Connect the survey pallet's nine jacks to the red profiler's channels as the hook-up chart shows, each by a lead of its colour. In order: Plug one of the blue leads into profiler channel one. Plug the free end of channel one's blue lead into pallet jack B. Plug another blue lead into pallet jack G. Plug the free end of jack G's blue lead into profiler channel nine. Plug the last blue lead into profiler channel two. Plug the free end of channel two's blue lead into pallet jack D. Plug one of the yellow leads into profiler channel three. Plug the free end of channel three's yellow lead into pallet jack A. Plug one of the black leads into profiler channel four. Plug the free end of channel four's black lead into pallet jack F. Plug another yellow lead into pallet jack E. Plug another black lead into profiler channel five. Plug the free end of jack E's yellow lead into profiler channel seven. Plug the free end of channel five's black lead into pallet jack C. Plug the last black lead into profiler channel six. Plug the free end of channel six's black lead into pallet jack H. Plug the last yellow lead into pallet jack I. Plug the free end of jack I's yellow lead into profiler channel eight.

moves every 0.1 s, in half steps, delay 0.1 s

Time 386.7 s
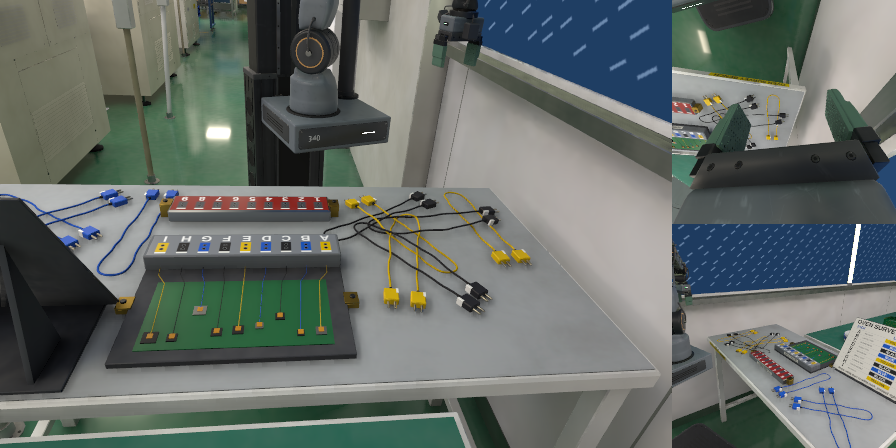C530 R581553548500600500590500544094e503476567

hold
B501500496
B505500486
B511500471
R500500496 B516499456
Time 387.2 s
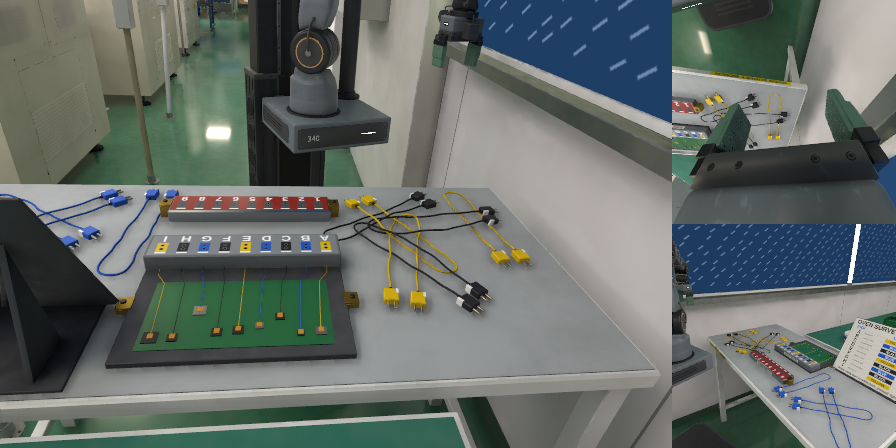C530 R580553544500600500591500542094e503476566

B519499445
B522499437
B525498431
B527498426
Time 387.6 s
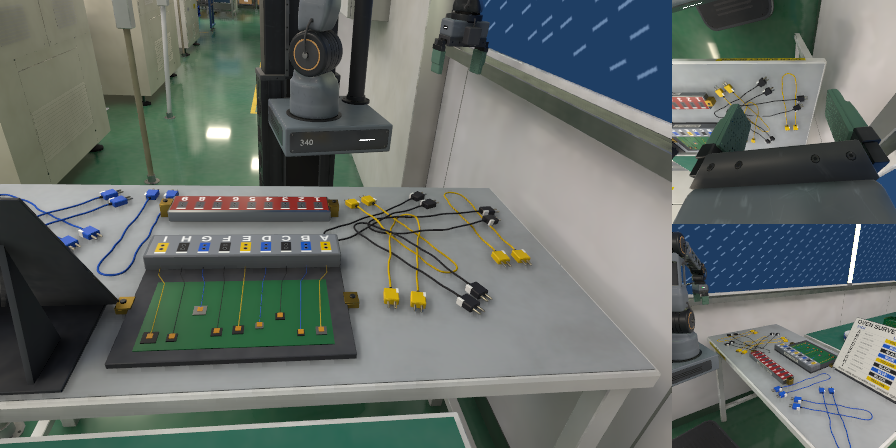C530 R574553516500600500597500523094e502476552

B527498427
R499500498 B526498430
B524498434
B521499442
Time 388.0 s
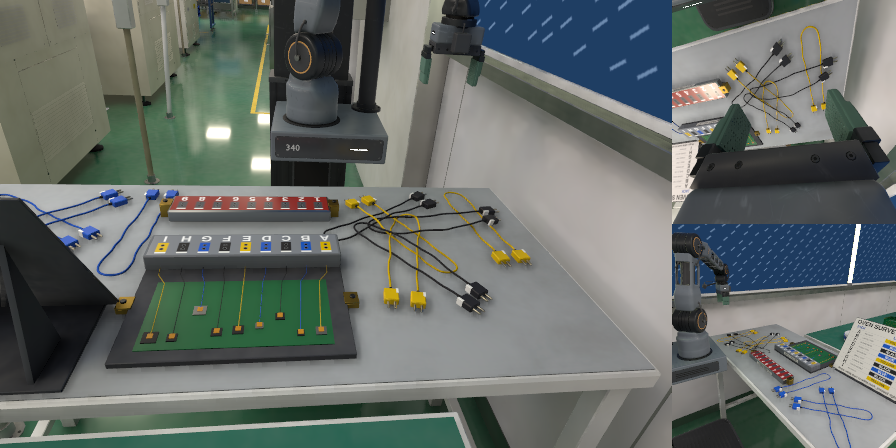C530 R561553487500600500600500502094e499476538

R499500503 B518499453
B513499464
R501500502 B508500478
B503500492
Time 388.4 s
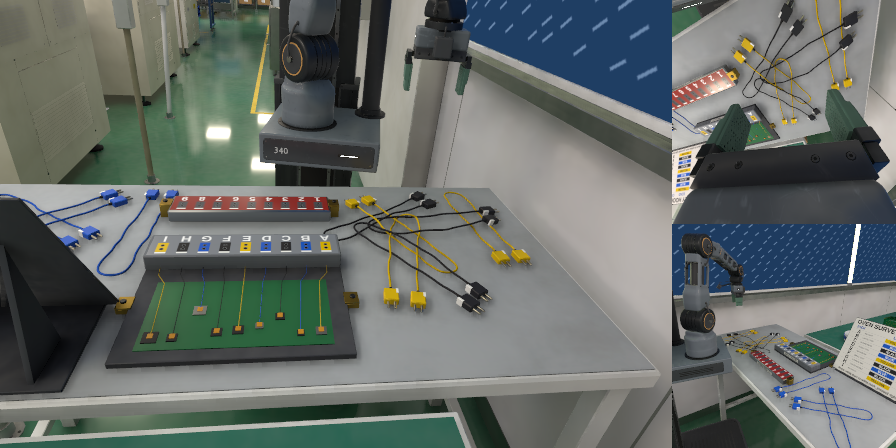C530 R552553474500600500600500490094e496476531

R502498503
hold
hold
R497500499500502500460
R479500496500512500460
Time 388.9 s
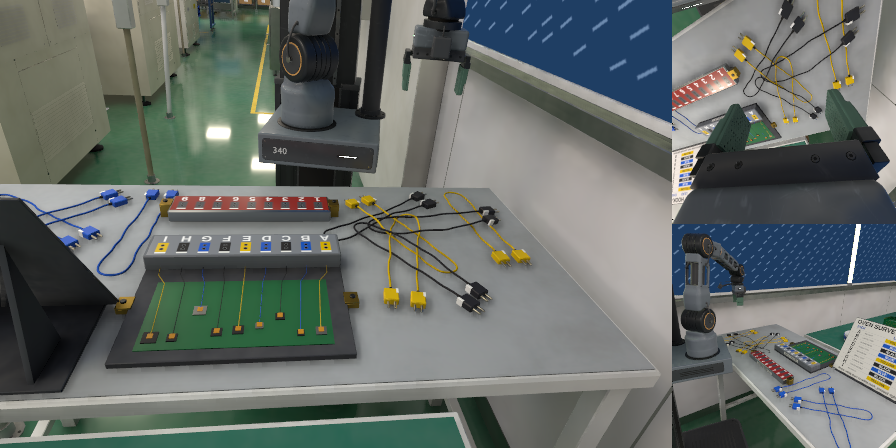C530 R552553474500600500600500490094e496476531

R454500493500526500460
R427500488500542500500
R408498483500554500460
R398498482501562502462
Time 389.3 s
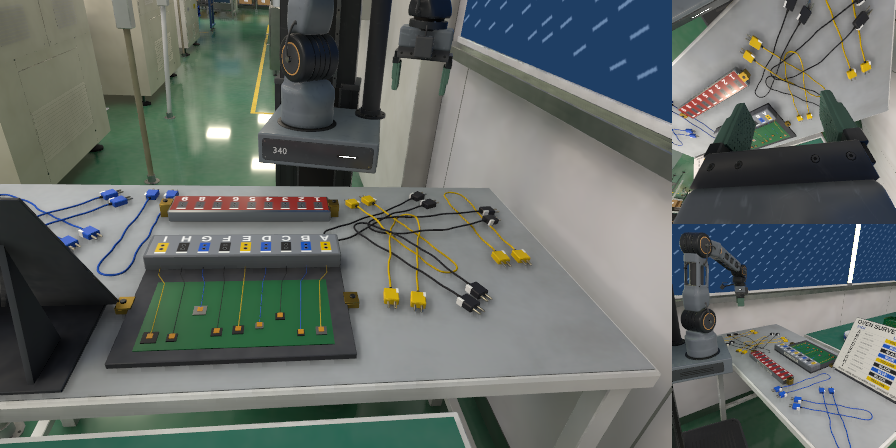C530 R543553472501600500596499472076e492475534

R394500482501564502500
R394500482499566503500
R395500481499566503500
R398500482498566501500
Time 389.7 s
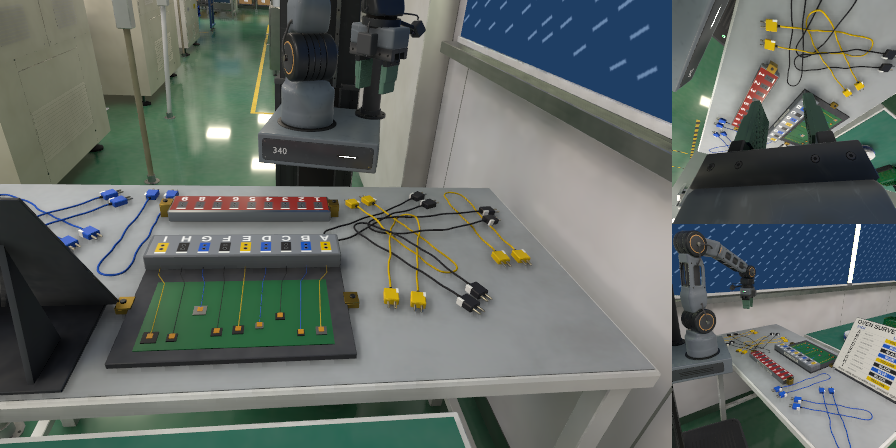C530 R518553467500600500568500427038e487475541

R396500483500568500500
R397500484501570502500
R400500485499572503500
R399500491499572503500
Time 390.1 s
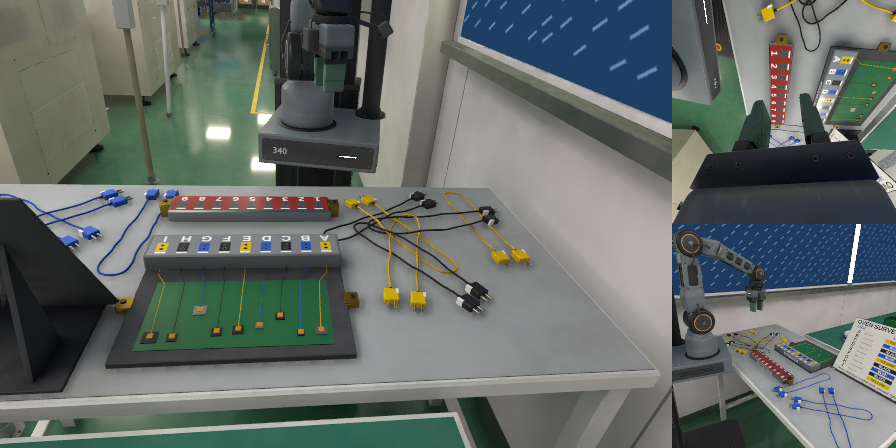C530 R496553464501600500523500403038e487475543

R398500500501570502500
R399500511501570502500
R401500517499572503500
R400500520499570503500
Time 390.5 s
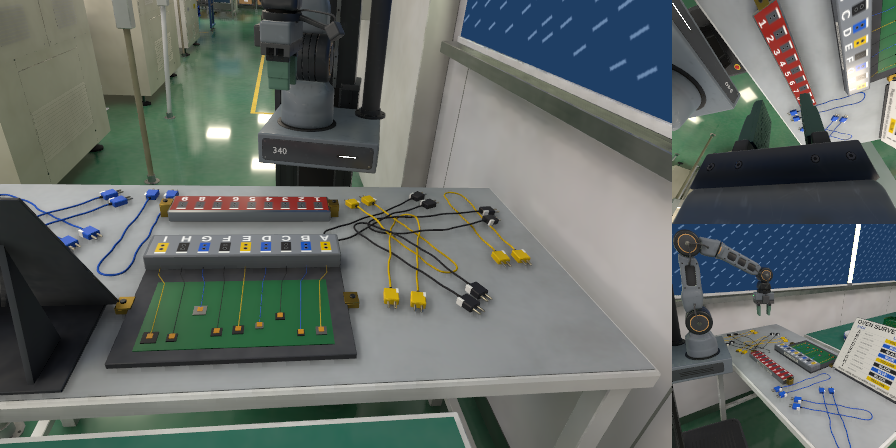C530 R474553464501600500470500405038e488475543

R398500521501570502500
R396500520501568502500
R395500519501564502500
R391502516501562502500
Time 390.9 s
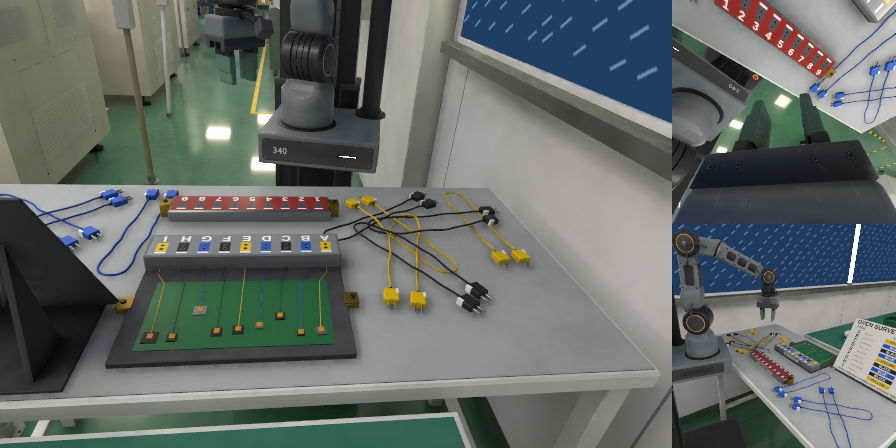C530 R452553469501600500427501432038e487475539

R389506513501560502500
R391524512499558503500
R397544510499554503500
R412572508501546502500
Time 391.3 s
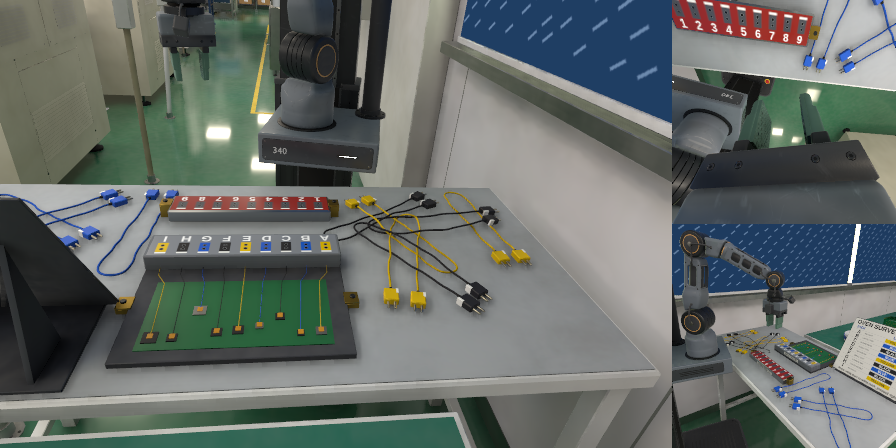C530 R429557471501600500405500470038e478476530

R428596508501538502500
R448616506499528503500
R464626503499518503500
R482630501500510500500
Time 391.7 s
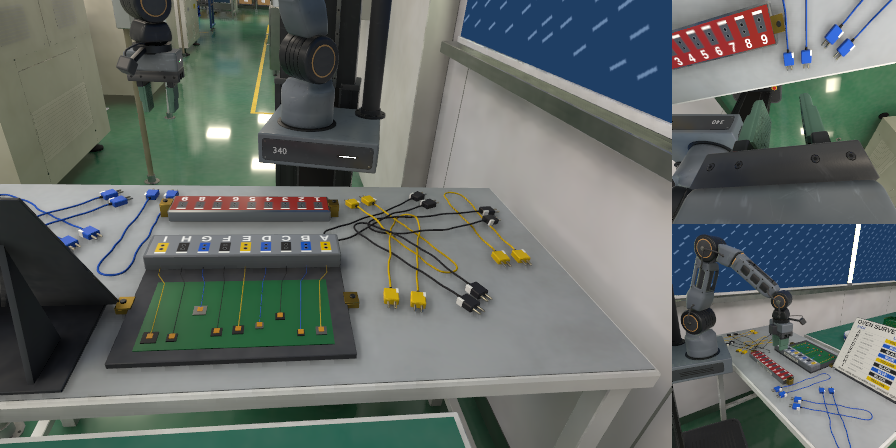C530 R415578473500600500400500495038e464482519

R491626501500504500500
R497604499
R500580500
R502552499
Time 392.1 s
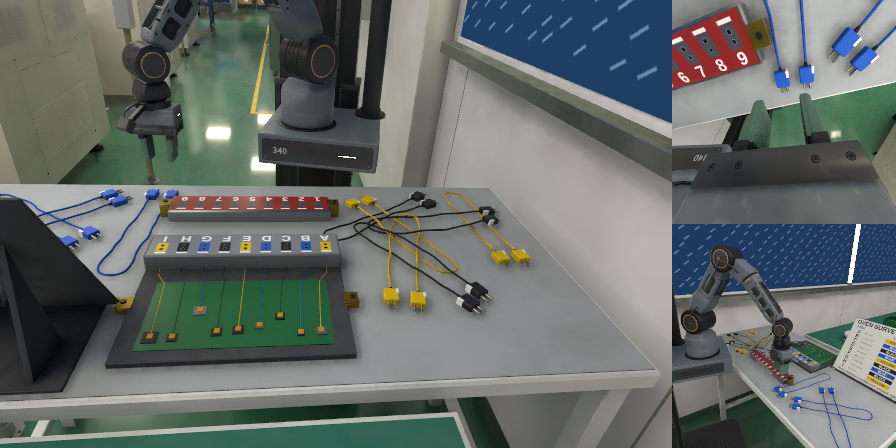C530 R413602473501600500400501498038e453490510

R500530500
R500514500
hold
hold
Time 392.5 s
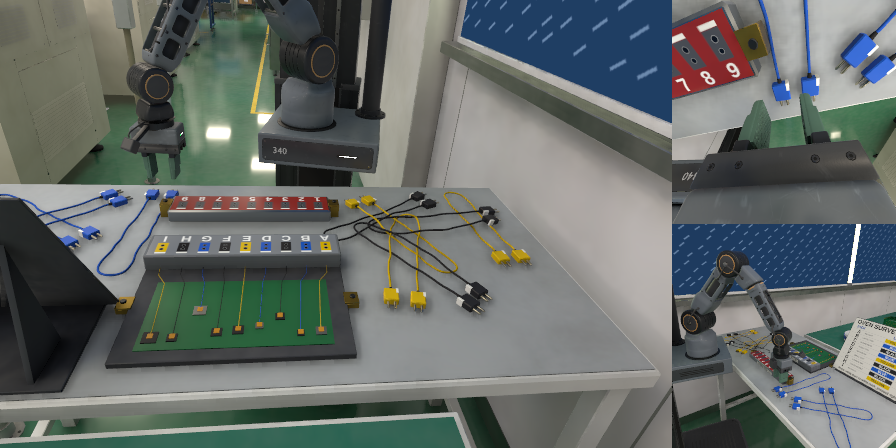C530 R413608473500600500400500498038e451492508

hold
hold
R506524494
R510548489
R507558489
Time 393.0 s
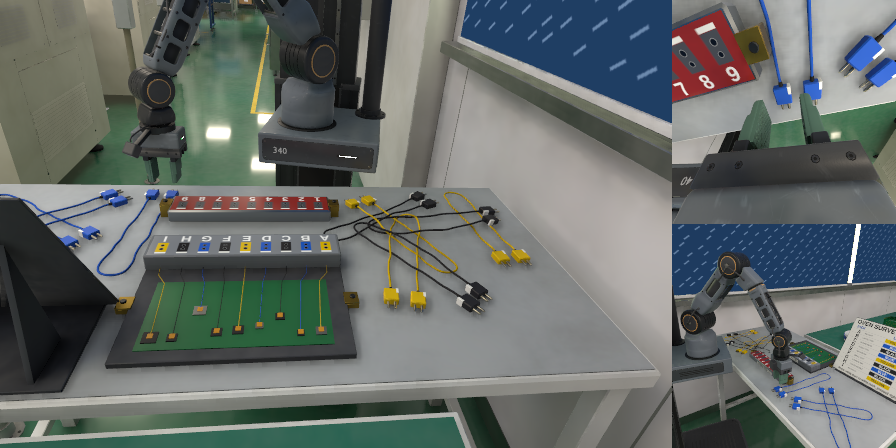C530 R414613472500600500400500498038e449495505

R505552492
R503538498
R502524499
R500512500
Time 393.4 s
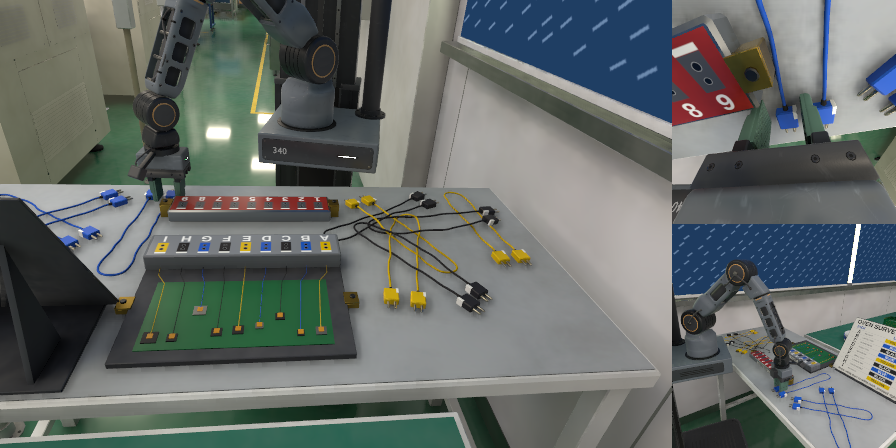C530 R415622471500600500400500498038e446500501

hold
hold
R500500500500500500497
hold
hold
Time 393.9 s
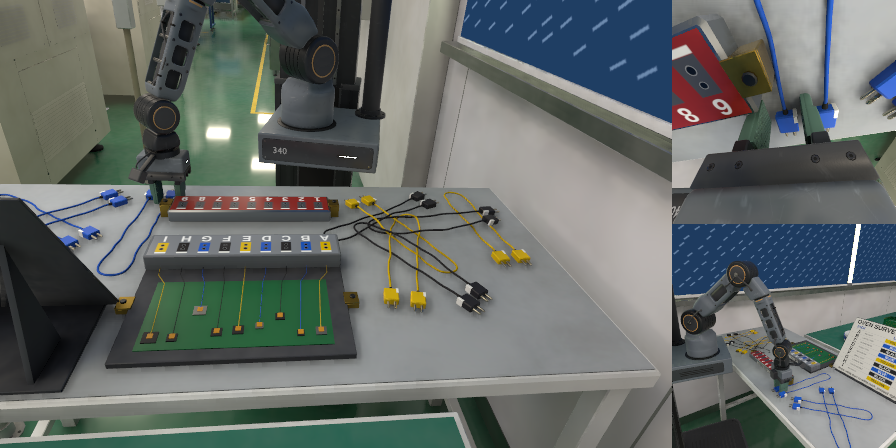C530 R415623471500600500400500498038e445500501

R500500500500500500497
hold
R500500500500500500497
hold
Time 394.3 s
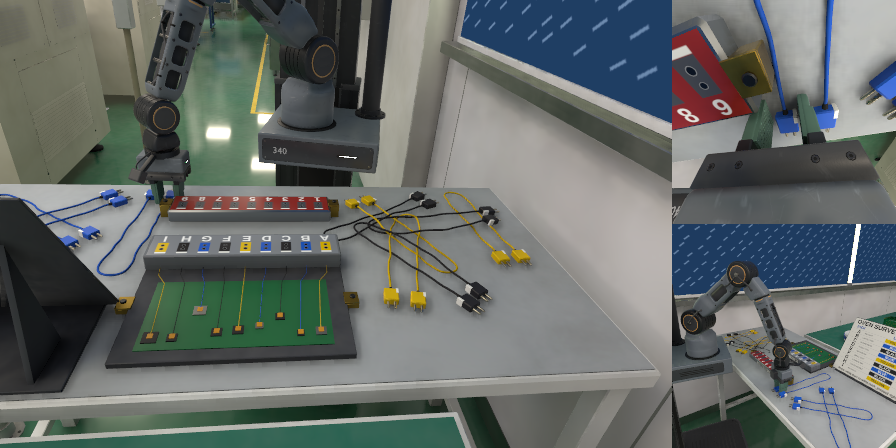C530 R415623471500600500400500498030e445500501

R500498500500500500497
hold
R501500502500500500497
hold
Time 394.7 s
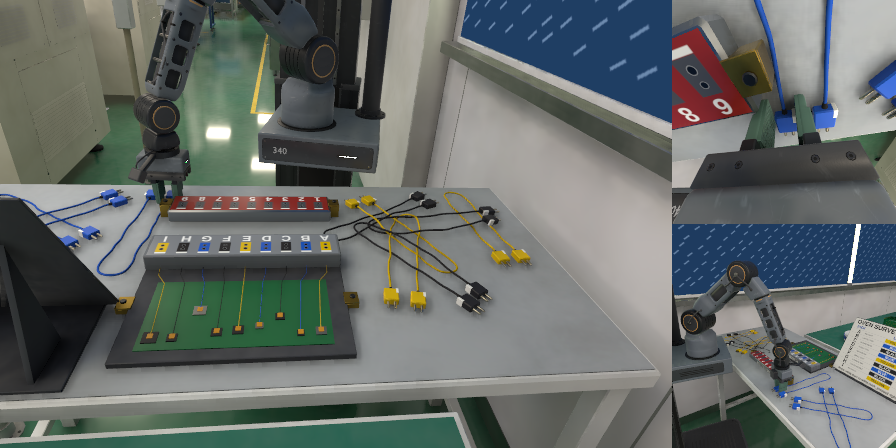C530 R415622471500600500400500498025e445500501

R500502500500500500497
hold
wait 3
R500474500
R503442498500498500500
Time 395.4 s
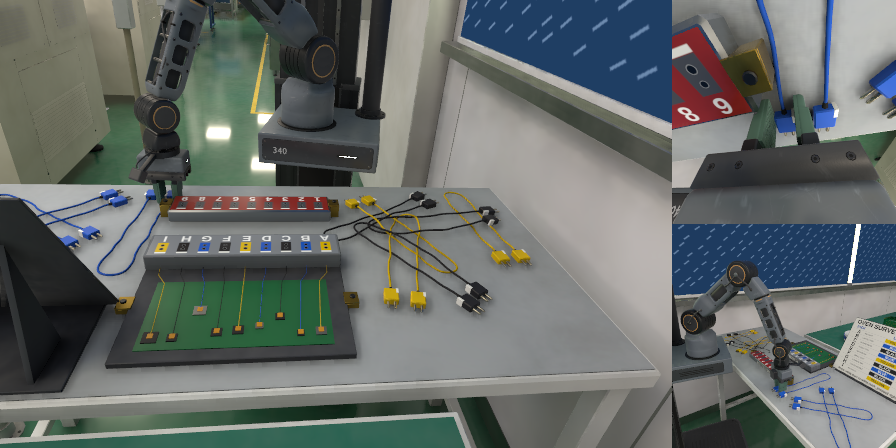C530 R415621471500600500400500498024e446499502

R520414490498492501500
R541408478498482501500
R570432465500468500500
R596464454499458498500
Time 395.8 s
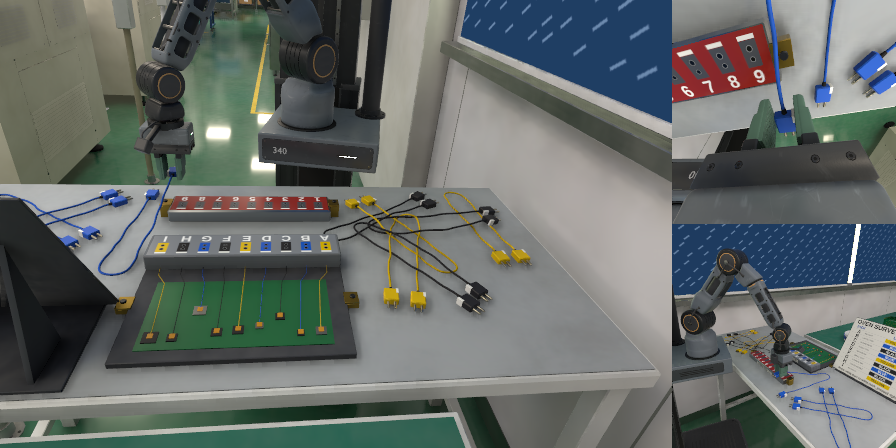C530 R424603467499600499401499485024e459488508

R608486447499452498500
R611496448496452498500
R611502448496452498500
R612502445498450497500
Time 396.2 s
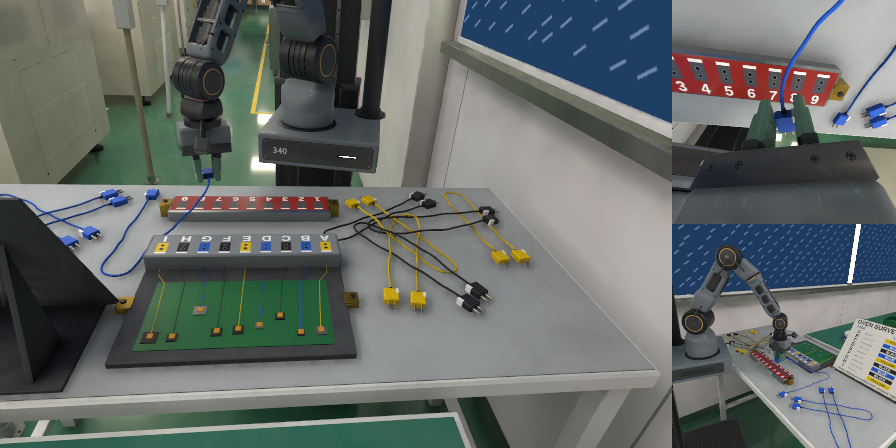C530 R447601456501600497413499451024e470486505

R612502445498450497500
R612502445498452497500
R613502447498452497500
R613500447498450497500
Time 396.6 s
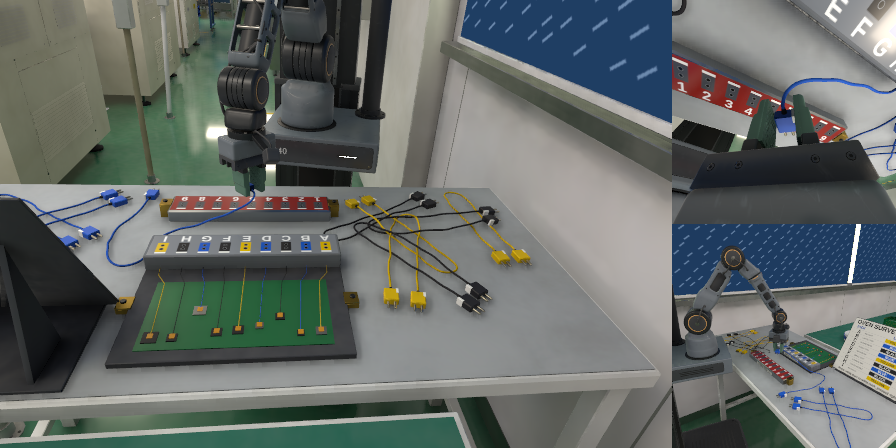C530 R471602444503600497436500423024e479487499

R613500447498450497500
R612502445498452497500
R612502445498452497500
R613502447498450497500
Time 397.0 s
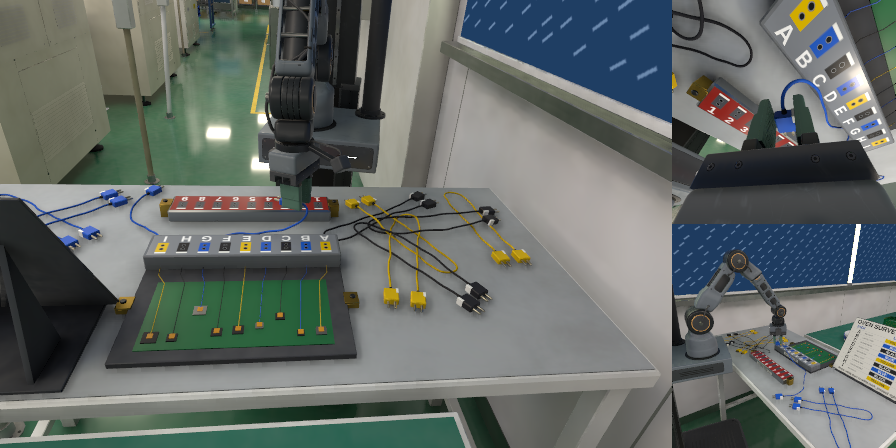C530 R495601433506600498467500406024e489491493

R611502448500450496500
R607502450500454496500
R589502458500462496500
R568502469499470498500
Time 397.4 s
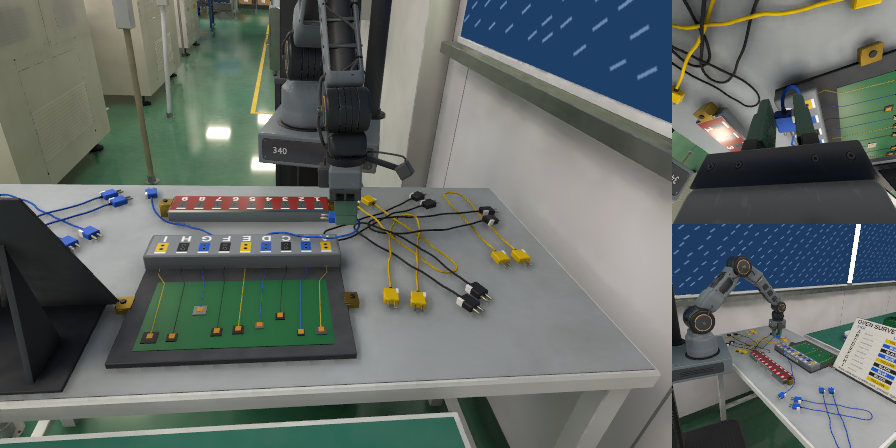C530 R518601423508600500500500400024e499498486

R543502479499480498500
R525502487499490498500
R512500493499496498500
hold
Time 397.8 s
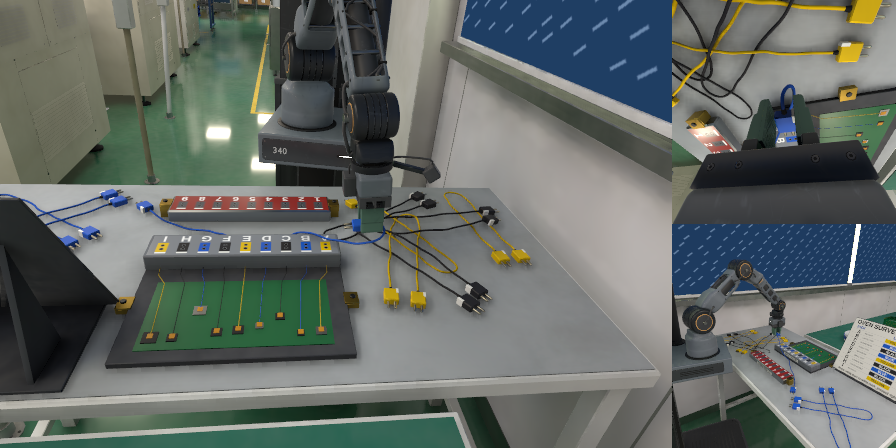C530 R524602420509600500510500400024e502500484

hold
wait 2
R499516503502500485500
R499534505505502469500
R496544505504502460500
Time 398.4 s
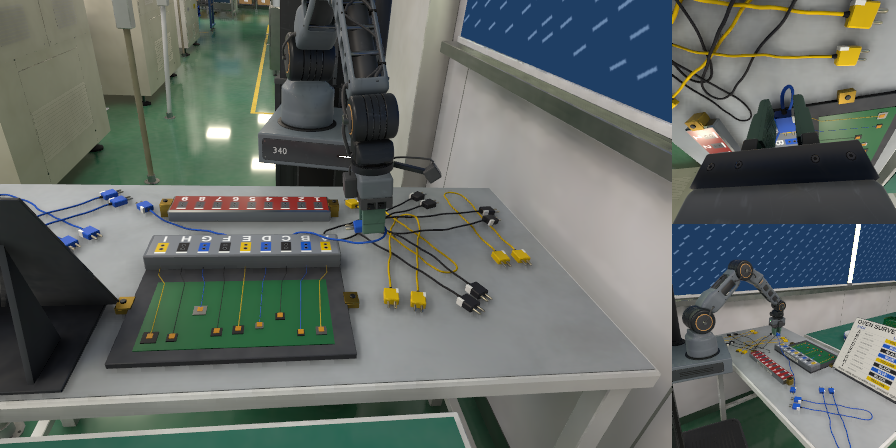C530 R524604421517599502510500400024e500502482

R493544504502502461500
R487532501501502474500
R481518500
R479506501501500502500
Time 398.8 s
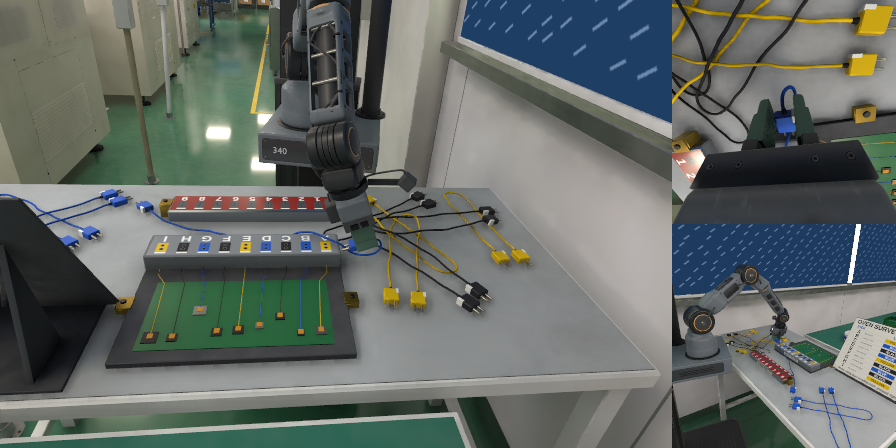C530 R522612421538592503508500400024e495506478

R478498499499500510500
R473494498499500517500
R473492498498502524500
R476494498499502529500
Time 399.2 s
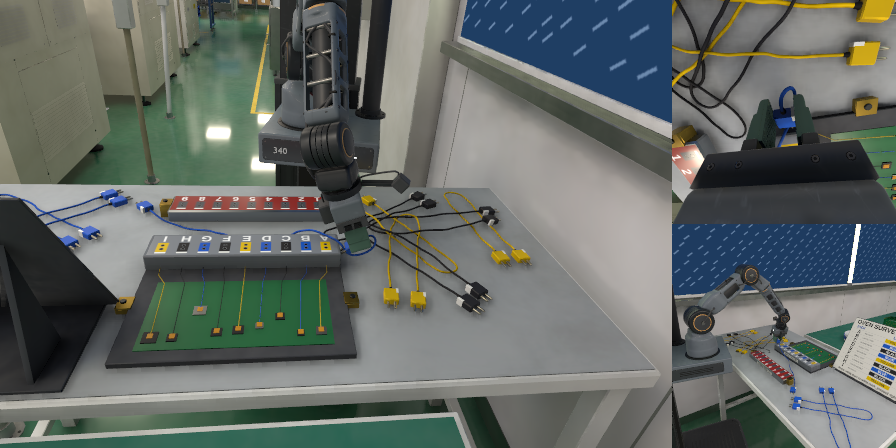C530 R519611421531595503509500400025e495505479

R474494499498500532500
R473496498498500532500
R476498498498500532500
R477496497498500524500
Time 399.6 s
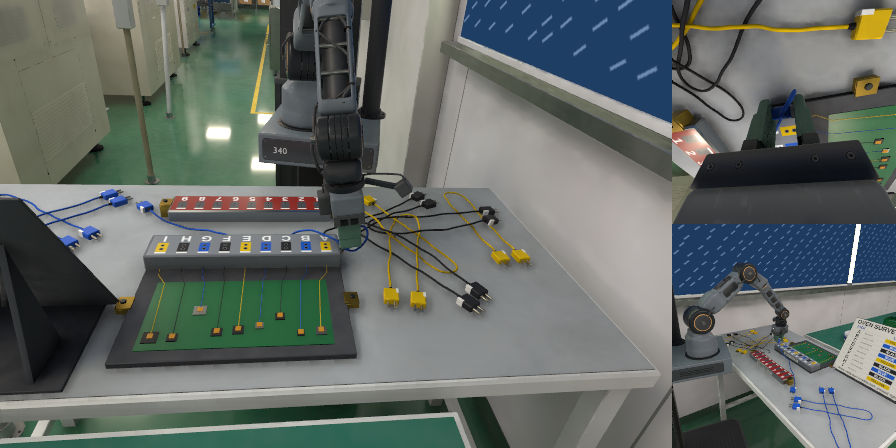C530 R514610420511599501508500400025e498503481

R482488497499500517500
R493468500499500510500
R495450499
R465454495
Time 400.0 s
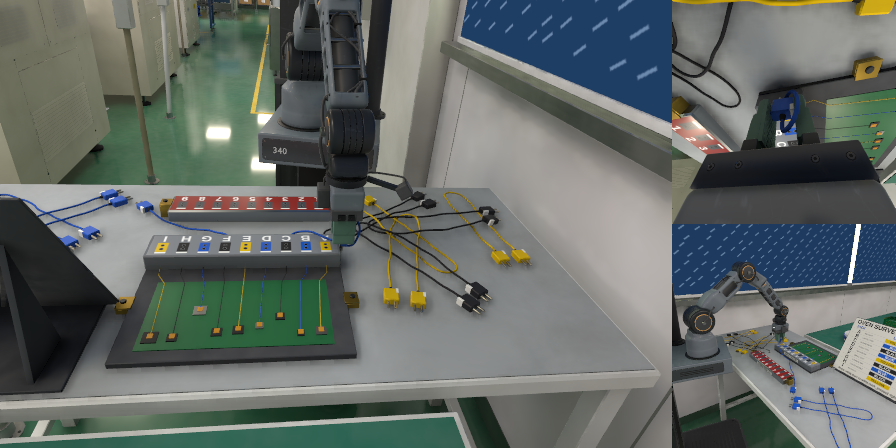C530 R512606420501600500508500400025e498500484

R433472493
R423490492
R433500493
R460508496
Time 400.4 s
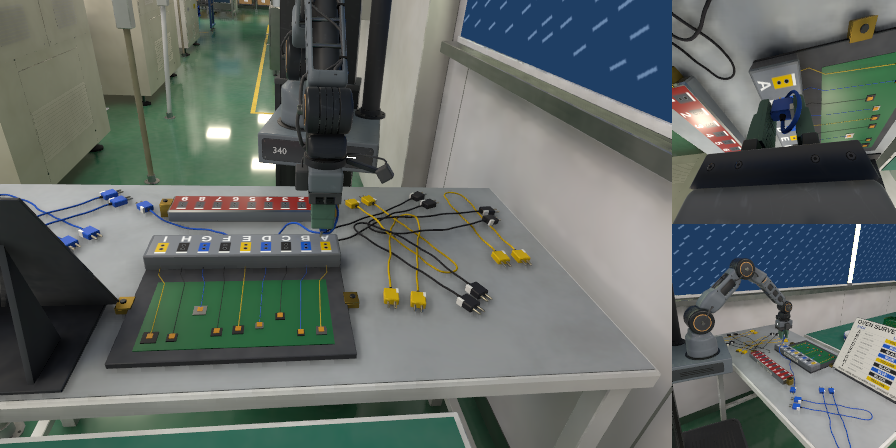C530 R498600419500600500508500400025e491498484

R483514499
R497510499
R498504501
R500500500
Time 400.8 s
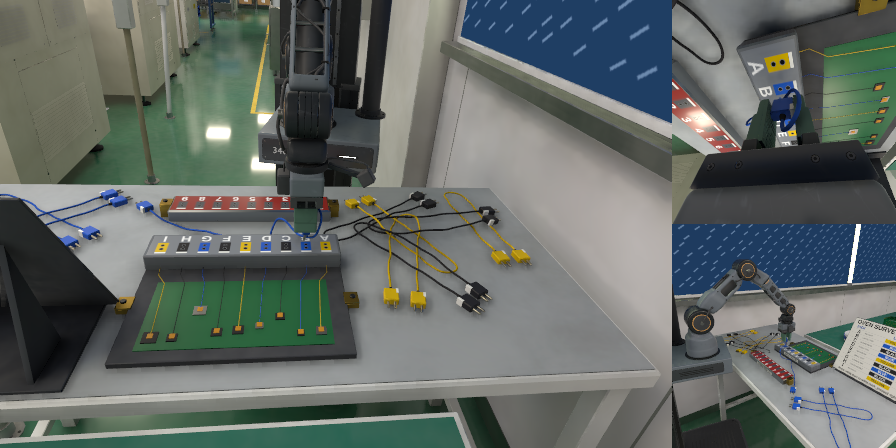C530 R495603418500600500508500400025e490499484

hold
hold
hold
R500502500501498495490
R499504498501498486490
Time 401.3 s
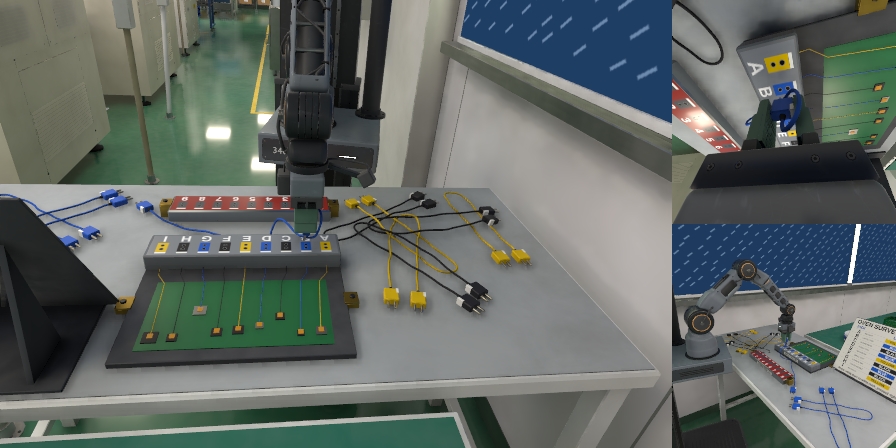C530 R495603418501600500508500400025e490500483

R497506499501498478490
R498508501501498474500
R500510500502498480500
R500510500501498490500
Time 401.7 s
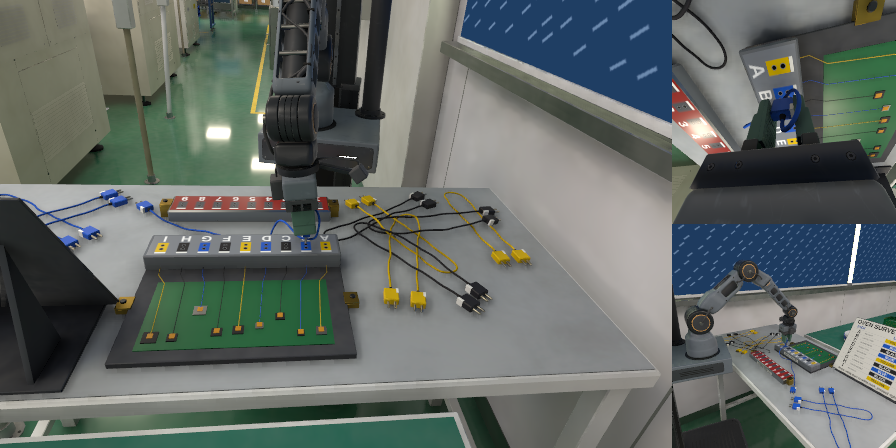C530 R495604418517599501510500400024e486501482

R500510500
R498512501
R498512501
R500512500
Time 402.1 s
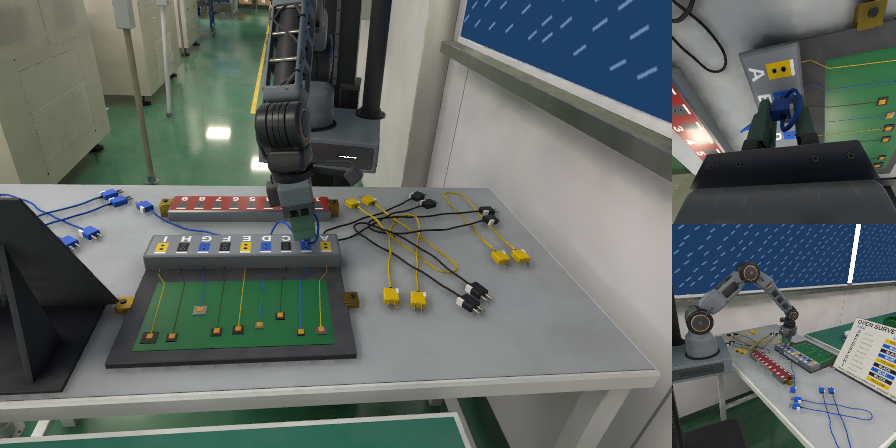C530 R495607418519598502511500401024e486502481

R500512500
R500512500
R500516500
R500514500
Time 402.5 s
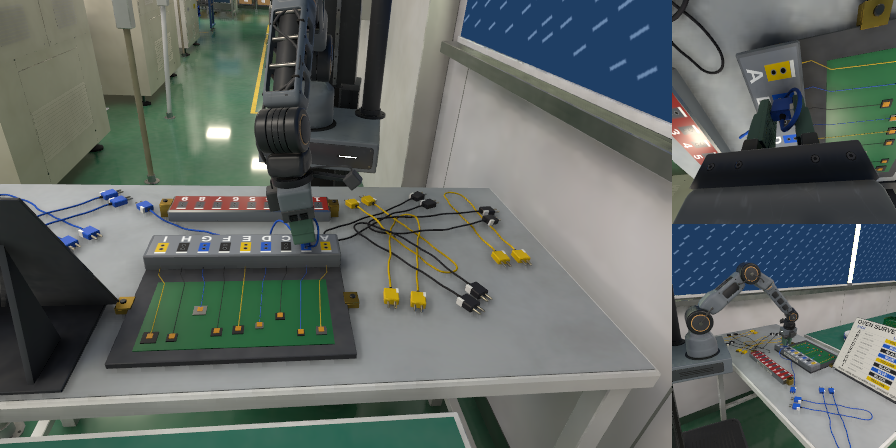C530 R495608418519598502511500401024e486503480

R500518500
R500520500
R498524501
R499502498
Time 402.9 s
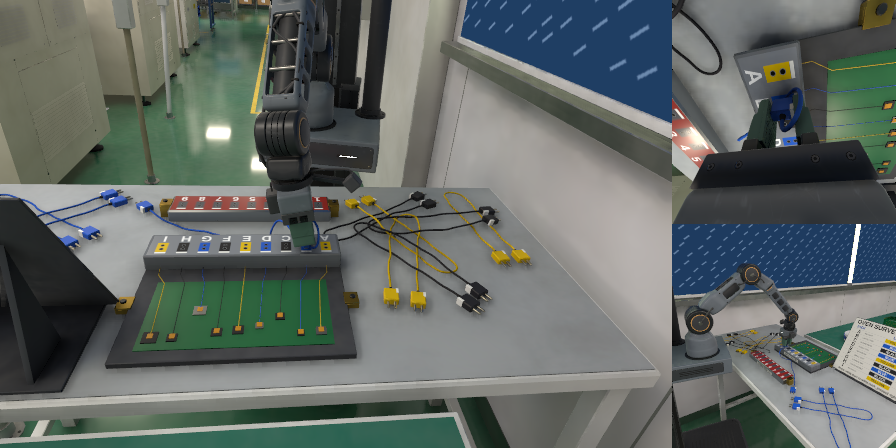C530 R495609418520598502511499401024e485504479

R500500500
hold
hold
hold
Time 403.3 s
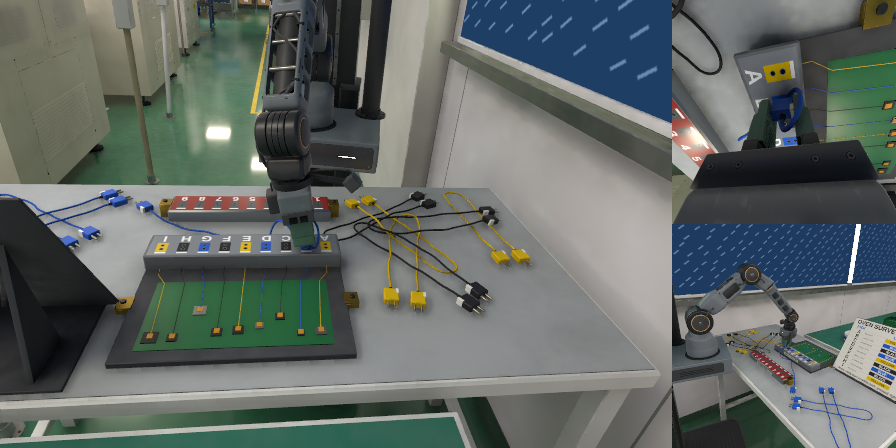C530 R495609418519598502511500401024e486504480

hold
R500500500
R500498500
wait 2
R500500500
R500504500
R500508500
R500512500
R500516500
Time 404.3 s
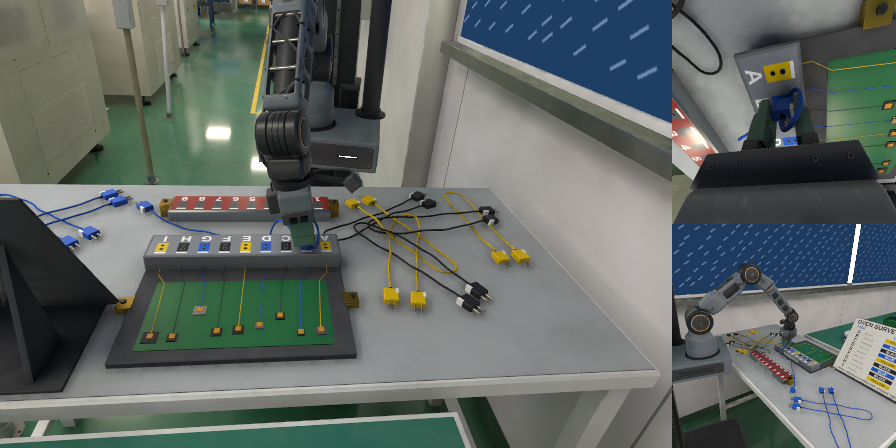C530 R495609418519598502511500401024e486504480

R500520500
R500524500
R500528500
hold
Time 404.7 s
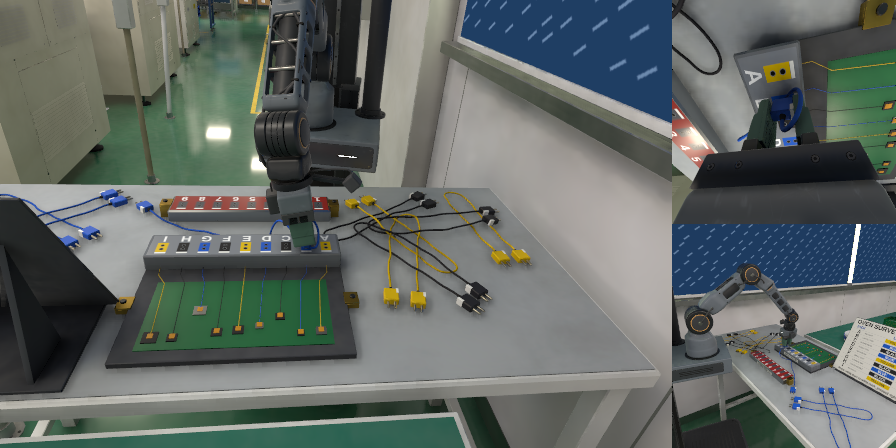C530 R495609418520598502511499401024e486504479

R501502497500500500500
R499502498501500502500
hold
hold
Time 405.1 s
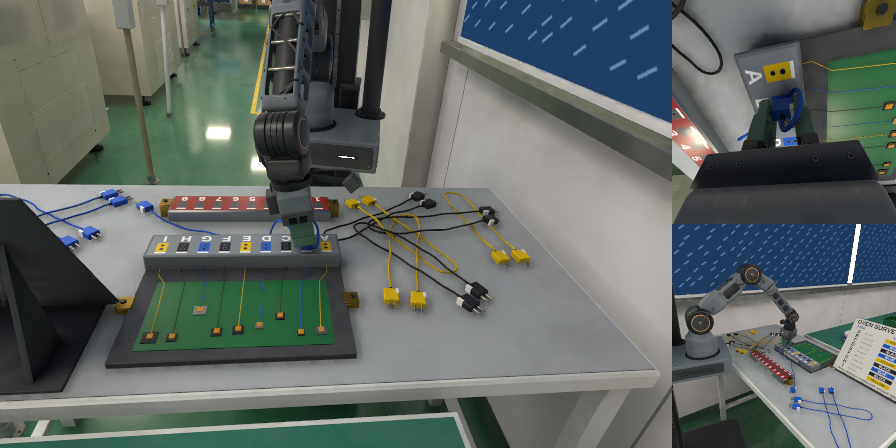C530 R495609418519598502511500401024e486504479

hold
hold
R500502500
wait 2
R500488500498500501500
R500476500
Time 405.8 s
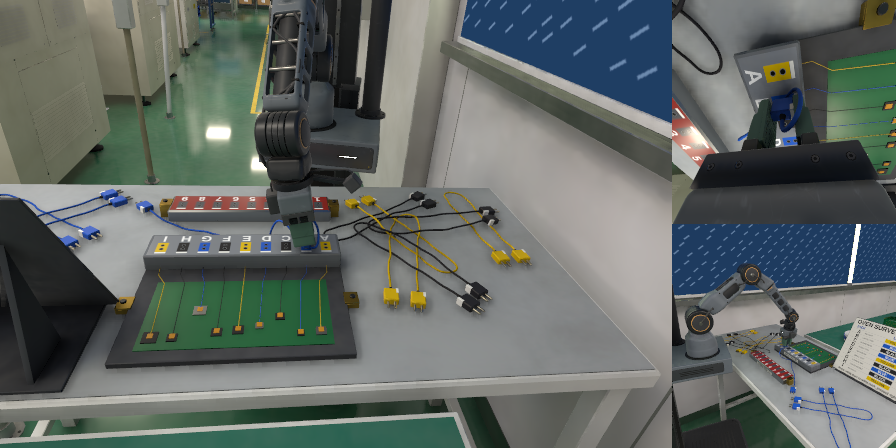C530 R495609418519598502511500401024e486503480

R500466500
R498466497
R493472488
R486476473
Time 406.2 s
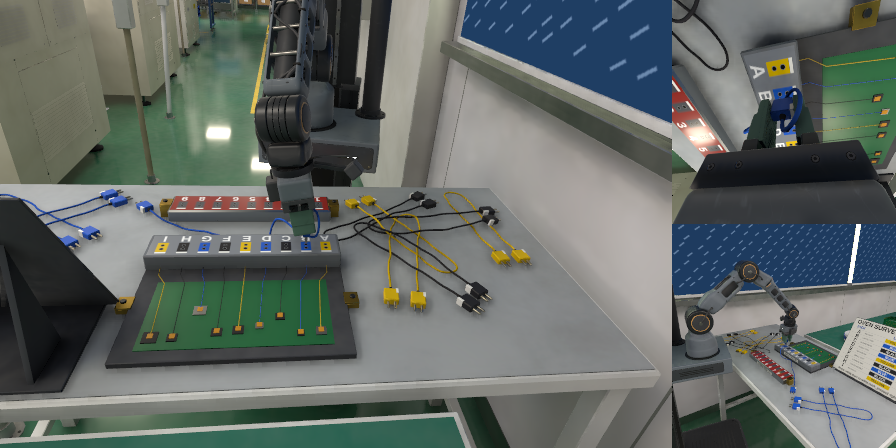C530 R494602417519598501511499401024e486500482

R480482458
R475488450
R480494458
R487496475
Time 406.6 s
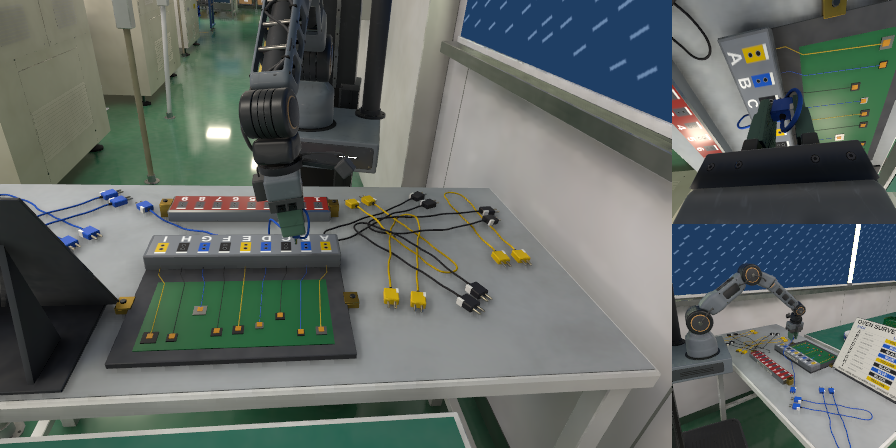C530 R490599408519598502511500401024e483505479

R494498490
R498500497
hold
hold
R500500500
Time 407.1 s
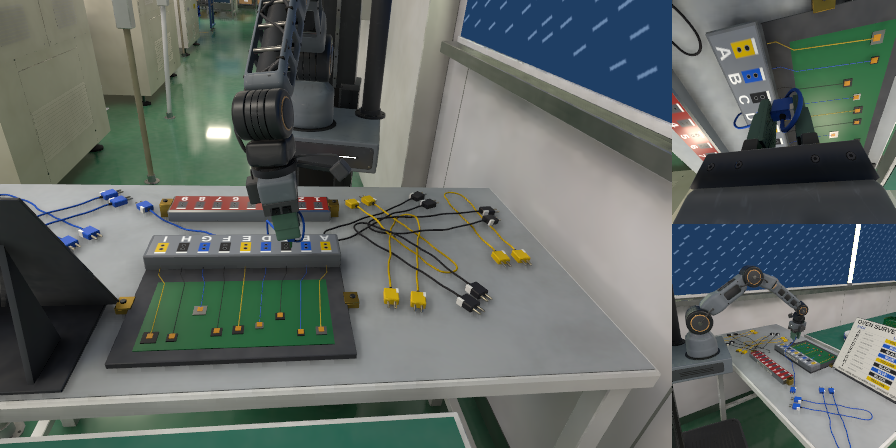C530 R489599406519598502511499401024e483506478

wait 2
R504492523501500502500
R510482548500500504500
R516472577500502507500
R519470598499502510500
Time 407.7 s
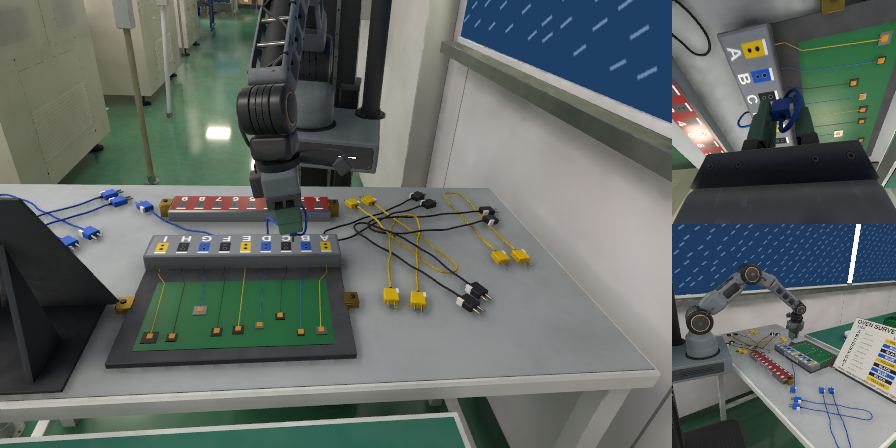C530 R490596413517599501511499401024e485498485

R523478612500500512500
R525490620500500512500
R524502623500502512500
R523508621502502511500
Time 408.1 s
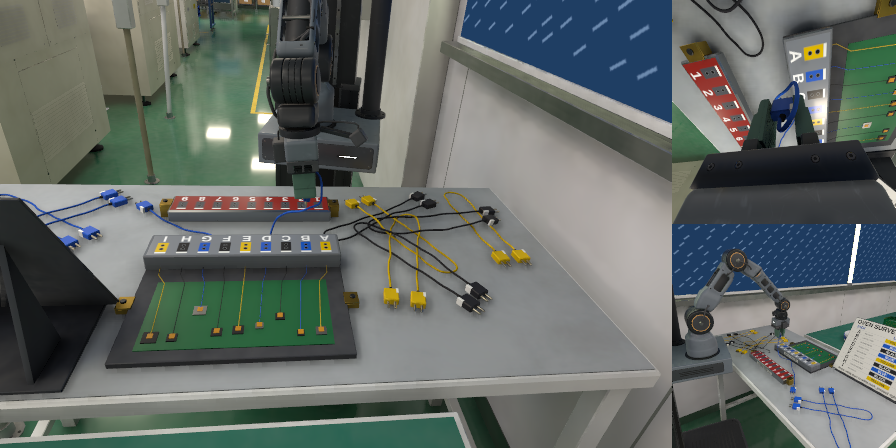C530 R495593438508600500510499400024e489485502

R522518615502500511500
R520528604501500509500
R515538572500500507500
R506544538
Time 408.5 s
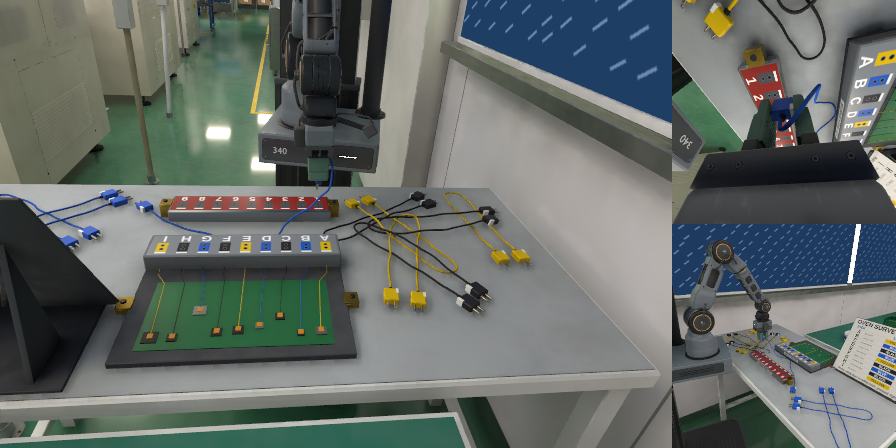C530 R499598461501600500509499400024e492481511

R504538514
R502524503
R500512500
hold
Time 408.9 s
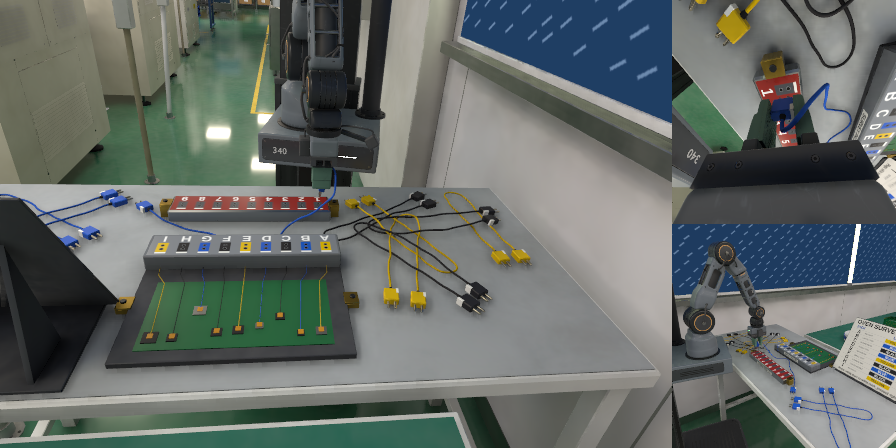C530 R500605464500600500509500400024e493483507

hold
hold
hold
R498502501501500497500
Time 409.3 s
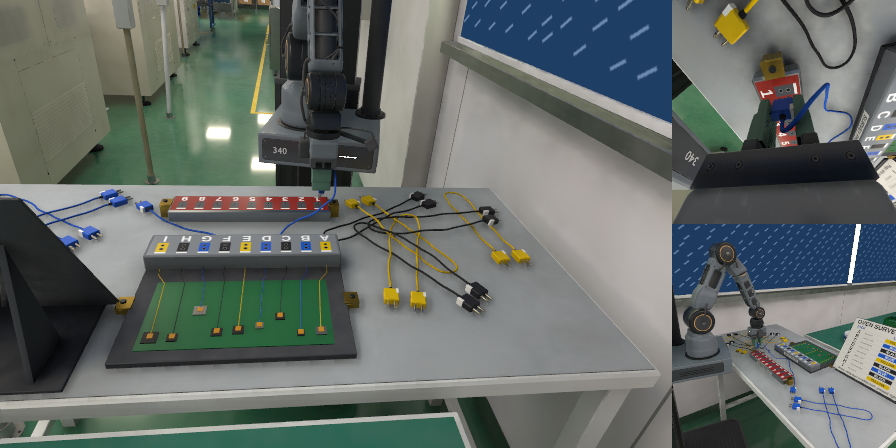C530 R500605464500600500509500400024e493483507

R496504500501500490500
R496508500501500486500
R495508499502498485500
R495508499502498485500
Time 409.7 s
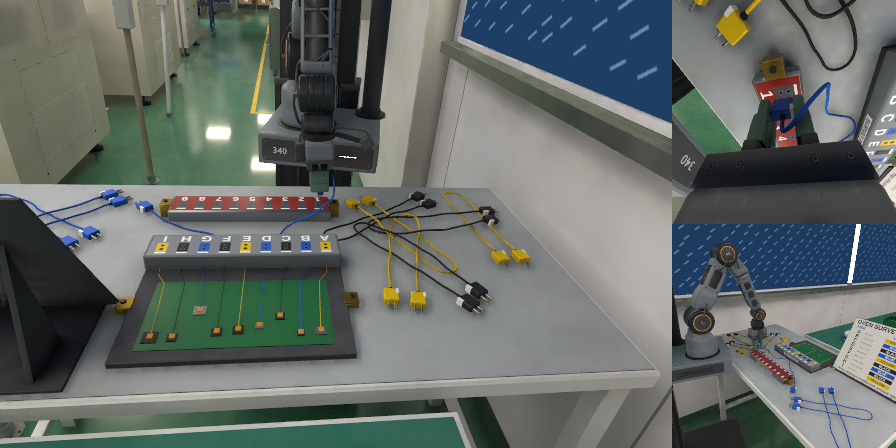C530 R499606464509600501510500400024e490483505

R495508499500500484500
R496508498501500486500
R497510499
R500510500
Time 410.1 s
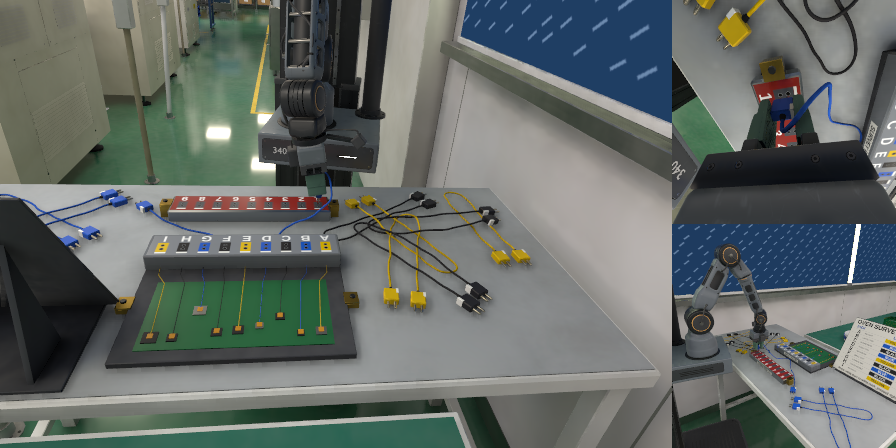C530 R498608464518598502510500401024e488485502

R500510500
R500512500
R500512500499500498500
R500512500
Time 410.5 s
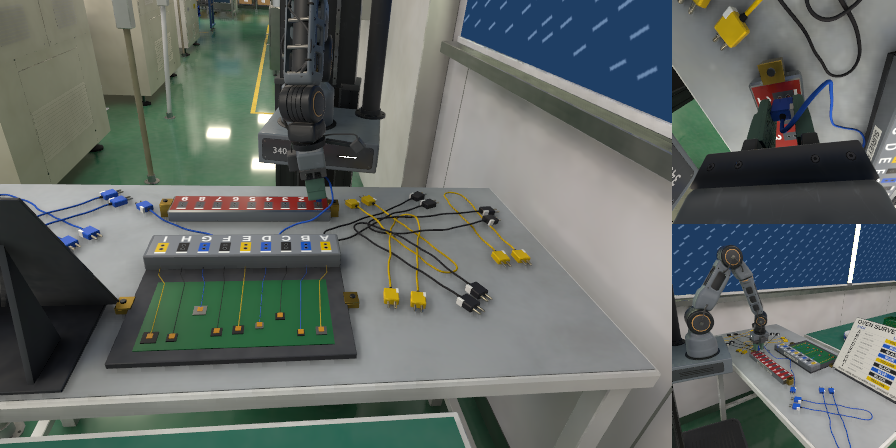C530 R498611464519598502510500401024e488486500

R498512501
R498514501
R498514501
R499516498
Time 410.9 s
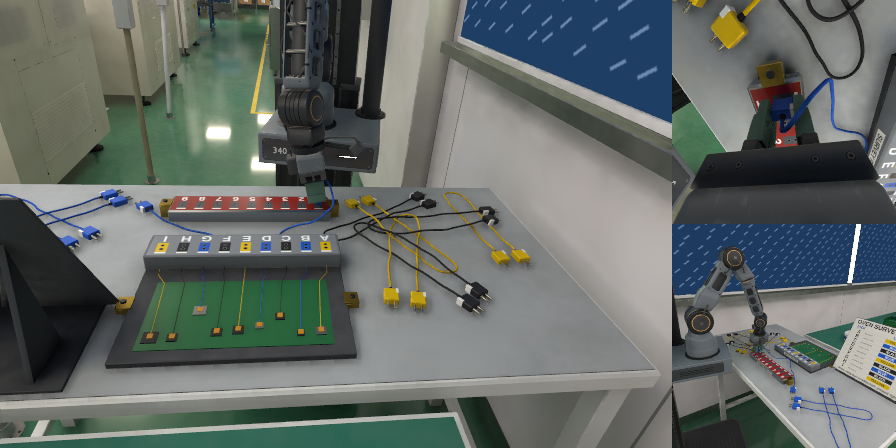C530 R498612464520598501510499401024e488487499

R499518498
R498520501
R498520501499500503500
R500500500500500500500
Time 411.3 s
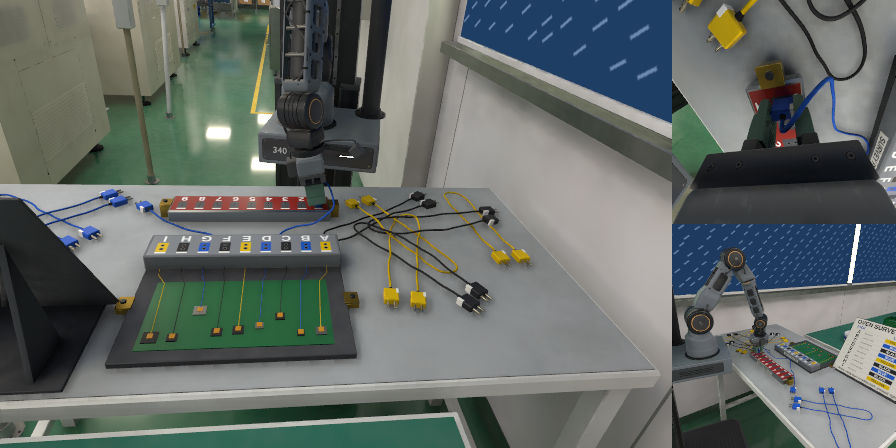C530 R498613464520598501510499401024e488488497

R500500500501500502500
hold
hold
hold
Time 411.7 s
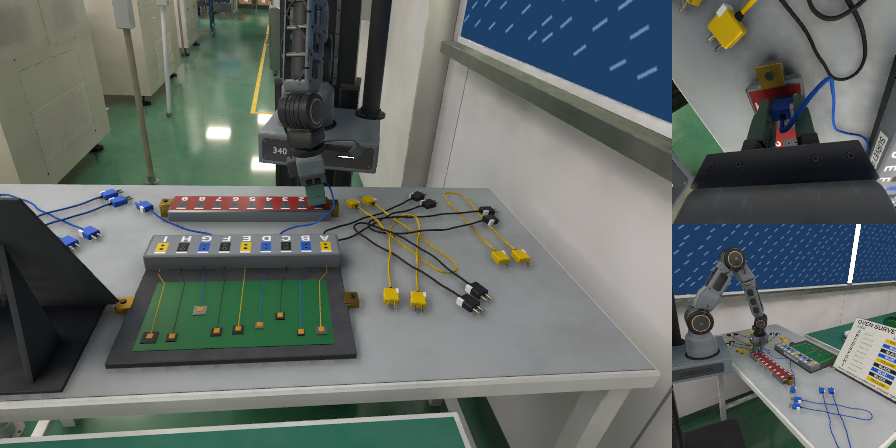C530 R498613464519598502510500401024e488488498

hold
R498500501500500500510
R498500501499500503507
hold
R500500500500500500500
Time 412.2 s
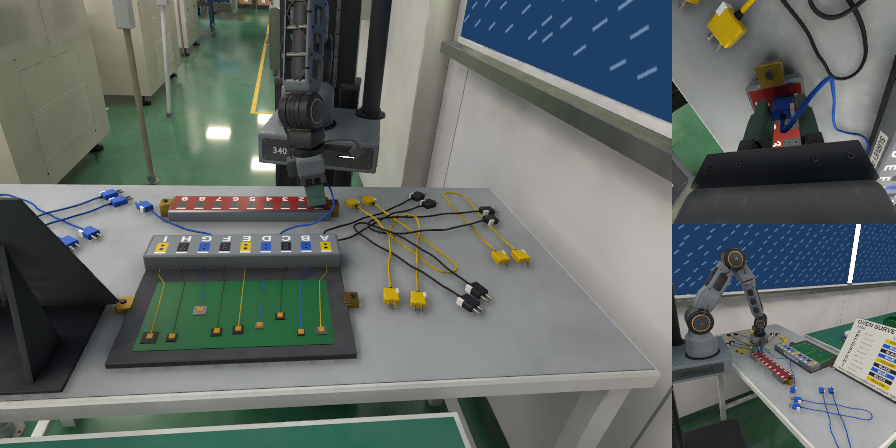C530 R498613464518598501510499401034e488487498

R500496500
R500474500
R496446500500502500507
R475422497501506502500
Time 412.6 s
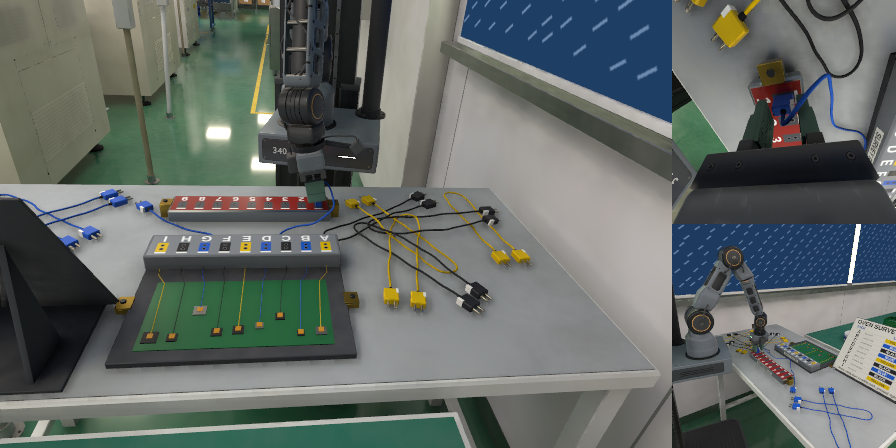C530 R498609464519598501510499401031e488486500

R446416495500514504500
R411440495501524506500
R386472496501530506500
R373492494501534509500
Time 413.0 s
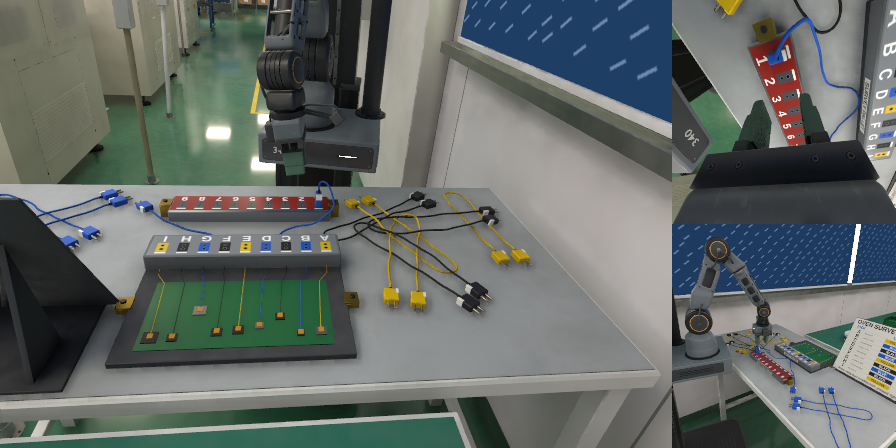C530 R480595463515599499494500400038e482479515

R371498495501534509500
R371500495502534508500
R370502496503534510500
R369504495503536510500
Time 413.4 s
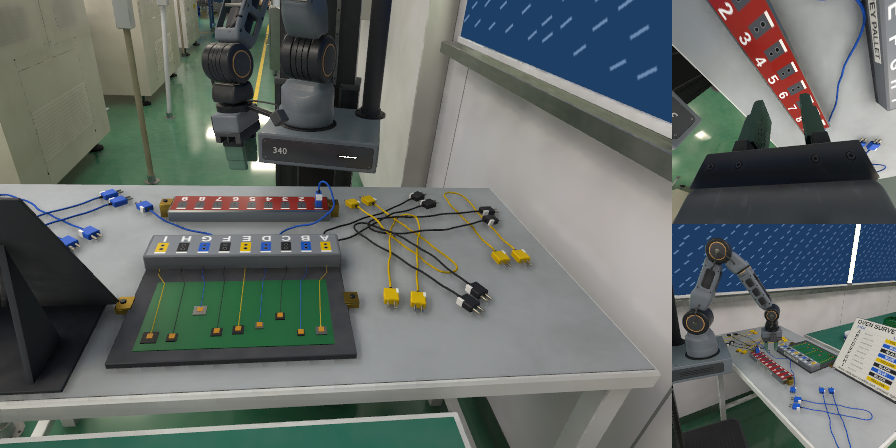C530 R453594462509600497469500405038e473481513

R370502496503536510500
R370502496503534510500
R371504495505534509500
R376518495504532507500
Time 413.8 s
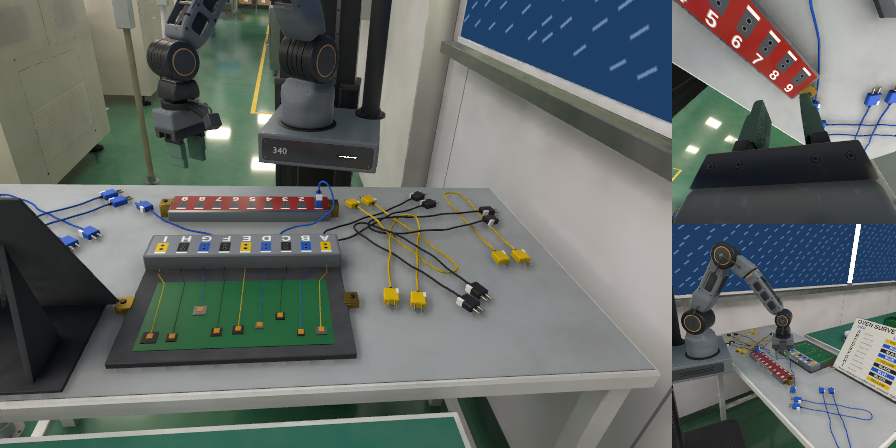C530 R425594460503600499446500416038e462486509

R387534498504530507500
R425550498503520505500
R462560499502510503500
R488550500
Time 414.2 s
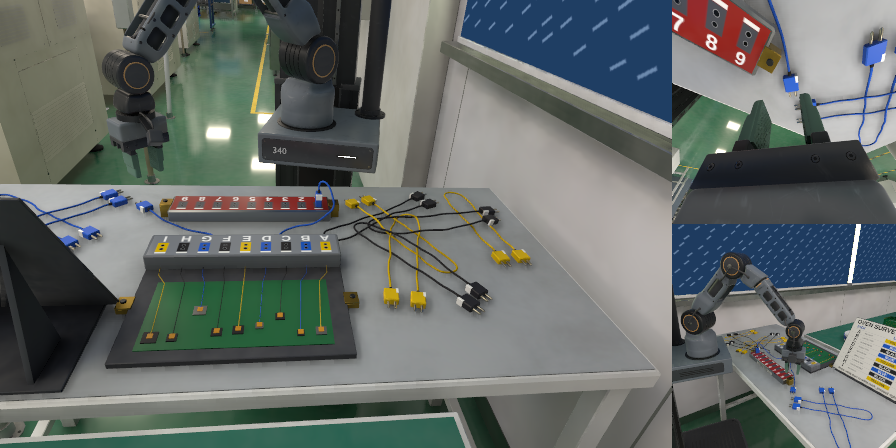C530 R408604460500600501433501426038e450495503

R497530499499500503493
R500514500498500501500
hold
hold
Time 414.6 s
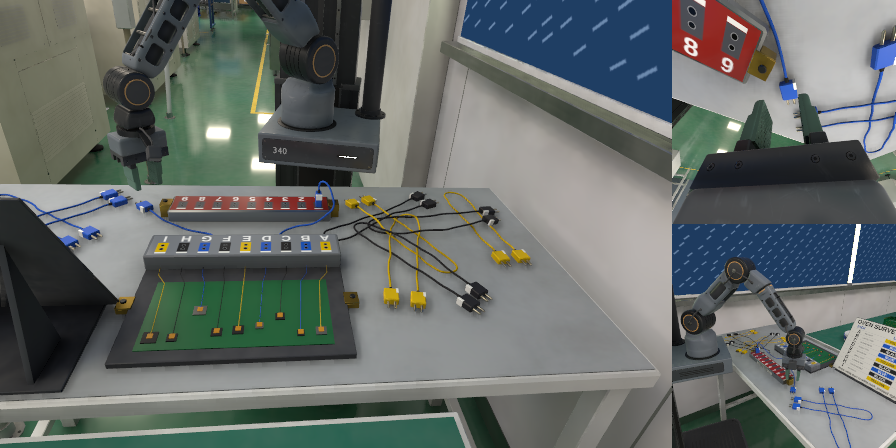C530 R408608460500600500433500426031e449497502

hold
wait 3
R500524496500488500507
R498546492500478500500
R498558492500480500500
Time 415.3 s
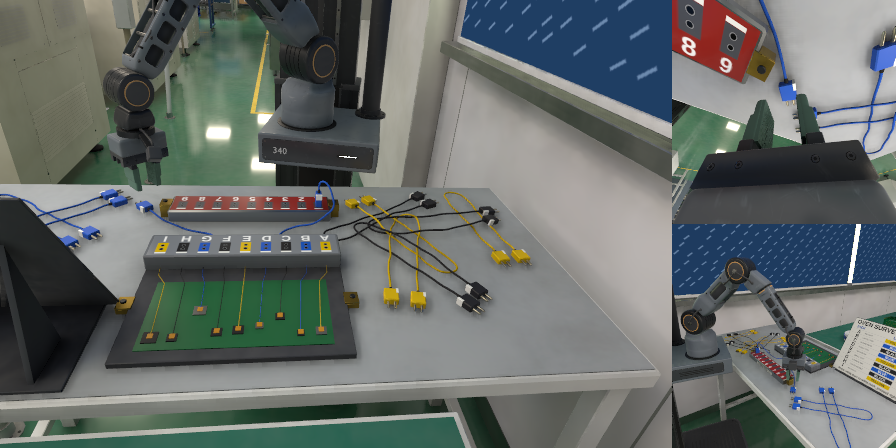C530 R408611459499600500437500422031e447500500

R498554497500488500500
R499542498500494500500
R500528500
hold
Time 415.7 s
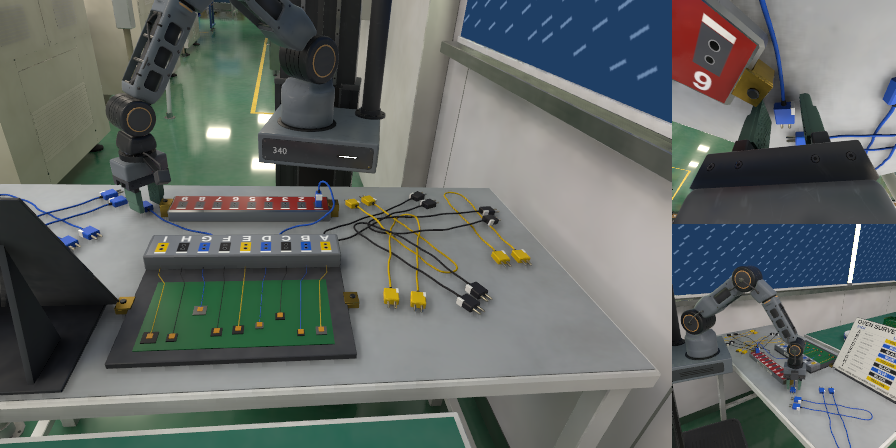C530 R407622458500600501444500417038e443506496

R501504502
R500500500
R500500500500500500497
hold
hold
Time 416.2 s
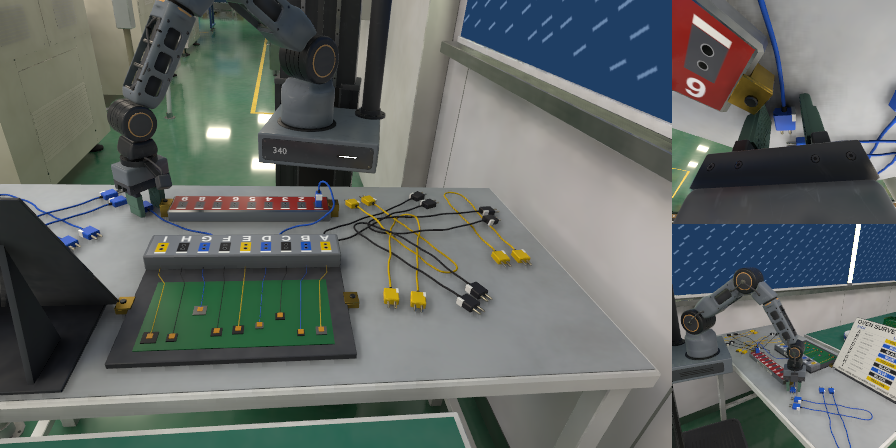C530 R407622459500600500444500417038e443506496

hold
R500500500500500500497
hold
R500500500500500500497
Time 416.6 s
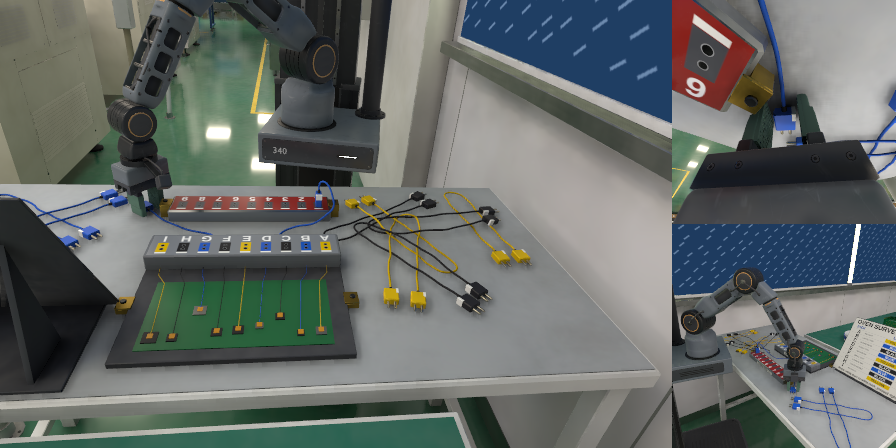C530 R407622459500600500444500417032e443506496

hold
R500500500500500500497
hold
R500500500500500500497
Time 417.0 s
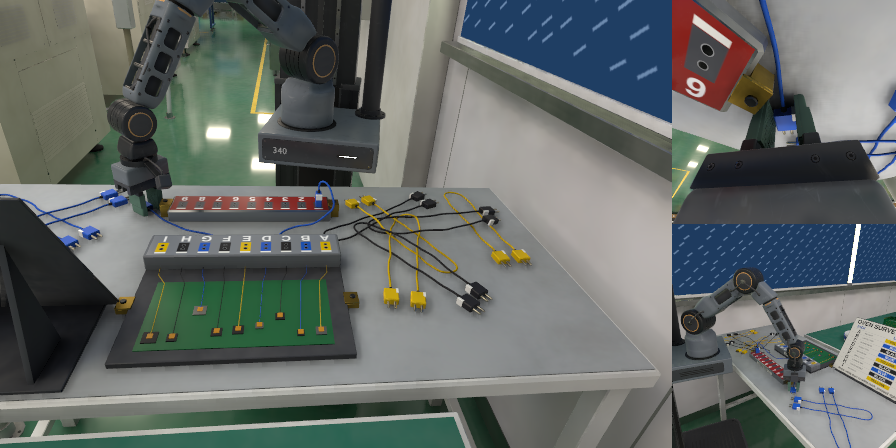C530 R407622459500600500444500417026e443506496

hold
hold
R500500500500500500497
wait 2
R500474500
R500446496500496500500
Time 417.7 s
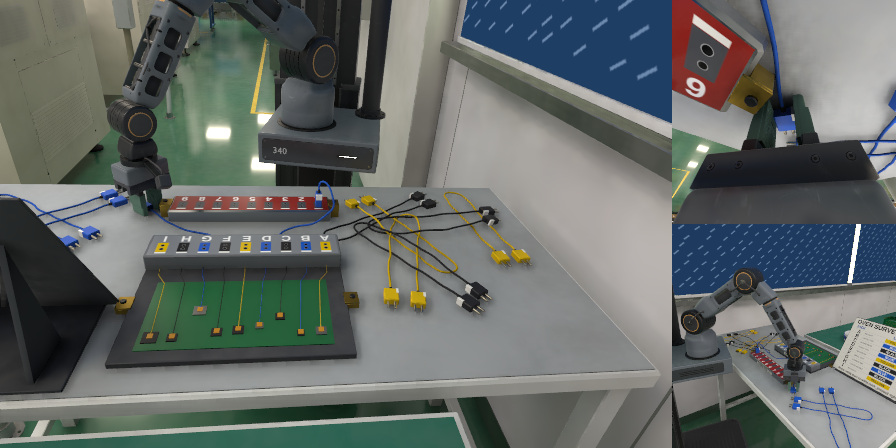C530 R407621458500600500444500417024e444505497

R503430477498478497500
R505432453496458493500
R508456432496440489500
R511482421497426488500
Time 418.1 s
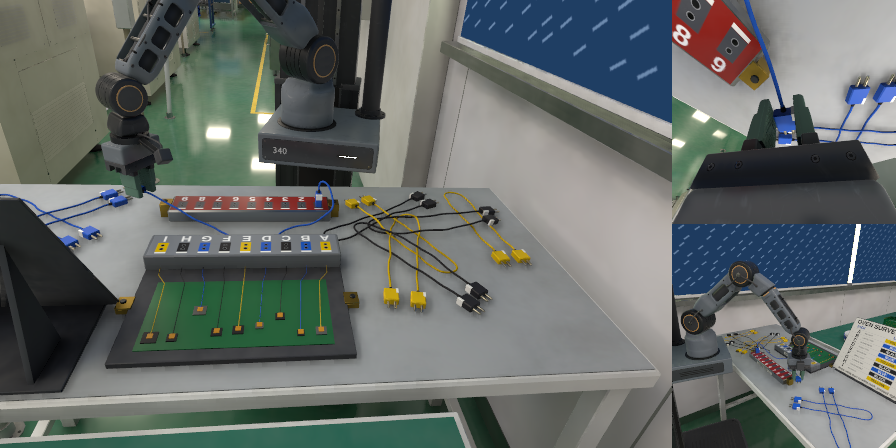C530 R408607450504600498470500405024e448501497

R519498423498418485500
R534502436500416484500
R552500455502416485500
R566500474505416485500
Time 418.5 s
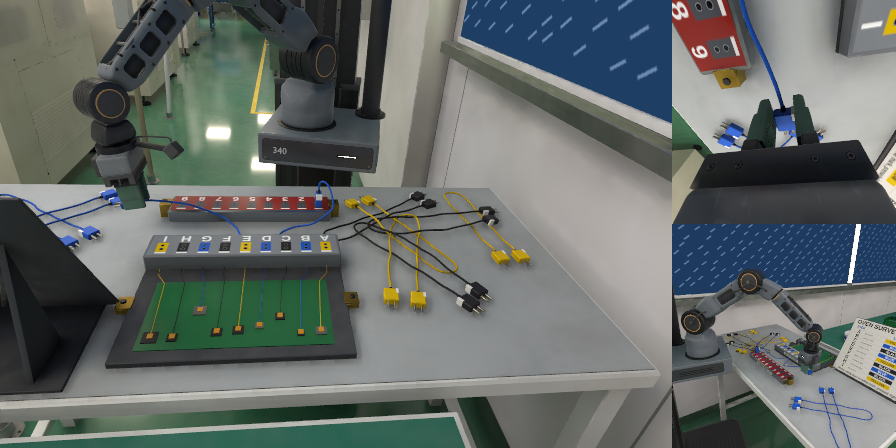C530 R416607436515599505531500405024e449508489

R577500492506416487500
R583498502509420488500
R585498505510422489500
R585500505511420491500
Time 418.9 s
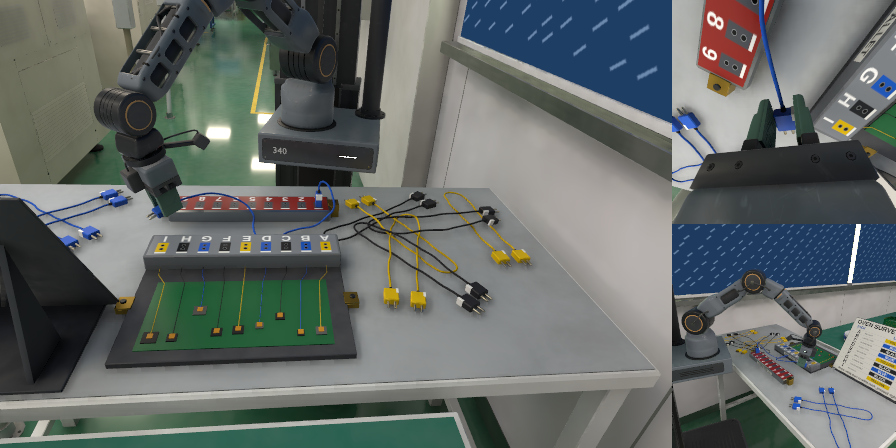C530 R433607435516597521580500440024e457508484

R582500505514420492500
R579500504514424496500
R572504504512430497500
R562512503511440498500
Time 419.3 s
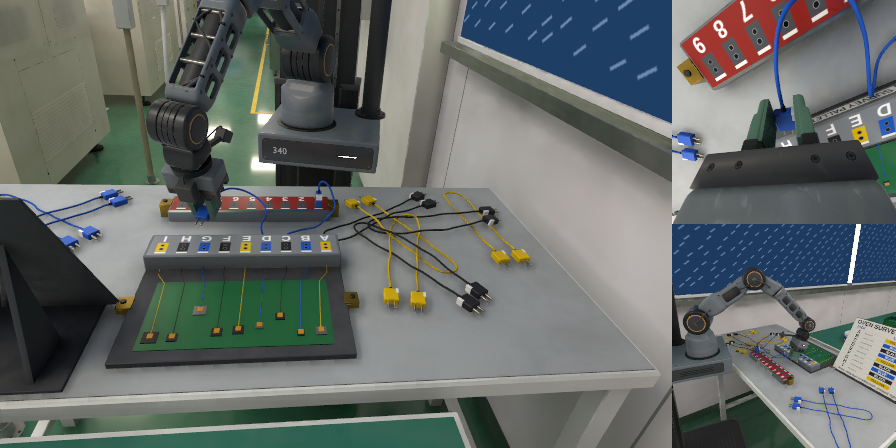C530 R450607436502593536600500494024e468507480

R536524495506466499500
R513532487
R501522483
R500504481496500500500
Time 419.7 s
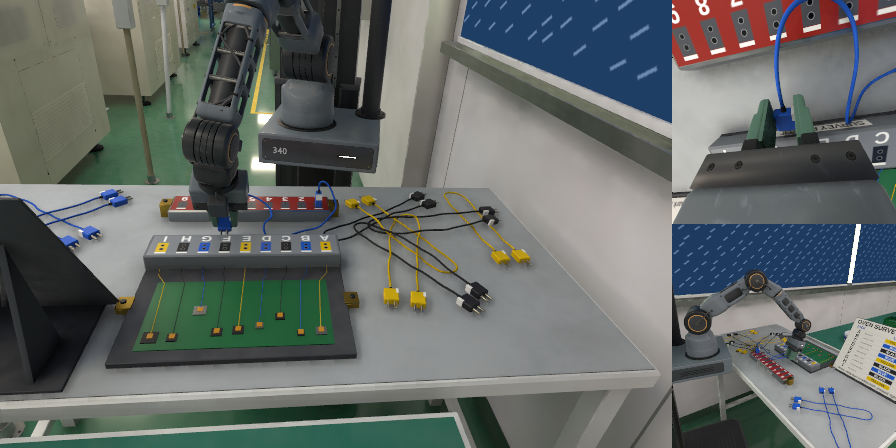C530 R455612435497592539600500509024e471510477

R501492478488500500500
R501490474480500498500
R501490474473500498500
R501492474468502498500
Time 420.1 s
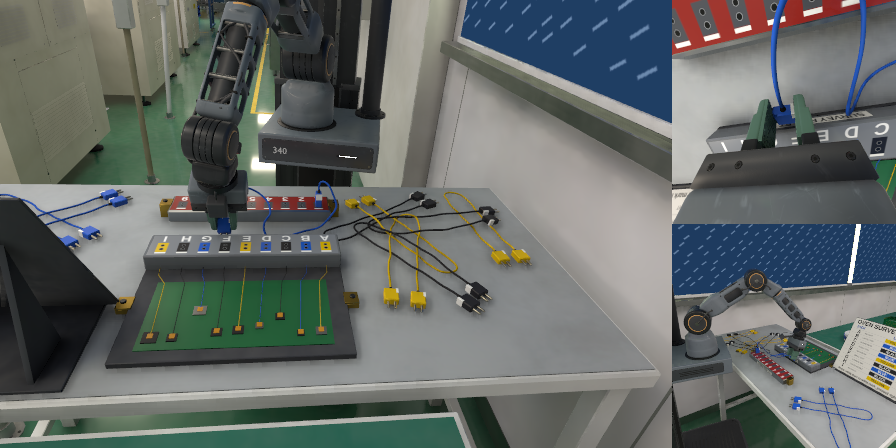C530 R455611432497596529599500510025e471508479

R501492471466502497500
R501494471466502497500
R501496471468500498500
R502494476476500498500
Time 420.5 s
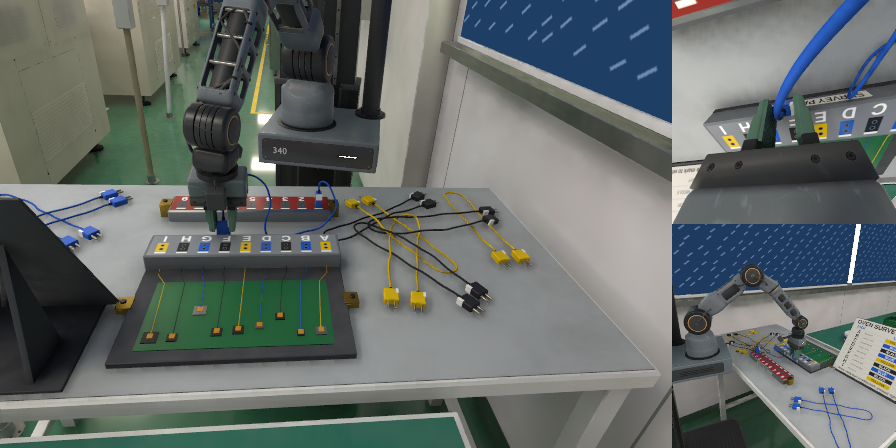C530 R456610426499600507600500510025e471503482

R501480483486502499500
R500464493493504500500
R509452495496512500500
R520452498497524499500
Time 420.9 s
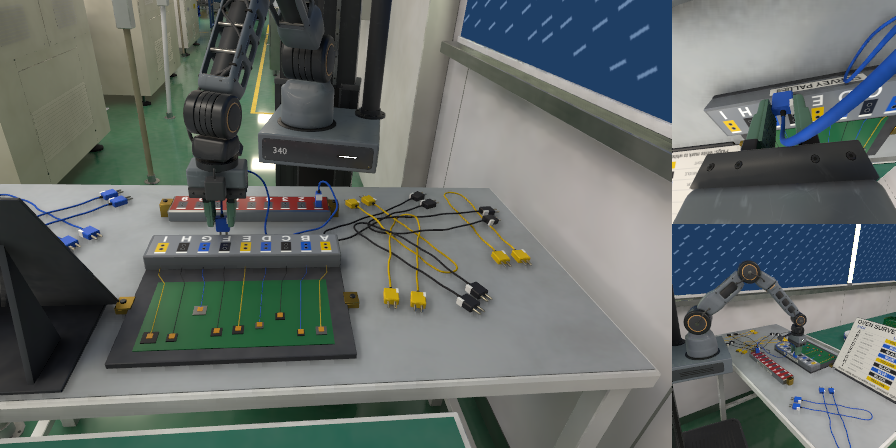C530 R457604424500600500600500506024e473499486

R543470493500550500500
R562490486502574499500
R573500482500584500500
R574500484500586500500
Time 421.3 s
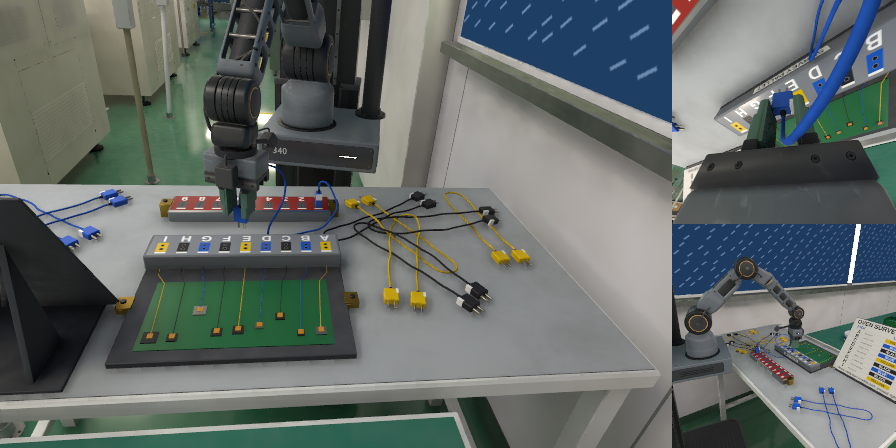C530 R469600422500600500591500459024e479497487

R572500485500588500500
R571500483500588500500
R571500483500586500500
R570500484499582498500
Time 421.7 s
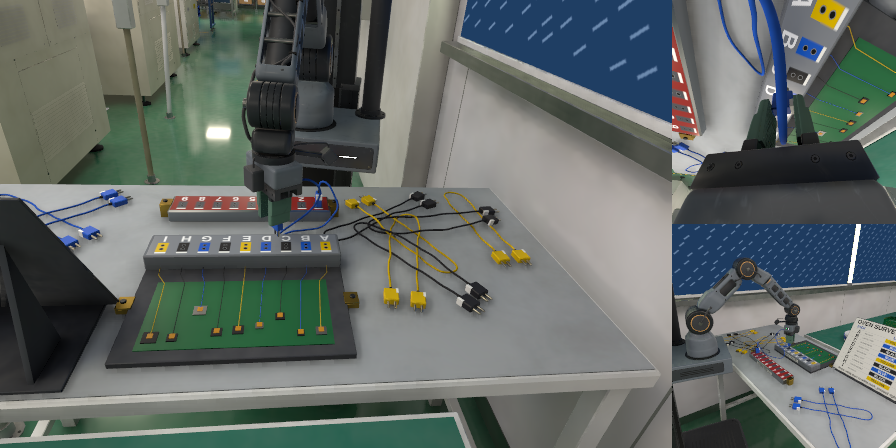C530 R485600418499600500548501412024e486498485

R557502487499568498500
R542504492500550500500
R523510496500528500500
R510514497500512500500
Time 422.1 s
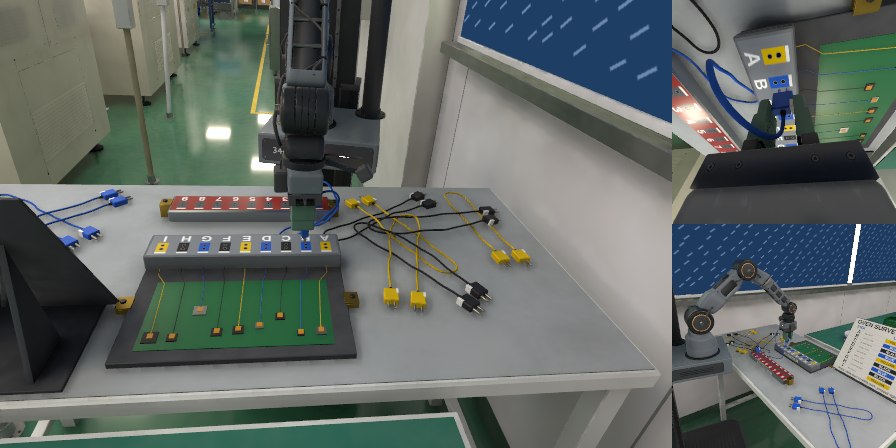C530 R494601416500600500512500401024e490499483

R502510499
R500504500
hold
hold
hold
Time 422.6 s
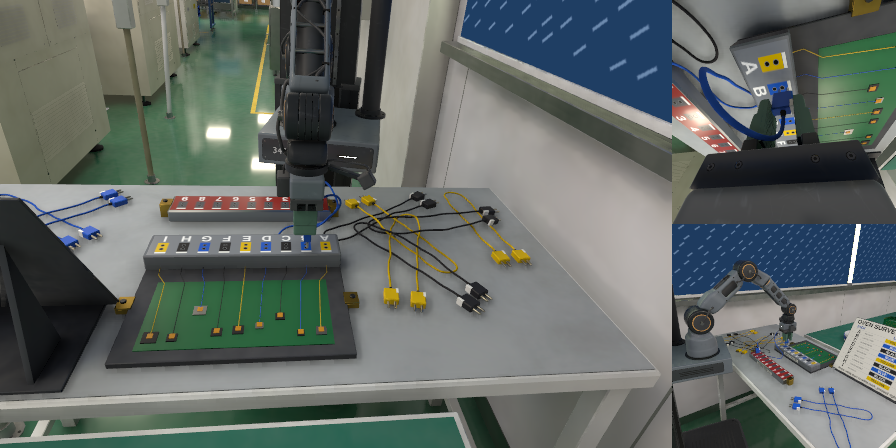C530 R494602416500600500510500400024e490501482

R499500503498500501490
R499500505499500503490
R498498508499500503490
R498498508501500502500
R500502507501500502500
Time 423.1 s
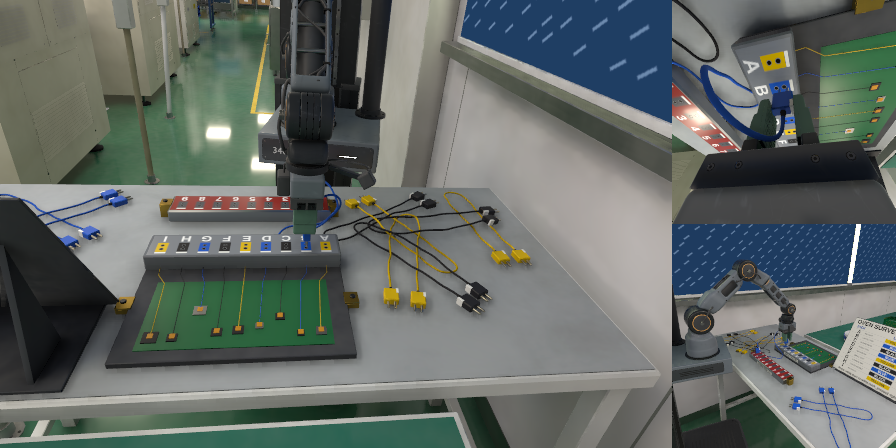C530 R494602417498600500509500400024e490500483

R500508504
R500510500
R500512500
R500512500
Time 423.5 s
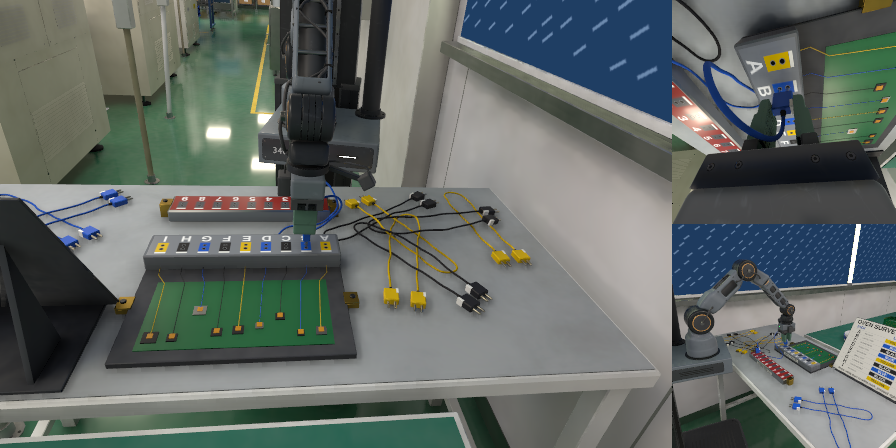C530 R494604418497600500510500400024e491500483

R500512500
R498512501
R498516501
R498516501
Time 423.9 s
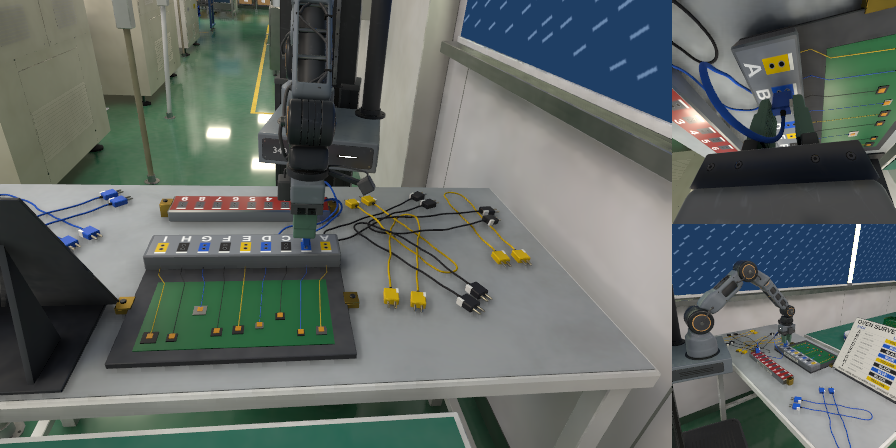C530 R494606418498600500510500400024e491501482

R498518501
R500520500
R500524500
R498522501
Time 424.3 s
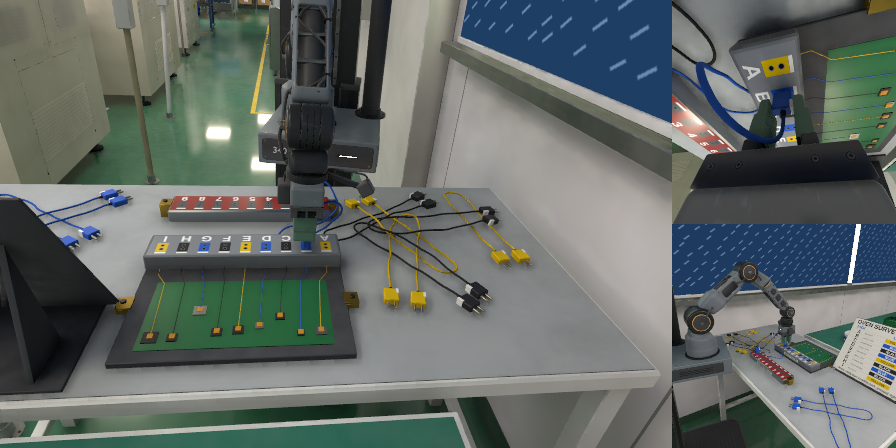C530 R494608418498600500509500400024e491502481

R498526501
R499502498
R500502500
hold
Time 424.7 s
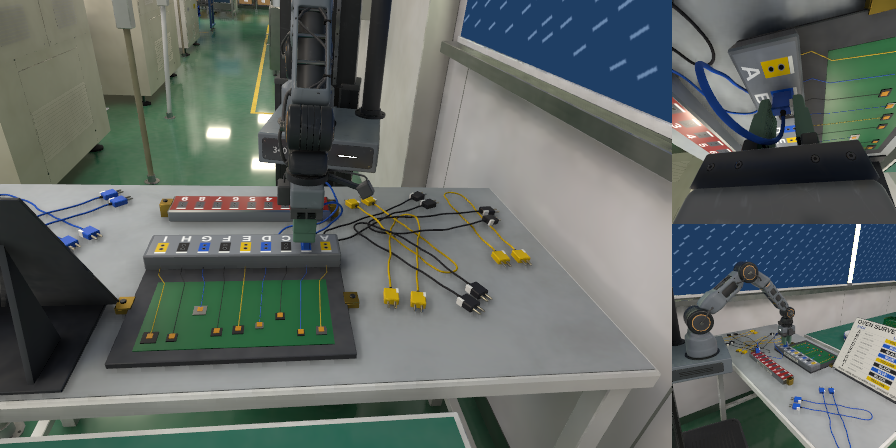C530 R494607418498600500510501400024e491502481

hold
hold
hold
R498502501500500500510
R498502501500500500507
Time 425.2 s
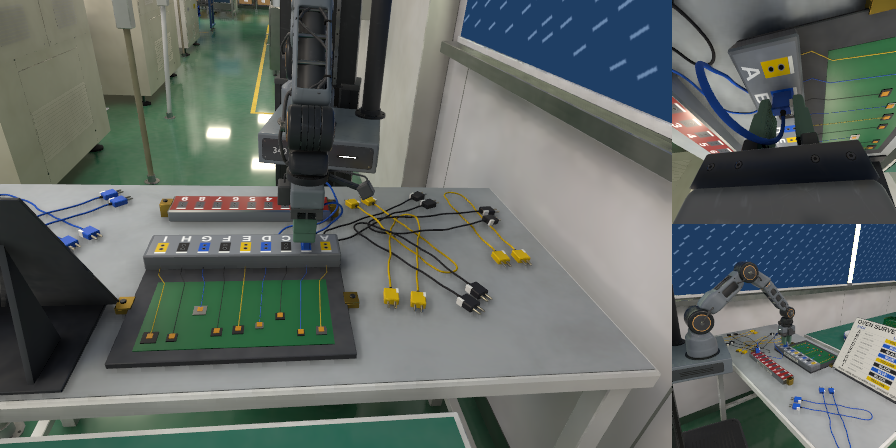C530 R494607418498600500510500400024e491502481

hold
hold
R500492500
R500470500
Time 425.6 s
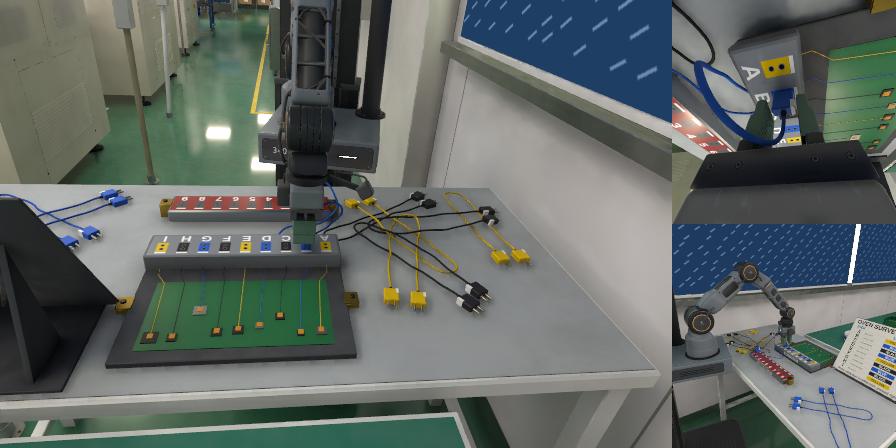C530 R494607418498600500509500400031e491502481

R494446501498496501507
R474428504500482500500
R449430507500466500500
R423456511500450500500
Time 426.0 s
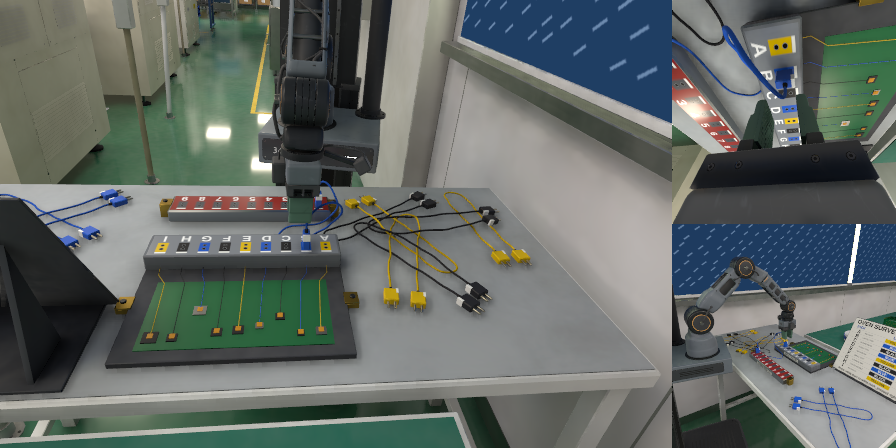C530 R488594419497600499523500403036e488495488

R410484517502440499500
R404496518502436499500
R403500516500434500500
R403500516500434500500
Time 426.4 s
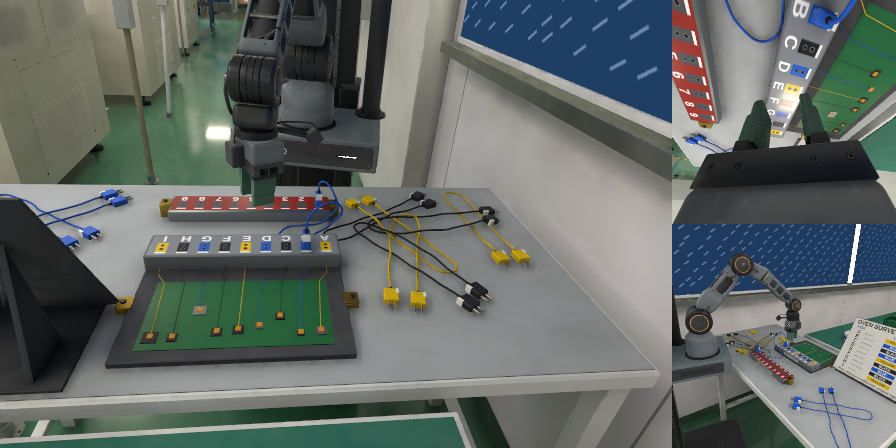C530 R468591422499600498564499423038e479493491

R404500518500434500500
R404500518501434502500
R404500518501436502500
R403502516503436501500
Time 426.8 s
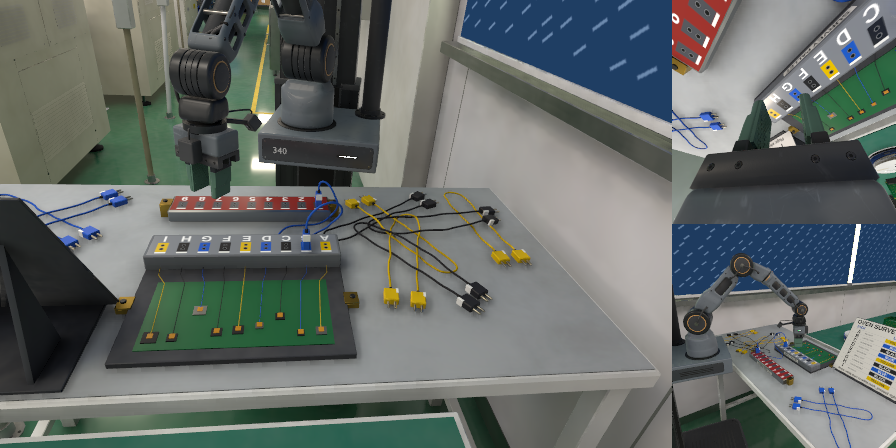C530 R447591426500600498593500463038e470494493

R403502516502434499500
R405500517500434500500
R405500517501436502500
R404500518501436502500
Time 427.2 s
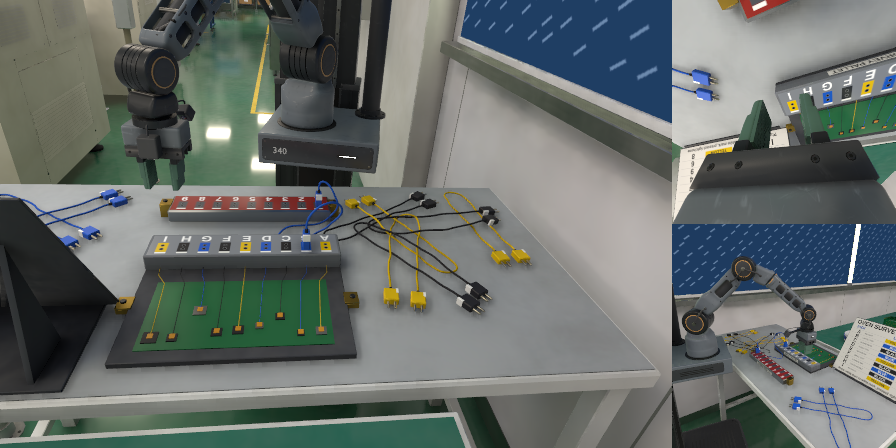C530 R426591430501600499599500510038e460497493

R403500516500434500500
R403500516500434500500
R404502518501436502500
R404504518501436502500
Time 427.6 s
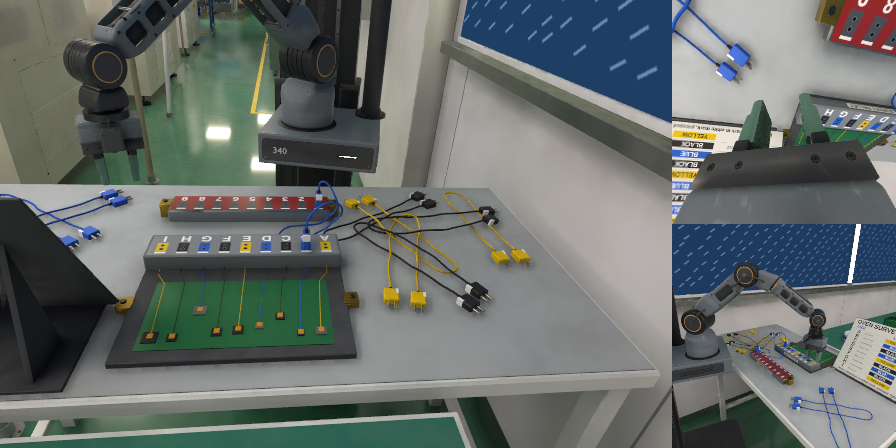C530 R405592433501600500583499556038e450503493

R407514516501438502500
R419542513500446500500
R439566511498458501500
R466570506498476501500
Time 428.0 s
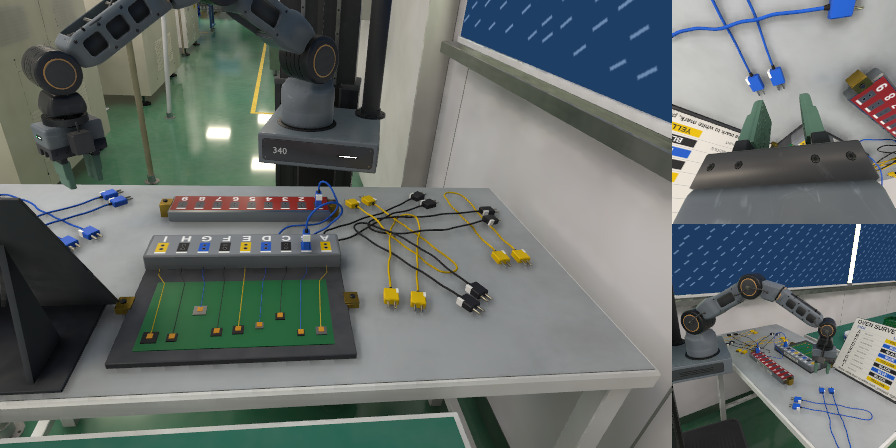C530 R387600436501600500554499584038e440514492

R489560502501490502493
R500542500
R502524499
R500508500
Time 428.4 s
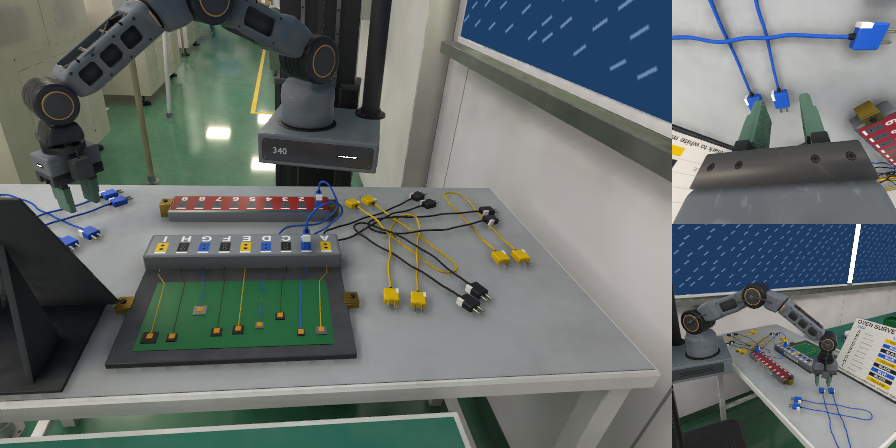C530 R385609436500600501551499586038e437520490

hold
hold
hold
hold
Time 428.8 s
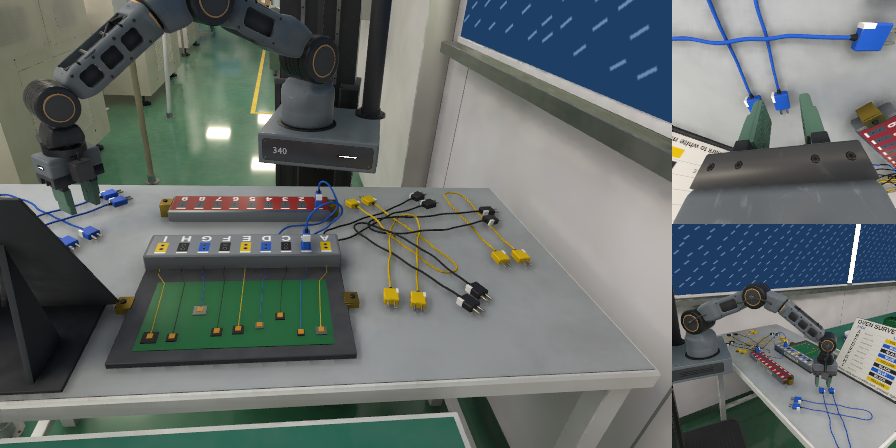C530 R385609436500600500551500586031e437520490

hold
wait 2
R500522493498500501507
R501544486
R502552487
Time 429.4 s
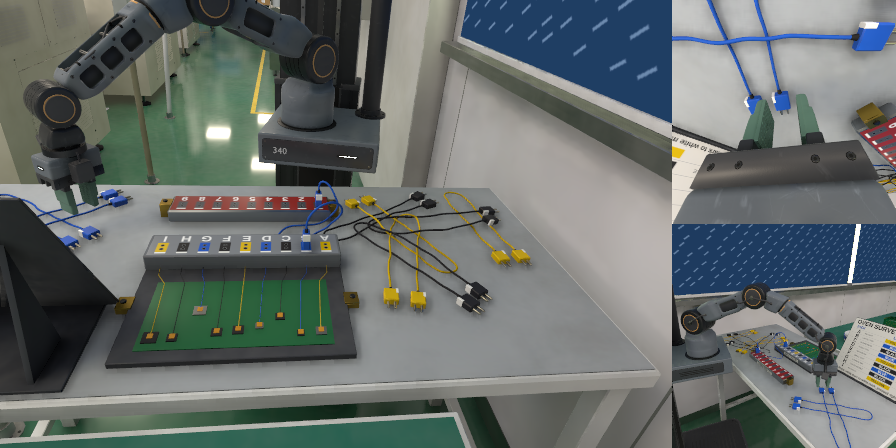C530 R386611436500600500551500586031e437521489

R500546493
R501534497
R500524500
R500512500
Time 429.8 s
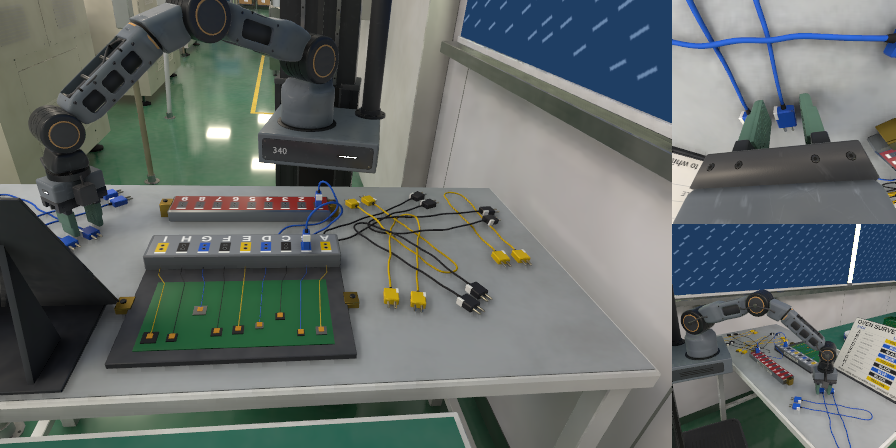C530 R386621434500600500551500586038e435529487

hold
hold
R501500502500500500497
hold
hold
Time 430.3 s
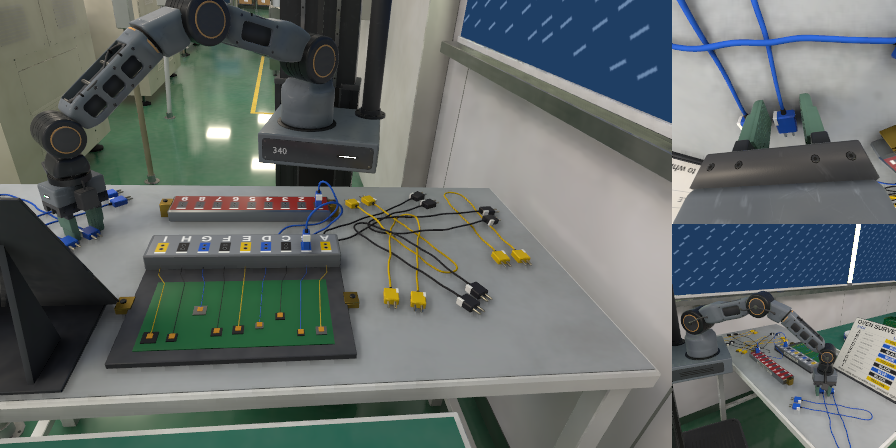C530 R386623434500600500551500586038e435529487

hold
R500498500500500500497
hold
R500500500500500500497
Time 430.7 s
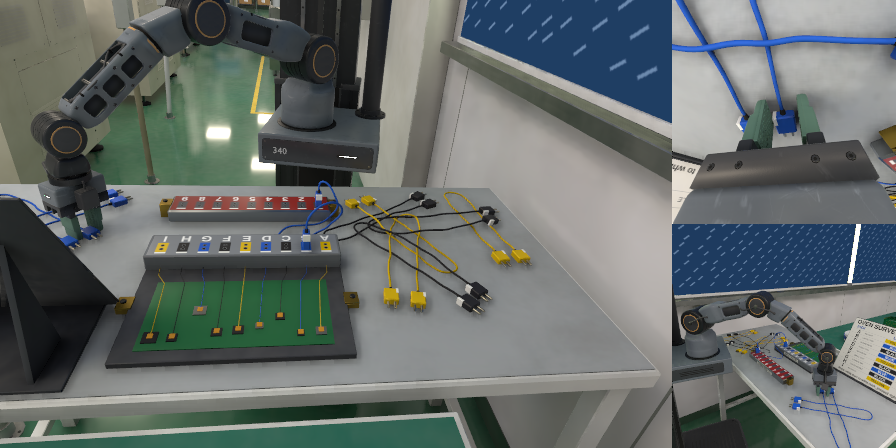C530 R386622434500600500551500586032e435529487

hold
R500500500500500500497
hold
R500500500500500500497
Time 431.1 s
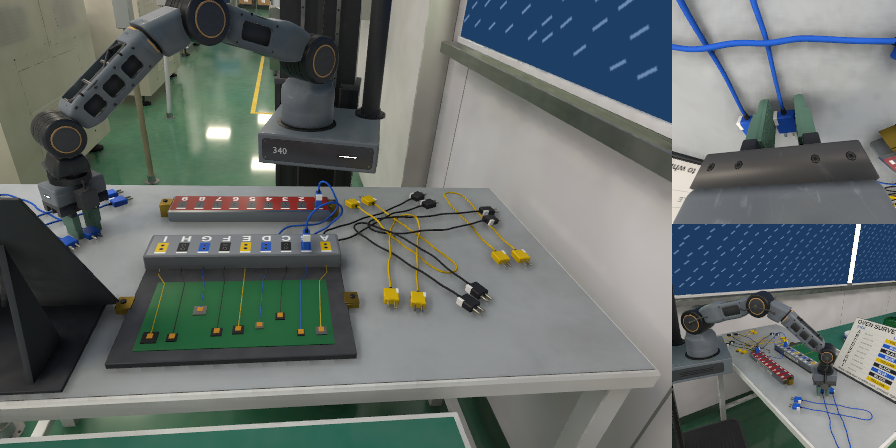C530 R386622434500600500551500586025e435529487

hold
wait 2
R500474500
R504446495502498499500
R519428482504486507500
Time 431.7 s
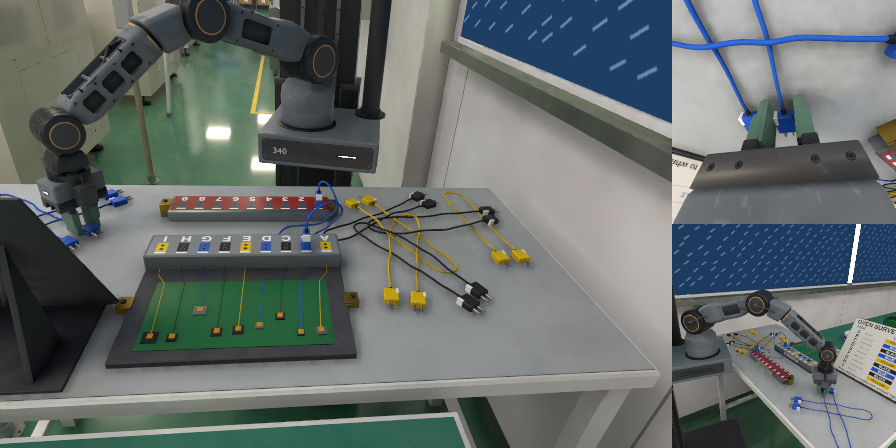C530 R386617434500600500550500586025e436525488

R540430465508472516500
R560452448510460524500
R571480436510452529500
R574496433510448532500
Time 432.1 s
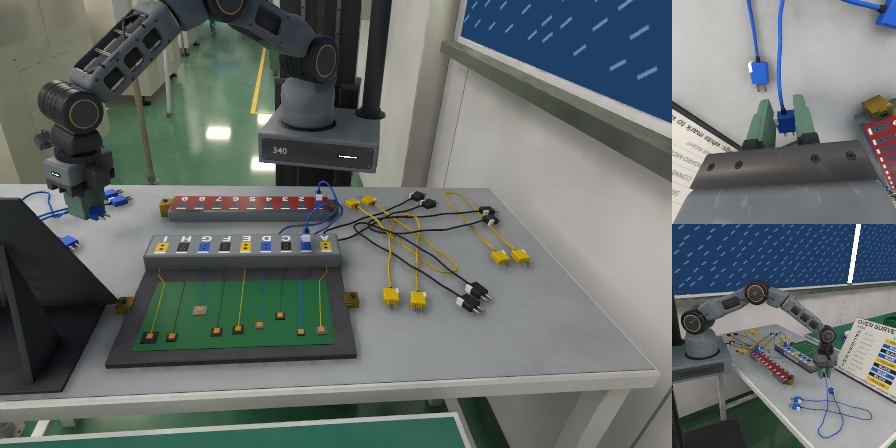C530 R398607424483598504525500597025e448517483

R573500431505448532500
R563510441502456527500
R549522457500468519500
R533526478499484510500
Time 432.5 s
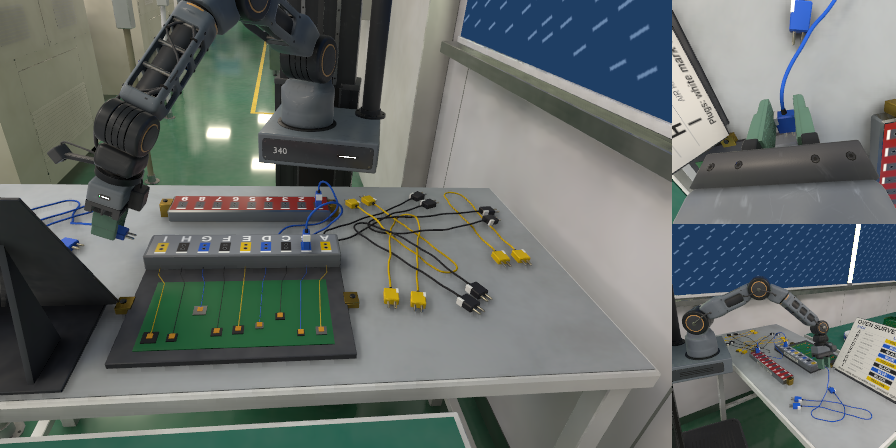C530 R411609411463593498493500600025e458516477

R525524495
R520512502499498498500
R518500503500500493500
R518492503501500486500
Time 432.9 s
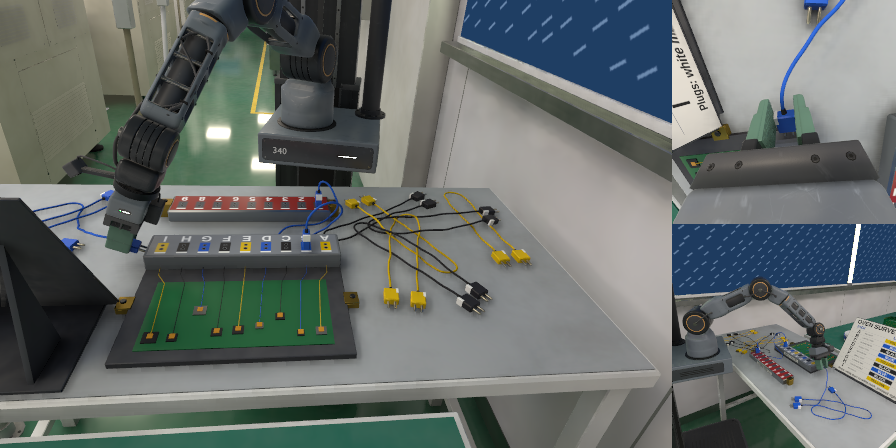C530 R415612411463593496490500600025e460517477

R520490502502500480500
R523492503503500475500
R524494502503500470500
R524498502504500467500
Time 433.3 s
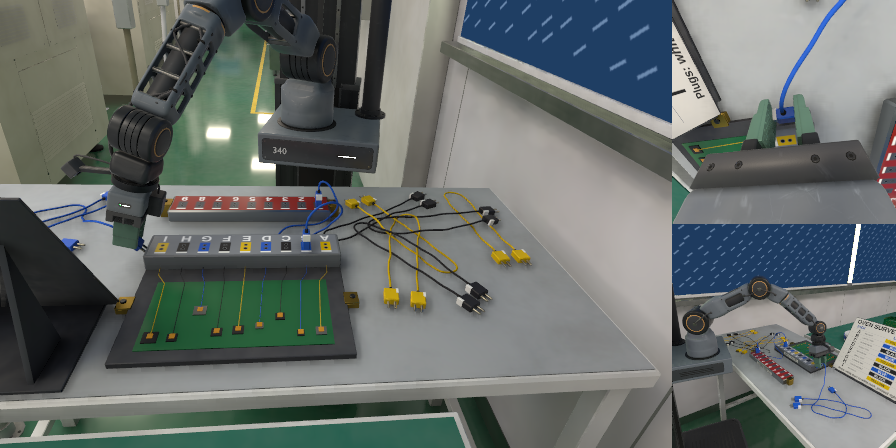C530 R419610411476597498490500600025e459516477

R523498503504502467500
R521498504502502473500
R518492503502500480500
R510474501500500488500
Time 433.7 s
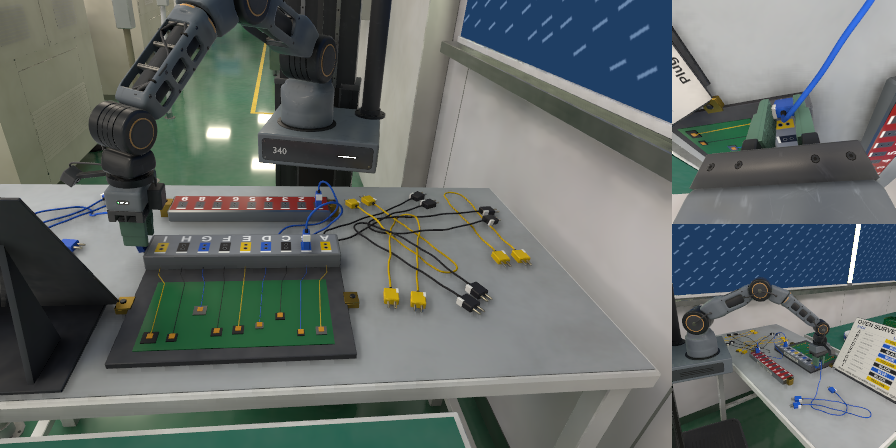C530 R424609412498600500490500600025e456517478

R502456503500500496500
R508452525
R522462548
R552478567
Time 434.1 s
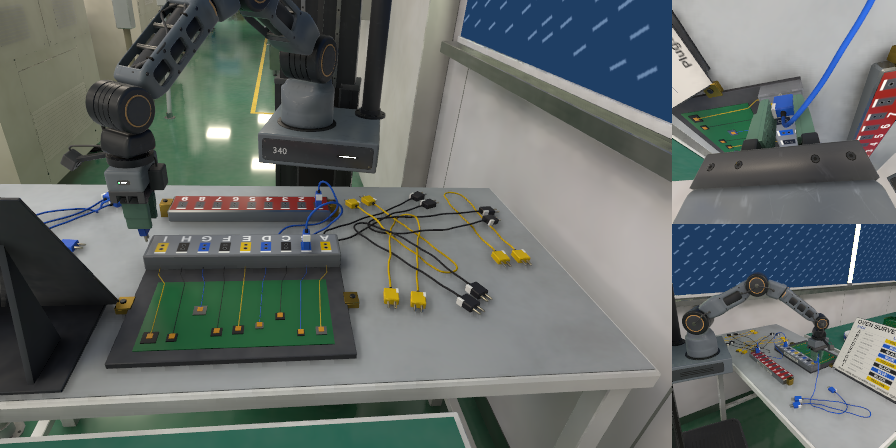C530 R427600417500600500490500600025e458508483

R580492568
R596500524
R595500471
R568504443
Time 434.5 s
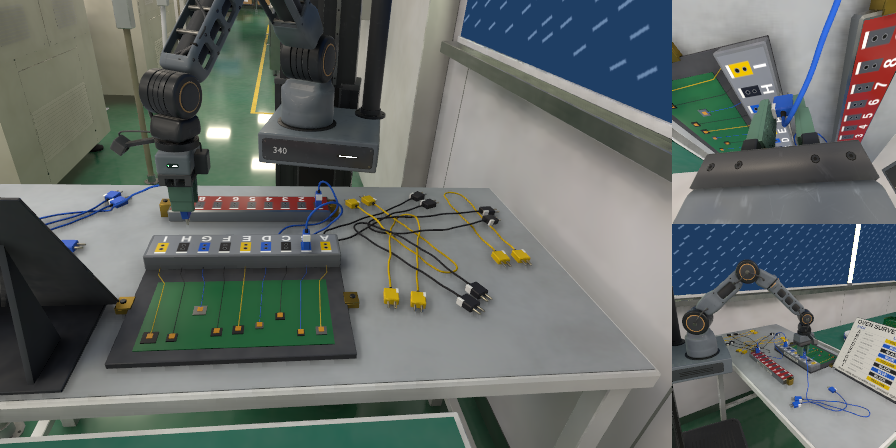C530 R445600422500600500490500600025e468500487

R538506442
R516510460
R506514483
R502510496
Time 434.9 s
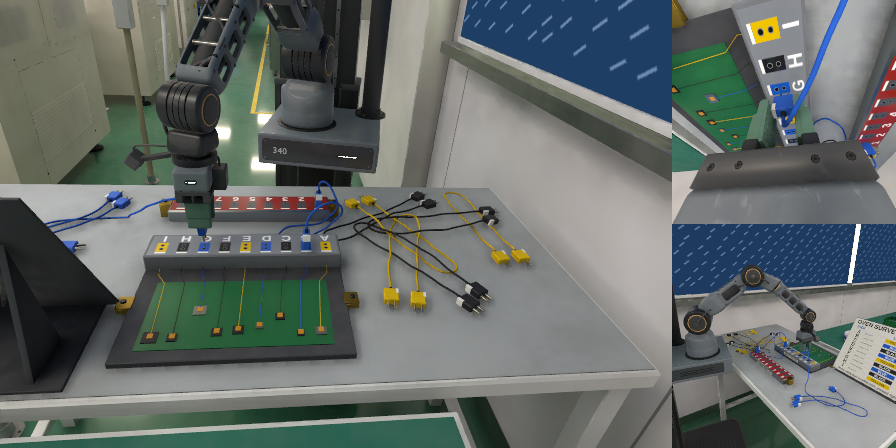C530 R451602414500600500490500600025e470505481

hold
hold
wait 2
R501500497499500505490
R501500495498498515490
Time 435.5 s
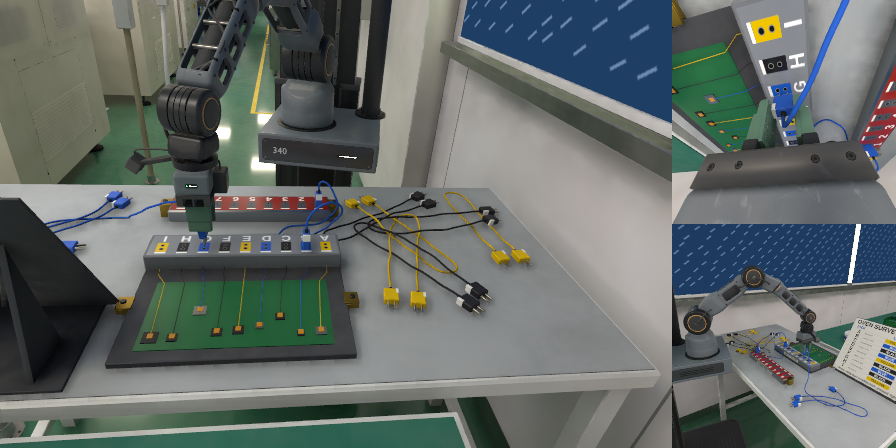C530 R451602414500600500490500600025e470505481

R503502493500498519490
R501506497
R499510498
R498512501
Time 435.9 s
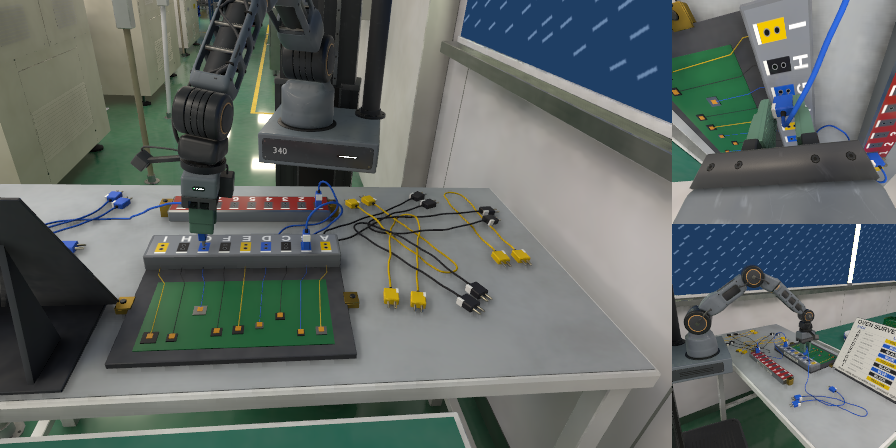C530 R451603413490600500490499599024e472505480

R500512500
R500512500
R500512500
R500514500
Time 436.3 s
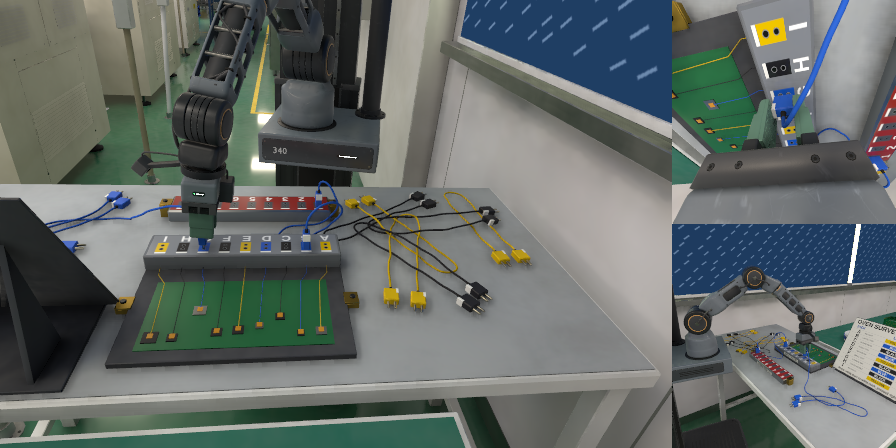C530 R451605413491600499490500599024e472506480

R500518500
R500516500
R500520500
R500522500
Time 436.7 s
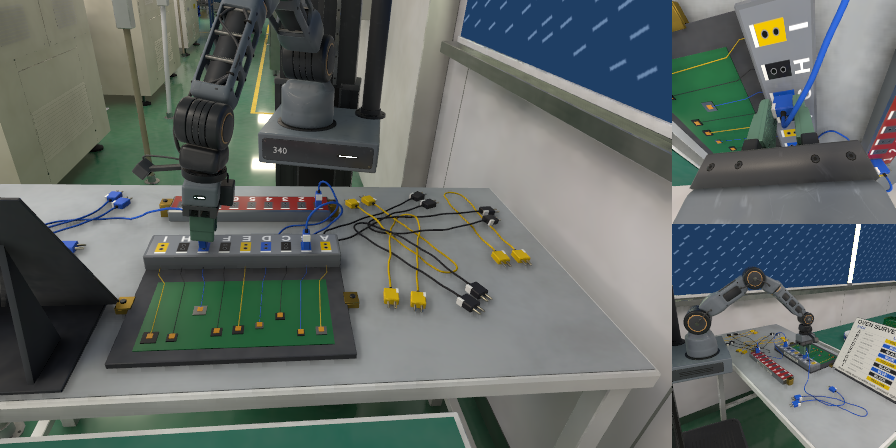C530 R451606413490600499490500599024e472507479

R500526500500500500500
R500524500
R500526500
R499502498
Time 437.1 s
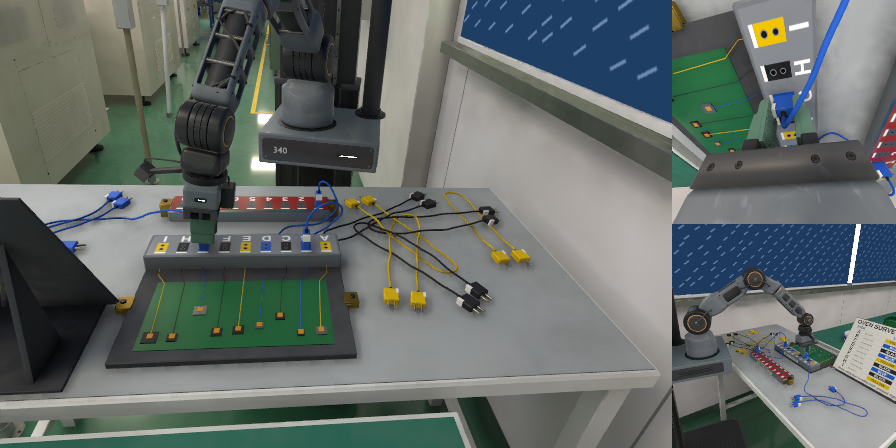C530 R451608413490599499490500599024e472507479

hold
hold
hold
hold
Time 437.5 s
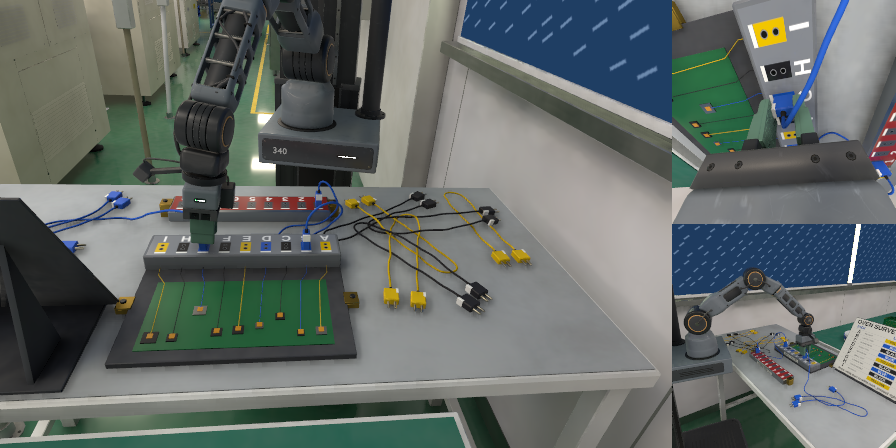C530 R451608413490600499490500599024e472507479

hold
R500500500
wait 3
R500500500500500500510
R500500500500500500507
hold
hold
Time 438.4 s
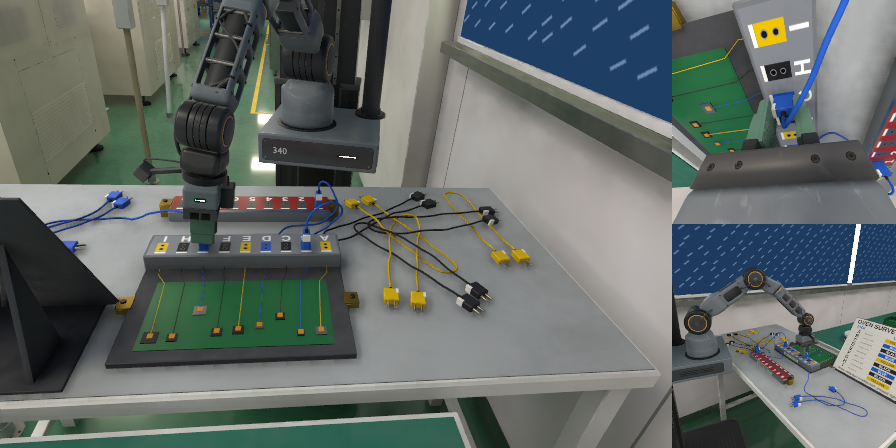C530 R451608413490600499490500599033e472507479

R500492500
R500470500
R488446500499500498507
R464428503
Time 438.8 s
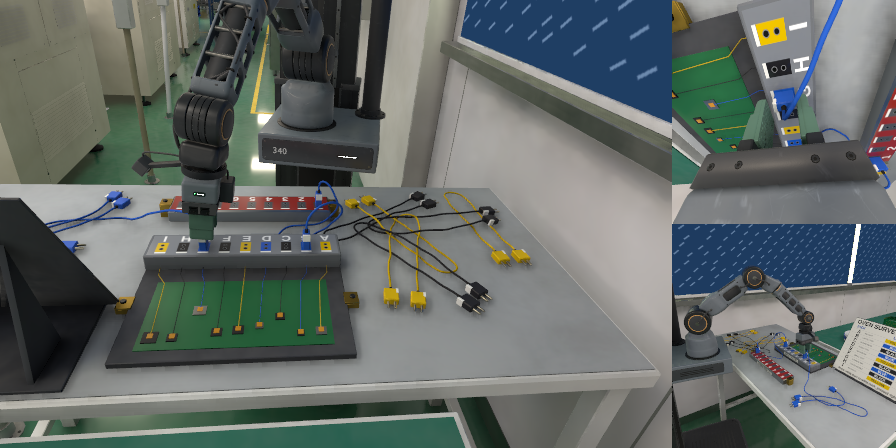C530 R450601413490600499490500599031e472504481

R434432507501500497500
R403458509501500497500
R383486511500500496500
R375498514501500495500
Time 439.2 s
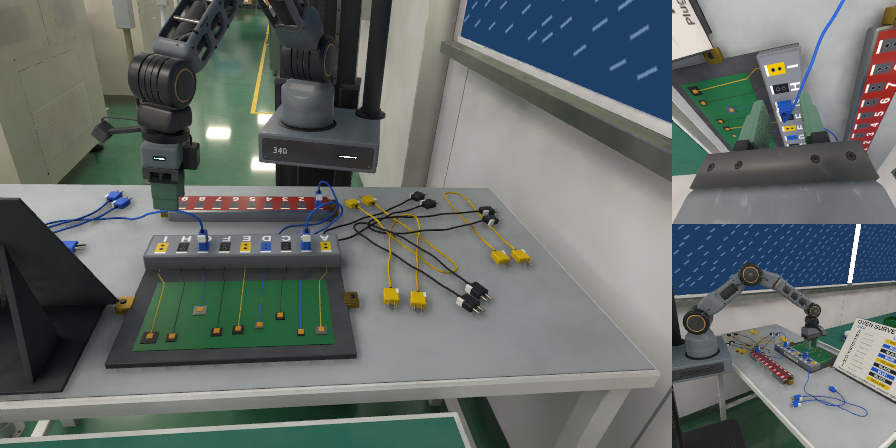C530 R431592415493600499490500599038e463504485

R375500514501498495500
R377500513500500496500
R375502514500500496500
R377506513500500496500
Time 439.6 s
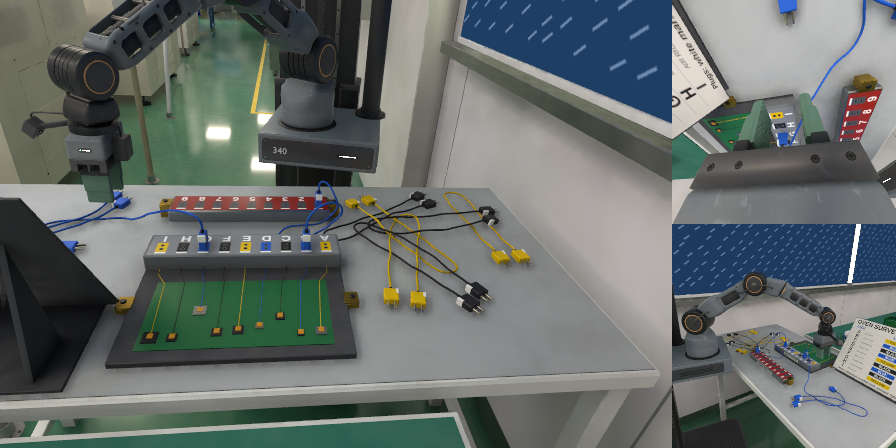C530 R404591418497600499489500599038e449514484

R384520513501500497500
R401548510501500497500
R428568508
R463570504
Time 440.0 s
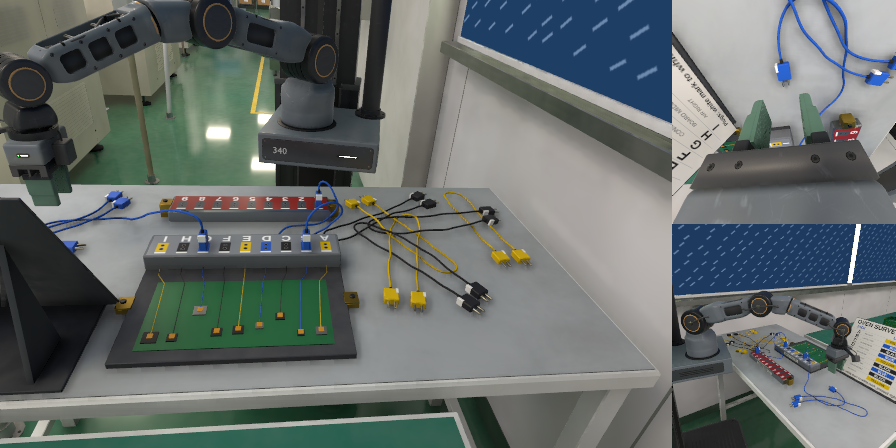C530 R383600420500600500489500599038e437535483

R488556500500500500493
R501538497
R501522497
hold
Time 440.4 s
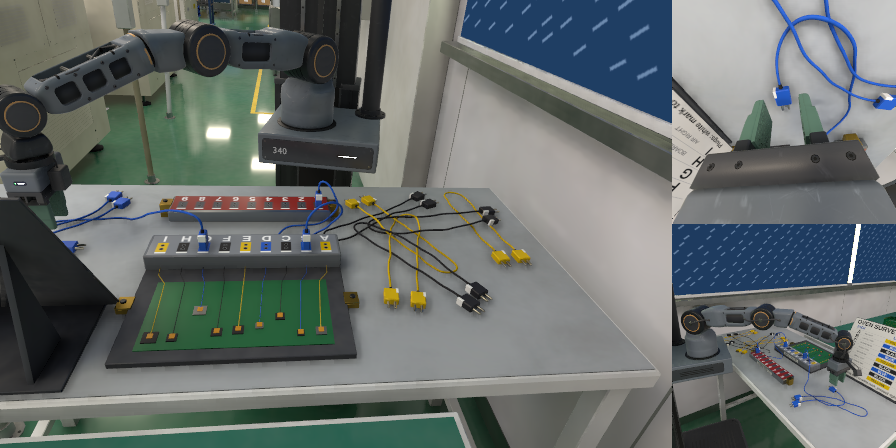C530 R381609420501600500489500599031e435543482

R502502499
hold
R500500500
hold
hold
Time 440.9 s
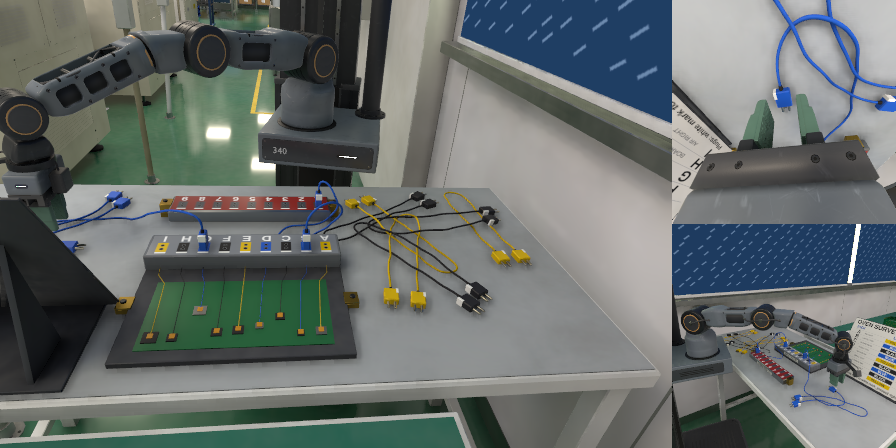C530 R381609420500600500489500599031e435543482

R501522497500500500507
R500544493
R500554493
R501546497499498503500
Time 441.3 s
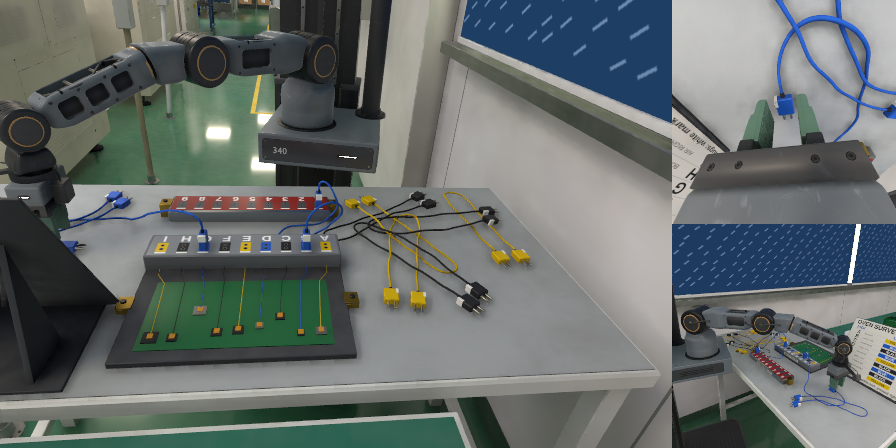C530 R381617419501600500489500599036e435551482

R502534499
R502522499500500500500
R500512500
hold
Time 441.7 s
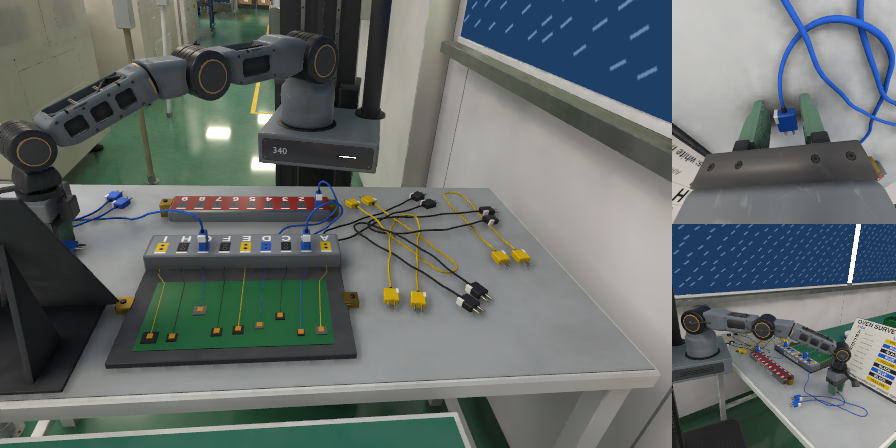C530 R381622419500600500488500599038e435555481

hold
R500500500500500500497
hold
hold
R500500500500500500497
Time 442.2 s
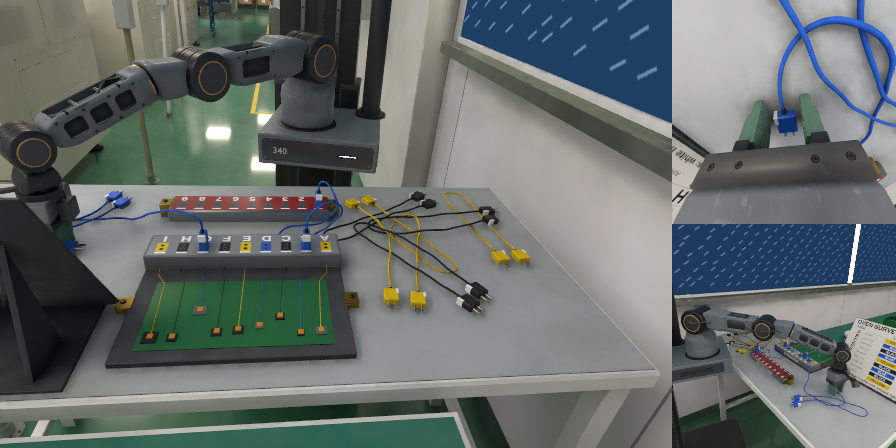C530 R381622419500600500488500599035e435555481

hold
R500500500500500500497
hold
R500500500500500500497
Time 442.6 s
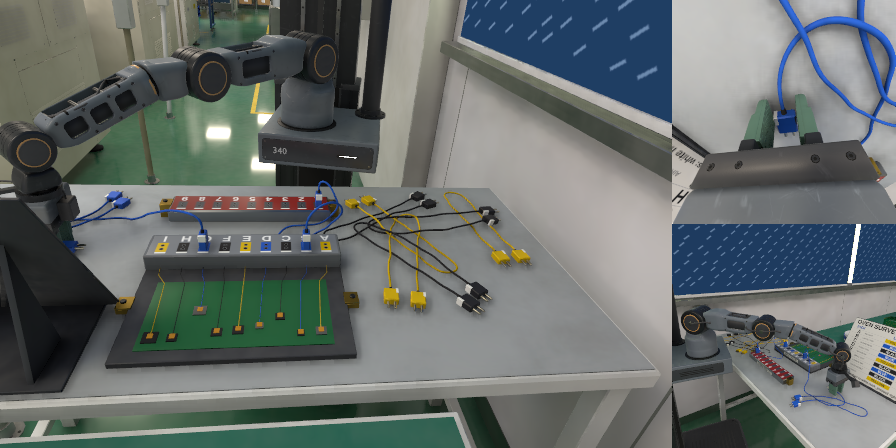C530 R381622419500600500488500599029e435555481

hold
R500500500500500500497
hold
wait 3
R500472500
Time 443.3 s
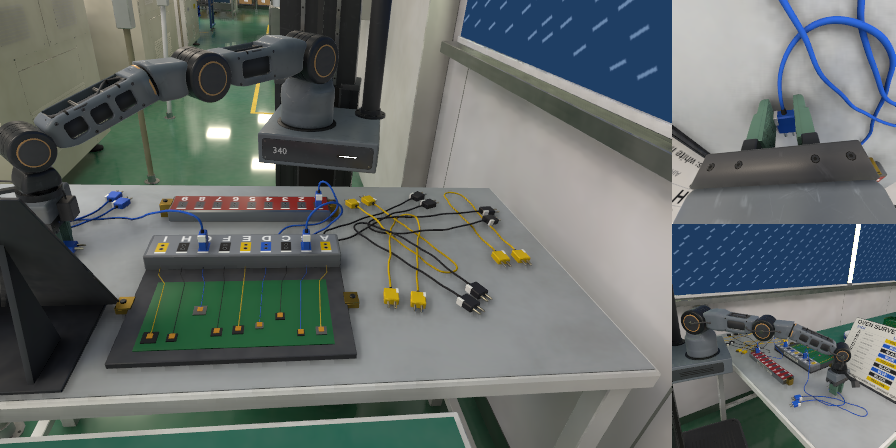C530 R381622419500600500488500599025e435555481

R503446498498500501500
R521436492498500508500
R541444487499500514500
R555450483499500522500
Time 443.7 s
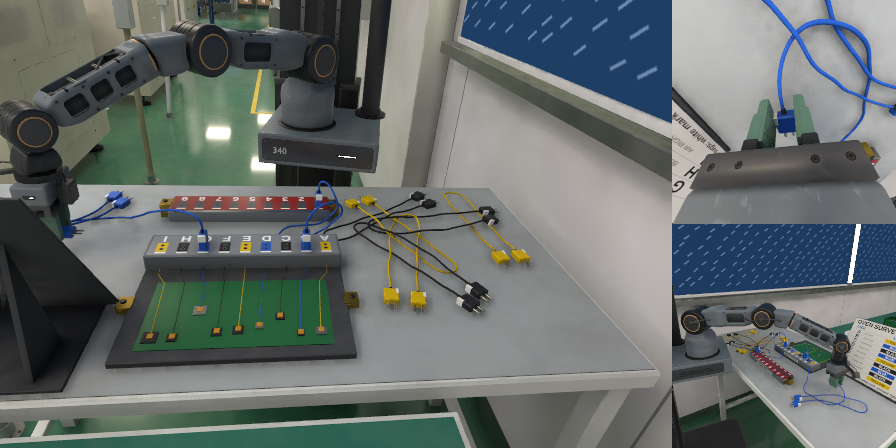C530 R386611417494600499488500599025e439536481

R580468478497502530500
R601486470495502535500
R607498469496502537500
R591506473498500532500
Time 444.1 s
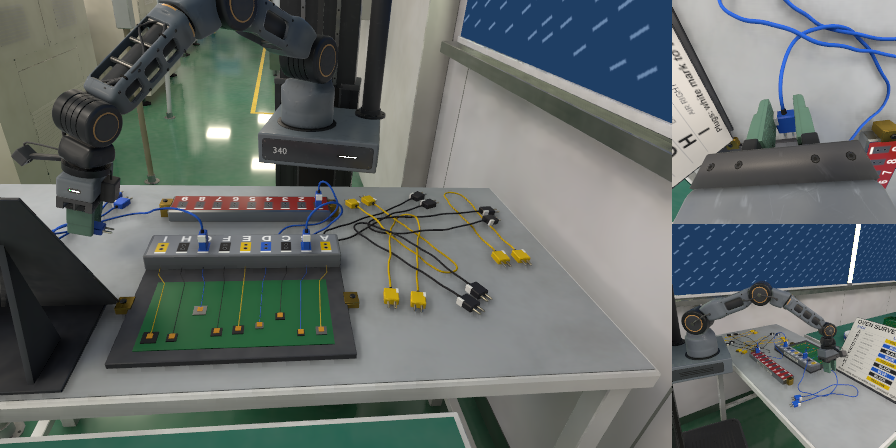C530 R405606411469595496490501599025e454518479

R561524485500500519500
R532534495
R520526502
R520506502501500497500
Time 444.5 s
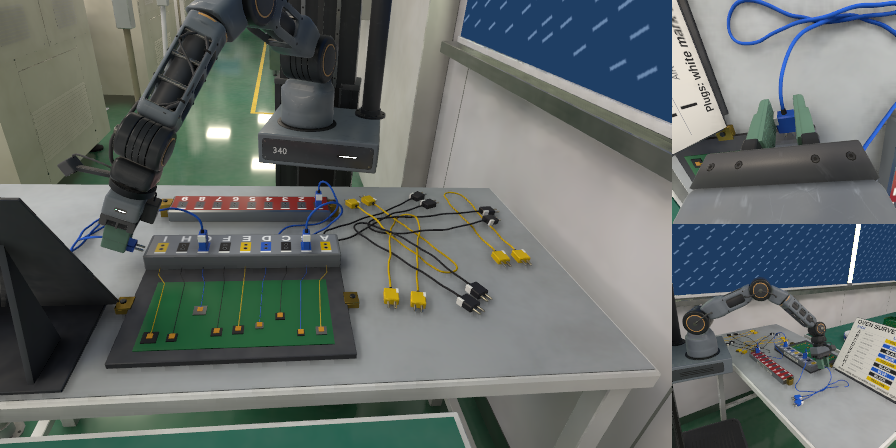C530 R415612410461592496490500599025e460518476

R520494502499500491500
R521494504500500481500
R523492503503500475500
R524494502505500469500
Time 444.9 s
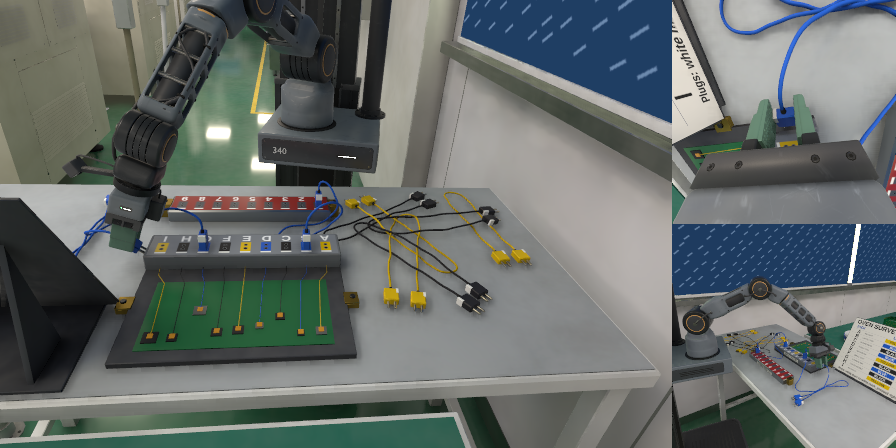C530 R418610410471596497490500599025e460516477

R524496502504500467500
R523498503502500468500
R523498503501500471500
R521494504503500477500
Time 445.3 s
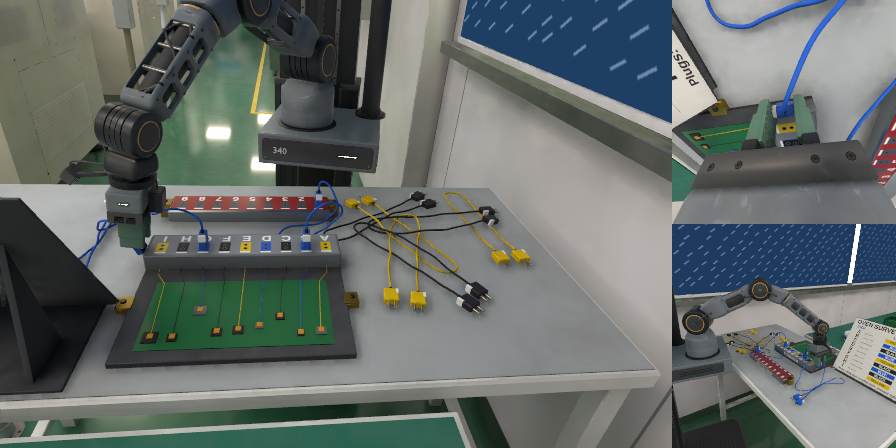C530 R423610410493600499490501599025e457517477

R513478502502500487500
R503458501500500493500
R497436499
R496422505
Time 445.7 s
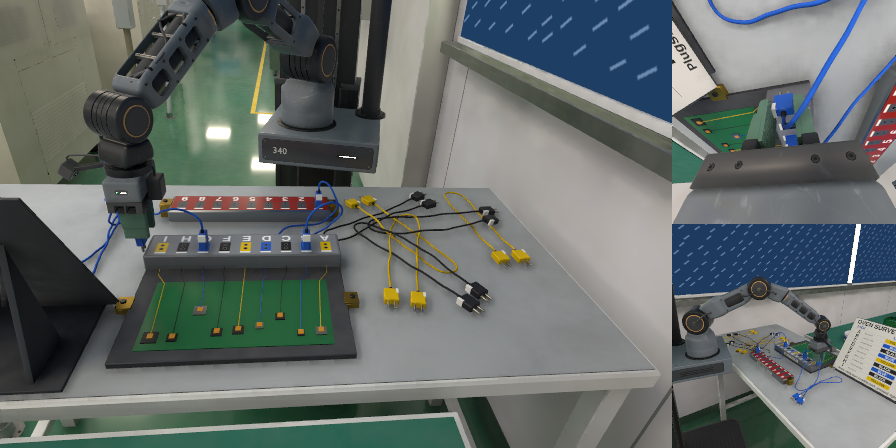C530 R425601411500600499489501599025e457514479

R499408526
R504408558
R508436595
R512472621
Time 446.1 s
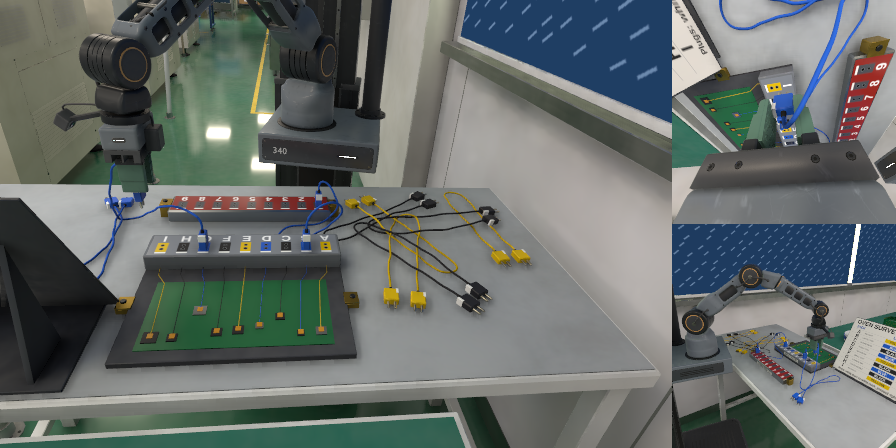C530 R425584423500600499490501599025e461498491

R512498633
R512516630
R509550613
R507578586
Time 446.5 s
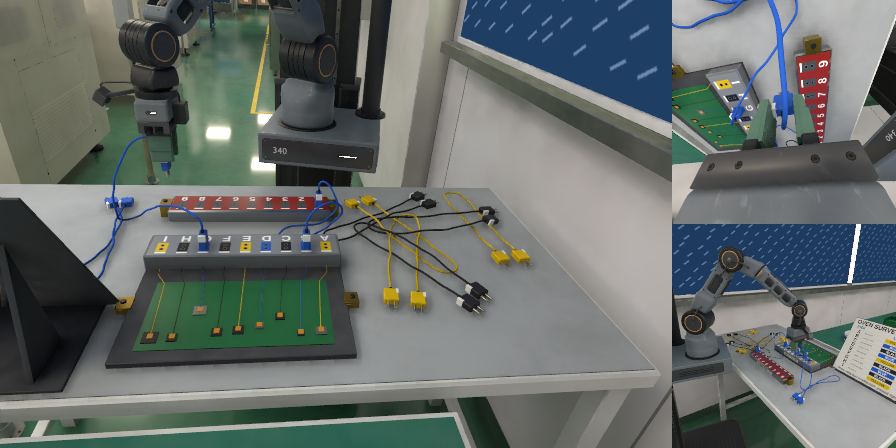C530 R427588449500600499490501599025e464487506

R505582551
R503570521
R501548506
R500528500
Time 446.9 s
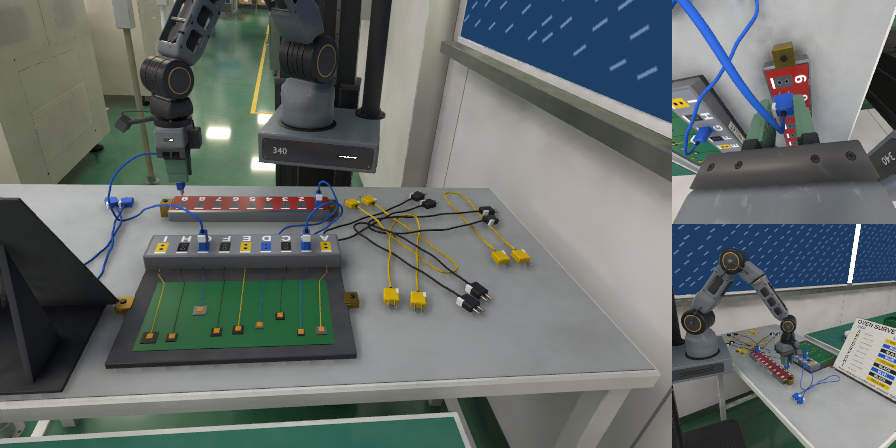C530 R428603456500600499490501599025e460490503

R500512500
hold
hold
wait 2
R500500500501500502490
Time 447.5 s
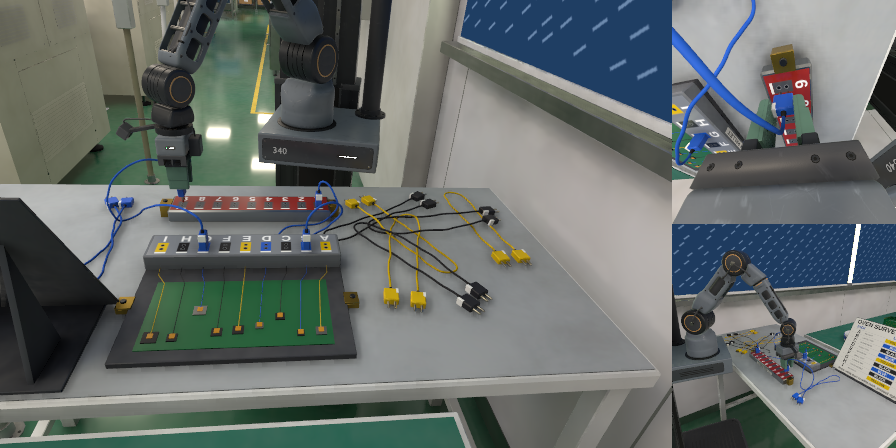C530 R428605456500600500490500599025e460491502

R499504498501500506490
R498506497501500509490
R499508498500500507500
R500510500
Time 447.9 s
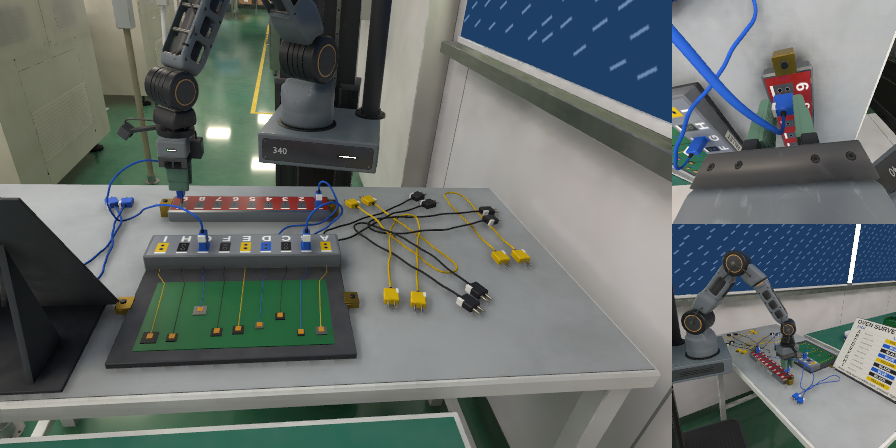C530 R428606456495600500490500599024e460491501

R500512500
R500512500
R500512500
R500512500
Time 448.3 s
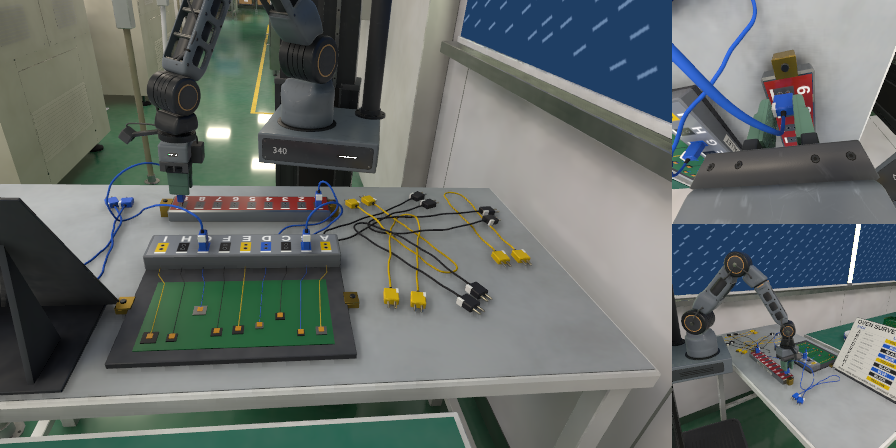C530 R428608456495600500490500599024e459492500

R500514500
R500514500
R500516500
R500520500
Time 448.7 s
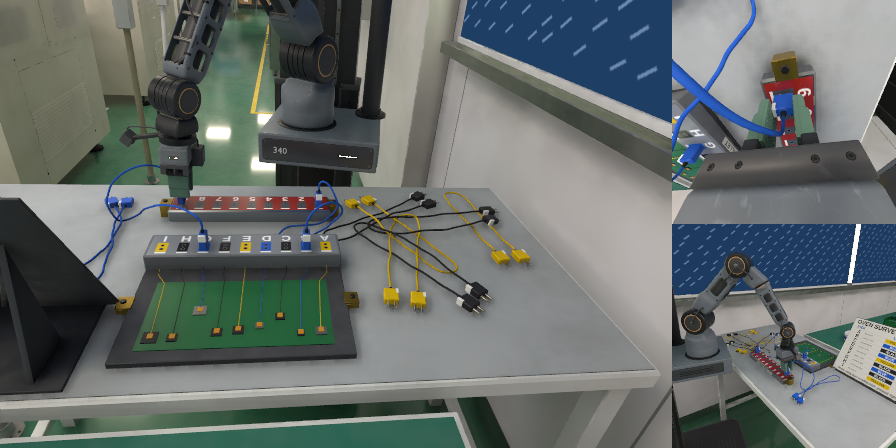C530 R428609456495600500490500599024e459493499

R500524500
R500522500
R500500500
hold
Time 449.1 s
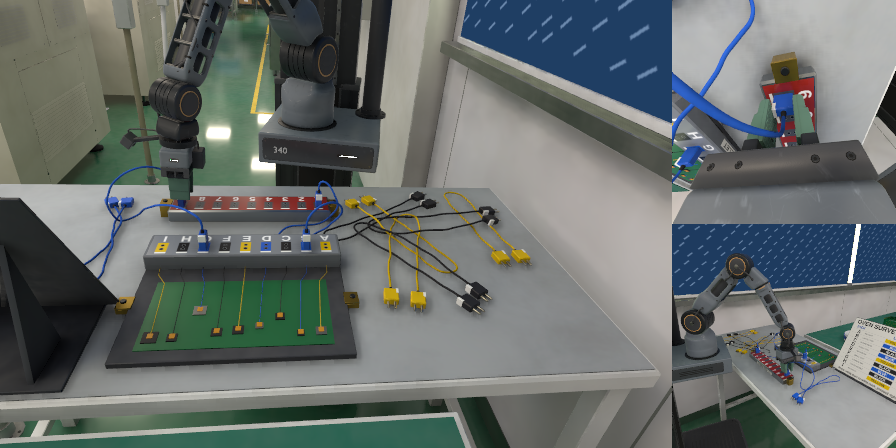C530 R428610456494600500490500599024e459494498

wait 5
R500498500
hold
hold
R500498500500500500510
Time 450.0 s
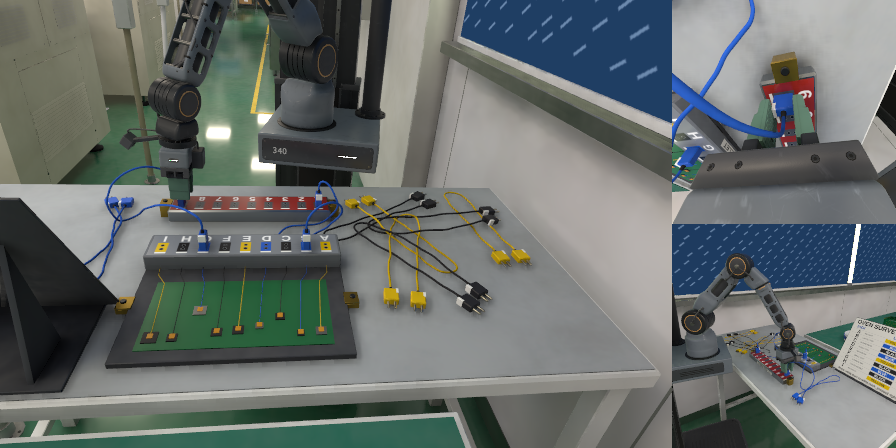C530 R428610456495600500490500599024e459494498

R500498500500500500507
hold
hold
hold
hold
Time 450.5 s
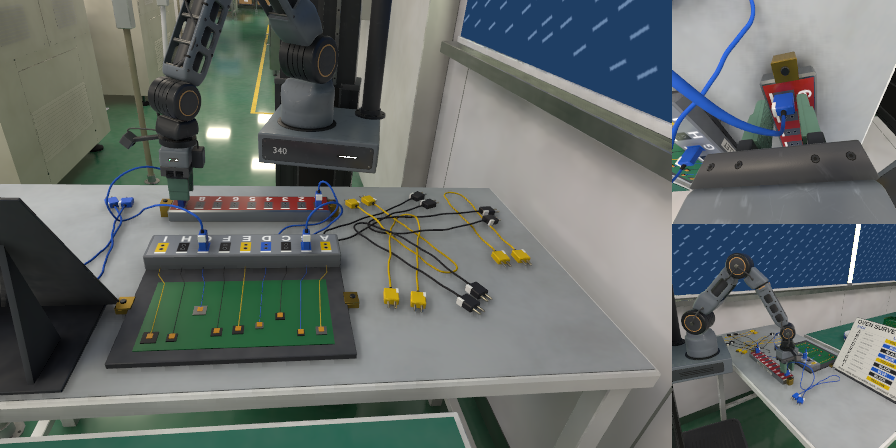C530 R428610456495600500490500599031e459493499

R500486500
R500460500
R497436502499516498507
R489424502499540498500
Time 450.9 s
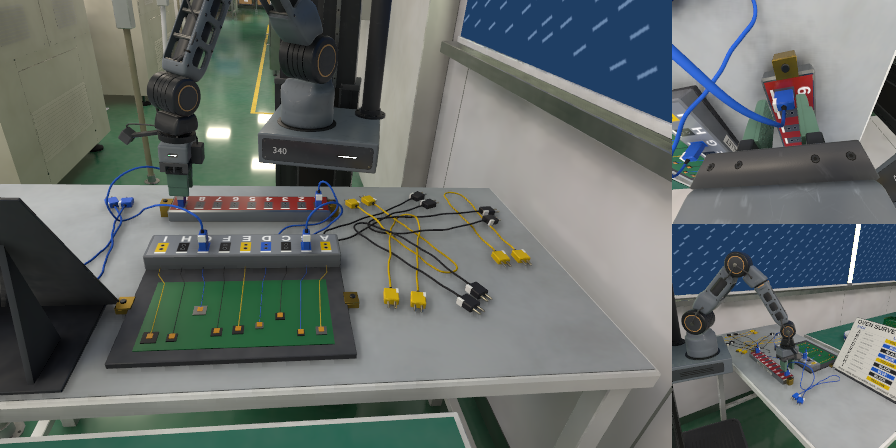C530 R428604456495600500491500600031e461490503

R482436501500566500500
R479468503500590500500
R474492504499602498500
R473500505499606498500
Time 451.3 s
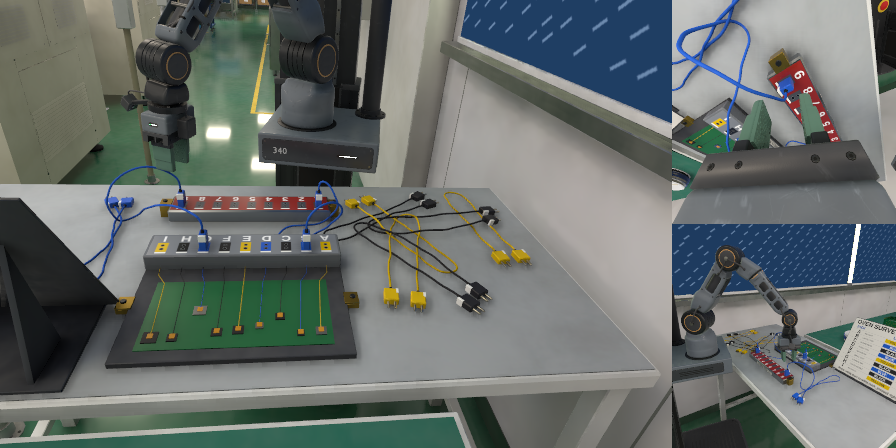C530 R425594456495600501536501593038e463487506

R474500504500606500500
R476500503500604500500
R476500503499606498500
R474502504499606498500
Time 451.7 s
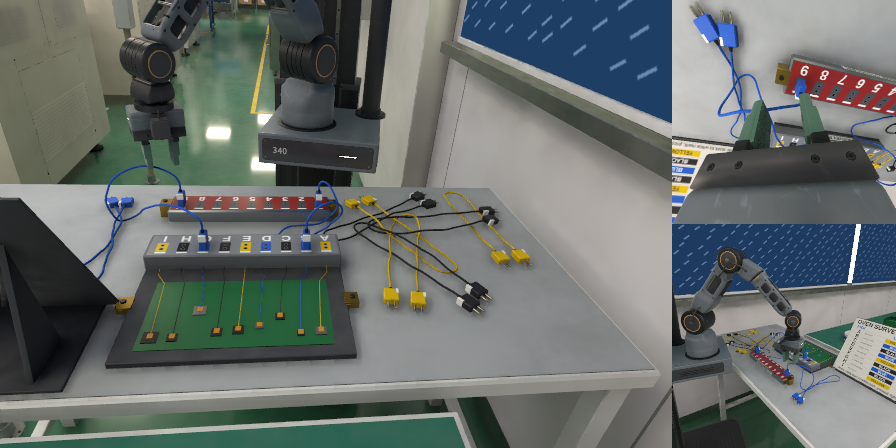C530 R418594457499600503595500531038e458489506

R474500504498606501500
R474500504499606503500
R474500504498606501500
R474500504498604501500
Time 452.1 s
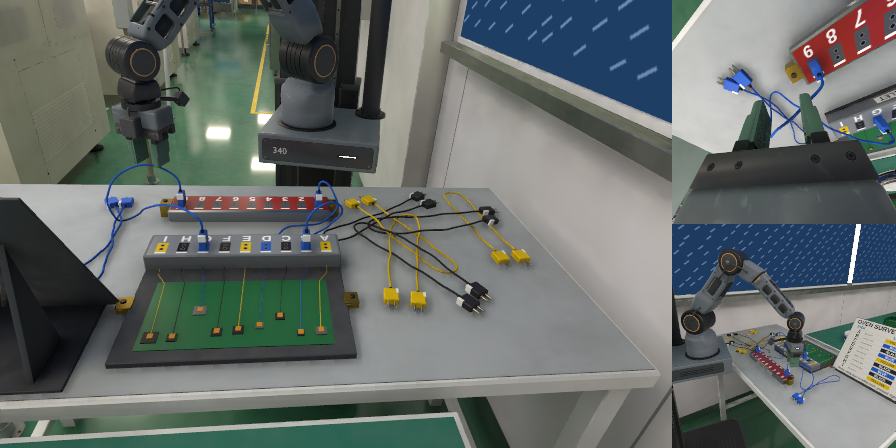C530 R413594458501600502589500454038e455491506

R473500502500604500500
R474500504500606500500
R474500504499606503500
R474500504499606503500
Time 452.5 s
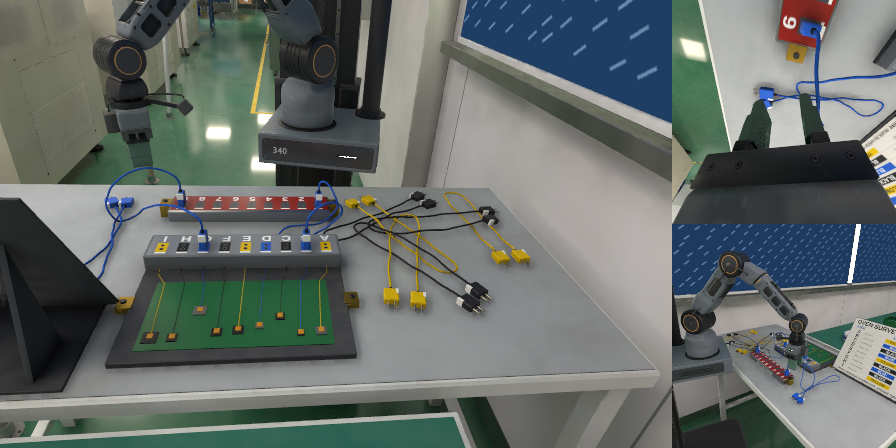C530 R407594458502600501529500404038e452492506

R475500501501606502500
R473500502501606502500
R474500504501604502500
R474500504499606503500
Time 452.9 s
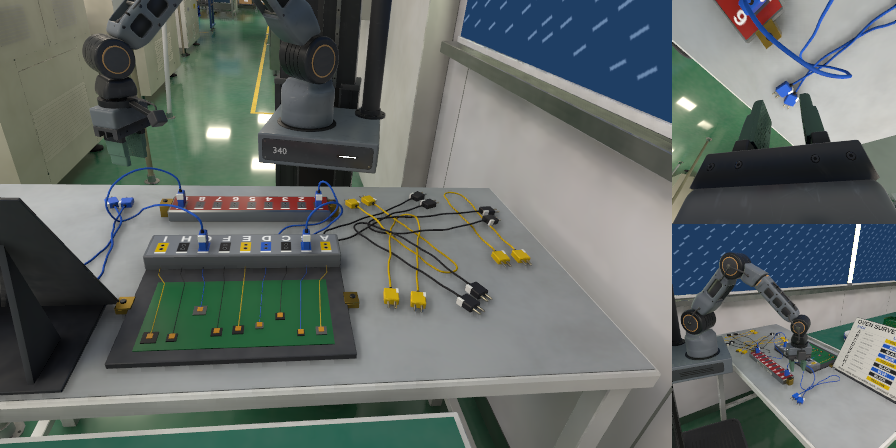C530 R401594459501600500452501412038e450494506

R474512504501602502500
R477532504501594502500
R483552503500572500500
R491562501500540500500
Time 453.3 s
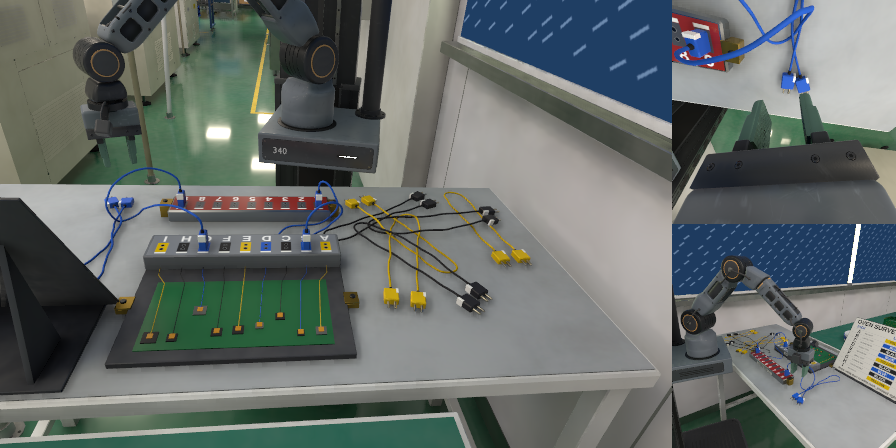C530 R397597460500600501409501460038e447497505

R497556499500516500493
R500538500
R500518500
R501508502
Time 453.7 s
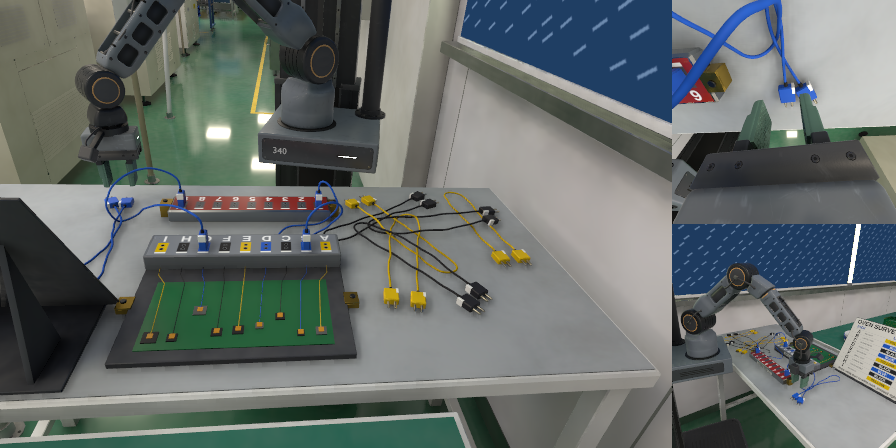C530 R395609460501600501403501478031e442503501

hold
R500500500
hold
hold
R494508522501502502500
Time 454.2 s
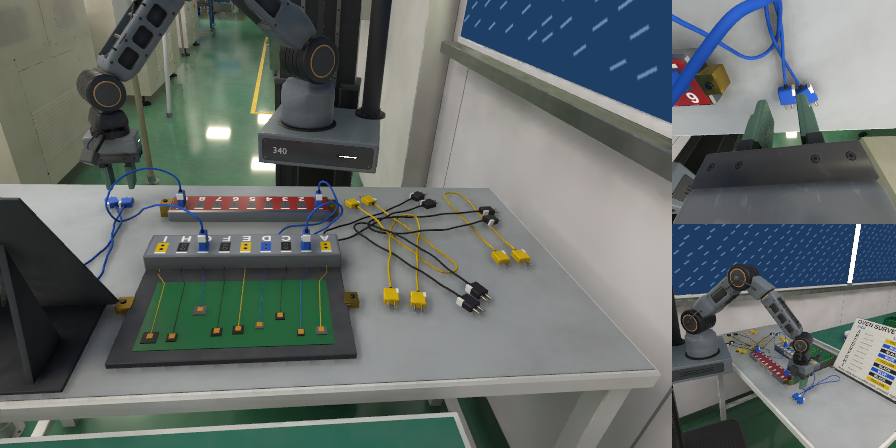C530 R395609460500600500403501477031e442503501

R490518546499504503500
R486528567498506501500
R485534572500506500500
R490540553
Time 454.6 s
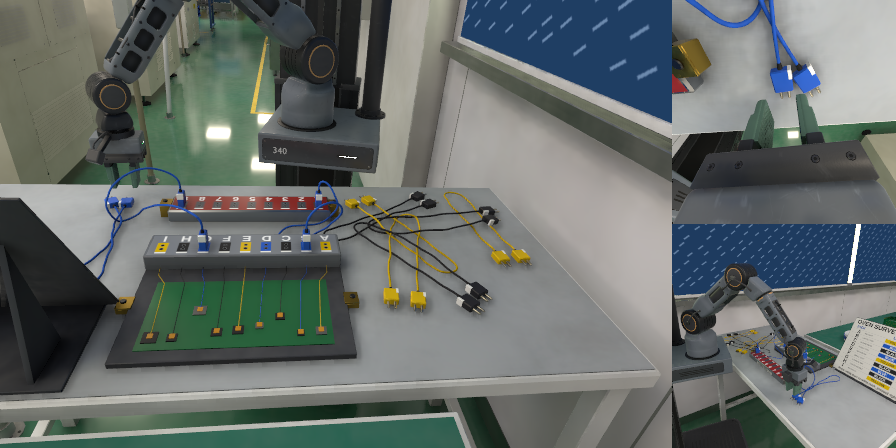C530 R392615472500600500402500481031e438503506

R494542522
R500532493500500500500
R505518474
R509508460
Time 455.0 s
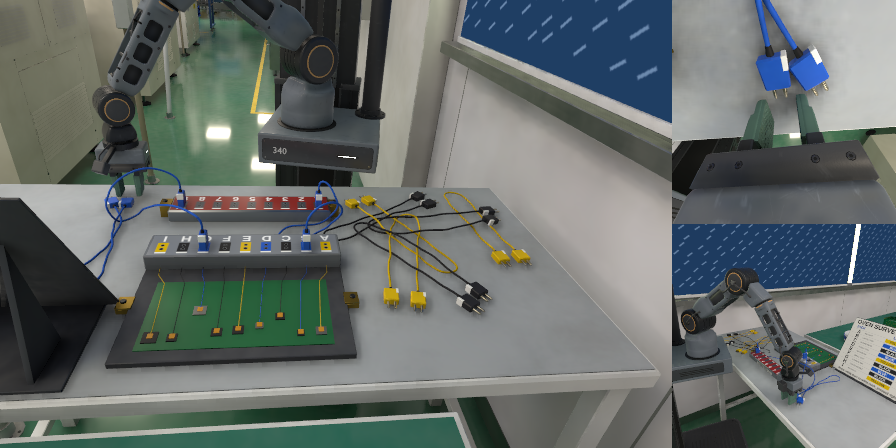C530 R392622473500600500402500482031e436507504

R508502451
R507500449
R509500453
R506500464
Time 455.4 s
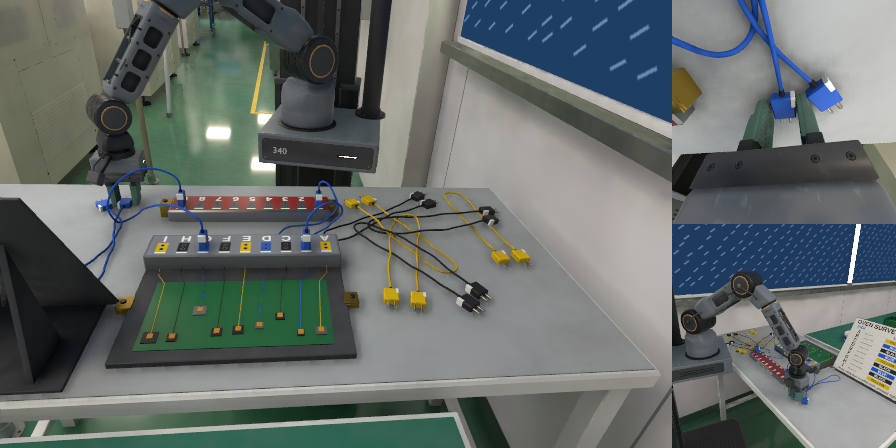C530 R394622462500600500402500482031e437509499

R506500478
R501500490
hold
hold
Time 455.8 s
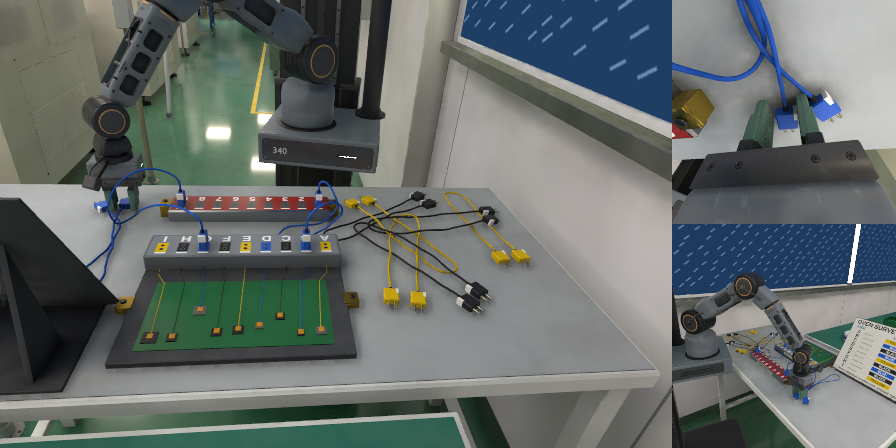C530 R394622459500600500402500482031e438510497

R500500500500500500497
hold
hold
R500500500500500500497
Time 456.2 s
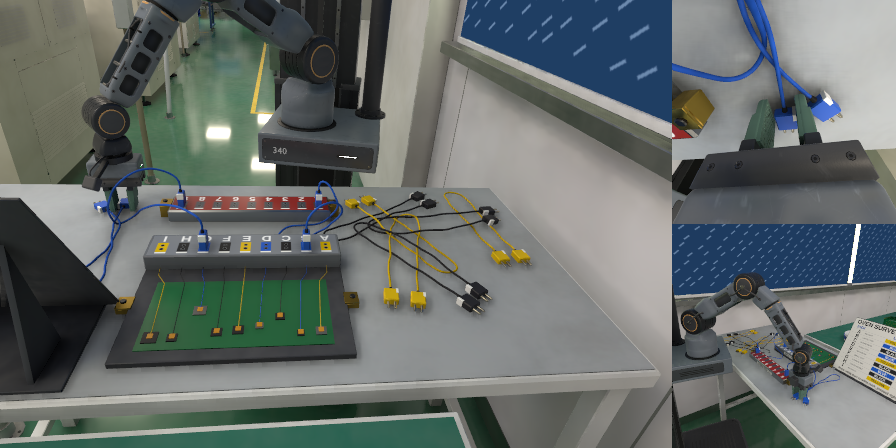C530 R394622459500600500402500482028e438510497

hold
R500500500500500500497
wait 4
R500474500
R500442500
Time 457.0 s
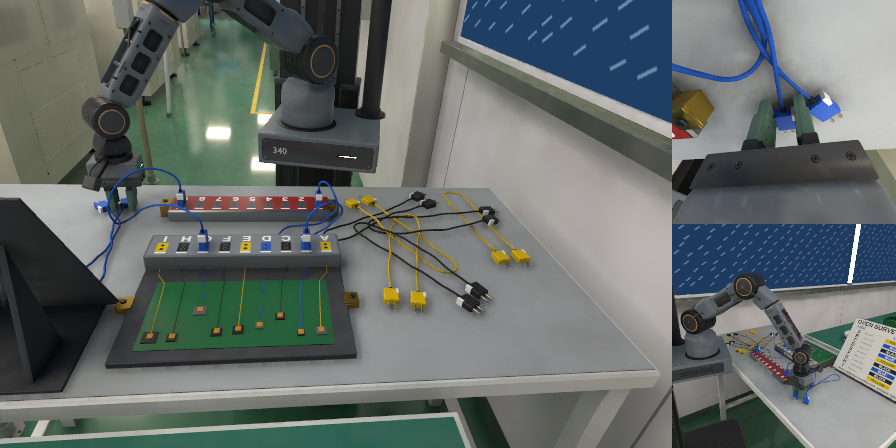C530 R395622459500600500402500482024e438509498

R502408499500498500500
R503388493499494498500
R510384478497478499500
R520398463495458499500
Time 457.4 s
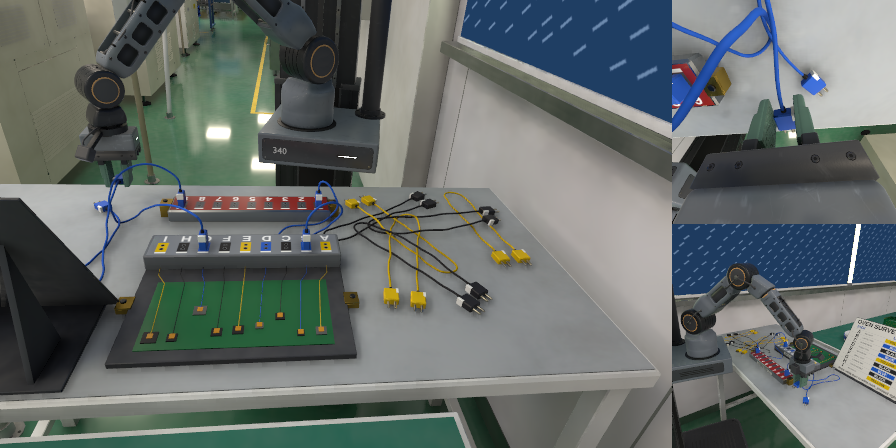C530 R395601458500600499403500478024e446498504

R530428445492440495500
R538460435493426492500
R541484429493418492500
R545496431493416492500
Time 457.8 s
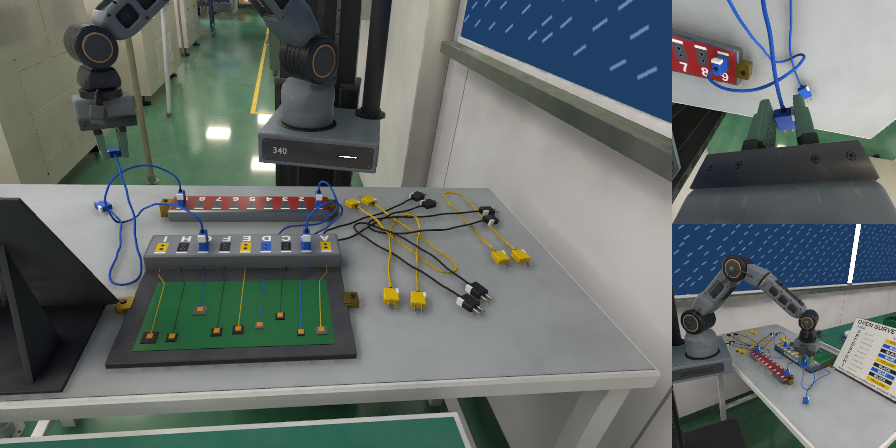C530 R402587446505600495424500435024e450496501

R552500443492414491500
R561500459493414488500
R572500476497414488500
R577500489500414488500
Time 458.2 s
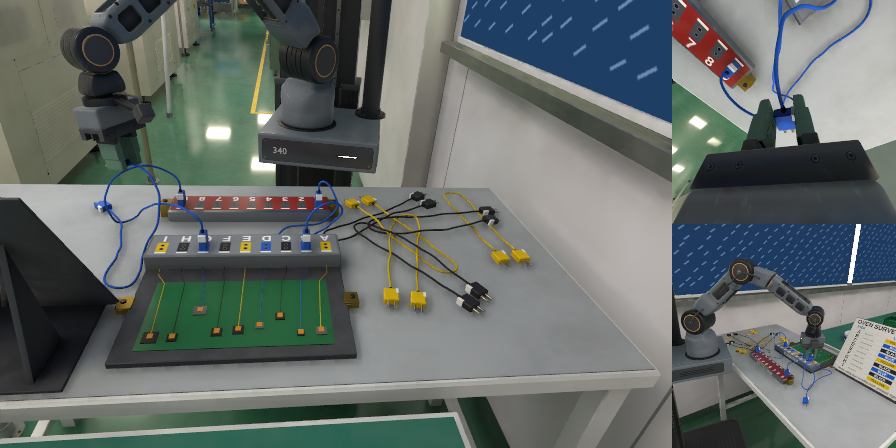C530 R415587435515599497478500402024e453498496

R581498498500414488500
R582498505502416487500
R583500506504416488500
R581500507506416490500
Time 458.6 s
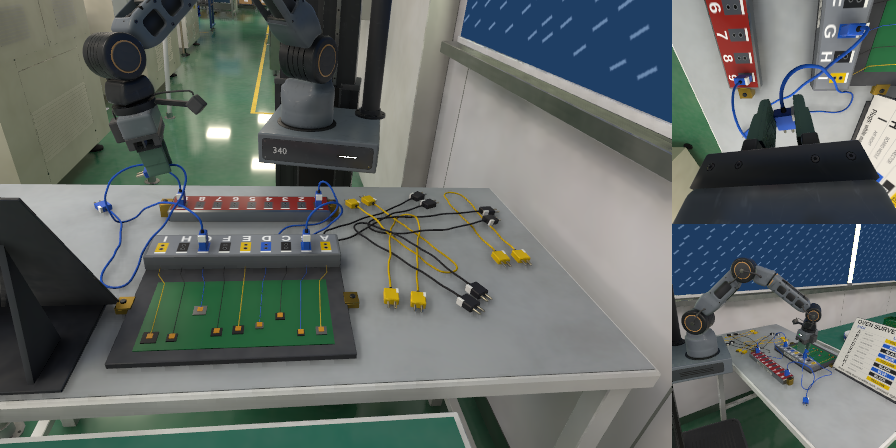C530 R432587435521597510541500409024e460497493

R581498507508416490500
R579498507509416492500
R579500507509416492500
R577506508510418494500
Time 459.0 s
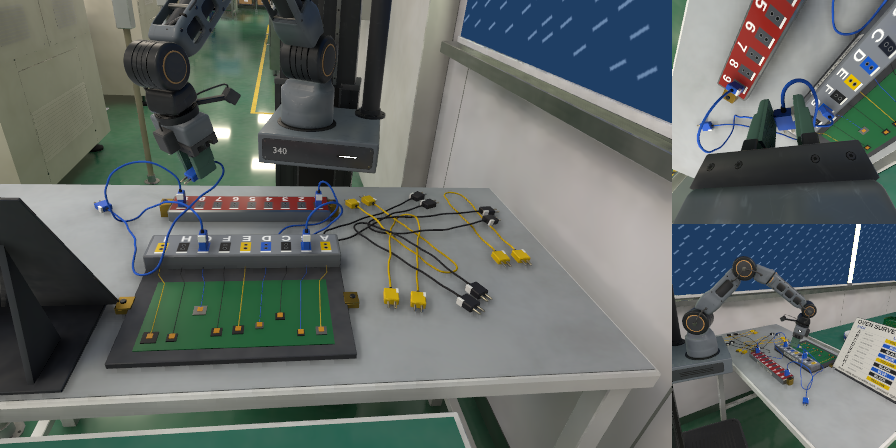C530 R450587437515595528587500451024e469496490

R571524506510422497500
R565548503511430498500
R543580502506454499500
R520600502503478498500
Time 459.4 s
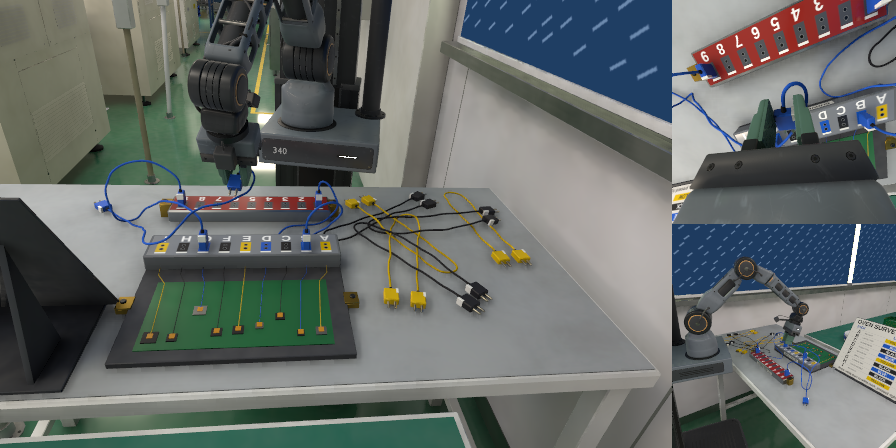C530 R465594438498592539600500505024e477499484

R503588498
R502564492
R501534486
R501512483498500501500
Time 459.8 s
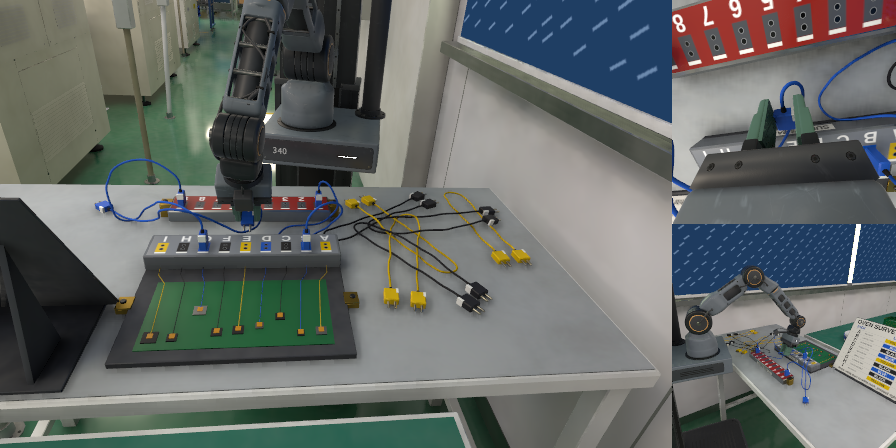C530 R466611437497592540600499510024e477508477

R502500487
R502500492
R500500493
hold
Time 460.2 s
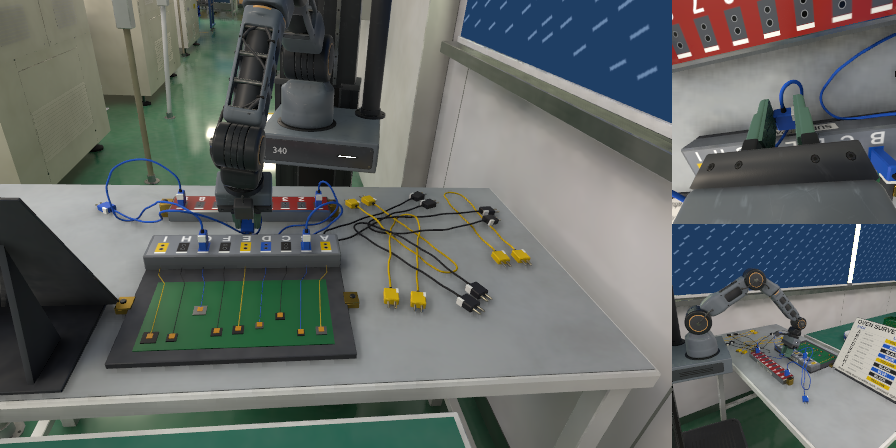C530 R466612436496592540599500510024e477509477

R500498493
R501494486490502499500
R502490480483502499500
R502488476476500498500
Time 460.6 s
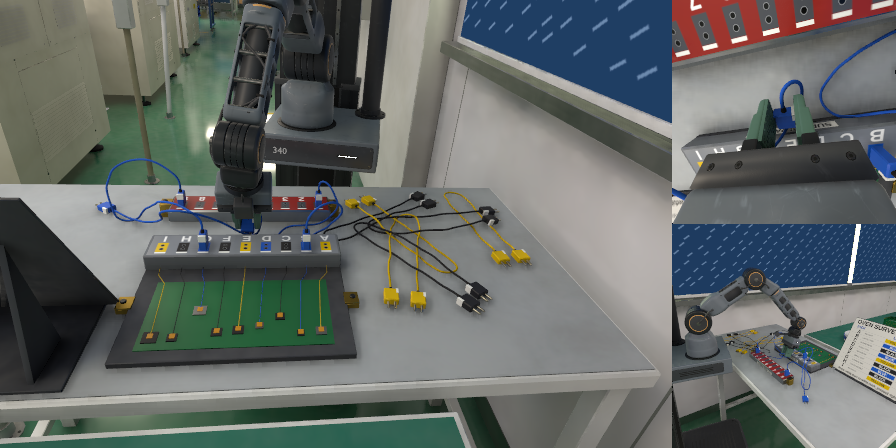C530 R466611434497594535600500509025e477507478

R502490476470500497500
R502492473467500496500
R502494473466500497500
R502496473468500498500
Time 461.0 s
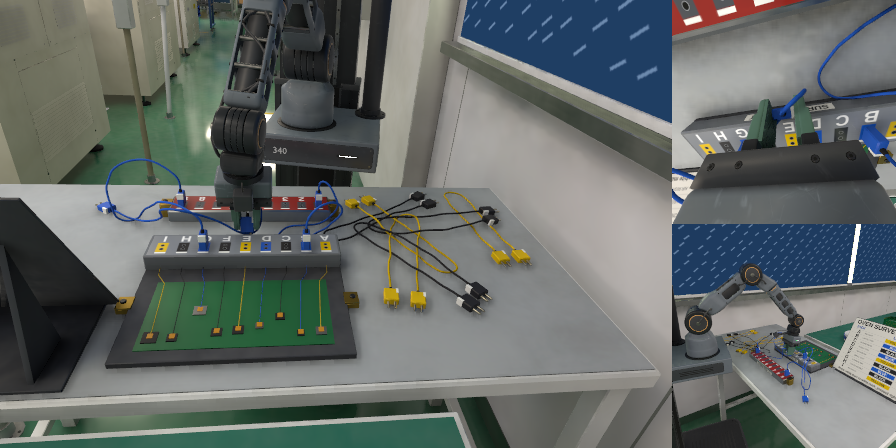C530 R467610430499599514599500510025e477502482

R501496474473500498500
R500486481483502499500
R501472490490502499500
R500450496
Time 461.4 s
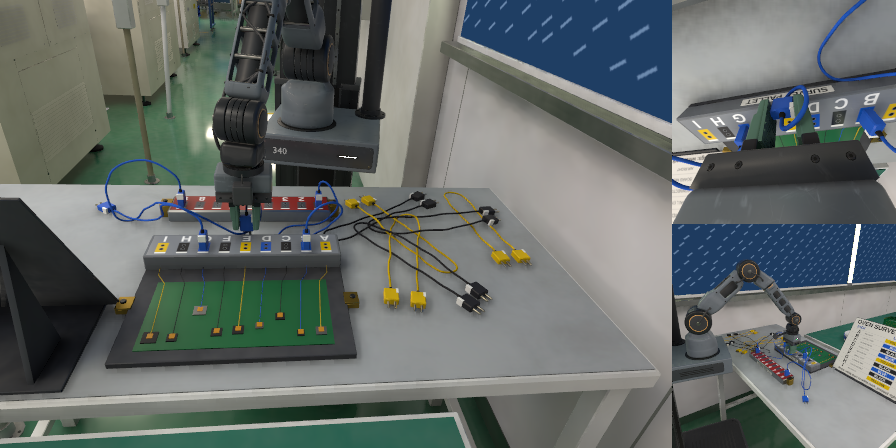C530 R467607426500600502600500510025e477498485

R500428500
R505410509500510500500
R513402518500522500500
R528424535500548500500
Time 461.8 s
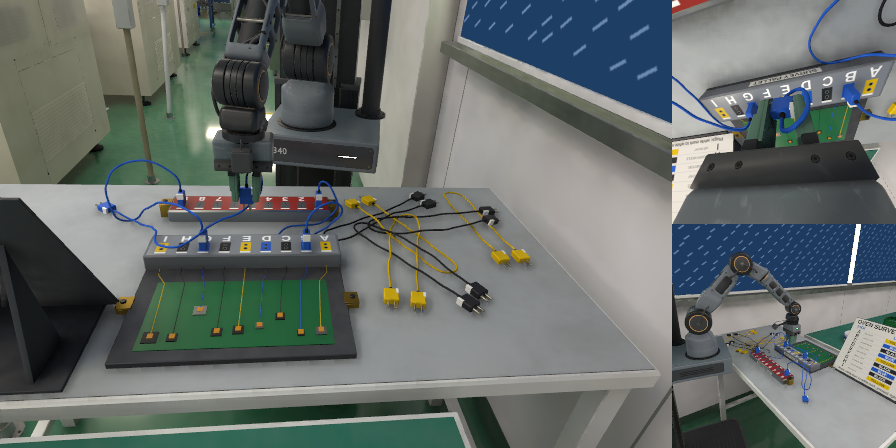C530 R468589428500600500600500502024e479490495

R541456550500572500500
R549482559500582500500
R551494563500586500500
R551500563502586499500
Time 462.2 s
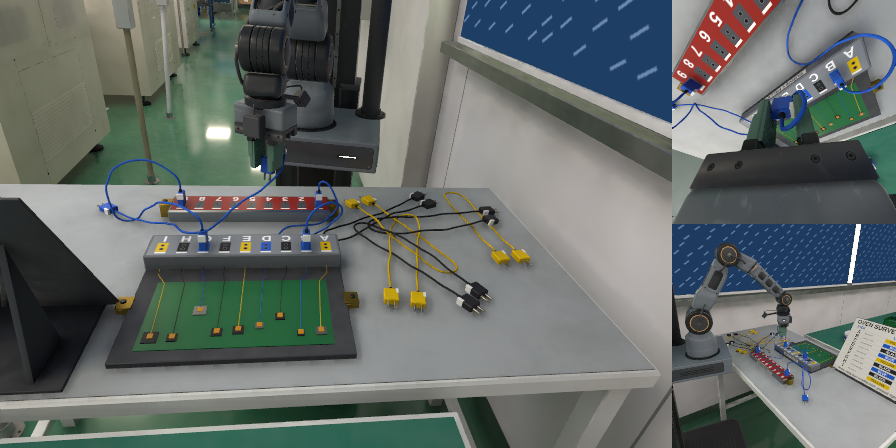C530 R478583440500600499585500447024e484482507

R551500563502586499500
R548500565500584500500
R543500572500582500500
R527502589500568500500
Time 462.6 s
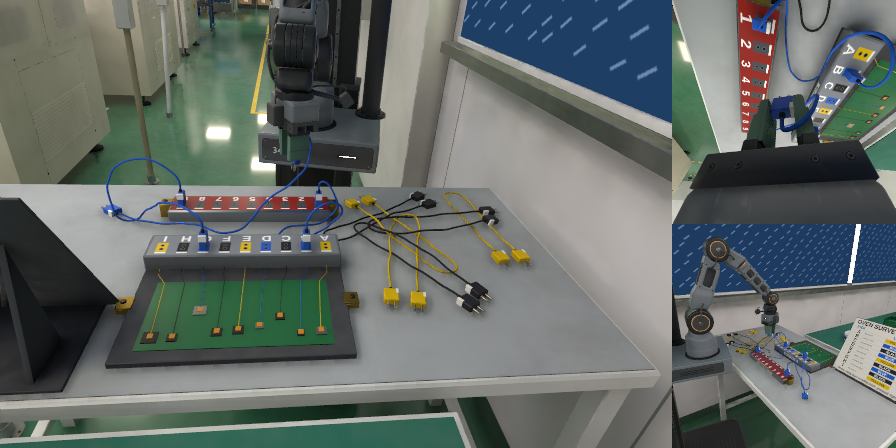C530 R488583455500600500537500407024e487478519

R509514602500552500500
R500554582501532497500
R496592549501516497500
R498596513
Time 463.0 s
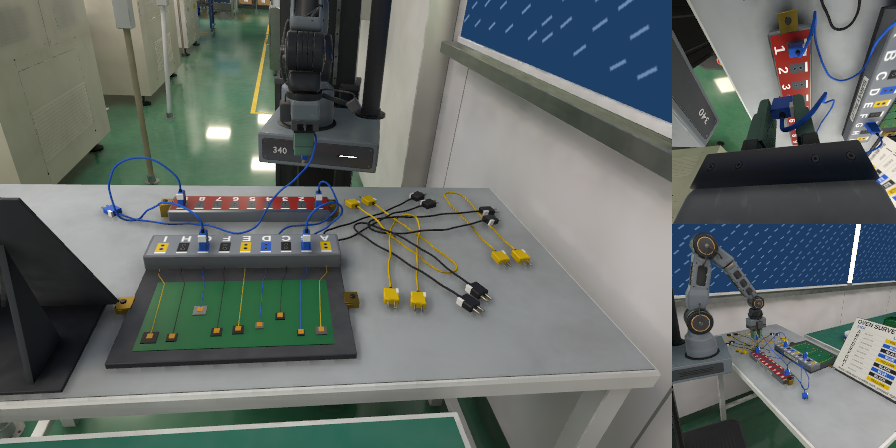C530 R489594471500600500511500401024e488477522

R502572487500502500500
R503540466
R504516456
R504502463
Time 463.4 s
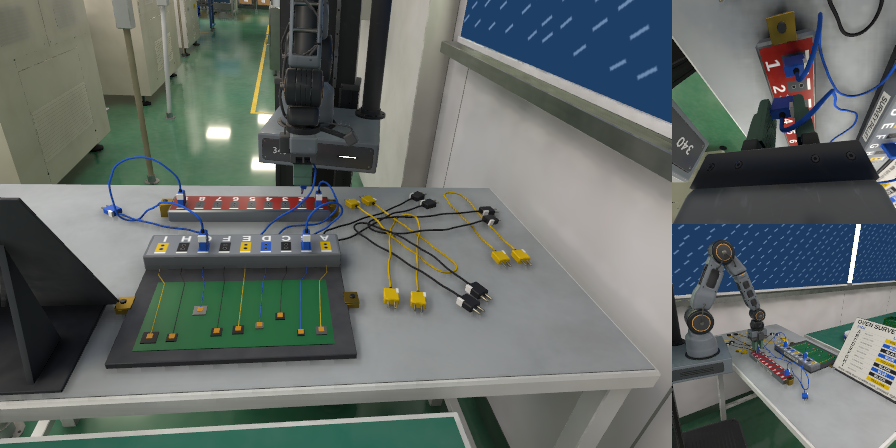C530 R490605465500600500510500400024e488482508

R502498476
R501498486
hold
hold
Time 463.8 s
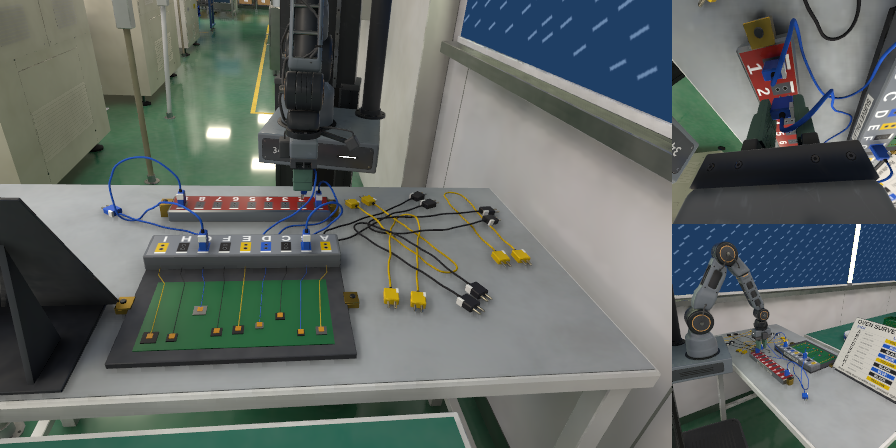C530 R490605462500600500510500400024e488483506

hold
hold
R498502501501500497490
R498506501503500489490
R497508502501498483490
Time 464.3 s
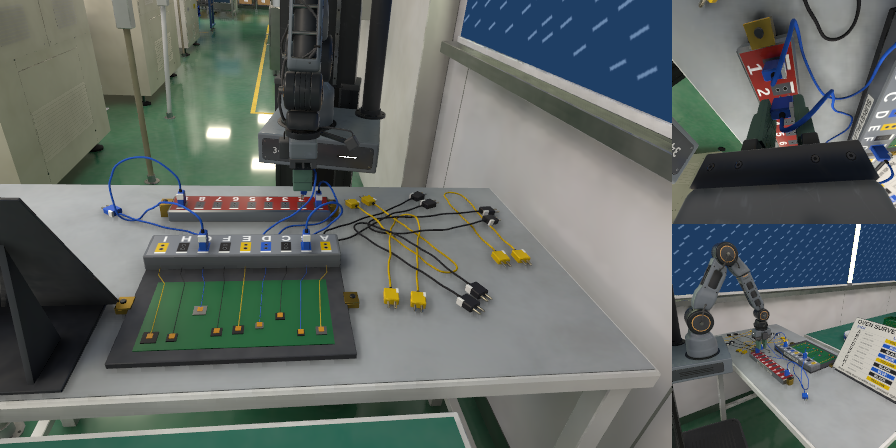C530 R490605462504600501510500400024e487483505

R497508502502498480500
R497508502503500482500
R497510502501500486500
R498510501500500493500
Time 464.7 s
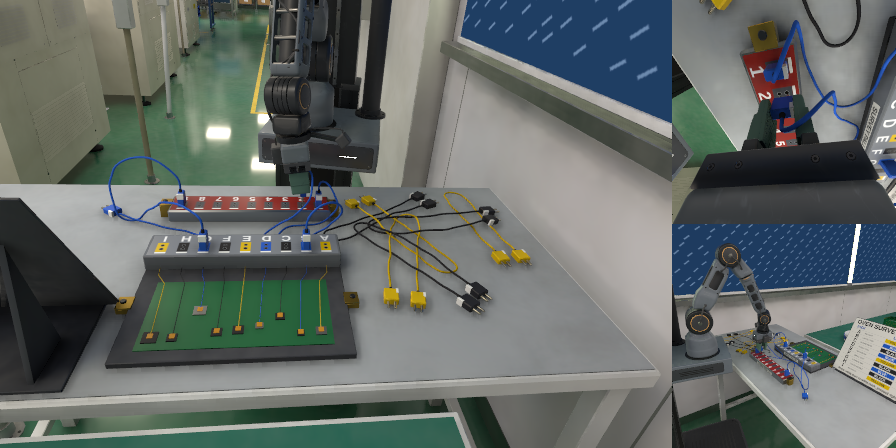C530 R489607462517599502511500401024e484485503

R498510501
R500512500
R500512500
R500510500
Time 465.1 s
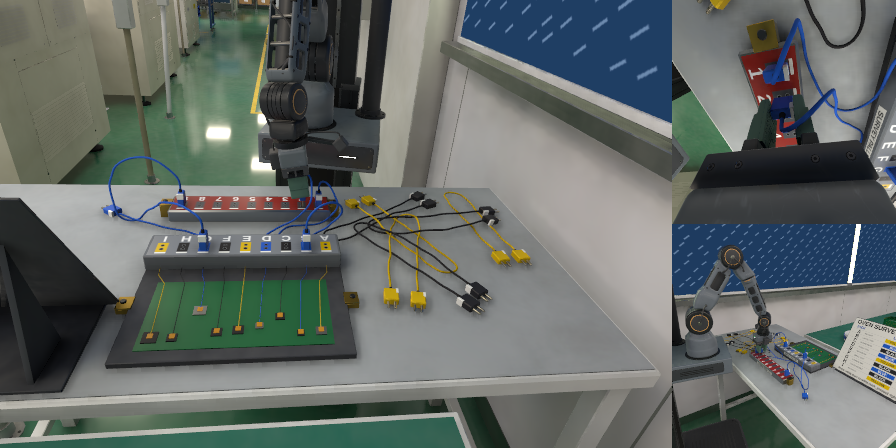C530 R489610462518598502511501401024e483486501

R500510500
R502514499
R502514499
R502514499
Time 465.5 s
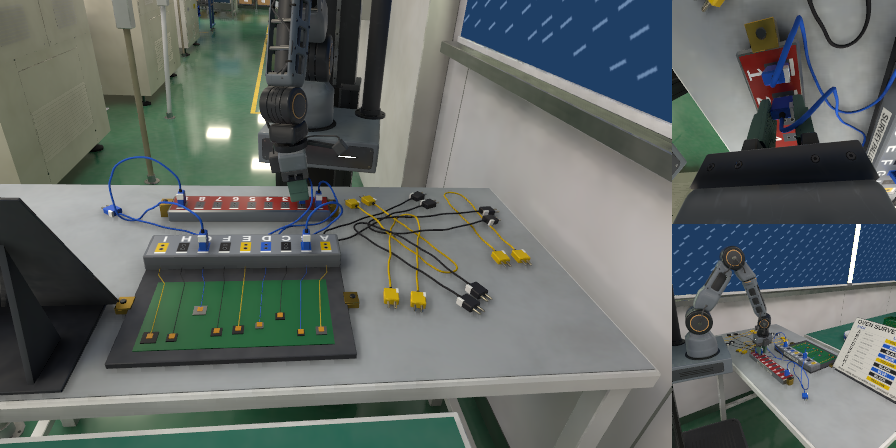C530 R489612463518598502510501401024e483487499

R502514499
R502518499
R502522499
R502520499
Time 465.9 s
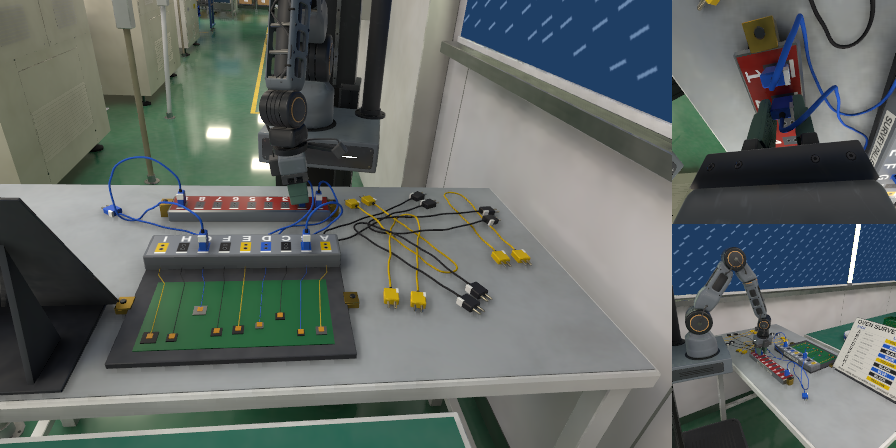C530 R489613463518598502510500401024e483488497

R502500499
hold
hold
hold
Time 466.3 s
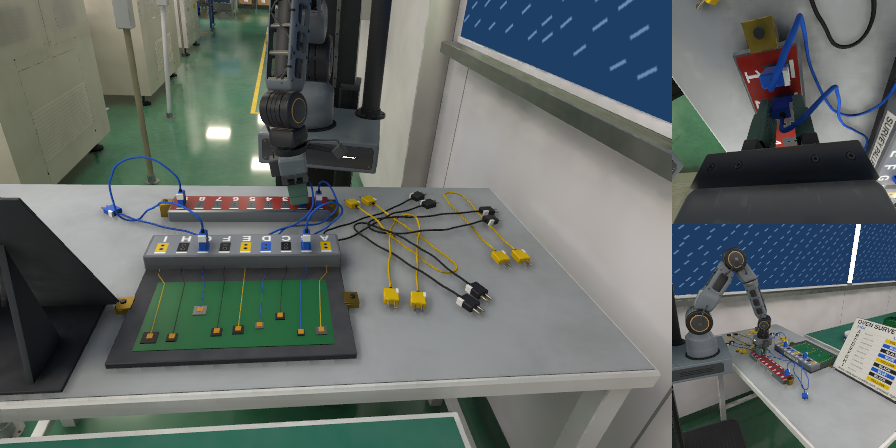C530 R489613463518598502510500401024e483488498

hold
hold
R502500499500500500510
R502500499500500500507
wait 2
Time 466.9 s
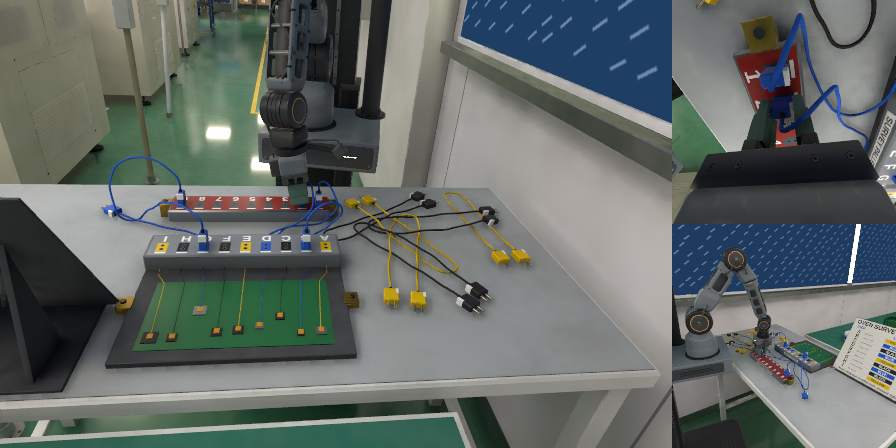C530 R489613463518598502511500401033e483488498

R502494499
R500470500
R499440498499500498507
R496406498
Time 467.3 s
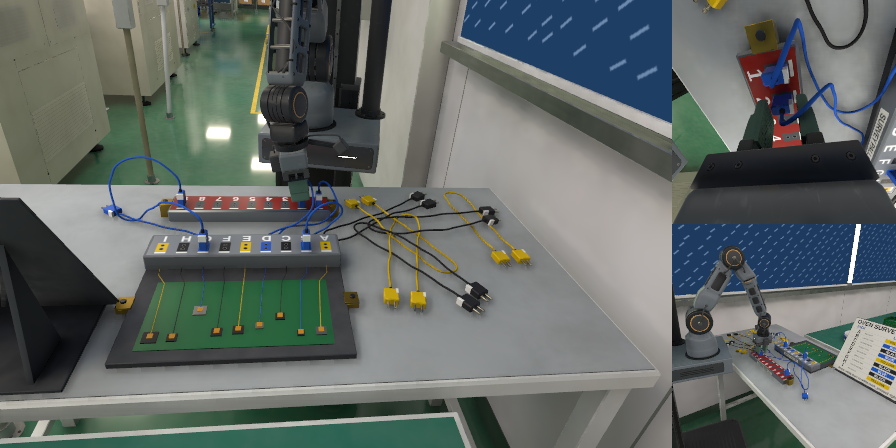C530 R489606462518598502511500401031e484484503

R483394499500502500500
R441416495500512504500
R399452491501520506500
R373480487501526506500
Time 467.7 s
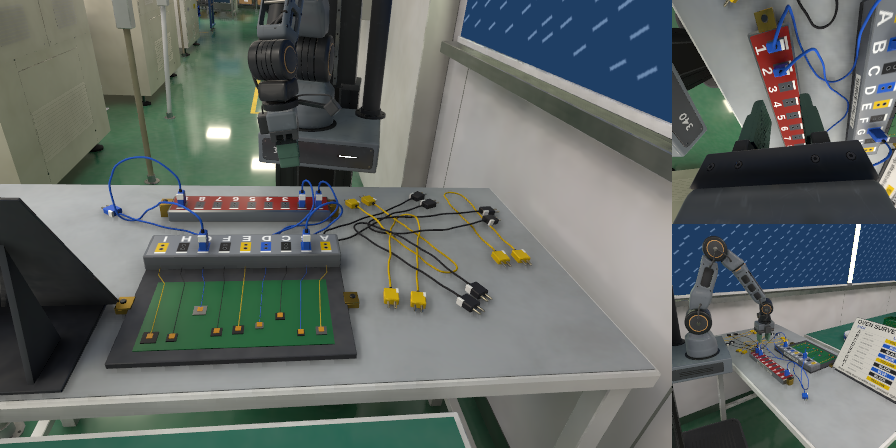C530 R478589461516599500503500400038e482478518

R369496487500526507500
R367502488501526509500
R366502487502526508500
R366502487502528508500
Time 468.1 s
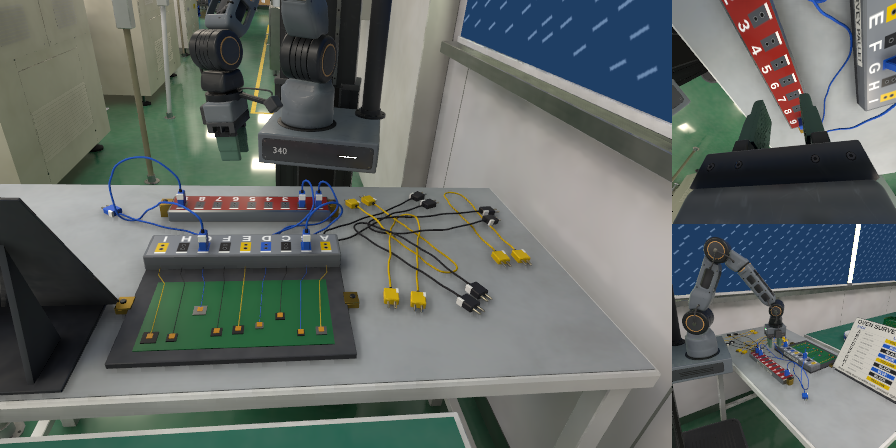C530 R449588458511599498483500401038e473481514

R366502489502528508500
R366502489503526510500
R366504489503526510500
R367508488502528508500
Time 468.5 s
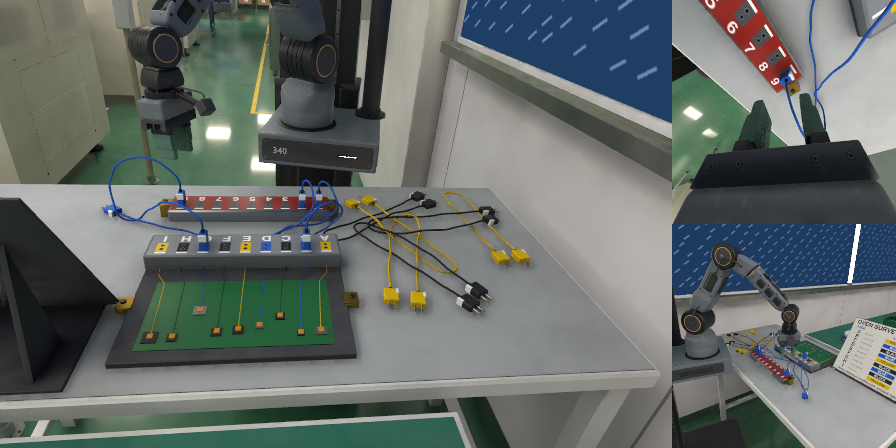C530 R421588455505600498464501407038e460487508

R370520489502526508500
R387552491502522508500
R413578494501518506500
R450584498502510503500
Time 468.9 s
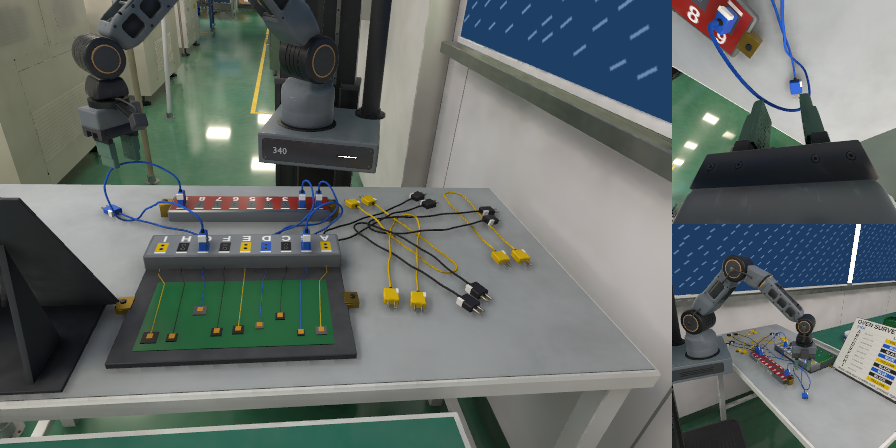C530 R397597453501600500449500414038e446499502

R478574499501504502493
R495552499
R500530500498500501492
R500514500
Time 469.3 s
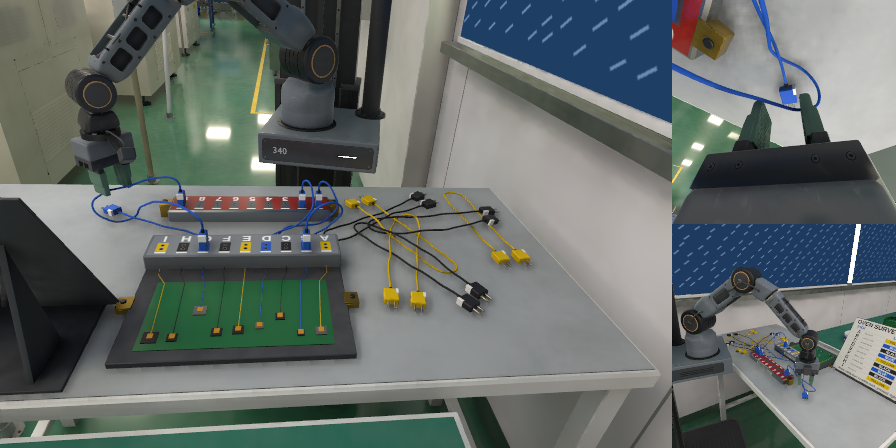C530 R394609453500600500447500415037e441506498

hold
hold
hold
hold
R500522496500500500508
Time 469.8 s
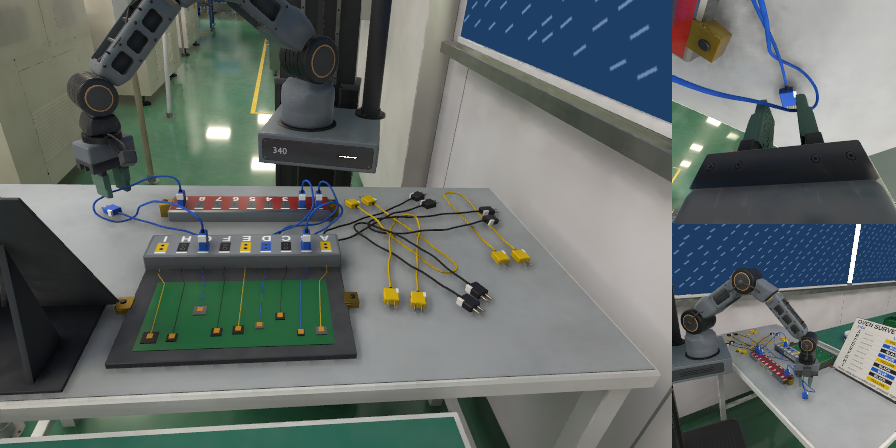C530 R394610453500600500447500415030e441506498

R499544494
R499552494
R498546497501500502500
R499534498
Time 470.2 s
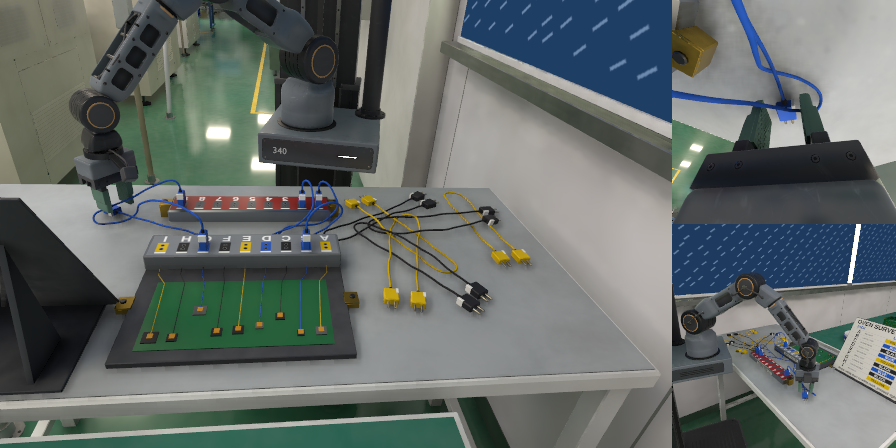C530 R394619452500600500447500415038e438512495

R500522500
R500512500
hold
hold
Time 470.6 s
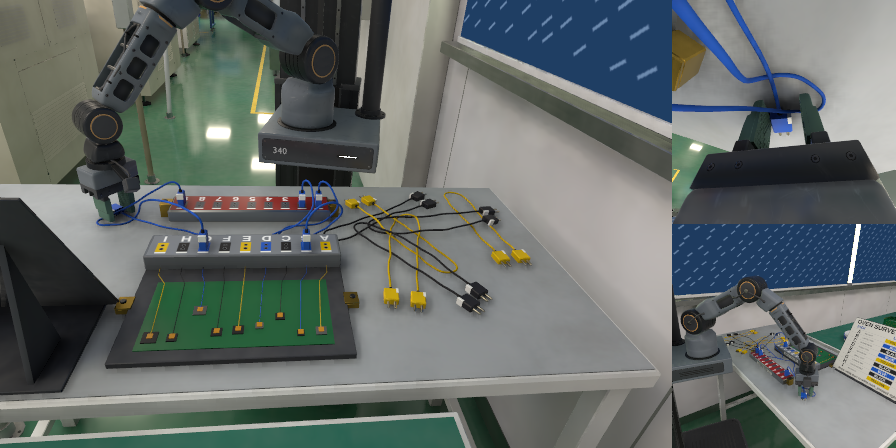C530 R394622452500600500447500415038e438514494

R500502500500502500497
hold
hold
hold
hold
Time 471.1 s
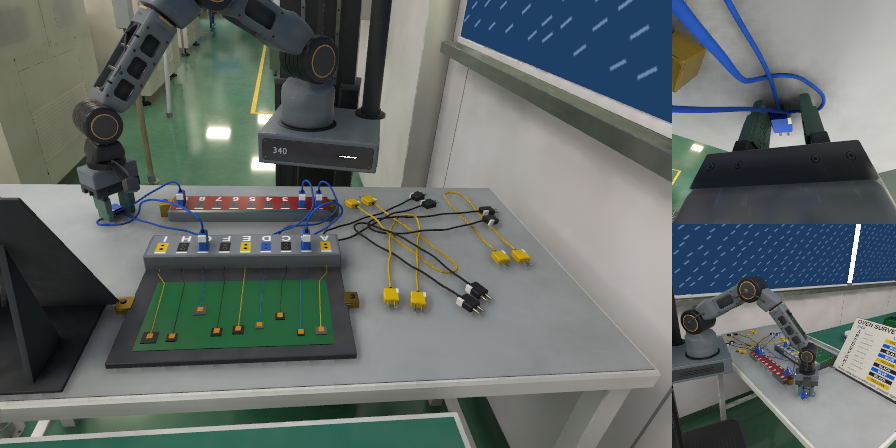C530 R394622452499600500446500416038e438514494

hold
R500502500501500497497
hold
R501502502500500500497
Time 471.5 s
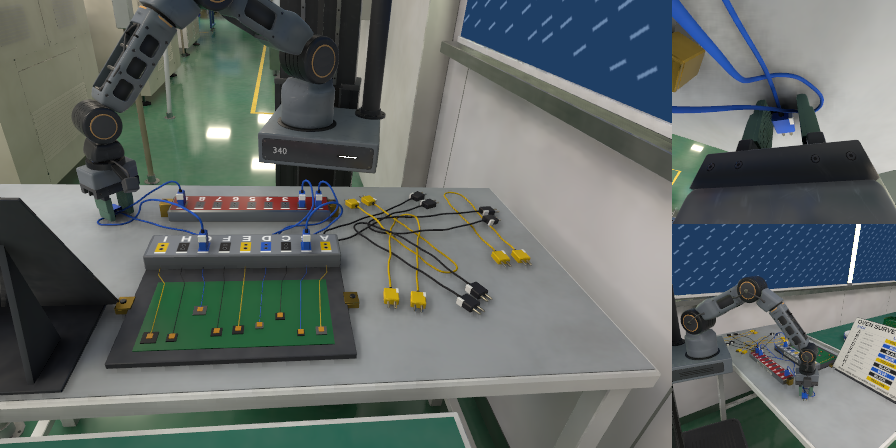C530 R394622452500600500446500416032e438514494

hold
R501502502502500499497
hold
R500502500500500500497
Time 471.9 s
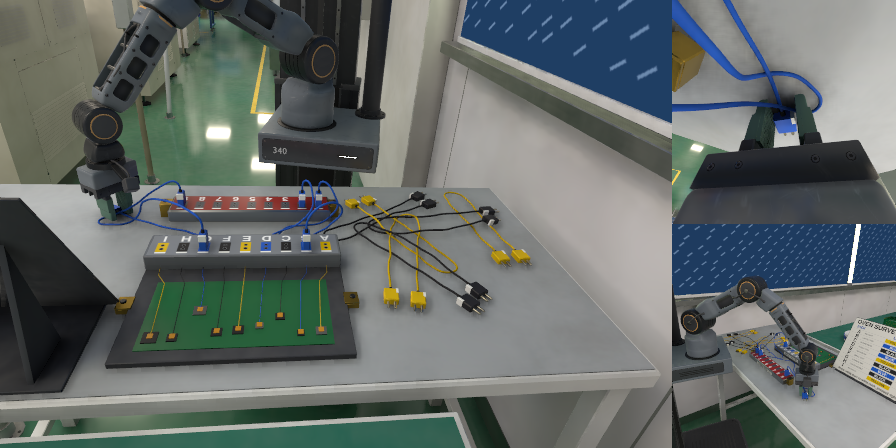C530 R394622452500600500447500416028e438514494

hold
hold
R501502502502500499497
hold
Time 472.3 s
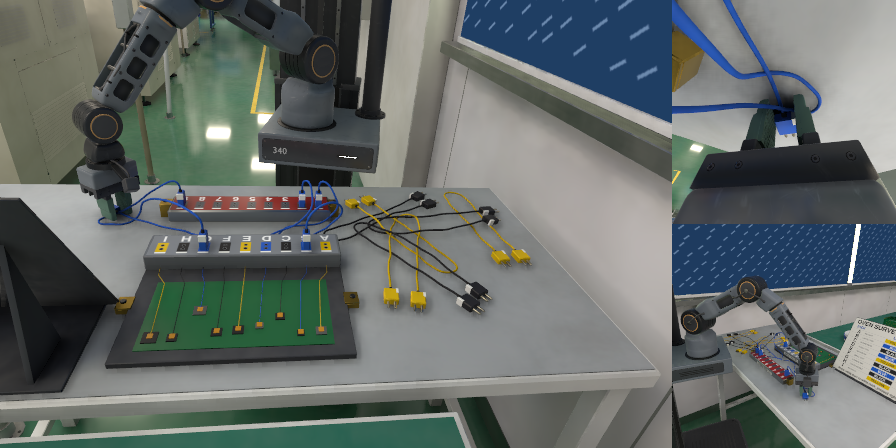C530 R394622452500600500447500415025e438514494

hold
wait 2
R500476500
R500446500
R499410498500498500500
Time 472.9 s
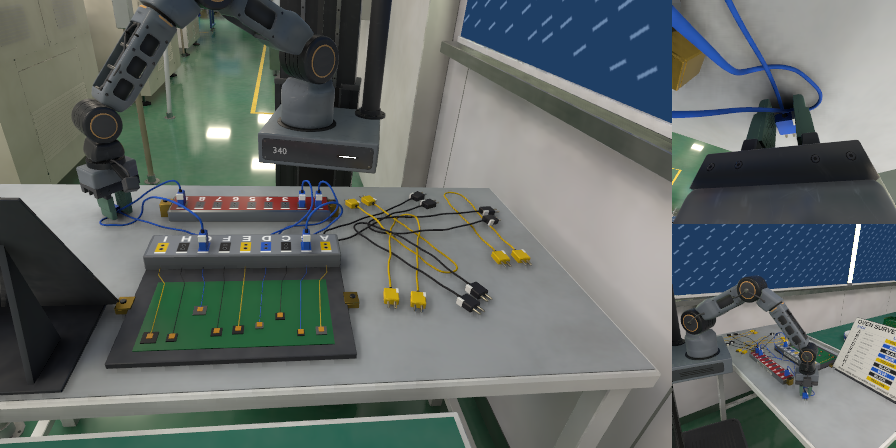C530 R394619452500600500447500415025e439511495

R502386496499496498500
R514380485498484497500
R528392469499468494500
R545428450498450492500
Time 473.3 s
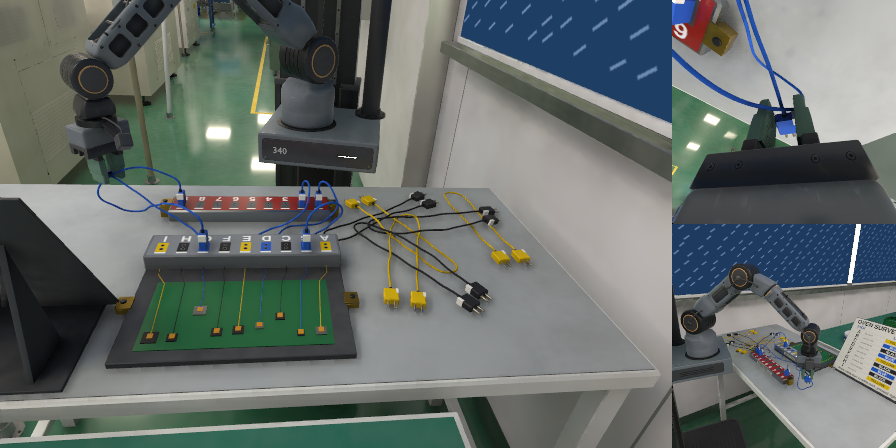C530 R396595450501600499454500411025e447499501

R558464437497434488500
R568488443499426487500
R578498456501424486500
R586498472502424485500
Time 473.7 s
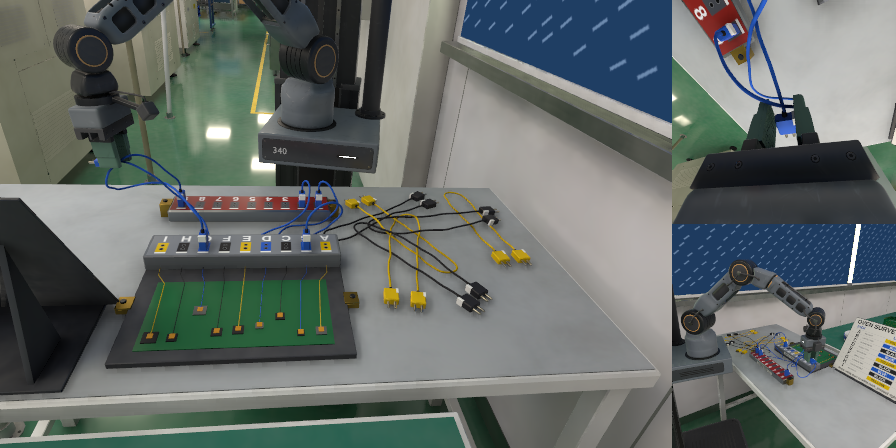C530 R409588438510600501502501400025e452499496

R590498486502424485500
R592500498505426485500
R595500506506426487500
R594500509509426488500
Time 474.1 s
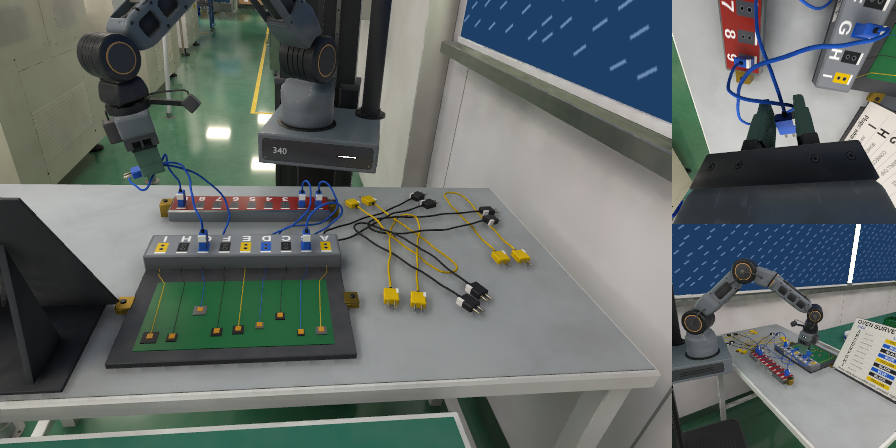C530 R429587436517598512556500417025e459497493

R591498508511426491500
R591498508512426493500
R591500508512428493500
R591508508513428495500
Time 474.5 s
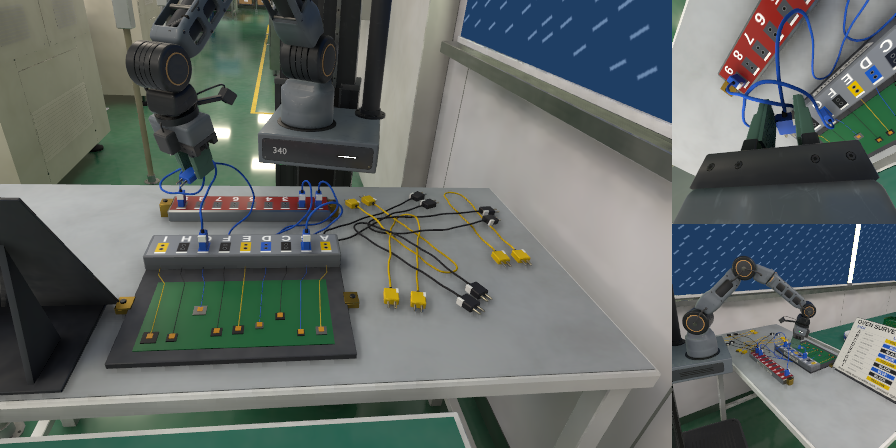C530 R449587438512595528591501460025e470495491

R586522507512430497500
R569554506511446498500
R547586505508462498500
R523596500503480498500
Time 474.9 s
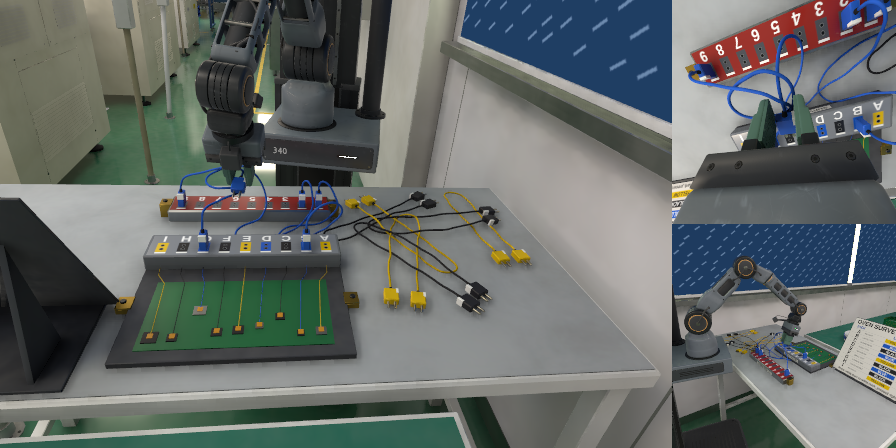C530 R466596440498592538600501505025e478499485

R508584498
R502558492
R500532484
R502510480496500500500
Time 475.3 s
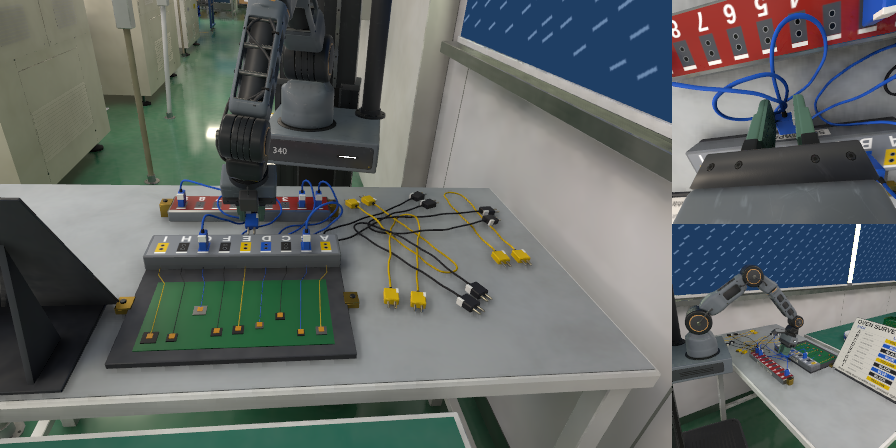C530 R467612438496592539599500510025e478507478

R502496480490500499500
R502492476483500499500
R501492478477500497500
R502490476473502498500
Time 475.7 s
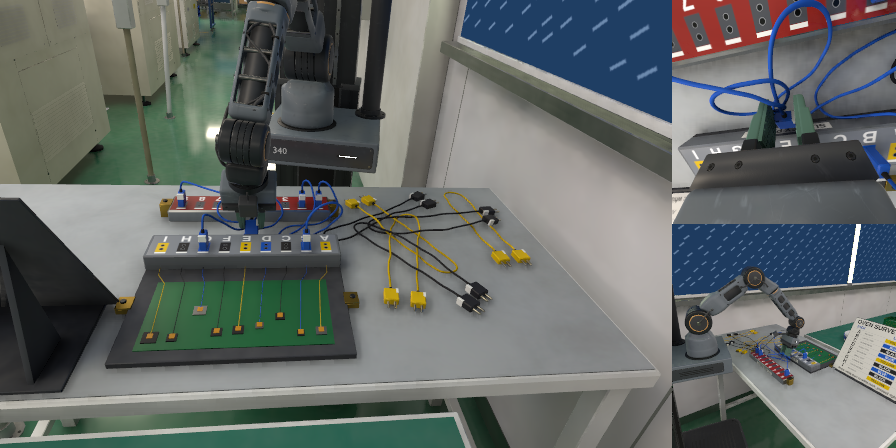C530 R468612435496595532599500511025e478505479

R502492476468502498500
R502494476468500498500
R502494476468500498500
R503494477475500497500
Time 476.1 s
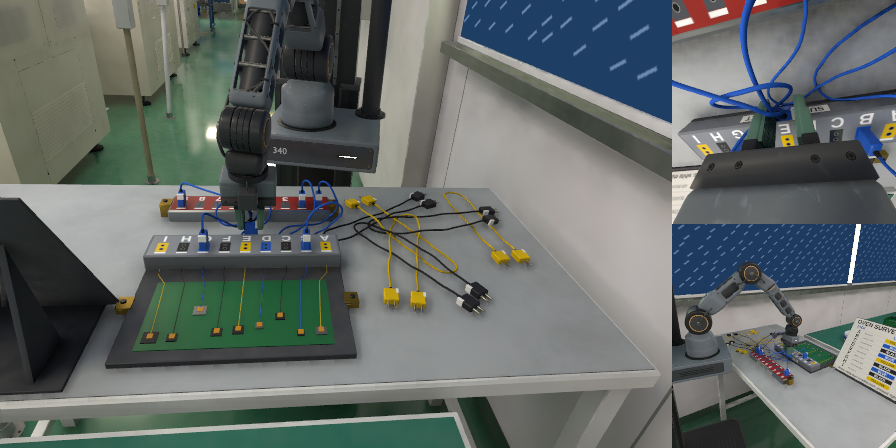C530 R468610430498599511599500510025e478500483

R501490483483500499500
R501470490490500499500
R500444496
R500422500
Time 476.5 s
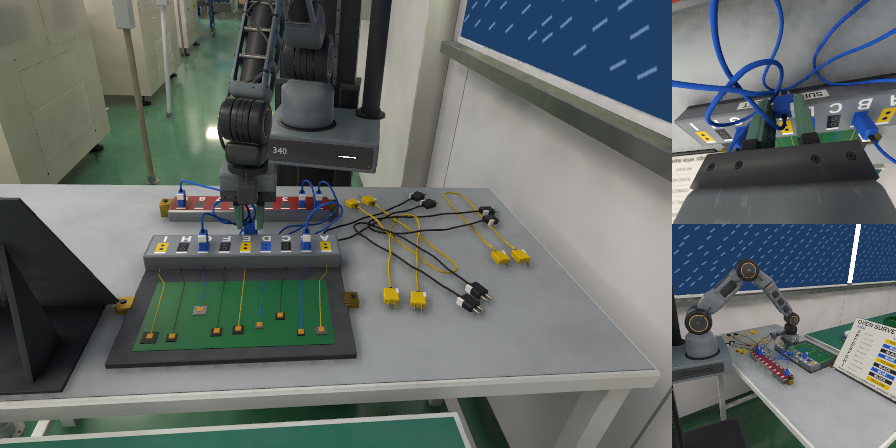C530 R469606427500600500599500511025e478496488

R500412500500506500500
R506412487500532500500
R512424469500560500500
R518454459500580500500
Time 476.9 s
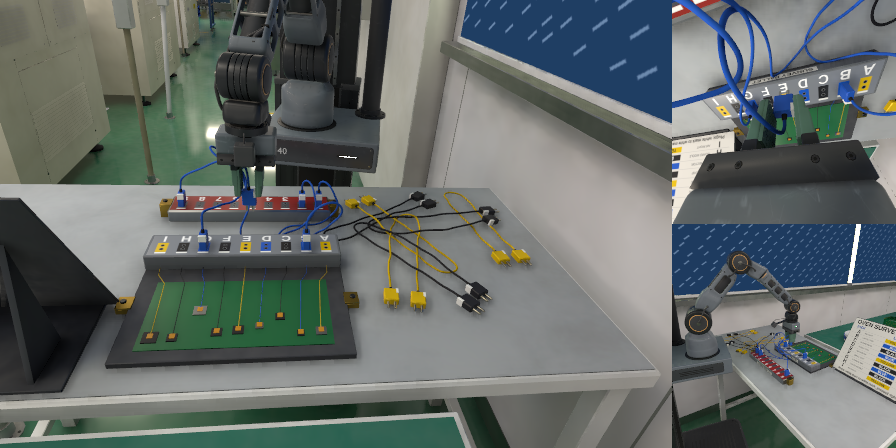C530 R469587426500600500600500494025e480490495

R521484453500592500500
R520500451502598499500
R520502451500598500500
R521504453498598501500
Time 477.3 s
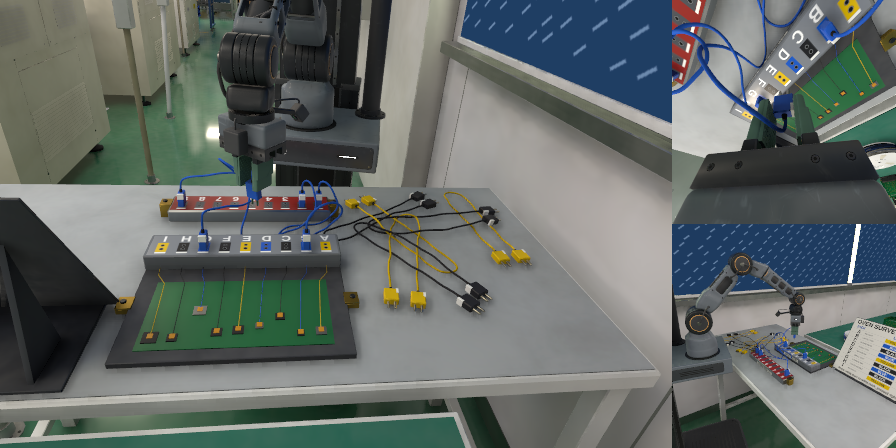C530 R474584416500600501573500432024e482495489

R521514453498594501500
R516546460500578500500
R512576474499558498500
R505580497499532498500
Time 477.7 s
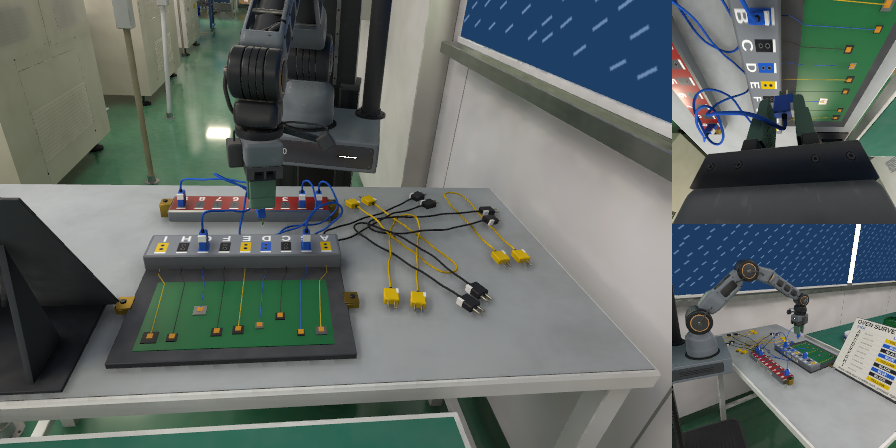C530 R478590406500600501519501402025e483503480

R501566518
R496540537
R494516545
R495502538
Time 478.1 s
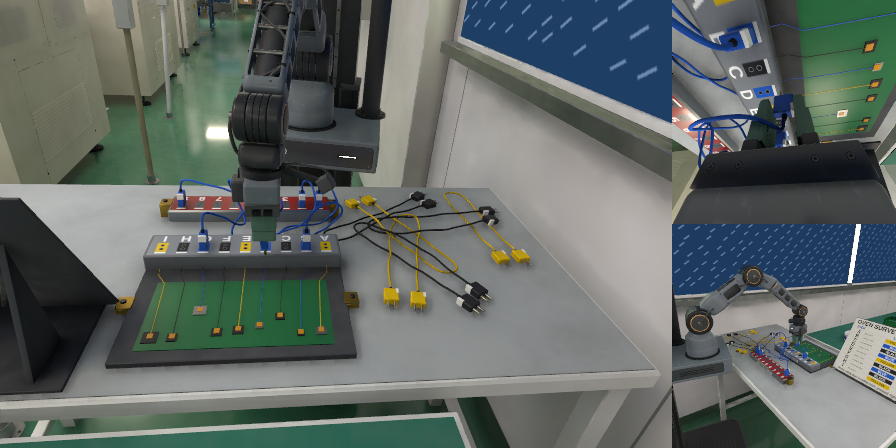C530 R478602411501600501510500401025e482503480

R498500527
hold
R500500504
hold
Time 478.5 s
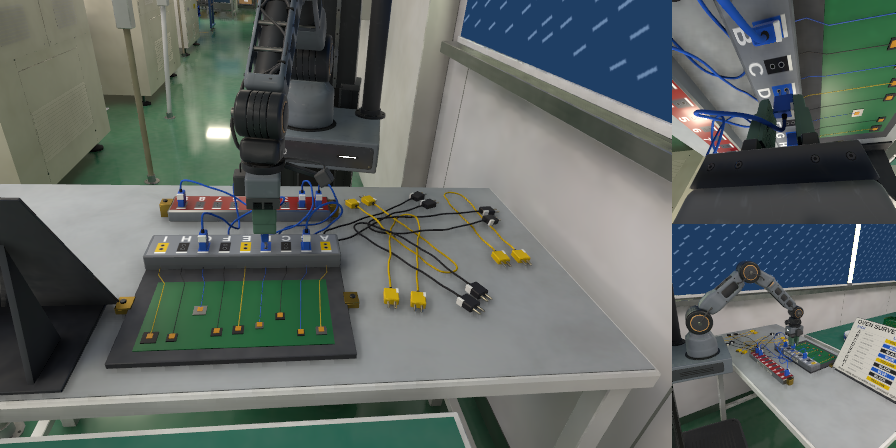C530 R477603416501600500510500401025e482501482

hold
hold
R500500500499500505490
R504500502500500516490
R504502502500500516490
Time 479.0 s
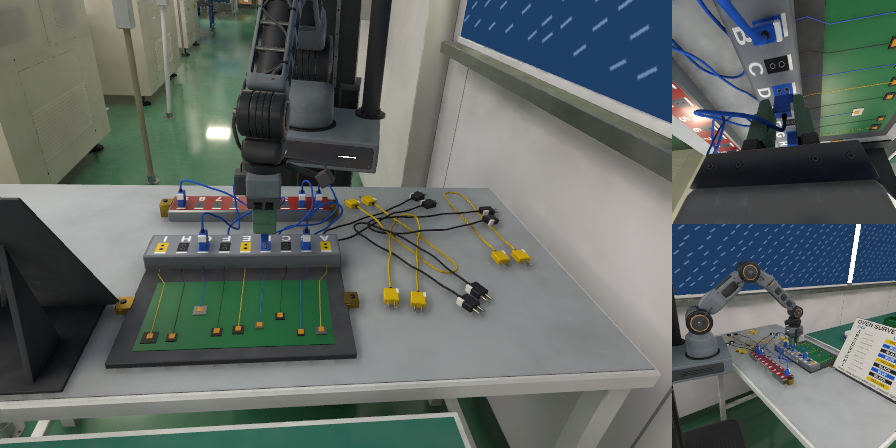C530 R478603416495600500510501401025e483501482

R504508502501500509500
R501512502
R500512500
R500512500
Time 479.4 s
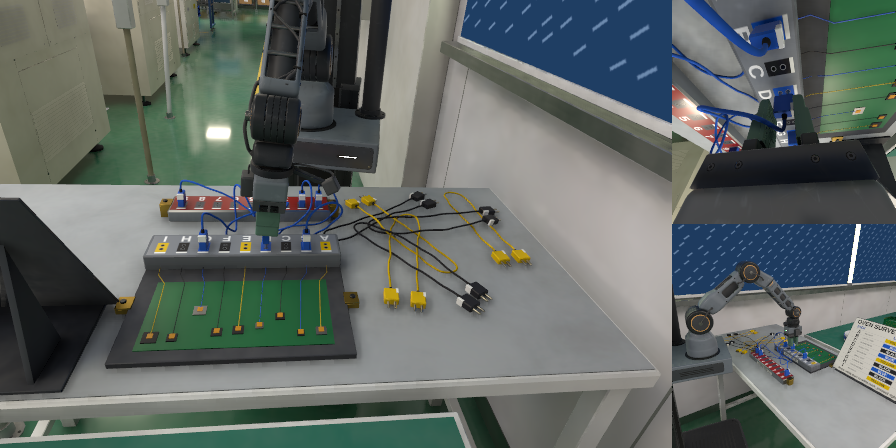C530 R478604416491600500510501401024e485501482

R500514500
R498516501
R498516501
R498518501
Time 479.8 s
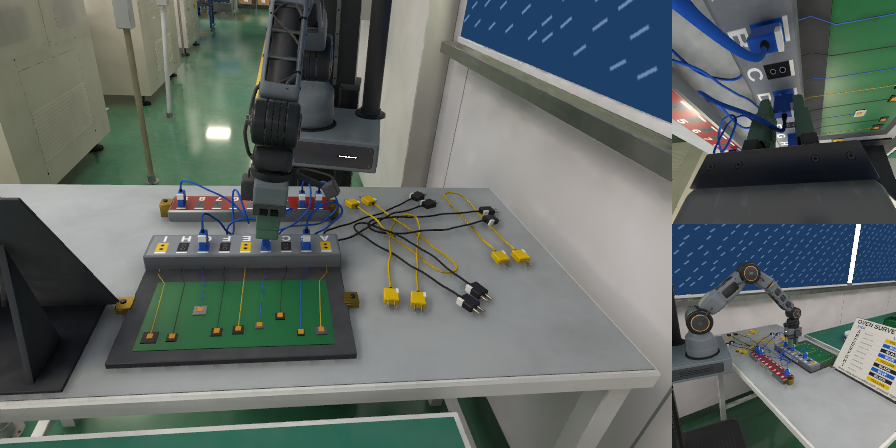C530 R478606416491600500510501401024e484502481

R500522500
R500526500
R500522500
R500500500
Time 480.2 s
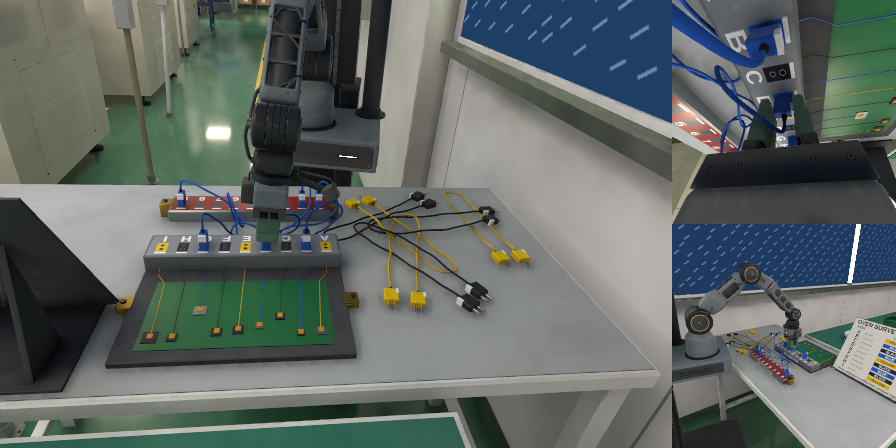C530 R478607416491600500510501400024e484503480

hold
hold
hold
hold
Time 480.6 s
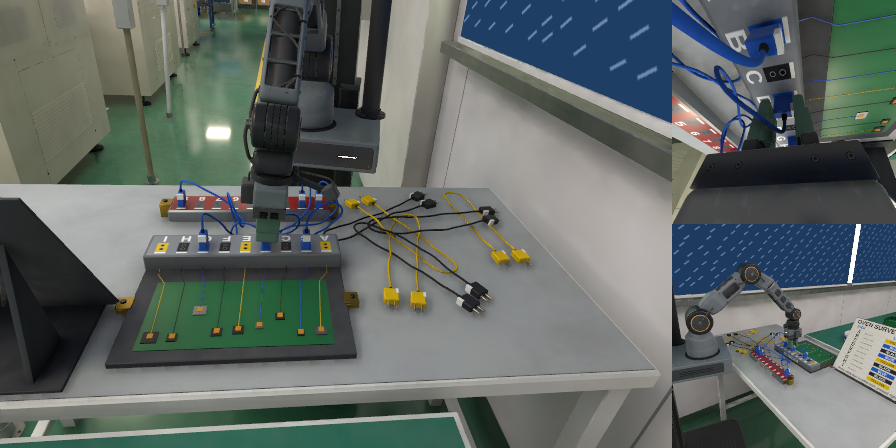C530 R478607416491600500510501401024e484503480

hold
hold
R498498501
hold
hold
R500498500500500500510
R500498500500500500507
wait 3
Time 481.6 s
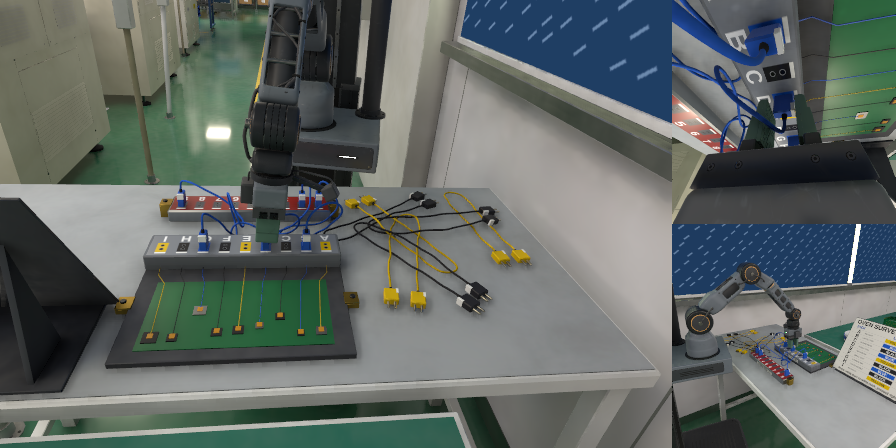C530 R478607416492600500510501401034e484503481

hold
R500486500
R500460500498500501500
R500428500497500499507
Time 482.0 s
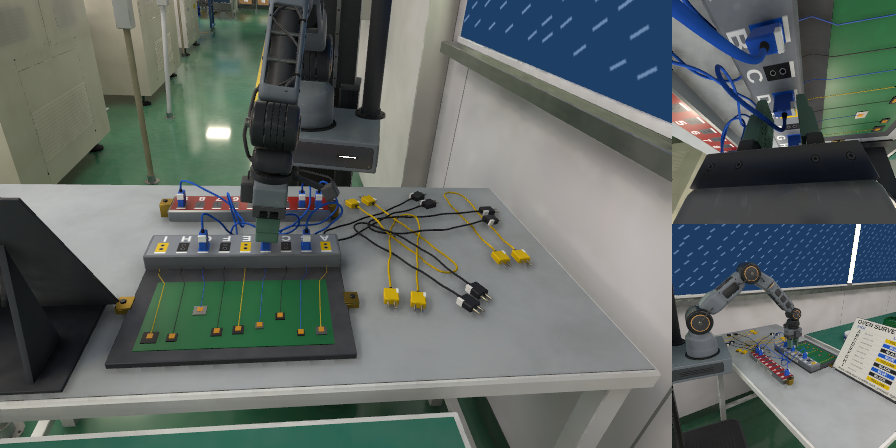C530 R478604416491600500510501401031e484501482

R502398499500498500500
R521400492500484500500
R555428483501460497500
R581462475502442496500
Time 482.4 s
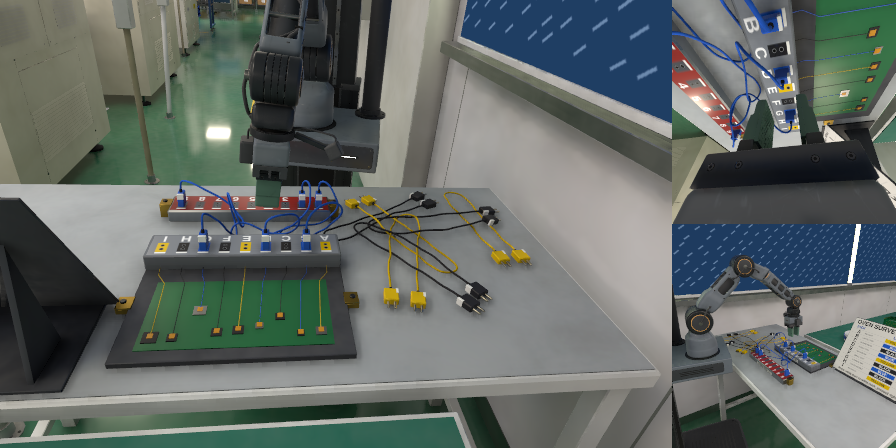C530 R481585415492600498519500402037e487494490

R592486471502432496500
R594498470502430496500
R595500471502430496500
R595502471502430496500
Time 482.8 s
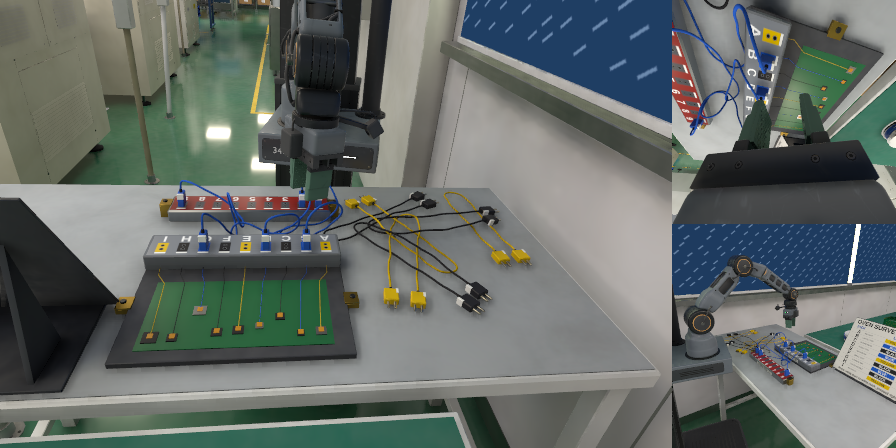C530 R501582409496600497564500423038e494497486

R595502471502430496500
R592514471503430498500
R589532473503432498500
R576558478503444498500
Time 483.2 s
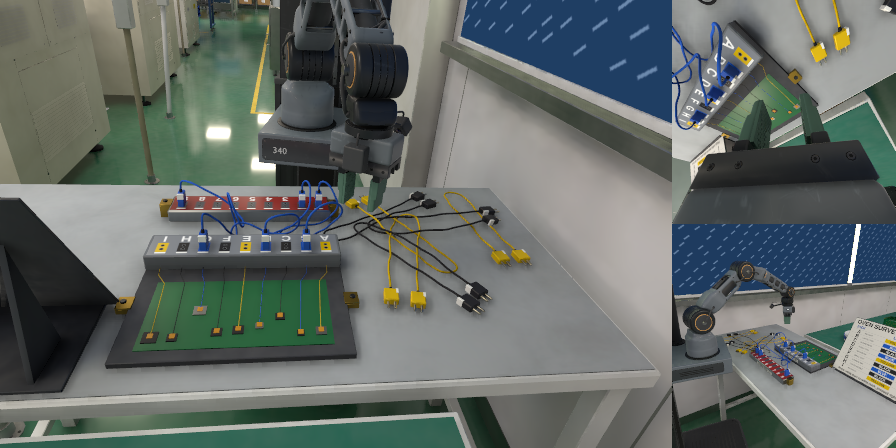C530 R522584403499600498594501466038e503506480

R555586483503458498500
R533598489502474499500
R514586496
R503562501499498498493
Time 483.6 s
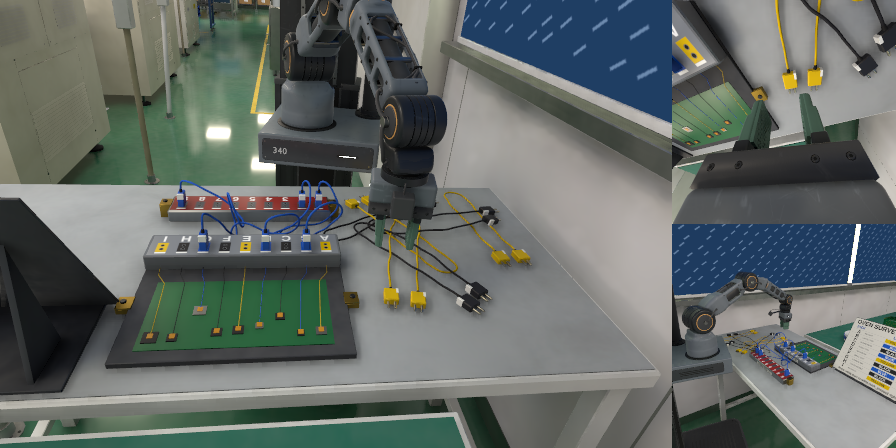C530 R532599400500600500600500493038e508517474

R498538501
R499520498
hold
hold
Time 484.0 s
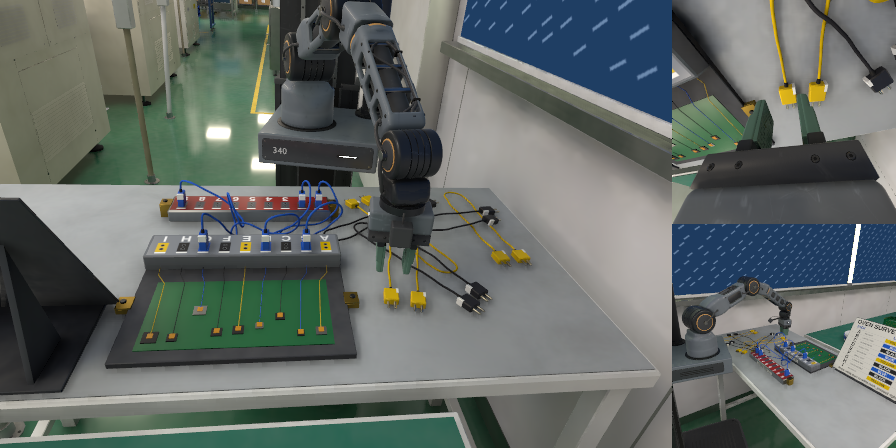C530 R533609400500600500600500494031e509521472

hold
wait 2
R503524501500500500507
R507546503
R505554501500498500500
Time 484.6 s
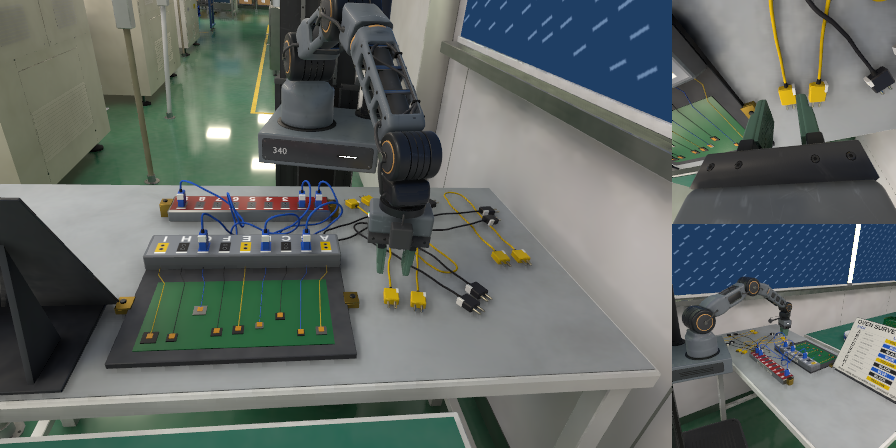C530 R533612400500600500600500494031e509524471

R501548502
R499536503
R500522500
R502510499
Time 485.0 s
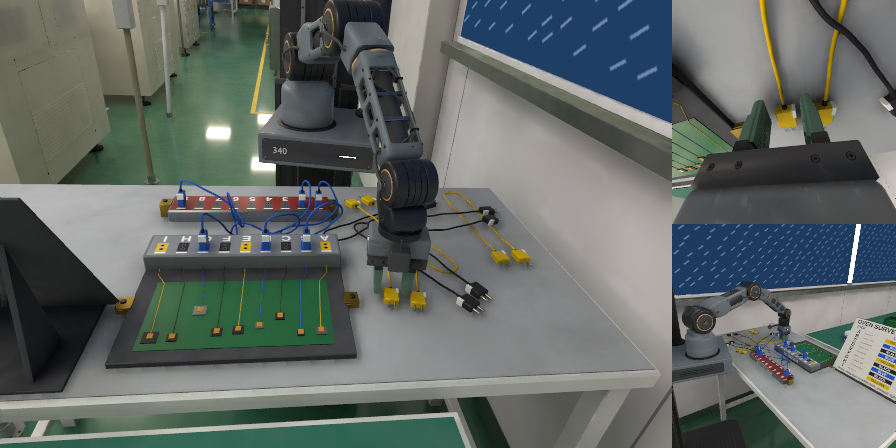C530 R533621401500600500600500495038e510529469

hold
hold
R498500501500500500497
hold
hold
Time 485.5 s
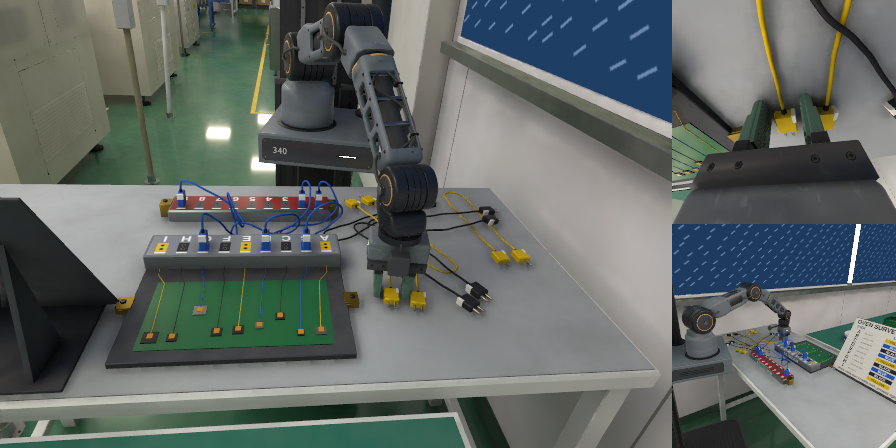C530 R533622401500600500600500495038e510529469

hold
R500500500500500500497
hold
R500500500500500500497
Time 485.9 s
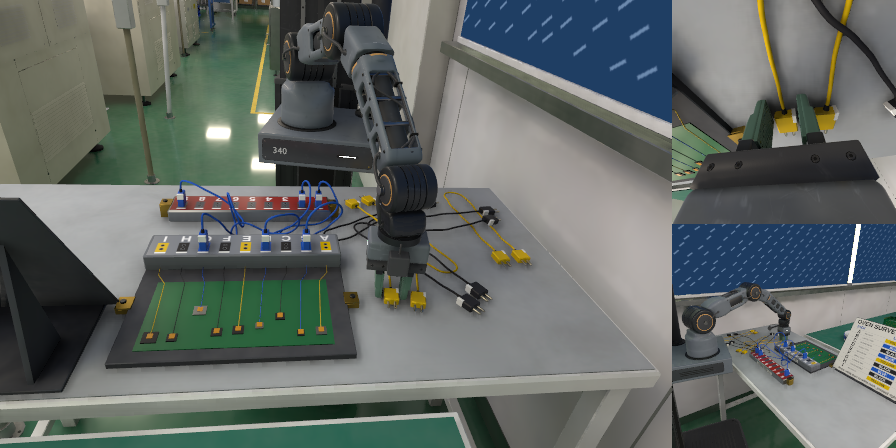C530 R533622400500600500600500495032e510529469

hold
R500500500500500500497
hold
R500500500500500500497
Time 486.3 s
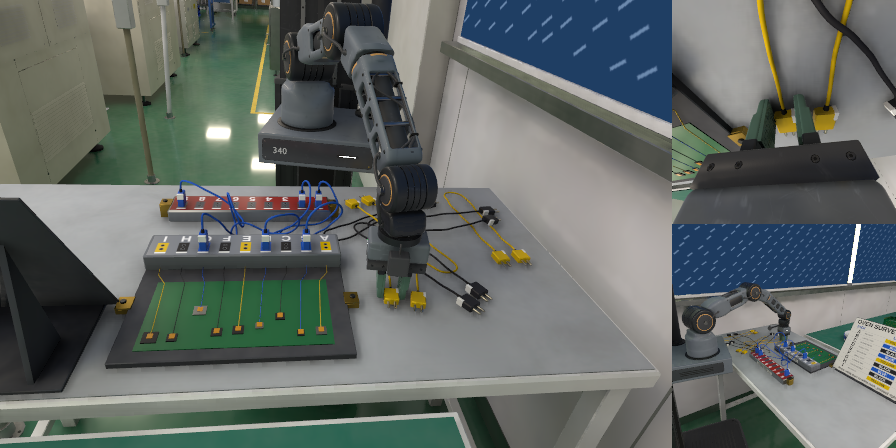C530 R533622400500600500600500495025e510529469

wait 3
R500472500
R499444503501504502500
R494426513507526500500
R487430529515552498500
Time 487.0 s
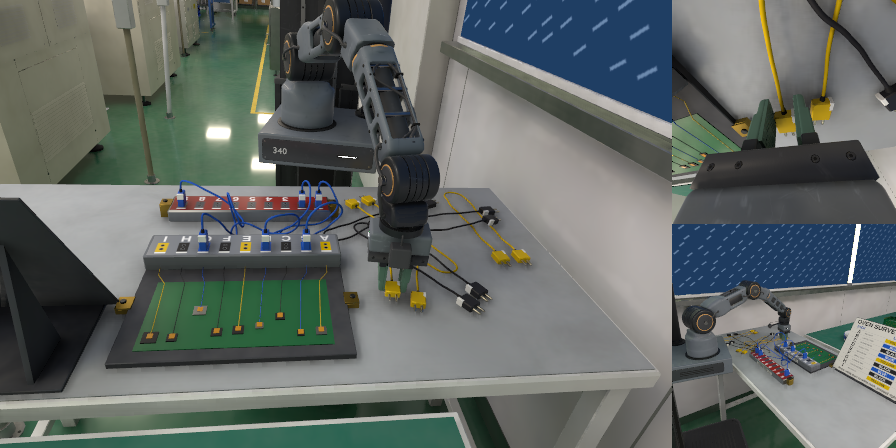C530 R533614401500600501600500491025e509523471

R481454542519574493500
R477482551523588488500
R477498551523594484500
R479498550519594482500
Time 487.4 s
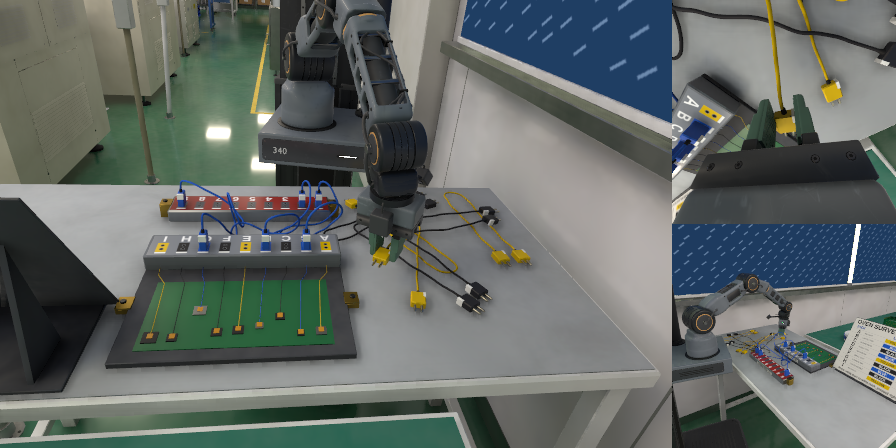C530 R529606410511599513579500438025e503514475

R480498549514594477500
R482500544512588477500
R483514531508566481500
R485528518503542489500
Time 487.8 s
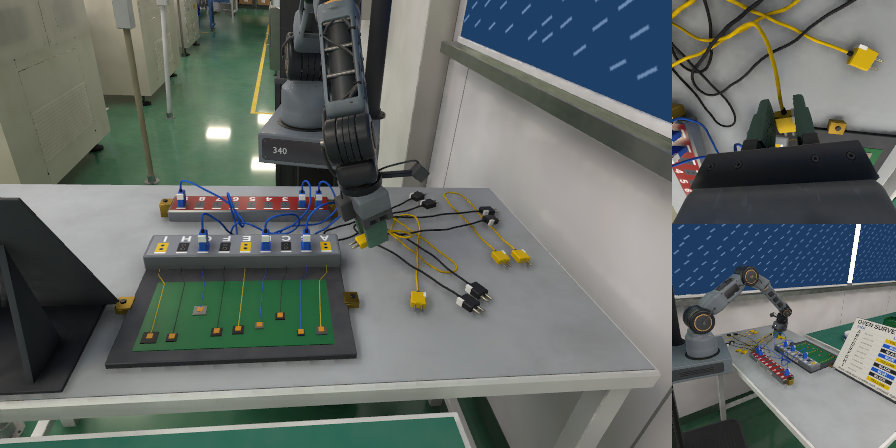C530 R525607420535593508523500403025e496505479

R484530508501520495500
R480518502502504499500
R480504498500498504500
R480496498498498513500
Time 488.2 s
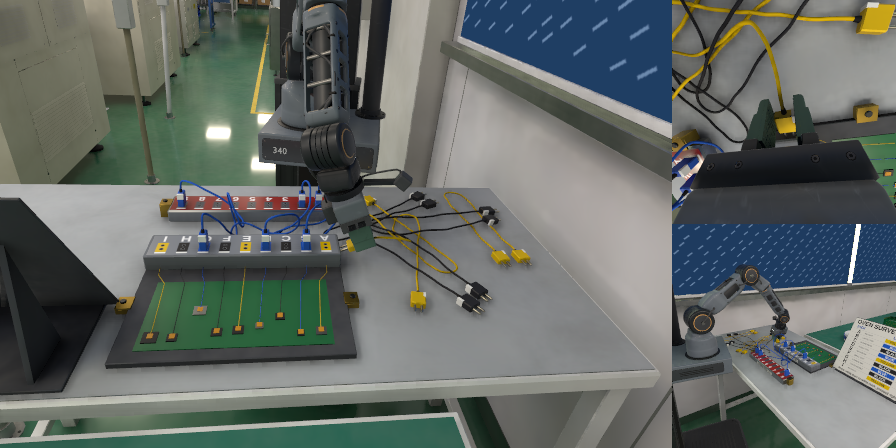C530 R522612421539592504510501401025e495506478

R475492497498500520500
R477492497497500525500
R480492498496498528500
R477494497497498530500
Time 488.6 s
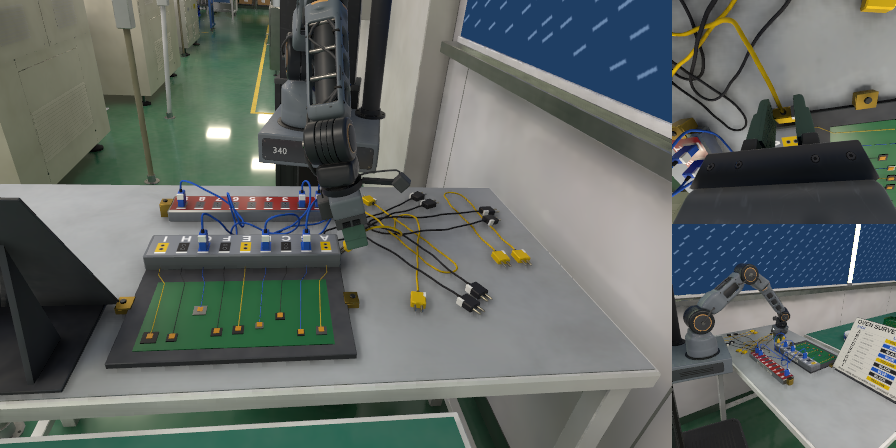C530 R518610421525597503510500401025e496504480

R475496497498500532500
R476496495497500530500
R482492497497500523500
R487482498498500513500
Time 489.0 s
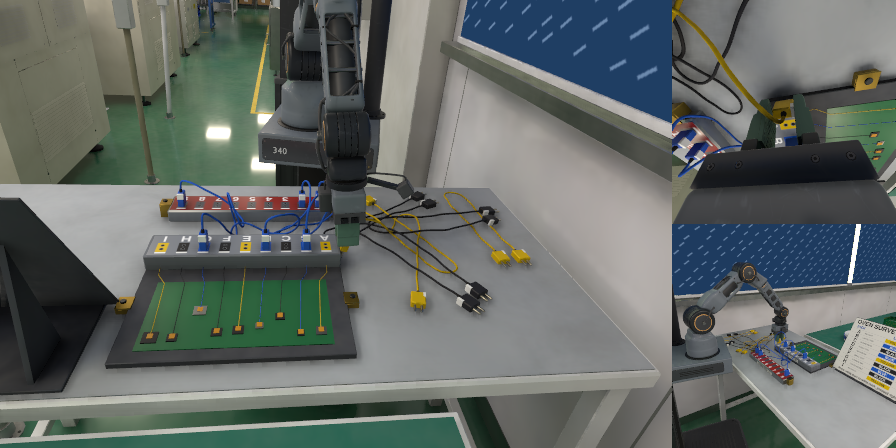C530 R513609420504600501510500401025e498503481

R495460499
R498438501
R499414505501500502500
R490402515
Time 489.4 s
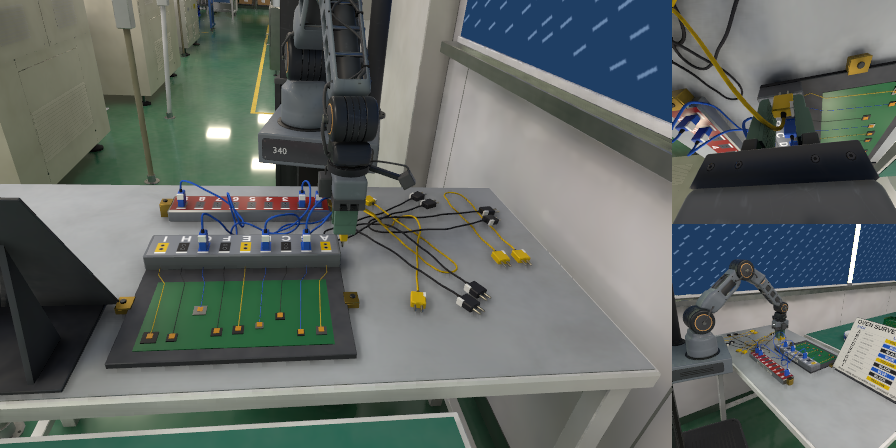C530 R512599420500600500510500400025e498497487

R464414545
R436442576
R420470597
R414490602
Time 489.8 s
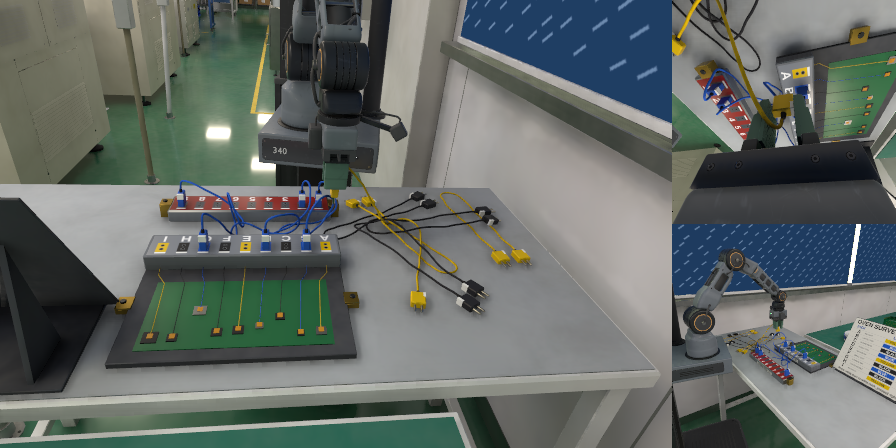C530 R502583432500600500510500400025e491484503

R414498605
R420500608
R440502618
R461514621
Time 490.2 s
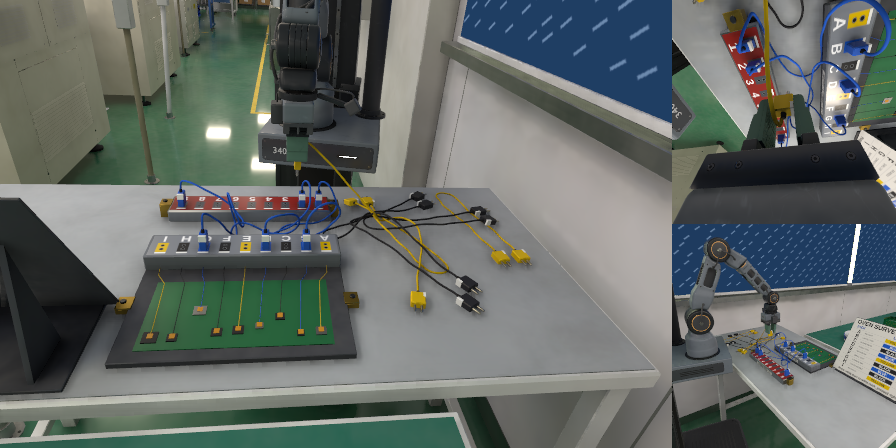C530 R484583455500600500510500400025e486477522

R479554594
R492592556
R499596517
R501574490
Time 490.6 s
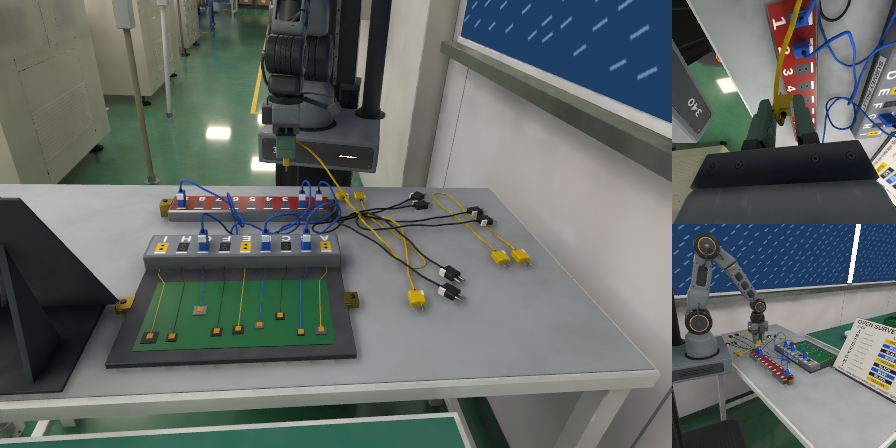C530 R480597472500600500510500400025e485478518

R504542467
R504518456
R502504461
R502500476
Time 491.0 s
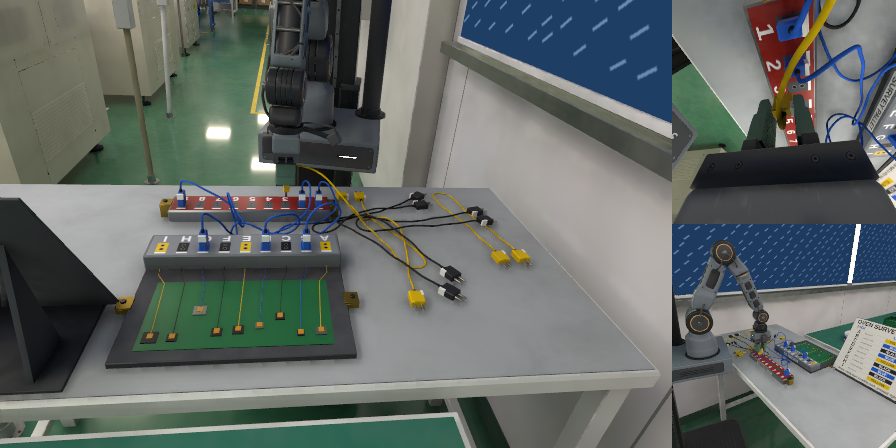C530 R481605465500600501510501400025e484482507

R502498487
hold
hold
R500500500
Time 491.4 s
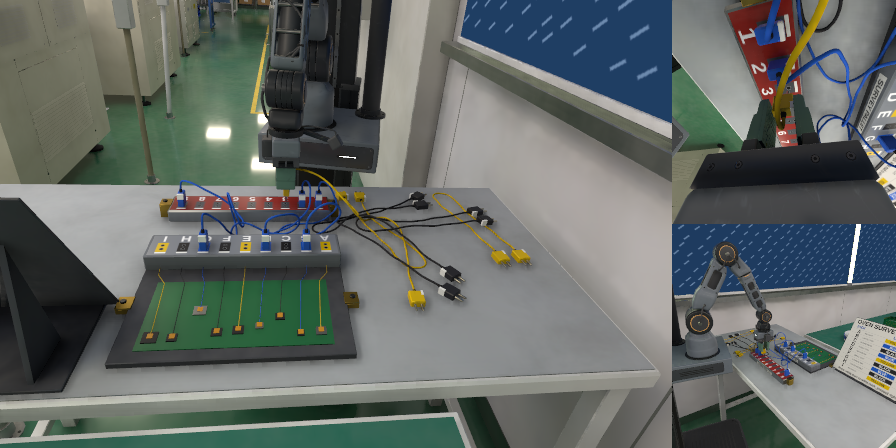C530 R481604462500600500510500400025e484483506

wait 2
R499502498499500498490
R496504498501498495490
R496508498501498495490
R497510499501500497500
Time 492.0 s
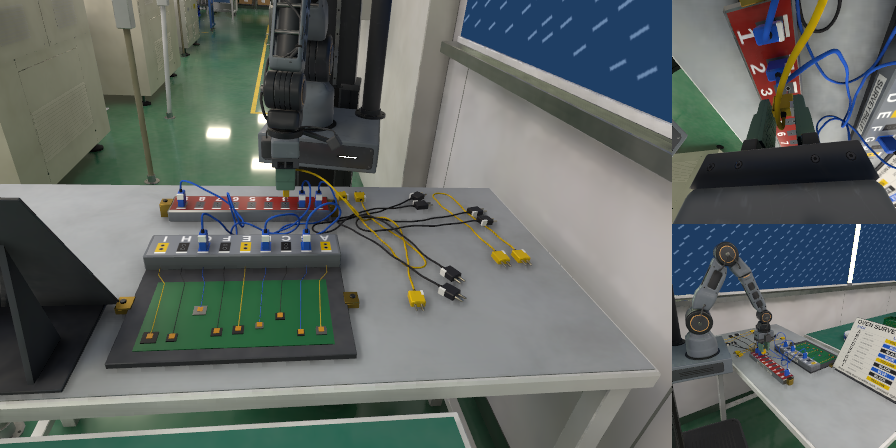C530 R481605462502600501511501401025e484483505

R500510500
R500510500
R500512500
R500512500
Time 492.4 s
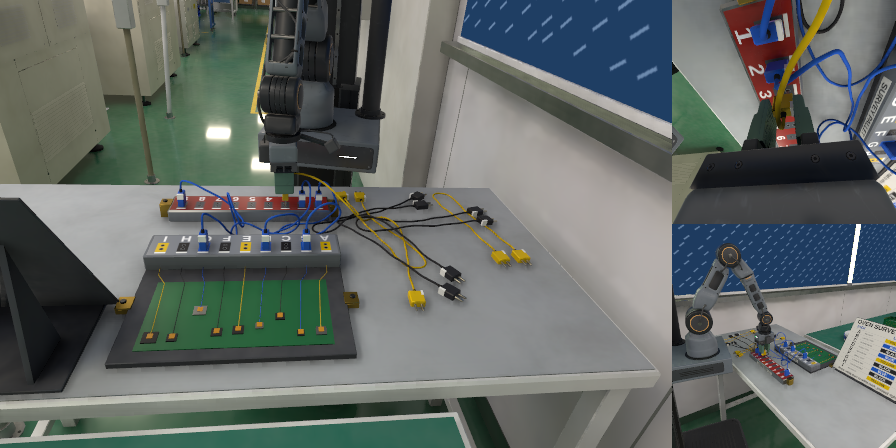C530 R481608462503600501510501401024e483485503

R500510500
R500512500
R500516500
R500514500
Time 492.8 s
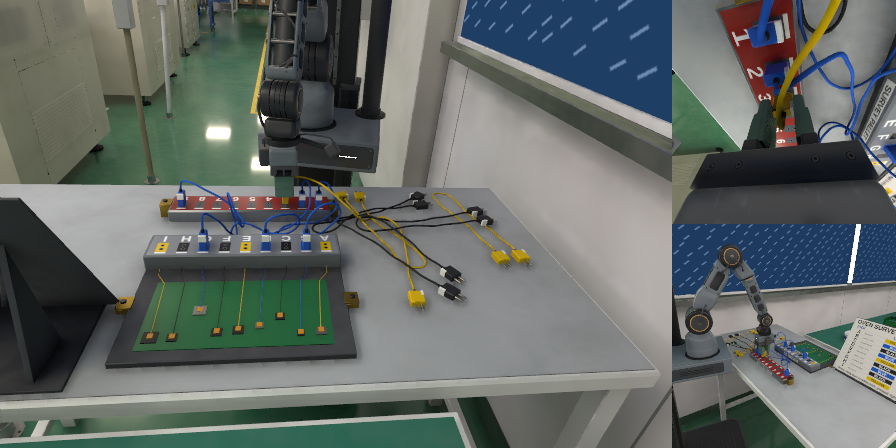C530 R481610462503600501510501401024e483486501

R500516500
R500520500
R500522500
R500500500
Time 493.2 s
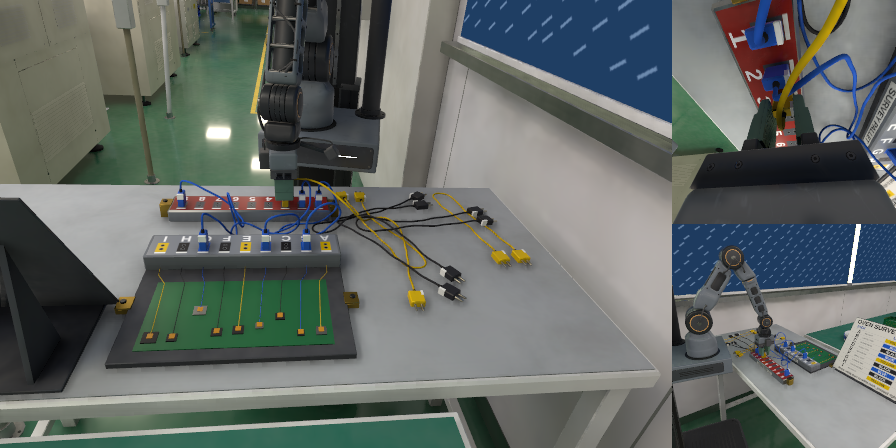C530 R481611462503600501510501401024e483486500

hold
hold
hold
hold
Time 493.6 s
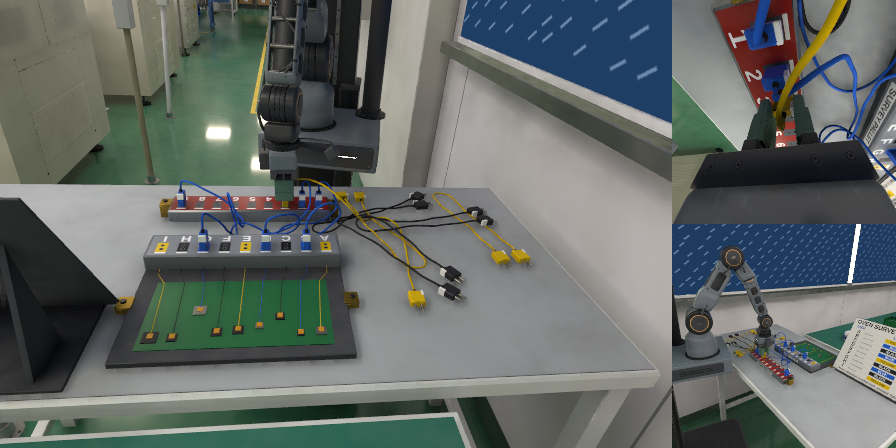C530 R481611462503600501510501401024e483486500

hold
R500498500
hold
hold
R500498500500500500510
R500498500500500500507
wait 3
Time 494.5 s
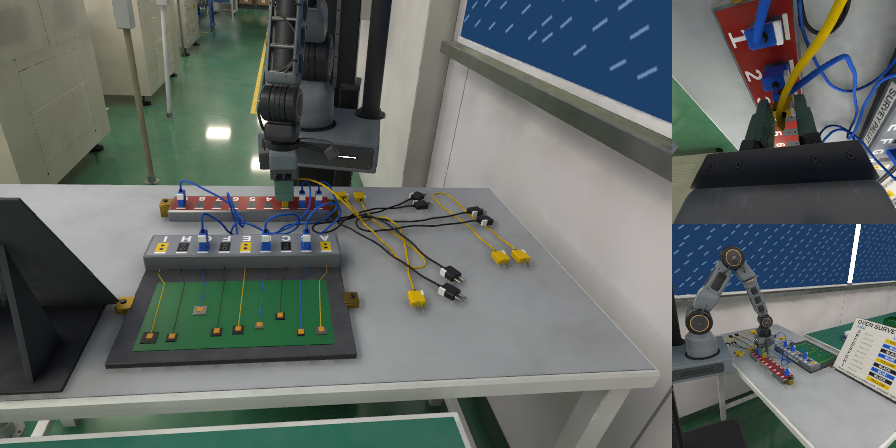C530 R481611462503600501510501401031e483486500

hold
R500486500
R500460500
R500430500500500500507
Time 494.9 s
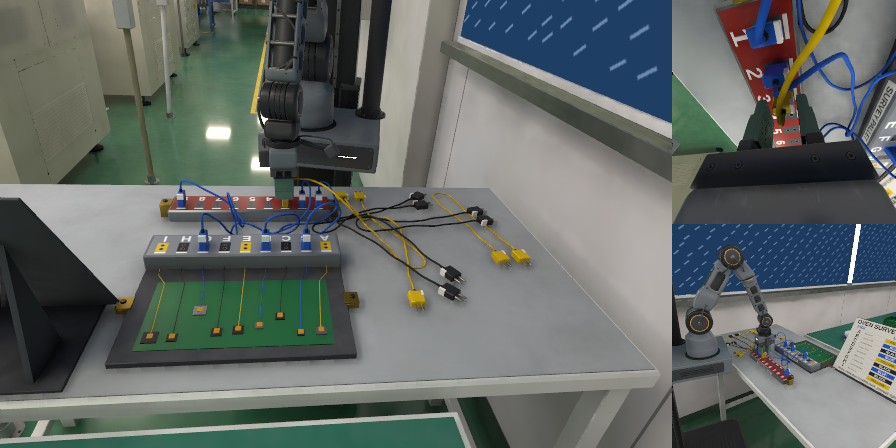C530 R481607462503600501510501401031e483484504

R502402499
R516402484500488500500
R542426457500470500500
R562460433500456500500
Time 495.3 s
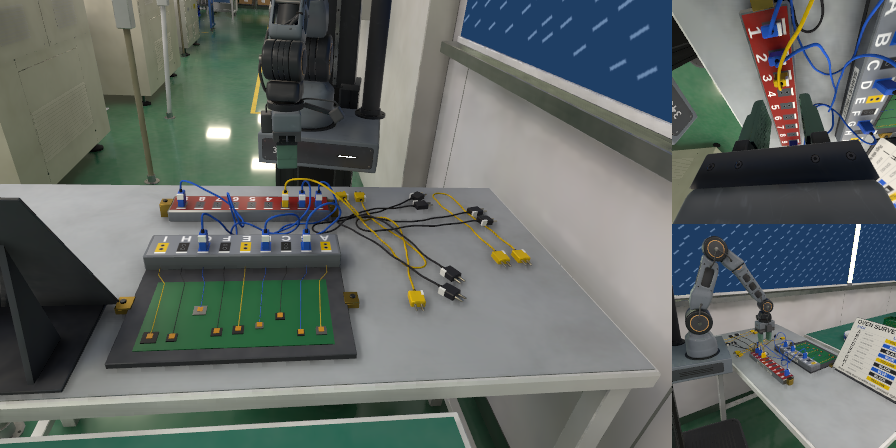C530 R485588458503600500520500402038e486478517

R573486424500448500500
R577498422500446500500
R577502419500446500500
R577502419500446500500
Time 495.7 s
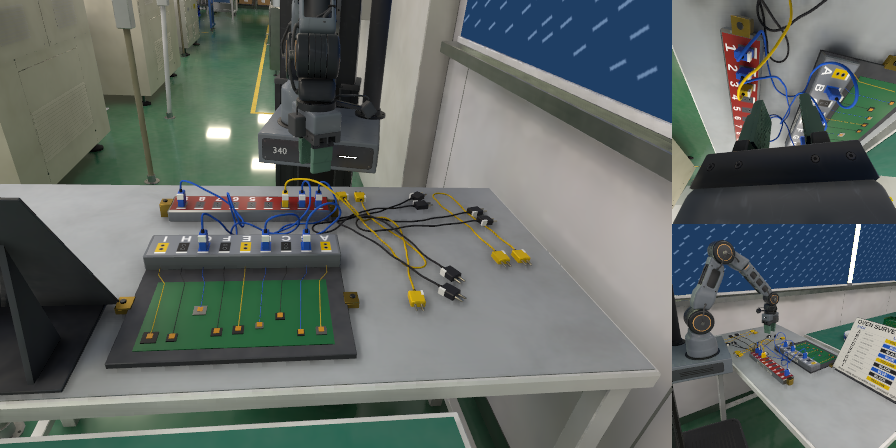C530 R501585441501600501556500417038e492483506

R577502419500444500500
R578502421498444501500
R577504419498446501500
R577504419499446498500
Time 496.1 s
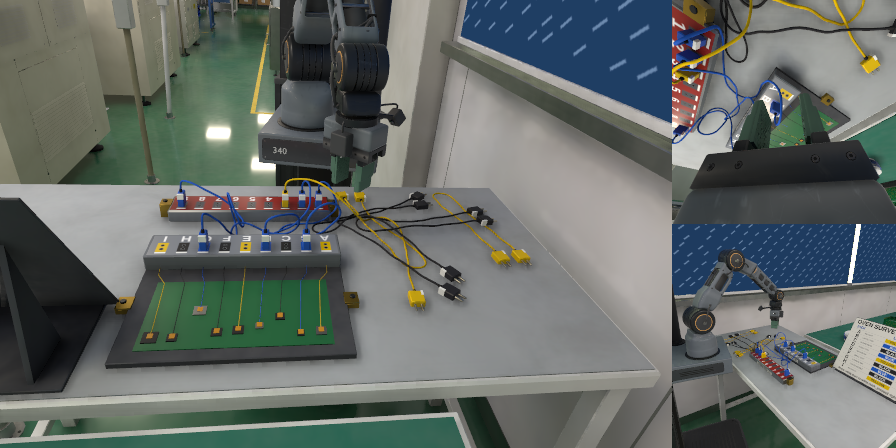C530 R518585424500600502585501447038e499492493

R577502419499446498500
R578508421497446499500
R577522422497446499500
R566546430499452498500
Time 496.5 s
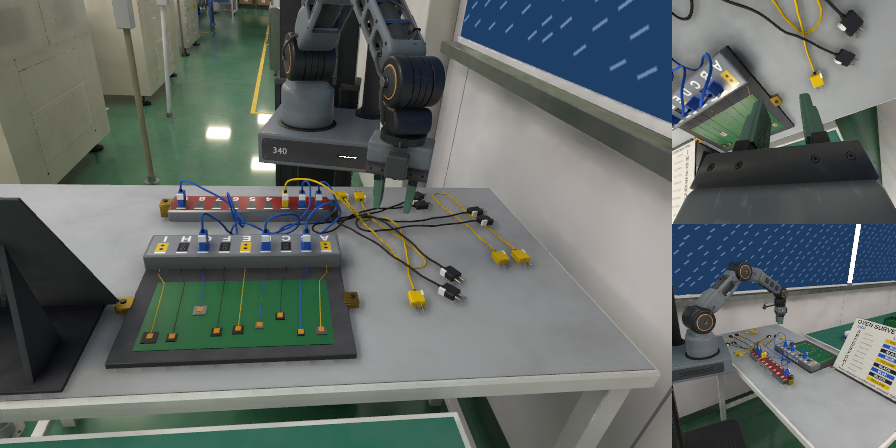C530 R535587407499600501599501485038e508507481

R552578446499464498500
R533590466497478499500
R516582484498490501500
R504560495500496500493
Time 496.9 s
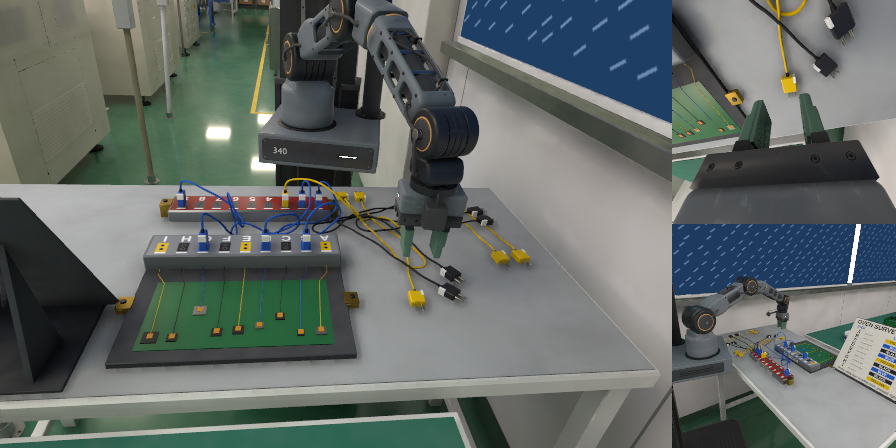C530 R543603399499600501600501503038e514524472

R499540498
R497520499
R498508501
hold
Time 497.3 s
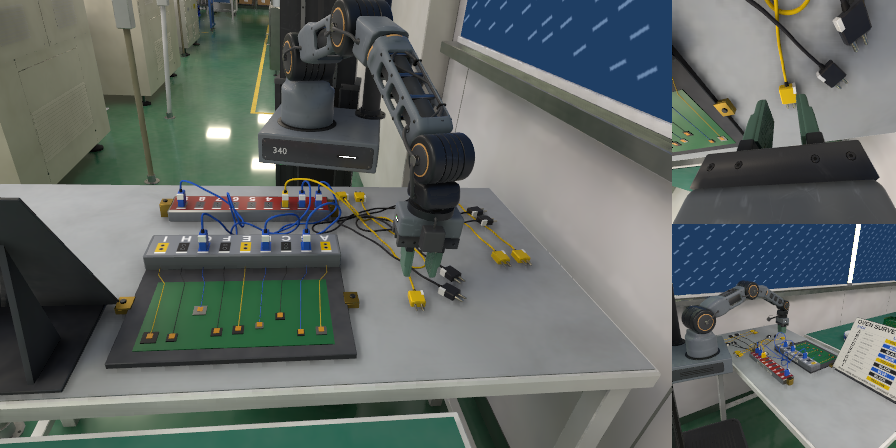C530 R543609399499600501600501504031e514527471

hold
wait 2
R504522502499500498507
R508546505
R506554506500498500500
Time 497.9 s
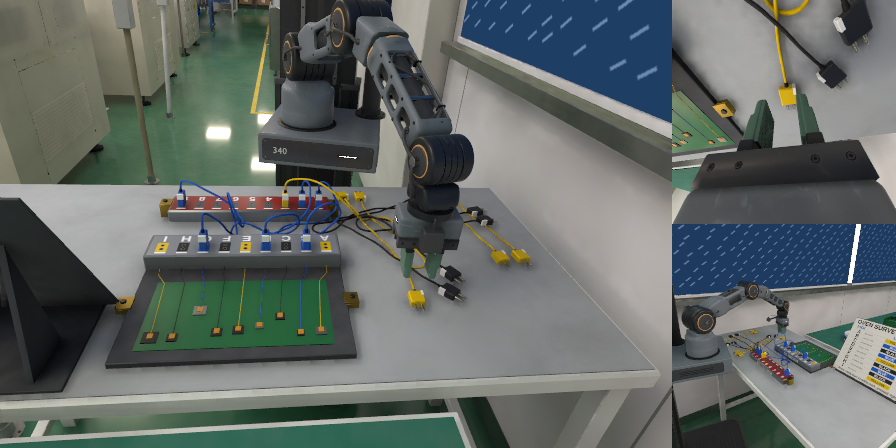C530 R543612399500600500600500504031e514529471

R504546502
R501534502
R500524500
R500512500
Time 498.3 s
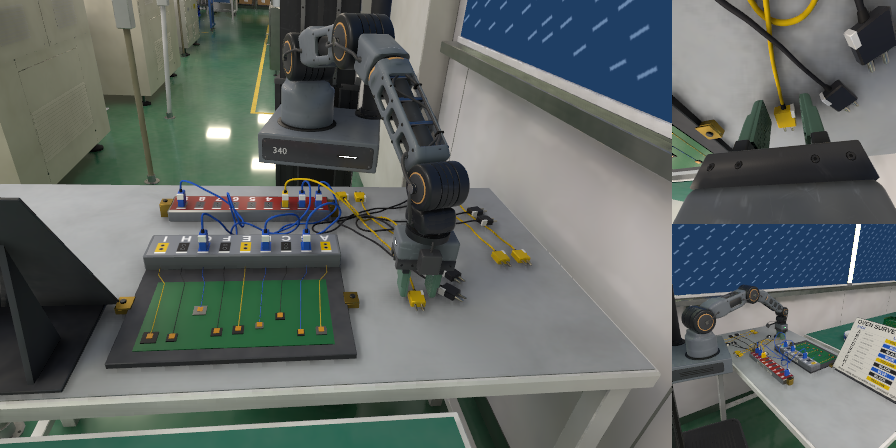C530 R544621400500600500600500505038e515534470

hold
hold
R500500500500500500497
hold
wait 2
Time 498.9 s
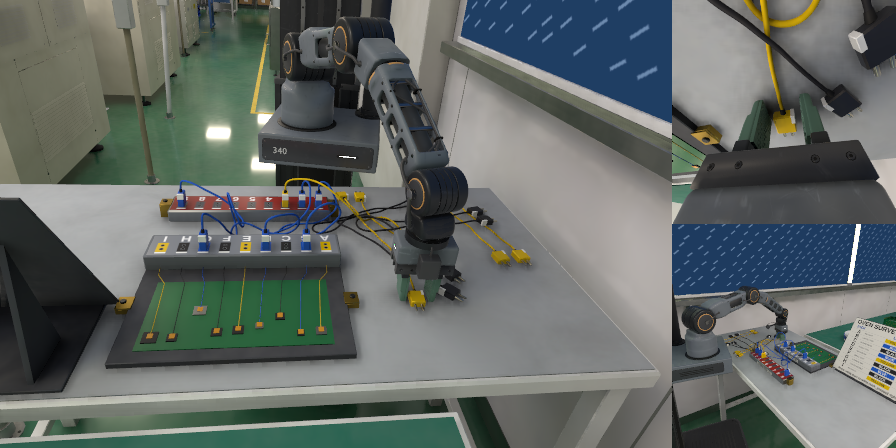C530 R544622400500600500600500505038e515535469

R500500500500500500497
R500500500500500500497
R498500501500500500497
R498498501500500500497
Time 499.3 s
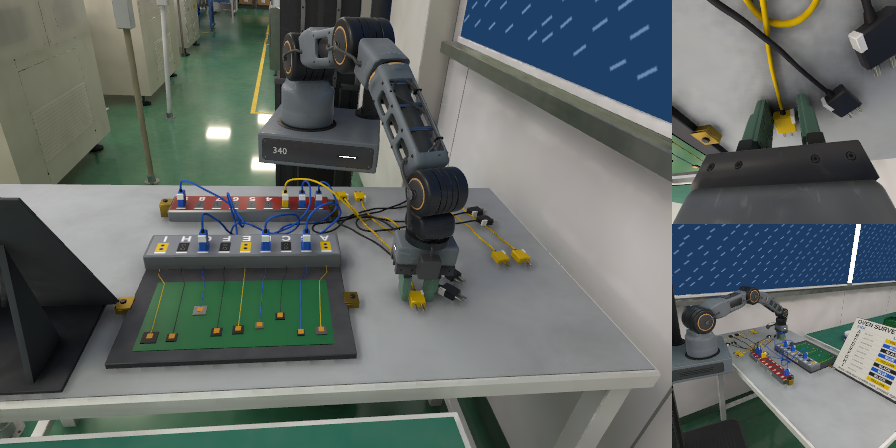C530 R544622400500600500600500505030e515534469

R500498500500500500497
R500500500500500500497
R500500500500500500497
R500500500500500500497
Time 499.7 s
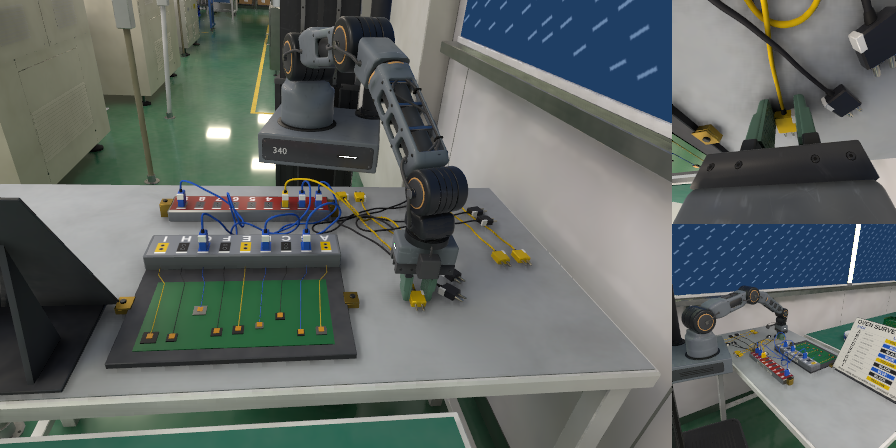C530 R544622400500600500600500505025e515534470

hold
hold
hold
hold
R500472500
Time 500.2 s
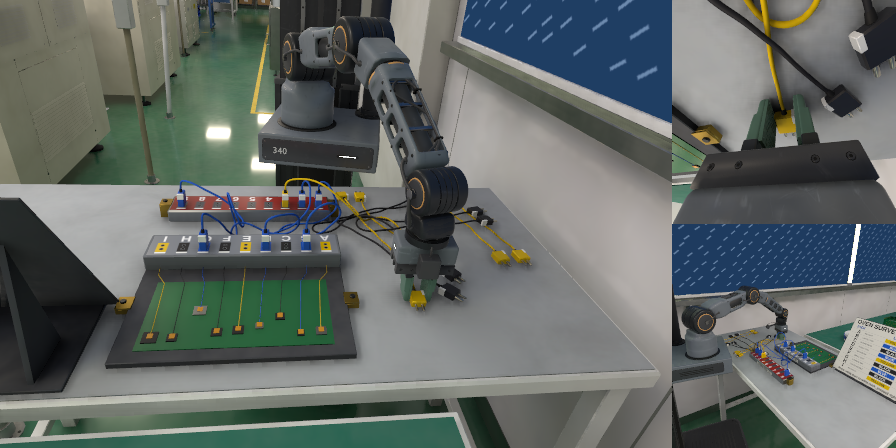C530 R544622400500600500600500505025e515534469

R498444501500504500500
R487428513506526499500
R474430527513552499500
R465454539519572496500
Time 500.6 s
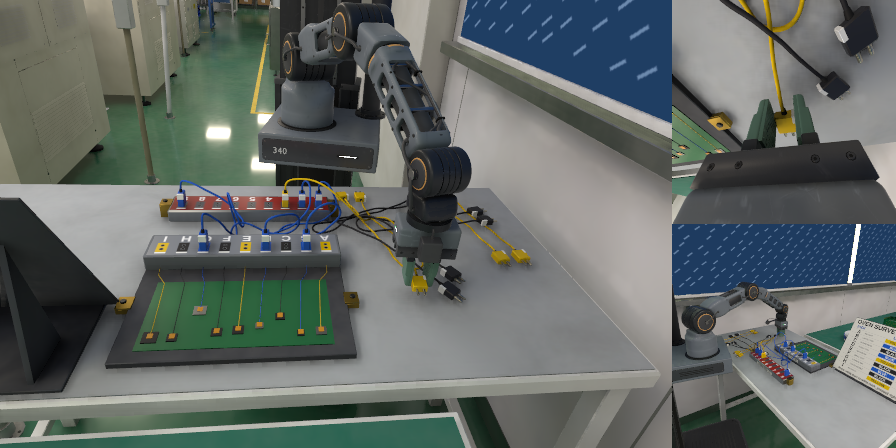C530 R542611402501600503600500491025e513524472

R459482548521586492500
R456496547523592488500
R458496546521592485500
R459498545517590481500
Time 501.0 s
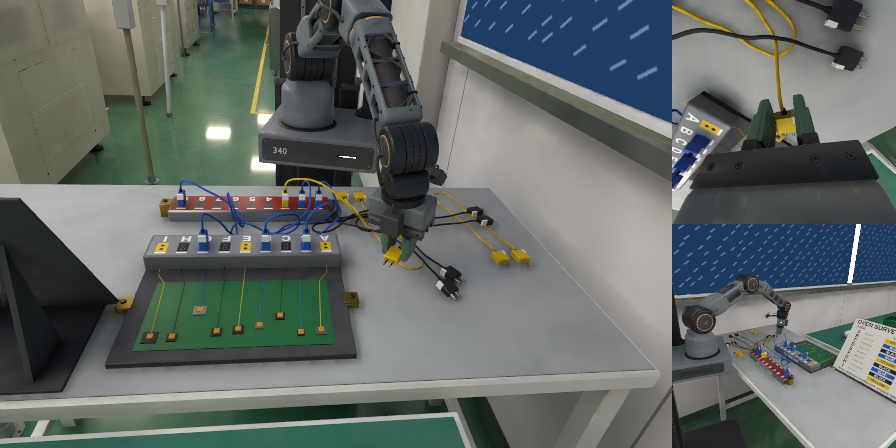C530 R534607411514598515575500433025e505514475

R461500544514590480500
R464506538509580480500
R468514528504564484500
R474524515502536492500
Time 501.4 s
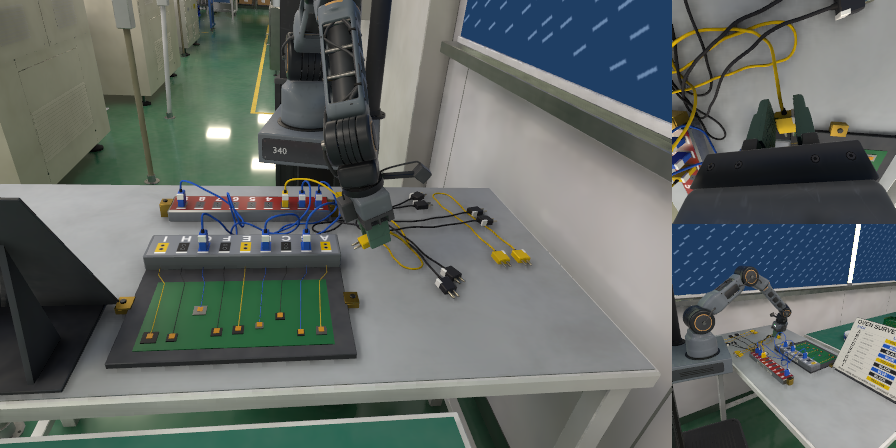C530 R526608420536593507521500402025e496505479

R480530505
R481520500501502502500
R480502498499500505500
R477492497498498513500
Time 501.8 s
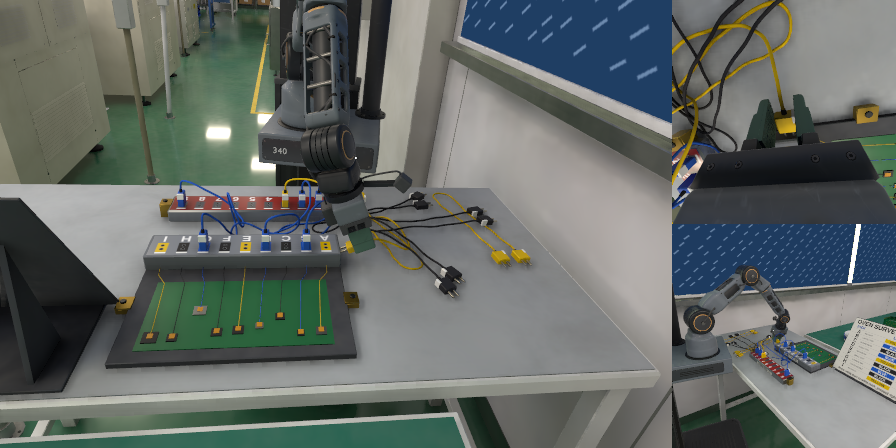C530 R522612421538592504510500400025e495506478

R477492497498498520500
R477492497498500527500
R476492498497500530500
R475494497498500532500
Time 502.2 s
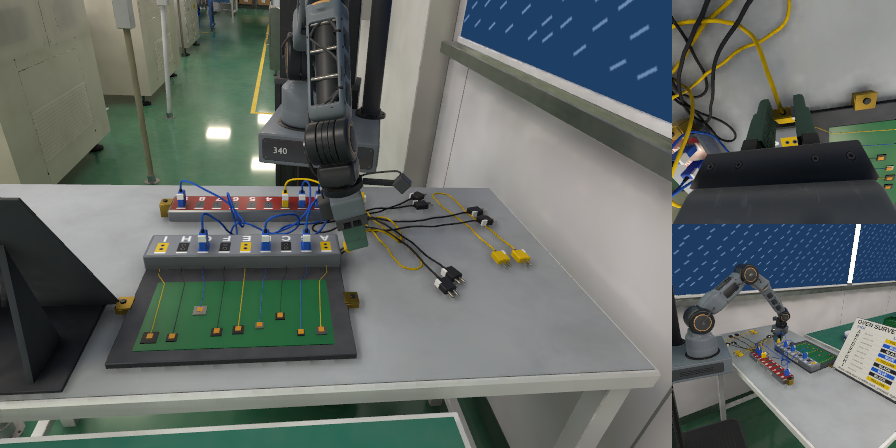C530 R517610421524597502510500400025e496504480

R477498497498498532500
R480498498498498527500
R480492498496500521500
R487474498498500513500
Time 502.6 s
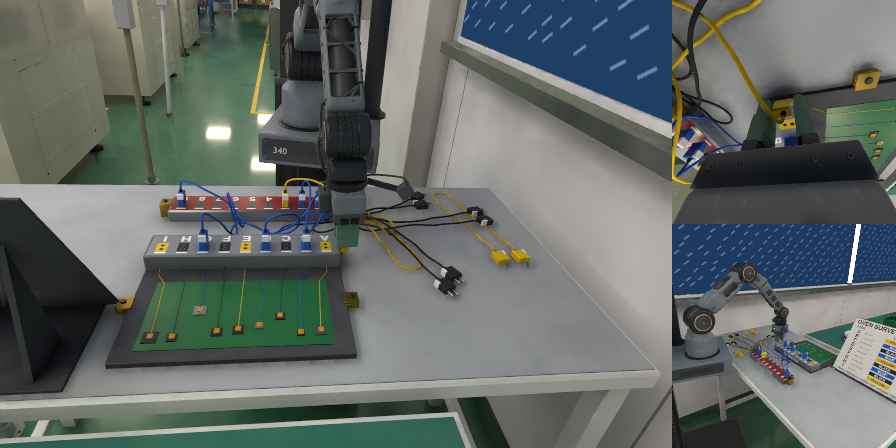C530 R513610420503600501510500401025e498503481

R500452500
R503430501
R500416496
R487406475
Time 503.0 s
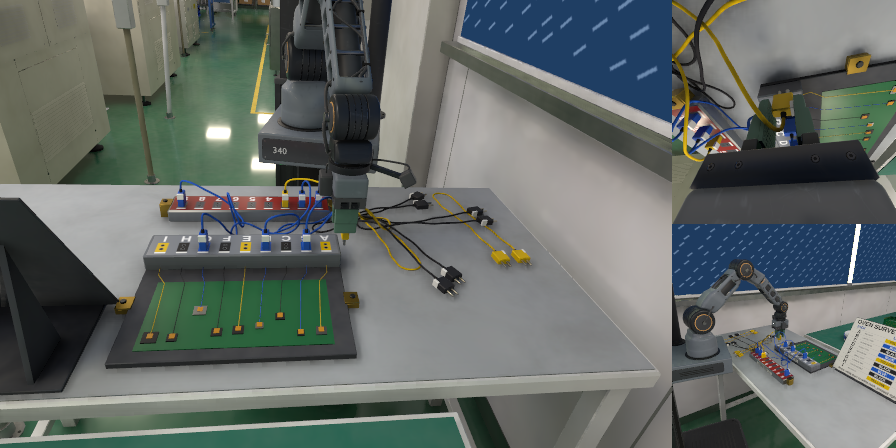C530 R512598420500600500510500401025e498497487

R473416455
R467486445
R470560450
R480588479
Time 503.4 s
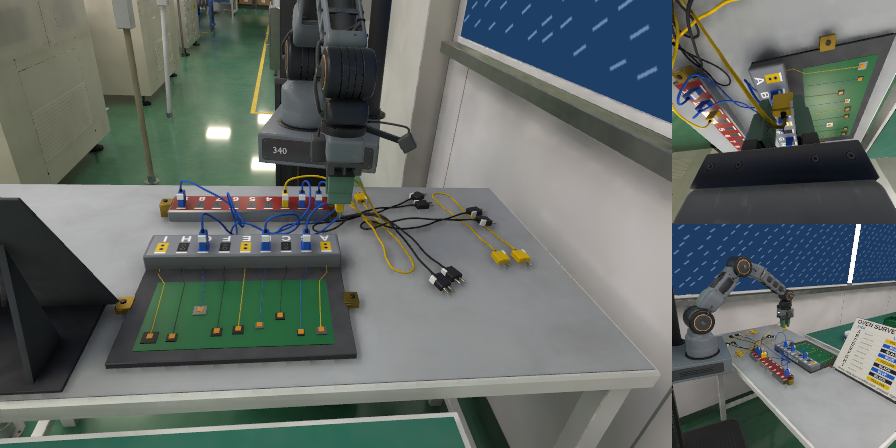C530 R506589411500600500510500401025e495501483

R491574512
R496544537
R496520544
R496504537
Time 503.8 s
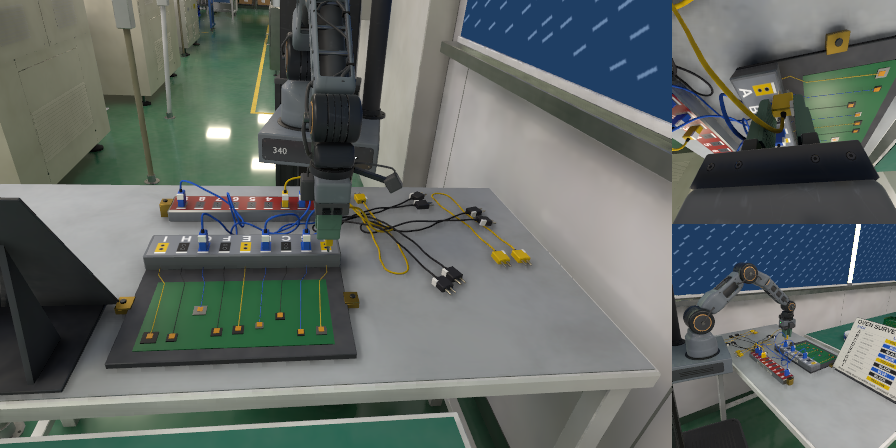C530 R504602414500600500510500401025e495502482

R498500527
R499500514
hold
hold
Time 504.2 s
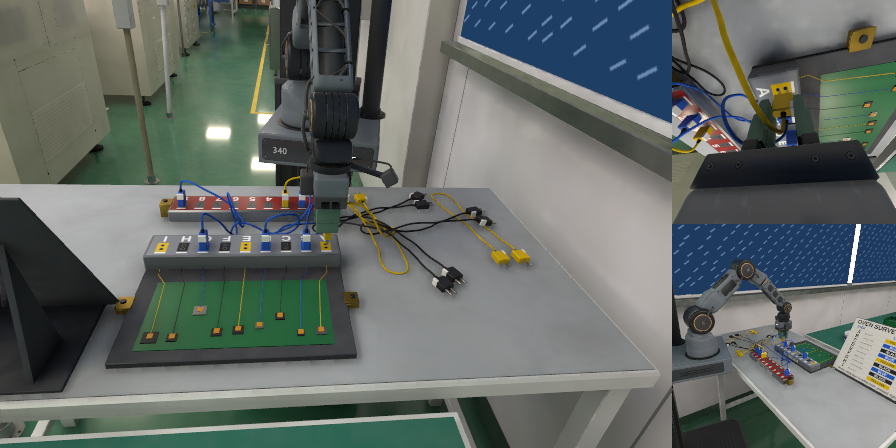C530 R504602419500600500510500401025e495499484

hold
hold
R500500500500500500490
R497502502501500502490
R495504503501498502490
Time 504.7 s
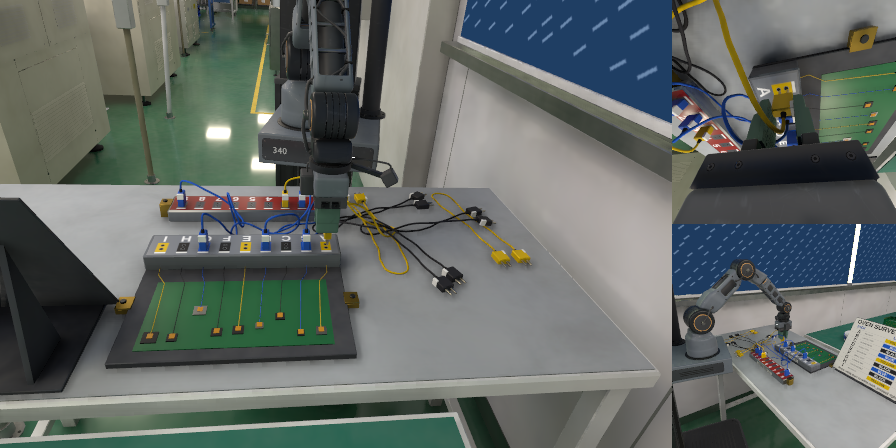C530 R504602419499600500510500401025e495500484

R497508502
R498512501
R500512500
R500512500
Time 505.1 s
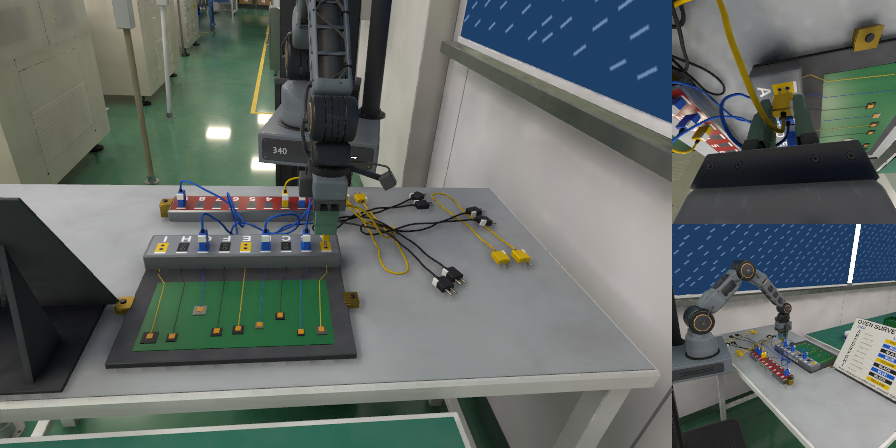C530 R503604419499600501511501401024e495500483

R500512500
R498514501
R498514501
R498516501
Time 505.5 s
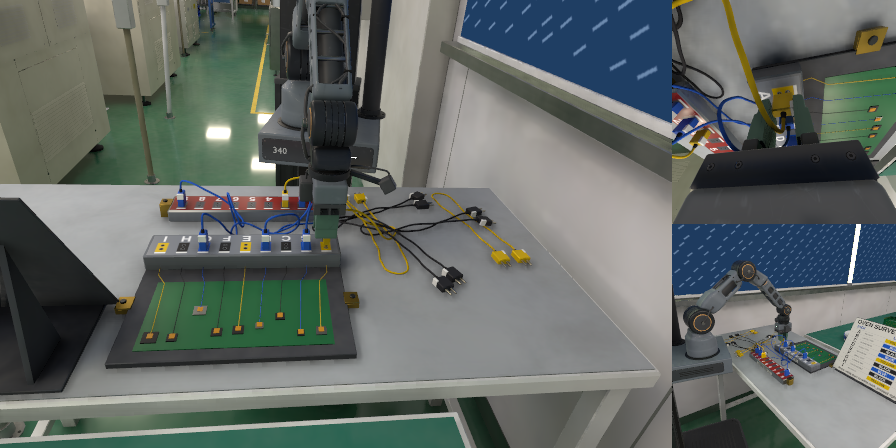C530 R504606419499600500511500401024e495501482

R498516501
R498520501
R498524501
R498524501
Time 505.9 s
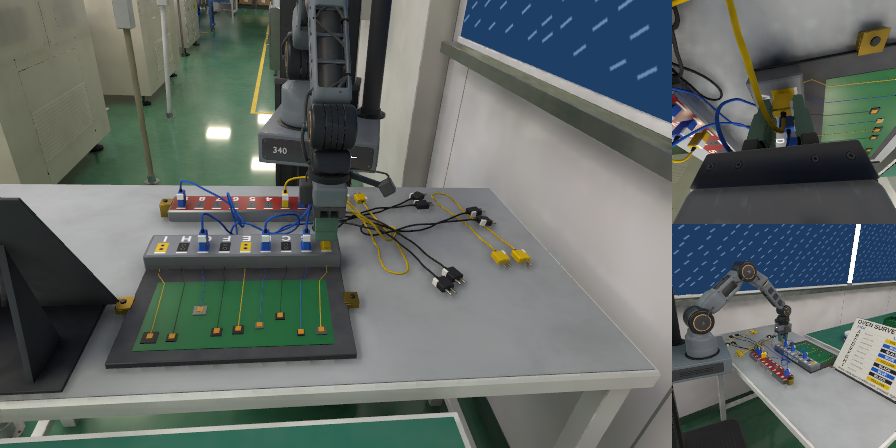C530 R504608419499600500511500401024e495502481

R498524501
R499502498500500500500
hold
hold
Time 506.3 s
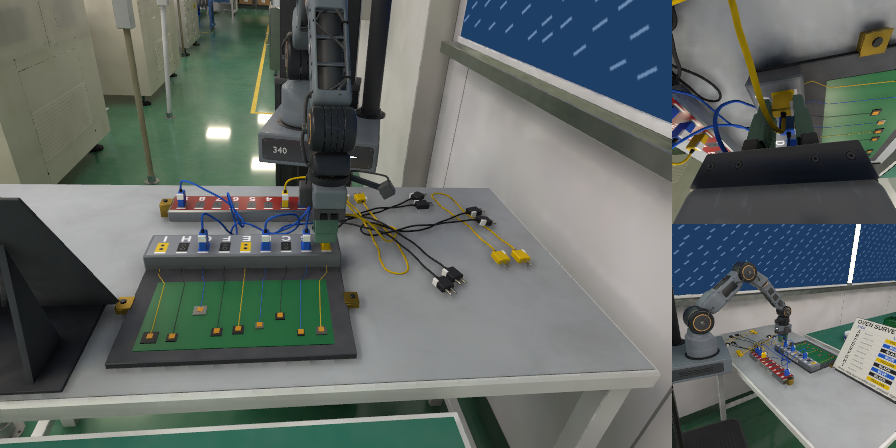C530 R504608419499600500511500401024e495502482

hold
hold
hold
R498502501501500502510
R498502501501500502507
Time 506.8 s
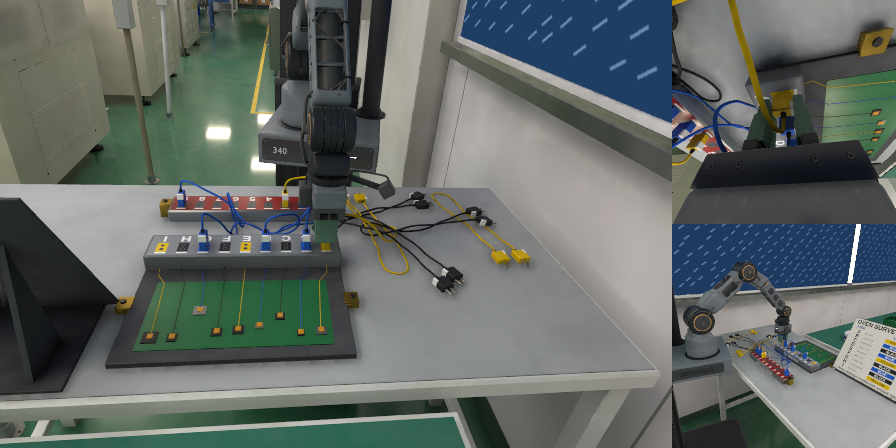C530 R504608419499600500511501401024e495502481

hold
hold
R500498500
R500474500498500501500
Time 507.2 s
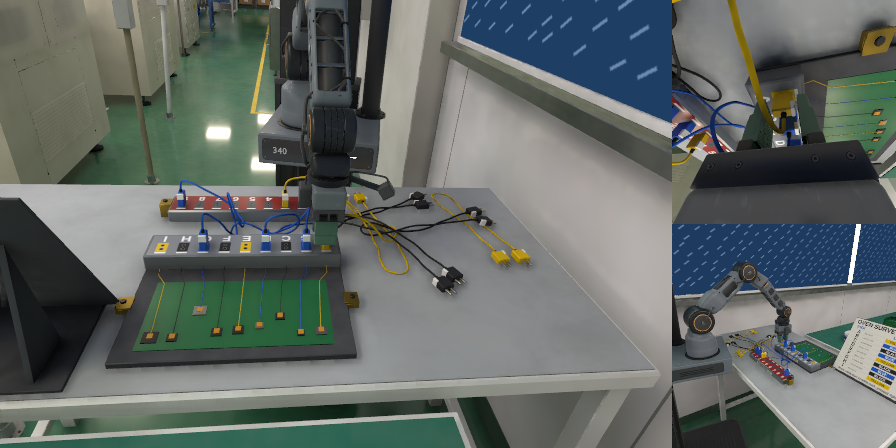C530 R503608419499600501511501401031e495502481

R500448500498500501507
R500414500
R505394497500494500500
R530408496500470500500
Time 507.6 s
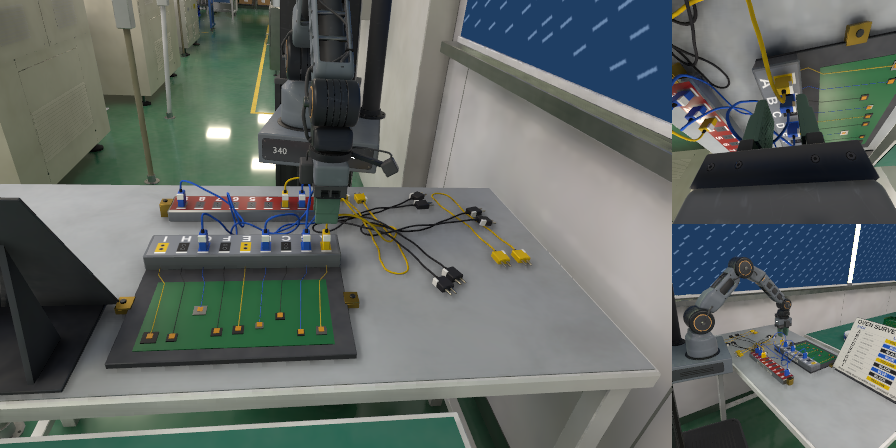C530 R504591419498600500513500401035e494495489

R559440497502444499500
R577472496502428499500
R582492497500420500500
R584500496500418500500
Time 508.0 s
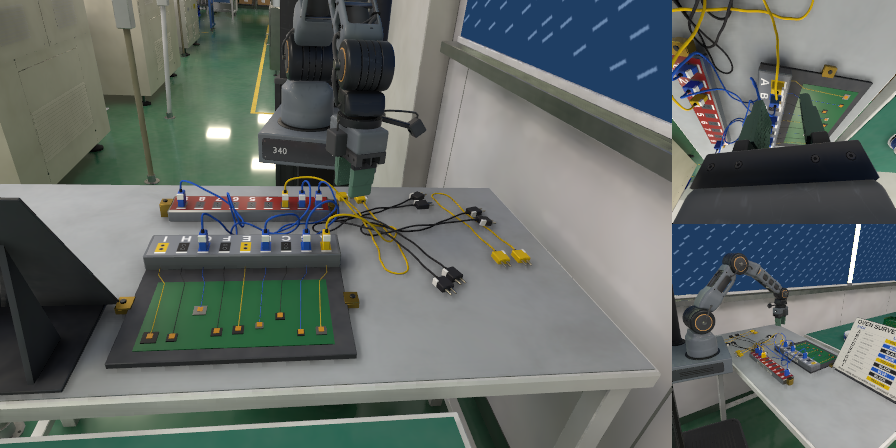C530 R518583419499600499559500419038e500494491

R584502496500418500500
R584500496502418499500
R582500497502418499500
R584502496500418500500
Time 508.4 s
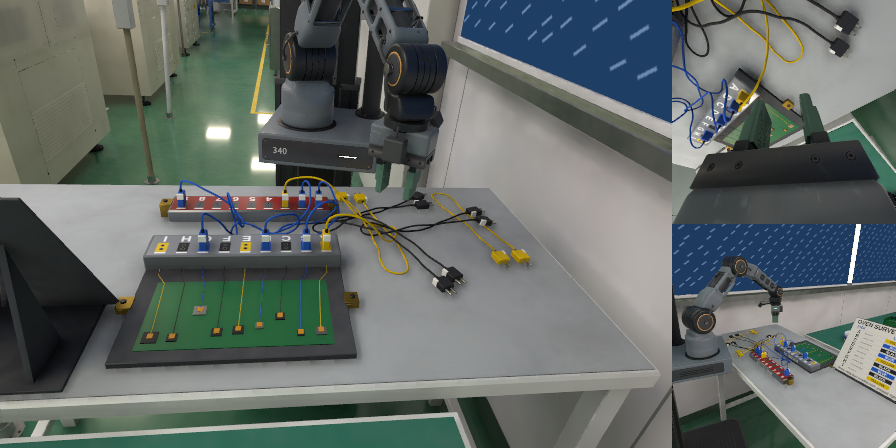C530 R537583418499600499595501468038e508498489

R584504496499420498500
R581518498502422499500
R576538499500424500500
R562568498500440500500
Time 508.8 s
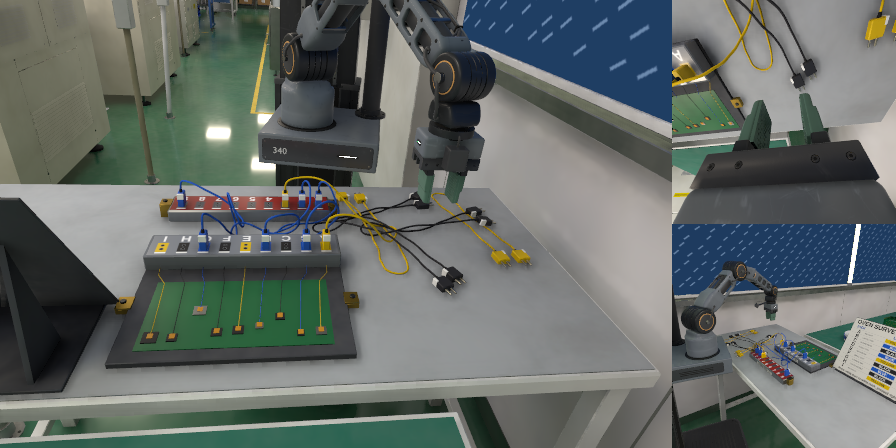C530 R554587418500600499596501527038e517505486

R543592498499458498500
R522592498499476498500
R509576499500490500493
R500550500
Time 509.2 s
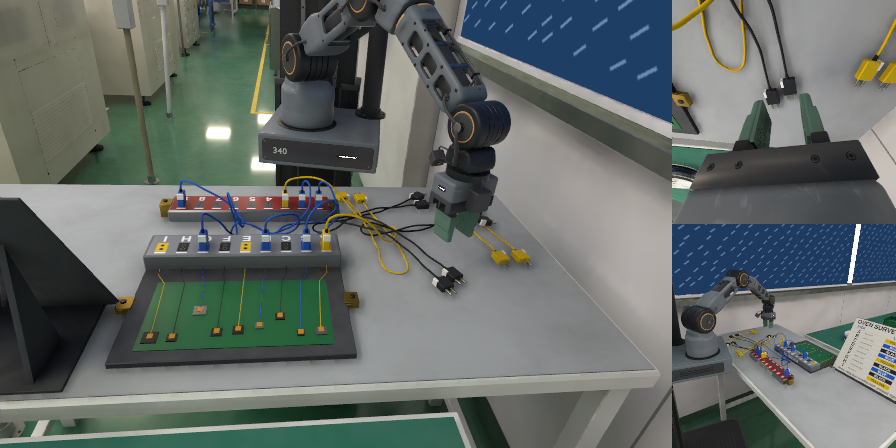C530 R561605418500600499589501547038e522515481

R498530501
R498514501499502498500
hold
hold
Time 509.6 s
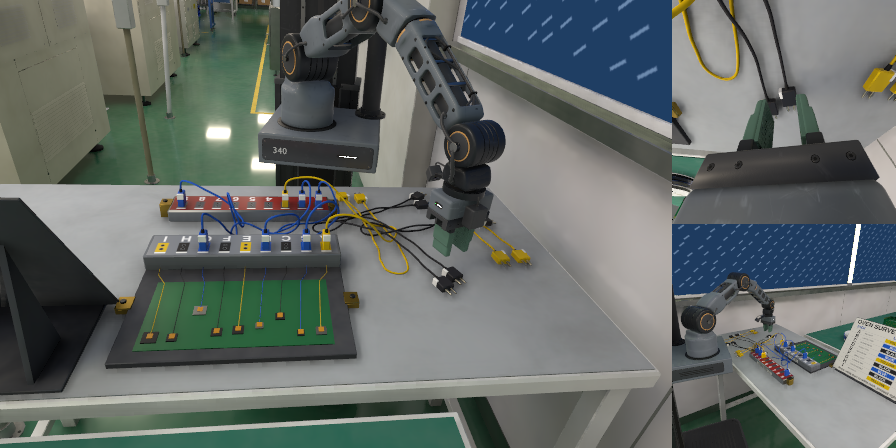C530 R561609418500600499589500546031e523517480

hold
R500500500
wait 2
R504520502500510500507
R507540503500520500500
R507550503503516501500
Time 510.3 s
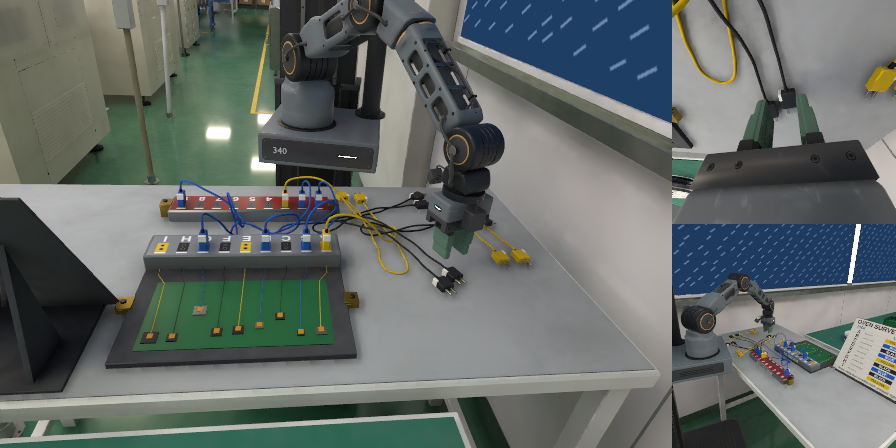C530 R561614418500600499592500539031e524519480

R504548502502510499500
R501538502500504500500
R500524500
R500512500
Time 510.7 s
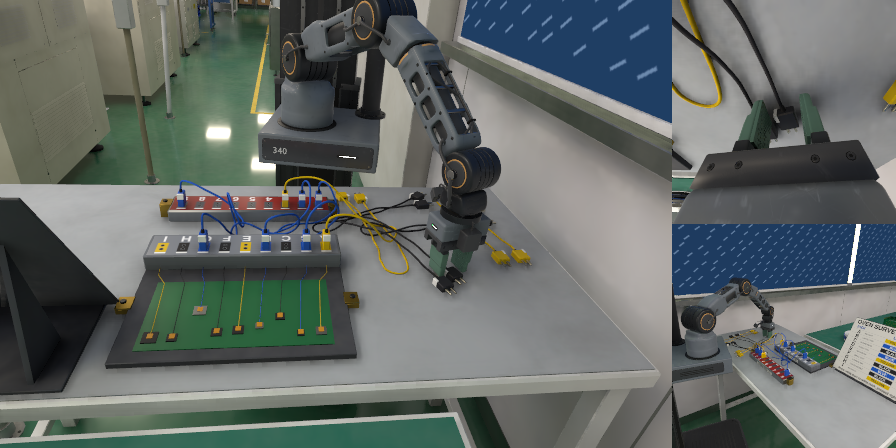C530 R562622418500600500593500535038e525525478

hold
hold
R500498500500500500497
hold
hold
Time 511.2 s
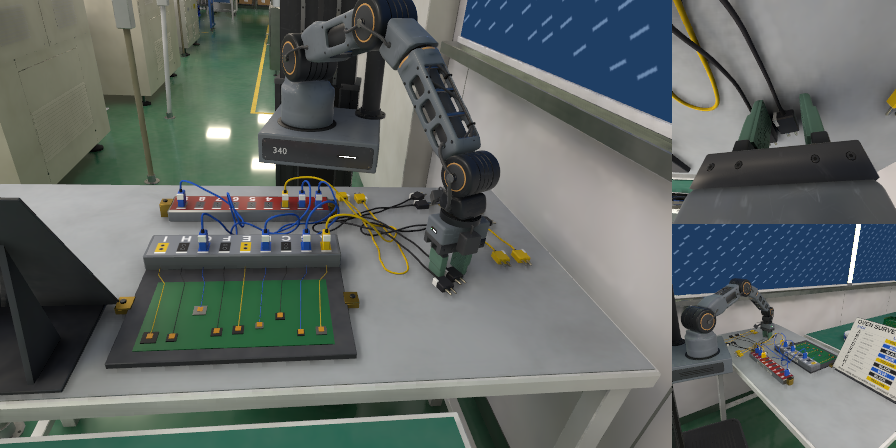C530 R562622418500600500593500536038e525525478

hold
R500500500500500500497
hold
R498500501500500500497
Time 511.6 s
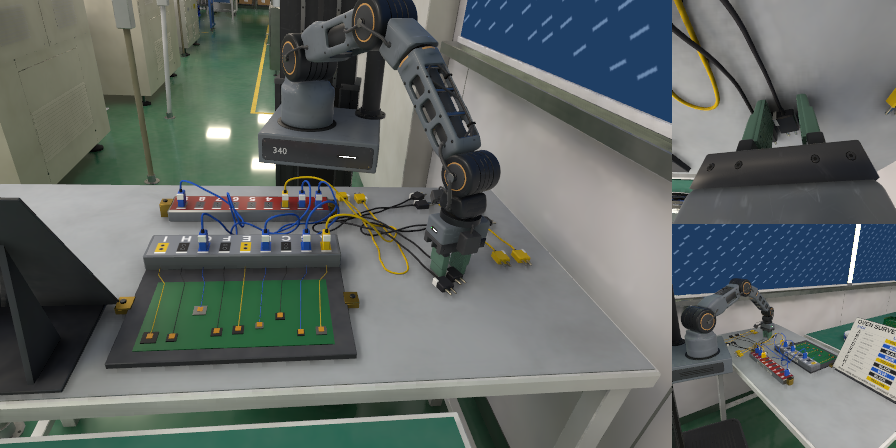C530 R562622418500600500593500536032e525525478

hold
R500500500500500500497
hold
R500500500500500500497
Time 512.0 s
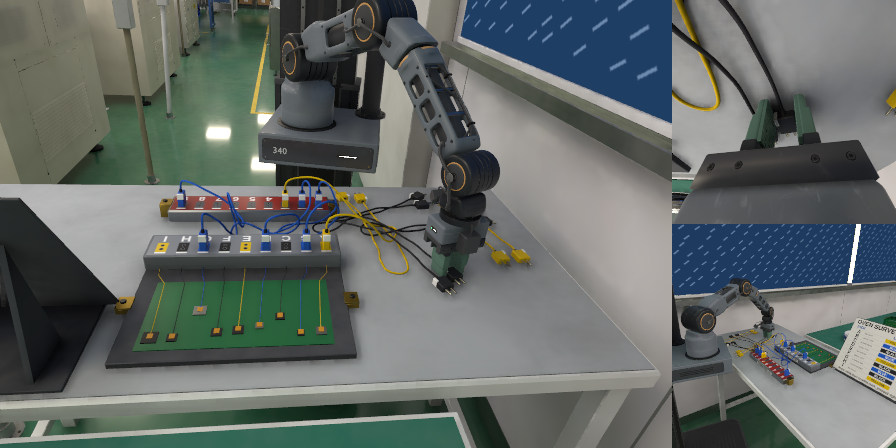C530 R562622418500600500593500536026e525525478

hold
hold
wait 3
R500474500
R500444500
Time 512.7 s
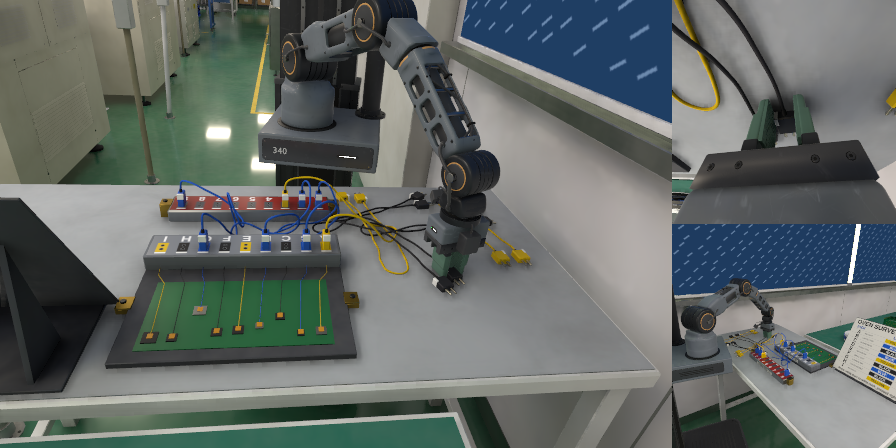C530 R562622418500600500593500536025e525524478

R497408499
R489390502503502501500
R464388510505504501500
R435400520509506504500
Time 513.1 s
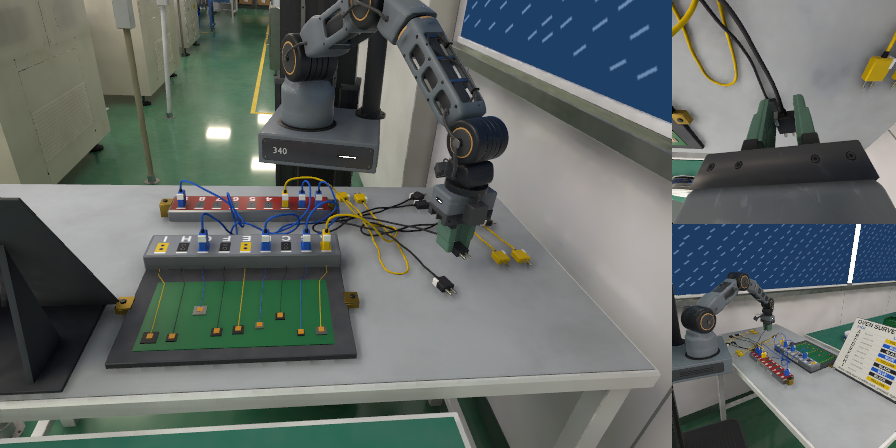C530 R560602419500600500594500535025e520511483

R406426530515510505500
R386452535517512506500
R376476539519512505500
R375490540519510505500
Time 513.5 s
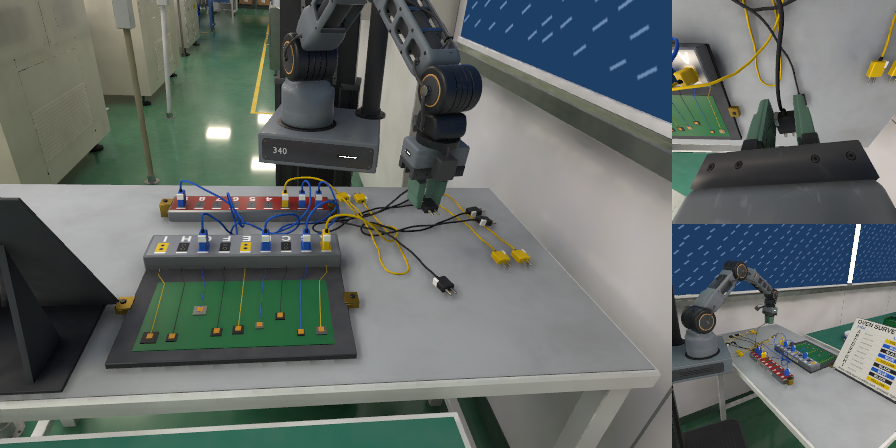C530 R543588424497600509596500529025e511501488

R376496542519512505500
R373498541519512505500
R373500541519512505500
R375506540519512505500
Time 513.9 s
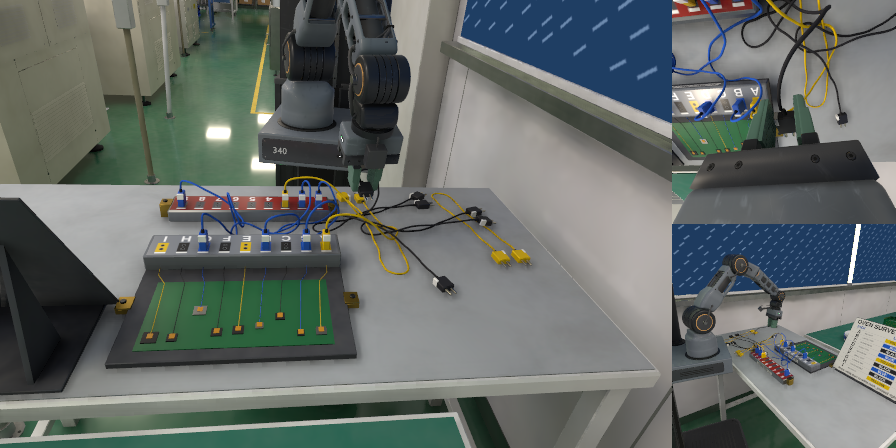C530 R512587434496597524598499519025e497493491

R379520540519510505500
R390542538518510503500
R425576526514508503500
R461600512
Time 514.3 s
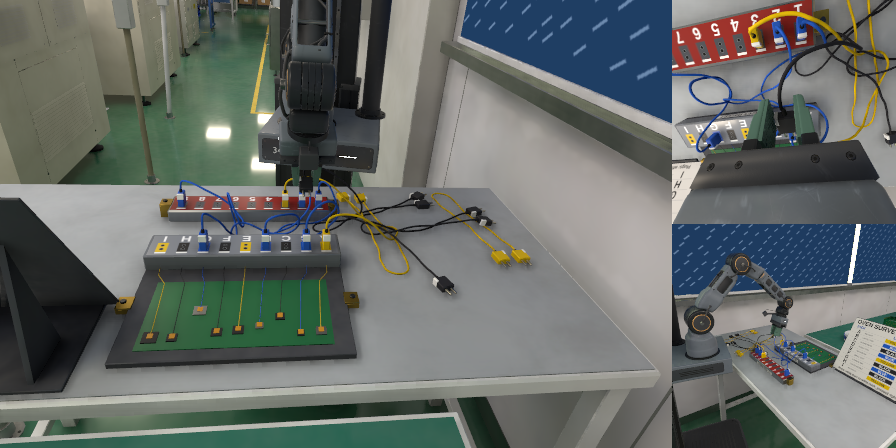C530 R488593441497593537599499511025e488496487

R485594502
R495570496
R500540488500500500500
R503518482
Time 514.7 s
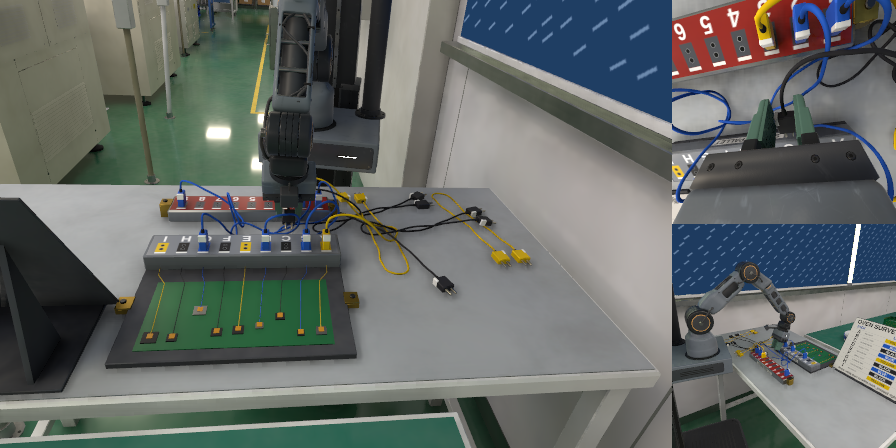C530 R485611441496592539599500510025e487504479

R503502482493500500500
R501492483486500499500
R502488476477500497500
R502490476473500498500
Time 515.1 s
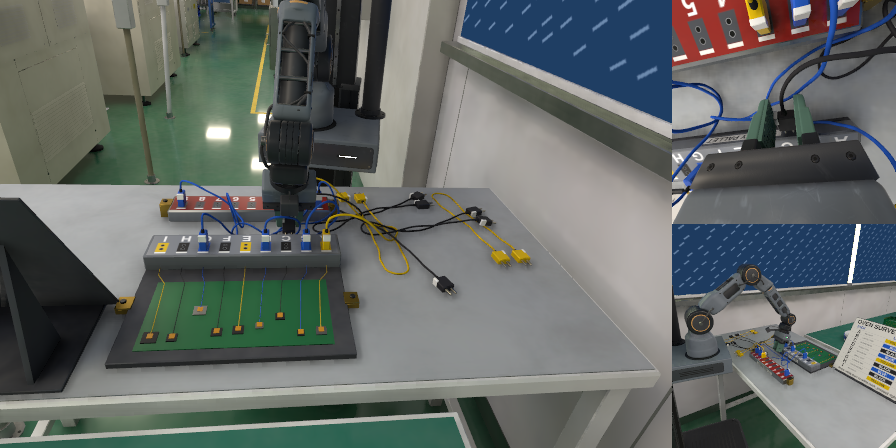C530 R485611438496594533599500510025e487503480

R501494478470500497500
R503496477470500497500
R502496476470500497500
R503496477473500498500
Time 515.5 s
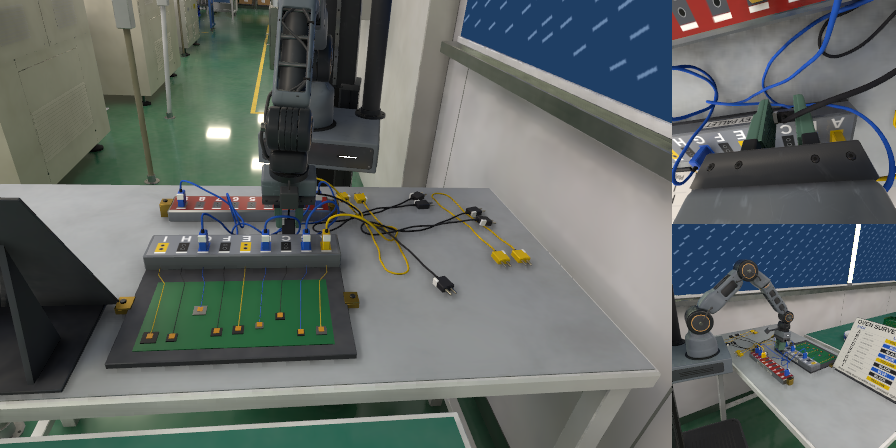C530 R486610434498599515599500510025e486499484

R501490483480500498500
R502480487487500498500
R500460496
R500438500
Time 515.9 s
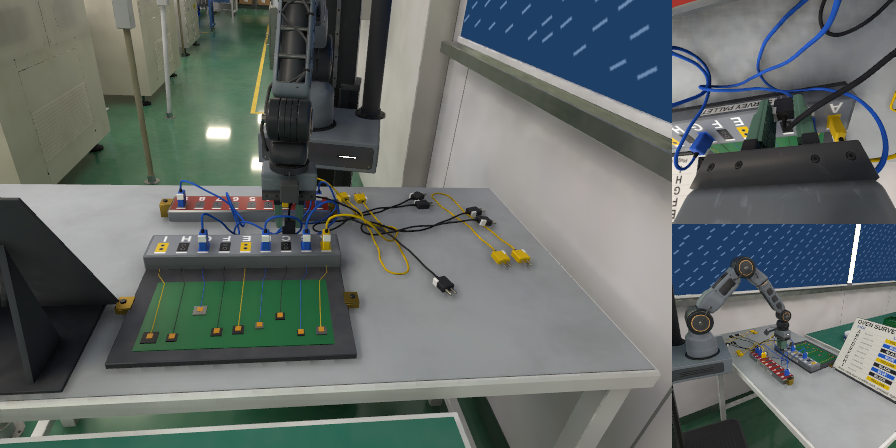C530 R486607430500600500599500510025e486494489

R499416505500496500500
R494404510500486500500
R485418525500460500500
R476444542503432501500
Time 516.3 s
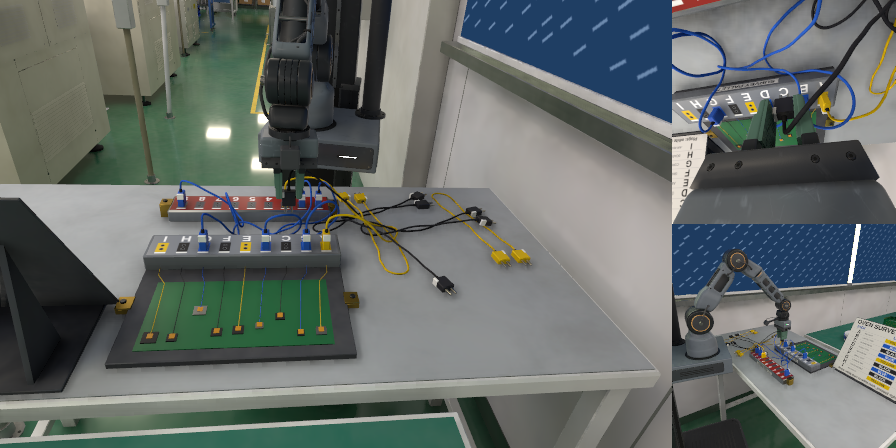C530 R485588432500600499598500519025e486486501

R472472551503416501500
R470490555500408500500
R469498558500408500500
R469500558501408502500
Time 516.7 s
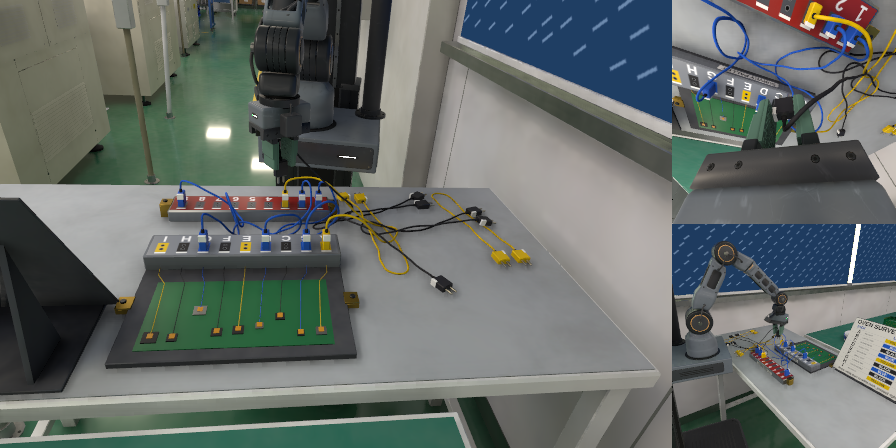C530 R479583443500600499568500573025e484481511

R471500561503410501500
R473500568502414499500
R477504586500430500500
R483516601500448500500
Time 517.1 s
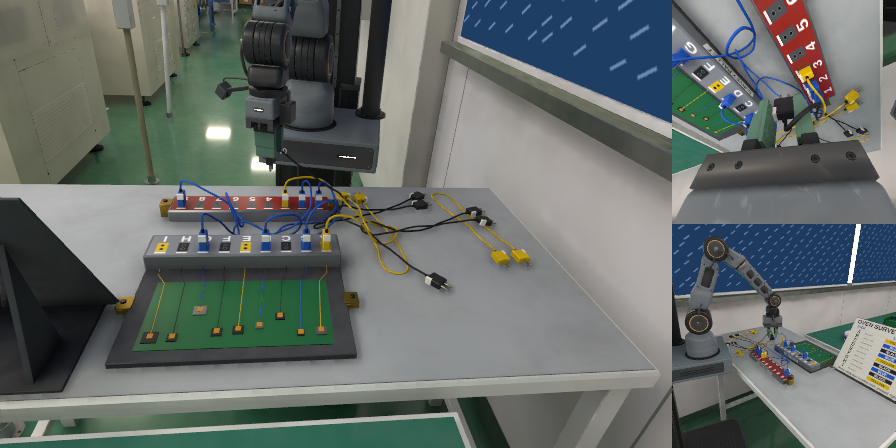C530 R473583457501600500510500599025e484477522

R490556581501470502500
R496592544501486502500
R500594507502494499500
R502570485
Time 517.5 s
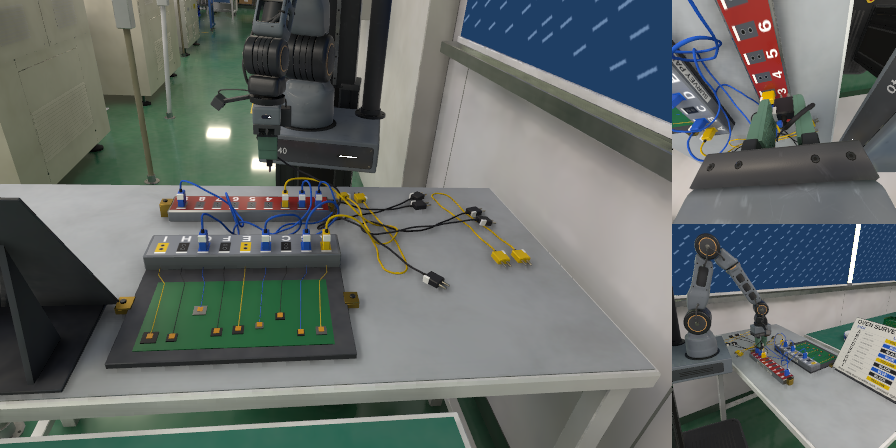C530 R471598471500600500490500599025e481479516

R503538466
R504514456
R504502463
R502500476
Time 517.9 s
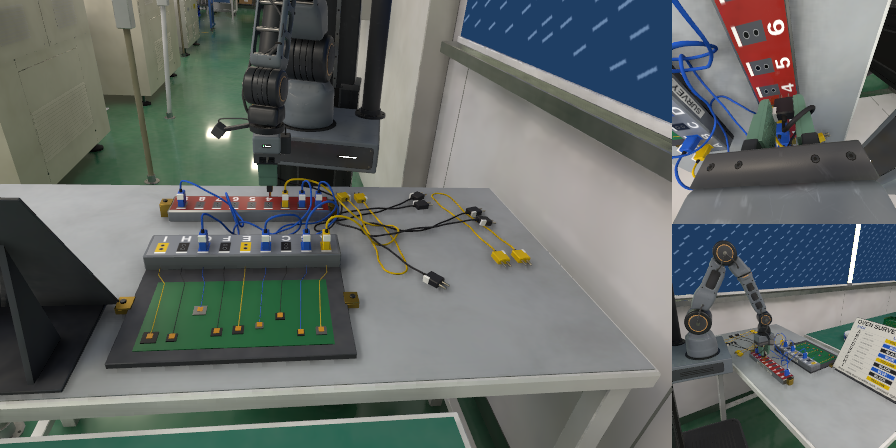C530 R472605464501600500490500599025e480483506

hold
R500498496
hold
hold
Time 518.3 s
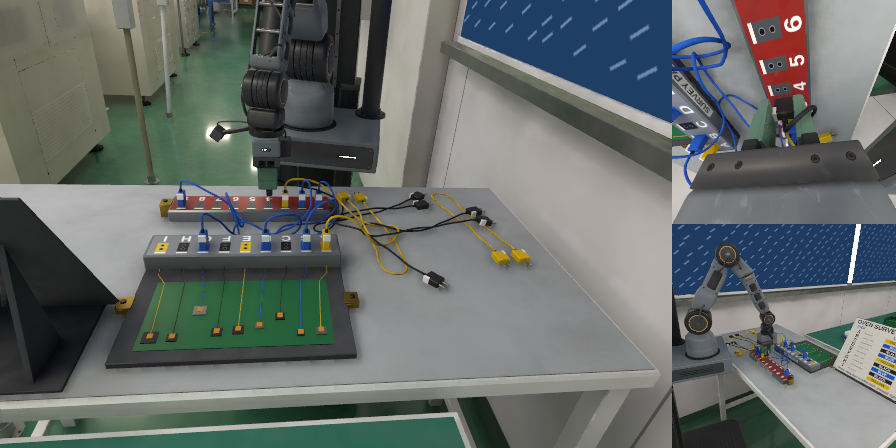C530 R472605462501600500490500599025e480483506

hold
R499502498501500502490
R497504495499498503490
R499508494499498503490
R498510497
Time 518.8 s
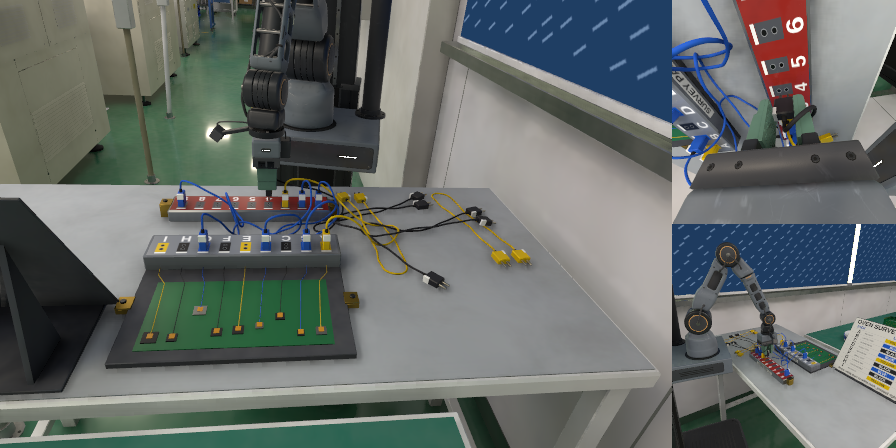C530 R472605461499600500489500599024e480484505

R500510500
R500510500
R500512500
R500512500
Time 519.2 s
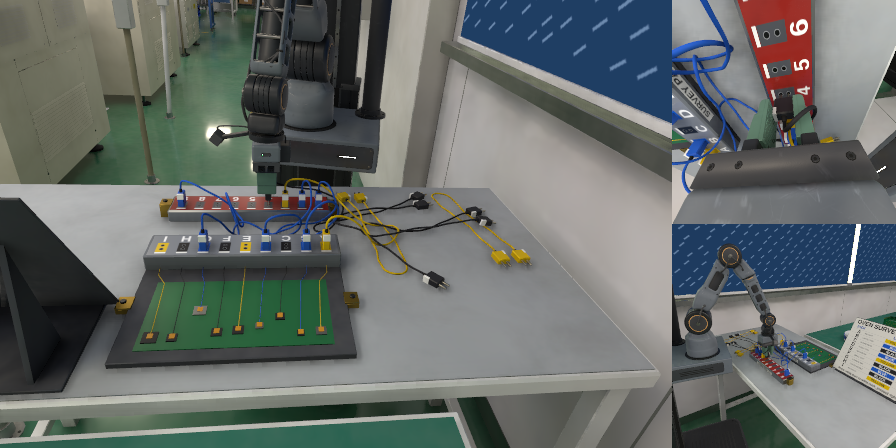C530 R472608461499600500489500599024e480485502

R500512500
R500512500
R500514500
R500514500
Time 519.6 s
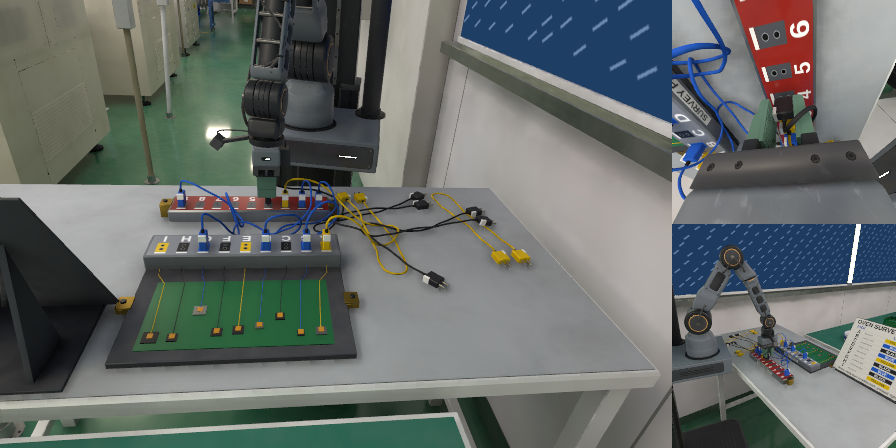C530 R471610461499600500489500599024e479486501

R500518500
R500520500
R500520500
R500500500
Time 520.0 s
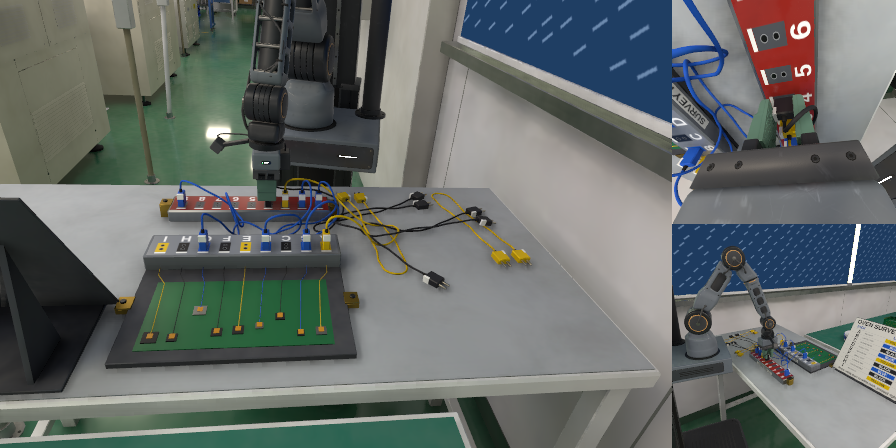C530 R471611461499600500489500599024e479487499

hold
hold
hold
hold
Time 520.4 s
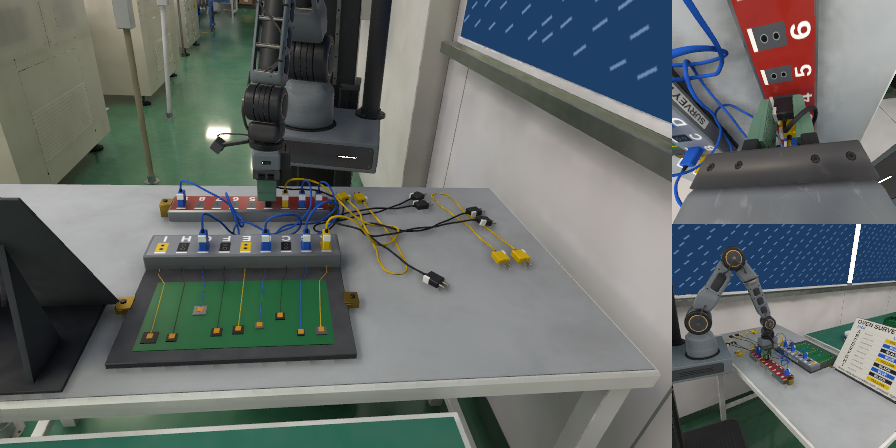C530 R471611461499600500489500599024e479487500

hold
R500498500
hold
hold
R500498500500500500510
R500498500500500500507
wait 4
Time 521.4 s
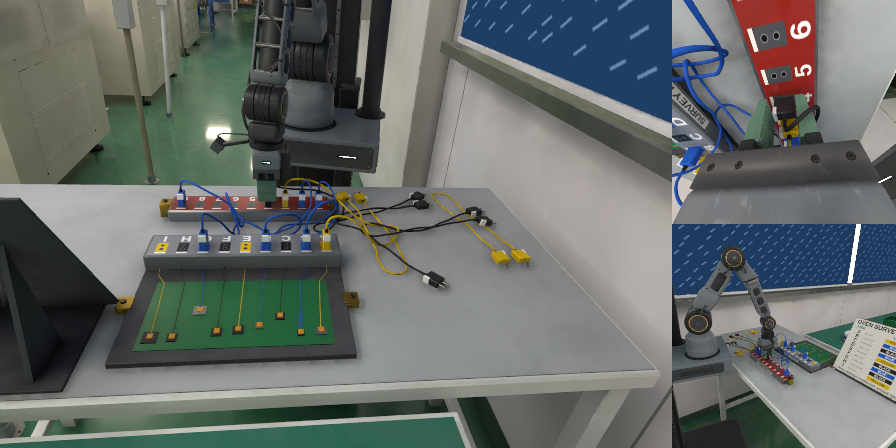C530 R471611461499600500489500599031e479487500

R500486500
R500462500
R500434500500500500507
R500406500
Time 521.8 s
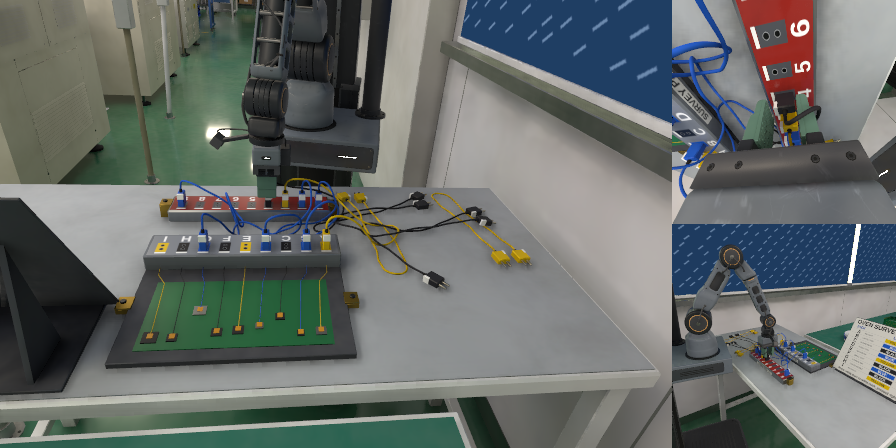C530 R472605461499600500489500599031e481483507

R516402488500506500500
R548418467501516502500
R577452449503526501500
R594482439502530499500
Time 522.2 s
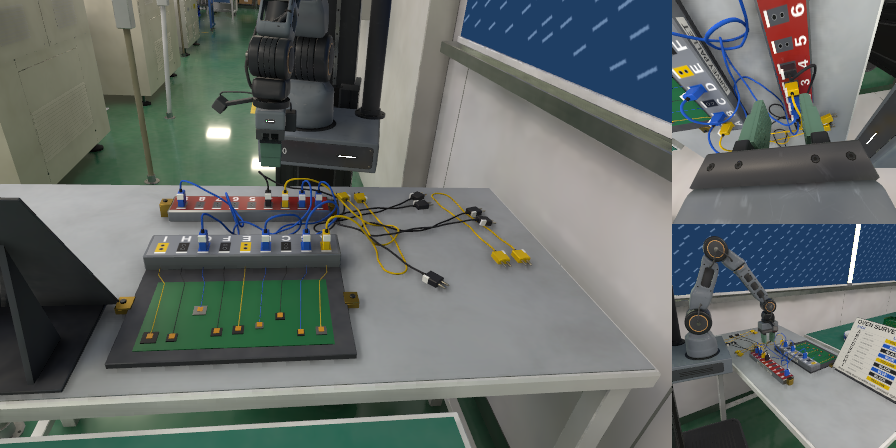C530 R479587456498600500497500600038e486479516

R599496436499532498500
R601502435499534498500
R603502434499534498500
R600502433499534498500
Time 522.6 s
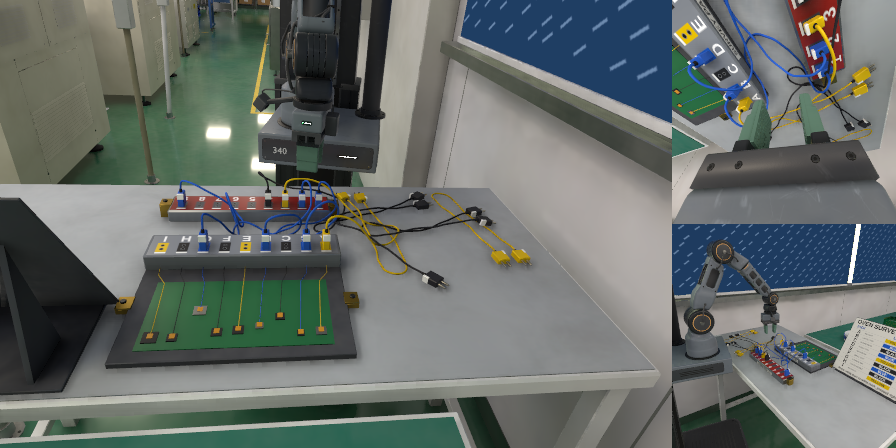C530 R500586443499600500521500598038e493483506

R601502435500534500500
R603502434500532500500
R603504434499532498500
R603504434499534498500
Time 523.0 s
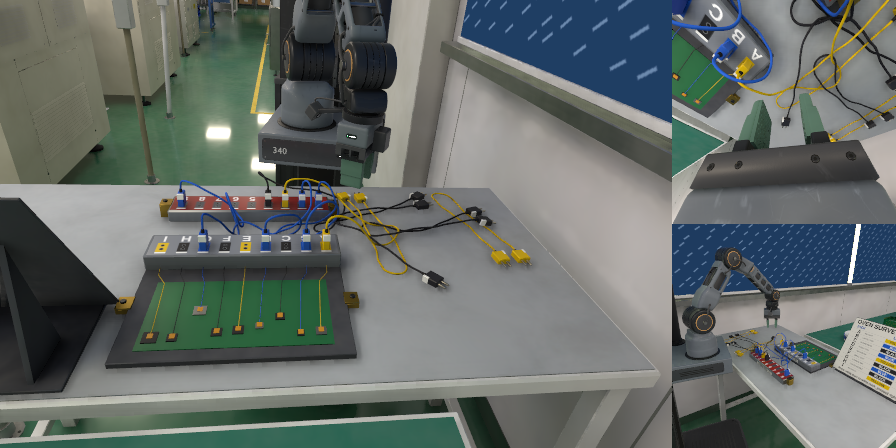C530 R522585429499600501544500590038e502491495

R601510435499534498500
R599524436499532498500
R587550446499528498500
R564580459499520498500
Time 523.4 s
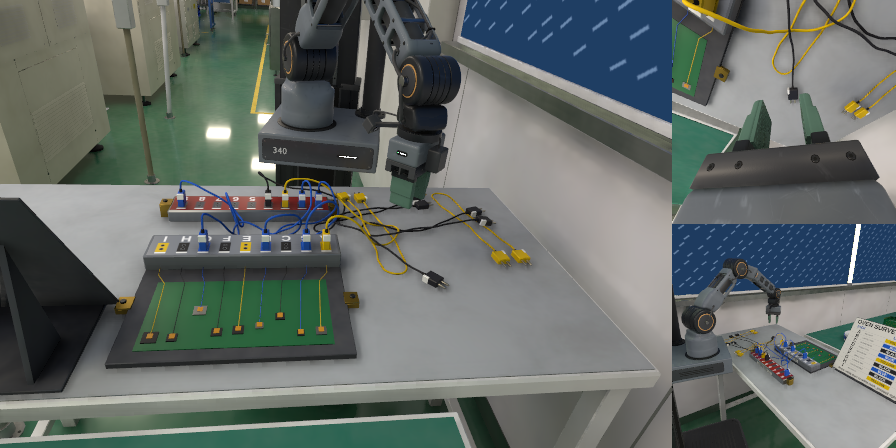C530 R543589416499600501564500577038e513505484

R538588475499512498500
R519578489499506498500
R505558497497502499493
R500536500
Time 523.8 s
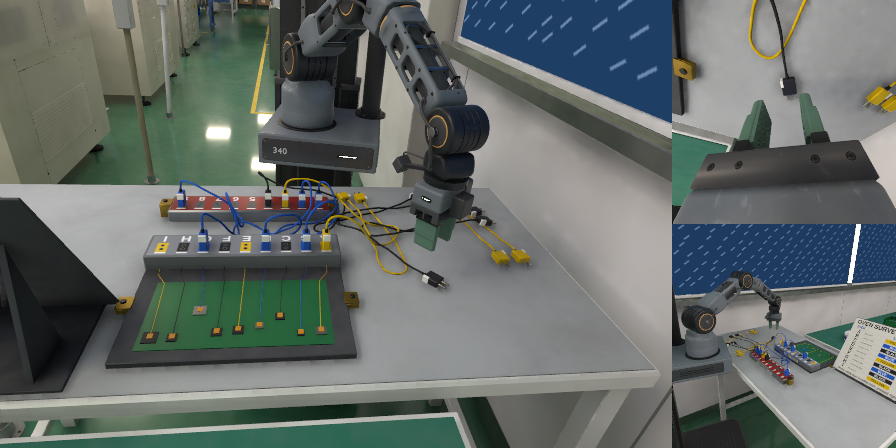C530 R550605411500600501570499572038e517517478

R500520500
hold
hold
hold
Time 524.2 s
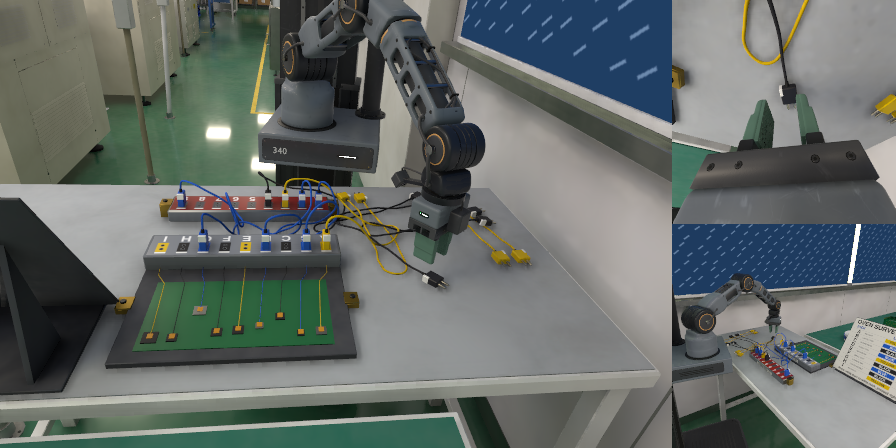C530 R550609411500600500570500572031e518518477

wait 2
R501522506500500500507
R503544510
R502554508
R500548504
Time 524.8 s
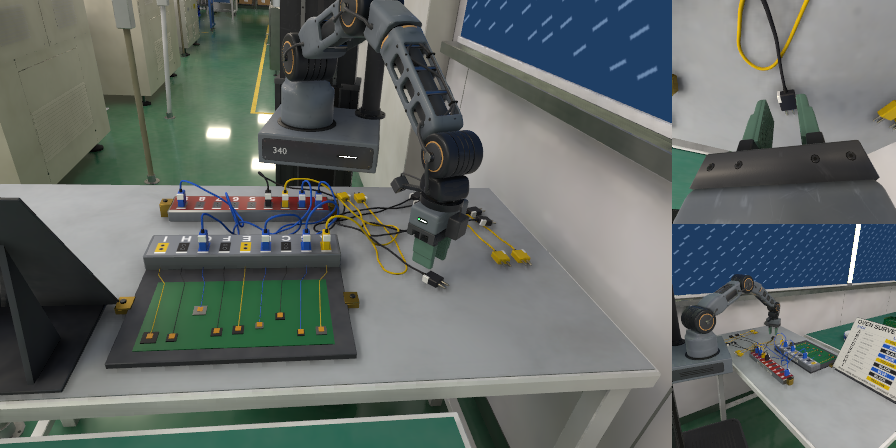C530 R551615412500600500570500571038e519521476

R499536503
R500522500
R500510500
hold
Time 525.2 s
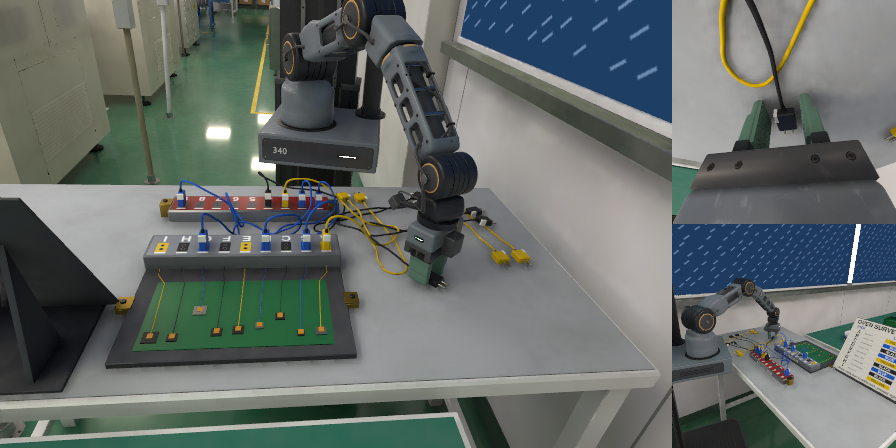C530 R551622413500600500570500571038e519524475

hold
R500500500500498500497
hold
hold
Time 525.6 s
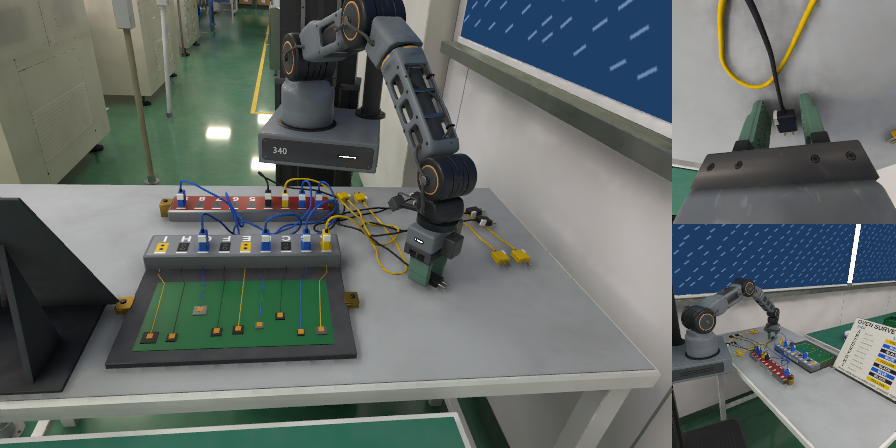C530 R551622413500600500569500572038e519524475

hold
R500500500500500500497
hold
R500500500500500500497
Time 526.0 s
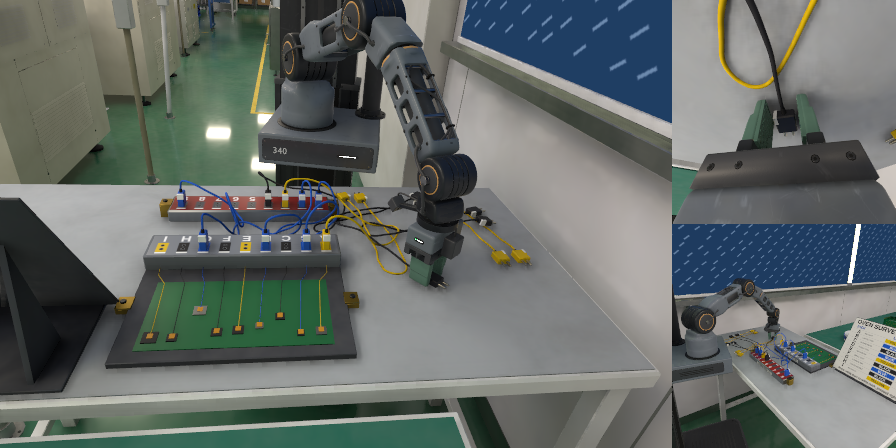C530 R551622413500600500569500572032e519524475

hold
R500498500500500500497
hold
R500500500500500500497
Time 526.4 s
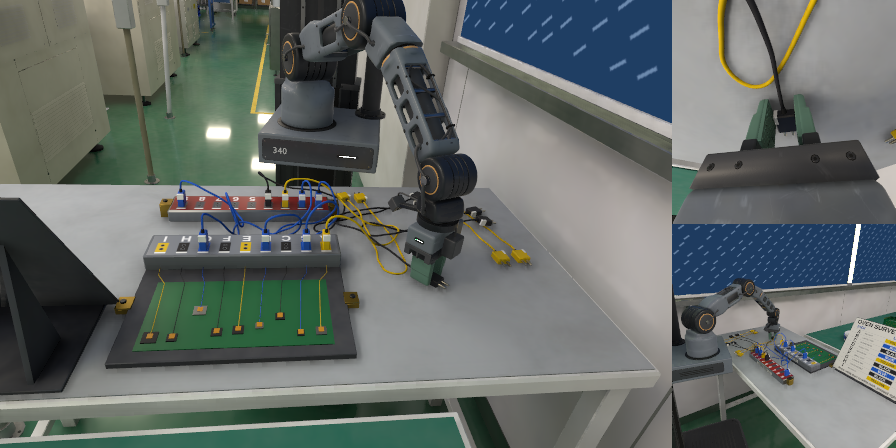C530 R551622413500600500569500572025e519524475

hold
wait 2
R500474500
R500442500
R498406501500502500500
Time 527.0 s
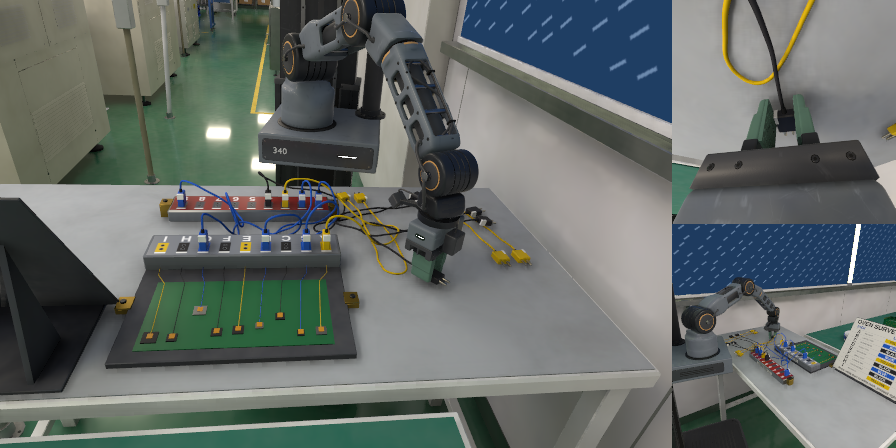C530 R551616413500600500569500572025e519521476

R492386507
R474380523504508502500
R454394544508514505500
R432426566510520508500
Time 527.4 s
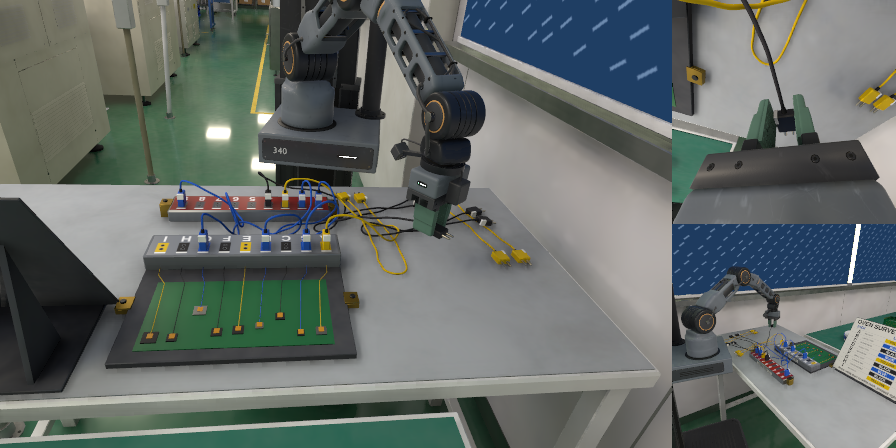C530 R546592418499600502573500568025e513505485

R415460584512524509500
R403484588513526511500
R395494581515528510500
R385498562517530509500
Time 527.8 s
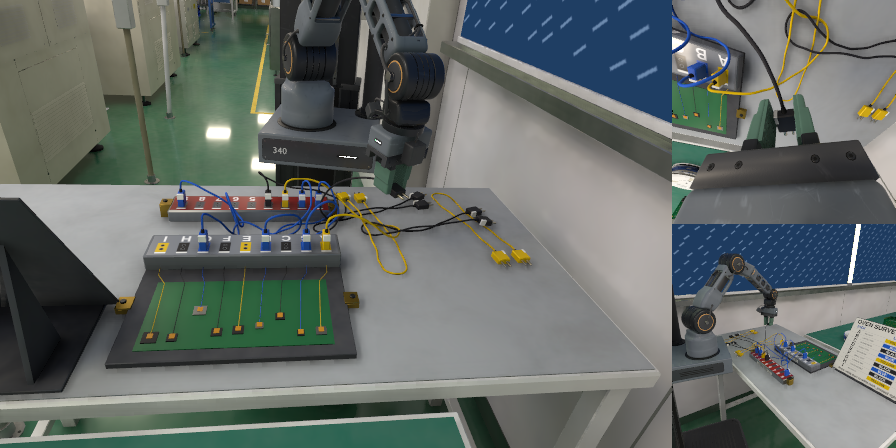C530 R526587435493599512585500553025e504491495

R377500541517530509500
R372502520517528509500
R371500507516528507500
R369502499516528507500
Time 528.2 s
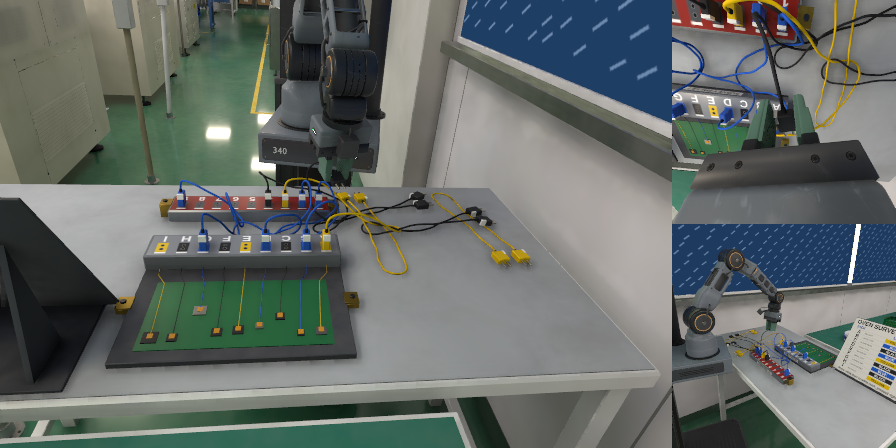C530 R499587440492597524594499533025e493489496

R370506496516528507500
R374520496516526504500
R384540497514524503500
R417576498509518504500
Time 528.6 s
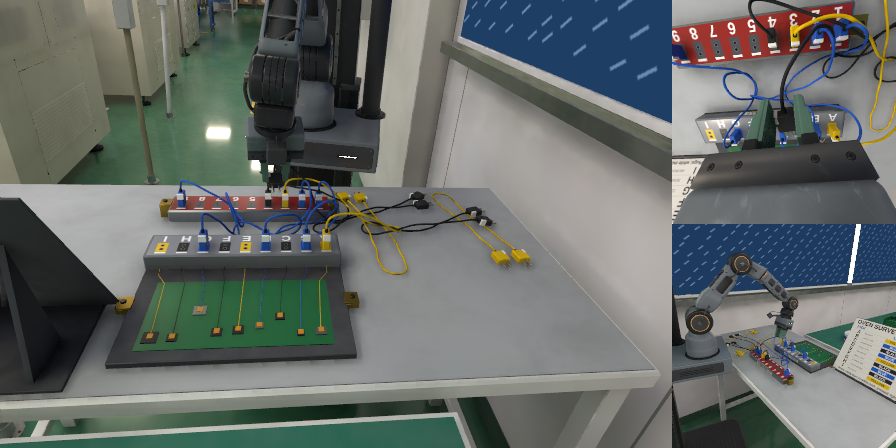C530 R473591439496593536599499514025e482494489

R456602501505510501500
R485596498
R496570493
R501540486
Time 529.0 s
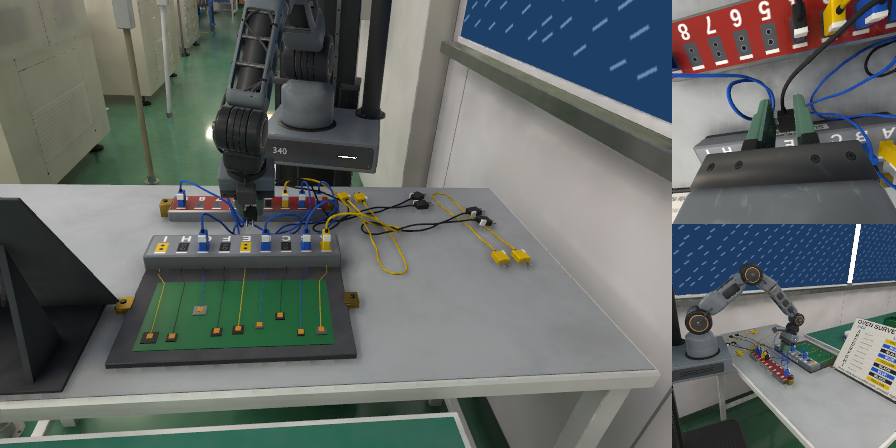C530 R467608439497592539600499510025e478503481

R502518480
R502500480493500500500
R501492478484500500500
R501490478477500497500
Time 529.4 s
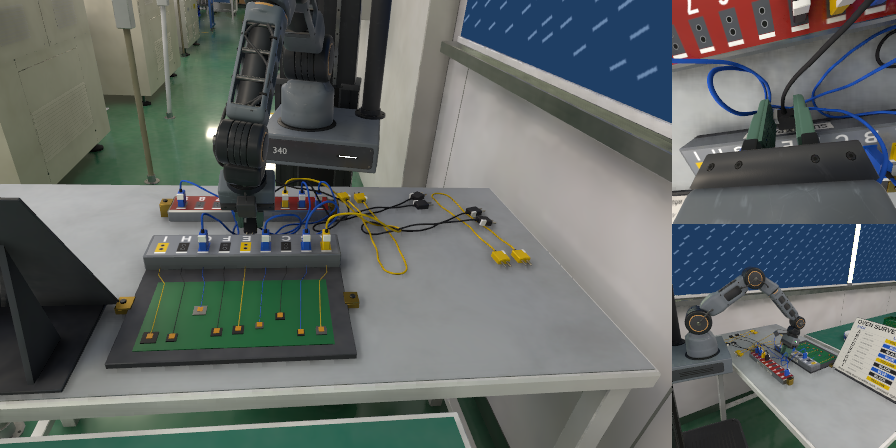C530 R467611435497594535600500510025e478506478

R503492477473500498500
R502494476468500498500
R501494474467500496500
R502496476470500497500
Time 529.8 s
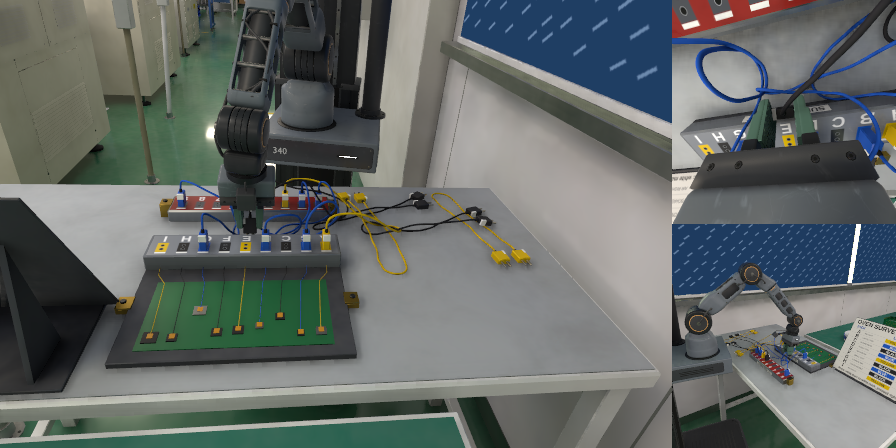C530 R468610430499599514600500510025e477501483

R503496477473500498500
R501486483480500498500
R500472493
R499452498497500499500
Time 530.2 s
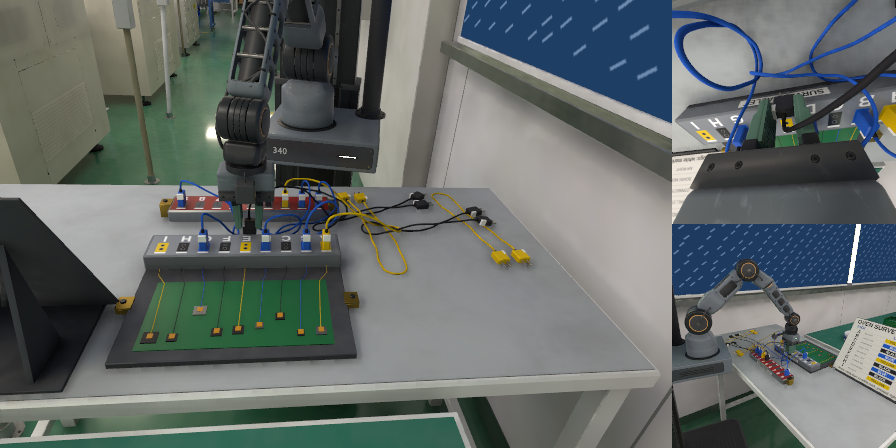C530 R468607427500600500600500510025e478498486

R499432503500498500500
R497410499500488500500
R496402493500474500500
R490426483500444500500
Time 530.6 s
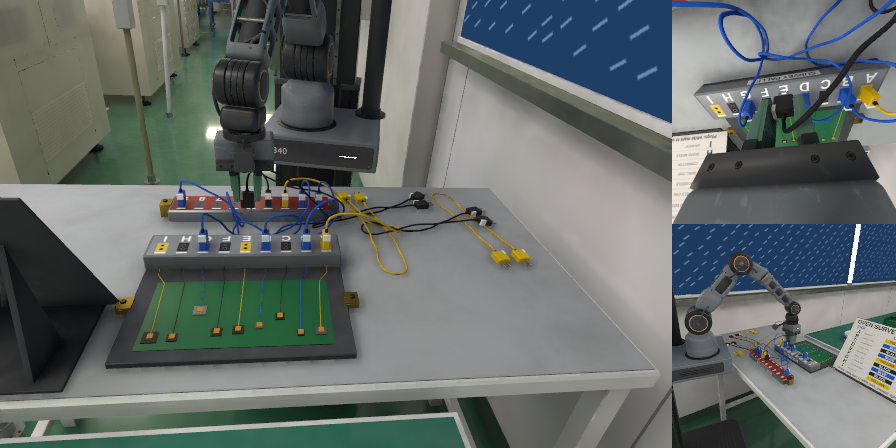C530 R468589426500600500598500520025e479490495

R482458474500414500500
R479484468502400499500
R480496470502398499500
R480502470500396500500
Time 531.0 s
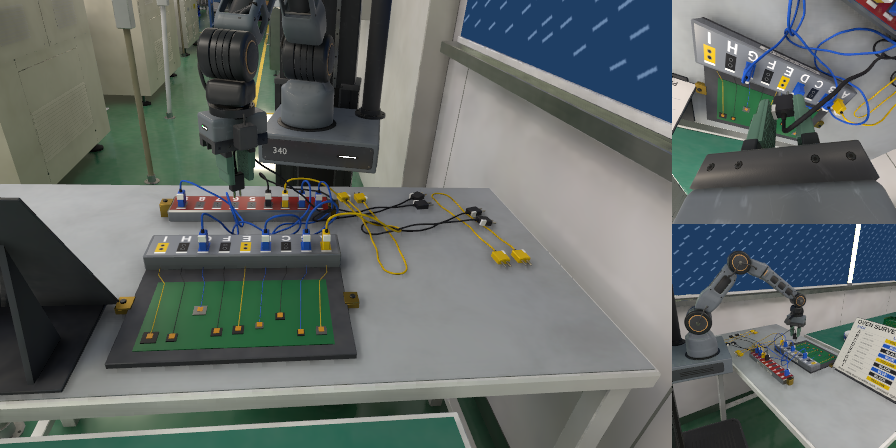C530 R464583420501600500563499578025e477492493

R480510470500396500500
R481536472500408500500
R484562477500424500500
R492574486500452500500
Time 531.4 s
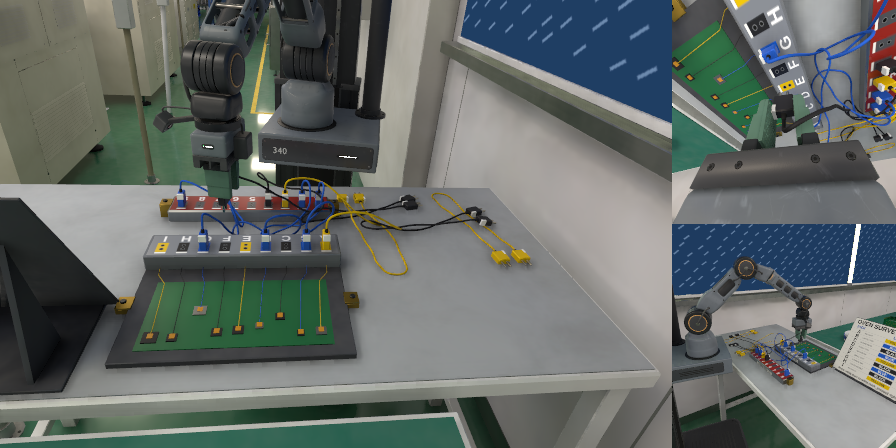C530 R460590415500600501499499600025e475499486

R497568495498478501500
R500548500
R500528500
R500512500
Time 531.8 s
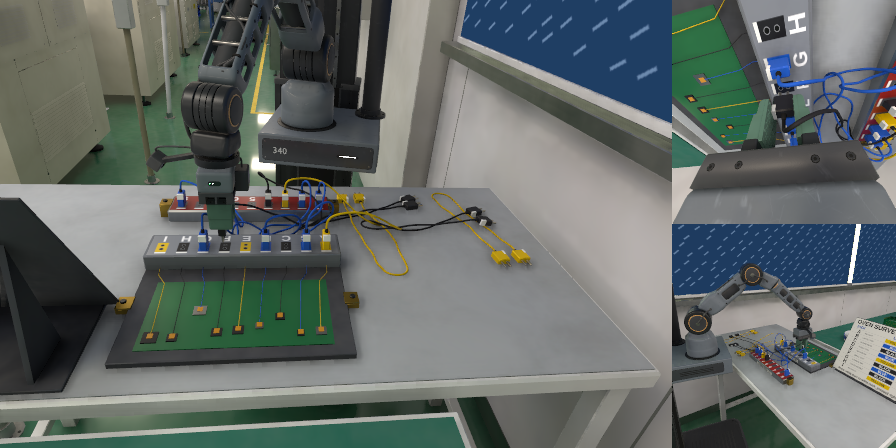C530 R459601414500600500490500599025e474503481

R500504500
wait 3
R501502502500500500490
R502504503500498500490
R504506502500498500490
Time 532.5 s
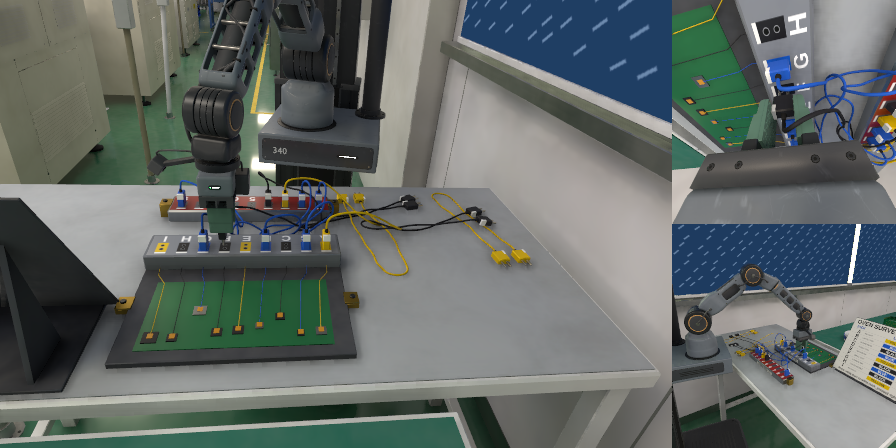C530 R460602414500600500490500599025e474504481

R503508501
R500512500
R500512500
R500512500
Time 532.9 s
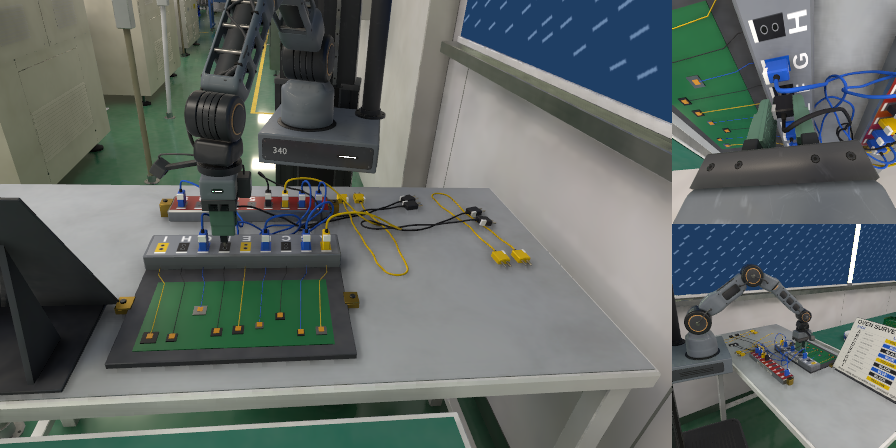C530 R460604414500600500489500599024e474505480

R501512502
R501514502
R501516502
R500516500
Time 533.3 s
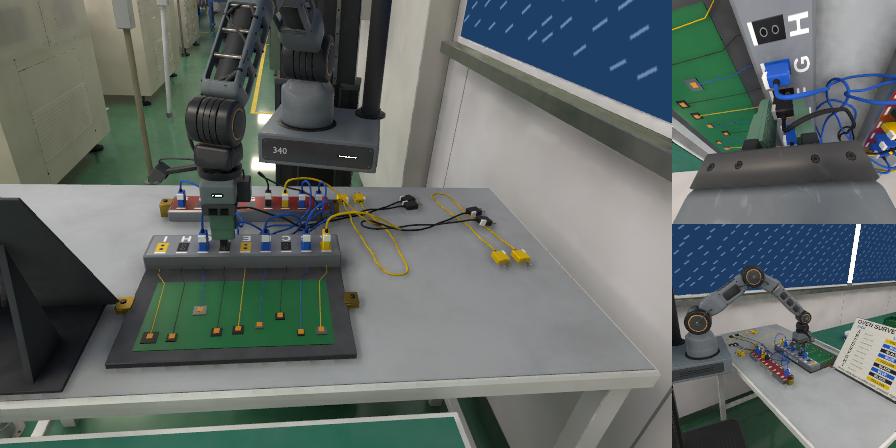C530 R460606414500600500489500599024e474505480

R500518500
R501522502
R501524502
R501522502
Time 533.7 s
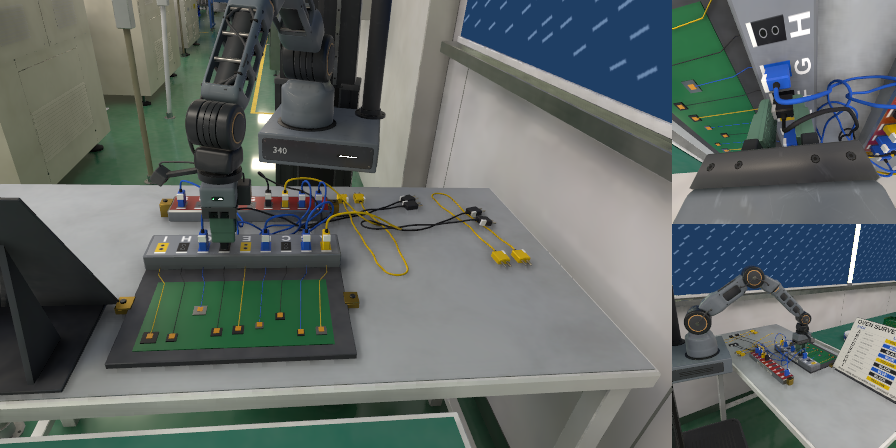C530 R460608414500600500489500599024e474506479

R501526502
R499502498500500500500
R500502500
hold
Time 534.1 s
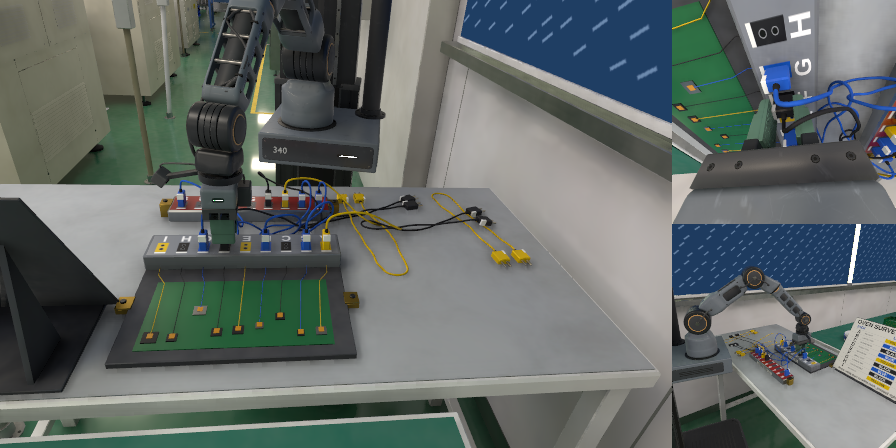C530 R460608414499600500489500599024e474506479

hold
R500502500502500499500
hold
R500502500502500499510
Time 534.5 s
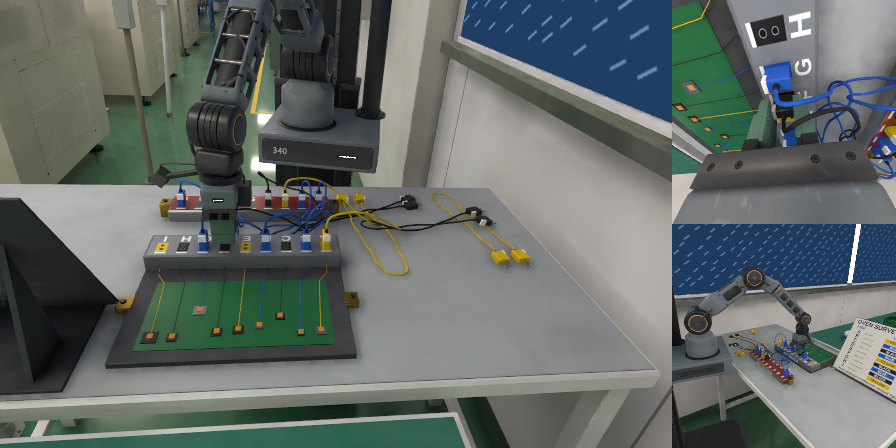C530 R460608414499600500489500599024e474506479

R501502502500500500507
hold
hold
R500502500502500499500
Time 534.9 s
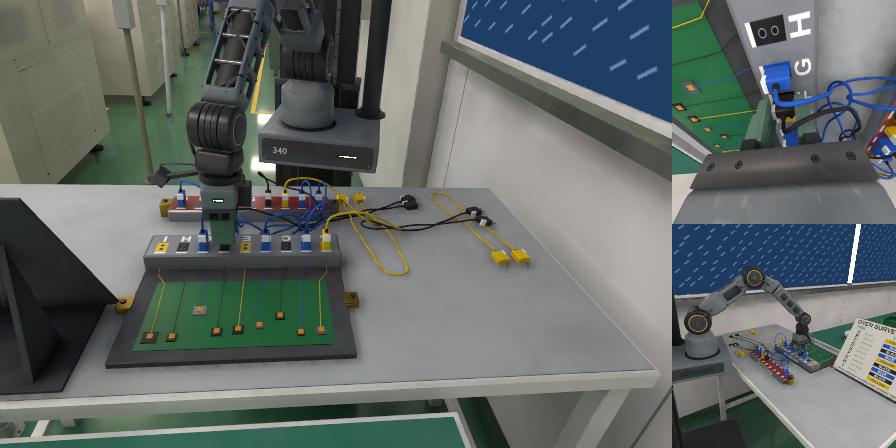C530 R460608414499600500489500599031e474506479

hold
R500492500
R500470500
R500444500500500500507
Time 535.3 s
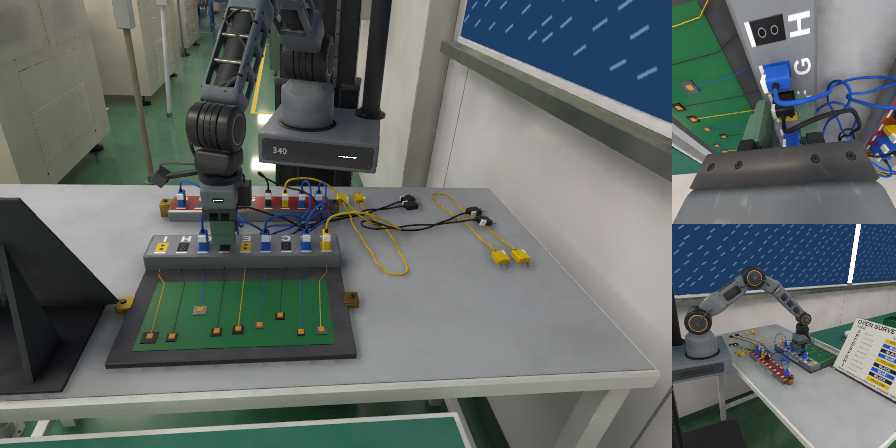C530 R460606414500600500489500599031e474505480

R500412500
R504394507500494500500
R527410533500476500500
R549442559500458500500
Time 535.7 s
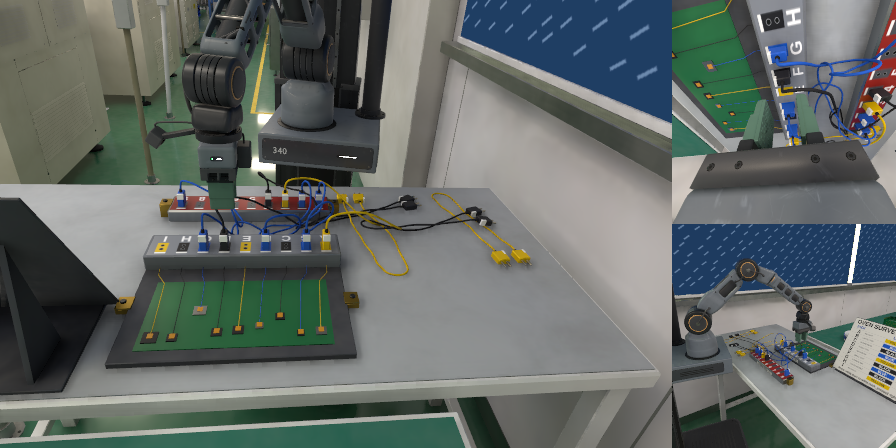C530 R462586417500600500481500598038e477495489

R565474573502448499500
R569492580502442499500
R570500582502440499500
R572500581502440499500
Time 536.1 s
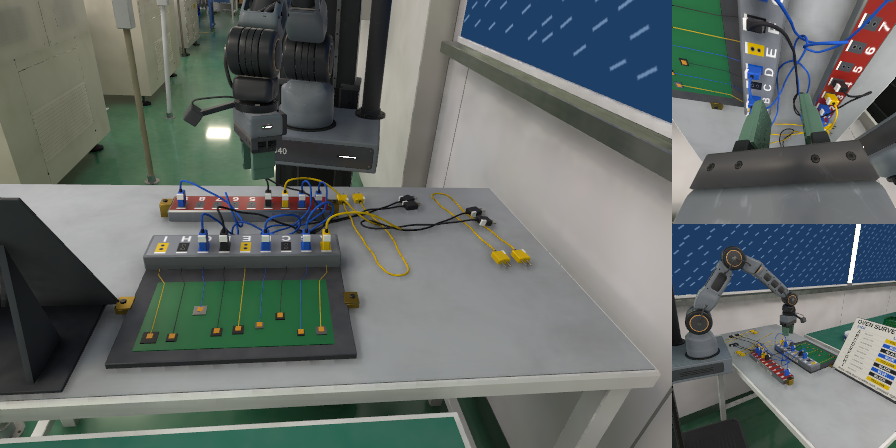C530 R476583434500600500443500582038e483485503

R572500581502440499500
R570502582500440500500
R570502582500442500500
R570500582502442499500
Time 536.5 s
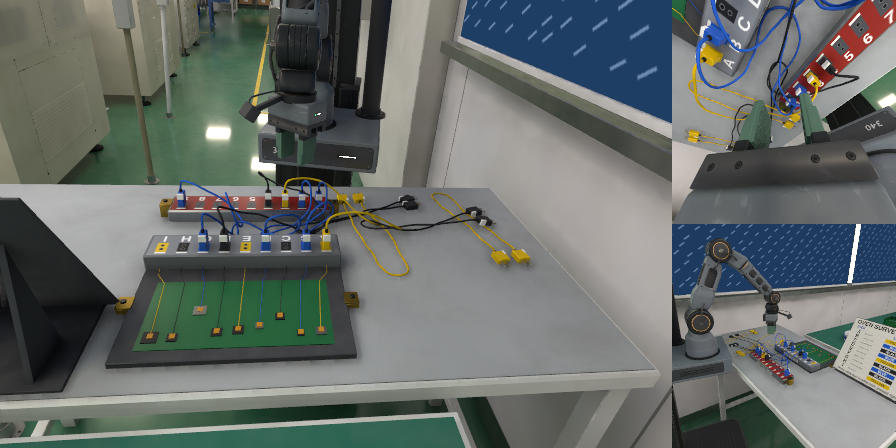C530 R491583451499600500414499550038e488479516

R570500582502440499500
R570504582502440499500
R569518580502442499500
R563538574502446499500
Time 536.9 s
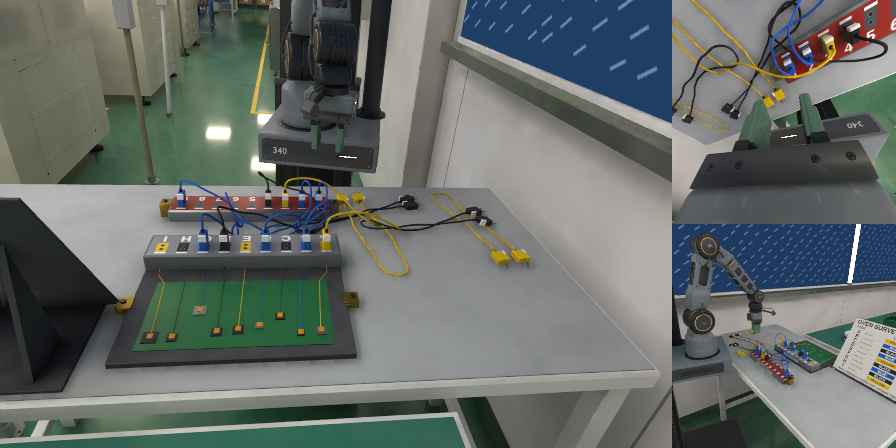C530 R506584469499600500400499509038e491476528

R551568558502456499500
R536588541502470499500
R520586521502484499500
R506570510501494497493
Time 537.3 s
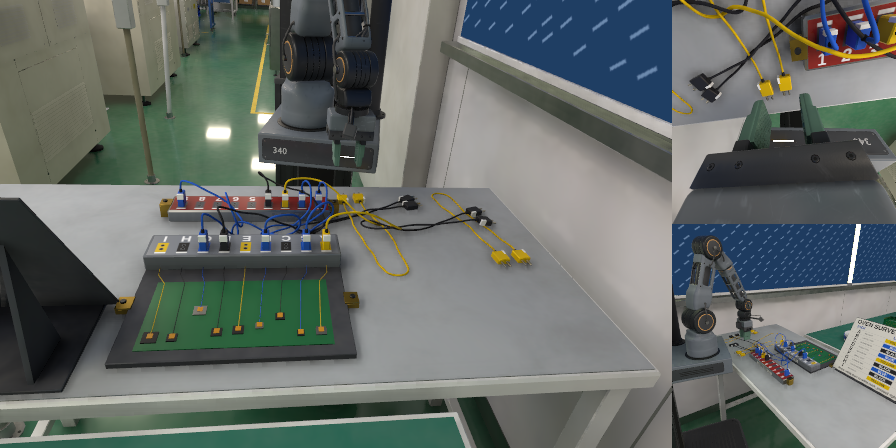C530 R514601478499600501401499485038e497479518

R500546504
R500524500500500500500
R500510500
R500504500
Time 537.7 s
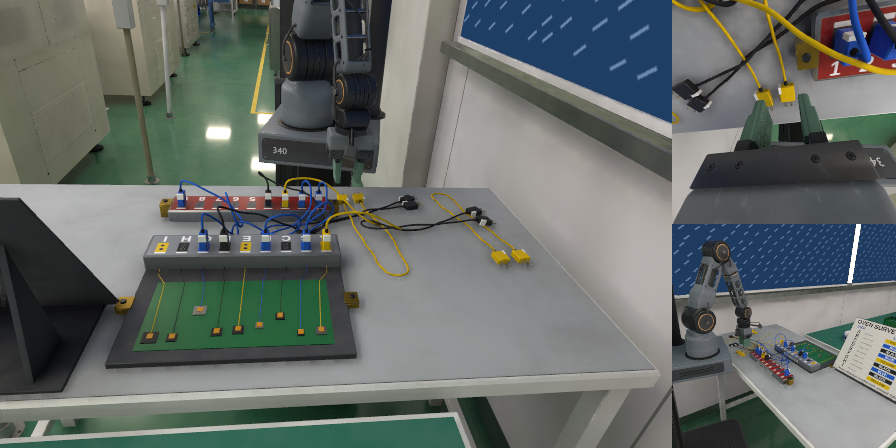C530 R514607478499600501401499484031e500481512

hold
hold
hold
R496526500500504500503
R493552500499508498500
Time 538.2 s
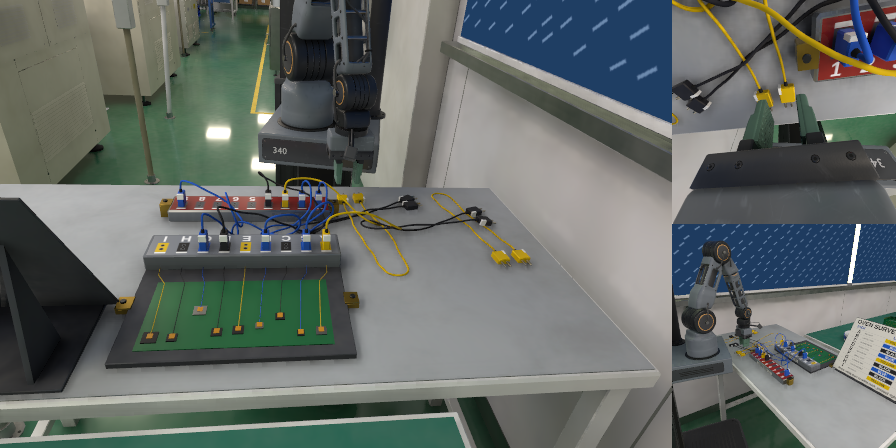C530 R514610479499600501401499486031e500483509

R495560499499508498500
R496554500500506500500
R498540501
R500528500
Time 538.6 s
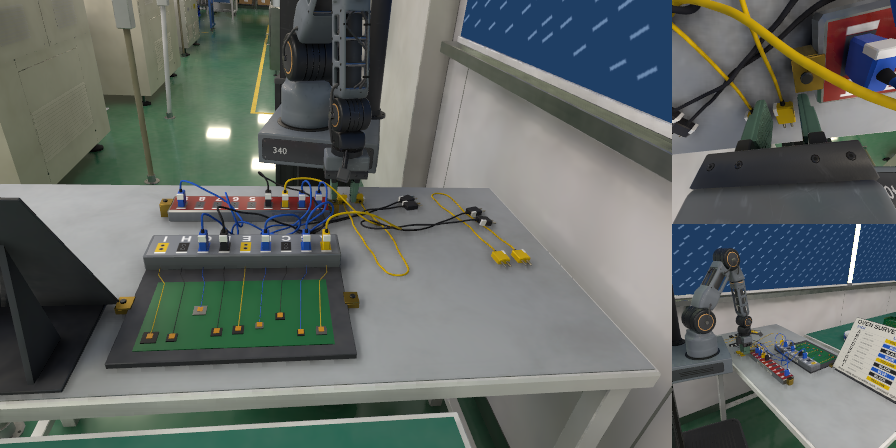C530 R513621478500600501400500490034e505490498

hold
R498504501
hold
R500500500500500500497
hold
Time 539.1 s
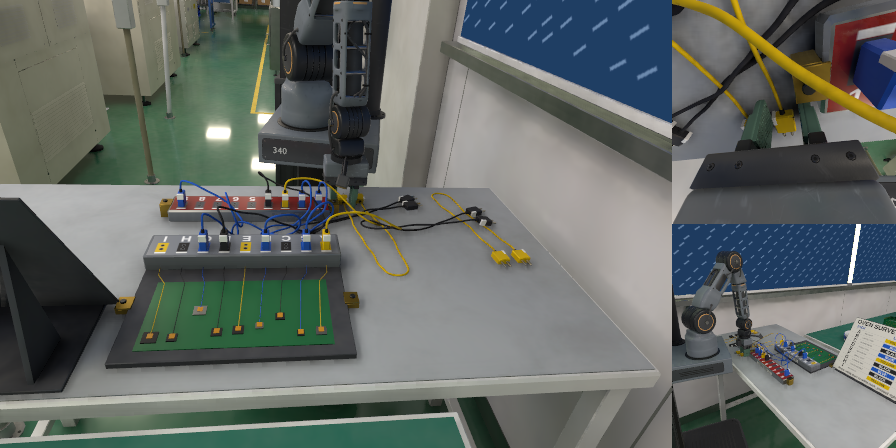C530 R513623479500600501401500490034e505491496

hold
hold
hold
R500500500500500500497
hold
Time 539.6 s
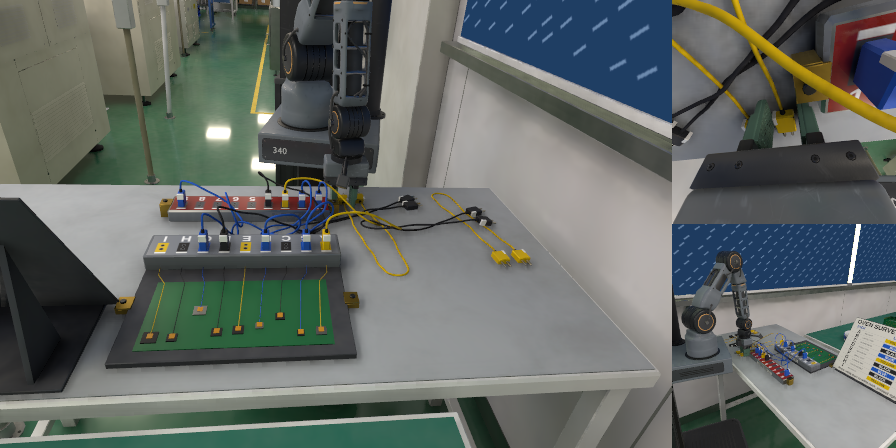C530 R513623478500600501401500490028e505491496

R500500500500500500497
hold
R500500500500500500497
hold
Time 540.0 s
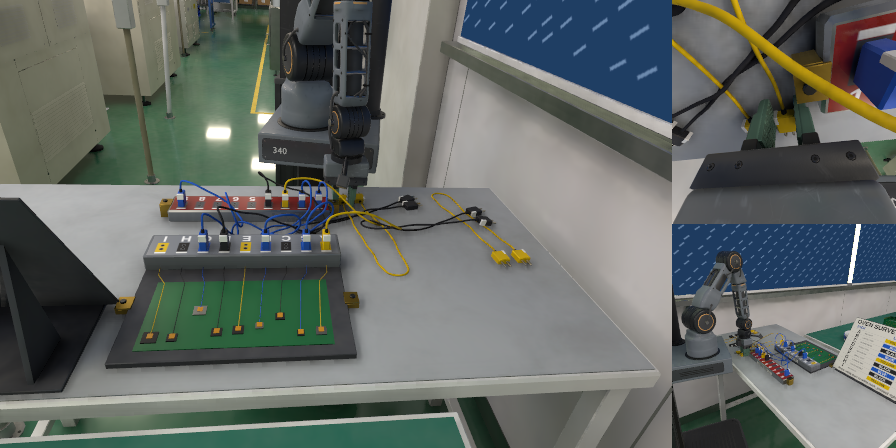C530 R513623478500600501401500490024e505491496

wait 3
R500472500
R501444497499502498500
R505418492497512499500
R514410480496528500500
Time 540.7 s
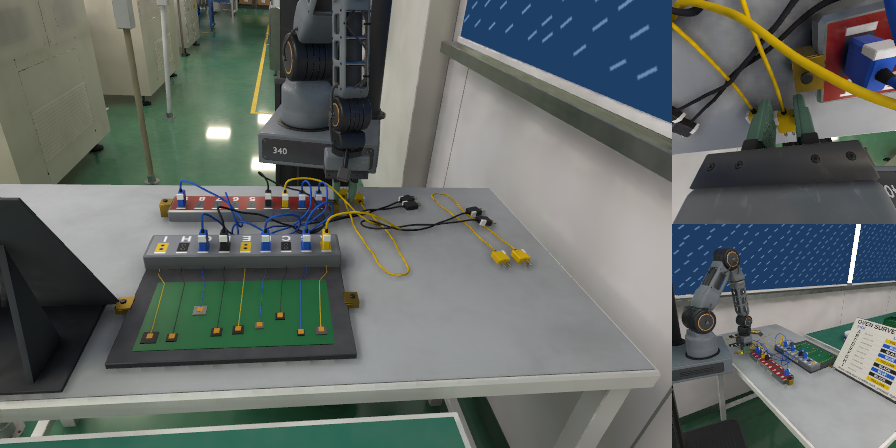C530 R513615478500600500400500492024e501484507

R529432462494552501500
R540464446492574502500
R544484437490584503500
R541490436491584505500
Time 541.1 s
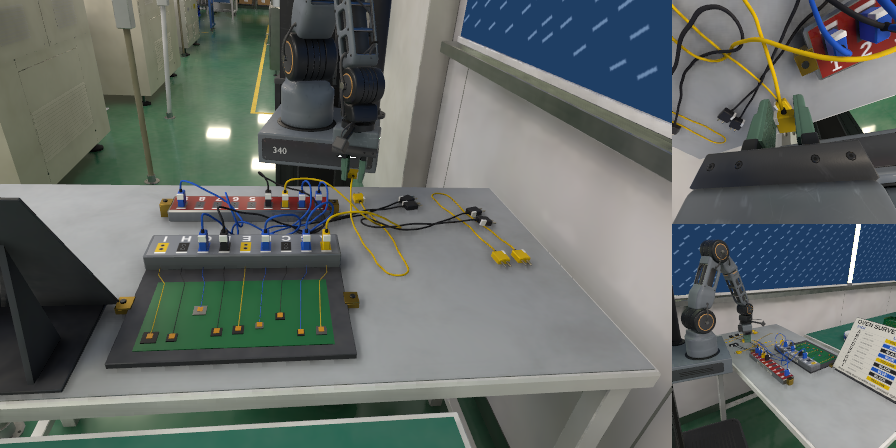C530 R520602469498600495406500534024e501482512

R529490436491588508500
R514490433491590508500
R494490431492588510500
R476490433494588510500
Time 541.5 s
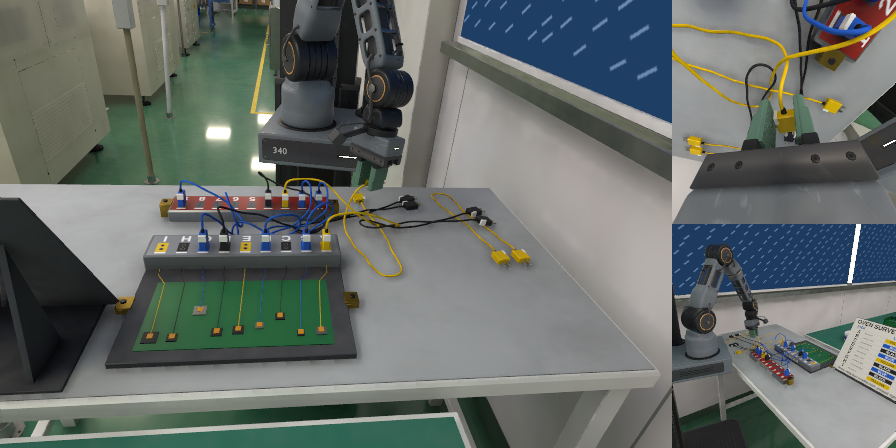C530 R525600455488599493446499584024e506486505

R464492440496588509500
R456494449497588511500
R443498467500588512500
R433502482501586513500
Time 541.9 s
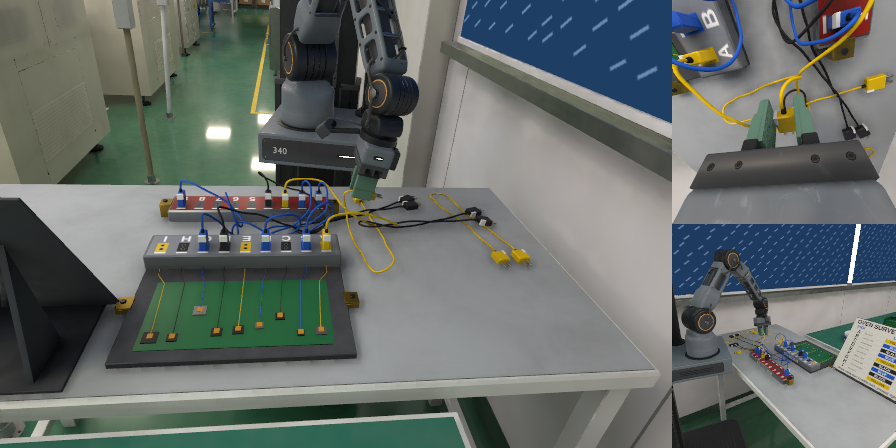C530 R517598443478598503510499600024e504491496

R429502494503586512500
R427504499506586510500
R427504502508586509500
R427506502507584508500
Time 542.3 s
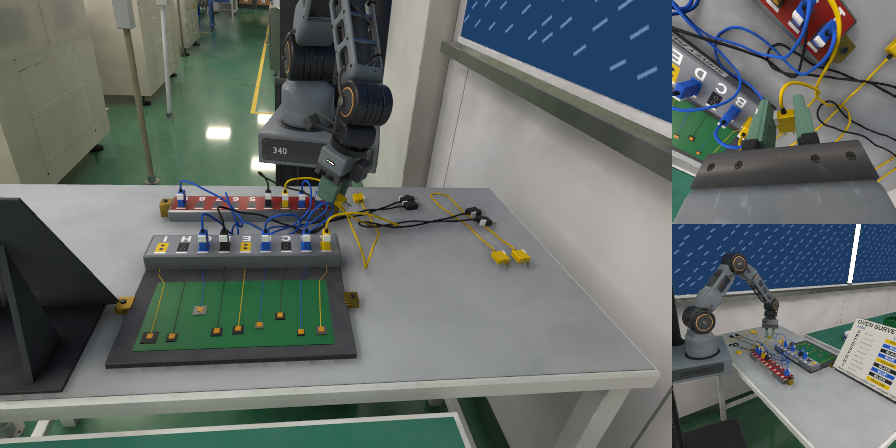C530 R501599442478595521568499573024e497494490

R428506501509584507500
R433514501510580506500
R452538498507558503500
R473560498504534502500
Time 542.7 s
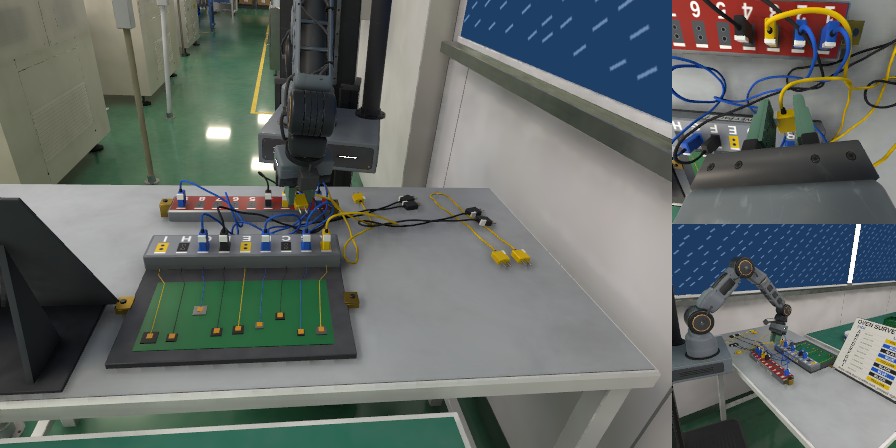C530 R486602441492593537598500521024e488499484

R489554493503516501500
R498538485
R501518490
hold
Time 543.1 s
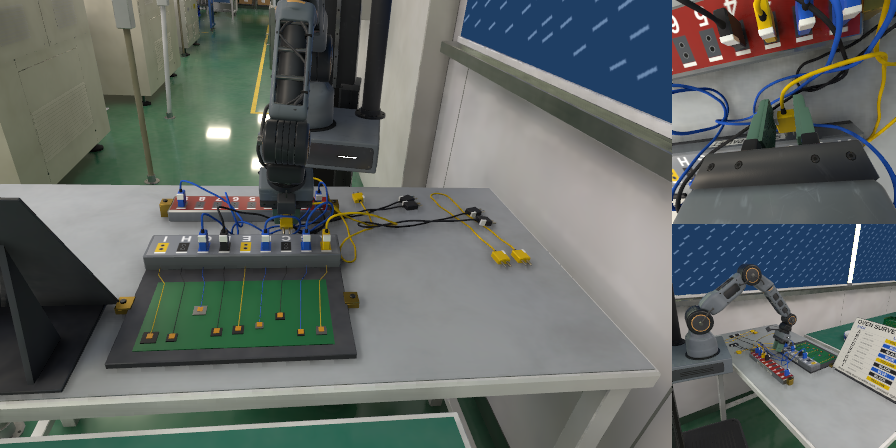C530 R484612439496592539600500510024e486506478

hold
R499496491496498500500
R501494483493500500500
R502492480487500498500
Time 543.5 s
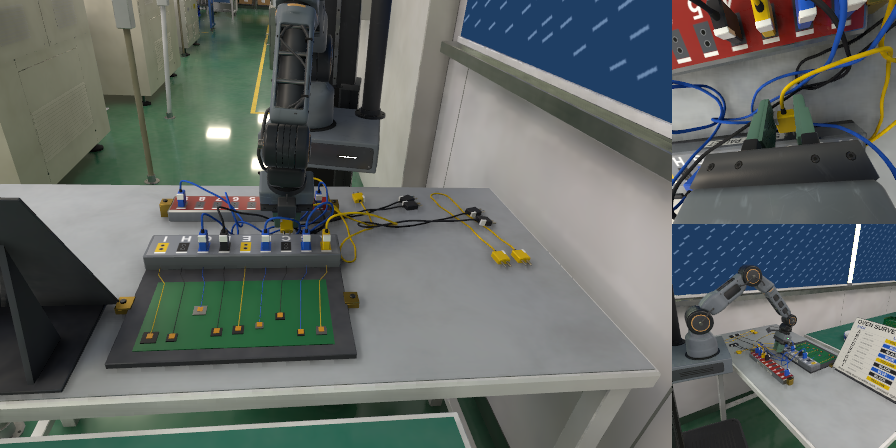C530 R484612439496592538599500511025e486505478

R502490476480500498500
R502490476473500498500
R502492473468500498500
R502494473467500496500
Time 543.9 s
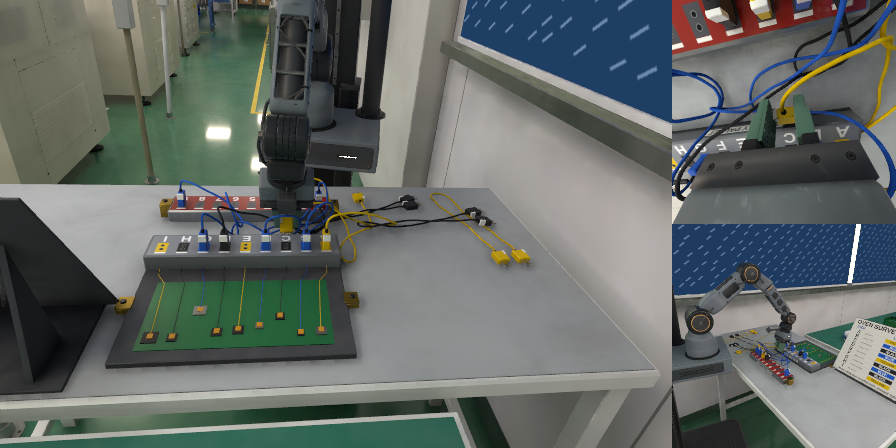C530 R485610435497597524599500510025e486501482

R502498473467500496500
R502498476473500498500
R501494478478500499500
R502476485486500499500
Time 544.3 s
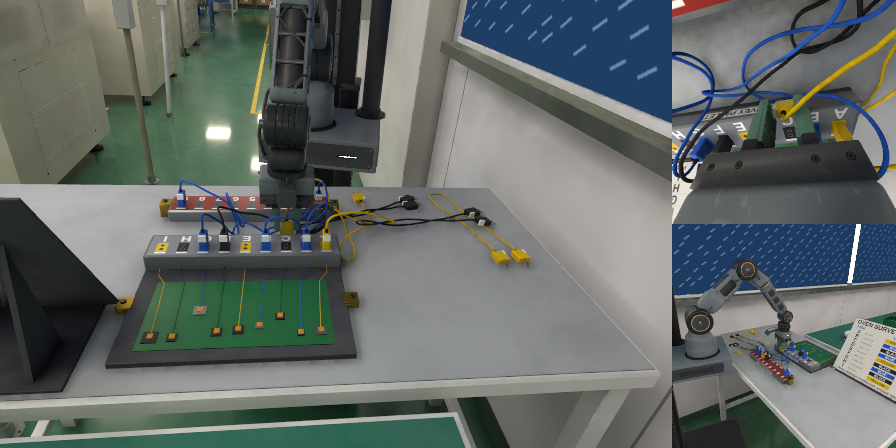C530 R485610430499600505599500510025e486498485

R500454493
R500434500
R497422502499496498500
R491412496500478500500
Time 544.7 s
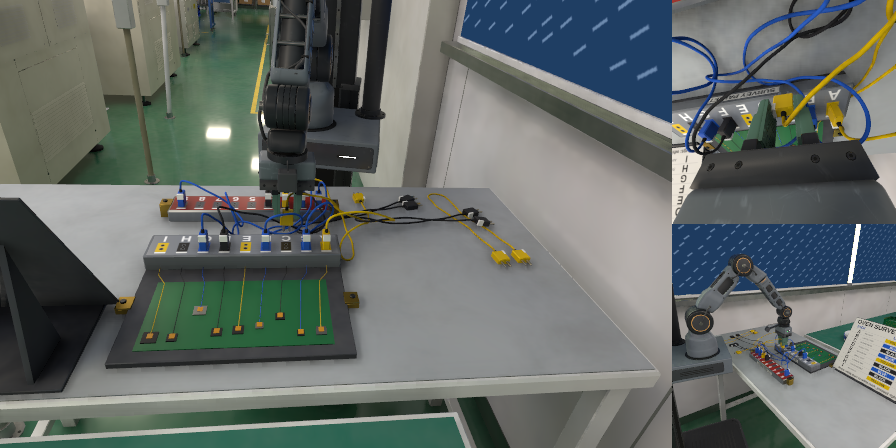C530 R485599429500600500599500511024e486491493

R480410491500456500500
R471438487502432499500
R462472483502412499500
R458494481501402502500
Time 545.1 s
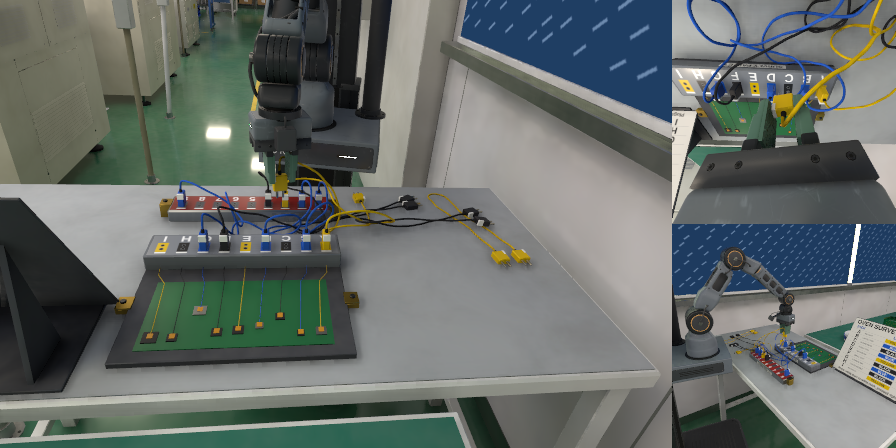C530 R481583427500600500588500548024e484488498

R458500481501400502500
R459500478500402500500
R461502470500404500500
R474502441500418500500
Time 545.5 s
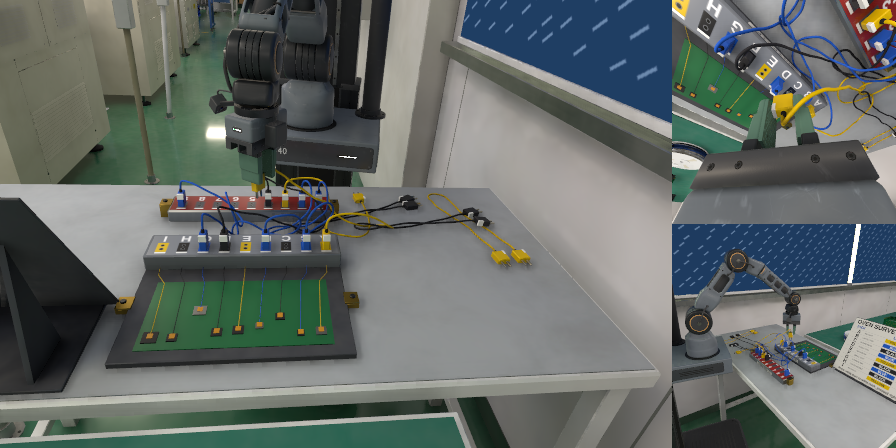C530 R471583422500600500533500594024e480491494

R489510416500436500500
R499548421500460500500
R502582445500478500500
R503586482
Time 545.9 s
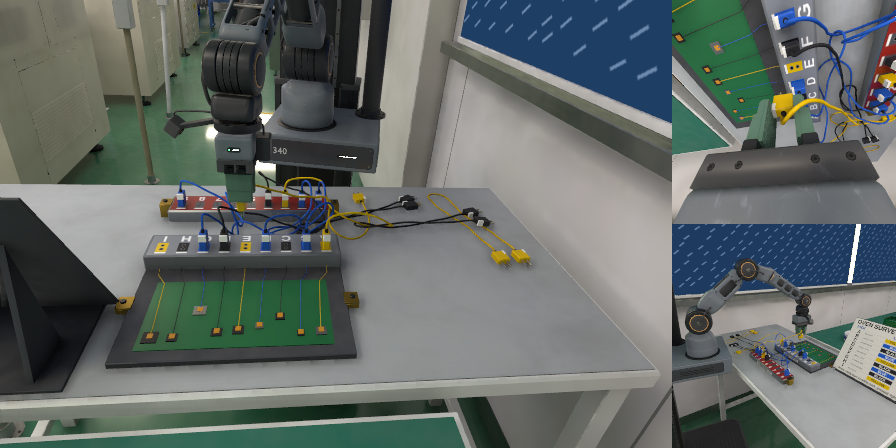C530 R469590407500600501492499600024e479504480

R500570512498498501500
R498540536
R497514546
R498500539
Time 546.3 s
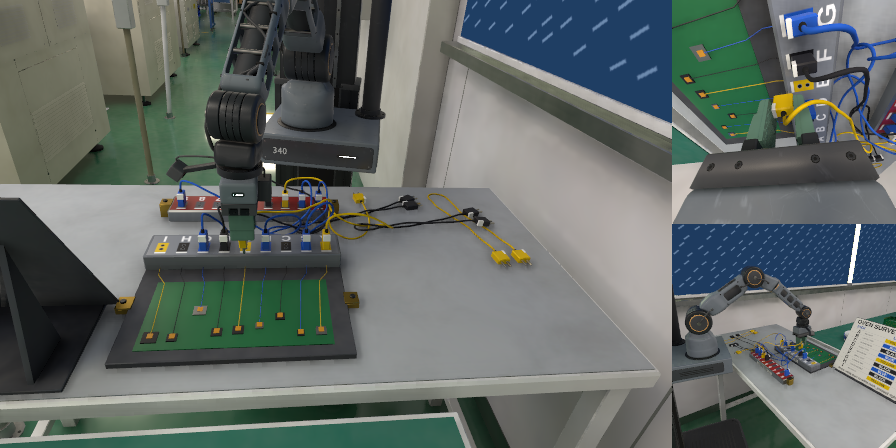C530 R469602410500600500489500599024e478504480

R497500525
R497500511
hold
R501500502
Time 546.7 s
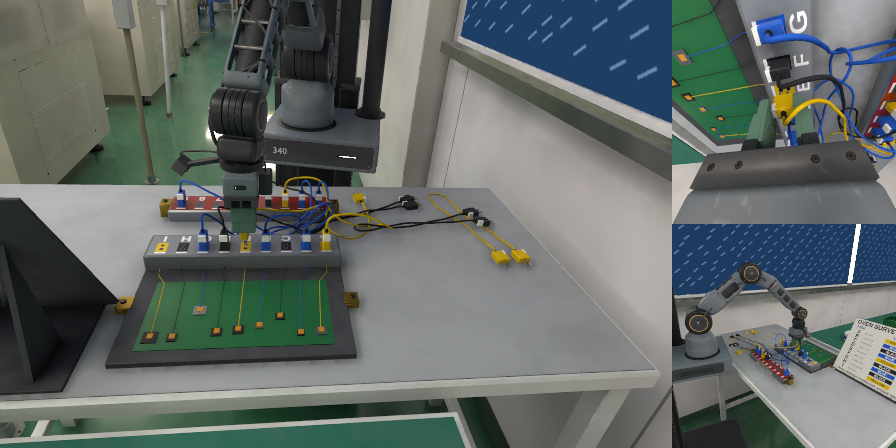C530 R469602415500600500489500599024e478502482

hold
R500500500
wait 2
R500500500500500500490
R500500500500500504490
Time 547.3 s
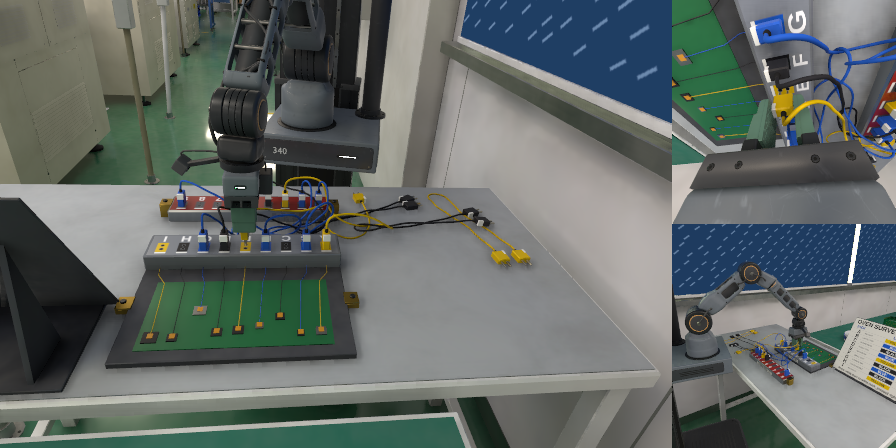C530 R469602415500600500489500599024e478502482

R500500500501500509490
R500504500
R500508500499498503500
R500512500
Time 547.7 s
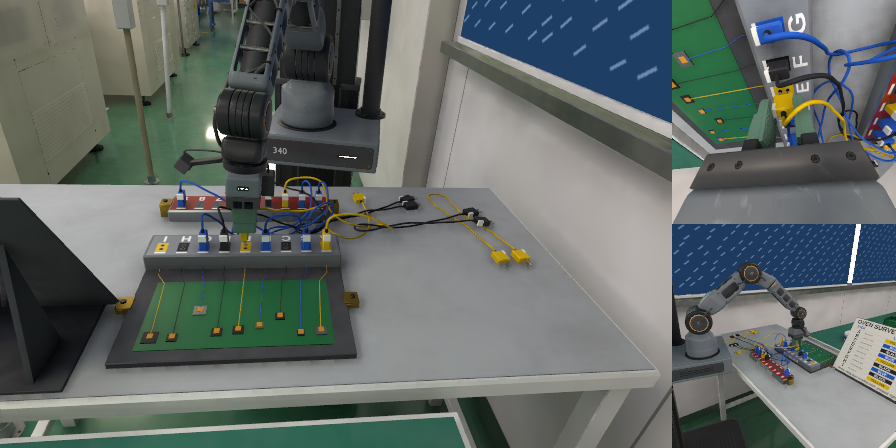C530 R469603415496600500489499599024e479502482

R500512500
R500510500
R500510500
R500514500
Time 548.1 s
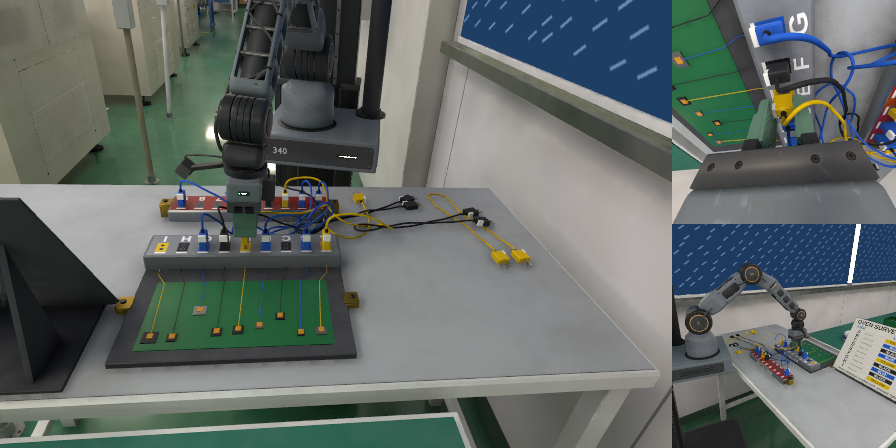C530 R469605415496600500489500599024e479503481

R500516500
R500516500
R498518501
R498522501
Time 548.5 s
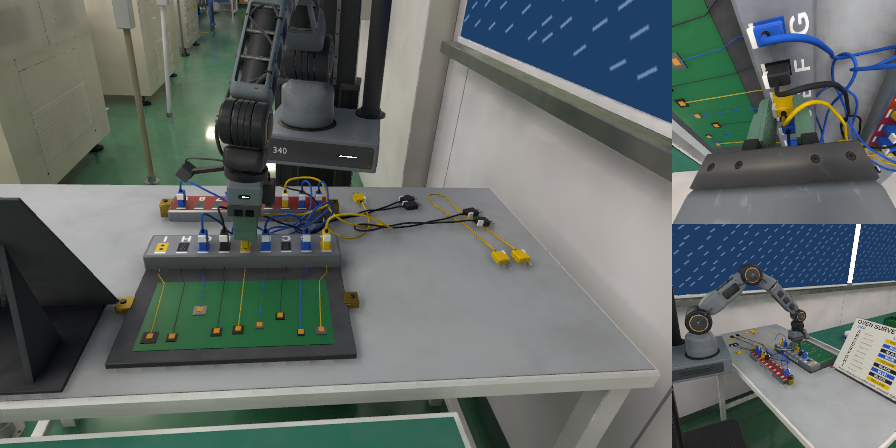C530 R469606415495600500489500599024e479504480

R498524501
R500524500
R500500500
hold
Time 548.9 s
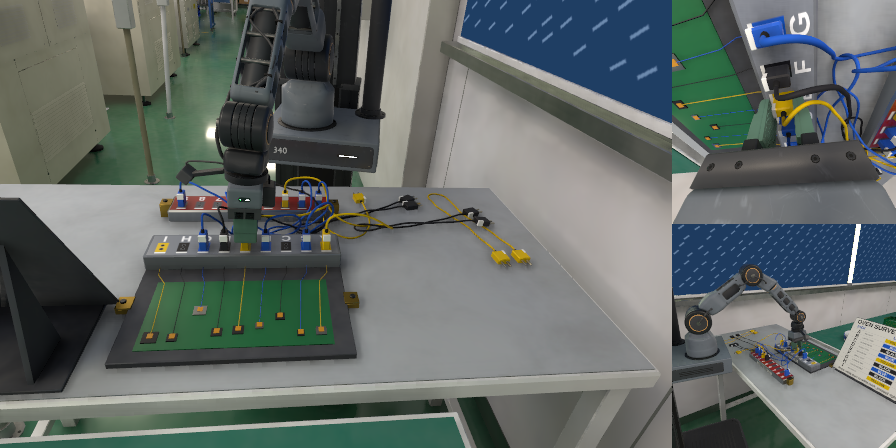C530 R469607415495600500489500599024e479504480

hold
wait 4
R498498501
hold
hold
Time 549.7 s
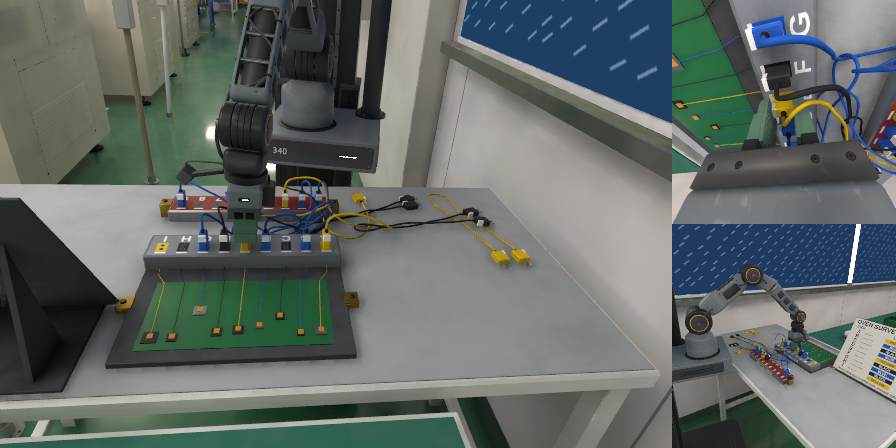C530 R469607415496600500489500599024e479504480

R500498500500500500510
R500498500500500500507
hold
hold
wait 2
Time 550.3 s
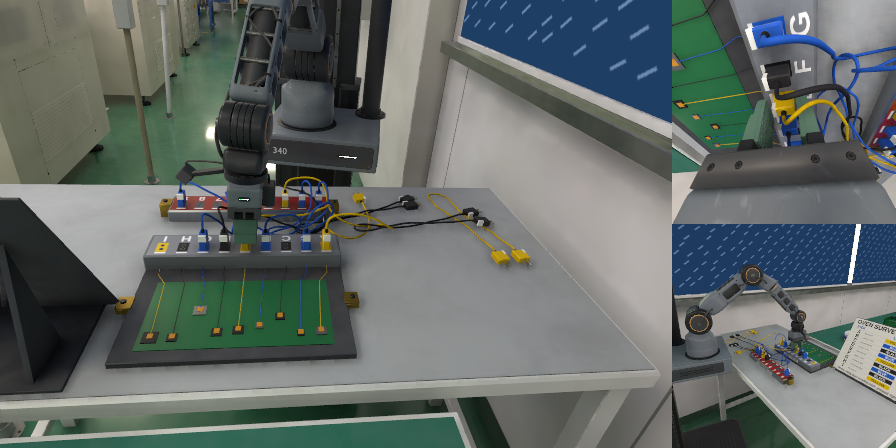C530 R469607415496600500489500599031e479504480

R498486501
R498462501
R500430500500502500507
R501400502
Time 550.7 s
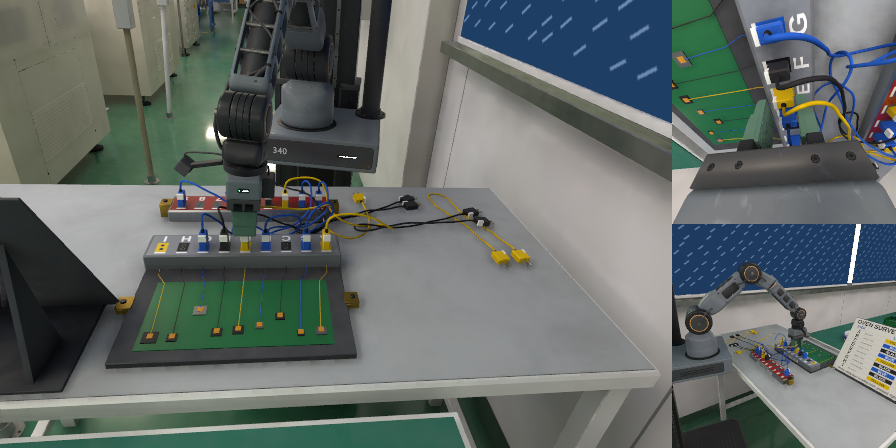C530 R469599415496600500489500599031e479500483

R521398515500498500500
R556422543500494500500
R586456565502492499500
R598482574502492499500
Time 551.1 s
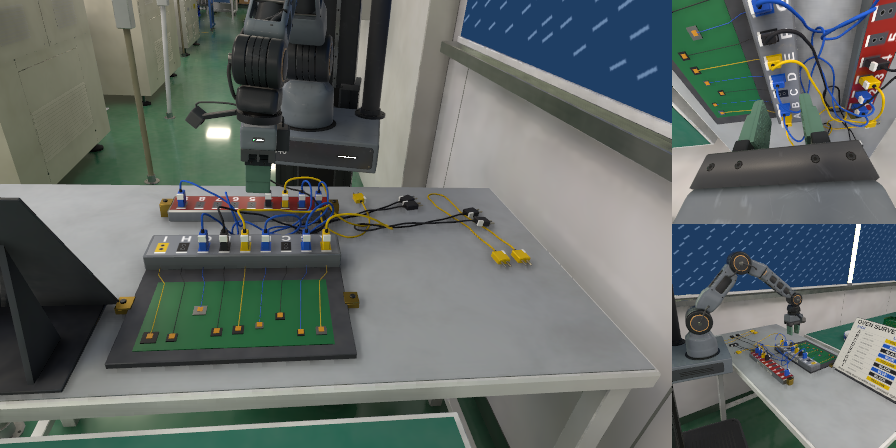C530 R479582423496600499486500599038e485489496

R601496579501492497500
R604502580501492497500
R604502580501490497500
R604500580501490497500
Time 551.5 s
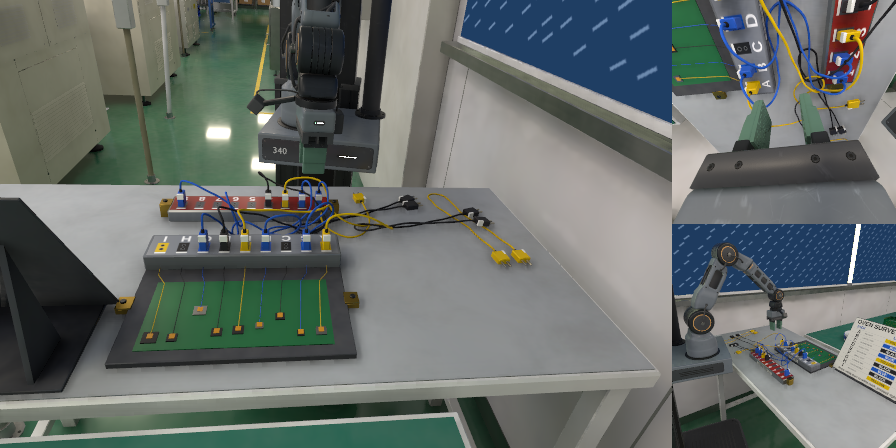C530 R501582441497600499480501598038e492482508

R602500581501492497500
R603500583503492498500
R604502580503490498500
R604504580501490497500
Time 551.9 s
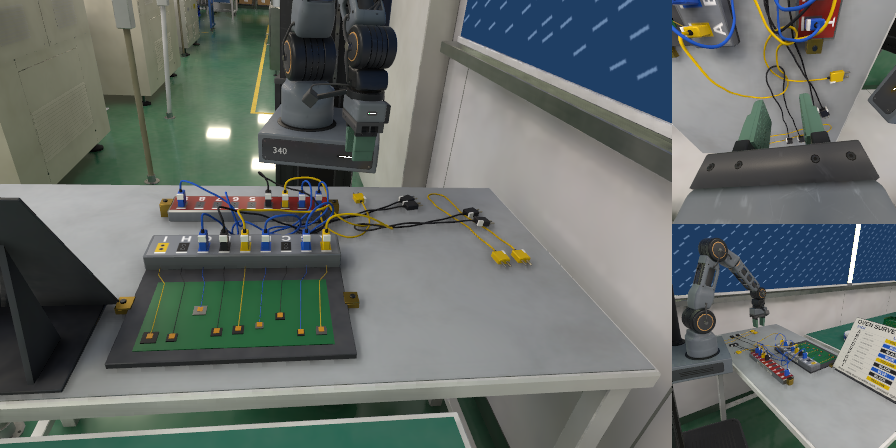C530 R523582458498600500473500596038e497479518

R603514578501492497500
R599532576502492496500
R583560565502492496500
R561588547
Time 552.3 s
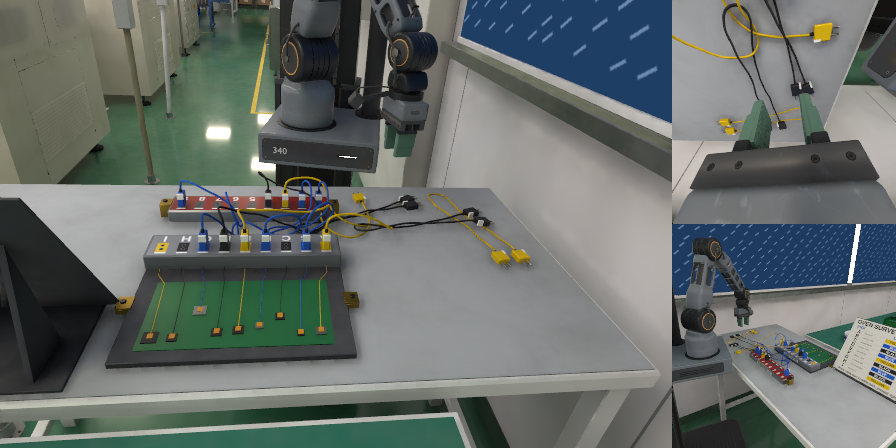C530 R543589474499600500467500594038e505480520

R536596530501498497500
R515584514
R503560505502500499493
R501538502
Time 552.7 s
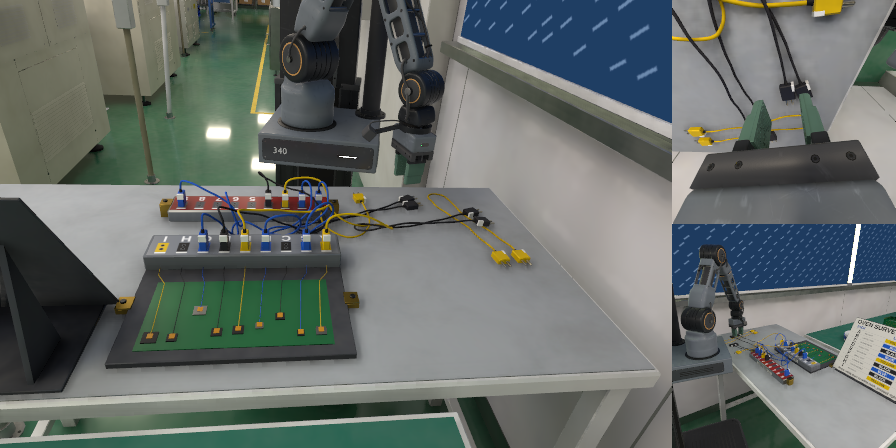C530 R548605478500600500466500594038e514485513

R502520499
R500508500
hold
hold
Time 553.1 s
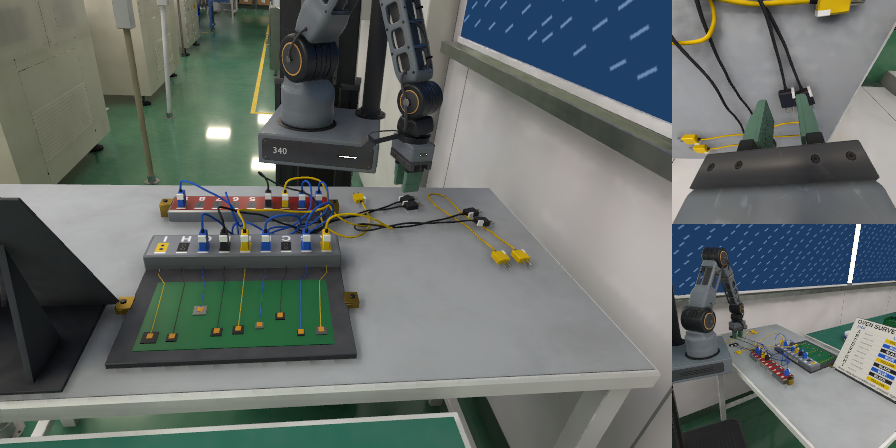C530 R548609478500600501467499594031e517488510

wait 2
R485520498498498501497
R471542494
R474552495
R484550496
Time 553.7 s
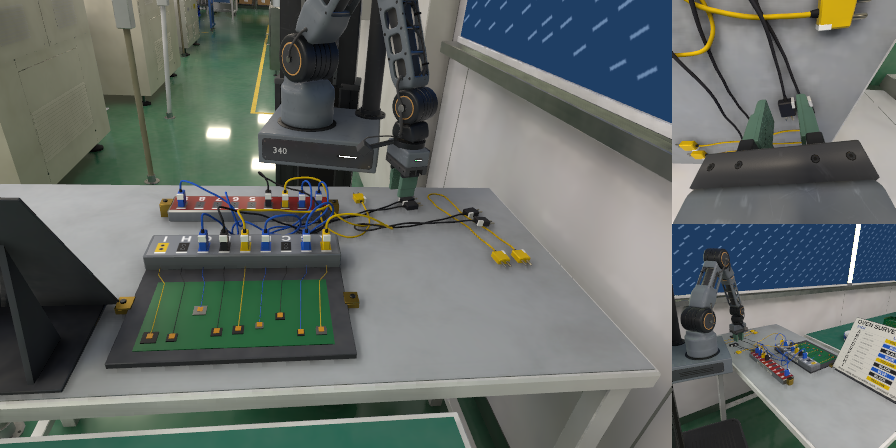C530 R545615477500600500466500594031e519491505

R493540500
R497526499
R500512500499500498497
hold
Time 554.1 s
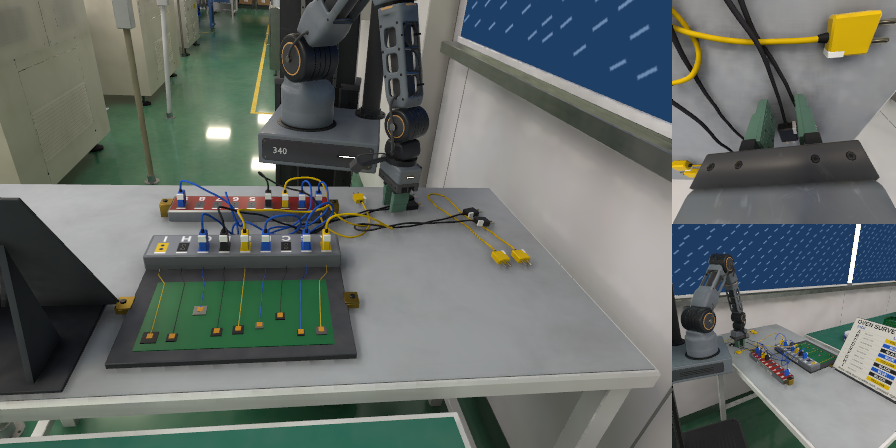C530 R543622477500600500466500594025e521495501

R500502500500500500497
hold
R502502499500500500497
hold
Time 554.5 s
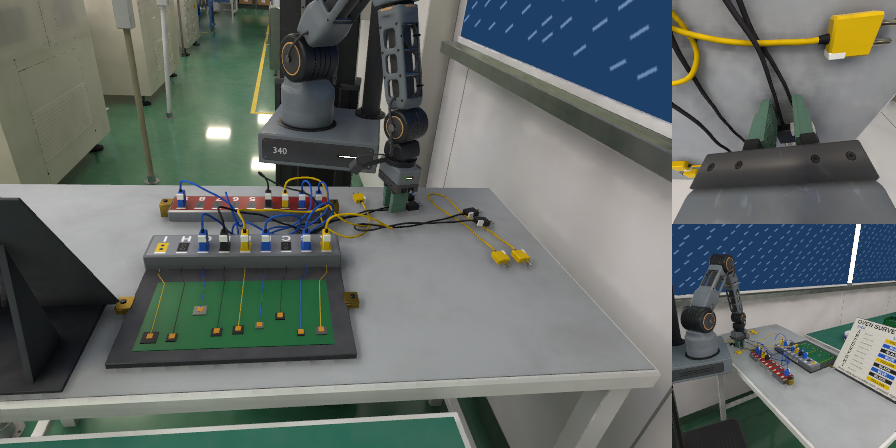C530 R543622477500600500466500594019e521495501

R500502500500500500497
hold
R500502500500500500497
hold
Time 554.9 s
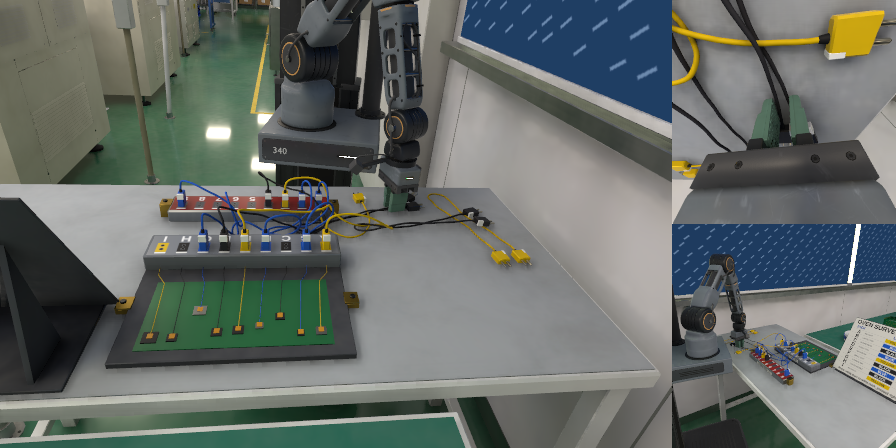C530 R543622477500600500466500594014e521495501

R501502497498500501497
hold
R500502500500500500497
hold
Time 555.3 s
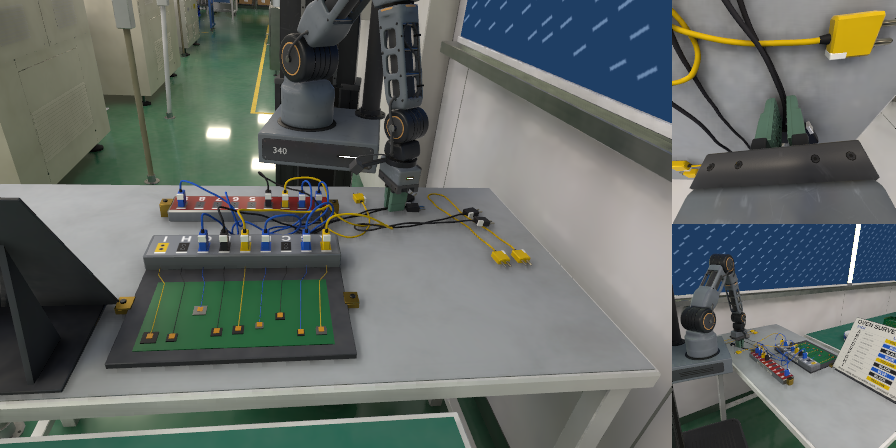C530 R543622477500600500465500594007e521495501

R500502500500502500497
hold
hold
hold
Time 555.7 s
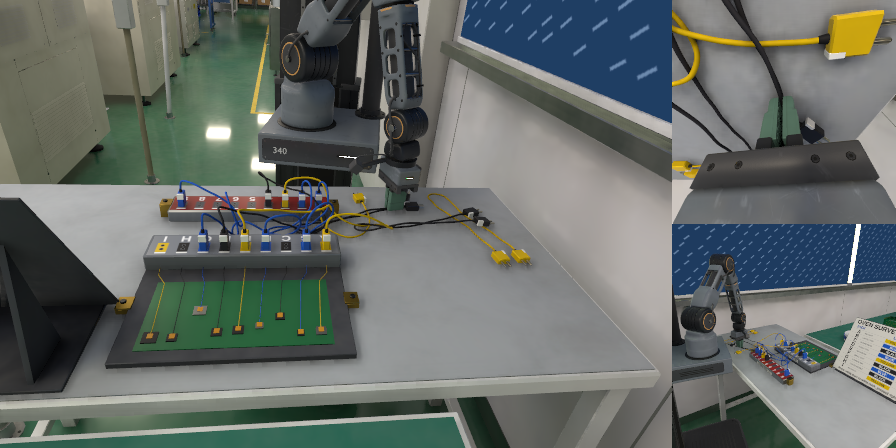C530 R543622477500600500466500594003e521495501

R492502495
R477500488500500500507
R467502485
R468502486
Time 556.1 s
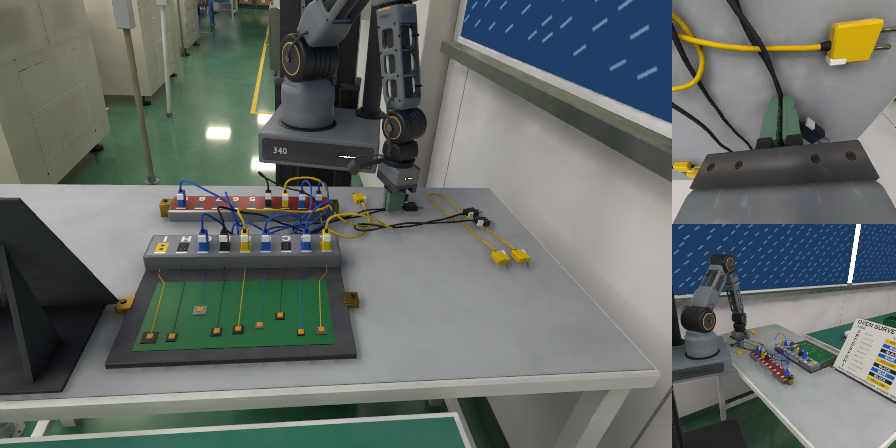C530 R540622475500600500466500594003e519494500

R479502492
hold
R495502499
hold
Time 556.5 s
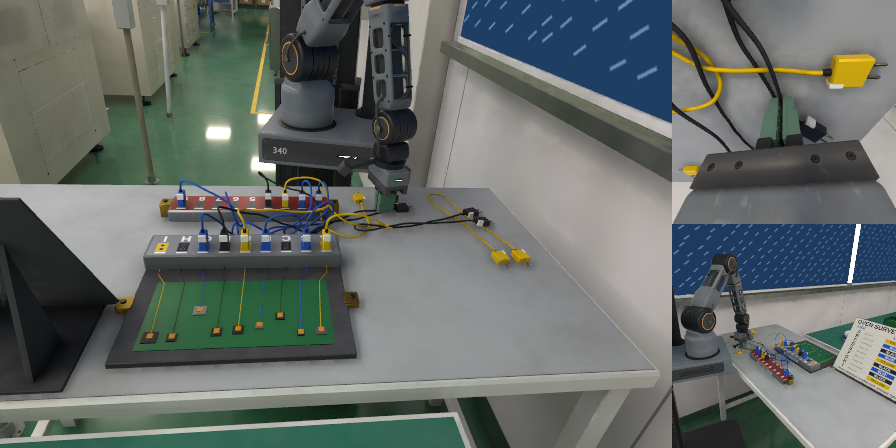C530 R537622474500600500466500594003e517494499

hold
hold
hold
R500500500
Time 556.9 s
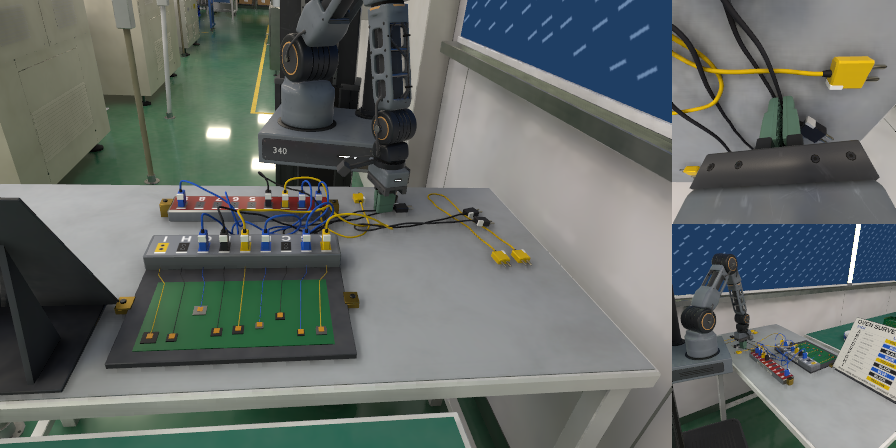C530 R536622473500600500466500594004e517494499

hold
hold
hold
R500500500500500500510
hold
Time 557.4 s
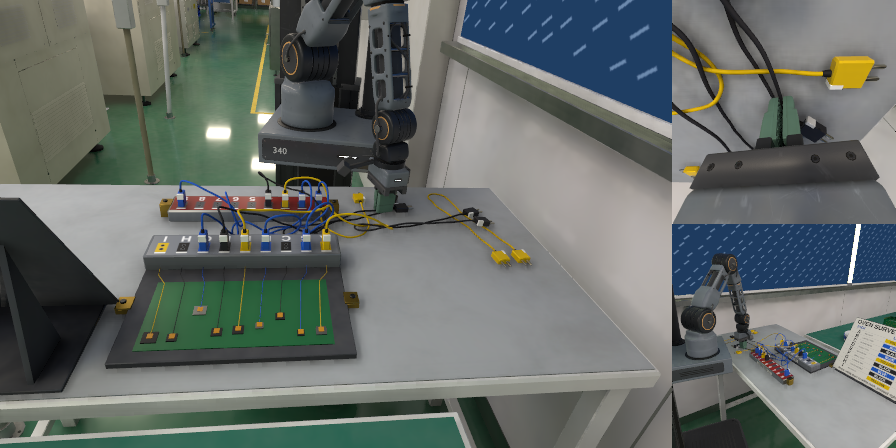C530 R536622473500600500466500594004e517494499

hold
hold
hold
hold
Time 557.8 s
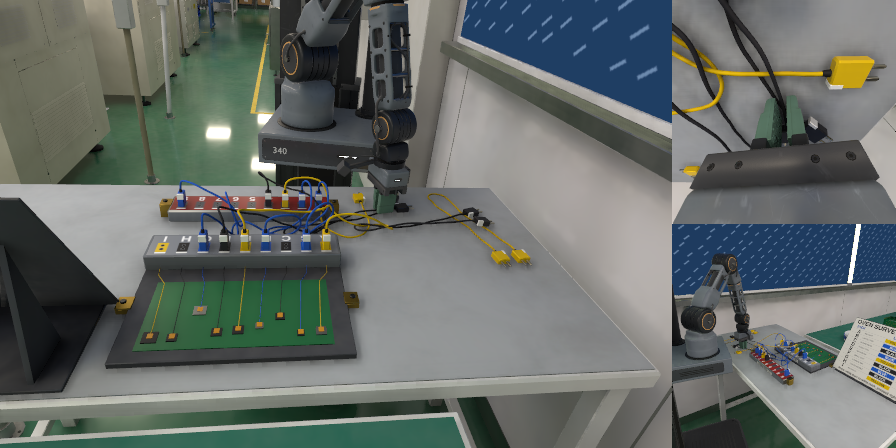C530 R536622473500600500466500594014e517494499

R500494500
R500472500
R507452503498500501524
R521448508
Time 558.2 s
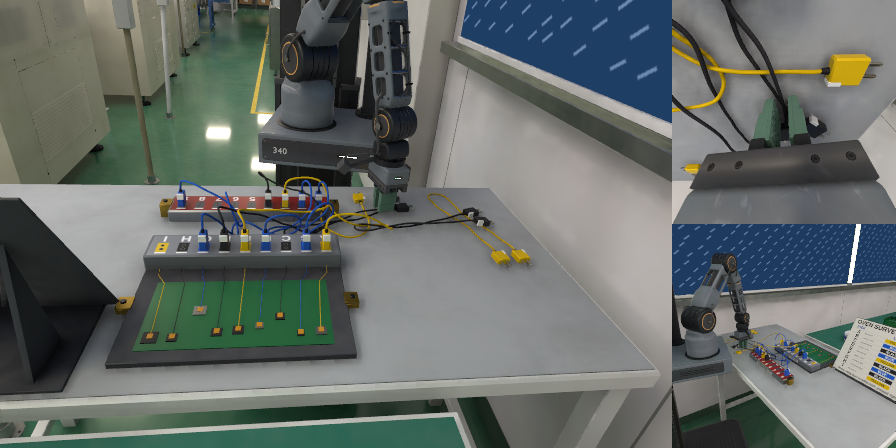C530 R537618473500600500466500594014e515490503

R532458511
R528474509
R517486506
hold
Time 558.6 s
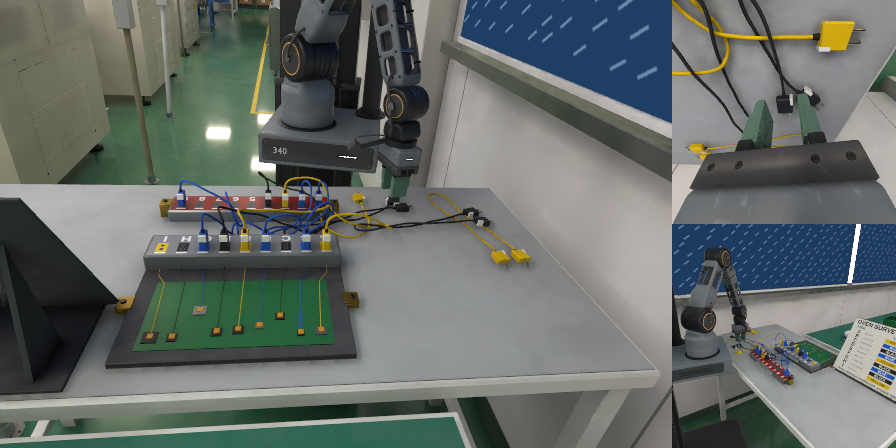C530 R542610476500600499466501594038e515487508

hold
R500500500
hold
hold
R521514504500506500497
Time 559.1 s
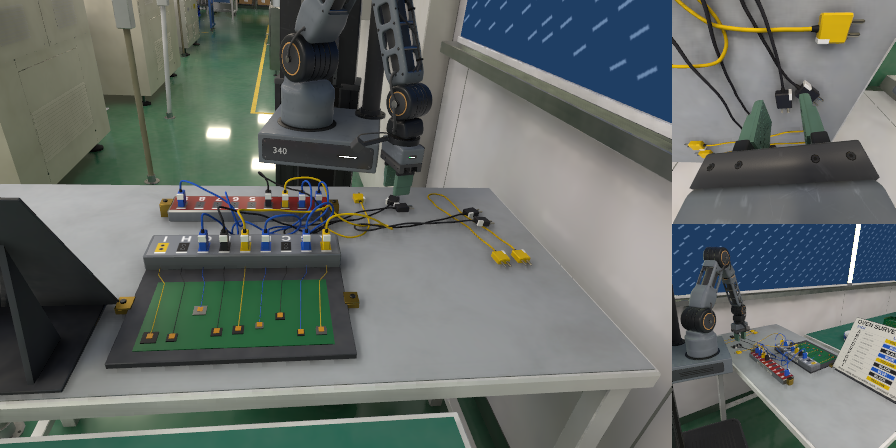C530 R543610476500600499466500594038e515487508

R545528508500512500500
R550540510500514500500
R540546509502514499500
R516542504
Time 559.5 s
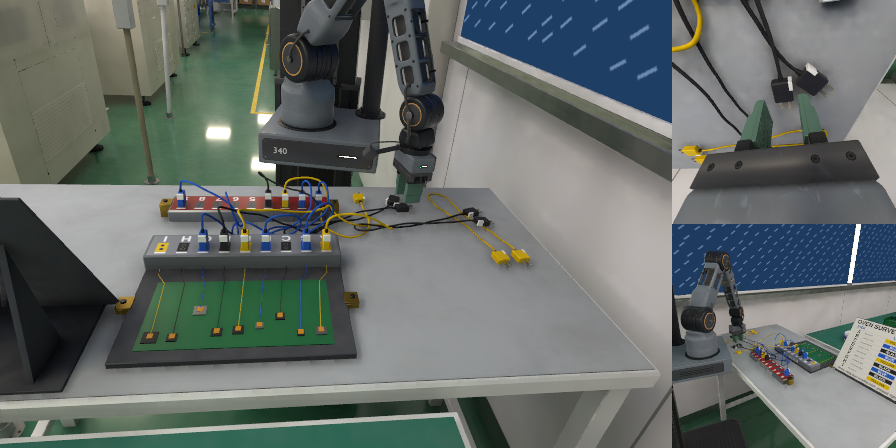C530 R552618478499600500475500597035e523493505

R493534497
R470518492
R455506492
R461500493500500500497
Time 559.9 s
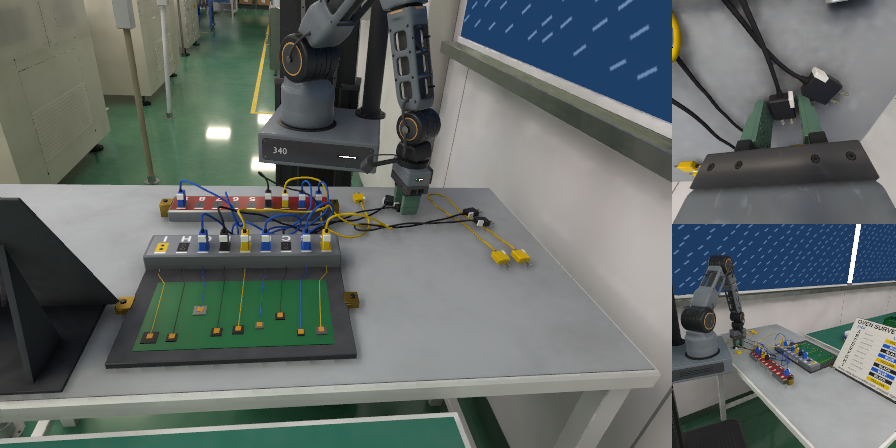C530 R547623476500600500476500597035e523496501

R474500495
R488500496
hold
hold
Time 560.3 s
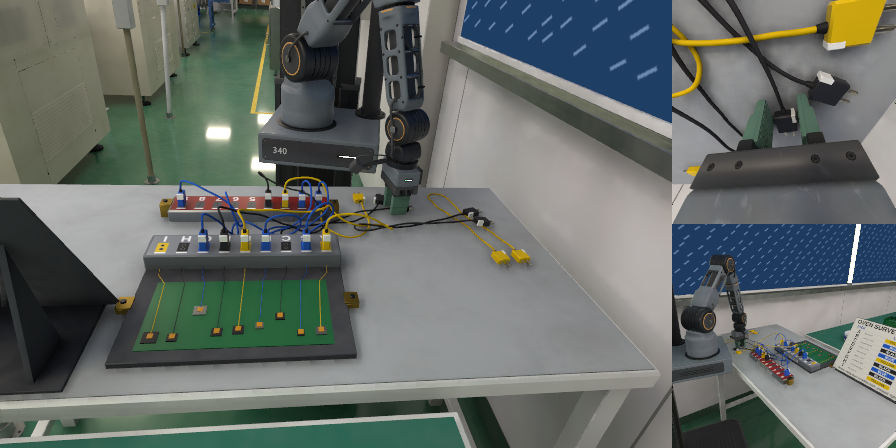C530 R544623476500600500476500597032e521495500

R500500500500500500497
hold
R500500500500500500497
hold
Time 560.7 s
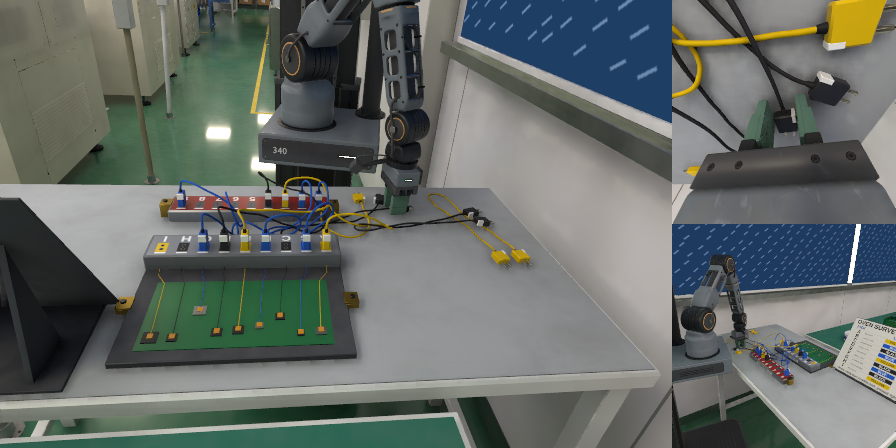C530 R544623476500600500476500597026e521495500

R500500500500500500497
hold
hold
hold
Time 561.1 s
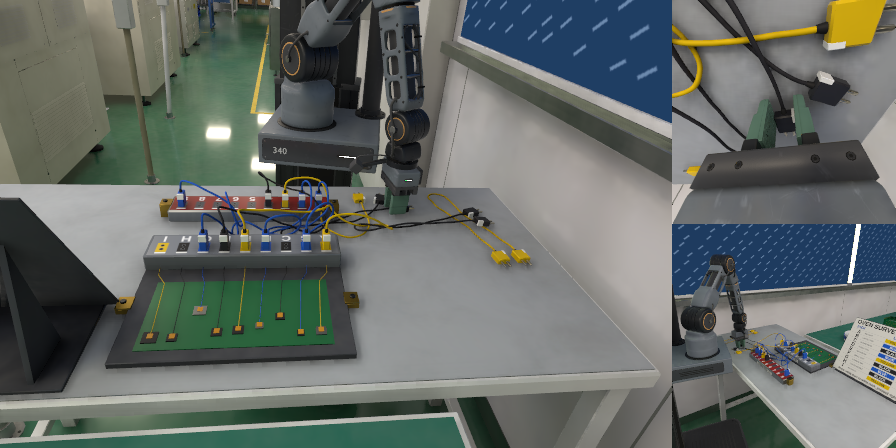C530 R544623476500600500476500597025e521495500

R500474500
R499444498498502501500
R491418489498510501500
R483410471499520505500
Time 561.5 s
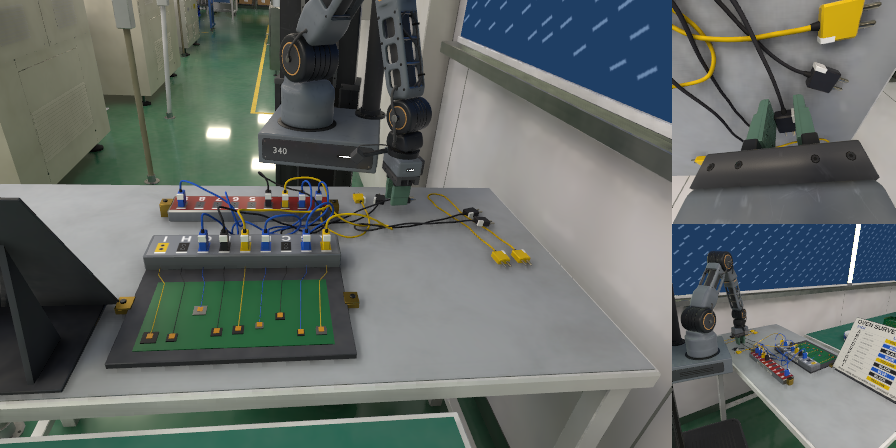C530 R543612475499600499479500598025e516489506

R467432445499540510500
R453462425501556513500
R444480417502564515500
R437486419503566517500
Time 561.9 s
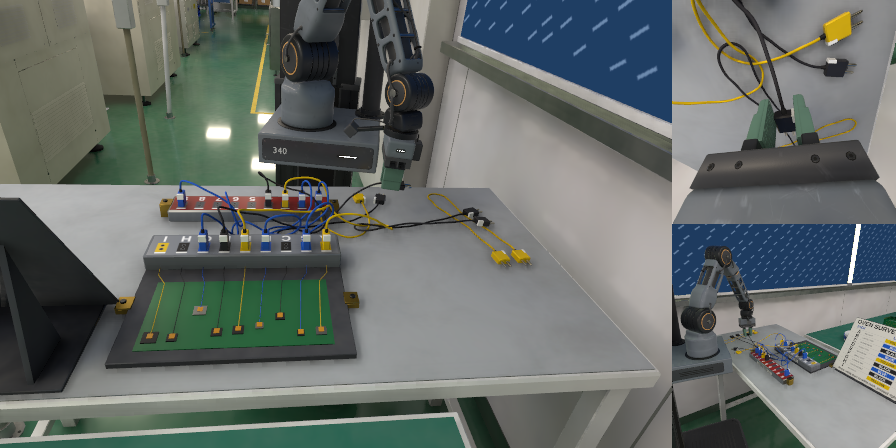C530 R534601461491600502516500599025e509487505

R431488427505566516500
R423490434506566515500
R416492445506566515500
R412496457508566514500
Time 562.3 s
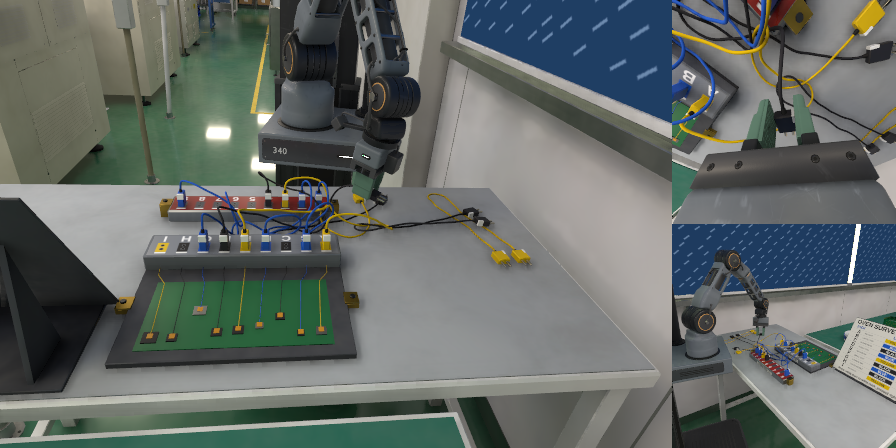C530 R518599446484598513561500579025e504491496

R406500472512566512500
R404504483513566511500
R403506493512564509500
R405510496513562506500
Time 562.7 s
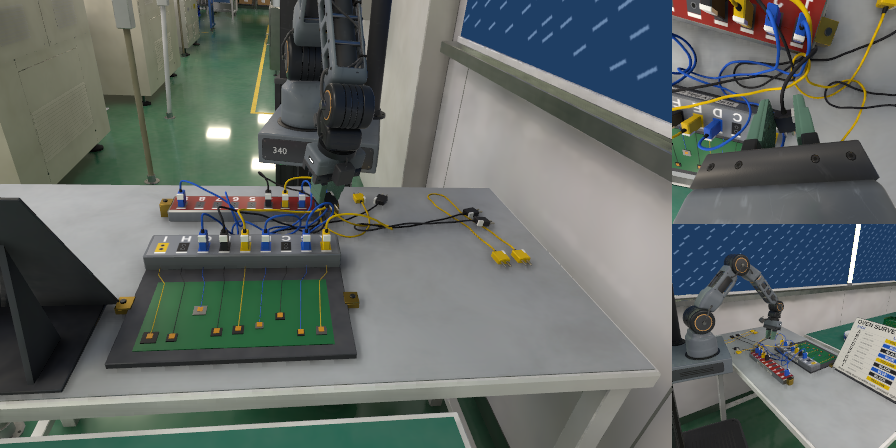C530 R497599442487595530592500540025e494495488

R420530499512552504500
R441552498509540504500
R469556495504522502500
R491548489
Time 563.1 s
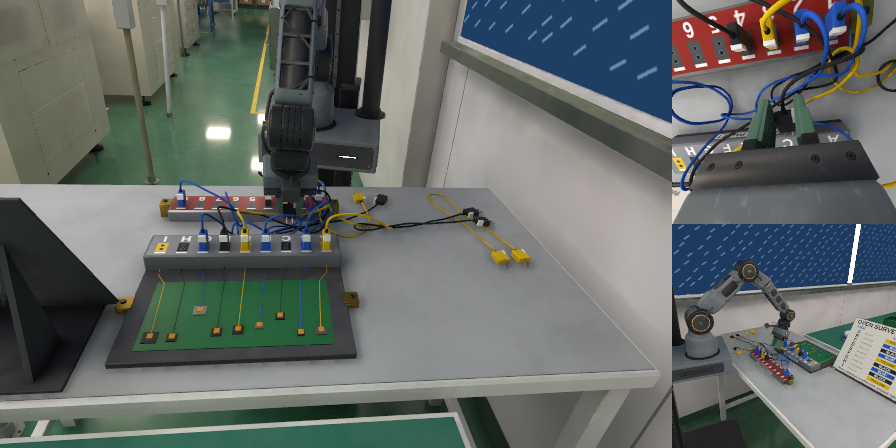C530 R484608441496592539599500510025e486502481

R502528485
R502510480497500499500
R500496481492500498500
R501490478483500499500
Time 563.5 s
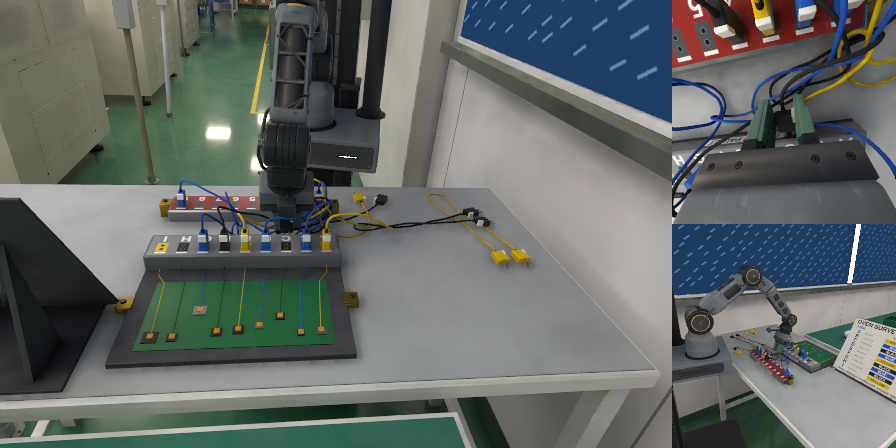C530 R484612438497593537599500510025e486505478

R502490476476500498500
R503492475471498499500
R503494475468498498500
R503494475468500498500
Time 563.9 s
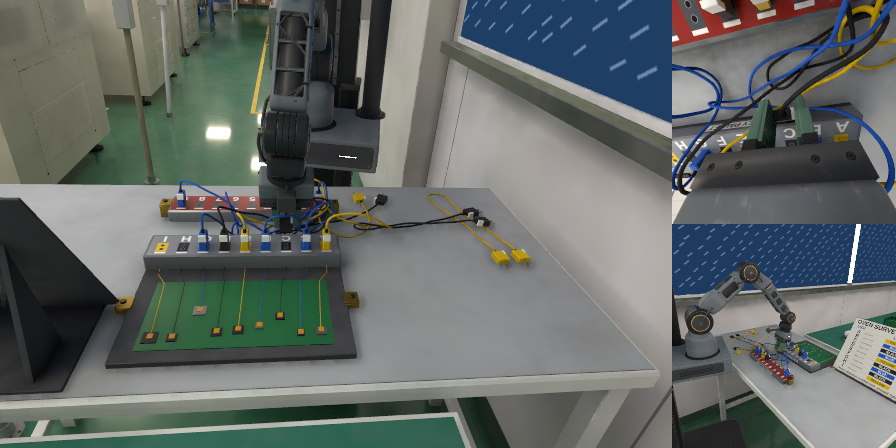C530 R485610434498598519599500511025e486501482

R502496476470500497500
R501496478475500497500
R500486481482500497500
R501472490490500499500
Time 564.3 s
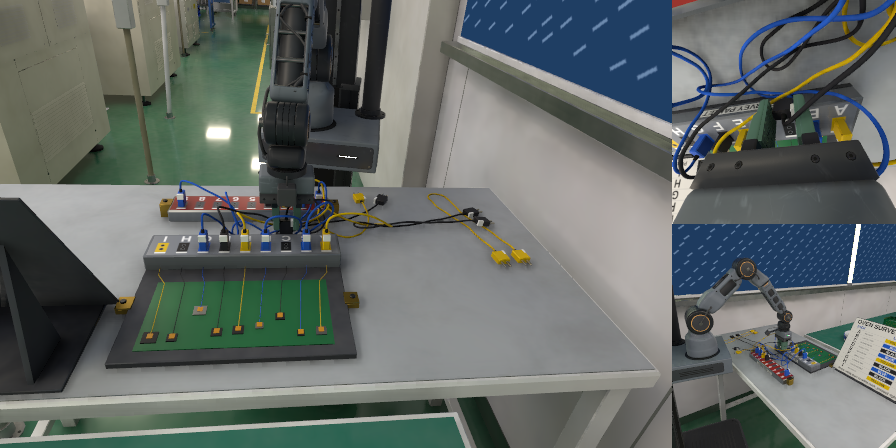C530 R485609429500600502599500510025e486497486

R501450497
R500432504
R495412508500508500500
R488404514500520500500
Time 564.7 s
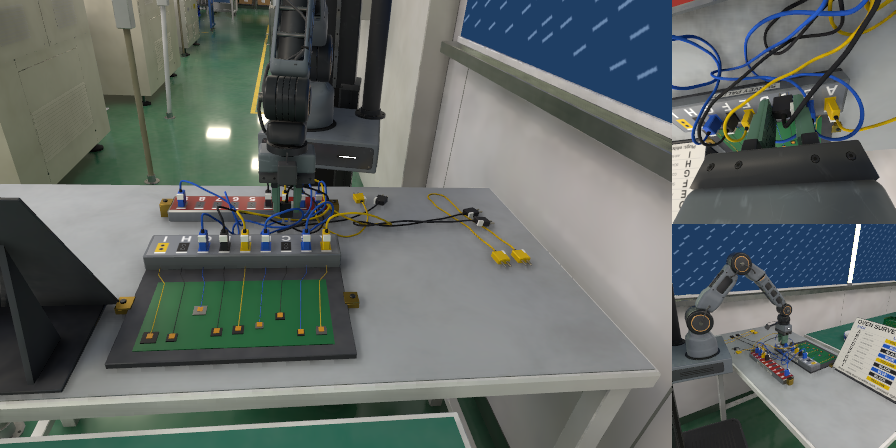C530 R485595430500600500600500508025e486490494

R475424529500546500500
R463454543500572500500
R456480552502586499500
R455492553502588499500
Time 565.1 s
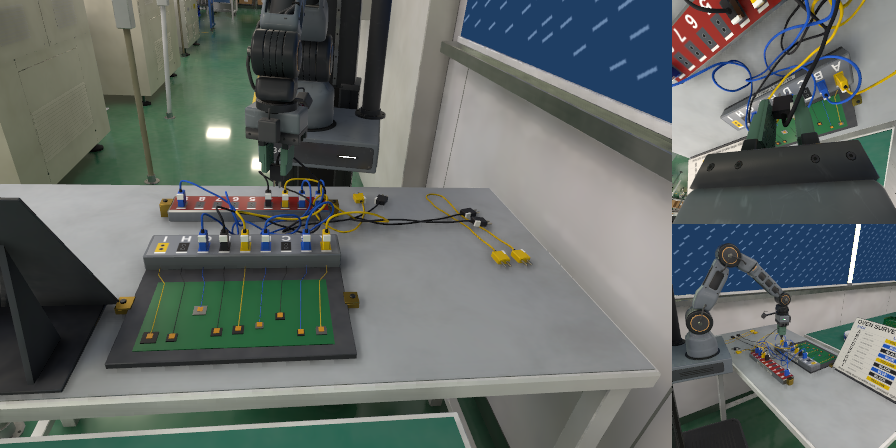C530 R478583438500600500592500462025e484483506

R455498553500588500500
R454500555501588502500
R457500561501586502500
R458500567500582500500
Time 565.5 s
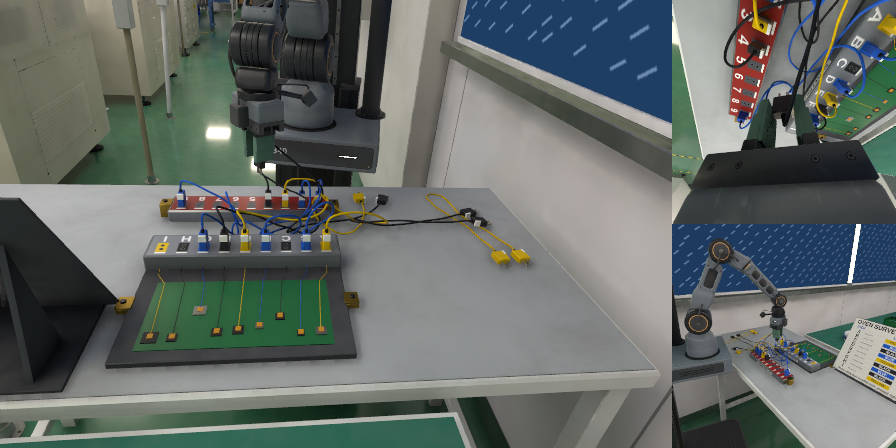C530 R468583450500600500550500413025e481480514

R468504587500568500500
R480518598502548499500
R491558578500528500500
R495592543500514500500
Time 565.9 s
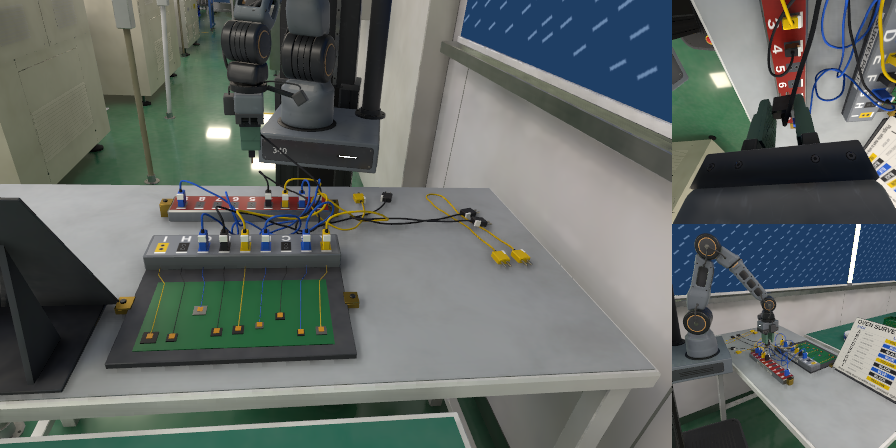C530 R463589468500600499513499401025e481477523

R500592507
R502568485
R504538467
R504514456
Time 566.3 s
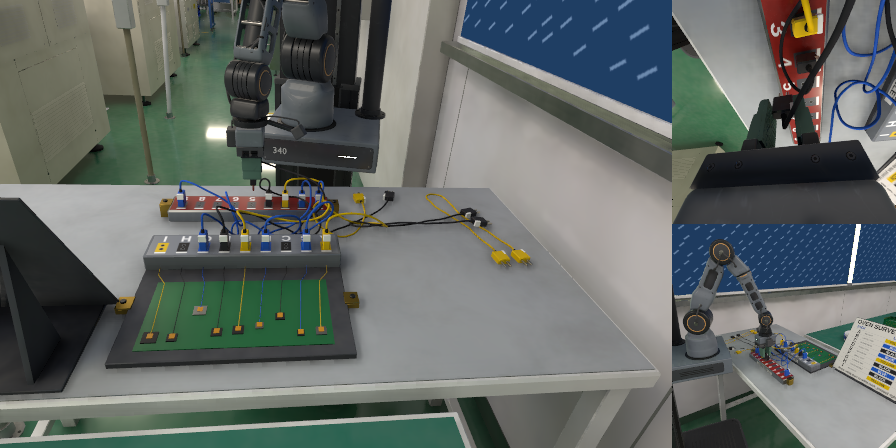C530 R463604466500600500511500401025e476483508

R505502462500500500500
R503500475
R502500487
hold
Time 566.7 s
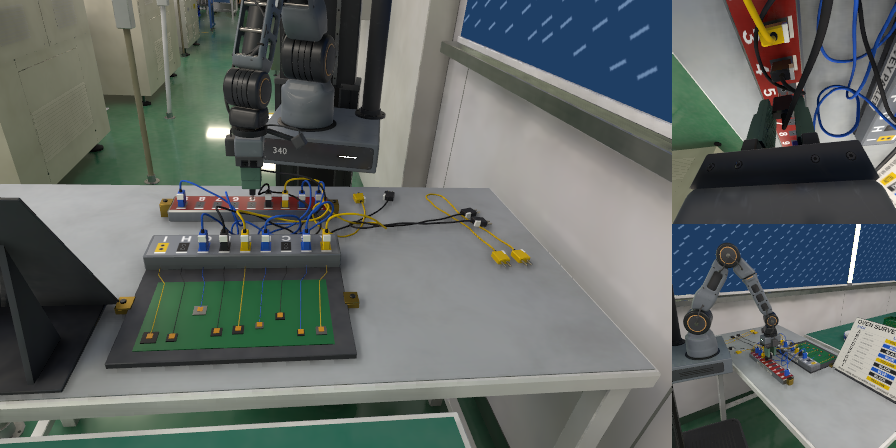C530 R464605460500600500511500401025e476484505

R499500498
hold
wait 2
R499502498500500500490
R496504498499502498490
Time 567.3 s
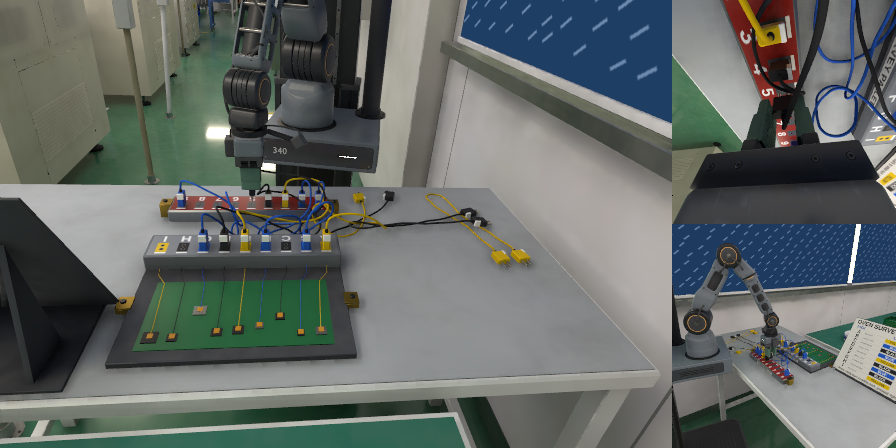C530 R463605460500600500511500401025e476485504

R495508496500502496490
R495510496
R498510497
R499510498
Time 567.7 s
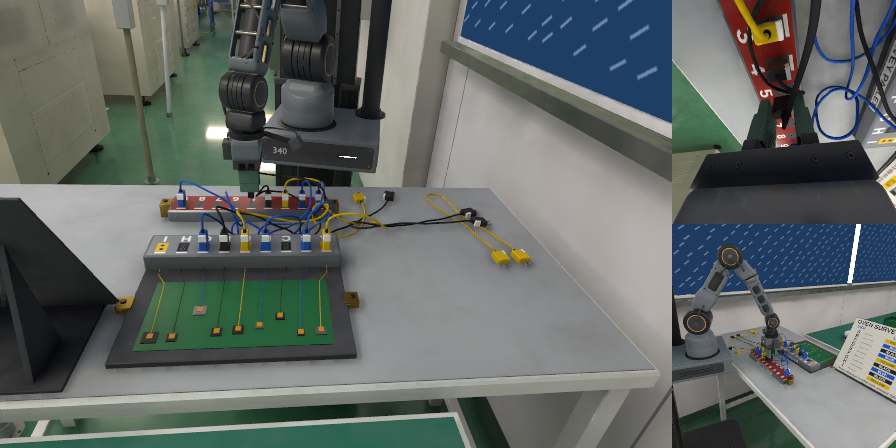C530 R463607460502600500510500400024e475486503

R500512500
R500512500
R500512500
R497514499
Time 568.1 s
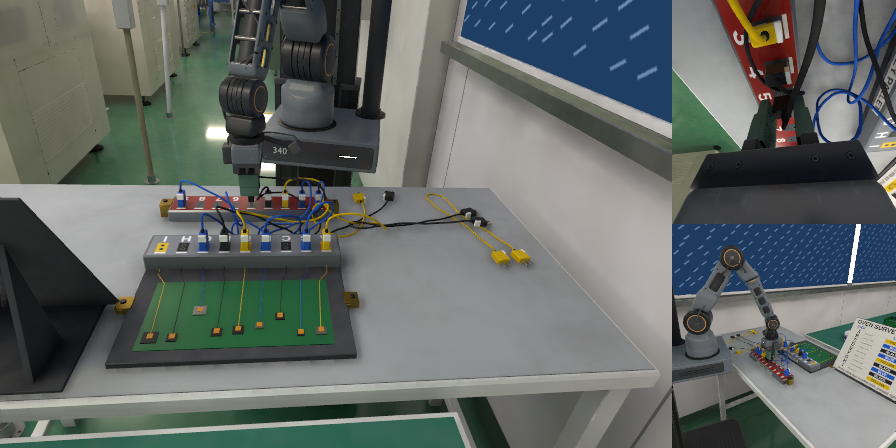C530 R463609460502600500510500400024e474487501

R499516498
R499516498
R500516500
R498520501
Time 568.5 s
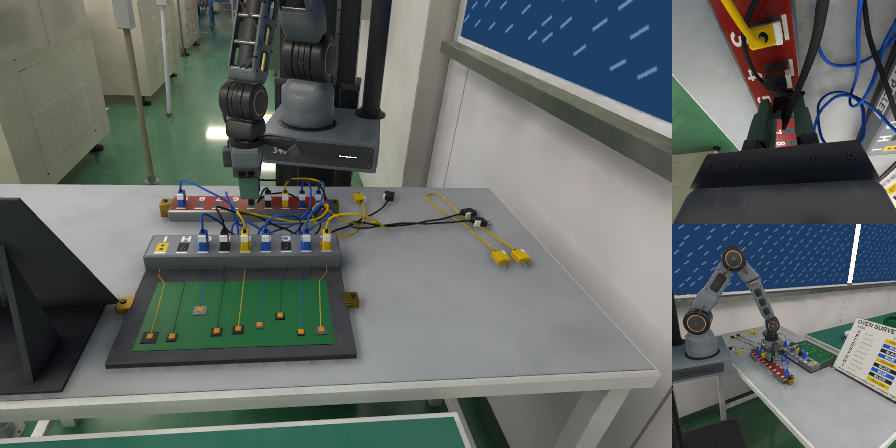C530 R463610460503600500510500400024e474488500

R498524501
R499522498
R499500498500500500500
hold
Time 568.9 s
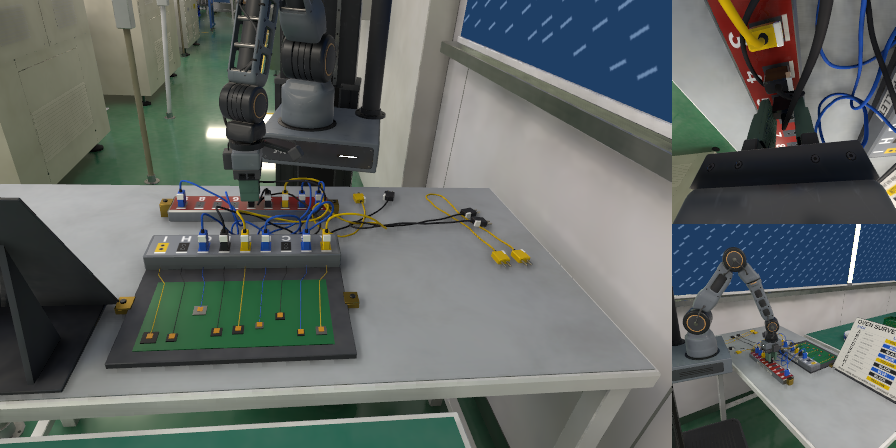C530 R463611460503600499510499401024e474488499

hold
hold
hold
hold
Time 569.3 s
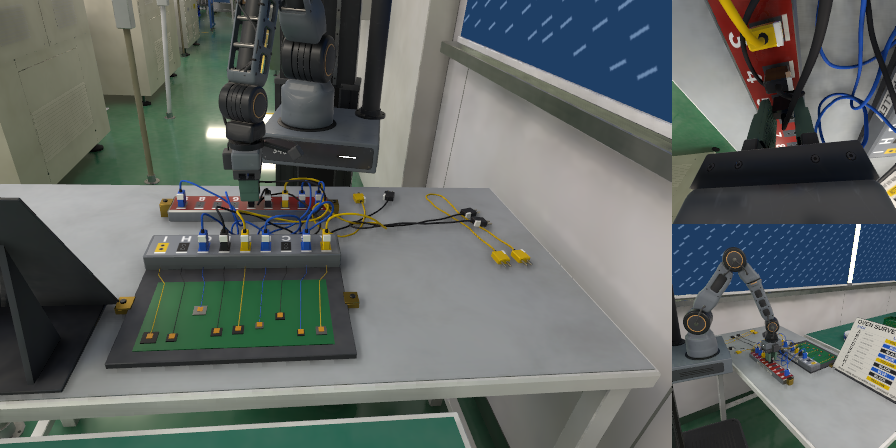C530 R463611460503600499510499401024e474488499

R499500498501502502500
R499498498
hold
hold
R500500500500500500500
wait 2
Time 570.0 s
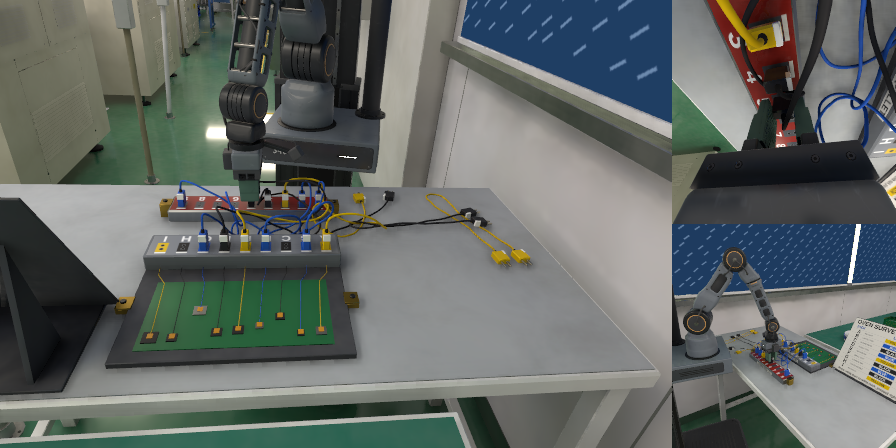C530 R463611460503600500510499400024e474488499

hold
R500500500500500500510
R500500500500500500507
hold
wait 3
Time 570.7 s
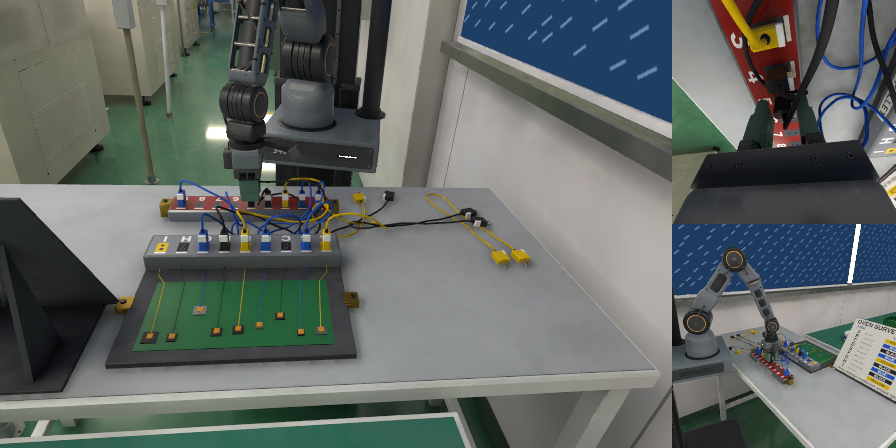C530 R463611460503600500510499401031e474488500

R499492498
R498468497501502502500
R498438497501502502507
R499408498
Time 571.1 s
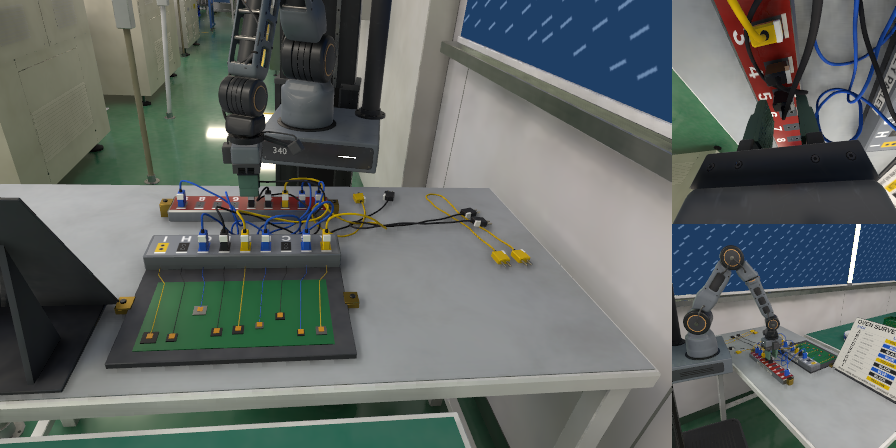C530 R463604459502600500509500400031e476484505

R505398501500486500500
R522418501500456500500
R536450502500428500500
R544480504503412501500
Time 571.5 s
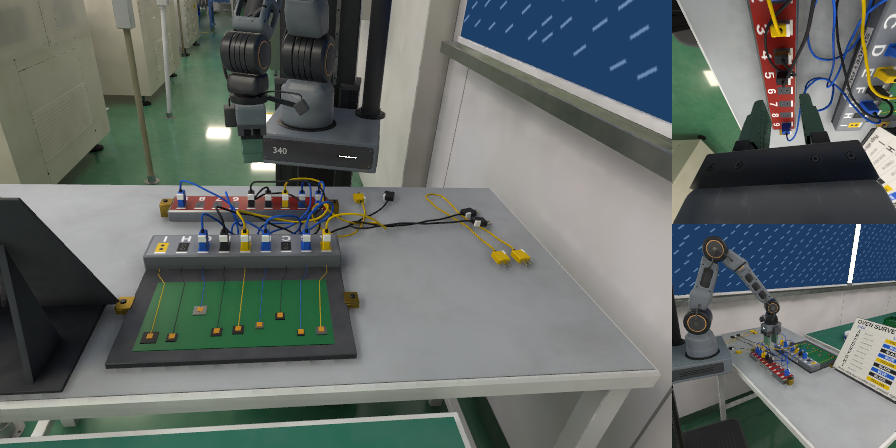C530 R467587460502600500538499408038e481478519

R547496505503406501500
R546500503500404500500
R546500503499404498500
R546500503499404498500
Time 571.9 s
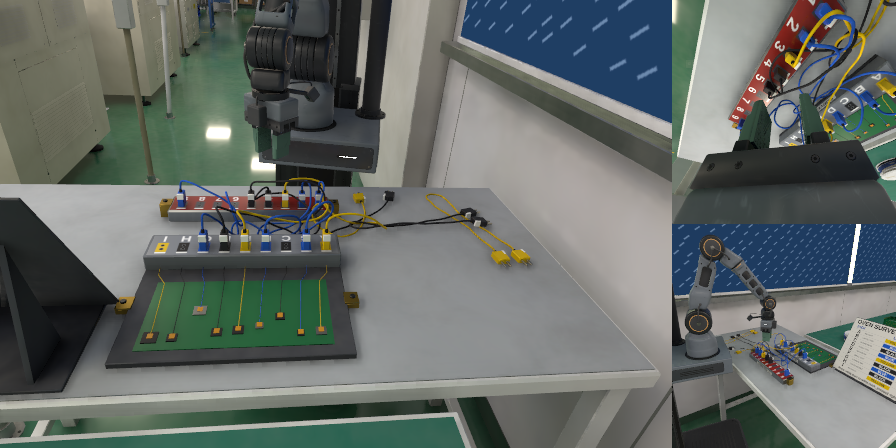C530 R476586461500600501585500447038e484478520

R548500502500404500500
R546500503500404500500
R547500505500404500500
R546500503500404500500
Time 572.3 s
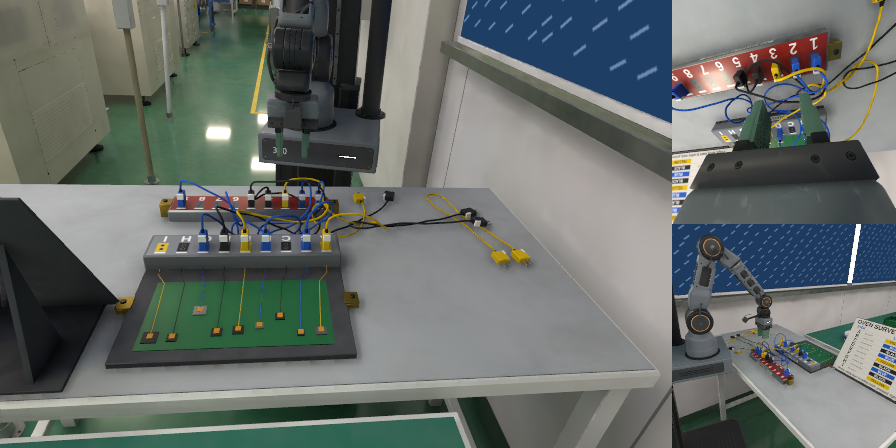C530 R487586461499600501597501526038e487477521

R546500503499404498500
R546500507501404497500
R544500511502404499500
R540500516500404500500
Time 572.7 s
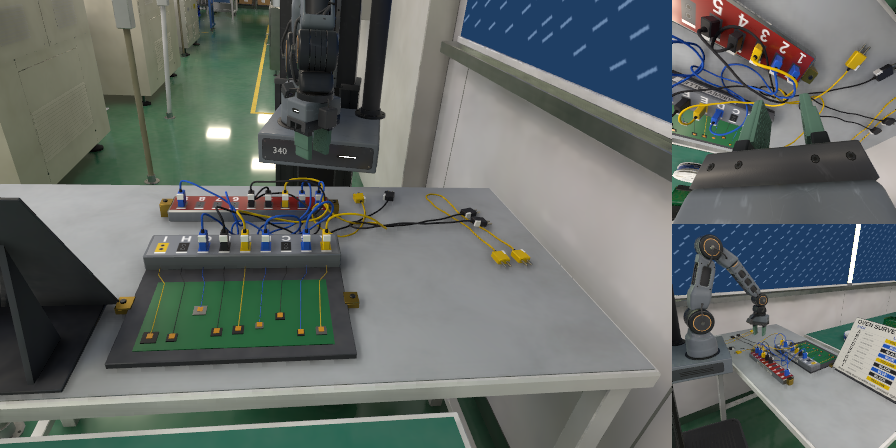C530 R497586463499600501555500583038e490477522

R538500521499404498500
R538500524501404497500
R538500524502404499500
R537500522500404500500
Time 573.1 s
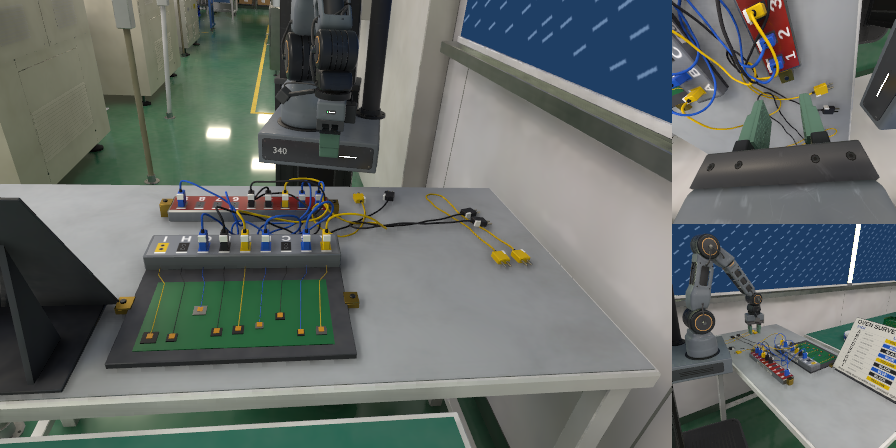C530 R506586468499600500486500599038e491476526

R536500525499404498500
R536500525501404497500
R538498524502404499500
R538500524502404499500
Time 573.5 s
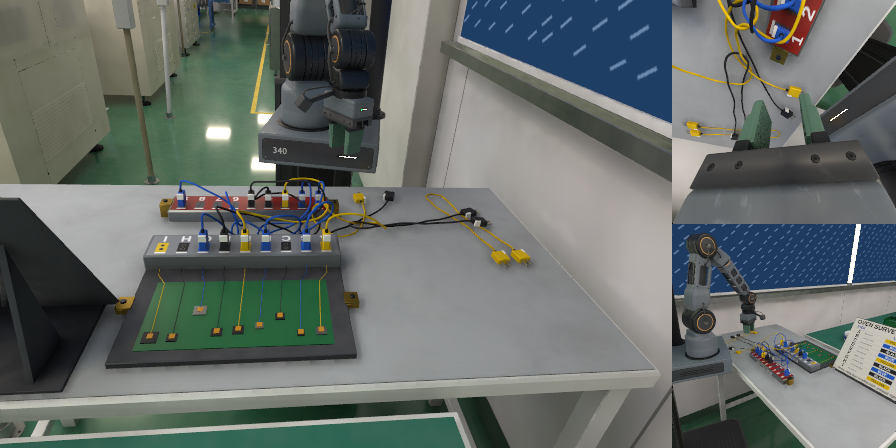C530 R512586473500600500430500571038e492476528

R536504525502404499500
R535516523500404500500
R532538523500414500500
R525568518502432499500
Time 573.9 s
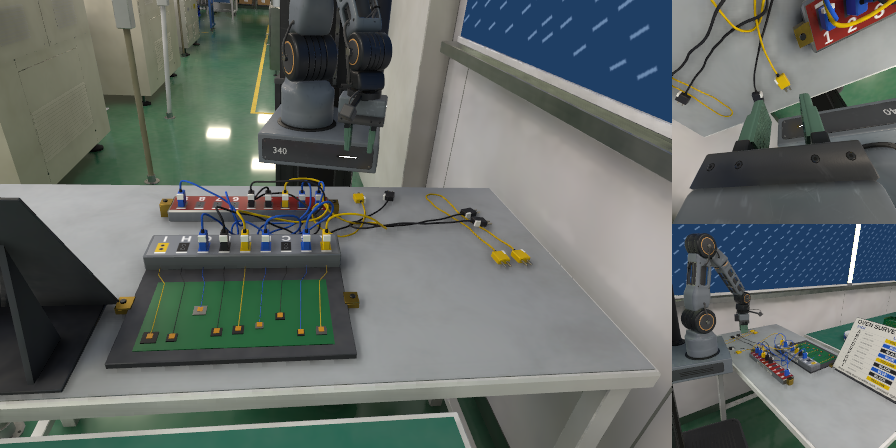C530 R521590479499600500400499501038e495476527

R516584511502454499500
R508578505500478500500
R502562503499494498493
R501538502
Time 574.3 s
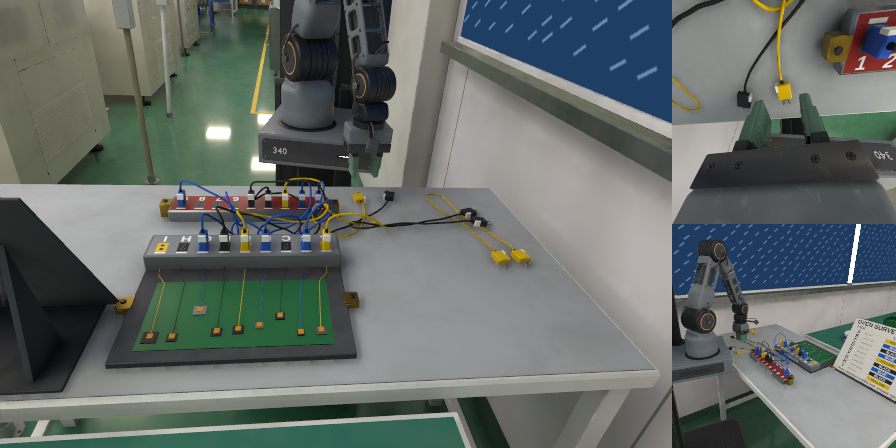C530 R524607480500600500402500479038e503482513

R500520500
R500508500
hold
hold
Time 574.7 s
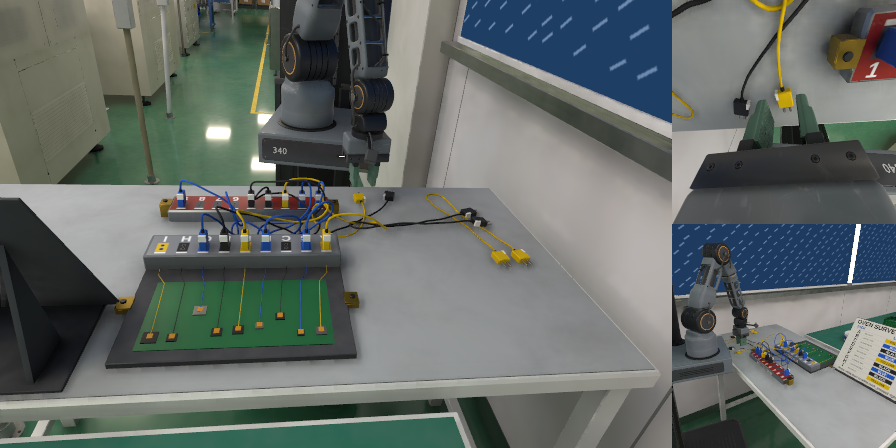C530 R524609480500600500402500479031e505483511

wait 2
R501522502500500500507
R501546506
R501554506
R502548503
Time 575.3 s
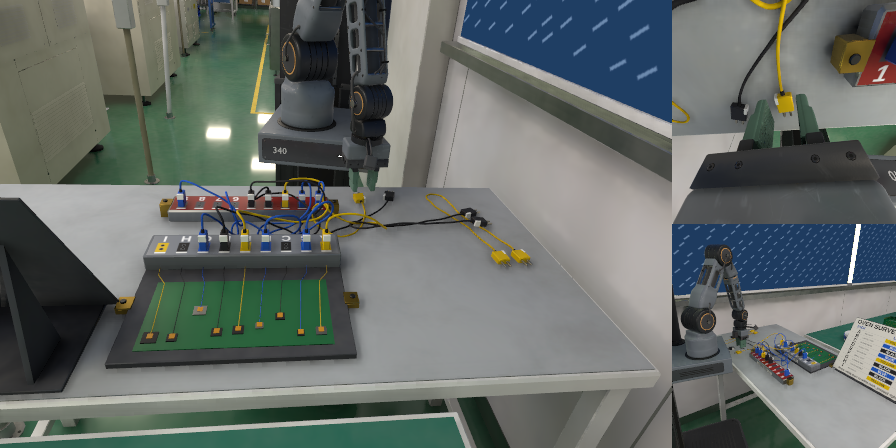C530 R524616481500600500402500479031e509487504

R501534502
R500522500
R500510500
hold
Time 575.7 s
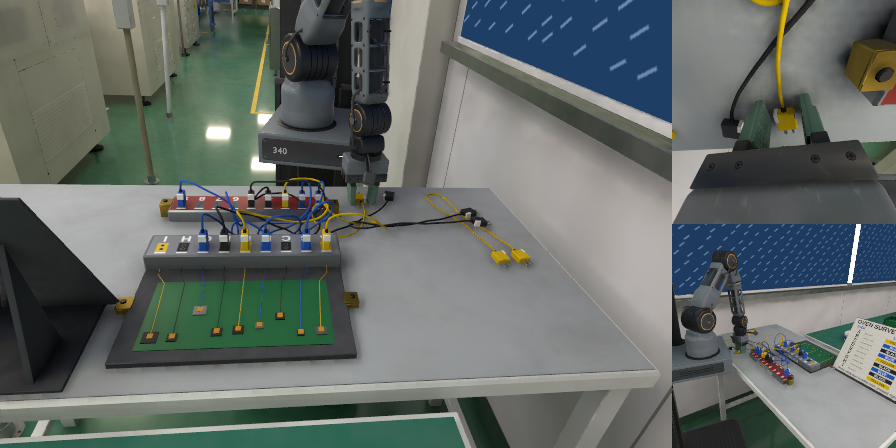C530 R524623481500600500402500479038e512491499

hold
R498500501500500500497
hold
hold
hold
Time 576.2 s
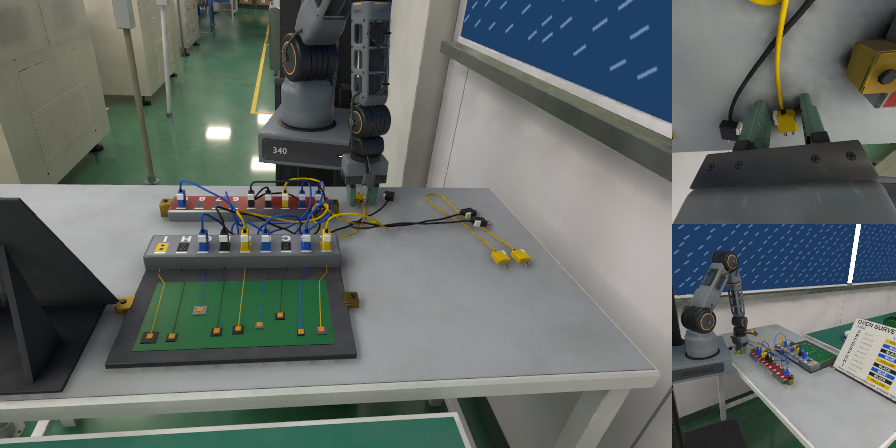C530 R524623481500600500402500479035e512491499

R500500500500500500497
hold
R500500500500500500497
hold
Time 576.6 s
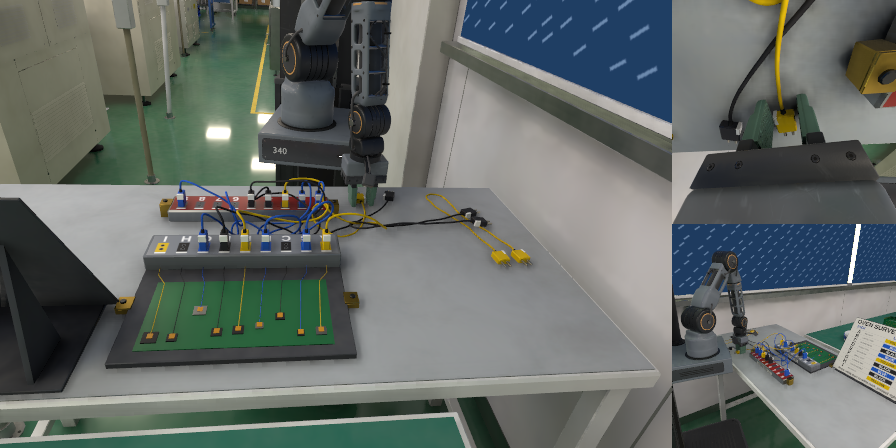C530 R524623481500600500402500479029e512491499

R500500500500500500497
hold
R500500500500500500497
hold
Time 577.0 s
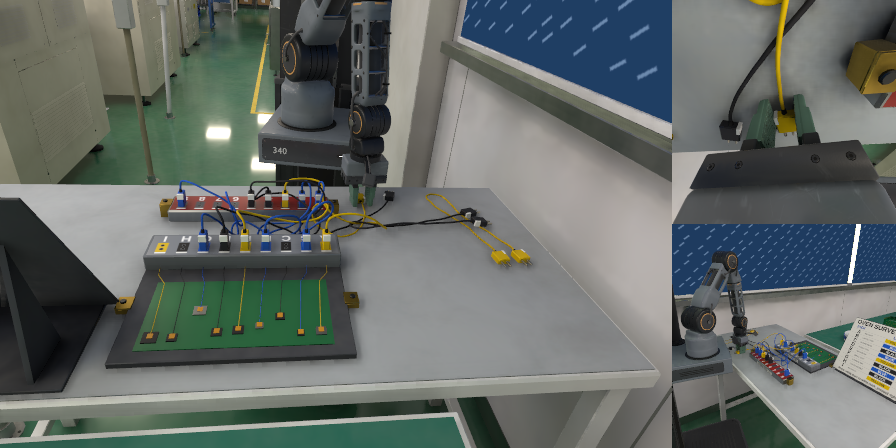C530 R524623481500600500402500479025e512491499

hold
hold
R500472500
R499442498
R499414494500508500500
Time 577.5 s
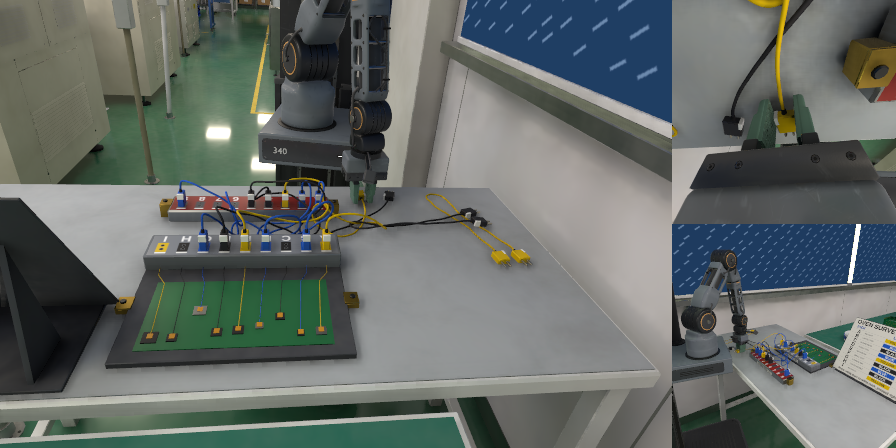C530 R524617481500600500402500479025e509487505

R495402484498522501500
R487424466494548501500
R477456451491574501500
R475480438489588502500
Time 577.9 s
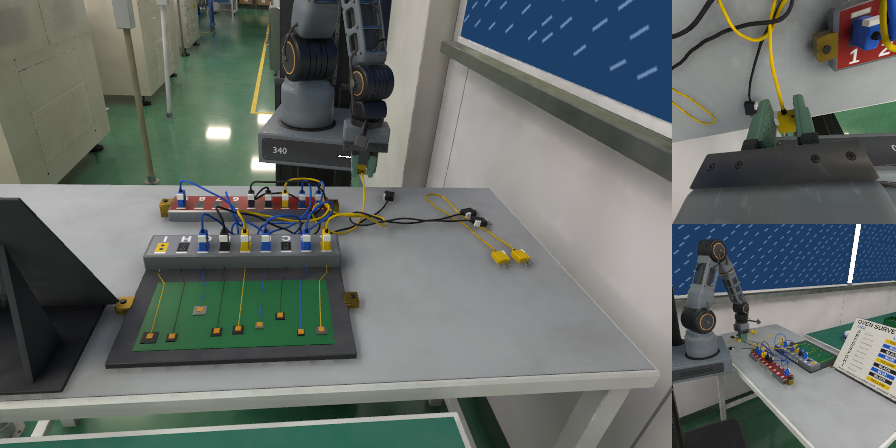C530 R521601475499600496401500514025e500480516

R473488439489592504500
R471492440490592506500
R470492439491592508500
R466494443492592510500
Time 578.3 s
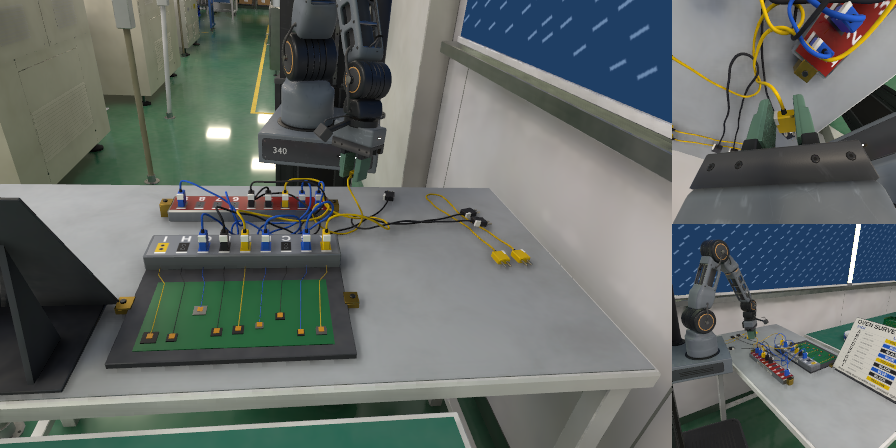C530 R515599461491599492432500573025e499481512

R464494447493592511500
R460494449496592512500
R460494449498592513500
R459494455500592512500
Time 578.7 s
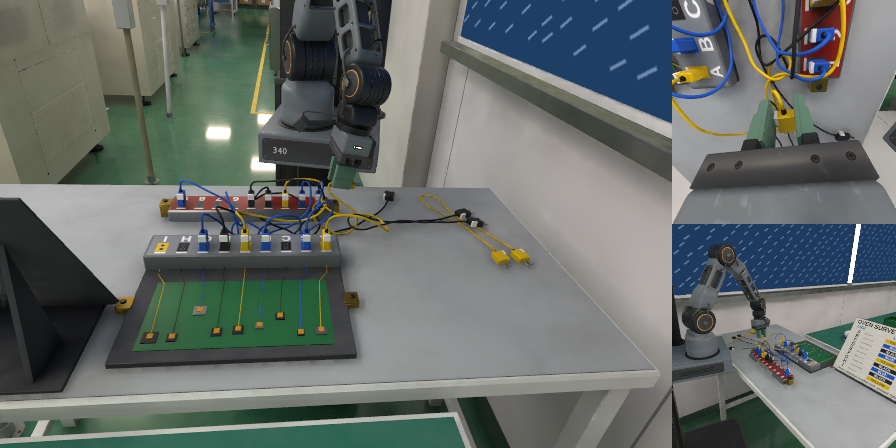C530 R507597450479598500494499600025e499485503

R457496458500592512500
R452498466503592512500
R446502476504594511500
R442504485506592510500
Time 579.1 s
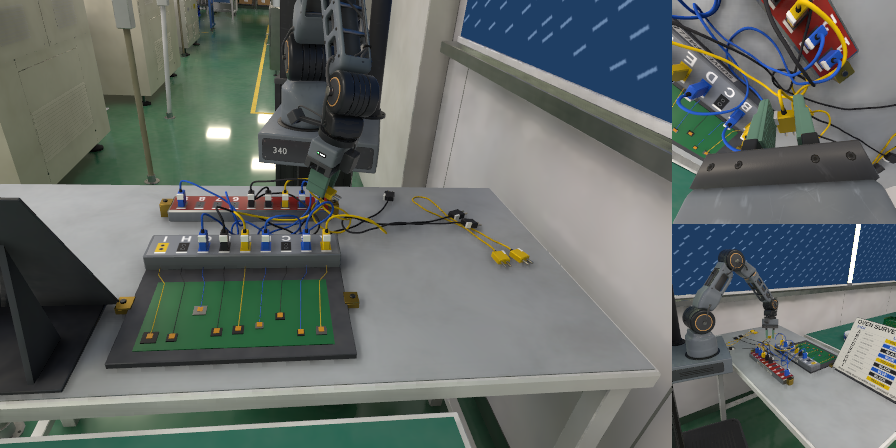C530 R497597443477596518560500580025e496491494

R442506493510590508500
R443512494510590506500
R445524493510584506500
R462548495507560503500
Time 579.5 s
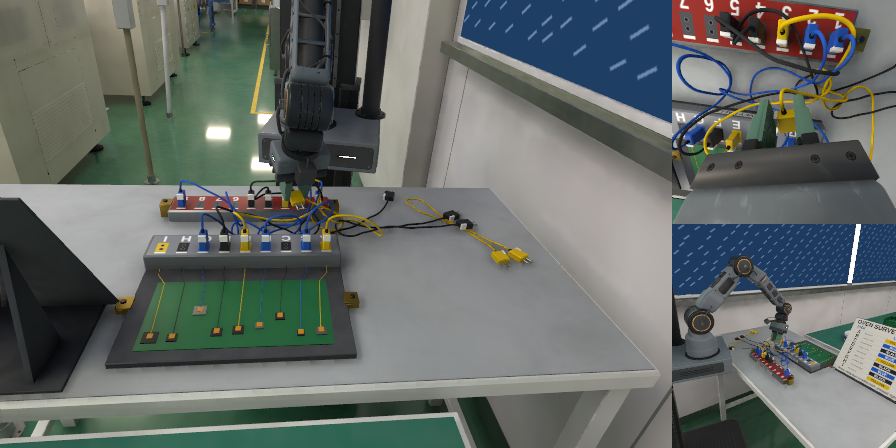C530 R484600441491593536597500525025e487497486

R482568497504532502500
R495560491
R500540484498502501500
R500516481496500500500
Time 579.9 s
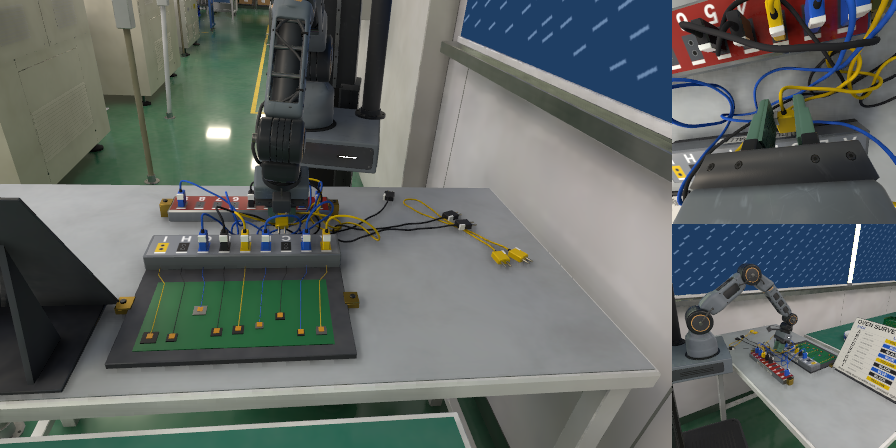C530 R482612439496592539599500510025e485505478

R502500480493498500500
R502492476485498498500
R504490479480500498500
R502490480475500497500
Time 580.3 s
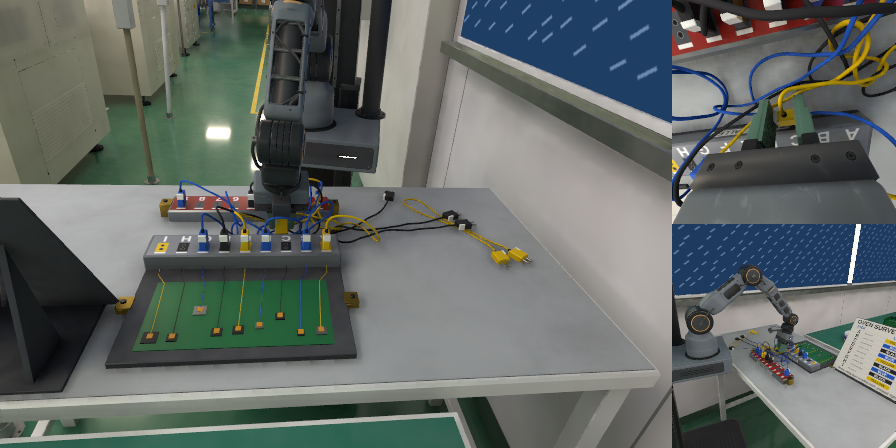C530 R482611435497595531599500510025e485504479

R503490477470498497500
R502494476468500498500
R502496476468500498500
R502496476473500498500
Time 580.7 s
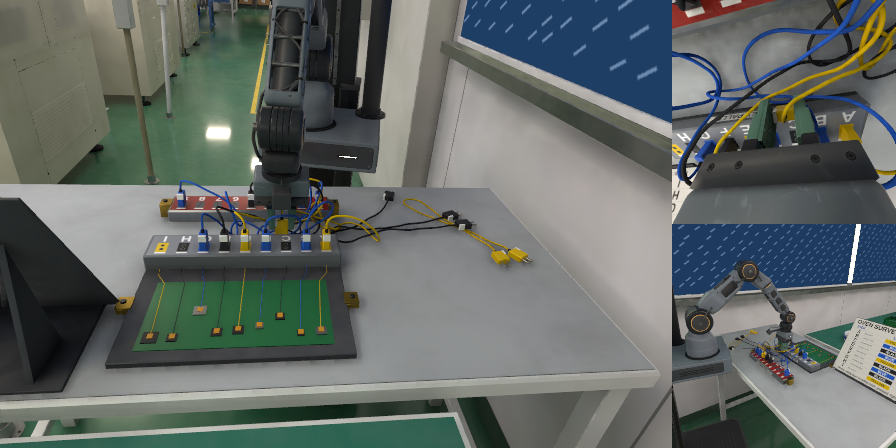C530 R483610431499599510599500510025e485499484

R503494477477500497500
R502476487
R501454497495498499500
R500432500
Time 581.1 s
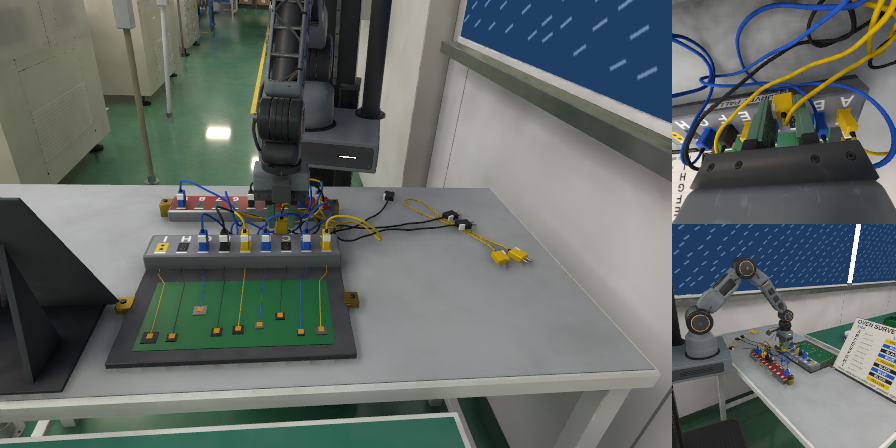C530 R483605428500600500599500511025e485495488

R496420505500496500500
R483410515500482500500
R468414524500464500500
R450442537500442500500
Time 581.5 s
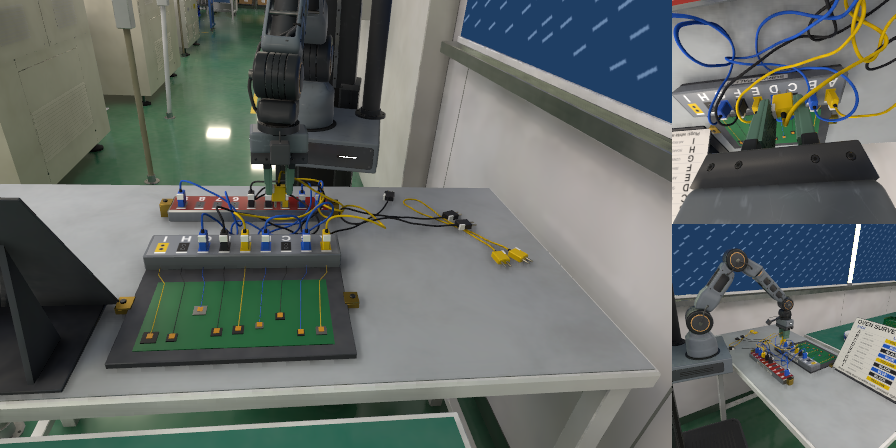C530 R480586431500600499597500524025e484487499

R440474548503426501500
R433492552503420501500
R431498553500420500500
R431500553500418500500
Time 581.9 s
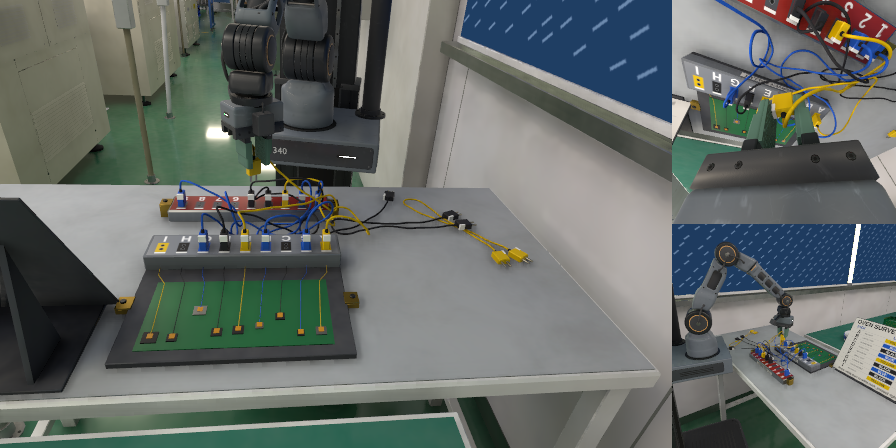C530 R466583442500600499568500573025e480482508

R433502552501418502500
R433506552501418502500
R435518551501422502500
R445548544500434500500
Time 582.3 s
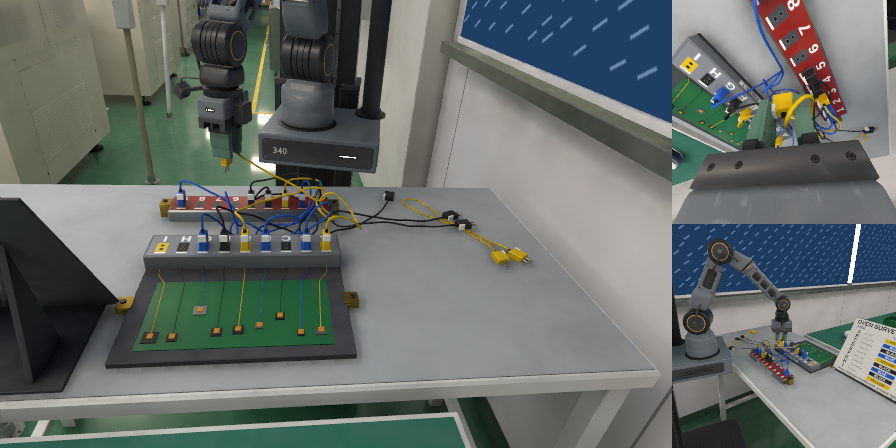C530 R451585453500600499515501599025e476481513

R458576532502448499500
R476582519501470502500
R491570508501488502500
R499546503
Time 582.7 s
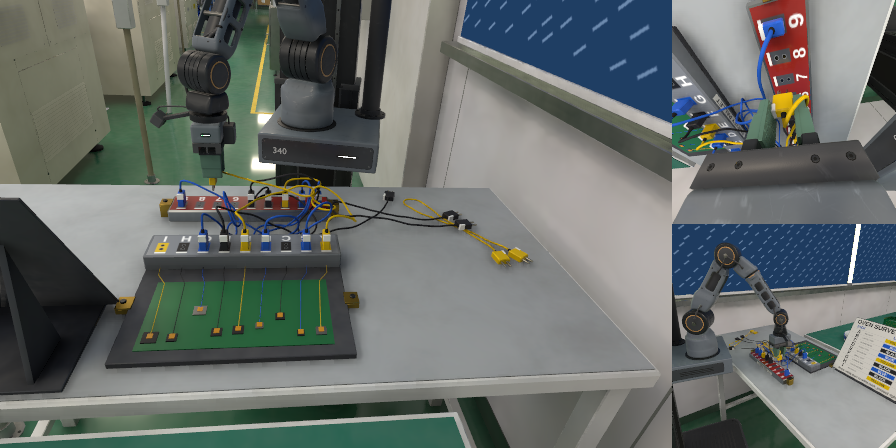C530 R445601458501600500490500599025e469486505

R500526500
R500512500
hold
hold
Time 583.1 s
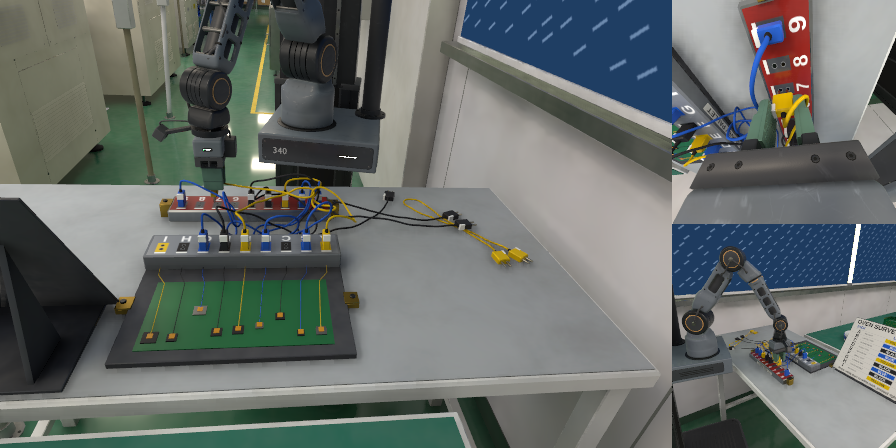C530 R445605457500600500490500599025e468488503

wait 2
R501502502499500498490
R504504500501500495490
R504506500503500493490
R503510501
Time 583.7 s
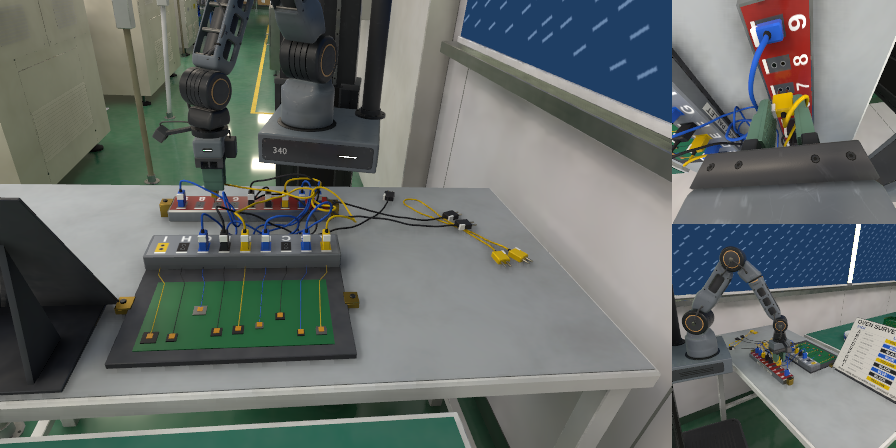C530 R446605457503600501490499599024e467488502

R501512502
R500512500
R500510500
R500512500
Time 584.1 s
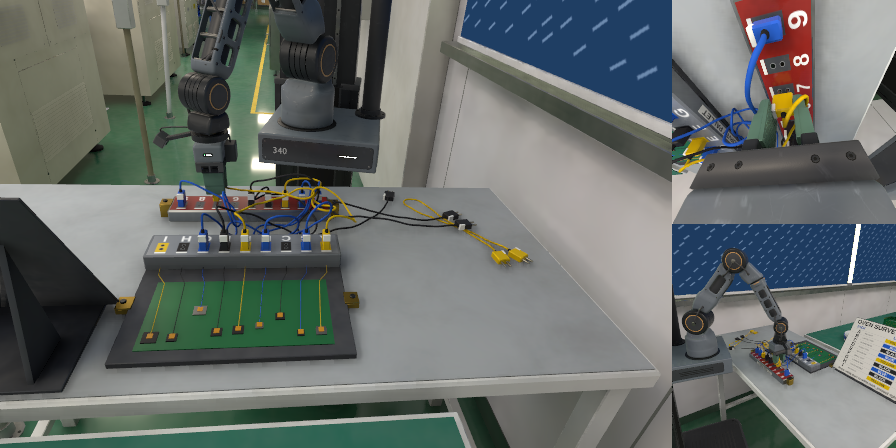C530 R446608458504600502490499599024e466489500

R500514500
R500514500
R500514500
R500516500
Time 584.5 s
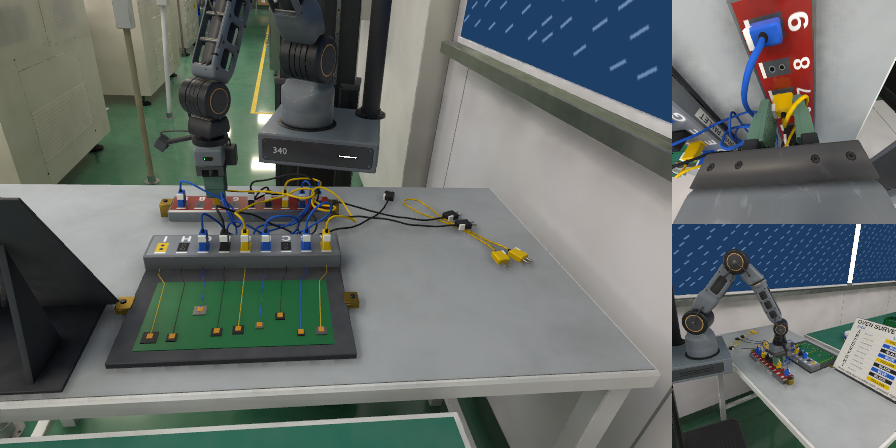C530 R446609458504600501490499599024e466490499

R500520500
R500522500
R500520500
R500500500
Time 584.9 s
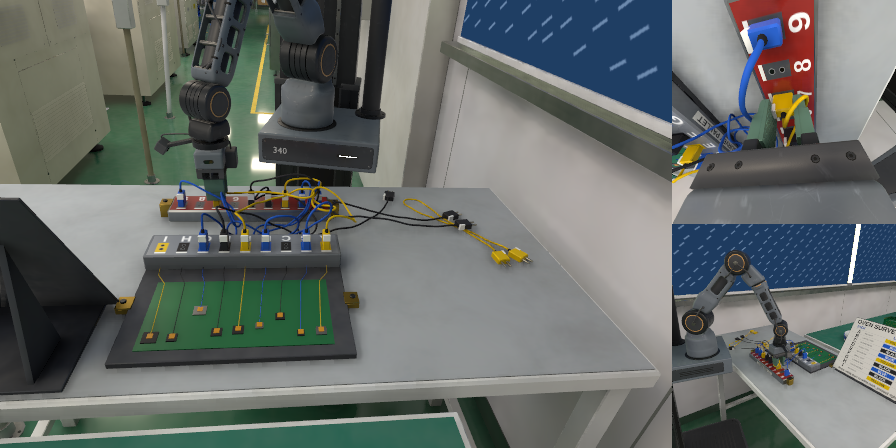C530 R446611458503600501490499599024e465491498

hold
hold
hold
hold
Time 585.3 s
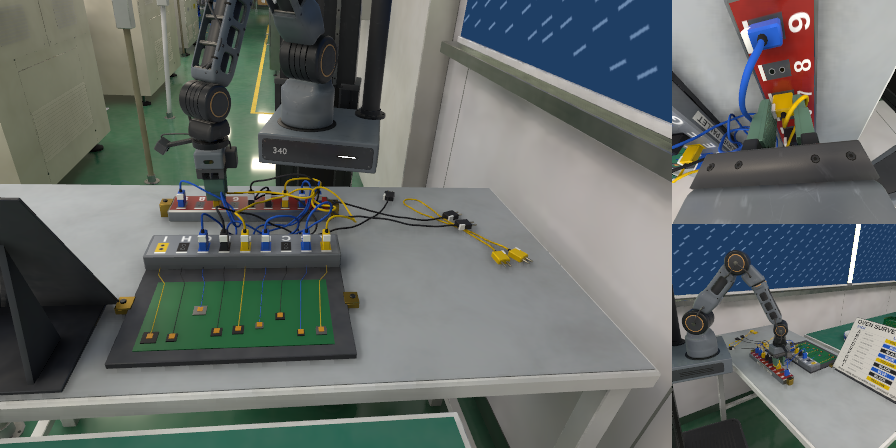C530 R446611458503600501490499599024e465491499

hold
hold
R500498500
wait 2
R500498500500502500510
R500498500500502500507
hold
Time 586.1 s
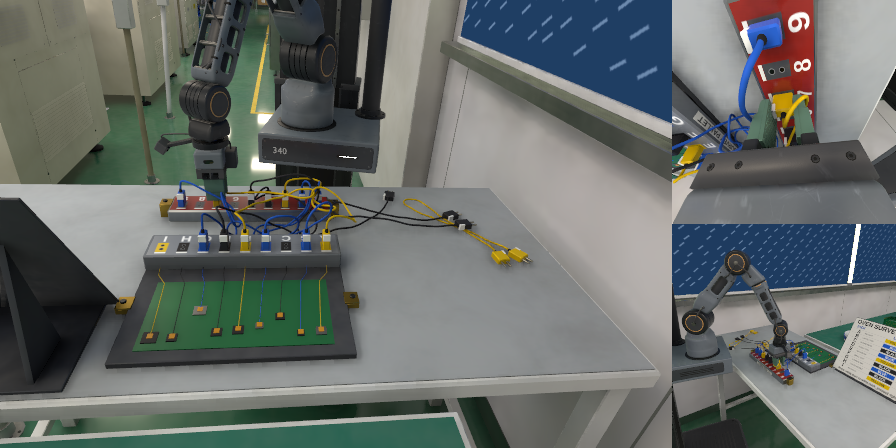C530 R446611458503600501490499600024e465491499

hold
R500498500
hold
R500488500
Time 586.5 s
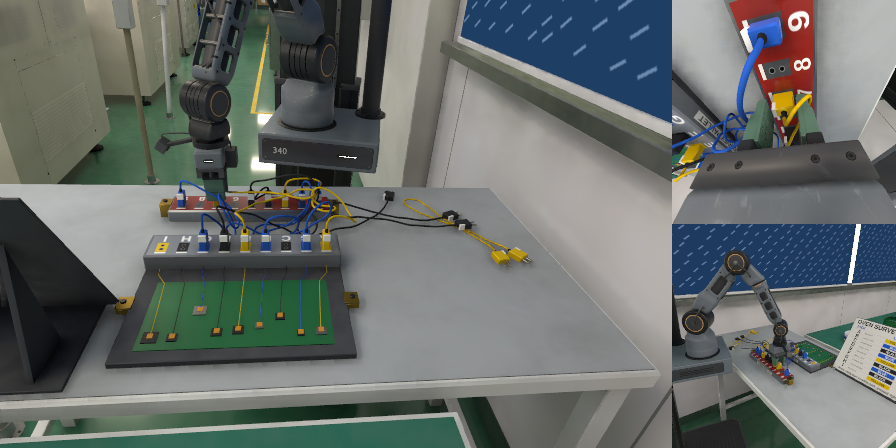C530 R446610458503600501491499600031e465491499

R500464500497500499500
R500432500497498499507
R500404500
R520402502500494500500
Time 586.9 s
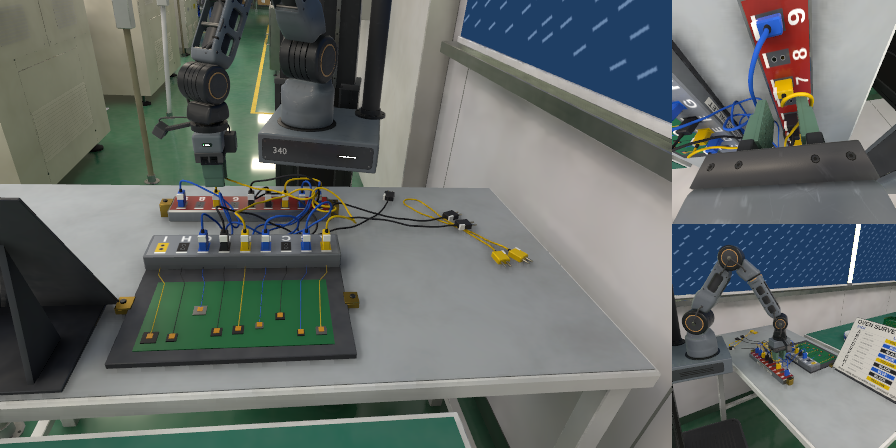C530 R446597458504600500490501599031e470484508

R559422509501482502500
R593452515501472502500
R610480516500468500500
R616496515500464500500
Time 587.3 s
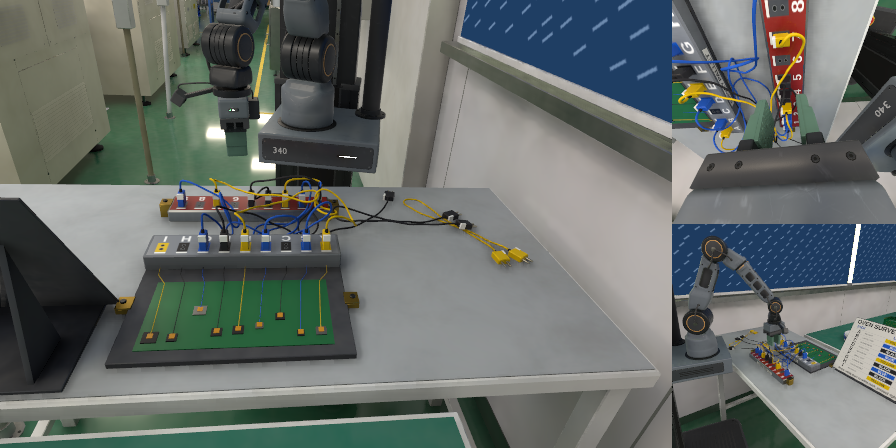C530 R463585460503600500472501596036e480478519

R617502512500462500500
R619502508500460500500
R617502505500458500500
R616502507502458499500
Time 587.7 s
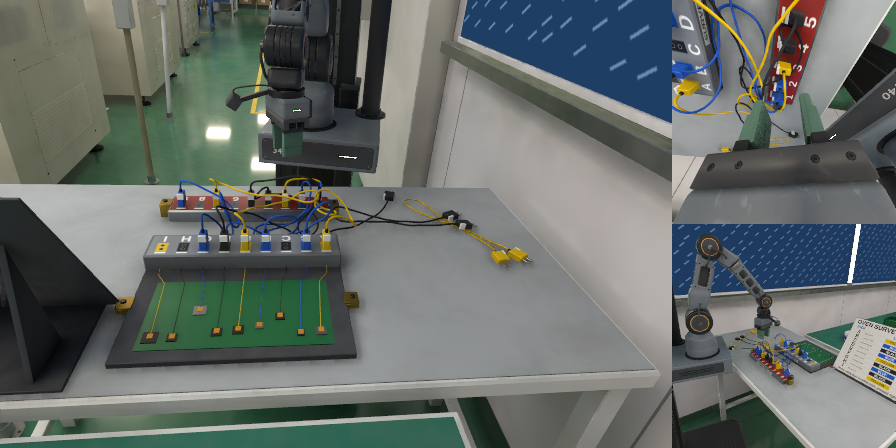C530 R488585463501600501445500584038e487477523

R614500511501458497500
R615500520499458498500
R612502528499456498500
R610502539500456500500
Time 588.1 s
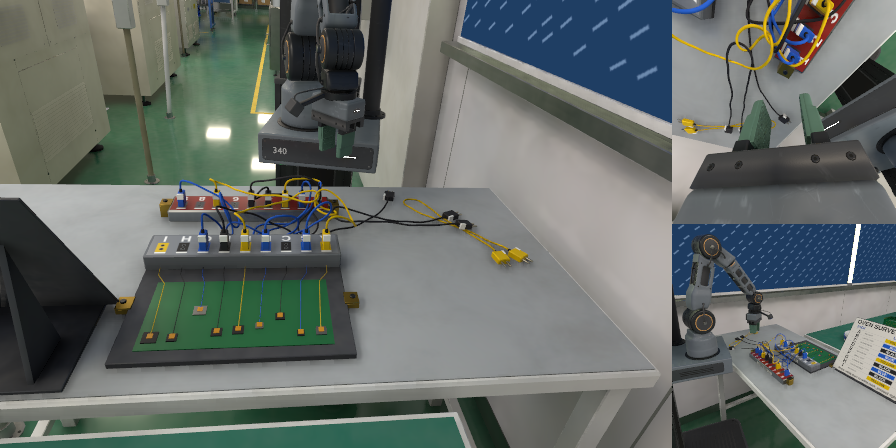C530 R510585466501600501425500566038e491477524

R604502550500458500500
R599508560499458498500
R590520565499458498500
R573546559499464498500
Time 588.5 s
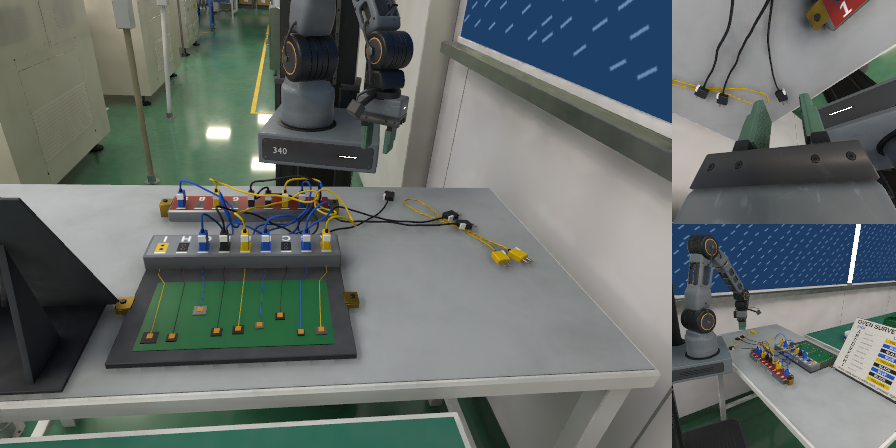C530 R534587479499600500406500535038e498477526

R549580543501476497500
R528592523502486499500
R511582510
R503558505499498498493
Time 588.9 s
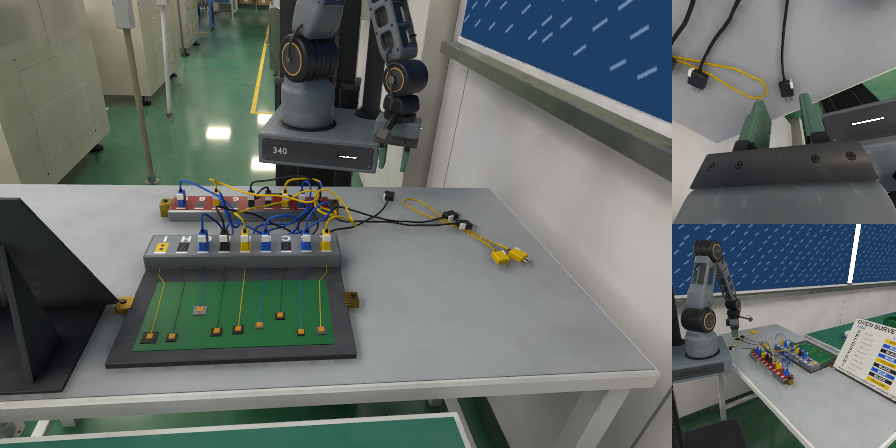C530 R541604485499600500403499524038e510482516

R499536503
R498518501
hold
hold
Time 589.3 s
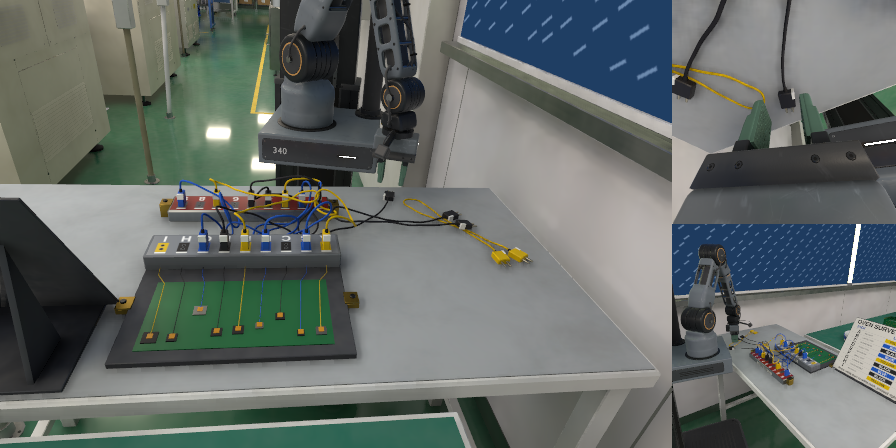C530 R541609486500600500403500523031e513484513

R500500500
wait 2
R500522504502500499507
R501546509
R500554507
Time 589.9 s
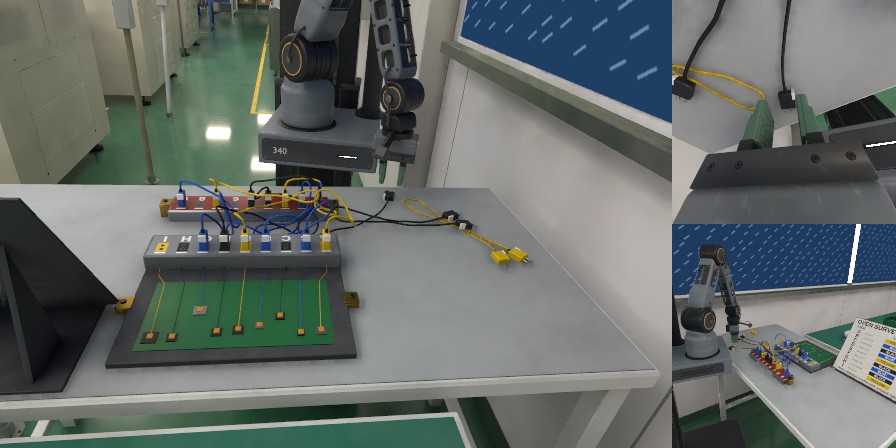C530 R541613486501600500403500524031e516487510

R499546503
R499534503
R500522500
R500510500
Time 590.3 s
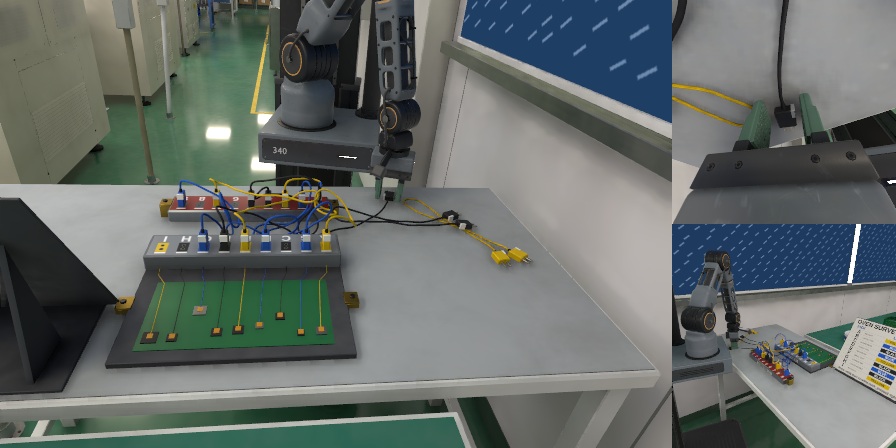C530 R541622487501600500403500523038e521492505

hold
R500500500
R500500500500500500497
hold
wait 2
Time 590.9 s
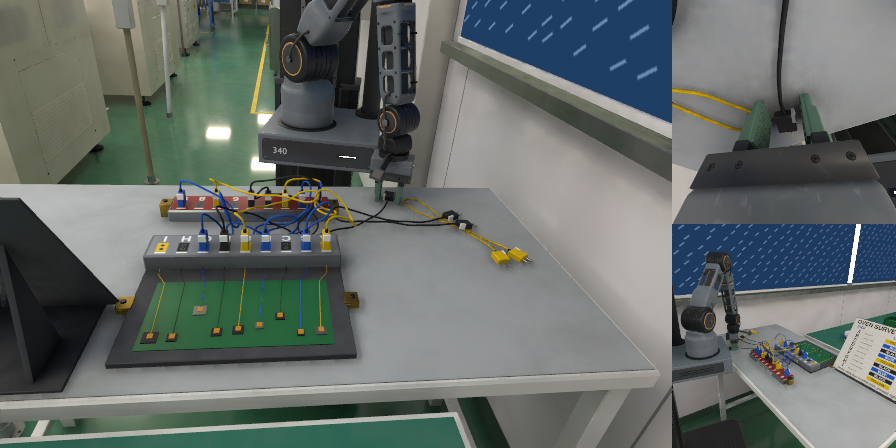C530 R541623487501600500403500523038e522492505

hold
R500500500500500500497
hold
R500500500500500500497
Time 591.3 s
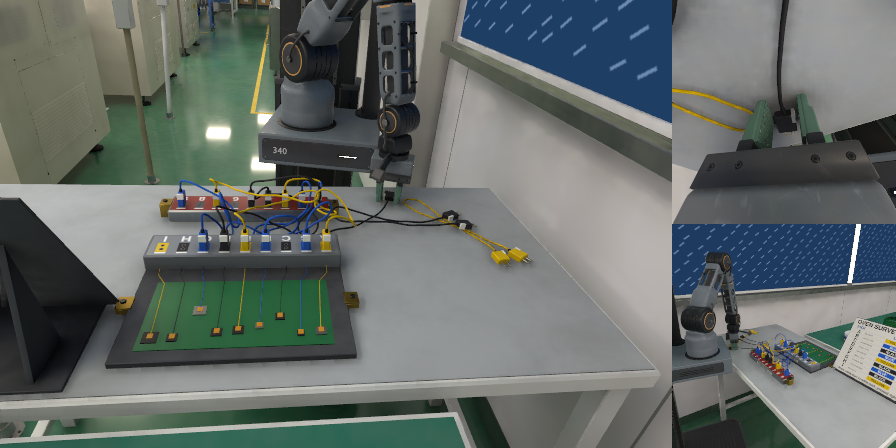C530 R541623487501600500403500523032e522493505

hold
R500500500500500500497
hold
R500500500500500500497
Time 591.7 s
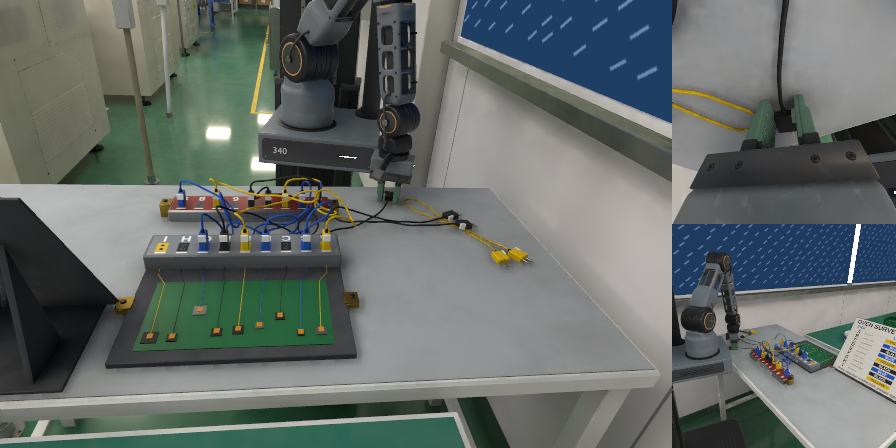C530 R541623487500600500403500523026e522493505

hold
hold
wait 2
R500472500
R499442498498502501500
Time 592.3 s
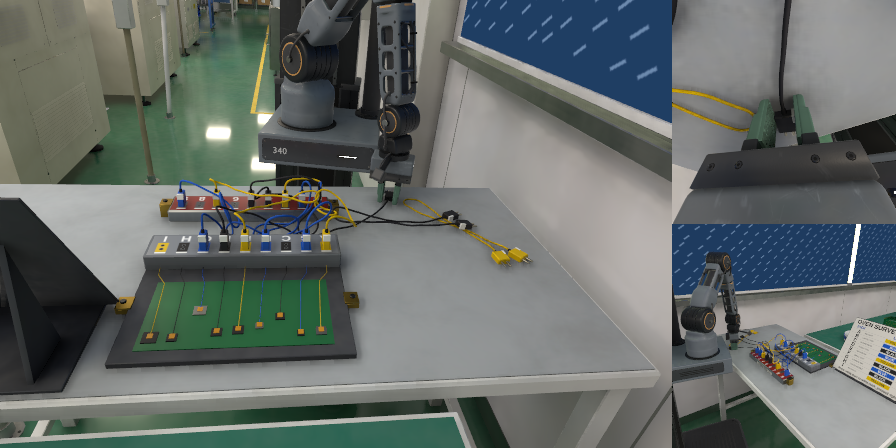C530 R541622487500600501403500523025e520491506

R495412491498510501500
R490402480498522501500
R479424457495546503500
R465458434491570505500
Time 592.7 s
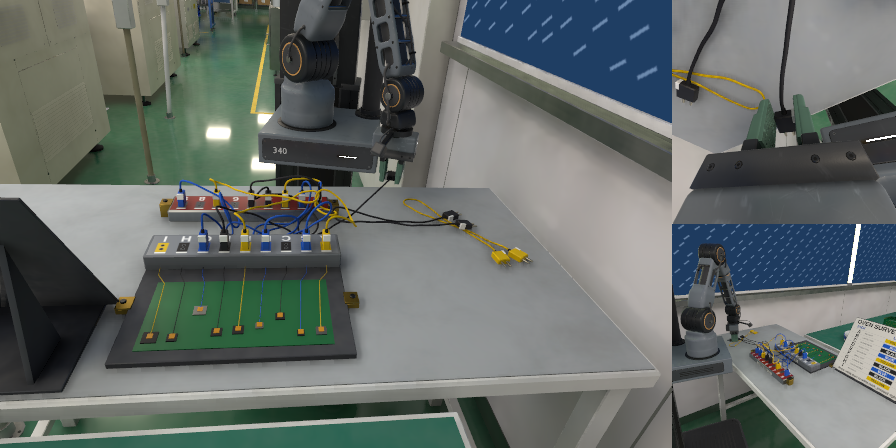C530 R539604484500600498406501535025e508481517

R461482423491580508500
R458490422492584510500
R456492426493584511500
R453492425494584513500
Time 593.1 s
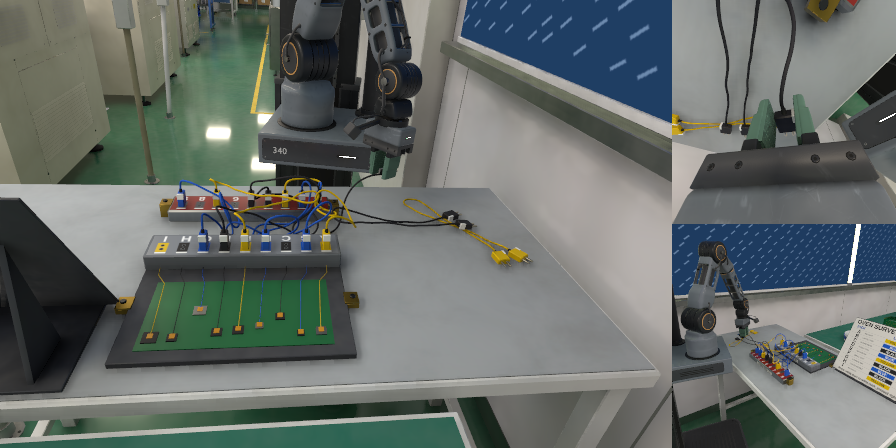C530 R532599470494600495436500577025e506482514

R451494429496584512500
R446494432496586512500
R441492437499586514500
R439492441501584513500
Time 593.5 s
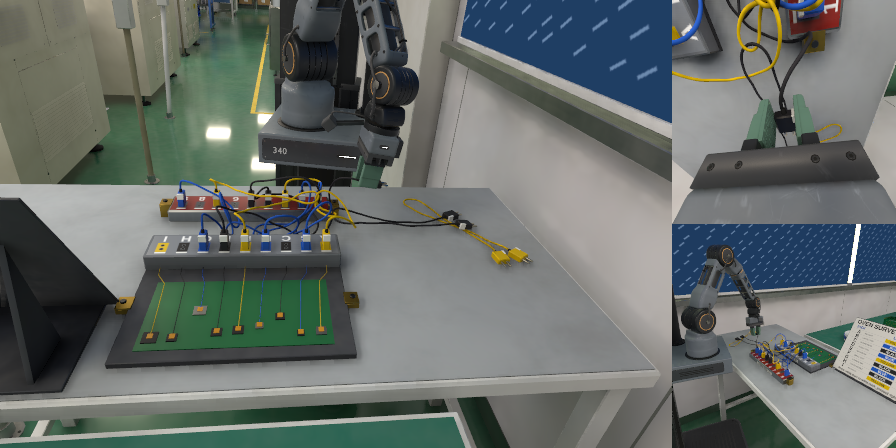C530 R520597453481598500502500600025e504487503

R435496450503584512500
R431498459505584513500
R425502472507584512500
R423506483508584509500
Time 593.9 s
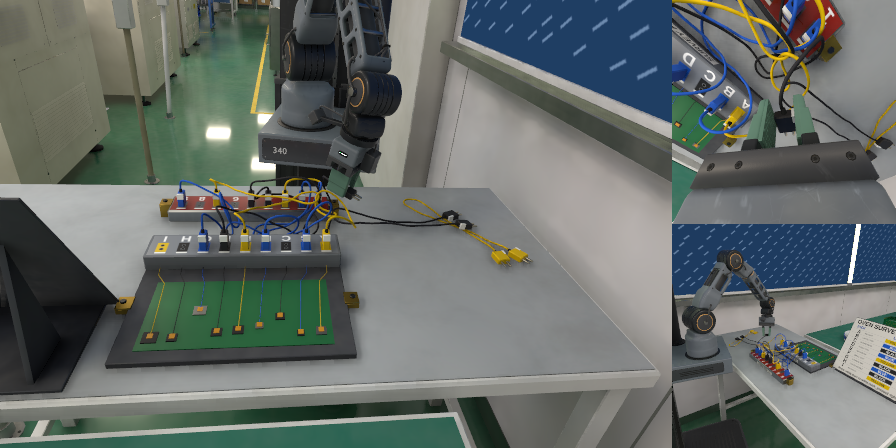C530 R506596443478596517561500579025e499492493

R420506492509584507500
R421510496509580507500
R432534499510570506500
R448558499508556502500
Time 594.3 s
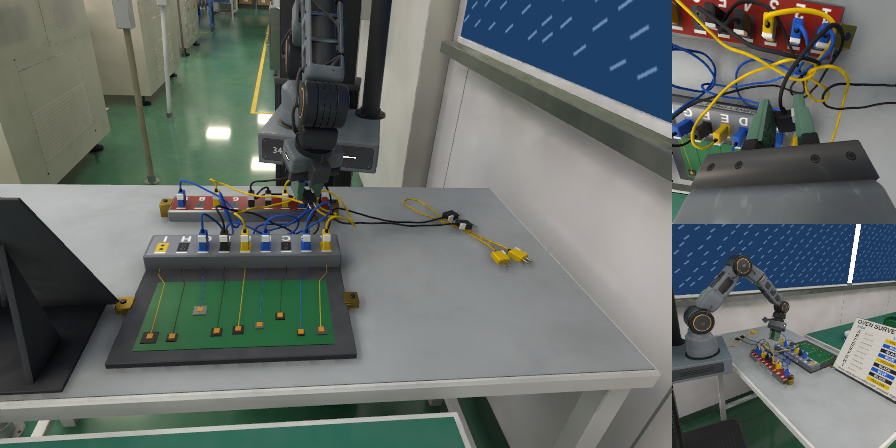C530 R489598441489593534596500530025e489497486

R471566494505532501500
R490558492
R502536487498500501500
R503516482
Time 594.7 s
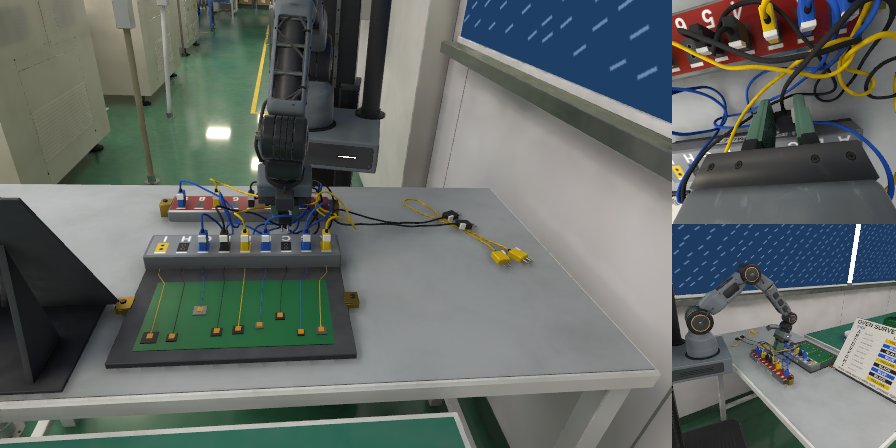C530 R484611439496592540600500509025e486505478

R502500480493498500500
R502492476483498499500
R502490476476500498500
R501490478473500498500
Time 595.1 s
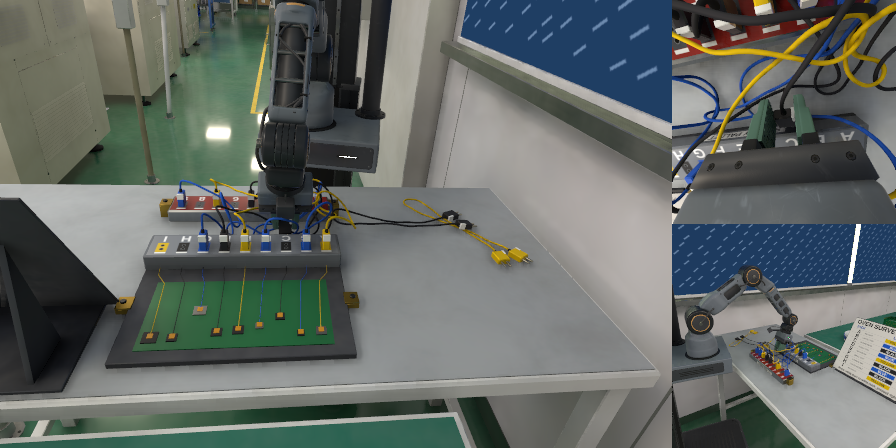C530 R484611436496594533600500510025e486504479

R503492475467500496500
R503494475467500496500
R502496476470500497500
R502496476473500498500
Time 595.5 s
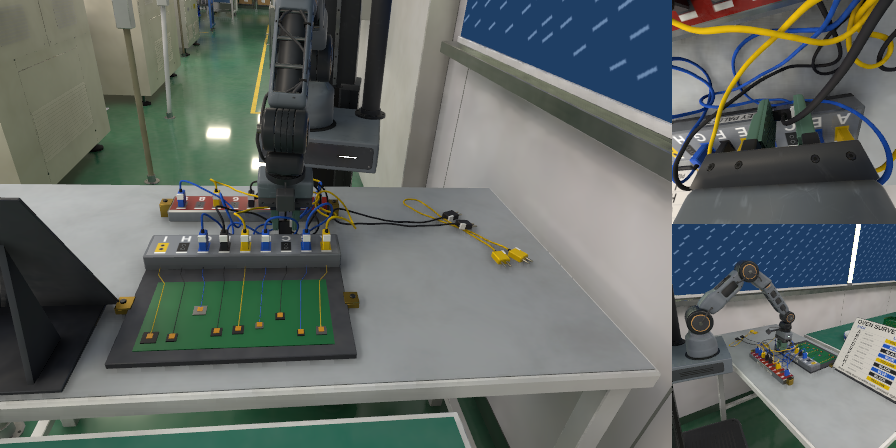C530 R484610431499599511600500510025e486499484

R501486483481500500500
R502472492490500499500
R501450495
R500432500
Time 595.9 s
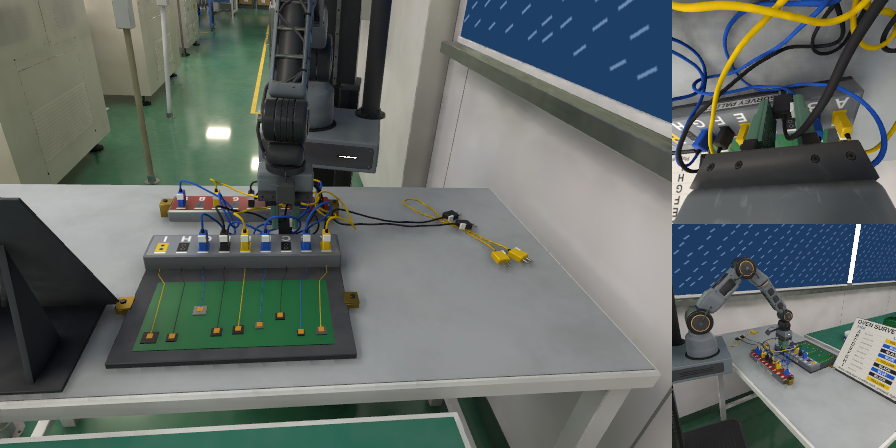C530 R485606428500600500600500510025e486495488

R499410498500510500500
R501402490500526500500
R502424473500556500500
R504456460500584500500
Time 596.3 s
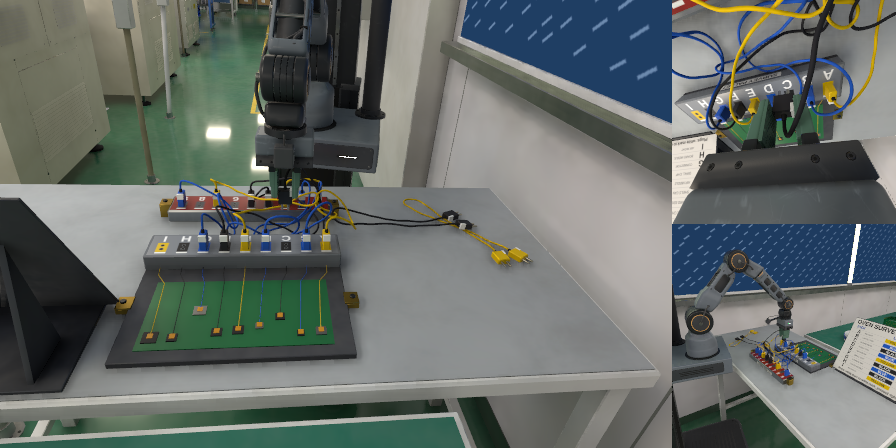C530 R485587427500600499600500495025e486489496

R505484453502596499500
R505496453500600500500
R505502453500602500500
R505506453500602500500
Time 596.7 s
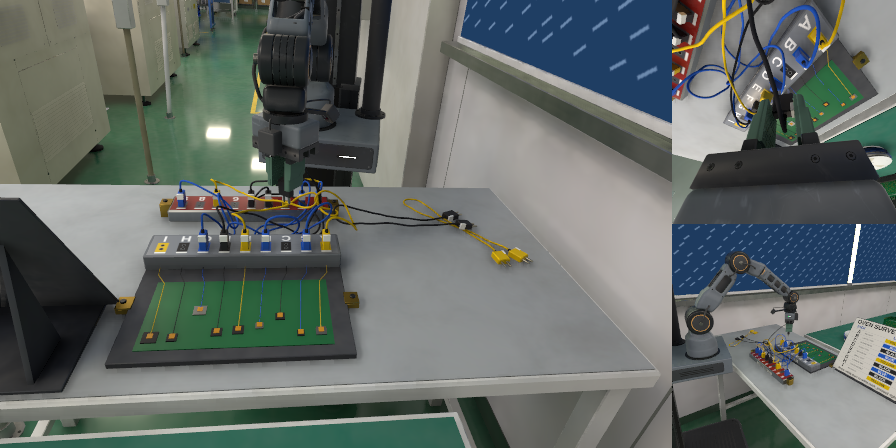C530 R486583417500600500572500431025e486493490

R504526456500596500500
R504550463498584501500
R502576480498552501500
R500586500500520500500
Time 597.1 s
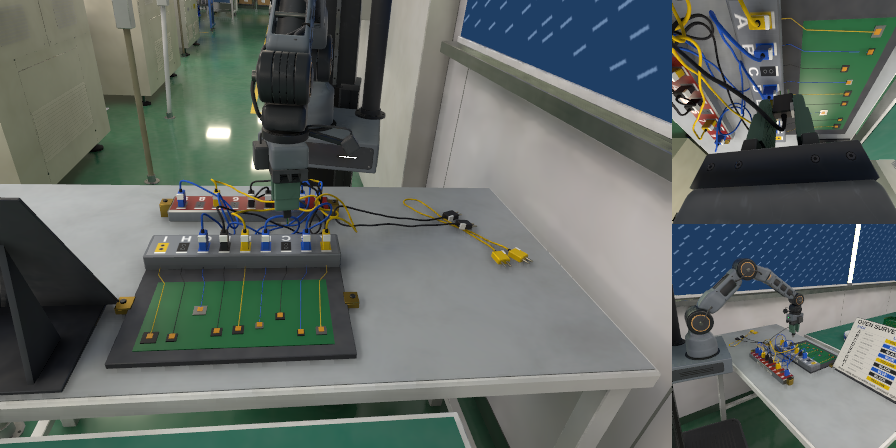C530 R487591408500600500514500401025e487502481

R498562524
R496530540
R495508538
R498500527
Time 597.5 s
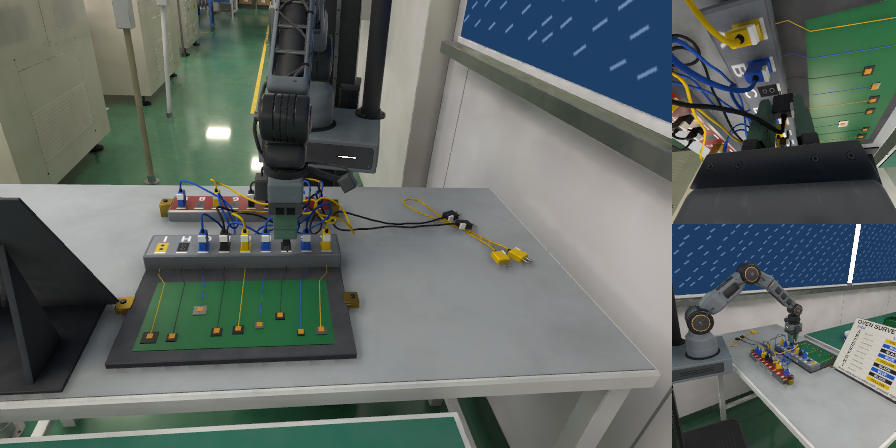C530 R486602414500600500510500401025e486502481

R499500514500500500500
hold
hold
hold
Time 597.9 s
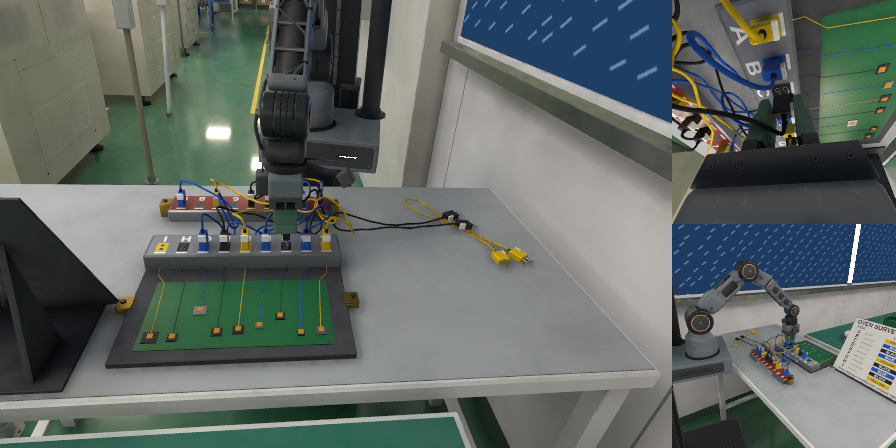C530 R486602416500600500510500401025e486500483

hold
R499500503499502505490
R501500506500502516490
R501500506500502519490
R502506503
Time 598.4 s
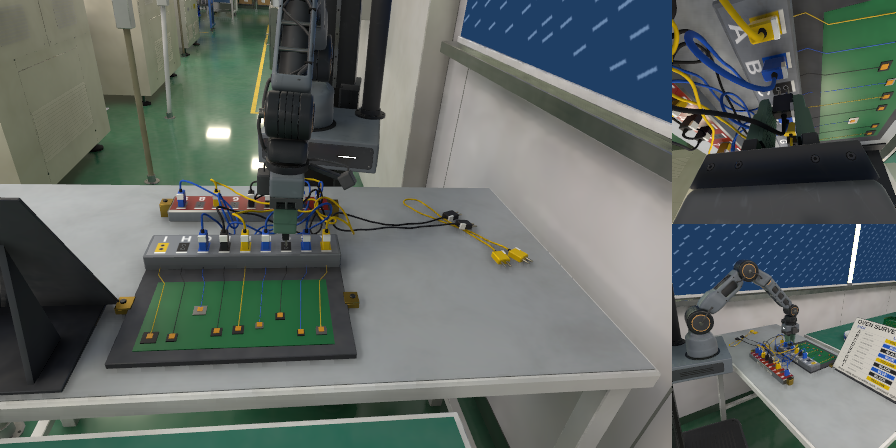C530 R486602417493600500509501400025e488500483

R499510503
R498512501
R500512500
R500512500
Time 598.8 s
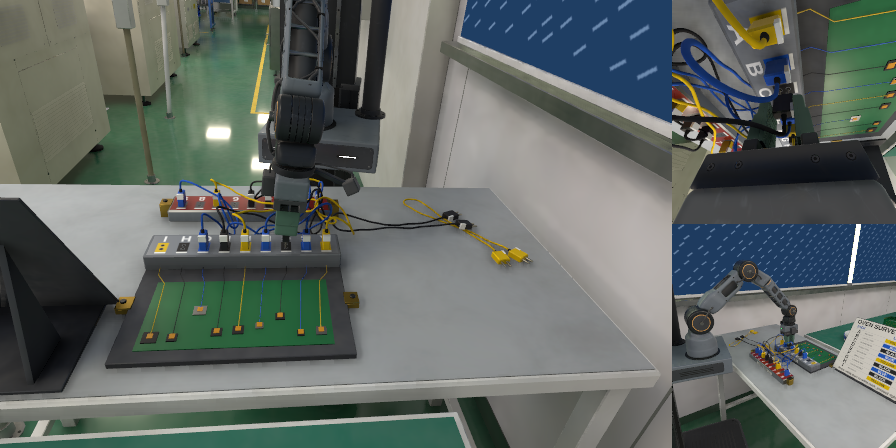C530 R486604417490600499509500400024e489501482

R498512501
R498514501
R498518501
R498516501
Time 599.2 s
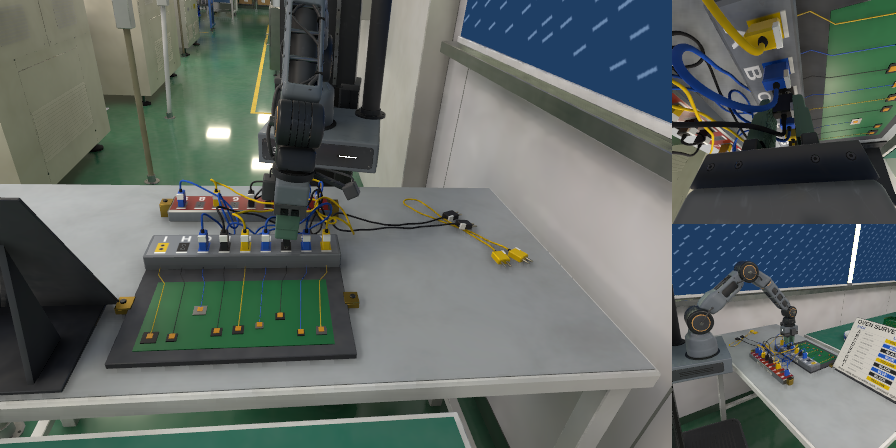C530 R486606417490600499509500400024e489502481

R498520501
R498522501
R498524501
R498524501
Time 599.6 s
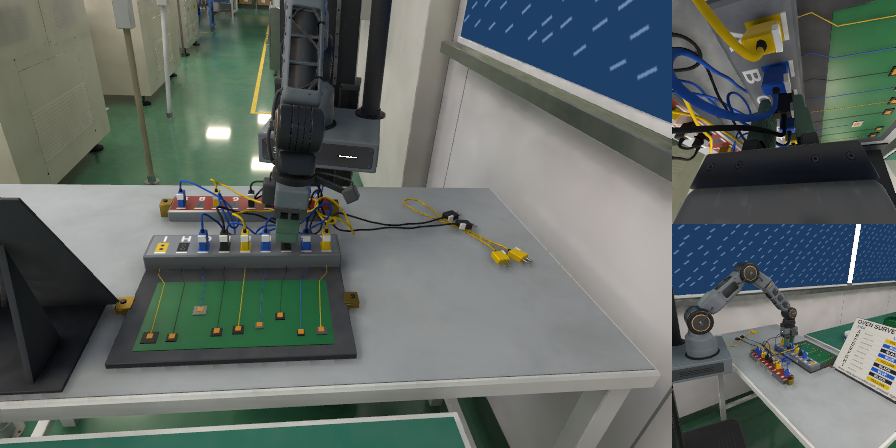C530 R486608417490600499509500400024e489503481

R499502498500500500500
R500502500
hold
hold
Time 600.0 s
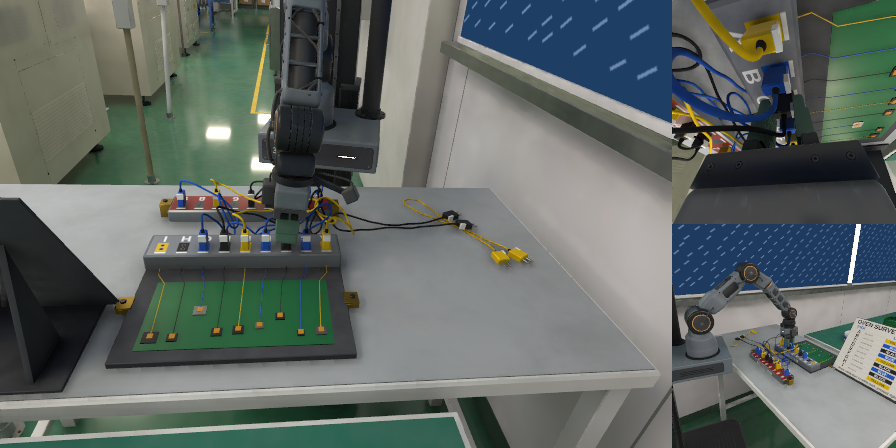C530 R486608417490600499509500400024e489502481

hold
hold
R500502500501500502510
R498502501503500501507
hold
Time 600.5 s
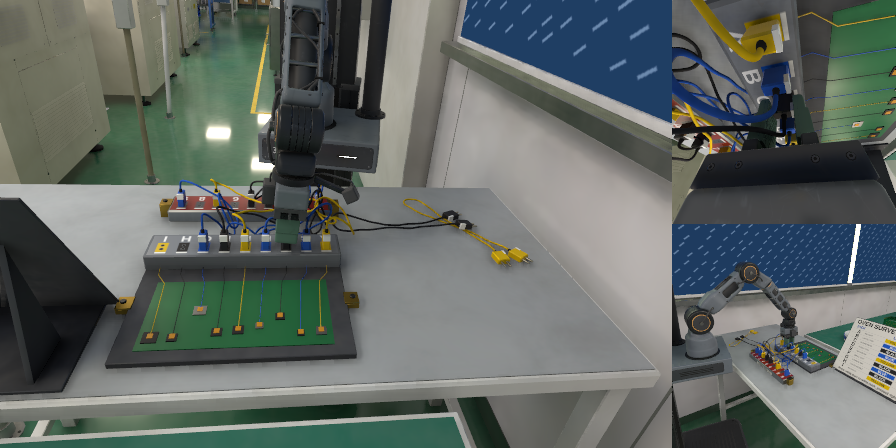C530 R486608417490599499509500400024e489502481

hold
R500498500
R500480500
R500456500500500500507
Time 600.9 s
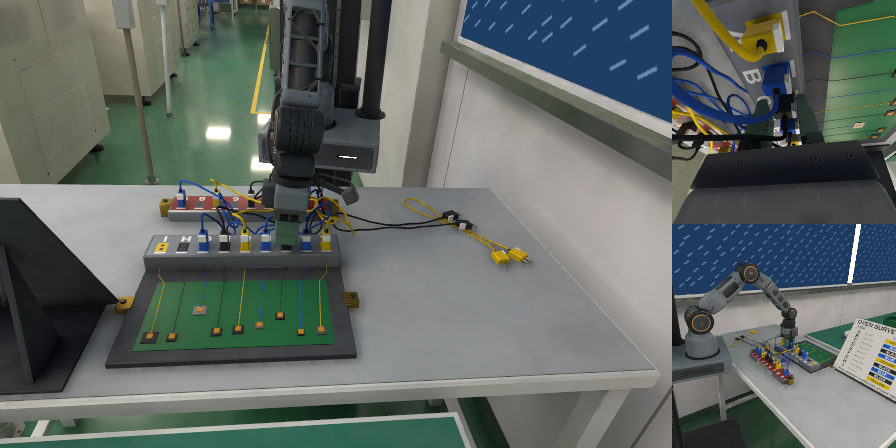C530 R486608417490599500509501400031e489502481

R500426500
R502400499500498500500
R519404508500480500500
R544430518500454500500
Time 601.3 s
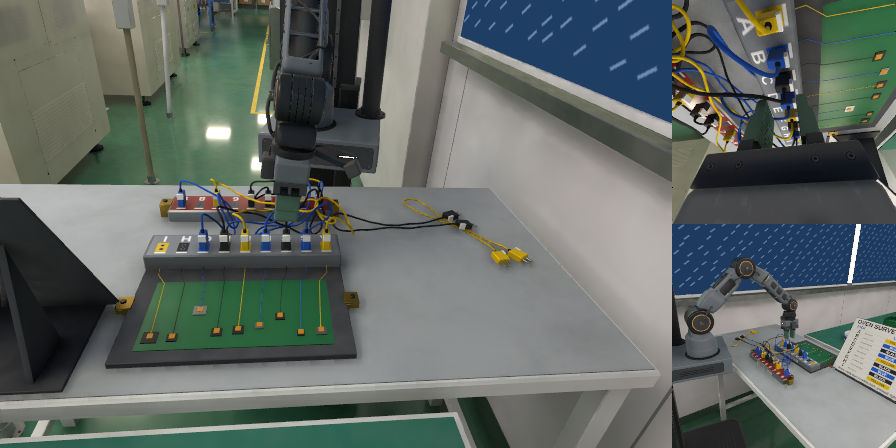C530 R487590417490600499511501401034e489493490

R565462527501436497500
R572486531502426496500
R573498533503422498500
R575500532502422499500
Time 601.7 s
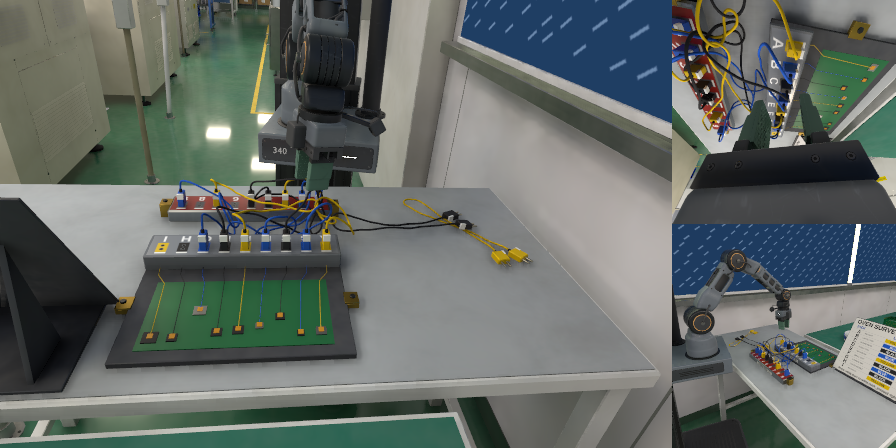C530 R500583424493600496557501418038e494488497

R576500534502422499500
R574500535503422498500
R574500535503422498500
R575500532503422498500
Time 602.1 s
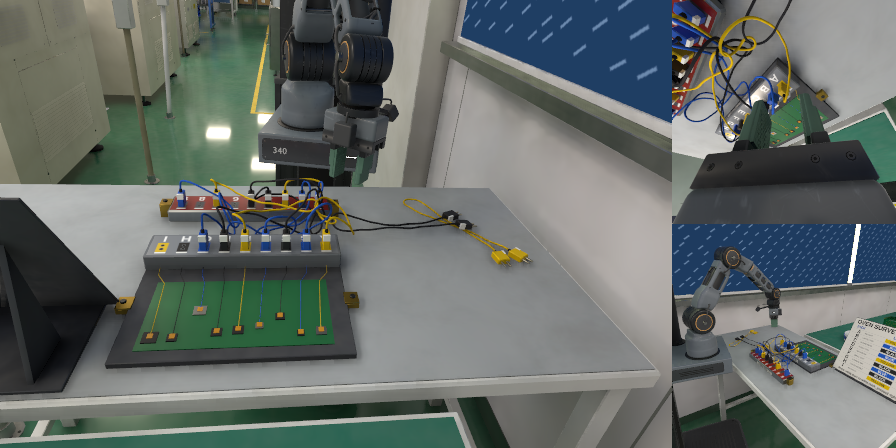C530 R517583431496600494593501464038e499486502

R573500533503422498500
R574500535503422498500
R574500535503422501500
R574500535503422501500
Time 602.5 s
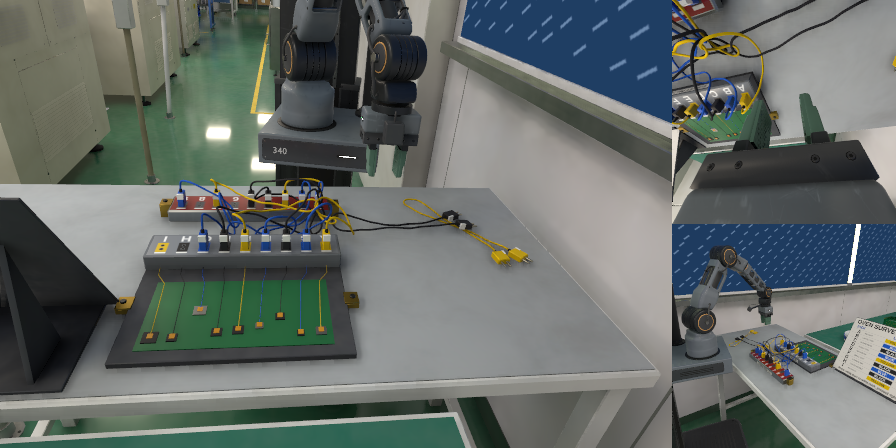C530 R533583439500600495598501522038e504486505

R573500533503422501500
R573500533503422501500
R574500535503422501500
R574502535503422501500
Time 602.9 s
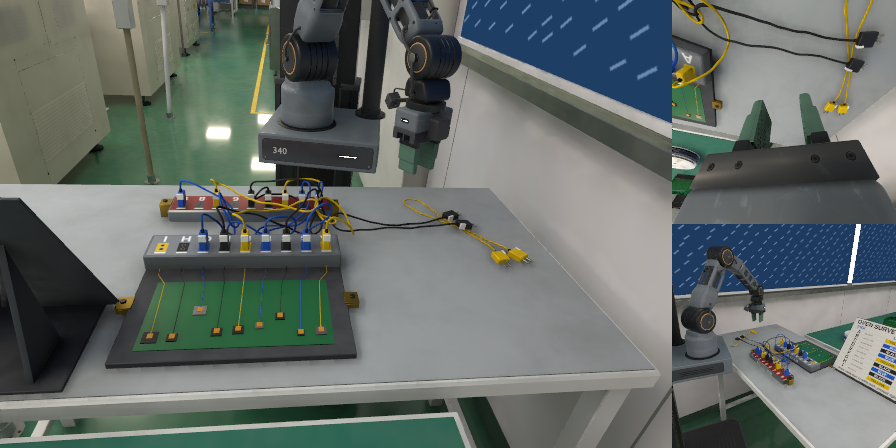C530 R549583446501600497569501573038e510487506

R573502533501422502500
R573504533501422502500
R572518534501426502500
R568538532501430502500
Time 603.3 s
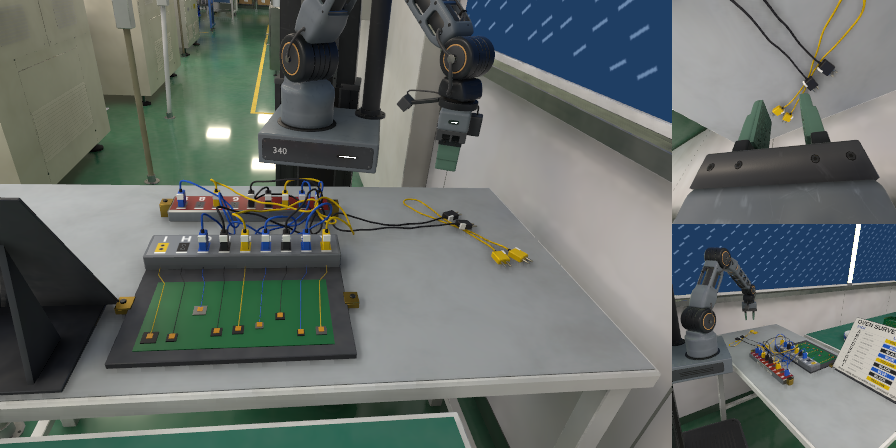C530 R565584454501600499517501599038e518489507

R555566525500442500500
R538590517500458500500
R518590510500478500500
R507576503500492500493
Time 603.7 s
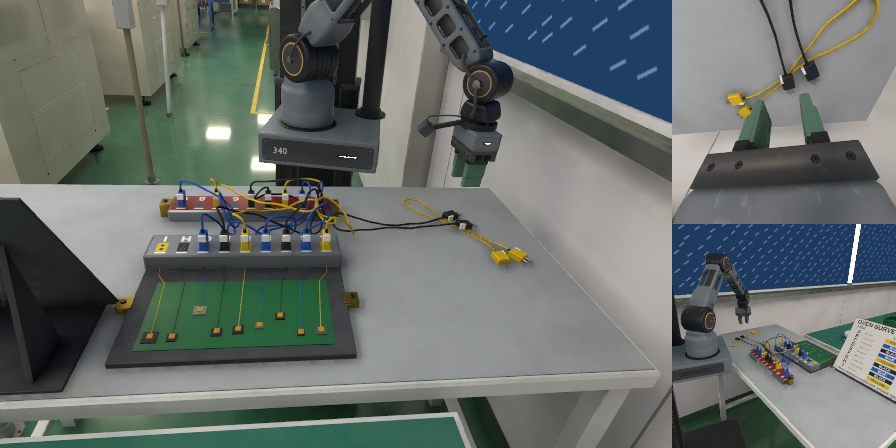C530 R576599459500600499478501598038e528498503

R500552500
R500530500
R498514501
hold
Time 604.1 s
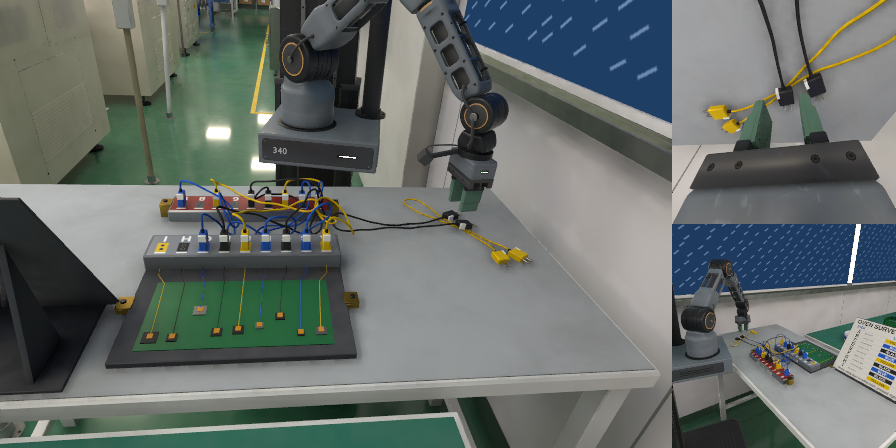C530 R576609459500600499477501597031e531501501

hold
hold
hold
R499522498502500499507
R500544496
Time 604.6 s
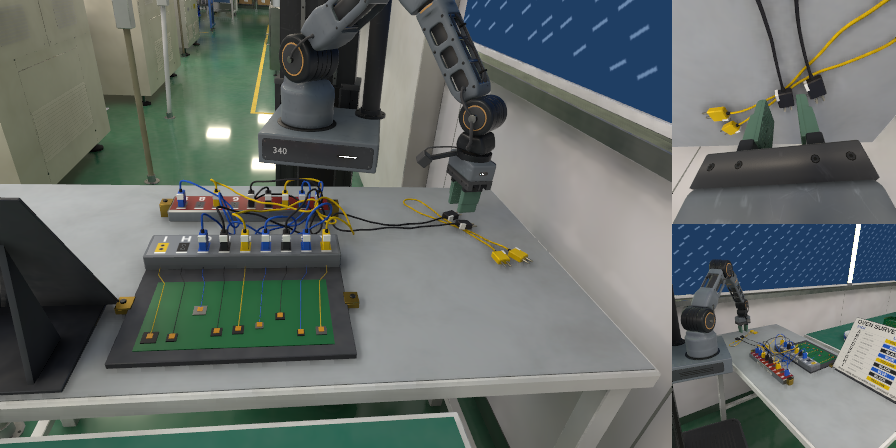C530 R576611459500600499477501597031e531502500

R500552496
R499544498
R498532501
R500522500
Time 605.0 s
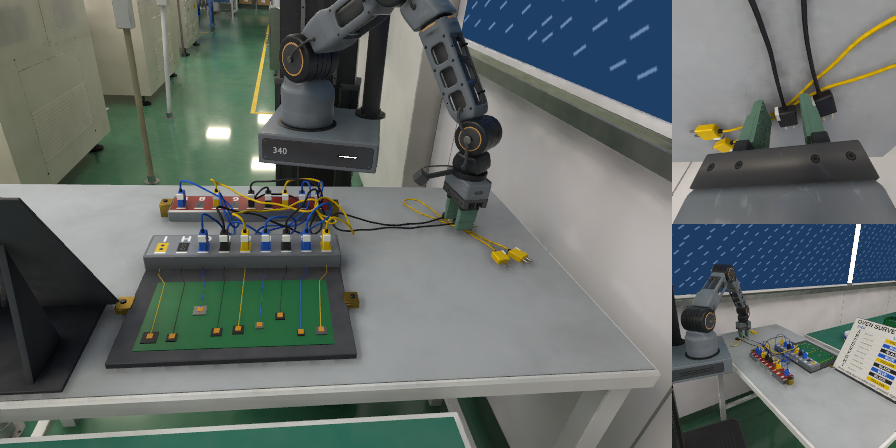C530 R576620459500600500477500597038e534507497

R500512500
hold
R500502500500500500497
hold
hold
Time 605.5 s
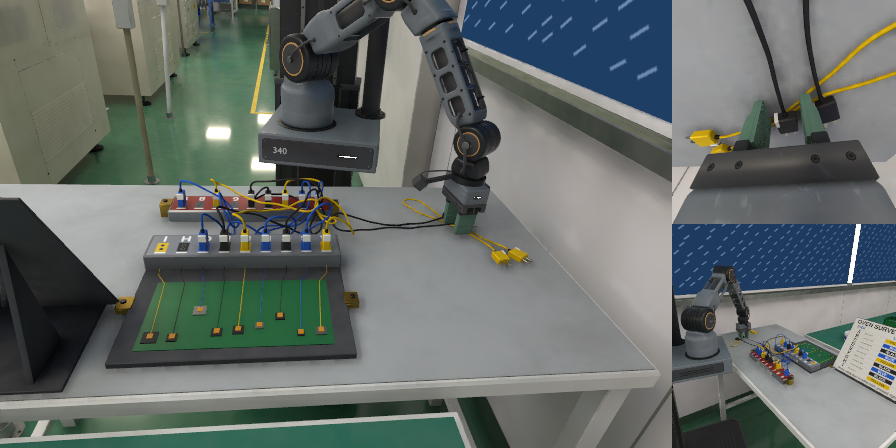C530 R576622459500600500477500597038e534509496

hold
R500502500500500500497
hold
R502502499500500500497
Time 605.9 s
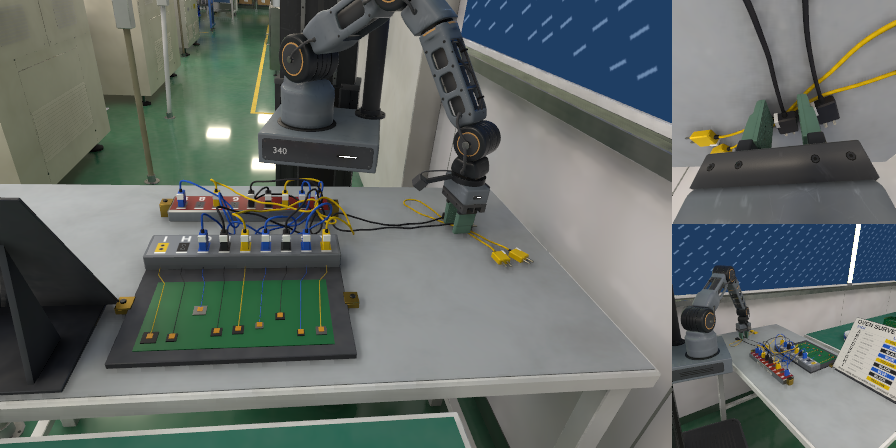C530 R576622459500600500477500597033e534509496

hold
R500502500499500498497
hold
R499502498500500500497
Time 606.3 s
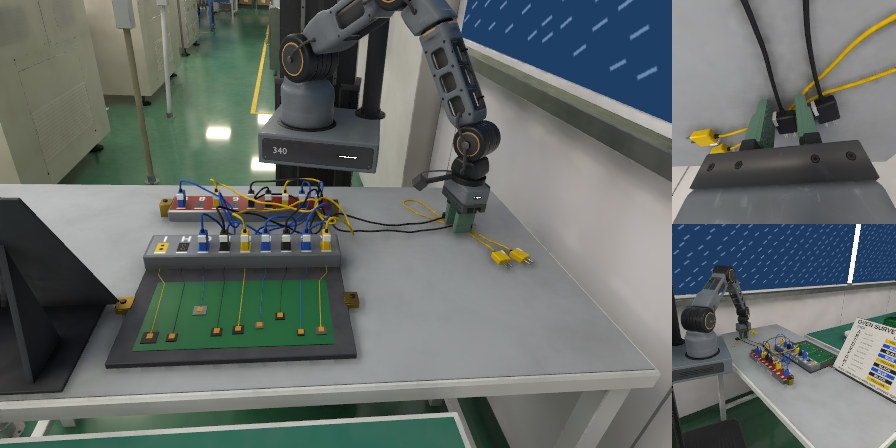C530 R576622459501600500477501597027e534509496

hold
R500502500500500500497
R500502500
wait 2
R500476500
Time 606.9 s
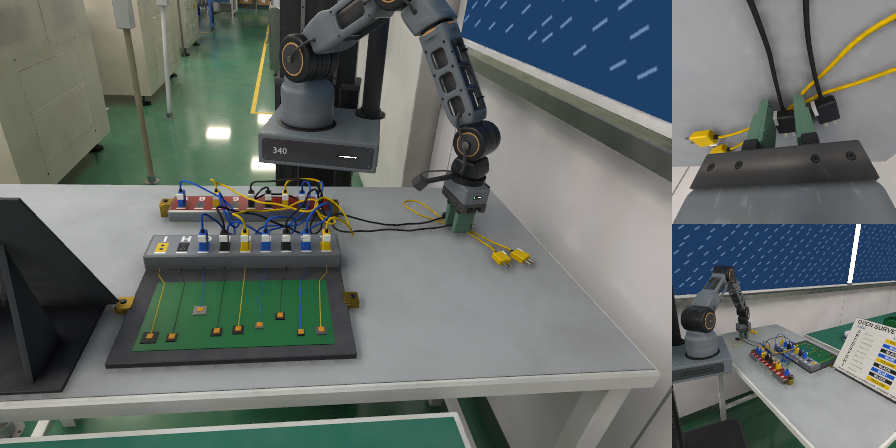C530 R576622459501600500477500597024e534509496

R499446498
R488414496498506501500
R471404494499516505500
R439426488500532507500
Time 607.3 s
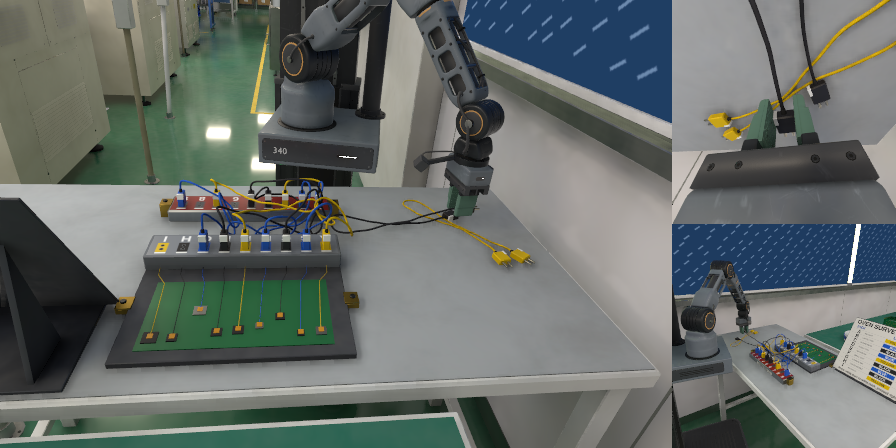C530 R573606458499600499483501598024e528499501

R407458481500546512500
R392480479501554513500
R389488478502556515500
R390490480504556514500
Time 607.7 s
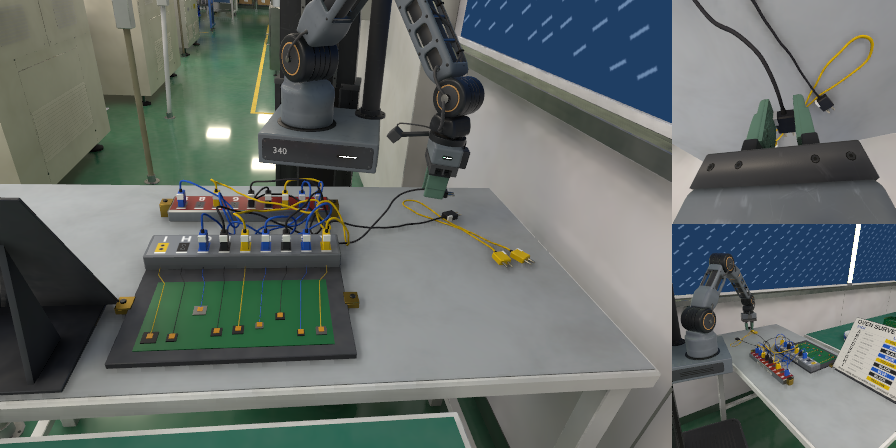C530 R552600453491600501520500598024e518493501

R390490480505556513500
R390488480505556513500
R390488480508556514500
R392486479508556514500
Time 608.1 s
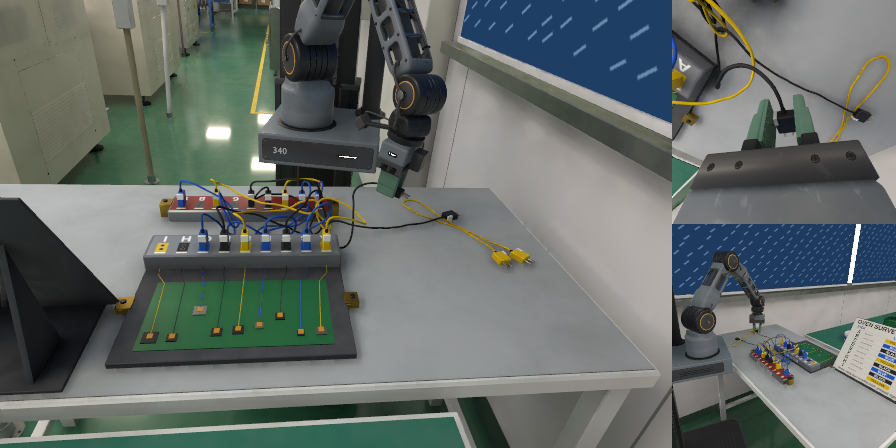C530 R528597449484598512558500582024e508491498

R392486479509556511500
R391488481511558510500
R392494483511558510500
R393500485511556507500
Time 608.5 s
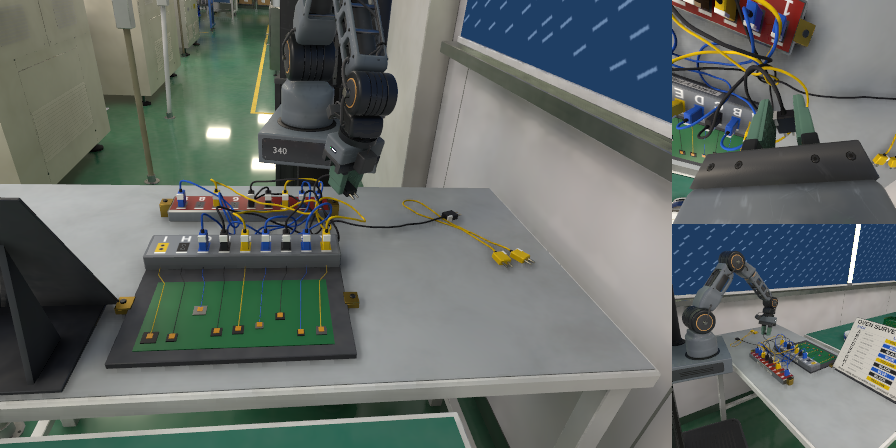C530 R505595444485596525587500550024e498491493

R393510489513554506500
R402530491512552504500
R419552493509544504500
R450568495507526503500
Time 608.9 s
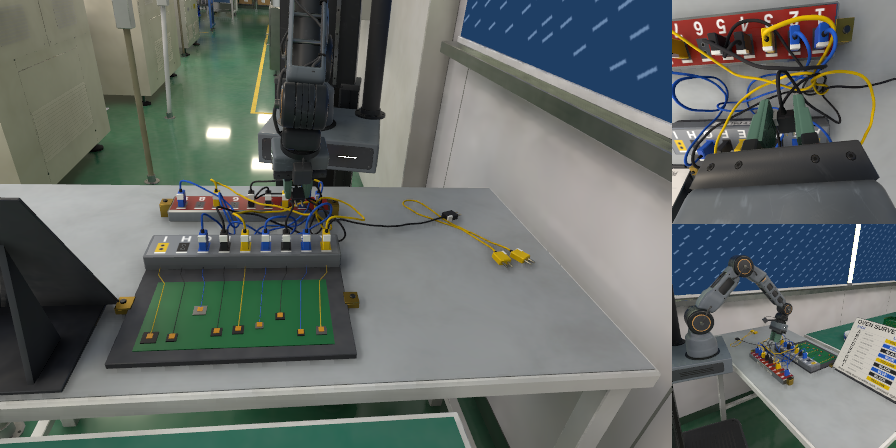C530 R484601442495592538599500514024e487498485

R482572497
R499554491
R503530482
R502510480495500499500
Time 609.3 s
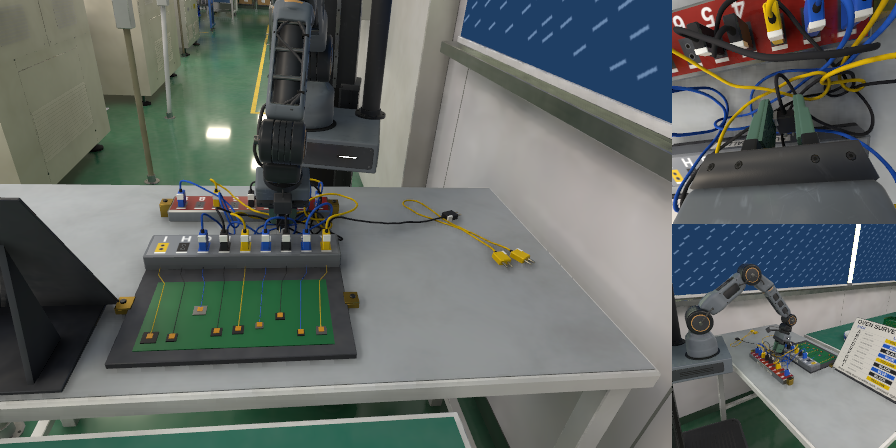C530 R482612440495592539599500511024e485505478

R502498480490500499500
R500492481483500499500
R502488476477500497500
R502490473473500498500
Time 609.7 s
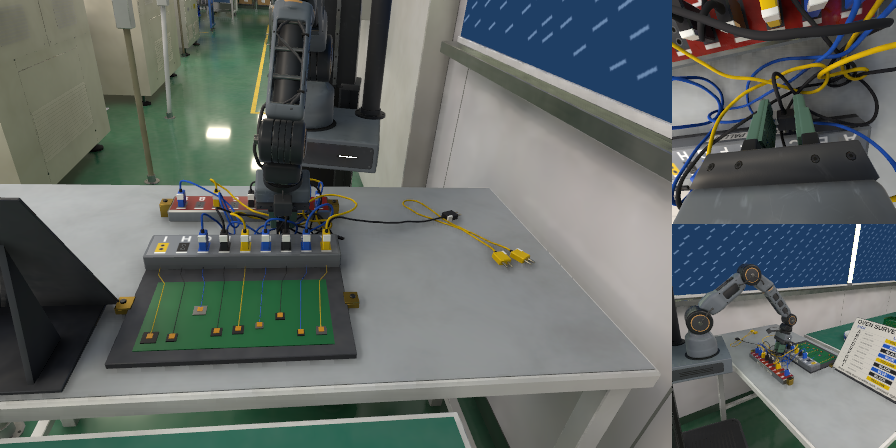C530 R483611437497595530599500510025e485503480

R501494471468500498500
R502496473468500498500
R502496473468500498500
R503496475473500498500
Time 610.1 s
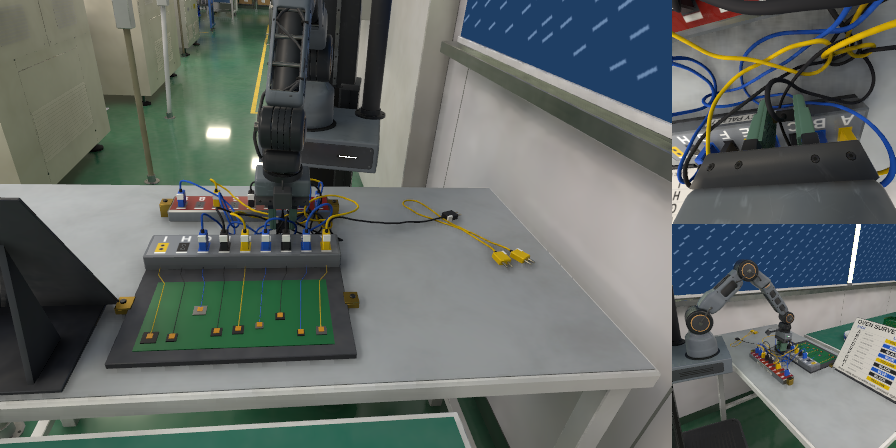C530 R483610432499600509599500510025e485499484

R501490478480500498500
R501470486
R501448495
R501428502
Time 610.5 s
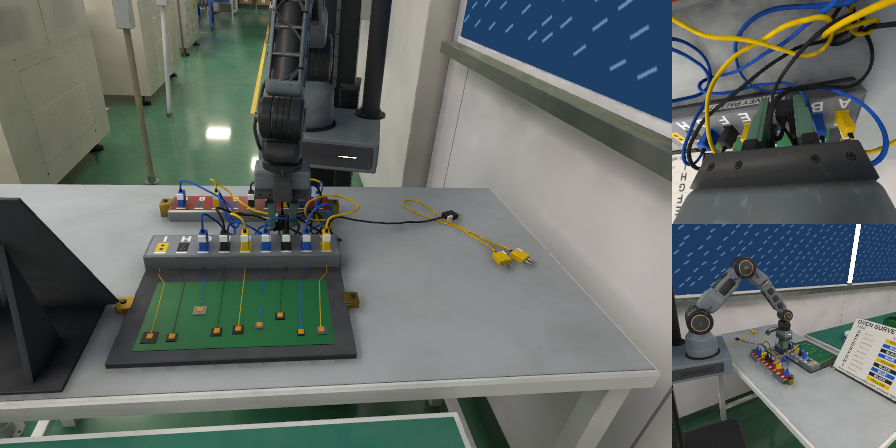C530 R483604429500600500599500510025e485495488

R499414505500496500500
R485410518500478500500
R470418536500456500500
R458448555500438500500
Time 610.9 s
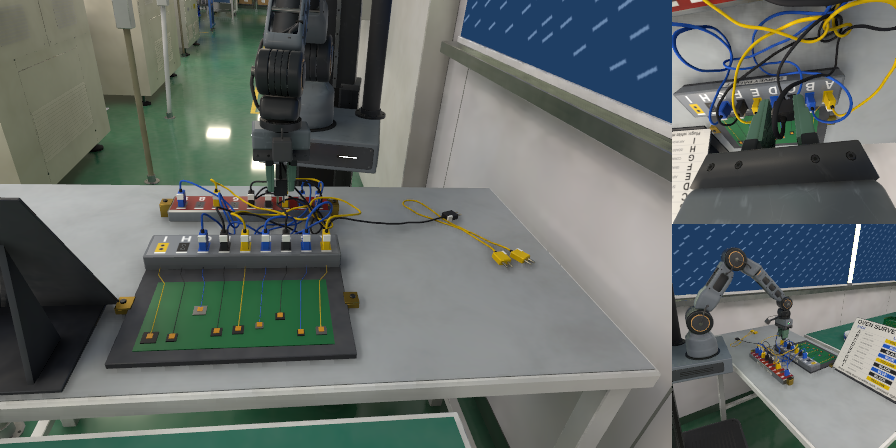C530 R480586433500600500596500526024e484486501

R450478565500426500500
R448494568503422501500
R448498568503420501500
R448500568500420500500
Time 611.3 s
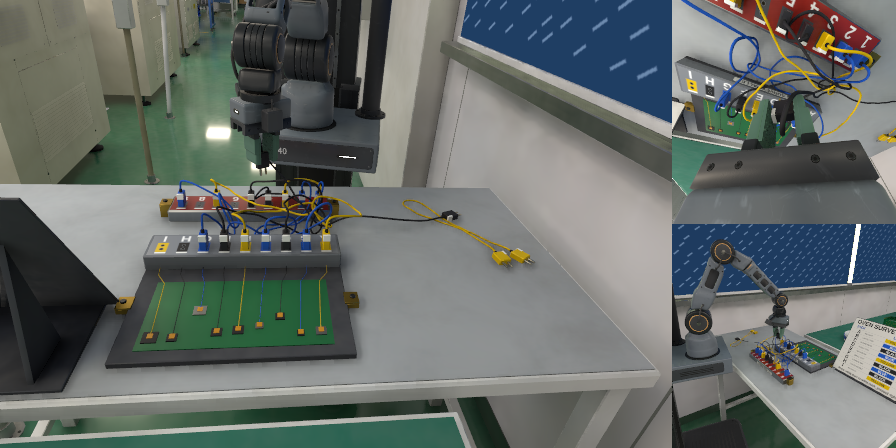C530 R469583448500600500567500575024e482480513

R448502568500420500500
R450508569501422502500
R451520566501424502500
R458548555500434500500
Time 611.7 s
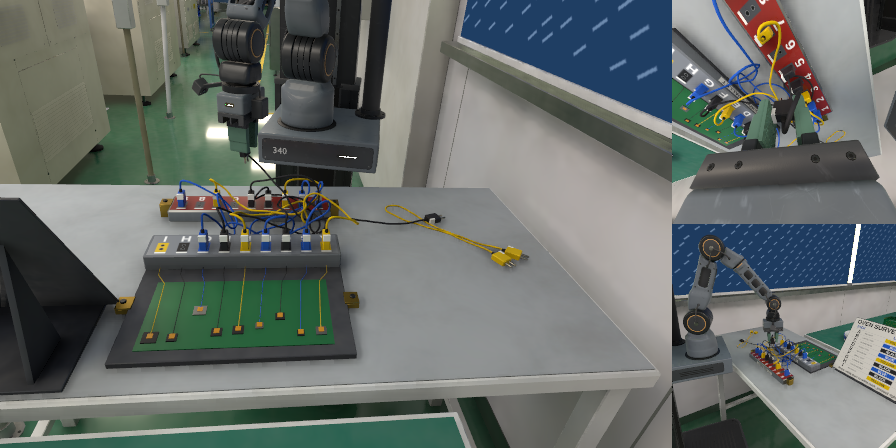C530 R458585462500600499515501599024e480478521

R467574543502450499500
R482580525503472501500
R493570511501488502500
R499546503
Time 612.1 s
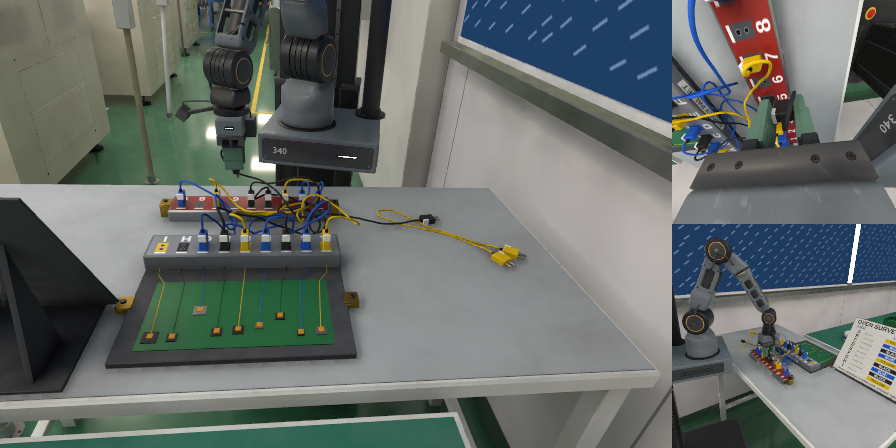C530 R453601468501600500490500599024e473482512

R500526500
R500512500
hold
hold
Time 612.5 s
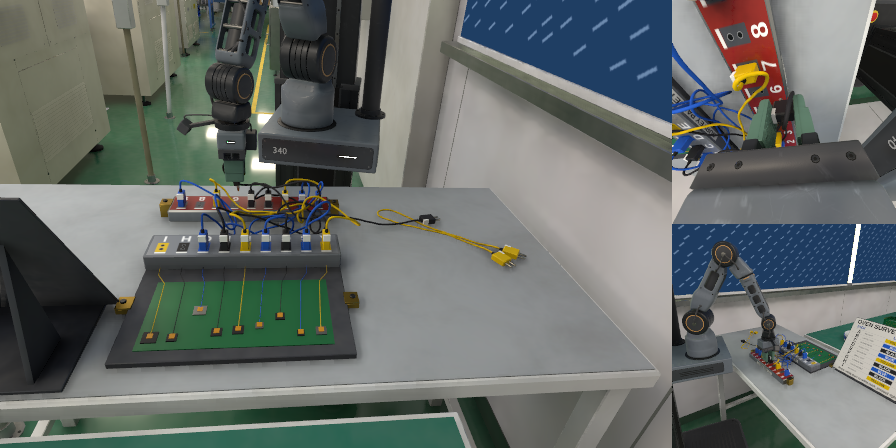C530 R453605468500600500490500599024e472483509

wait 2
R498504497
R495512491
R492516484
R492514479
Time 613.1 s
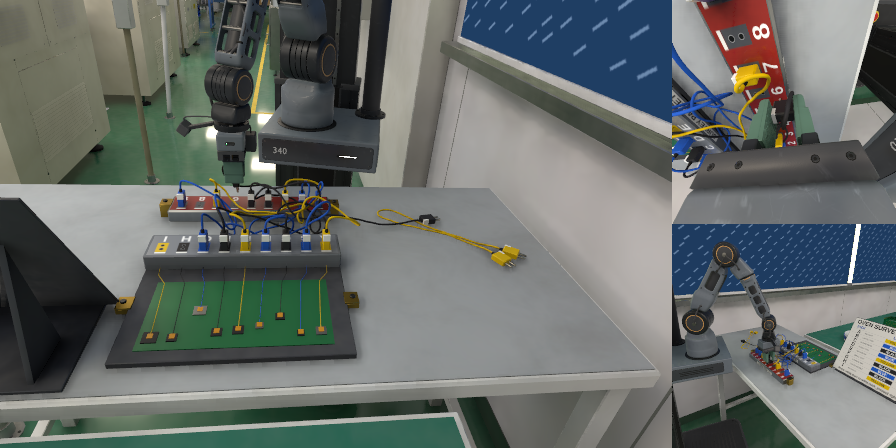C530 R453607467500600500490500599024e471485506

R497510476
R500506472
R502502468
R502500468
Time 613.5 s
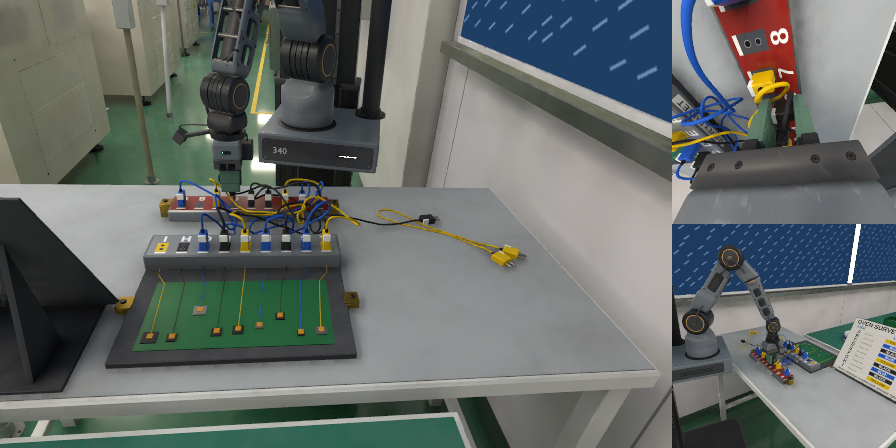C530 R452608461500600500490500599024e470487502

R501498478
R500498496
R500498504
R500498504
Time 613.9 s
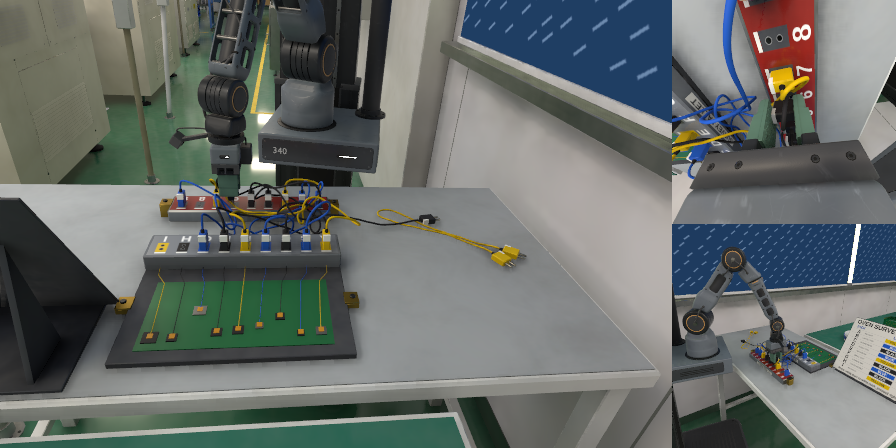C530 R452608458500600500490500599024e470488501

hold
hold
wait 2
R499500498500500504500
R498500497500500512500
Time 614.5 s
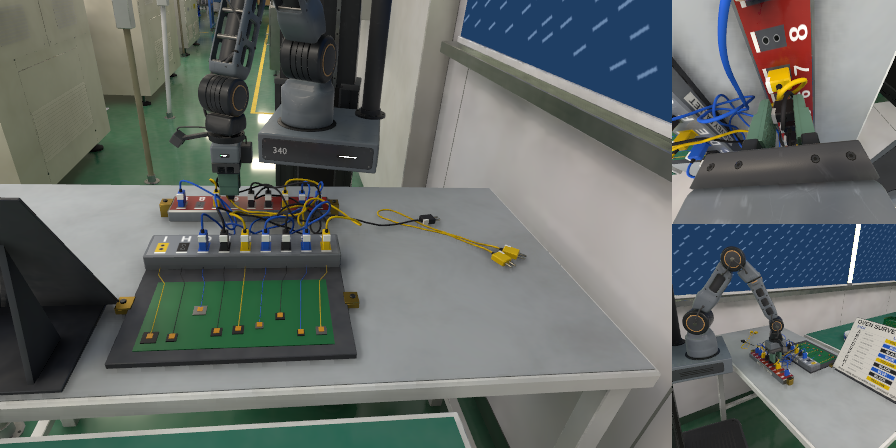C530 R452608459500600500490500599024e471487501

R499500494499500517500
R498500492497500518500
R497500488498498515500
R499500482498498513500
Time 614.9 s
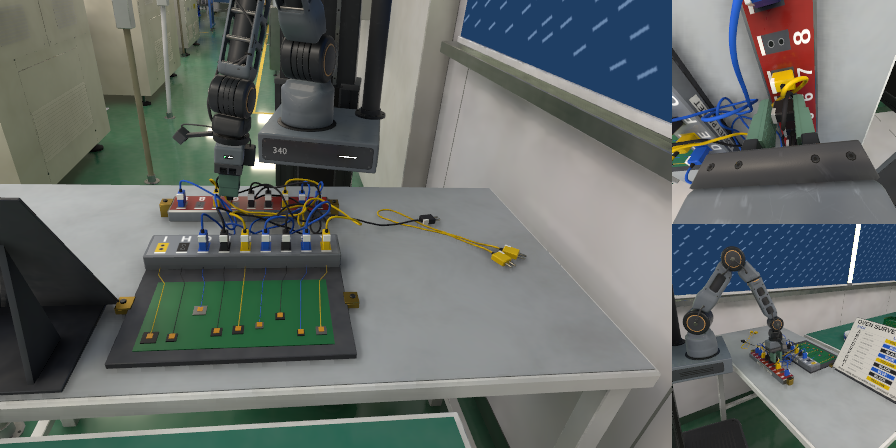C530 R452608457489599499490500600024e473487501

R499500479499500510500
R500498481
R503498489500500496500
R506500506501500486500
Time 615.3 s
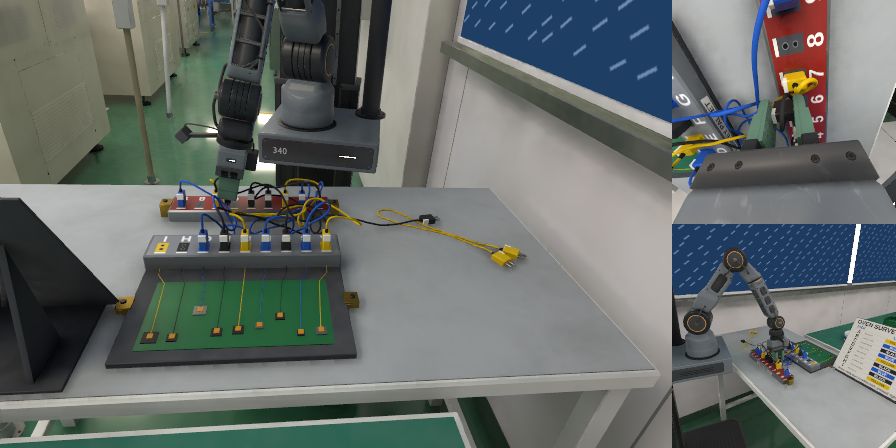C530 R452608453483598498490500599024e474488499

R505500516503500482500
R503500521501500483500
R501500521501500486500
R499498517500500488500
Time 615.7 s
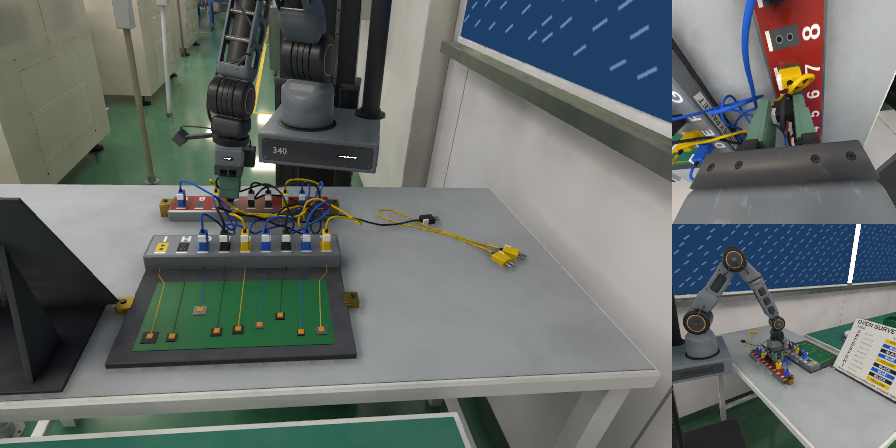C530 R453608457495600499490500599024e471488501

R497498511500500493500
R499500505
R499500503502500499500
R500500500
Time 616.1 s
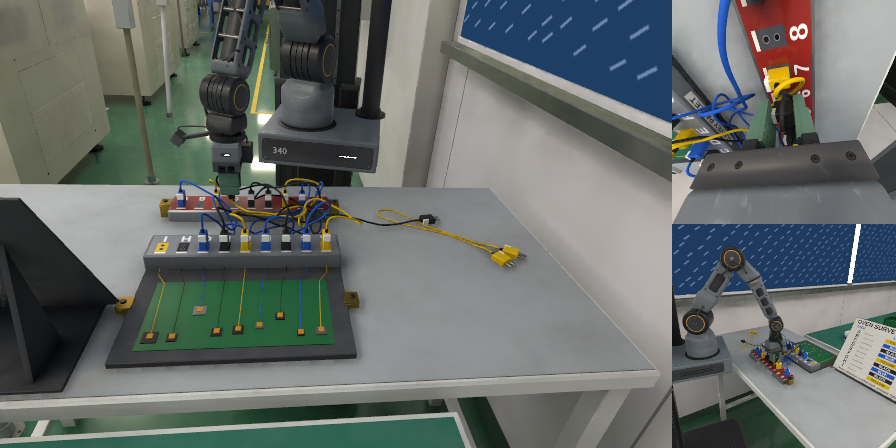C530 R453608459500600499490500599024e471487502

hold
hold
hold
R503500505499500498500
R508502514500500493500
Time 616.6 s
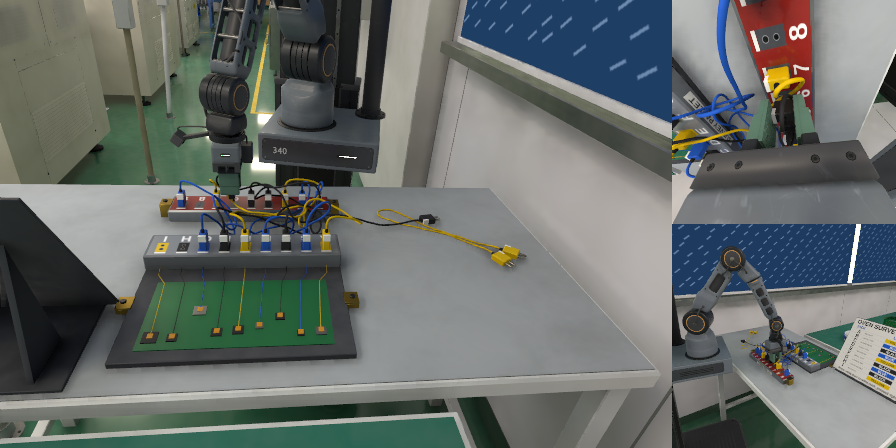C530 R453608459500600500490500599024e471487502

R509502518501500490500
R505502513501500490500
R503502505500500493500
R499502498501500490500
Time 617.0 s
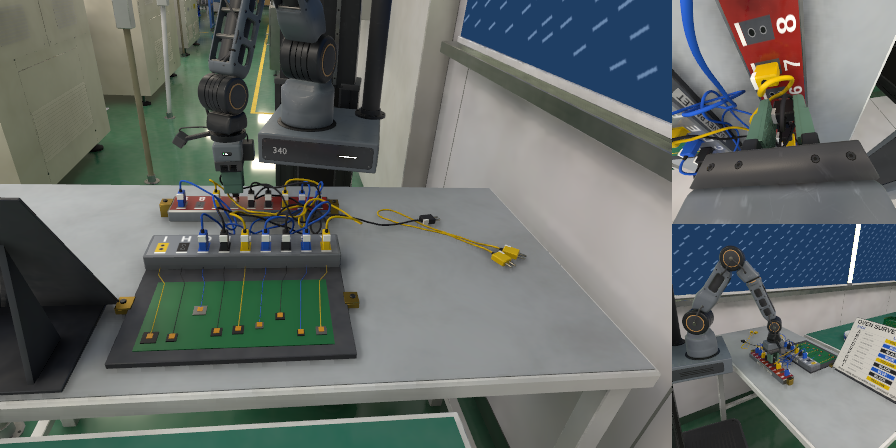C530 R454608462507600500490500599024e469487502

R494502494
R492502491
R493500488
R493500488499500503500
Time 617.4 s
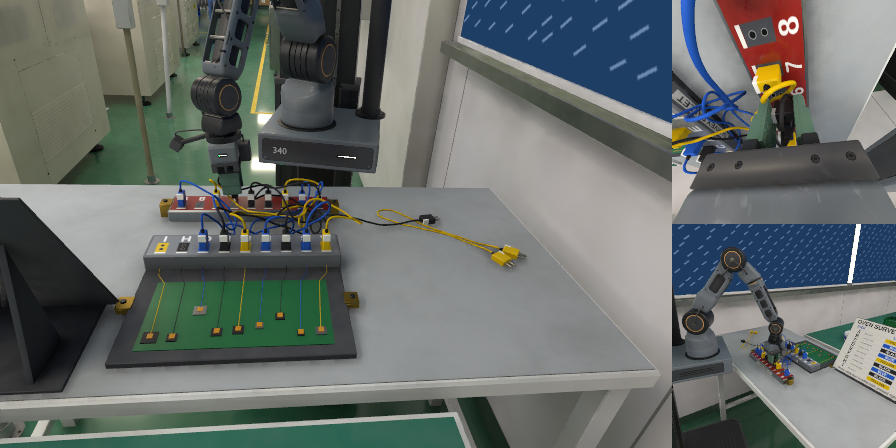C530 R453609460510599501490500599024e468488501

R495500491
R497500495499500503500
hold
R500500500
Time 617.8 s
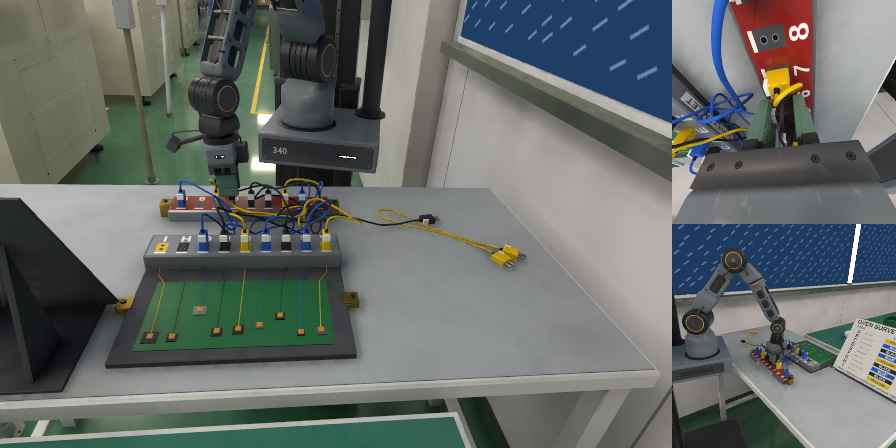C530 R452609458509600500490501599024e468489501

hold
hold
R501500502501500506490
R503498501500500516490
R506498499498498524490
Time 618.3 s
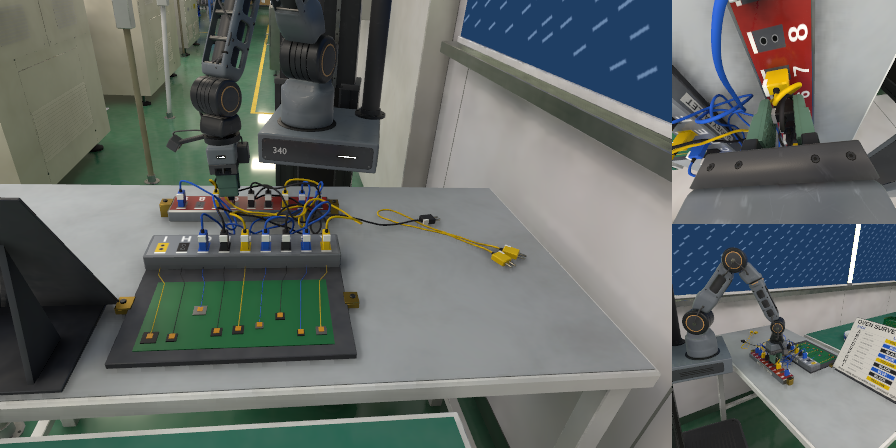C530 R453609459503600501490500599024e469488501

R507498500498498527500
R507500500497498523500
R504504500498498513500
R502508499
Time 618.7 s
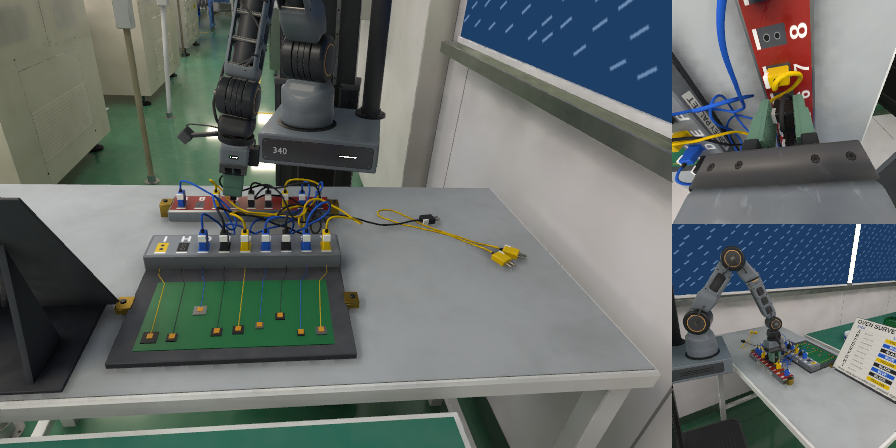C530 R454609459487599499488500599024e474487501

R500512500
R500512500
R500514500
R500516500
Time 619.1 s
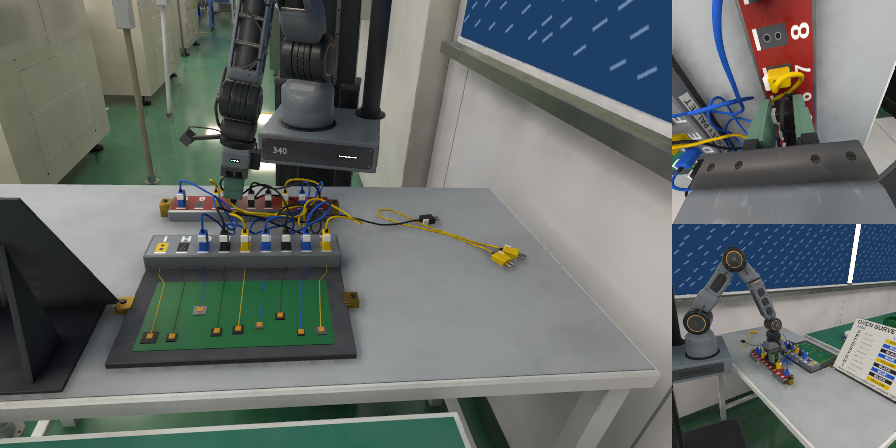C530 R454611459487599499488500599024e473488499

R500516500
R500516500
R500520500
R500524500
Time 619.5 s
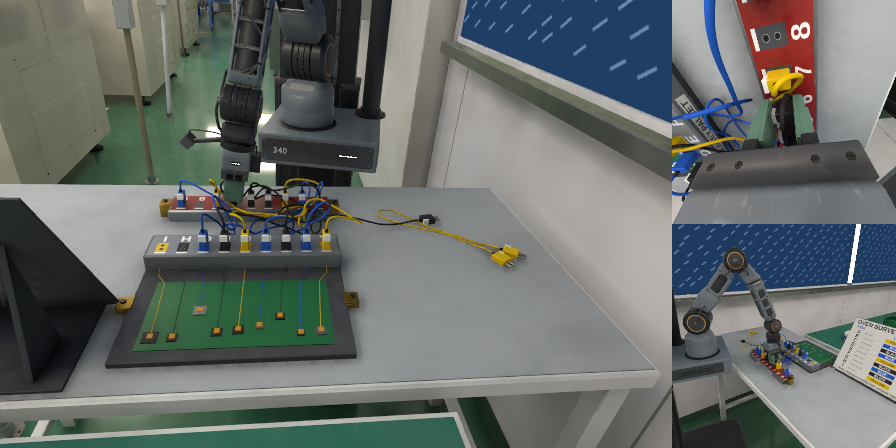C530 R454612459487599499488500599024e473489498

R500522500
R500500500
hold
hold
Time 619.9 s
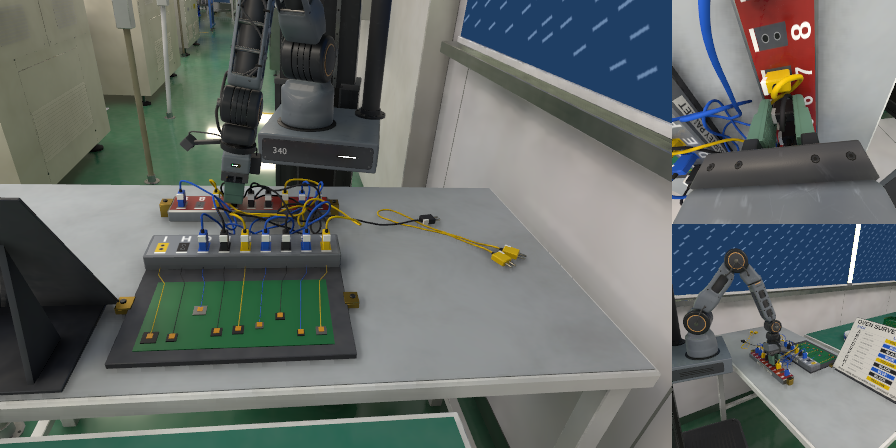C530 R454613459487599499488500599024e473489498

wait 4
R500498500
hold
hold
R500498500500500500510
R500498500500500500507
hold
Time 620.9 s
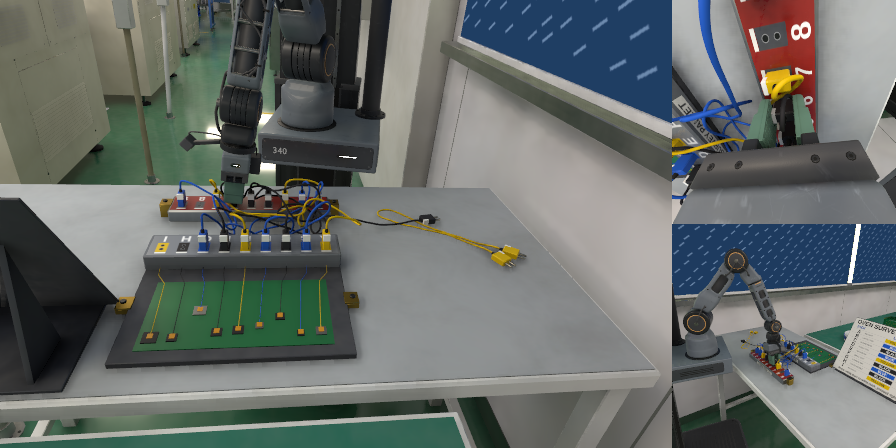C530 R454613459487599499488500599024e473489498

hold
hold
hold
R500488500
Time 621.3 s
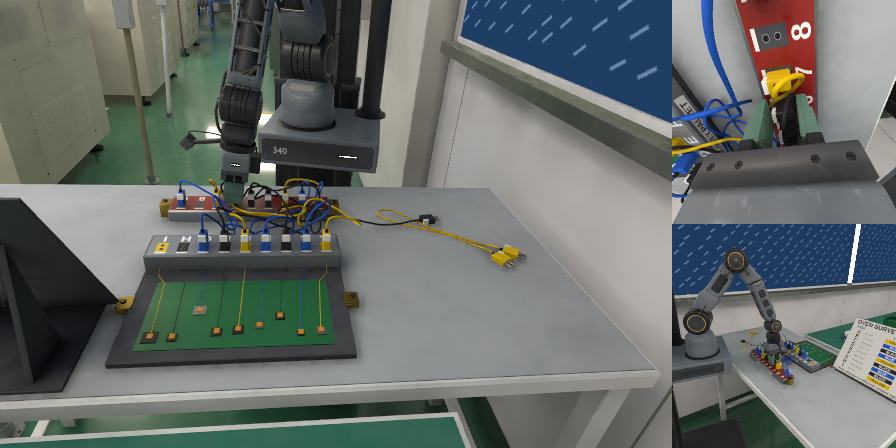C530 R454612459487599499488500599031e473489498

R500462500
R500430500500500500507
R500404500
R526402501
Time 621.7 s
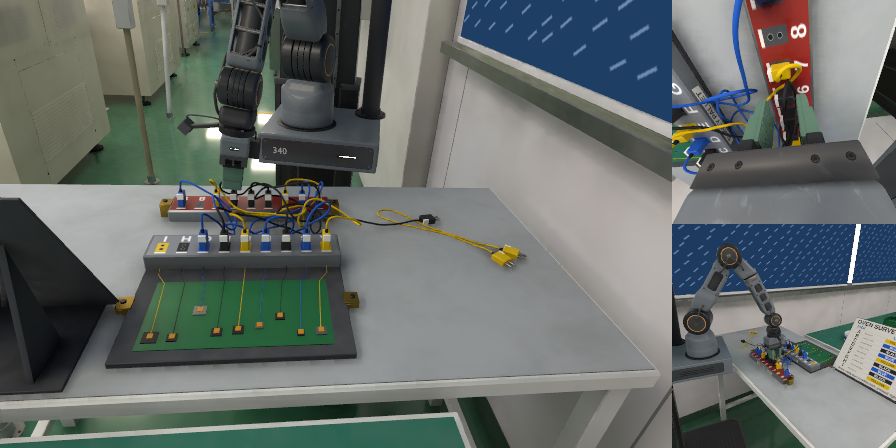C530 R454598459487599499488500599035e477482509

R568424501501498497500
R603456501502496496500
R622482502501494495500
R628498503501494495500
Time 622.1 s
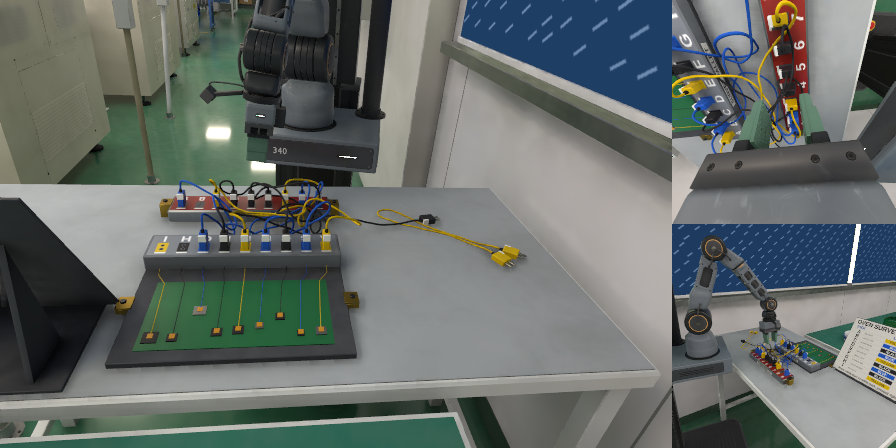C530 R474587459489599499485500599038e485478519

R629502505501494495500
R629502502501494495500
R631502501500494493500
R631502501500494493500
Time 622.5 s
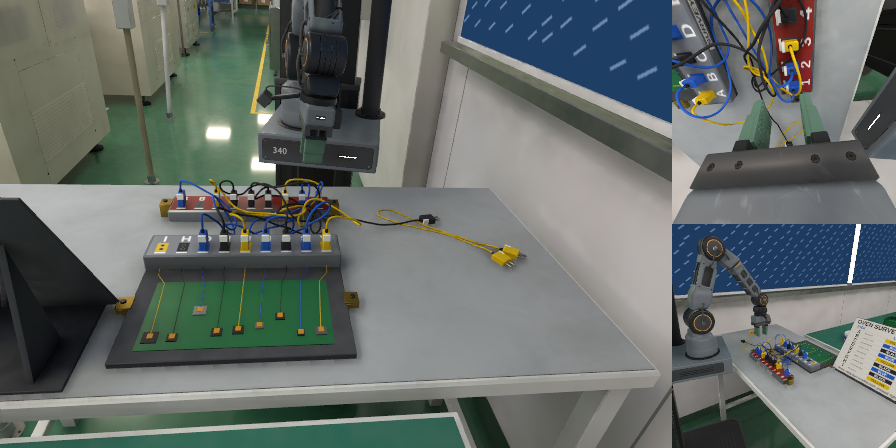C530 R501587460492600499481500598038e492478519

R630502504501494495500
R630502504501494495500
R632502503500494493500
R629506502500494493500
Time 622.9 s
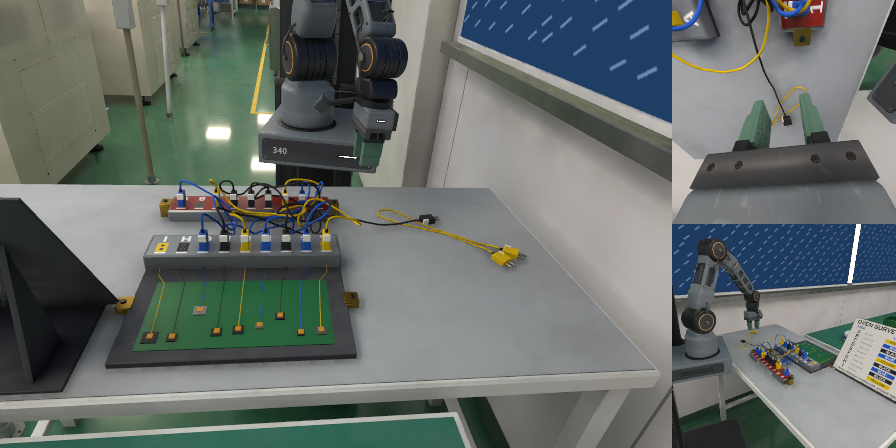C530 R529587461496600499476500597038e501480516

R628516503503494493500
R613542502501494495500
R590574502501496495500
R559586502
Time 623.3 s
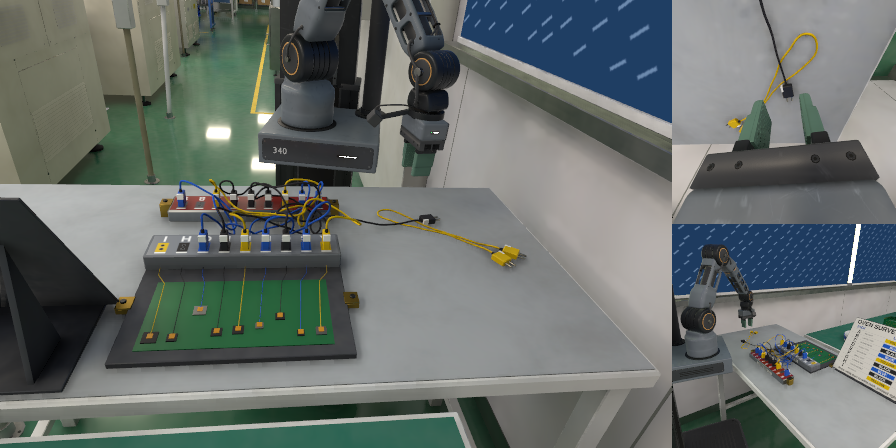C530 R553596462499600500473499596038e514487508

R529578501
R508558502499500498493
R500538500
R500520500
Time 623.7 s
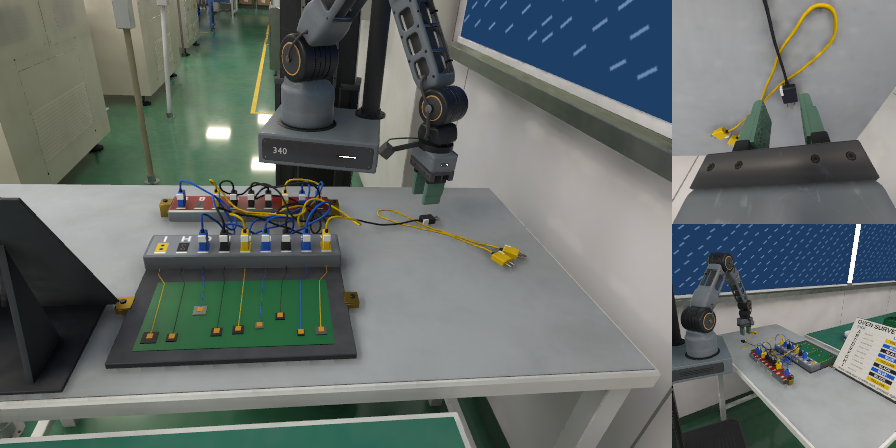C530 R557609462500600500472500596033e521494502

R500508500
hold
hold
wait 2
R500522504500498500507
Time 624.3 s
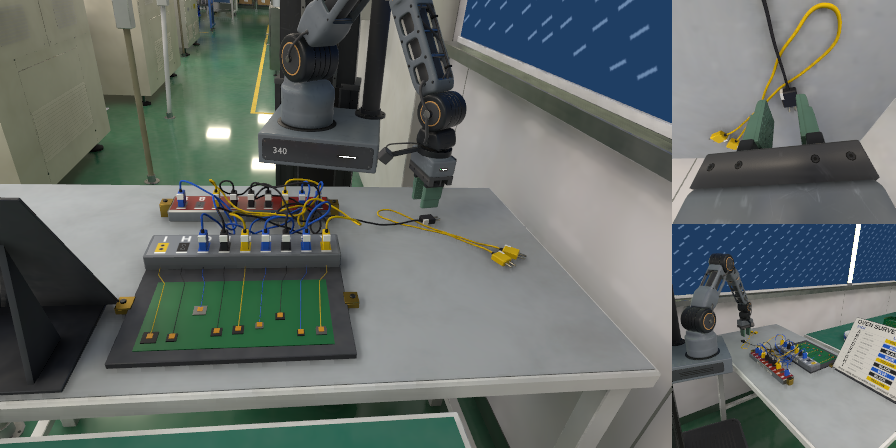C530 R557610462500600500472500596031e521494501

R501544509
R501552509
R500546504
R499534503
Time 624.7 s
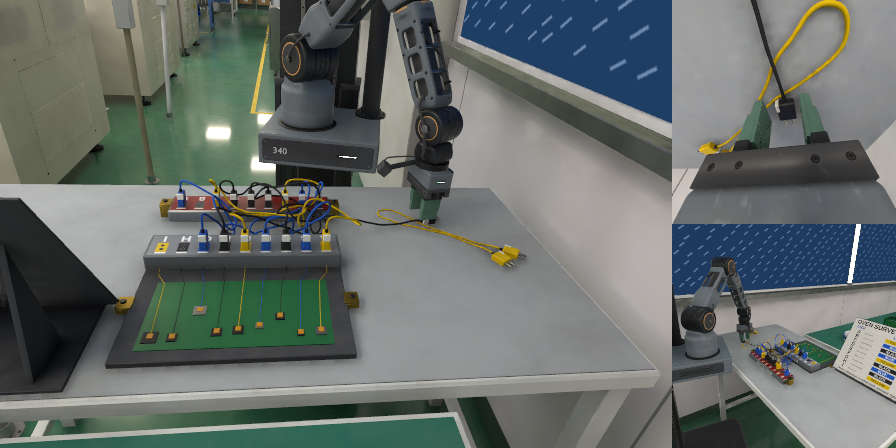C530 R557619463500600500471500596038e525499498

R500522500
hold
R500502500
hold
R500502500500500500497
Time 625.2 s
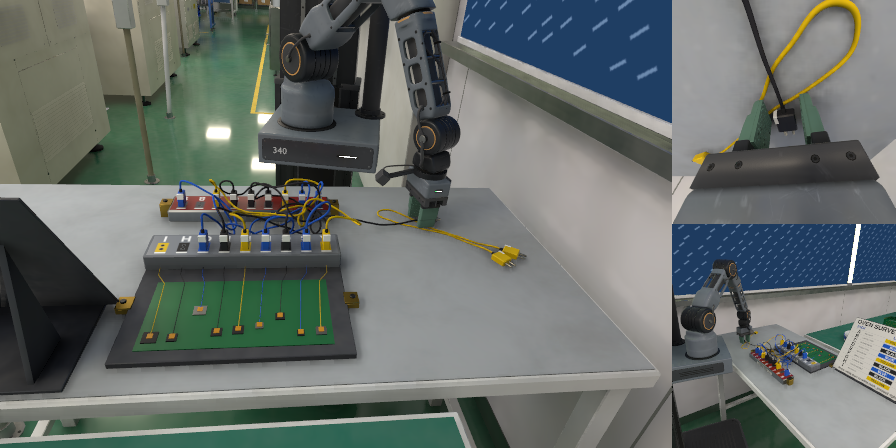C530 R557622463500600500472500596038e526501497

hold
hold
hold
R500502500500500500497
hold
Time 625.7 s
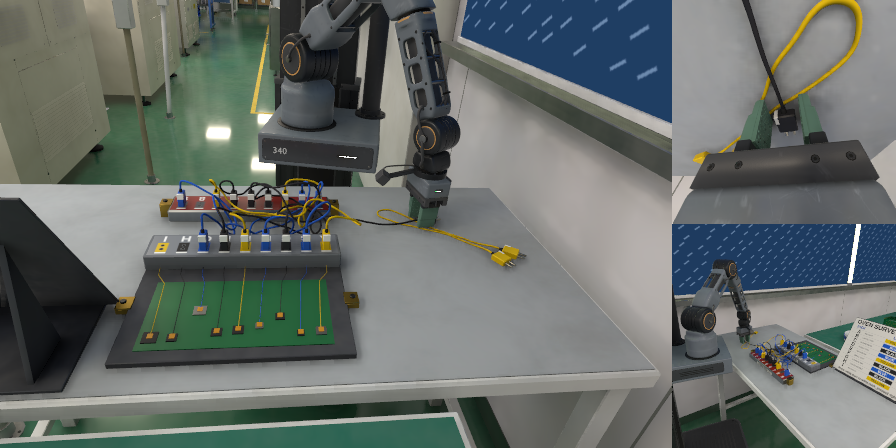C530 R557622463500600500472500596033e526501497

R498502501500498500497
hold
R500502500502500499497
hold
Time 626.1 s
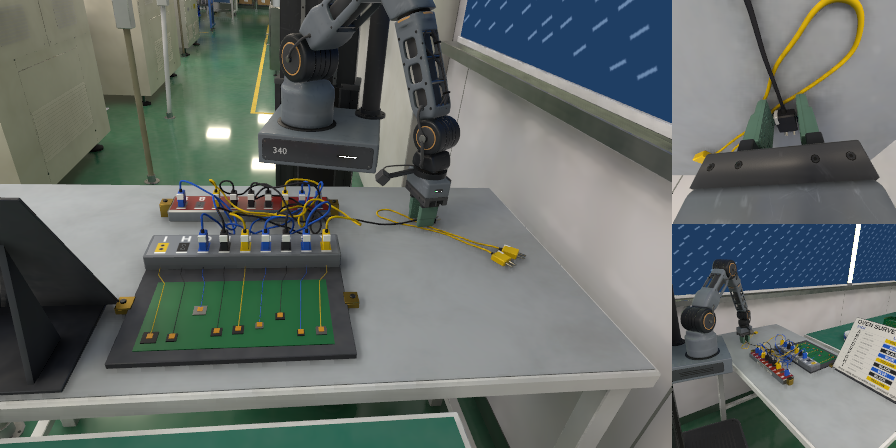C530 R557622463500600500471500596028e526501497

R500502500501500502497
hold
R498502501500500500497
hold
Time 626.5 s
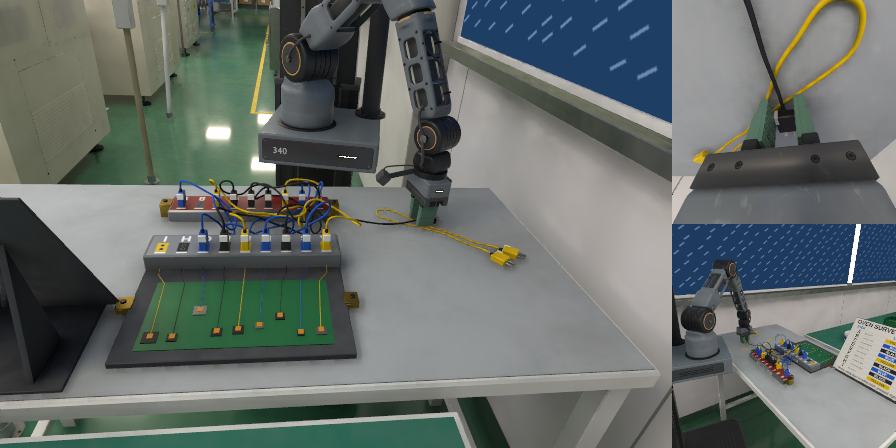C530 R557622463500600500471500596025e526501497

hold
hold
R500474500
R497444499
R489414493501506502500
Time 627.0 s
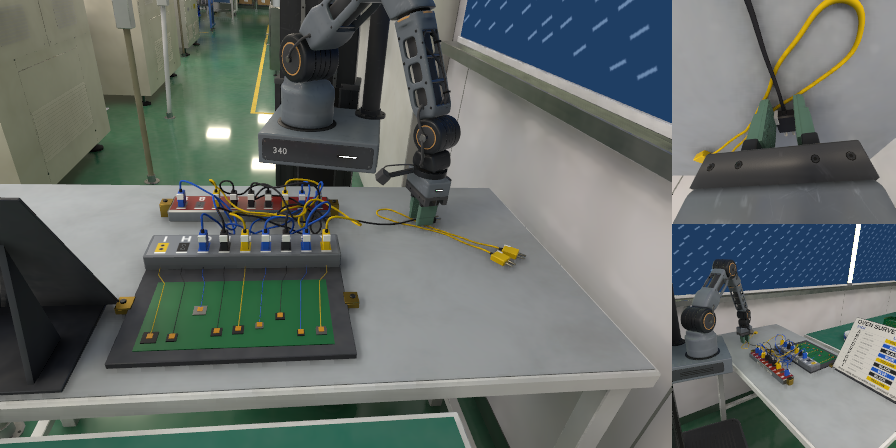C530 R557620463500600500471500596024e525500498

R474402483499514503500
R444422461499526505500
R416454445499538510500
R400476438500546512500
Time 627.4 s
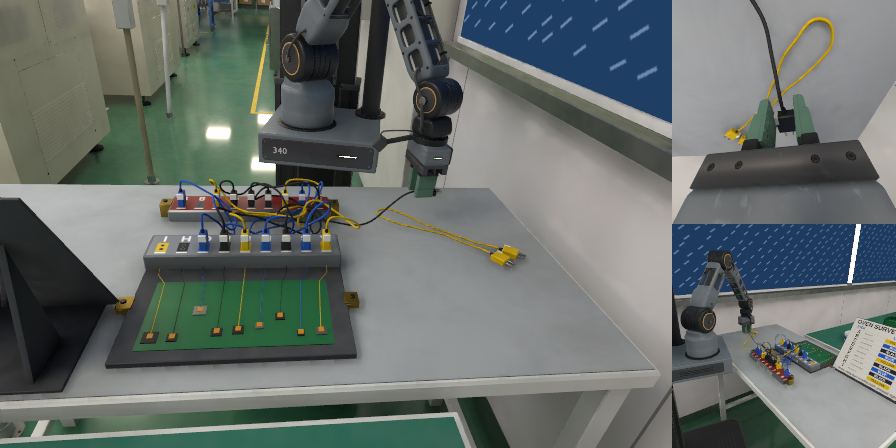C530 R548601458497600499485500599024e513489503

R393482443500548512500
R388486453502548511500
R385486459503548512500
R384486467503548512500
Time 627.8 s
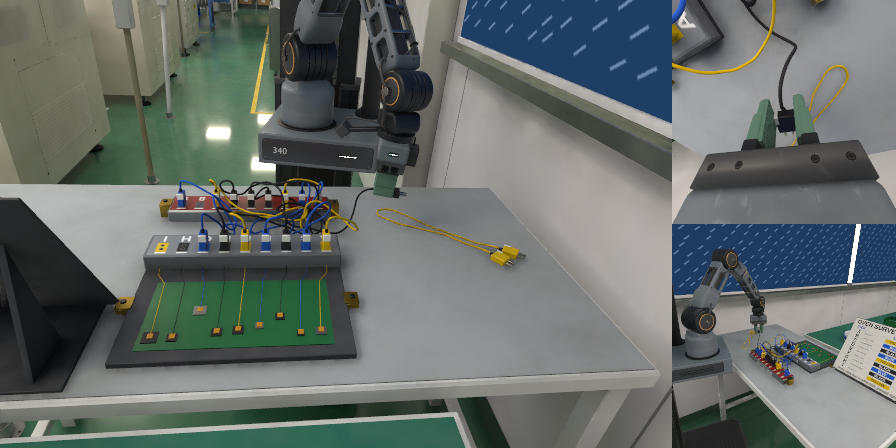C530 R528598447491600502516499599024e506489500

R383486472504548511500
R381490476504548511500
R380496483504548511500
R382500489506548510500
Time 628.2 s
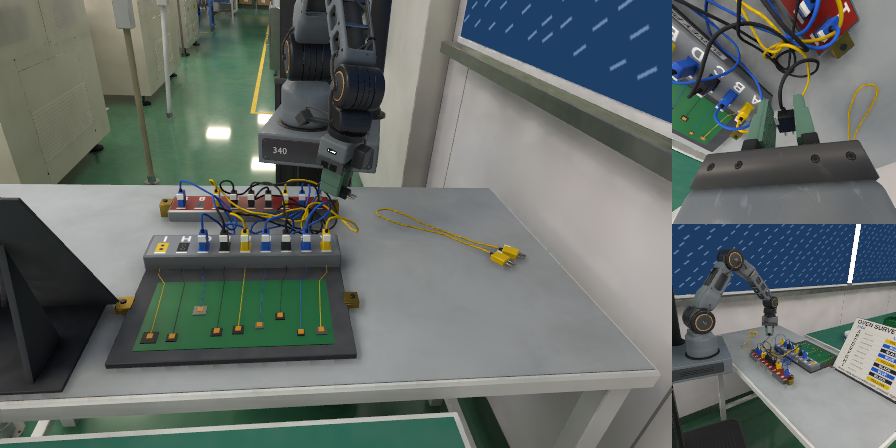C530 R503595441485598510550499587024e497489497

R379504493508548509500
R378506494508548509500
R379506496510548508500
R381506496510548508500
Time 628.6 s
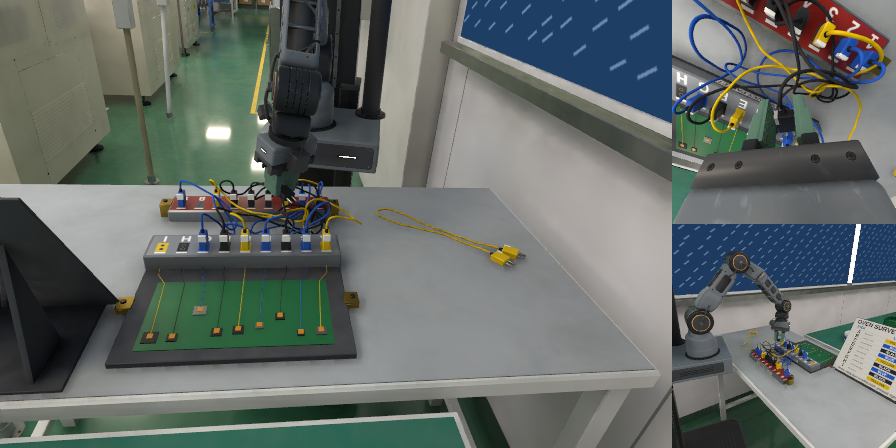C530 R474595438485596522580499560024e483493491

R383508495509548507500
R382512494510546506500
R385518494512546504500
R404540495509540504500
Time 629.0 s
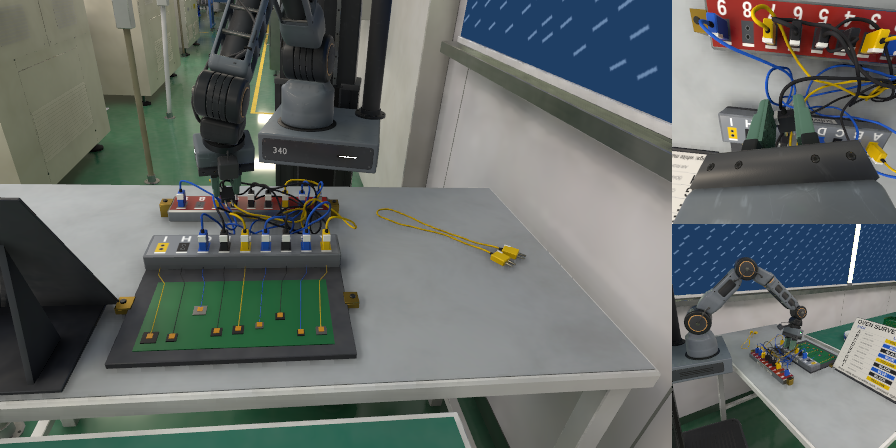C530 R449597437491594534596499528024e470501484

R427562495507530503500
R459568494504516502500
R488560491
R502536485
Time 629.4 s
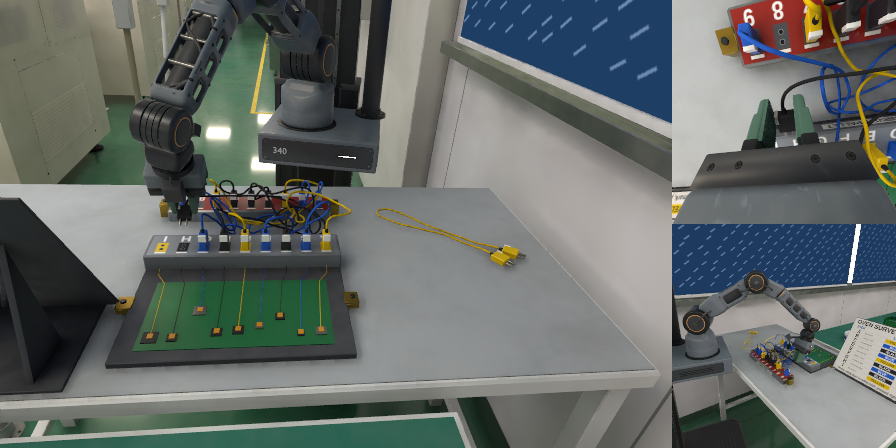C530 R436609436497592539600499510024e462513478

R504514479497498499500
R502500480490500499500
R501492478484500500500
R502490476477500500500
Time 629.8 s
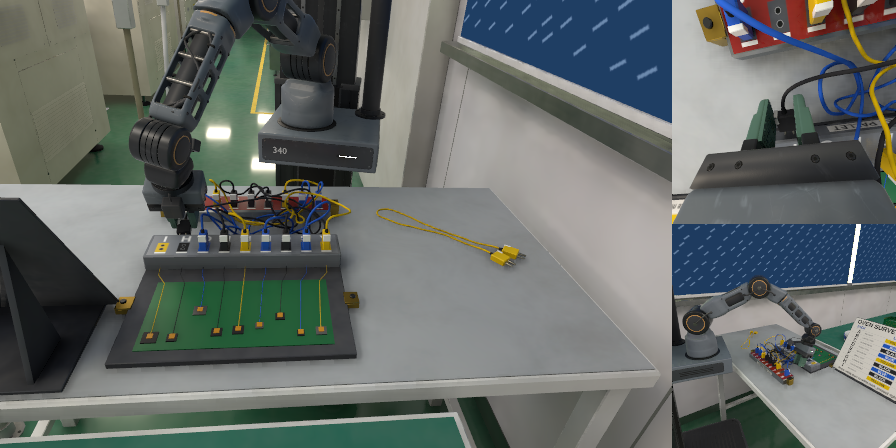C530 R436612433497593536600499510025e462514477

R502492476471500499500
R502492476468500498500
R502494473467498496500
R503496475469500495500
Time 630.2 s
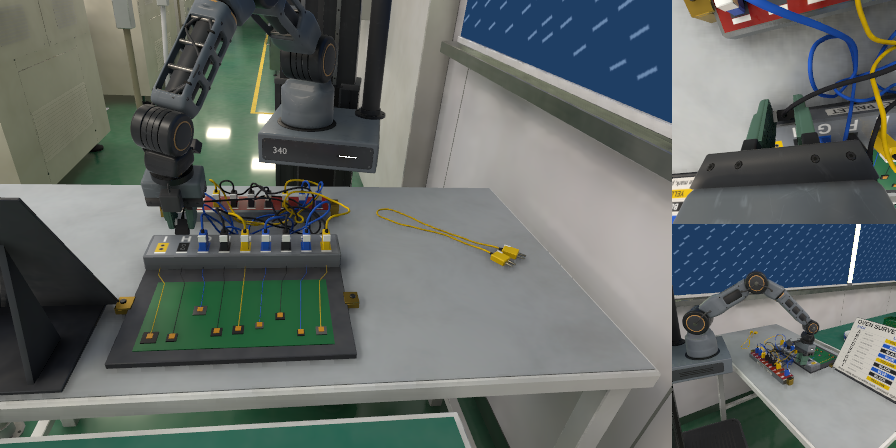C530 R437610428498599517600500510025e462508481

R503496477473500498500
R501486483481500500500
R500472488490500499500
R500450496
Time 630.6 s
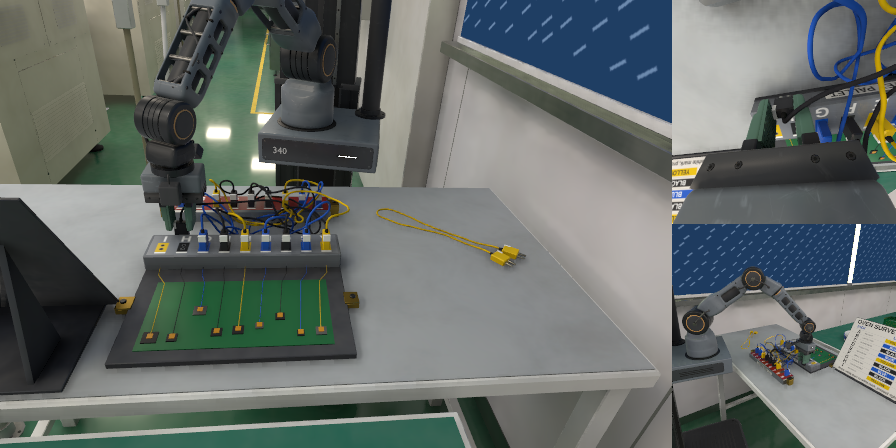C530 R437608424500600502599500510025e463505484

R499430498497498499500
R502412499499488498500
R501402495500474500500
R505424485500444500500
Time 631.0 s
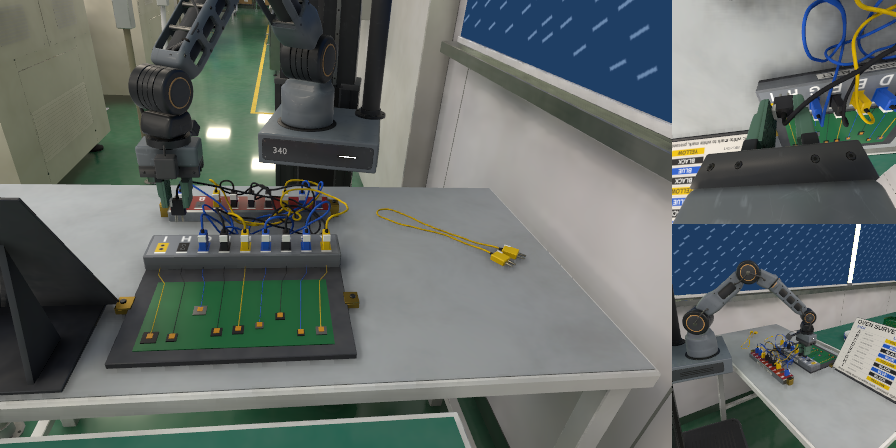C530 R437592424500600500599500516024e466497491

R509458476500414500500
R508484470502398499500
R509496472502396499500
R509502472500396500500
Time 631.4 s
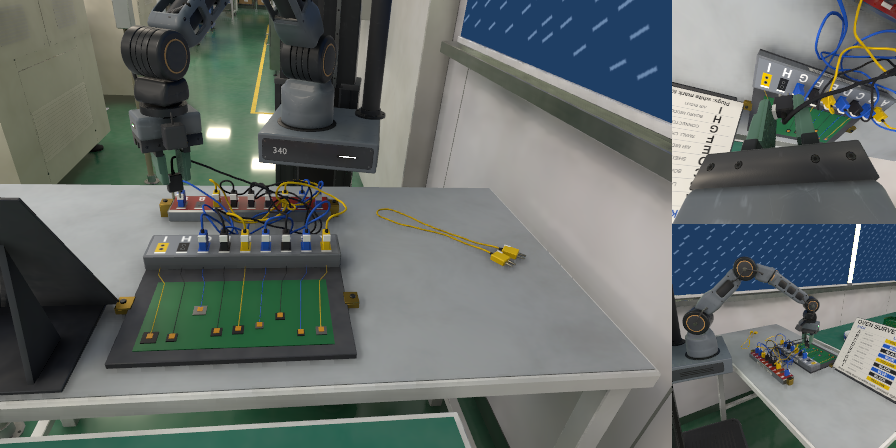C530 R439584419500600500569499572024e467498489

R510508471500398500500
R509536476500408500500
R507564480500424500500
R504574488500452500500
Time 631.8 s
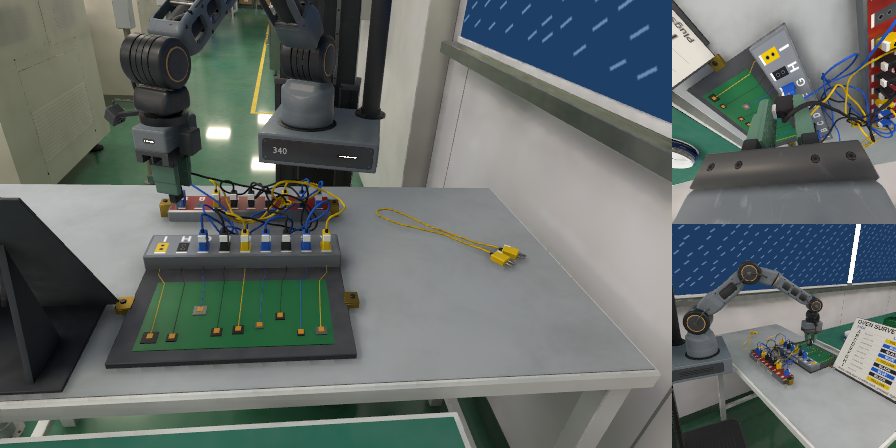C530 R441589413500600501505499600024e466504483

R501568495500478500500
R500548500
R500528500
R500512500
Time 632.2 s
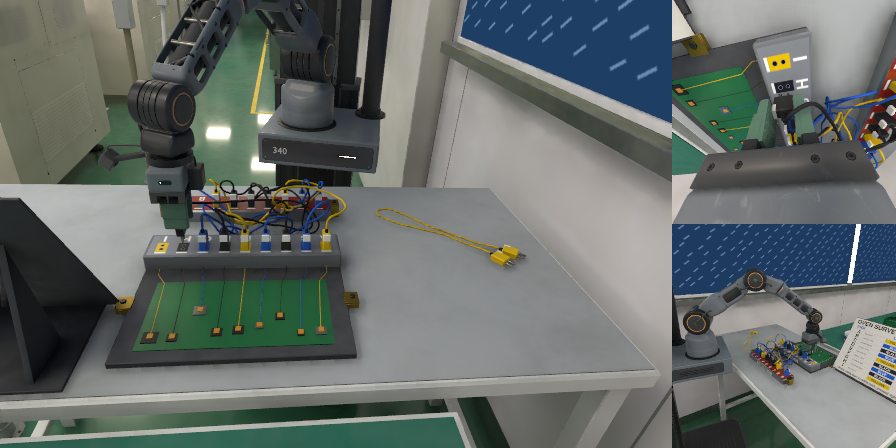C530 R442602412500600501489499599024e465509480

hold
hold
hold
hold
R498500501498500504490
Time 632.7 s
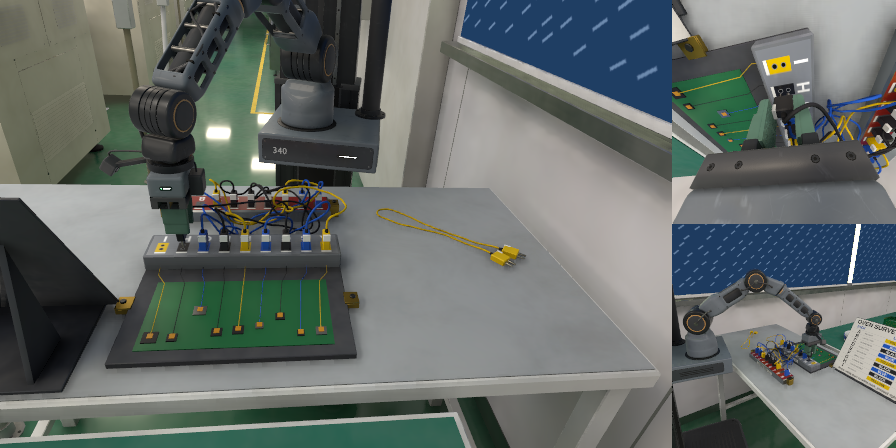C530 R442602412500600501490499599024e465509480

R498500501497498511490
R501502502500496512490
R500506500
R498512501501500502500
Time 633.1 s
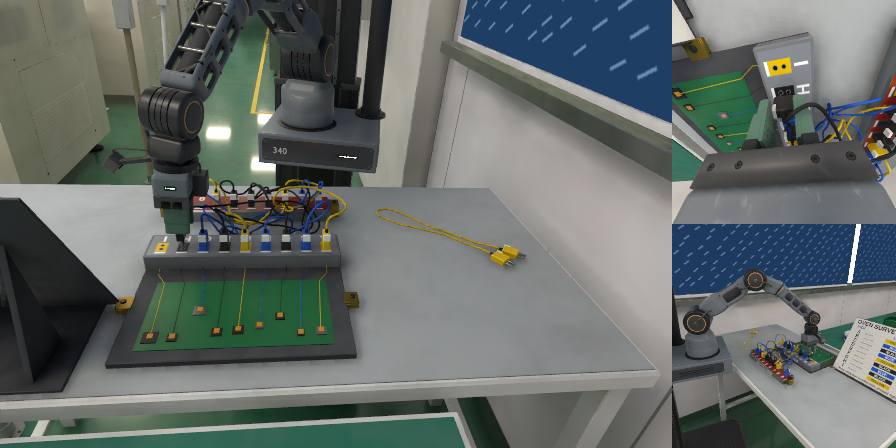C530 R442603412494600500488499599024e467508480

R498512501
R500512500
R500512500
R500514500
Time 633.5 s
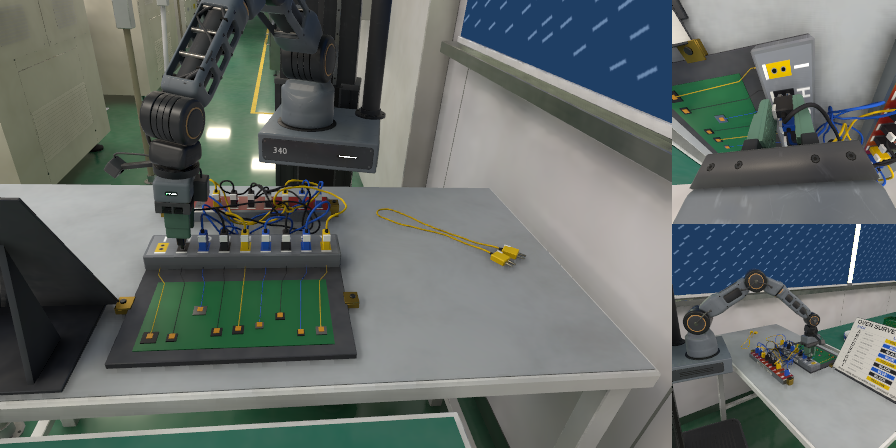C530 R441605412494600500489499599024e466509479

R500518500
R500516500
R500518500
R500522500
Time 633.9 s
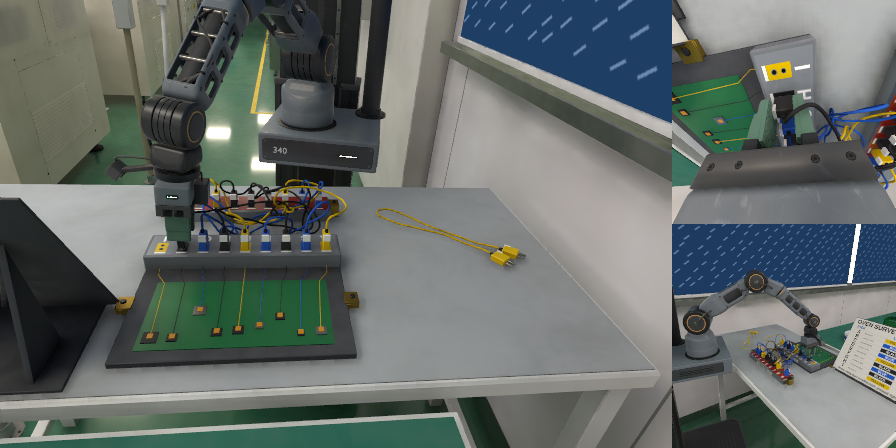C530 R442606412493600500489500599024e466510478

R498526501
R498526501
R499502498
hold
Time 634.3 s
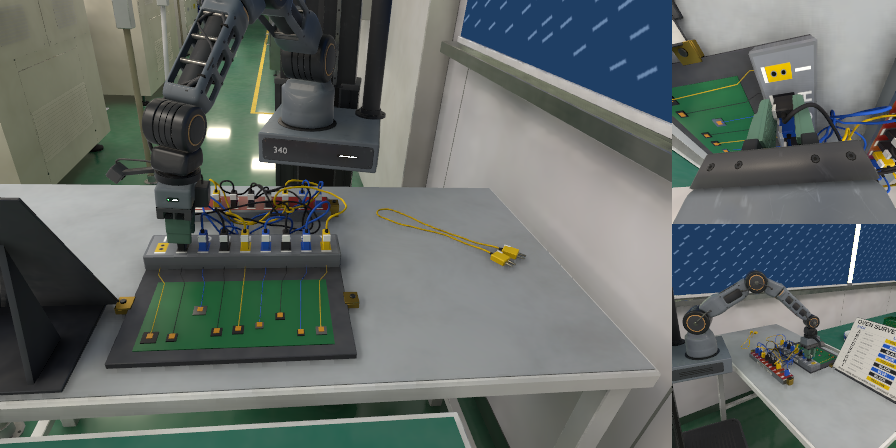C530 R442607412493600500489499599024e466510478

R500502500
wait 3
R498500501
R498498501
hold
hold
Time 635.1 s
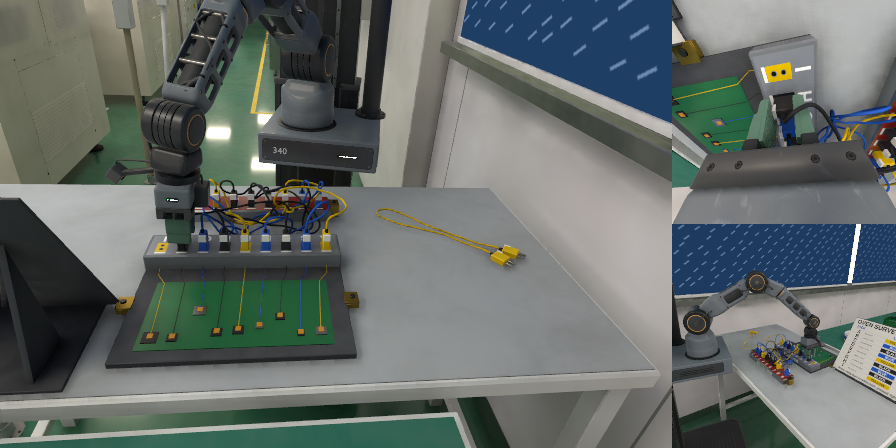C530 R441607412494600500489500599024e466510478

R500498500500500500510
R500498500500500500507
hold
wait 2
R498500501
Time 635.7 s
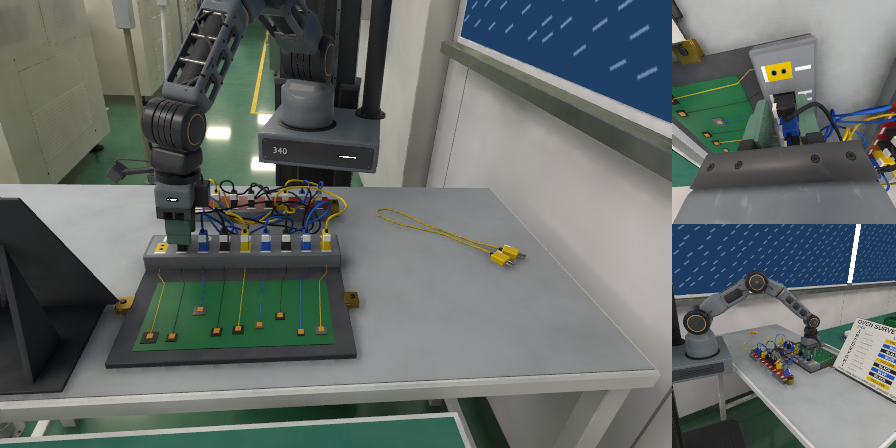C530 R442607412494600500489500599031e466510478

R498486501
R498458501
R500424500498500501507
R502390499
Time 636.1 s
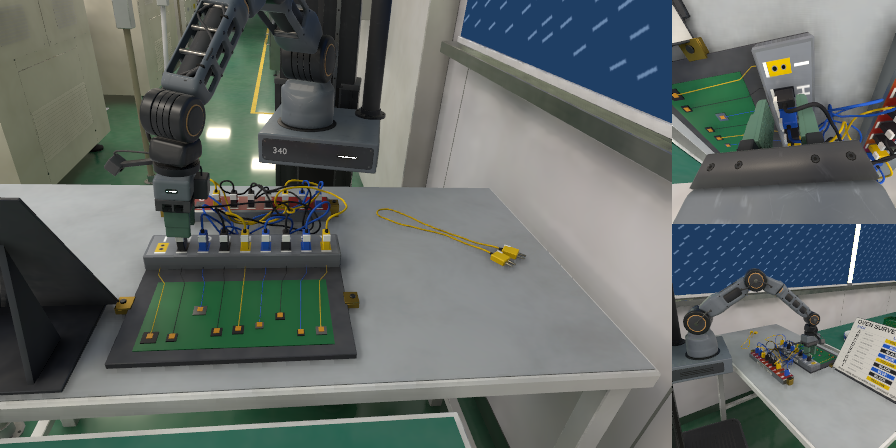C530 R442600412494600499489500599030e467506481

R526388505500508500500
R573416512500518500500
R613462514502524499500
R629486514502526499500
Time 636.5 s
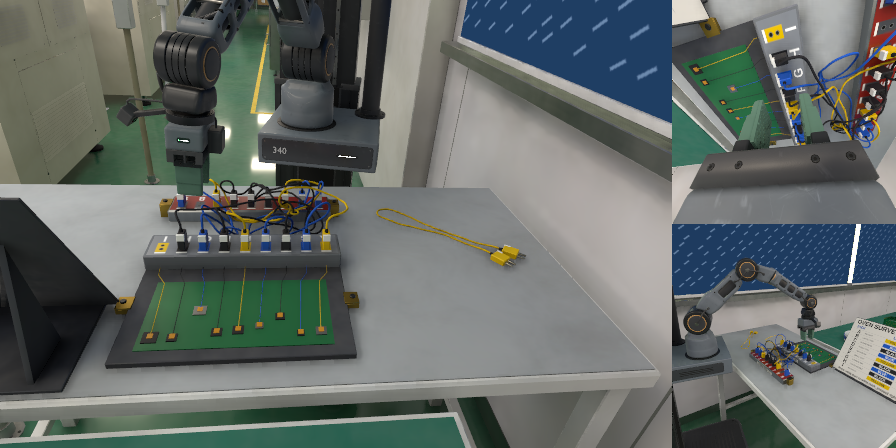C530 R456583414494600500500500600038e475496488

R631496517501528497500
R631500517501528497500
R631500517501528497500
R631500517499528498500
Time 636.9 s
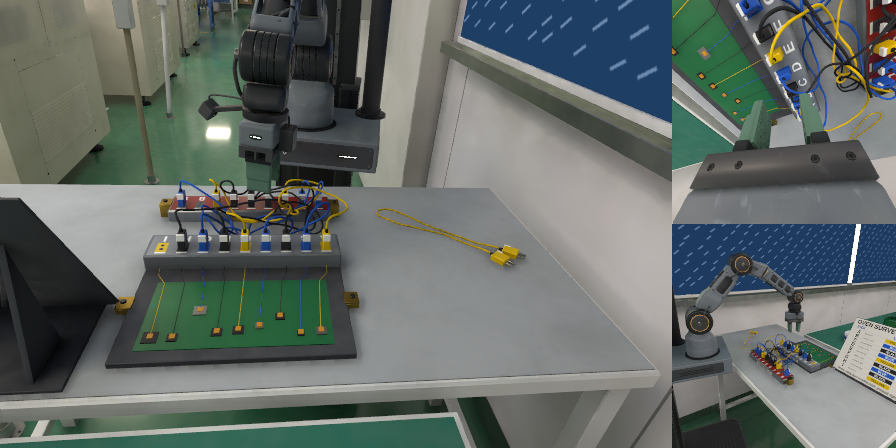C530 R484582418495600501521500598038e486492491

R631500517499530498500
R632500519501530497500
R633500516500528496500
R633500516498528497500
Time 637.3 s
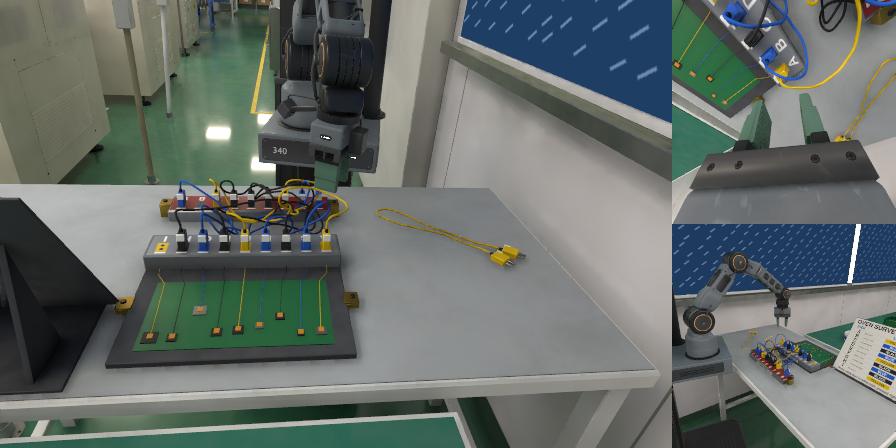C530 R512582422497600501541500591038e497492493

R631500517499528498500
R631500517501528497500
R633500516500528496500
R631502517499528498500
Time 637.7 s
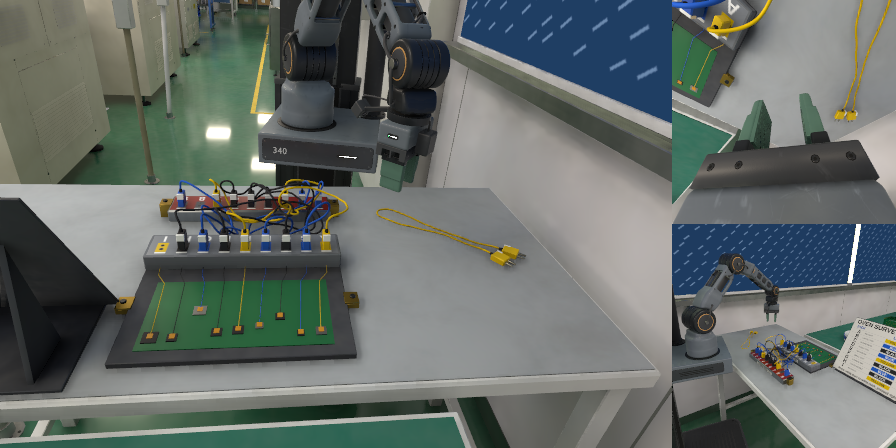C530 R540582426498600502559500580038e509495493

R630502515499528498500
R630502515498528497500
R630510515498528497500
R627526517499528498500
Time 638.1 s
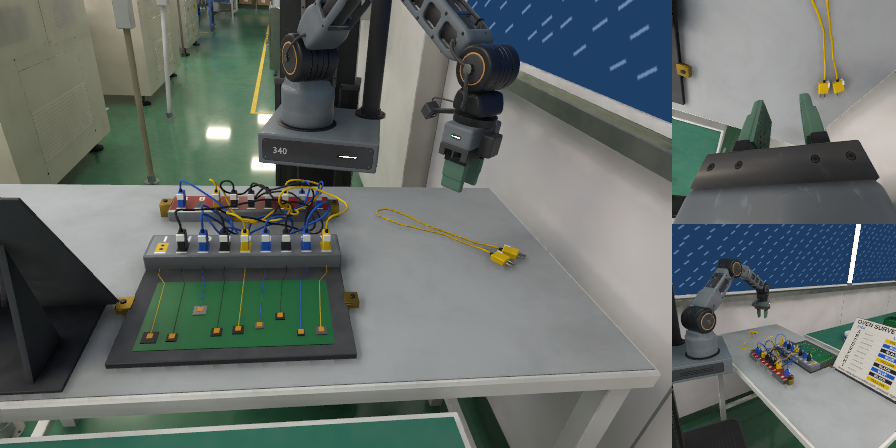C530 R569583430499600501575500566038e522502492

R610554513499524498500
R584586508499518498500
R552600506499510498500
R524592505499504498500
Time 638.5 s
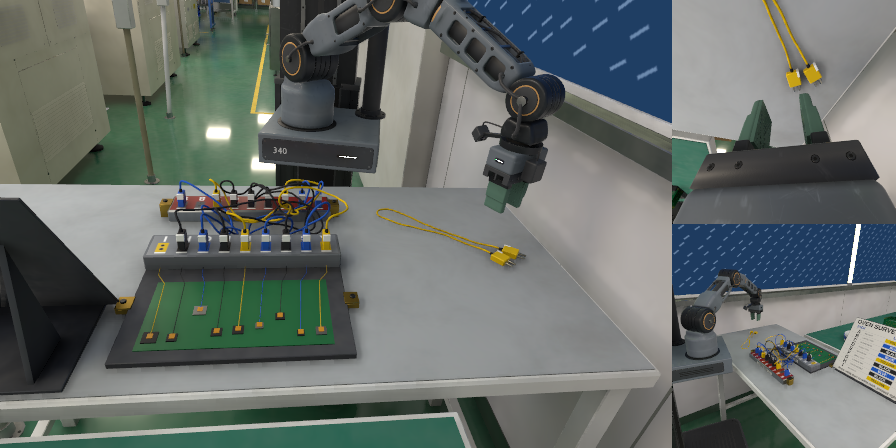C530 R587599432499600501584501555038e534517489

R505566501499502498493
R499540498
R499520498
hold
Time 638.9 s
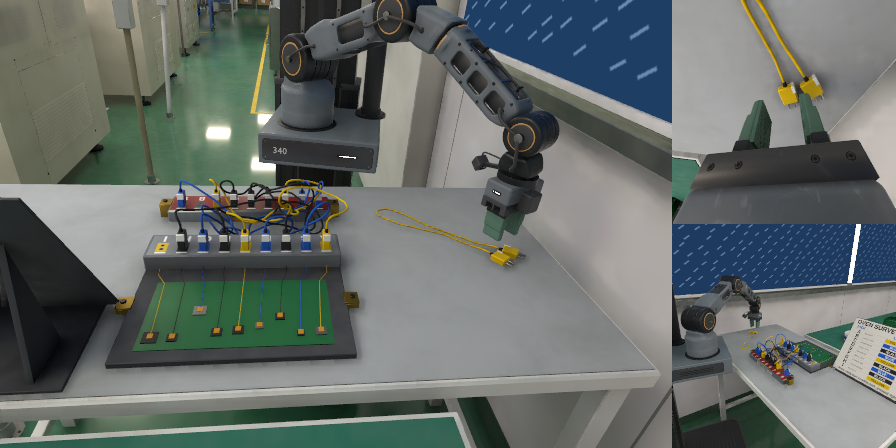C530 R588609432500600500584500554032e536522487

R498502501
hold
hold
R500500500
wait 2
R516510484500492500500
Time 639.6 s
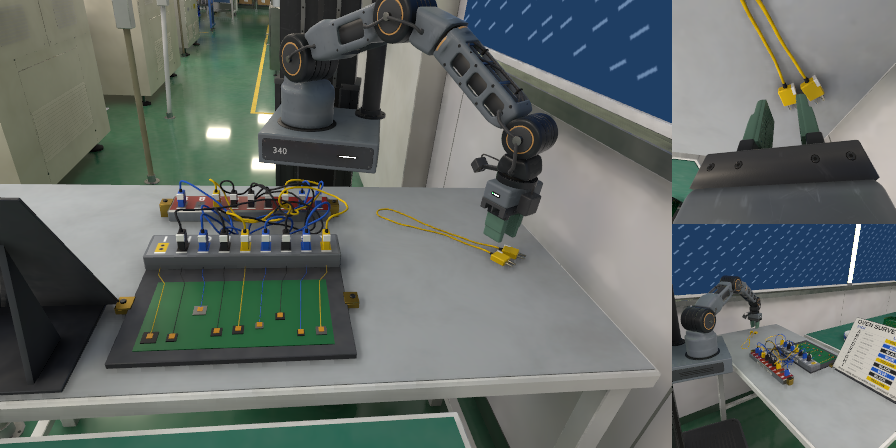C530 R588609432500600500584500554031e536522487

R532522467500486500500
R538532459500482500500
R537534461499482498500
R526536473499488498500
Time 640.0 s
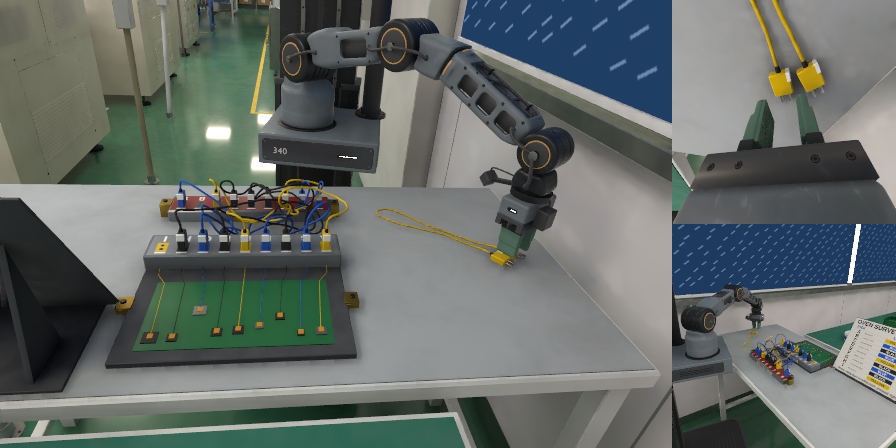C530 R595615425500600500577500564031e540541483

R512542488500494500500
R496534505
R481518523
R469502535499500498500
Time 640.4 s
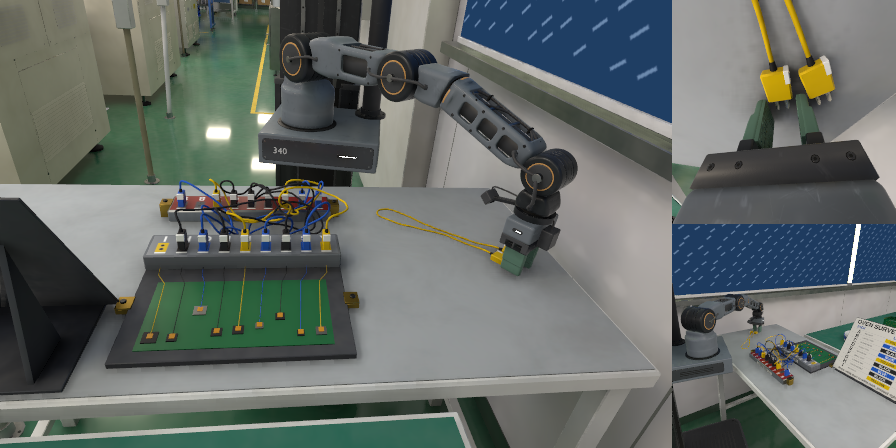C530 R595622425500600500575500566031e540544483

R465500539
R469500535
R478500525
R486498515
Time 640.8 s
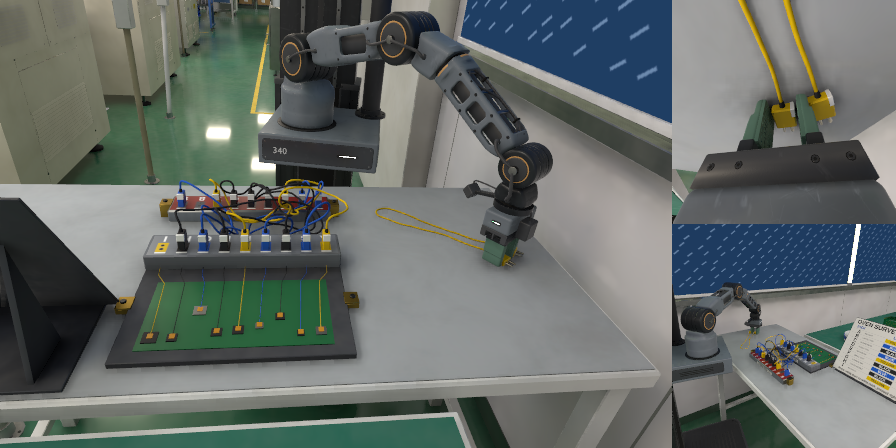C530 R589622432500600500575500566031e538530485

hold
hold
R500500500
R500500500500500500497
hold
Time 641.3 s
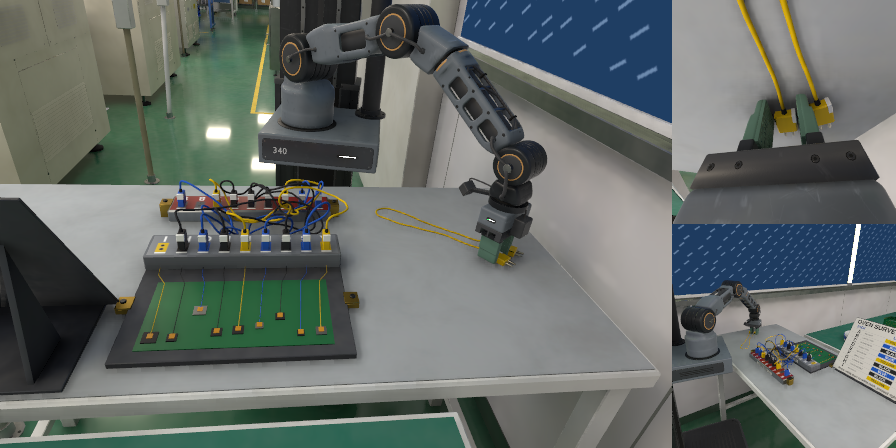C530 R588622433500600500575500566031e538529486

hold
R500500500500500500497
hold
R500500500500500500497
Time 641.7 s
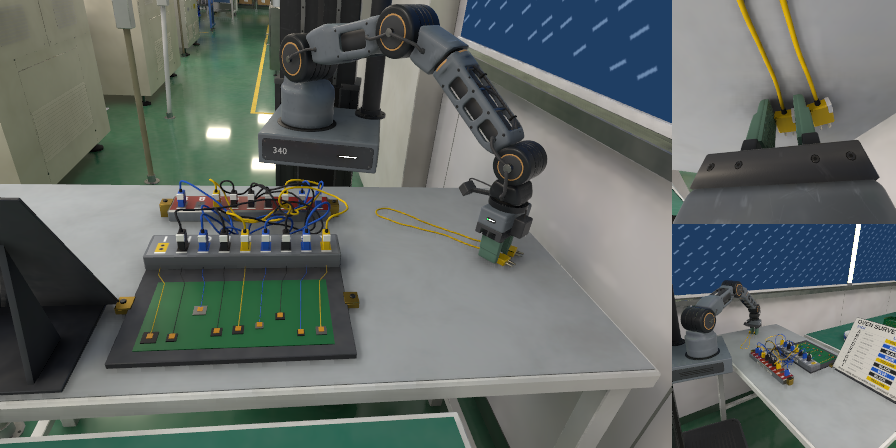C530 R588622433500600500575500566024e538529486

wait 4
R500474500
R498444501
R489412502
R473400505501502502500
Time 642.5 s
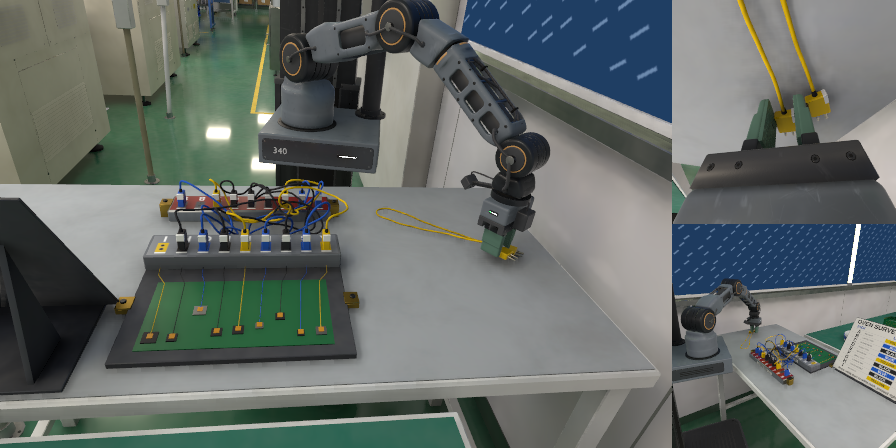C530 R588614433500600500575500566024e536522487

R434418511505508504500
R396452518508512505500
R376474523509514507500
R372484523509514507500
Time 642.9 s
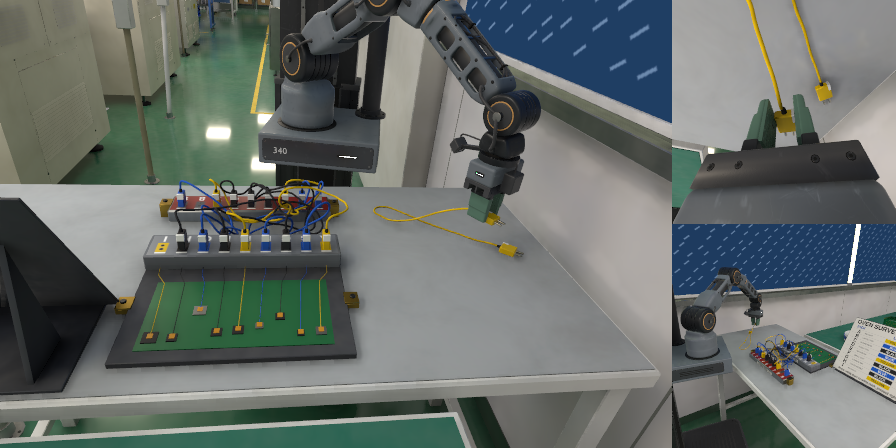C530 R571599436498600503579500561024e525505491

R371490521509514507500
R369490518509516507500
R368490513509516507500
R369488511509514507500
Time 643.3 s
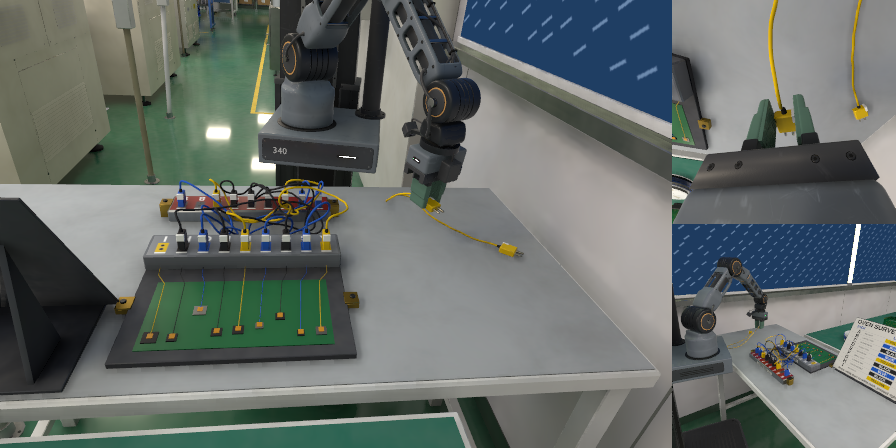C530 R544597440495599509585500552024e511495494

R370488508510514506500
R369488506510514506500
R369490504509514507500
R369492504509514507500
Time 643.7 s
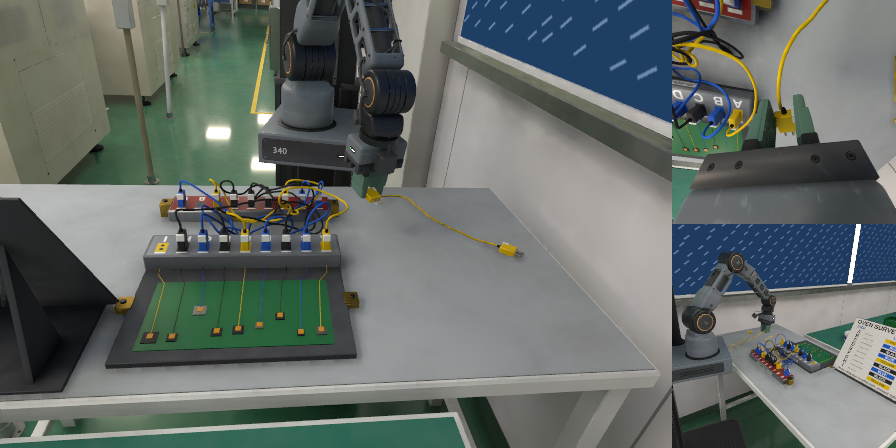C530 R516594441493598516590499543024e499491495

R369496499509514504500
R369500495509514504500
R369504492509514504500
R371504491509514504500
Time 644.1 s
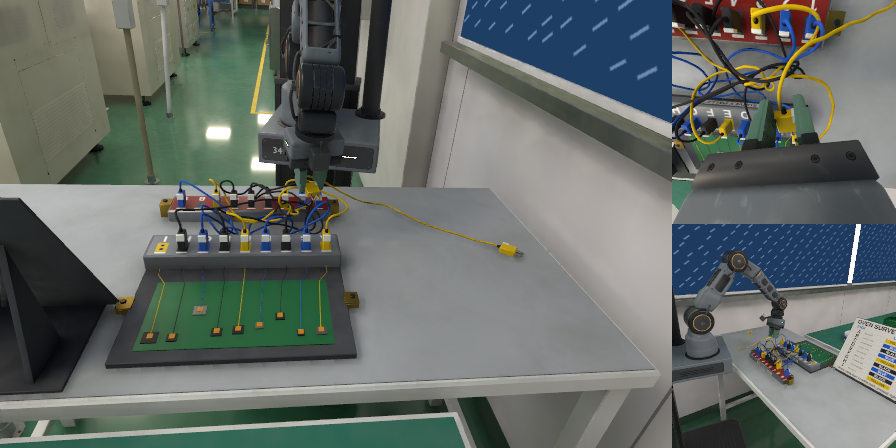C530 R488593441493597524595499533024e487491493

R368506490509514504500
R368506490509514504500
R370508489509514504500
R370510489509514504500
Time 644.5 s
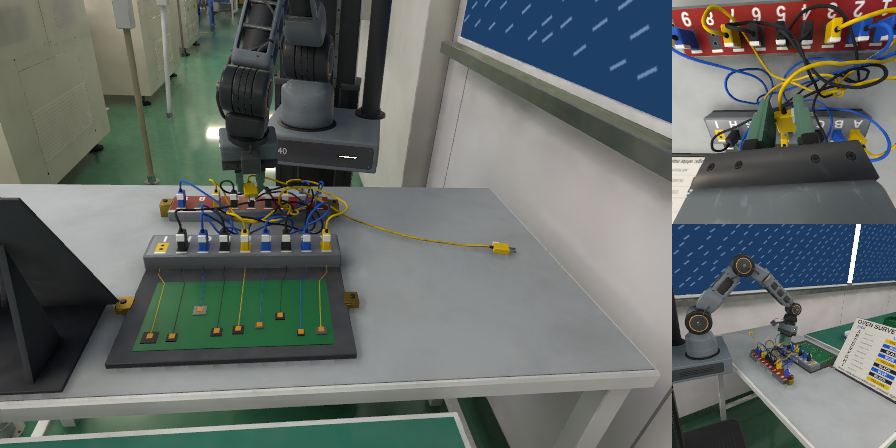C530 R460594438494595531597499522024e475496488

R369518487509514504500
R378528487509514504500
R410554491508510502500
R450576495
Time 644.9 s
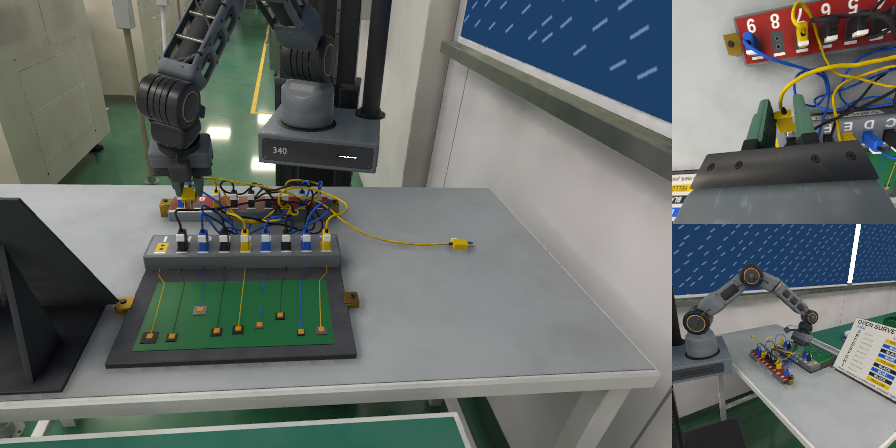C530 R434599436496592538599500512024e462508481

R479570492501502502500
R494548485
R500524481497500502500
R503506482496500500500
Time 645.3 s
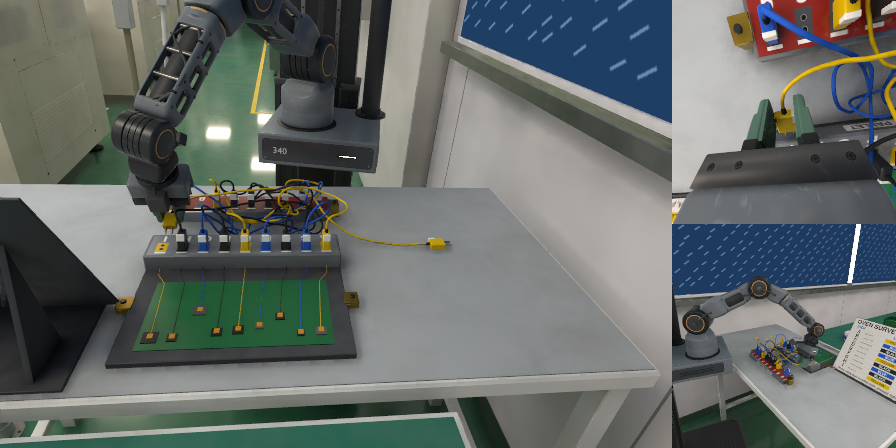C530 R430612433496592539599500510024e459517477

R502498487
hold
hold
R500500493
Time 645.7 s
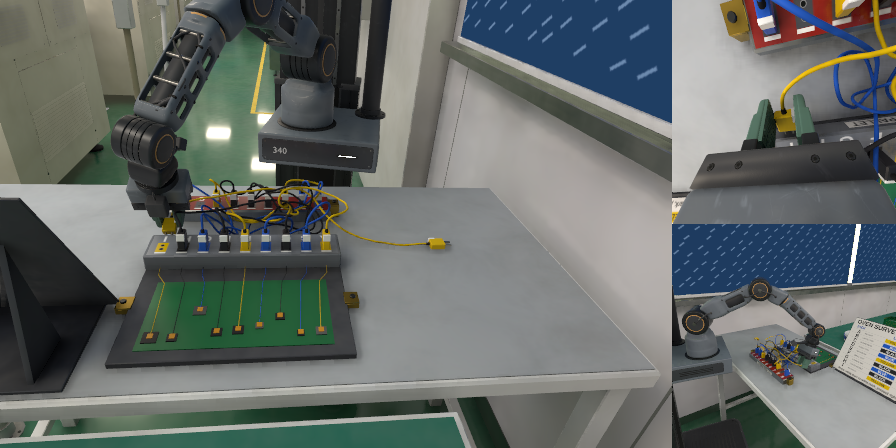C530 R430611432496592539600500510025e459517477

R500500493496498500500
R502496487490498499500
R502492480483500499500
R502492476474500499500
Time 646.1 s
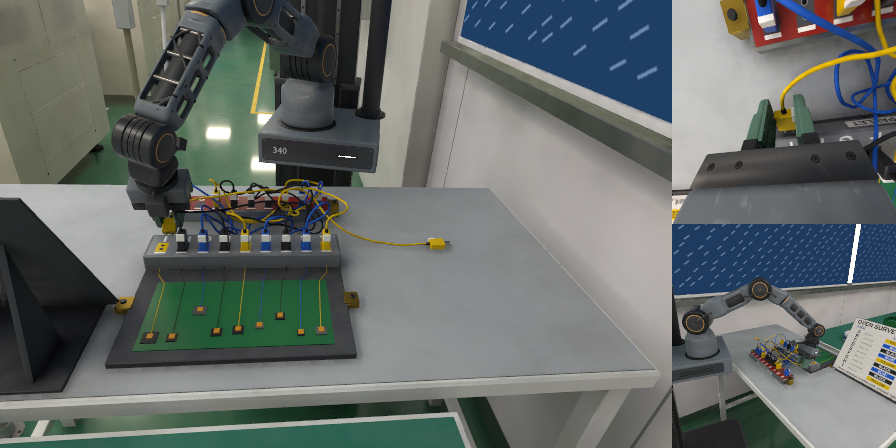C530 R430611431496594535599500511025e459516478

R502494476470500497500
R502494476467500496500
R502496476467500496500
R503498477472500496500
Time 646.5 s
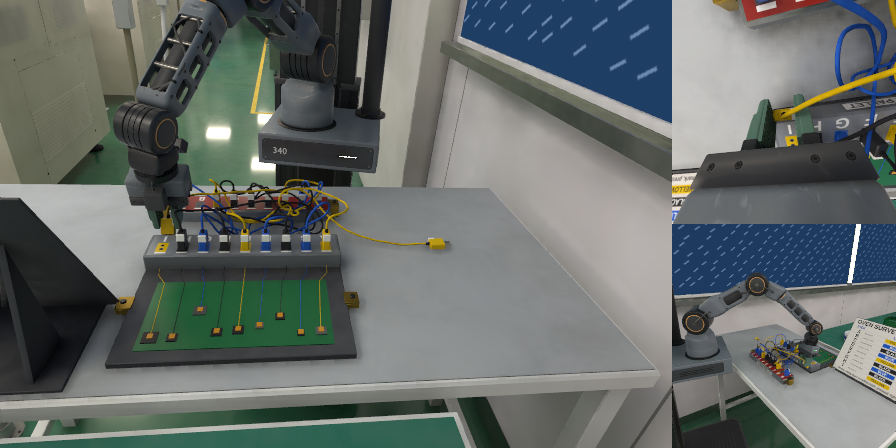C530 R431610426498599515599500511025e459510481

R502496476476500498500
R501482483486500499500
R500462493493500500500
R500442500
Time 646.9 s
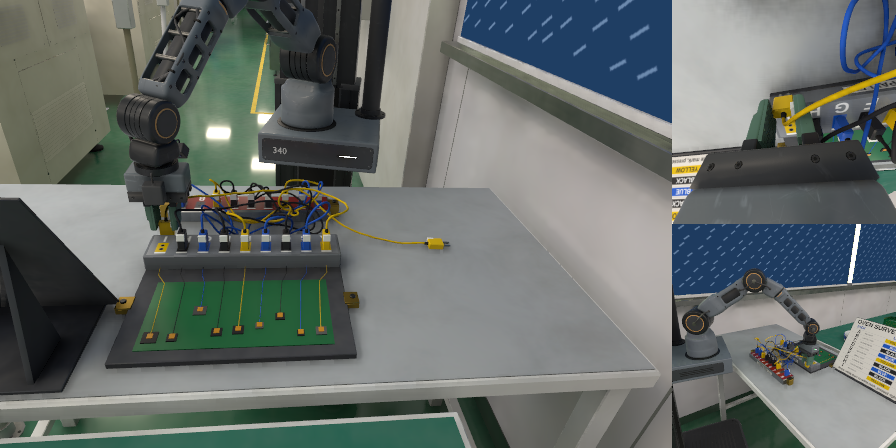C530 R431607423500600501599500511025e460506484

R501428502499502498500
R501412497499516498500
R499404491500534500500
R501430483500562500500
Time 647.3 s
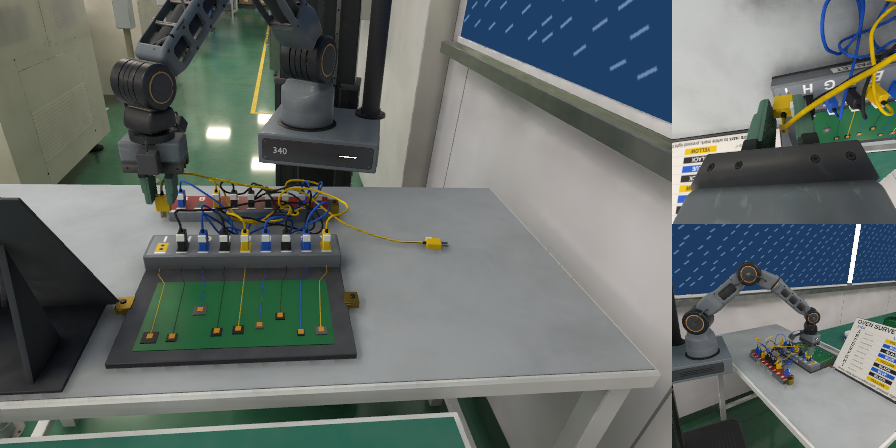C530 R431590423500600500600500502024e463498490

R503464475500588500500
R504490472502600499500
R504500472500602500500
R504504472500604500500
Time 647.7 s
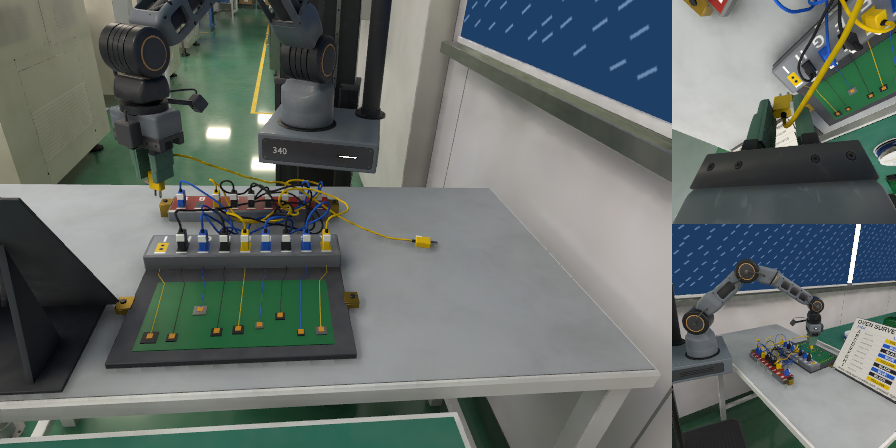C530 R432583418500600500586500449024e463499489

R502512473500602500500
R502538476500588500500
R503566482500570500500
R503574489498544501500
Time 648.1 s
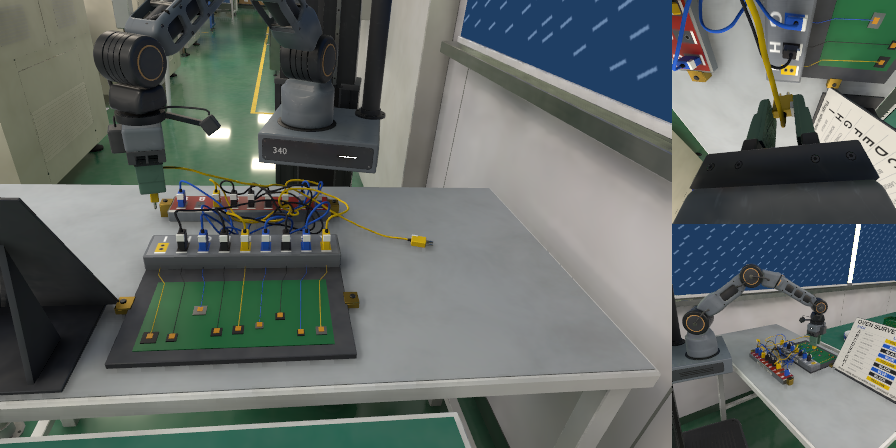C530 R432589412500600500524500403024e462507482

R501566495498518501500
R500546500
R500528500
hold
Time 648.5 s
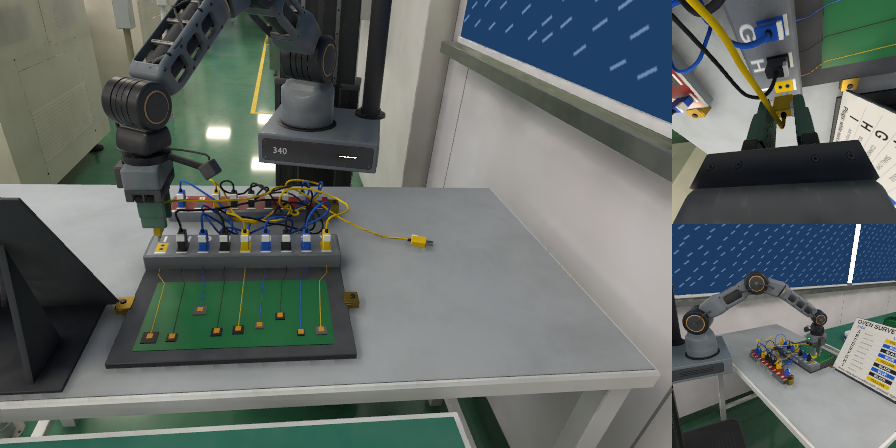C530 R433601411500600500511500401024e461511479

R500502500
R500500500
hold
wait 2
R498500501500502496490
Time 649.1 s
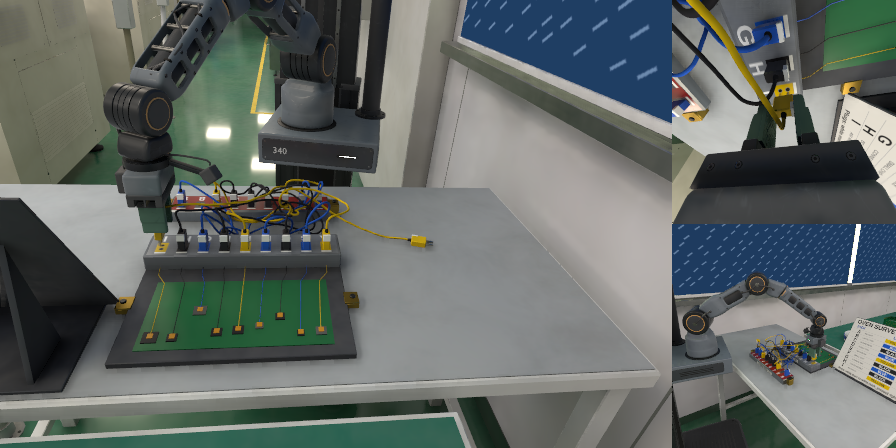C530 R433602411500600500511500401024e461511479

R497500499501502490490
R497502499501500490490
R500508500
R500510500
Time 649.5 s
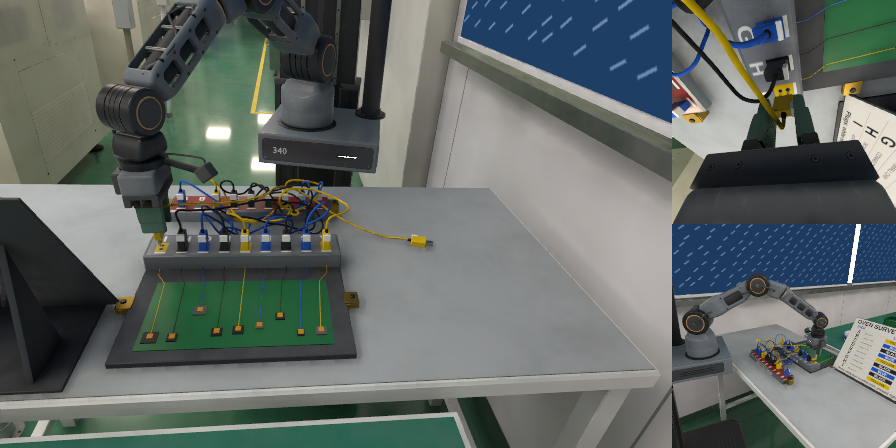C530 R432602411505600500510500401024e459513479

R500510500
R500510500
R500512500
R500514500
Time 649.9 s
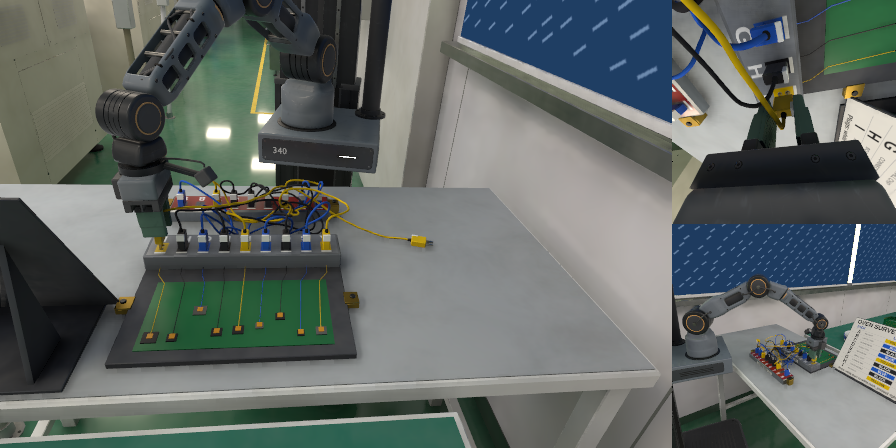C530 R433604411505600500510500401024e459514478

R500514500
R500518500
R500516500
R500520500
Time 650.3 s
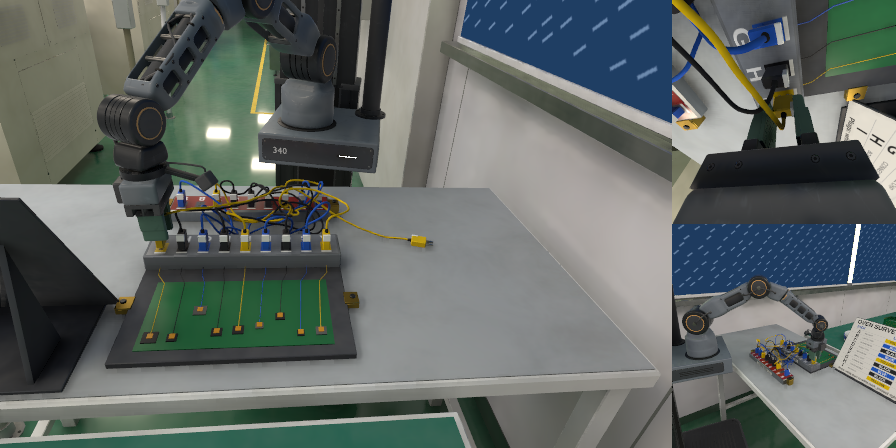C530 R433606411505600500510499401024e459515478

R500522500
R500526500
R500524500
hold
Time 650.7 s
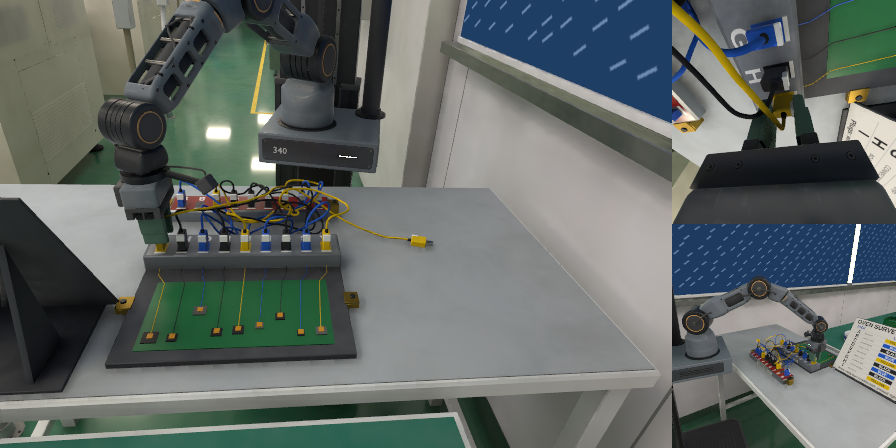C530 R433607411506600500510499401024e459516478

R499502498
hold
hold
hold
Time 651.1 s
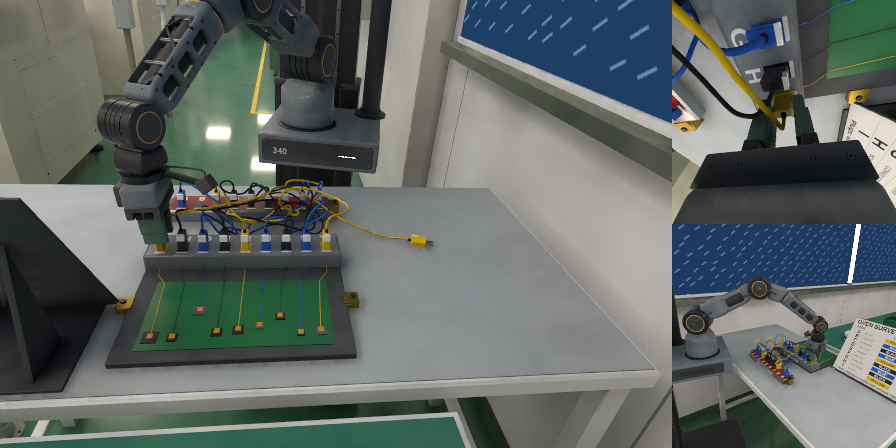C530 R432607411506600500510500401024e459516478

hold
hold
R500500500500500500500
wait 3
R500500500500500500510
R500500500500500500507
hold
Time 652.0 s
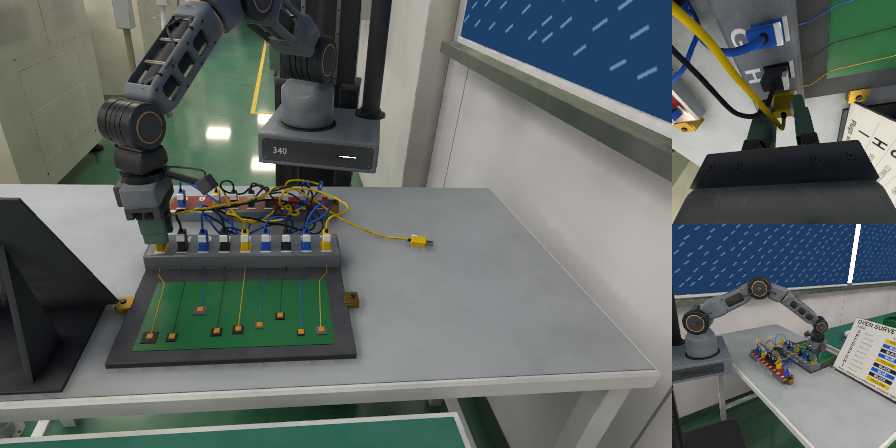C530 R432607411506600500510500401024e459516478

hold
R500496500
R500474500
R500446500500500500507
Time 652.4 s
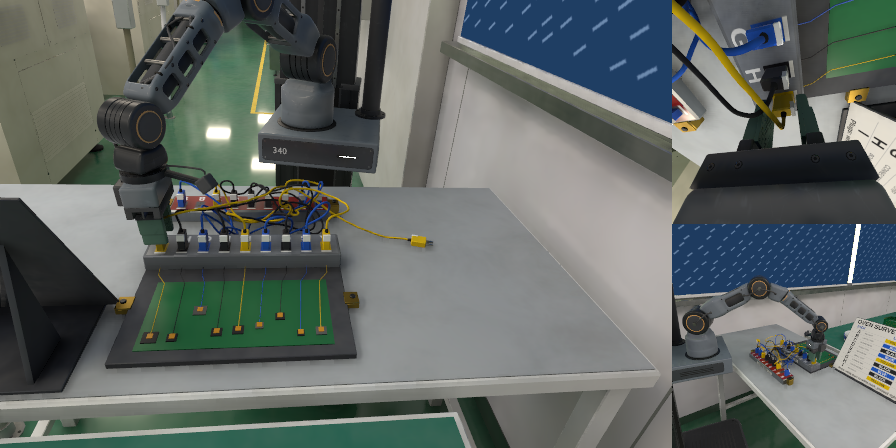C530 R432605411506600500510500401031e459514478

R501412502
R508394502500494500500
R540412509501474502500
R576444515501452502500
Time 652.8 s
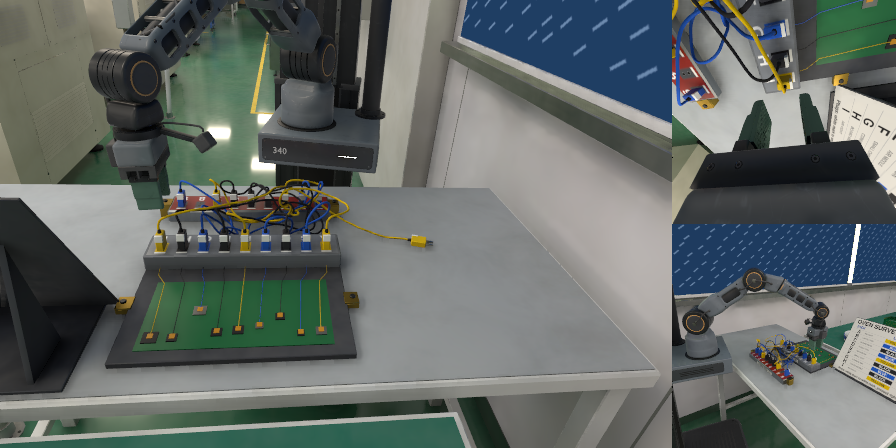C530 R436586412505600500518500402038e463504484

R597474519501440502500
R601492521500436500500
R602500523500436500500
R602500523500436500500
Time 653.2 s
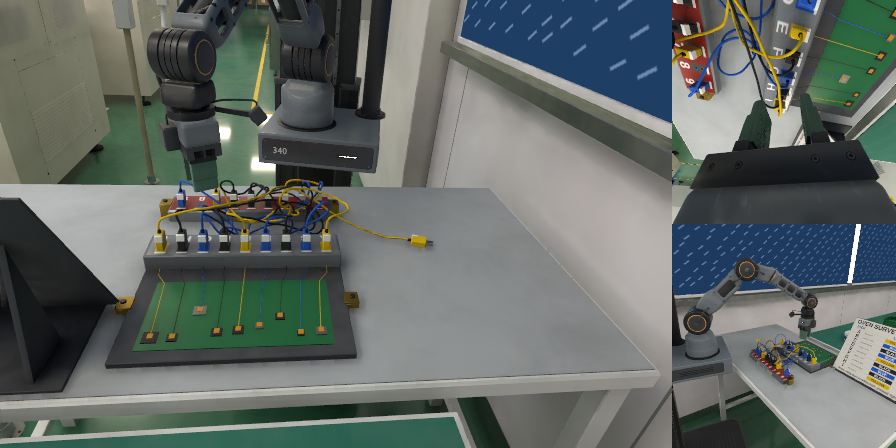C530 R457583416503600502561500420038e474496489

R604500522500434500500
R603502520500434500500
R601500521500436500500
R601500521500436500500
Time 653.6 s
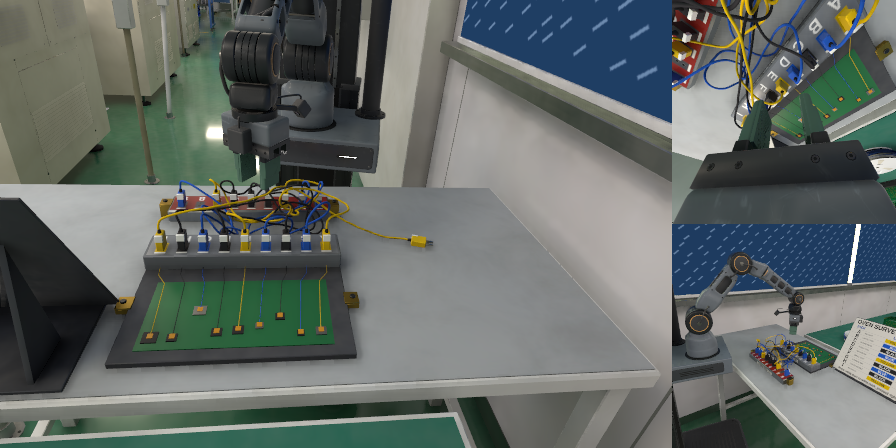C530 R480583421501600503591500459038e484491493

R601500521500436500500
R603500520499436498500
R603500520499436498500
R601500521500436500500
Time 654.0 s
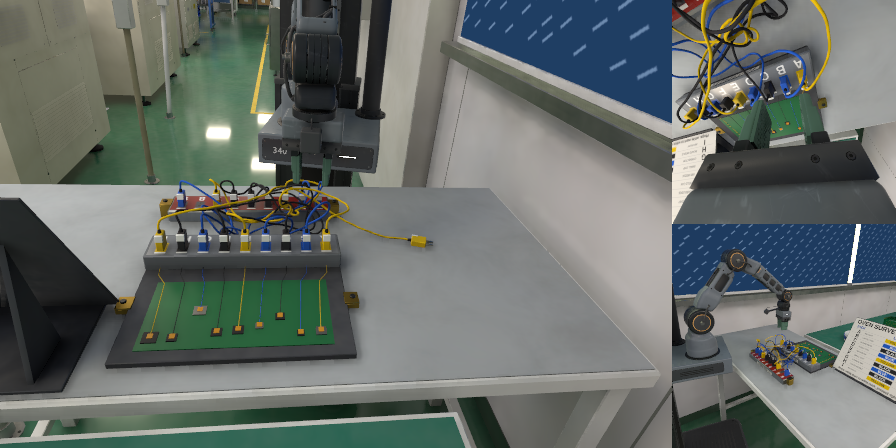C530 R499583426500600502600500501038e490489495

R601500521500436500500
R603500520499436498500
R603500520499436498500
R603500520499434498500
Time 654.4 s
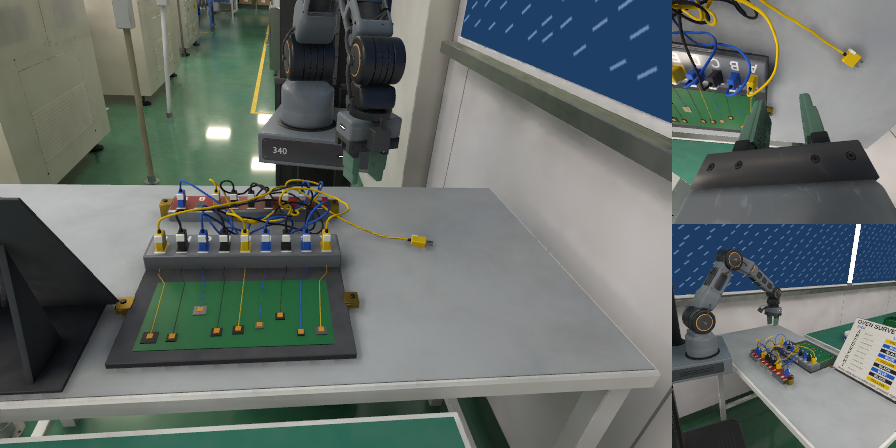C530 R524583431498600501585501553038e501489498

R603500520499434498500
R601500521501436497500
R601504521501438497500
R598514520499438498500
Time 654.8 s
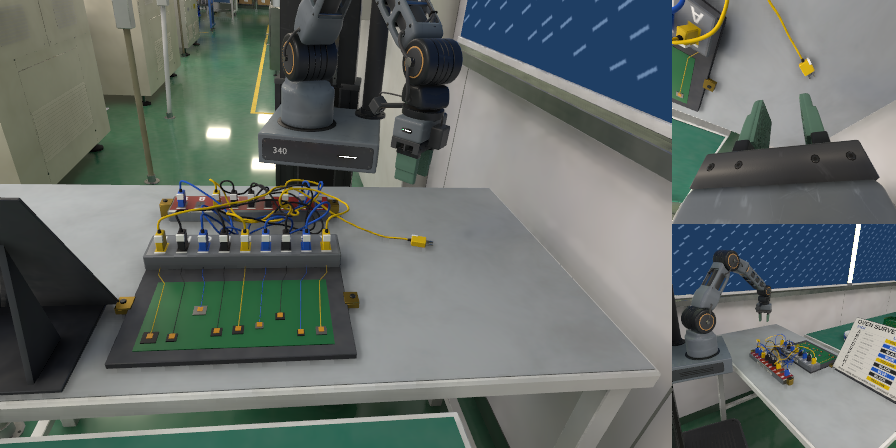C530 R547583436499600500550500587038e511491499

R587544518499446498500
R568572513501458497500
R539580507501474497500
R514570503499490498500
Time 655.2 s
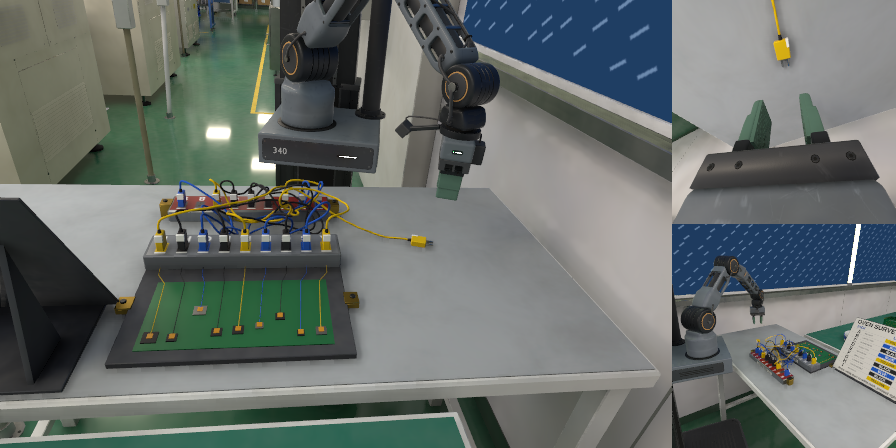C530 R562596439500600500519500598038e520499495

R501548502
R498528501500500500493
R498512501
R499504498
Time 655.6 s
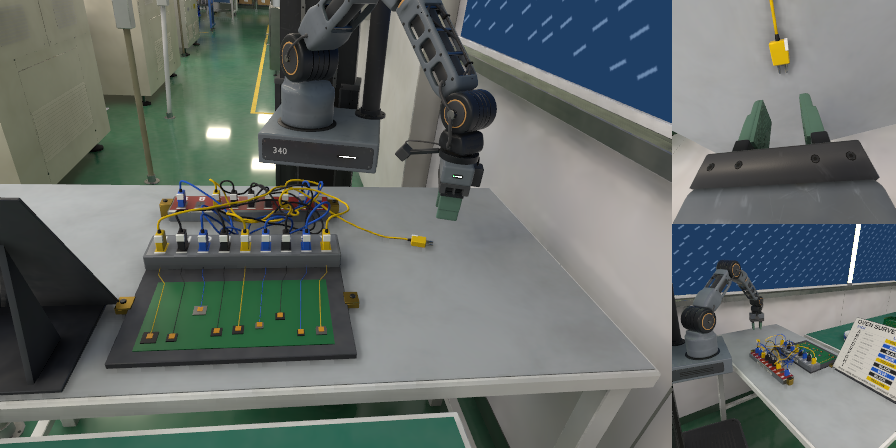C530 R562603439500600500518500598038e522502493

hold
hold
hold
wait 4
R471500506500502500507
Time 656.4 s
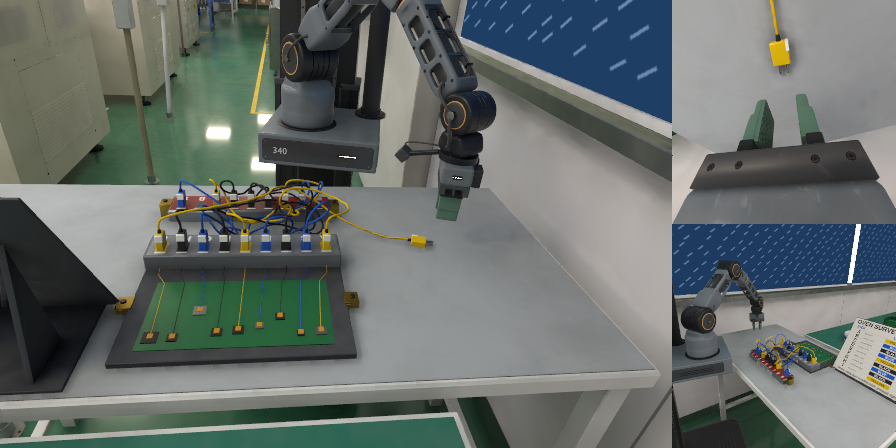C530 R562603439500600500518500598031e522502492

R442502512
R432512511500504500500
R440526508
R464528505500502500500
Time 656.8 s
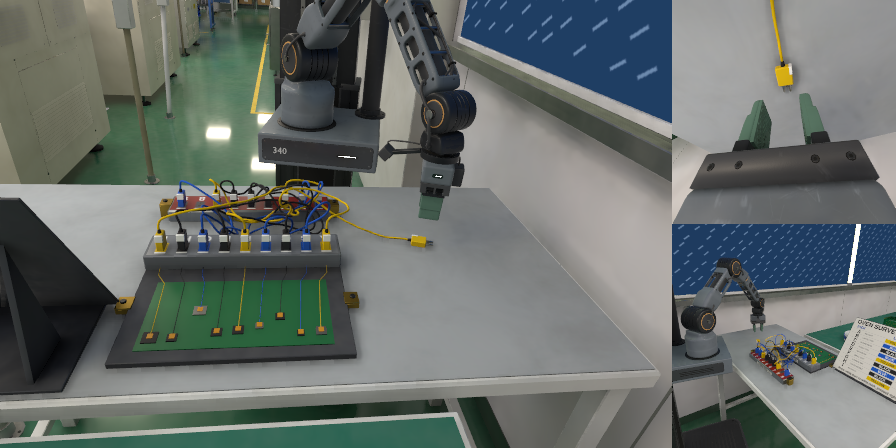C530 R551605441500600500521500598038e516498493

R486522504
R498514501
hold
hold
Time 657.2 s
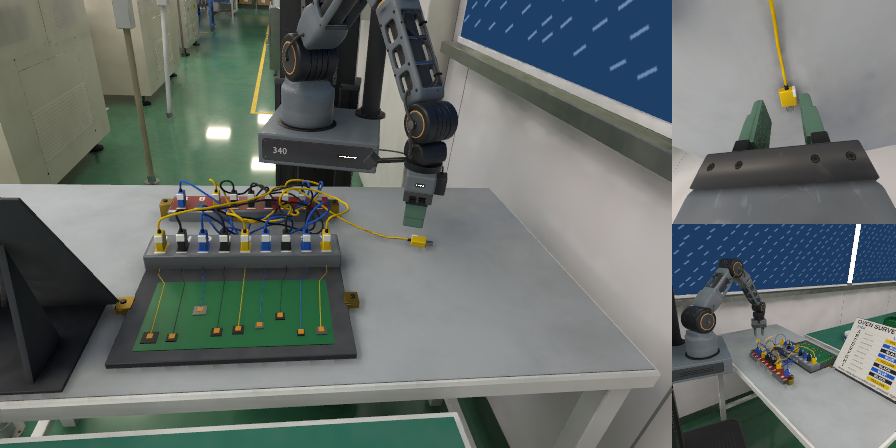C530 R547610441500600500521500598038e516499491

hold
hold
R501522502
R503546505
R503554505
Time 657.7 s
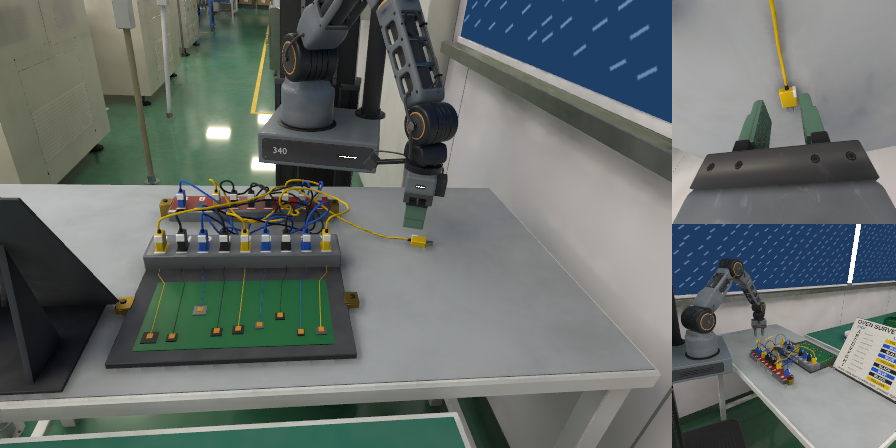C530 R548613441500600500521500598038e518502490

R502548503
R499536503
R498522501
R500510500
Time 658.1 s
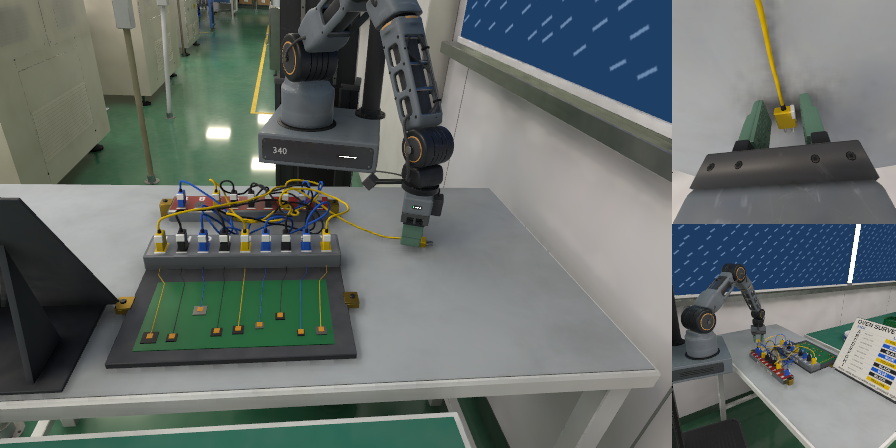C530 R548622442500600500521500598038e520506487

hold
R500500500
R500500500500500500497
hold
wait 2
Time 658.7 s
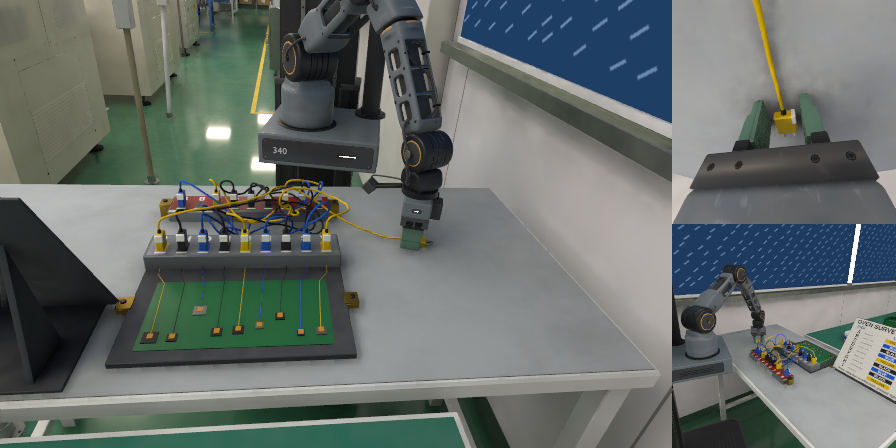C530 R548623442500600500521500598038e520507486

hold
R498500501500500500497
hold
R500498500500500500497
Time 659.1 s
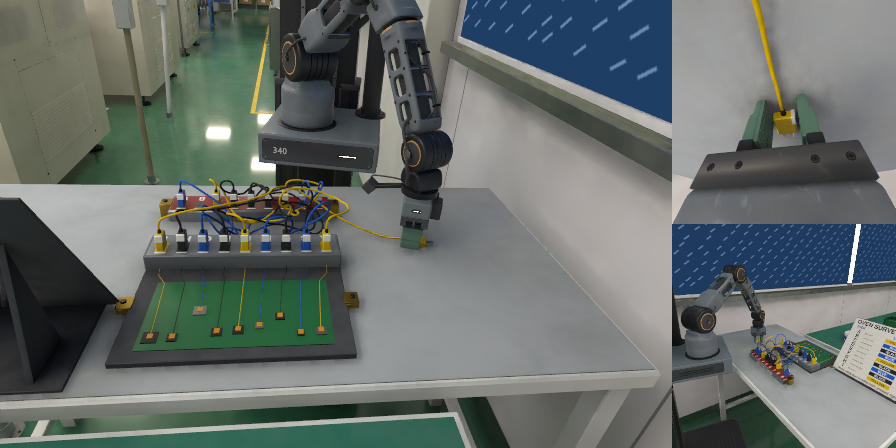C530 R548623442500600500521500598032e520507486

hold
R500500500500500500497
hold
R500500500500500500497
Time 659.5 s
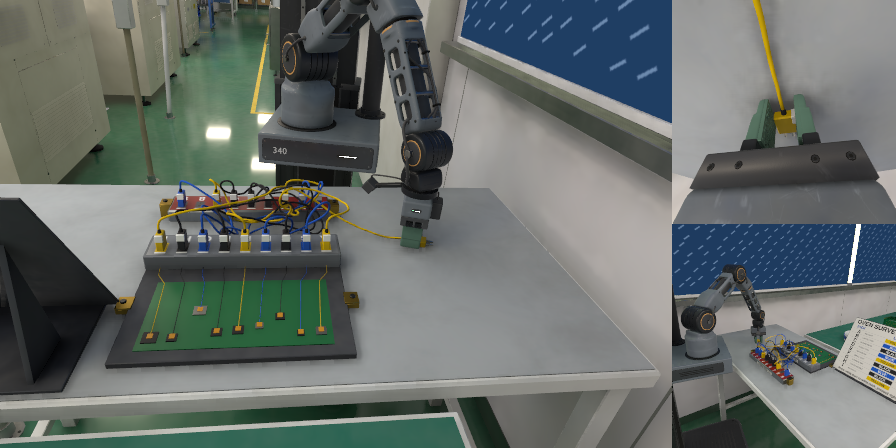C530 R548623442500600500521500598025e520507486

hold
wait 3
R499474498
R499442498
R493410500
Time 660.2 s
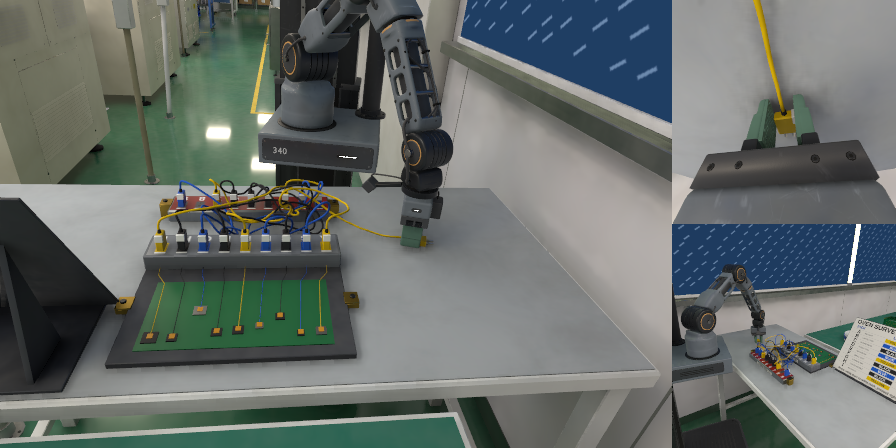C530 R548619442500600500521500598025e519503489

R481394500501504502500
R444412501503518505500
R405442501503530510500
R382466501504536511500
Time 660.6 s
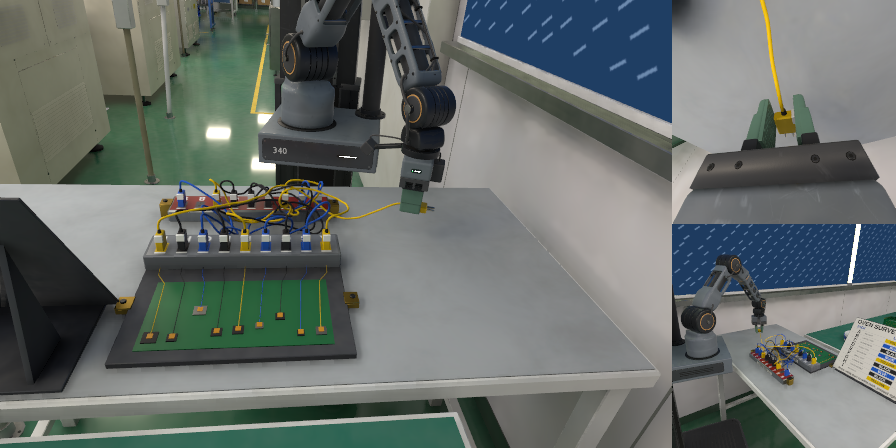C530 R540600442498600501529500596025e509492497

R376476499506538510500
R376482499507538512500
R375486498507538512500
R374490496507538512500
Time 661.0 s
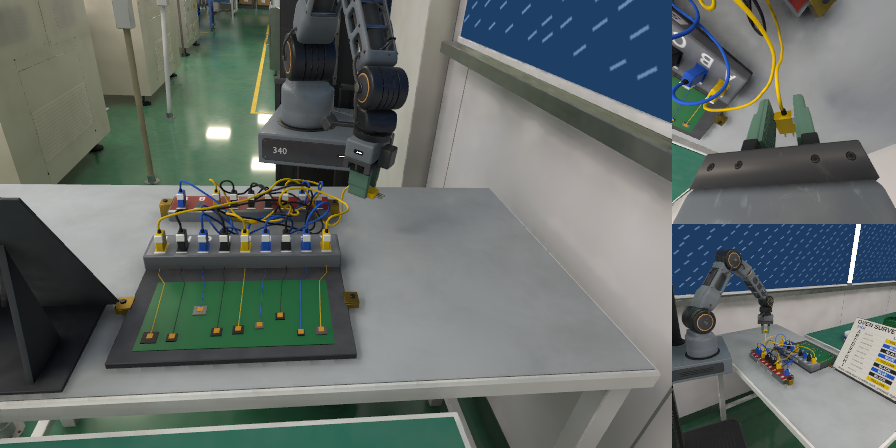C530 R513594442491599506555500584025e498488498

R374496496509538511500
R375500493511538510500
R375502493510540508500
R375504493510540508500
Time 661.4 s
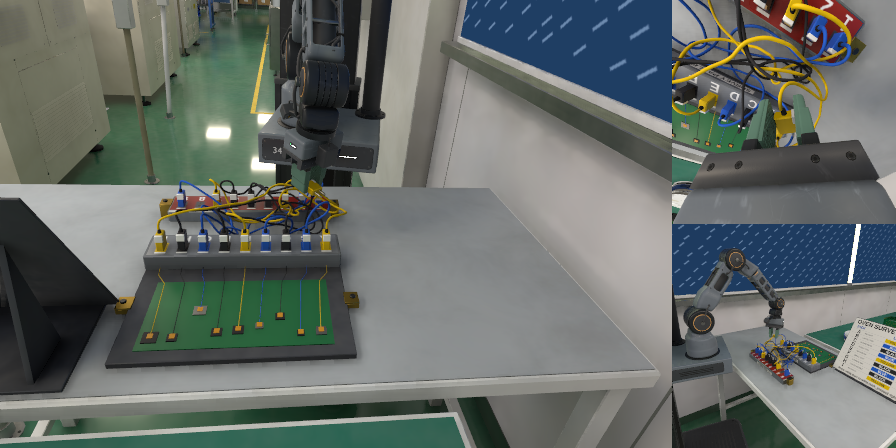C530 R487593440487598516576499565025e488489495

R375506493510538508500
R377508492511538507500
R376508490511538507500
R377512489511538507500
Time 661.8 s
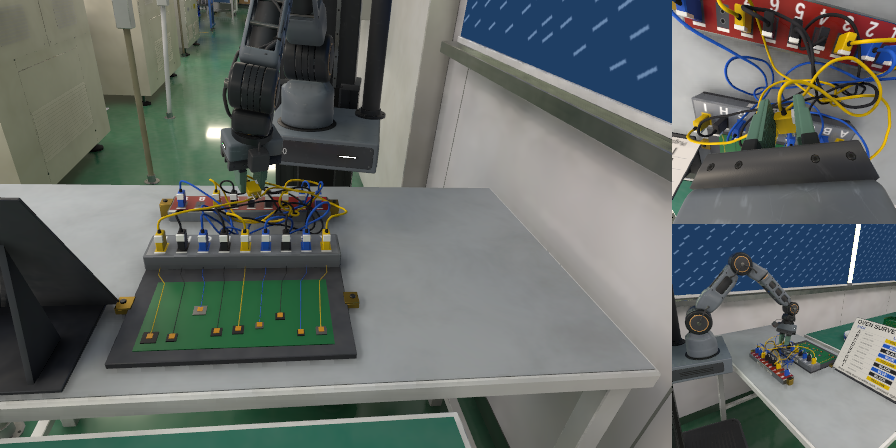C530 R460594438489596527591499540025e476495489

R380518490512538504500
R394538491511534503500
R413560491509528504500
R449572493
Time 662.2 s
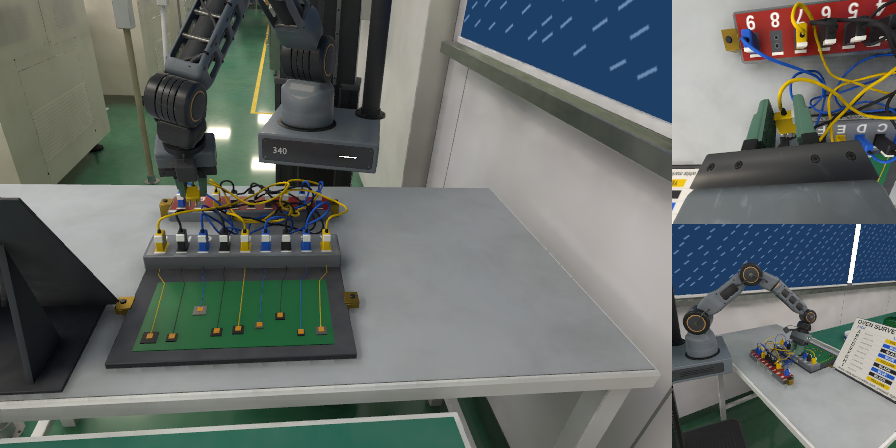C530 R436600436495593537599499515025e462508481

R483568494501504502500
R500546488
R503524482
R502506480493500500500
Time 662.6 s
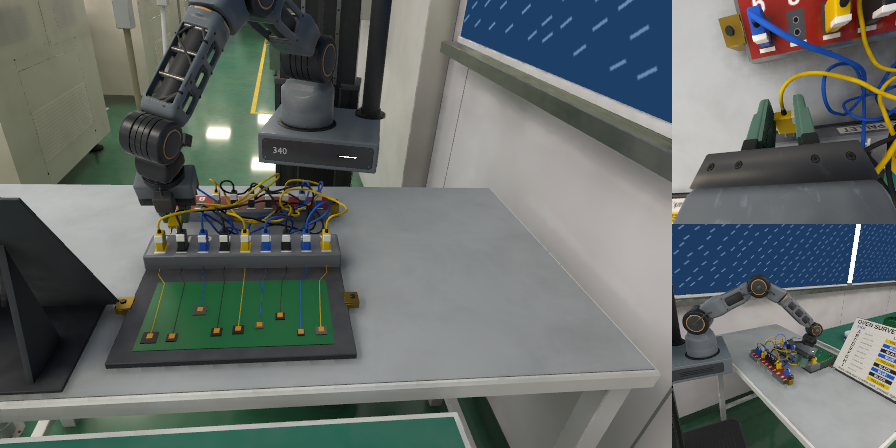C530 R432612434496592539599500511025e460516477

R500496481487500498500
R502490476480500498500
R503492477476500498500
R501492478471500499500
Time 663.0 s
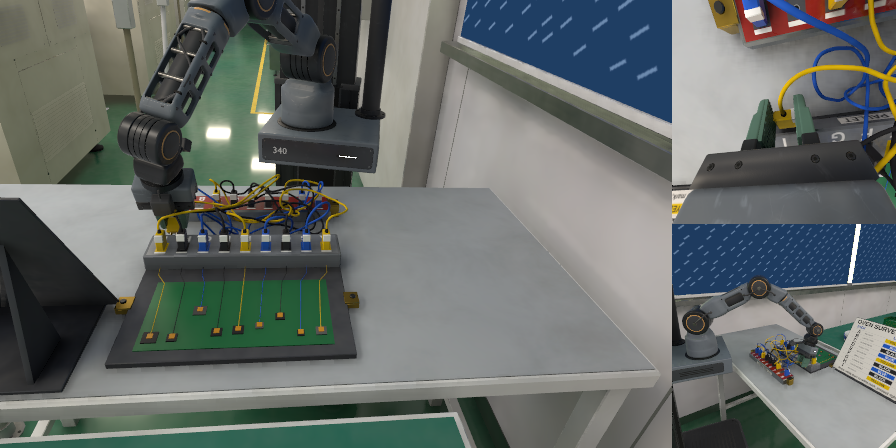C530 R433611430497596529599500511025e460513479

R503494477470500497500
R502498476470500497500
R503498477471500499500
R502492480478500499500
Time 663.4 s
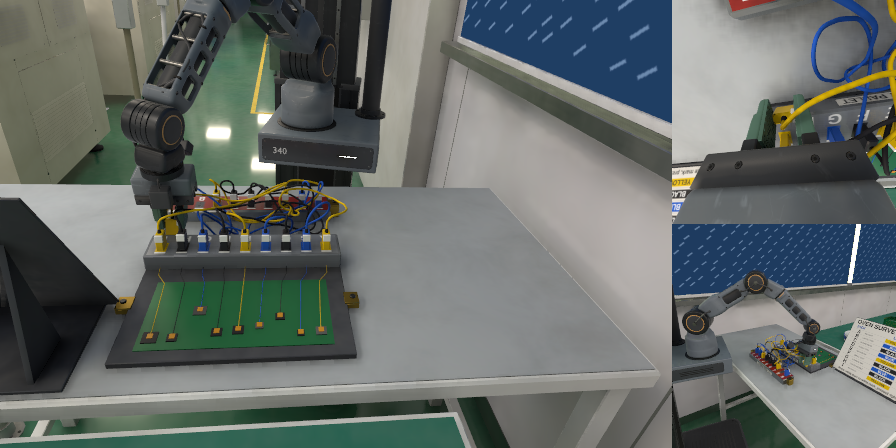C530 R433610425499600509599500511025e460508482

R501482486487500498500
R500462493
R500440500497502499500
R501418506499504498500
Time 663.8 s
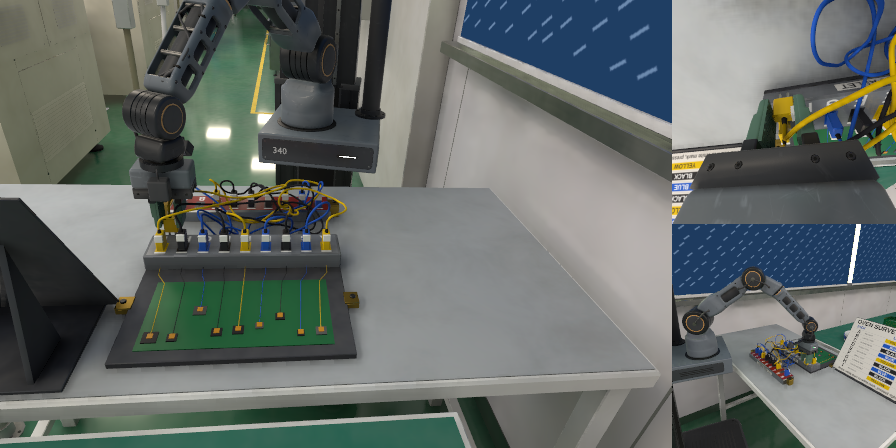C530 R433606423500600500599500511025e461505484

R499404510499510498500
R502414527500536500500
R505436548500564500500
R506464561500582500500
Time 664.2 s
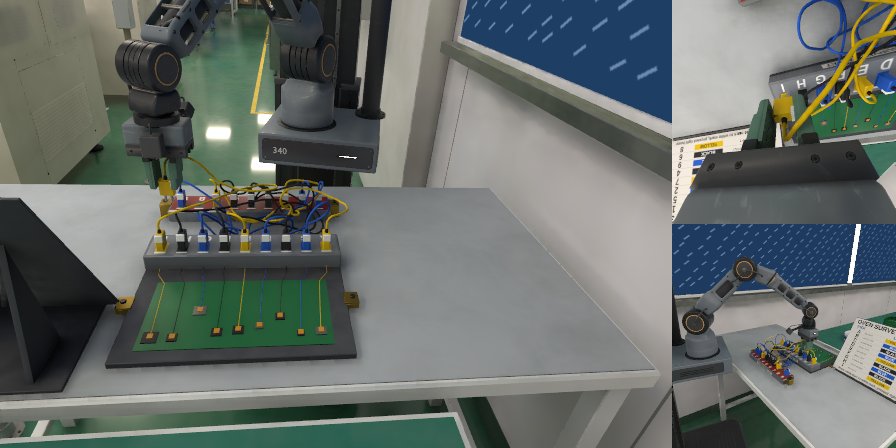C530 R434586428500600499600500492025e465493496

R507488566502588499500
R505500567502590499500
R505502567500592500500
R508506568500592500500
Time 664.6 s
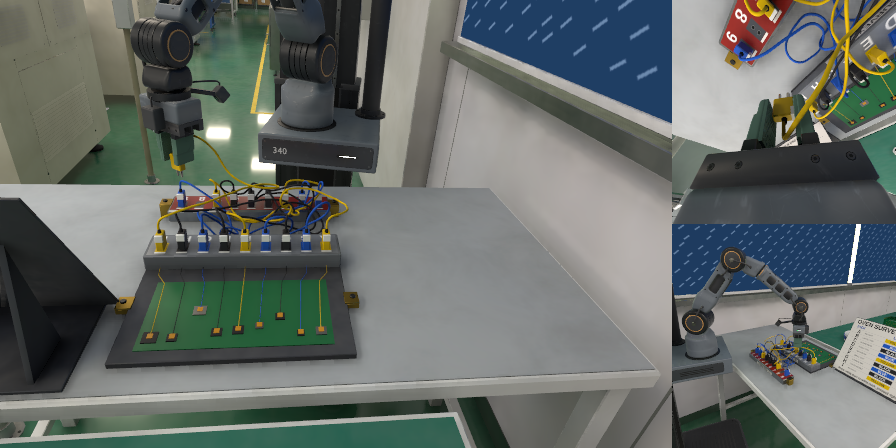C530 R435583442500600499573500432025e468486505

R507516566502588499500
R505546555502576499500
R504576542500558500500
R503582524500534500500
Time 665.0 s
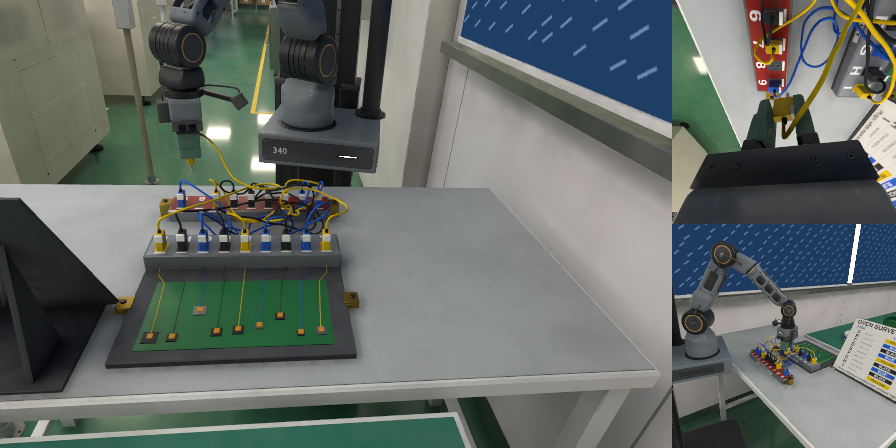C530 R436590455500600500521500402025e467485508

R502570511500514500500
R502548503
R500528500
R500512500
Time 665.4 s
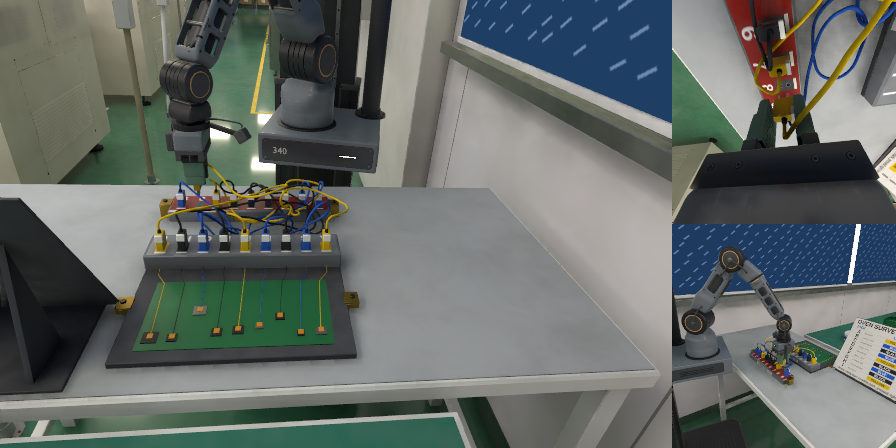C530 R436604457500600500511500401025e464489503

hold
hold
hold
hold
R500502500502500503490
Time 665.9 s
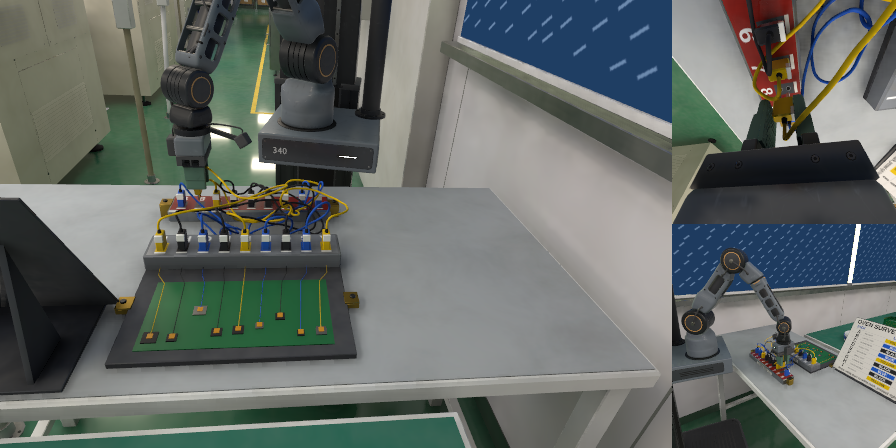C530 R436605457500600499511499401025e464489502

R500506500502502508490
R502510499501502509490
R501512497498500508500
R502512499
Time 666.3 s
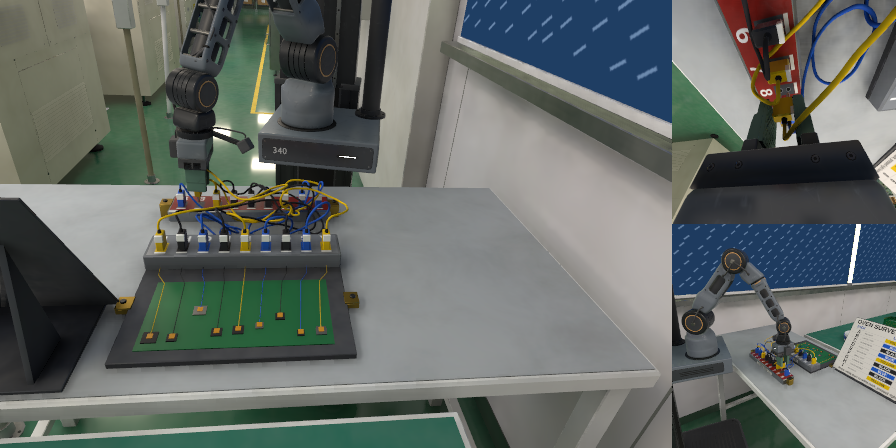C530 R436606457495600500510501400024e464489501

R500510500
R500510500
R500512500
R500512500
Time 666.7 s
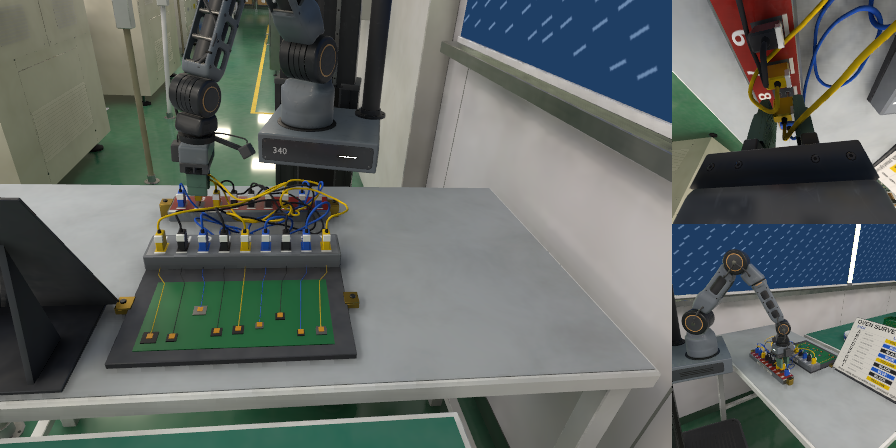C530 R437609457494600500510500401024e464491500

R500512500
R500514500
R500516500
R500516500
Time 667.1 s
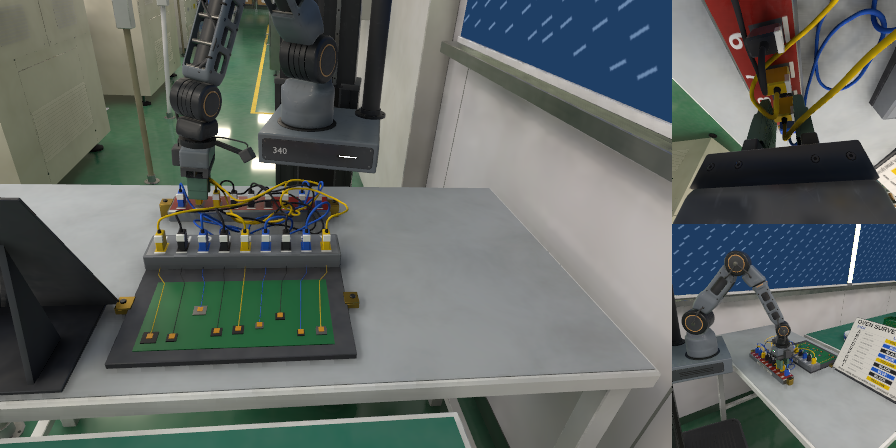C530 R437611457493600499510500401024e463491499

R500520500
R500522500
R500522500
R500500500
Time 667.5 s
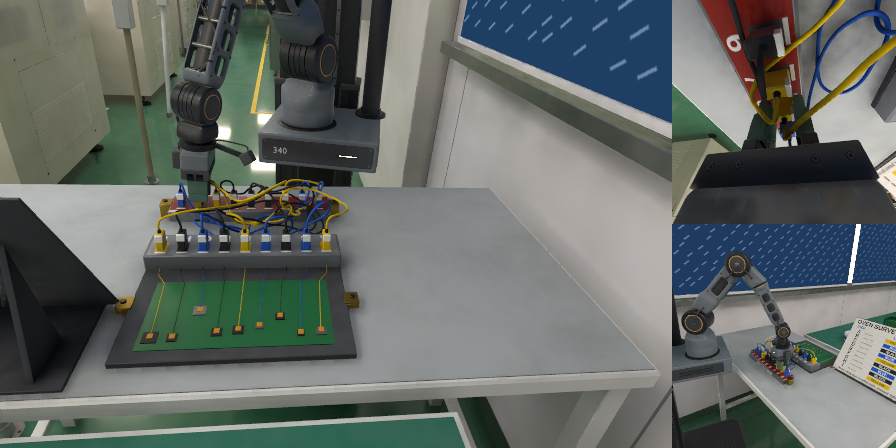C530 R437612457493600499510500401024e463492498

hold
hold
hold
hold
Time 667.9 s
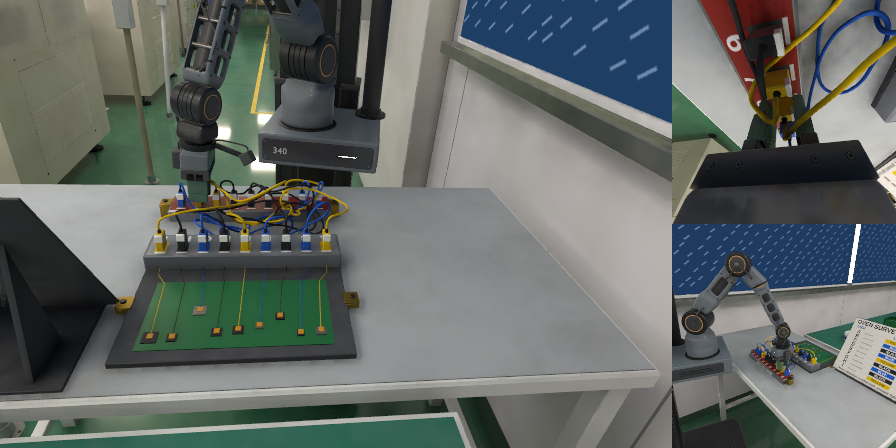C530 R437612457494600500510500401024e463492498

hold
hold
R500498500
hold
hold
R500498500501500502510
R500498500501500502507
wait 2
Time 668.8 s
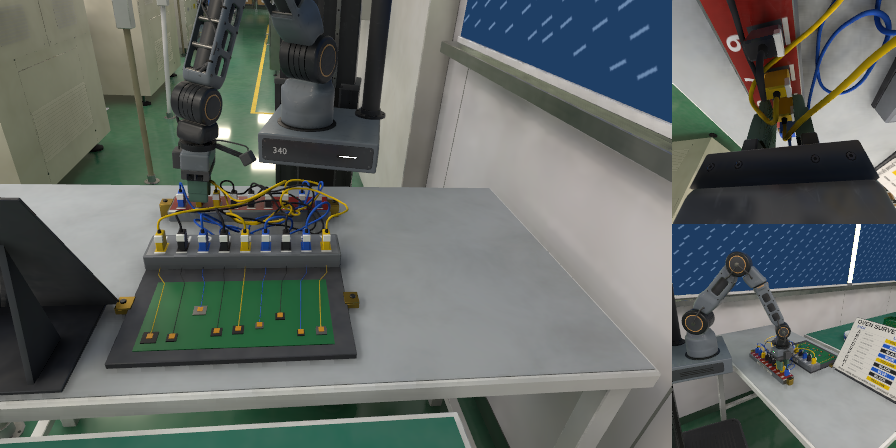C530 R437612457493600500510501401024e463492498

hold
hold
R500486500
R500462500
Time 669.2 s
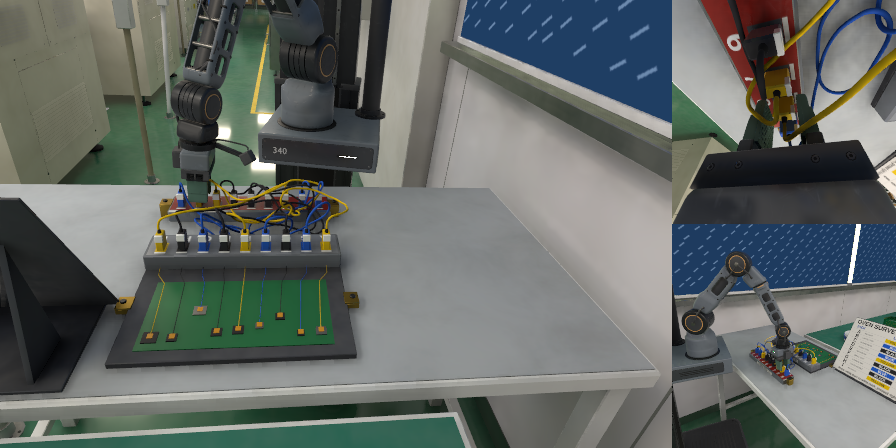C530 R437611457493600500510501401031e463491499

R500430500500500500540
R500400500500500500540
R504382500499502498540
R516378495499504498540
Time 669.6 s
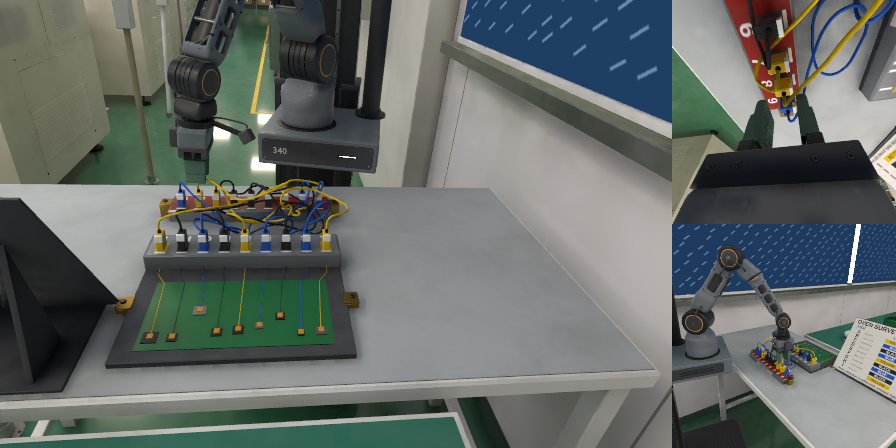C530 R437594457493600499510500401038e470483511

R545398489502510499540
R586434484502520499540
R612468480501526497534
R622490478500528496500
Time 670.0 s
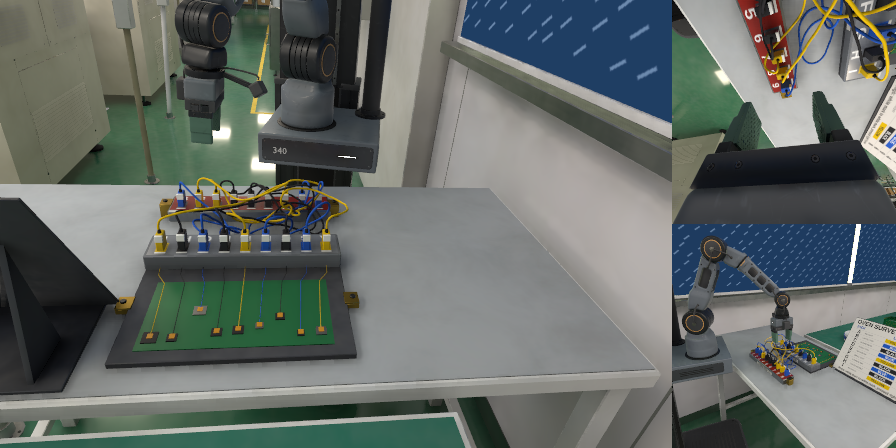C530 R450575454494600500500500400074e480478520

R625500479500528496500
R627502478500528496500
R627500478500528496500
R626502476500528496500
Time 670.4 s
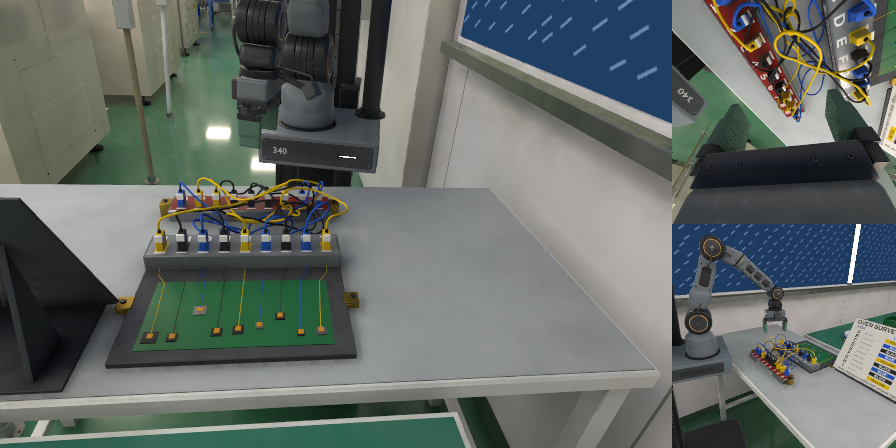C530 R477575450496600501479500402094e486478519

R626502476500528496500
R624502477500528496500
R610502481498524497500
R587502485498520497500
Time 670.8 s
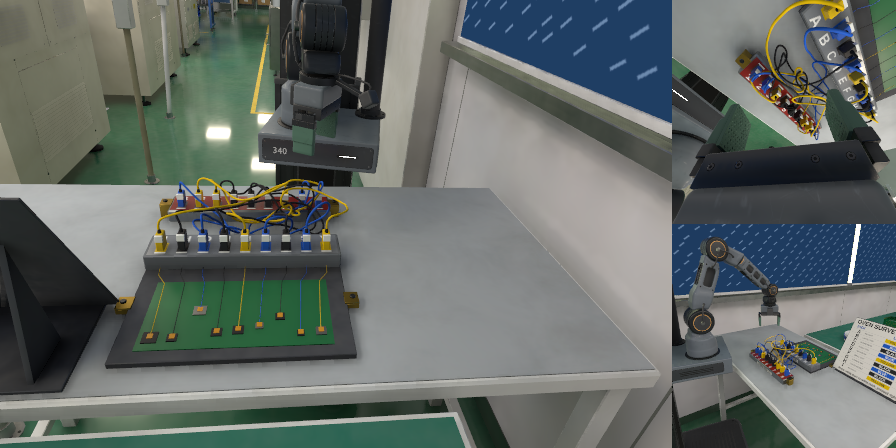C530 R503575446498600501460500409094e492480515

R559500490498514497500
R535502493501508497500
R520502495
R508502498499502498500
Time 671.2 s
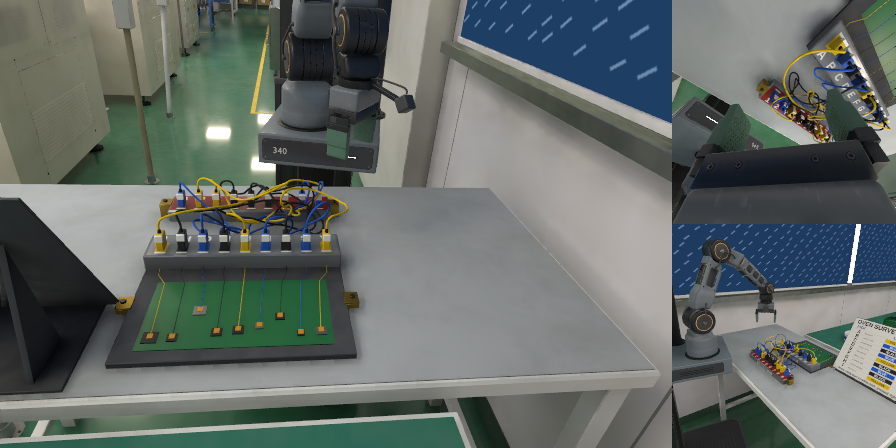C530 R514575444500600501452501412094e495481512

hold
hold
R500500500
hold
hold
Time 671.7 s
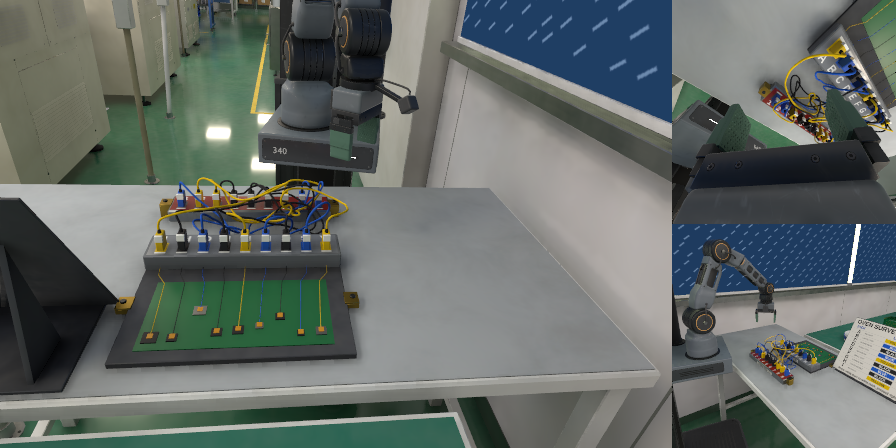C530 R515575444500600500451500413094e495481512

R478500490500494500460
R453500479500488500460
R422500467500482500460
R404500460500478500500
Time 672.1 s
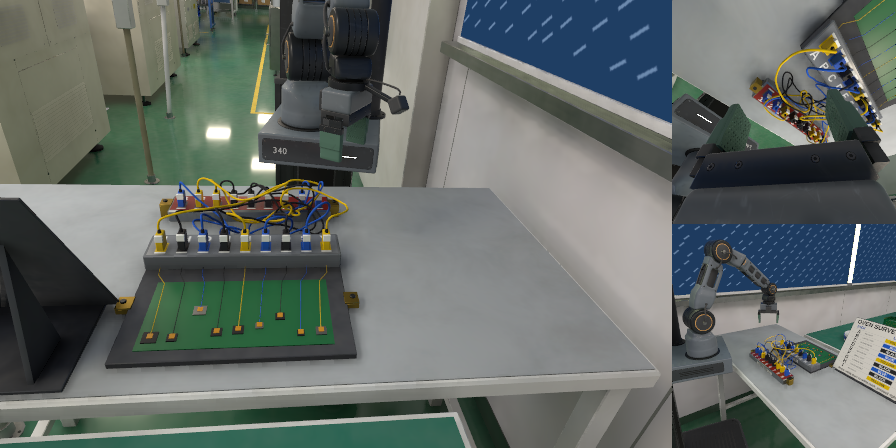C530 R506575439500600500459500409092e492481510

R392500455500474500460
R387500451499472503460
R385500452499474503464
R385500452500474500500
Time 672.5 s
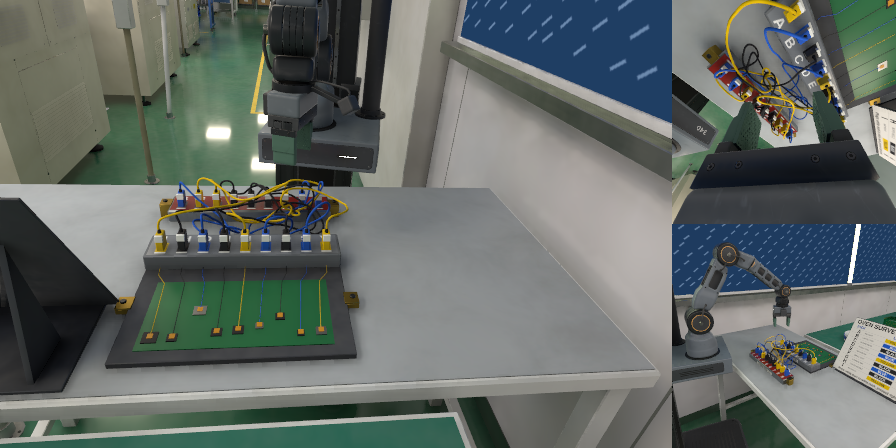C530 R482575429500600500477500403056e485484503

R385500452500472500500
R385502452498472501500
R387508451498474501500
R391518453501474502500
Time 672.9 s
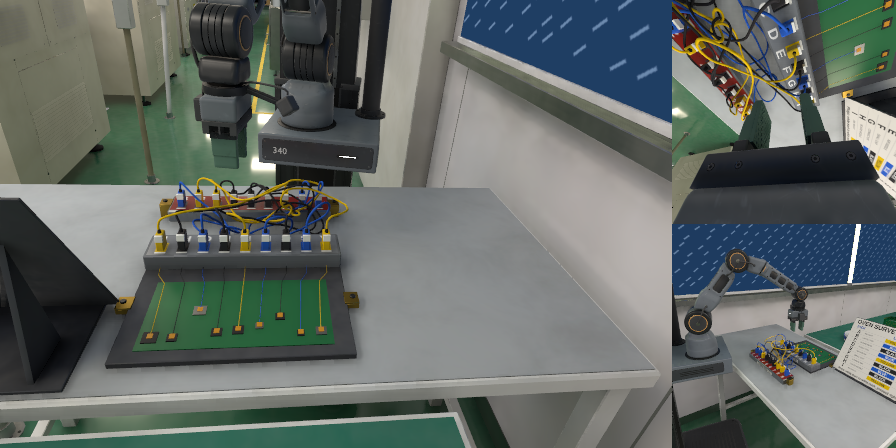C530 R457575419501600500497500400038e475492494

R406548460501478502500
R430574469498484501500
R461580481498490501500
R484568493
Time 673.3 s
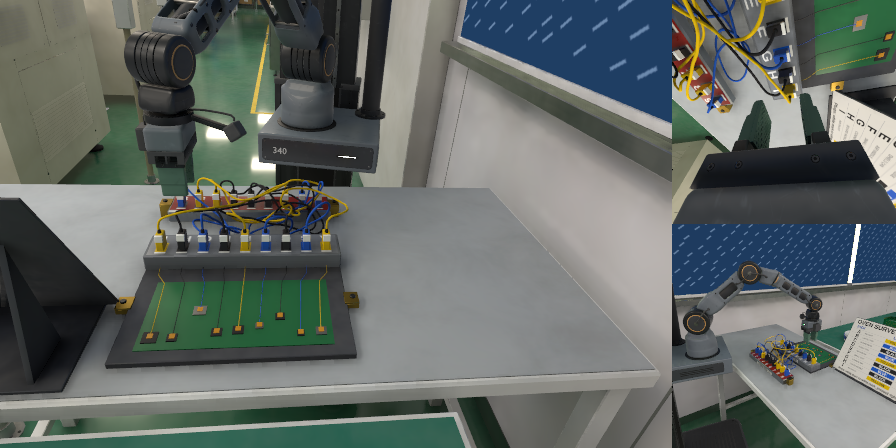C530 R442588412500600501510501401038e467503484

R499546498
R502526499
R500510500
R500504500
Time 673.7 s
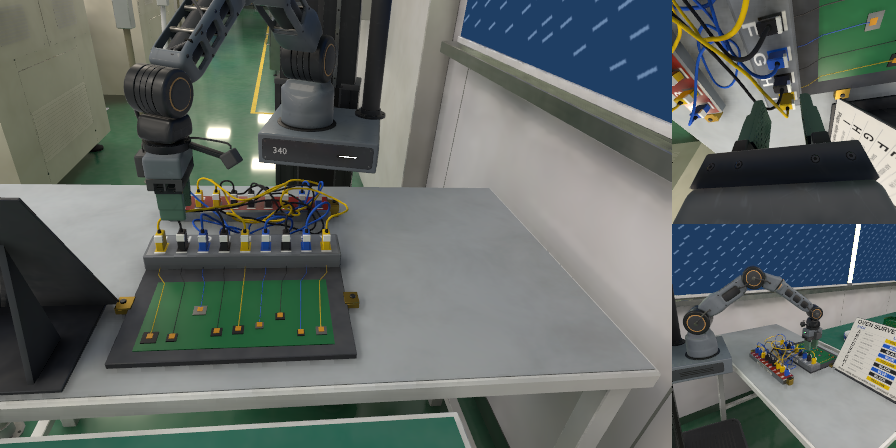C530 R441595412500600500510500401038e466506482

hold
hold
hold
R501512502
R502536503
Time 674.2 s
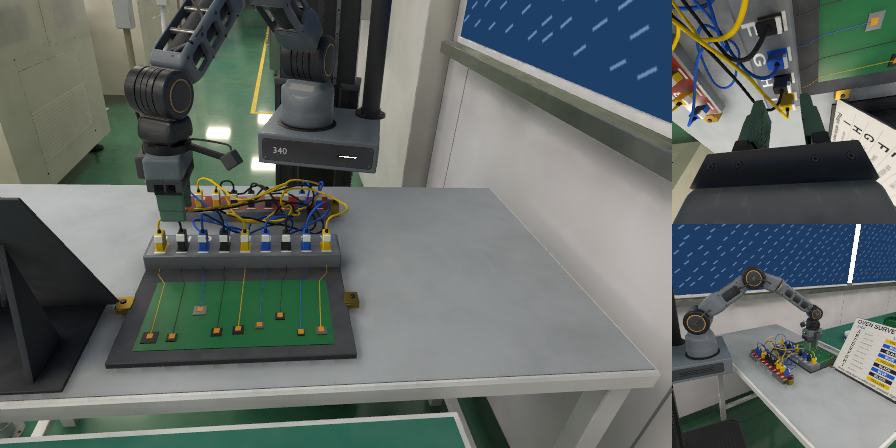C530 R441596412500600500510500401038e466506482

R500552504
R499550503
R501540502
R502528499
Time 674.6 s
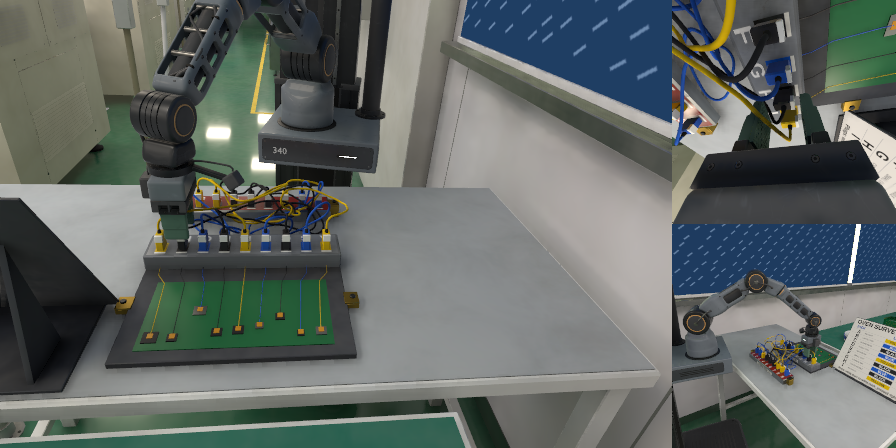C530 R441606412500600500510500401038e465510479

R500518500500500500462
R500508500
hold
hold
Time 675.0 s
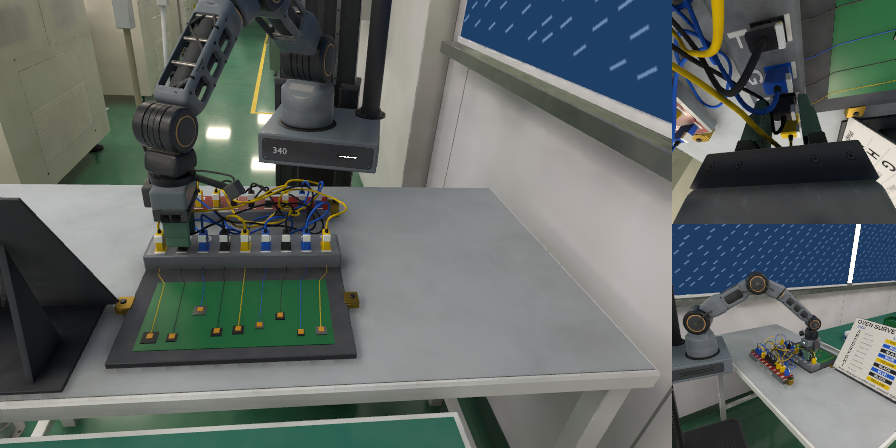C530 R441609412500600500510501401027e464511478

hold
hold
hold
hold
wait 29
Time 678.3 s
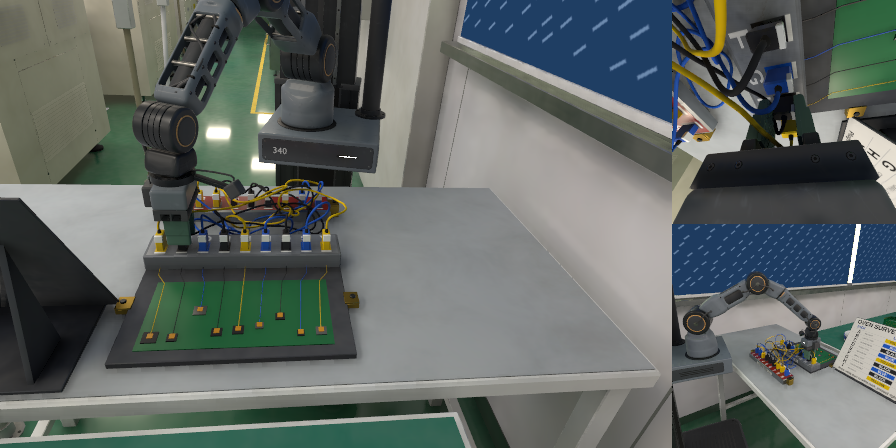C530 R441608412500600501510501401026e465511478

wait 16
R500506500
R500510500
R500514500
R500518500
R500522500500500500500
R500524500
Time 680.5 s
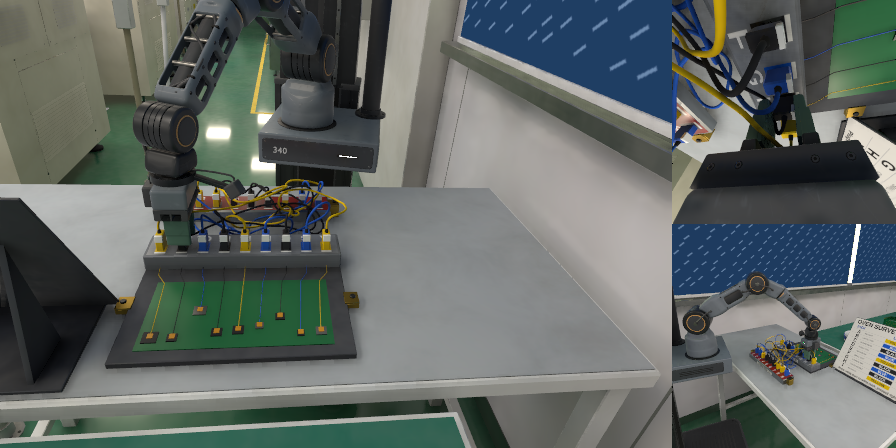C530 R441609412500600500510500401026e464511478

R500522500
R500520500
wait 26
R500514500
R500510500500500500510
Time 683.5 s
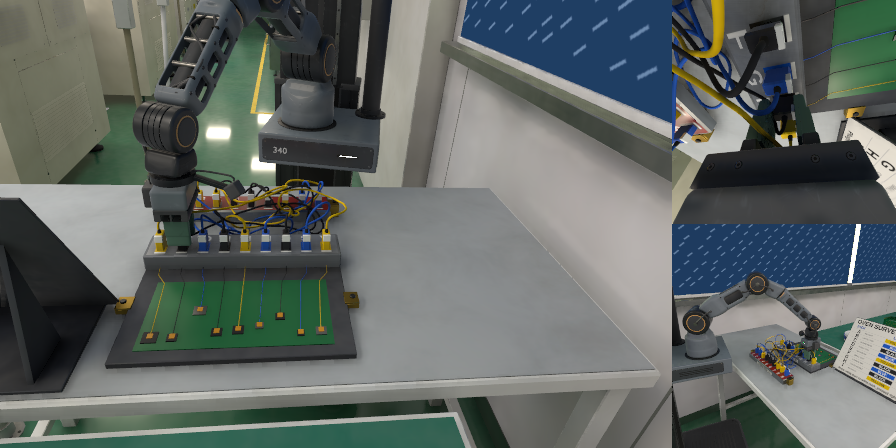C530 R441609412500600500510500401026e464512478

R500510500500500500507
hold
hold
hold
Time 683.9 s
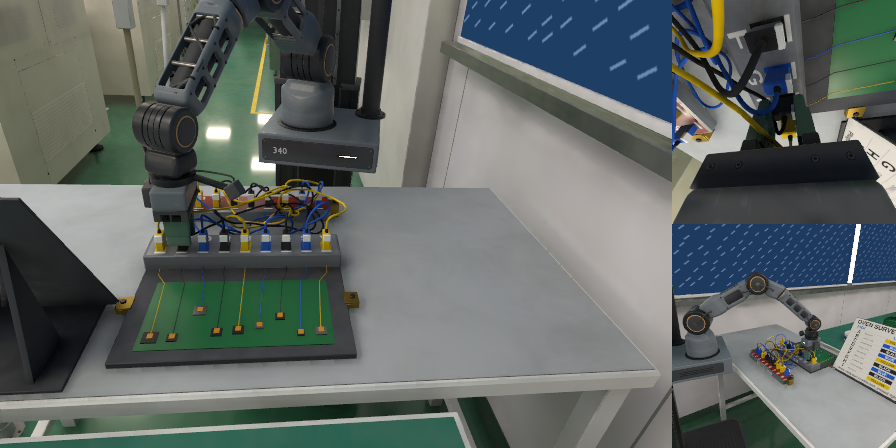C530 R441609412500600501510501401033e464512478

R500504500
R501496502
R500474500
R499448498498500501540
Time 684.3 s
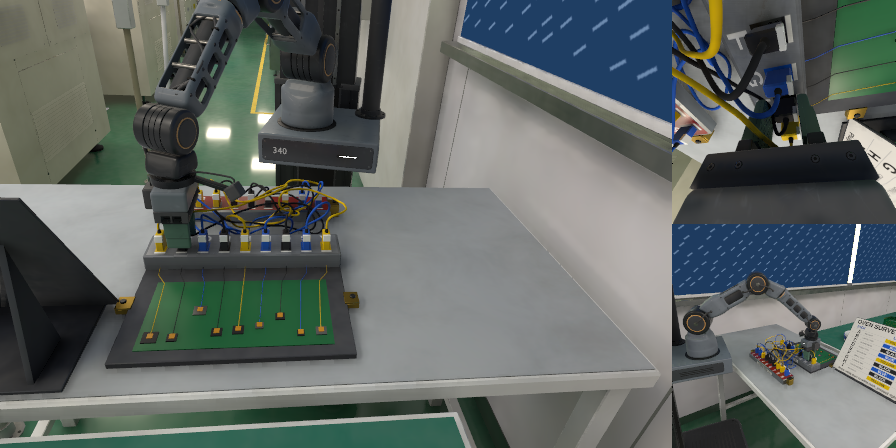C530 R441608412500600501510501401033e465511478

R499414498498500501540
R503392501500500500540
R517384506500504500540
R537394515500508500540
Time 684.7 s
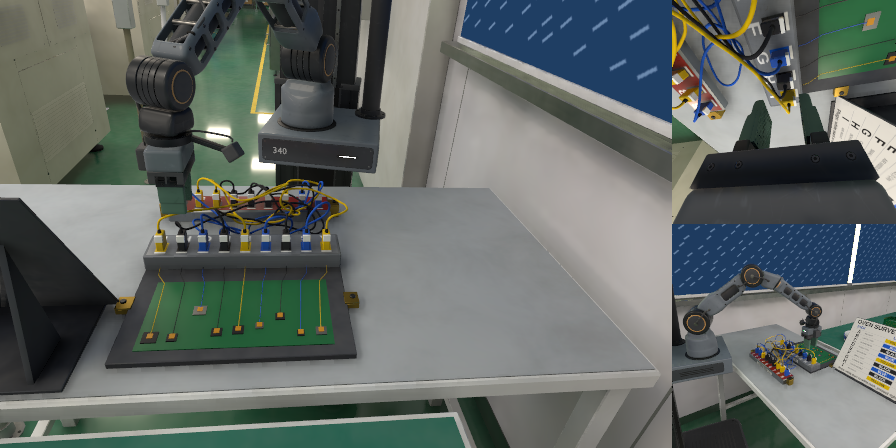C530 R442589413499600500510500401042e467504483

R570430528502516499540
R599466541502524499539
R612490547500528500500
R614498551500528500500
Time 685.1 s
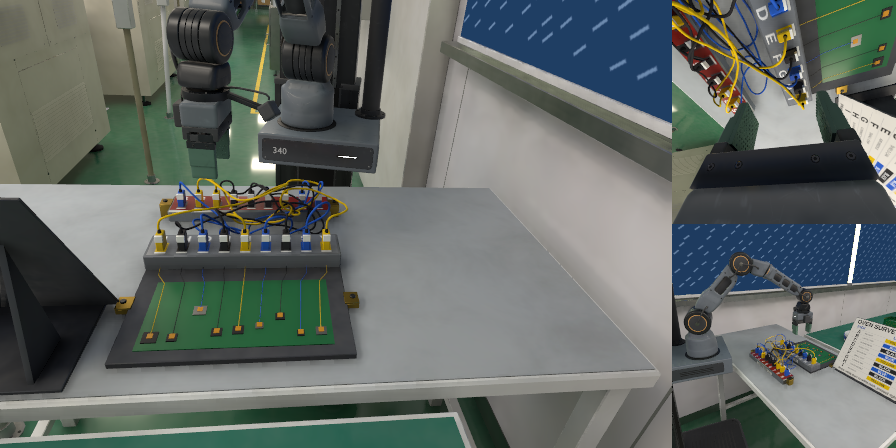C530 R462576421499600500493499400081e478490496

R616500550501526497500
R617500547501526497500
R615502548500528500500
R613502549500528500500
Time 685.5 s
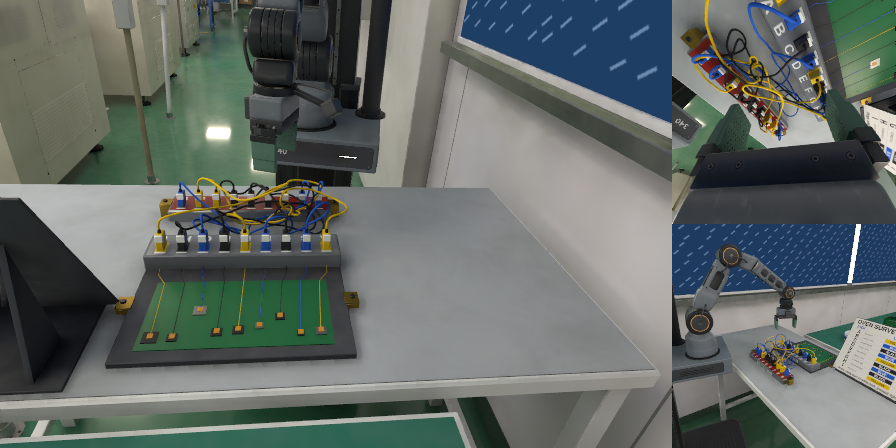C530 R487576432499600500473499404094e487483505

R612502547502526499500
R606502544502526499500
R589500535499522498500
R568500527499516498500
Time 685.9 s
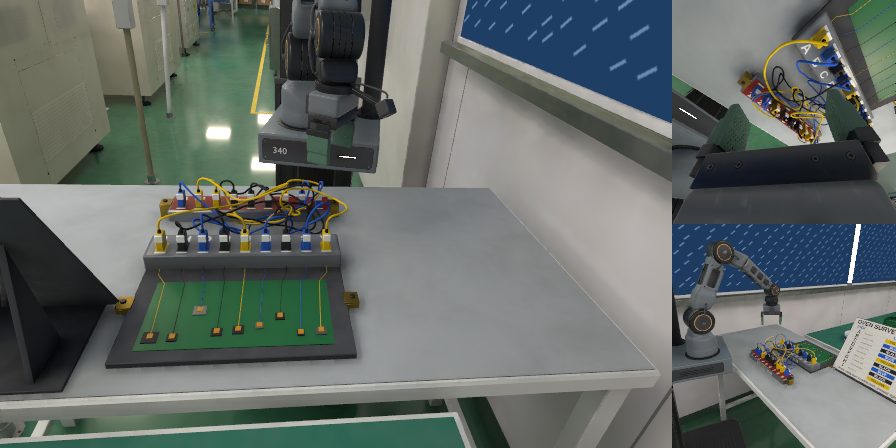C530 R509576441499600500456499410094e493481511

R542500517502510499500
R524502509502506499500
R510502506
hold
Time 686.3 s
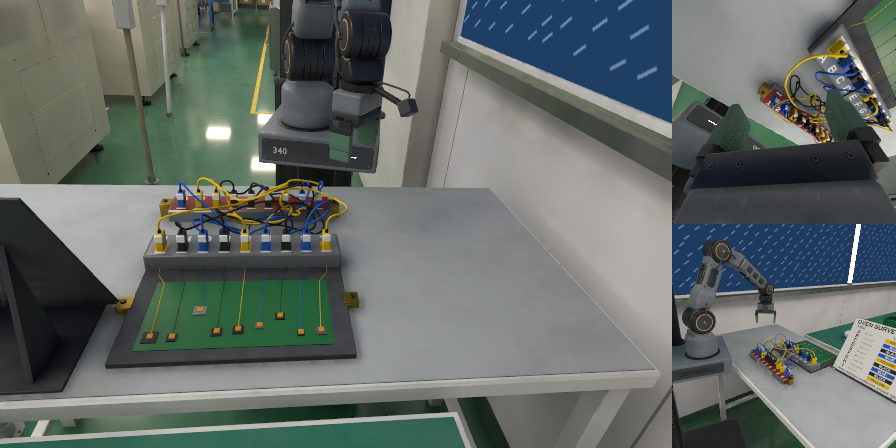C530 R515576444500600500451500413094e495481512

hold
hold
hold
hold
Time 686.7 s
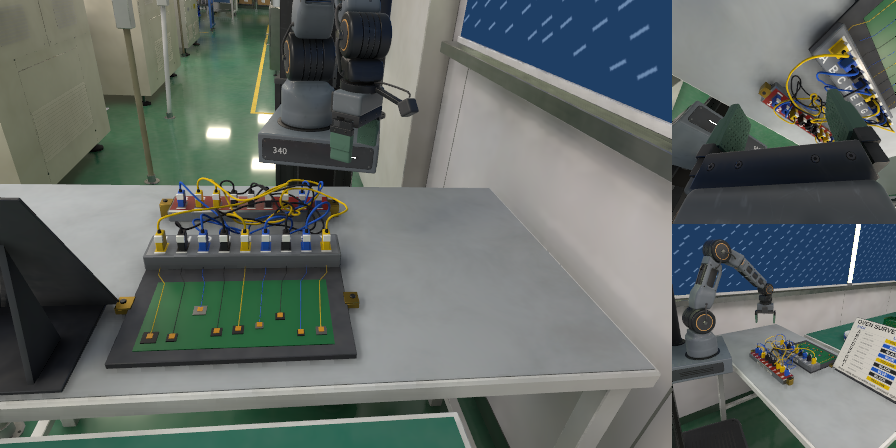C530 R515576444500600500451500413094e495481512

hold
hold
hold
hold
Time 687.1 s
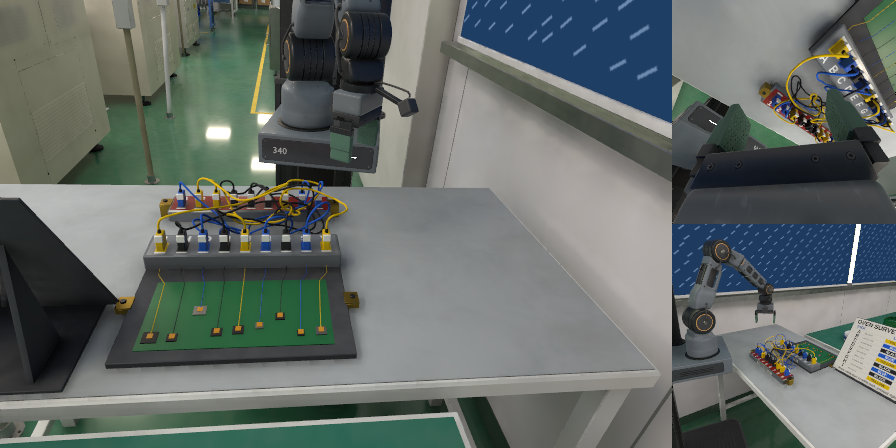C530 R515576444500600500451500413094e495481512

done
